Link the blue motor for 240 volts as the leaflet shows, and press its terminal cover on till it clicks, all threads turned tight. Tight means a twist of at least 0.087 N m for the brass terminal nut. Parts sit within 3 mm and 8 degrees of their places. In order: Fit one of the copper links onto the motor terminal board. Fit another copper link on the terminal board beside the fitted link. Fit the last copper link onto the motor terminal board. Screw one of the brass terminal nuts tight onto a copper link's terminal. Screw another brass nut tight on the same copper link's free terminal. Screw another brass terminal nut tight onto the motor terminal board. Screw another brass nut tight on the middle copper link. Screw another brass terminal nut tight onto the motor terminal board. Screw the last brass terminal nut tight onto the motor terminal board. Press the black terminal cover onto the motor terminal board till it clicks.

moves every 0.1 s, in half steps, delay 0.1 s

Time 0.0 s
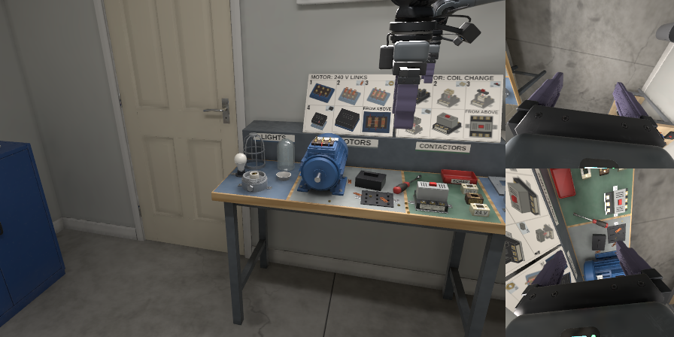C522 R668563611500600500469500405094e736482579 L568545409500600500470500405094e644479421

hold
R500494500 L500494500
R500482500e500482500 L500482500e500482500
R500464500e500464500 L500466500e500464500
R499452502e499454497 L499452502e499456497
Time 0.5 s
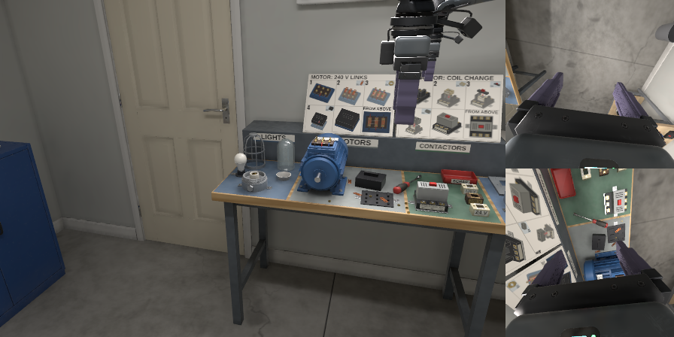C522 R668560611500600500470500405094e736481579 L568542409500600500470500405094e644477420

R500450500e499456497 L500450500e501456494
R501454498e499458497 L500454500e500458496
R500462500e500460500 L500462500e500460500
R500466500e501462503 L500466500e498462504
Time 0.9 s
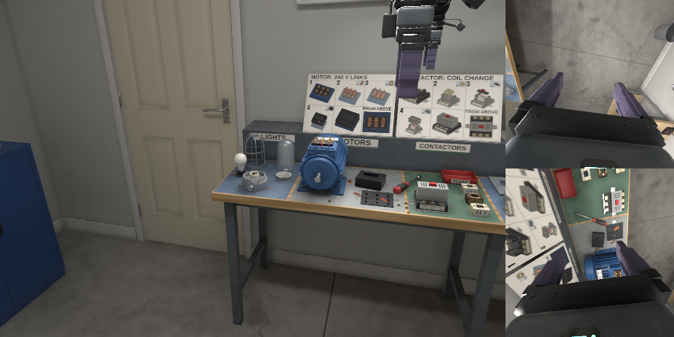C522 R668549611500600500470500405094e736471578 L568531409500600500470500405094e644467419

R500476500e501468507 L500476500e498466510
hold
hold
hold
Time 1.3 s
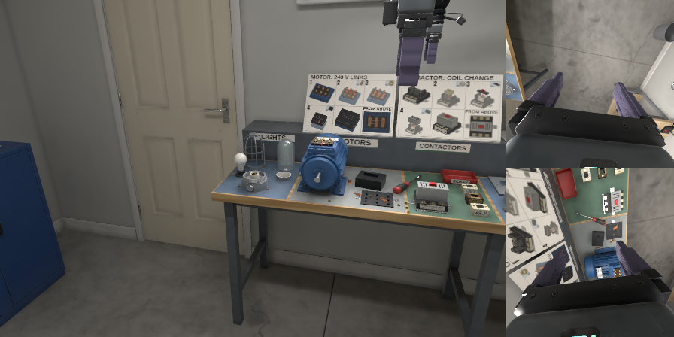C522 R668545612500600500469500405094e736465579 L568528409500600500470500405094e644461421

hold
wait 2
R502500501
R507502503500502500500
R514504508499506502500
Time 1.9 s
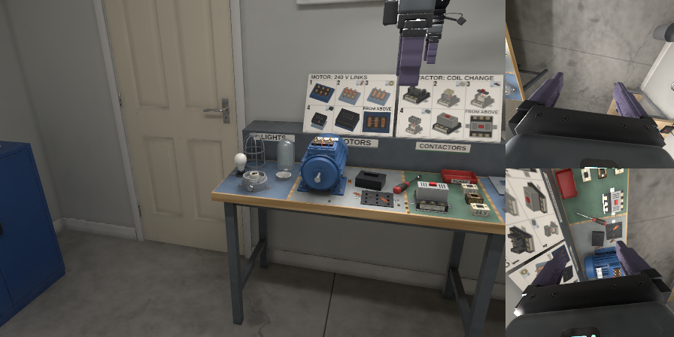C522 R668545612500600500470500405094e736465579 L568527409500600500470500405094e644461421

R519504511499508502500
R525506513499508502500
R529510513498510504500
R536516513496512505500e537512505
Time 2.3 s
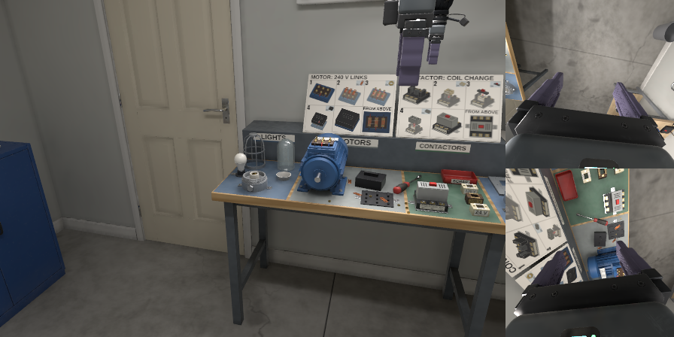C522 R671546613499600499465499406094e740467580 L568527409500600500470500405094e644461421

R539518515496514505500
R540522513496516505500
R542530509494516504500
R543536508492516503500
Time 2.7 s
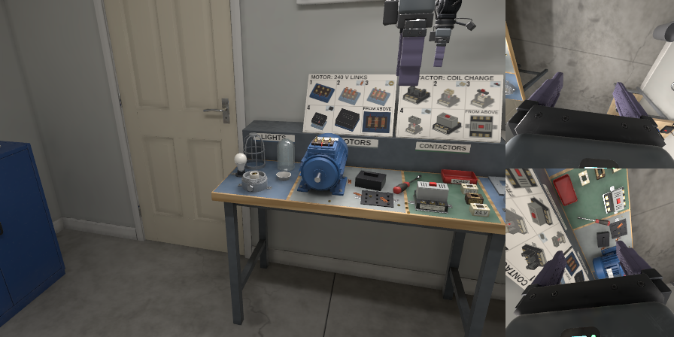C522 R680550617495600497455494411094e749471582 L568527409500600500470500405094e644461421

R540540504491516505500
R537546496489516504500
R533554490489514504500
R527560483487514505500
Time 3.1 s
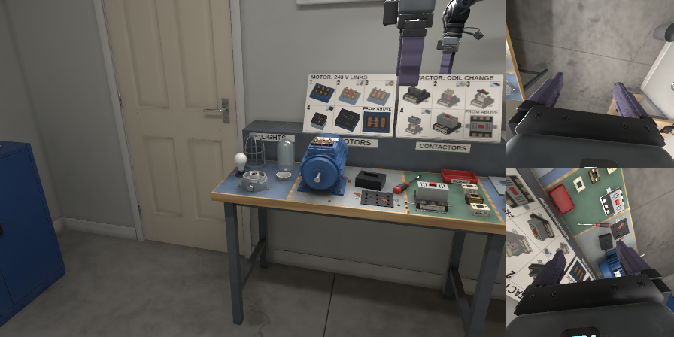C522 R689559618491599490445487418094e759479586 L568527409500600500470500405094e644461421

R519564476485512504500e539560517
R510566467485510504500e532568521
R500566459485506504500e524566519
R490566452485504504500e515566520
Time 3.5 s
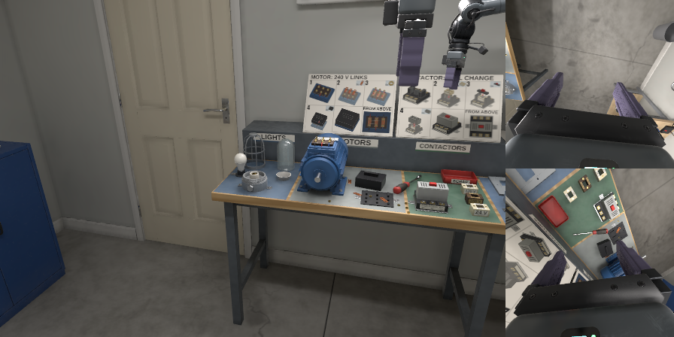C522 R693571614486597482439477424094e767492590 L568527409500600500470500405094e644461421

R480566446485502504500e508570521 L500500500
R473560438486500503500e498568521
R466556433486496503500e489568521
R461550429487494501500e481566522
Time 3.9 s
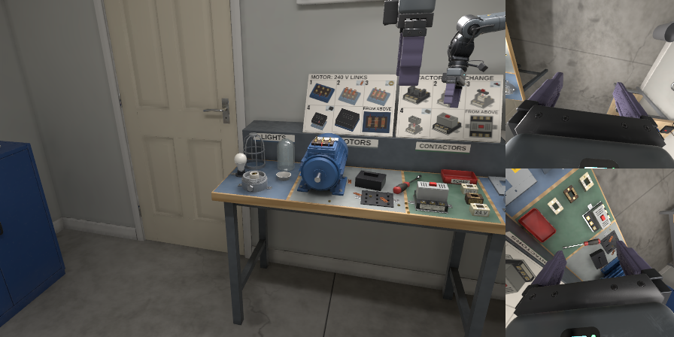C522 R689588601483594470438466430094e769507594 L568527409500600500470500405094e644461421

R457544424488492502500e472556520
R456538422491488500500e464552522
R455530424493486501500e457542518
R456522426497484501500e453534519
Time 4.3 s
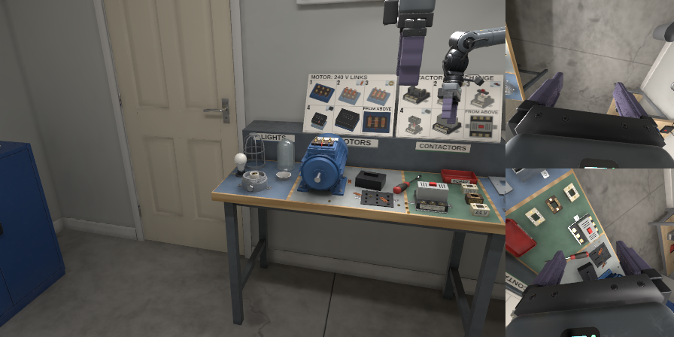C522 R682597586484591462441460429094e763520599 L568527409500600500470500405094e644461421

R459518428500484500500
R462512431503484499500
R468508438504482500500e442512512 Le500498500
R472504444507482499500e443500510
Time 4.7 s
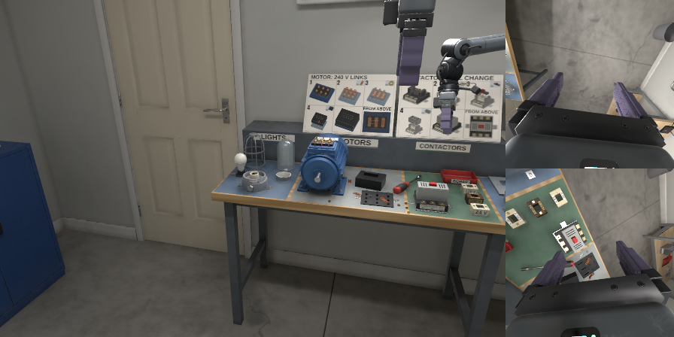C522 R672602568490591459452460422094e751527602 L568527409500600500470500405094e644461421

R471502446511482500500e439494510
R478500455512482498500e442486508
R488498467512484498500e451480503
R489496476515486500500e454476502
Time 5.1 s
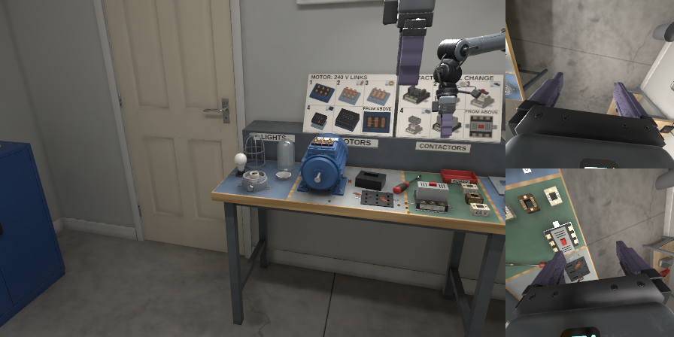C522 R667602558495593463461464415094e739525604 L567527409500600500470500405094e644461421

R492496483516488498500e454472500
R494494489516488498500e459470500
R495494496518490499500e460468496
R498494499517490501500e469466495
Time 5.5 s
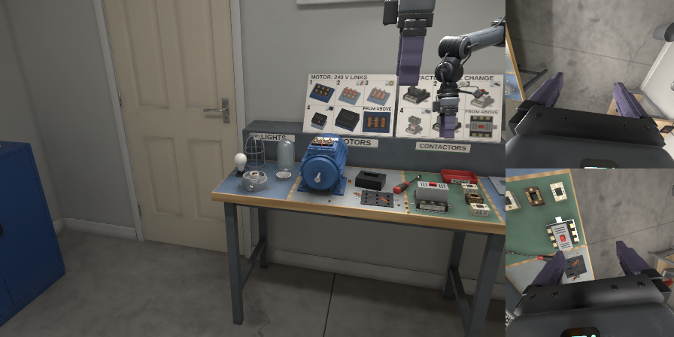C522 R665601553499597476471476407094e729520603 L568527409500600500470500405094e644461421

R500494504515492500500e475468493
R501494507513494499500e477468492
R500492509515496500500
R500492511513496499500e483474495
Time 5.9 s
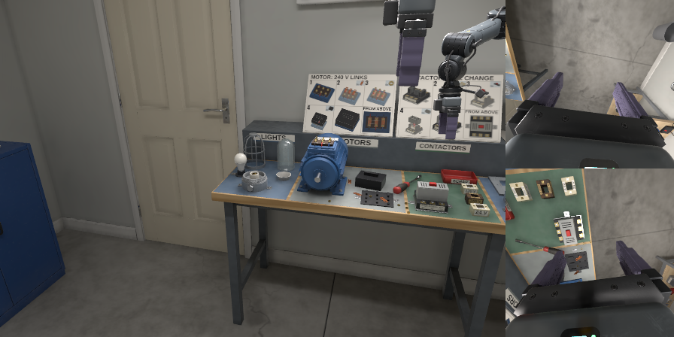C522 R665600553500599488477488403094e723512602 L568527409500600500470500405094e644461421

R502494510511496500500e486472492
R502494510511498500500e488474493
R501494507509498500500e491482496
R501496507
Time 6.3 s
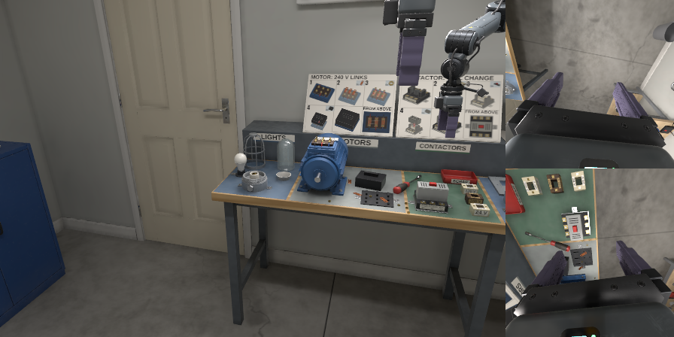C522 R665599556500600497479497402094e719507601 L568527409500600500470500405094e644461421

R502498505503500499500
R501498503502500501500
hold
hold
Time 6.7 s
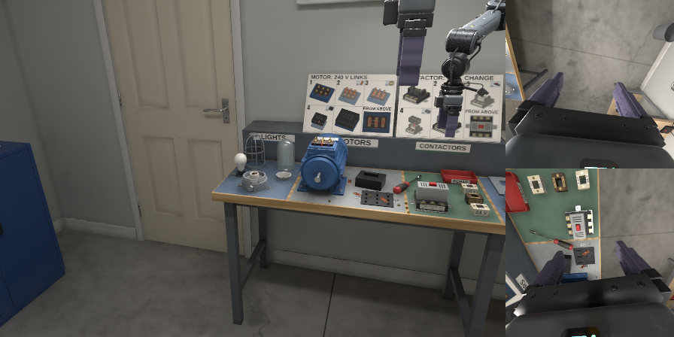C522 R665598557500600500480500402094e719506600 L568527409500600500470500405094e644461421

hold
B501501499
B503503496
B507506492
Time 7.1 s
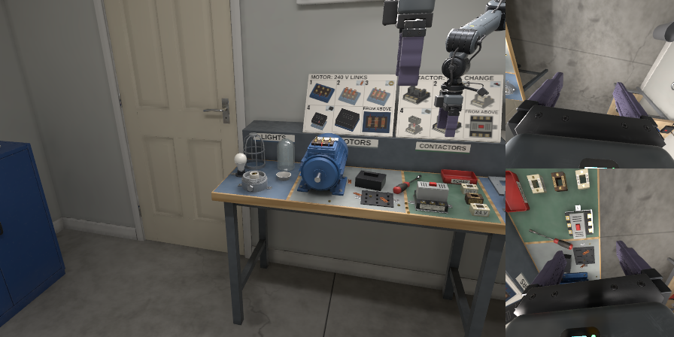C522 R665598557500600500480500402094e719506600 L567527409500600500469500405094e644461421

B512509487
B517512482
B521516477
B524519472
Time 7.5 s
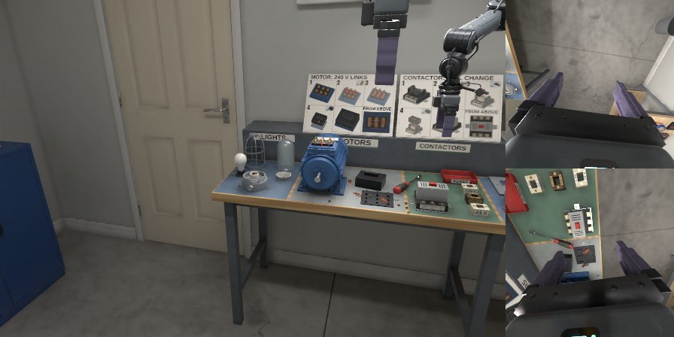C522 R663598557500600500476500403094e719506598 L560527413500600500466500406094e637461422

B528522468
B532524465
B536526461
B539529457
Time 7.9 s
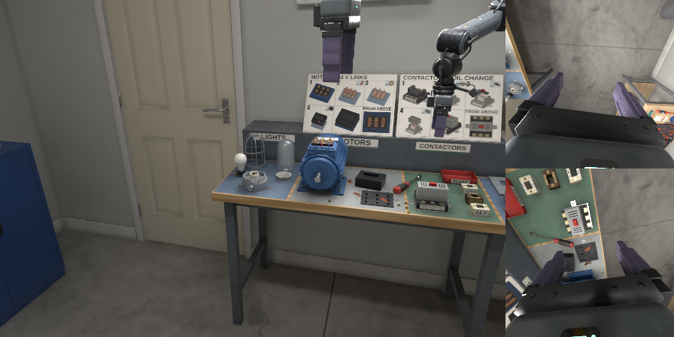C522 R657598557500600500466500406094e718506593 L539527426500600500456500410094e619461425

B542532453
B545534450
B548535447
B551536444
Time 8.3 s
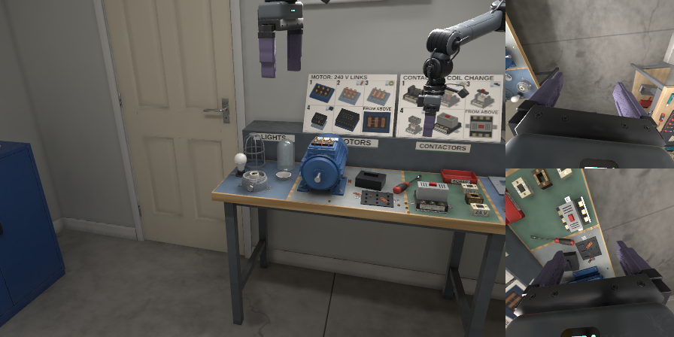C522 R650598559500600500452500412094e715506586 L514527446500600500443500418094e594461434

B553538442
B555540440
B556540439
B558541437
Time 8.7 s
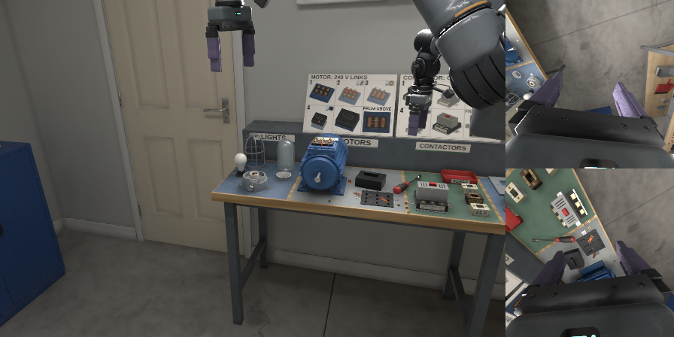C522 R642598563499600500437500422094e711506578 L487527477500600500429500429094e564461449

B559542436
B559542435
B559542435
B559543435
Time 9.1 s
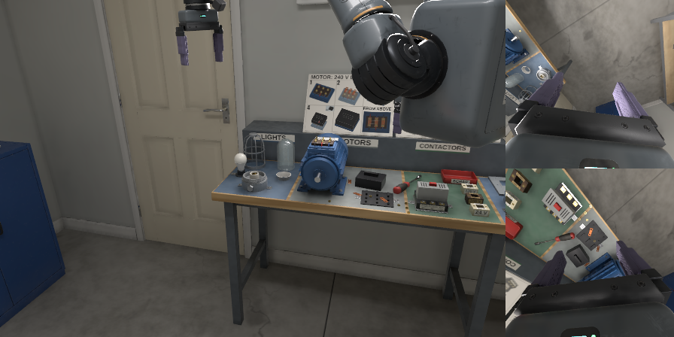C522 R634598568499600500425499434094e704506570 L467527510500600500418500443094e535461473

B560543435
B559542436
B557541437
B556540439
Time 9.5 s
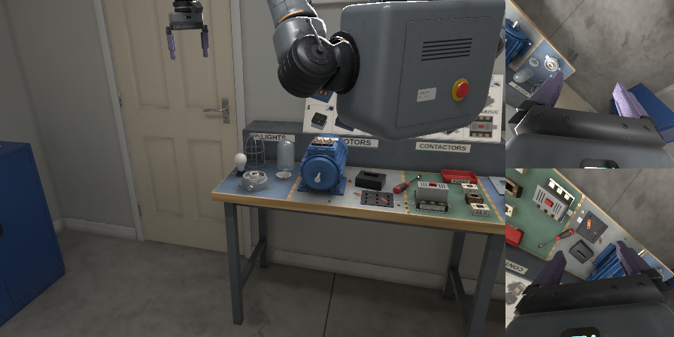C522 R626598576499600500412500453094e696506563 L451527556500600500407500462094e511461501

B555539440
B553538442
B550536445
B547535448
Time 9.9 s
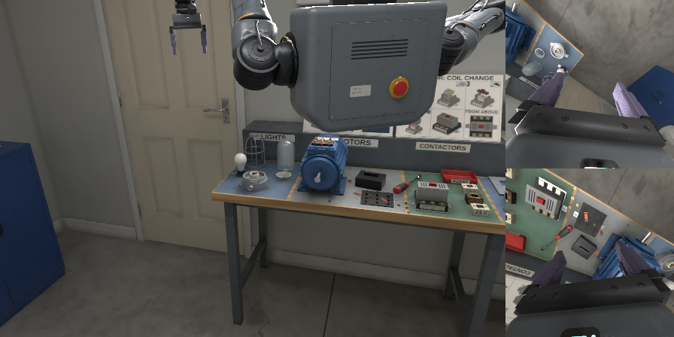C522 R621598584499600500405500470094e687506558 L445527596500600500402500480094e494461532

B545533451
B542531454
B539529457
B535526461
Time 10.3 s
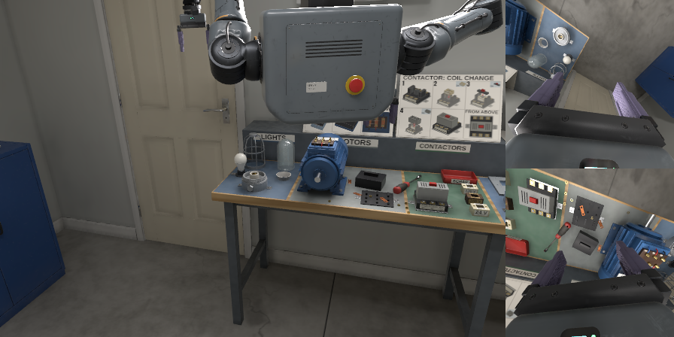C522 R618598591500600500401500484094e679506556 L446527630500600500400500495094e484461559

B531524465
B527521469
B524518473
B520515478
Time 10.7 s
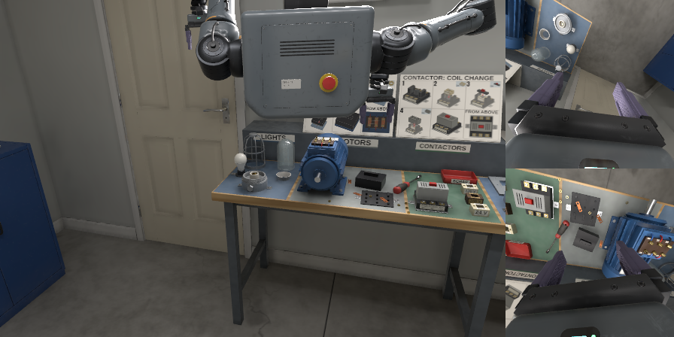C522 R617598596500600500400500495094e673506555 L449527652500600500400500505094e480461580

B515512483
B511509487
B507506492
B503503496
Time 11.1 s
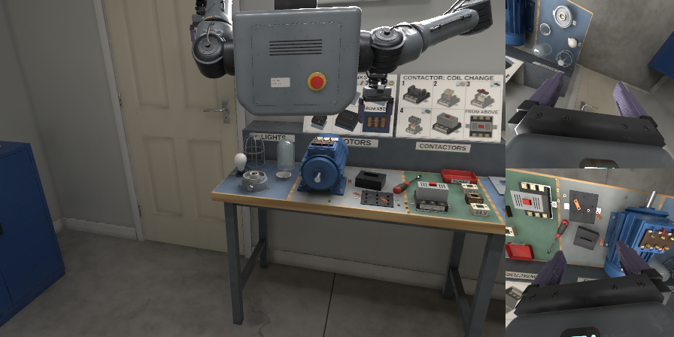C522 R616598598500600500400500499094e671506554 L452527663500600500400500510094e479461590

hold
hold
hold
hold
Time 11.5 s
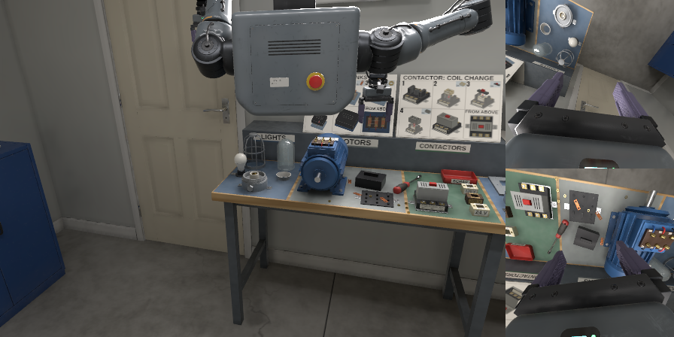C522 R616598598500600500400500500094e670506554 L452527664500600500401500510094e479461591

R505522489500492500500
R512546476500482500500
R515574464500458500500
R519594459500432500460e519558477
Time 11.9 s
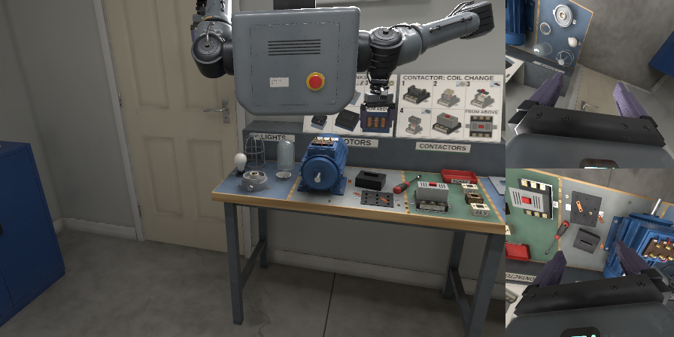C522 R618605595500600500401500489094e671509553 L452527664500600500401500510094e479461591

R519604459500414500460e515566479
R517606466503406500460e511560481
R518606468503402500460e507564483 Le498500499
R515604469500400500470e505558486
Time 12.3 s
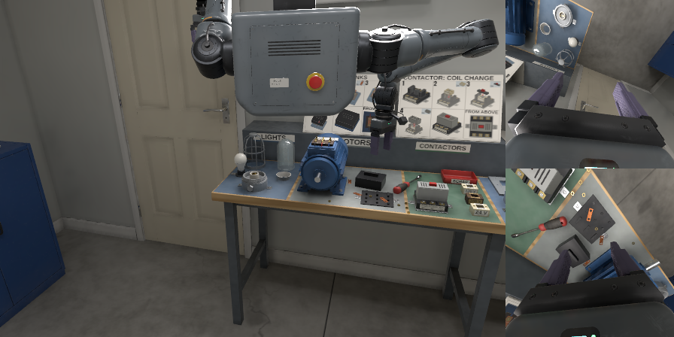C522 R622628587500600500428500430067e674522549 L452527664500600500401500510094e479461591

R515610469500398500500
R515614472503400500500e497548500
R512608476503414500500e494554501
R508596481500430500500e491554506
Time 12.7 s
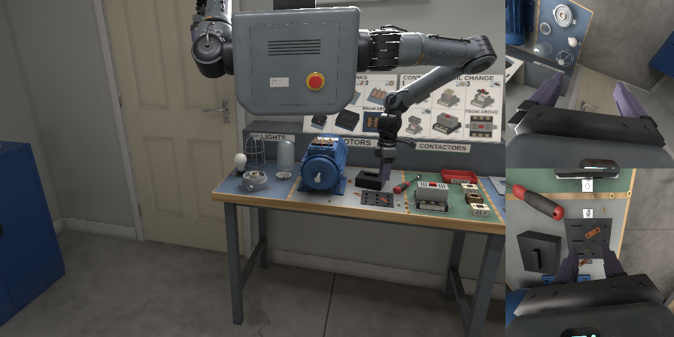C522 R626653580500600500495500400044e674534548 L452527664500600500401500510094e479461591

R505572493500456500500e491544506
R501548498502482501500
R500522500
R500506500
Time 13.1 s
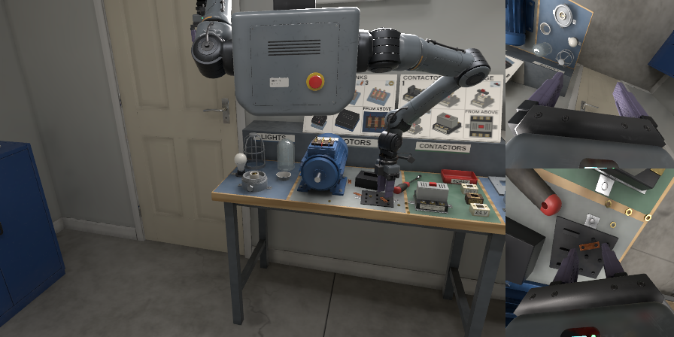C522 R626667578500600500522500402044e672543550 L452527664500600500401500510094e479461591

hold
hold
R499510502
R500522503501500498500
R499524502
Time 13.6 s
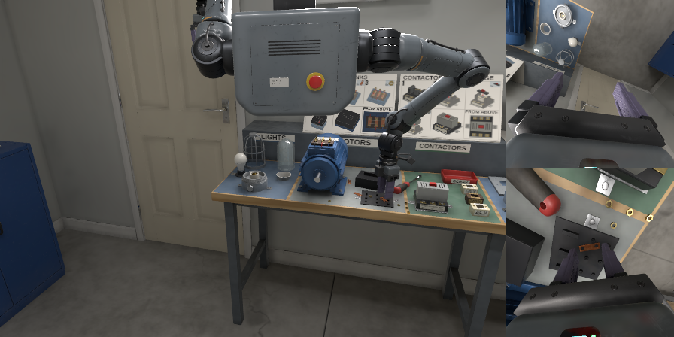C522 R627668578500600500522500402044e672544550 L452527664500600500401500510094e479461591

R500520500
R500514500
R500510500
hold
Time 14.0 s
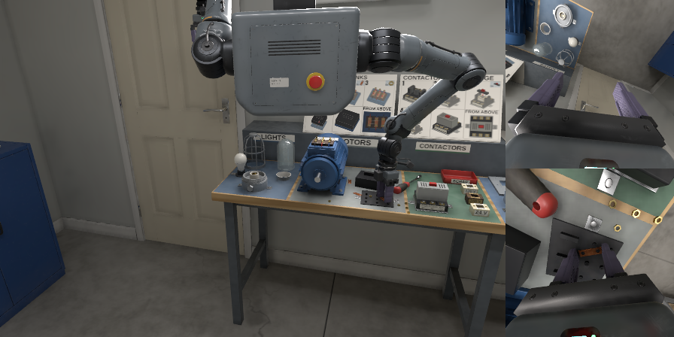C522 R626672579500600501522500402044e670547552 L452527664500600500401500510094e479461591

R501502498
hold
hold
R501502498500498500494
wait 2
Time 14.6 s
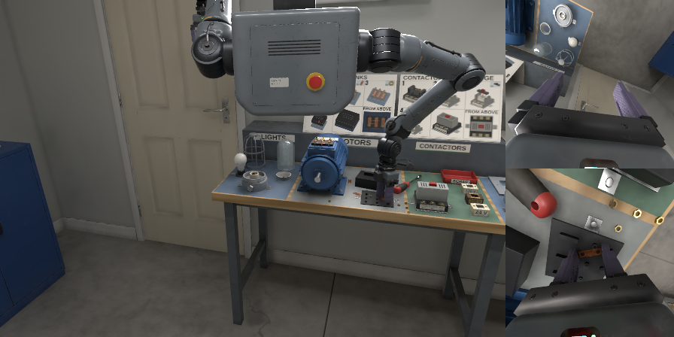C522 R626673579500600500522500403044e670547552 L452527664500600500401500510094e479461591

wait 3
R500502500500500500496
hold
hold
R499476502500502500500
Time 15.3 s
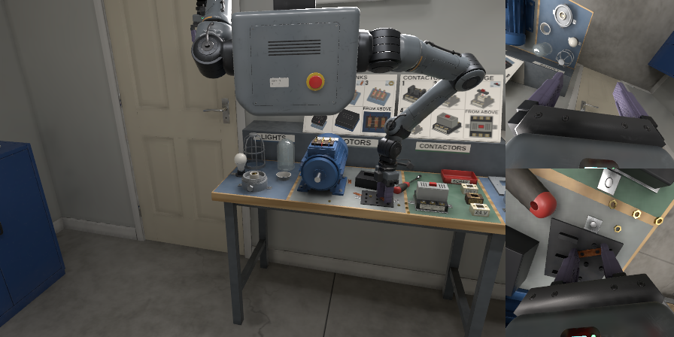C522 R626673578500600500523500403042e670547552 L452527664500600500401500510094e479461591

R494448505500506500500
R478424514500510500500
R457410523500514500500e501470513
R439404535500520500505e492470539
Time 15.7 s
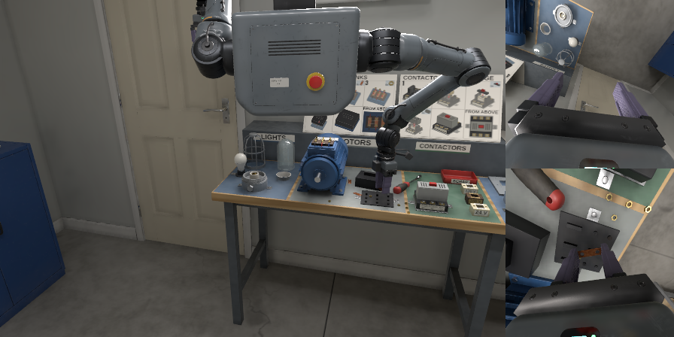C522 R623660580500600500517501401042e672543550 L452527664500600500401500510094e479461591

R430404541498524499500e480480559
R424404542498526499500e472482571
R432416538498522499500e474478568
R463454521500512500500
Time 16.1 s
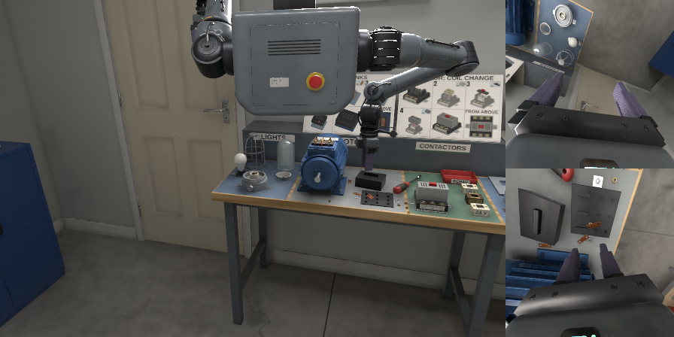C522 R607639589500600501499501400037e669537560 L452527664500600500401500510094e479461591

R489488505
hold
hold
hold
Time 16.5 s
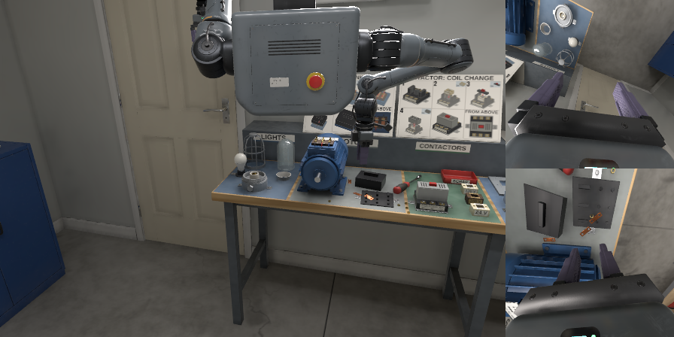C522 R605636590500600501496501400037e667536565 L452527664500600500401500510094e479461591

R503500495500498500500
R507506490500494500500
R512534486500482500500
R514564483500470500508
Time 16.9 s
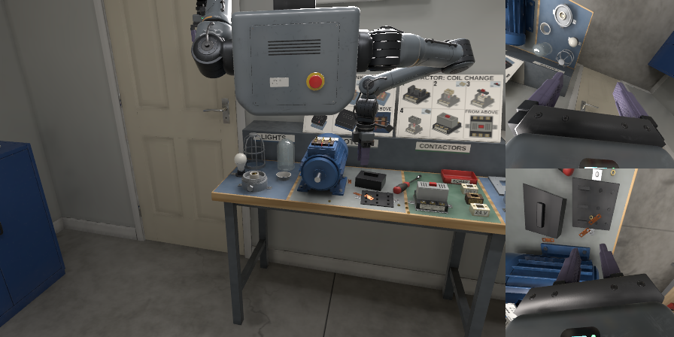C522 R606637589500600501500501400037e667536564 L452527664500600500401500510094e479461591

R517586480499458502500
R519594477499452502500
R517586480499458502500e494530498
R510572485499468502500e492524504
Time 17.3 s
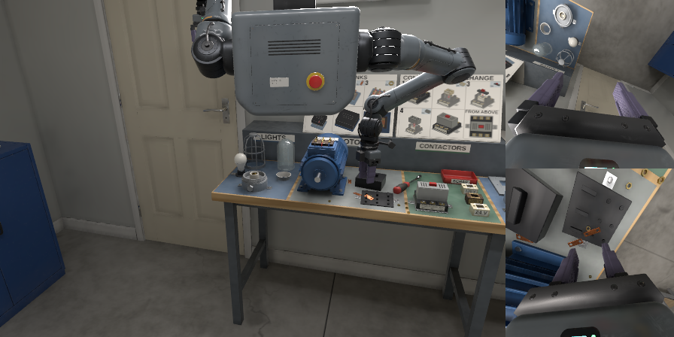C522 R610656584499600499531499405045e667543561 L452527664500600500401500510094e479461591

R506552495502482501500e492520504
R503534495
R500516500
hold
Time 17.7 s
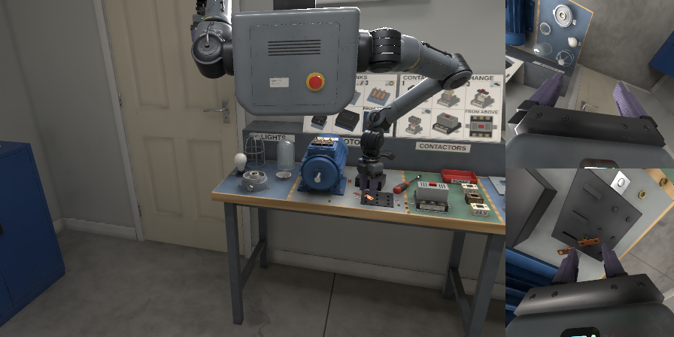C522 R611666583499600499542500409045e665548562 L452527664500600500401500510094e479461591

hold
hold
R500512497
R500522497502500501500
R500524497
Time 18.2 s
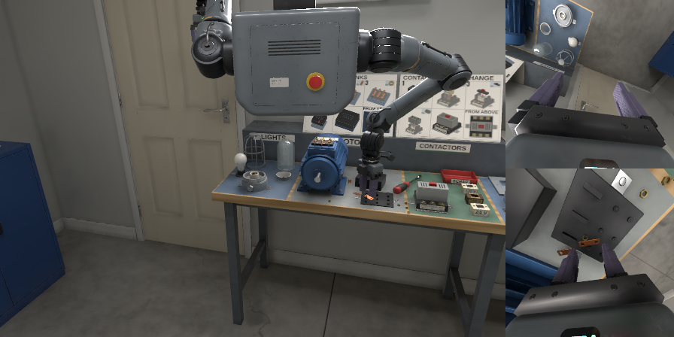C522 R611667583499600500541500409045e665549562 L452527664500600500401500510094e479461591

R501520498
R500516500
R499510502
R498504499
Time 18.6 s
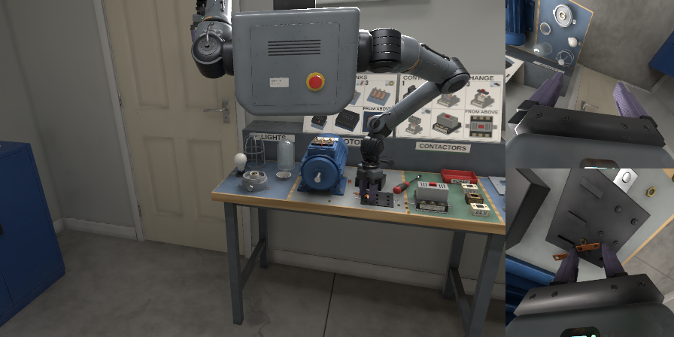C522 R611672582498600500541501409045e664551563 L452527664500600500401500510094e479461591

hold
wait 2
R500500500500500500493
hold
hold
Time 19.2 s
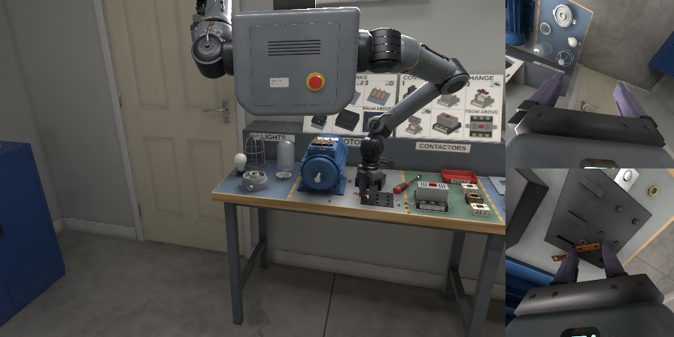C522 R610673582498600500541501409045e664551563 L452527664500600500401500510094e479461591

hold
hold
R500500500500500500496
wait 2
R499478502500502500500
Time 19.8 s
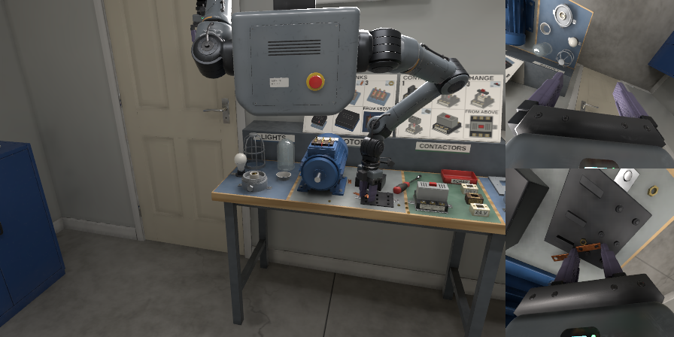C522 R611673582498600500541501409042e664551563 L452527664500600500401500510094e479461591

R496452502500504503500
R487428508501512506500
R476412517501518508500
R463400525500522510500e511458498
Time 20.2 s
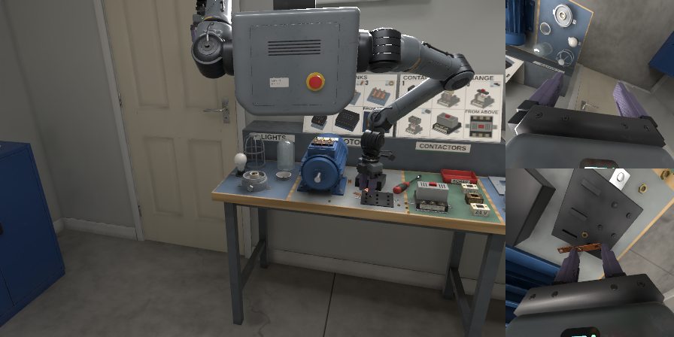C522 R609663583496600501537502407042e667547560 L452527664500600500401500510094e479461591

R454396531501528513500e507458505
R449394535501530513500e503462510
R447394533500532514500e502462511
R447394533498534516500
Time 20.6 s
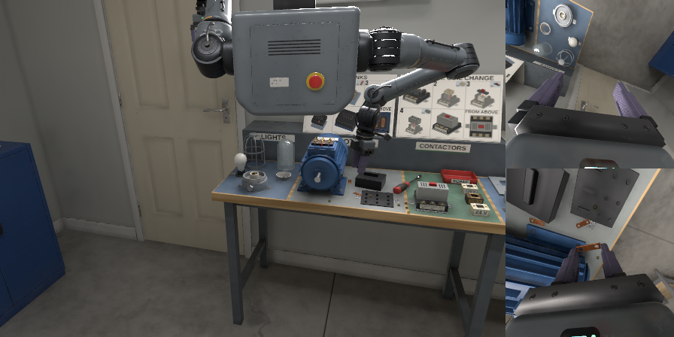C522 R601643588489599503521506402042e669538560 L452527664500600500401500510094e479461591

R446396535498532516500
R435404540498532516500
R424420549497530518500
R411448557496528517500e458484570
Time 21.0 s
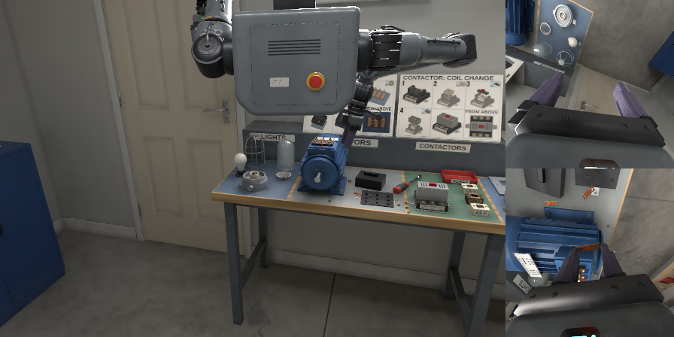C522 R589620595479597507496506400042e668531564 L452527664500600500401500510094e479461591

R404476562497526515500e446494580
R412494555497520510500
R429504545499514509500
R454510531501508506500
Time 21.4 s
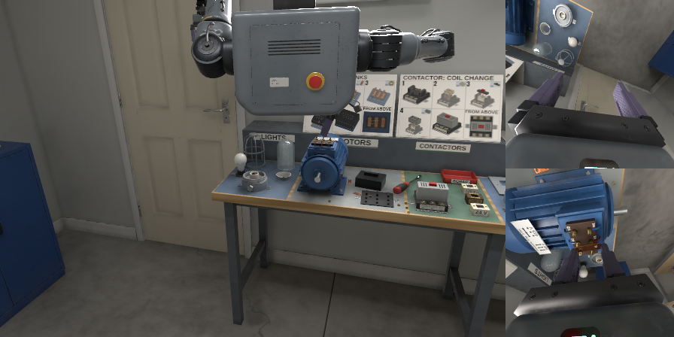C522 R567611609470595509473501404042e657529580 L452527664500600500401500510094e479461591

R474514516
R490510507
R496504502500500500500
hold
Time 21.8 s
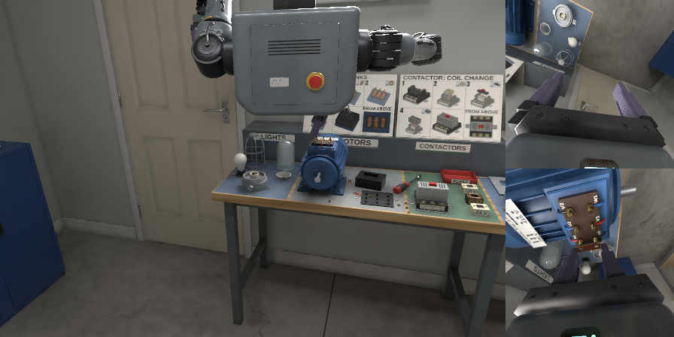C522 R560613613468594511470500405042e651532585 L452527664500600500401500510094e479461591

hold
R502504501
R502510501
R500510500499500502500
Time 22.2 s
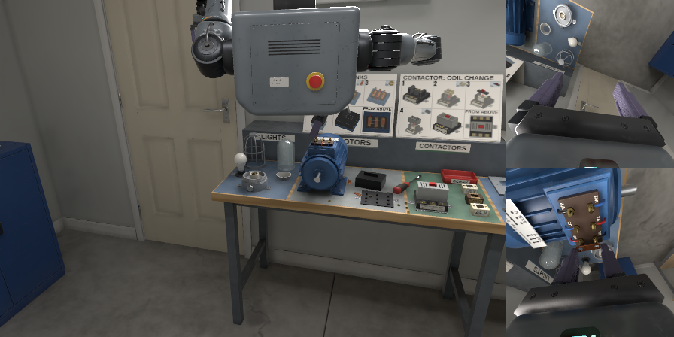C522 R560613613468594511470500405042e651532585 L452527664500600500401500510094e479461591

R500508500
R500510500
R500512500
R500512500
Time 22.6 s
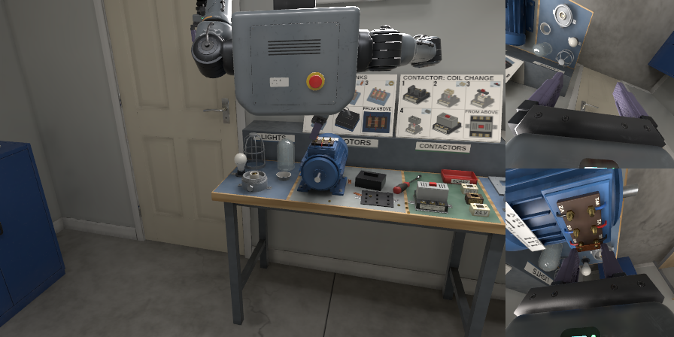C522 R560616613467594510470500405042e651533585 L452527664500600500401500510094e479461591

R500512500
hold
hold
R500502500500500500510
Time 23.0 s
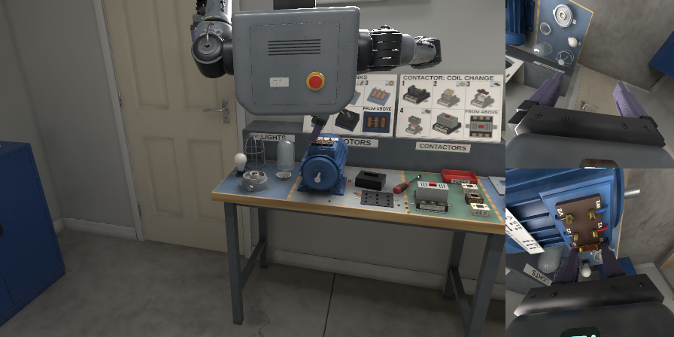C522 R560618613467594510470500405042e651535585 L452527664500600500401500510094e479461591

R500502500500500500505
hold
hold
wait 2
R500496500
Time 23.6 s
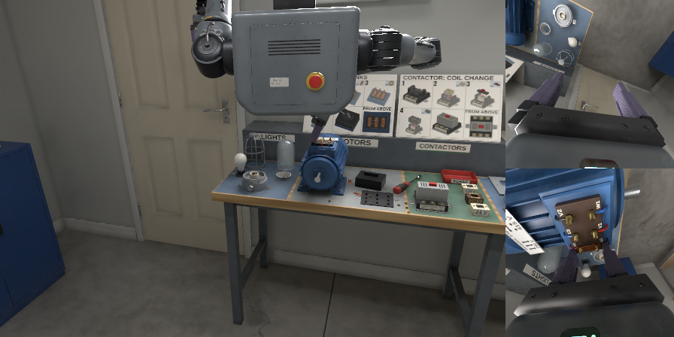C522 R560618613467594510470500405047e651535585 L452527664500600500401500510094e479461591

R500478500
R504462498
R529466486500496497500
R558478473502490494503e542474458
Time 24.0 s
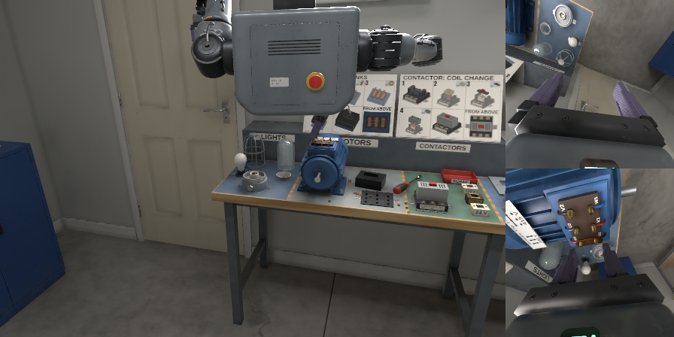C522 R560614613467594510470500405047e652533584 L452527664500600500401500510094e479461591

R588490459501482491500e554474438
R606500450499474487500
R612514449499468484500
R606534450499464484500
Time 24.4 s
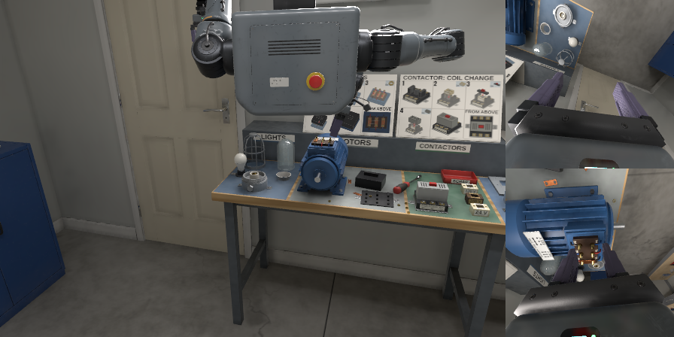C522 R582611604473596506486503401049e663528571 L452527664500600500401500510094e479461591

R582568460496462485500
R554600472496462485500e496530502
R536618484496462485500e483536527
R529622486496462485500
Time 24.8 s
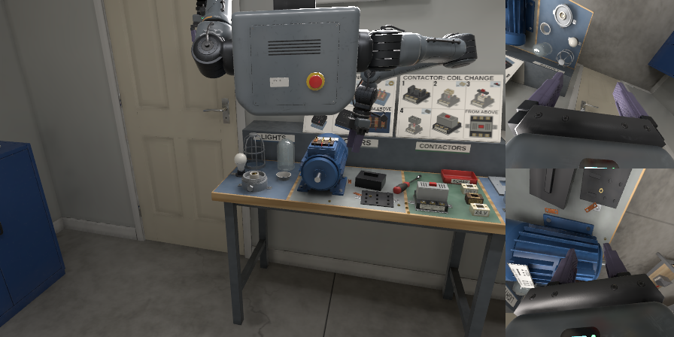C522 R598628597484599498515500401050e668531563 L452527664500600500401500510094e479461591

R525620488495464487500
R521618488495468489500
R516606492496474492500e466546535
R512586494497480493500
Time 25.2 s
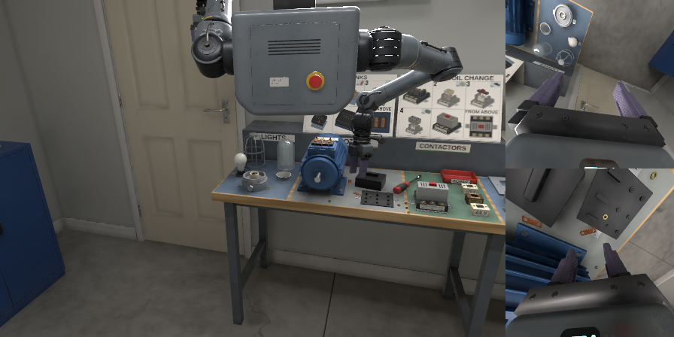C522 R603655594494599491540494408050e662543570 L452527664500600500401500510094e479461591

R506560499498488496500
R501538498
R500518500
hold
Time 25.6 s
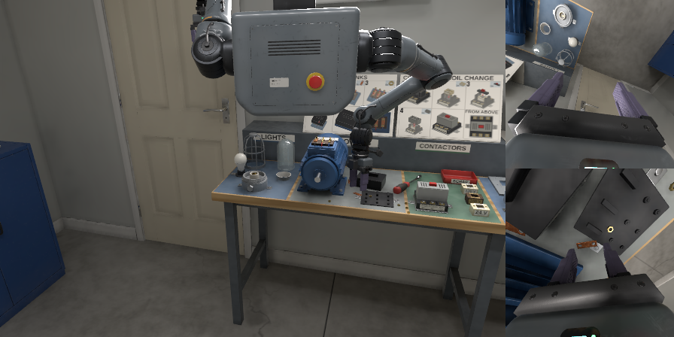C522 R604667593497599489546491412050e656549575 L452527664500600500401500510094e479461591

hold
hold
R501510506502504501500
R503522507502506501500
R502524504
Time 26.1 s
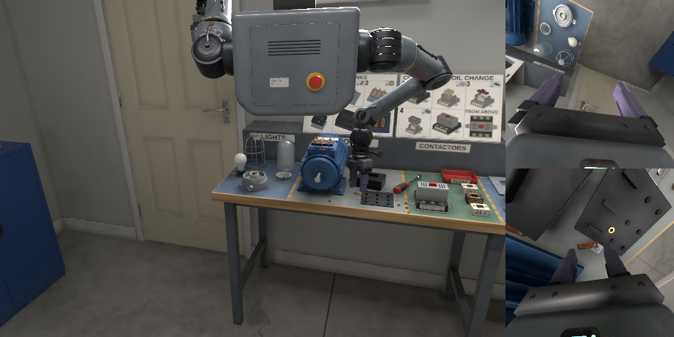C522 R604668594497599489545492411050e656550575 L452527664500600500401500510094e479461591

R500520503
R500516500
R501510498
R500504500
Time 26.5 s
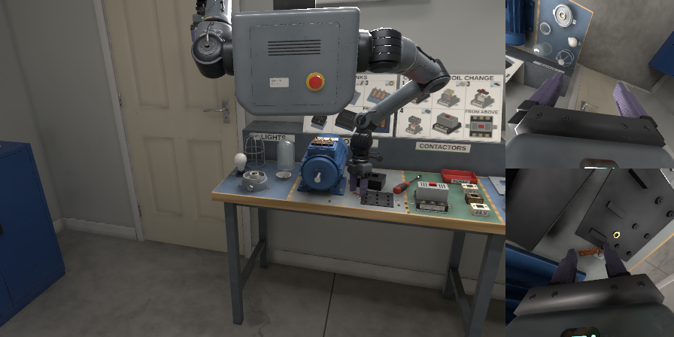C522 R604672594496599489544492410050e655553575 L452527664500600500401500510094e479461591

hold
hold
R500500500500500500489
hold
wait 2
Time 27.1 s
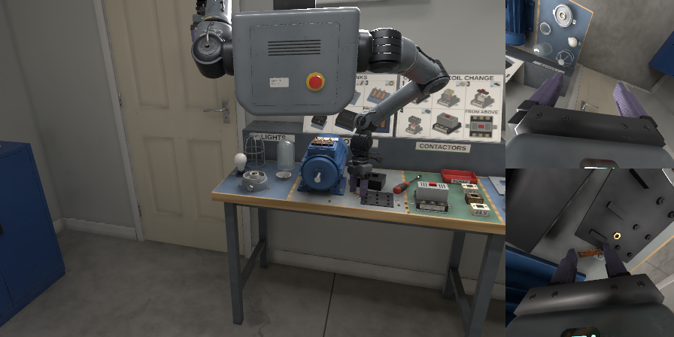C522 R605673594497599489544492410047e654553575 L452527664500600500401500510094e479461591

hold
hold
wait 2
R500502500500500500511
hold
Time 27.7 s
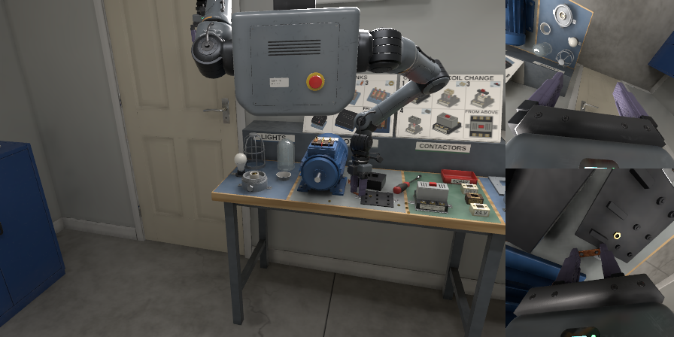C522 R604673594496599489544492410039e654553575 L452527664500600500401500510094e479461591

hold
hold
hold
hold
R500488497
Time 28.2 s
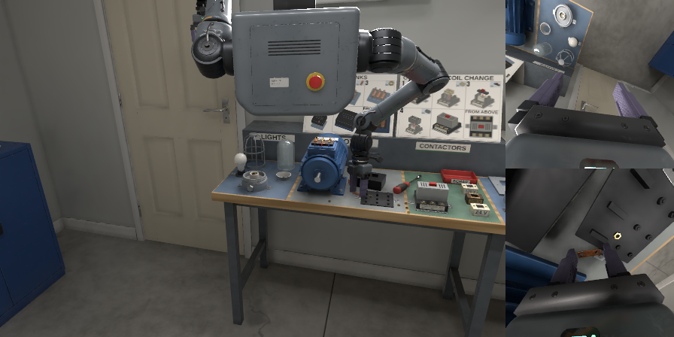C522 R604673595497599489544492410050e654553575 L452527664500600500401500510094e479461591

R500464497
R502460501
hold
R498498499
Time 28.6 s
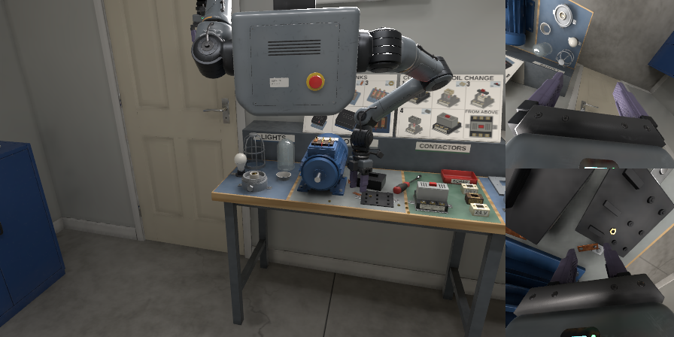C522 R604668594496599490544492410050e657550574 L452527664500600500401500510094e479461591

R498500499
hold
R500498503503518500500
R499496504511548498500e515500479
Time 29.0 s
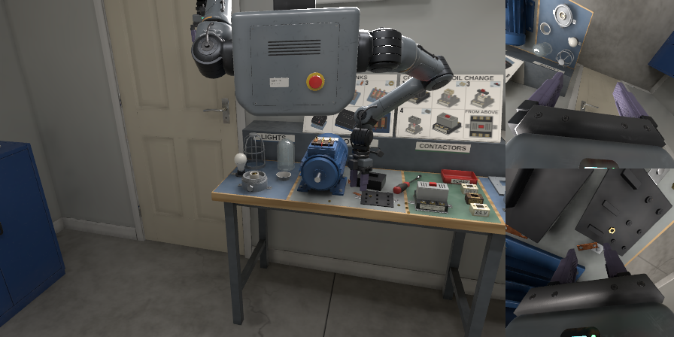C522 R604667594496599489544492410050e657550574 L452527664500600500401500510094e479461591

R497496505517570500500
R495496507518582503500
R495498507518586505472
R494500508520586509500e521508456
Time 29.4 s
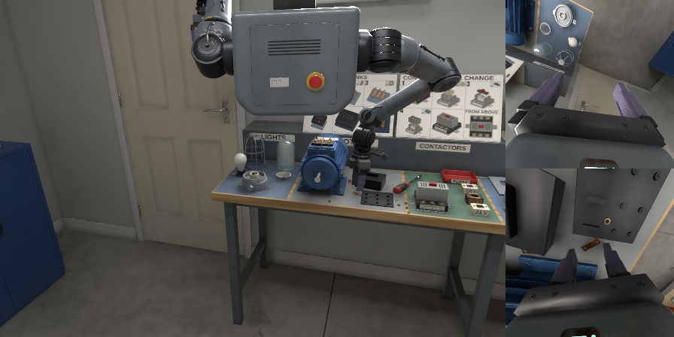C522 R604666595494600502497502400050e661551567 L452527664500600500401500510094e479461591

R494500508520584514500
R496500509517584517500
R497502508517580522500
R497502505515574523500
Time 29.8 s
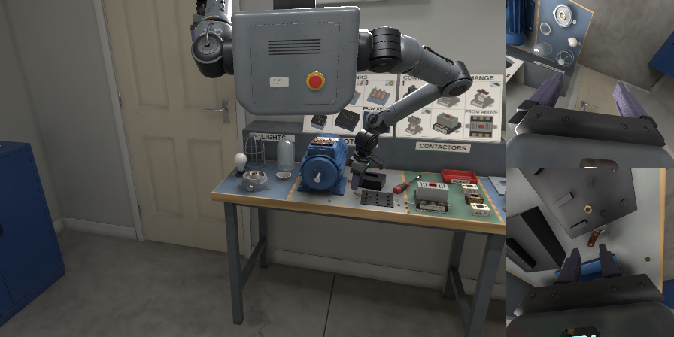C522 R603666597492598521436511424028e665554557 L452527664500600500401500510094e479461591

R499502504512554518500
R498502503506524509500
hold
R500500500
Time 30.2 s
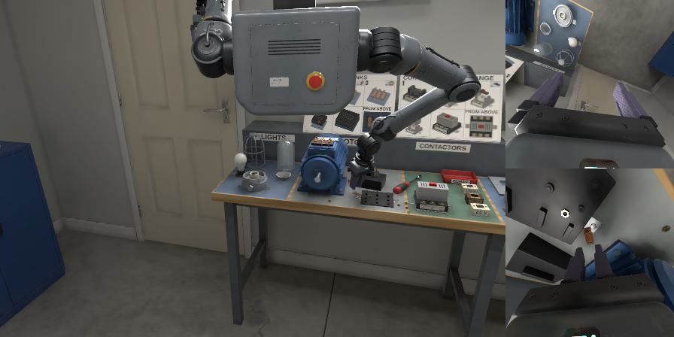C522 R602667598490594532411506455022e668556551 L452527664500600500401500510094e479461591

hold
hold
R500512500
R500522500502500501500e494508508
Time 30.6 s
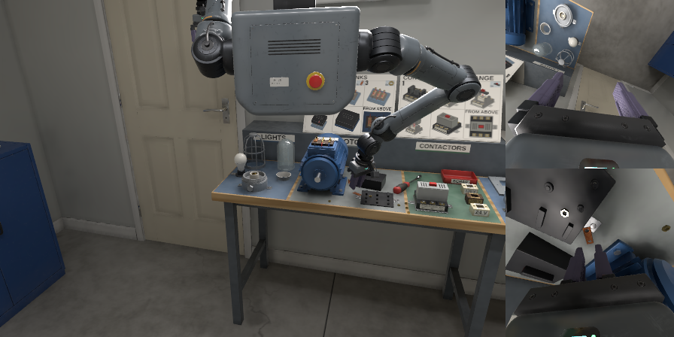C522 R602667598490594532411506455022e668556550 L452527664500600500401500510094e479461591

R498524499
R499520502
R500516500
R500510500
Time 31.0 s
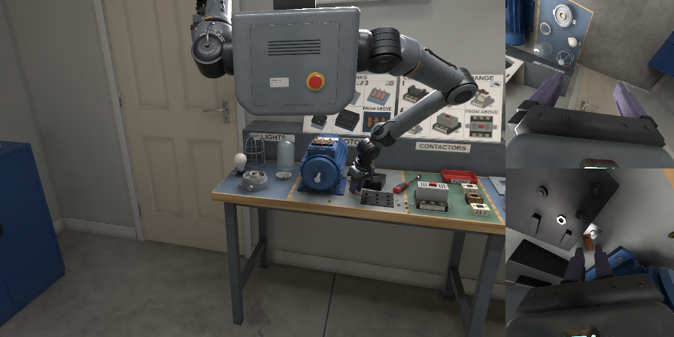C522 R602672598490594533411506455022e666558552 L452527664500600500401500510094e479461591

hold
R500502500
hold
R500500500
R500500500500500500489
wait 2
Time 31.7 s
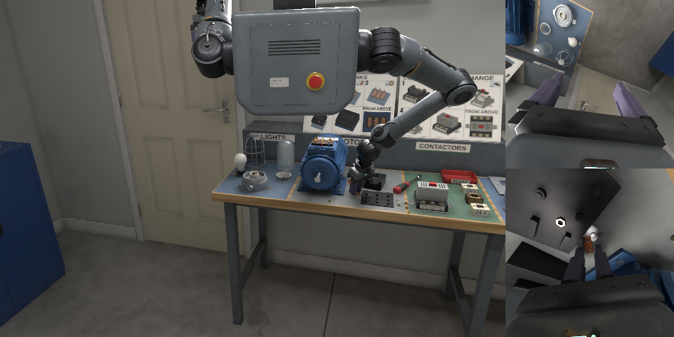C522 R602673598490594533411506455022e666559552 L452527664500600500401500510094e479461591

hold
hold
hold
R503476492498494499496
R506448485496484495500
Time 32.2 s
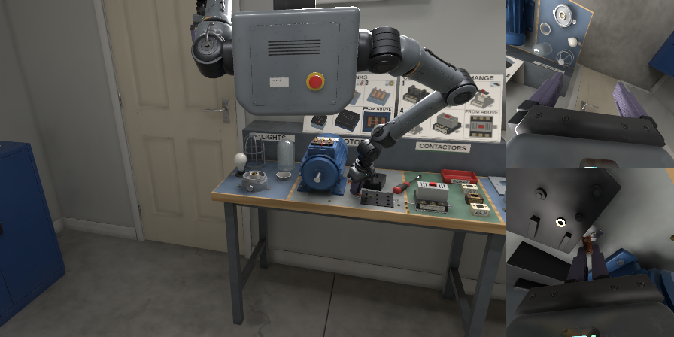C522 R602673598490594533411506455014e666559552 L452527664500600500401500510094e479461591

R511418481491462489500
R508398479486438485500
R507384483482422485500e518430513
R503378485480410486500
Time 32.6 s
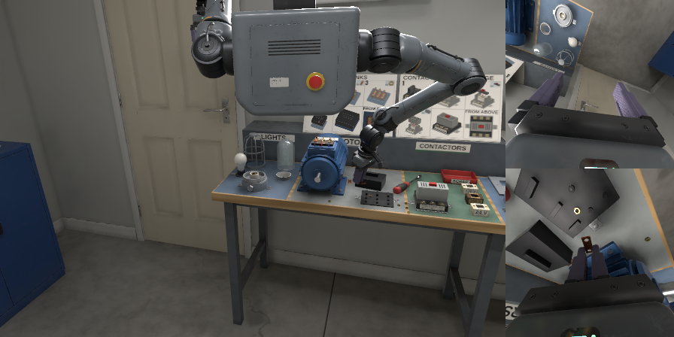C522 R604656594489596524428509432013e671549549 L452527664500600500401500510094e479461591

R503378490481404489500
R503384490480402493500
R495386494480402498500
R483390500480402503500e481446558
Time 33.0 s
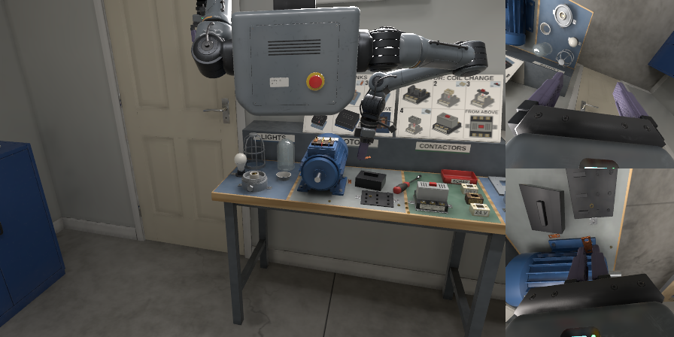C522 R604630592487599503490501400013e672536554 L452527664500600500401500510094e479461591

R451414517480402511500e457434595
R420442534480402518500e428418626
R398470548481406523500e396422637
R393488551484414526500e386454623
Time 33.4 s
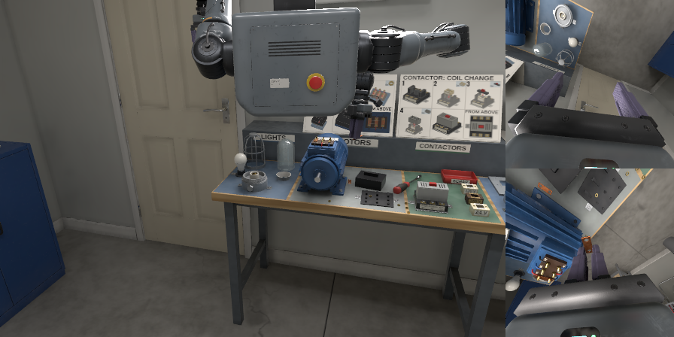C522 R594611595487597479560491421013e662522573 L452527664500600500401500510094e479462591

R399500546487428525500e392490597
R413506539491448520500e408506572
R442512527495470514500e437508544
R470516515
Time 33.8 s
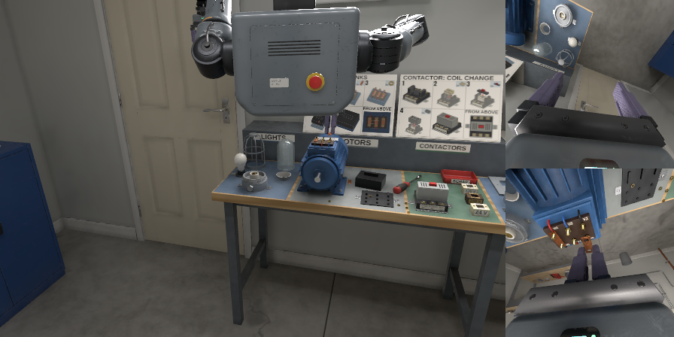C522 R572610604487591461594498465013e638516595 L452527664500600500401500510094e479461591

R489512505
R496504502500500500500
hold
hold
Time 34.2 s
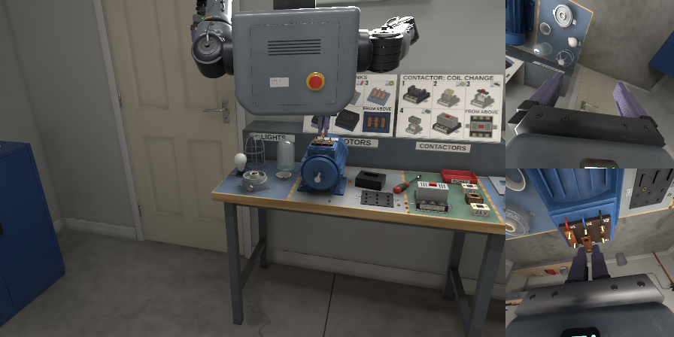C522 R568612606487591460595500469013e634518597 L452527664500600500401500510094e479461591

R501506498
R501512498
R501512498
R500508500
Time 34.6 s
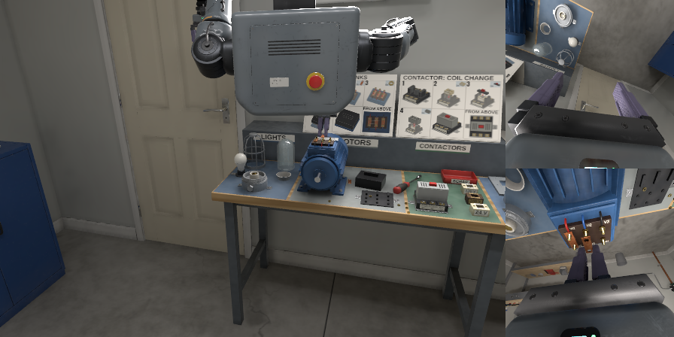C522 R568614606487590459595500470013e634518598 L452527664500600500401500510094e479461591

R500508500503500500500
R500510500
R500514500
R500514500
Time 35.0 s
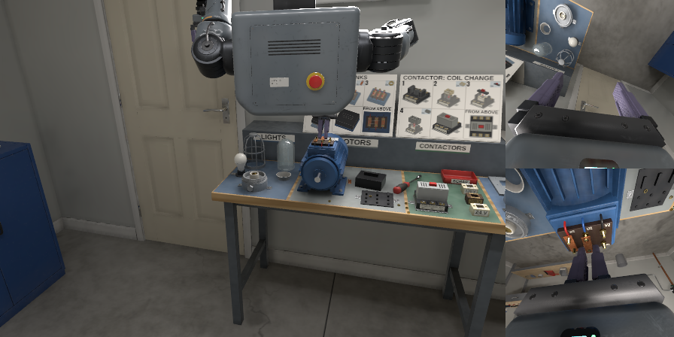C522 R568615606487591460595500470013e634520598 L452527664500600500401500510094e479461591

hold
R500502500
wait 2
R500502500500500500510
R500502500500500500506
hold
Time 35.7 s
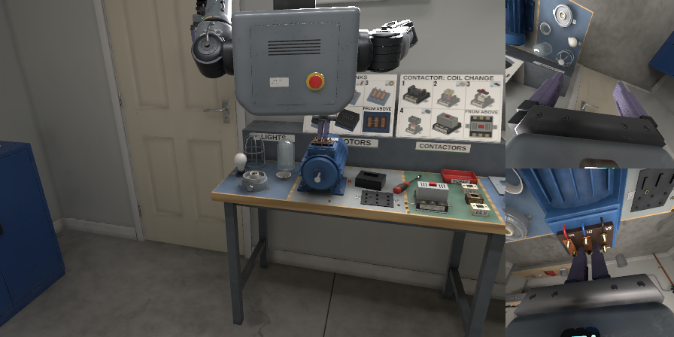C522 R568617606487591460595500470013e633521598 L452527664500600500401500510094e479461591

hold
hold
hold
R500488500
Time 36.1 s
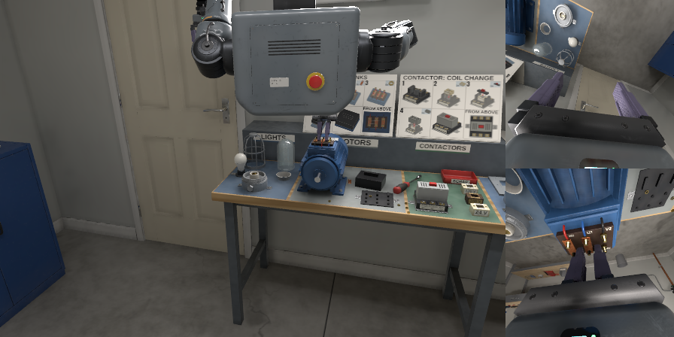C522 R568618606487591460595500470019e633521598 L452527664500600500401500510094e479461591

R500470500
R515464506500508497500
R546472515500520490500
R576484527503540482540e541480470
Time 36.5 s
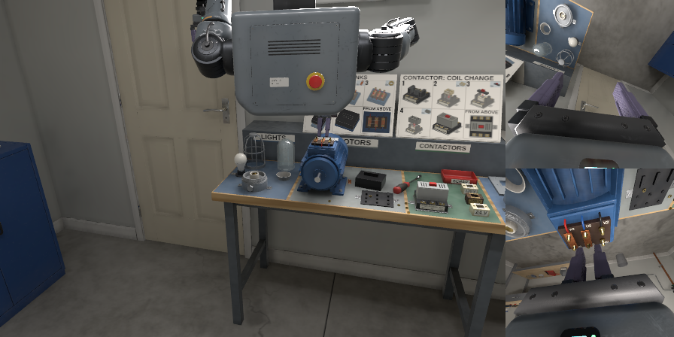C522 R569613607487591461595499467019e635518597 L452527664500600500401500510094e479461591

R600494539505564472540e545468464
R606510541507580466540e547478462
R598528538509586467540
R583550532509590470540
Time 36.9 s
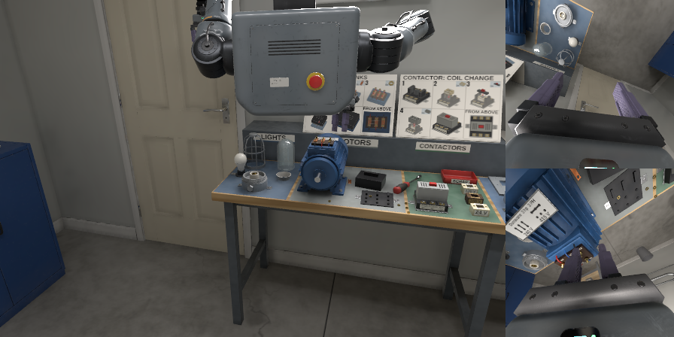C522 R589611615489595470570485430041e645513590 L452527664500600500401500510094e479461591

R565572526510592473539
R549586520513592475500
R543592518513592478500
R539598518514592483500
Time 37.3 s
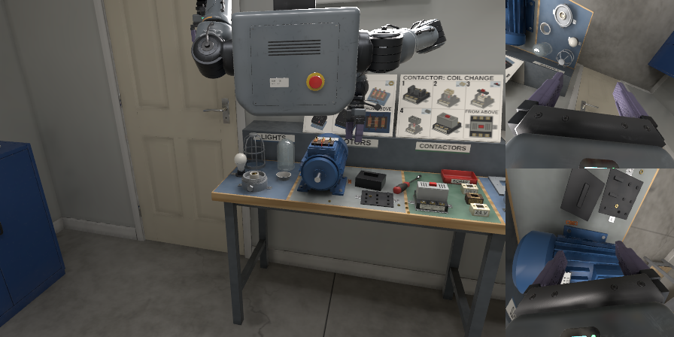C522 R604626621494598484504484401094e652522584 L452527664500600500401500510094e479461591

R538604519516592487500
R533602516515584489500
R524594512515568493500
R510576510511546498500
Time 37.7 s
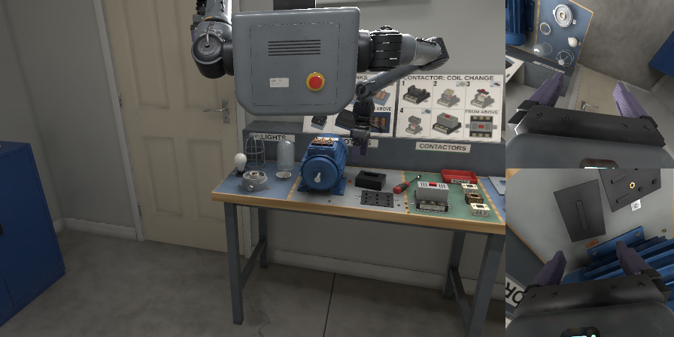C522 R613648625498600497440496420094e654537581 L452527664500600500401500510094e479461591

R505552503506522499500e490526503
R498528503503506500500
R499512502
hold
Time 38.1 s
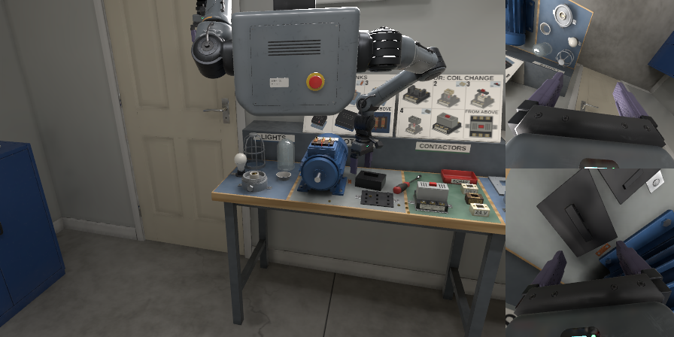C522 R615660626499600502424501436094e653544581 L452527664500600500401500510094e479461591

R500500500
hold
hold
R494502505500498500500
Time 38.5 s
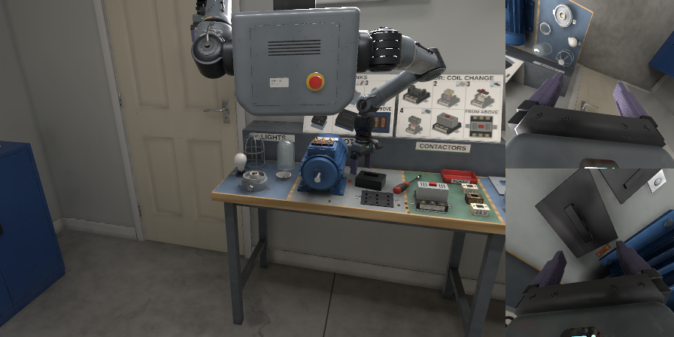C522 R615661626499600503424501435094e653544581 L452527664500600500401500510094e479461591

R489506509500496500500
R490508507
R496512502
R500518500
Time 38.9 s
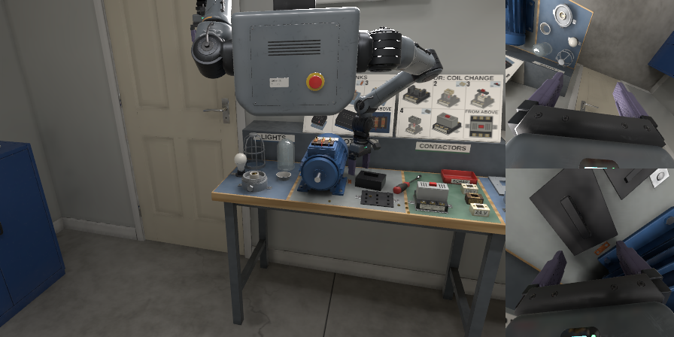C522 R613662627499600503425501434094e651545582 L452527664500600500401500510094e479461591

R498522499
R498520499
R500512500
hold
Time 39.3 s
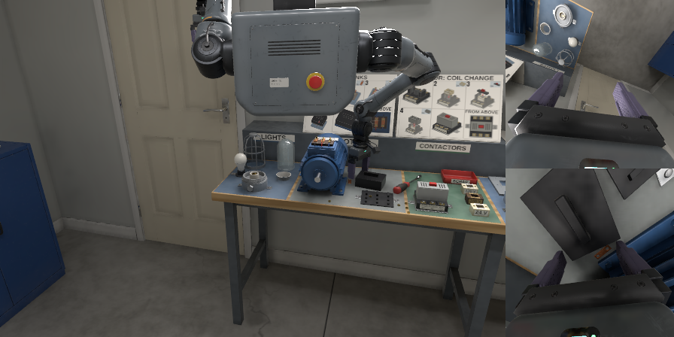C522 R613666627499600502425501434094e650547583 L452527664500600500401500510094e479461591

R500502500
hold
hold
R500510500
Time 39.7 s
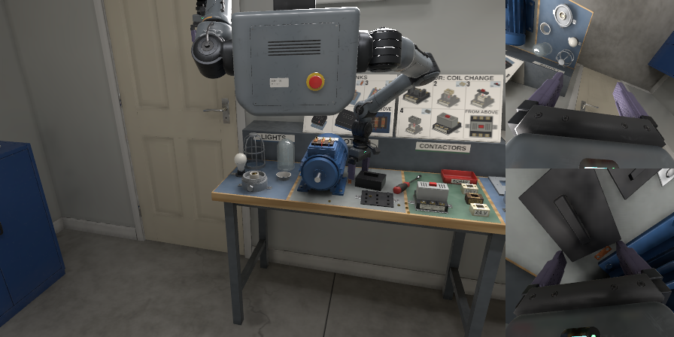C522 R613667627499600502425501434094e649548583 L452527664500600500401500510094e479461591

R500522500
R500528500
R500526500
R500520500
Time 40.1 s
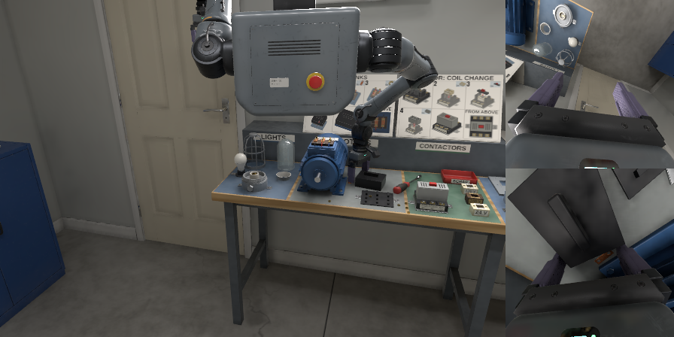C522 R613670627499600502425501434094e648550583 L452527664500600500401500510094e479461591

R500514500
R502508501
R502504501
R501502506
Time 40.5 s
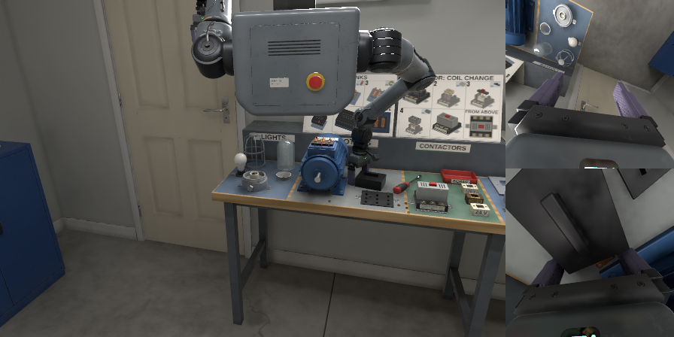C522 R613674627499600502425501434094e647552583 L452527664500600500401500510094e479461591

R503500510
R506500519
R507500522
R507500522
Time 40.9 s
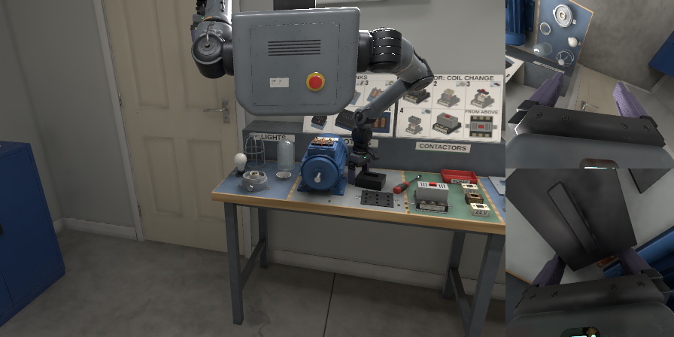C522 R614674630499600502425501434094e646553584 L452527664500600500401500510094e479461591

R508500523
R512500525
R510500524
R513500524e485496514
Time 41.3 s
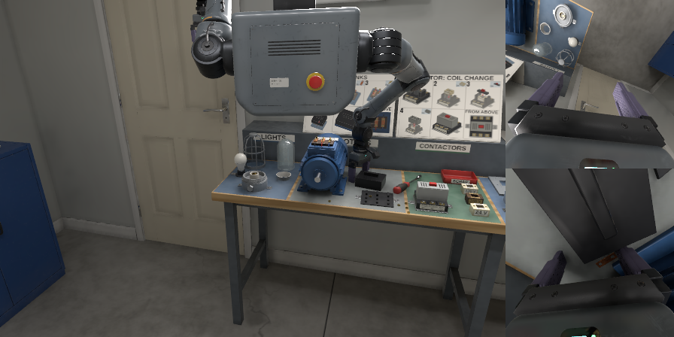C522 R616674635499600502425501434094e643553586 L452527664500600500401500510094e479461591

R514500525
R516500526
R515500520
R511500515
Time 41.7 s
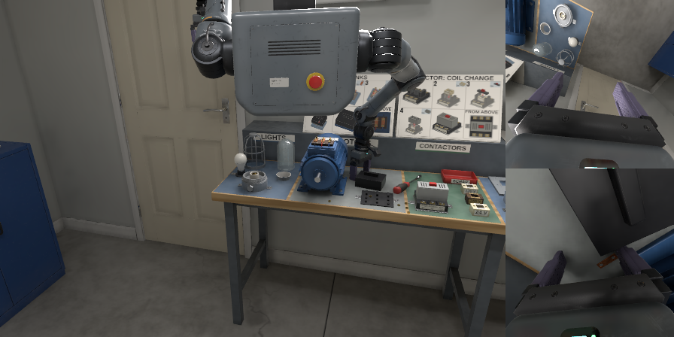C522 R619674640499600502425501434094e640553588 L452527664500600500401500510094e479461591

R509500511
hold
hold
hold
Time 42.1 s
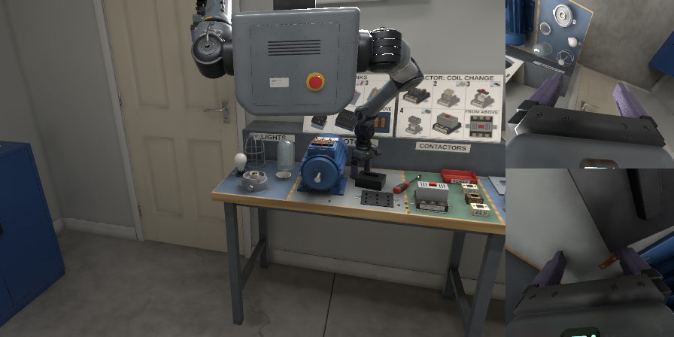C522 R620674642499600502425501434094e639553589 L452527664500600500401500510094e479461591

R501500506
R503500510
R504500512
R504500512
R501500508
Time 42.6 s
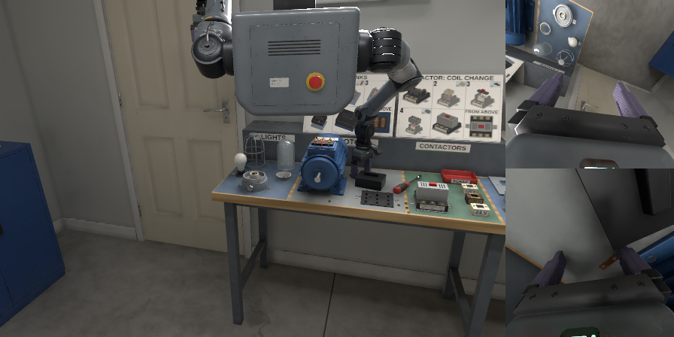C522 R621674644499600502425501434094e637554590 L452527664500600500401500510094e479461591

hold
R501492498
R500484497
R498476499502496501500
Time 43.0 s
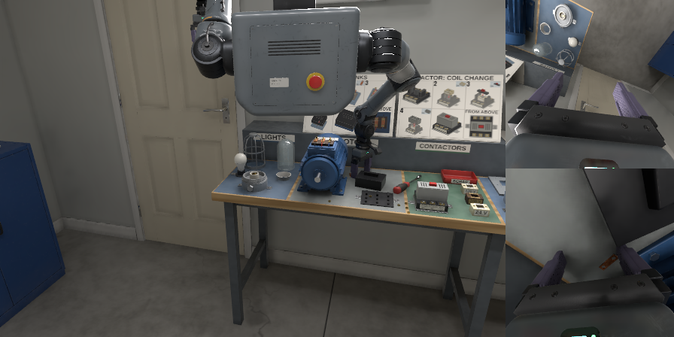C522 R621673645499600502425501434094e637554590 L452527664500600500401500510094e479461591

R494472501504490505460
R487474501508478513460
R479478502512468521460
R472482502513460526500
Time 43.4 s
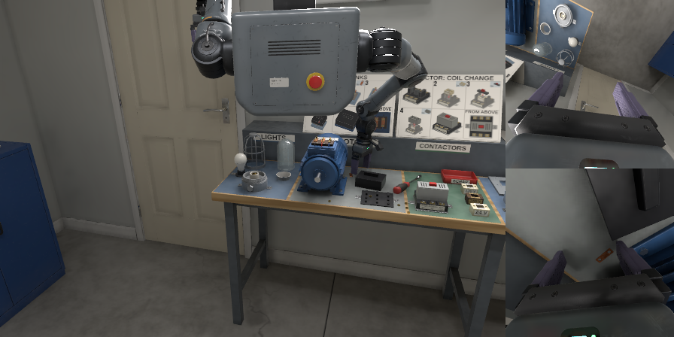C522 R619668645494600505431500428094e643550588 L452527664500600500401500510094e479461591

R469486502516454529468
R469494502516454529500
R470502501515458528500e503506495
R473508503513464524500
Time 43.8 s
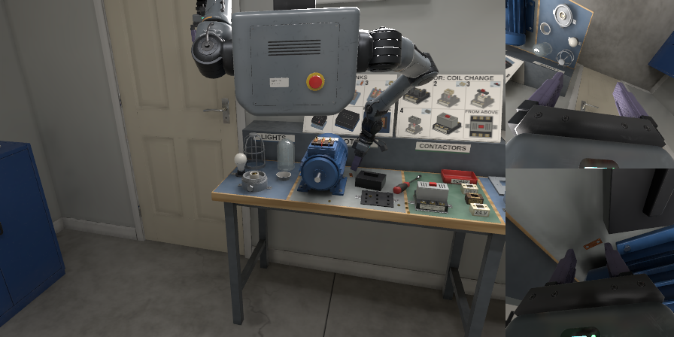C522 R613665645471595510458497409054e648548584 L452527664500600500401500510094e479461591

R478510504511470520500
R487508501506482512500
hold
hold
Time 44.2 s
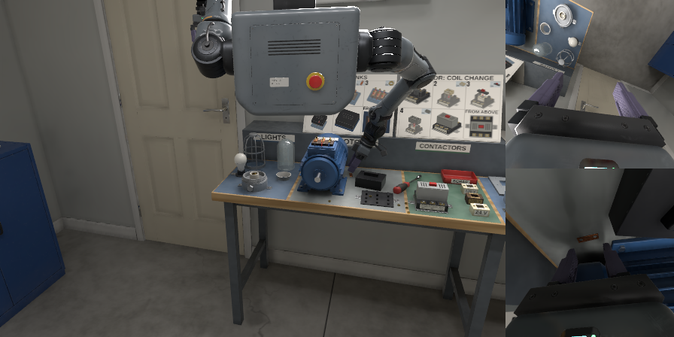C522 R608667646456589509480500402049e647551584 L452527664500600500401500510094e479461591

hold
hold
R499510502500494503500
R497522500502490504500
R496524499500492503500
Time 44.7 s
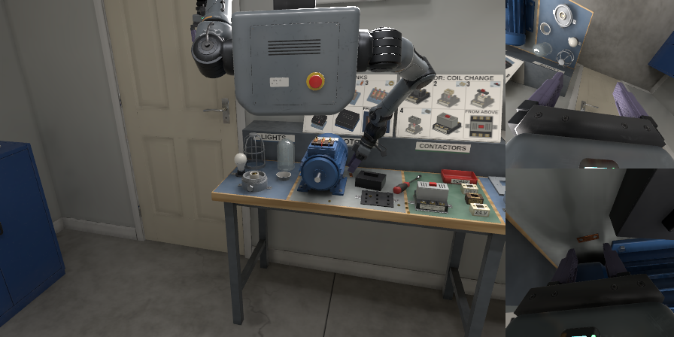C522 R608667646455589508482500402049e646552584 L452527664500600500401500510094e479461591

R500522497
R500516500
R502510501
hold
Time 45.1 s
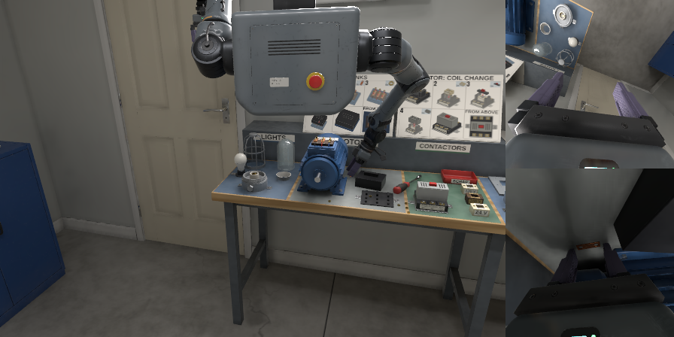C522 R608672646453588507485500401049e642555586 L452527664500600500401500510094e479461591

R500502500
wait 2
R498500499500500500489
hold
R500500500
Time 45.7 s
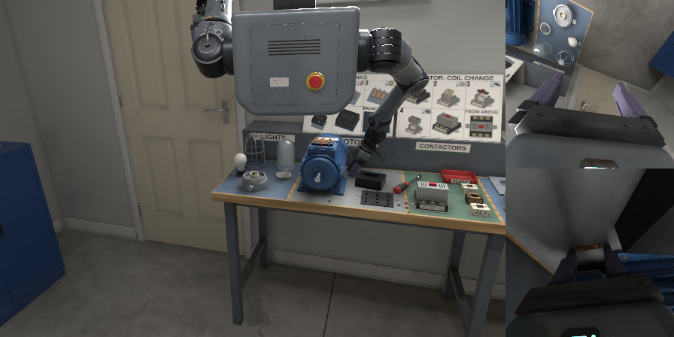C522 R608673646453588507485500401049e642556586 L452527664500600500401500510094e479461591

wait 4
R500500500500500500496
hold
hold
R504478501
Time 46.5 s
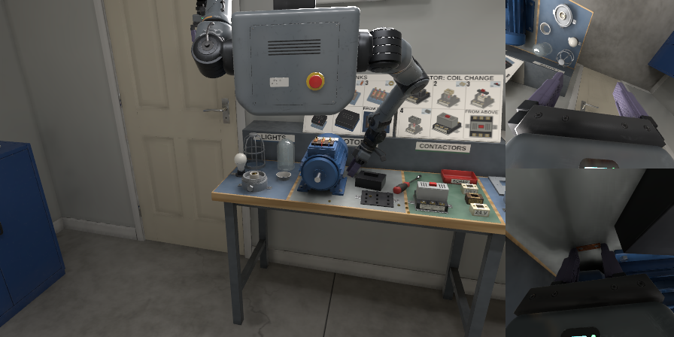C522 R608673646453588507485500401042e642556586 L452527664500600500401500510094e479461591

R510450500500502500500
R522420501500506500500
R524402500500508500500
R519386501499510502500e552422471
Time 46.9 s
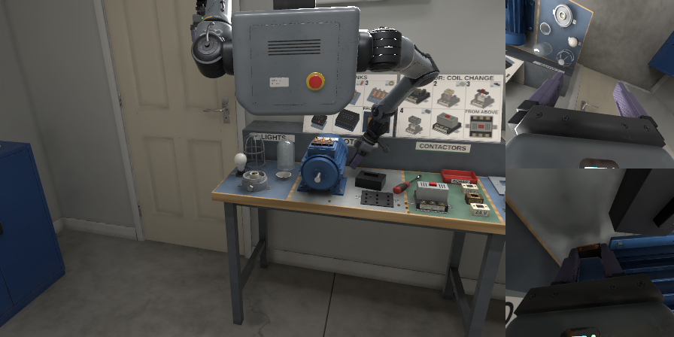C522 R610663646454588508483500401042e649549583 L452527664500600500401500510094e479461591

R510378500499510502500
R504374501499512502500
R500374500499512502500
R493376495499508502500
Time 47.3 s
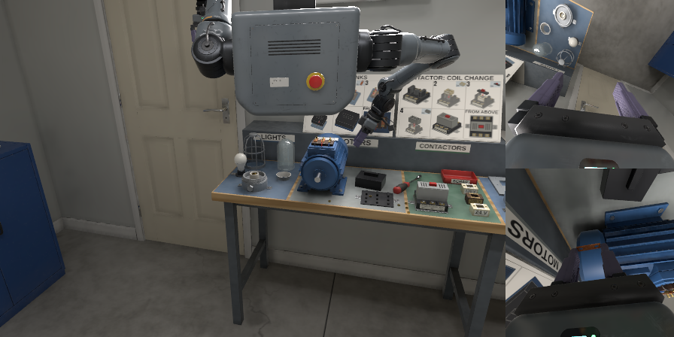C522 R613633646454588513473500404042e660533575 L452527664500600500401500510094e479461591

R482382485499506502500e527448462
R454412460e525464461
R429450435e520480465
R411480418
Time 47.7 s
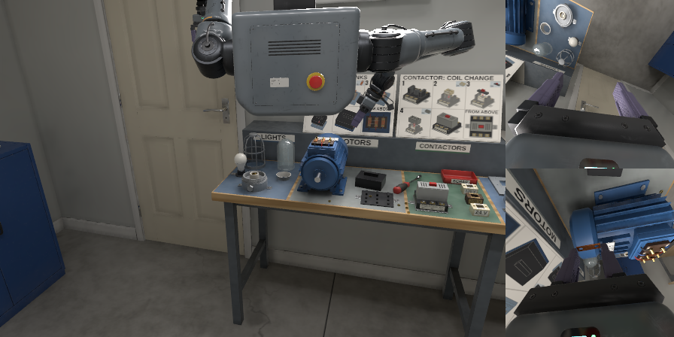C522 R606611640455588515469501405042e667522566 L452527664500600500401500510094e479461591

R408492415
R408500415
R411502418
R422504427e499502509
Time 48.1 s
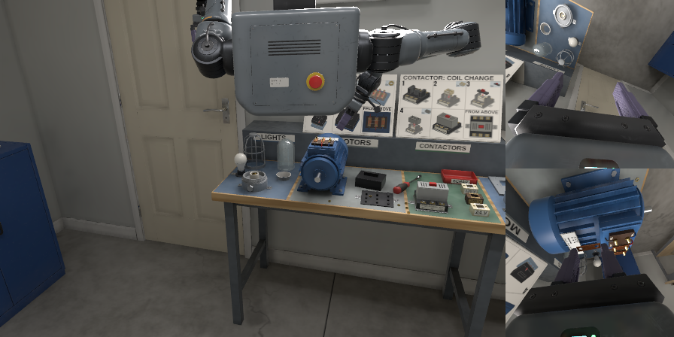C522 R587609621455588515470500405042e669523562 L452527664500600500401500510094e479461591

R437506441
R457510460
R475514477
hold
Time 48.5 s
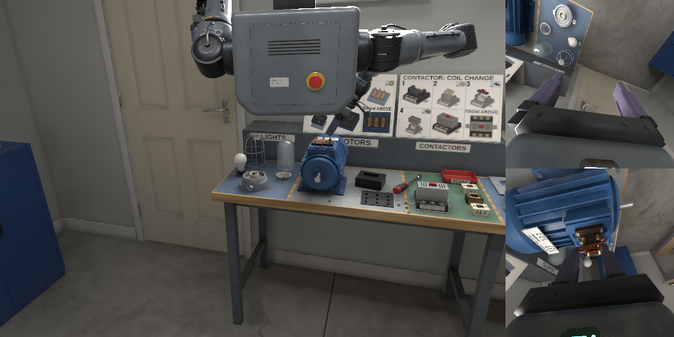C522 R575611609454588515470500405042e668524564 L452527664500600500401500510094e479461591

R498502499
hold
hold
R500506500
R500512500
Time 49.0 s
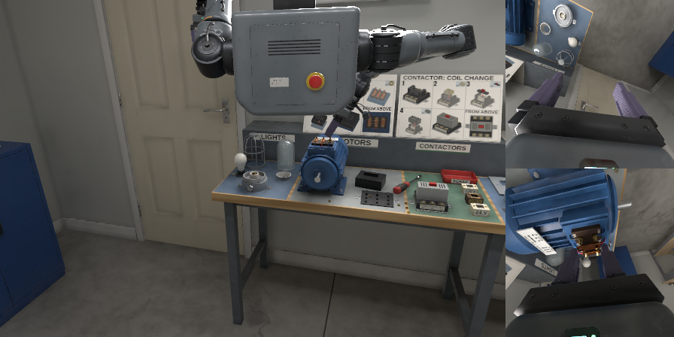C522 R574612609454588515470500405042e667525565 L452527664500600500401500510094e479461591

R500512500
R500508500
R500508503
R499512502
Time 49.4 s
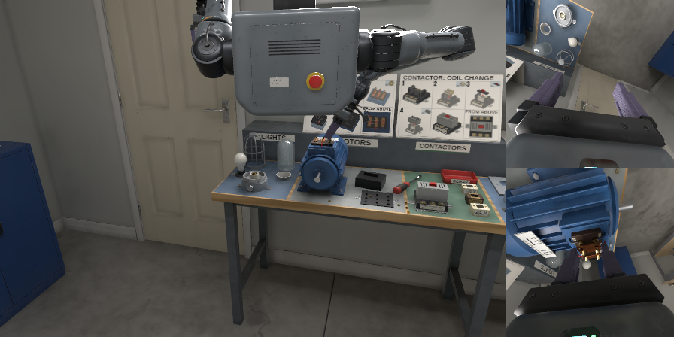C522 R574614609454588514470500405042e667526565 L452527664500600500401500510094e479461591

R500514500
R500512500
R500508500
hold
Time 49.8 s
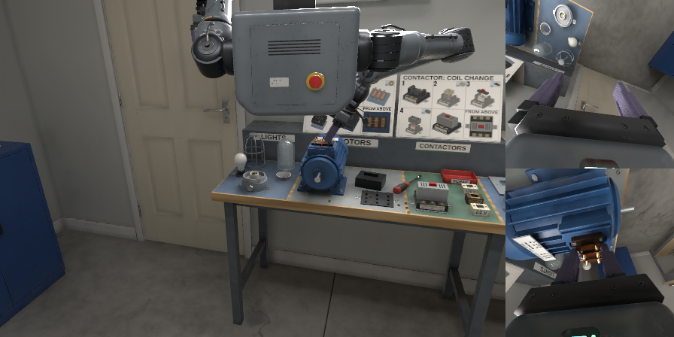C522 R574617609454588514470500405042e667527566 L452527664500600500401500510094e479461591

hold
R500500500
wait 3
R500500500500500500510
R500500500500500500503
R500494500
R500478500
R511466491501500498500
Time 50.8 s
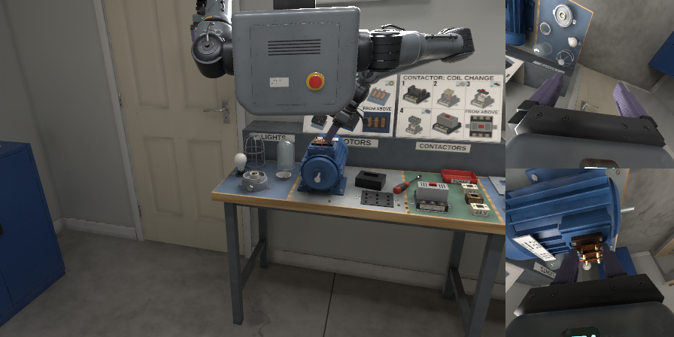C522 R574616609454588514470500405045e667527566 L452527664500600500401500510094e479461591

R535472471501498496500
R561484445500492493473
R582496426500488486500
R595510418501486481500
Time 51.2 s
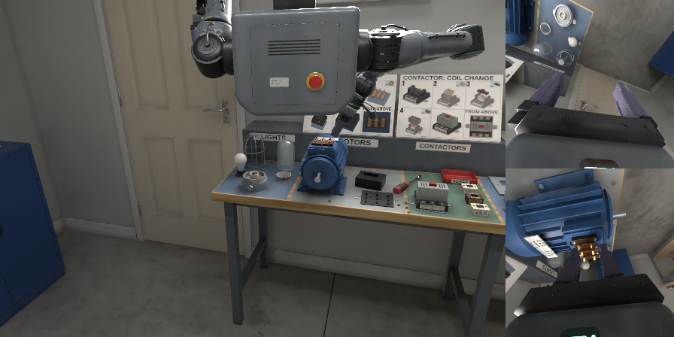C522 R581611603457589514472502404030e672525556 L452527664500600500401500510094e479461591

R596534416501482481500
R591554420499480480500
R585572425501478478500
R581584430499478477500
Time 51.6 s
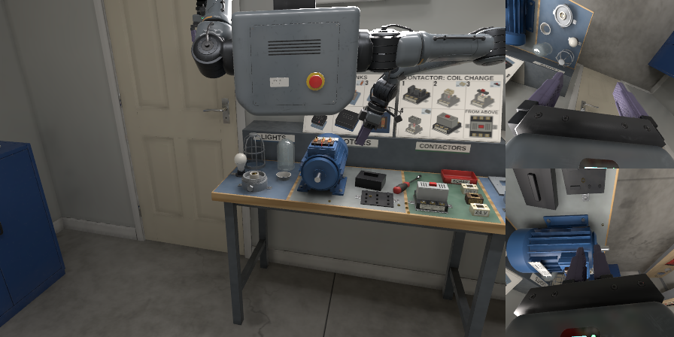C522 R602617585468594510485506401018e678527533 L452527664500600500401500510094e479461591

R579588431499478477500
R579586433498478479500
R580586432496478478500
R579586433497480480500
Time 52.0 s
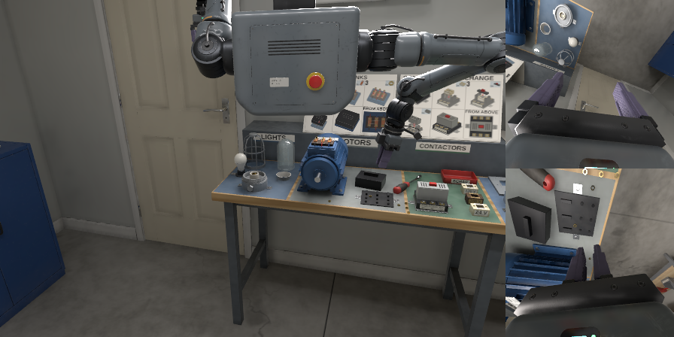C522 R618634572480598506501507400018e678530521 L452527664500600500401500510094e479461591

R575588435497480483500
R569588441497482483500
R550584457498486486500
R530572475497490490500e497526535
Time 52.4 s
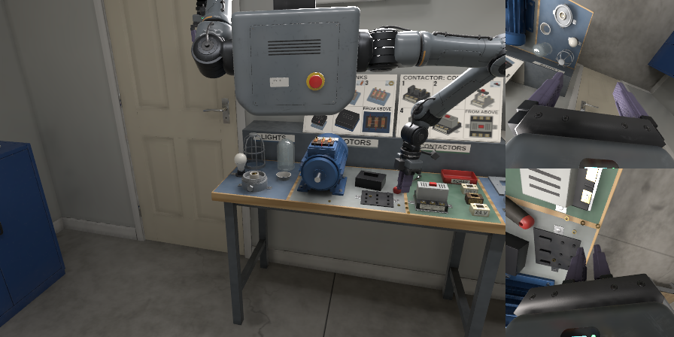C522 R635653558494600502517503402018e678531519 L452527664500600500401500510094e479461591

R514552490
R503534495
R502514501501500498500
hold
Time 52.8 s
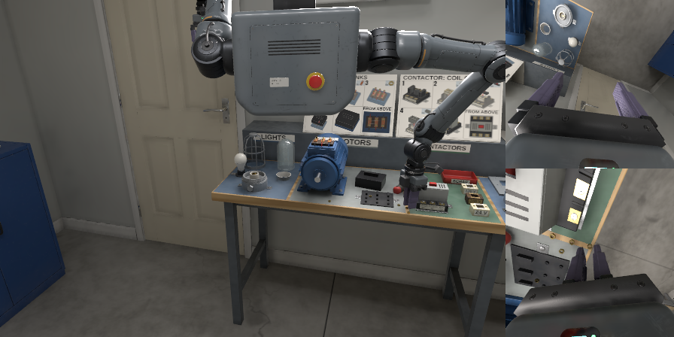C522 R641668553499600500523500403018e677537525 L452527664500600500401500510094e479461591

hold
hold
R499510502
R499520502
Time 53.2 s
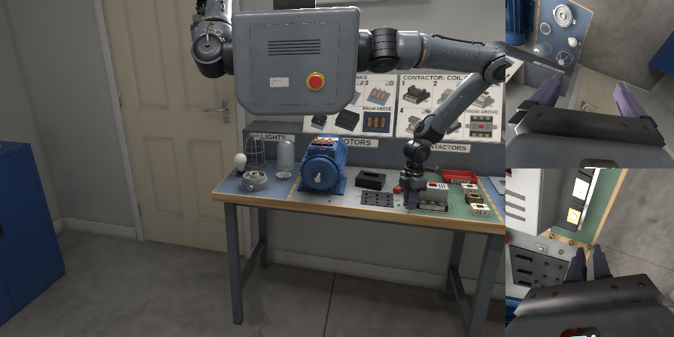C522 R641668553500600500523500403018e677537526 L452527664500600500401500510094e479461591

R500524500500498500500
R500520500
R500514500
R500510500
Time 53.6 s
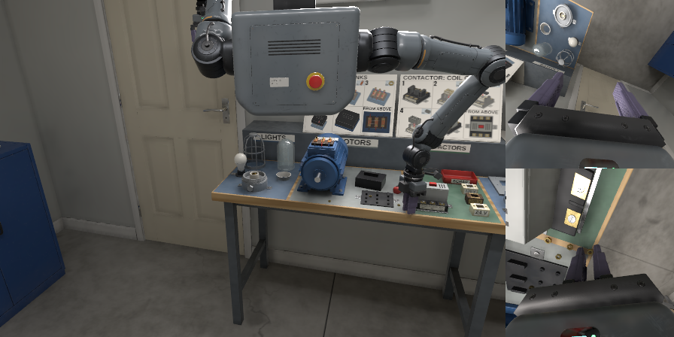C522 R641673553500600500524500403018e677540529 L452527664500600500401500510094e479461591

R501506498
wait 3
R500500500500500500490
hold
hold
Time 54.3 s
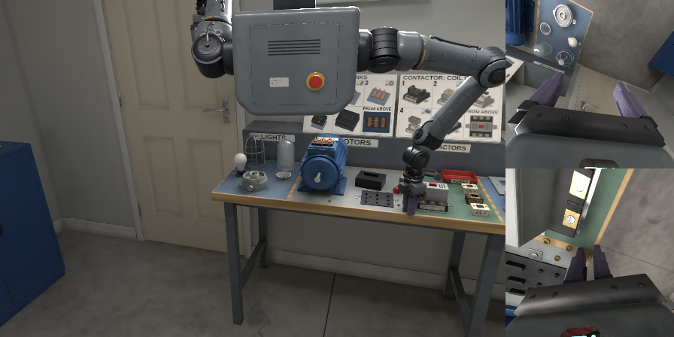C522 R641674553500600500524500403018e677541530 L452527664500600500401500510094e479461591

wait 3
R500500500500500500497
hold
hold
R497474500500492500500
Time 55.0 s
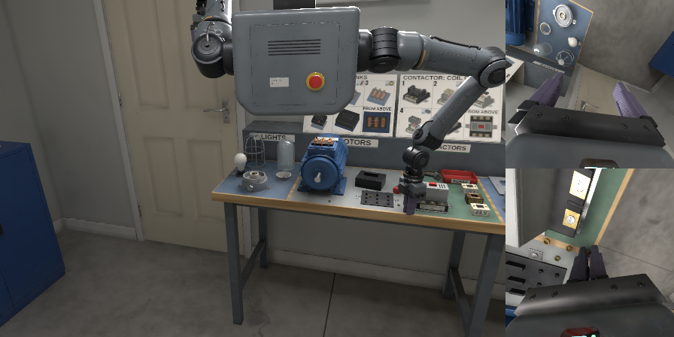C522 R641674553500600500524500403009e677541530 L452527664500600500401500510094e479461591

R494448505500478500500
R480428518500452500500
R461418531500426500500
R451418541500410500500
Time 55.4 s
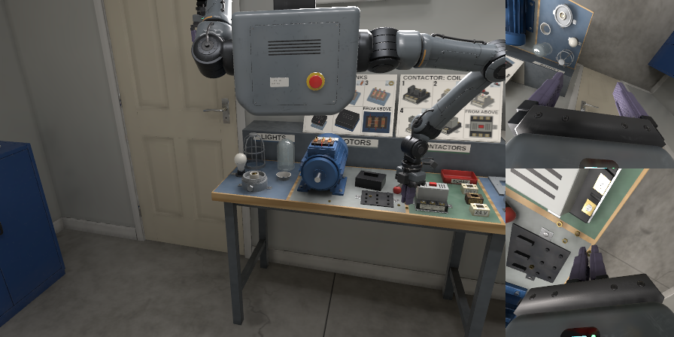C522 R638662555500600500549500413009e678536525 L452527664500600500401500510094e479461591

R446426545500404500500
R445430547500400500500
R447434543500400500500
R448438542498402499500
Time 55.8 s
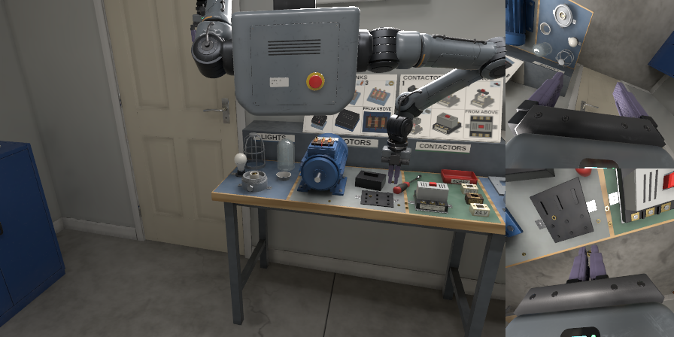C522 R626645565500600501595501468009e678534527 L452527664500600500401500510094e479461591

R449440540498402499500
R451440541500402500500
R453440538500402500500e486490571
R451440539500402500500
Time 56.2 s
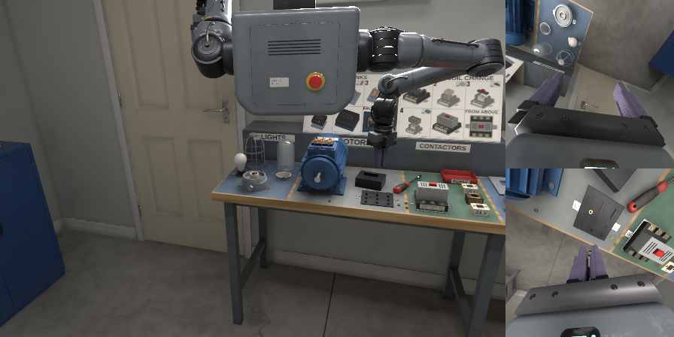C522 R615632573500600501591500541009e676535540 L452527664500600500401500510094e479461591

R451442541500402500500e478478580
R449444540498402499500e471452592
R448444542498402499500e460432594 Le502500501
R441450549500402500500e451428593
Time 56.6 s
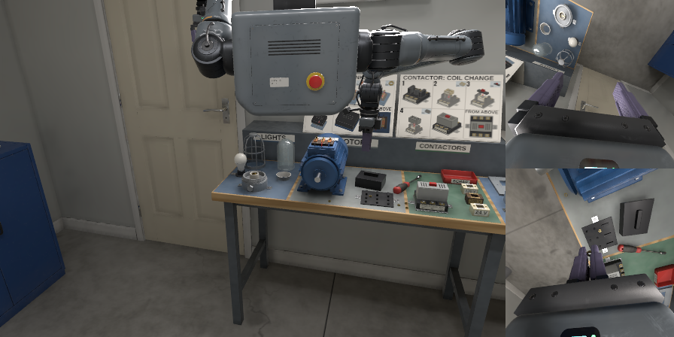C522 R604619582500600501537499593009e671529558 L452527664500600500401500510094e479461591

R433460553500404500500e440442592
R426474560500404500500e428460591
R419488565499406502500e422478587
R423500563500416500500e424490576
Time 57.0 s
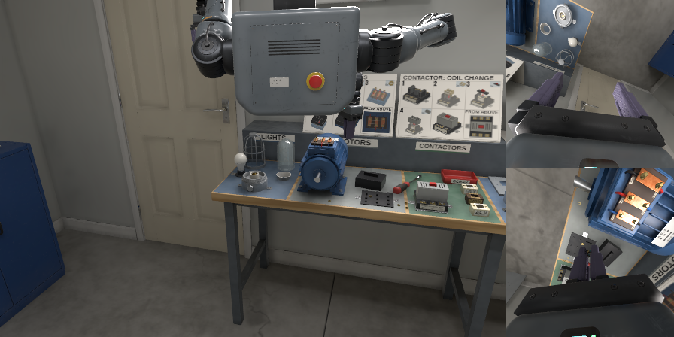C522 R589611594500600500465500594009e657516578 L452527664500600500401500510094e479461591

R432506555500434500500
R455514536500462500500
R476516520500486500500
R491510509
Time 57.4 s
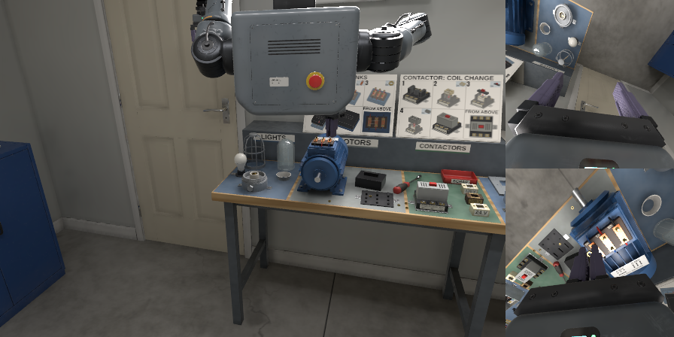C522 R576613604500600500431500572009e642515592 L452527664500600500401500510094e479461592

hold
R500500500
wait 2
R500504500
R500510500
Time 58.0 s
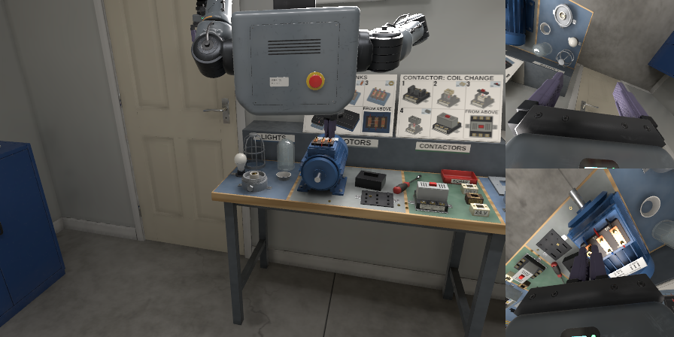C522 R575614605500600500430500572009e641516593 L452527664500600500401500510094e479461592

R500510500
R500506500
R500506500
R500506500
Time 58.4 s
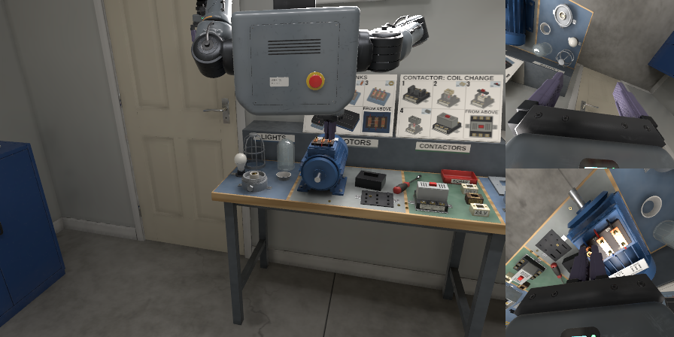C522 R575616605500600500430500572009e641517593 L452527664500600500401500510094e479461592

R500506500
R500506500
R500504500
hold
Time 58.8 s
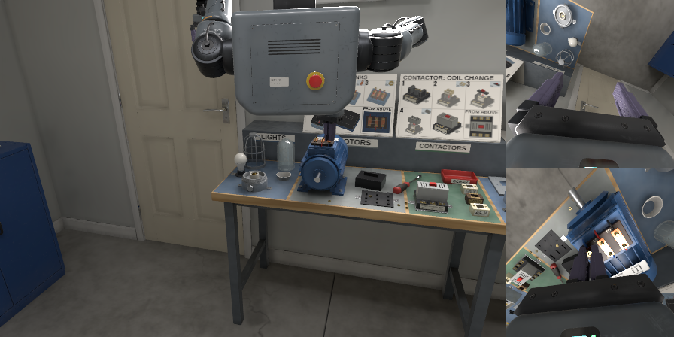C522 R575617605500600500430500572010e640518593 L452527664500600500401500510094e479461592

hold
R500502500500524500497
R500502500500552500500
R500502500500580500500
R500502500502604501500e505510496
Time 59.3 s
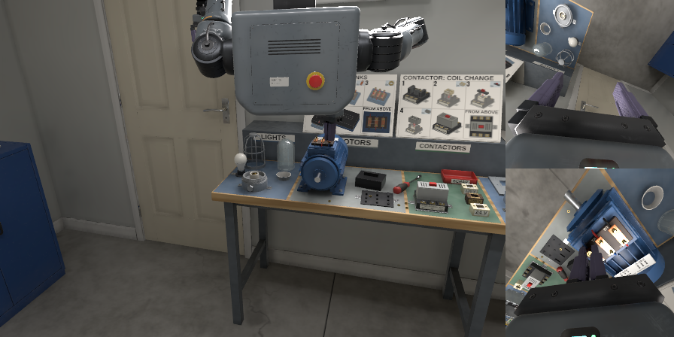C522 R575617605500600500445500583009e641519593 L452527664500600500401500510094e479461592

R500502500502614501500e497492500
R500502500500616500500e499490502
R500502500500616500500
R501502498500616500500e504512498
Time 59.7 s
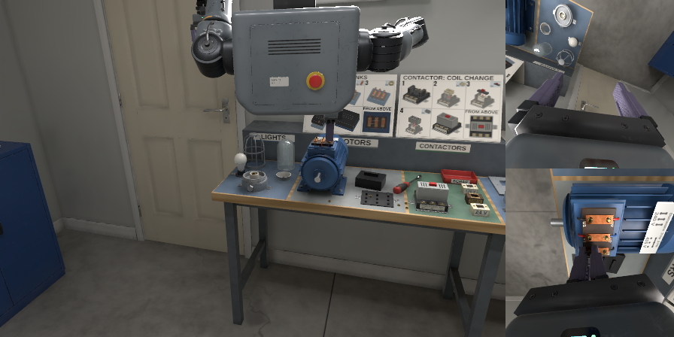C522 R575617605500600500523500597009e641518593 L452527664500600500401500510094e479461591

R501502498499614502500e498500499
R501502498500616500500e496486502
R501502498500616500500
R501502498500614500500
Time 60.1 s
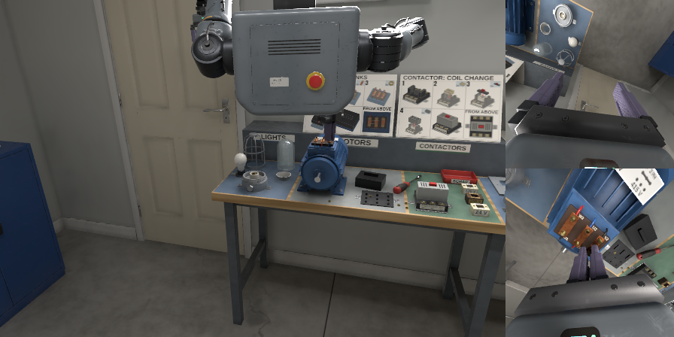C522 R575617605500600500590500544009e641518593 L452527664500600500401500510094e479461592

R501502498500614500500e507510497
R501502498500614500500e493488503
R501502498500614500500
R501502498500614500500e500506500
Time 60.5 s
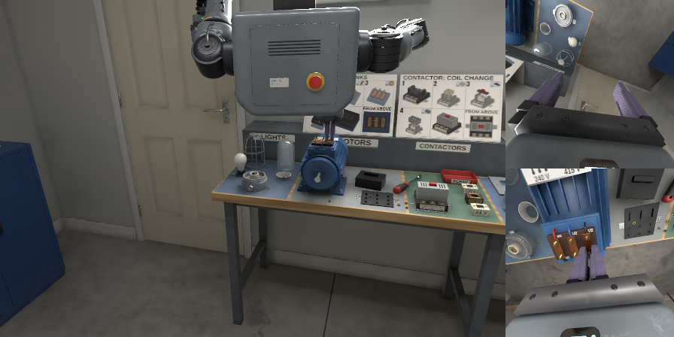C522 R575617605500600501592500460009e641519593 L452527664500600500401500510094e479461591

R501502498499614502500
R500502500499616502500e497494500
R500502500500614500500e492486504
R500502500498614499500
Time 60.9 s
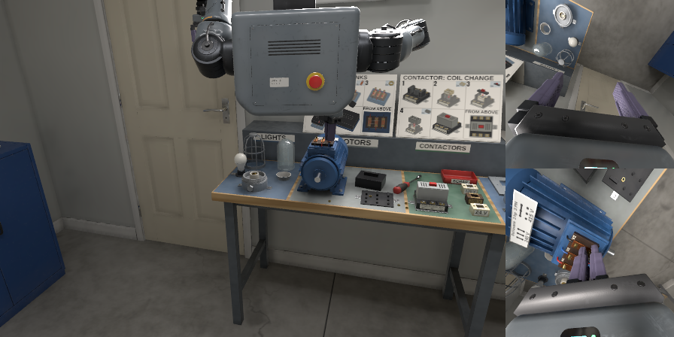C522 R575617605499600500528501404009e642519593 L452527664500600500401500510094e479461592

R500502500500616500500
R500502500500614500500e503500500
R500502500500614500500e499486502
R500502500500610500500
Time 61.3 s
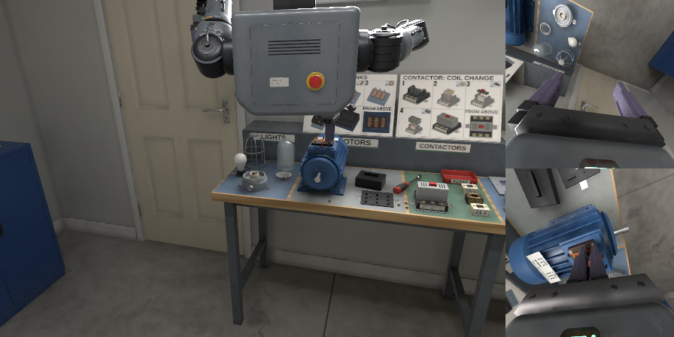C522 R575617605500600500445500417009e641520593 L452527664500600500401500510094e479461592

R500502500500590500500e506506499
R500502500500566500505
R500500500500536500500
R500498500500506500500
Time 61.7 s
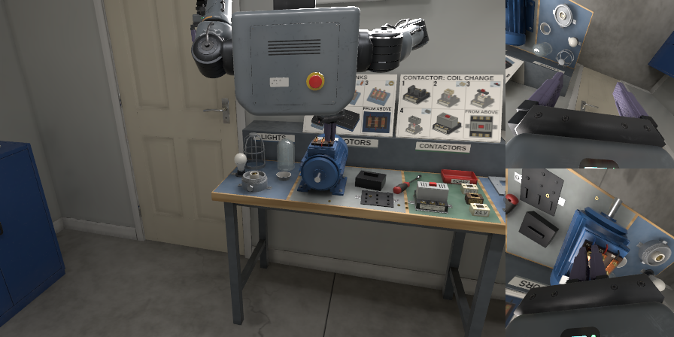C522 R575617605500600500404500471009e641520593 L452527664500600500401500510094e479461592

R500498500500476500500
R500496500500450500500
R500498500500420500500e500484500
R500498500500398500500
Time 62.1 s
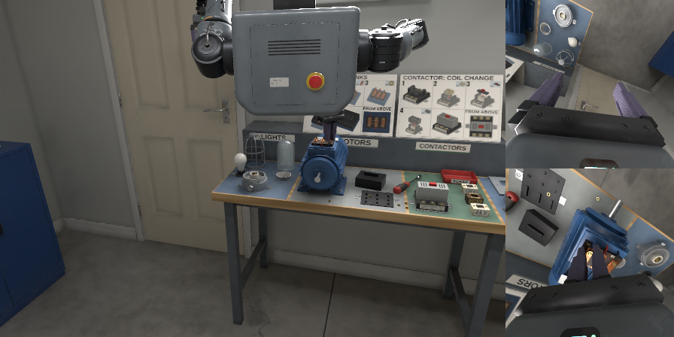C522 R575617604500600500410500457014e641520593 L452527664500600500401500510094e479461592

R500498500500388500500
R499500502500384500500e496482502
R500502500500386500500
R500500500500386500500
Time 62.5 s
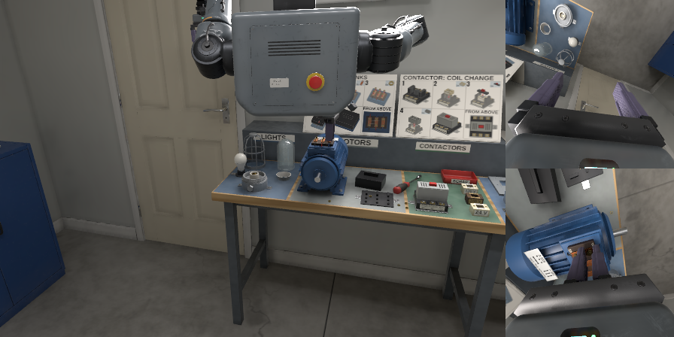C522 R575617604500600500470500405014e640516593 L452527664500600500401500510094e479461591

R500500500500384500500e490482503
R502500501500386500500
R499500502500386500500
R500500500500386500500e492482501
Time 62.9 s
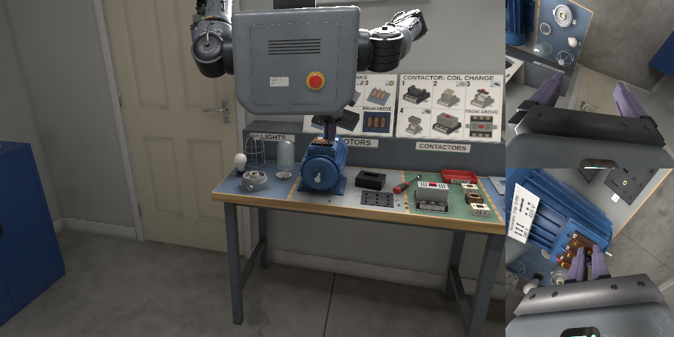C522 R575617605500600500554500416014e639512594 L452527664500600500401500510094e479461592

R500500500500386500500
R500498500500386500500
R500498500500384500500e492480501
R500500500500384500500
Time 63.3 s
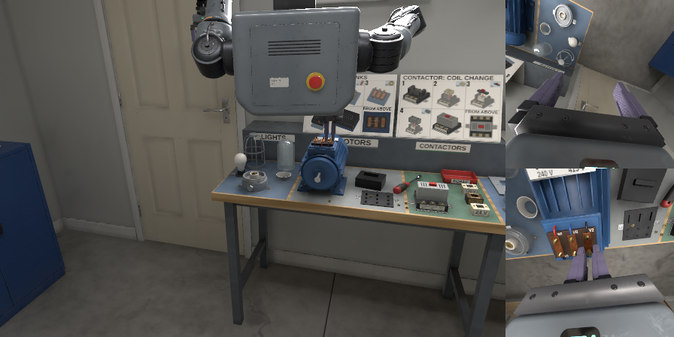C522 R575617605500600500599500487014e637509594 L452527664500600500401500510094e479461591

R500500500500386500500e489480502
R500500500500386500500
R500500500502386501500e501498498
R501502498500386500500
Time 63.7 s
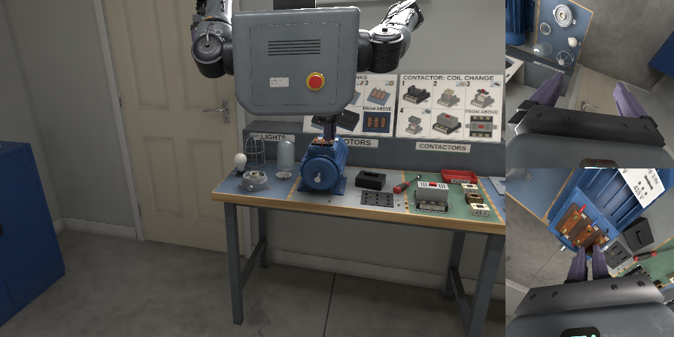C522 R575617605500600500581500559014e635505595 L452527664500600500401500510094e479461592

R501500498500386500500
R499500502500386500500e497496500
R500500500500386500500e506510499
R500500500500390500500
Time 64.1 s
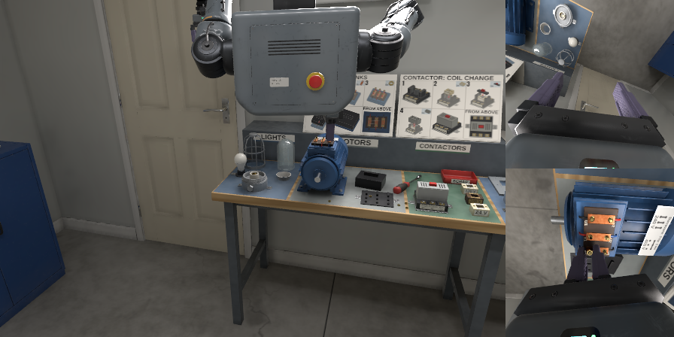C522 R575617605500600500496500600014e634504595 L452527664500600500401500510094e479461592

R500502500500410500500
R500502500500434500493
R500502500500464500500
R500500500
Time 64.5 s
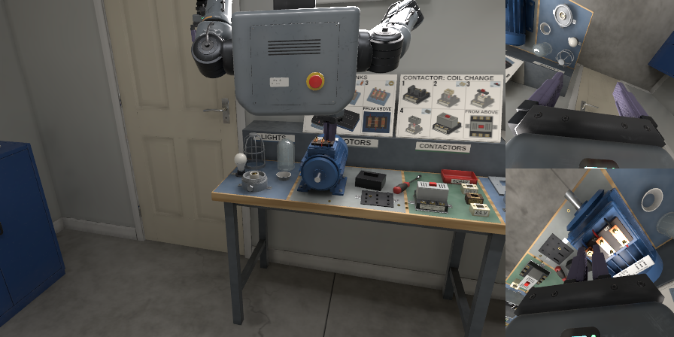C522 R575617605500600500434500575014e634504595 L452527664500600500401500510094e479461592

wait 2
R500500500500500500497
R500500500500500500497
R500500500500500500497
hold
R500500500500504500500
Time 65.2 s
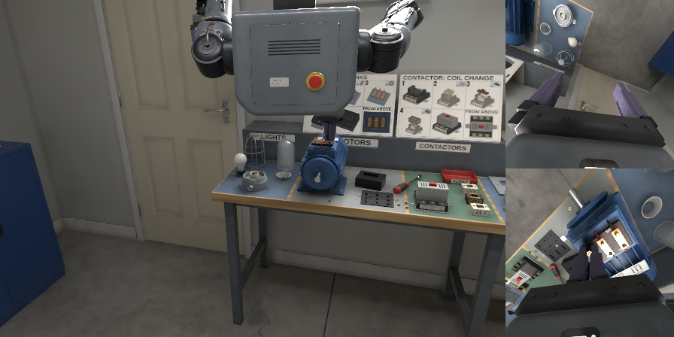C522 R575617605500600500430500571009e634504595 L452527664500600500401500510094e479461592

R500500500500524500500
R500500500500550500500
R500500500500580500500
R500500500500604500500
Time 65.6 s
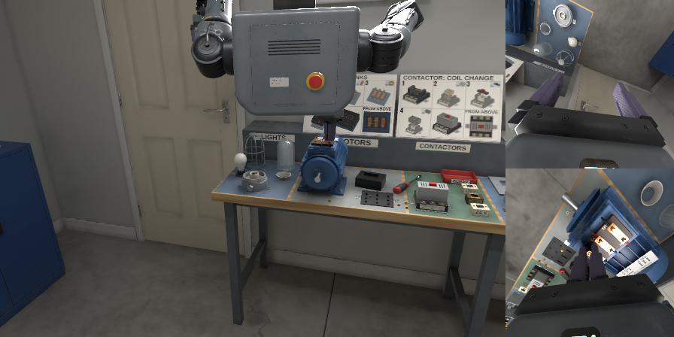C522 R575617605500600500452500588009e635505595 L452527664500600500401500510094e479461592

R500500500500612500500e511514498
R500500500500614500500
R500500500500614500500
R500500500500614500500e508514499
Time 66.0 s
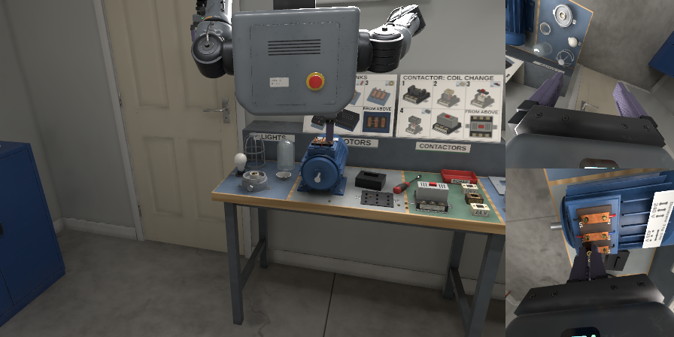C522 R575617605500600500534500594009e637509594 L452527664500600500401500510094e479461592

R500500500500616500500
R500500500500614500500
R500500500500614500500e510516497
R500500500500614500500
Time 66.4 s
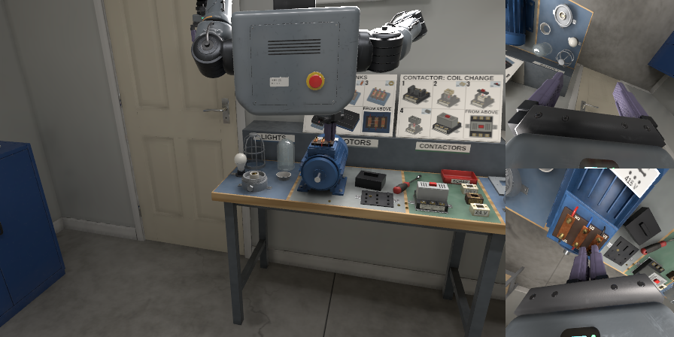C522 R575617605500600500594500534009e639513594 L452527664500600500401500510094e479461592

R500500500500614500500
R500500500500614500500e510512497
R500500500500616500500
R500500500500614500500
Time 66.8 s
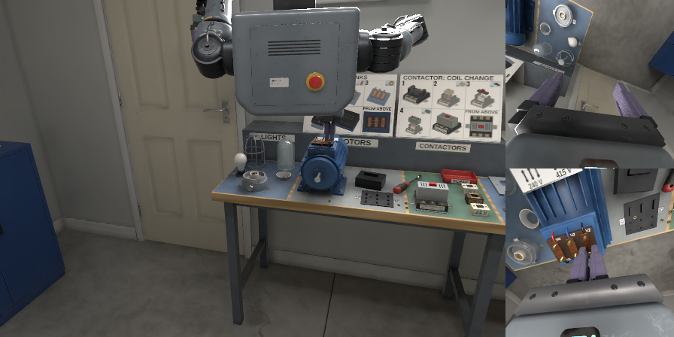C522 R575617605500600500587500450009e640517593 L452527664500600500401500510094e479461591

R500500500500614500500e507512497
R500500500500616500500
R500500500500614500500e500502500
R500500500500614500500e499486502
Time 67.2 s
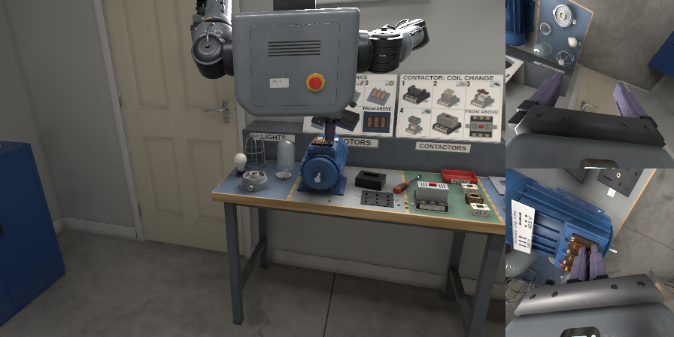C522 R575617605500600500517500401009e641520593 L452527664500600500401500510094e479462591

R500500500500614500500
R500500500500614500500e503508500
R500500500500614500500
R500500500500610500500
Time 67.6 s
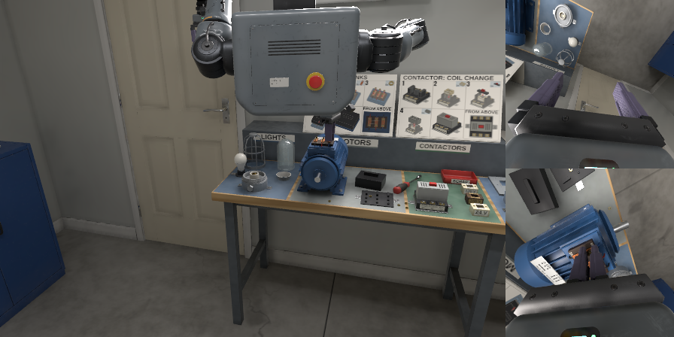C522 R575617605500600501436500423009e641520593 L452527664500600500401500510094e479461592

R500500500499590502500e505510496
R500500500499566502505e500490500
R500500500500536500500
hold
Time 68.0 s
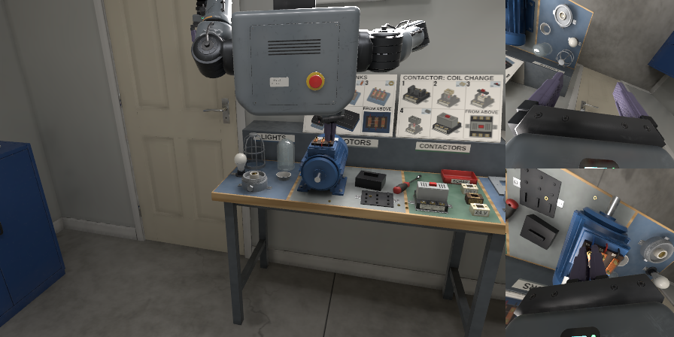C522 R575617605500600500404500474009e642521593 L452527664500600500401500510094e479461592

hold
hold
hold
R500500500500496500500
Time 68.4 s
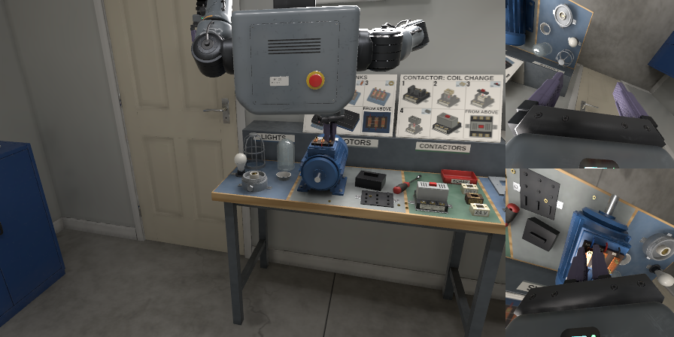C522 R575617605500600500403500475014e642520593 L452527664500600500401500510094e480461592

R500498500500476500500
R500496500500450500500
R500496500500420500500e497486500
R500500500500398500500
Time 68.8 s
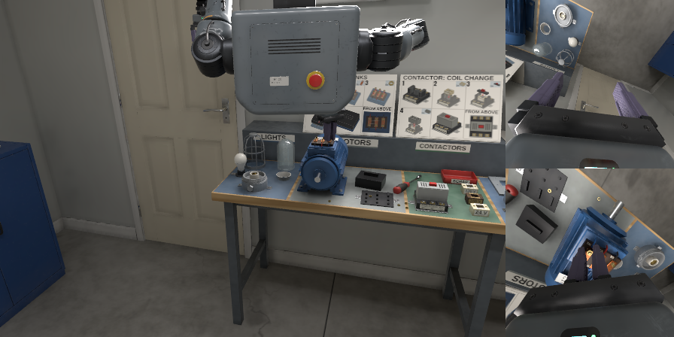C522 R575617605500600500413500450014e642520593 L452527664500600500401500510094e480461592

R501500498500388500500e494484501
R501500498500386500500
R500500500500386500500
R500500500500384500500e493480503
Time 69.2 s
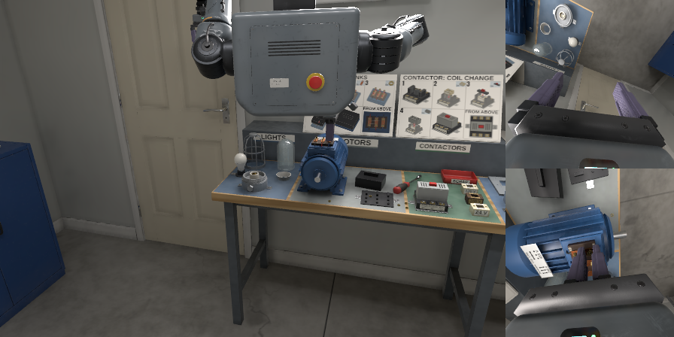C522 R575617604500600500480500402014e641516593 L452527664500600500401500510094e479462591

R500500500501386498500
R500498500501386498500
R500500500500386500500e494484501
R500500503500386500500
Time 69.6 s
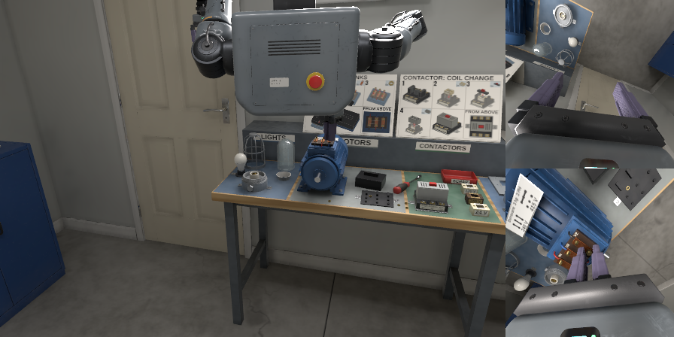C522 R575617604500600500562500422014e639513594 L452527664500600500401500510094e479461592

R500500500500386500500e494482501
R498500499500384500500
R500500500500384500500e492480501
R500500500500386500500
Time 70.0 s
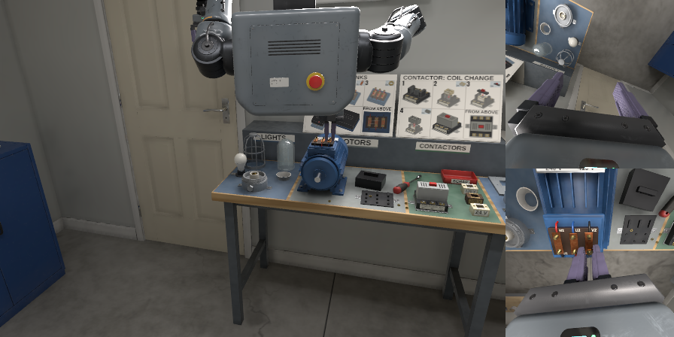C522 R575617604500600500600500498014e637509594 L452527664500600500401500510094e479461592

R502498501500386500500
R500500500500386500500e489480502
R500500500500386500500e494488501
R500500500500386500500e503504500
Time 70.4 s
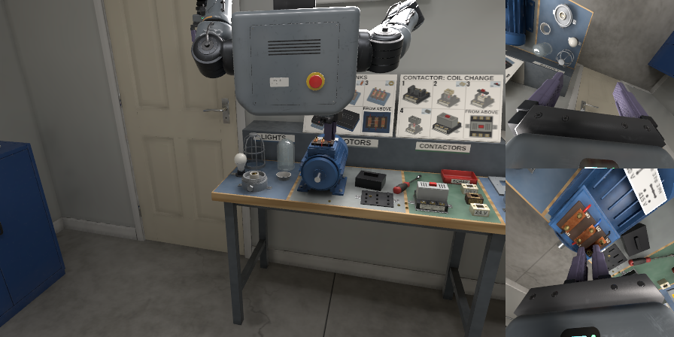C522 R575617605500600500566500575014e635505594 L452527664500600500401500510094e479461592

R500500500500386500500
R500500500500386500500
R500500500500386500500e503504500
R500500500500390500500
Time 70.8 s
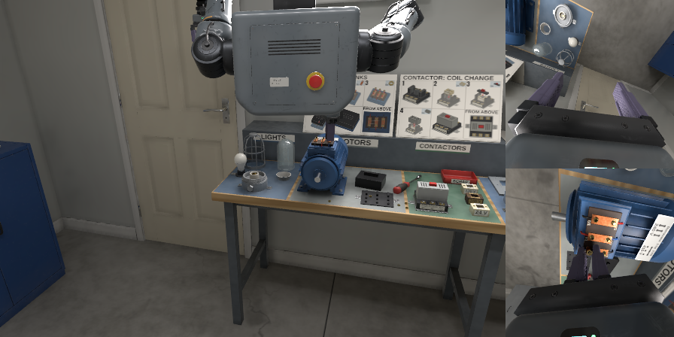C522 R575617605500600500496500600014e635504595 L452527664500600500401500510094e479461592

R500502500500410500500
R500504500500434500493
R500504500500464500500
R500500500
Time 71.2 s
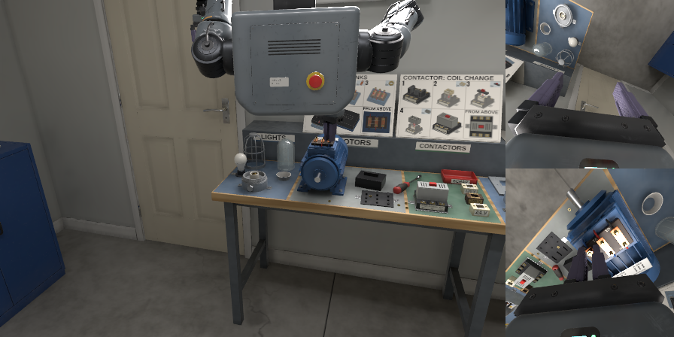C522 R575617605500600500431500573014e634504595 L452527664500600500401500510094e479461592

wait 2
R500500500500500500497
R500500500500500500497
R500500500500500500497
R500500500500500500497
R500500500500504500500
R500500500500524500500
R500500500500550500500
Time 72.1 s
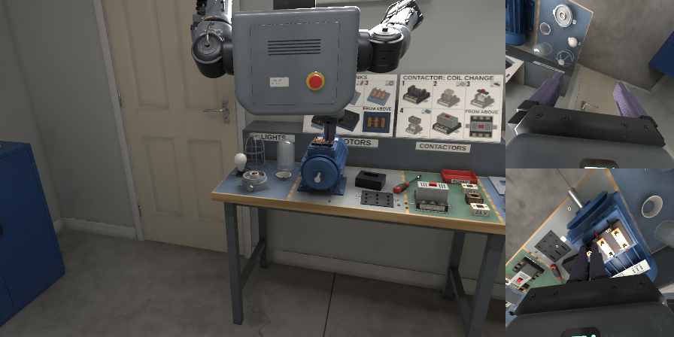C522 R575617605500600500431500572009e634504595 L452527664500600500401500510094e479461592

R500500500500580500500
R500500500500604500500
R500500500500612500500
R500500500500614500500e508514499
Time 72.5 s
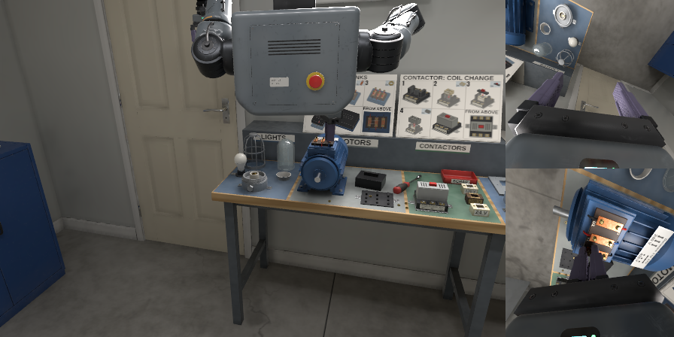C522 R575617605500600500491500600009e636508595 L452527664500600500401500510094e479461592

R500500500500616500500
R500500500500614500500
R500500500500614500500e508514499
R500500500500614500500
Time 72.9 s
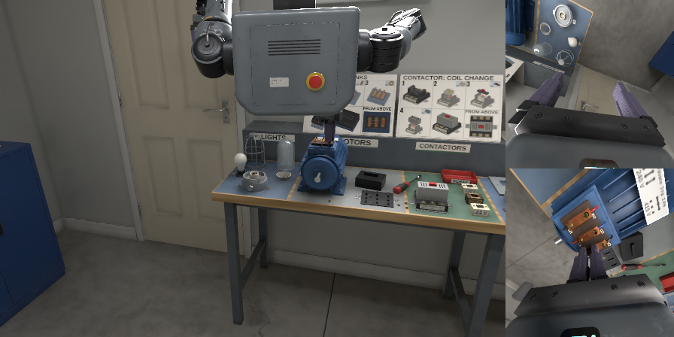C522 R575617605500600500562500578009e638512594 L452527664500600500401500510094e479461592

R500500500502614501500
R500500500502614501500e511514495
R500500500500616500500
R500500500500614500500
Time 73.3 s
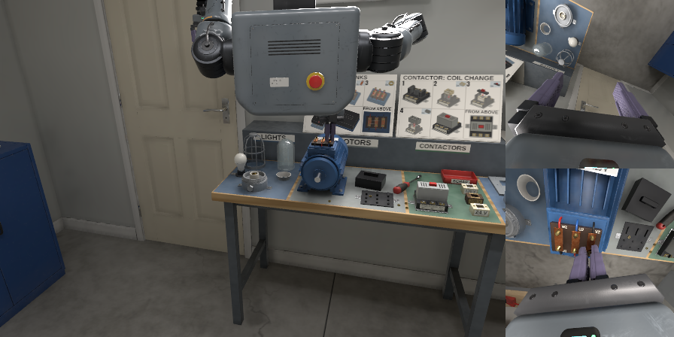C522 R575617605500600501600500492009e640515594 L452527664500600500401500510094e479461592

R500500500499614502500e508514496
R500500500499614502500
R500500500500616500500
R500500500500616500500e500512500
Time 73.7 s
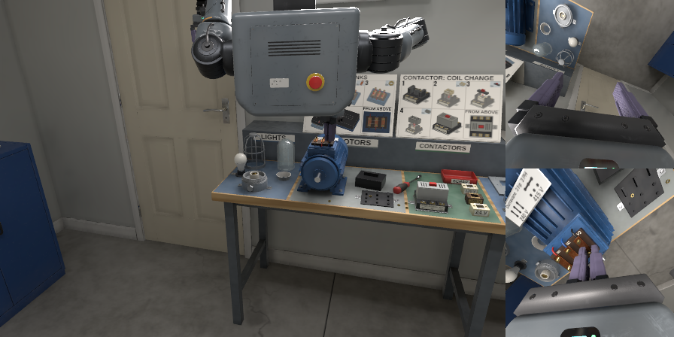C522 R575617605500600500558500418009e641519593 L452527664500600500401500510094e479462591

R500500500500614500500e499492502
R500500500500614500500e499486502
R500500500500614500500
R500500500500614500500e503508500
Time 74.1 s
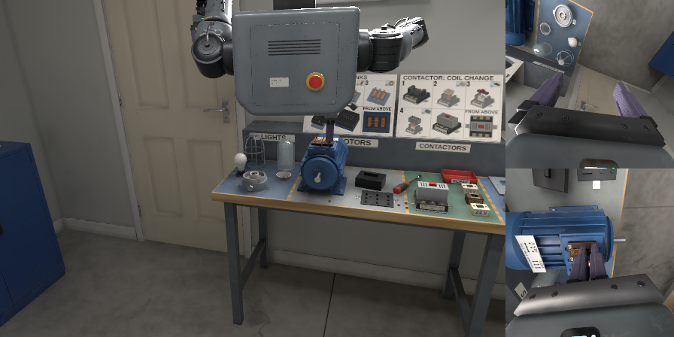C522 R575617605500600500474501403009e641519593 L452527664500600500401500510094e479461592

R500500500499614502500e504500498
R500500500499610502500e494488501
R500500500500590500500
R500500500500566500505
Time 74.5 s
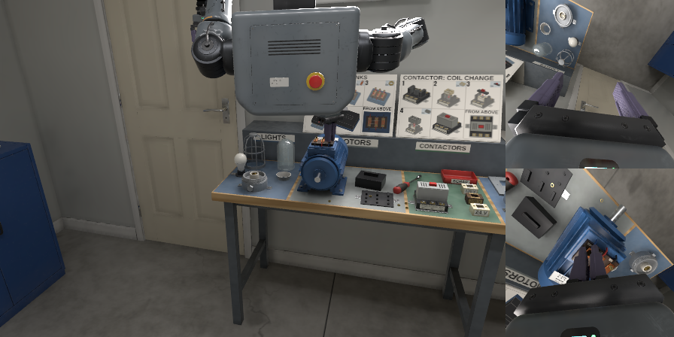C522 R575618605500600500411500454009e641519593 L452527664500600500401500510094e479461592

R500500500500536500500
hold
hold
R500498500500496500500
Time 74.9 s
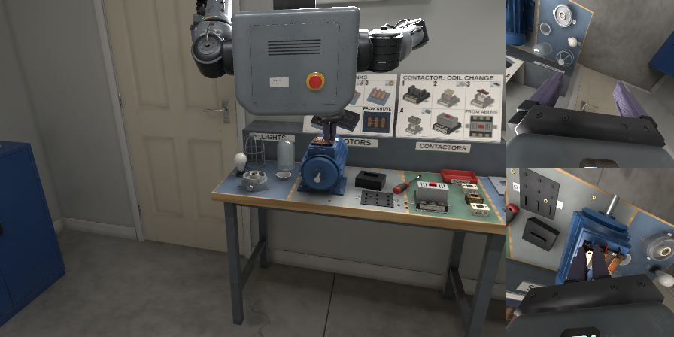C522 R575618605500600500403500475014e641520593 L452527664500600500401500510094e479461592

R500496500500476500500
R500494500500450500500
R500496500500420500500e500482500
R500500500500396500500
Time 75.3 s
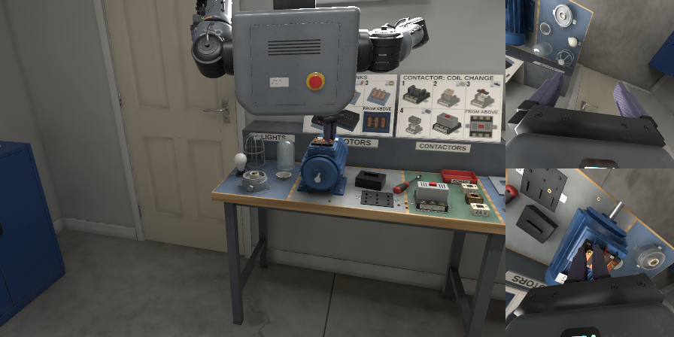C522 R575617605500600500410500457014e641519593 L452527664500600500401500510094e479461592

R500500500500388500500e490482503
R500500500500386500500
R500500500500386500500
R500500500500386500500e490482503
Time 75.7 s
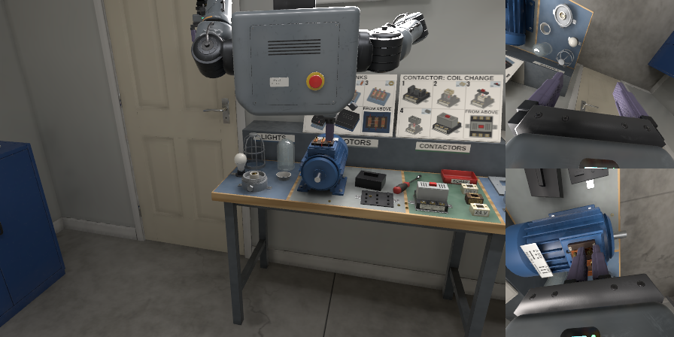C522 R575617605500600500480500402014e640515593 L452527664500600500401500510094e479461592

R500500500500384500500
R500500500500384500500
R501500498500386500500e492482501
R500500500500386500500
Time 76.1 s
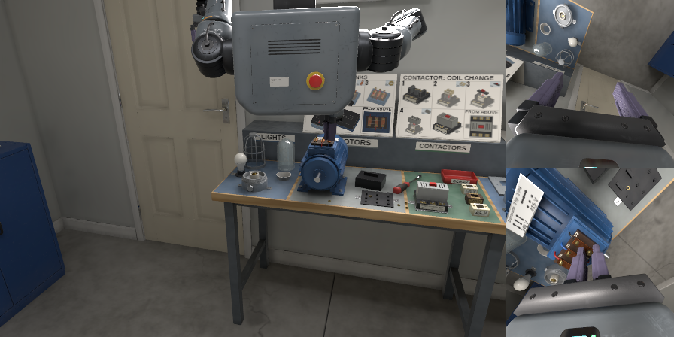C522 R575617605500600500554500416014e638512594 L452527664500600500401500510094e479461592

R500498500500386500500
R500500500502386501500e493480500
R502500501502386501500
R500500500500386500500
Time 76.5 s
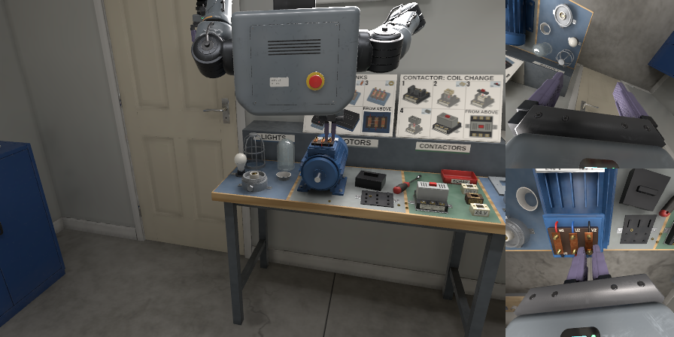C522 R575617604500600500599500487014e636507594 L452527664500600500401500510094e479461592

R500500500500386500500
R499500502500386500500e497496500
R500500500500386500500
R500500500500384500500
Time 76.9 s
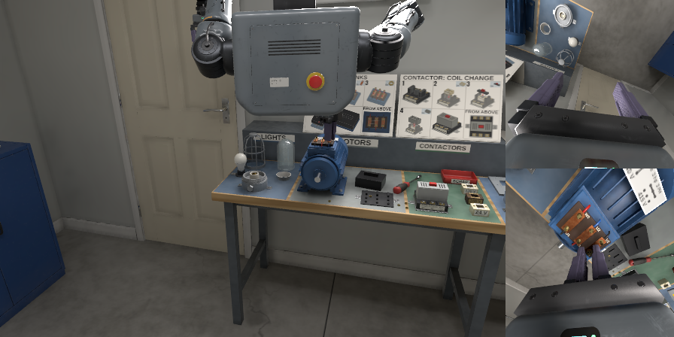C522 R575617605500600500566500575014e635505594 L452527664500600500401500510094e479461592

R500498500500386500500e500500500
R500500500500386500500e507512500
R500500500500386500500
R500500500500388500500
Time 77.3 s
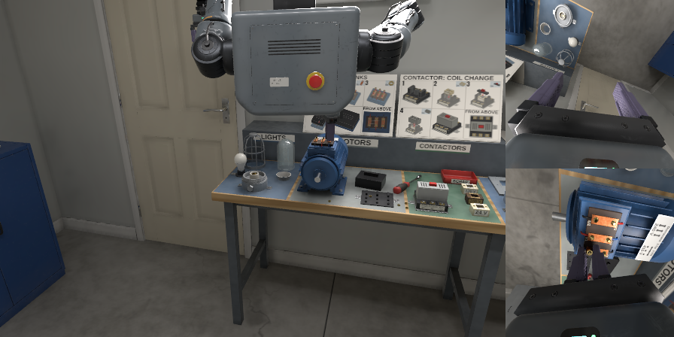C522 R575617605500600500485500599014e635505594 L452527664500600500401500510094e479461592

R500502500500410500500e506510499
R500506500500436500493
R501506498500466500500
hold
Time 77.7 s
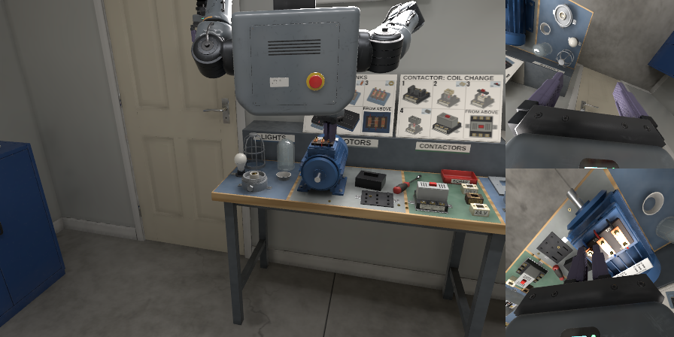C522 R575617605500600500431500573014e635506595 L452527664500600500401500510094e479461592

R500500500500498500500
hold
hold
hold
R500500500500500500497
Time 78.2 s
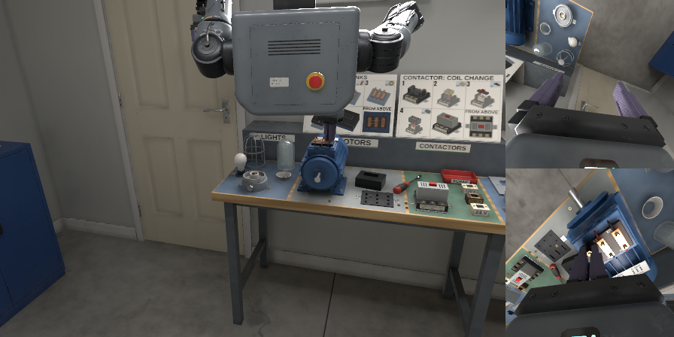C522 R575618605500600500430500571009e635506595 L452527664500600500401500510094e479461592

R500500500500500500497
R500500500500500500497
R500500500500502500497
R500500500500502500497
R500500500500500500500
R500500500500502500500
R500500500500524500500
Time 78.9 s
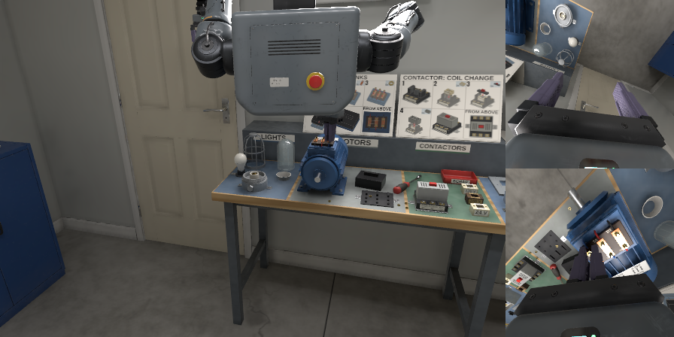C522 R575618605500600500430500572009e635506595 L452527664500600500401500510094e479461592

R500500500500550500500
R500500500500580500500
R500500500500602500500
R500500500500612500500
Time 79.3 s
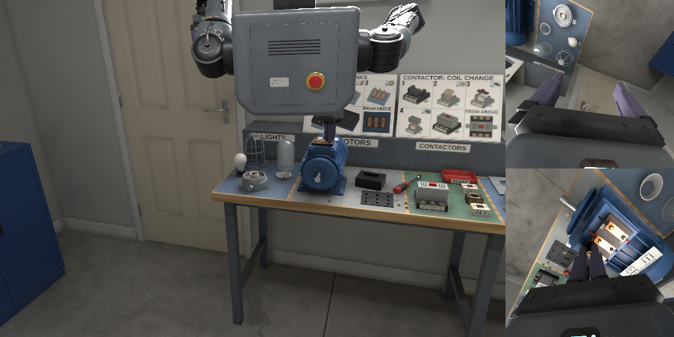C522 R575618605500600500461500592009e636508594 L452527664500600500401500510094e479461592

R500500500500614500500e508514499
R500500500500614500500
R500500500500614500500
R501500498500614500500e507514497
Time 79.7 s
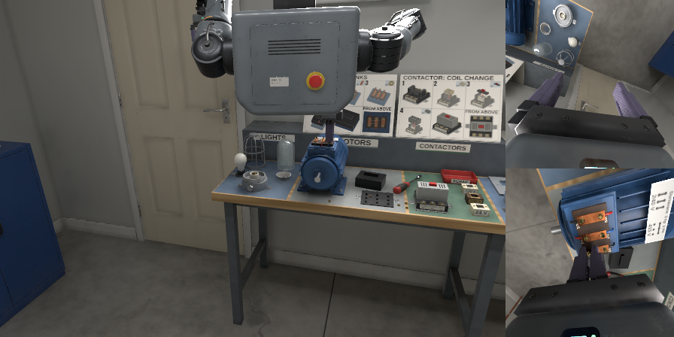C522 R575618605500600500544500590009e638512594 L452527664500600500401500510094e479461592

R500500500500616500500
R501500498500616500500
R500500500500614500500e510514497
R500500500500614500500
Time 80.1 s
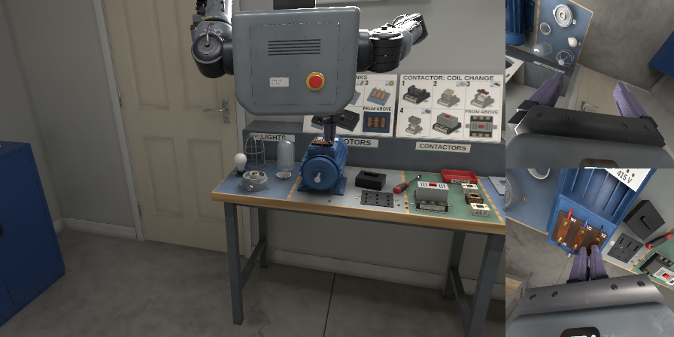C522 R575618605500600500597500523009e640516594 L452527664500600500401500510094e479461592

R500500500500614500500
R500500500500614500500e507512497
R500500500500614500500
R500500500500614500500e500502500
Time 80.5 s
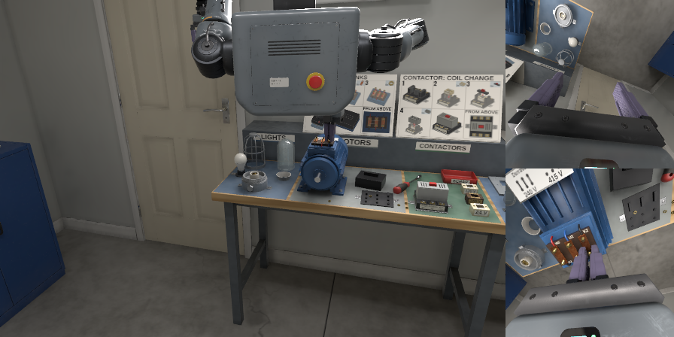C522 R575618605500600500581500441009e641519593 L452527664500600500401500510094e479462592

R500500500500614500500e499486502
R500500500500616500500
R500500500500616500500e503508500
R500500500500614500500e503506500
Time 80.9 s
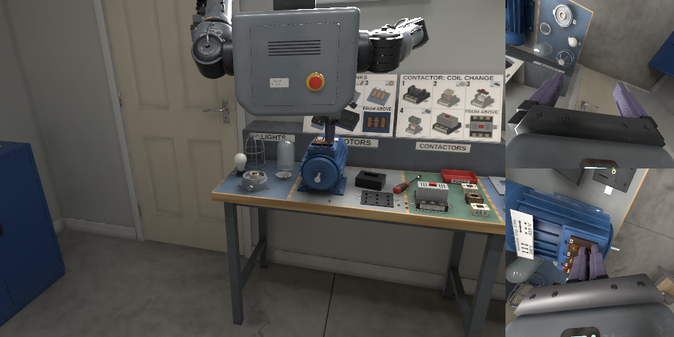C522 R575618605500600500507500400009e641520593 L452527664500600500401500510094e479462592

R500500500500614500500e499486502
R500500500500614500500
R500500500500610500500e503502500
R500500500500592500500
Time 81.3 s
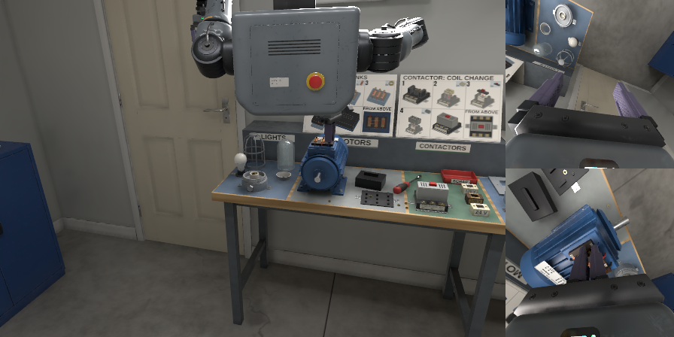C522 R575618605500600500428500431009e641519593 L452527664500600500401500510094e479461592

R500500500500564500505
R500500500499534502500
hold
R500500500500502500500
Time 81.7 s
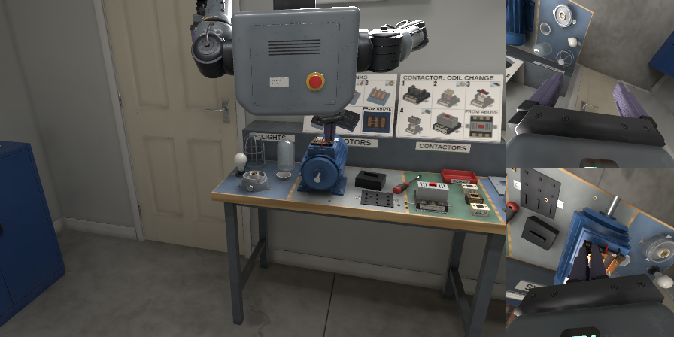C522 R575618605500600500403500474009e641521593 L452527664500600500401500510094e479461592

hold
hold
R500498500500496500500
R500496500500476500500
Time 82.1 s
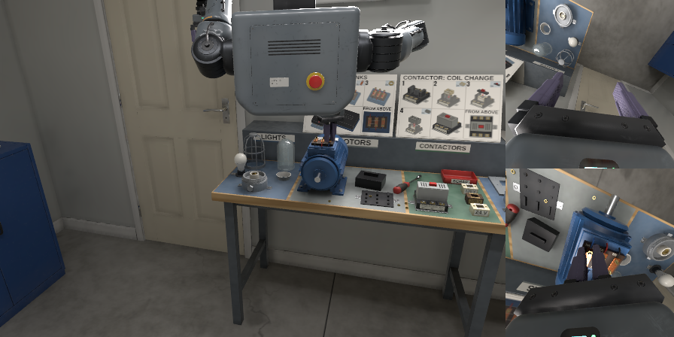C522 R575618605500600500403500475014e641521593 L452527664500600500401500510094e479461592

R500494500500450500500
R500496500500420500500e496484502
R500498500500396500500
R500498500500388500500
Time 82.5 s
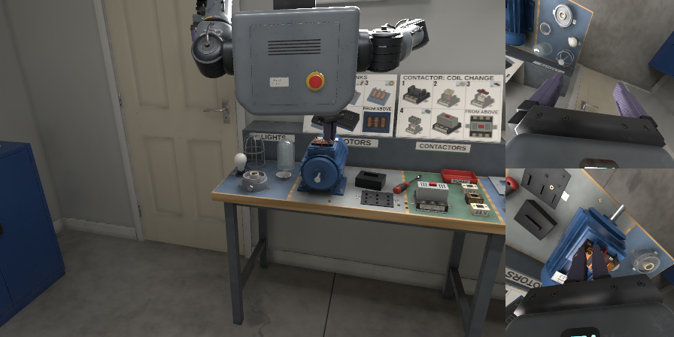C522 R575617605500600500418500442014e641519593 L452527664500600500401500510094e479461592

R501500498500386500500e494484501
R500500500500384500500
R500500500500386500500
R500500500500386500500e490482503
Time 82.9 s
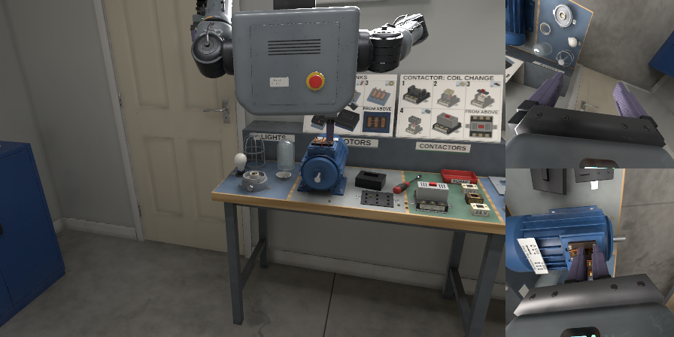C522 R575617605500600500491500400014e640516593 L452527664500600500401500510094e479461592

R500500500500386500500
R500500500500386500500
R500500500500386500500e494482501
R500498500500384500500
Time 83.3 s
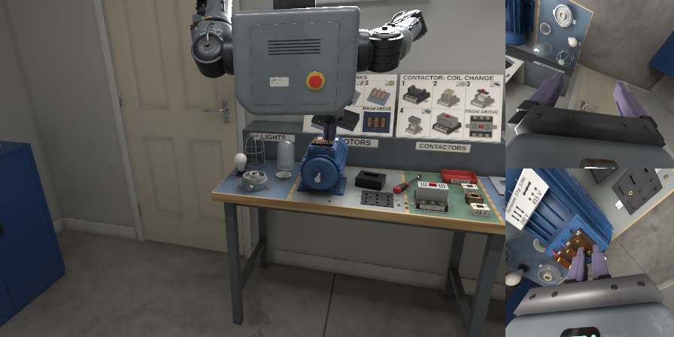C522 R575617605500600500570500429014e639513594 L452527664500600500401500510094e479461592

R500498500500384500500
R500500500500386500500e492480501
R500500500500386500500
R502500501500386500500
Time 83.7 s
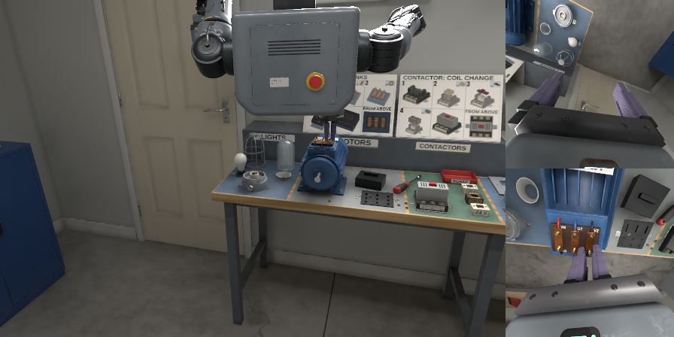C522 R575617604500600500600500498014e637508594 L452527664500600500401500510094e479461592

R500500500500386500500e492480501
R500500500500386500500
R499500502500386500500e503502500
R500500500500386500500
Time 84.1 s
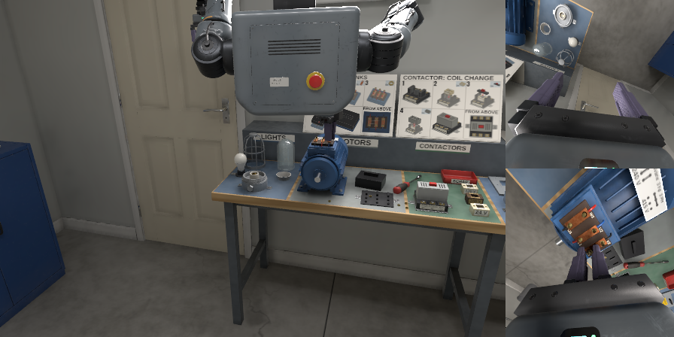C522 R575617605500600500557500582014e634504595 L452527664500600500401500510094e479461592

R501500498500386500500
R500500500500384500500e503500500
R500502500500388500500
R500504500500410500500
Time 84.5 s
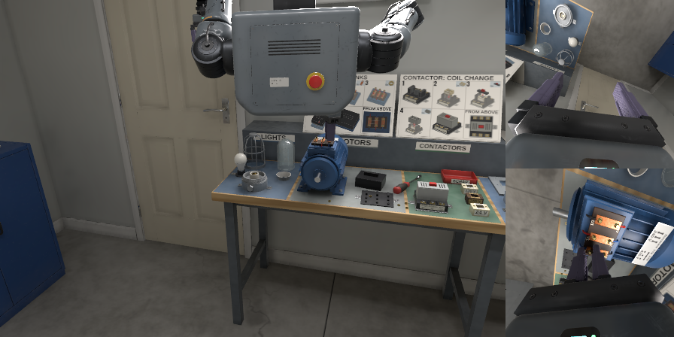C522 R575617605500600500474500597014e635505594 L452527664500600500401500510094e479461592

R500506500500436500493
R500504500500466500500
R500502500500488500500
hold
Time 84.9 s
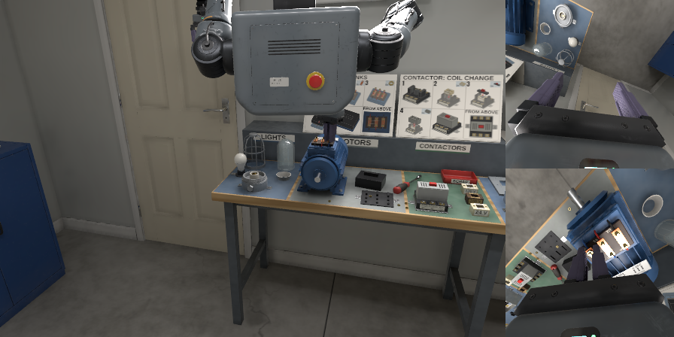C522 R575618605500600500431500572014e634505595 L452527664500600500401500510094e479461592

R500500500
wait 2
R500500500500500500497
R500500500500500500497
R500500500500500500497
hold
R500500500500504500500
R500500500500524500500
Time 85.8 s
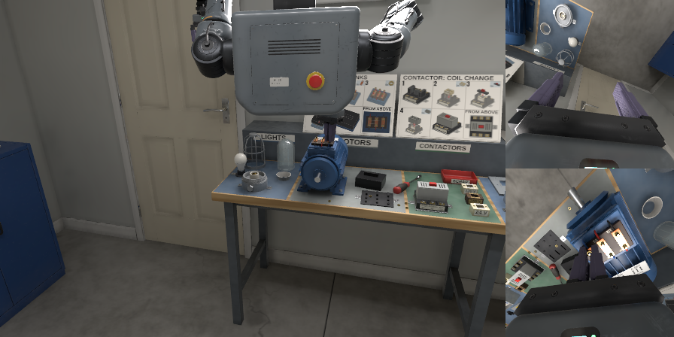C522 R575618605500600500430500571009e634505595 L452527664500600500401500510094e479461592

R500500500500548500500
R500500500500574500500
R500500500500596500500
R500500500500606500500
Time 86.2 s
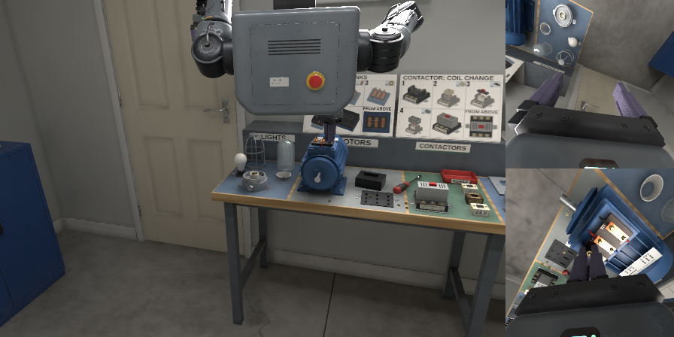C522 R575618605500600500458500591009e635507595 L452527664500600500401500510094e479461592

R500500500500608500500
R500500500500608500500e508514499
R500500500500608500500
R500500500502608501500
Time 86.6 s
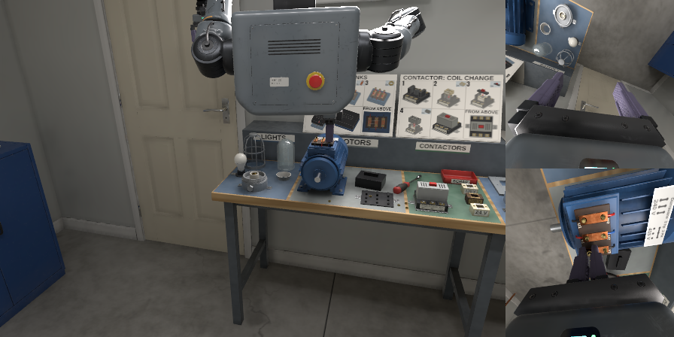C522 R575618605500600500538500593009e637511595 L452527664500600500401500510094e479461592

R500500500502606501500e513514495
R500500500500606500500
R500500500500608500500
R500500500500608500500e506510499
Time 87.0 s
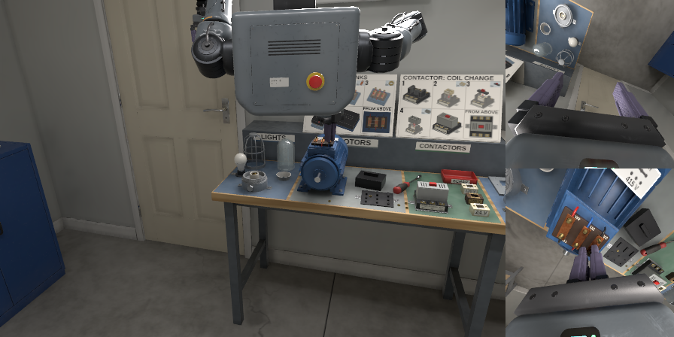C522 R575618605500600500589500546009e639514594 L452527664500600500401500510094e479462592

R500500500500608500500
R500500500500608500500
R500500500500608500500
R500500500500606500500e507514497
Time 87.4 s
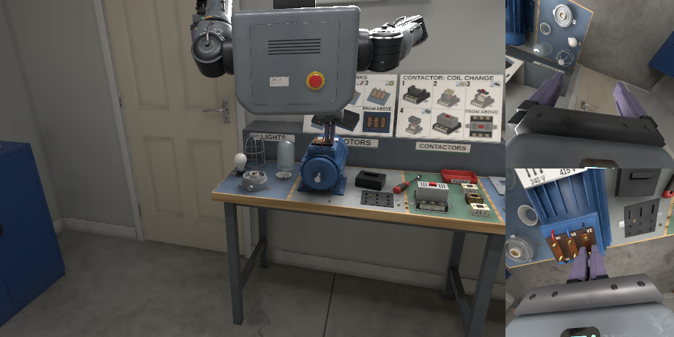C522 R575618605500600500590500456009e640518594 L452527664500600500401500510094e479461592

R500500500500608500500
R500500500500608500500e507510497
R500500500500608500500e499486502
R500500500500608500500e499486502
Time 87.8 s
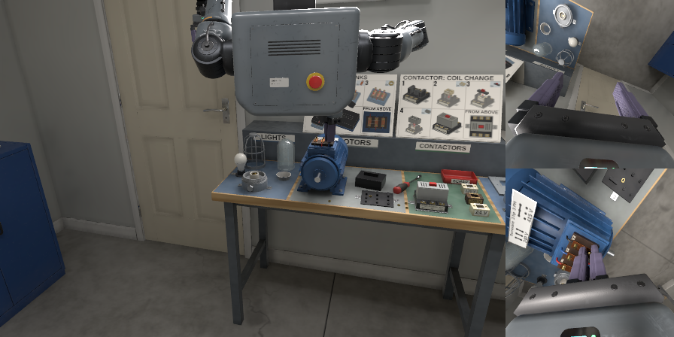C522 R575618605500600500529500404009e641521593 L452527664500600500401500510094e479462592

R500500500500608500500
R500500500500606500500e507512497
R500500500500604500500e503504500
R500500500500586500500e499486502
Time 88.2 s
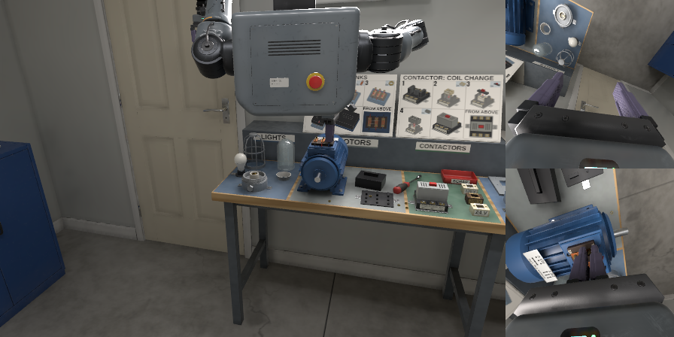C522 R575618605500600500459500409009e641521593 L452527664500600500401500510094e479462592

R500500500500562500500
R501500498500534500500e497492500
R500500500
hold
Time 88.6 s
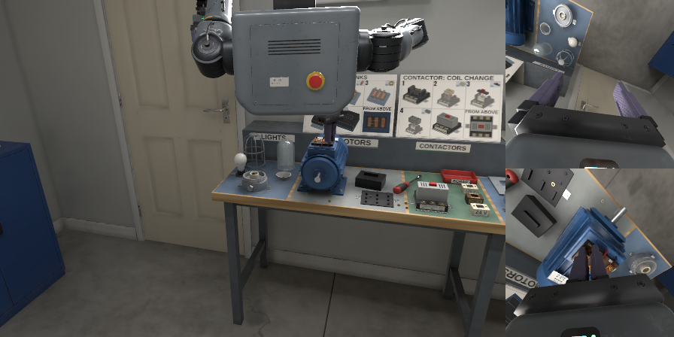C522 R575618605500600500416500446010e641519593 L452527664500600500401500510094e479461592

hold
R500500500500500500510
R500500500500500500504
hold
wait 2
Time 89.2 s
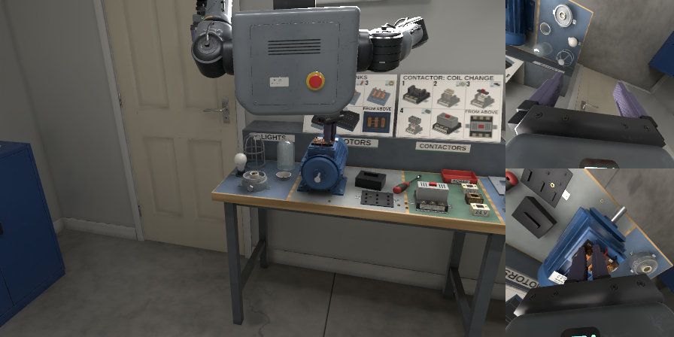C522 R575618605500600500416500446014e641518593 L452527664500600500401500510094e479461592

hold
R500492500
R500478500
R514470490500498500500
R540470474500492500500
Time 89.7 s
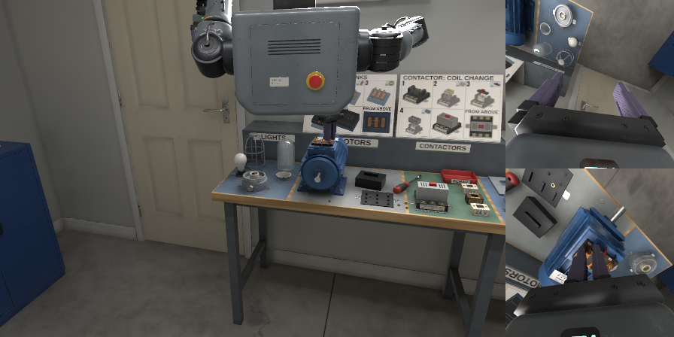C522 R575616605500600500416500446014e641517593 L452527664500600500401500510094e479461592

R570480456500484500504
R592494440500476500500
R601514434500470500500e589512399
R601536434500466500500e584524388
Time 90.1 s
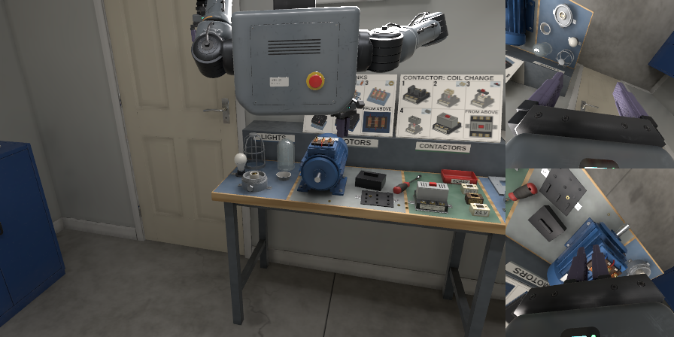C522 R589611596500600500422500437014e655515581 L452527664500600500401500510094e479461592

R593556438500462500500e567538391
R585572442500460500500e555542394
R580582446500460500500e545552392 Le504498501
R580586449501458498500e534556387
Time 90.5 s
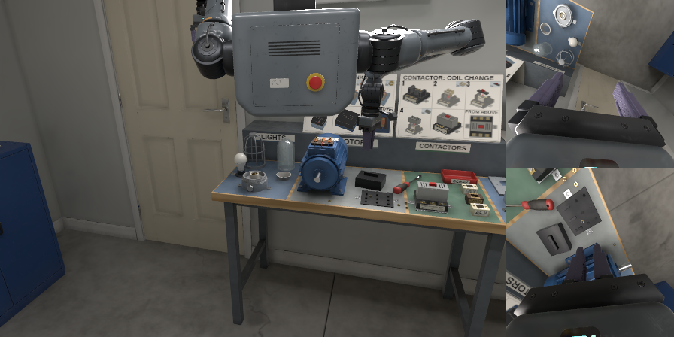C522 R608621584499600500440500420018e671523556 L452527664500600500401500510094e479462592

R581586447501458498500e523540391
R581584447501460498500e513524402
R580586449500462500500
R577588449500464500500
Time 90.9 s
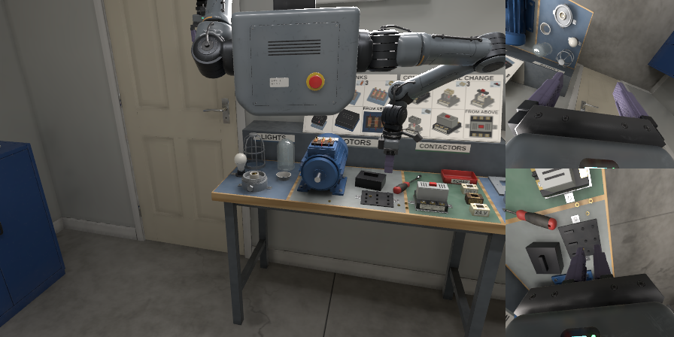C522 R626640573500600500467500406018e677532533 L452527664500600500401500510094e479462592

R566586459501468498500
R545582471501476498500
R525568486502484501500e497522515
R511548495e495524514
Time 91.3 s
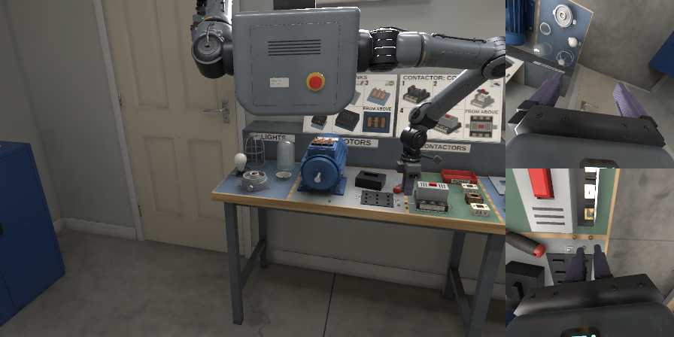C522 R642659563500600500491500400018e678535528 L452527664500600500401500510094e479462592

R501528498500498500500e496520509
R499510502e498510503
hold
hold
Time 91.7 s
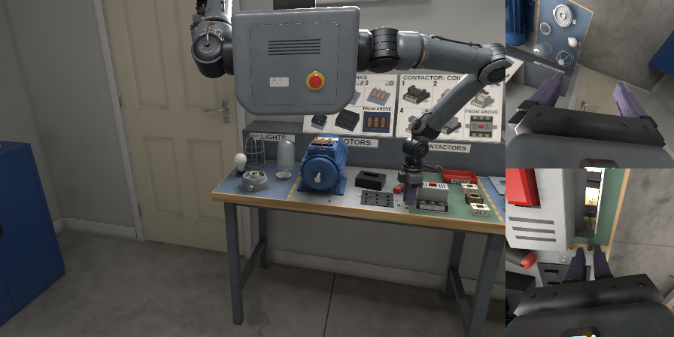C522 R644668562500600500497500400018e677538530 L452527664500600500401500510094e479461592

hold
R498510499
R498520499500502500500
R498524499
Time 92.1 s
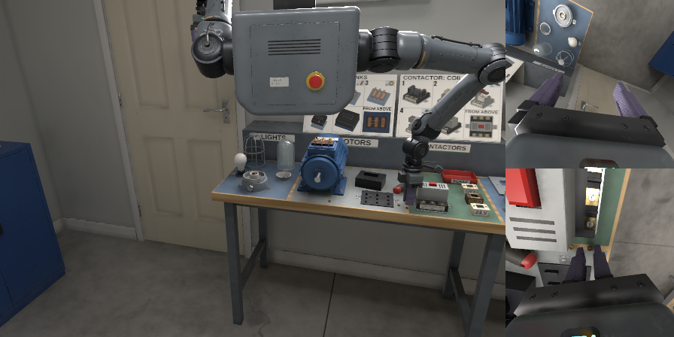C522 R644669562500600500496500400018e677539530 L452527664500600500401500510094e479461592

R500520503
R502516501
R500510500
hold
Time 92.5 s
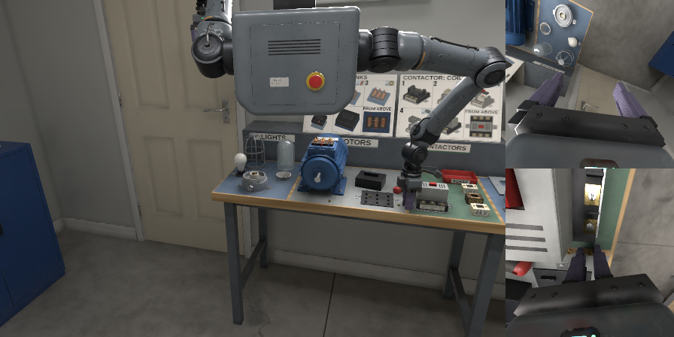C522 R644674562500600500496500400018e676541533 L452527664500600500401500510094e479461592

hold
R500500500
hold
R500500500500500500490
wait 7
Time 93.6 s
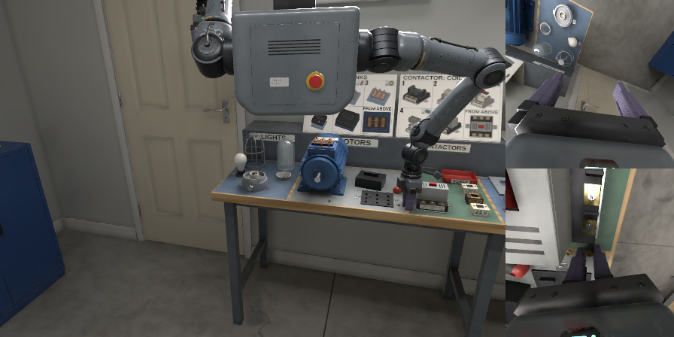C522 R643674562500600500496500400018e676542533 L452527664500600500401500510094e479461592

hold
R500500500500500500497
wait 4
R500476500500492500500
R497448500500480500500
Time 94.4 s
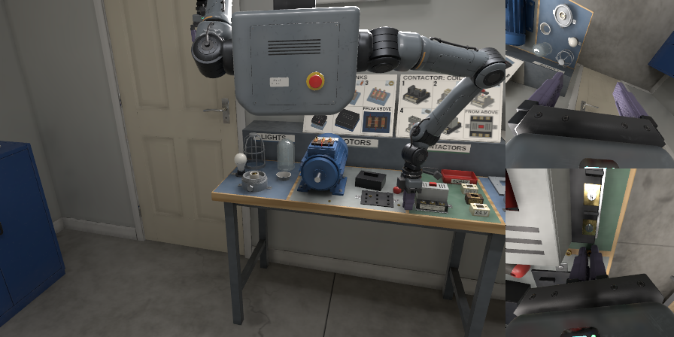C522 R643674562500600500496500400009e676542533 L452527664500600500401500510094e479461592

R493420507500454500500
R485402511500428500500
R480394518500414500500
R475394519500406500500
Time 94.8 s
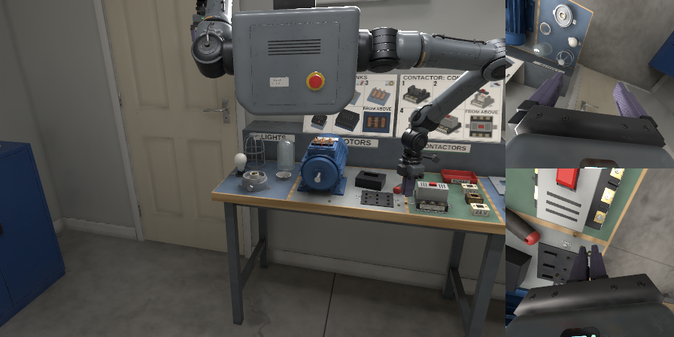C522 R642661563500600500521500402009e678534525 L452527664500600500401500510094e479461592

R475400519500402500500
R477406518498402499500
R477408518498402499500
R477410518500402500500
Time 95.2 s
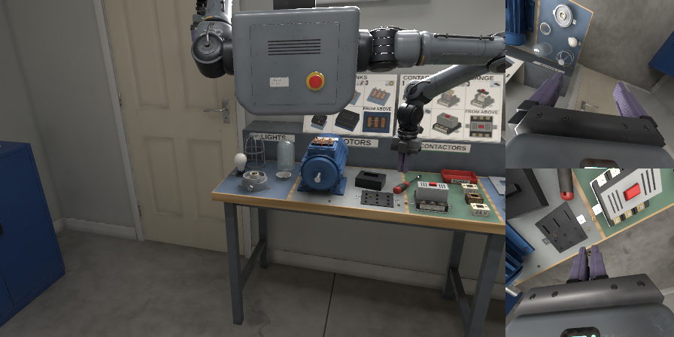C522 R636635567500600501585500448009e678529519 L452527664500600500401500510094e479461592

R473416520500402500500
R464424526498402499500
R452440537498400499500
R440460546497400500500e497500598 Le501500498
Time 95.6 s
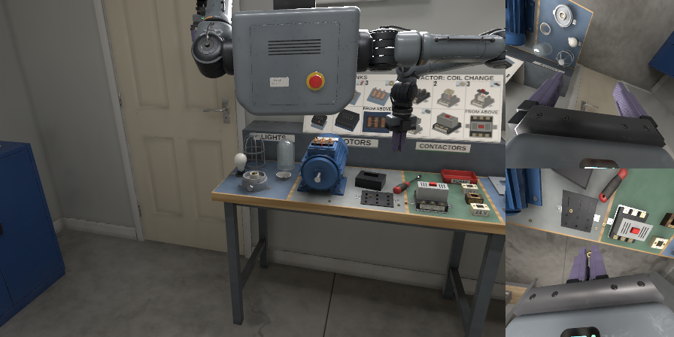C522 R630617572500600501598500519009e678527521 L452527664500600500401500510094e479461592

R431480552497402500500e489496620
R428492557500402500500e479484627
R422500555499402502500e465462629 Le503498502
R424500559500404500500e453444629
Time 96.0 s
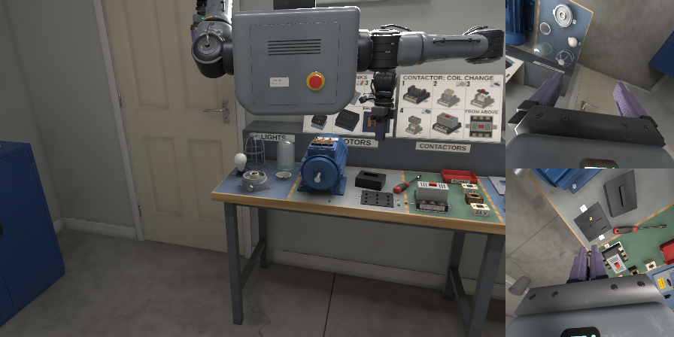C522 R616611582500600500558500582009e675526546 L452527664500600500401500510094e479461592

R424498562500404500500e438444623
R419498563500404500500e430458612
R414500566502404501500e423474602
R411502567500408503500
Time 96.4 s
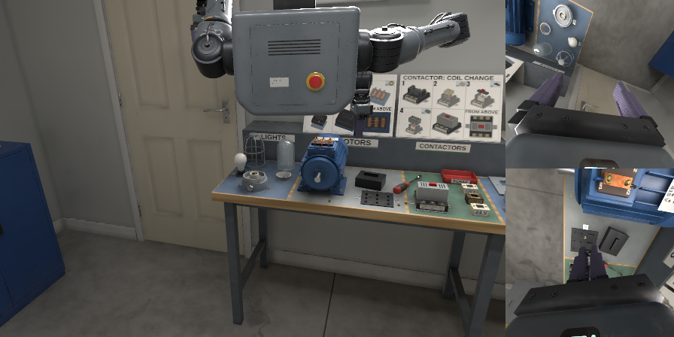C522 R600611594501600500497500600009e661515573 L452527664500600500401500510094e479462592

R417504562499422502500
R431506552500440500500
R454510534502466501500
R475514519502488501500
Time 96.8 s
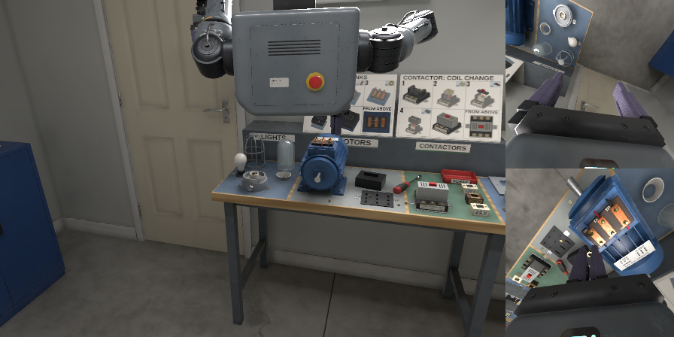C522 R580612609500600500434501575009e644513590 L452527664500600500401500510094e479462592

hold
R499504502
hold
R500500500
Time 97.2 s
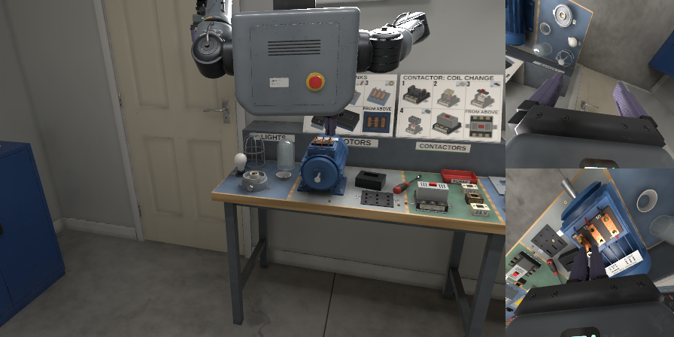C522 R577614611500600500430500571009e641514593 L452527664500600500401500510094e479462592

R500500500
R500504500
R502508501
R500508500
R500506500
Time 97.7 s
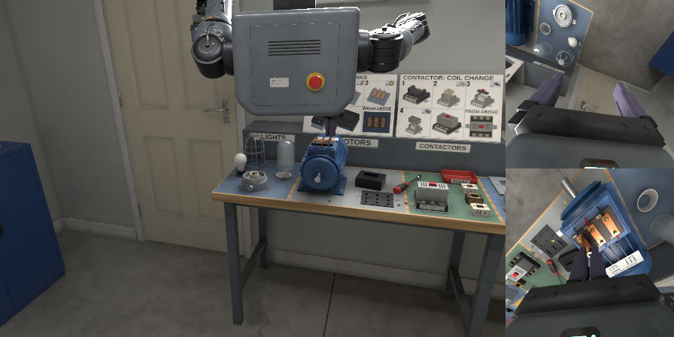C522 R577615611500600500430500572009e641515593 L452527664500600500401500510094e479462592

R500506500
R500508500
R500508500
R500506500
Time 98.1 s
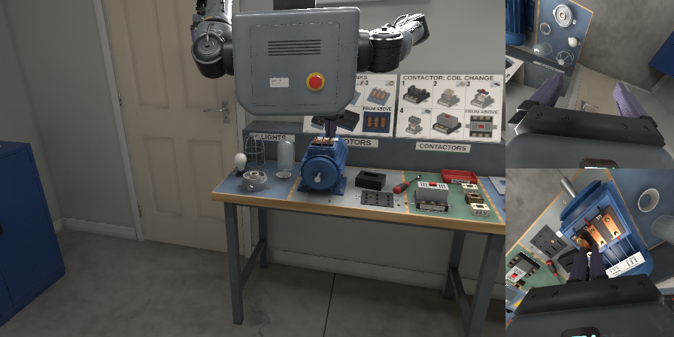C522 R577616611500600500430500572009e641516593 L452527664500600500401500510094e479462592

hold
hold
R502502501500524500500
R502502501500552500500
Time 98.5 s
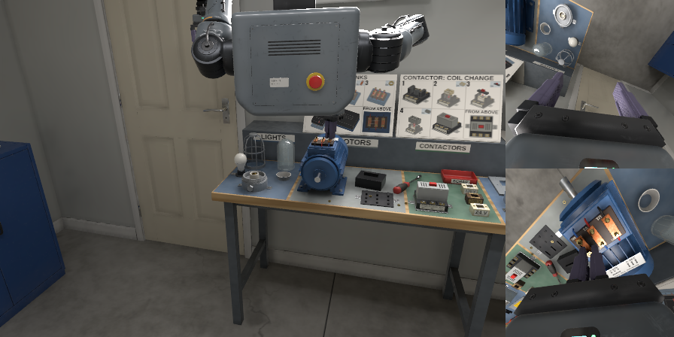C522 R577617611500600500432500573009e641516593 L452527664500600500401500510094e479462592

R502502501500582500500e500508500
R502502501500604500500
R502502501500614500500
R502502501500614500500
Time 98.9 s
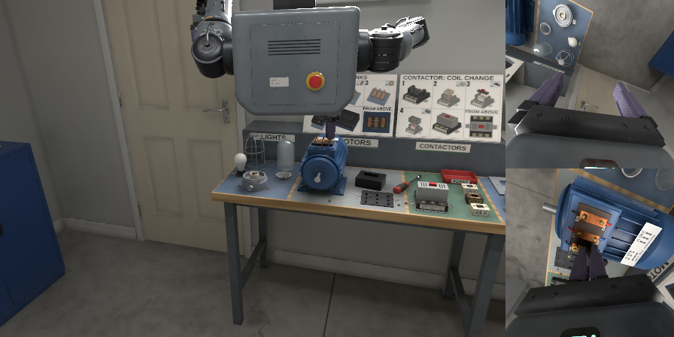C522 R577617611500600500491500600009e641518593 L452527664500600500401500510094e479461592

R502502501500614500500e493494503
R502502501500614500500
R503502500500616500500e504504498
R503502500500616500500e504504498
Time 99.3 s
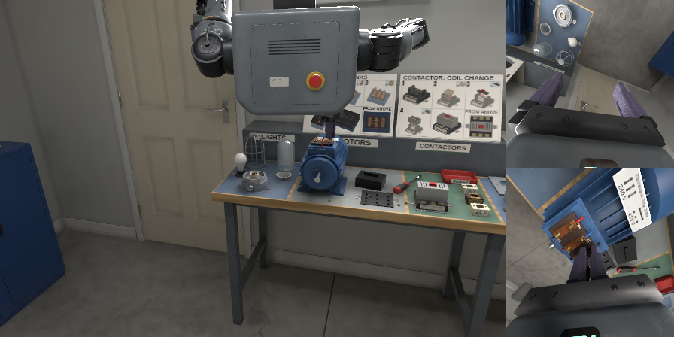C522 R577617612500600500571500571009e642519593 L452527664500600500401500510094e479461592

R503502500500614500500e493490503
R503502500500614500500
R501502498500614500500
R501502498500614500500e500500500
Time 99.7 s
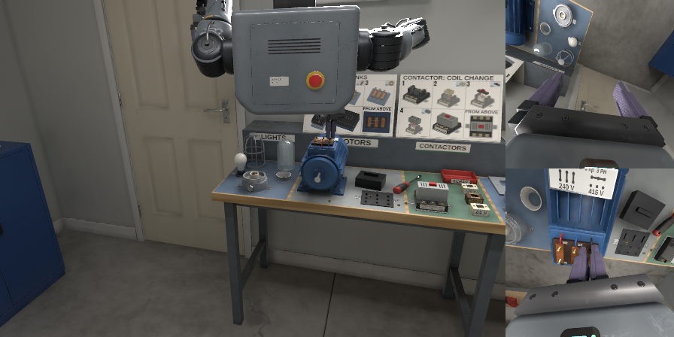C522 R577617612500600501600500491009e642519593 L452527664500600500401500510094e480461592

R501502498498614499500e495486504
R501502498500614500500
R501502498500614500500
R501502498499616502500e501500498
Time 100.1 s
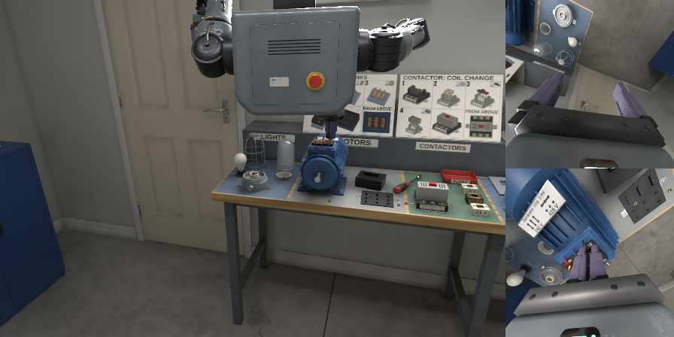C522 R577617612500600501558501418009e642519593 L452527664500600500401500510094e479461592

R501502498499616502500e497484500
R500502497500614500500
R500502497500614500500
R498502499500614500500e499498502
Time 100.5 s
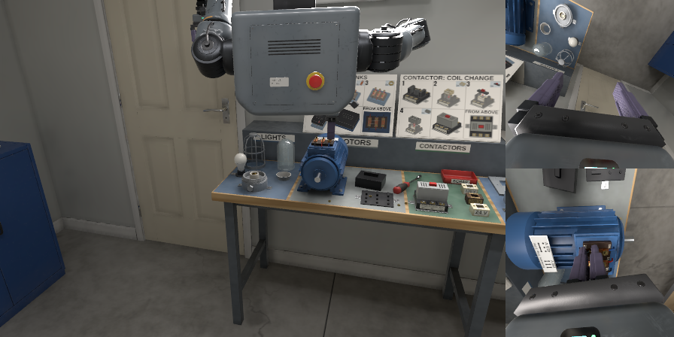C522 R577617611500600500474500403009e642519592 L452527664500600500401500510094e479462592

R498502499500614500500e495486504
R498502499500610500500
R500502500499590502500
R500502500499566502505
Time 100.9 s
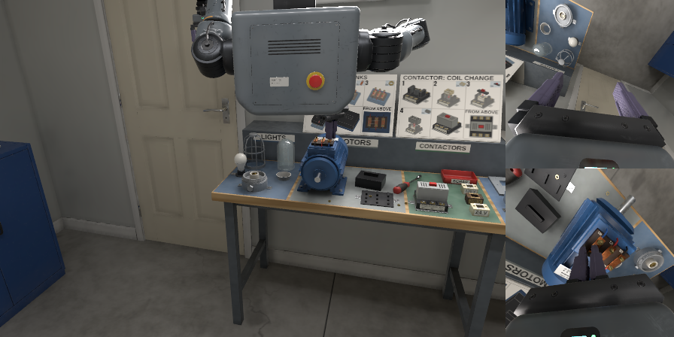C522 R577617611500600501411500454009e642519593 L452527664500600500401500510094e479461592

R499500502500536500500
R500500503500506500500
R500498503500476500500e493490503
R500496503500450500500 Le496496495
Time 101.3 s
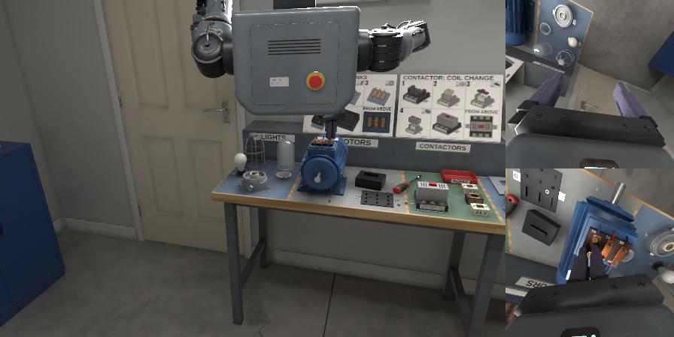C522 R577617611500600500404500472011e643521592 L452527664500600500401500510094e479461592

R499498502500420500500
R500500497500396500500e497488500
R500498500500388500500
R500500500500386500500e496480502
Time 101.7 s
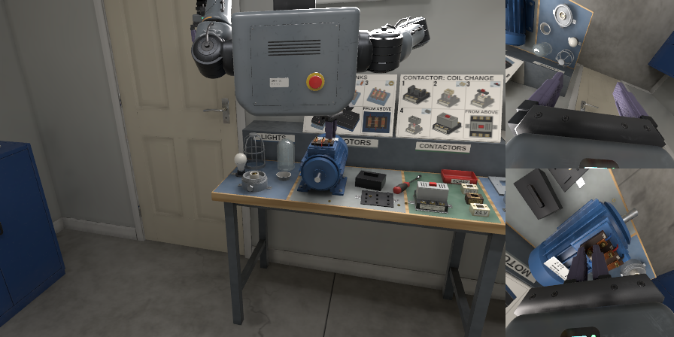C522 R577617611500600500433500426014e642518593 L452527664500600500401500510094e479461591

R499500502500384500500
R500500500500386500500
R500500500500386500500e490480503
R500500500500386500500
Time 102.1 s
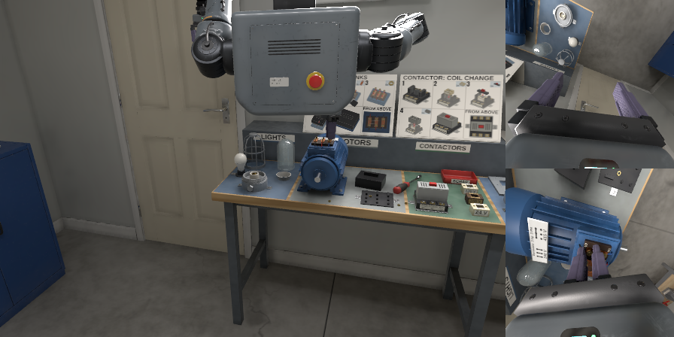C522 R577617611500600500523500403014e640515593 L452527664500600500401500510094e479461591

R500500500500386500500
R500500500500386500500e494480501
R500500500502384501500
R500500500502384501500e493478500
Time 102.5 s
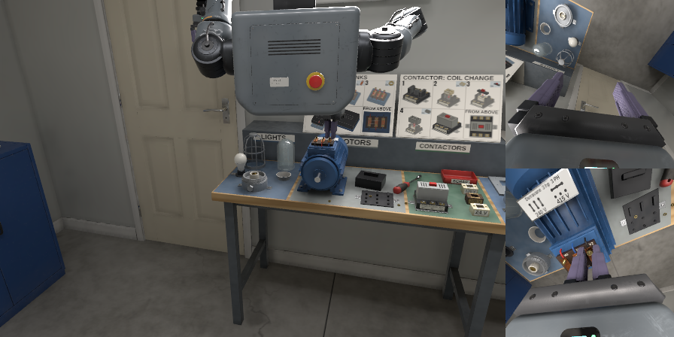C522 R577617611500600500590500456014e638511594 L452527664500600500401500510094e479461591

R500500500500386500500
R500498500501386498500
R501500498500386500500e486478502
R500500500500386500500
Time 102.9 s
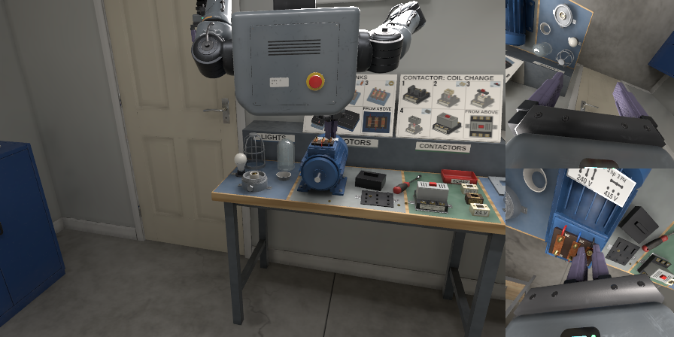C522 R577617611500600500591500540014e636506594 L452527664500600500401500510094e479461591

R500500500500386500500e497496500
R500500500500386500500
R500500500500386500500
R500498500500386500500e503508500
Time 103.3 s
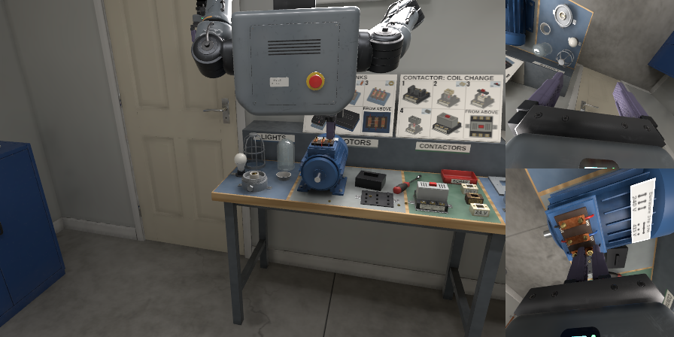C522 R577617611500600500528500596014e635504594 L452527664500600500401500510094e479461591

R500500500500386500500
R502502501500390500500
R499500502500408500500
R500502500500434500493
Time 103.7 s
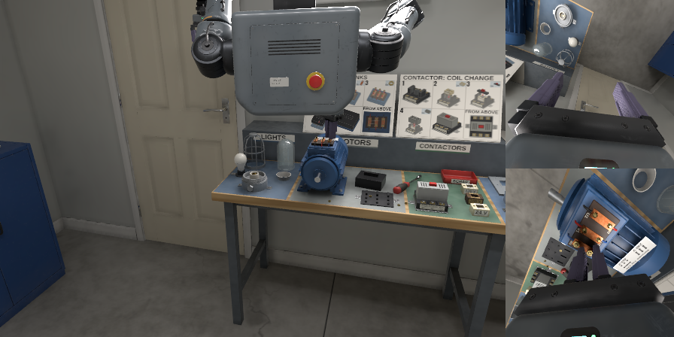C522 R577617611500600500448500585014e635503594 L452527664500600500401500510094e479461591

R501502498500466500500
hold
R500500500
R500500500500500500500
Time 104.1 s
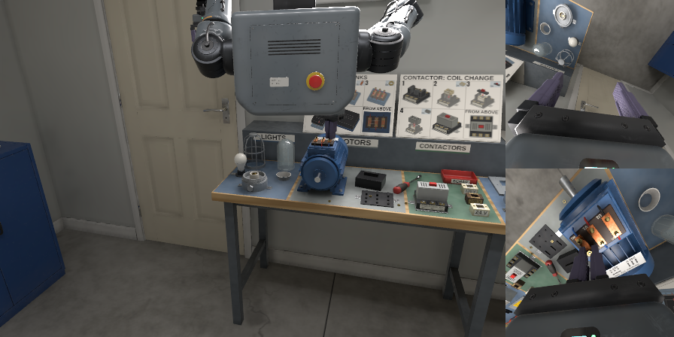C522 R577617611500600500430500572010e634502594 L452527664500600500401500510094e479461591

hold
R500500500500500500497
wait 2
R501500498500524500500
R501500498500552500500
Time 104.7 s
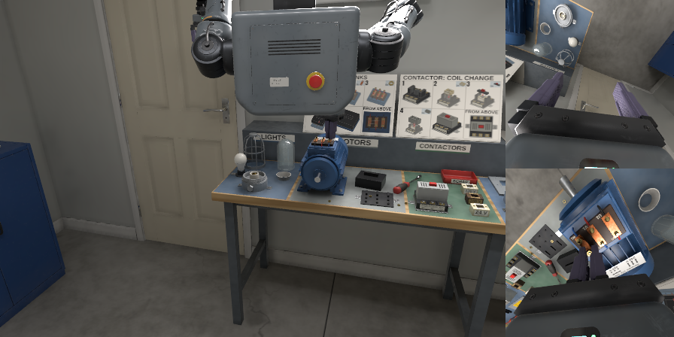C522 R577617611500600500432500573009e634502594 L452527664500600500401500510094e479461591

R500500500500582500500
R500500500500604500500
R500500500500612500500e511516498
R500500500500614500500
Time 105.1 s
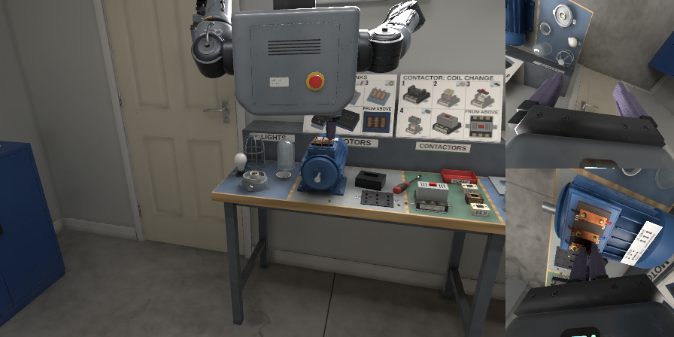C522 R577617611500600500491500600009e636506594 L452527664500600500401500510094e479461591

R500500500500614500500
R500500500500614500500e511518498
R500500500500616500500
R500500500500614500500
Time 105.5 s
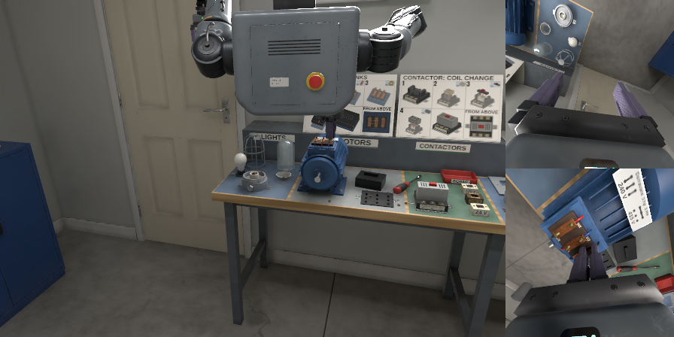C522 R577617611500600500571500571009e638510594 L452527664500600500401500510094e479461591

R500500500502614501500e507516497
R500500500502614501500
R500500500500614500500
R500500500500616500500e503516500
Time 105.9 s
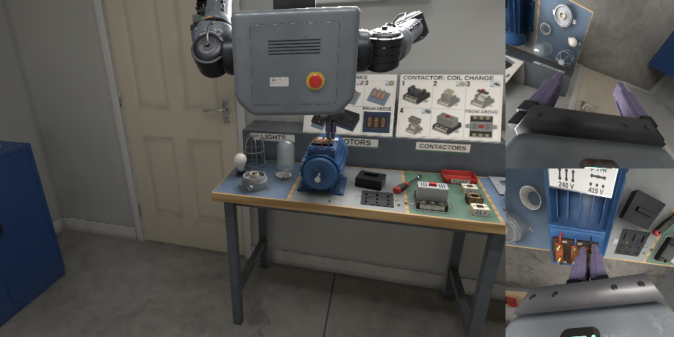C522 R577617611500600500600500492009e640514593 L452527664500600500401500510094e479461591

R500500500500616500500
R500500500499614502500
R500500500499614502500e508518496
R500500500500614500500
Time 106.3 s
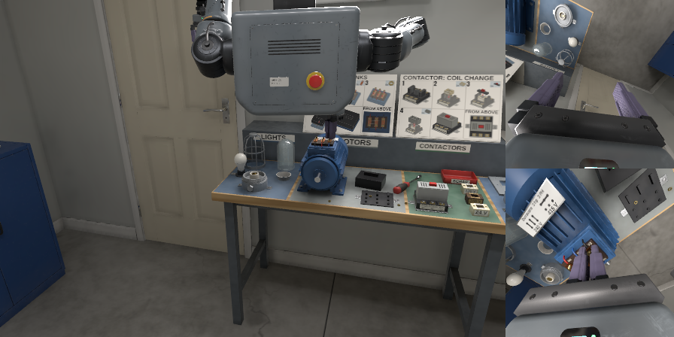C522 R577617611500600500557500418009e641518593 L452527664500600500401500510094e479461591

R500500500500614500500e504512498
R501500498500614500500e500490500
R501500498500616500500e496488502
R501500498500616500500
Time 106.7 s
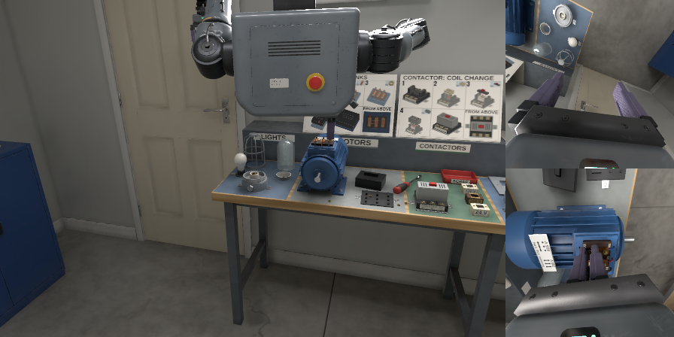C522 R577617611500600501475501403009e642519593 L452527664500600500401500510094e479461591

R501500498500614500500e500504500
R501500498499610502500e494490501
R501500498499590502500
R501500498498564499505
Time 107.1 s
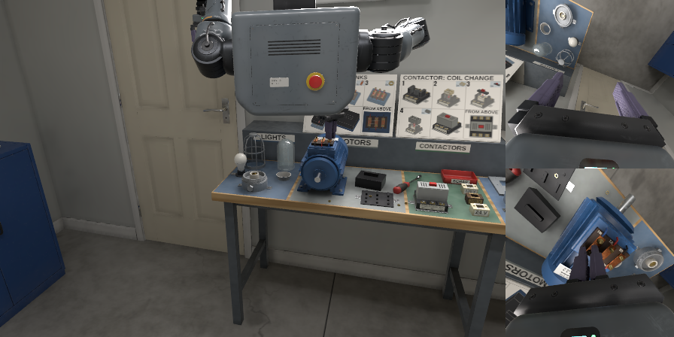C522 R577617611500600501411500454009e642519593 L452527664500600500401500510094e479461591

R501500498498534499500
R501500498500512500500
hold
R499500502500496500500
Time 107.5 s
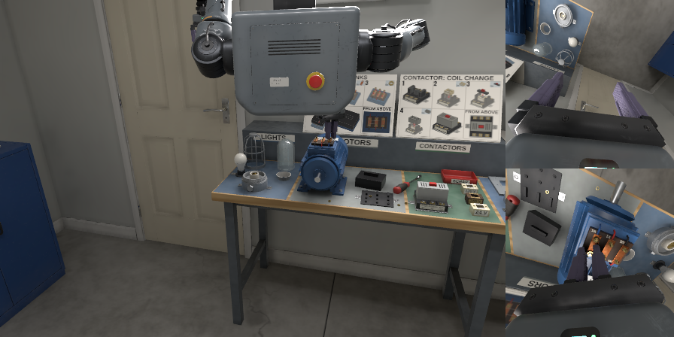C522 R577617611500600500403500476014e642520593 L452527664500600500401500510094e479461591

R499498502500474500500
R500496500500448500500e500486500
R500498500500420500500
R500500500500398500500e490482503
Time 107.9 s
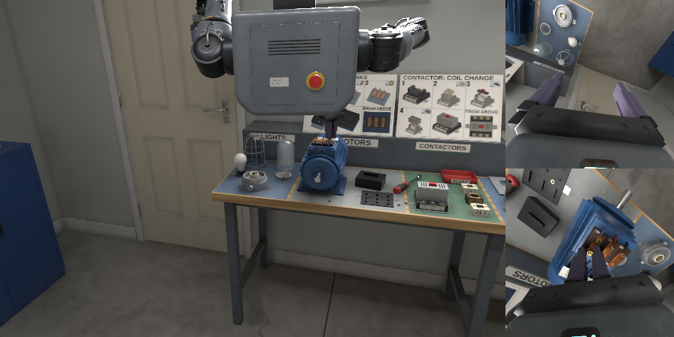C522 R577617611500600500410500457014e642519593 L452527664500600500401500510094e479461591

R500500500500388500500
R500498500500386500500
R500500500500386500500e490482503
R500500500500386500500
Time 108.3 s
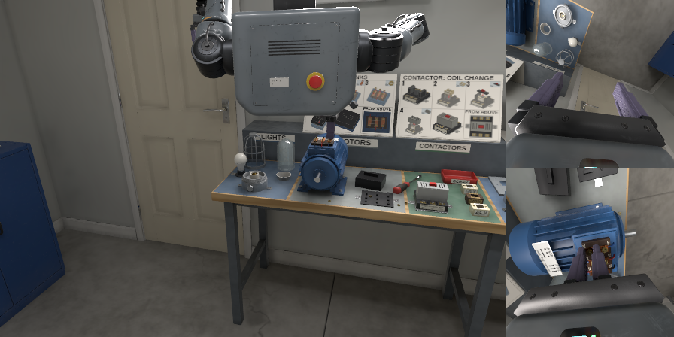C522 R577617611500600500480500402014e641515593 L452527664500600500401500510094e479461591

R500500500500386500500
R500500500500386500500e488480504
R500500500500384500500
R500498500501384498500
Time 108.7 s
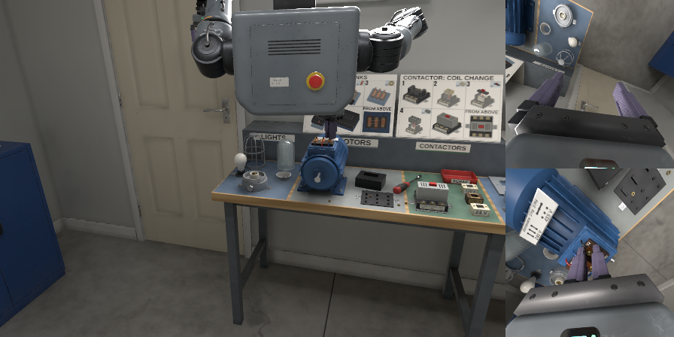C522 R577617611500600500562500422014e639511594 L452527664500600500401500510094e479461591

R500500500500386500500e492480501
R500500500500386500500
R500498500500386500500e489480502
R501500498500386500500
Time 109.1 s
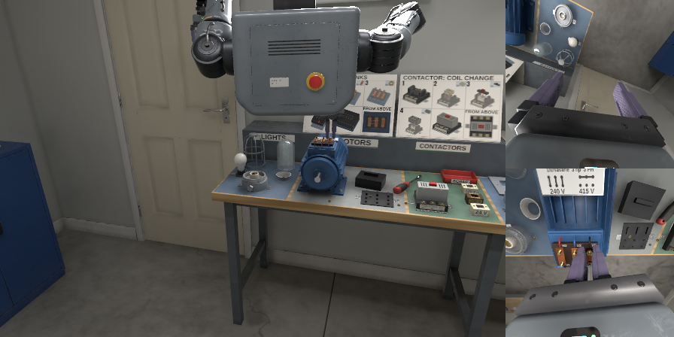C522 R577617611500600500600500498014e636507594 L452527664500600500401500510094e479461591

R500500500500386500500
R500500500500386500500e497500500
R499500502500386500500
R500500500500386500500
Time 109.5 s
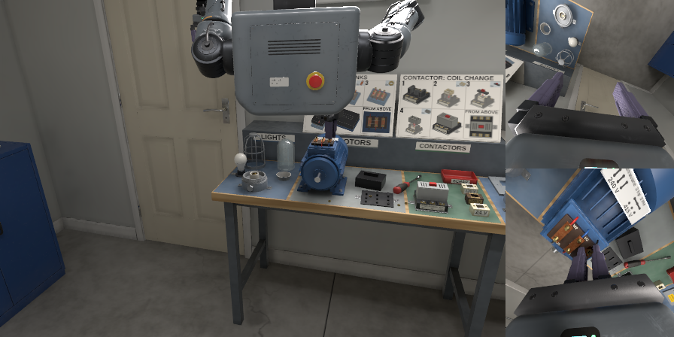C522 R577617611500600500566500575014e635504594 L452527664500600500401500510094e479461591

R500500500500384500500e503504500
R500500500500384500500
R500500500500386500500e504500498
R500500500500390500500e507504497
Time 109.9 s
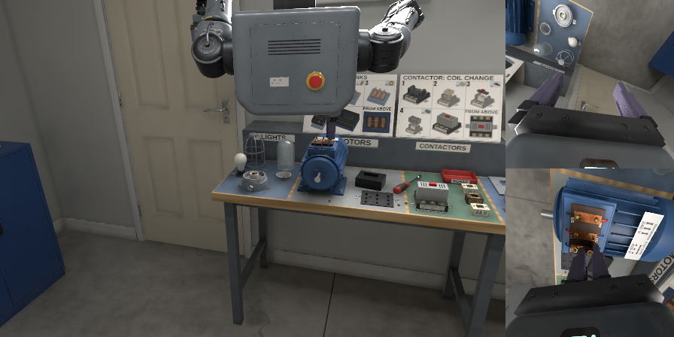C522 R577617611500600500484500599014e635504594 L452527664500600500401500510094e479461591

R501502498500410500500
R500504500500436500493
R499502502500466500500
hold
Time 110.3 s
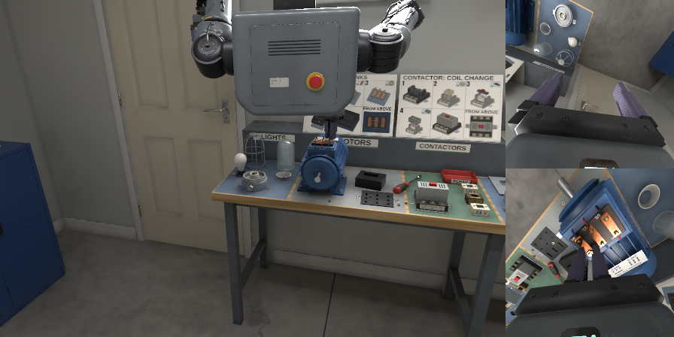C522 R577617611500600501431500573014e635504594 L452527664500600500401500510094e479461591

hold
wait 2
R502500501500500500497
hold
hold
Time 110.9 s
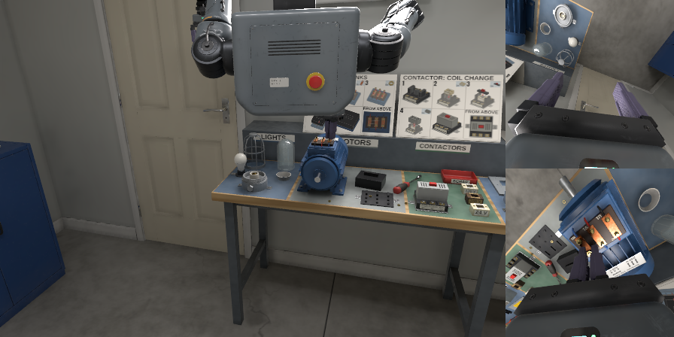C522 R577617611500600500430500572009e635504594 L452527664500600500401500510094e479461591

R502500501500524500500
R500500500500552500500
R500500500500580500500
R500500500500602500500e507518500
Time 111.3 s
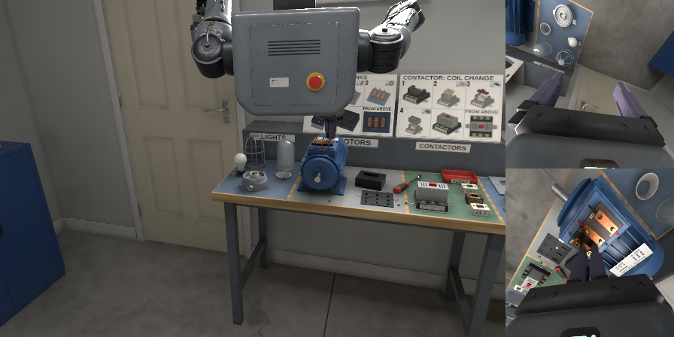C522 R577617611500600500452500588009e635505594 L452527664500600500401500510094e479461591

R501500498500614500500
R501500498500614500500
R501500498500614500500e506516499
R501500498500614500500
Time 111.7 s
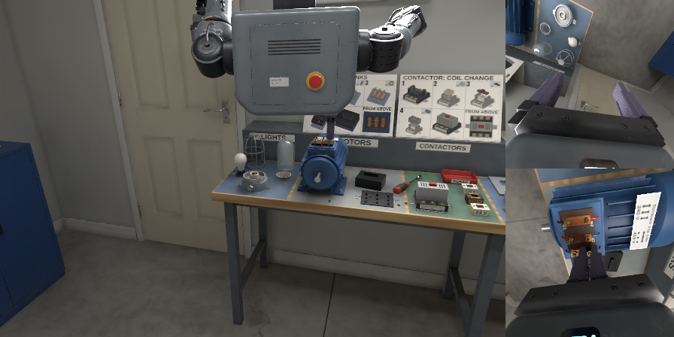C522 R577617611500600500534500594009e638510594 L452527664500600500401500510094e479461591

R501500498500614500500
R501500498499614502500
R501500498499616502500e504516498
R501500498500614500500
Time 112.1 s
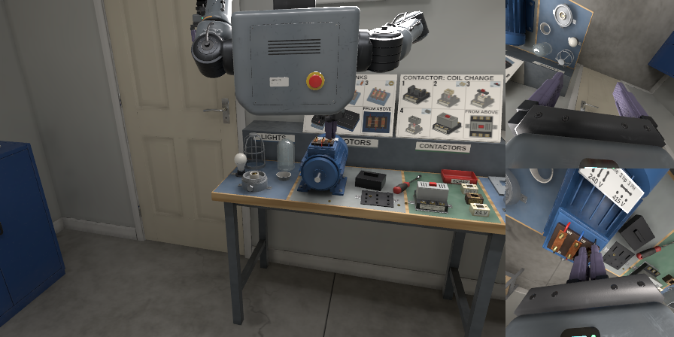C522 R577617611499600500594500534009e640514593 L452527664500600500401500510094e479461591

R501500498498614499500
R501500498498614499500
R501500498500614500500e507514497
R501500498500614500500
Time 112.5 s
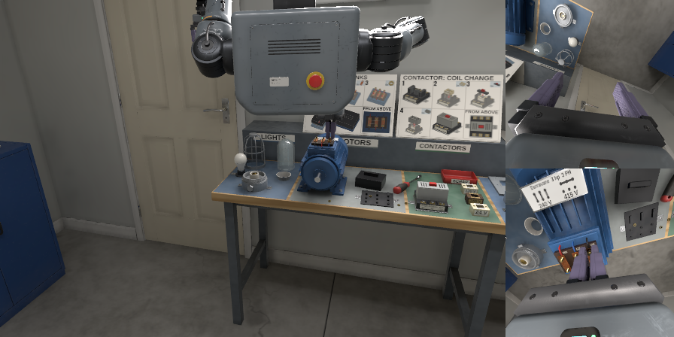C522 R577617611500600500592500460009e641518593 L452527664500600500401500510094e479461591

R500500500499614502500
R500502500499616502500e504506498
R500502500500616500500e492486504
R500502500500614500500
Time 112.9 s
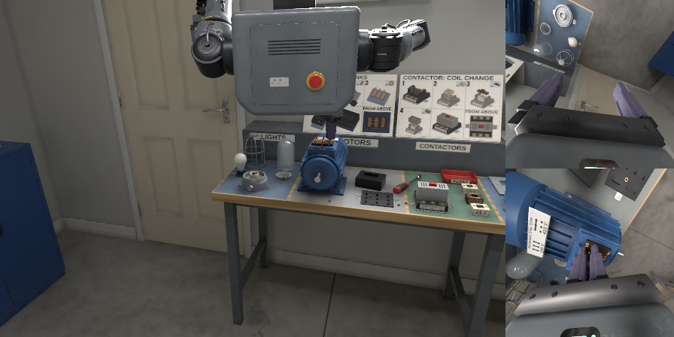C522 R577617611500600500517500402009e642520592 L452527664500600500401500510094e479461591

R500502500500614500500
R500500500500614500500e500498500
R500500500500614500500e496488502
R500500500500610500500e496498502
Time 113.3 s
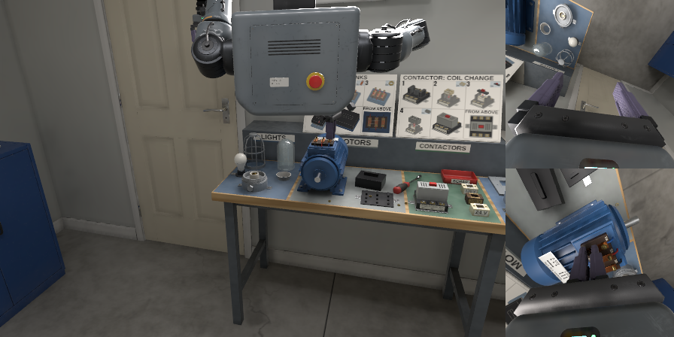C522 R577617611500600501445500417009e642520593 L452527664500600500401500510094e479461591

R500500500499592502500
R500500500499566502505
R500500500500534500500
hold
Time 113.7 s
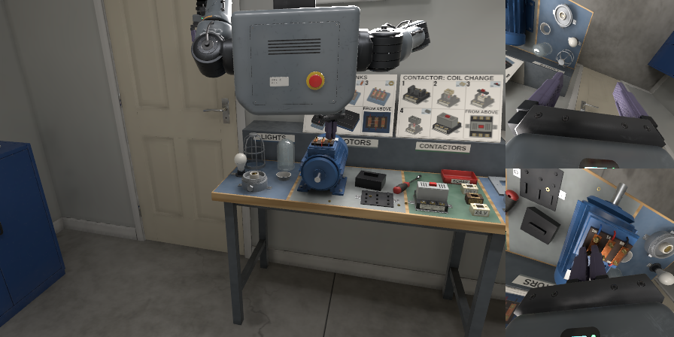C522 R577617611500600500404500474009e642521592 L452527664500600500401500510094e479461591

R500500500500502500500
hold
hold
R500500500500494500500
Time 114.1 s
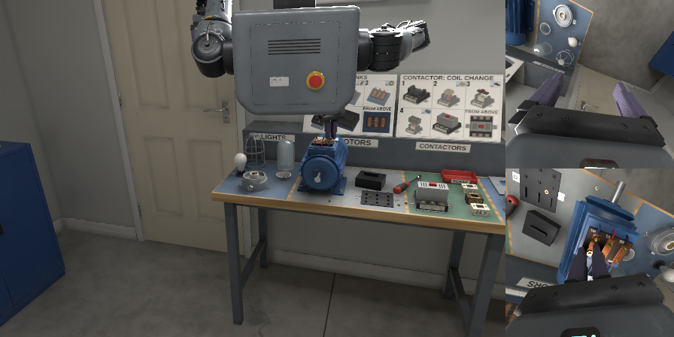C522 R577617611500600500403500476014e642521592 L452527664500600500401500510094e479461591

R500498500500474500500
R500494500500450500500e500484500
R500496500500422500500
R500498500500398500500
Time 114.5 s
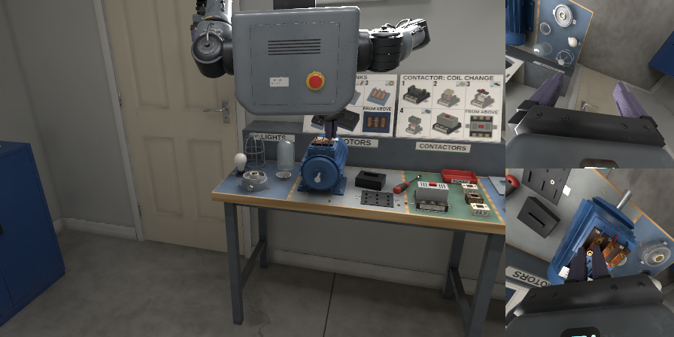C522 R577617611500600500410500457014e642520592 L452527664500600500401500510094e479461591

R500500500500388500500e493480503
R500500500500386500500
R500500500501384498500
R500500500500384500500e493482503
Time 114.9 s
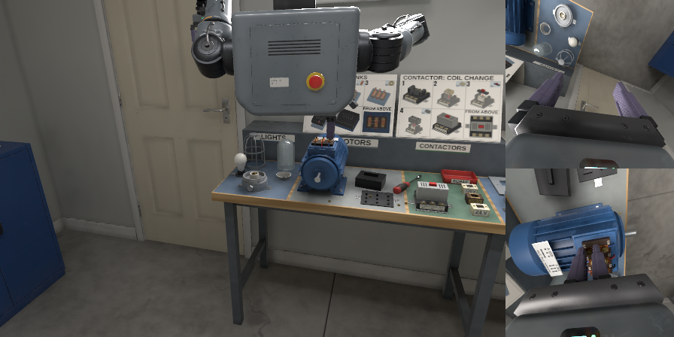C522 R577617611500600500480500402014e641516593 L452527664500600500401500510094e479461591

R500500500500386500500
R502500501500386500500
R500500500500386500500e492478501
R500498500500386500500
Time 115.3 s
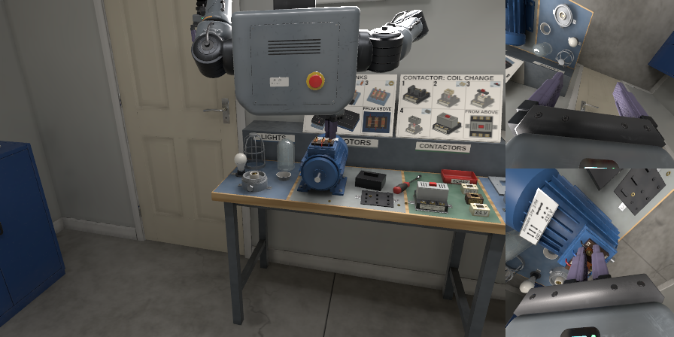C522 R577617611500600500563500422014e640513593 L452527664500600500401500510094e479461591

R500500500500386500500
R500500500500386500500e492478501
R500500500500386500500
R500500500500386500500
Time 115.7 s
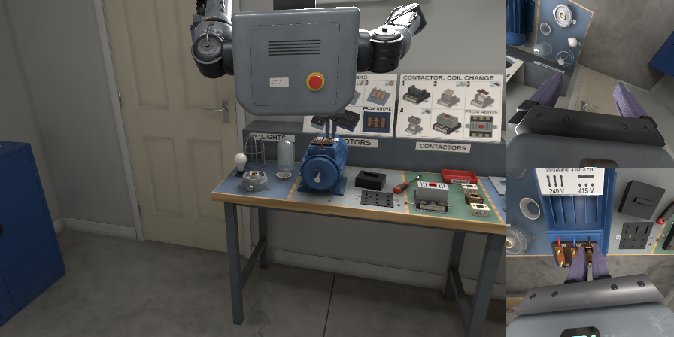C522 R577617611500600500599500487014e637508594 L452527664500600500401500510094e479461591

R500500500500386500500e489480502
R500498500502386501500
R500500500500384500500e500498500
R500500500500386500500
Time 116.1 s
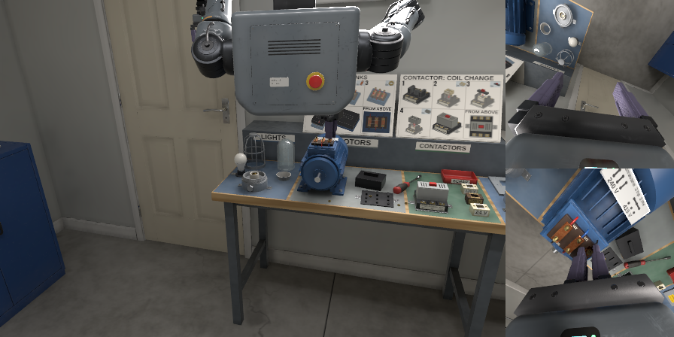C522 R577617611500600500566500575014e635504594 L452527664500600500401500510094e479461591

R500500500500386500500
R500500500500386500500e500502500
R500500500500386500500
R500500500500390500500
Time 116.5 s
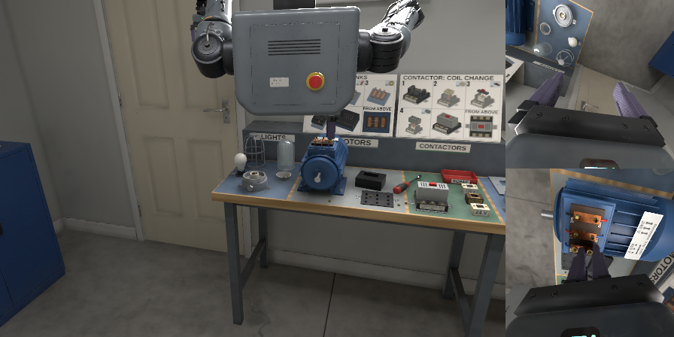C522 R577617611500600500485500599014e635504594 L452527664500600500401500510094e479461591

R500502500500408500500
R500506500500434500493
R500504500500466500500
hold
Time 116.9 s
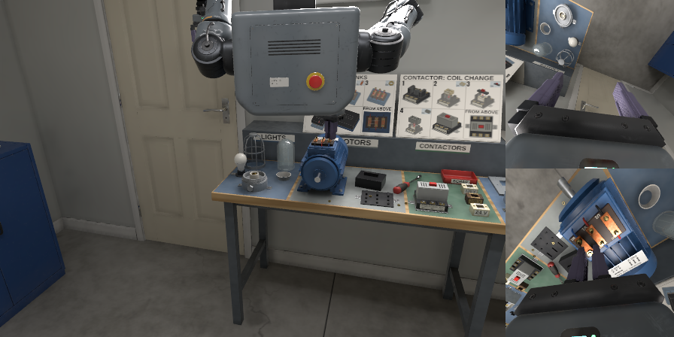C522 R577617611500600500431500573014e633502594 L452527664500600500401500510094e479461591

R500500500
R500500500500500500500
hold
hold
R500500500500500500497
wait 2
R500500500500524500500
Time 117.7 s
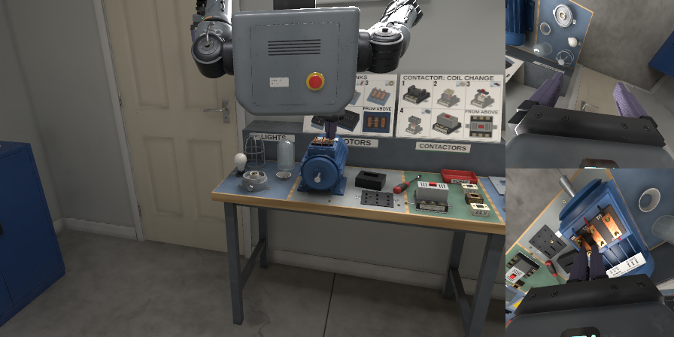C522 R577617611500600500430500571009e633502594 L452527664500600500401500510094e479461591

R500500500500552500500
R500500500500582500500
R500500500500604500500
R500500500500612500500e514518498
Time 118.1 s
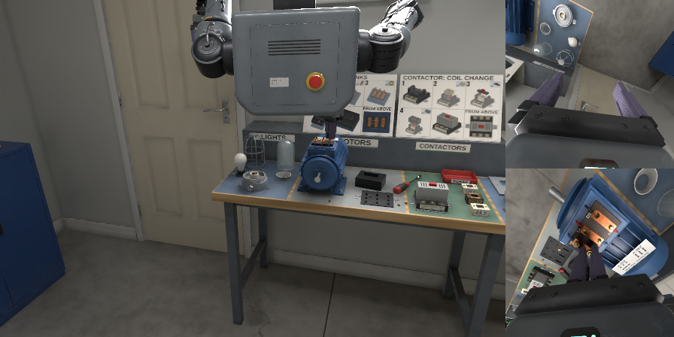C522 R577617611500600500461500592009e635504594 L452527664500600500401500510094e479461591

R500500500500614500500
R500500500500614500500
R500500500500614500500e511518498
R500500500500614500500
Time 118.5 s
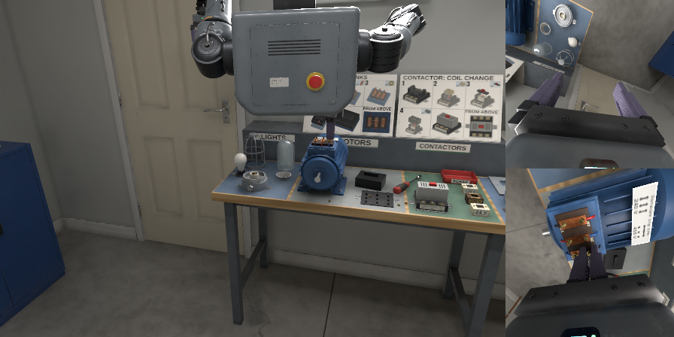C522 R577617611500600500544500590009e637509594 L452527664500600500401500510094e479461591

R500500500500616500500
R500500500502614501500e507516497
R500500500500614500500
R500500500500614500500
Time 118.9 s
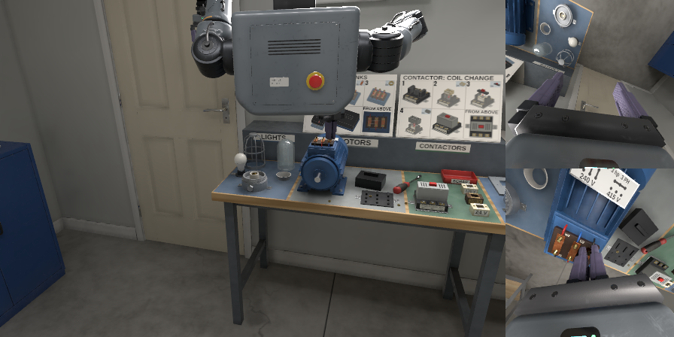C522 R577617611500600500597500524009e639513594 L452527664500600500401500510094e479461591

R500500500500616500500e510516497
R500500500500614500500
R500500500500614500500
R500500500500614500500e507514497
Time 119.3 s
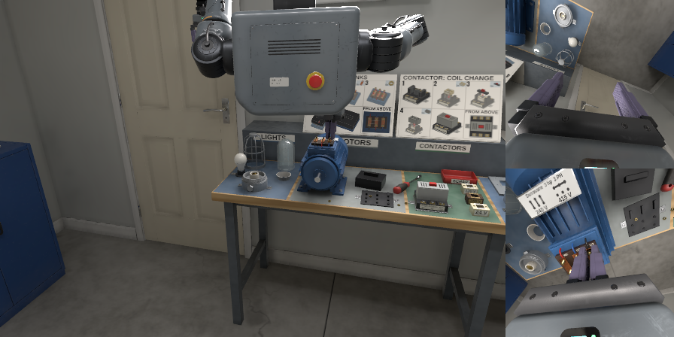C522 R577617611500600500581500441009e641517593 L452527664500600500401500510094e479461591

R500500500500614500500
R500500500500614500500
R500500500500616500500e503494500
R500500500500614500500e499484502
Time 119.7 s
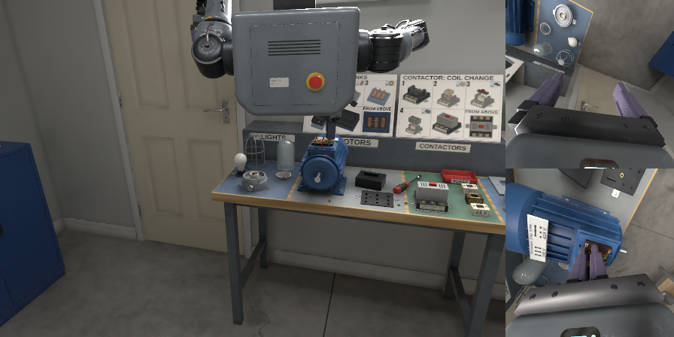C522 R577617611500600500507500400009e642521593 L452527664500600500401500510094e479461591

R500500500500614500500
R500500500500614500500e507510497
R500500500500610500500e503490500
R500500500500590500500
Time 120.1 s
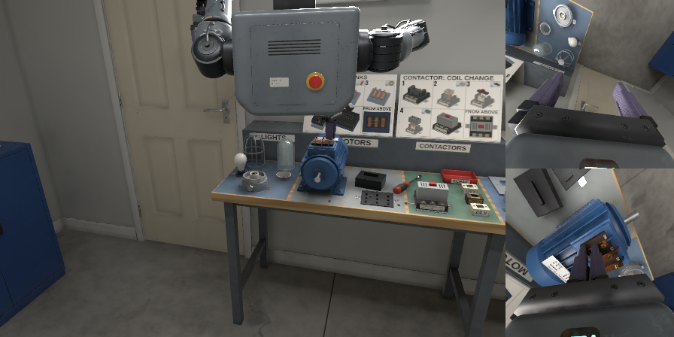C522 R577618611500600500436500423009e642521593 L452527664500600500401500510094e479461591

R500500500500566500505e503498500
R500500500500536500500
hold
hold
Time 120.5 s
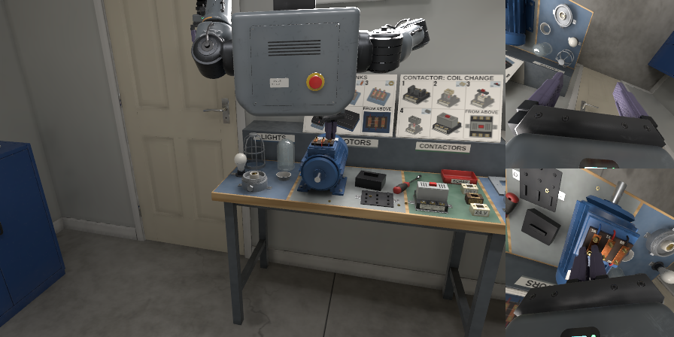C522 R577618611500600500404500474009e642520593 L452527664500600500401500510094e479461591

R500500500500496500500
R500496500500476500500
R500494500500450500500
R501496498500420500500e497484500
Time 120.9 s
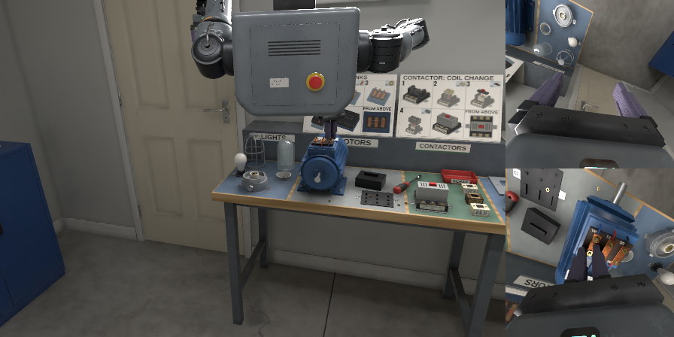C522 R577617611500600500405500468014e642519593 L452527664500600500401500510094e479461591

R501498498500396500500
R500498500500388500500
R500500500500386500500e490480503
R499500502500386500500
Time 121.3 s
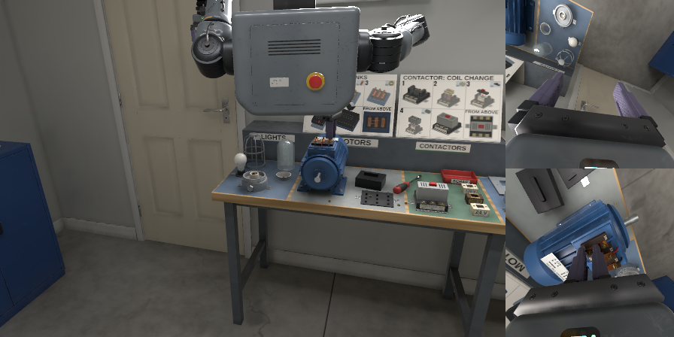C522 R577617611500600500450500414014e641516593 L452527664500600500401500510094e479461591

R499500502500386500500
R500500500500386500500e494482501
R500500500500384500500
R500500500500384500500e488478504
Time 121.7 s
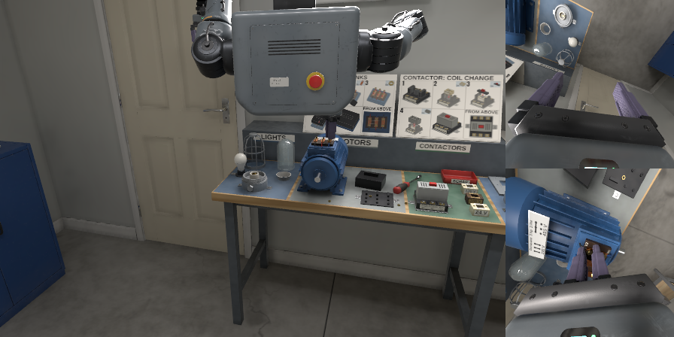C522 R577617611500600500534500406014e639512593 L452527664500600500401500510094e479461591

R500500500500386500500
R500500500500386500500
R501500498500386500500e493480500
R500498500502386501500
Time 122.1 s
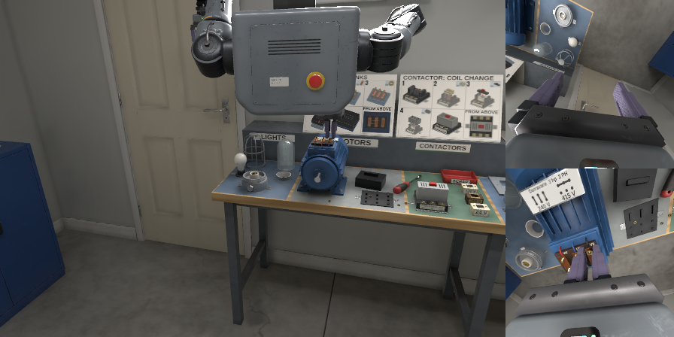C522 R577617611500600500594500466014e637508594 L452527664500600500401500510094e479461591

R500500500500386500500e486478502
R500500500500386500500e492488501
R500500500500384500500e503502500
R501500498500386500500
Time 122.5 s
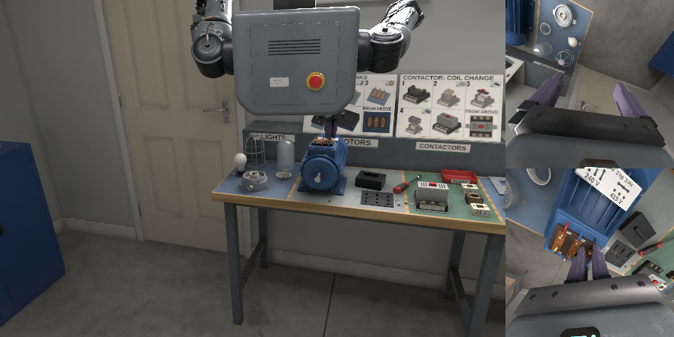C522 R577617611500600500592500540014e635504594 L452527664500600500401500510094e479461591

R499500502500386500500
R499500502500386500500e503502500
R500500500500386500500
R501500498500386500500e500502500
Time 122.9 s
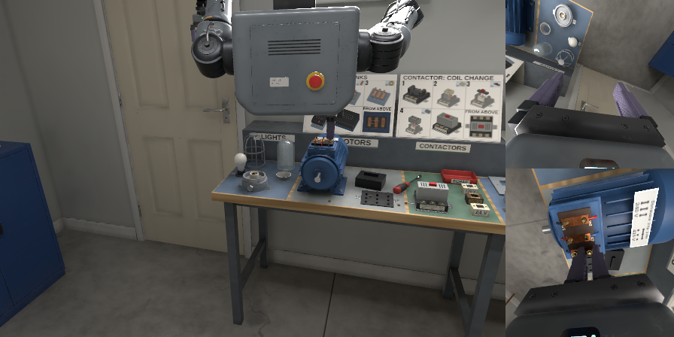C522 R577617611500600500518500598014e635504594 L452527664500600500401500510094e479461591

R500500500500388500500e506504499
R502504501500410500500
R500506500500436500493
R500504500500464500500
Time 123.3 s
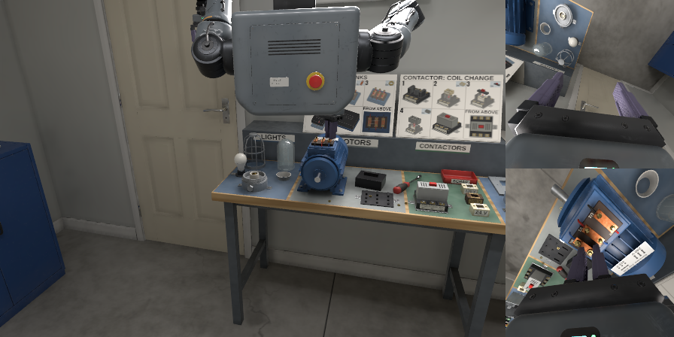C522 R577617611500600500442500582014e635504594 L452527664500600500401500510094e479461591

hold
hold
hold
hold
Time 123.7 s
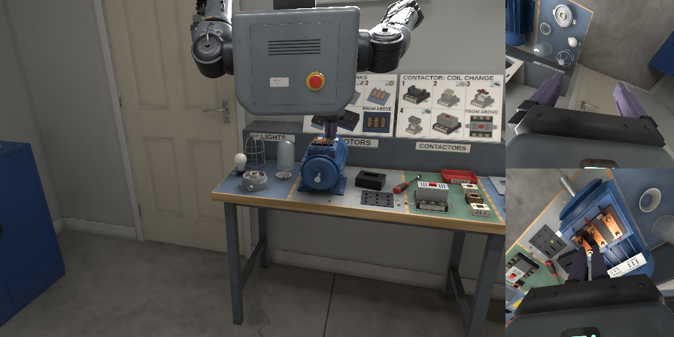C522 R577618611500600500430500571010e634504595 L452527664500600500401500510094e479461591

hold
R500500500500500500497
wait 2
R501500498500524500500
R501500498500550500500
R500500500500576500500
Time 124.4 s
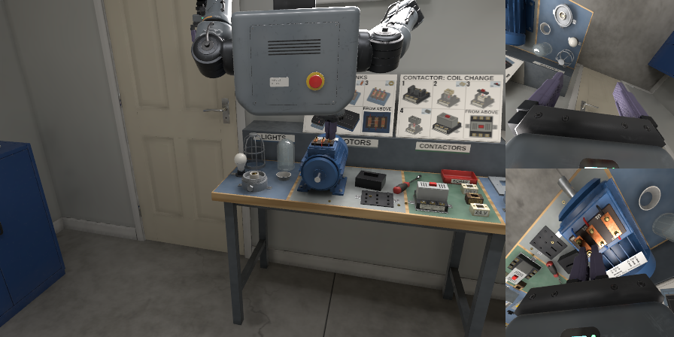C522 R577618611500600500432500573009e635504594 L452527664500600500401500510094e479461591

R500500500500596500500
R500500500500606500500e508516499
R500500500500606500500
R500500500500608500500
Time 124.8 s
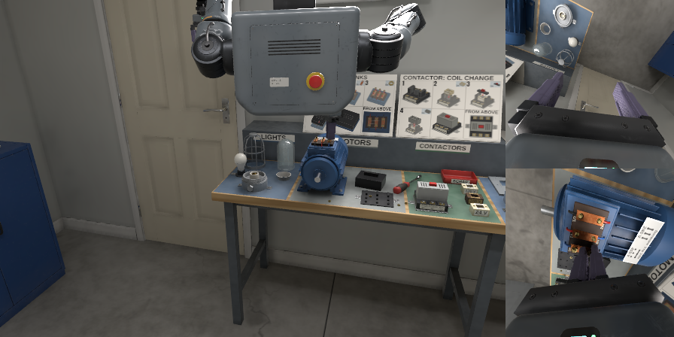C522 R577618611500600500497500600009e637508594 L452527664500600500401500510094e479461591

R500500500500608500500e508516499
R500500500500608500500
R500500500502608501500
R500500500502606501500
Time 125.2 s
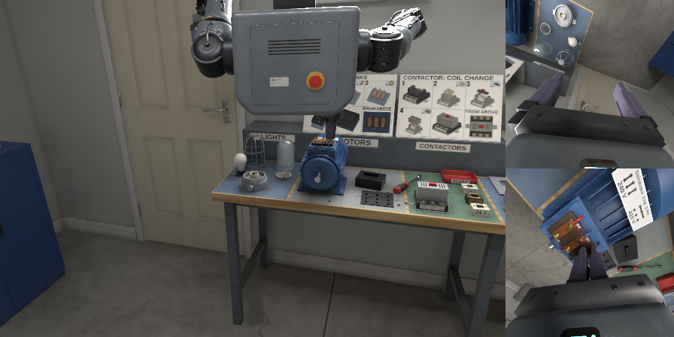C522 R577618611500600500571500570009e639512594 L452527664500600500401500510094e479461591

R500500500500608500500e510514497
R500500500500608500500
R500500500500608500500
R500500500500608500500e503510500
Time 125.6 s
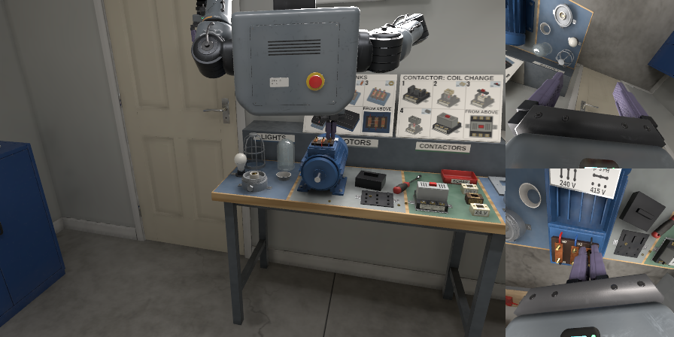C522 R577618611500600501600500496009e641516593 L452527664500600500401500510094e479461591

R500500500499606502500
R500500500499606502500
R500500500500608500500
R500500500500608500500e500504500
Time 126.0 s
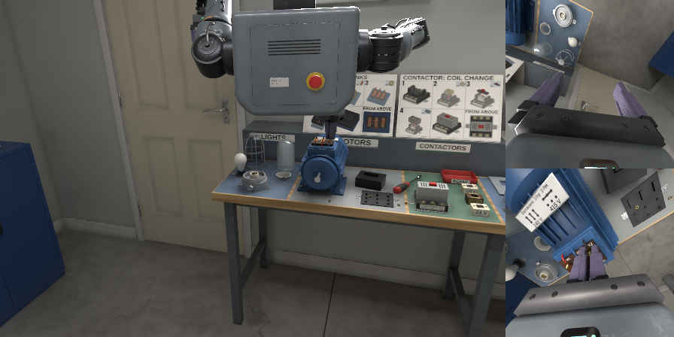C522 R577618611500600500565500424009e642520593 L452527664500600500401500510094e479461591

R500500500500608500500e499486502
R501500498500608500500
R501500498500608500500e504508498
R501500498500608500500e500504500
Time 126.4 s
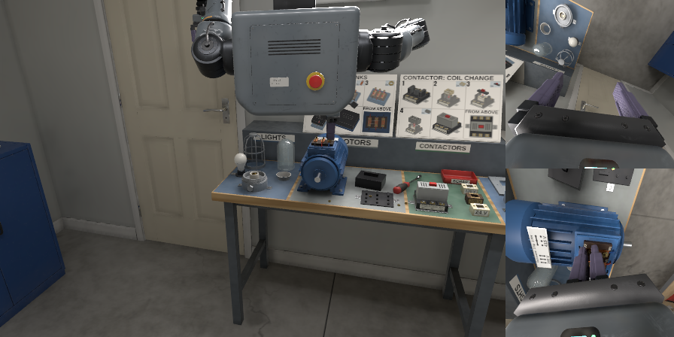C522 R577618611500600501489501401009e642520593 L452527664500600500401500510094e479461591

R501500498497604500500e496486502
R500500500499586502500
R500500500500562500500
R500500500500534500500
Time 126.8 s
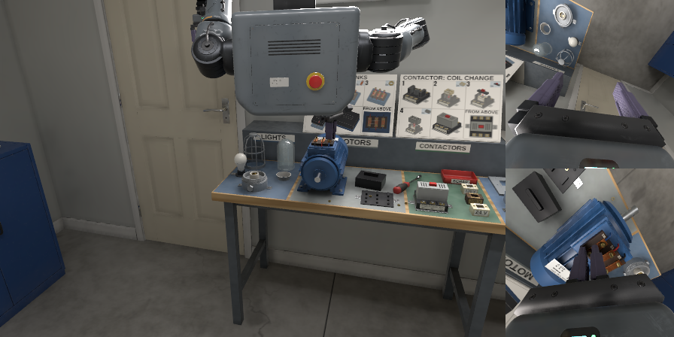C522 R577618611500600500424500435010e642519593 L452527664500600500401500510094e479461591

hold
hold
R500500500500500500510
R500500500500500500504
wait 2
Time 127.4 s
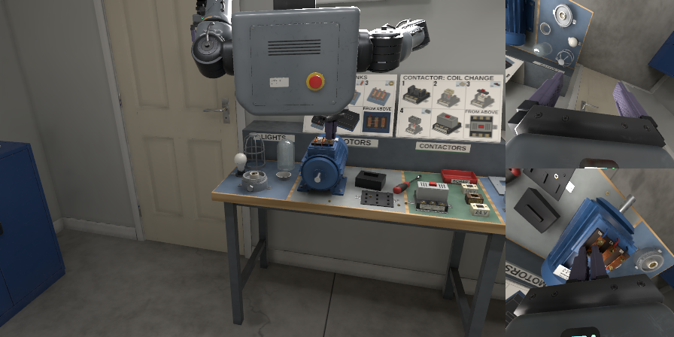C522 R577618611500600500415500447010e642520593 L452527664500600500401500510094e479461591

hold
hold
R500498500
R500486500
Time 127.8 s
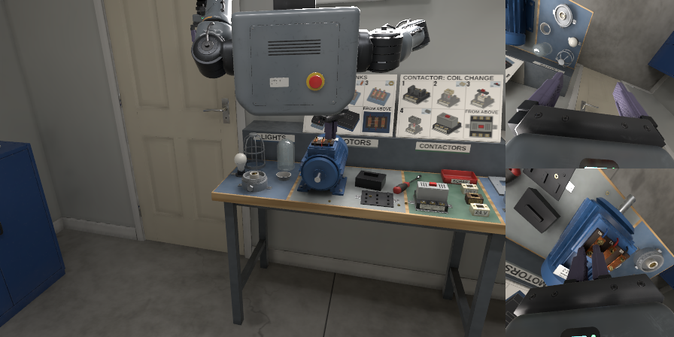C522 R577618611500600500415500447014e642520593 L452527664500600500401500510094e479461591

R504472498500496500500
R525468481500482500500
R549474461500462500504e547474457
R573488446500436500500
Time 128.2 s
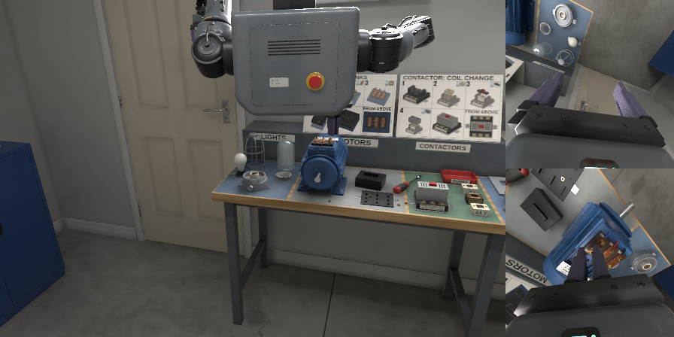C522 R581612608500600500421500438014e645517590 L452527664500600500401500510094e479461591

R582502440500414500500
R577516439498404499500
R571528445498402499500e556512427
R563542452500402500500e546518432
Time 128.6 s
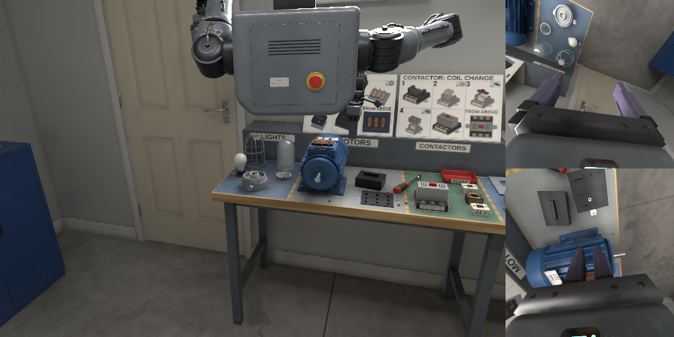C522 R598614596500600500475500403018e660516575 L452527664500600500401500510094e479461591

R557550457500402500500e539524437
R551556460501402498500e531528446
R548556463501402498500e528530444
R547556465500402500500e527540438 Le497502498
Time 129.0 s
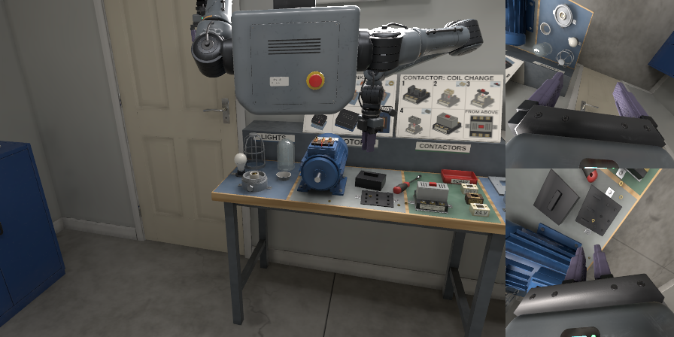C522 R611625587500600500547500412018e669521561 L452527664500600500401500510094e479461592

R548558463500400500500
R550556464500400500500
R550558464501402498500
R548558463503406500500
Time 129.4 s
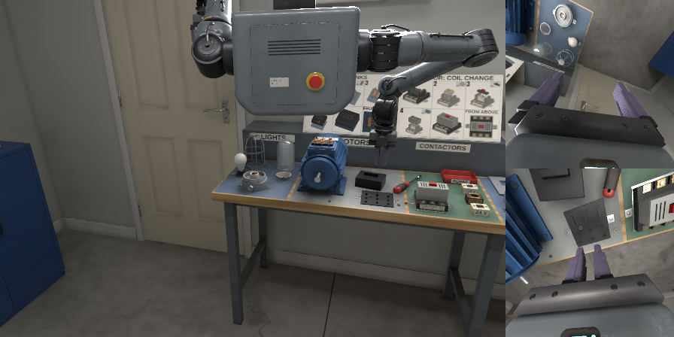C522 R622638579500600500594500467018e675529548 L452527664500600500401500510094e479461591

R548556463500408500500
R550560464500410500500
R550566464502412501500e504516456
R544572465500416500500e502524470
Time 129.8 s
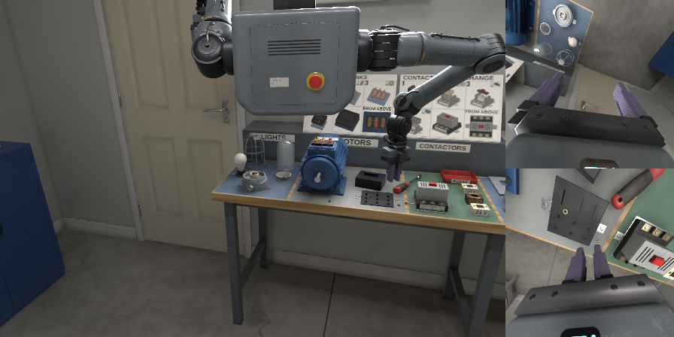C522 R632651572500600500594500535018e677532537 L452527664500600500401500510094e479461591

R534576473500424500500e497532490
R519564487502448501500e494528508
R508544496502476501500e496518512
R503524500
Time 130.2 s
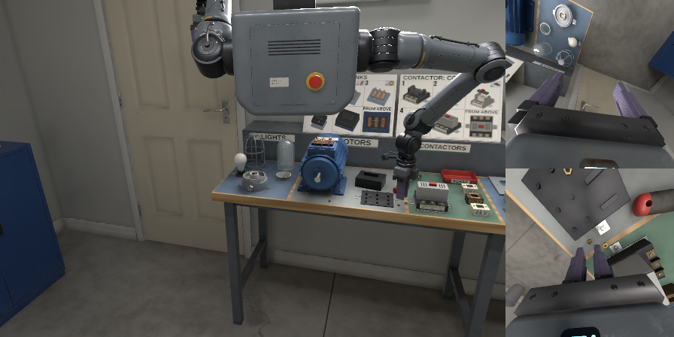C522 R639666567500600500568500574018e677538535 L452527664500600500401500510094e479461591

R500510500500498500500
hold
hold
R500500500
R499510502
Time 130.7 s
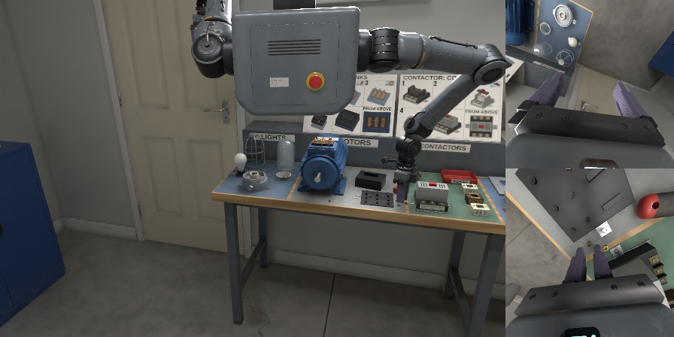C522 R639668567500600500566500575018e676540536 L452527664500600500401500510094e479461591

R499520502501498498500
R497522500e497516505
R498520499500498500500e496516502
R501516498
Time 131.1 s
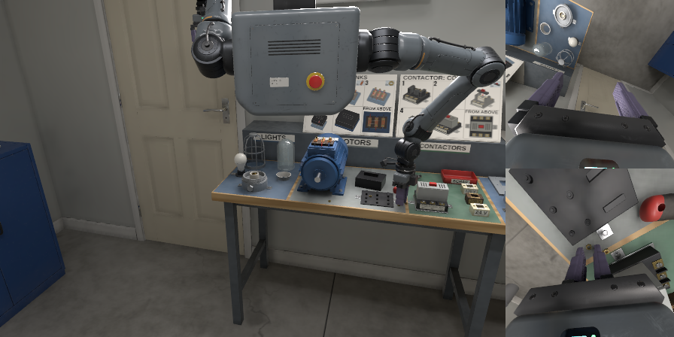C522 R639672567500600500566499575018e675542538 L452527664500600500401500510094e479461591

R500510503
hold
hold
hold
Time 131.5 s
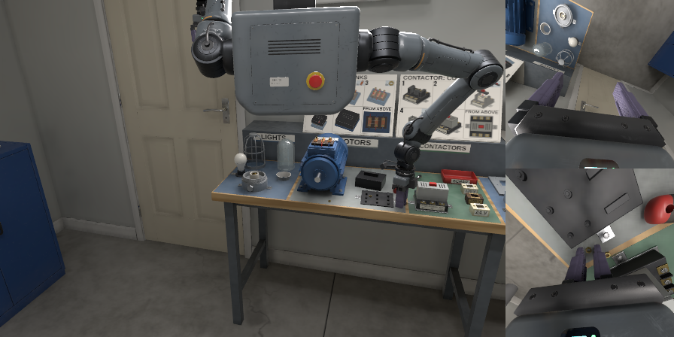C522 R639674567500600500565500576018e675544539 L452527664500600500401500510094e479461591

R500500500500500500489
hold
hold
hold
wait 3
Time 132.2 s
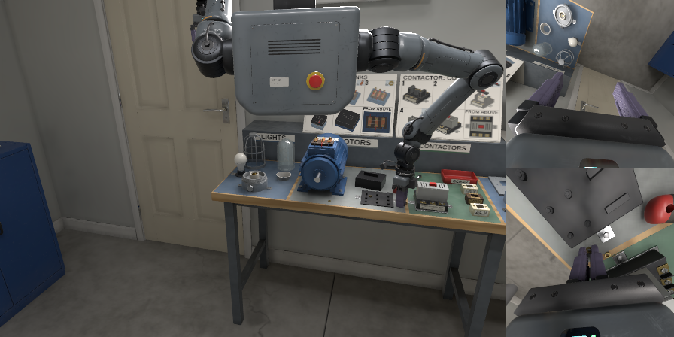C522 R639674567500600500565500576010e675544539 L452527664500600500401500510094e479461591

hold
R497474500500498500500
R492448504500492500500
R478426517500480500500
R455414532500468500500
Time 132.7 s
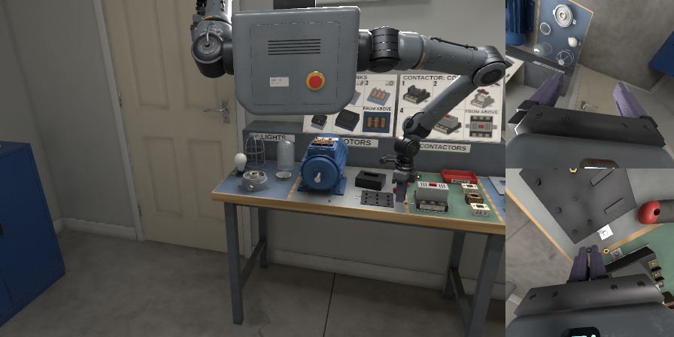C522 R638666567500600500562500579010e676541536 L452527664500600500401500510094e479461591

R436410545500458500500
R426410553500452500500
R421412557498448499500
R421412557498446499500e480488591
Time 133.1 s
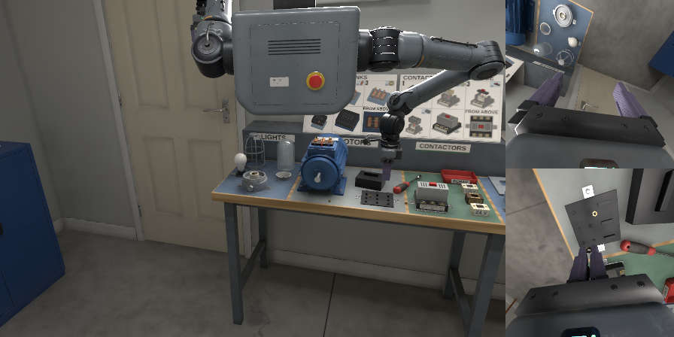C522 R623647577500600501533499594010e676537539 L452527664500600500401500510094e479461591

R420412558498444499500
R422412555498442499500
R419412555499442502500e454454603
R418414557499442502500e443424609
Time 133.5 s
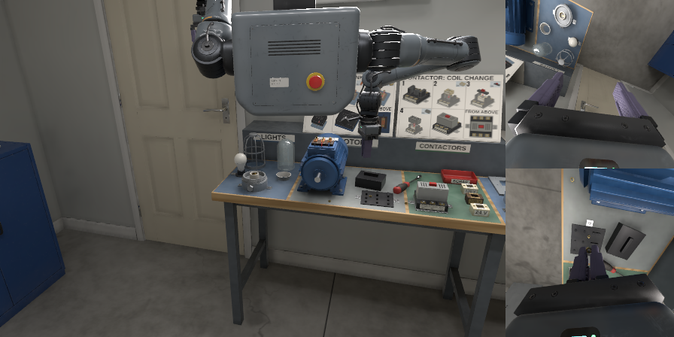C522 R605627589500600501491499600010e670534560 L452527664500600500401500510094e479461591

R414424562498444499500e427410610
R409440566498446499500e417424600
R403464568500450500500e404458591
R399484570500456500500e405480582
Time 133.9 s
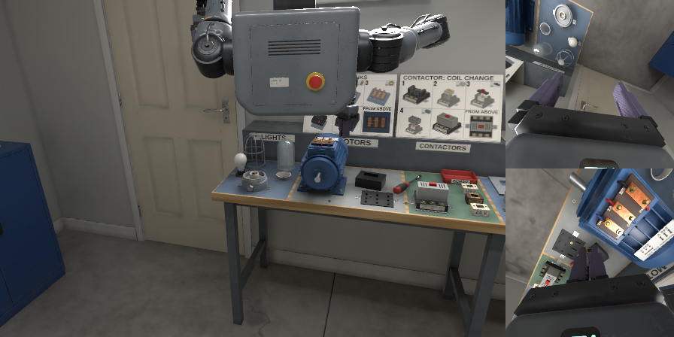C522 R586612603500600500451500587010e654517582 L452527664500600500401500510094e479461591

R408500565500464500500e407492569
R424506552500474500500e418478550
R451512534502486501500e442482530
R473514520502494501500
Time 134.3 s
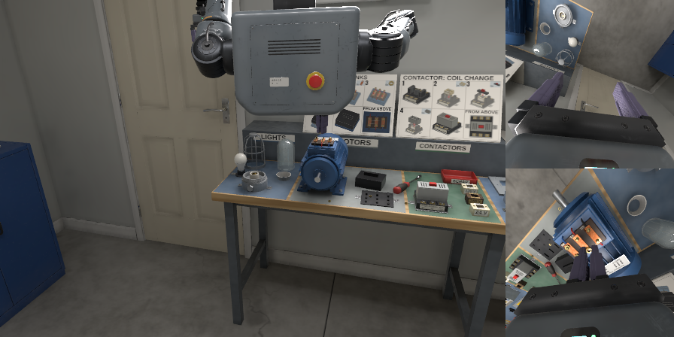C522 R567612615500600500431500572010e633512597 L452527664500600500401500510094e479461591

R490510507
hold
hold
hold
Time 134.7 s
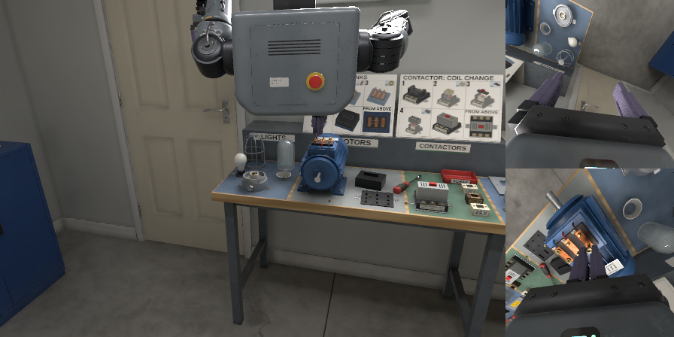C522 R565614617500600500430500571010e629512599 L452527664500600500401500510094e479461591

R500504500
R502508501
R502510501
R500508500
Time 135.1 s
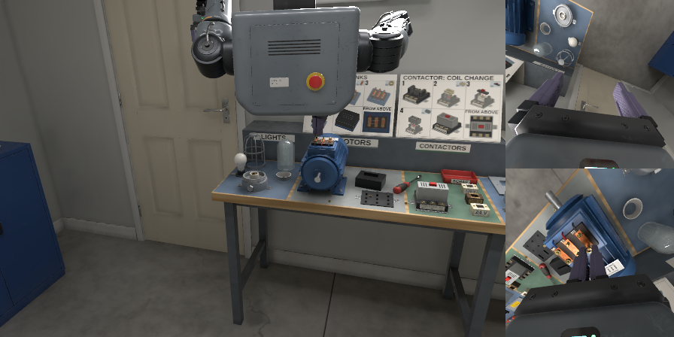C522 R565615617500600500430500572010e629513599 L452527664500600500401500510094e479461591

R498506499
R500506500
R500506500
R500506500
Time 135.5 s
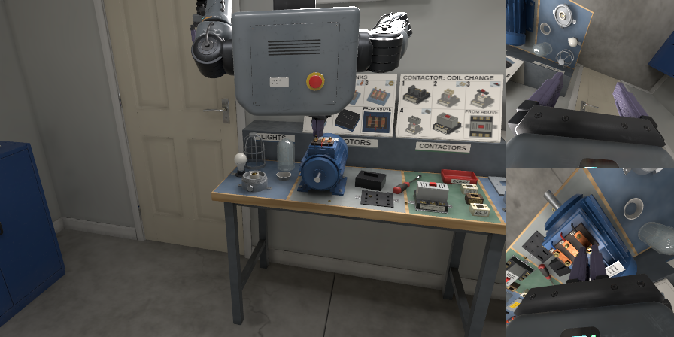C522 R565616617500600501430500572010e629514600 L452527664500600500401500510094e479461591

R500504500
hold
hold
R500502500500500500505
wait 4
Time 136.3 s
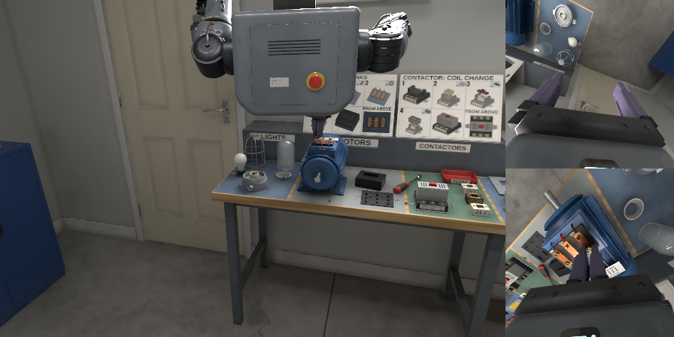C522 R565617617500600500430500571011e628514600 L452527664500600500401500510094e479461591

hold
hold
R498498496
R495498494
R493498495
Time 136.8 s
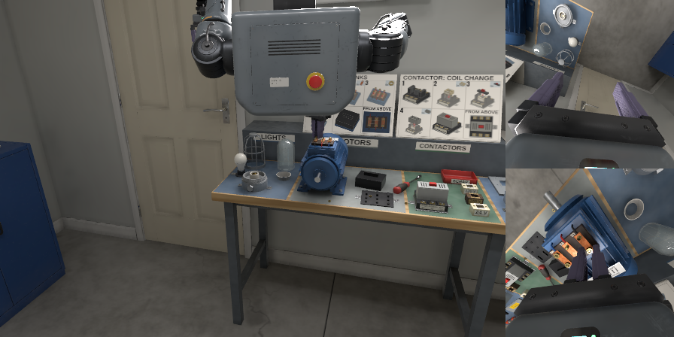C522 R565617616500600500430500572015e628515600 L452527664500600500401500510094e479461591

R495500497500500500492
hold
hold
hold
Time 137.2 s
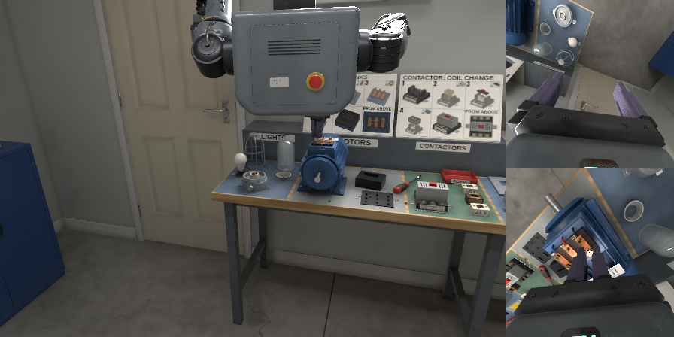C522 R564617616500600501430500571010e628515600 L452527664500600500401500510094e479461591

hold
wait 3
R500500500500524500500
R500500500500552500500
R500500500500582500500
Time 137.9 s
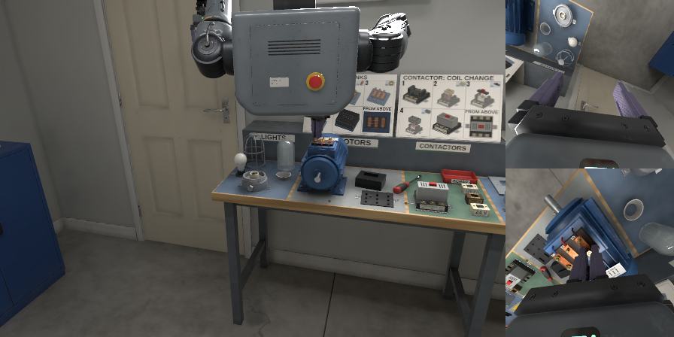C522 R564617616500600500435500576009e628515600 L452527664500600500401500510094e479461591

R500500500500604500500
R500500500500612500500
R500500500500614500500e500504500
R500500500500614500500e497490500
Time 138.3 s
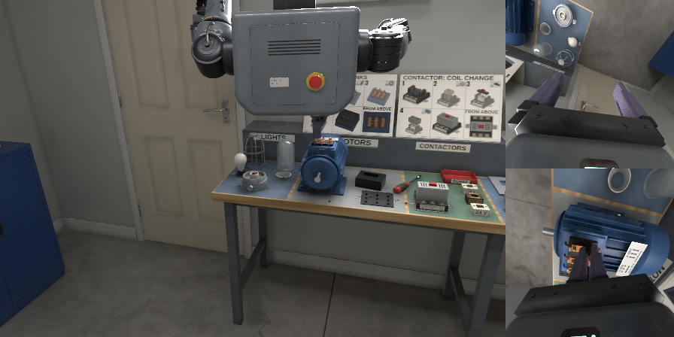C522 R564617616500600500502500600009e629520600 L452527664500600500401500510094e479461591

R500500500502614501500
R500500500502614501500e503500500
R500500500500614500500e499490502
R500500500500614500500
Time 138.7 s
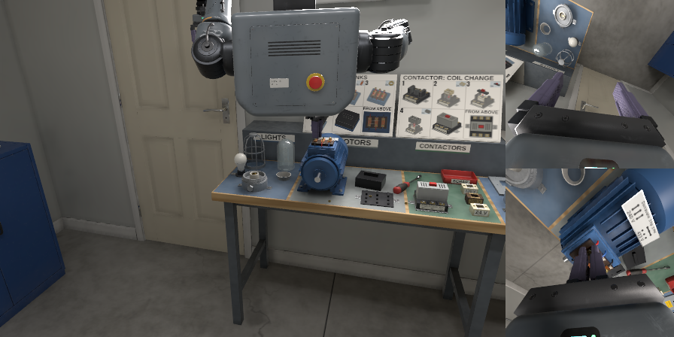C522 R564617615500600500578500563009e629519600 L452527664500600500401500510094e479461591

R500500500500616500500e503498500
R500500500500616500500e497494500
R500500500500614500500
R500500500500614500500e503506500
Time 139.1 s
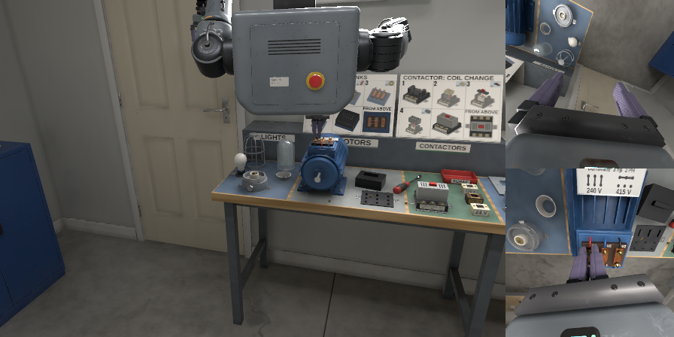C522 R564617615500600500598500480009e629518600 L452527664500600500401500510094e479461591

R502500501500614500500e497490500
R502500501500614500500
R502500501500616500500e503504500
R502500501500614500500e497490500
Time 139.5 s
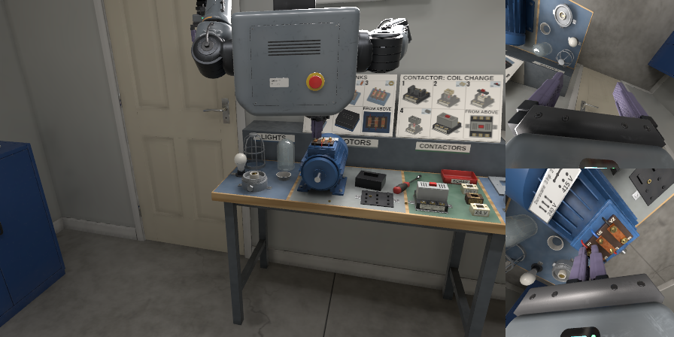C522 R564617615500600500548500412009e629519600 L452527664500600500401500510094e479461591

R502500501500614500500
R501500498500614500500e500502500
R501500498500614500500e497494500
R501500498500614500500
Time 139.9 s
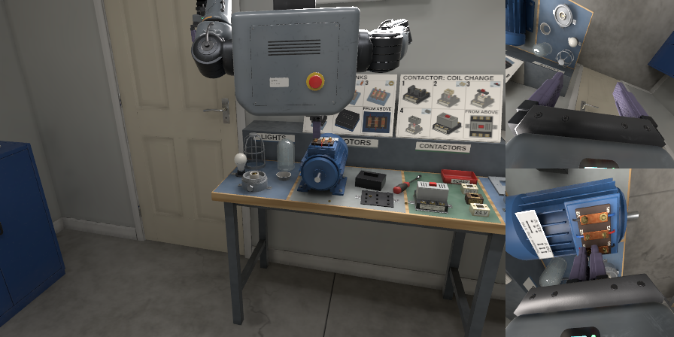C522 R564617616500600500464500407009e629519600 L452527664500600500401500510094e479461591

R501500498500612500500e506512499
R501500498500590500500
R501500498500564500505
R501500498497536500500
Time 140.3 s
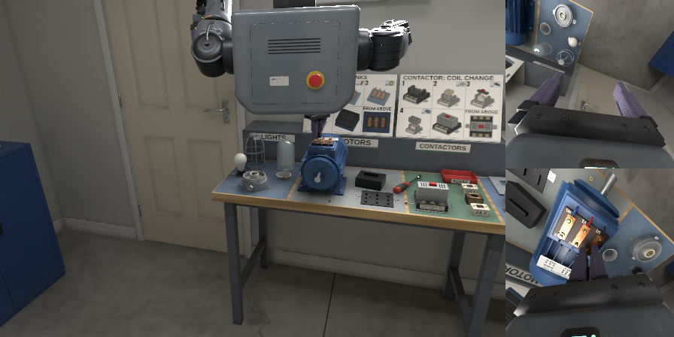C522 R564617616500600501408500460009e630521600 L452527664500600500401500510094e480460592

hold
hold
hold
hold
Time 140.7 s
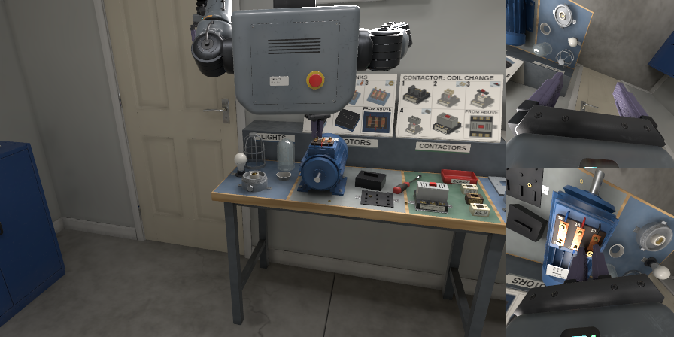C522 R564617615500600500403500476014e630522600 L452527664500600500401500510094e480461592

R499498502500496500500
R499498502500476500500
R500498500500450500500
R500498500500420500500e494482501
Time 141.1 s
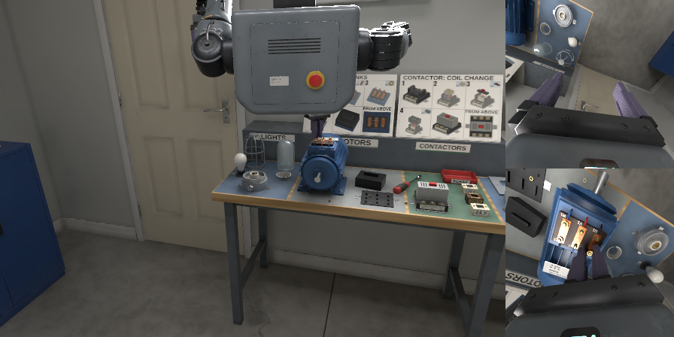C522 R564617616500600500407500463014e630521600 L452527664500600500401500510094e480461592

R500500500502398501500
R500500500502388501500
R500498500501386498500e490474503
R500500500501384498500
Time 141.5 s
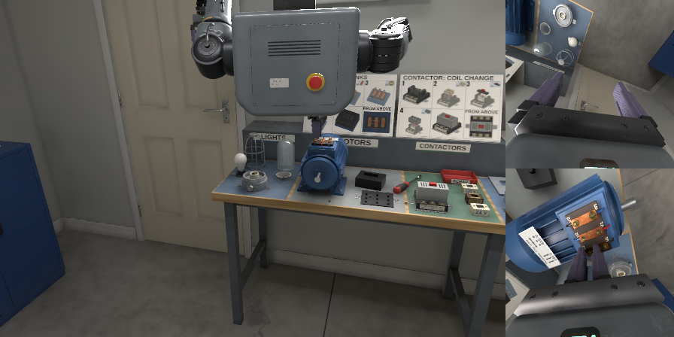C522 R564617615500600500449500414014e629518600 L452527664500600500401500510094e479461591

R500500500500384500500e489476502
R501500498498386499500
R500498500500386500500
R499500502500386500500e487476501
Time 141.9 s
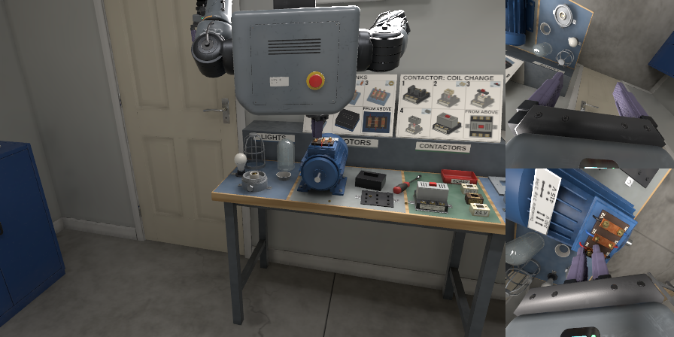C522 R564617615500600500544500410014e627513600 L452527664500600500401500510094e479461591

R500500500500386500500
R500500500500386500500e486472500
R500500500500386500500
R500500500500384500500
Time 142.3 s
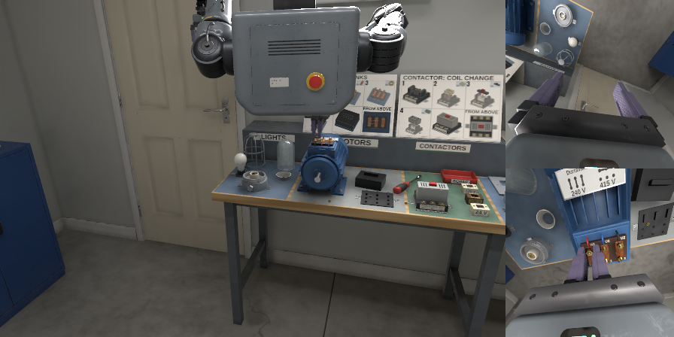C522 R564617615500600500597500476014e624507600 L452527664500600500401500510094e479461591

R500500500500386500500e486474500
R500498500500386500500
R500498500500386500500
R500500500500386500500
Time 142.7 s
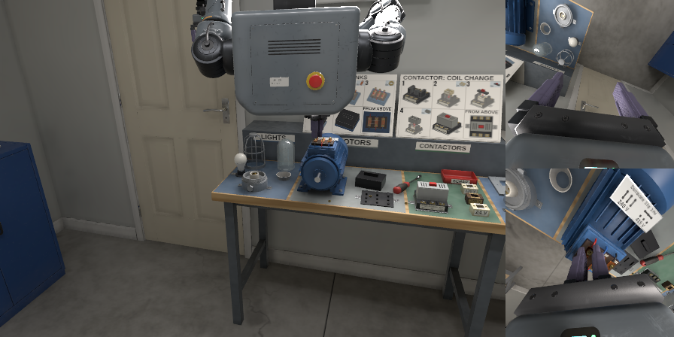C522 R564617616500600500581500559014e621502600 L452527664500600500401500510094e479461591

R500500500500386500500e496494499
R500500500500384500500
R501500498500384500500e503502500
R500500500500386500500
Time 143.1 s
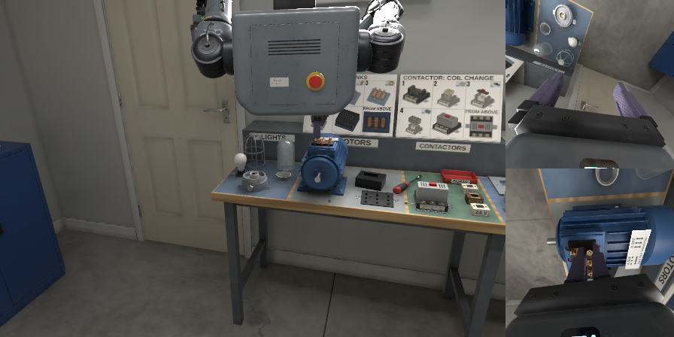C522 R564617616500600500506500600014e619499600 L452527664500600500401500510094e479461591

R500502500500390500500e504508501
R499502502500410500500
R500502500500436500492
R500500500500466500500
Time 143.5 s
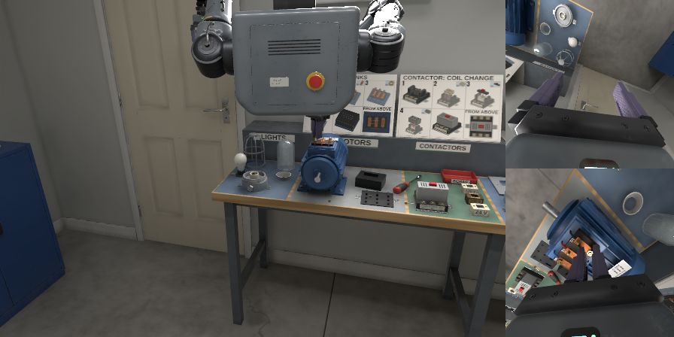C522 R564617616500600500438500578014e619500600 L452527664500600500401500510094e479461591

R501500498498488499500
R500500500
hold
hold
R500500500500526500500
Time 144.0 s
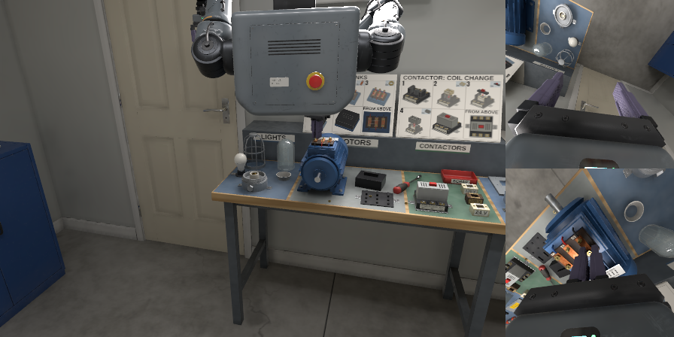C522 R564617616500600500430500571009e618499600 L452527664500600500401500510094e479461591

R500500500500554500500
R500500500500580500500
R500500500500602500500
R500500500500612500500
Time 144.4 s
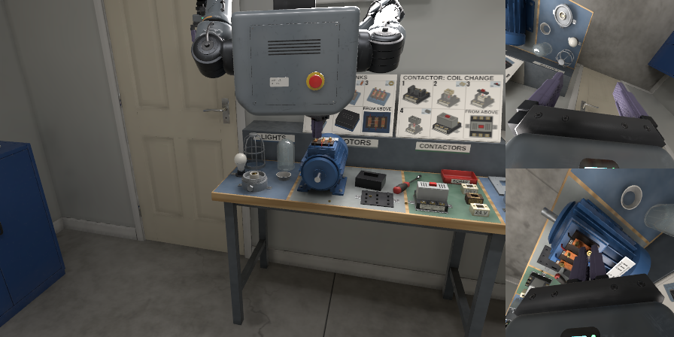C522 R564617616500600500460500592009e620502600 L452527664500600500401500510094e479461591

R500500500500614500500
R500500500500616500500e513522499
R500500500500616500500
R500500500500614500500
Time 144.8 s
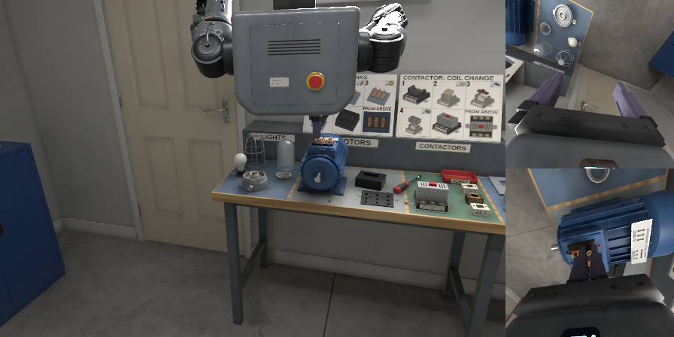C522 R564617616500600500544500590009e624507600 L452527664500600500401500510094e479461591

R500500500500614500500
R500500500500614500500e510520500
R500500500500614500500
R500500500500614500500
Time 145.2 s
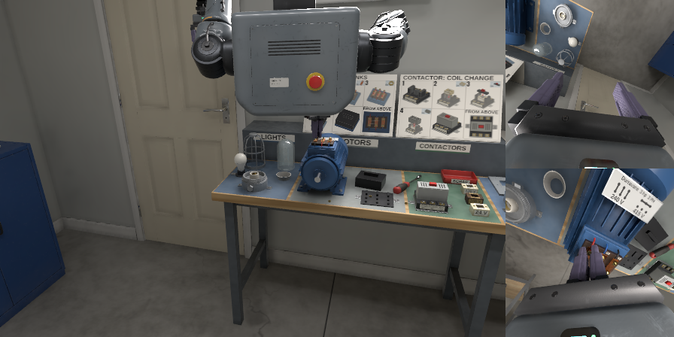C522 R564617615500600500597500524009e627513600 L452527664500600500401500510094e479461591

R500500500500614500500
R500500500500614500500e506518499
R500500500500616500500
R500500500500614500500e508514499
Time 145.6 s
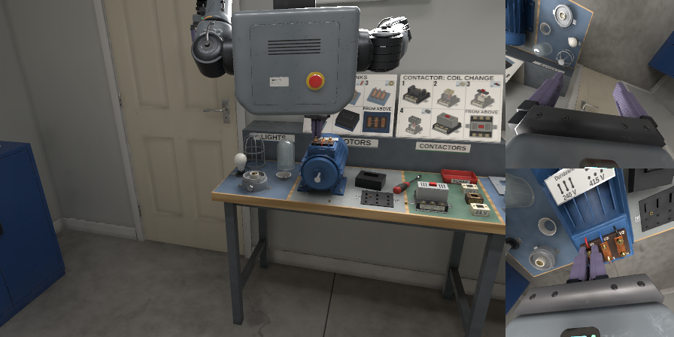C522 R564617616500600500581500441009e629518600 L452527664500600500401500510094e479461591

R500500500500614500500e500496500
R500500500500614500500e497496500
R500500500500616500500e500500500
R500500500500616500500e500494500
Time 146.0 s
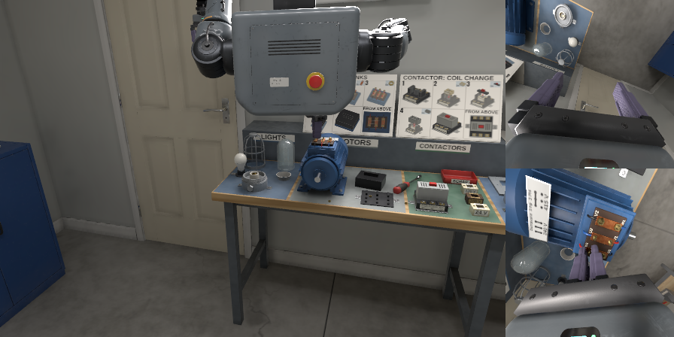C522 R564617616500600500518500402009e629519600 L452527664500600500401500510094e479461591

R500500500500614500500
R500500500500614500500e503514500
R500500500500610500500e502492501
R500500500499590502500e497486500
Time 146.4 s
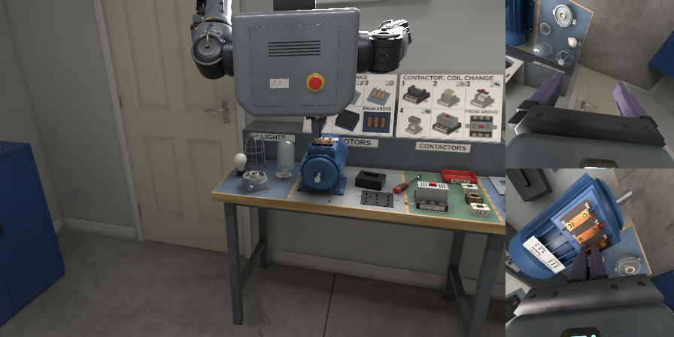C522 R564617616500600500428501431009e629520600 L452527664500600500401500510094e479461591

R500500500500564500505
R500500500500534500500
R500500500500512500500
hold
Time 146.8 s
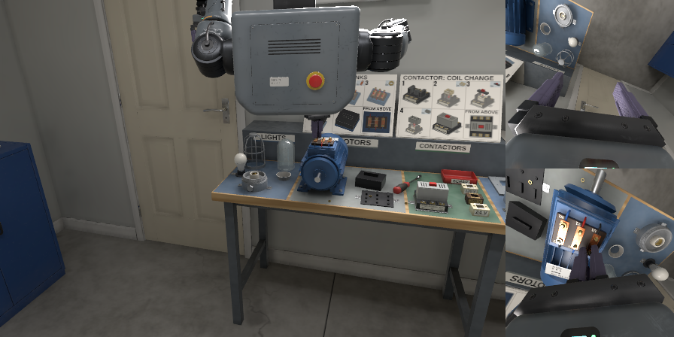C522 R564617616500600500403500474009e629519600 L452527664500600500401500510094e479461592

hold
hold
R501500498500496500500
R501498498500476500500
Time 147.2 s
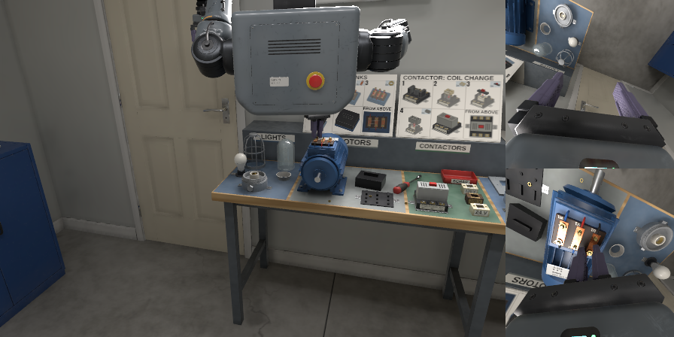C522 R564617616500600500403500475014e629519600 L452527664500600500401500510094e479461591

R500496500500450500500
R499498502500420500500e494480501
R500500500500396500500
R500500500500388500500
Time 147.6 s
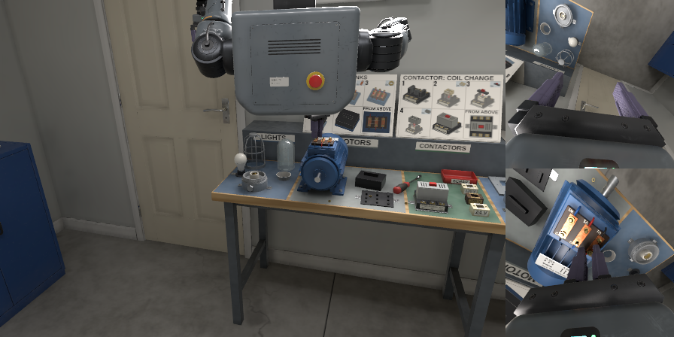C522 R564617616500600500418500442014e629517600 L452527664500600500401500510094e479461591

R500498500500386500500e492476501
R500500500500384500500
R500500500500386500500e487474501
R500500500500386500500
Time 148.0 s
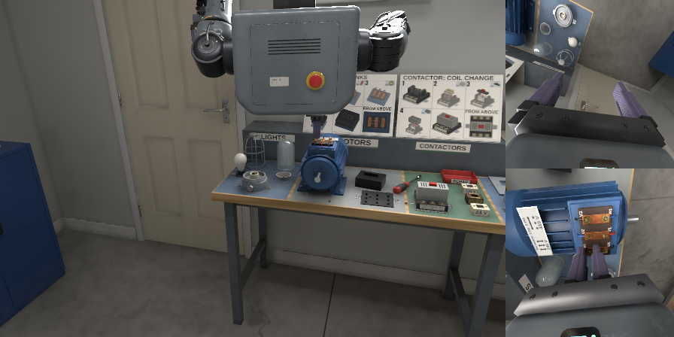C522 R564616615500600500480500402014e627512600 L452527664500600500401500510094e479461591

R500498500500386500500
R500500500500386500500e487476501
R500500500500386500500
R502500501500386500500e483472500
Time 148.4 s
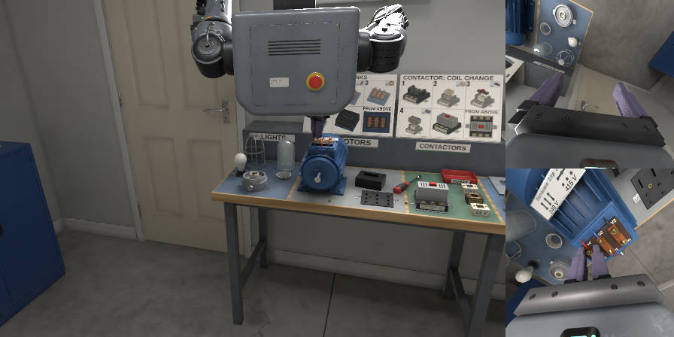C522 R564617615500600500570500429014e624507600 L452527664500600500401500510094e479461591

R500500500500386500500
R500498500500384500500
R500500500500384500500e481474499
R500500500502386501500e491488499
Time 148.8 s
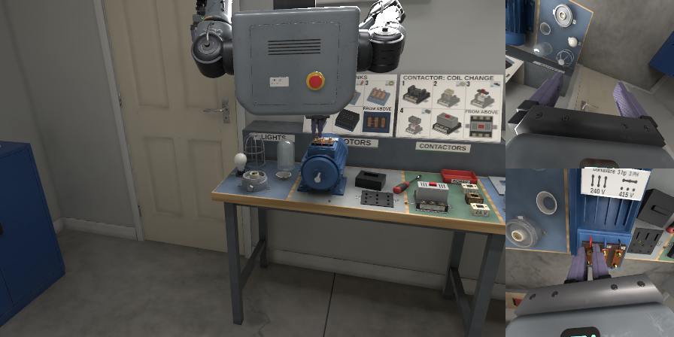C522 R564617615500600500600500509014e621502600 L452527664500600500401500510094e479461591

R500500500500386500500
R500500500500386500500e498496499
R500500500500386500500e506504499
R501500498500386500500
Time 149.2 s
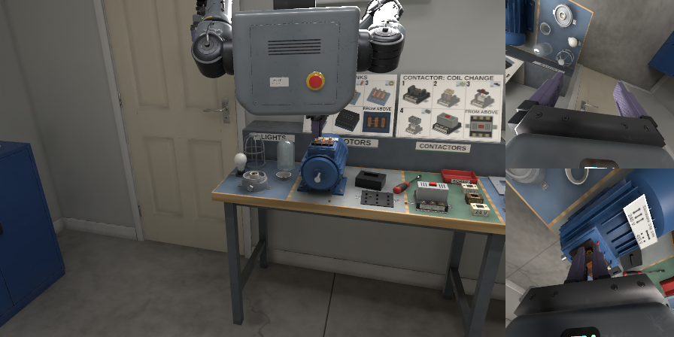C522 R564617616500600500557500582014e619499600 L452527664500600500401500510094e479461591

R500500500500386500500e500500500
R500500500500386500500
R500500500500390500500e504506501
R500502500500410500500
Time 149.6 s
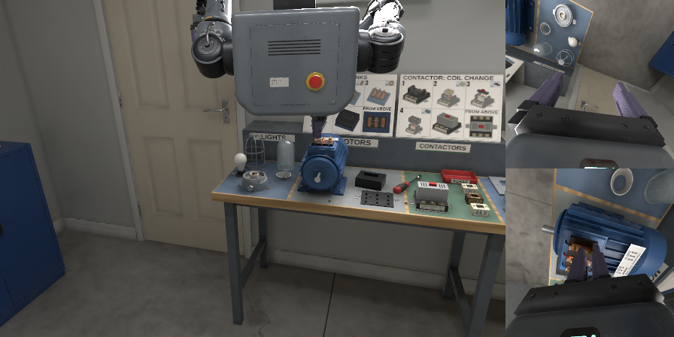C522 R564617615500600500474500597014e619499600 L452527664500600500401500510094e479461591

R500504500500436500492
R500502500500464500500
hold
hold
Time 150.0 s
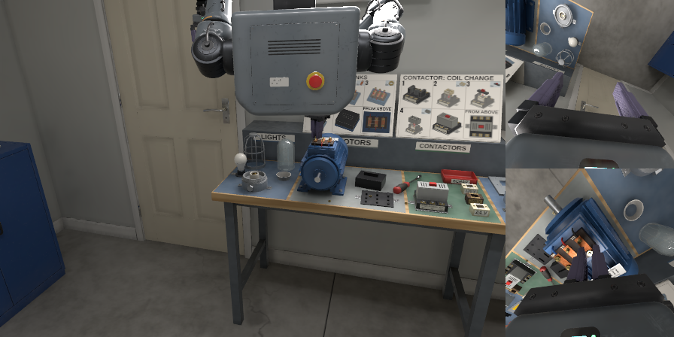C522 R564617616500600500432500573014e618499600 L452527664500600500401500510094e479461591

hold
hold
R500500500500524500500
R500500500500552500500
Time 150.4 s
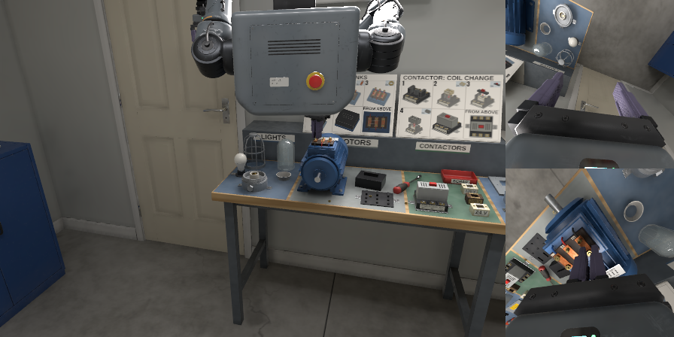C522 R564617616500600500432500573009e619499600 L452527664500600500401500510094e479461591

R500500500500580500500
R500500500500604500500
R500500500500614500500
R500500500500614500500
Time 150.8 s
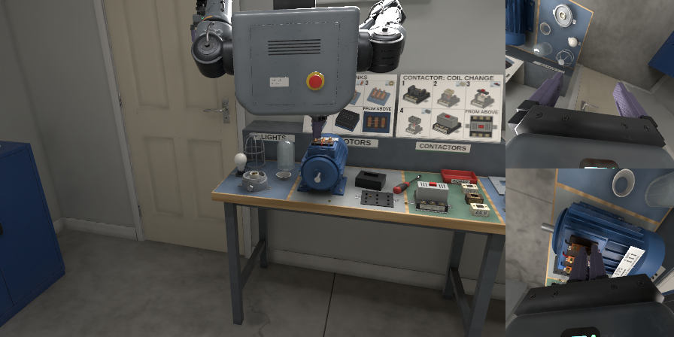C522 R564617616500600500481500598009e621503600 L452527664500600500401500510094e479461591

R500500500500614500500
R500500500500614500500e513520499
R500500500500614500500
R500500500500614500500
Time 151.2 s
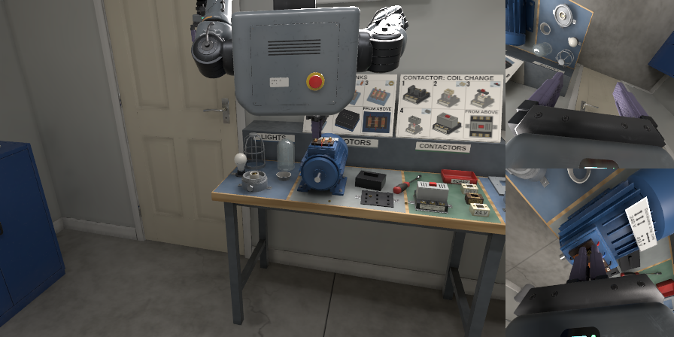C522 R564617616500600500571500571009e625509600 L452527664500600500401500510094e479461591

R500500500502614501500
R500500500502614501500e511522498
R500500500500614500500
R500500500499614502500
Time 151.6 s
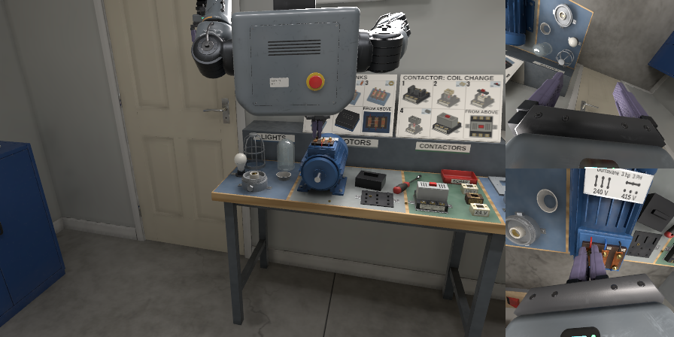C522 R564617615500600501600500492009e627514600 L452527664500600500401500510094e479461591

R500500500500616500500e508520499
R500500500500614500500
R500500500500614500500e506516499
R500500500500614500500e499492502
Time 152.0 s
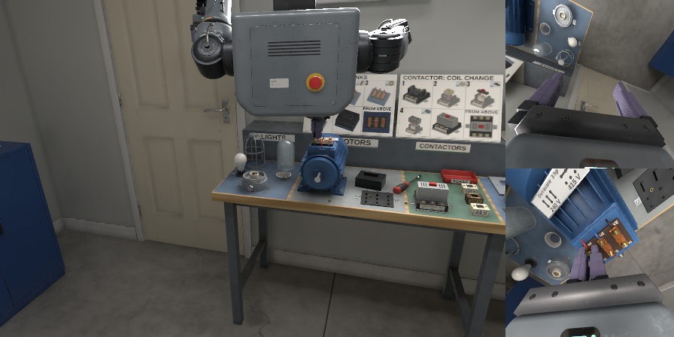C522 R564617616500600500557500418009e629519600 L452527664500600500401500510094e479462591

R500500500500614500500
R500502500500614500500e503506500
R500500500499614502500e498494499
R500500500500616500500
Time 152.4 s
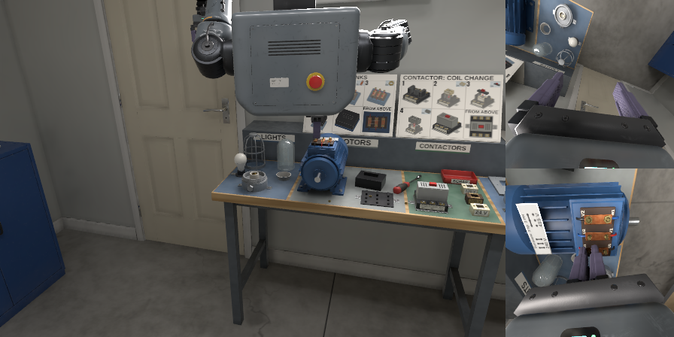C522 R564617616500600500485500401009e629520600 L452527664500600500401500510094e479461591

R500500500500614500500e503514500
R500500500500610500500e502492501
R500500500500590500500e499484502
R500500500500566500505
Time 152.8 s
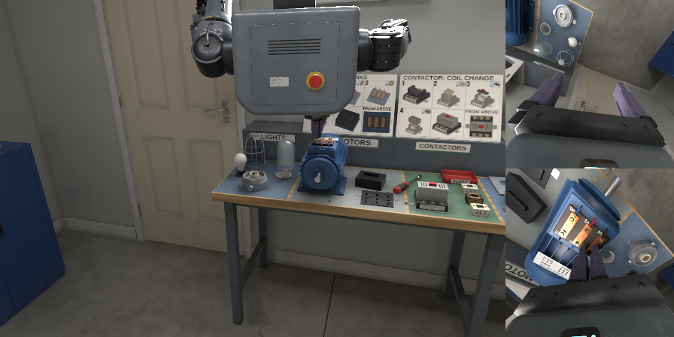C522 R564617616500600500411500454009e629520600 L452527664500600500401500510094e479461591

R500500500500536500500
hold
hold
hold
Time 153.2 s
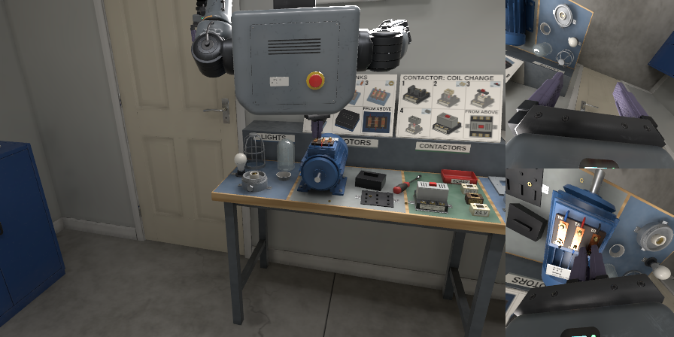C522 R564617616500600500403500475011e629520600 L452527664500600500401500510094e479461592

hold
R501500498500496500500
R501498498500476500500
R500494500500450500500
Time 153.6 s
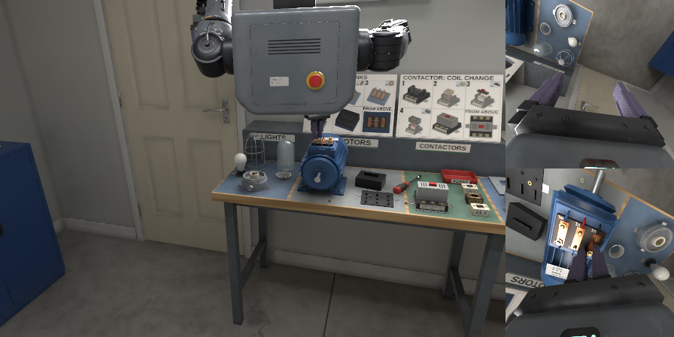C522 R564617615500600500404500472014e629520600 L452527664500600500401500510094e479461592

R500496500500420500500e494478501
R500498500500398500500
R500500500500388500500
R500500500500384500500e490474500
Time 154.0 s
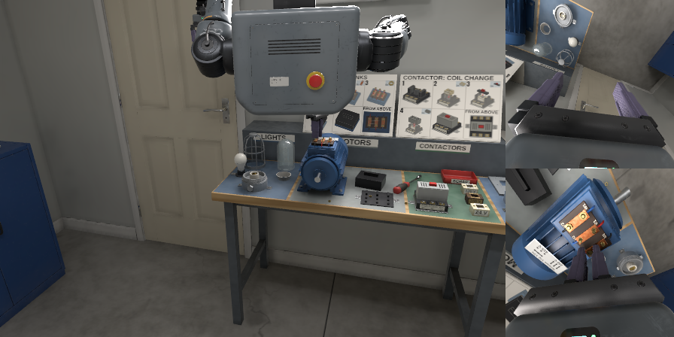C522 R564617615500600500440500420014e628516600 L452527664500600500401500510094e479461592

R500500500500384500500
R500498500500386500500
R500500500500386500500e487474501
R500500500500386500500
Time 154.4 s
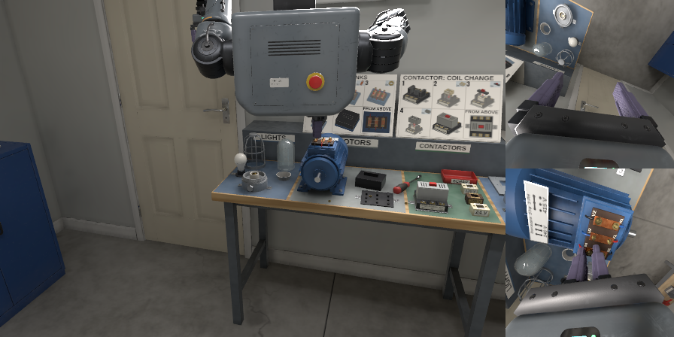C522 R564617615500600500524500403014e627511600 L452527664500600500401500510094e479461591

R500500500500386500500
R500500500500386500500e484478501
R499500502500386500500
R500500500500386500500e483474500
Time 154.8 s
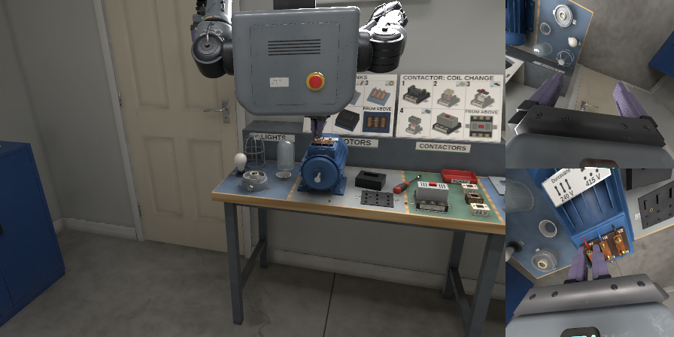C522 R564617615500600500584500446014e623506600 L452527664500600500401500510094e479461591

R500500500500386500500
R500498500500384500500
R500498500500384500500e494488498
R501500498500386500500
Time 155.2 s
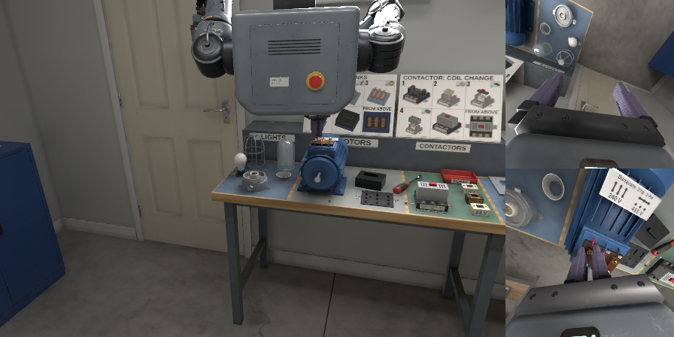C522 R564616616500600500591500540014e620500600 L452527664500600500401500510094e479461592

R500500500500386500500e498494499
R499500502500386500500e504504501
R500500500500386500500
R500500500500386500500e503500500
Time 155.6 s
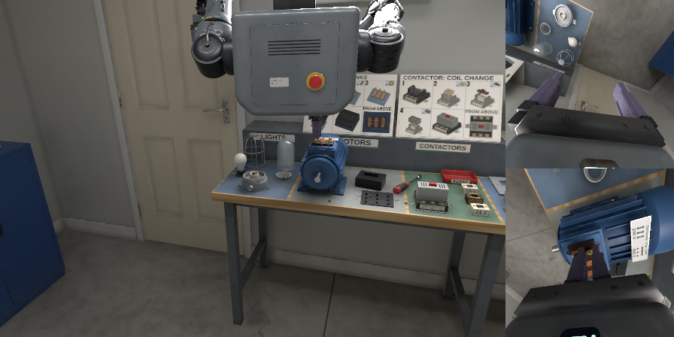C522 R564617616500600500528500596014e619500600 L452527664500600500401500510094e479461591

R500500500500386500500
R500502500500390500500e504504501
R500502500500410500500
R500506500500434500492
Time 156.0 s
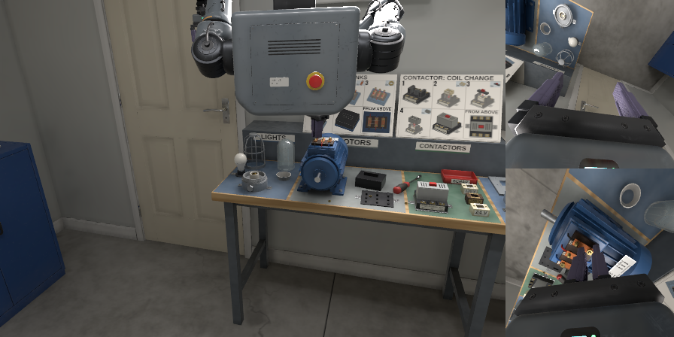C522 R564617615500600500448500585014e619500600 L452527664500600500401500510094e479461591

R500504500500464500500
hold
R500500500
hold
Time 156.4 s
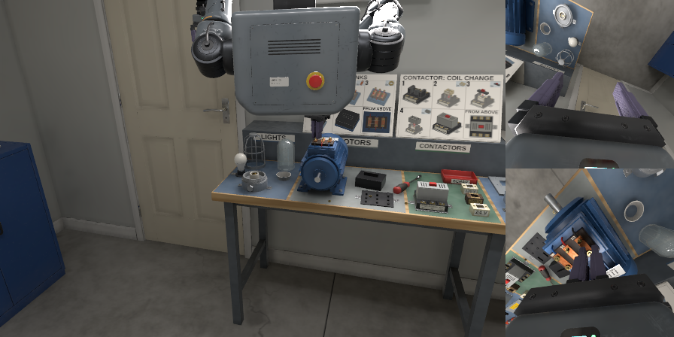C522 R564617616500600500430500571010e618499600 L452527664500600500401500510094e479461591

hold
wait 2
R500500500500524500500
R500500500500552500500
R500500500500580500500
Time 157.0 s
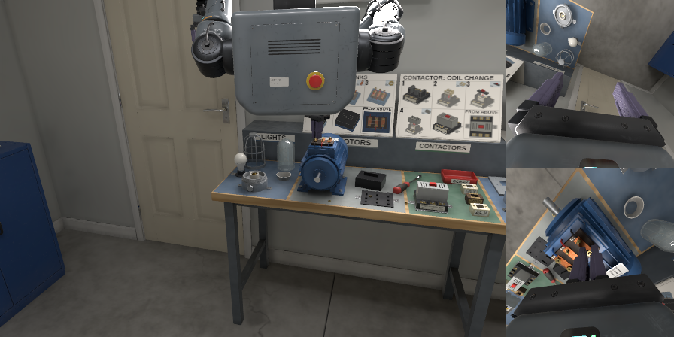C522 R564617616500600500440500580009e619500600 L452527664500600500401500510094e479461592

R500500500500604500500
R500500500500612500500
R500500500500614500500
R500500500502616501500
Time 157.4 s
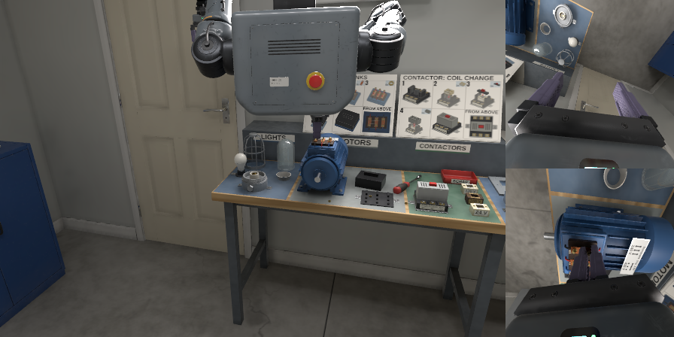C522 R564617616501600500513500599009e622505601 L452527664500600500401500510094e479461591

R500500500502614501500e514520498
R500500500500614500500
R500500500500616500500
R500500500500614500500
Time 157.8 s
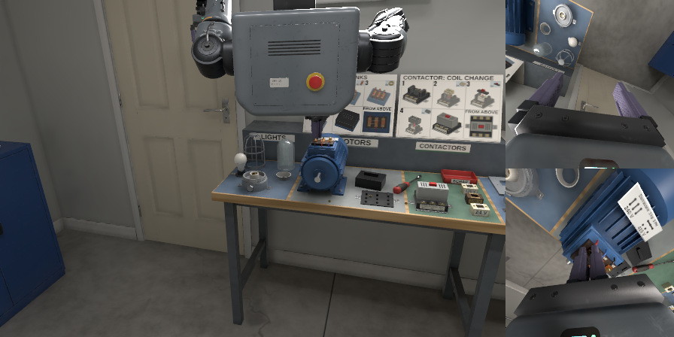C522 R564617615500600500578500563009e625511600 L452527664500600500401500510094e479461591

R500500500500614500500e510520500
R500500500500614500500
R500500500500614500500
R500500500500616500500e511518498
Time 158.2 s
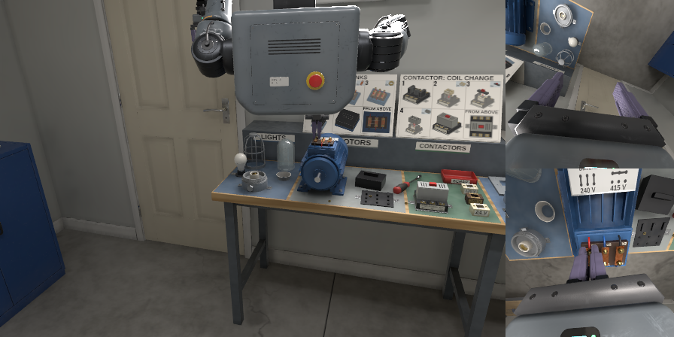C522 R564618615500600500595500470009e628516600 L452527664500600500401500510094e479461592

R500500500500616500500
R500500500500614500500e506506499
R500500500500614500500e503494500
R502500501500614500500
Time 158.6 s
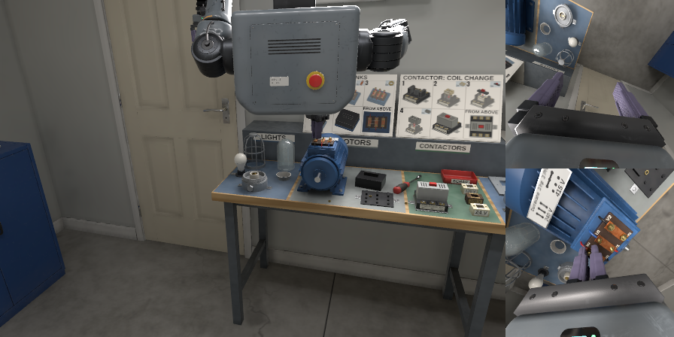C522 R564618616500600500538500408009e629519600 L452527664500600500401500510094e479461592

R500500500500614500500e506508499
R500500500500614500500e497494500
R501500498500614500500
R501500498500616500500e506508499
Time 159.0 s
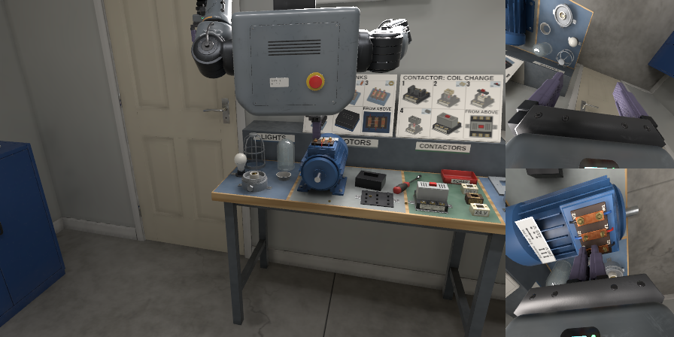C522 R564618616500600500454500411009e629519600 L452527664500600500401500510094e479461591

R501500498500612500500e497492500
R501500498500590500500
R501500498500564500505e500498500
R501500498500534500500
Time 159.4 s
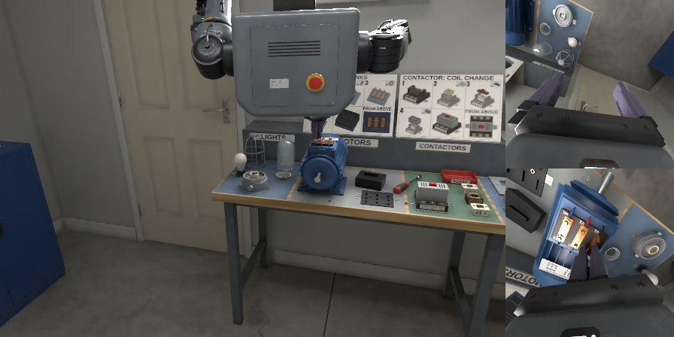C522 R564618616500600501406500466009e629520600 L452527664500600500401500510094e479462591

hold
hold
hold
hold
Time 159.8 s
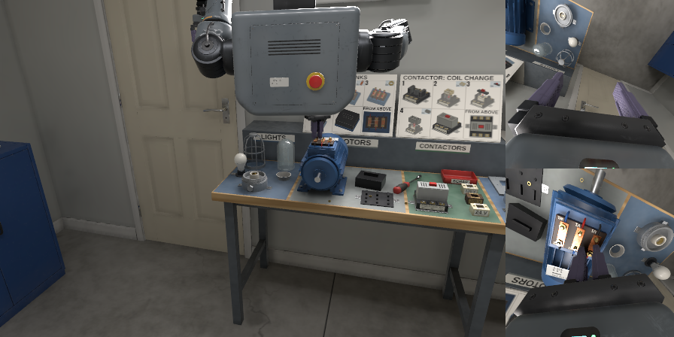C522 R564618615500600501403500475014e629519600 L452527664500600500401500510094e479461592

R499498502499496502500
R499496502500476500500
R500494500500450500500
R500496500500420500500
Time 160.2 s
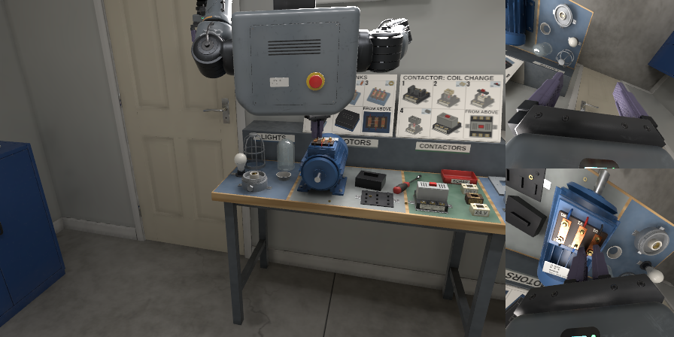C522 R564617616500600501407500463014e629519600 L452527664500600500401500510094e479461591

R500498500500398500500e492478501
R500500500498388499500
R500498500500386500500
R500500500500386500500e490474500
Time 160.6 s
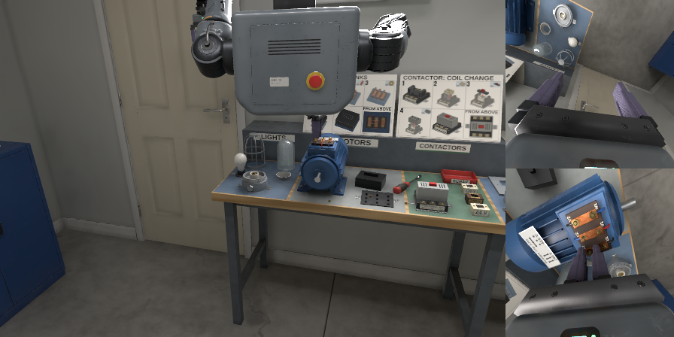C522 R564617616500600500459500409014e628515600 L452527664500600500401500510094e479461592

R500500500500386500500
R500500500500386500500
R500498500500386500500e487476501
R500500500500384500500
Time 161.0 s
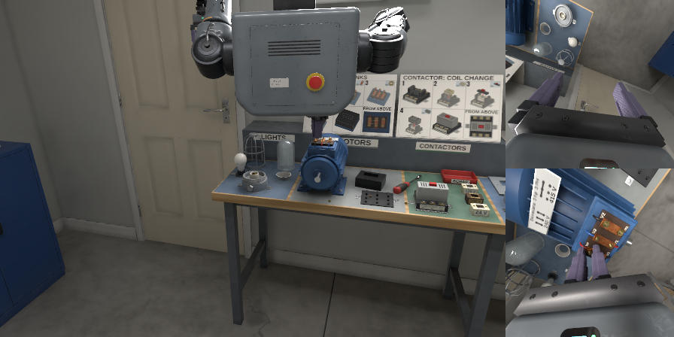C522 R564617615500600500544500410014e626510600 L452527664500600500401500510094e479461591

R500500500502386501500
R500500500500386500500e486472500
R500500500500386500500
R499500502500386500500
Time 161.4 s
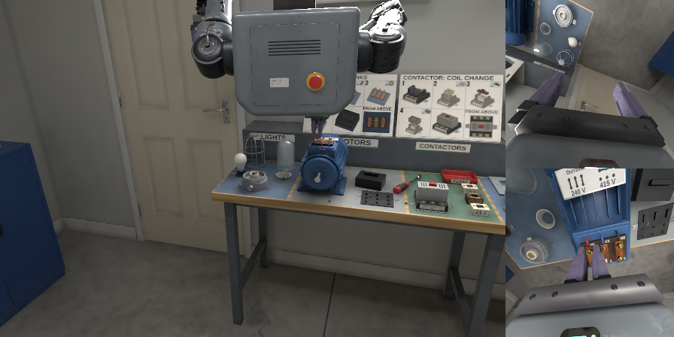C522 R564617616500600500597500476014e623505600 L452527664500600500401500510094e479461591

R500500500500384500500e481472499
R500498500500386500500e488480499
R501500498500386500500e498492499
R500500500500386500500
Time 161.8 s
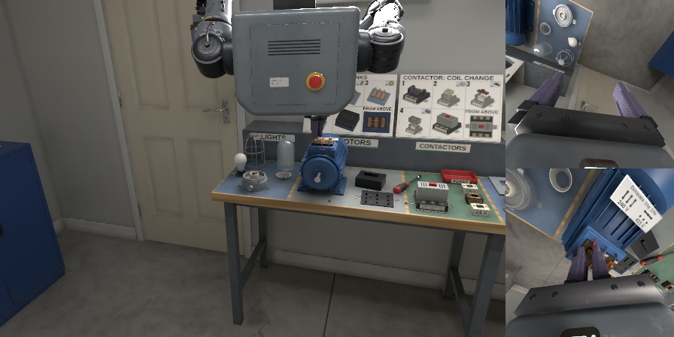C522 R564617616500600500581500559014e619500600 L452527664500600500401500510094e479461591

R500500500500386500500e503502500
R500500500500386500500
R501500498500386500500e504504501
R500498500500384500500
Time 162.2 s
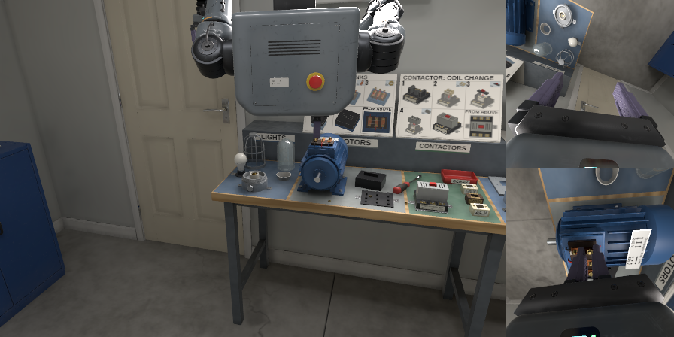C522 R564617615500600500507500600014e619499600 L452527664500600500401500510094e479461591

R500502500500390500500e500500500
R499504502500410500500e506512502
R500508500500436500492
R500504500500466500500
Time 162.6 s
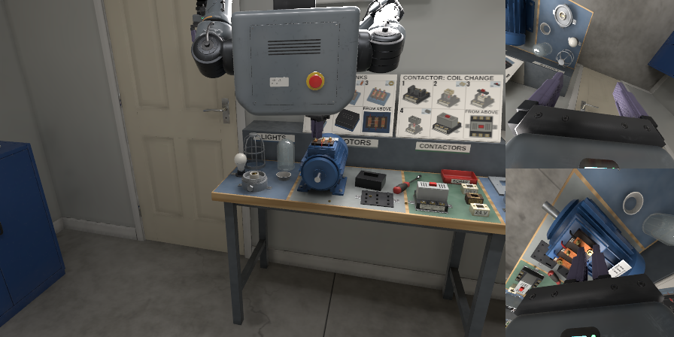C522 R564617616500600500438500578014e619500600 L452527664500600500401500510094e479461592

R500502500500488500500
R500500500
hold
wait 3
R500500500500524500500
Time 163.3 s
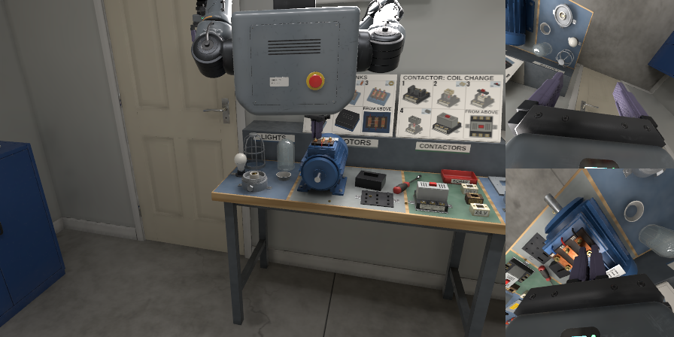C522 R564618616500600500430500571009e619500600 L452527664500600500401500510094e479461592

R500500500500550500500
R500500500500576500500
R500500500500596500500
R500500500500604500500
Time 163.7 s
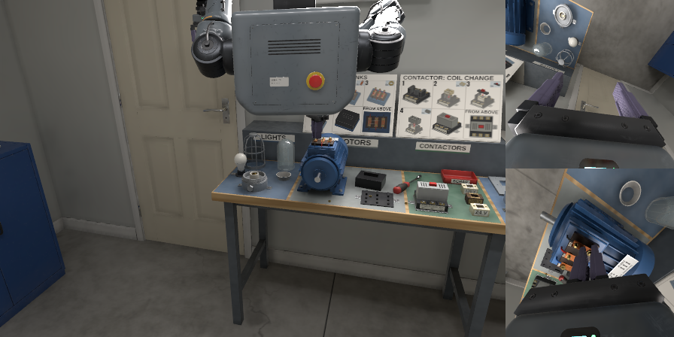C522 R564618616500600500468500595009e621503601 L452527664500600500401500510094e479461592

R500500500499608502500e516520499
R500500500499608502500
R500500500500608500500
R500500500500608500500
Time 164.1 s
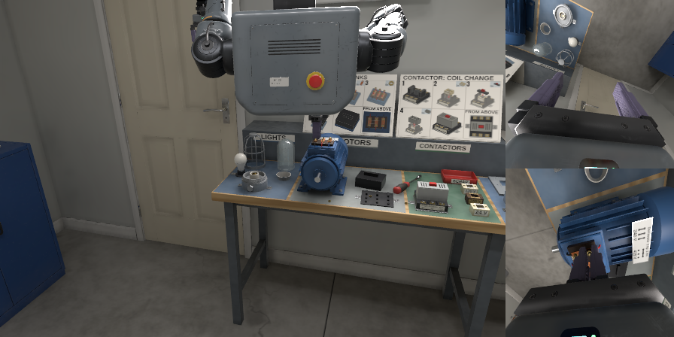C522 R564618616500600500547500588009e624508601 L452527664500600500401500510094e479461592

R500500500500608500500e511518498
R500500500500606500500
R500500500500606500500
R500500500500608500500
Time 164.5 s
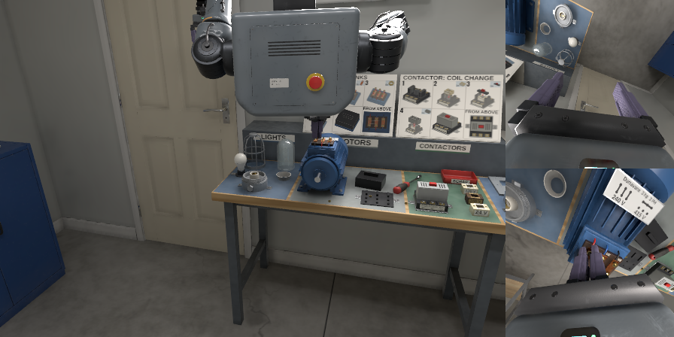C522 R564618616500600500596500527009e627513600 L452527664500600500401500510094e479462591

R500500500500608500500e507518500
R500500500500608500500
R500500500500608500500
R500500500500608500500
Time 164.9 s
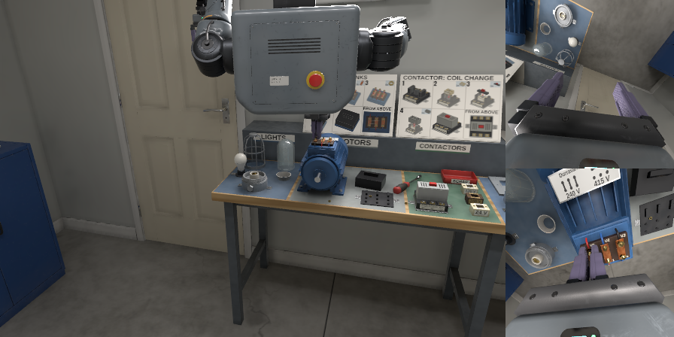C522 R564618616500600500585500447009e629518600 L452527664500600500401500510094e480461592

R500500500500608500500e506508499
R500500500500608500500e497492500
R500500500500606500500e500498500
R500500500500606500500e503506500
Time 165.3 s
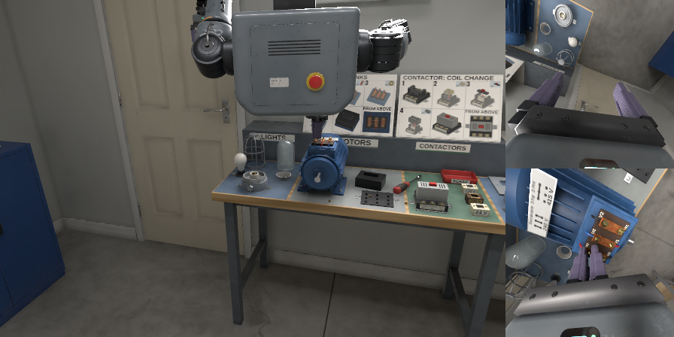C522 R564618616500600500519500402009e629520600 L452527664500600500401500510094e479461591

R500500500500608500500e499490502
R500500500500608500500
R500500500500604500500e506510499
R500500500500586500500e506504499
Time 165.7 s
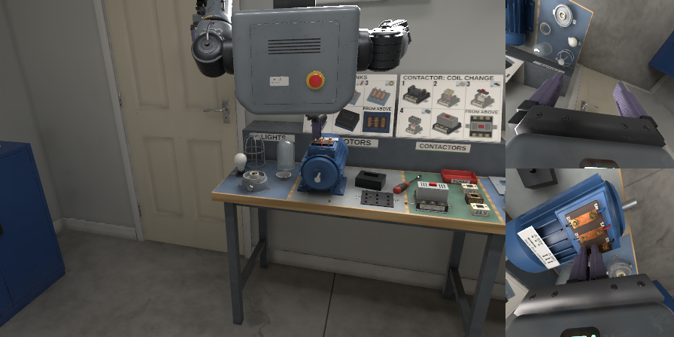C522 R564618616500600500450500413009e629520600 L452527664500600500401500510094e479461592

R500500500500562500500e497488500
R500500500500534500500
Re500494500
hold
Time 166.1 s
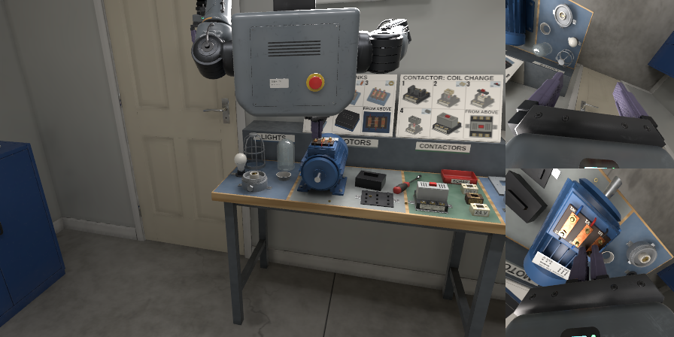C522 R564618616500600500416500446010e629519600 L452527664500600500401500510094e479462591

hold
R500500500500500500510
R500500500500500500503
R500498500
R500486500
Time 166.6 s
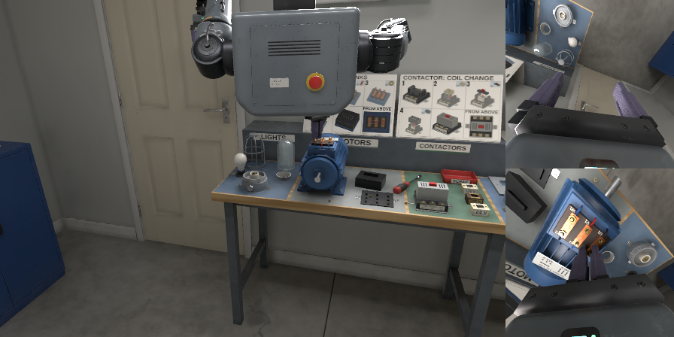C522 R564618616500600500416500446010e629519600 L452527664500600500401500510094e479462591

R505472496
R528468485500504500500
R555474468500506500504e559480466
R582488450500510500500e581486447
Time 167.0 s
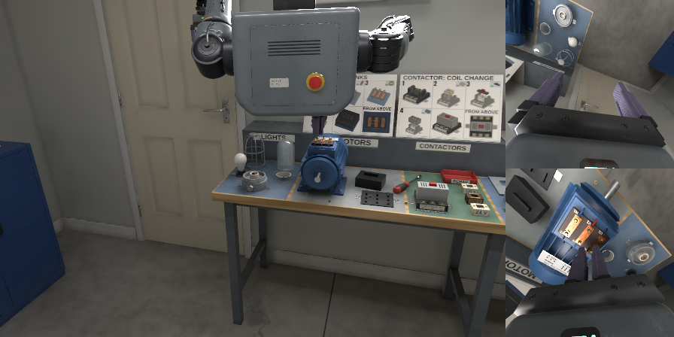C522 R566613614500600500415500447013e632516598 L452527664500600500401500510094e479462591

R599504440500516500500e596500431
R602528440500518500500e593516424
R593554445500520500500
R578580452498520499500
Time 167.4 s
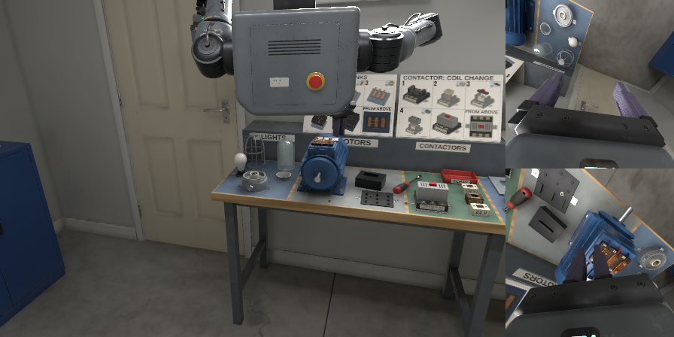C522 R587614603500600501410500457017e652516584 L452527664500600500401500510094e479461592

R564598457498520499495
R560604464500522500500
R559606466500522500500e528554454
R559608466500520500500e527558448
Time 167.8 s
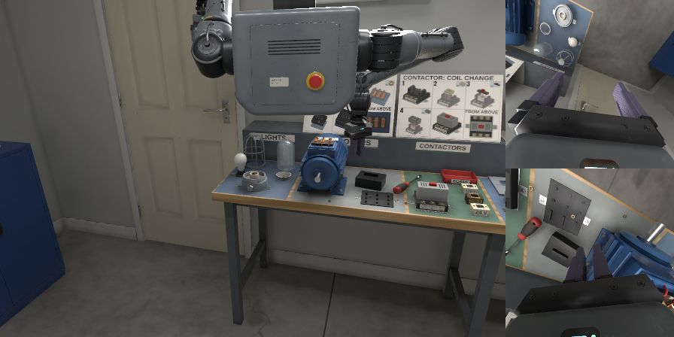C522 R602634594500600500404500472017e663528572 L452527664500600500401500510094e479461592

R554606469502516501500e519560449
R540596474502514501500
R525584486503512500500
R513562495
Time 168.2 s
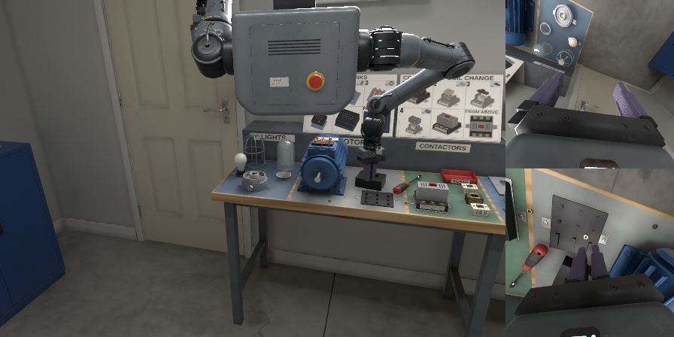C522 R613655587500600499401500483012e667540563 L452527664500600500401500510094e479461592

R504540498500502500500
R500518500
hold
hold
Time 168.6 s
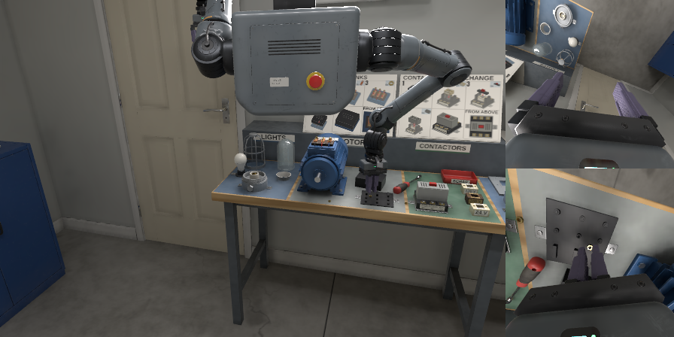C522 R615667586500600500401500488012e665546564 L452527664500600500401500510094e479461592

R502510501
R502520501
R501522498e496520495
R498520499e497520493
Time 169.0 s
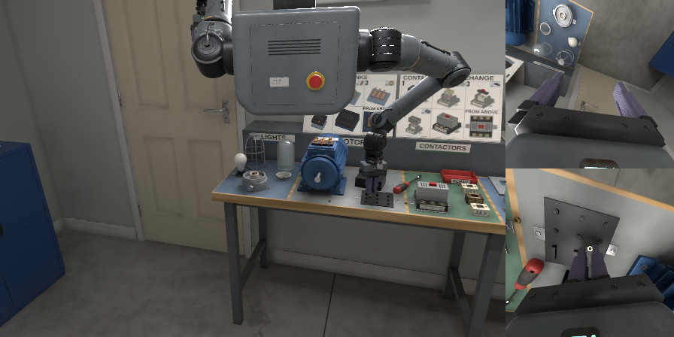C522 R615669586500600500401500488012e665547564 L452527664500600500401500510094e479461592

R500516500e497514498
R499510502
hold
hold
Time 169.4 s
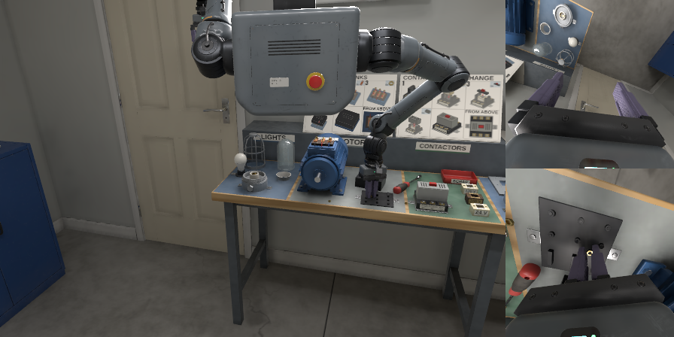C522 R615673586500600500401500488012e664550563 L452527664500600500401500510094e479461592

hold
R500500500500500500495
hold
hold
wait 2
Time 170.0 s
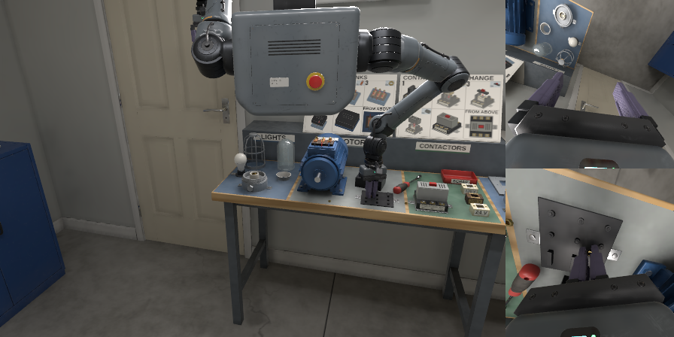C522 R615673586500600500401500488009e664550563 L452527664500600500401500510094e479461592

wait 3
R499476502500484500500
R496452502500464500500
R492442504500438500500
R485442507500416500500e504462512
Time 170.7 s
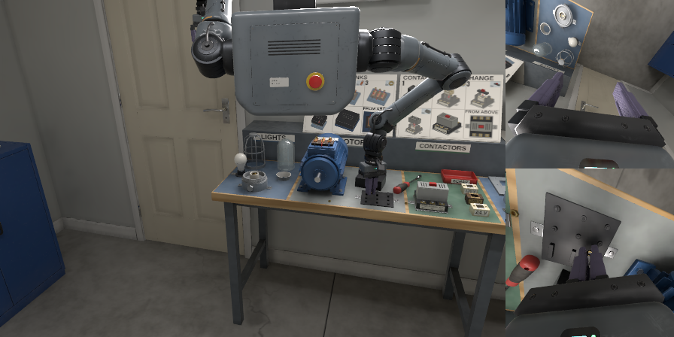C522 R615668586500600500403500475009e665547563 L452527664500600500401500510094e479461592

R479446509500406500500e498464520
R477450511500404500500e494478515
R476454510498402499500e496486512
R476456510498402499500e493486517
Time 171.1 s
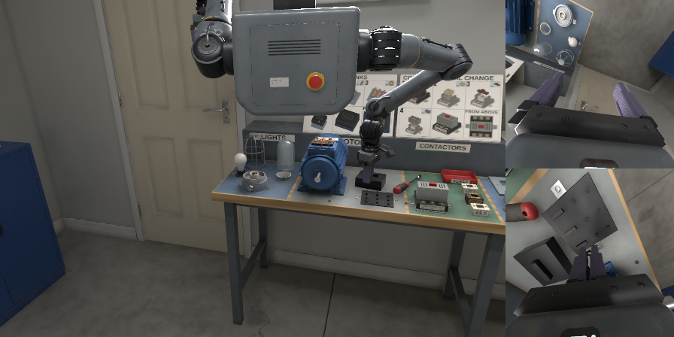C522 R611655588500600501441500419009e666540565 L452527664500600500401500510094e479461592

R475460512500404500500e491478523
R476460513500404500500e488472528
R477460511500402500500
R477462511500404500500
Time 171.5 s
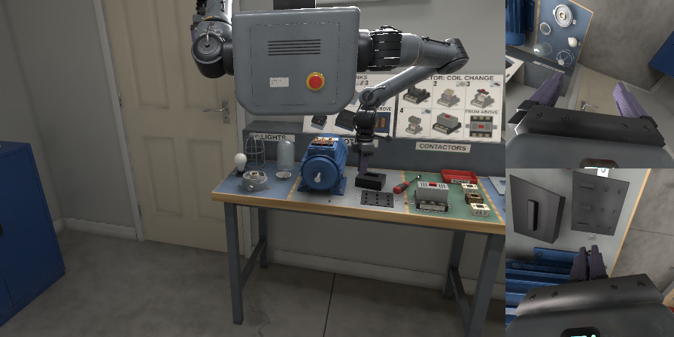C522 R605646590500600500512500401009e664535570 L452527664500600500401500510094e479461592

R479464509500404500500
R477462511500402500500e485470524
R479462509500402500500e484464526
R477464511500404500500
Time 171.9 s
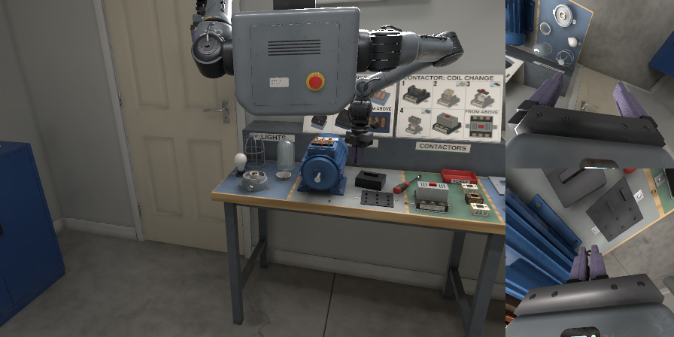C522 R601638593500600500576500435009e661530574 L452527664500600500401500510094e479461591

R479464509500404500500
R479462509500404500500
R479462509500404500500e481468521
R477464511500404500500e481464521
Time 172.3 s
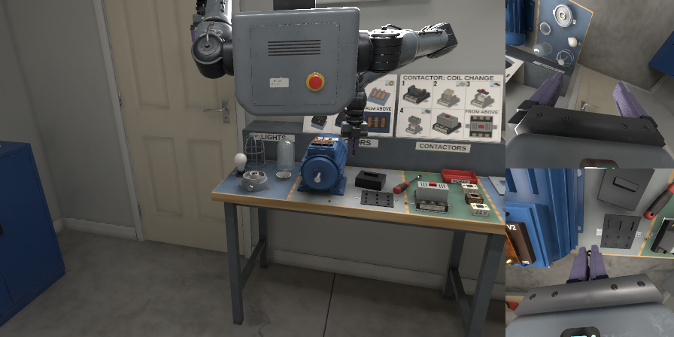C522 R596629595500600500600500503009e658523579 L452527664500600500401500510094e479461591

R477462511500402500500e479466519
R477462511500402500500e481464516
R475462512500404500500
R474464513500404500500
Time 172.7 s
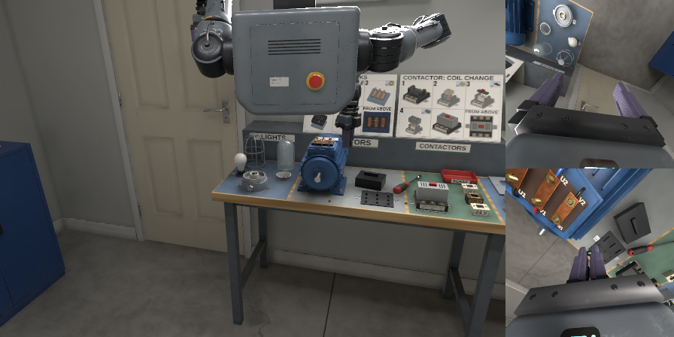C522 R591621597500600500572500570009e653515583 L452527664500600500401500510094e479461592

R468466514500402500500
R464468516500402500500
R456476520500404500500e458468529
R451484524500404500500
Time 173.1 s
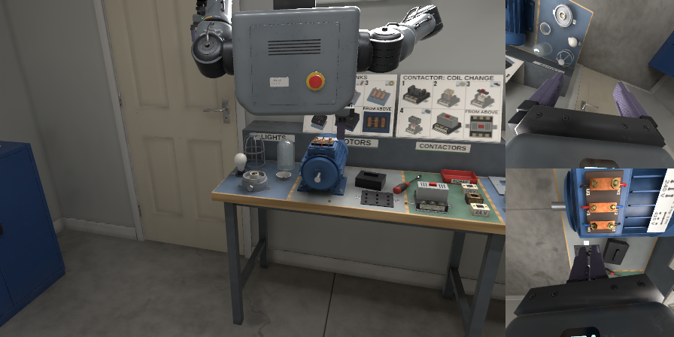C522 R585614599500600500515500599009e647509587 L452527664500600500401500510094e479461592

R447494526500404500500
R445502525500412500500
R457512519500442500500
R472516512500476500500
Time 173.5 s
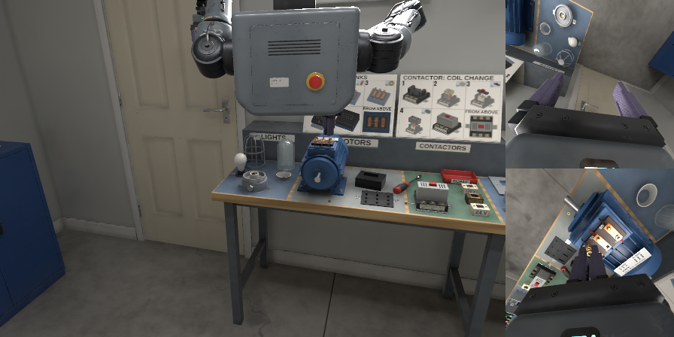C522 R572611605500600500439500579009e635505594 L452527664500600500401500510094e479461592

R488510506500494500500
R496504502
hold
hold
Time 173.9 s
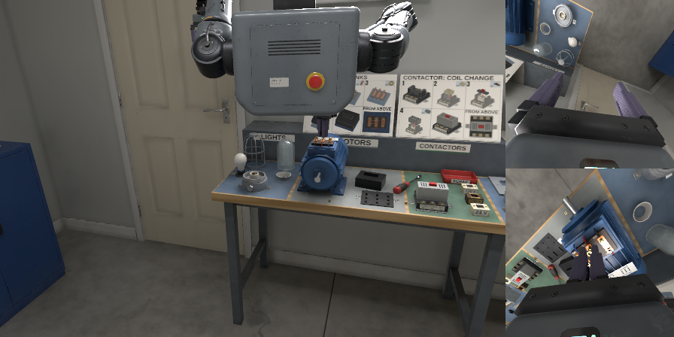C522 R568614607500600500430500572009e631507597 L452527664500600500401500510094e479461592

R500504500
R500508500
R500508500
R500508500
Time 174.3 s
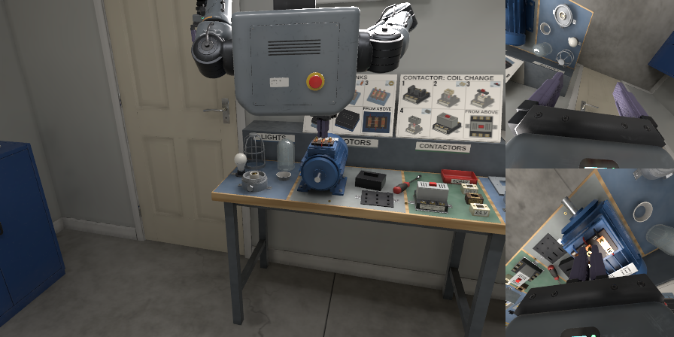C522 R568615607500600500430500572009e631507597 L452527664500600500401500510094e479461592

R500506500
R500506500
R500506500
R500506500
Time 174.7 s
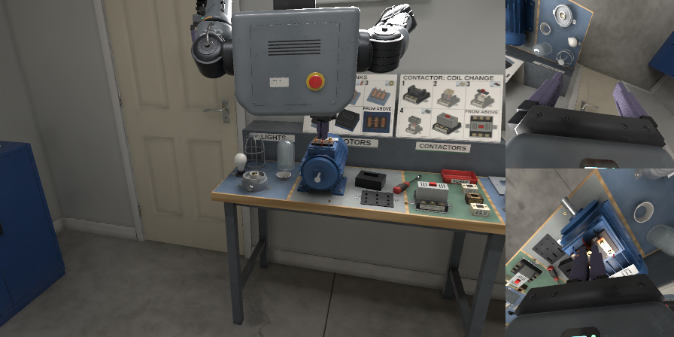C522 R568616607500600500431500572009e630508598 L452527664500600500401500510094e479461591

R500504500
hold
hold
R500502500500524500500
R500502500500552500500e503502500
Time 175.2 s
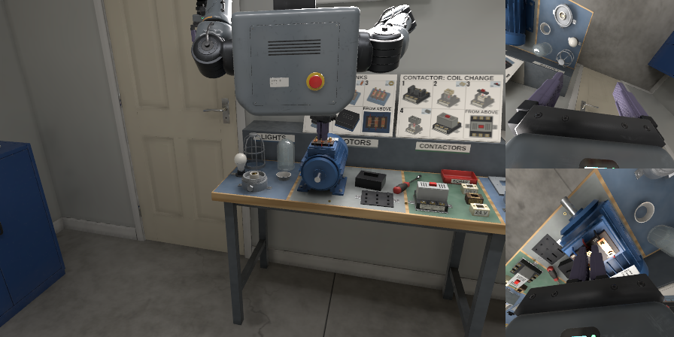C522 R568617607500600500430500572010e630509598 L452527664500600500401500510094e479461592

R500502500500580500500
R500502500500602500500
R500502500500614500500
R501502498500616500500
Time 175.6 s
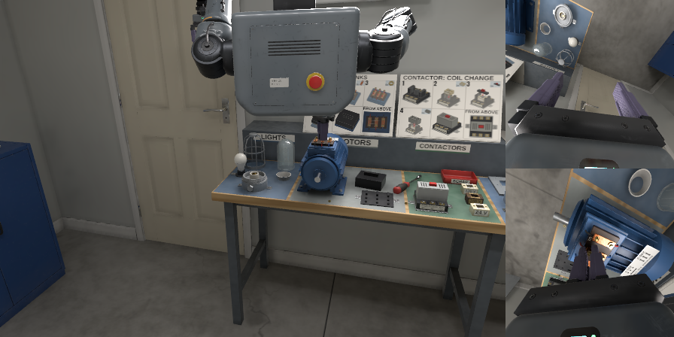C522 R568617607500600500480500598009e632511598 L452527664500600500401500510094e479461591

R501502498500616500500e508516499
R501502498500616500500
R501502498500614500500
R501502498500614500500
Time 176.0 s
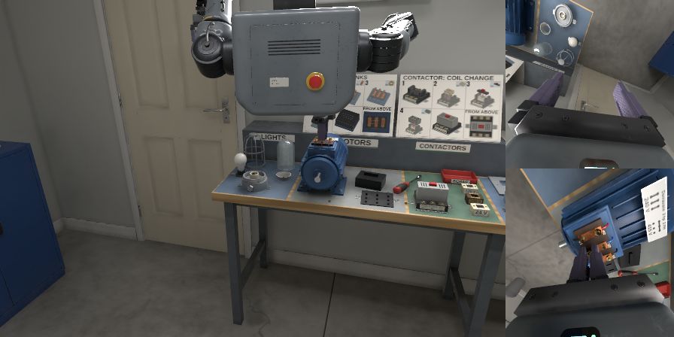C522 R568617607500600500563500578009e633515597 L452527664500600500401500510094e479461592

R501502498500614500500e506514499
R501502498500614500500
R500502497500616500500e499496502
R500502497500616500500e496490502
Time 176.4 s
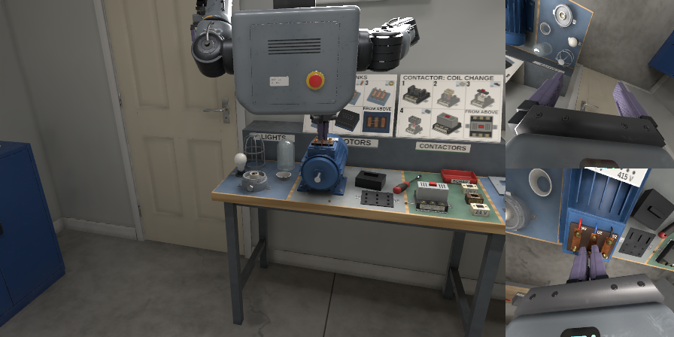C522 R568617607500600501600500503009e635519597 L452527664500600500401500510094e480461592

R500502497499614502500
R498502499499614502500
R498502499497614500500e496490502
R498502499498614499500
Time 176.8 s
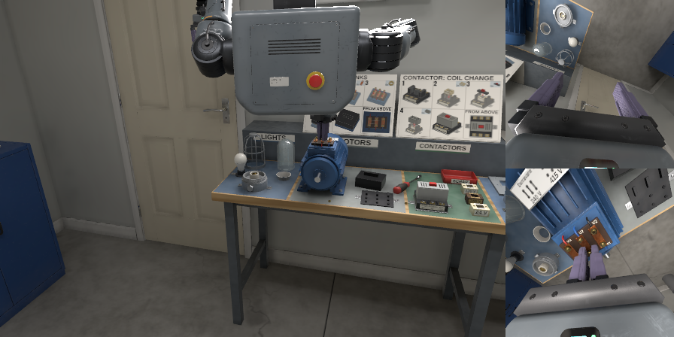C522 R568617607500600501566501425009e635520597 L452527664500600500401500510094e479461592

R498502499500614500500e500506500
R498502499500614500500
R498502499500614500500e499494502
R500502500499614502500e497486500
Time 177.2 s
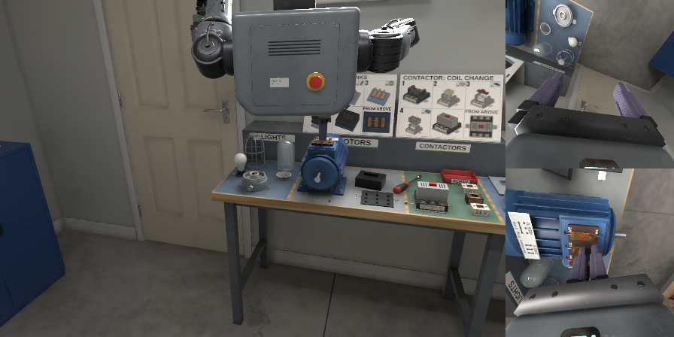C522 R568617607500600500485500401010e635520597 L452527664500600500401500510094e479462591

R500502500500616503500
R500502500500612500500
R500500500500590500500
R500500500500564500505
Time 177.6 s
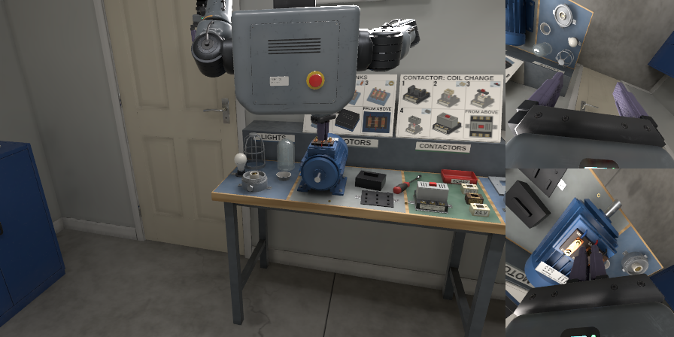C522 R568617607500600500415500447010e635520597 L452527664500600500401500510094e480461592

R500500500500534500500
R500500500500512500500
hold
hold
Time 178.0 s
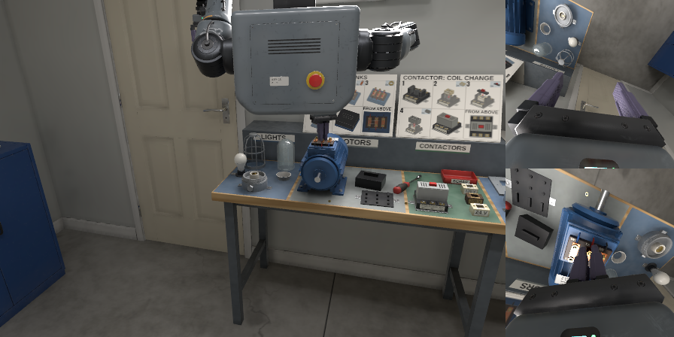C522 R568617607500600500403500475009e636522597 L452527664500600500401500510094e480461592

hold
R500500500500494500500
R500498500500474500500e497488500
R500496500500450500500
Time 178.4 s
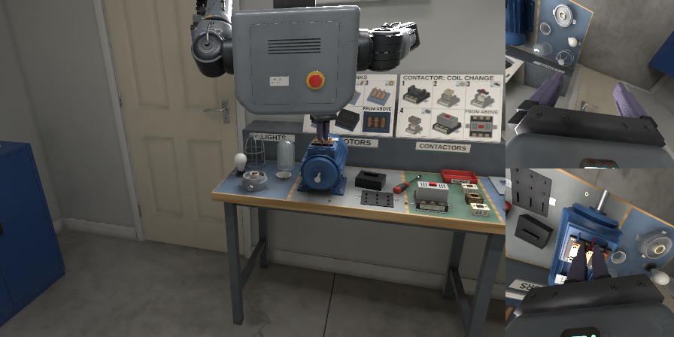C522 R568617607500600500403500474015e636522597 L452527664500600500401500510094e480461592

R500498500500422500500
R500500500500398500500e493482503
R500500500500388500500
R500500503500386500500
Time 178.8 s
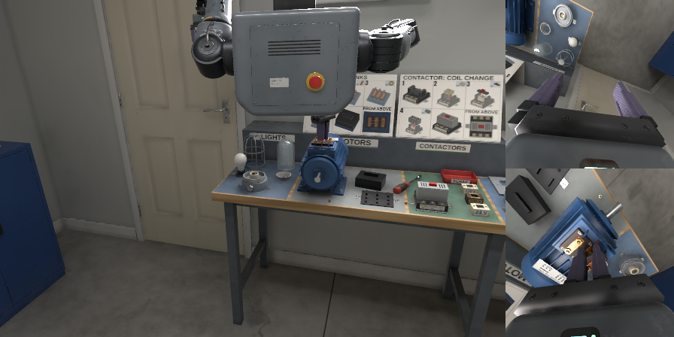C522 R568617607500600500425500434015e635519597 L452527664500600500401500510094e479461592

R500500500500386500500e492482501
R500500500500386500500
R500500500500384500500
R500500500500384500500e492480501
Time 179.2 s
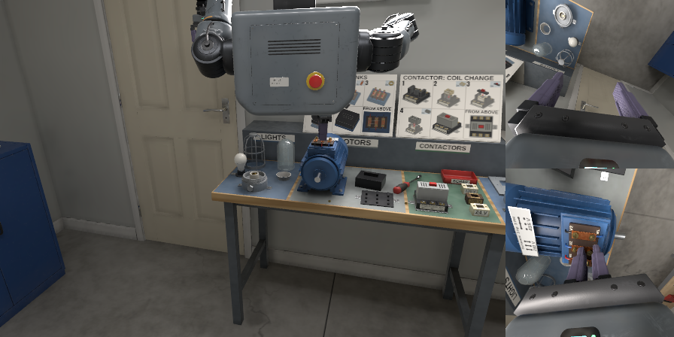C522 R568617607500600500513500401015e633515597 L452527664500600500401500510094e479461592

R500498500500386500500
R501500498501386498500
R500500500500386500500e489478502
R500500500500386500500
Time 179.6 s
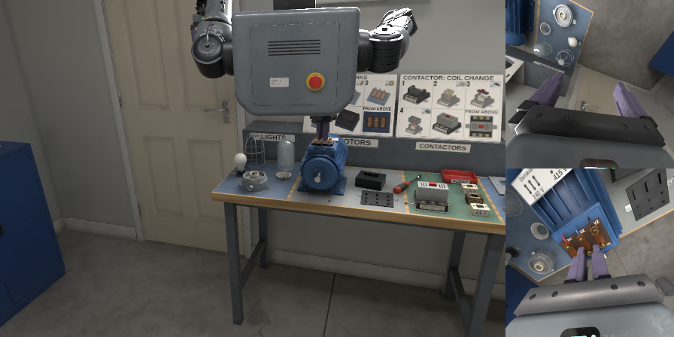C522 R568617607500600500584500446015e632511598 L452527664500600500401500510094e479461591

R499498502500386500500
R501500498500386500500e490478500
R500500500500386500500
R500500500500386500500
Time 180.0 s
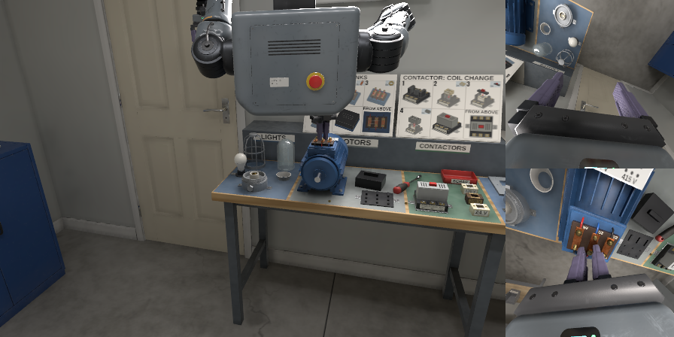C522 R568617607500600500595500530015e629506598 L452527664500600500401500510094e479461592

R500500500500386500500e488478499
R500500500500384500500
R500500500500386500500
R500500500500386500500e496492499
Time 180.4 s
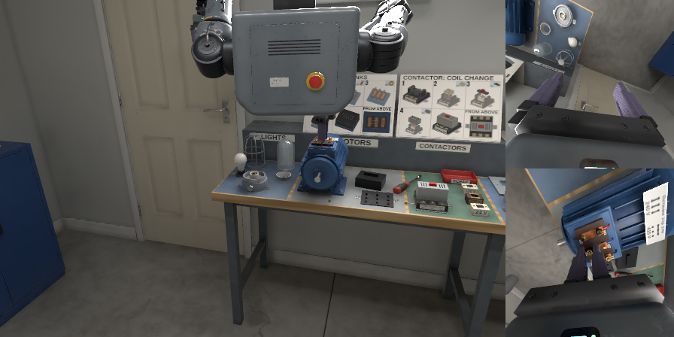C522 R568617607500600501538499592015e626501598 L452527664500600500401500510094e479461592

R500500500500386500500e500498500
R500500500500390500500
R500500500500410500500
R500502500500434500492e507512500
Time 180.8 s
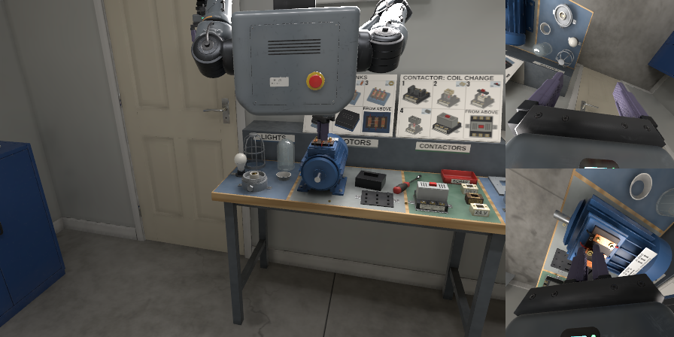C522 R568617607500600500464500593015e625500598 L452527664500600500401500510094e479461592

R500502500500464500500
hold
hold
hold
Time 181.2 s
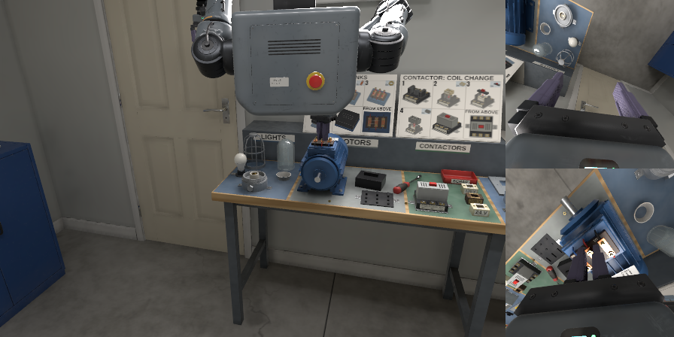C522 R568617607500600501430499571015e626501598 L452527664500600500401500510094e479461592

hold
hold
hold
R500500500498524499500
R500500500498552499500
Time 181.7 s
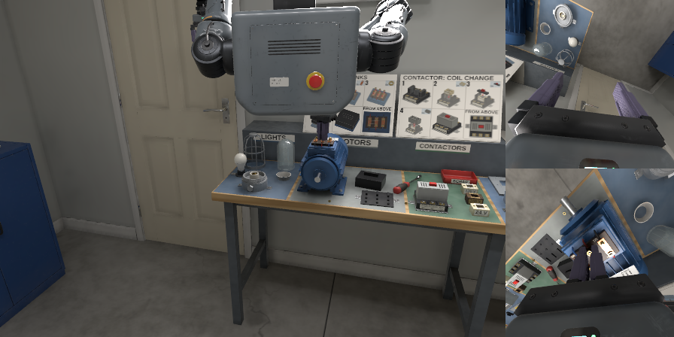C522 R568617607500600501432500573009e626501598 L452527664500600500401500510094e479461592

R500500500500582500500
R500500500502604501500
R500500500500612500500
R500500500500614500500
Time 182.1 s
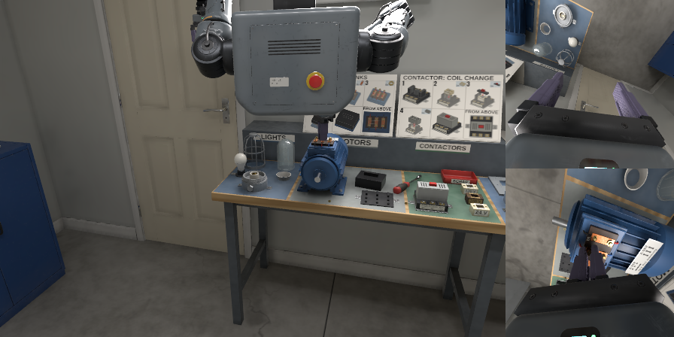C522 R568617607500600500491500600009e628505598 L452527664500600500401500510094e479461592

R500500500500614500500e511516498
R500500500502614501500
R500500500502614501500
R500502500500614500500
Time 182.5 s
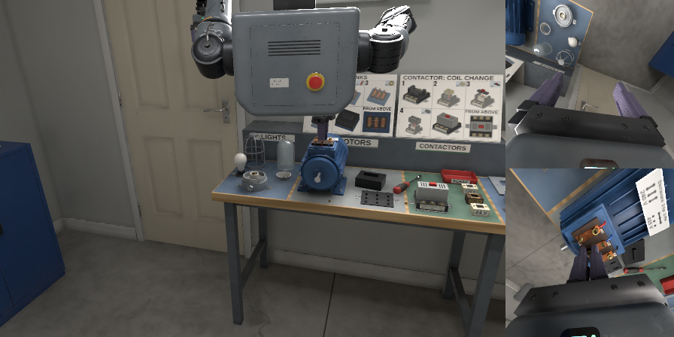C522 R568617607500600501571499571009e631509598 L452527664500600500401500510094e479462591

R500502500500614500500e507518500
R500502500500616500500
R500502500500616500500
R500502500500614500500e508516499
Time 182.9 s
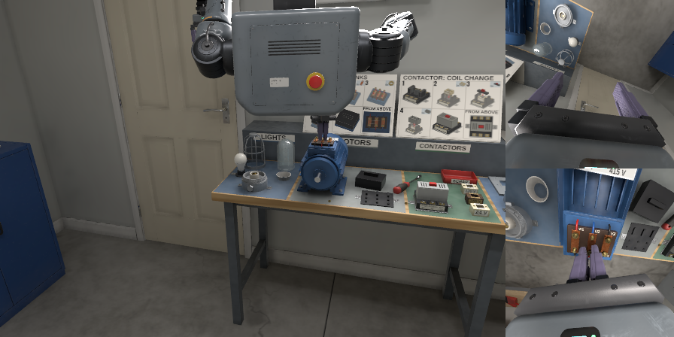C522 R568617607500600500600500491009e633514598 L452527664500600500401500510094e479461592

R500502500500614500500
R500502500500616500500
R500502500500614500500e506516499
R500502500500614500500e503508500
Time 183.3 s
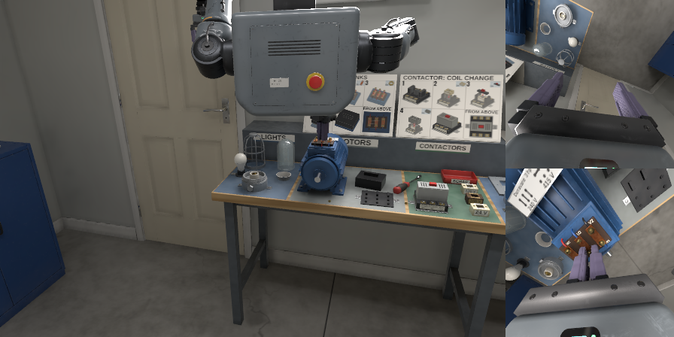C522 R568617607500600500557500418009e634518597 L452527664500600500401500510094e479462591

R500502500500614500500e496488502
R500502500500616500500
R500502500500614500500
R500500500502614501500e504506498
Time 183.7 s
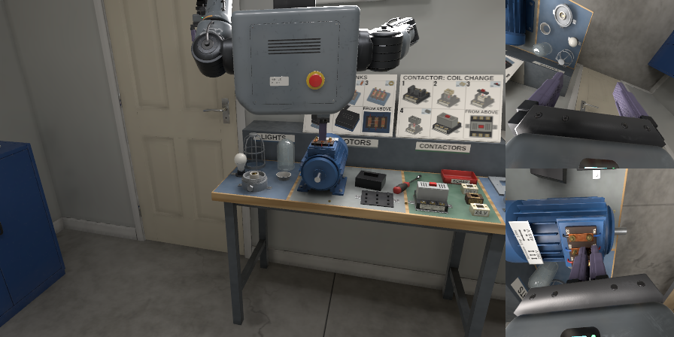C522 R568617607500600500474500403009e634518597 L452527664500600500401500510094e480461592

R500500500500614500500e497490500
R500502500500610500500e496492502
R500500500500592500500
R500500500500566500505
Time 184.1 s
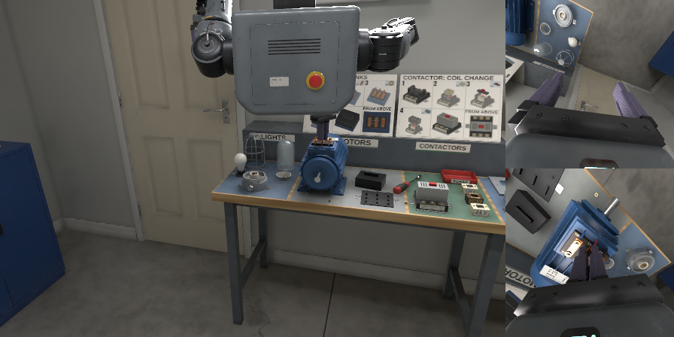C522 R568617607500600500415500447009e634518597 L452527664500600500401500510094e479461592

R500500500500534500500
hold
hold
hold
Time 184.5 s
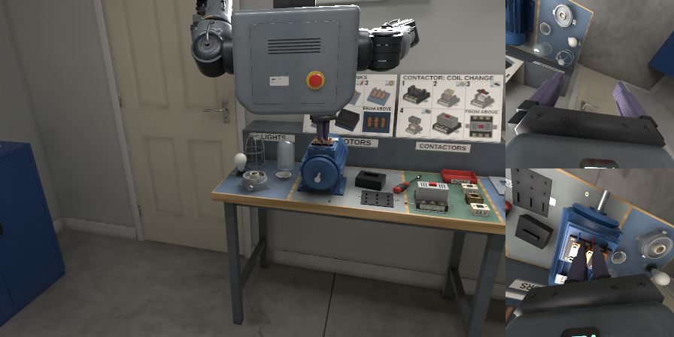C522 R568617607500600500403500475014e635520597 L452527664500600500401500510094e480461592

hold
R498500499500496500500
R500498500500476500500
R500496500500450500500
R500498500500422500500e500484500
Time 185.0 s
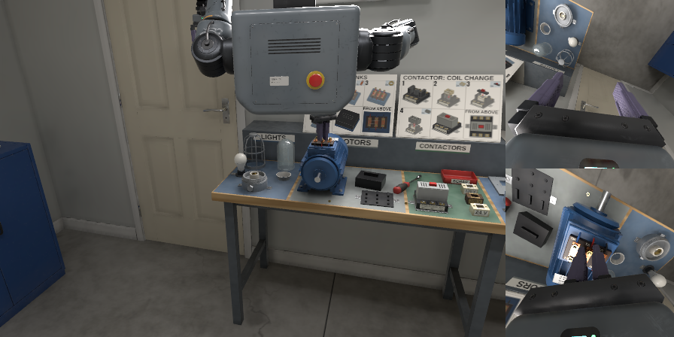C522 R568617607500600500404500471014e635520597 L452527664500600500401500510094e480461592

R500500500500398500500
R500500500500388500500e494480501
R500498500500386500500
R500500500500386500500e492480501
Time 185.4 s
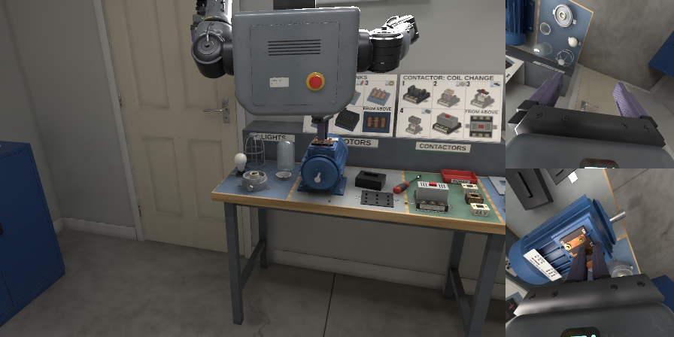C522 R568617607500600500450500414014e634516597 L452527664500600500401500510094e479461592

R500500500500386500500
R500500500500384500500
R500500500500384500500e492478501
R500500500500386500500
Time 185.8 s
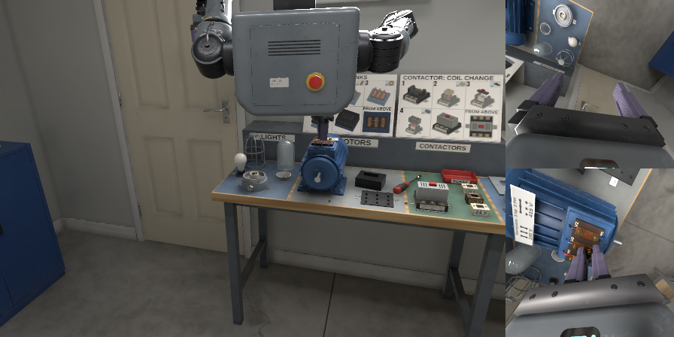C522 R568617607500600500534500406014e632512598 L452527664500600500401500510094e479462591

R500500500500386500500
R500500500500386500500e490476500
R500500500500386500500
R500498500500386500500
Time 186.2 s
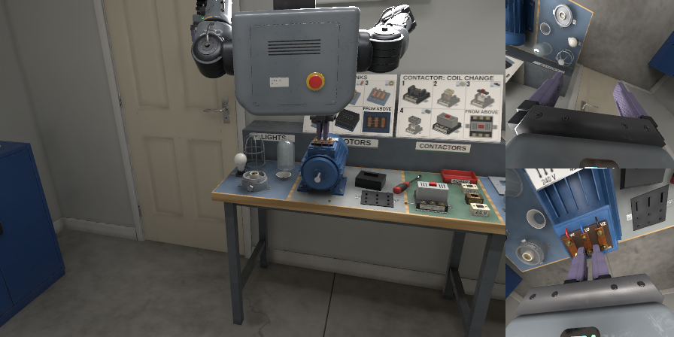C522 R568617607500600500594500465014e630508598 L452527664500600500401500510094e479461592

R500500500500384500500e487478501
R500500500500384500500
R500500500500386500500
R500500500500386500500e486476500
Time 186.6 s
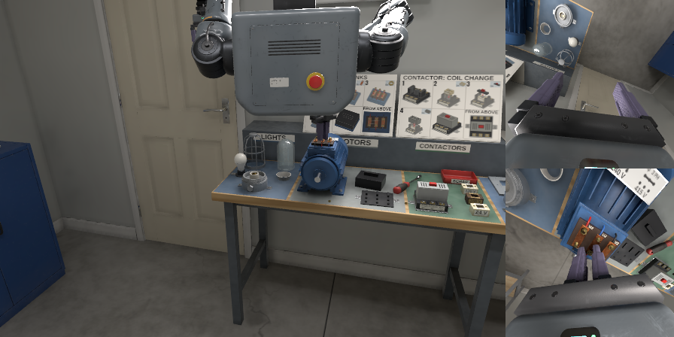C522 R568617607500600500587500550014e627503598 L452527664500600500401500510094e479461592

R500500500500386500500e496488499
R500500500500386500500e506500499
R500500500500386500500
R500500500500386500500e503500500
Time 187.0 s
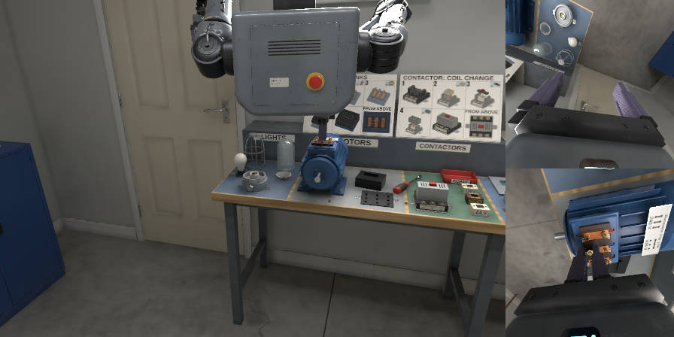C522 R568617607500600500528500596014e625501598 L452527664500600500401500510094e479461592

R500500500500390500500
R500502500500410500500
R499502502500434500492
R500502500500464500500
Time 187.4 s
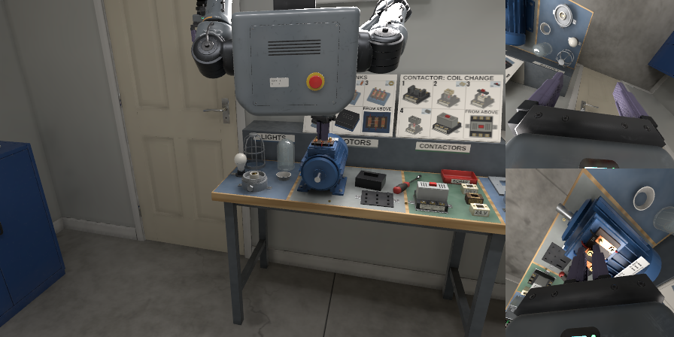C522 R568617607500600500442500582014e625500598 L452527664500600500401500510094e479461592

hold
hold
hold
hold
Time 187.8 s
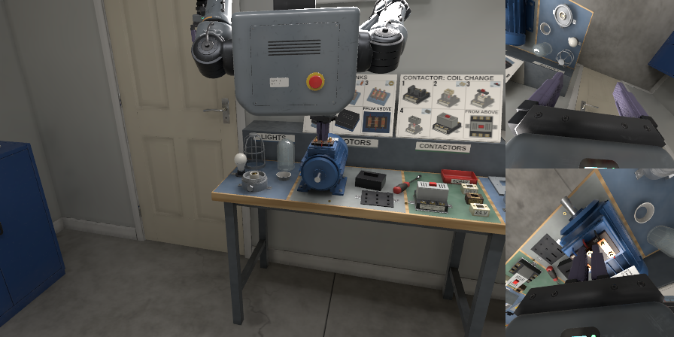C522 R568617607500600501430500571010e624499598 L452527664500600500401500510094e479461592

hold
hold
R500500500500524500500
R500500500500552500500
R500500500500580500500
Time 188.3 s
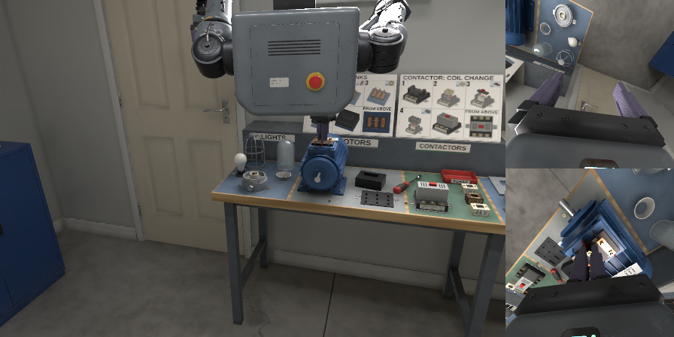C522 R568617607500600500440500580009e624500598 L452527664500600500401500510094e479461592

R500500500500604500500
R500500500499614502500
R501500498499614502500
R501500498500614500500e513520499
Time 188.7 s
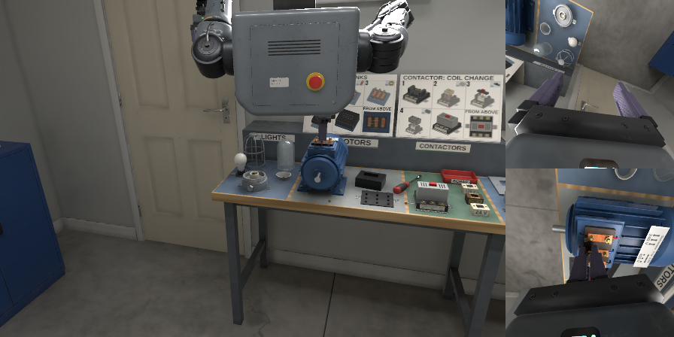C522 R568617607500600500513500599009e628505598 L452527664500600500401500510094e479461592

R501500498500614500500
R501502498500614500500
R501502498500614500500e507518500
R501502498500614500500
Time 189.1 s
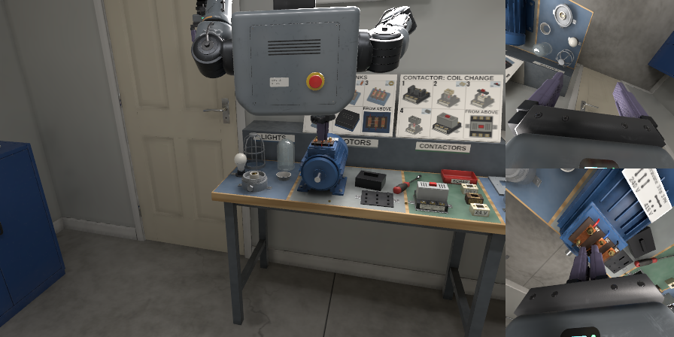C522 R568617607500600501578500562009e631510598 L452527664500600500401500510094e479461592

R501502498500614500500
R500502497499614502500e510518497
R500502497499614502500
R500502497498614499500
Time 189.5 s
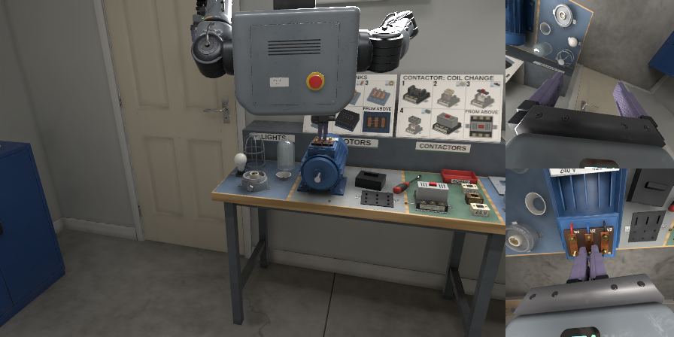C522 R568617607500600501598500481009e633513597 L452527664500600500401500510094e479461592

R500502497498614499500
R500502497499616502500e507518497
R498502499499614502500
R498502499500614500500
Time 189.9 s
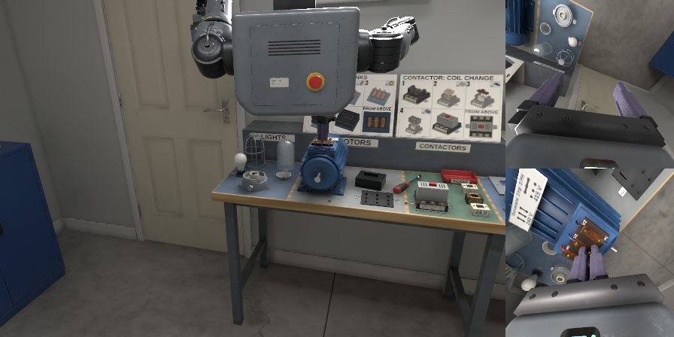C522 R568617607500600500548500412009e634518597 L452527664500600500401500510094e479461592

R498502499500614500500e499498502
R498502499500614500500e493486503
R498502499500616500500
R498502499499616502500e507512497
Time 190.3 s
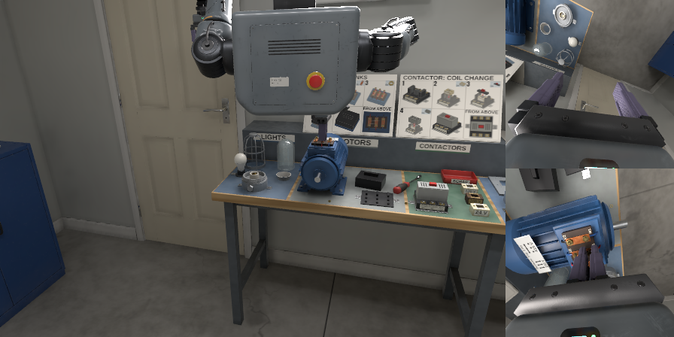C522 R568617607501600500454501411009e634518597 L452527664500600500401500510094e479461592

R500502500500610503500
R500502500500590500500
R500500500500564500505
R500500500500534500500
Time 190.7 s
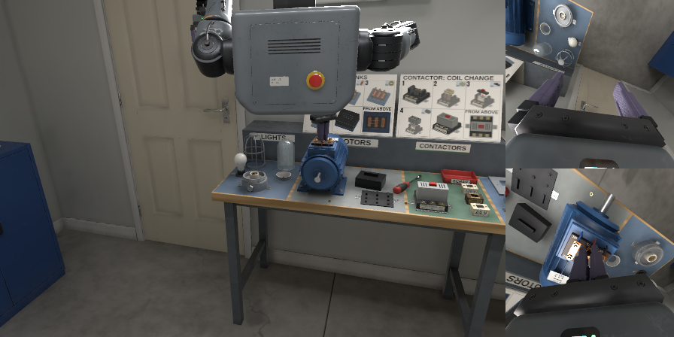C522 R568617607500600500406500466009e635521597 L452527664500600500401500510094e480461592

hold
hold
R500500500500496500500
R500498500500476500500
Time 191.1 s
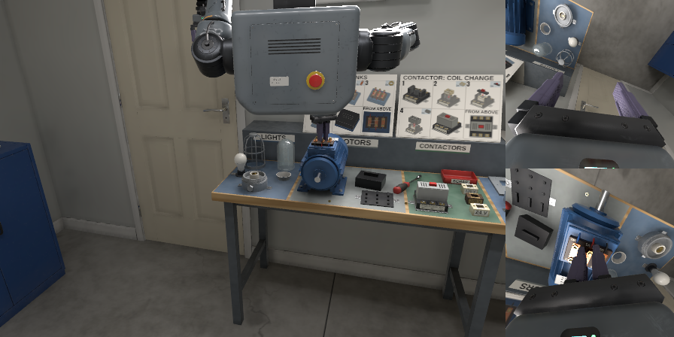C522 R568617607500600500403500475014e636522597 L452527664500600500401500510094e480461592

R499494502500450500500
R499496502500420500500e496478502
R500498500500398500500
R500500500500388500500
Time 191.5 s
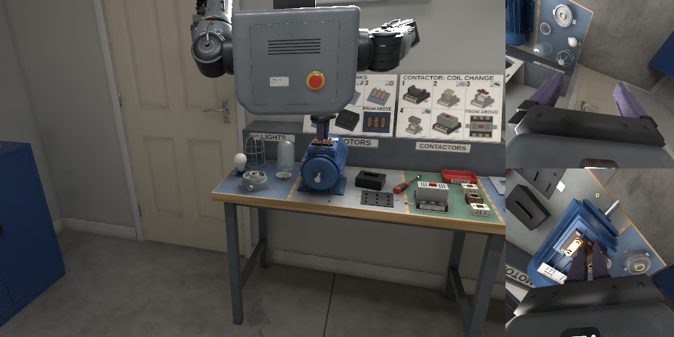C522 R568617607500600500425500434014e635520597 L452527664500600500401500510094e479461592

R500500500500386500500
R500500500500384500500e494480501
R500500500500384500500
R500500500500386500500
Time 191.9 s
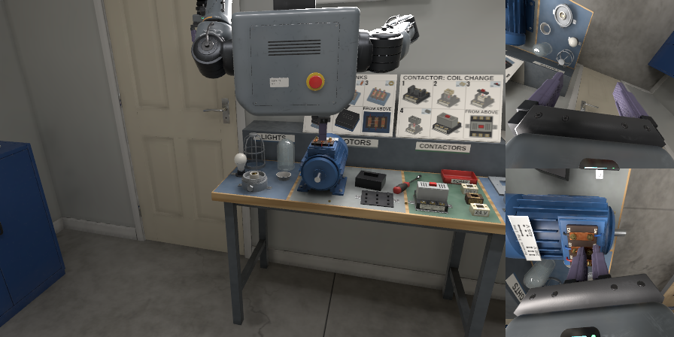C522 R568617607500600500502500400014e634516597 L452527664500600500401500510094e479461592

R500498500500386500500e492476501
R500500500501386498500
R500500500500386500500
R500500500500386500500e492480501
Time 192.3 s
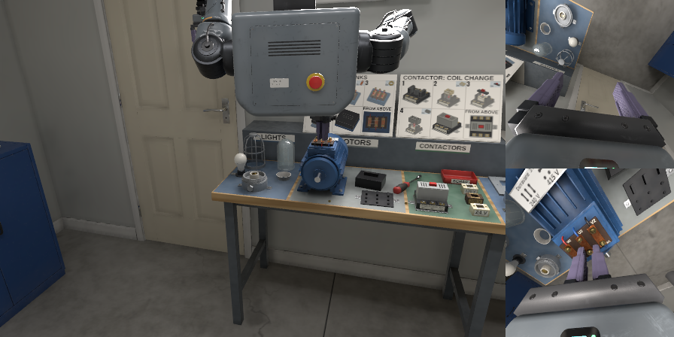C522 R568617607500600500578500437014e632512598 L452527664500600500401500510094e479462591

R500500500500386500500
R500500500500384500500
R501500498500384500500e490480500
R500498500500386500500
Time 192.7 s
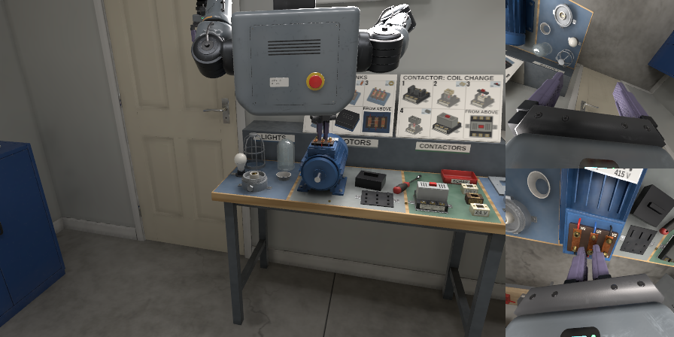C522 R568617607500600500598500520014e630508598 L452527664500600500401500510094e479461592

R500500500500386500500e488474499
R500500500500386500500
R500500500500386500500
R500500500500386500500
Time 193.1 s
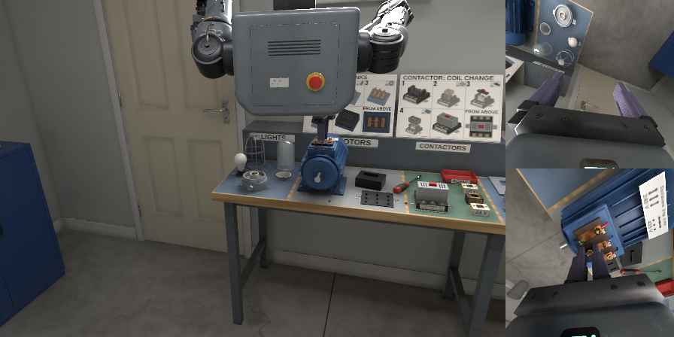C522 R568617607500600500548500588014e627503598 L452527664500600500401500510094e479462592

R500500500500386500500
R500500500500386500500e500496500
R499500502500390500500
R502502501500410500500
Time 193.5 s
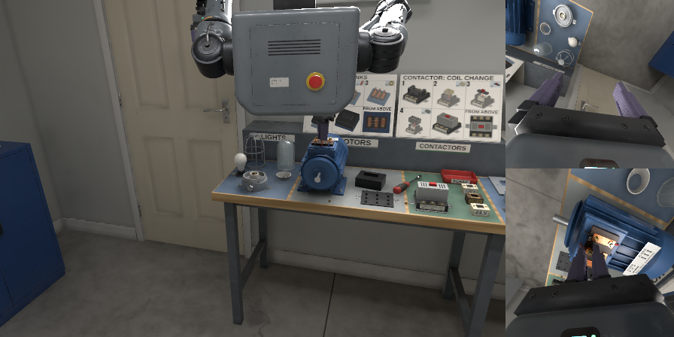C522 R568617607500600500464500593014e626501598 L452527664500600500401500510094e479461592

R500504500500434500492
R500504500500464500500
hold
hold
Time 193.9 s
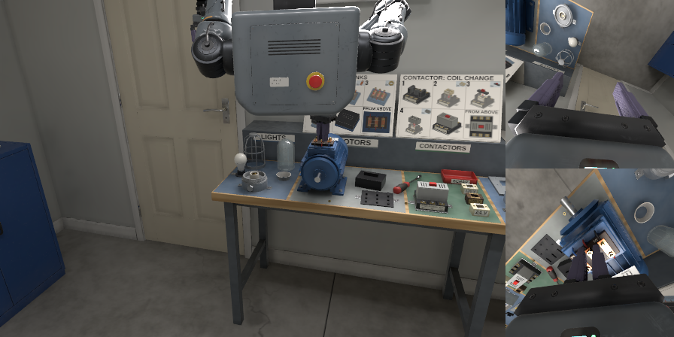C522 R568617607500600500430499571014e624499598 L452527664500600500401500510094e479461592

hold
hold
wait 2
R500500500500524500500
R500500500500552500500
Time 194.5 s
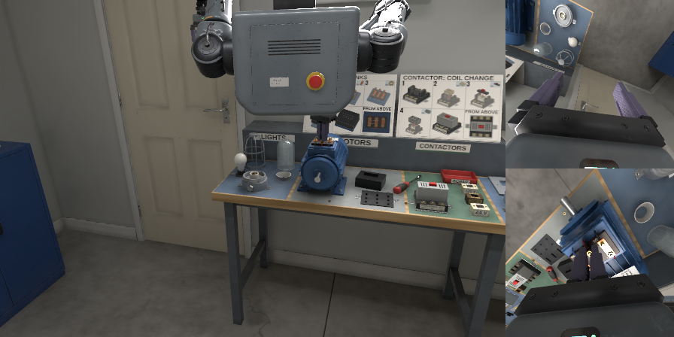C522 R568617607500600500430500572009e624499598 L452527664500600500401500510094e479461592

R500500500500582500500
R500500500500604500500
R500500500500612500500e513516499
R500500500500614500500
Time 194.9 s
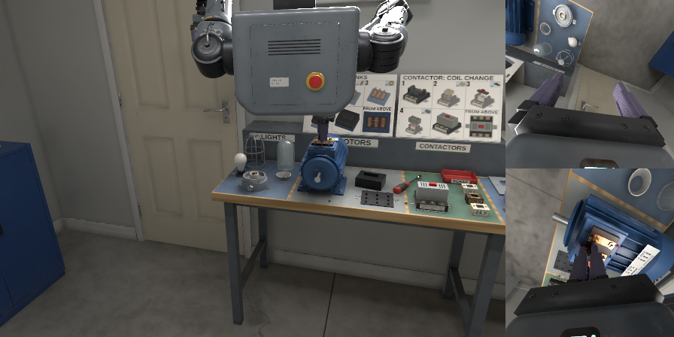C522 R568617607500600500481500598009e627503598 L452527664500600500401500510094e479461592

R500500500500614500500
R500500500500614500500
R500500500502614501500e511516498
R500500500502614501500
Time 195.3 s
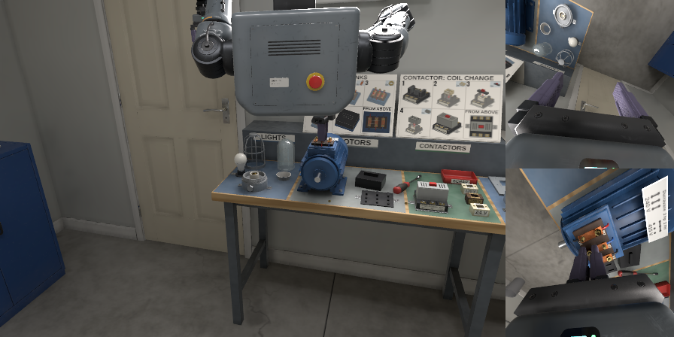C522 R568617607500600500554500584009e629508598 L452527664500600500401500510094e479461592

R500500500499616502500
R500500500499614502500
R500500500500614500500e506514499
R500500500500616500500
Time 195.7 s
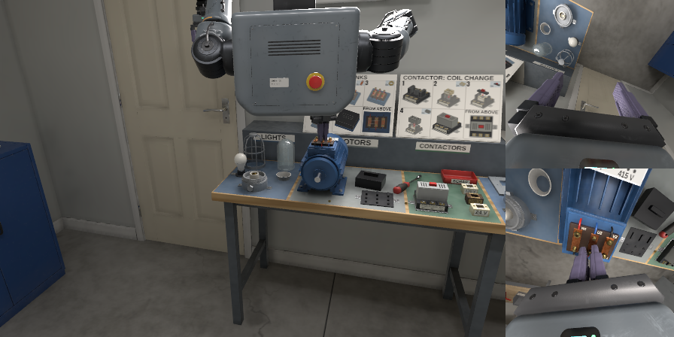C522 R568617607500600500600500502009e632513598 L452527664500600500401500510094e479462592

R500500500500614500500
R500500500500614500500
R500500500500614500500e506518499
R500500500500614500500
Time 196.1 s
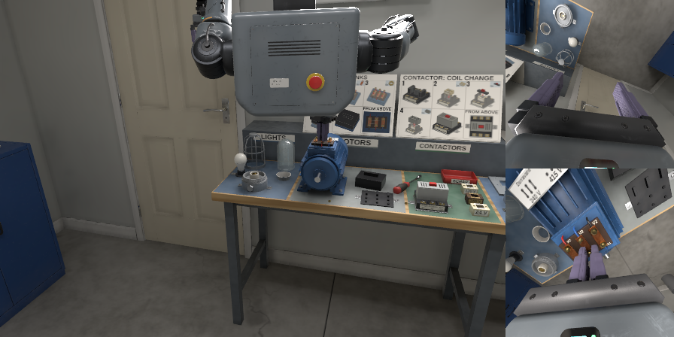C522 R568617607500600500566500425009e634517597 L452527664500600500401500510094e479462591

R500500500500614500500e506514499
R500500500499616502500
R500500500499616502500e497490500
R500500500500614500500
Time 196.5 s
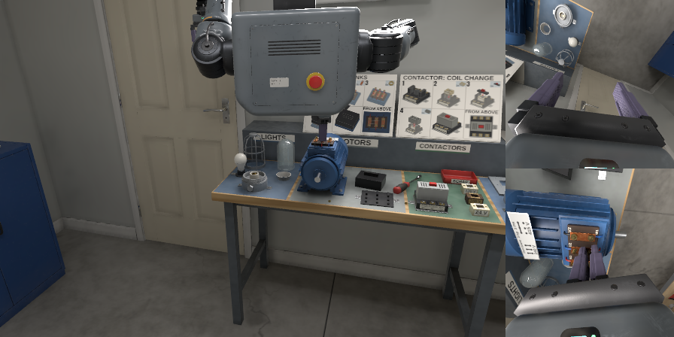C522 R568617607500600500496500400009e635520597 L452527664500600500401500510094e479461592

R500500500500614500500e500502500
R500500500500612500500
R500500500500590500500
R500500500500564500505
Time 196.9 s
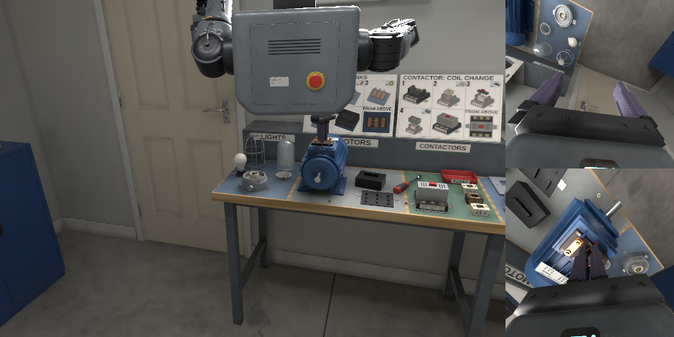C522 R568618607500600500415500447009e635520597 L452527664500600500401500510094e479461592

R500500500500534500500
hold
hold
hold
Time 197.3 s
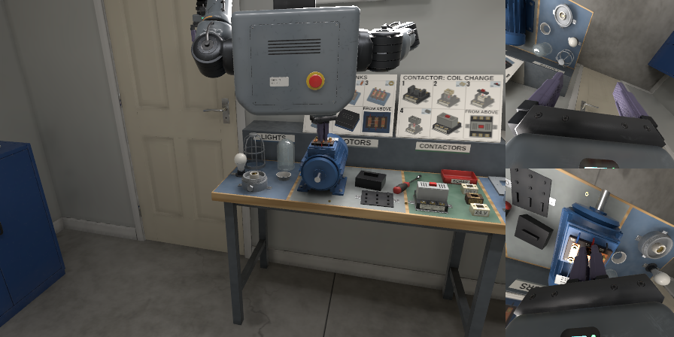C522 R568618607500600500403500475010e635522597 L452527664500600500401500510094e479461592

hold
R498500499500496500500
R500496500500476500500
R500494500500450500500
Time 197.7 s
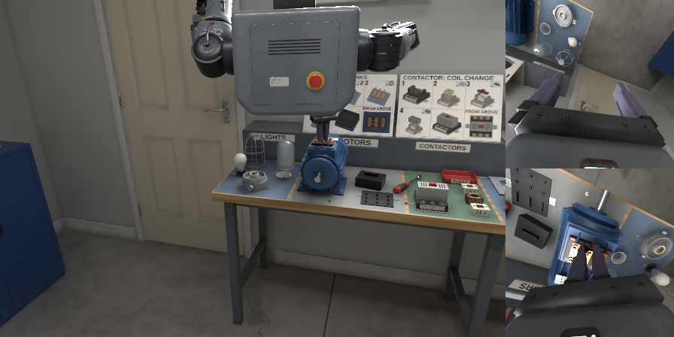C522 R568618607500600500403500474014e635522597 L452527664500600500401500510094e479461592

R500496500500420500500e497482500
R500498500500398500500
R500498500500388500500e494482501
R500498500500386500500
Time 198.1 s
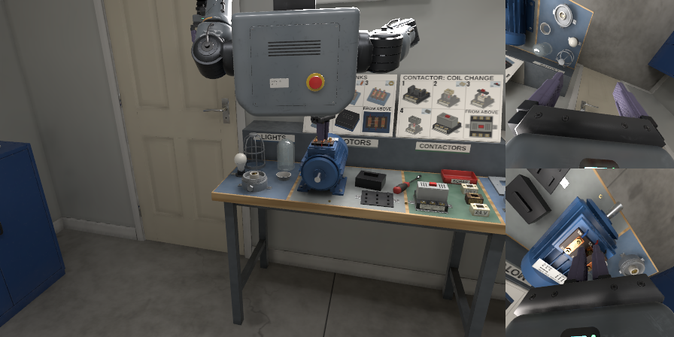C522 R568617607500600500425500434014e635519597 L452527664500600500401500510094e479462591

R500500500500386500500e494480501
R500500500500386500500
R500500500500386500500e492480501
R500500500500386500500
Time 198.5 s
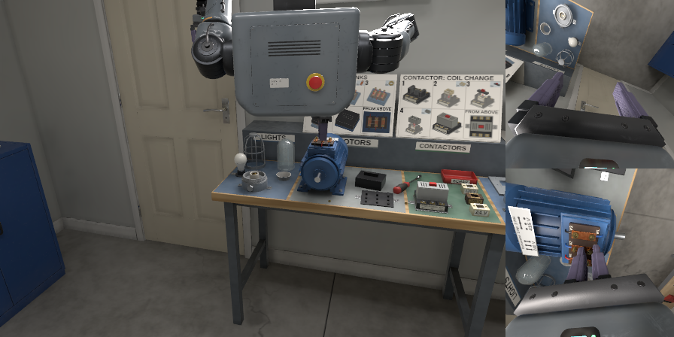C522 R568617607500600500502500400014e634515597 L452527664500600500401500510094e479462592

R500500500500384500500
R501500498500384500500e489478502
R500500500500386500500
R502500501500386500500
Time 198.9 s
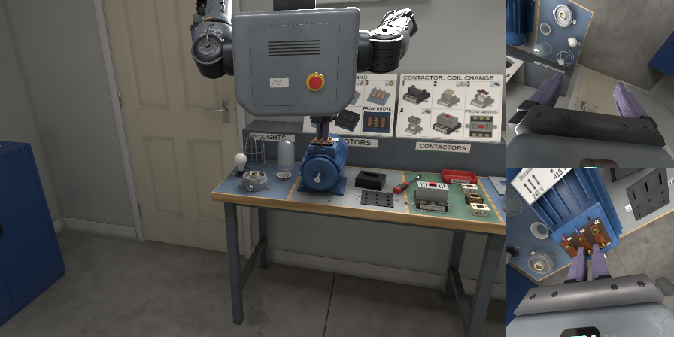C522 R568617607500600500578500437014e632511598 L452527664500600500401500510094e479461592

R500500500500386500500e490478500
R500500500500386500500
R500500500500386500500
R500500500500386500500e487478501
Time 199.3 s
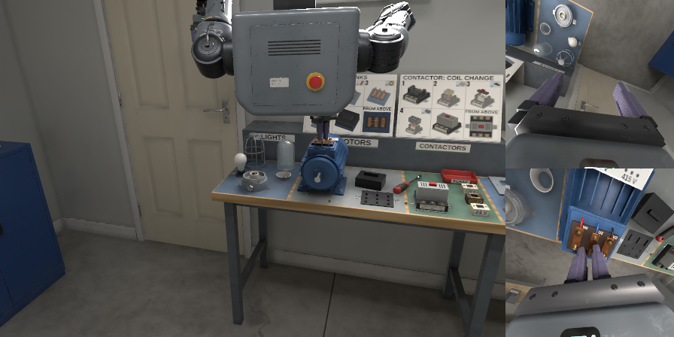C522 R568617607500600500595500530014e629506598 L452527664500600500401500510094e479462592

R500500500500386500500
R500498500500386500500
R500500500500384500500e486476500
R500500500500384500500e493488500
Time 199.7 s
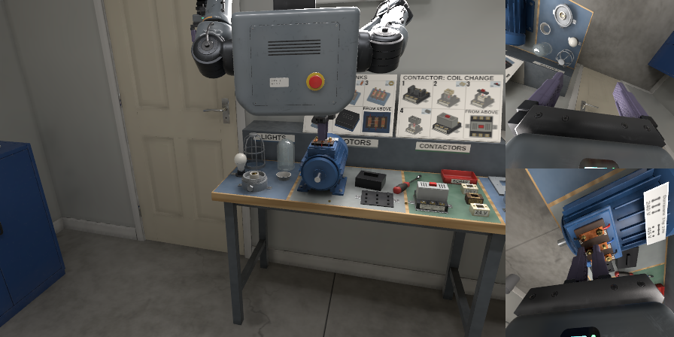C522 R568617607501600500539500592014e626502598 L452527664500600500401500510094e479461592

R500500500500386500500e503500500
R500500500500390500500
R499504502500410500500e502504501
R500506500500436500492e509518501
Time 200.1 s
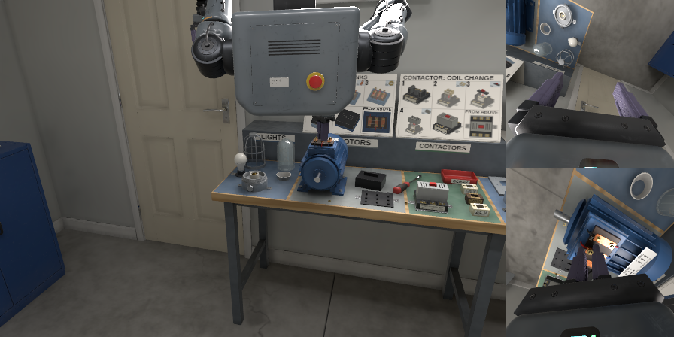C522 R568617607500600500455500589014e625500598 L452527664500600500401500510094e479461592

R500504500500466500500
R500502500
hold
hold
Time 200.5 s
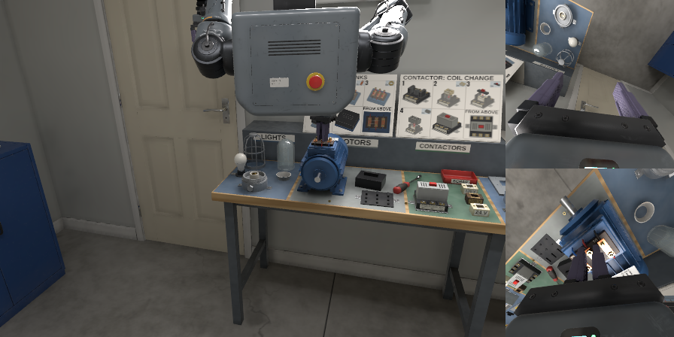C522 R568617607500600501430500572010e626502598 L452527664500600500401500510094e479461592

hold
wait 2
R500500500499522502500
R500500500499548502500
R500500500500576500500
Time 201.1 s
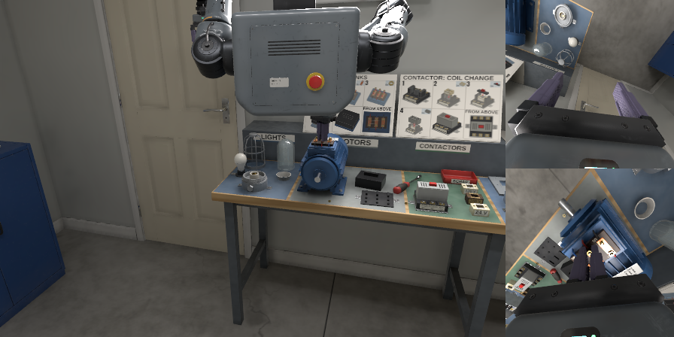C522 R568617607500600500439500580009e626502598 L452527664500600500401500510094e479462592

R500500500500596500500
R500500500500604500500
R500500500500608500500e510518500
R500500500500608500500
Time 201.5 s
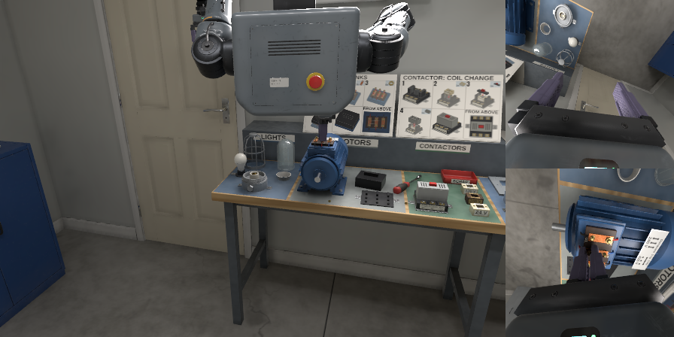C522 R568618607500600500508500600009e629507598 L452527664500600500401500510094e479462592

R500500500500608500500
R500500500500608500500e507516500
R500500500500606500500
R500502500500606500500
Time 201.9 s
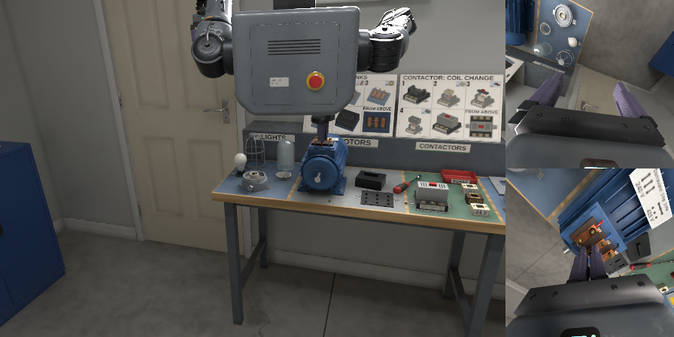C522 R568618607500600500578500562009e631511598 L452527664500600500401500510094e479461592

R500502500500608500500
R500500500500608500500e507516497
R500500500500608500500
R500500500502608501500
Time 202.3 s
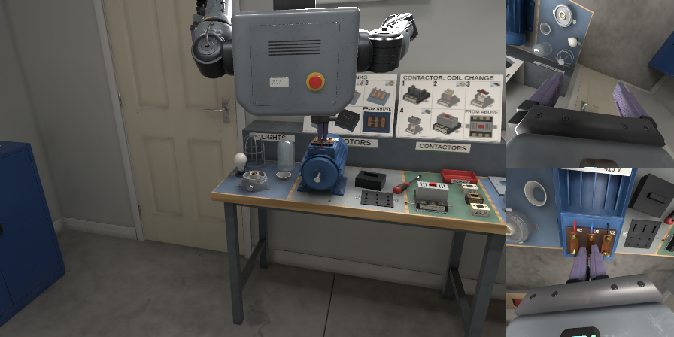C522 R568618607500600500599500485009e633515598 L452527664500600500401500510094e479462592

R500500500500606500500e506514499
R500502500500608500500
R500502500500608500500
R500502500500608500500e508512499
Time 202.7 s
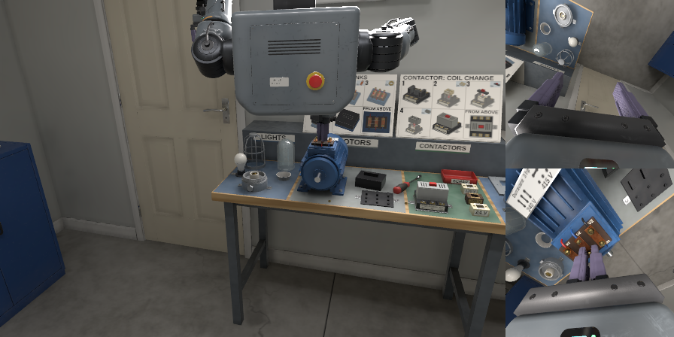C522 R568618607500600500565500424009e634519597 L452527664500600500401500510094e479461592

R500500500500608500500e496488502
R500502500500608500500e496486502
R500502500500606500500
R500500500500608500500
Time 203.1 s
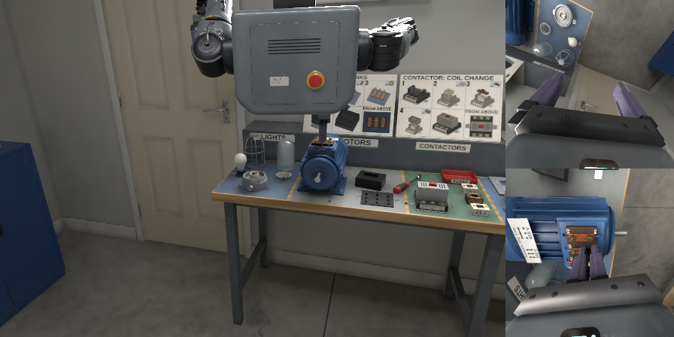C522 R568618607500600500479500402009e634518597 L452527664500600500401500510094e480461592

R500500500500604500500e500496500
R500500500500586500500e496482502
R500500500502562501500
R500500500502534501500
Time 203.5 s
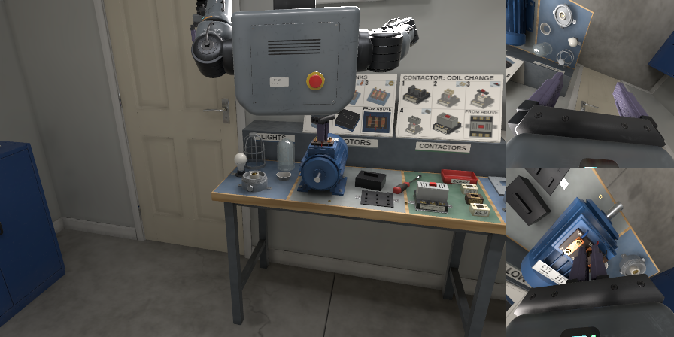C522 R568618607500600500424500435010e634519597 L452527664500600500401500510094e479461592

hold
hold
R500500500500500500510
R500500500500500500504
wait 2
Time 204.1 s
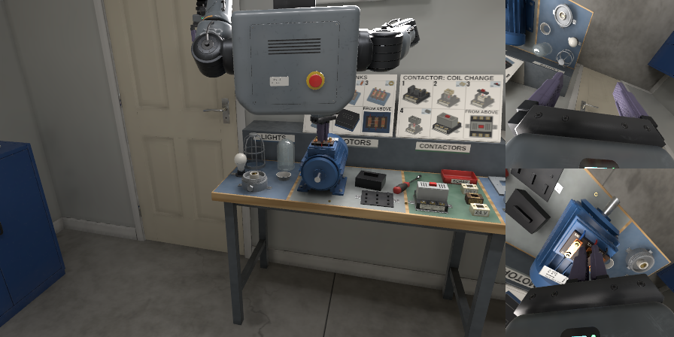C522 R568618607500600500415500447010e635519597 L452527664500600500401500510094e480461592

hold
hold
R500498500
R500486500
R505472496500496500500
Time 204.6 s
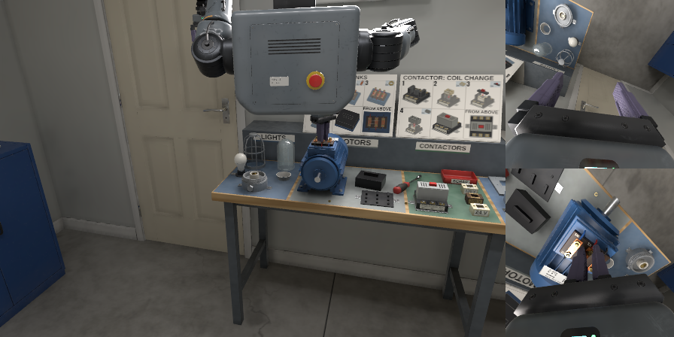C522 R568617607500600500415500447014e635519597 L452527664500600500401500510094e480461592

R530470485500480500500
R558474473498458499504
R581486462498432499500e569478444
R589498458500410500500e580484429
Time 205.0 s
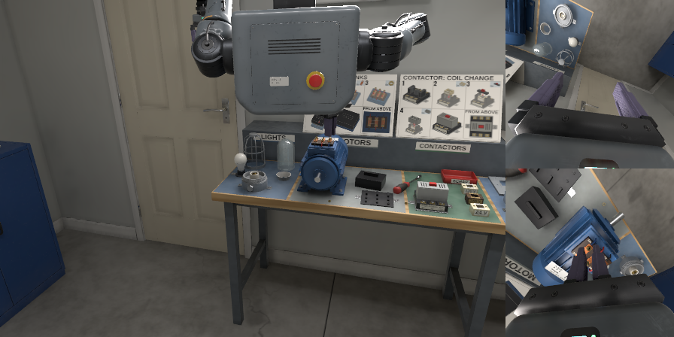C522 R577611603500600500430500429014e642515592 L452527664500600500401500510094e480461592

R587508456500400500500e575498425
R580516459500398500500e568508425
R573528463500400500500e557516430
R568540467500400500500e549522434
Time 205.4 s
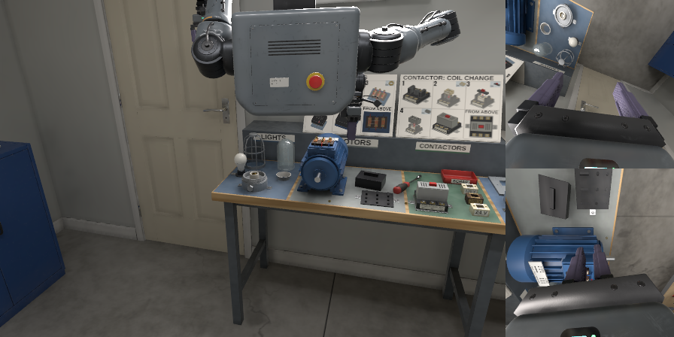C522 R596614594499600500497500400018e659514576 L452527664500600500401500510094e479461592

R562546471501398498500
R557548474501398498500
R554552472500400500500
R553552474500400500500
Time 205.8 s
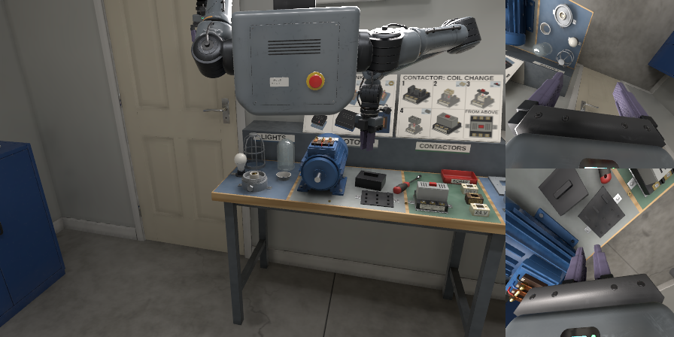C522 R610624588500600500568500426018e668520563 L452527664500600500401500510094e479461592

R553550474501400498500
R552548475501402498500
R552548475500406500500e518528439
R552548475500408500500e517528438
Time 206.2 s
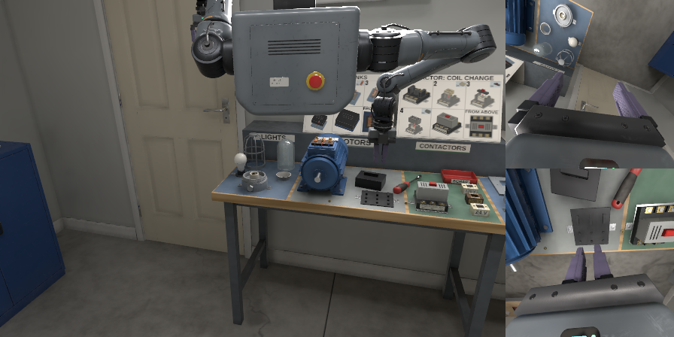C522 R620634583500600500598500483018e674526551 L452527664500600500401500510094e479461592

R553548474500408500500e512520445
R555550475502406501500e509516445
R558554473502406501500e505516452
R561560470501406498500e503514461
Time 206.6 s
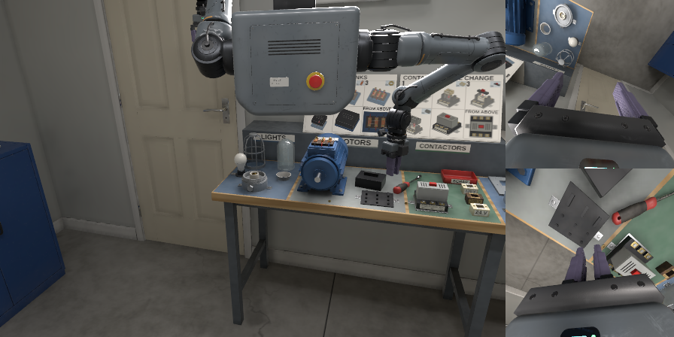C522 R633646577500600500582500558018e677531538 L452527664500600500401500510094e479461592

R556566473501408498500e501518474
R545574478500416500500e499526487
R529570486500436500500
R513552492500466500500
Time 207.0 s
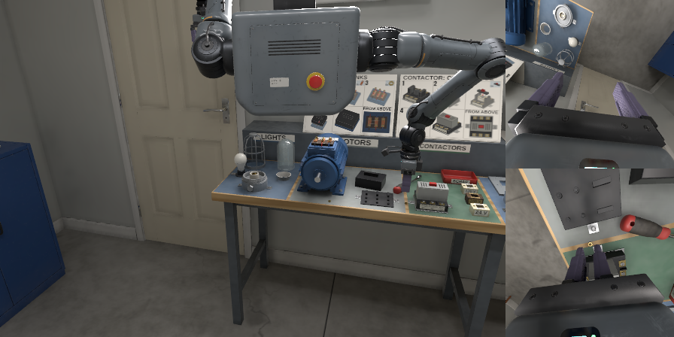C522 R645662572500600500531500595018e677535533 L452527664500600500401500510094e479462592

R503530500502488501500
hold
R500502500
hold
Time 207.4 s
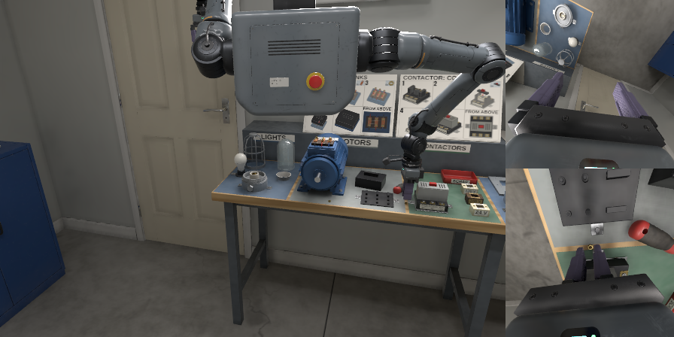C522 R646668571500600500521500598018e676538536 L452527664500600500401500510094e479461592

hold
R500510500
R502520501500502500500
R500522503
R500520500
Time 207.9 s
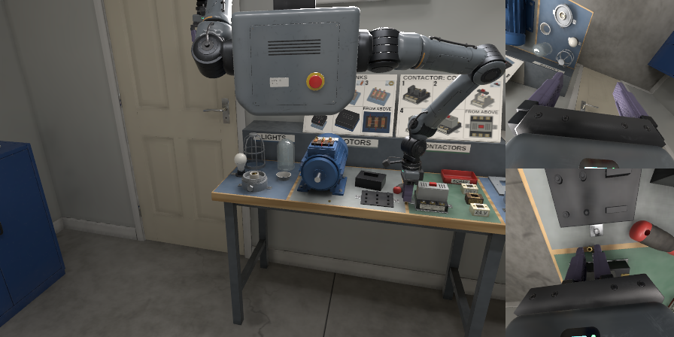C522 R646670571500600500522500598018e676540537 L452527664500600500401500510094e479461592

R500516500
R500510500
hold
hold
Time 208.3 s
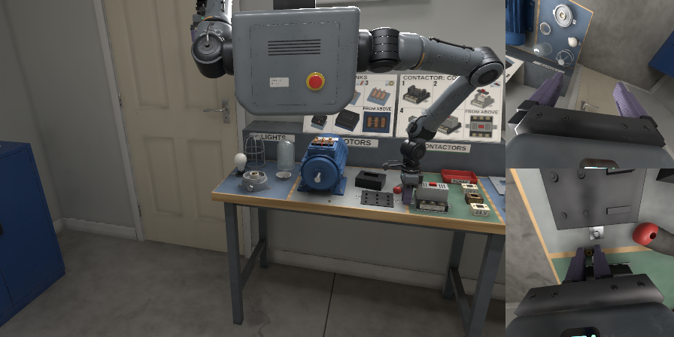C522 R646673572500600500522500598018e675541539 L452527664500600500401500510094e479461592

hold
R500500500500500500489
hold
hold
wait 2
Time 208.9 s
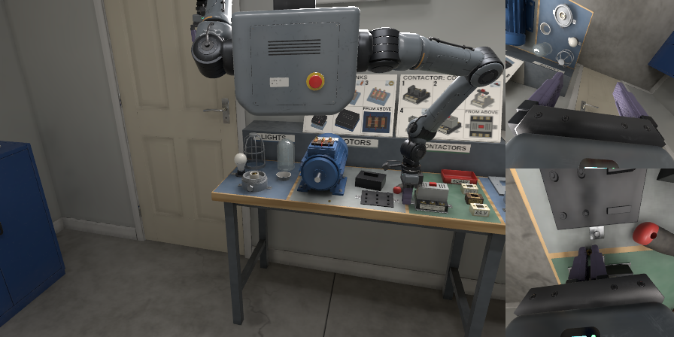C522 R646673571500600500522500598011e675541539 L452527664500600500401500510094e479461592

hold
hold
hold
R499476502500498500500
R493448503500494500500
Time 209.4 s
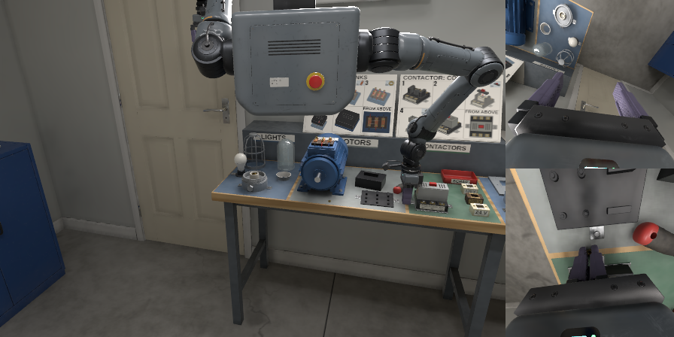C522 R646673571500600500522500598006e675541539 L452527664500600500401500510094e479461592

R478426514500488500500
R469436520500486500500
R481470513
hold
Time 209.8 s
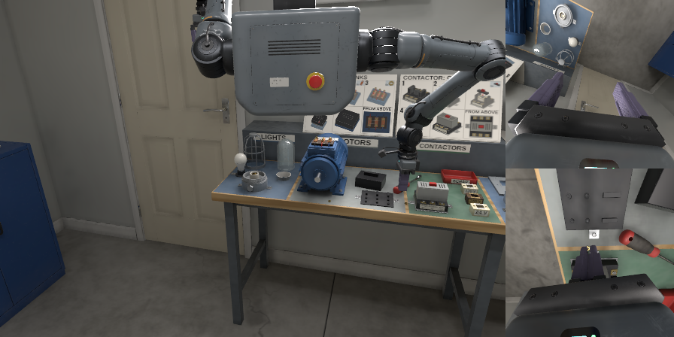C522 R641659574500600501514499599005e677536534 L452527664500600500401500510094e479461592

hold
hold
R507514493500502500500
R514530488500506500509
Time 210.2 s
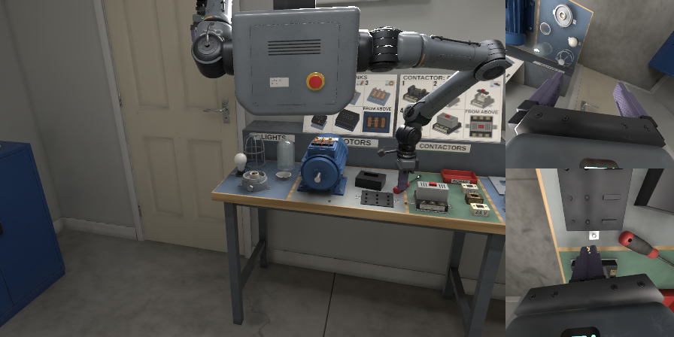C522 R641660574500600501514500599005e677536535 L452527664500600500401500510094e479461592

R512538486500506500500
R510538493500504500500
R505524496
R501508498500502500500
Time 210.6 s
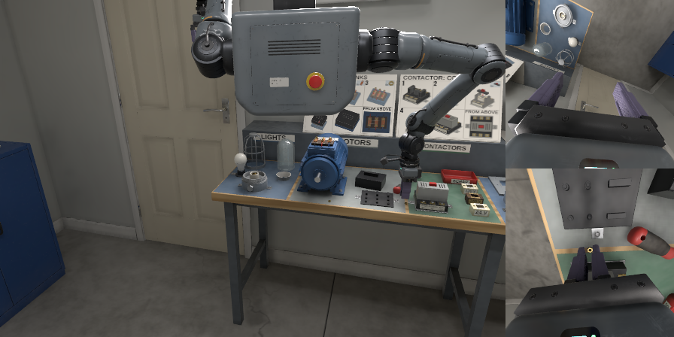C522 R644668572500600500517500598014e676539536 L452527664500600500401500510094e479461592

hold
hold
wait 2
R502504501500506500504
R502510501500512500500
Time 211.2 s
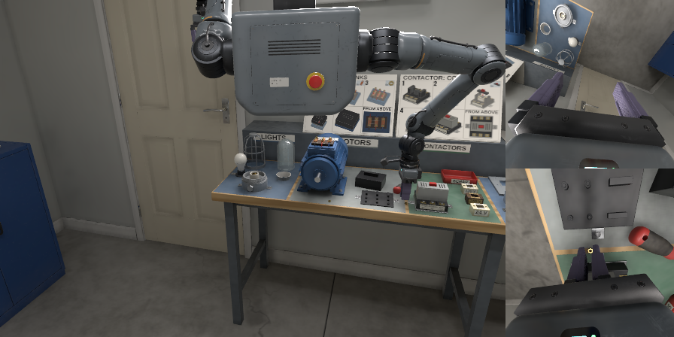C522 R644668572500600500518500598014e676539537 L452527664500600500401500510094e479461592

R500510500500510500500
R499508502
R499506502
R500506500
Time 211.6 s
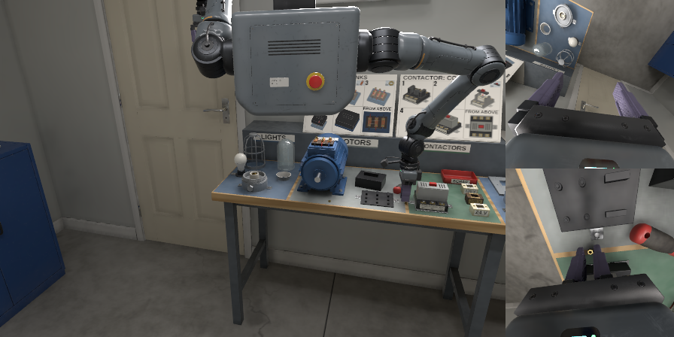C522 R644670572500600500524500597018e676541538 L452527664500600500401500510094e479461592

R501512498
R500518500
R500516500500500500497
R500510500
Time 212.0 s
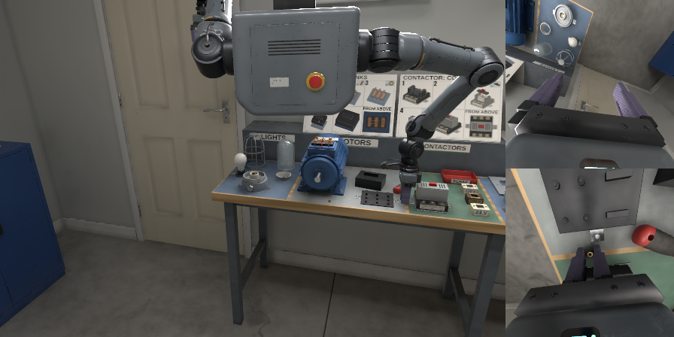C522 R644673572500600500524500597018e675542539 L452527664500600500401500510094e479461592

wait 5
R500500500500500500493
hold
hold
hold
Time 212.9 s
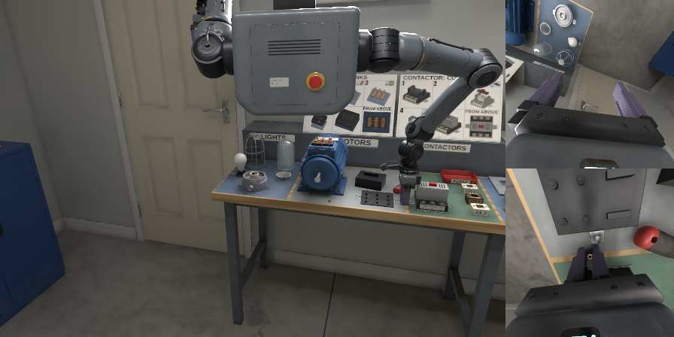C522 R644674572500600500524500597015e675543540 L452527664500600500401500510094e479461592

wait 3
R500500500500500500497
hold
hold
R497476500500498500500
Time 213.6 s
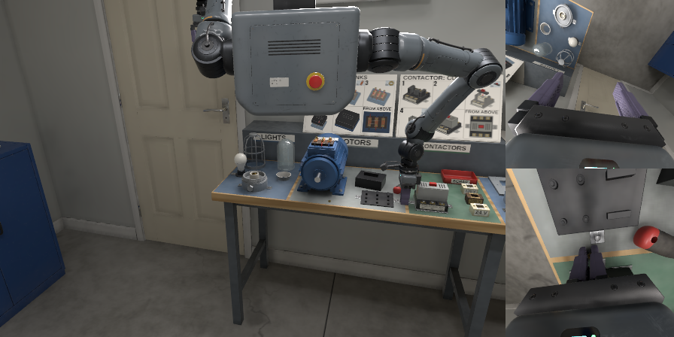C522 R644674572500600500524500597009e675543540 L452527664500600500401500510094e479461592

R490446503500494500500
R472424515501486498500
R448414525500478500500
R427410534500472500500
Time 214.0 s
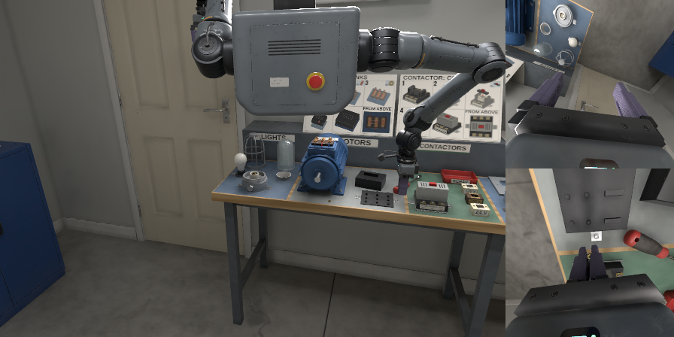C522 R641664573500600500519500598009e676538536 L452527664500600500401500510094e479461592

R416410539498468499500e494486550
R410412541498464499500
R408412543498462499500
R410412541498460499500
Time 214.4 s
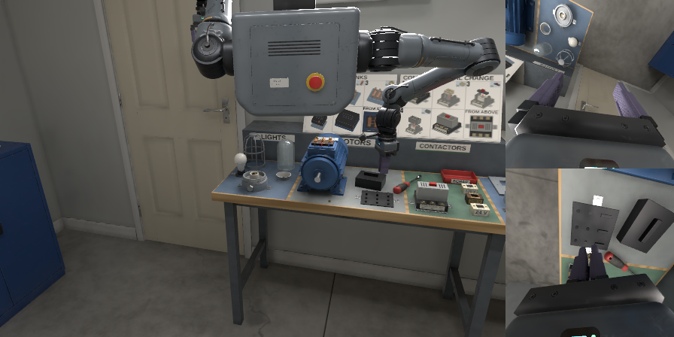C522 R621642582500600501492499600009e675535544 L452527664500600500401500510094e479462592

R410412541500460500500
R410412541499460502500e454460603
R408414540497460500500e439428614 Le503498500
R403426544498462499500e420422617
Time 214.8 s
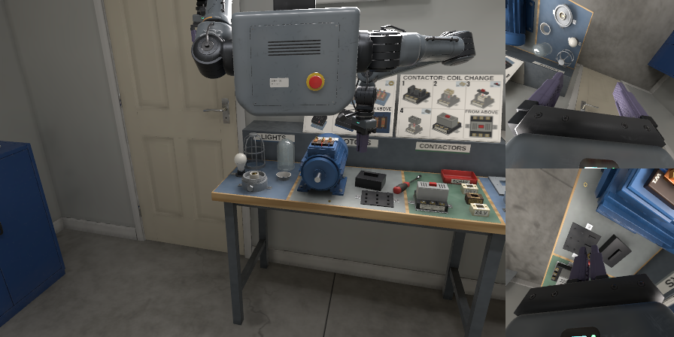C522 R601622590500600500462500593009e667530565 L452527664500600500401500510094e479462592

R395442548500464500500e407424608
R388464551500466500500e392442600
R387484552500470500500e392472587
R396500547499474502500e403496568
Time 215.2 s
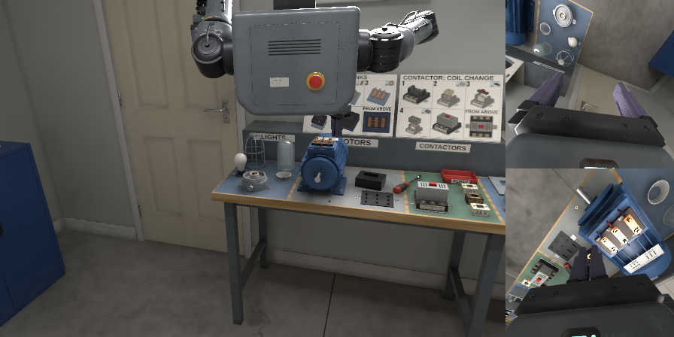C522 R581612599501600501441500581009e647514588 L452527664500600500401500510094e479461592

R416506536499480502500
R445512525500490500500
R470516515
R488510506
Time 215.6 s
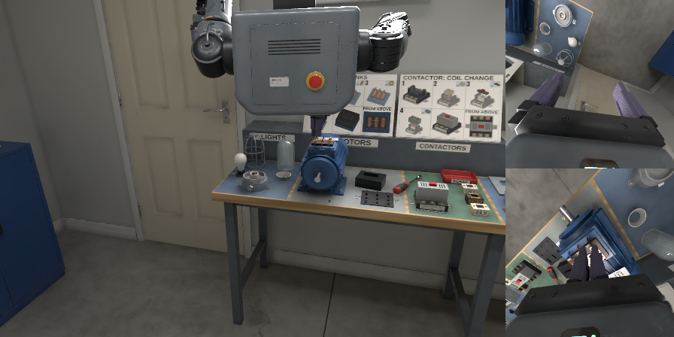C522 R561613607501600500430501572009e628514600 L452527664500600500401500510094e479461592

hold
hold
R500506500
R502510501
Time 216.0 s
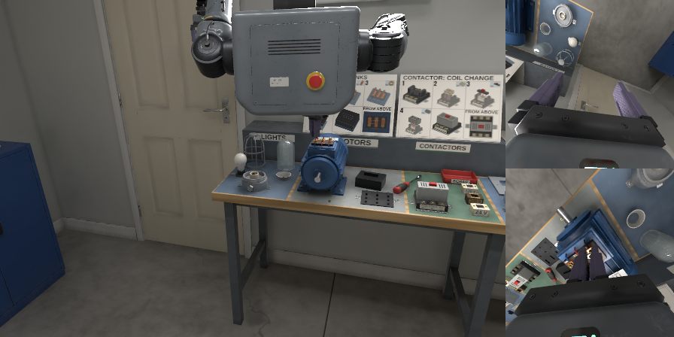C522 R560614608501600500430500572009e627515601 L452527664500600500401500510094e479461592

R502508501
R500506500
R500506500
R500506500
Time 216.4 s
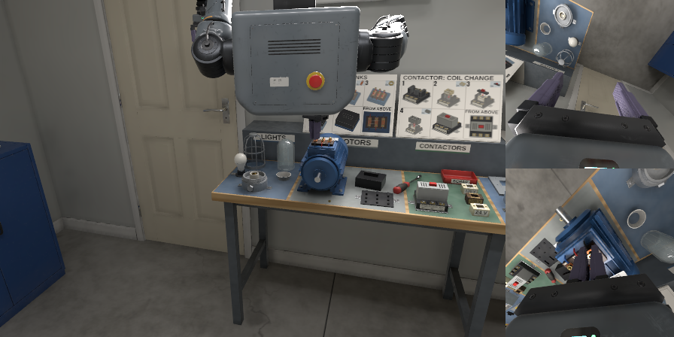C522 R561616608500600500430500572009e626516601 L452527664500600500401500510094e479461592

R500506500
R500506500
hold
hold
R500500500
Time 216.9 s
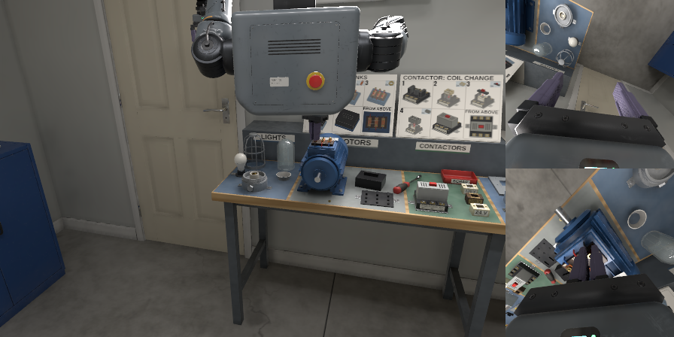C522 R560617608500600500430500572009e626517601 L452527664500600500401500510094e479461592

hold
hold
hold
R500500500500500500505
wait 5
R502500501
R503500502
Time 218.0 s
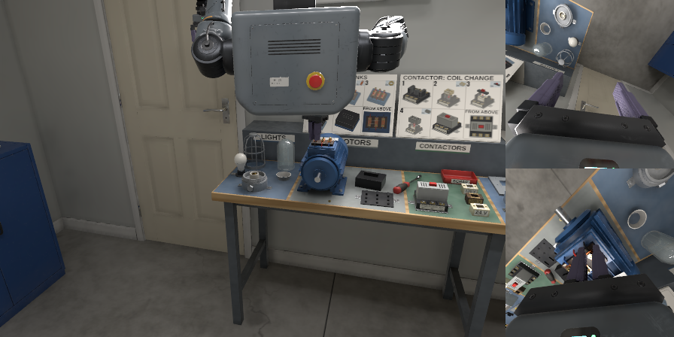C522 R560617608500600500430500572014e626517601 L452527664500600500401500510094e479461592

R505500503
R507500505
R505502503500500500493
hold
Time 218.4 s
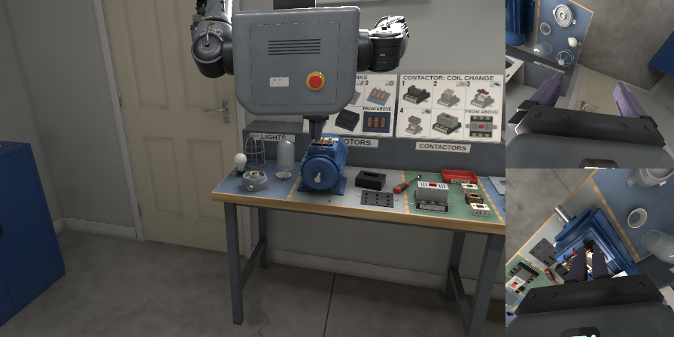C522 R561617608500600500430500572014e627517601 L452527664500600500401500510094e479461592

R502500501
hold
hold
hold
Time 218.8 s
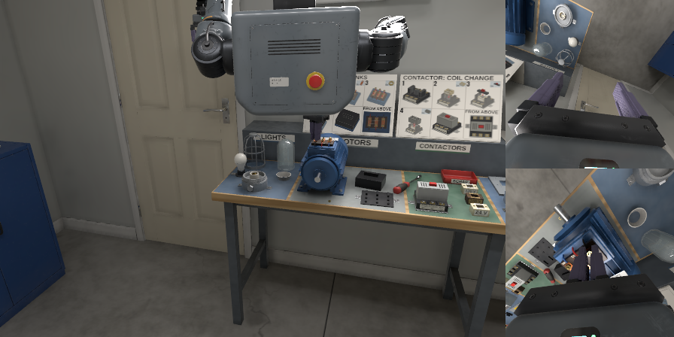C522 R562617609500600500430500572010e627517601 L452527664500600500401500510094e479461592

hold
R500500500500500500497
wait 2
R501500498500524500500
R501500498500552500500
R501500498500580500500
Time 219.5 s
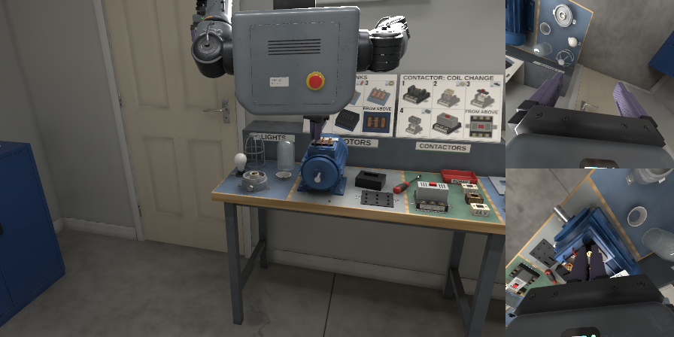C522 R562617609500600500436500576009e628517600 L452527664500600500401500510094e479461592

R500500500500602500500e497500500
R501500498500612500500e497492500
R501500498500614500500
R501500498500614500500e500508500
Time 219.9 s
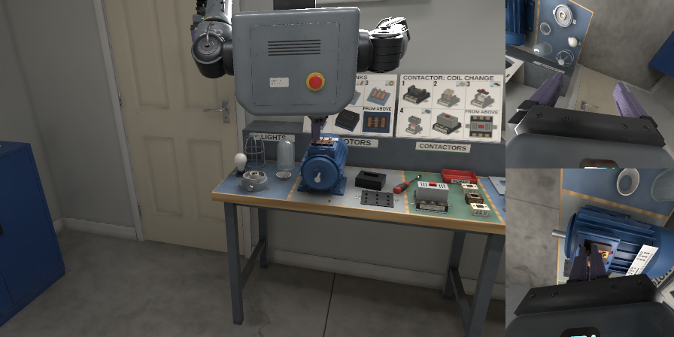C522 R562617609500600500502500600009e628518600 L452527664500600500401500510094e479462592

R501500498500616500500e494490501
R501500498500616500500
R501500498500614500500e503508500
R501500498499614502500e496494499
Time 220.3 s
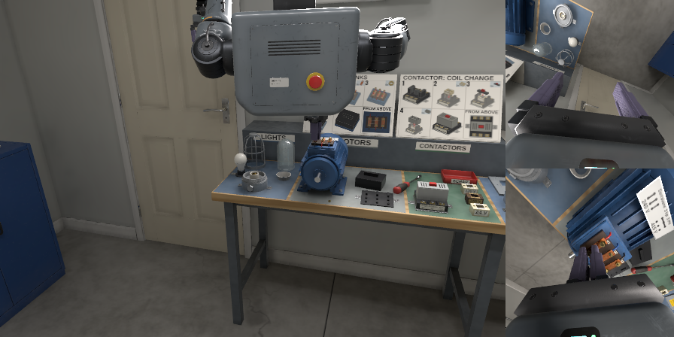C522 R562617609500600501578500562009e628519600 L452527664500600500401500510094e479462592

R501500498500614500500e497494500
R501500498500614500500
R501500498500614500500e497500500
R501500498500614500500e499488502
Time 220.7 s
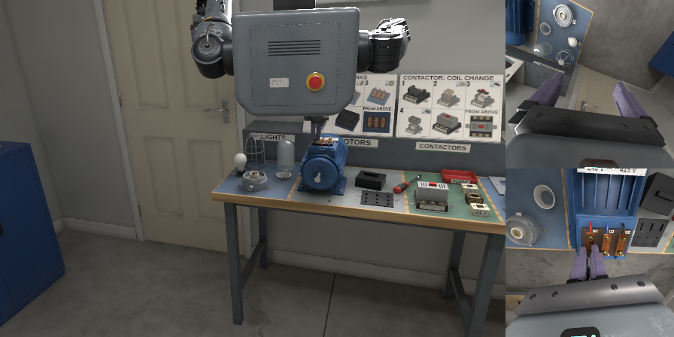C522 R562617609500600501598500481009e629519600 L452527664500600500401500510094e479462592

R501500498500614500500
R501500498499616502500e504512498
R501500498499616502500e496494499
R501500498498614499500
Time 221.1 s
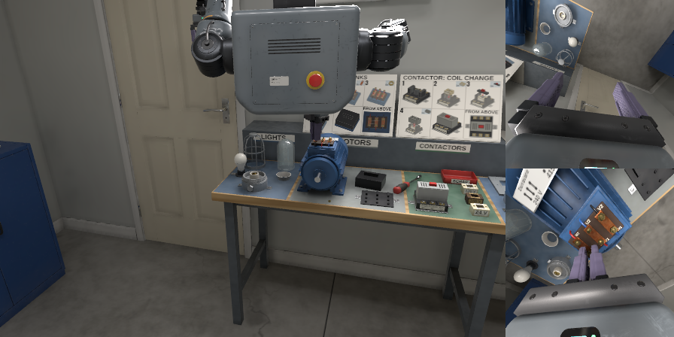C522 R562617609500600501548501413009e629520600 L452527664500600500401500510094e480461592

R500500500498614499500e502508501
R500500500500614500500e499488502
R500500500500614500500
R500500500500614500500e503508500
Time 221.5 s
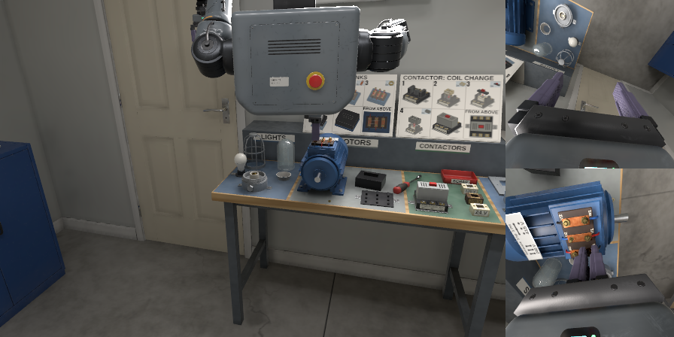C522 R562617609500600500474500403009e628518600 L452527664500600500401500510094e480461592

R500500500500612500500
R500500500500590500500
R500500500500564500505
R500500500500536500500
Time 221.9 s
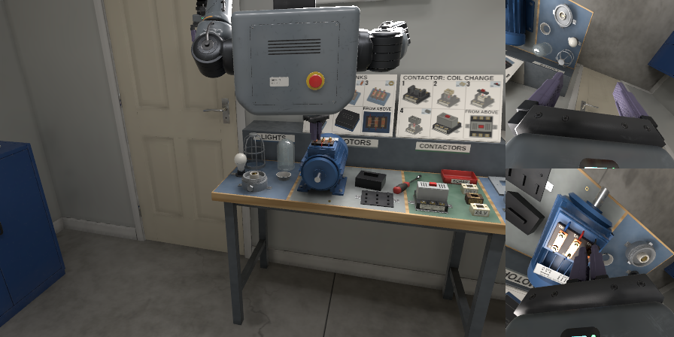C522 R562617609500600500408500460009e629521600 L452527664500600500401500510094e479461592

Re500496500
hold
hold
hold
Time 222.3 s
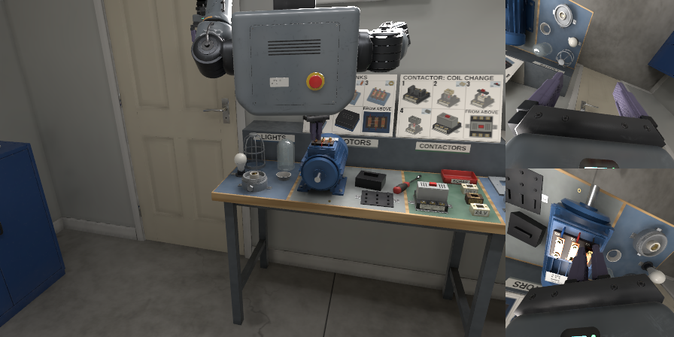C522 R562617609500600500403500475014e629522600 L452527664500600500401500510094e479462592

R500500500500496500500
R500498500500476500500
R500498500500450500500
R500498500500420500500
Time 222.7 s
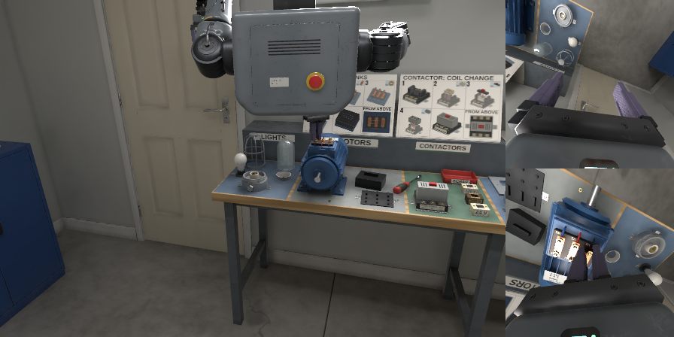C522 R562617609500600500405500468014e629521600 L452527664500600500401500510094e479461592

R500498500500396500500e492478501
R500500500500388500500
R500500500500386500500
R500500500500386500500e494478501
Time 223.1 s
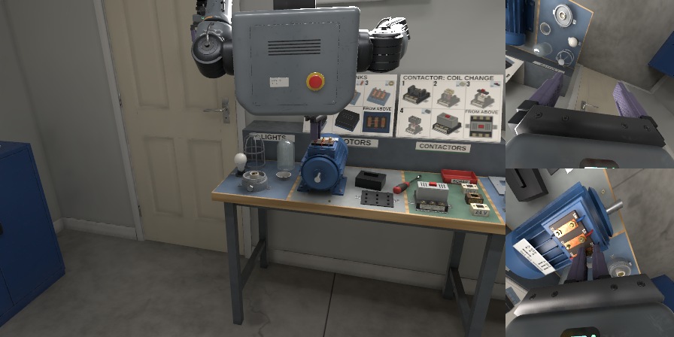C522 R562617609500600500450500413014e628518600 L452527664500600500401500510094e479462592

R500500500500386500500
R500500500500384500500
R501500498500386500500e490476500
R500500500500386500500
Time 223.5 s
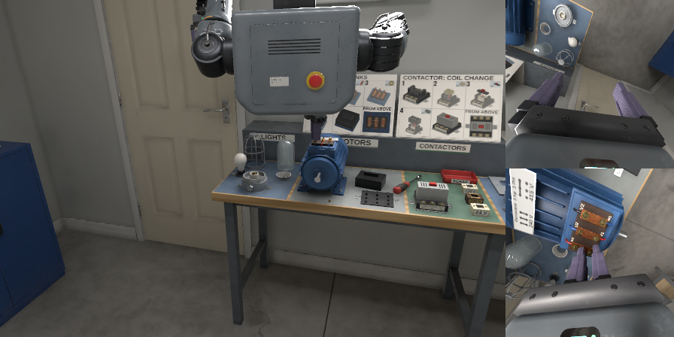C522 R562617609500600500534500406014e626514601 L452527664500600500401500510094e480461592

R500500500500386500500
R500500500500386500500e486474500
R500500500500386500500
R500498500500386500500
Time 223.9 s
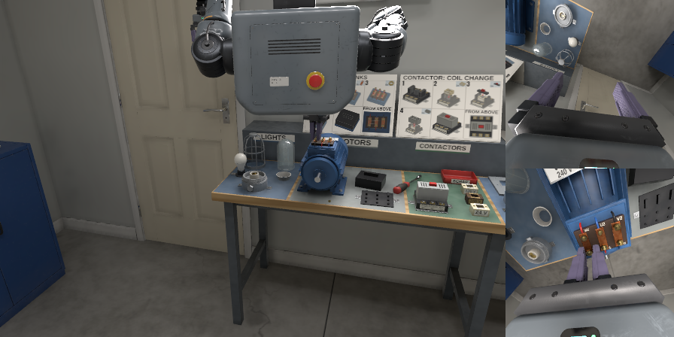C522 R562617609500600500590500456014e624508601 L452527664500600500401500510094e479461592

R500498500500384500500
R500500500500386500500e483474500
R499500502500386500500
R500500500500386500500
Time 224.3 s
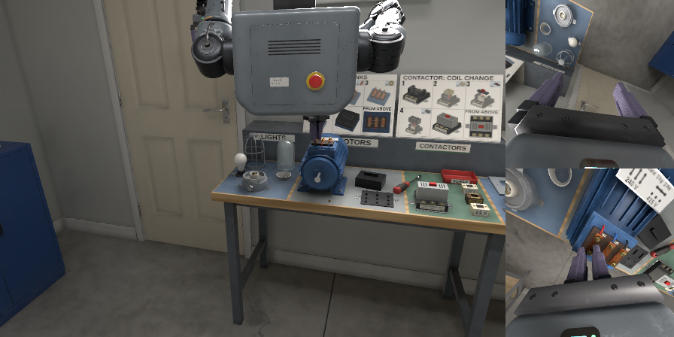C522 R562617609500600500587500550014e621503601 L452527664500600500401500510094e479461592

R502500501500386500500e482476497
R500500500500386500500
R500500500500386500500e498496499
R500500500500386500500
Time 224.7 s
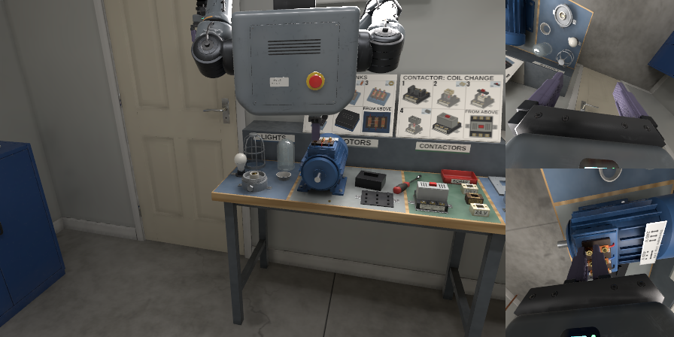C522 R562617609500600500518500598014e617498600 L452527664500600500401500510094e479461592

R500500500500390500500e500500500
R500500500500408500500e504506501
R500502500500434500493
R500502500500466500500
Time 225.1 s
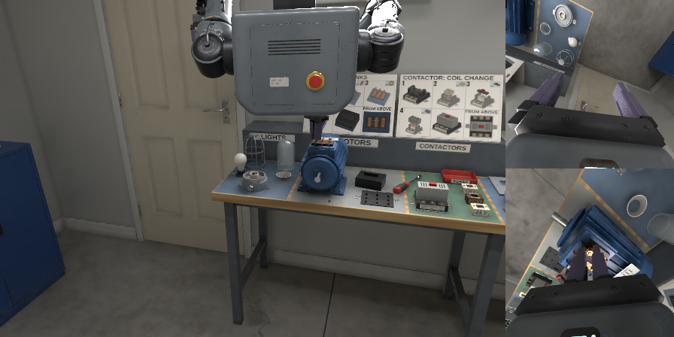C522 R562617609500600500442500581014e617498600 L452527664500600500401500510094e479461592

hold
hold
R500500500500500500500
hold
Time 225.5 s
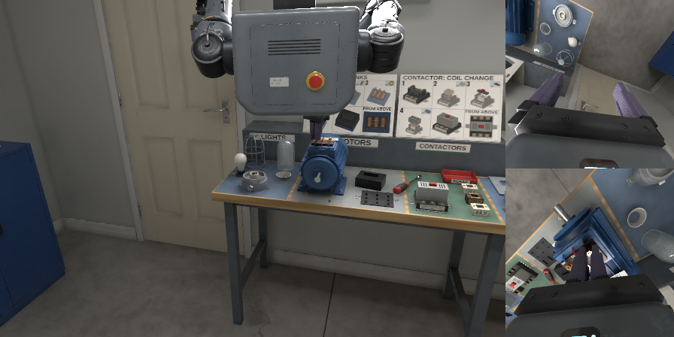C522 R562617609500600500430500572010e617498600 L452527664500600500401500510094e479461592

hold
R501500498500500500497
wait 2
R501500498498524499500
R501500498498552499500
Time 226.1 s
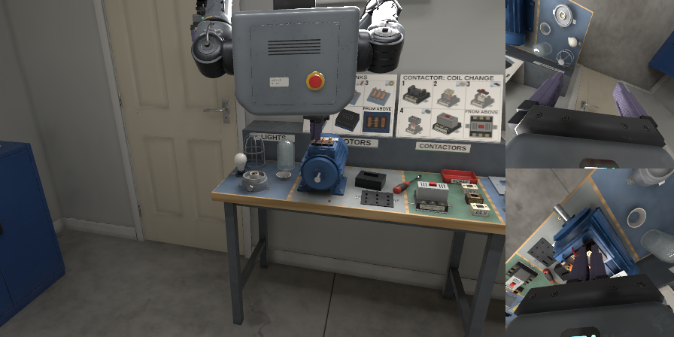C522 R562617609500600500432500573009e617498600 L452527664500600500401500510094e479461592

R501500498500582500500
R500500500500604500500
R500500500500612500500
R501500498500614500500e514520500
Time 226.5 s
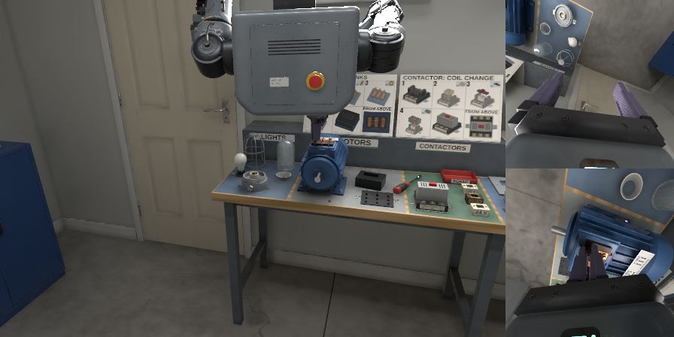C522 R562617609500600500491500600009e620502601 L452527664500600500401500510094e479461592

R501500498500616500500
R501500498500614500500
R500500500500614500500
R500500500500614500500e514524500
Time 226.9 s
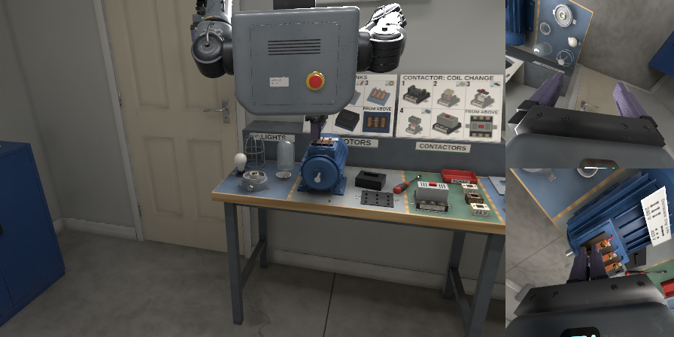C522 R562617609500600500570500571009e623507601 L452527664500600500401500510094e479461592

R501500498500614500500
R501500498500616500500e508516499
R501500498500614500500
R500500500500614500500
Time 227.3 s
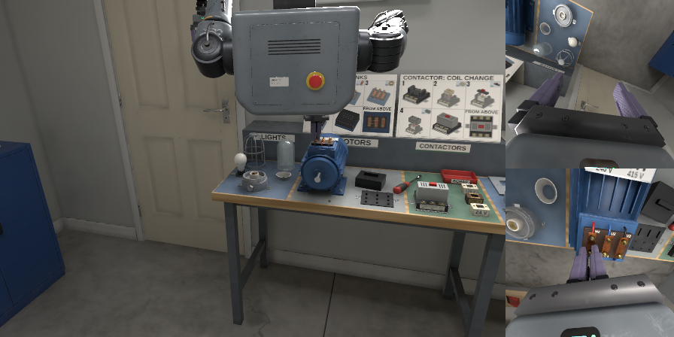C522 R562617609500600500600500491009e625512601 L452527664500600500401500510094e479461592

R500500500500614500500
R500500500500614500500e510516500
R501500498500616500500
R501500498500616500500
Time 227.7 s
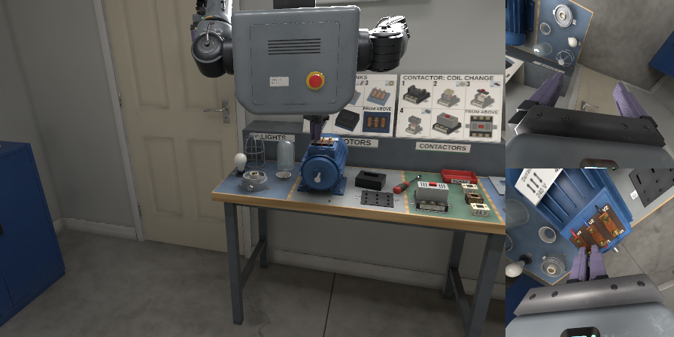C522 R562617609500600500558500418009e627517601 L452527664500600500401500510094e479461592

R501500498500614500500e503498500
R501500498500614500500e494488501
R501500498500614500500
R501500498499614502500e504508498
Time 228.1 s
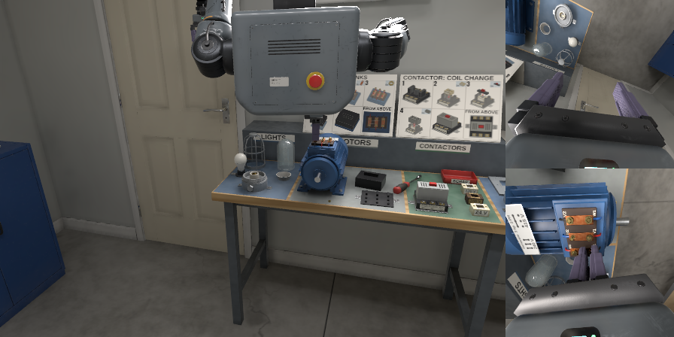C522 R562617609500600501474501403009e628518601 L452527664500600500401500510094e479461592

R501500498499614502500e496494499
R501500498500610500500
R501500498500590500500e503506500
R501500498500564500505
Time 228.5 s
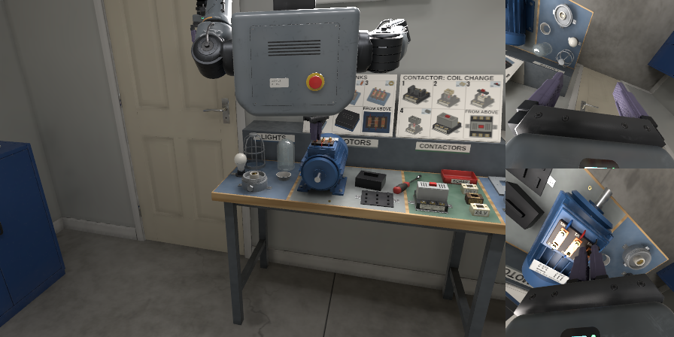C522 R562617609500600501415500447009e628519600 L452527664500600500401500510094e479462592

R501500498498534499500
R501500498498512499500
hold
hold
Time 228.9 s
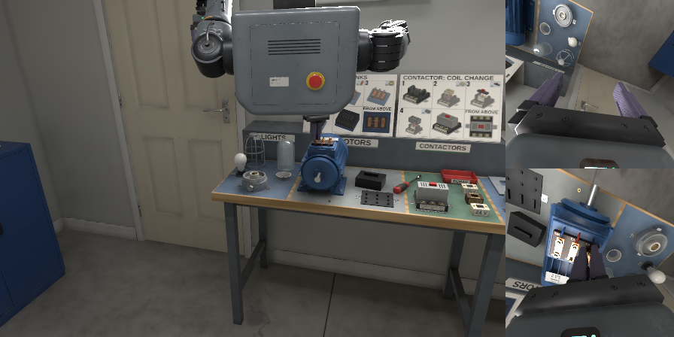C522 R562617609501600500403501476013e628520600 L452527664500600500401500510094e479461592

hold
R499500502500494500500
R499498502500474500500
R500496500499450502500
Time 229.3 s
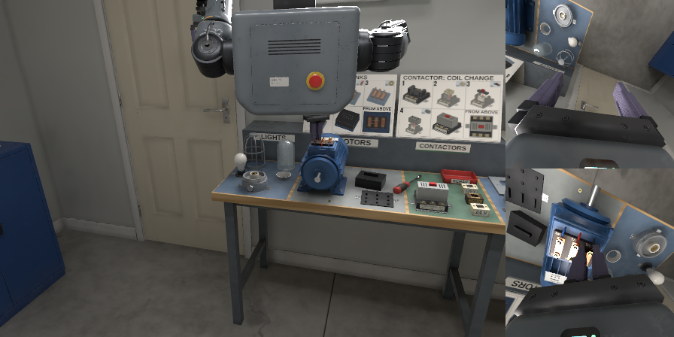C522 R562617609501600500404501471014e628520600 L452527664500600500401500510094e479461592

R500498500499422502500e496484499
R500500500500398500500
R500498500500388500500e489476502
R500498500500386500500
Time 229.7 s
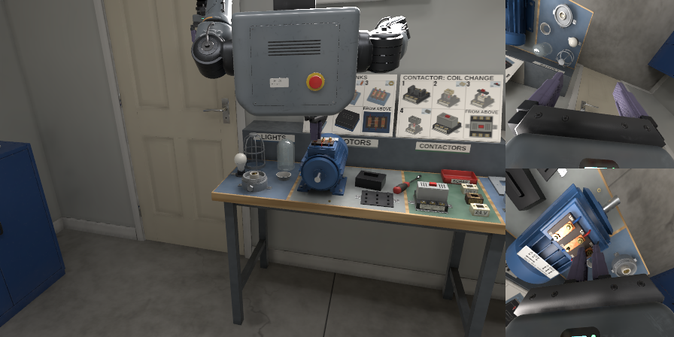C522 R562617609500600500432500426014e628517600 L452527664500600500401500510094e479462592

R500500500500386500500
R500502500500384500500e492478501
R500500500500384500500
R500498500500386500500
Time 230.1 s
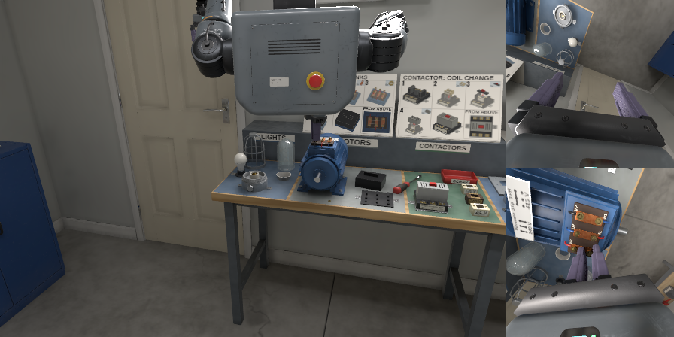C522 R562617609500600500524500403014e626512601 L452527664500600500401500510094e479461592

R500500500500386500500e488474499
R500500500500386500500
R500500500500384500500
R500500500500384500500e490478500
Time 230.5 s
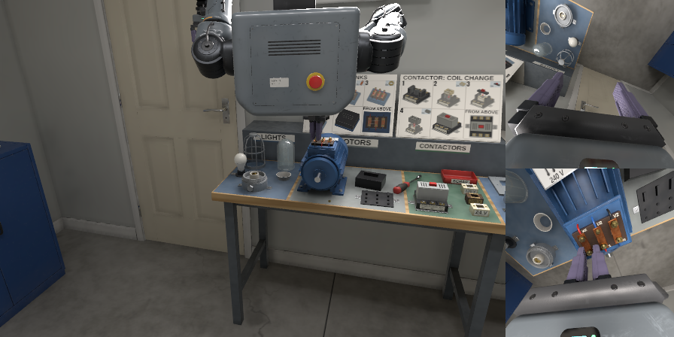C522 R562617609500600500590500456014e623507601 L452527664500600500401500510094e479462592

R500498500500386500500
R500500500500386500500e484472498
R500500500500386500500
R500498500500386500500
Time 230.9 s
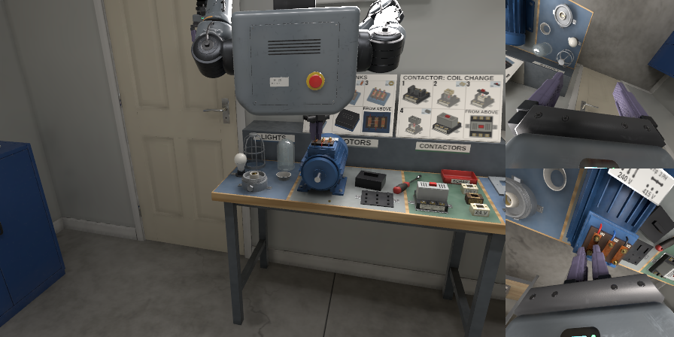C522 R562617609500600500591500541014e620502601 L452527664500600500401500510094e479461592

R500500500500386500500e484476498
R502500501500386500500e496492499
R500500500500386500500
R500500500500386500500e496496499
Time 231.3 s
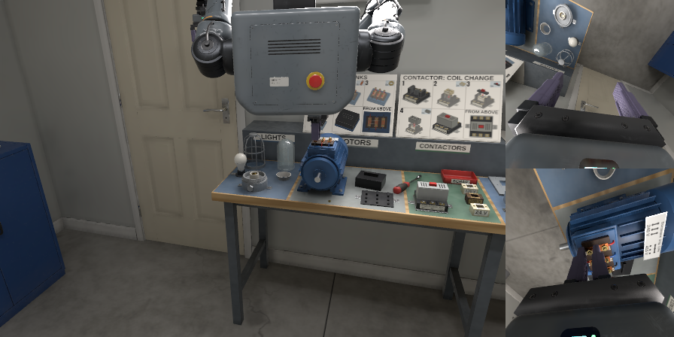C522 R562617609500600500538499592014e617498600 L452527664500600500401500510094e479461592

R500500500500386500500e503502500
R500500500500390500500
R500502500498410499500
R500504500498434499493e508514503
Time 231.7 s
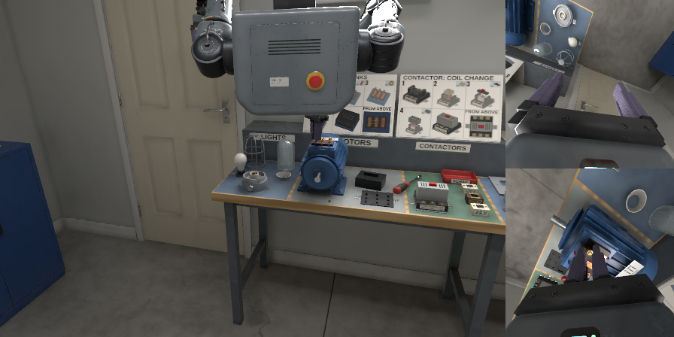C522 R562617609500600500448500585014e617498600 L452527664500600500401500510094e479461592

R500502500500464500500
hold
hold
hold
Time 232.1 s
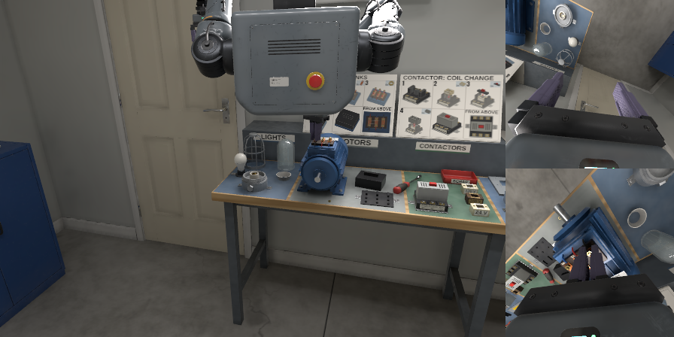C522 R562617609500600500430500571010e618499601 L452527664500600500401500510094e479461592

R501500498500500500497
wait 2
R501500498500526500500
R501500498500554500500
R501500498498580499500
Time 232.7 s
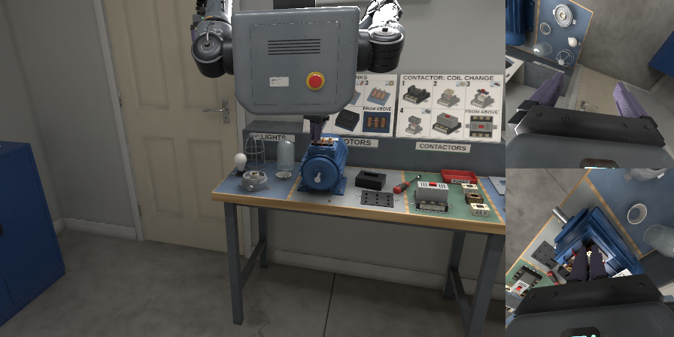C522 R562617609500600501435499576009e618500601 L452527664500600500401500510094e479461592

R501500498497602500500
R501500498500614500500
R501500498500616500500e514524500
R501500498500614500500
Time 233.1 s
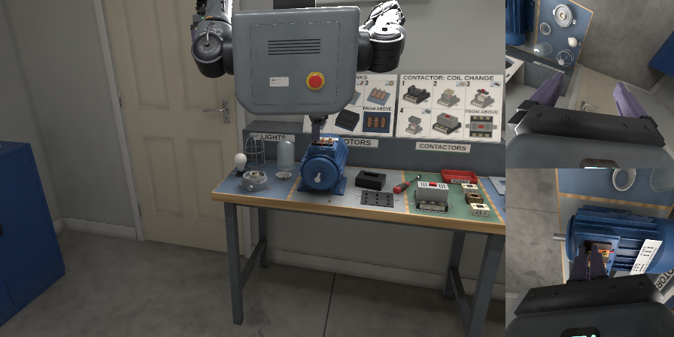C522 R562617609500600500502500600009e622505601 L452527664500600500401500510094e479461592

R501500498500614500500
R501500498500616500500e510520500
R501500498500614500500
R501500498500614500500
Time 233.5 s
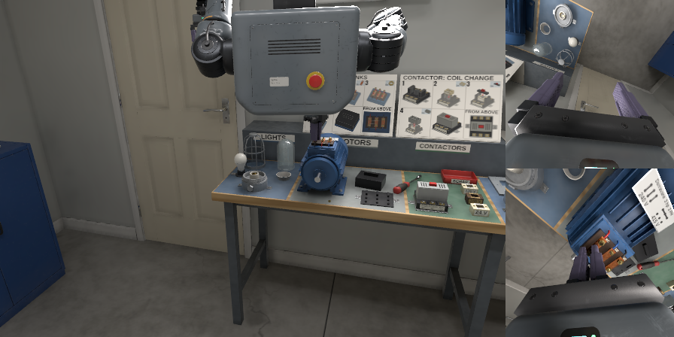C522 R562617609500600500584500554009e624510601 L452527664500600500401500510094e479461592

R501500498500614500500
R501500498500614500500e508518499
R501500498499614502500
R501500498499614502500
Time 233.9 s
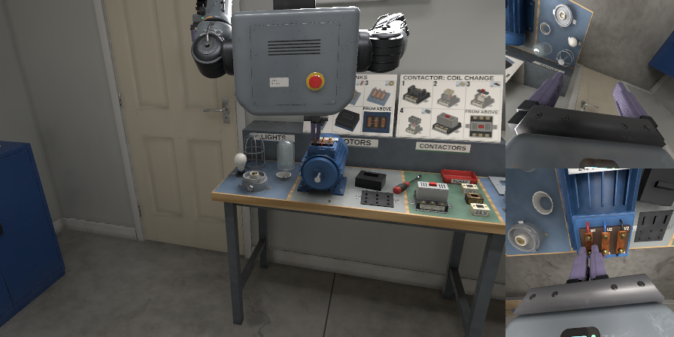C522 R562617609500600501596500471009e627515601 L452527664500600500401500510094e479462592

R501500498498614499500e504518501
R501500498498614499500
R500500500500616500500e500504500
R501500498500616500500e497492500
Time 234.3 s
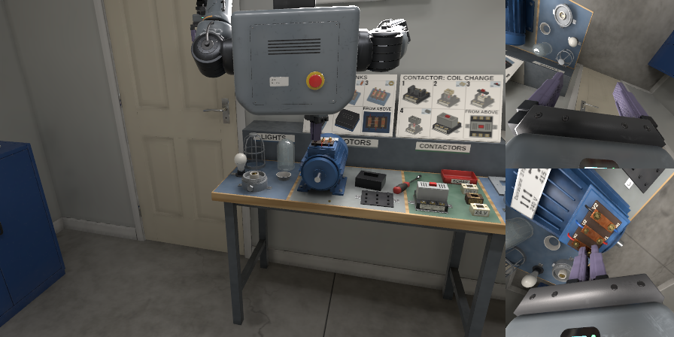C522 R562617609500600500539500408009e628519600 L452527664500600500401500510094e479461592

R501500498500614500500
R501500498500614500500e503508500
R501500498500614500500e497494500
R501500498500614500500e497494500
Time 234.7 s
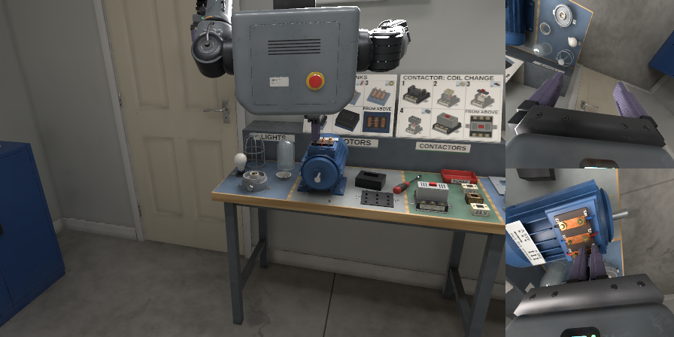C522 R562617609500600501454501411009e628520600 L452527664500600500401500510094e479461592

R501500498500612500500
R501500498499590502500
R501500498499564502505e504508498
R501500498498536499500
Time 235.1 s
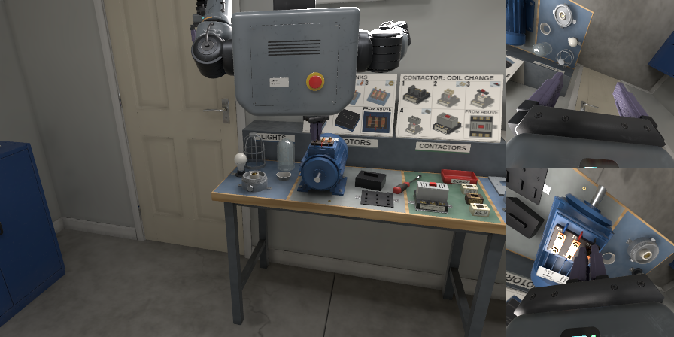C522 R562617609500600500406500465009e629521600 L452527664500600500401500510094e479462592

hold
hold
hold
hold
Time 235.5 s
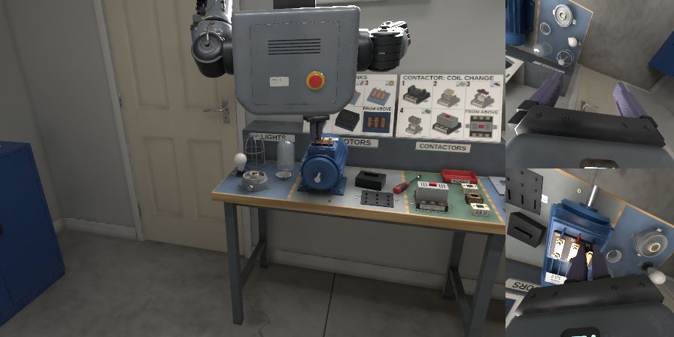C522 R562618609500600500403500475014e629521600 L452527664500600500401500510094e480461592

R499500502500496500500
R499498502500476500500
R500494500500450500500
R500494500500420500500
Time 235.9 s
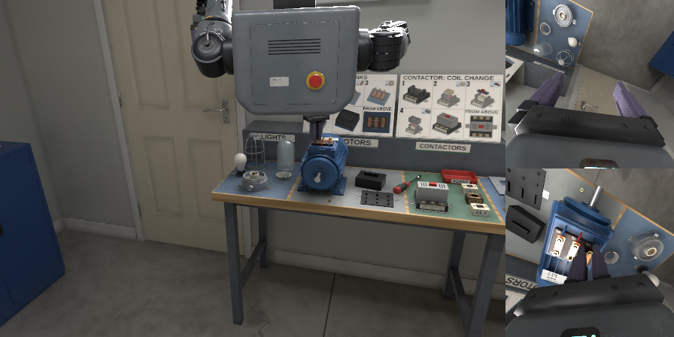C522 R562617609500600500407500463014e629521600 L452527664500600500401500510094e480461592

R500498500500396500500e492478501
R500500500500388500500
R500500500500386500500
R500500500500386500500e492476501
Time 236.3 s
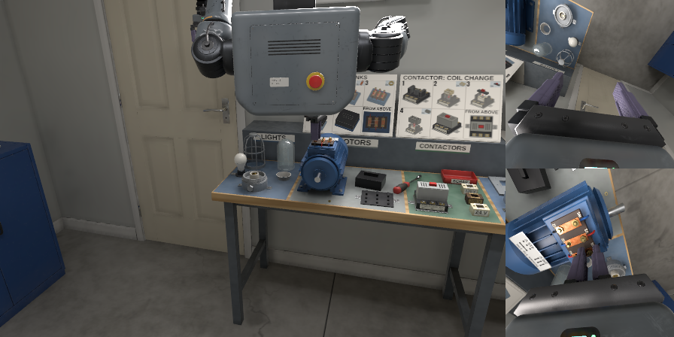C522 R562617609500600500460500408014e628517601 L452527664500600500401500510094e479462592

R500500500500386500500
R500500500500386500500
R500500500500386500500e490478500
R500500500500386500500
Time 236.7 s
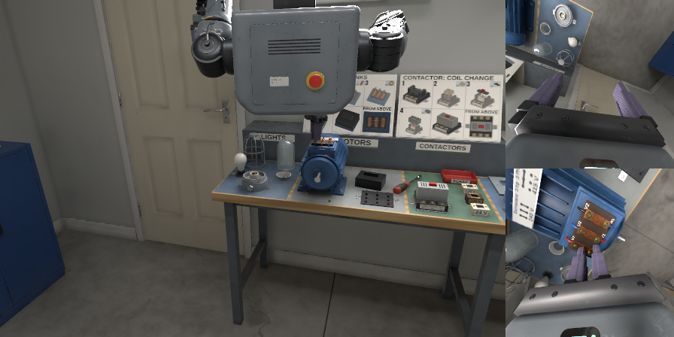C522 R562617609500600500544500410014e626513601 L452527664500600500401500510094e480461592

R500500500500384500500
R500500500500384500500e486472500
R500498500500386500500
R500498500500386500500
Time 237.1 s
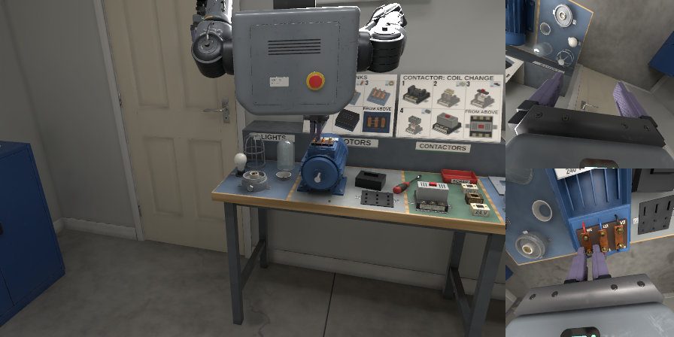C522 R562617609500600500594500466014e623507601 L452527664500600500401500510094e479461592

R500500500500386500500
R500500500500386500500e483478500
R500500500500386500500
R500500500500386500500e480470498
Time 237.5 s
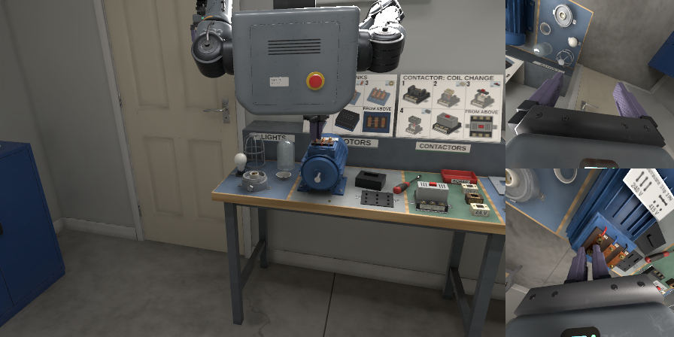C522 R562617609500600500581500559014e620502601 L452527664500600500401500510094e479461592

R500500500500386500500
R500500500500386500500e496492499
R500500500500386500500e503502500
R500500500500386500500e503502500
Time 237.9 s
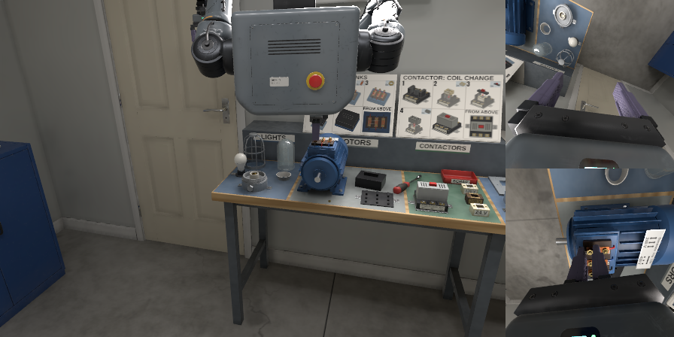C522 R562617609500600500507500600014e617498600 L452527664500600500401500510094e479461592

R500500500500388500500e503504500
R500502500500410500500
R502506501500436500493
R500504500500464500500
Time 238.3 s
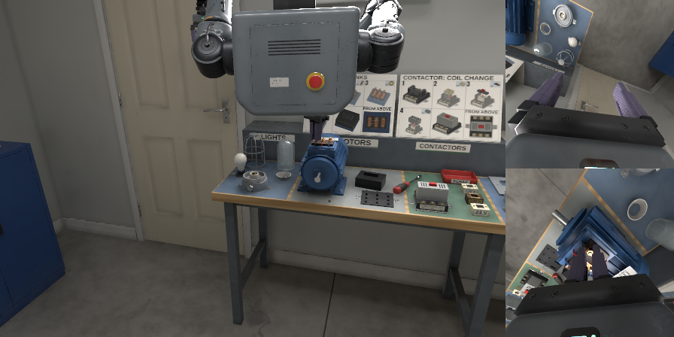C522 R562617609500600500437500578014e617498600 L452527664500600500401500510094e479462592

hold
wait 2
R501500498500500500497
hold
hold
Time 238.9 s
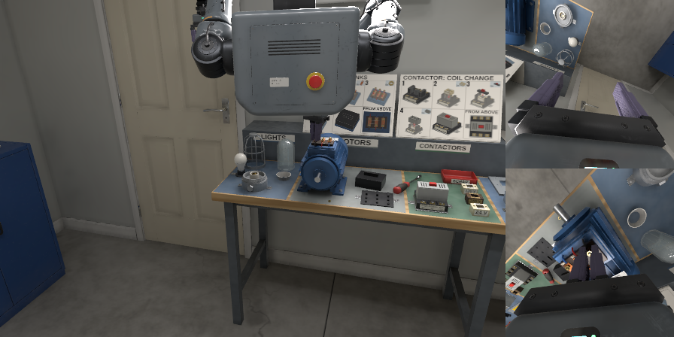C522 R562618609500600501430499571009e616498600 L452527664500600500401500510094e479462592

R501500498498526499500
R501500498498554499500
R501500498500580500500
R500500500500602500500
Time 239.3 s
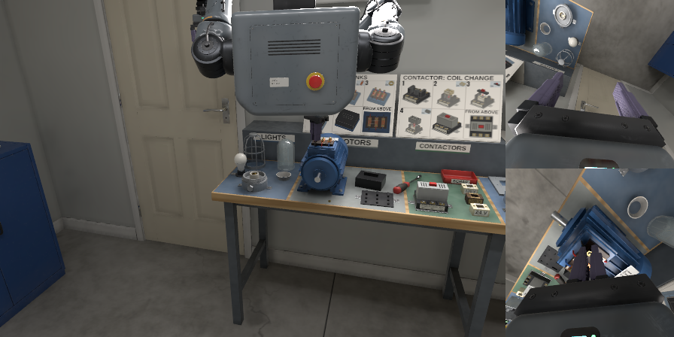C522 R562618609500600500452500588009e617499601 L452527664500600500401500510094e479462592

R500500500500614500500e516522502
R500500500500616500500
R500500500500614500500
R500500500500614500500e514520500
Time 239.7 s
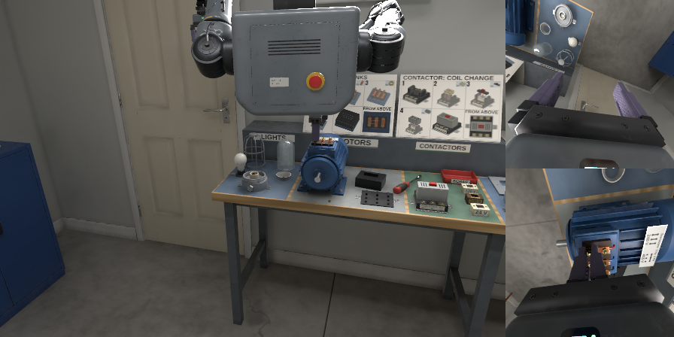C522 R562618609501600500534500594009e621504601 L452527664500600500401500510094e479461592

R500500500502614501500
R500500500502614501500
R500500500500614500500
R500500500500614500500e510520500
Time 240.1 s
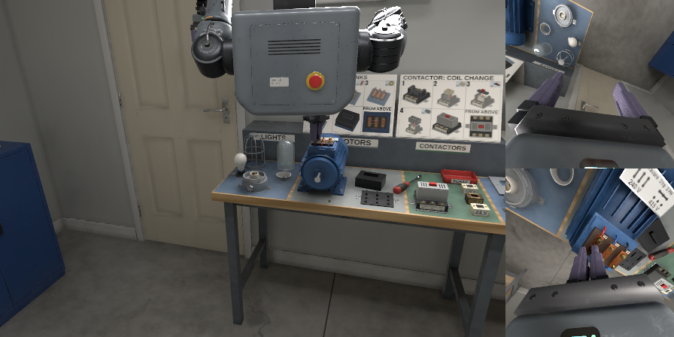C522 R562618609500600500590500545009e624510601 L452527664500600500401500510094e479461592

R500500500500614500500
R500500500500616500500
R500500500500616500500e513518499
R500500500500614500500
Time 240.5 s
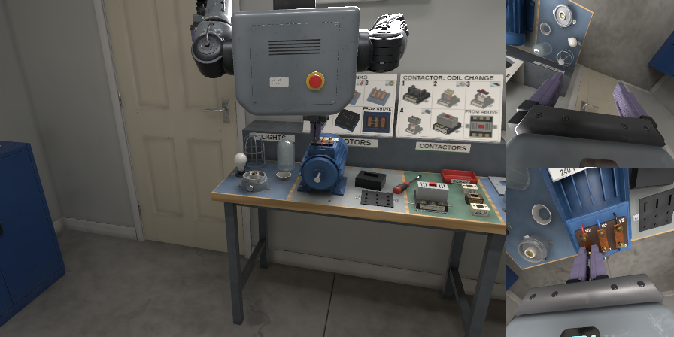C522 R562618609500600500587500450009e626515601 L452527664500600500401500510094e479461592

R500500500500614500500
R501500498500614500500e507518497
R501500498500614500500e504510498
R501500498500614500500e500494500
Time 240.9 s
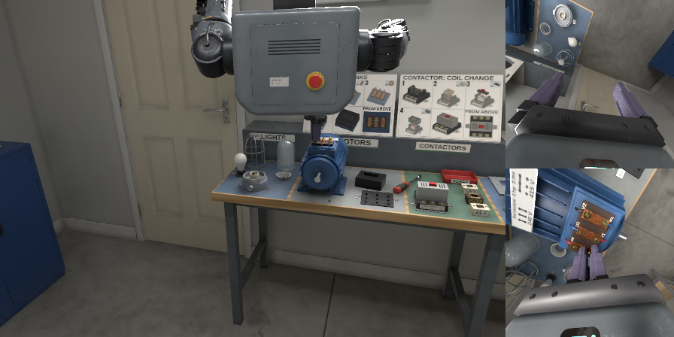C522 R562618609500600500518500402009e628519601 L452527664500600500401500510094e479461592

R501500498500614500500e497494500
R501500498500614500500
R501500498500614500500e500500500
R501500498499612502500e500490500
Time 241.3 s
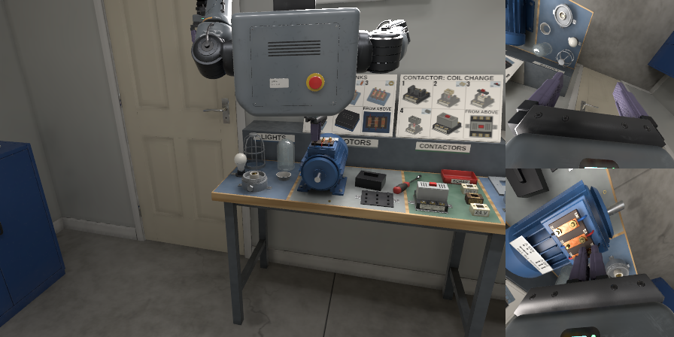C522 R562618609500600501436501423009e628520600 L452527664500600500401500510094e479462592

R501500498499592502500
R501500498500564500505
R501500498500534500500
hold
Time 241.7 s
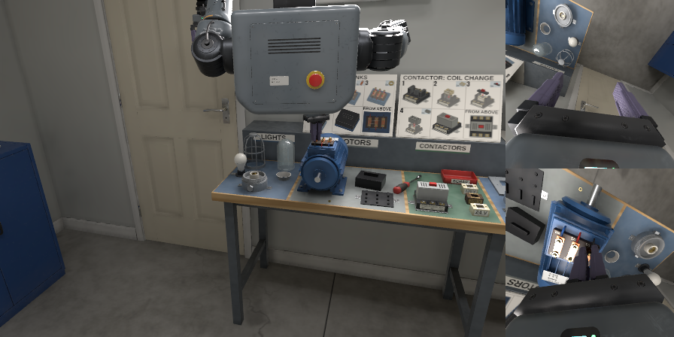C522 R562618609500600501404500473009e629520600 L452527664500600500401500510094e480461592

hold
R499500502500496500500
R499496502500476500500
R500492500500450500500e493484500
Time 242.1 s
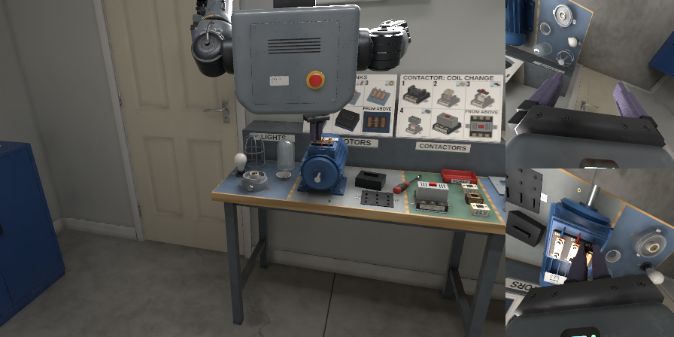C522 R562618609500600500404500472014e629520600 L452527664500600500401500510094e480461592

R500494500500420500500e494476501
R500498500498396499500
R500500500500388500500
R500502500500386500500e492480501
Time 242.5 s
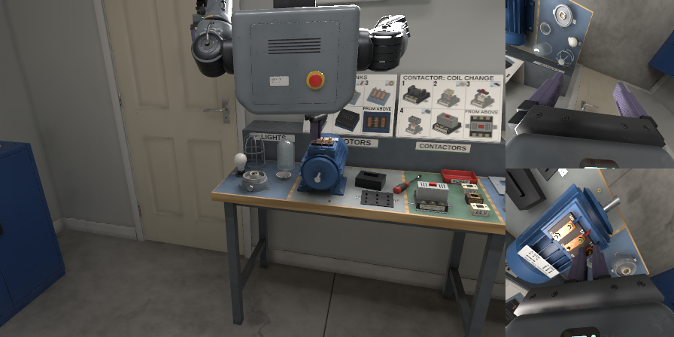C522 R562617609500600500441500419014e628516601 L452527664500600500401500510094e480461592

R500500500500386500500
R500498500500386500500e490474500
R501500498500386500500
R500500500500384500500
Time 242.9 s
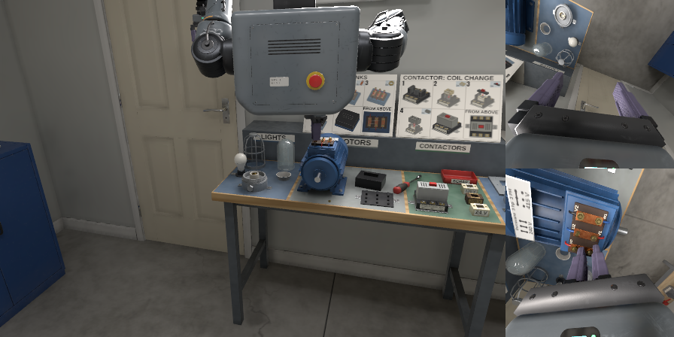C522 R562617609500600500524500403014e626512601 L452527664500600500401500510094e480461592

R500500500500384500500e487476501
R500500500500386500500
R500498500500386500500
R500500500500386500500e486474500
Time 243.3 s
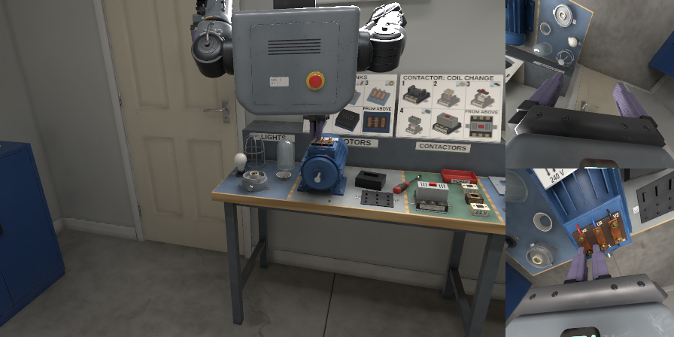C522 R562617609500600500590500456014e623507601 L452527664500600500401500510094e479461592

R500500500500386500500
R500500500500386500500
R500500500500386500500e484474498
R500500500500386500500
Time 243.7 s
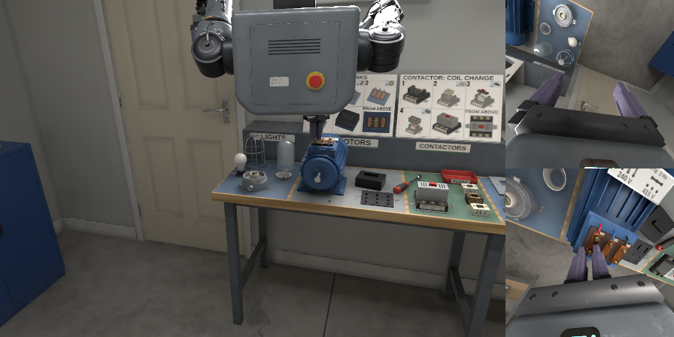C522 R562617609500600500592500540014e620502601 L452527664500600500401500510094e480461592

R499498502500386500500
R500498500500386500500e501498498
R500500500500386500500
R500502500499384502500e503504500
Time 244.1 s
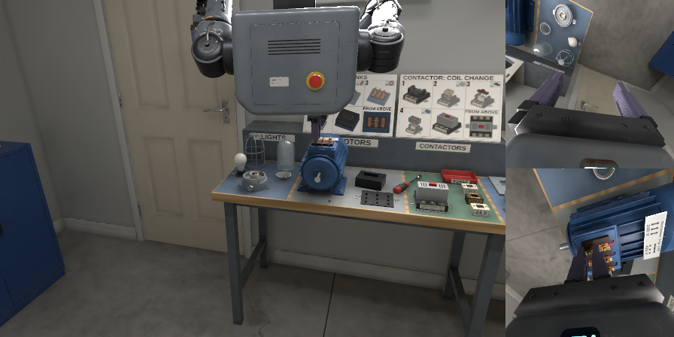C522 R562617609500600500528500596014e617498600 L452527664500600500401500510094e480461592

R500500500500384500500
R500500500500390500500e496494499
R500504500500410500500e506510502
R500506500500436500493
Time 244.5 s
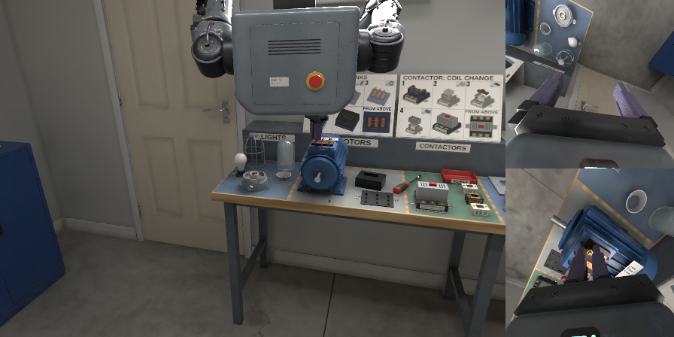C522 R562617609500600500447500585014e617497600 L452527664500600500401500510094e479461592

R500506500500466500500
hold
R500500500
R500500500500500500500
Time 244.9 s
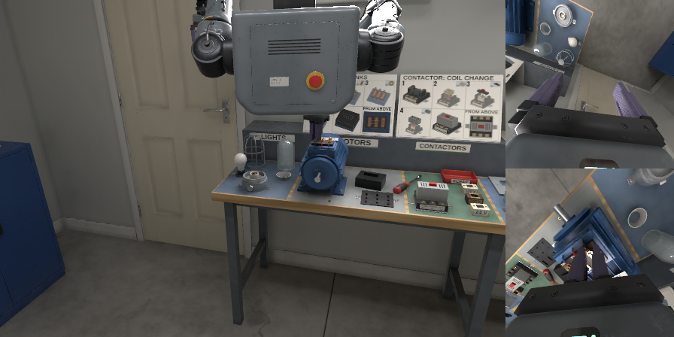C522 R562618609500600500430500571011e617499601 L452527664500600500401500510094e480461592

hold
hold
R501500498500500500497
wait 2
R501500498498524499500
R501500498498550499500
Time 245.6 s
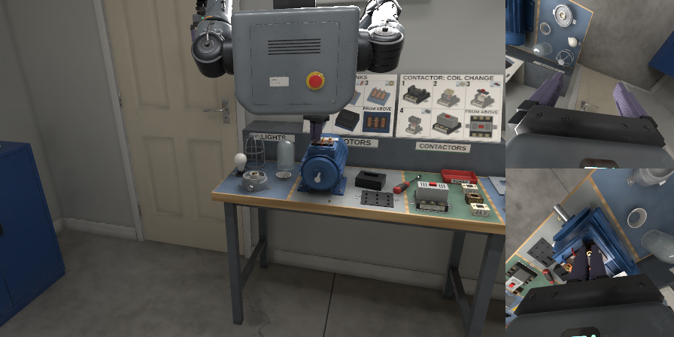C522 R562618609500600500431500573009e617499601 L452527664500600500401500510094e480461592

R501500498500576500500
R500500500500596500500
R500500500500606500500
R500500500500608500500
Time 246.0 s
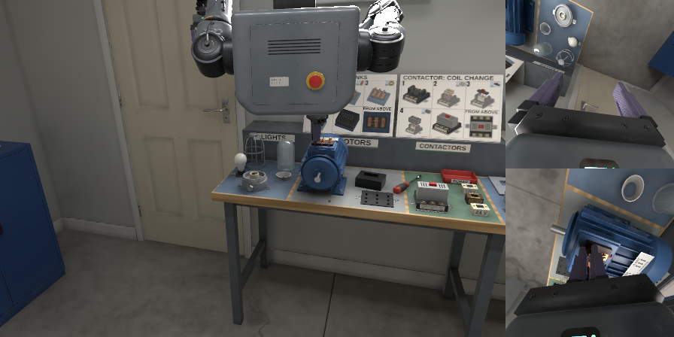C522 R562618609500600500487500599009e620503601 L452527664500600500401500510094e480461592

R500500500500608500500
R500500500500608500500e513518499
R500500500500608500500
R500500500500606500500
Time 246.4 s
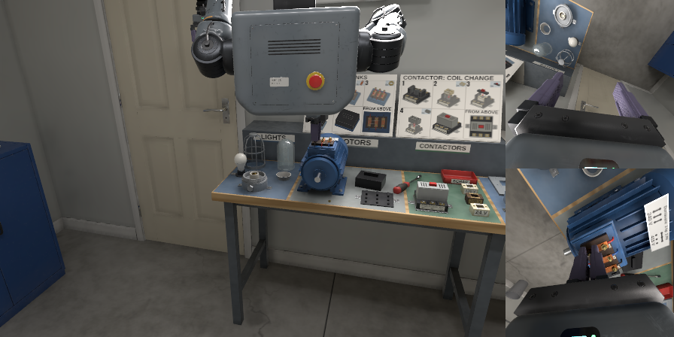C522 R562618609500600500564500577009e623508601 L452527664500600500401500510094e479461592

R500500500500606500500
R500500500500608500500e513518499
R500500500502608501500
R500500500500608500500
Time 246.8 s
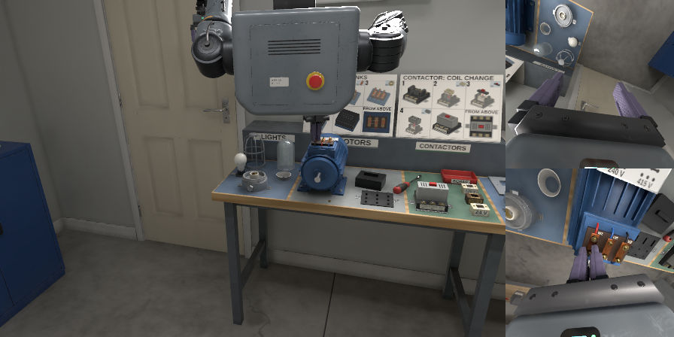C522 R562618609500600500600500506009e625513601 L452527664500600500401500510094e479461592

R500500500500608500500e506516499
R500500500500608500500
R500500500500606500500
R500500500500606500500
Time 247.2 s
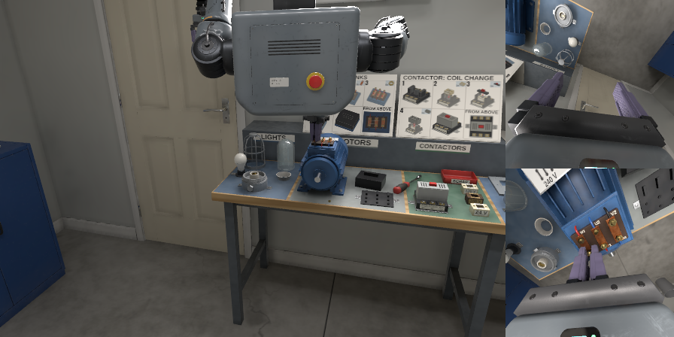C522 R562618609500600500572500431009e627517601 L452527664500600500401500510094e479462592

R501500498500608500500e508512499
R501500498500608500500e497490500
R501500498500608500500e497492500
R501500498500608500500
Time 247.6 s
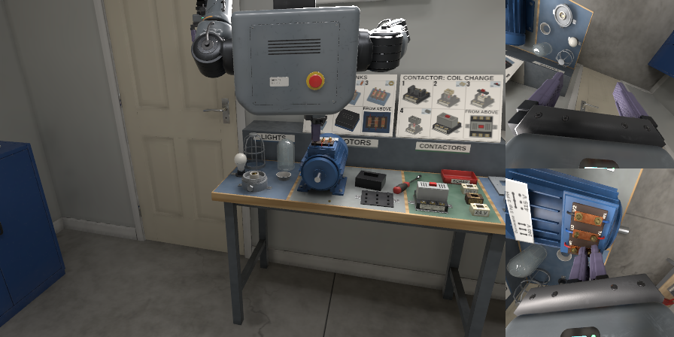C522 R562618609500600500509500400009e628519601 L452527664500600500401500510094e479461592

R501500498500608500500e500502500
R501500498500604500500e499484502
R501500498499584502500
R500500500499562502500
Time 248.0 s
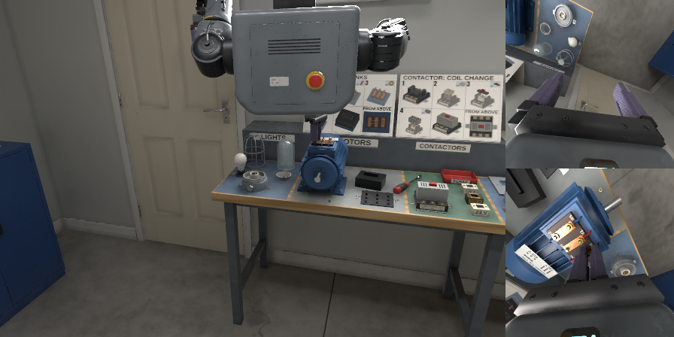C522 R562618609500600501429501430010e628519601 L452527664500600500401500510094e480461592

R500500500498534499500
hold
hold
R500500500500510500504
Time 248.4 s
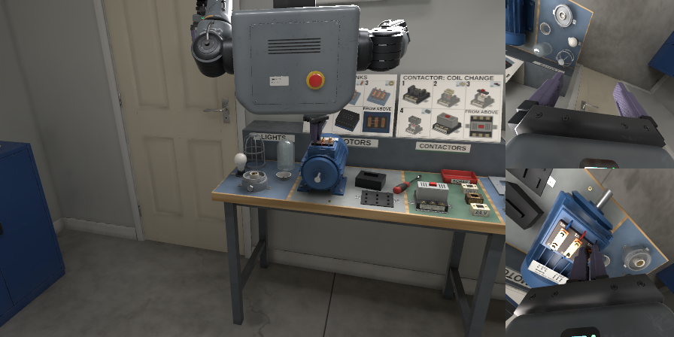C522 R562618609500600500416500446010e628520601 L452527664500600500401500510094e480461592

R500500500500520500500
R500500500500524500500
R500500500500522500500
hold
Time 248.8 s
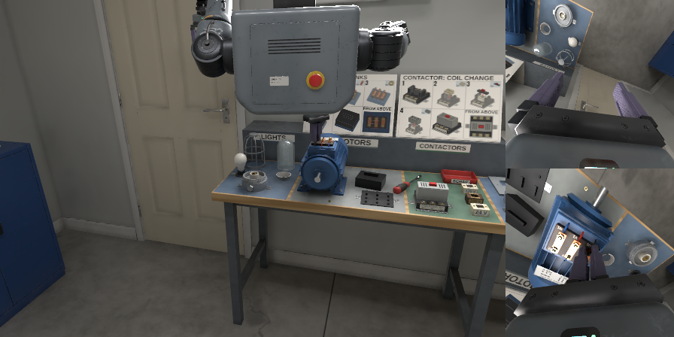C522 R562618609500600500409500458010e628521600 L452527664500600500401500510094e480461592

R500498500500504500500
hold
hold
R500500500
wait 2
R500500500500500500510
R500500500500500500504
hold
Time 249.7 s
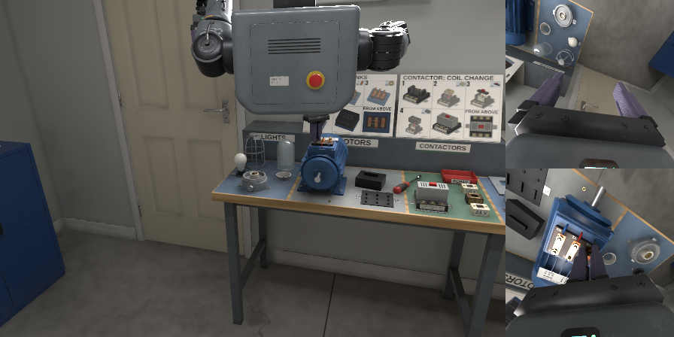C522 R562618609500600500408500461010e629521600 L452527664500600500401500510094e480461592

hold
hold
hold
hold
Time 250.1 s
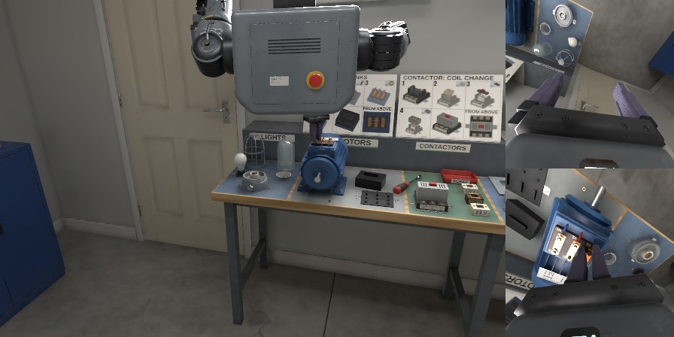C522 R562618609500600500408500462014e629521600 L452527664500600500401500510094e480461592

hold
R500498500500490500500
R500494500500470500500e500484500
R500492500500444500500
R500494500500418500500
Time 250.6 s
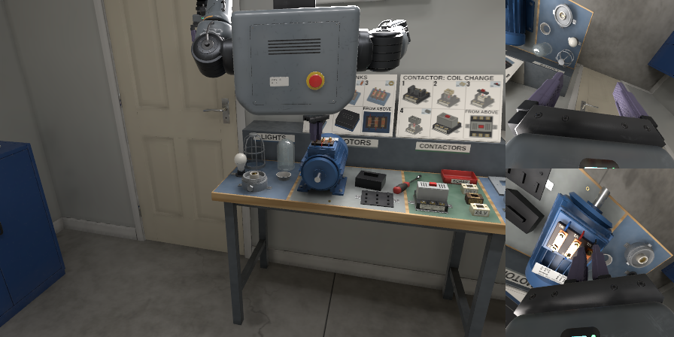C522 R562617609500600500415500447014e628520600 L452527664500600500401500510094e480461592

R500498500500406500500e494480501
R500500500500402500500
R500500500500400500500
R500500500500400500500e494480501
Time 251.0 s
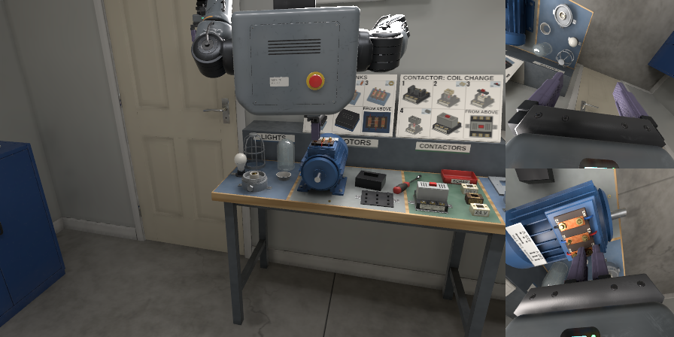C522 R562617609500600500471500404014e627516601 L452527664500600500401500510094e479461592

R502500501500402500500
R500500500500402500500
R500500500500400500500e490480500
R500500500500400500500
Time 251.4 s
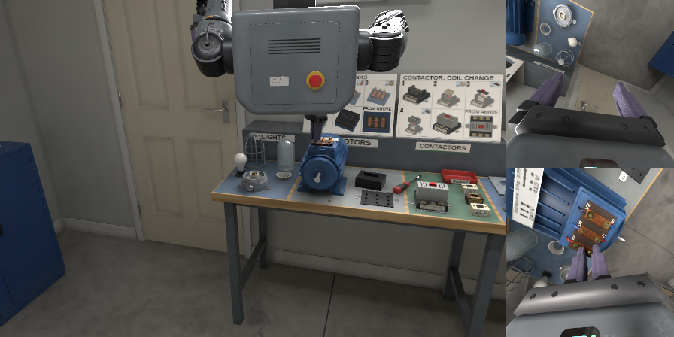C522 R562617609500600500544500410014e626512601 L452527664500600500401500510094e480461592

R500502500500412500500
R501506498500432500500
R500506500500458500493
R500504500500482500500e494494501
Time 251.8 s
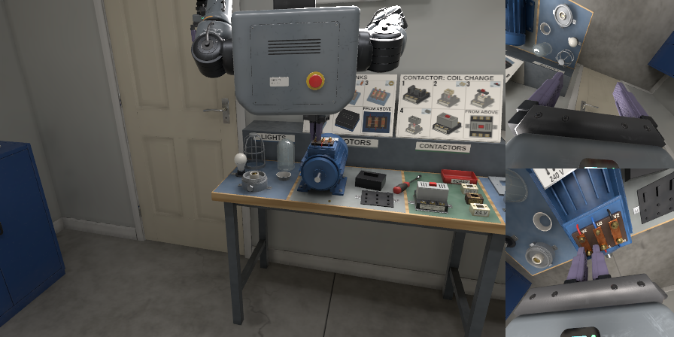C522 R562618609500600500587500450014e624509601 L452527664500600500401500510094e479461592

hold
R500500500
hold
hold
R500500500500514500497
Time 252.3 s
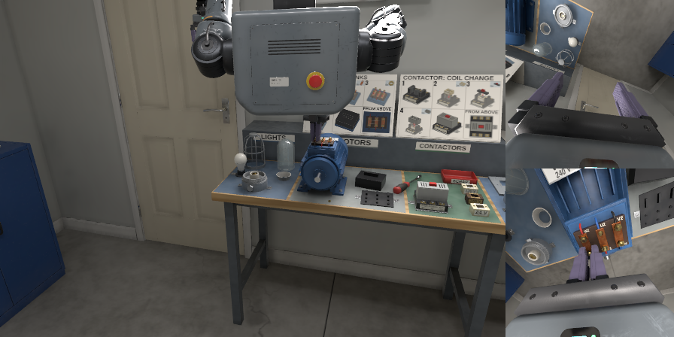C522 R562618609500600500589500454010e623508601 L452527664500600500401500510094e479461592

R500500500500538500497
R500500500500552500500
R502500501500558500500
R502500501500546500500
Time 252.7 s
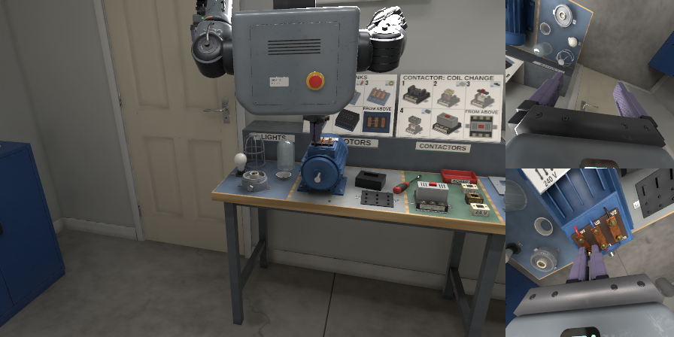C522 R562618609500600500576500435010e624510601 L452527664500600500401500510094e479461592

R501500498500522500500
hold
hold
R501500498500500500510
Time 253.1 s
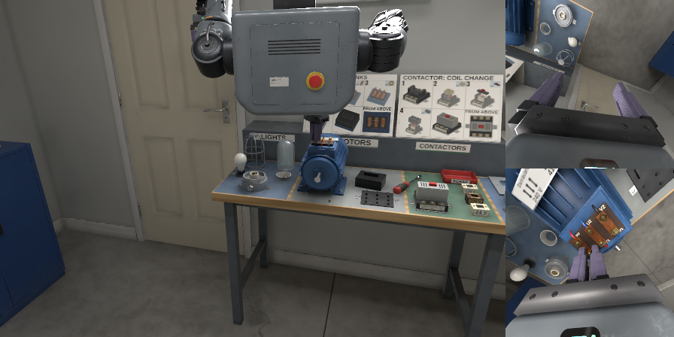C522 R562618609500600500561500421011e625512601 L452527664500600500401500510094e479461592

R501500498500500500504
hold
R500500500
hold
hold
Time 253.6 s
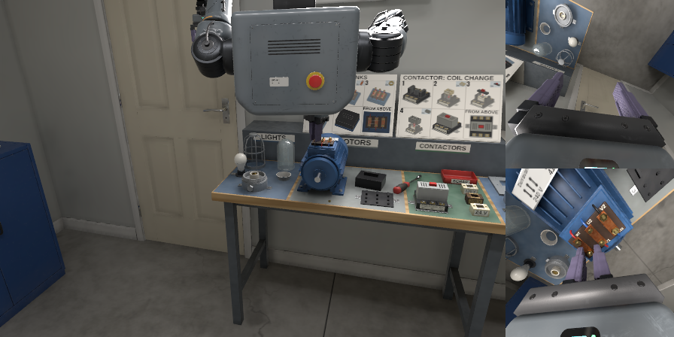C522 R562618609500600500561500421015e625512601 L452527664500600500401500510094e479461592

R500498500
R500484500e497482498
R504472498
R526470484500510500500
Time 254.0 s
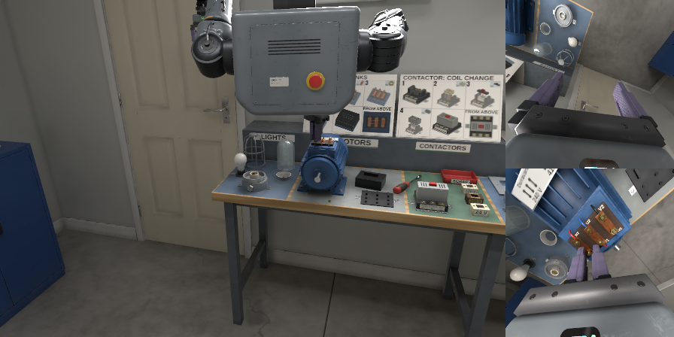C522 R562617609500600500561500420015e625510601 L452527664500600500401500510094e479461592

R551476465500522500503
R577488449500542500500
R594498439500560500500
R602508432498572499500e599510426
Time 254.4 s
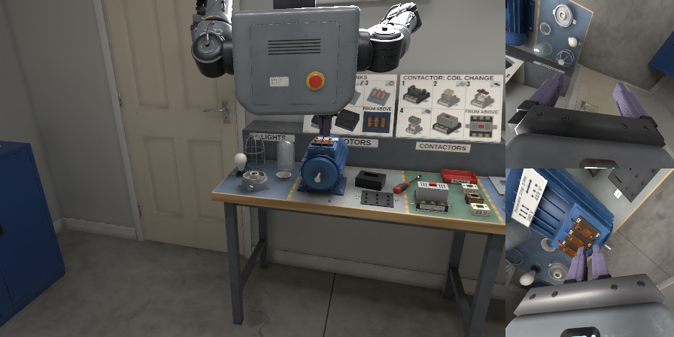C522 R570612604500600501551501414015e637507594 L452527664500600500401500510094e480461592

R598520430498578499500e594518419
R576548431500582500500
R550578433500584503500e556582444
R518600444507582510500e549600444
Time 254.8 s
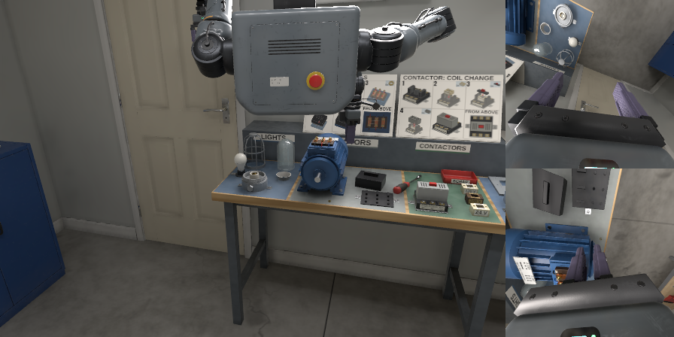C522 R591615590500600501497501400018e657513578 L452527664500600500401500510094e480461592

R494608457516578516500
R478600472519568521500
R469590485522556525500
R463582496523544526500e518568437
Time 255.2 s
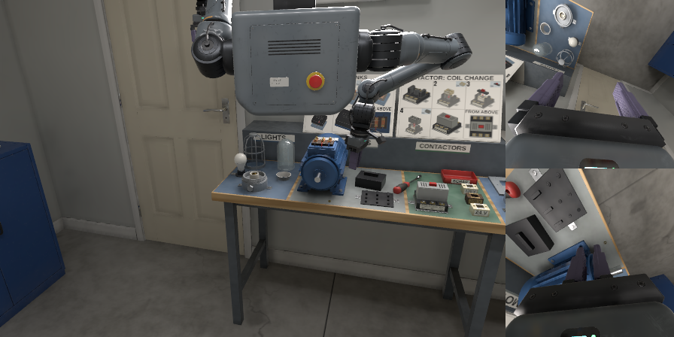C522 R593639578491599511435503424018e666534566 L452527664500600500401500510094e479462592

R449578510524530525500
R437572524527518521500
R434564527524508517500e470586498
R437554527520502514500e466582496
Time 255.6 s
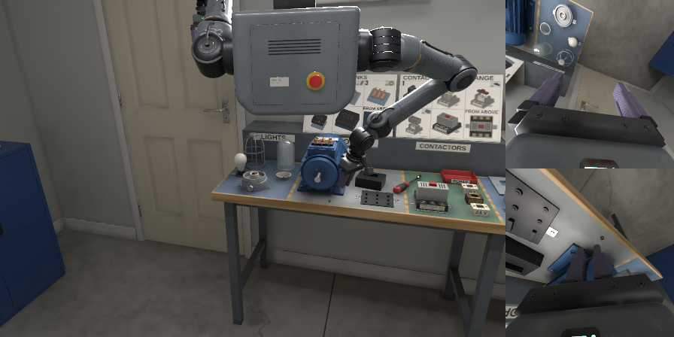C522 R583657579479593531417501444018e666551558 L452527664500600500401500510094e479461592

R451538524e470564494
R465524519e477538501
R482512512
hold
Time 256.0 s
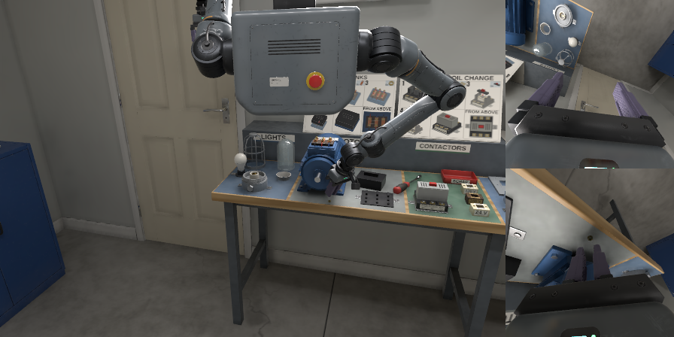C522 R573666582475589538417500445018e660564558 L452527664500600500401500510094e480461592

hold
hold
hold
hold
R497510500
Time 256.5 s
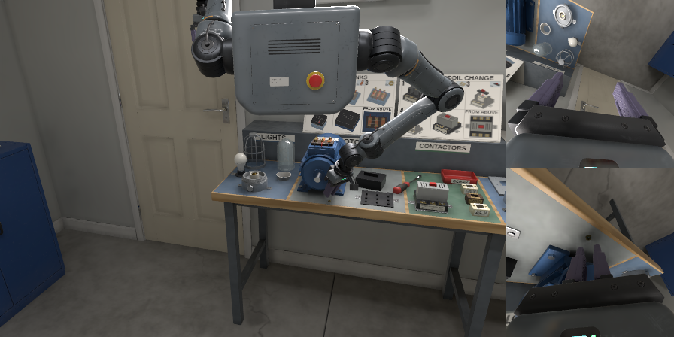C522 R572667583474588539417500444018e659565558 L452527664500600500401500510094e480461592

R496520502
R496522502
R499520502
R500516500
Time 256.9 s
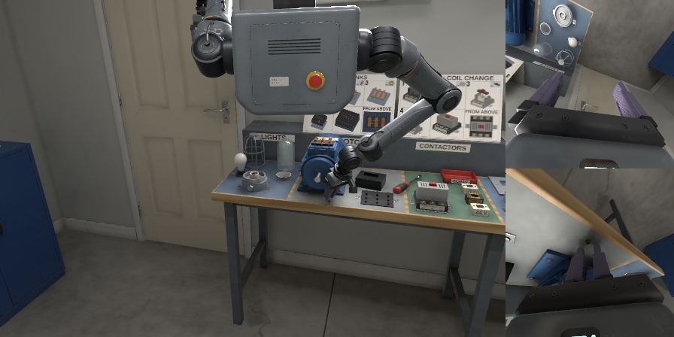C522 R571670583474588539417500444018e658567559 L452527664500600500401500510094e480461592

R500510500
R500504500
hold
hold
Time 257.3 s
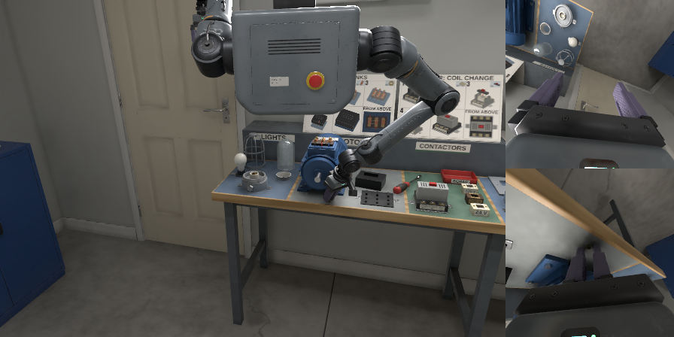C522 R571672583474588539417500444018e657568559 L452527664500600500401500510094e480461592

R500500500502500501490
hold
hold
hold
hold
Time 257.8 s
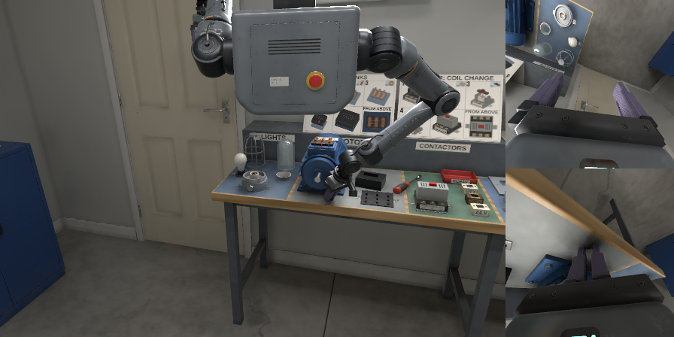C522 R571673583474588539417500444014e657568558 L452527664500600500401500510094e480461592

hold
R500500500500500500497
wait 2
R502478494498496499500
R506452487498490496500
R510426483497476490500e533446501
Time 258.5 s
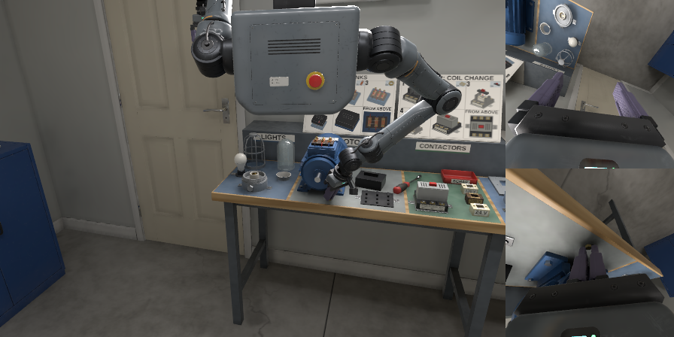C522 R571669582473588538418500443009e658567558 L452527664500600500401500510094e480461592

R508408479492458487500e535428510
R504392481490444486500e528416520
R502382484490434486500e516412536
R501378488491426489500e504408547
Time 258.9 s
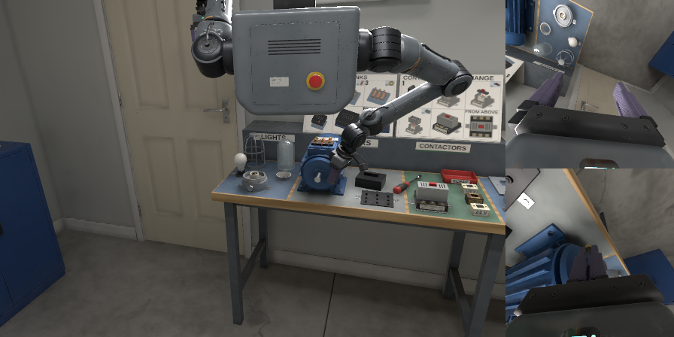C522 R573651578471592527437503422009e665553560 L452527664500600500401500510094e479461592

R503378492490422490500e497404549
R502378497490420493500e492404543
R500386507490420497500e490418532
R497412542489420505500e484436533
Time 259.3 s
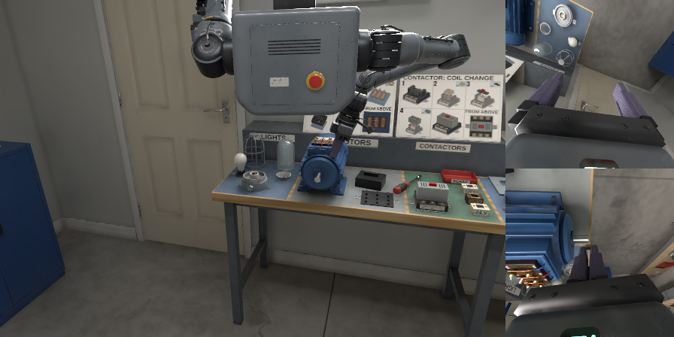C522 R573621577468595501498501400009e665532568 L452527664500600500401500510094e479462592

R491440582490422510500e470452550
R485468607492428514500e453468567
R485488612494436515500e438482574
R487500598497450515500e439488565
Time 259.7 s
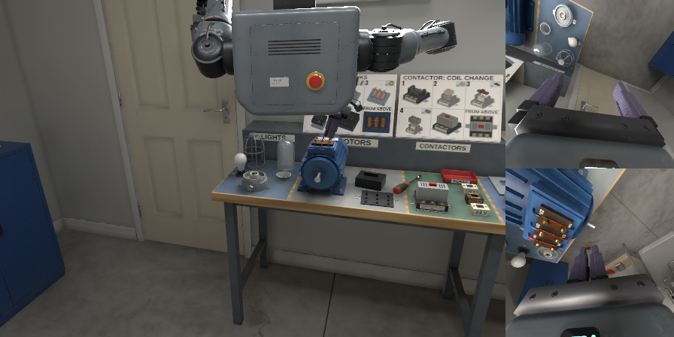C522 R571610595467592477552497414009e658522578 L452527664500600500401500510094e479462592

R489506581498464513500
R495512555500480507500
R498516530
R499512512500500500500
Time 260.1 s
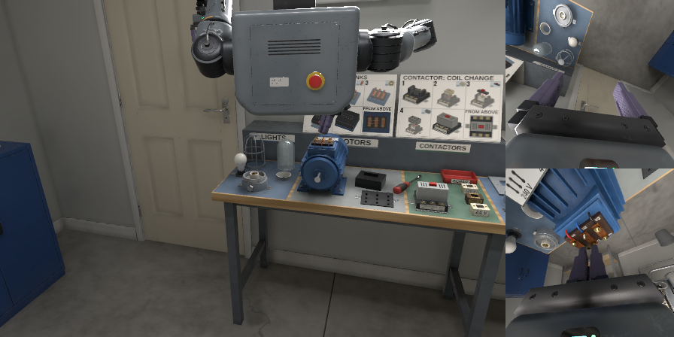C522 R569611610466588468570500428009e647520589 L452527664500600500401500510094e479462592

R500504503500500500500
R500500500
hold
hold
R500504500
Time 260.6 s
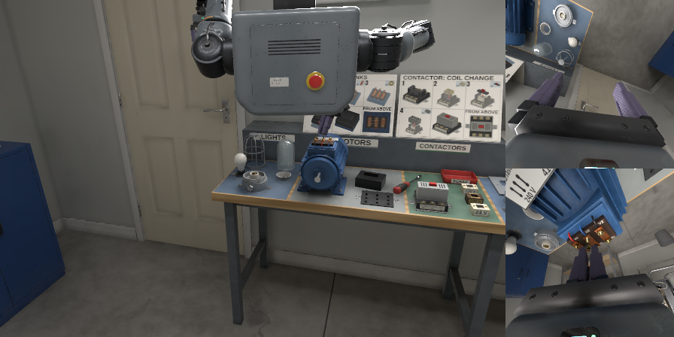C522 R568612611467588467570500429009e645521590 L452527664500600500401500510094e479462592

R500510500
R500510500
R499506502
R499506502
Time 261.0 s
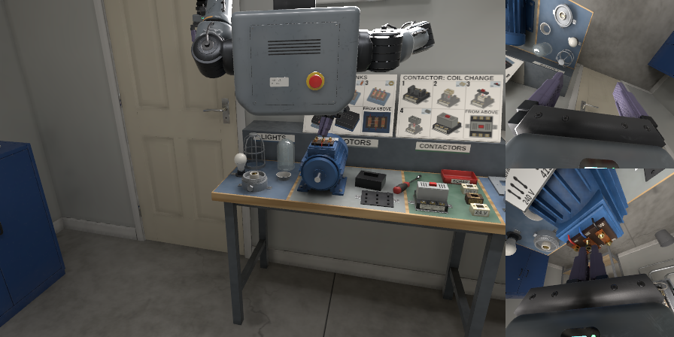C522 R568614611467588467570500429009e645522590 L452527664500600500401500510094e479462592

R500506500
R500506497
R498506499
hold
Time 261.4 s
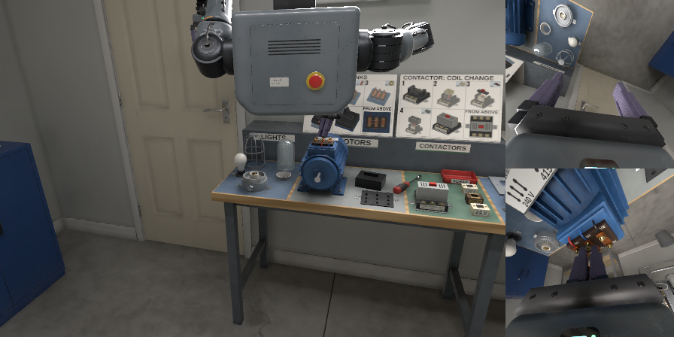C522 R568615612467589468570500429010e645522591 L452527664500600500401500510094e479462592

R498504499
hold
hold
R500500500
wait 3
R500500500500500500505
hold
hold
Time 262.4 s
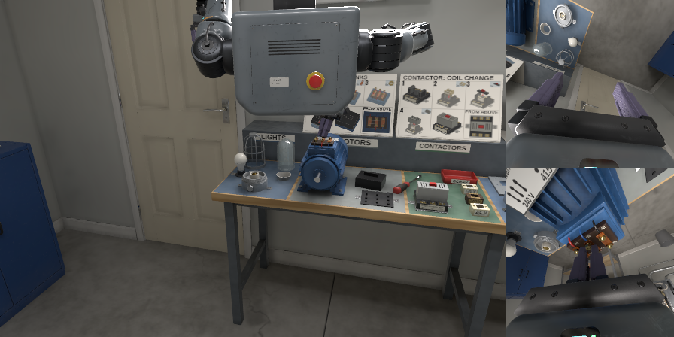C522 R568615612467588467570500429009e645523591 L452527664500600500401500510094e479462592

hold
R500502500505500496500
R502504501516500484500
R504504505524500473500
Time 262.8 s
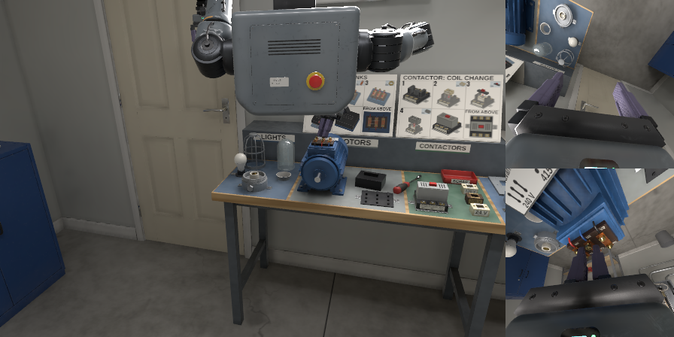C522 R569615611468589469570500429014e645522591 L452527664500600500401500510094e479462592

R505504506529500469500
R507504507530500468500
R507504505530500468500
R504504505526492474500
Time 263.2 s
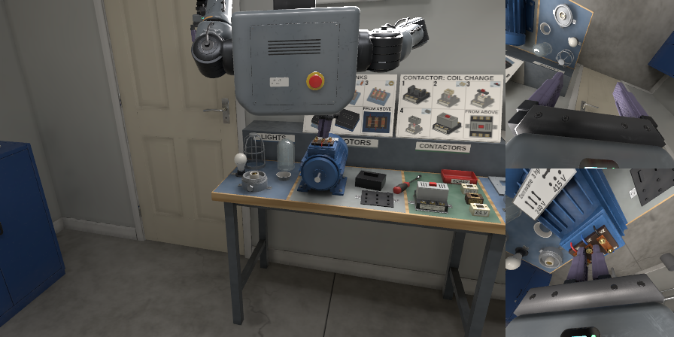C522 R570616613488599489570500429014e640518594 L452527664500600500401500510094e479462592

R503502502514472488500
R502498501503448495500e485484507
R500498500500422500500
R500500500500404500500e489480502
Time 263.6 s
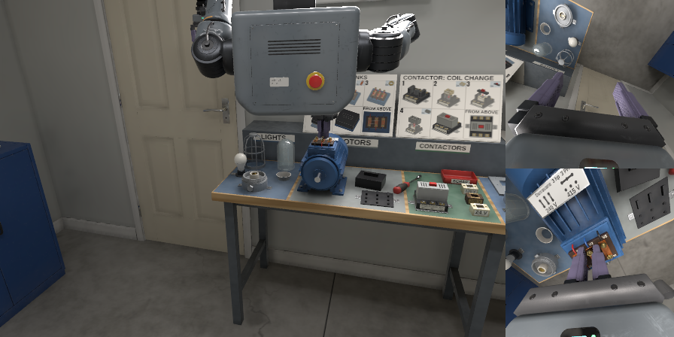C522 R570617613500600500580500440014e634515597 L452527664500600500401500510094e479461592

R501500498500398500500
R500500500500396500500
R500500500500396500500e490478500
R500500500500398500500
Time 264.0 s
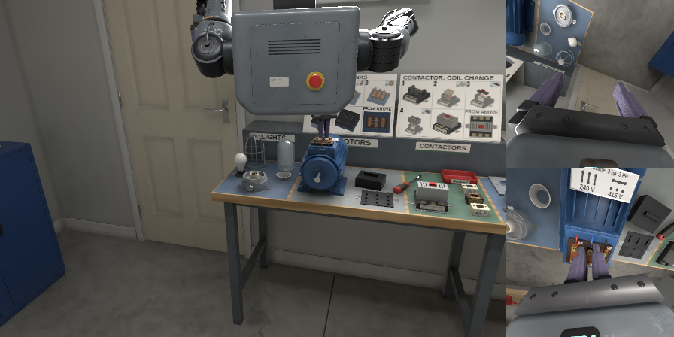C522 R570617613500600500598500518014e632511597 L452527664500600500401500510094e480461592

R500500500500398500500
R500500500500398500500
R500500500500396500500e487474501
R500500500500396500500
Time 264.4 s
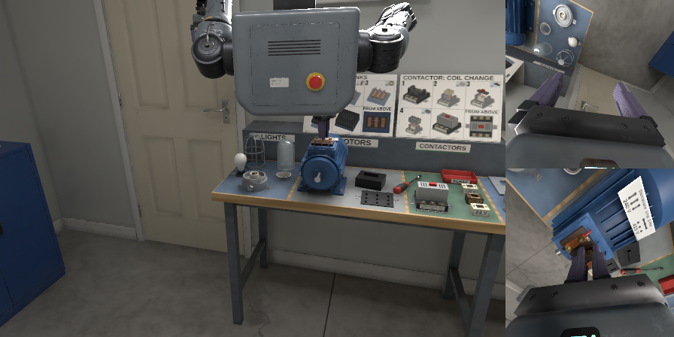C522 R570617613500600500565500576014e630507597 L452527664500600500401500510094e479462592

R500500500500398500500
R500500500498398499500
R500498500500396500500e493490500
R500500500500406500500e503502500
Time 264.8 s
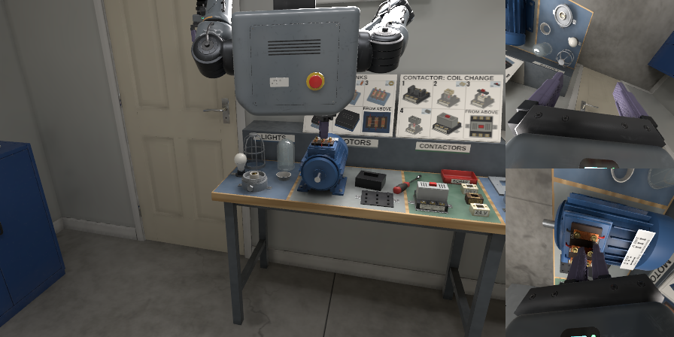C522 R570617613500600500482500598014e627502598 L452527664500600500401500510094e479462592

R500502500500426500500
R500502500500450500493
R500500500500476500500
hold
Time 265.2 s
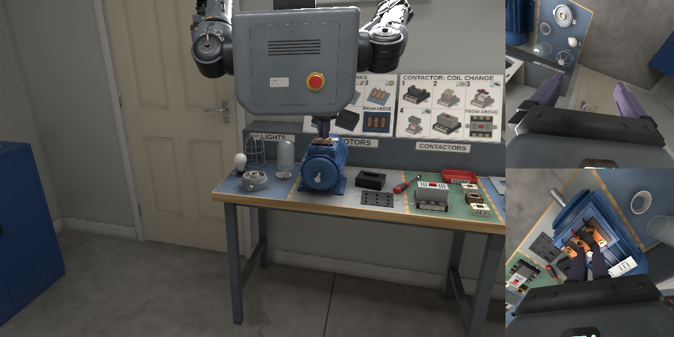C522 R570617613500600500432500573014e627501598 L452527664500600500401500510094e479462592

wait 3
R500500500500500500497
hold
hold
R500500500500524500500
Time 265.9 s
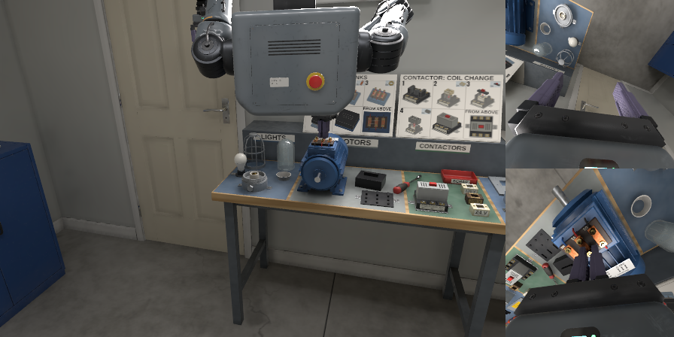C522 R570617613500600500430500571009e627501598 L452527664500600500401500510094e479462592

R500500500500552500500
R500500500500582500500
R500500500500604500500
R500500500500612500500e513518499
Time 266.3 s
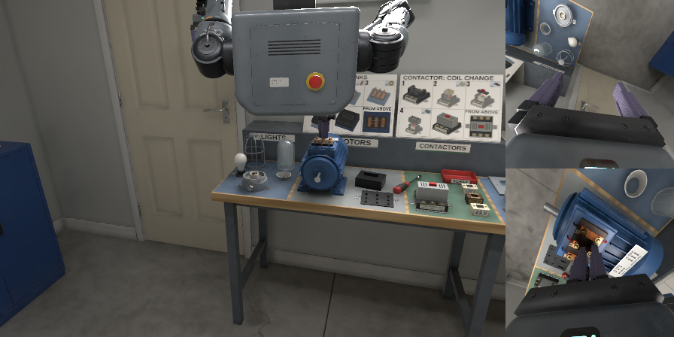C522 R570617613500600500470500595009e628504598 L452527664500600500401500510094e479462592

R500500500500614500500
R501500498500614500500
R501500498500614500500
R501500498500614500500e514520498
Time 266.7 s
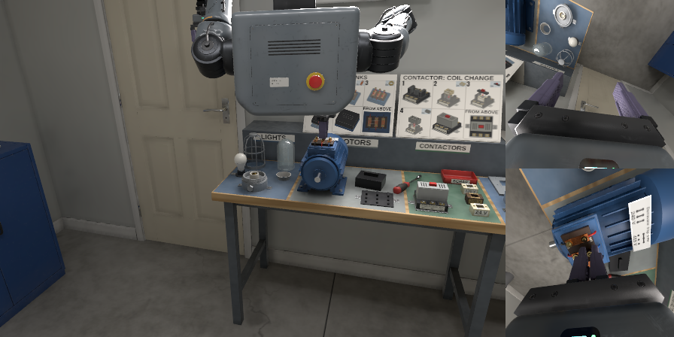C522 R570617614500600500554500584009e631509598 L452527664500600500401500510094e479462592

R501500498500614500500
R500500497500614500500
R500500497500614500500e508518499
R500500497499614502500
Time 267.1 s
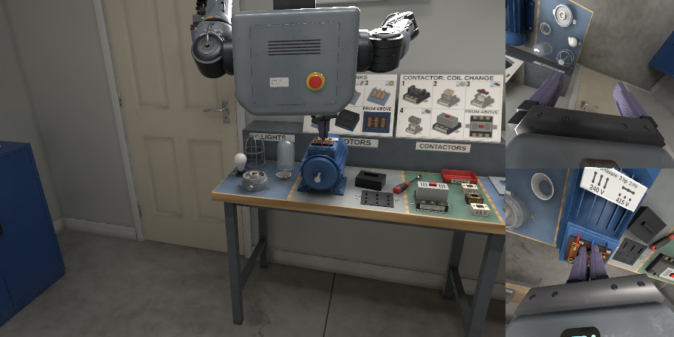C522 R570617614500600501599500513009e633514597 L452527664500600500401500510094e479462592

R500500497499614502500
R500500497500614500500e503516500
R500500497500614500500
R498500499499614502500
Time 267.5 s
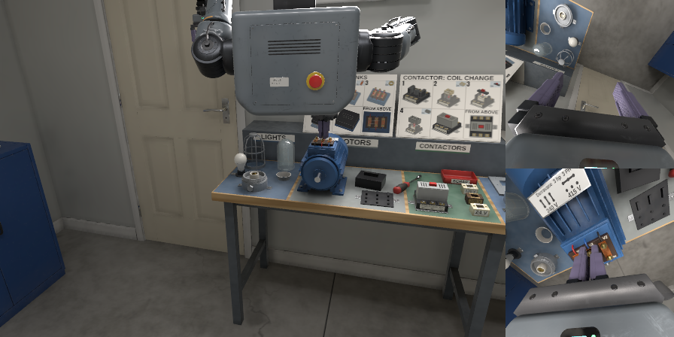C522 R571617614500600501574500433009e635518597 L452527664500600500401500510094e479462592

R497500498499614502500e500496500
R498500499500616500500e496488502
R498500499500614500500
R498500499499614502500e501506498
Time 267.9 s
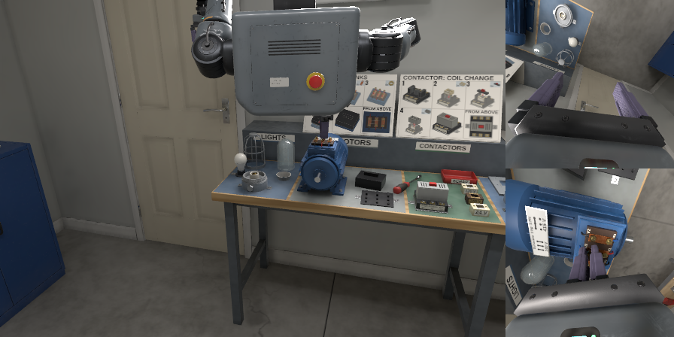C522 R571617613500600500496501400009e635519597 L452527664500600500401500510094e479462592

R498500499499614502500e497490500
R497500500500614500500
R497500500500610500500e503514500
R497500500500590500500
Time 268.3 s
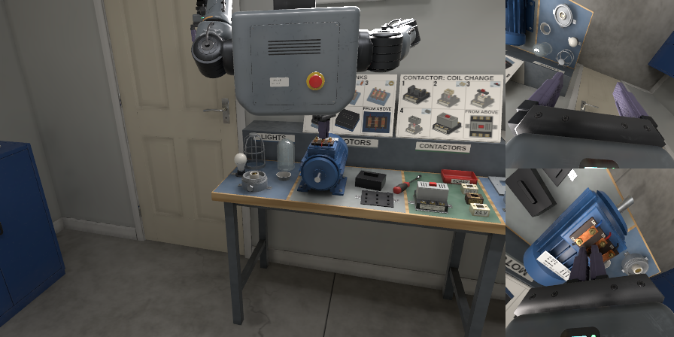C522 R571617613501600500421500439009e635519597 L452527664500600500401500510094e479462592

R497500500502566501505
R499500502502536501500
hold
hold
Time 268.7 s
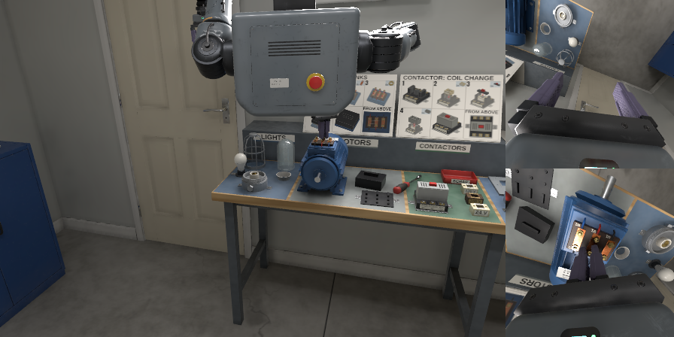C522 R570617613501600500403501475011e636522596 L452527664500600500401500510094e479462592

R500500500499496502500
R501498498499476502500e498488499
R500498500500450500500
R500498500500420500500
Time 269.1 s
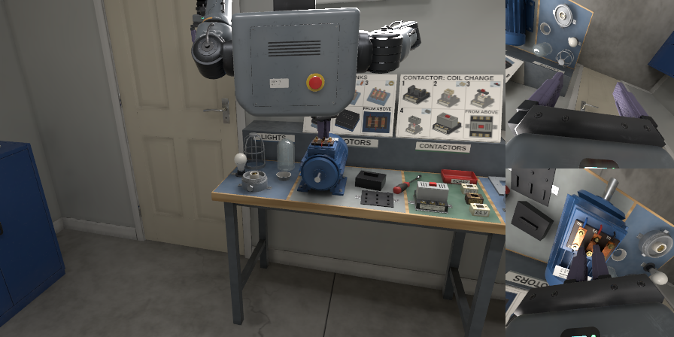C522 R570617613500600500405500468014e636521596 L452527664500600500401500510094e479462592

R500500500500396500500
R500500500500386500500e493478503
R500498500500386500500
R500500500500386500500
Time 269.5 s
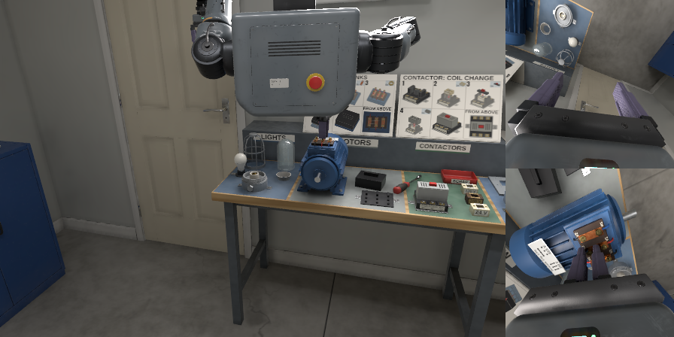C522 R570617613500600500460500408014e635518597 L452527664500600500401500510094e479462592

R501500498500386500500e488478504
R500500500500386500500
R500500503502384501500
R500500500500386500500e492480501
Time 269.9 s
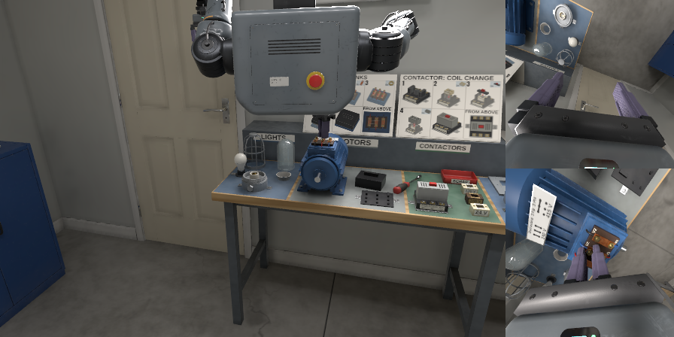C522 R570617614500600500544500410014e633513597 L452527664500600500401500510094e480461592

R498498499500386500500
R500500500500386500500
R501500498500386500500e487476501
R500500500500386500500
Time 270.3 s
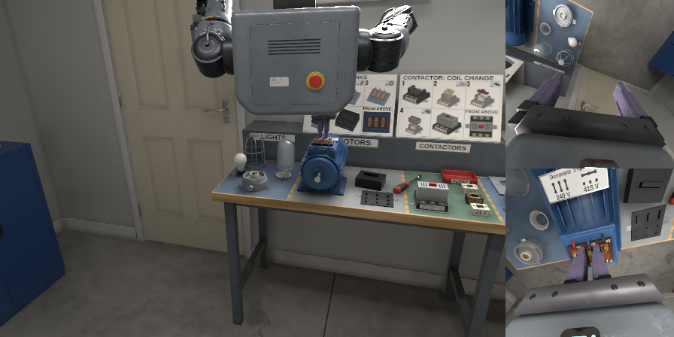C522 R570617613500600500597500476014e631509598 L452527664500600500401500510094e480461592

R499500502502386501500
R500500500502384501500e488474499
R501500498500384500500
R500498500500386500500
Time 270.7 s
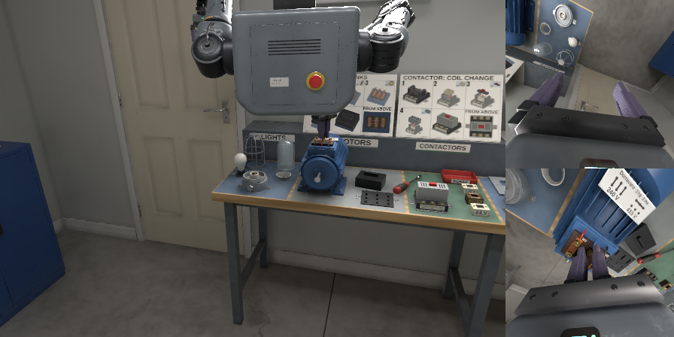C522 R570617613500600500580500559014e628504598 L452527664500600500401500510094e479462592

R502500501500386500500e497500500
R500500500500386500500
R500500500500386500500e500500500
R500500500500386500500e500502500
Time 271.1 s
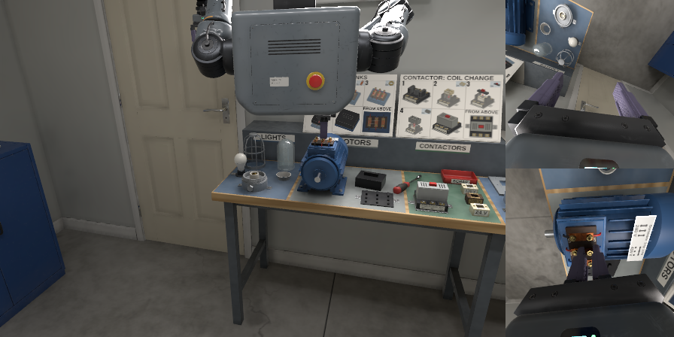C522 R570617613500600500506500600014e627501598 L452527664500600500401500510094e480461592

R500500500500390500500
R500500500500410500500e497500500
R500502500500436500493e507514500
R500502500500466500500
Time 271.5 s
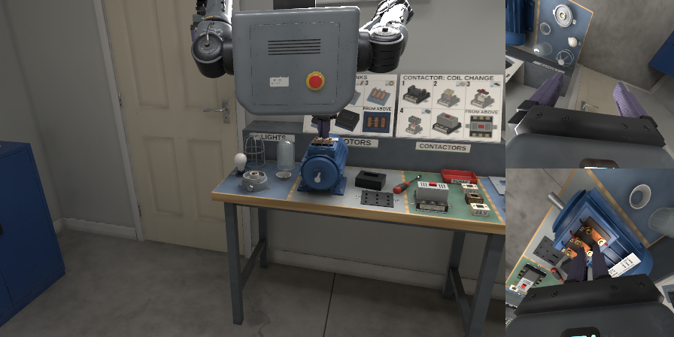C522 R570617613500600500437500578014e627501598 L452527664500600500401500510094e479462592

R500500500500488500500
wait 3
R500500500500500500497
hold
hold
R500500500500526500500
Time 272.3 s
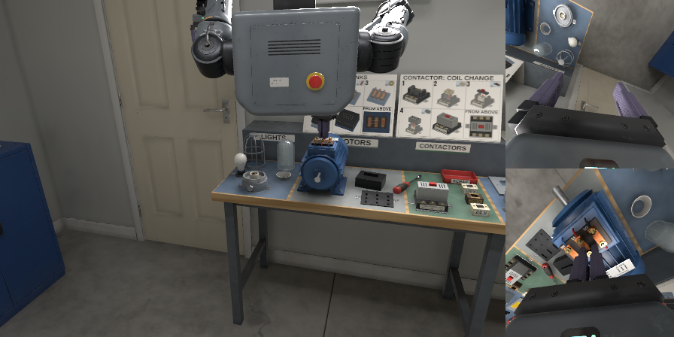C522 R570617613500600500430500571009e627502598 L452527664500600500401500510094e479462592

R500500500500554500500
R500500500500580500500
R500500500500602500500
R500500500500612500500
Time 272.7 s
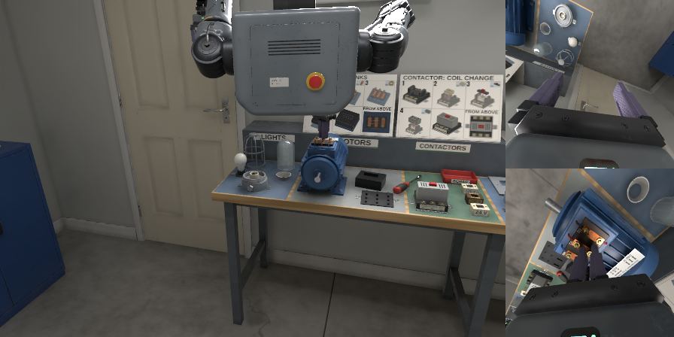C522 R570617613500600500460500592009e629505598 L452527664500600500401500510094e479462592

R501500498500614500500e510522500
R501500498500614500500
R501500498500616500500
R501500498500614500500e506518499
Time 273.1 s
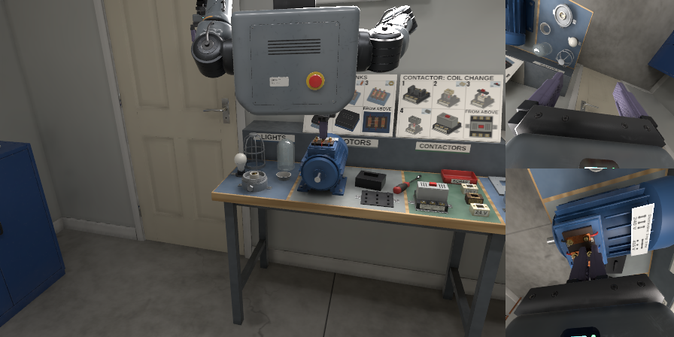C522 R570617614500600500544500590009e632510598 L452527664500600500401500510094e480461592

R501500498500614500500
R500500497500614500500
R500500497499614502500e510520497
R500500497499614502500
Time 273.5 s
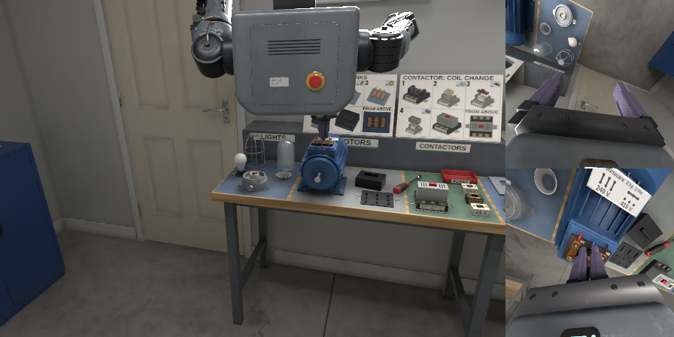C522 R570617614500600501597499524009e634515597 L452527664500600500401500510094e479462592

R500500497500614500500
R500500497500614500500e503514500
R500500497499614502500
R498500499499616502500e497496500
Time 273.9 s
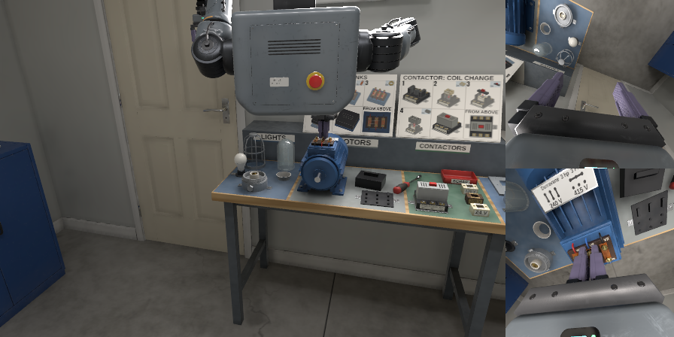C522 R571617614500600501587500450009e635519597 L452527664500600500401500510094e480461592

R498500499499614502500
R498500499500614500500e500510500
R498500499500614500500e493498503
R498500499499614502500e497492500
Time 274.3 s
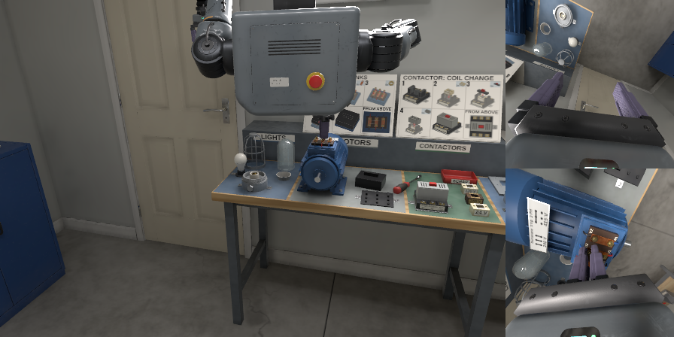C522 R571617613500600501507501400009e636520597 L452527664500600500401500510094e479462592

R498500499499614502500
R497500500500616500500e503514500
R497500500500612500500e499492502
R497500500500590500500e499486502
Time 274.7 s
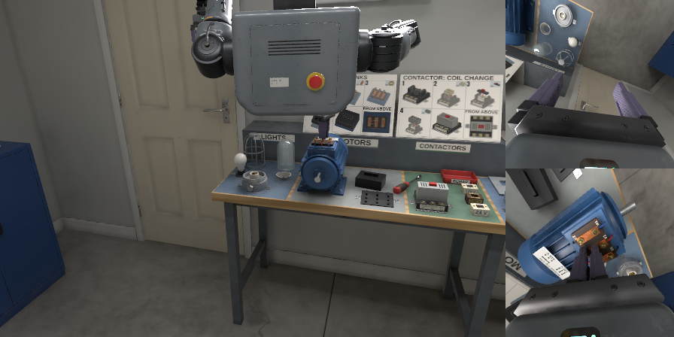C522 R571617613500600500428500431009e636520597 L452527664500600500401500510094e479462592

R497500500500564500505
R499500502502534501500
hold
R499500502500502500500
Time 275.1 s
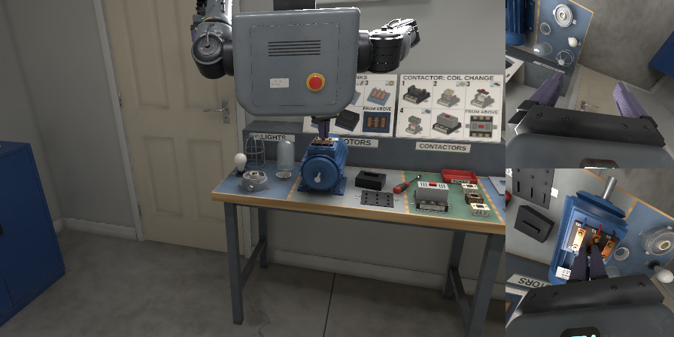C522 R570617613501600500404501473009e635520597 L452527664500600500401500510094e479462592

hold
hold
R501500498500496500500
R500498500500476500500
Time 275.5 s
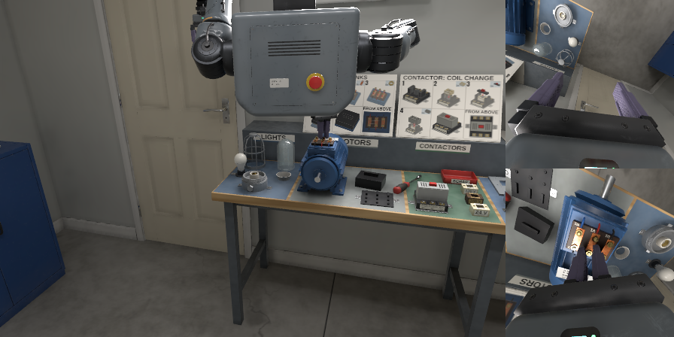C522 R570617613500600500403500475014e635520597 L452527664500600500401500510094e479462592

R500496500500450500500e500484500
R500498500500420500500
R500500500500396500500e493480503
R500500500500386500500
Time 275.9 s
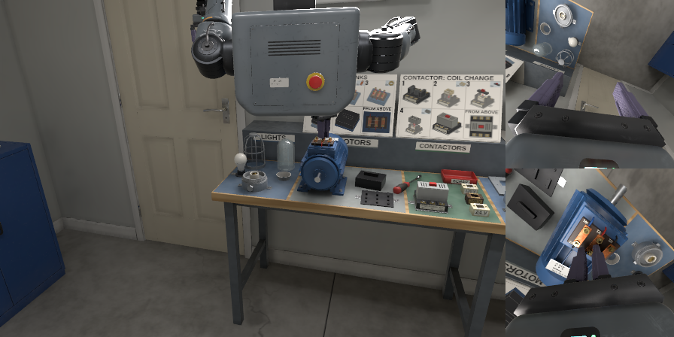C522 R570617613500600500413500450014e635517597 L452527664500600500401500510094e479462592

R502498501500386500500
R501500498500386500500e493476500
R500500497500386500500
R500500500500386500500
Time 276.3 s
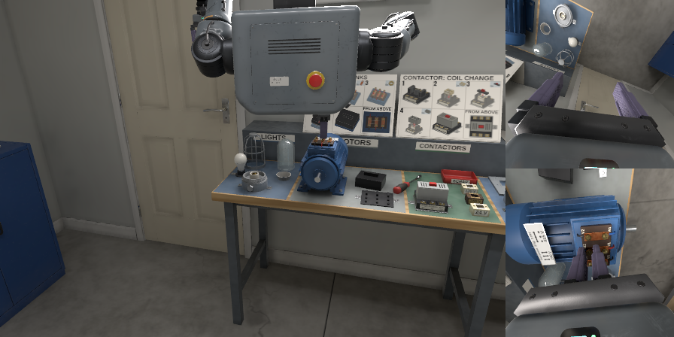C522 R570617613500600500480500402014e633513597 L452527664500600500401500510094e480461592

R499500502500386500500e489478502
R500500500500384500500
R500498500500384500500
R500500500500386500500e484474501
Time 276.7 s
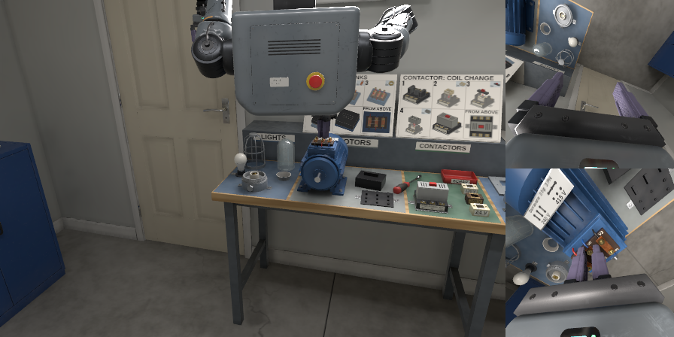C522 R570617613500600500571500429014e631508597 L452527664500600500401500510094e479462592

R500500500500386500500
R500500500500386500500
R500500500500386500500
R500500500500386500500e494490501
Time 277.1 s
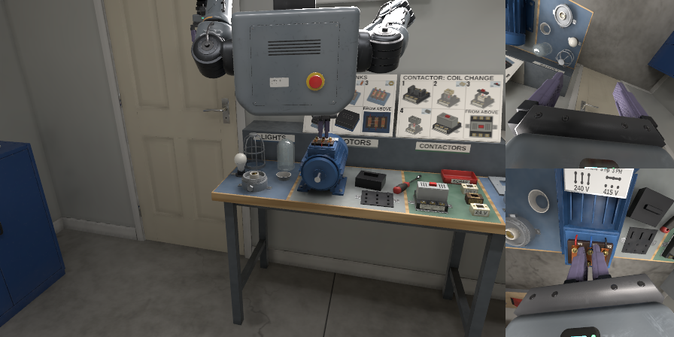C522 R570617613500600500600500509014e628503598 L452527664500600500401500510094e479462592

R500500500500386500500
R502500501500386500500e496492499
R500500500500386500500e506506499
R500500500500386500500
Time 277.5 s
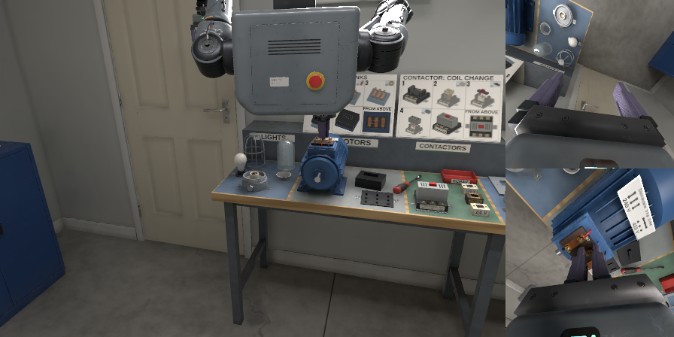C522 R570617613500600500558500582014e626501598 L452527664500600500401500510094e479462592

R500500500500386500500e503500500
R500500500500384500500e503502500
R500500500500388500500
R500502500500410500500
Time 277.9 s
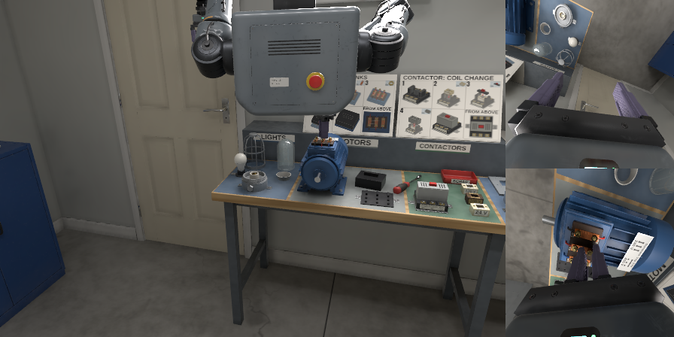C522 R570617613500600500474500597014e627502598 L452527664500600500401500510094e479462592

R500504500500436500493
R500502500500466500500
hold
R500500500500498500500
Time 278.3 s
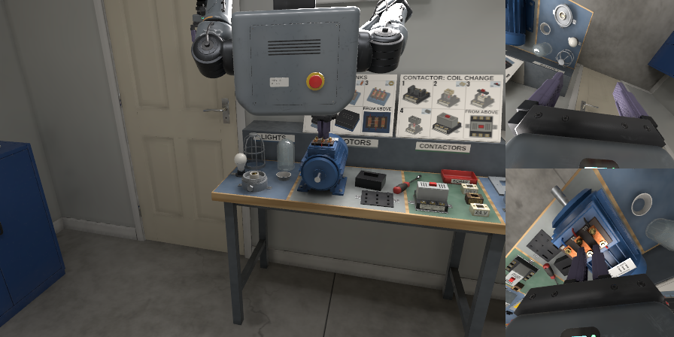C522 R570617613500600500430500572014e625500598 L452527664500600500401500510094e479462592

hold
hold
R500500500500500500497
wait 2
R500500500500526500500
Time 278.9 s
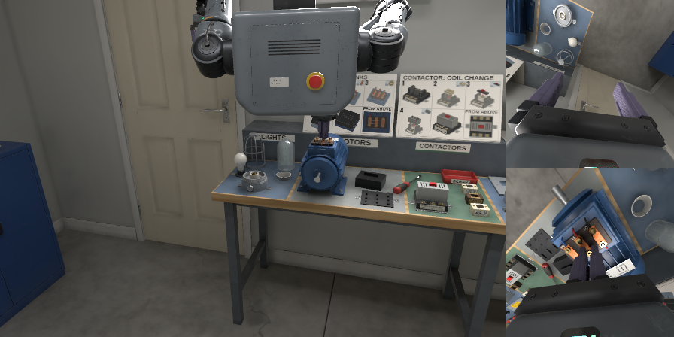C522 R570617613500600500430500571009e625500598 L452527664500600500401500510094e479462592

R500500500500554500500
R500500500500580500500
R500500500500602500500e512520501
R500500500499612502500
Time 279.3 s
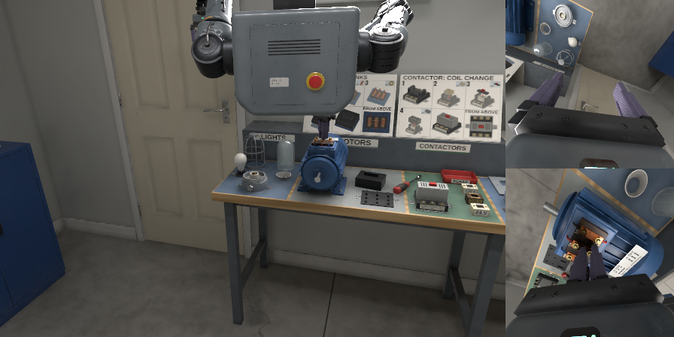C522 R570617613500600500470500595009e627502598 L452527664500600500401500510094e479462592

R500500500499614502500
R500500500500616500500e511518498
R500500500500614500500
R501500498500614500500
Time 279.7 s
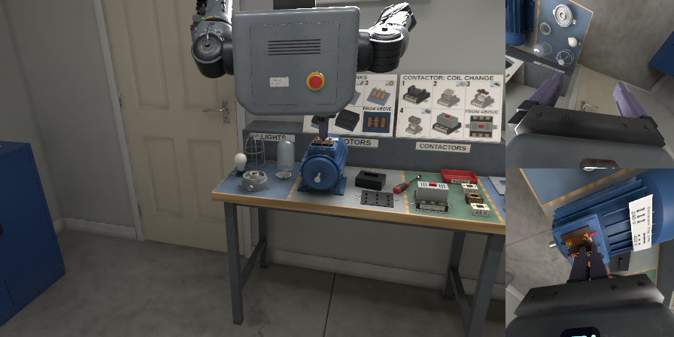C522 R570617613500600500554500584009e630507598 L452527664500600500401500510094e479462592

R501500498500614500500
R500500497500614500500e508518499
R498500499500614500500
R500500497500614500500
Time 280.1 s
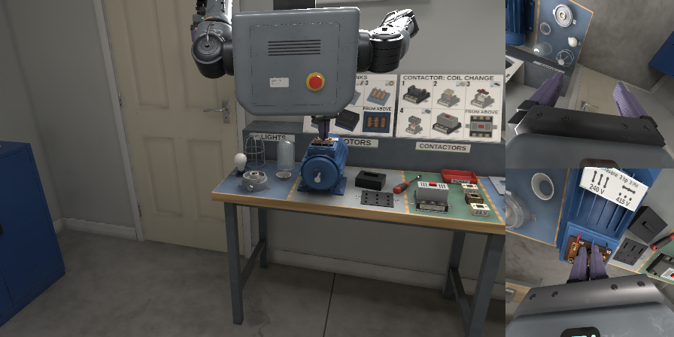C522 R570617614500600500599500513009e633512597 L452527664500600500401500510094e479462592

R498500499500614500500
R498500499499614502500e503516500
R498500499499614502500
R498500499499614502500
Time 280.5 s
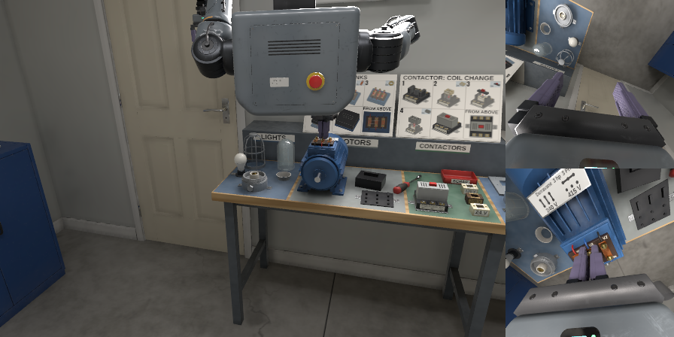C522 R570617614500600501574500433009e635517597 L452527664500600500401500510094e479462592

R498500499500614500500
R498500499500616500500e500506500
R498500499499616502500e497488500
R498500499499614502500
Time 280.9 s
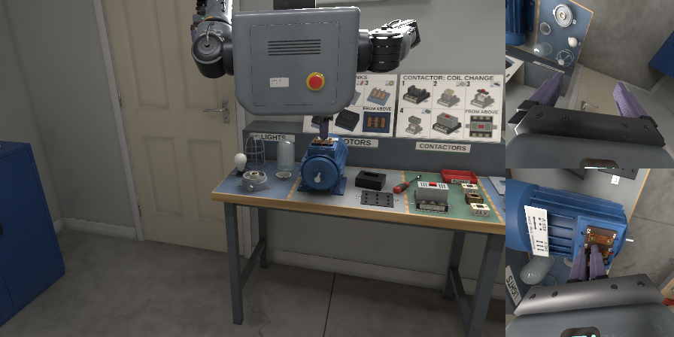C522 R571617613500600501507501400009e636520597 L452527664500600500401500510094e479462592

R498500499500614500500e500506500
R498500499500614500500e493492503
R498500499499610502500
R498500499499590502500e504506498
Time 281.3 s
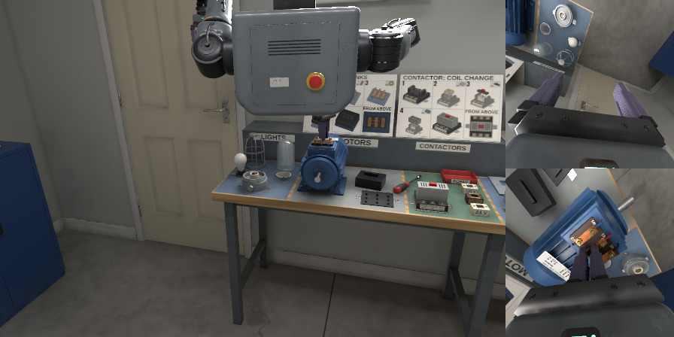C522 R570617613500600500428501431009e635519597 L452527664500600500401500510094e479462592

R498500499500566500505
R500500500500534500500
hold
hold
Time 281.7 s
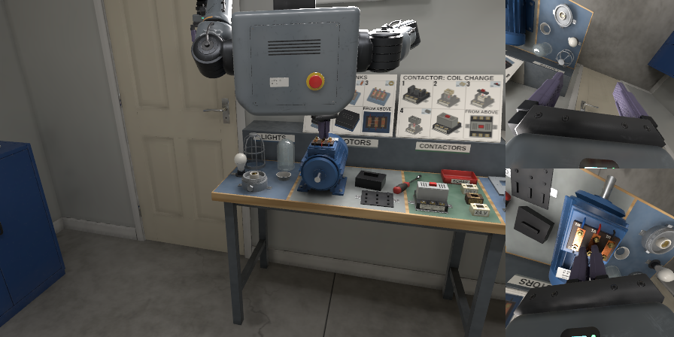C522 R570617613500600500403500475009e636520597 L452527664500600500401500510094e479462592

R500500500500500500500
hold
R500500500500496500500
R500498500500476500500
R500494500500450500500
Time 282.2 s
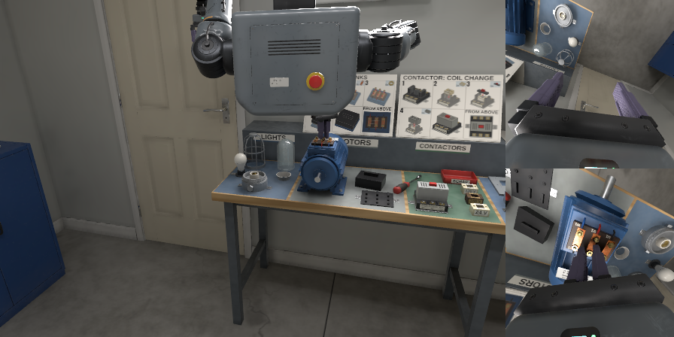C522 R570617613500600500403500475014e636521597 L452527664500600500401500510094e479462592

R500496500500420500500e497482500
R500498500500398500500
R500500500500388500500e490478503
R498500499500386500500
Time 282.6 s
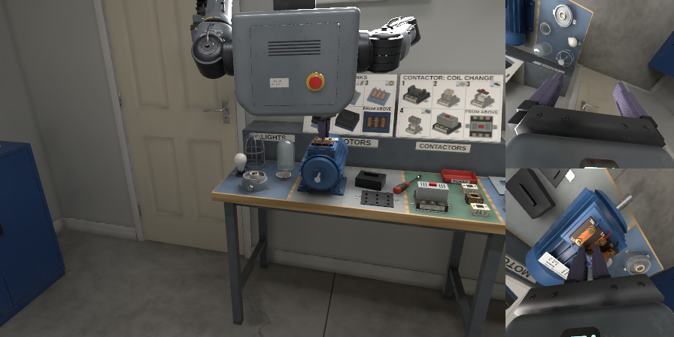C522 R570617613500600500425500434014e635518597 L452527664500600500401500510094e479462592

R500500500500386500500
R500500500500386500500e492480501
R500500500500384500500
R500498500500384500500
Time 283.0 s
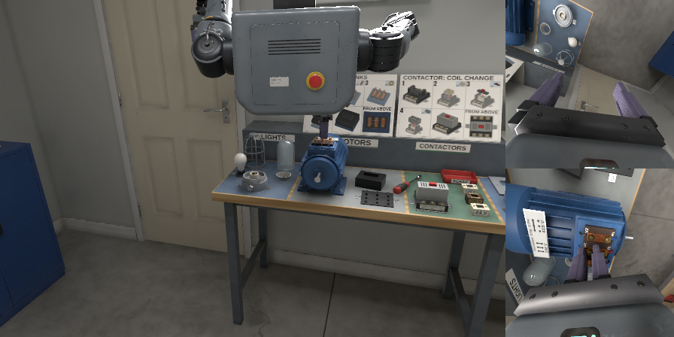C522 R570617613500600500513500401014e633513597 L452527664500600500401500510094e480462592

R500500500500386500500e489476502
R502500501500386500500
R500500500500386500500
R500500500500386500500e487476501
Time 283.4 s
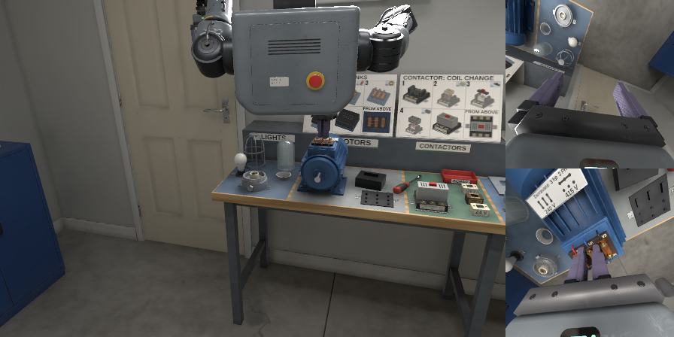C522 R570617613500600500584500447014e631508598 L452527664500600500401500510094e480461592

R500500500500386500500
R500498500500386500500
R500498500500386500500e486474500
R500500500500386500500e493486500
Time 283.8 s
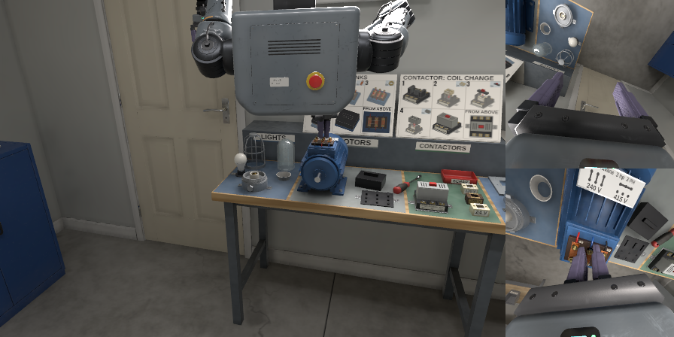C522 R570617613500600500595500530014e628504598 L452527664500600500401500510094e479462592

R499500502500386500500e503498500
R500502500500386500500
R500500500500386500500e503502500
R500500500500384500500
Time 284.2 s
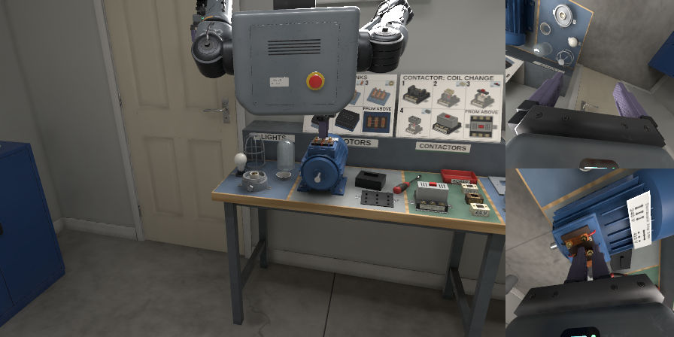C522 R570617613500600500539500592014e627501598 L452527664500600500401500510094e479462592

R500500500500384500500e500498500
R500500500500390500500e503504500
R500502500500410500500
R500506500498436499493
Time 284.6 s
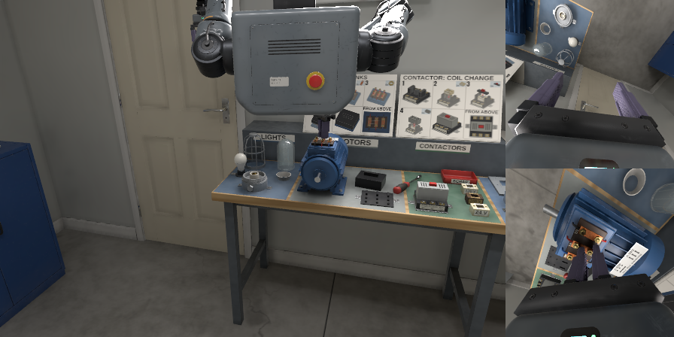C522 R570617613500600501455499589014e627502598 L452527664500600500401500510094e480462592

R500504500500466500500
R500502500500488500500
hold
hold
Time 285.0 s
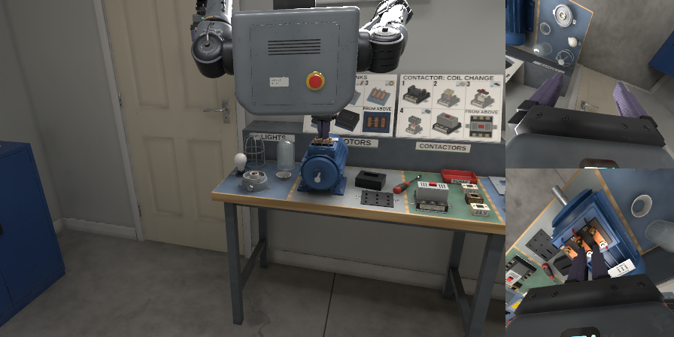C522 R570618613500600500430500571010e626501598 L452527664500600500401500510094e479462592

hold
R500500500500502500497
hold
R500500500500500500500
hold
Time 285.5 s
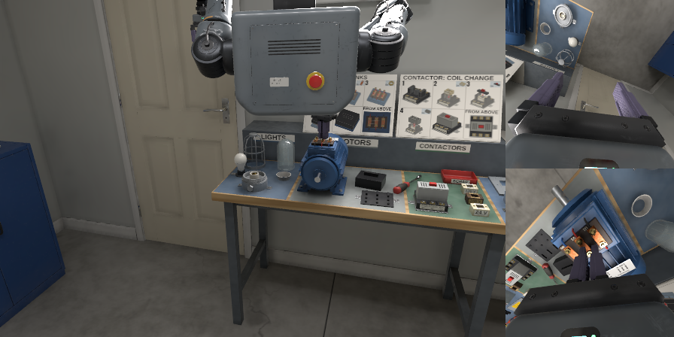C522 R570618613500600500430500572009e626501598 L452527664500600500401500510094e479462592

hold
R500500500500524500500
R500500500500552500500
R500500500500580500500
R500500500500602500500
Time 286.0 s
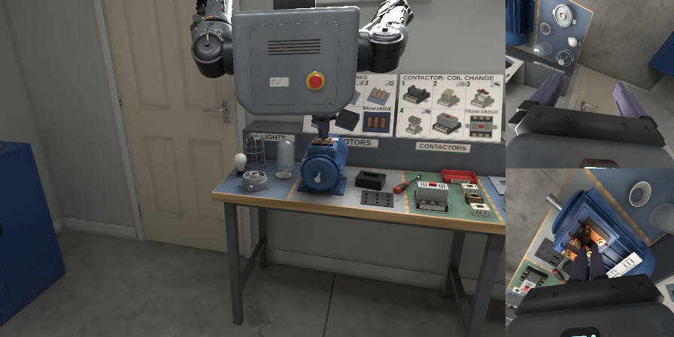C522 R570618613500600500452500587009e627503598 L452527664500600500401500510094e479462592

R500500500500614500500e516520499
R500500500500614500500
R501500498500614500500
R501500498502614501500e518520496
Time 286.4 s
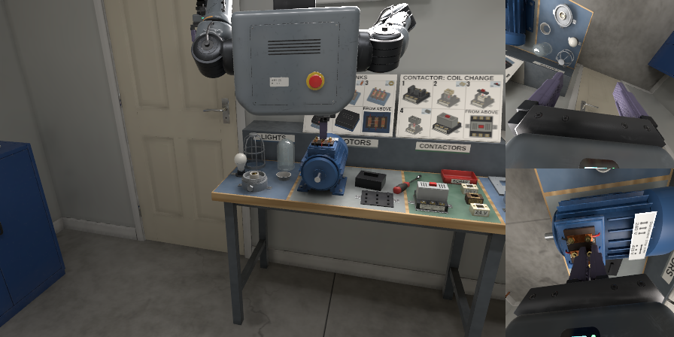C522 R570618613501600500534500594009e630508598 L452527664500600500401500510094e479462592

R501500498500614500500
R501500498499616502500
R500500497500616500500e511518498
R500500497500614500500
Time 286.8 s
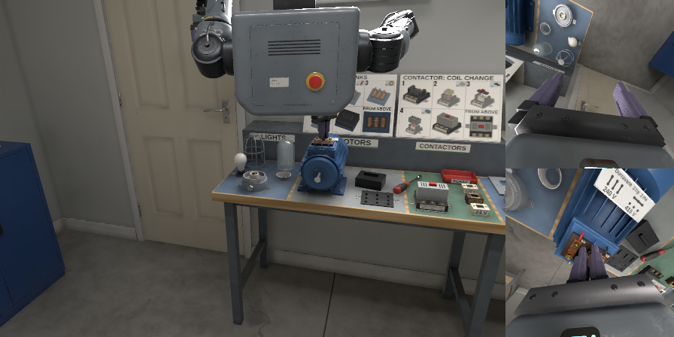C522 R570618614500600500594500534009e633513597 L452527664500600500401500510094e479462592

R500500497500614500500
R500500497499614502500e507518497
R500500497499614502500
R500500497499614502500
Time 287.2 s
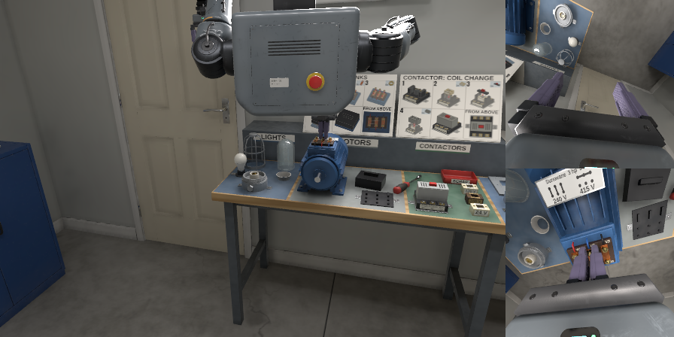C522 R571618614500600501587500450009e635517597 L452527664500600500401500510094e479462592

R498500499497614500500
R498500499497614500500e496500502
R498500499500616500500e496486502
R498500499500614500500
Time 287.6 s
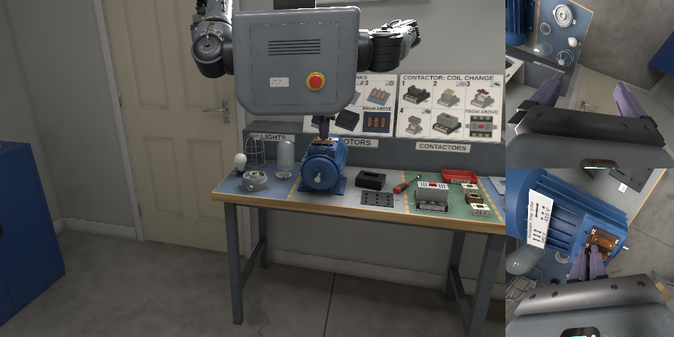C522 R571618613500600500528500404009e636520597 L452527664500600500401500510094e479462592

R498500499500614500500e500504500
R498500499500614500500e496490502
R498500499500614500500
R497500500499610502500e504514498
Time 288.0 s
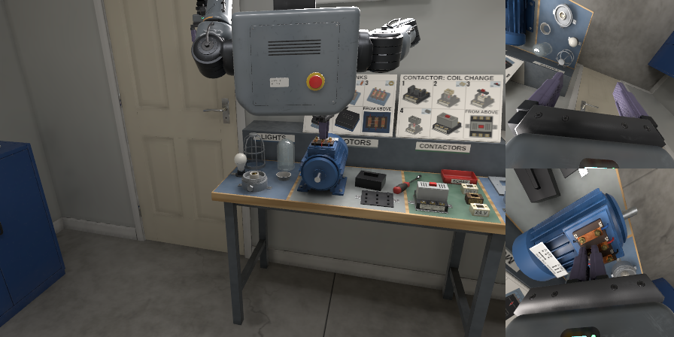C522 R571618613500600500436501423009e635519597 L452527664500600500401500510094e479462592

R497500500499590502500
R497500500500566500505
R499500502502536501500
hold
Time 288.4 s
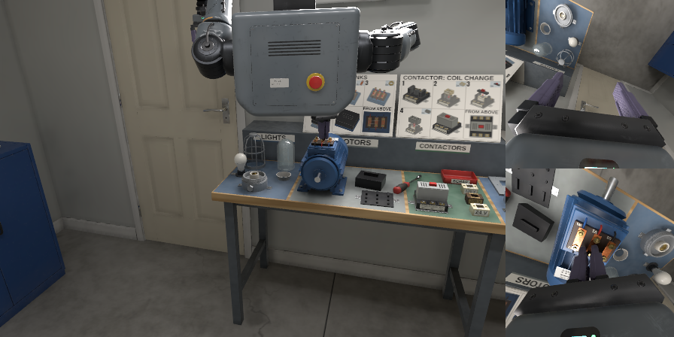C522 R570618613501600500404500470009e636522597 L452527664500600500401500510094e479462592

hold
R500500500500496500500
R501496498500476500500
R501494498500450500500e497484500
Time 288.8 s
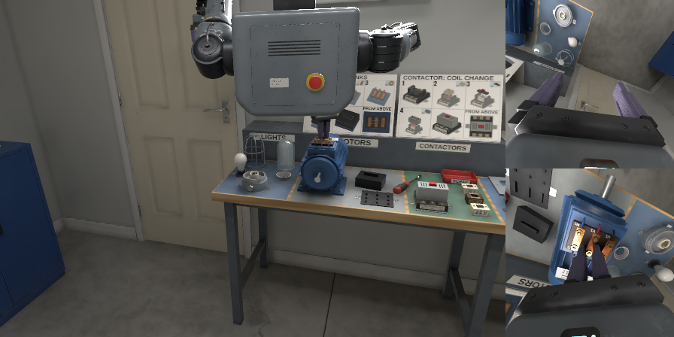C522 R570618613500600500404500472014e636522596 L452527664500600500401500510094e479462592

R500494500500420500500
R499498502500396500500
R500500500498388499500e489478505
R500500500500386500500
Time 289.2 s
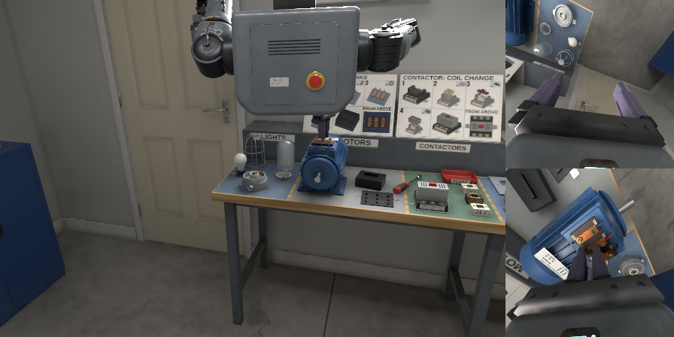C522 R570617613500600500432500426014e636519597 L452527664500600500401500510094e479462592

R500500500500384500500
R501500498500386500500e492478501
R500498500500386500500
R502500501500386500500
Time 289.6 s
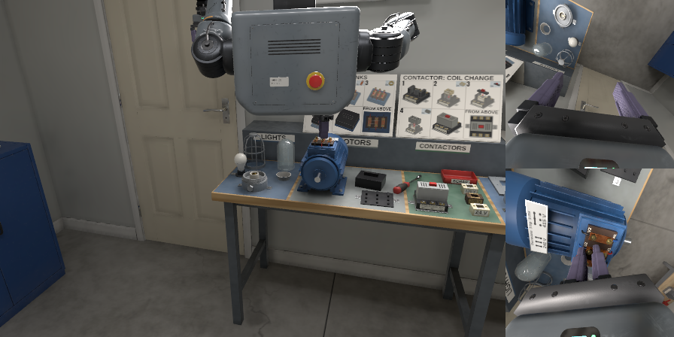C522 R570617613500600500523500403014e634514597 L452527664500600500401500510094e480462592

R500500500500386500500e489478502
R500500500500386500500
R500500500500386500500
R500500500502386501500e490476500
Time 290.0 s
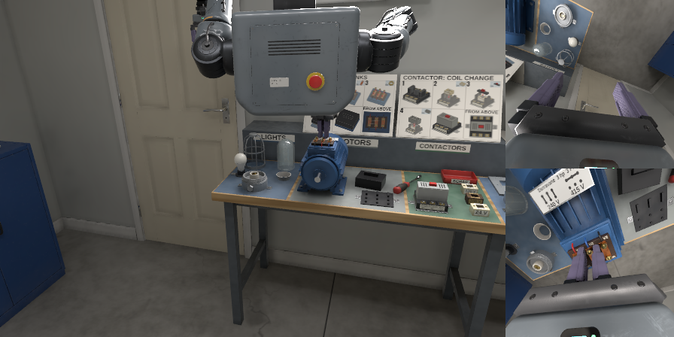C522 R570617613500600500590500455014e632510597 L452527664500600500401500510094e479462592

R500500500500384500500
R500498500500384500500
R500500500500386500500e488476499
R500500500500386500500
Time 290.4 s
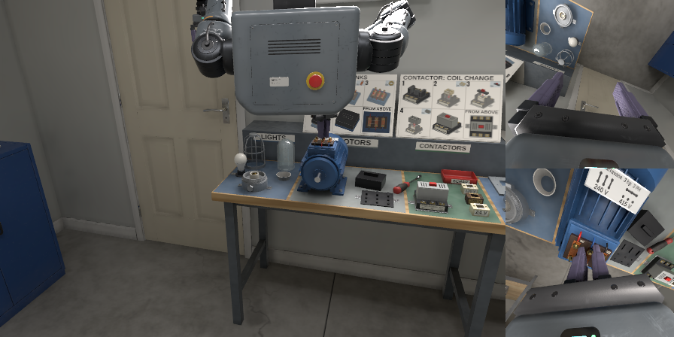C522 R570617613500600500595500530014e629505598 L452527664500600500401500510094e480462592

R500500500500386500500
R500498500500386500500e500496500
R500500500500386500500
R500500500500386500500e500500500
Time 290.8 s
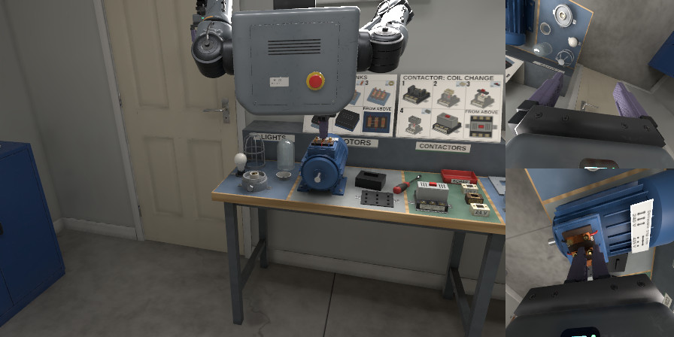C522 R570617613500600500528500596014e627502598 L452527664500600500401500510094e479462592

R500500500500386500500e503504500
R500500500500390500500
R500504500500410500500e500500500
R500506500500434500493e504514501
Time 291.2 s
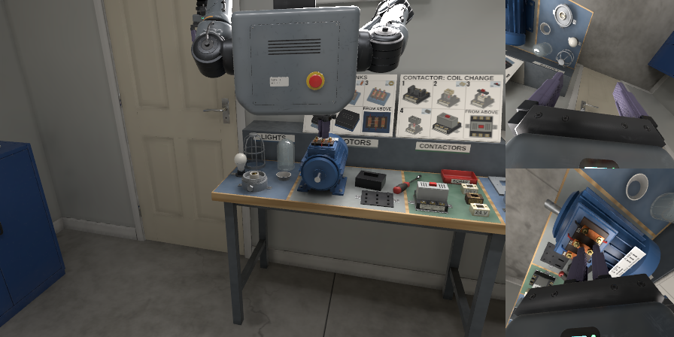C522 R570617613500600501448500585014e627501598 L452527664500600500401500510094e480462592

R500506500500464500500
hold
hold
hold
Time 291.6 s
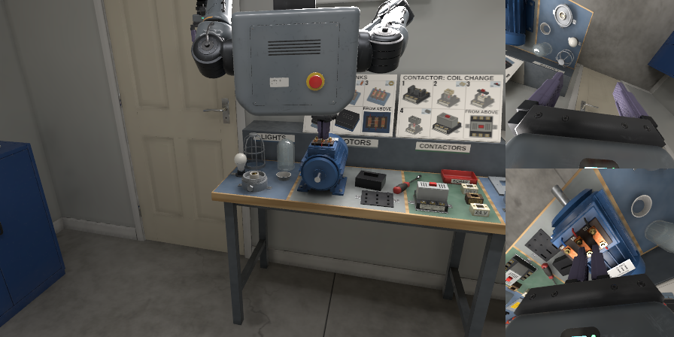C522 R570618613500600500430500571010e627503598 L452527664500600500401500510094e479462592

hold
hold
R500500500500500500497
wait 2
R500500500500524500500
R500500500500550500500
R500500500500576500500
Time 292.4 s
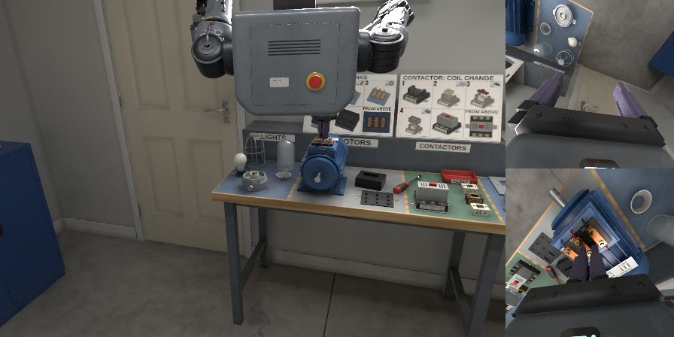C522 R570618613500600500439500580009e628503598 L452527664500600500401500510094e479462592

R500500500500596500500
R500500500500604500500
R500500500500608500500e513520499
R500500500499608502500
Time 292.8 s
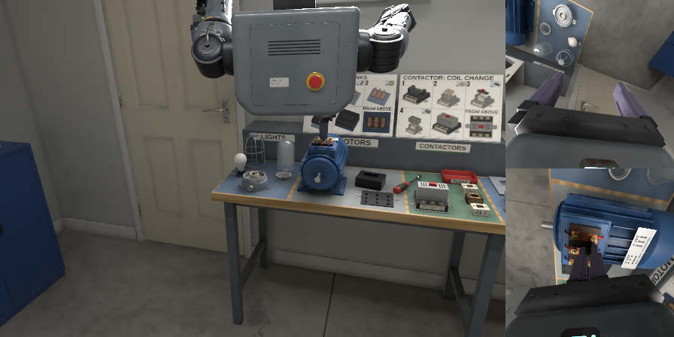C522 R570618613500600500497500600009e630508598 L452527664500600500401500510094e479462592

R501500498500608500500
R501500498500608500500e506516499
R501500498500608500500
R500500497500606500500
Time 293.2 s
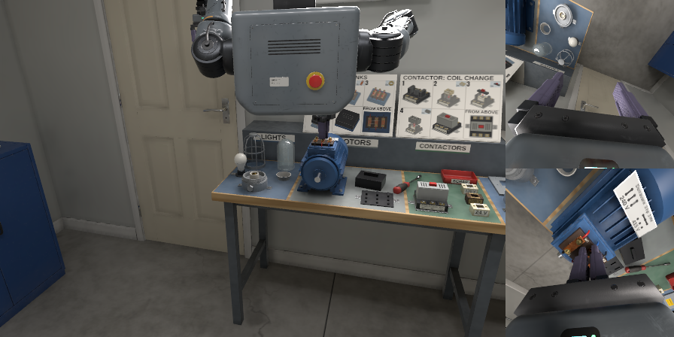C522 R570618614500600500578500562009e632512598 L452527664500600500401500510094e480462592

R500500497500606500500
R500500497500608500500
R500500497500608500500e503514500
R498500499499606502500
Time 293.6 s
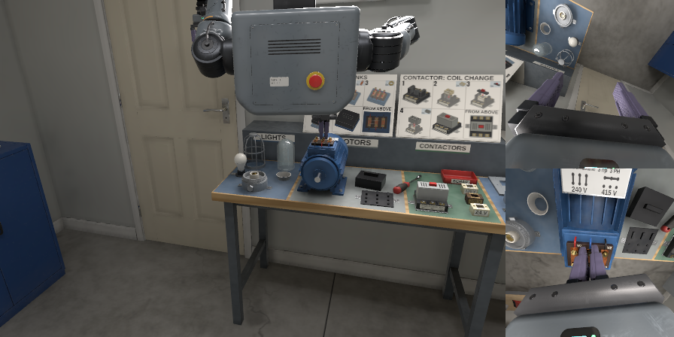C522 R570618614500600501599500485009e634517597 L452527664500600500401500510094e480462592

R498500499499606502500
R498500499500608500500e503514500
R498500499500608500500e496492502
R498500499499608502500
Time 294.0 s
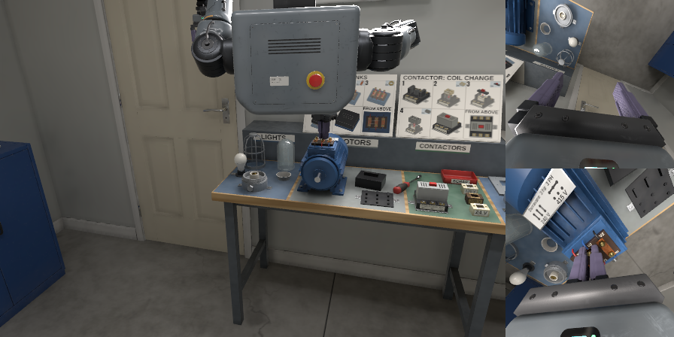C522 R571618614500600500557500418009e636520597 L452527664500600500401500510094e480461592

R498500499499608502500e504504498
R498500499500606500500
R498500499500606500500e497494500
R498500499500608500500
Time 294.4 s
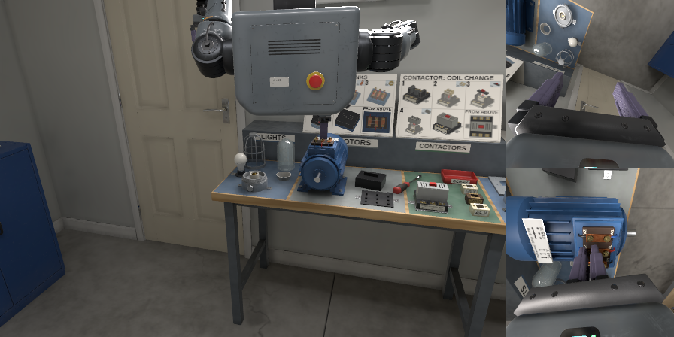C522 R571618613500600500479500402009e636521597 L452527664500600500401500510094e480462592

R498500499500604500500e503508500
R498500499499586502500
R498500499499562502500e500496500
R498500499500534500500
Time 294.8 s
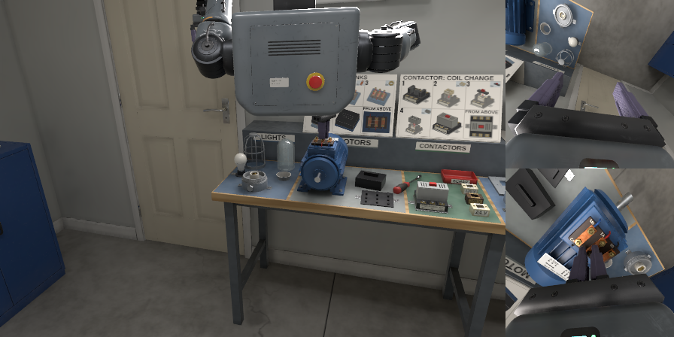C522 R570618613500600500421500439010e636521597 L452527664500600500401500510094e479462592

hold
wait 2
R498500499500500500510
R498500499500500500504
hold
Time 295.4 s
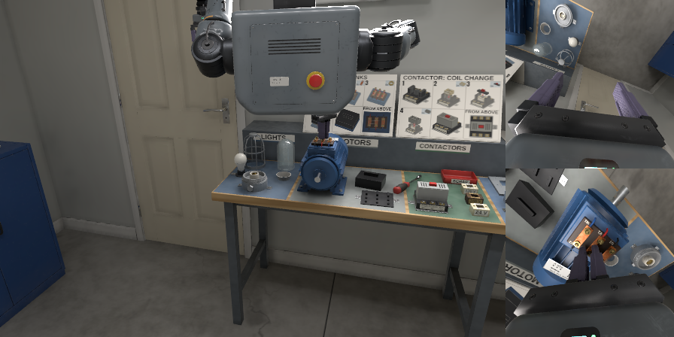C522 R570618613500600500415500447010e635520597 L452527664500600500401500510094e480461592

hold
R500498500
R502486501
R507472500
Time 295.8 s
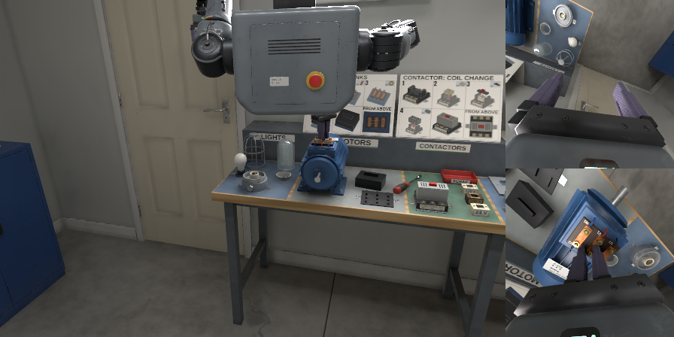C522 R570617613500600500415500447014e635520597 L452527664500600500401500510094e480461592

R529468501500496500500e525468481
R559476503500492500508e538454468
R590496505500486500500e562470451
R606520506500480500500e573498442
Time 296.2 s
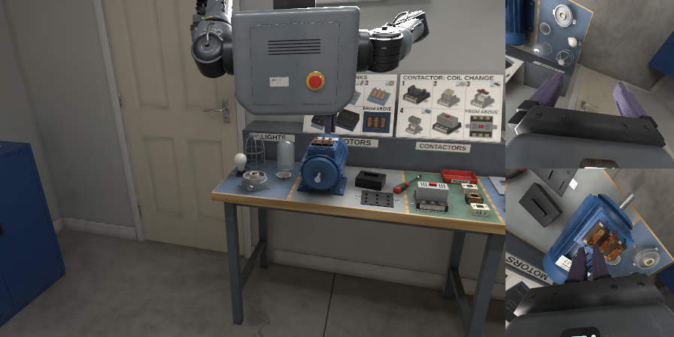C522 R579612614500600500418501443015e640514593 L452527664500600500401500510094e480462592

R607548505500476500500e563520446
R600568504500474500500e550530454
R593580504500472500500
R590584505500472500500e537556462
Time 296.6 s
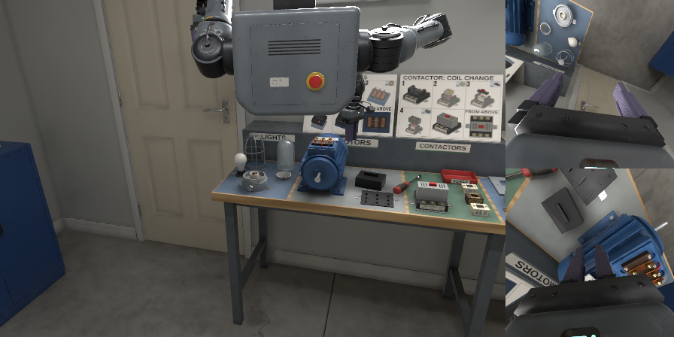C522 R602623616500600500430500429022e654516582 L452527664500600500401500510094e479462592

R587586505500474500500e531556463 Le503498500
R581588503501476498500e522560469
R562582502501480498500
R539576501500486500500
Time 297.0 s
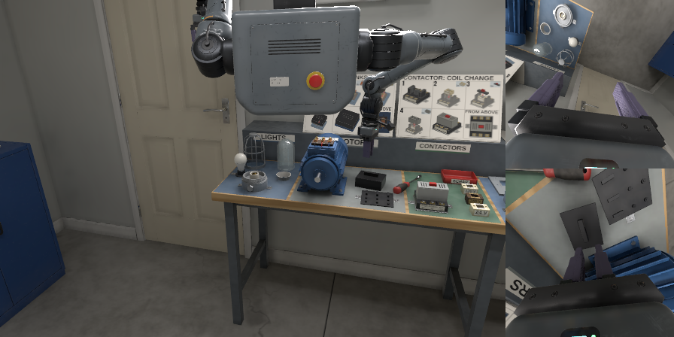C522 R620643617500600499445500417022e661528574 L452527664500600500401500510094e480461592

R518558503502492501500
R504540501
R502520501
hold
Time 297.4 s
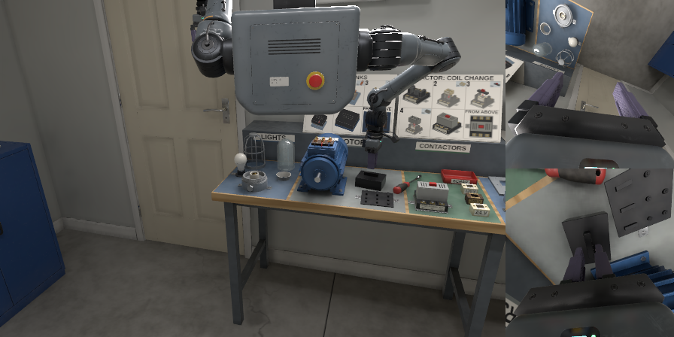C522 R624654617500600500449499414022e660535574 L452527664500600500401500510094e480461592

hold
hold
R498520499
R497540500501498498500
R498538499
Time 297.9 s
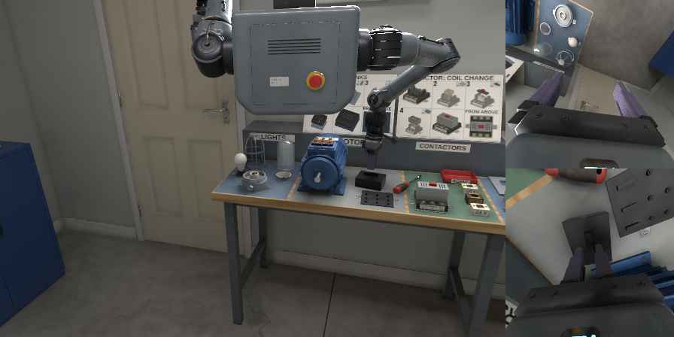C522 R624656617500600500449500414022e660537575 L452527664500600500401500510094e480461592

R500524500500500500500
R502514501
R499510502
hold
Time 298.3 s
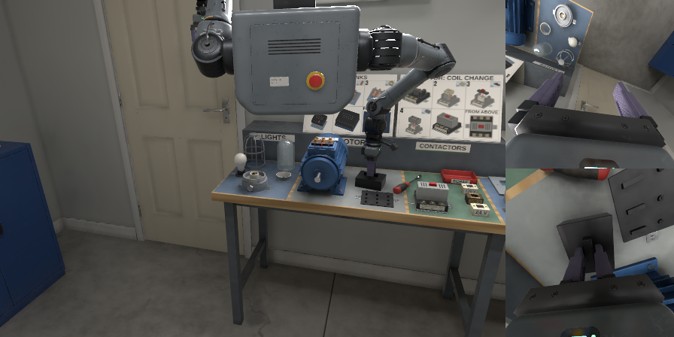C522 R624662617500600500450500414022e658541576 L452527664500600500401500510094e480461592

R500502500
hold
hold
R500498500500500500486
hold
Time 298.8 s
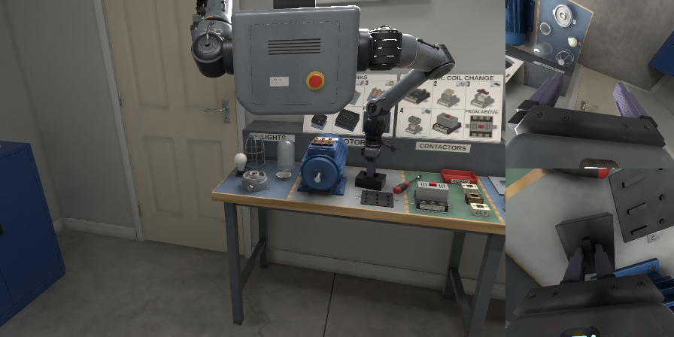C522 R624663617500600500450500414022e658541576 L452527664500600500401500510094e480461592

R500500500
hold
hold
hold
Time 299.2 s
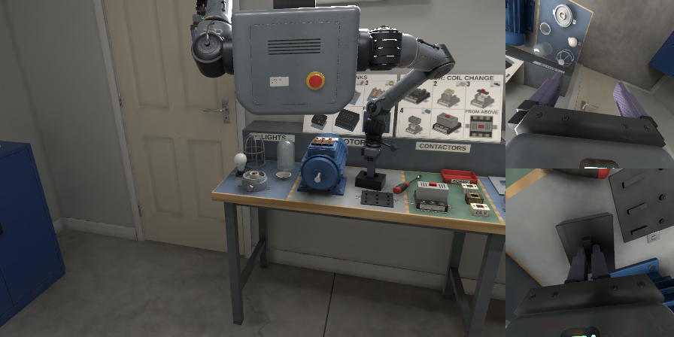C522 R624663617500600500450500414013e658541576 L452527664500600500401500510094e480461592

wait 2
R498476499
R496450499500498500500
R490422500500496500500e516452492
R480402498500496500500
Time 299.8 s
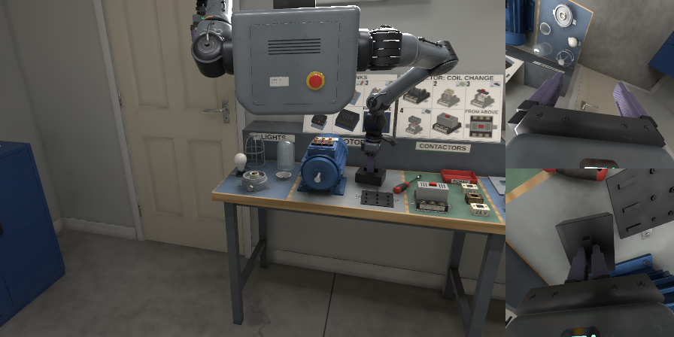C522 R623655617500600500451500413013e659538575 L452527664500600500401500510094e480461592

R468388497500494500500
R462384495497492500500
R458382497497490500500e501444498
R456382496500490500500e496440502
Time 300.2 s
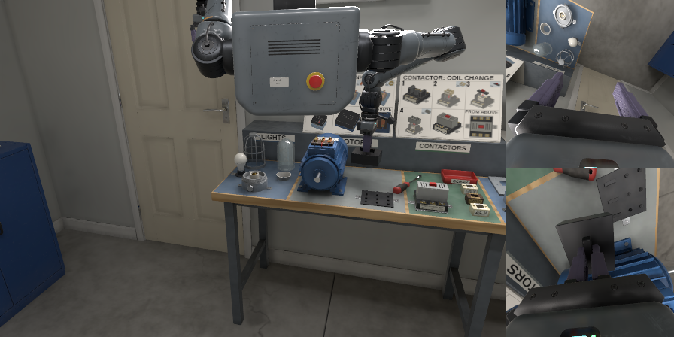C522 R617634616500600501454500411013e663526572 L452527664500600500401500510094e479462592

R455382495500490500500
R447386495498490499500e484436513
R425410491498490499500e465432532
R402434490497490500500e443428550
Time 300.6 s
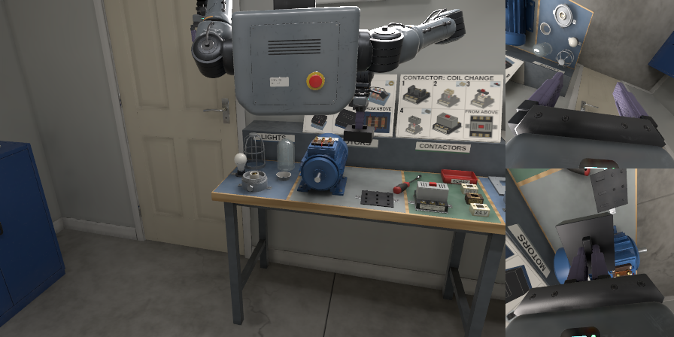C522 R605606615500600501462501407013e661513573 L452527664500600500401500510094e480462592

R386466488499492502500e425446565
R382490487500492500500e420474571
R392502487500492500500e422494565
R409506490e431502552
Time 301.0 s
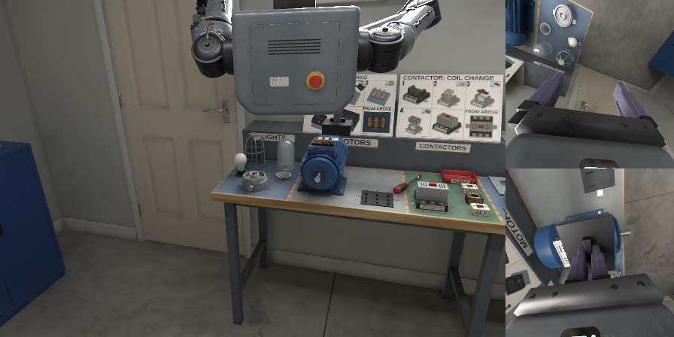C522 R581600611501600500468501405013e646502586 L452527664500600500401500510094e480462592

R440512494499498502500e454506534
R468516497
R488510499
hold
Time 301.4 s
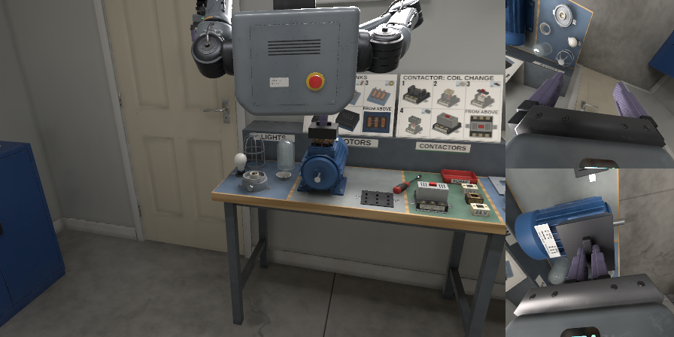C522 R569602610500600500470500405013e635503594 L452527664500600500401500510094e479462592

hold
hold
R500514500
R500526500
R500530500
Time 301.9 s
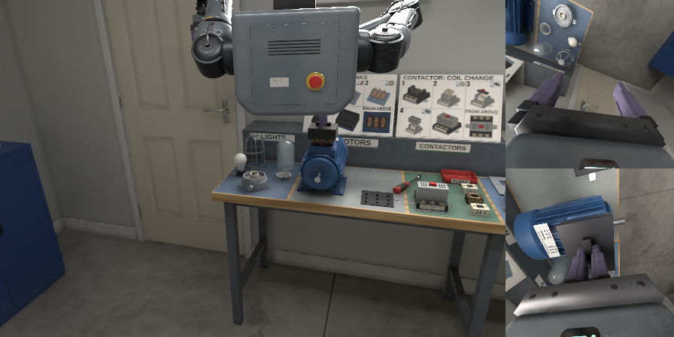C522 R569604610500600500470500405013e634504595 L452527664500600500401500510094e479462592

R499528502502500501500
R500526500
R502520501
R500514500
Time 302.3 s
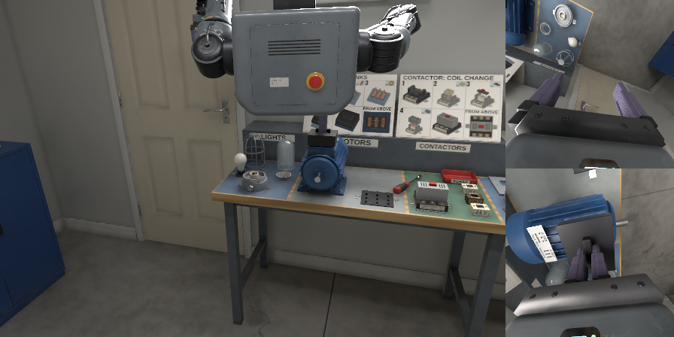C522 R569610610500600500470500405013e634509596 L452527664500600500401500510094e479462592

R500512500
R500510500
R500510500
R500514500
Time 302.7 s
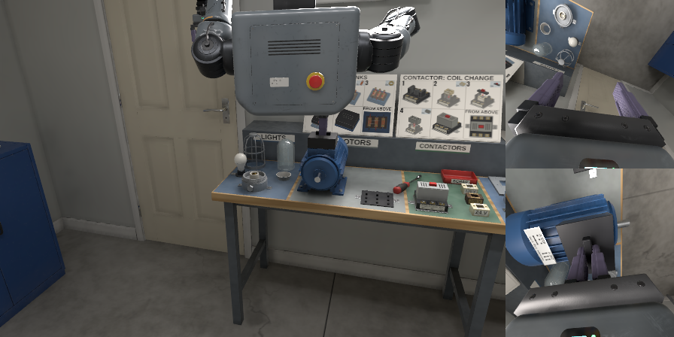C522 R569612610500600500470500405013e633510597 L452527664500600500401500510094e479462592

R500518500
R501520498
R500520500
hold
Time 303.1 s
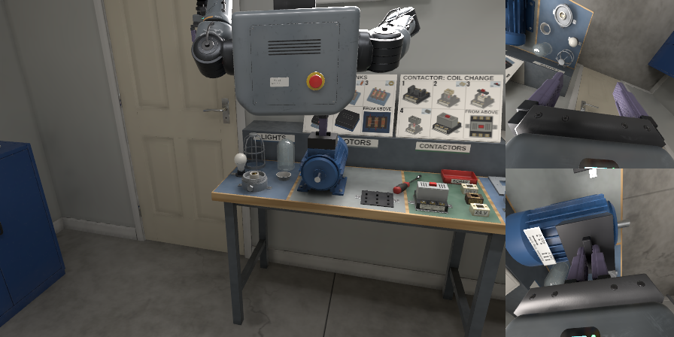C522 R569613610500600500470500405014e634510597 L452527664500600500401500510094e479462592

hold
R500512500
R500504500
R500500500
R500496500
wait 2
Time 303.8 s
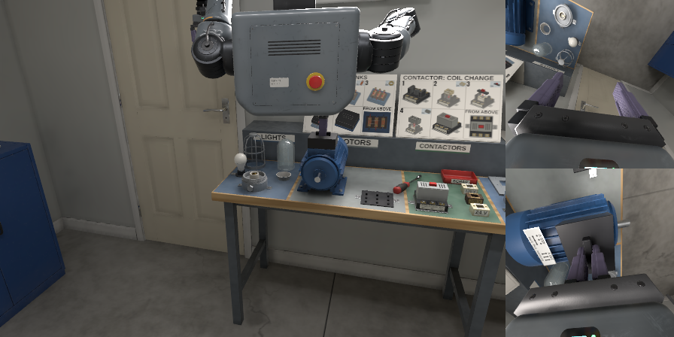C522 R569613610500600500470500405013e634511596 L452527664500600500401500510094e479462592

R500500500
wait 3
R500500500500500500510
R500500500500500500509
hold
hold
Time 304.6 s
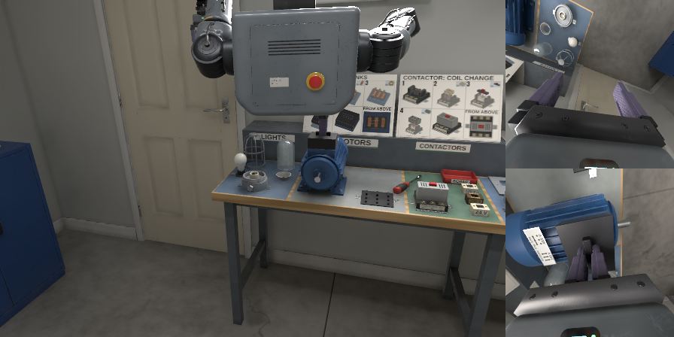C522 R569613610500600500470500405020e634511597 L452527664500600500401500510094e479462592

hold
hold
R500494500500500500532
R500480500
R504462498
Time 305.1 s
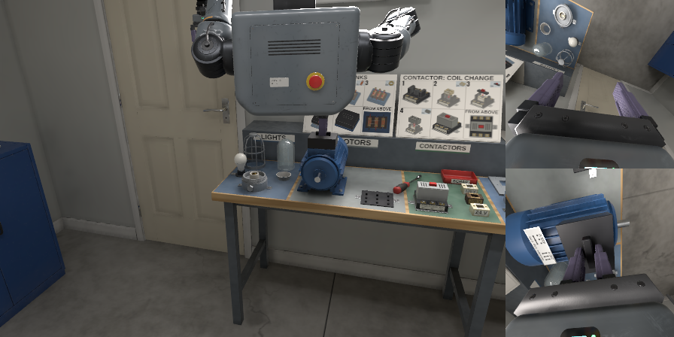C522 R569612610500600500470500405022e634510596 L452527664500600500401500510094e479462592

R515446496
R531440490
R552448483
R568460477e563476442
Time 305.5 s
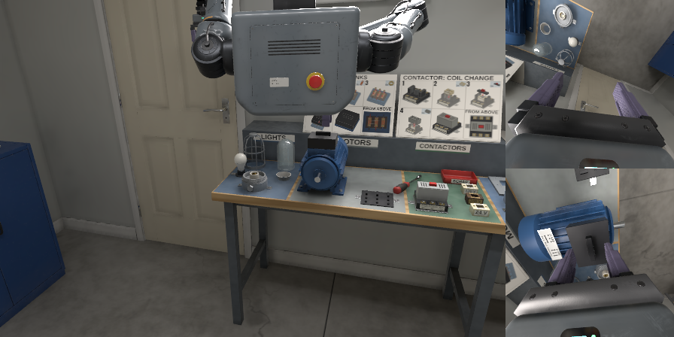C522 R574600609499600501470500405054e639504592 L452527664500600500401500510094e479462592

R578474472e569486434
R575486474e562498436
R555494480
R532498489
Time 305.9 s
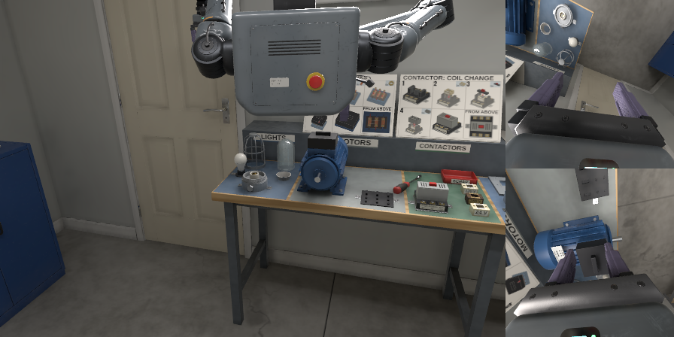C522 R590595603499600501470500405054e653502578 L452527664500600500401500510094e479462592

hold
R503500500
hold
hold
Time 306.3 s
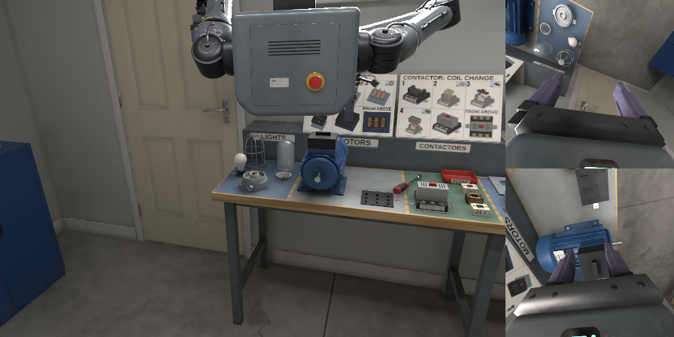C522 R593595603500600500470500405054e657502575 L452527664500600500401500510094e479462592

hold
hold
hold
hold
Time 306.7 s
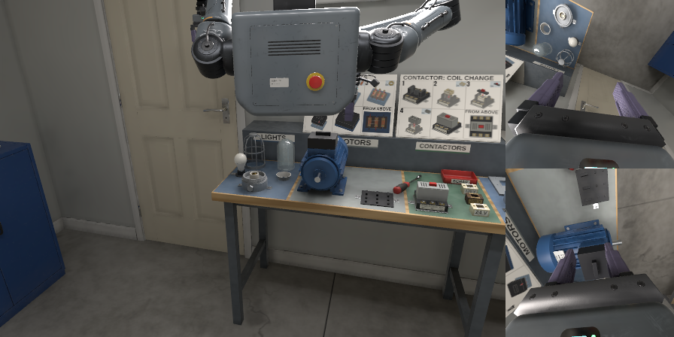C522 R593595603500600500470500405054e657502575 L452527664500600500401500510094e479462592

hold
hold
hold
hold
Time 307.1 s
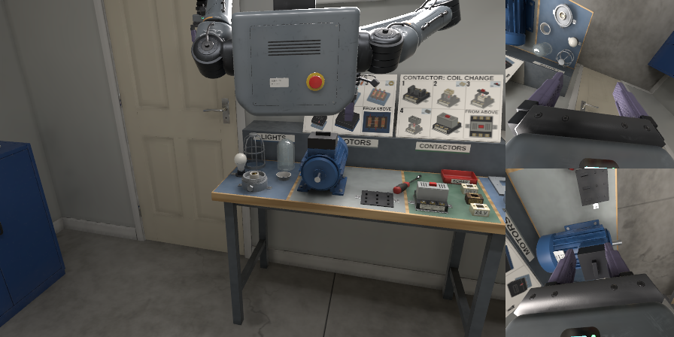C522 R593595603500600500470500405054e657502575 L452527664500600500401500510094e479462592

done
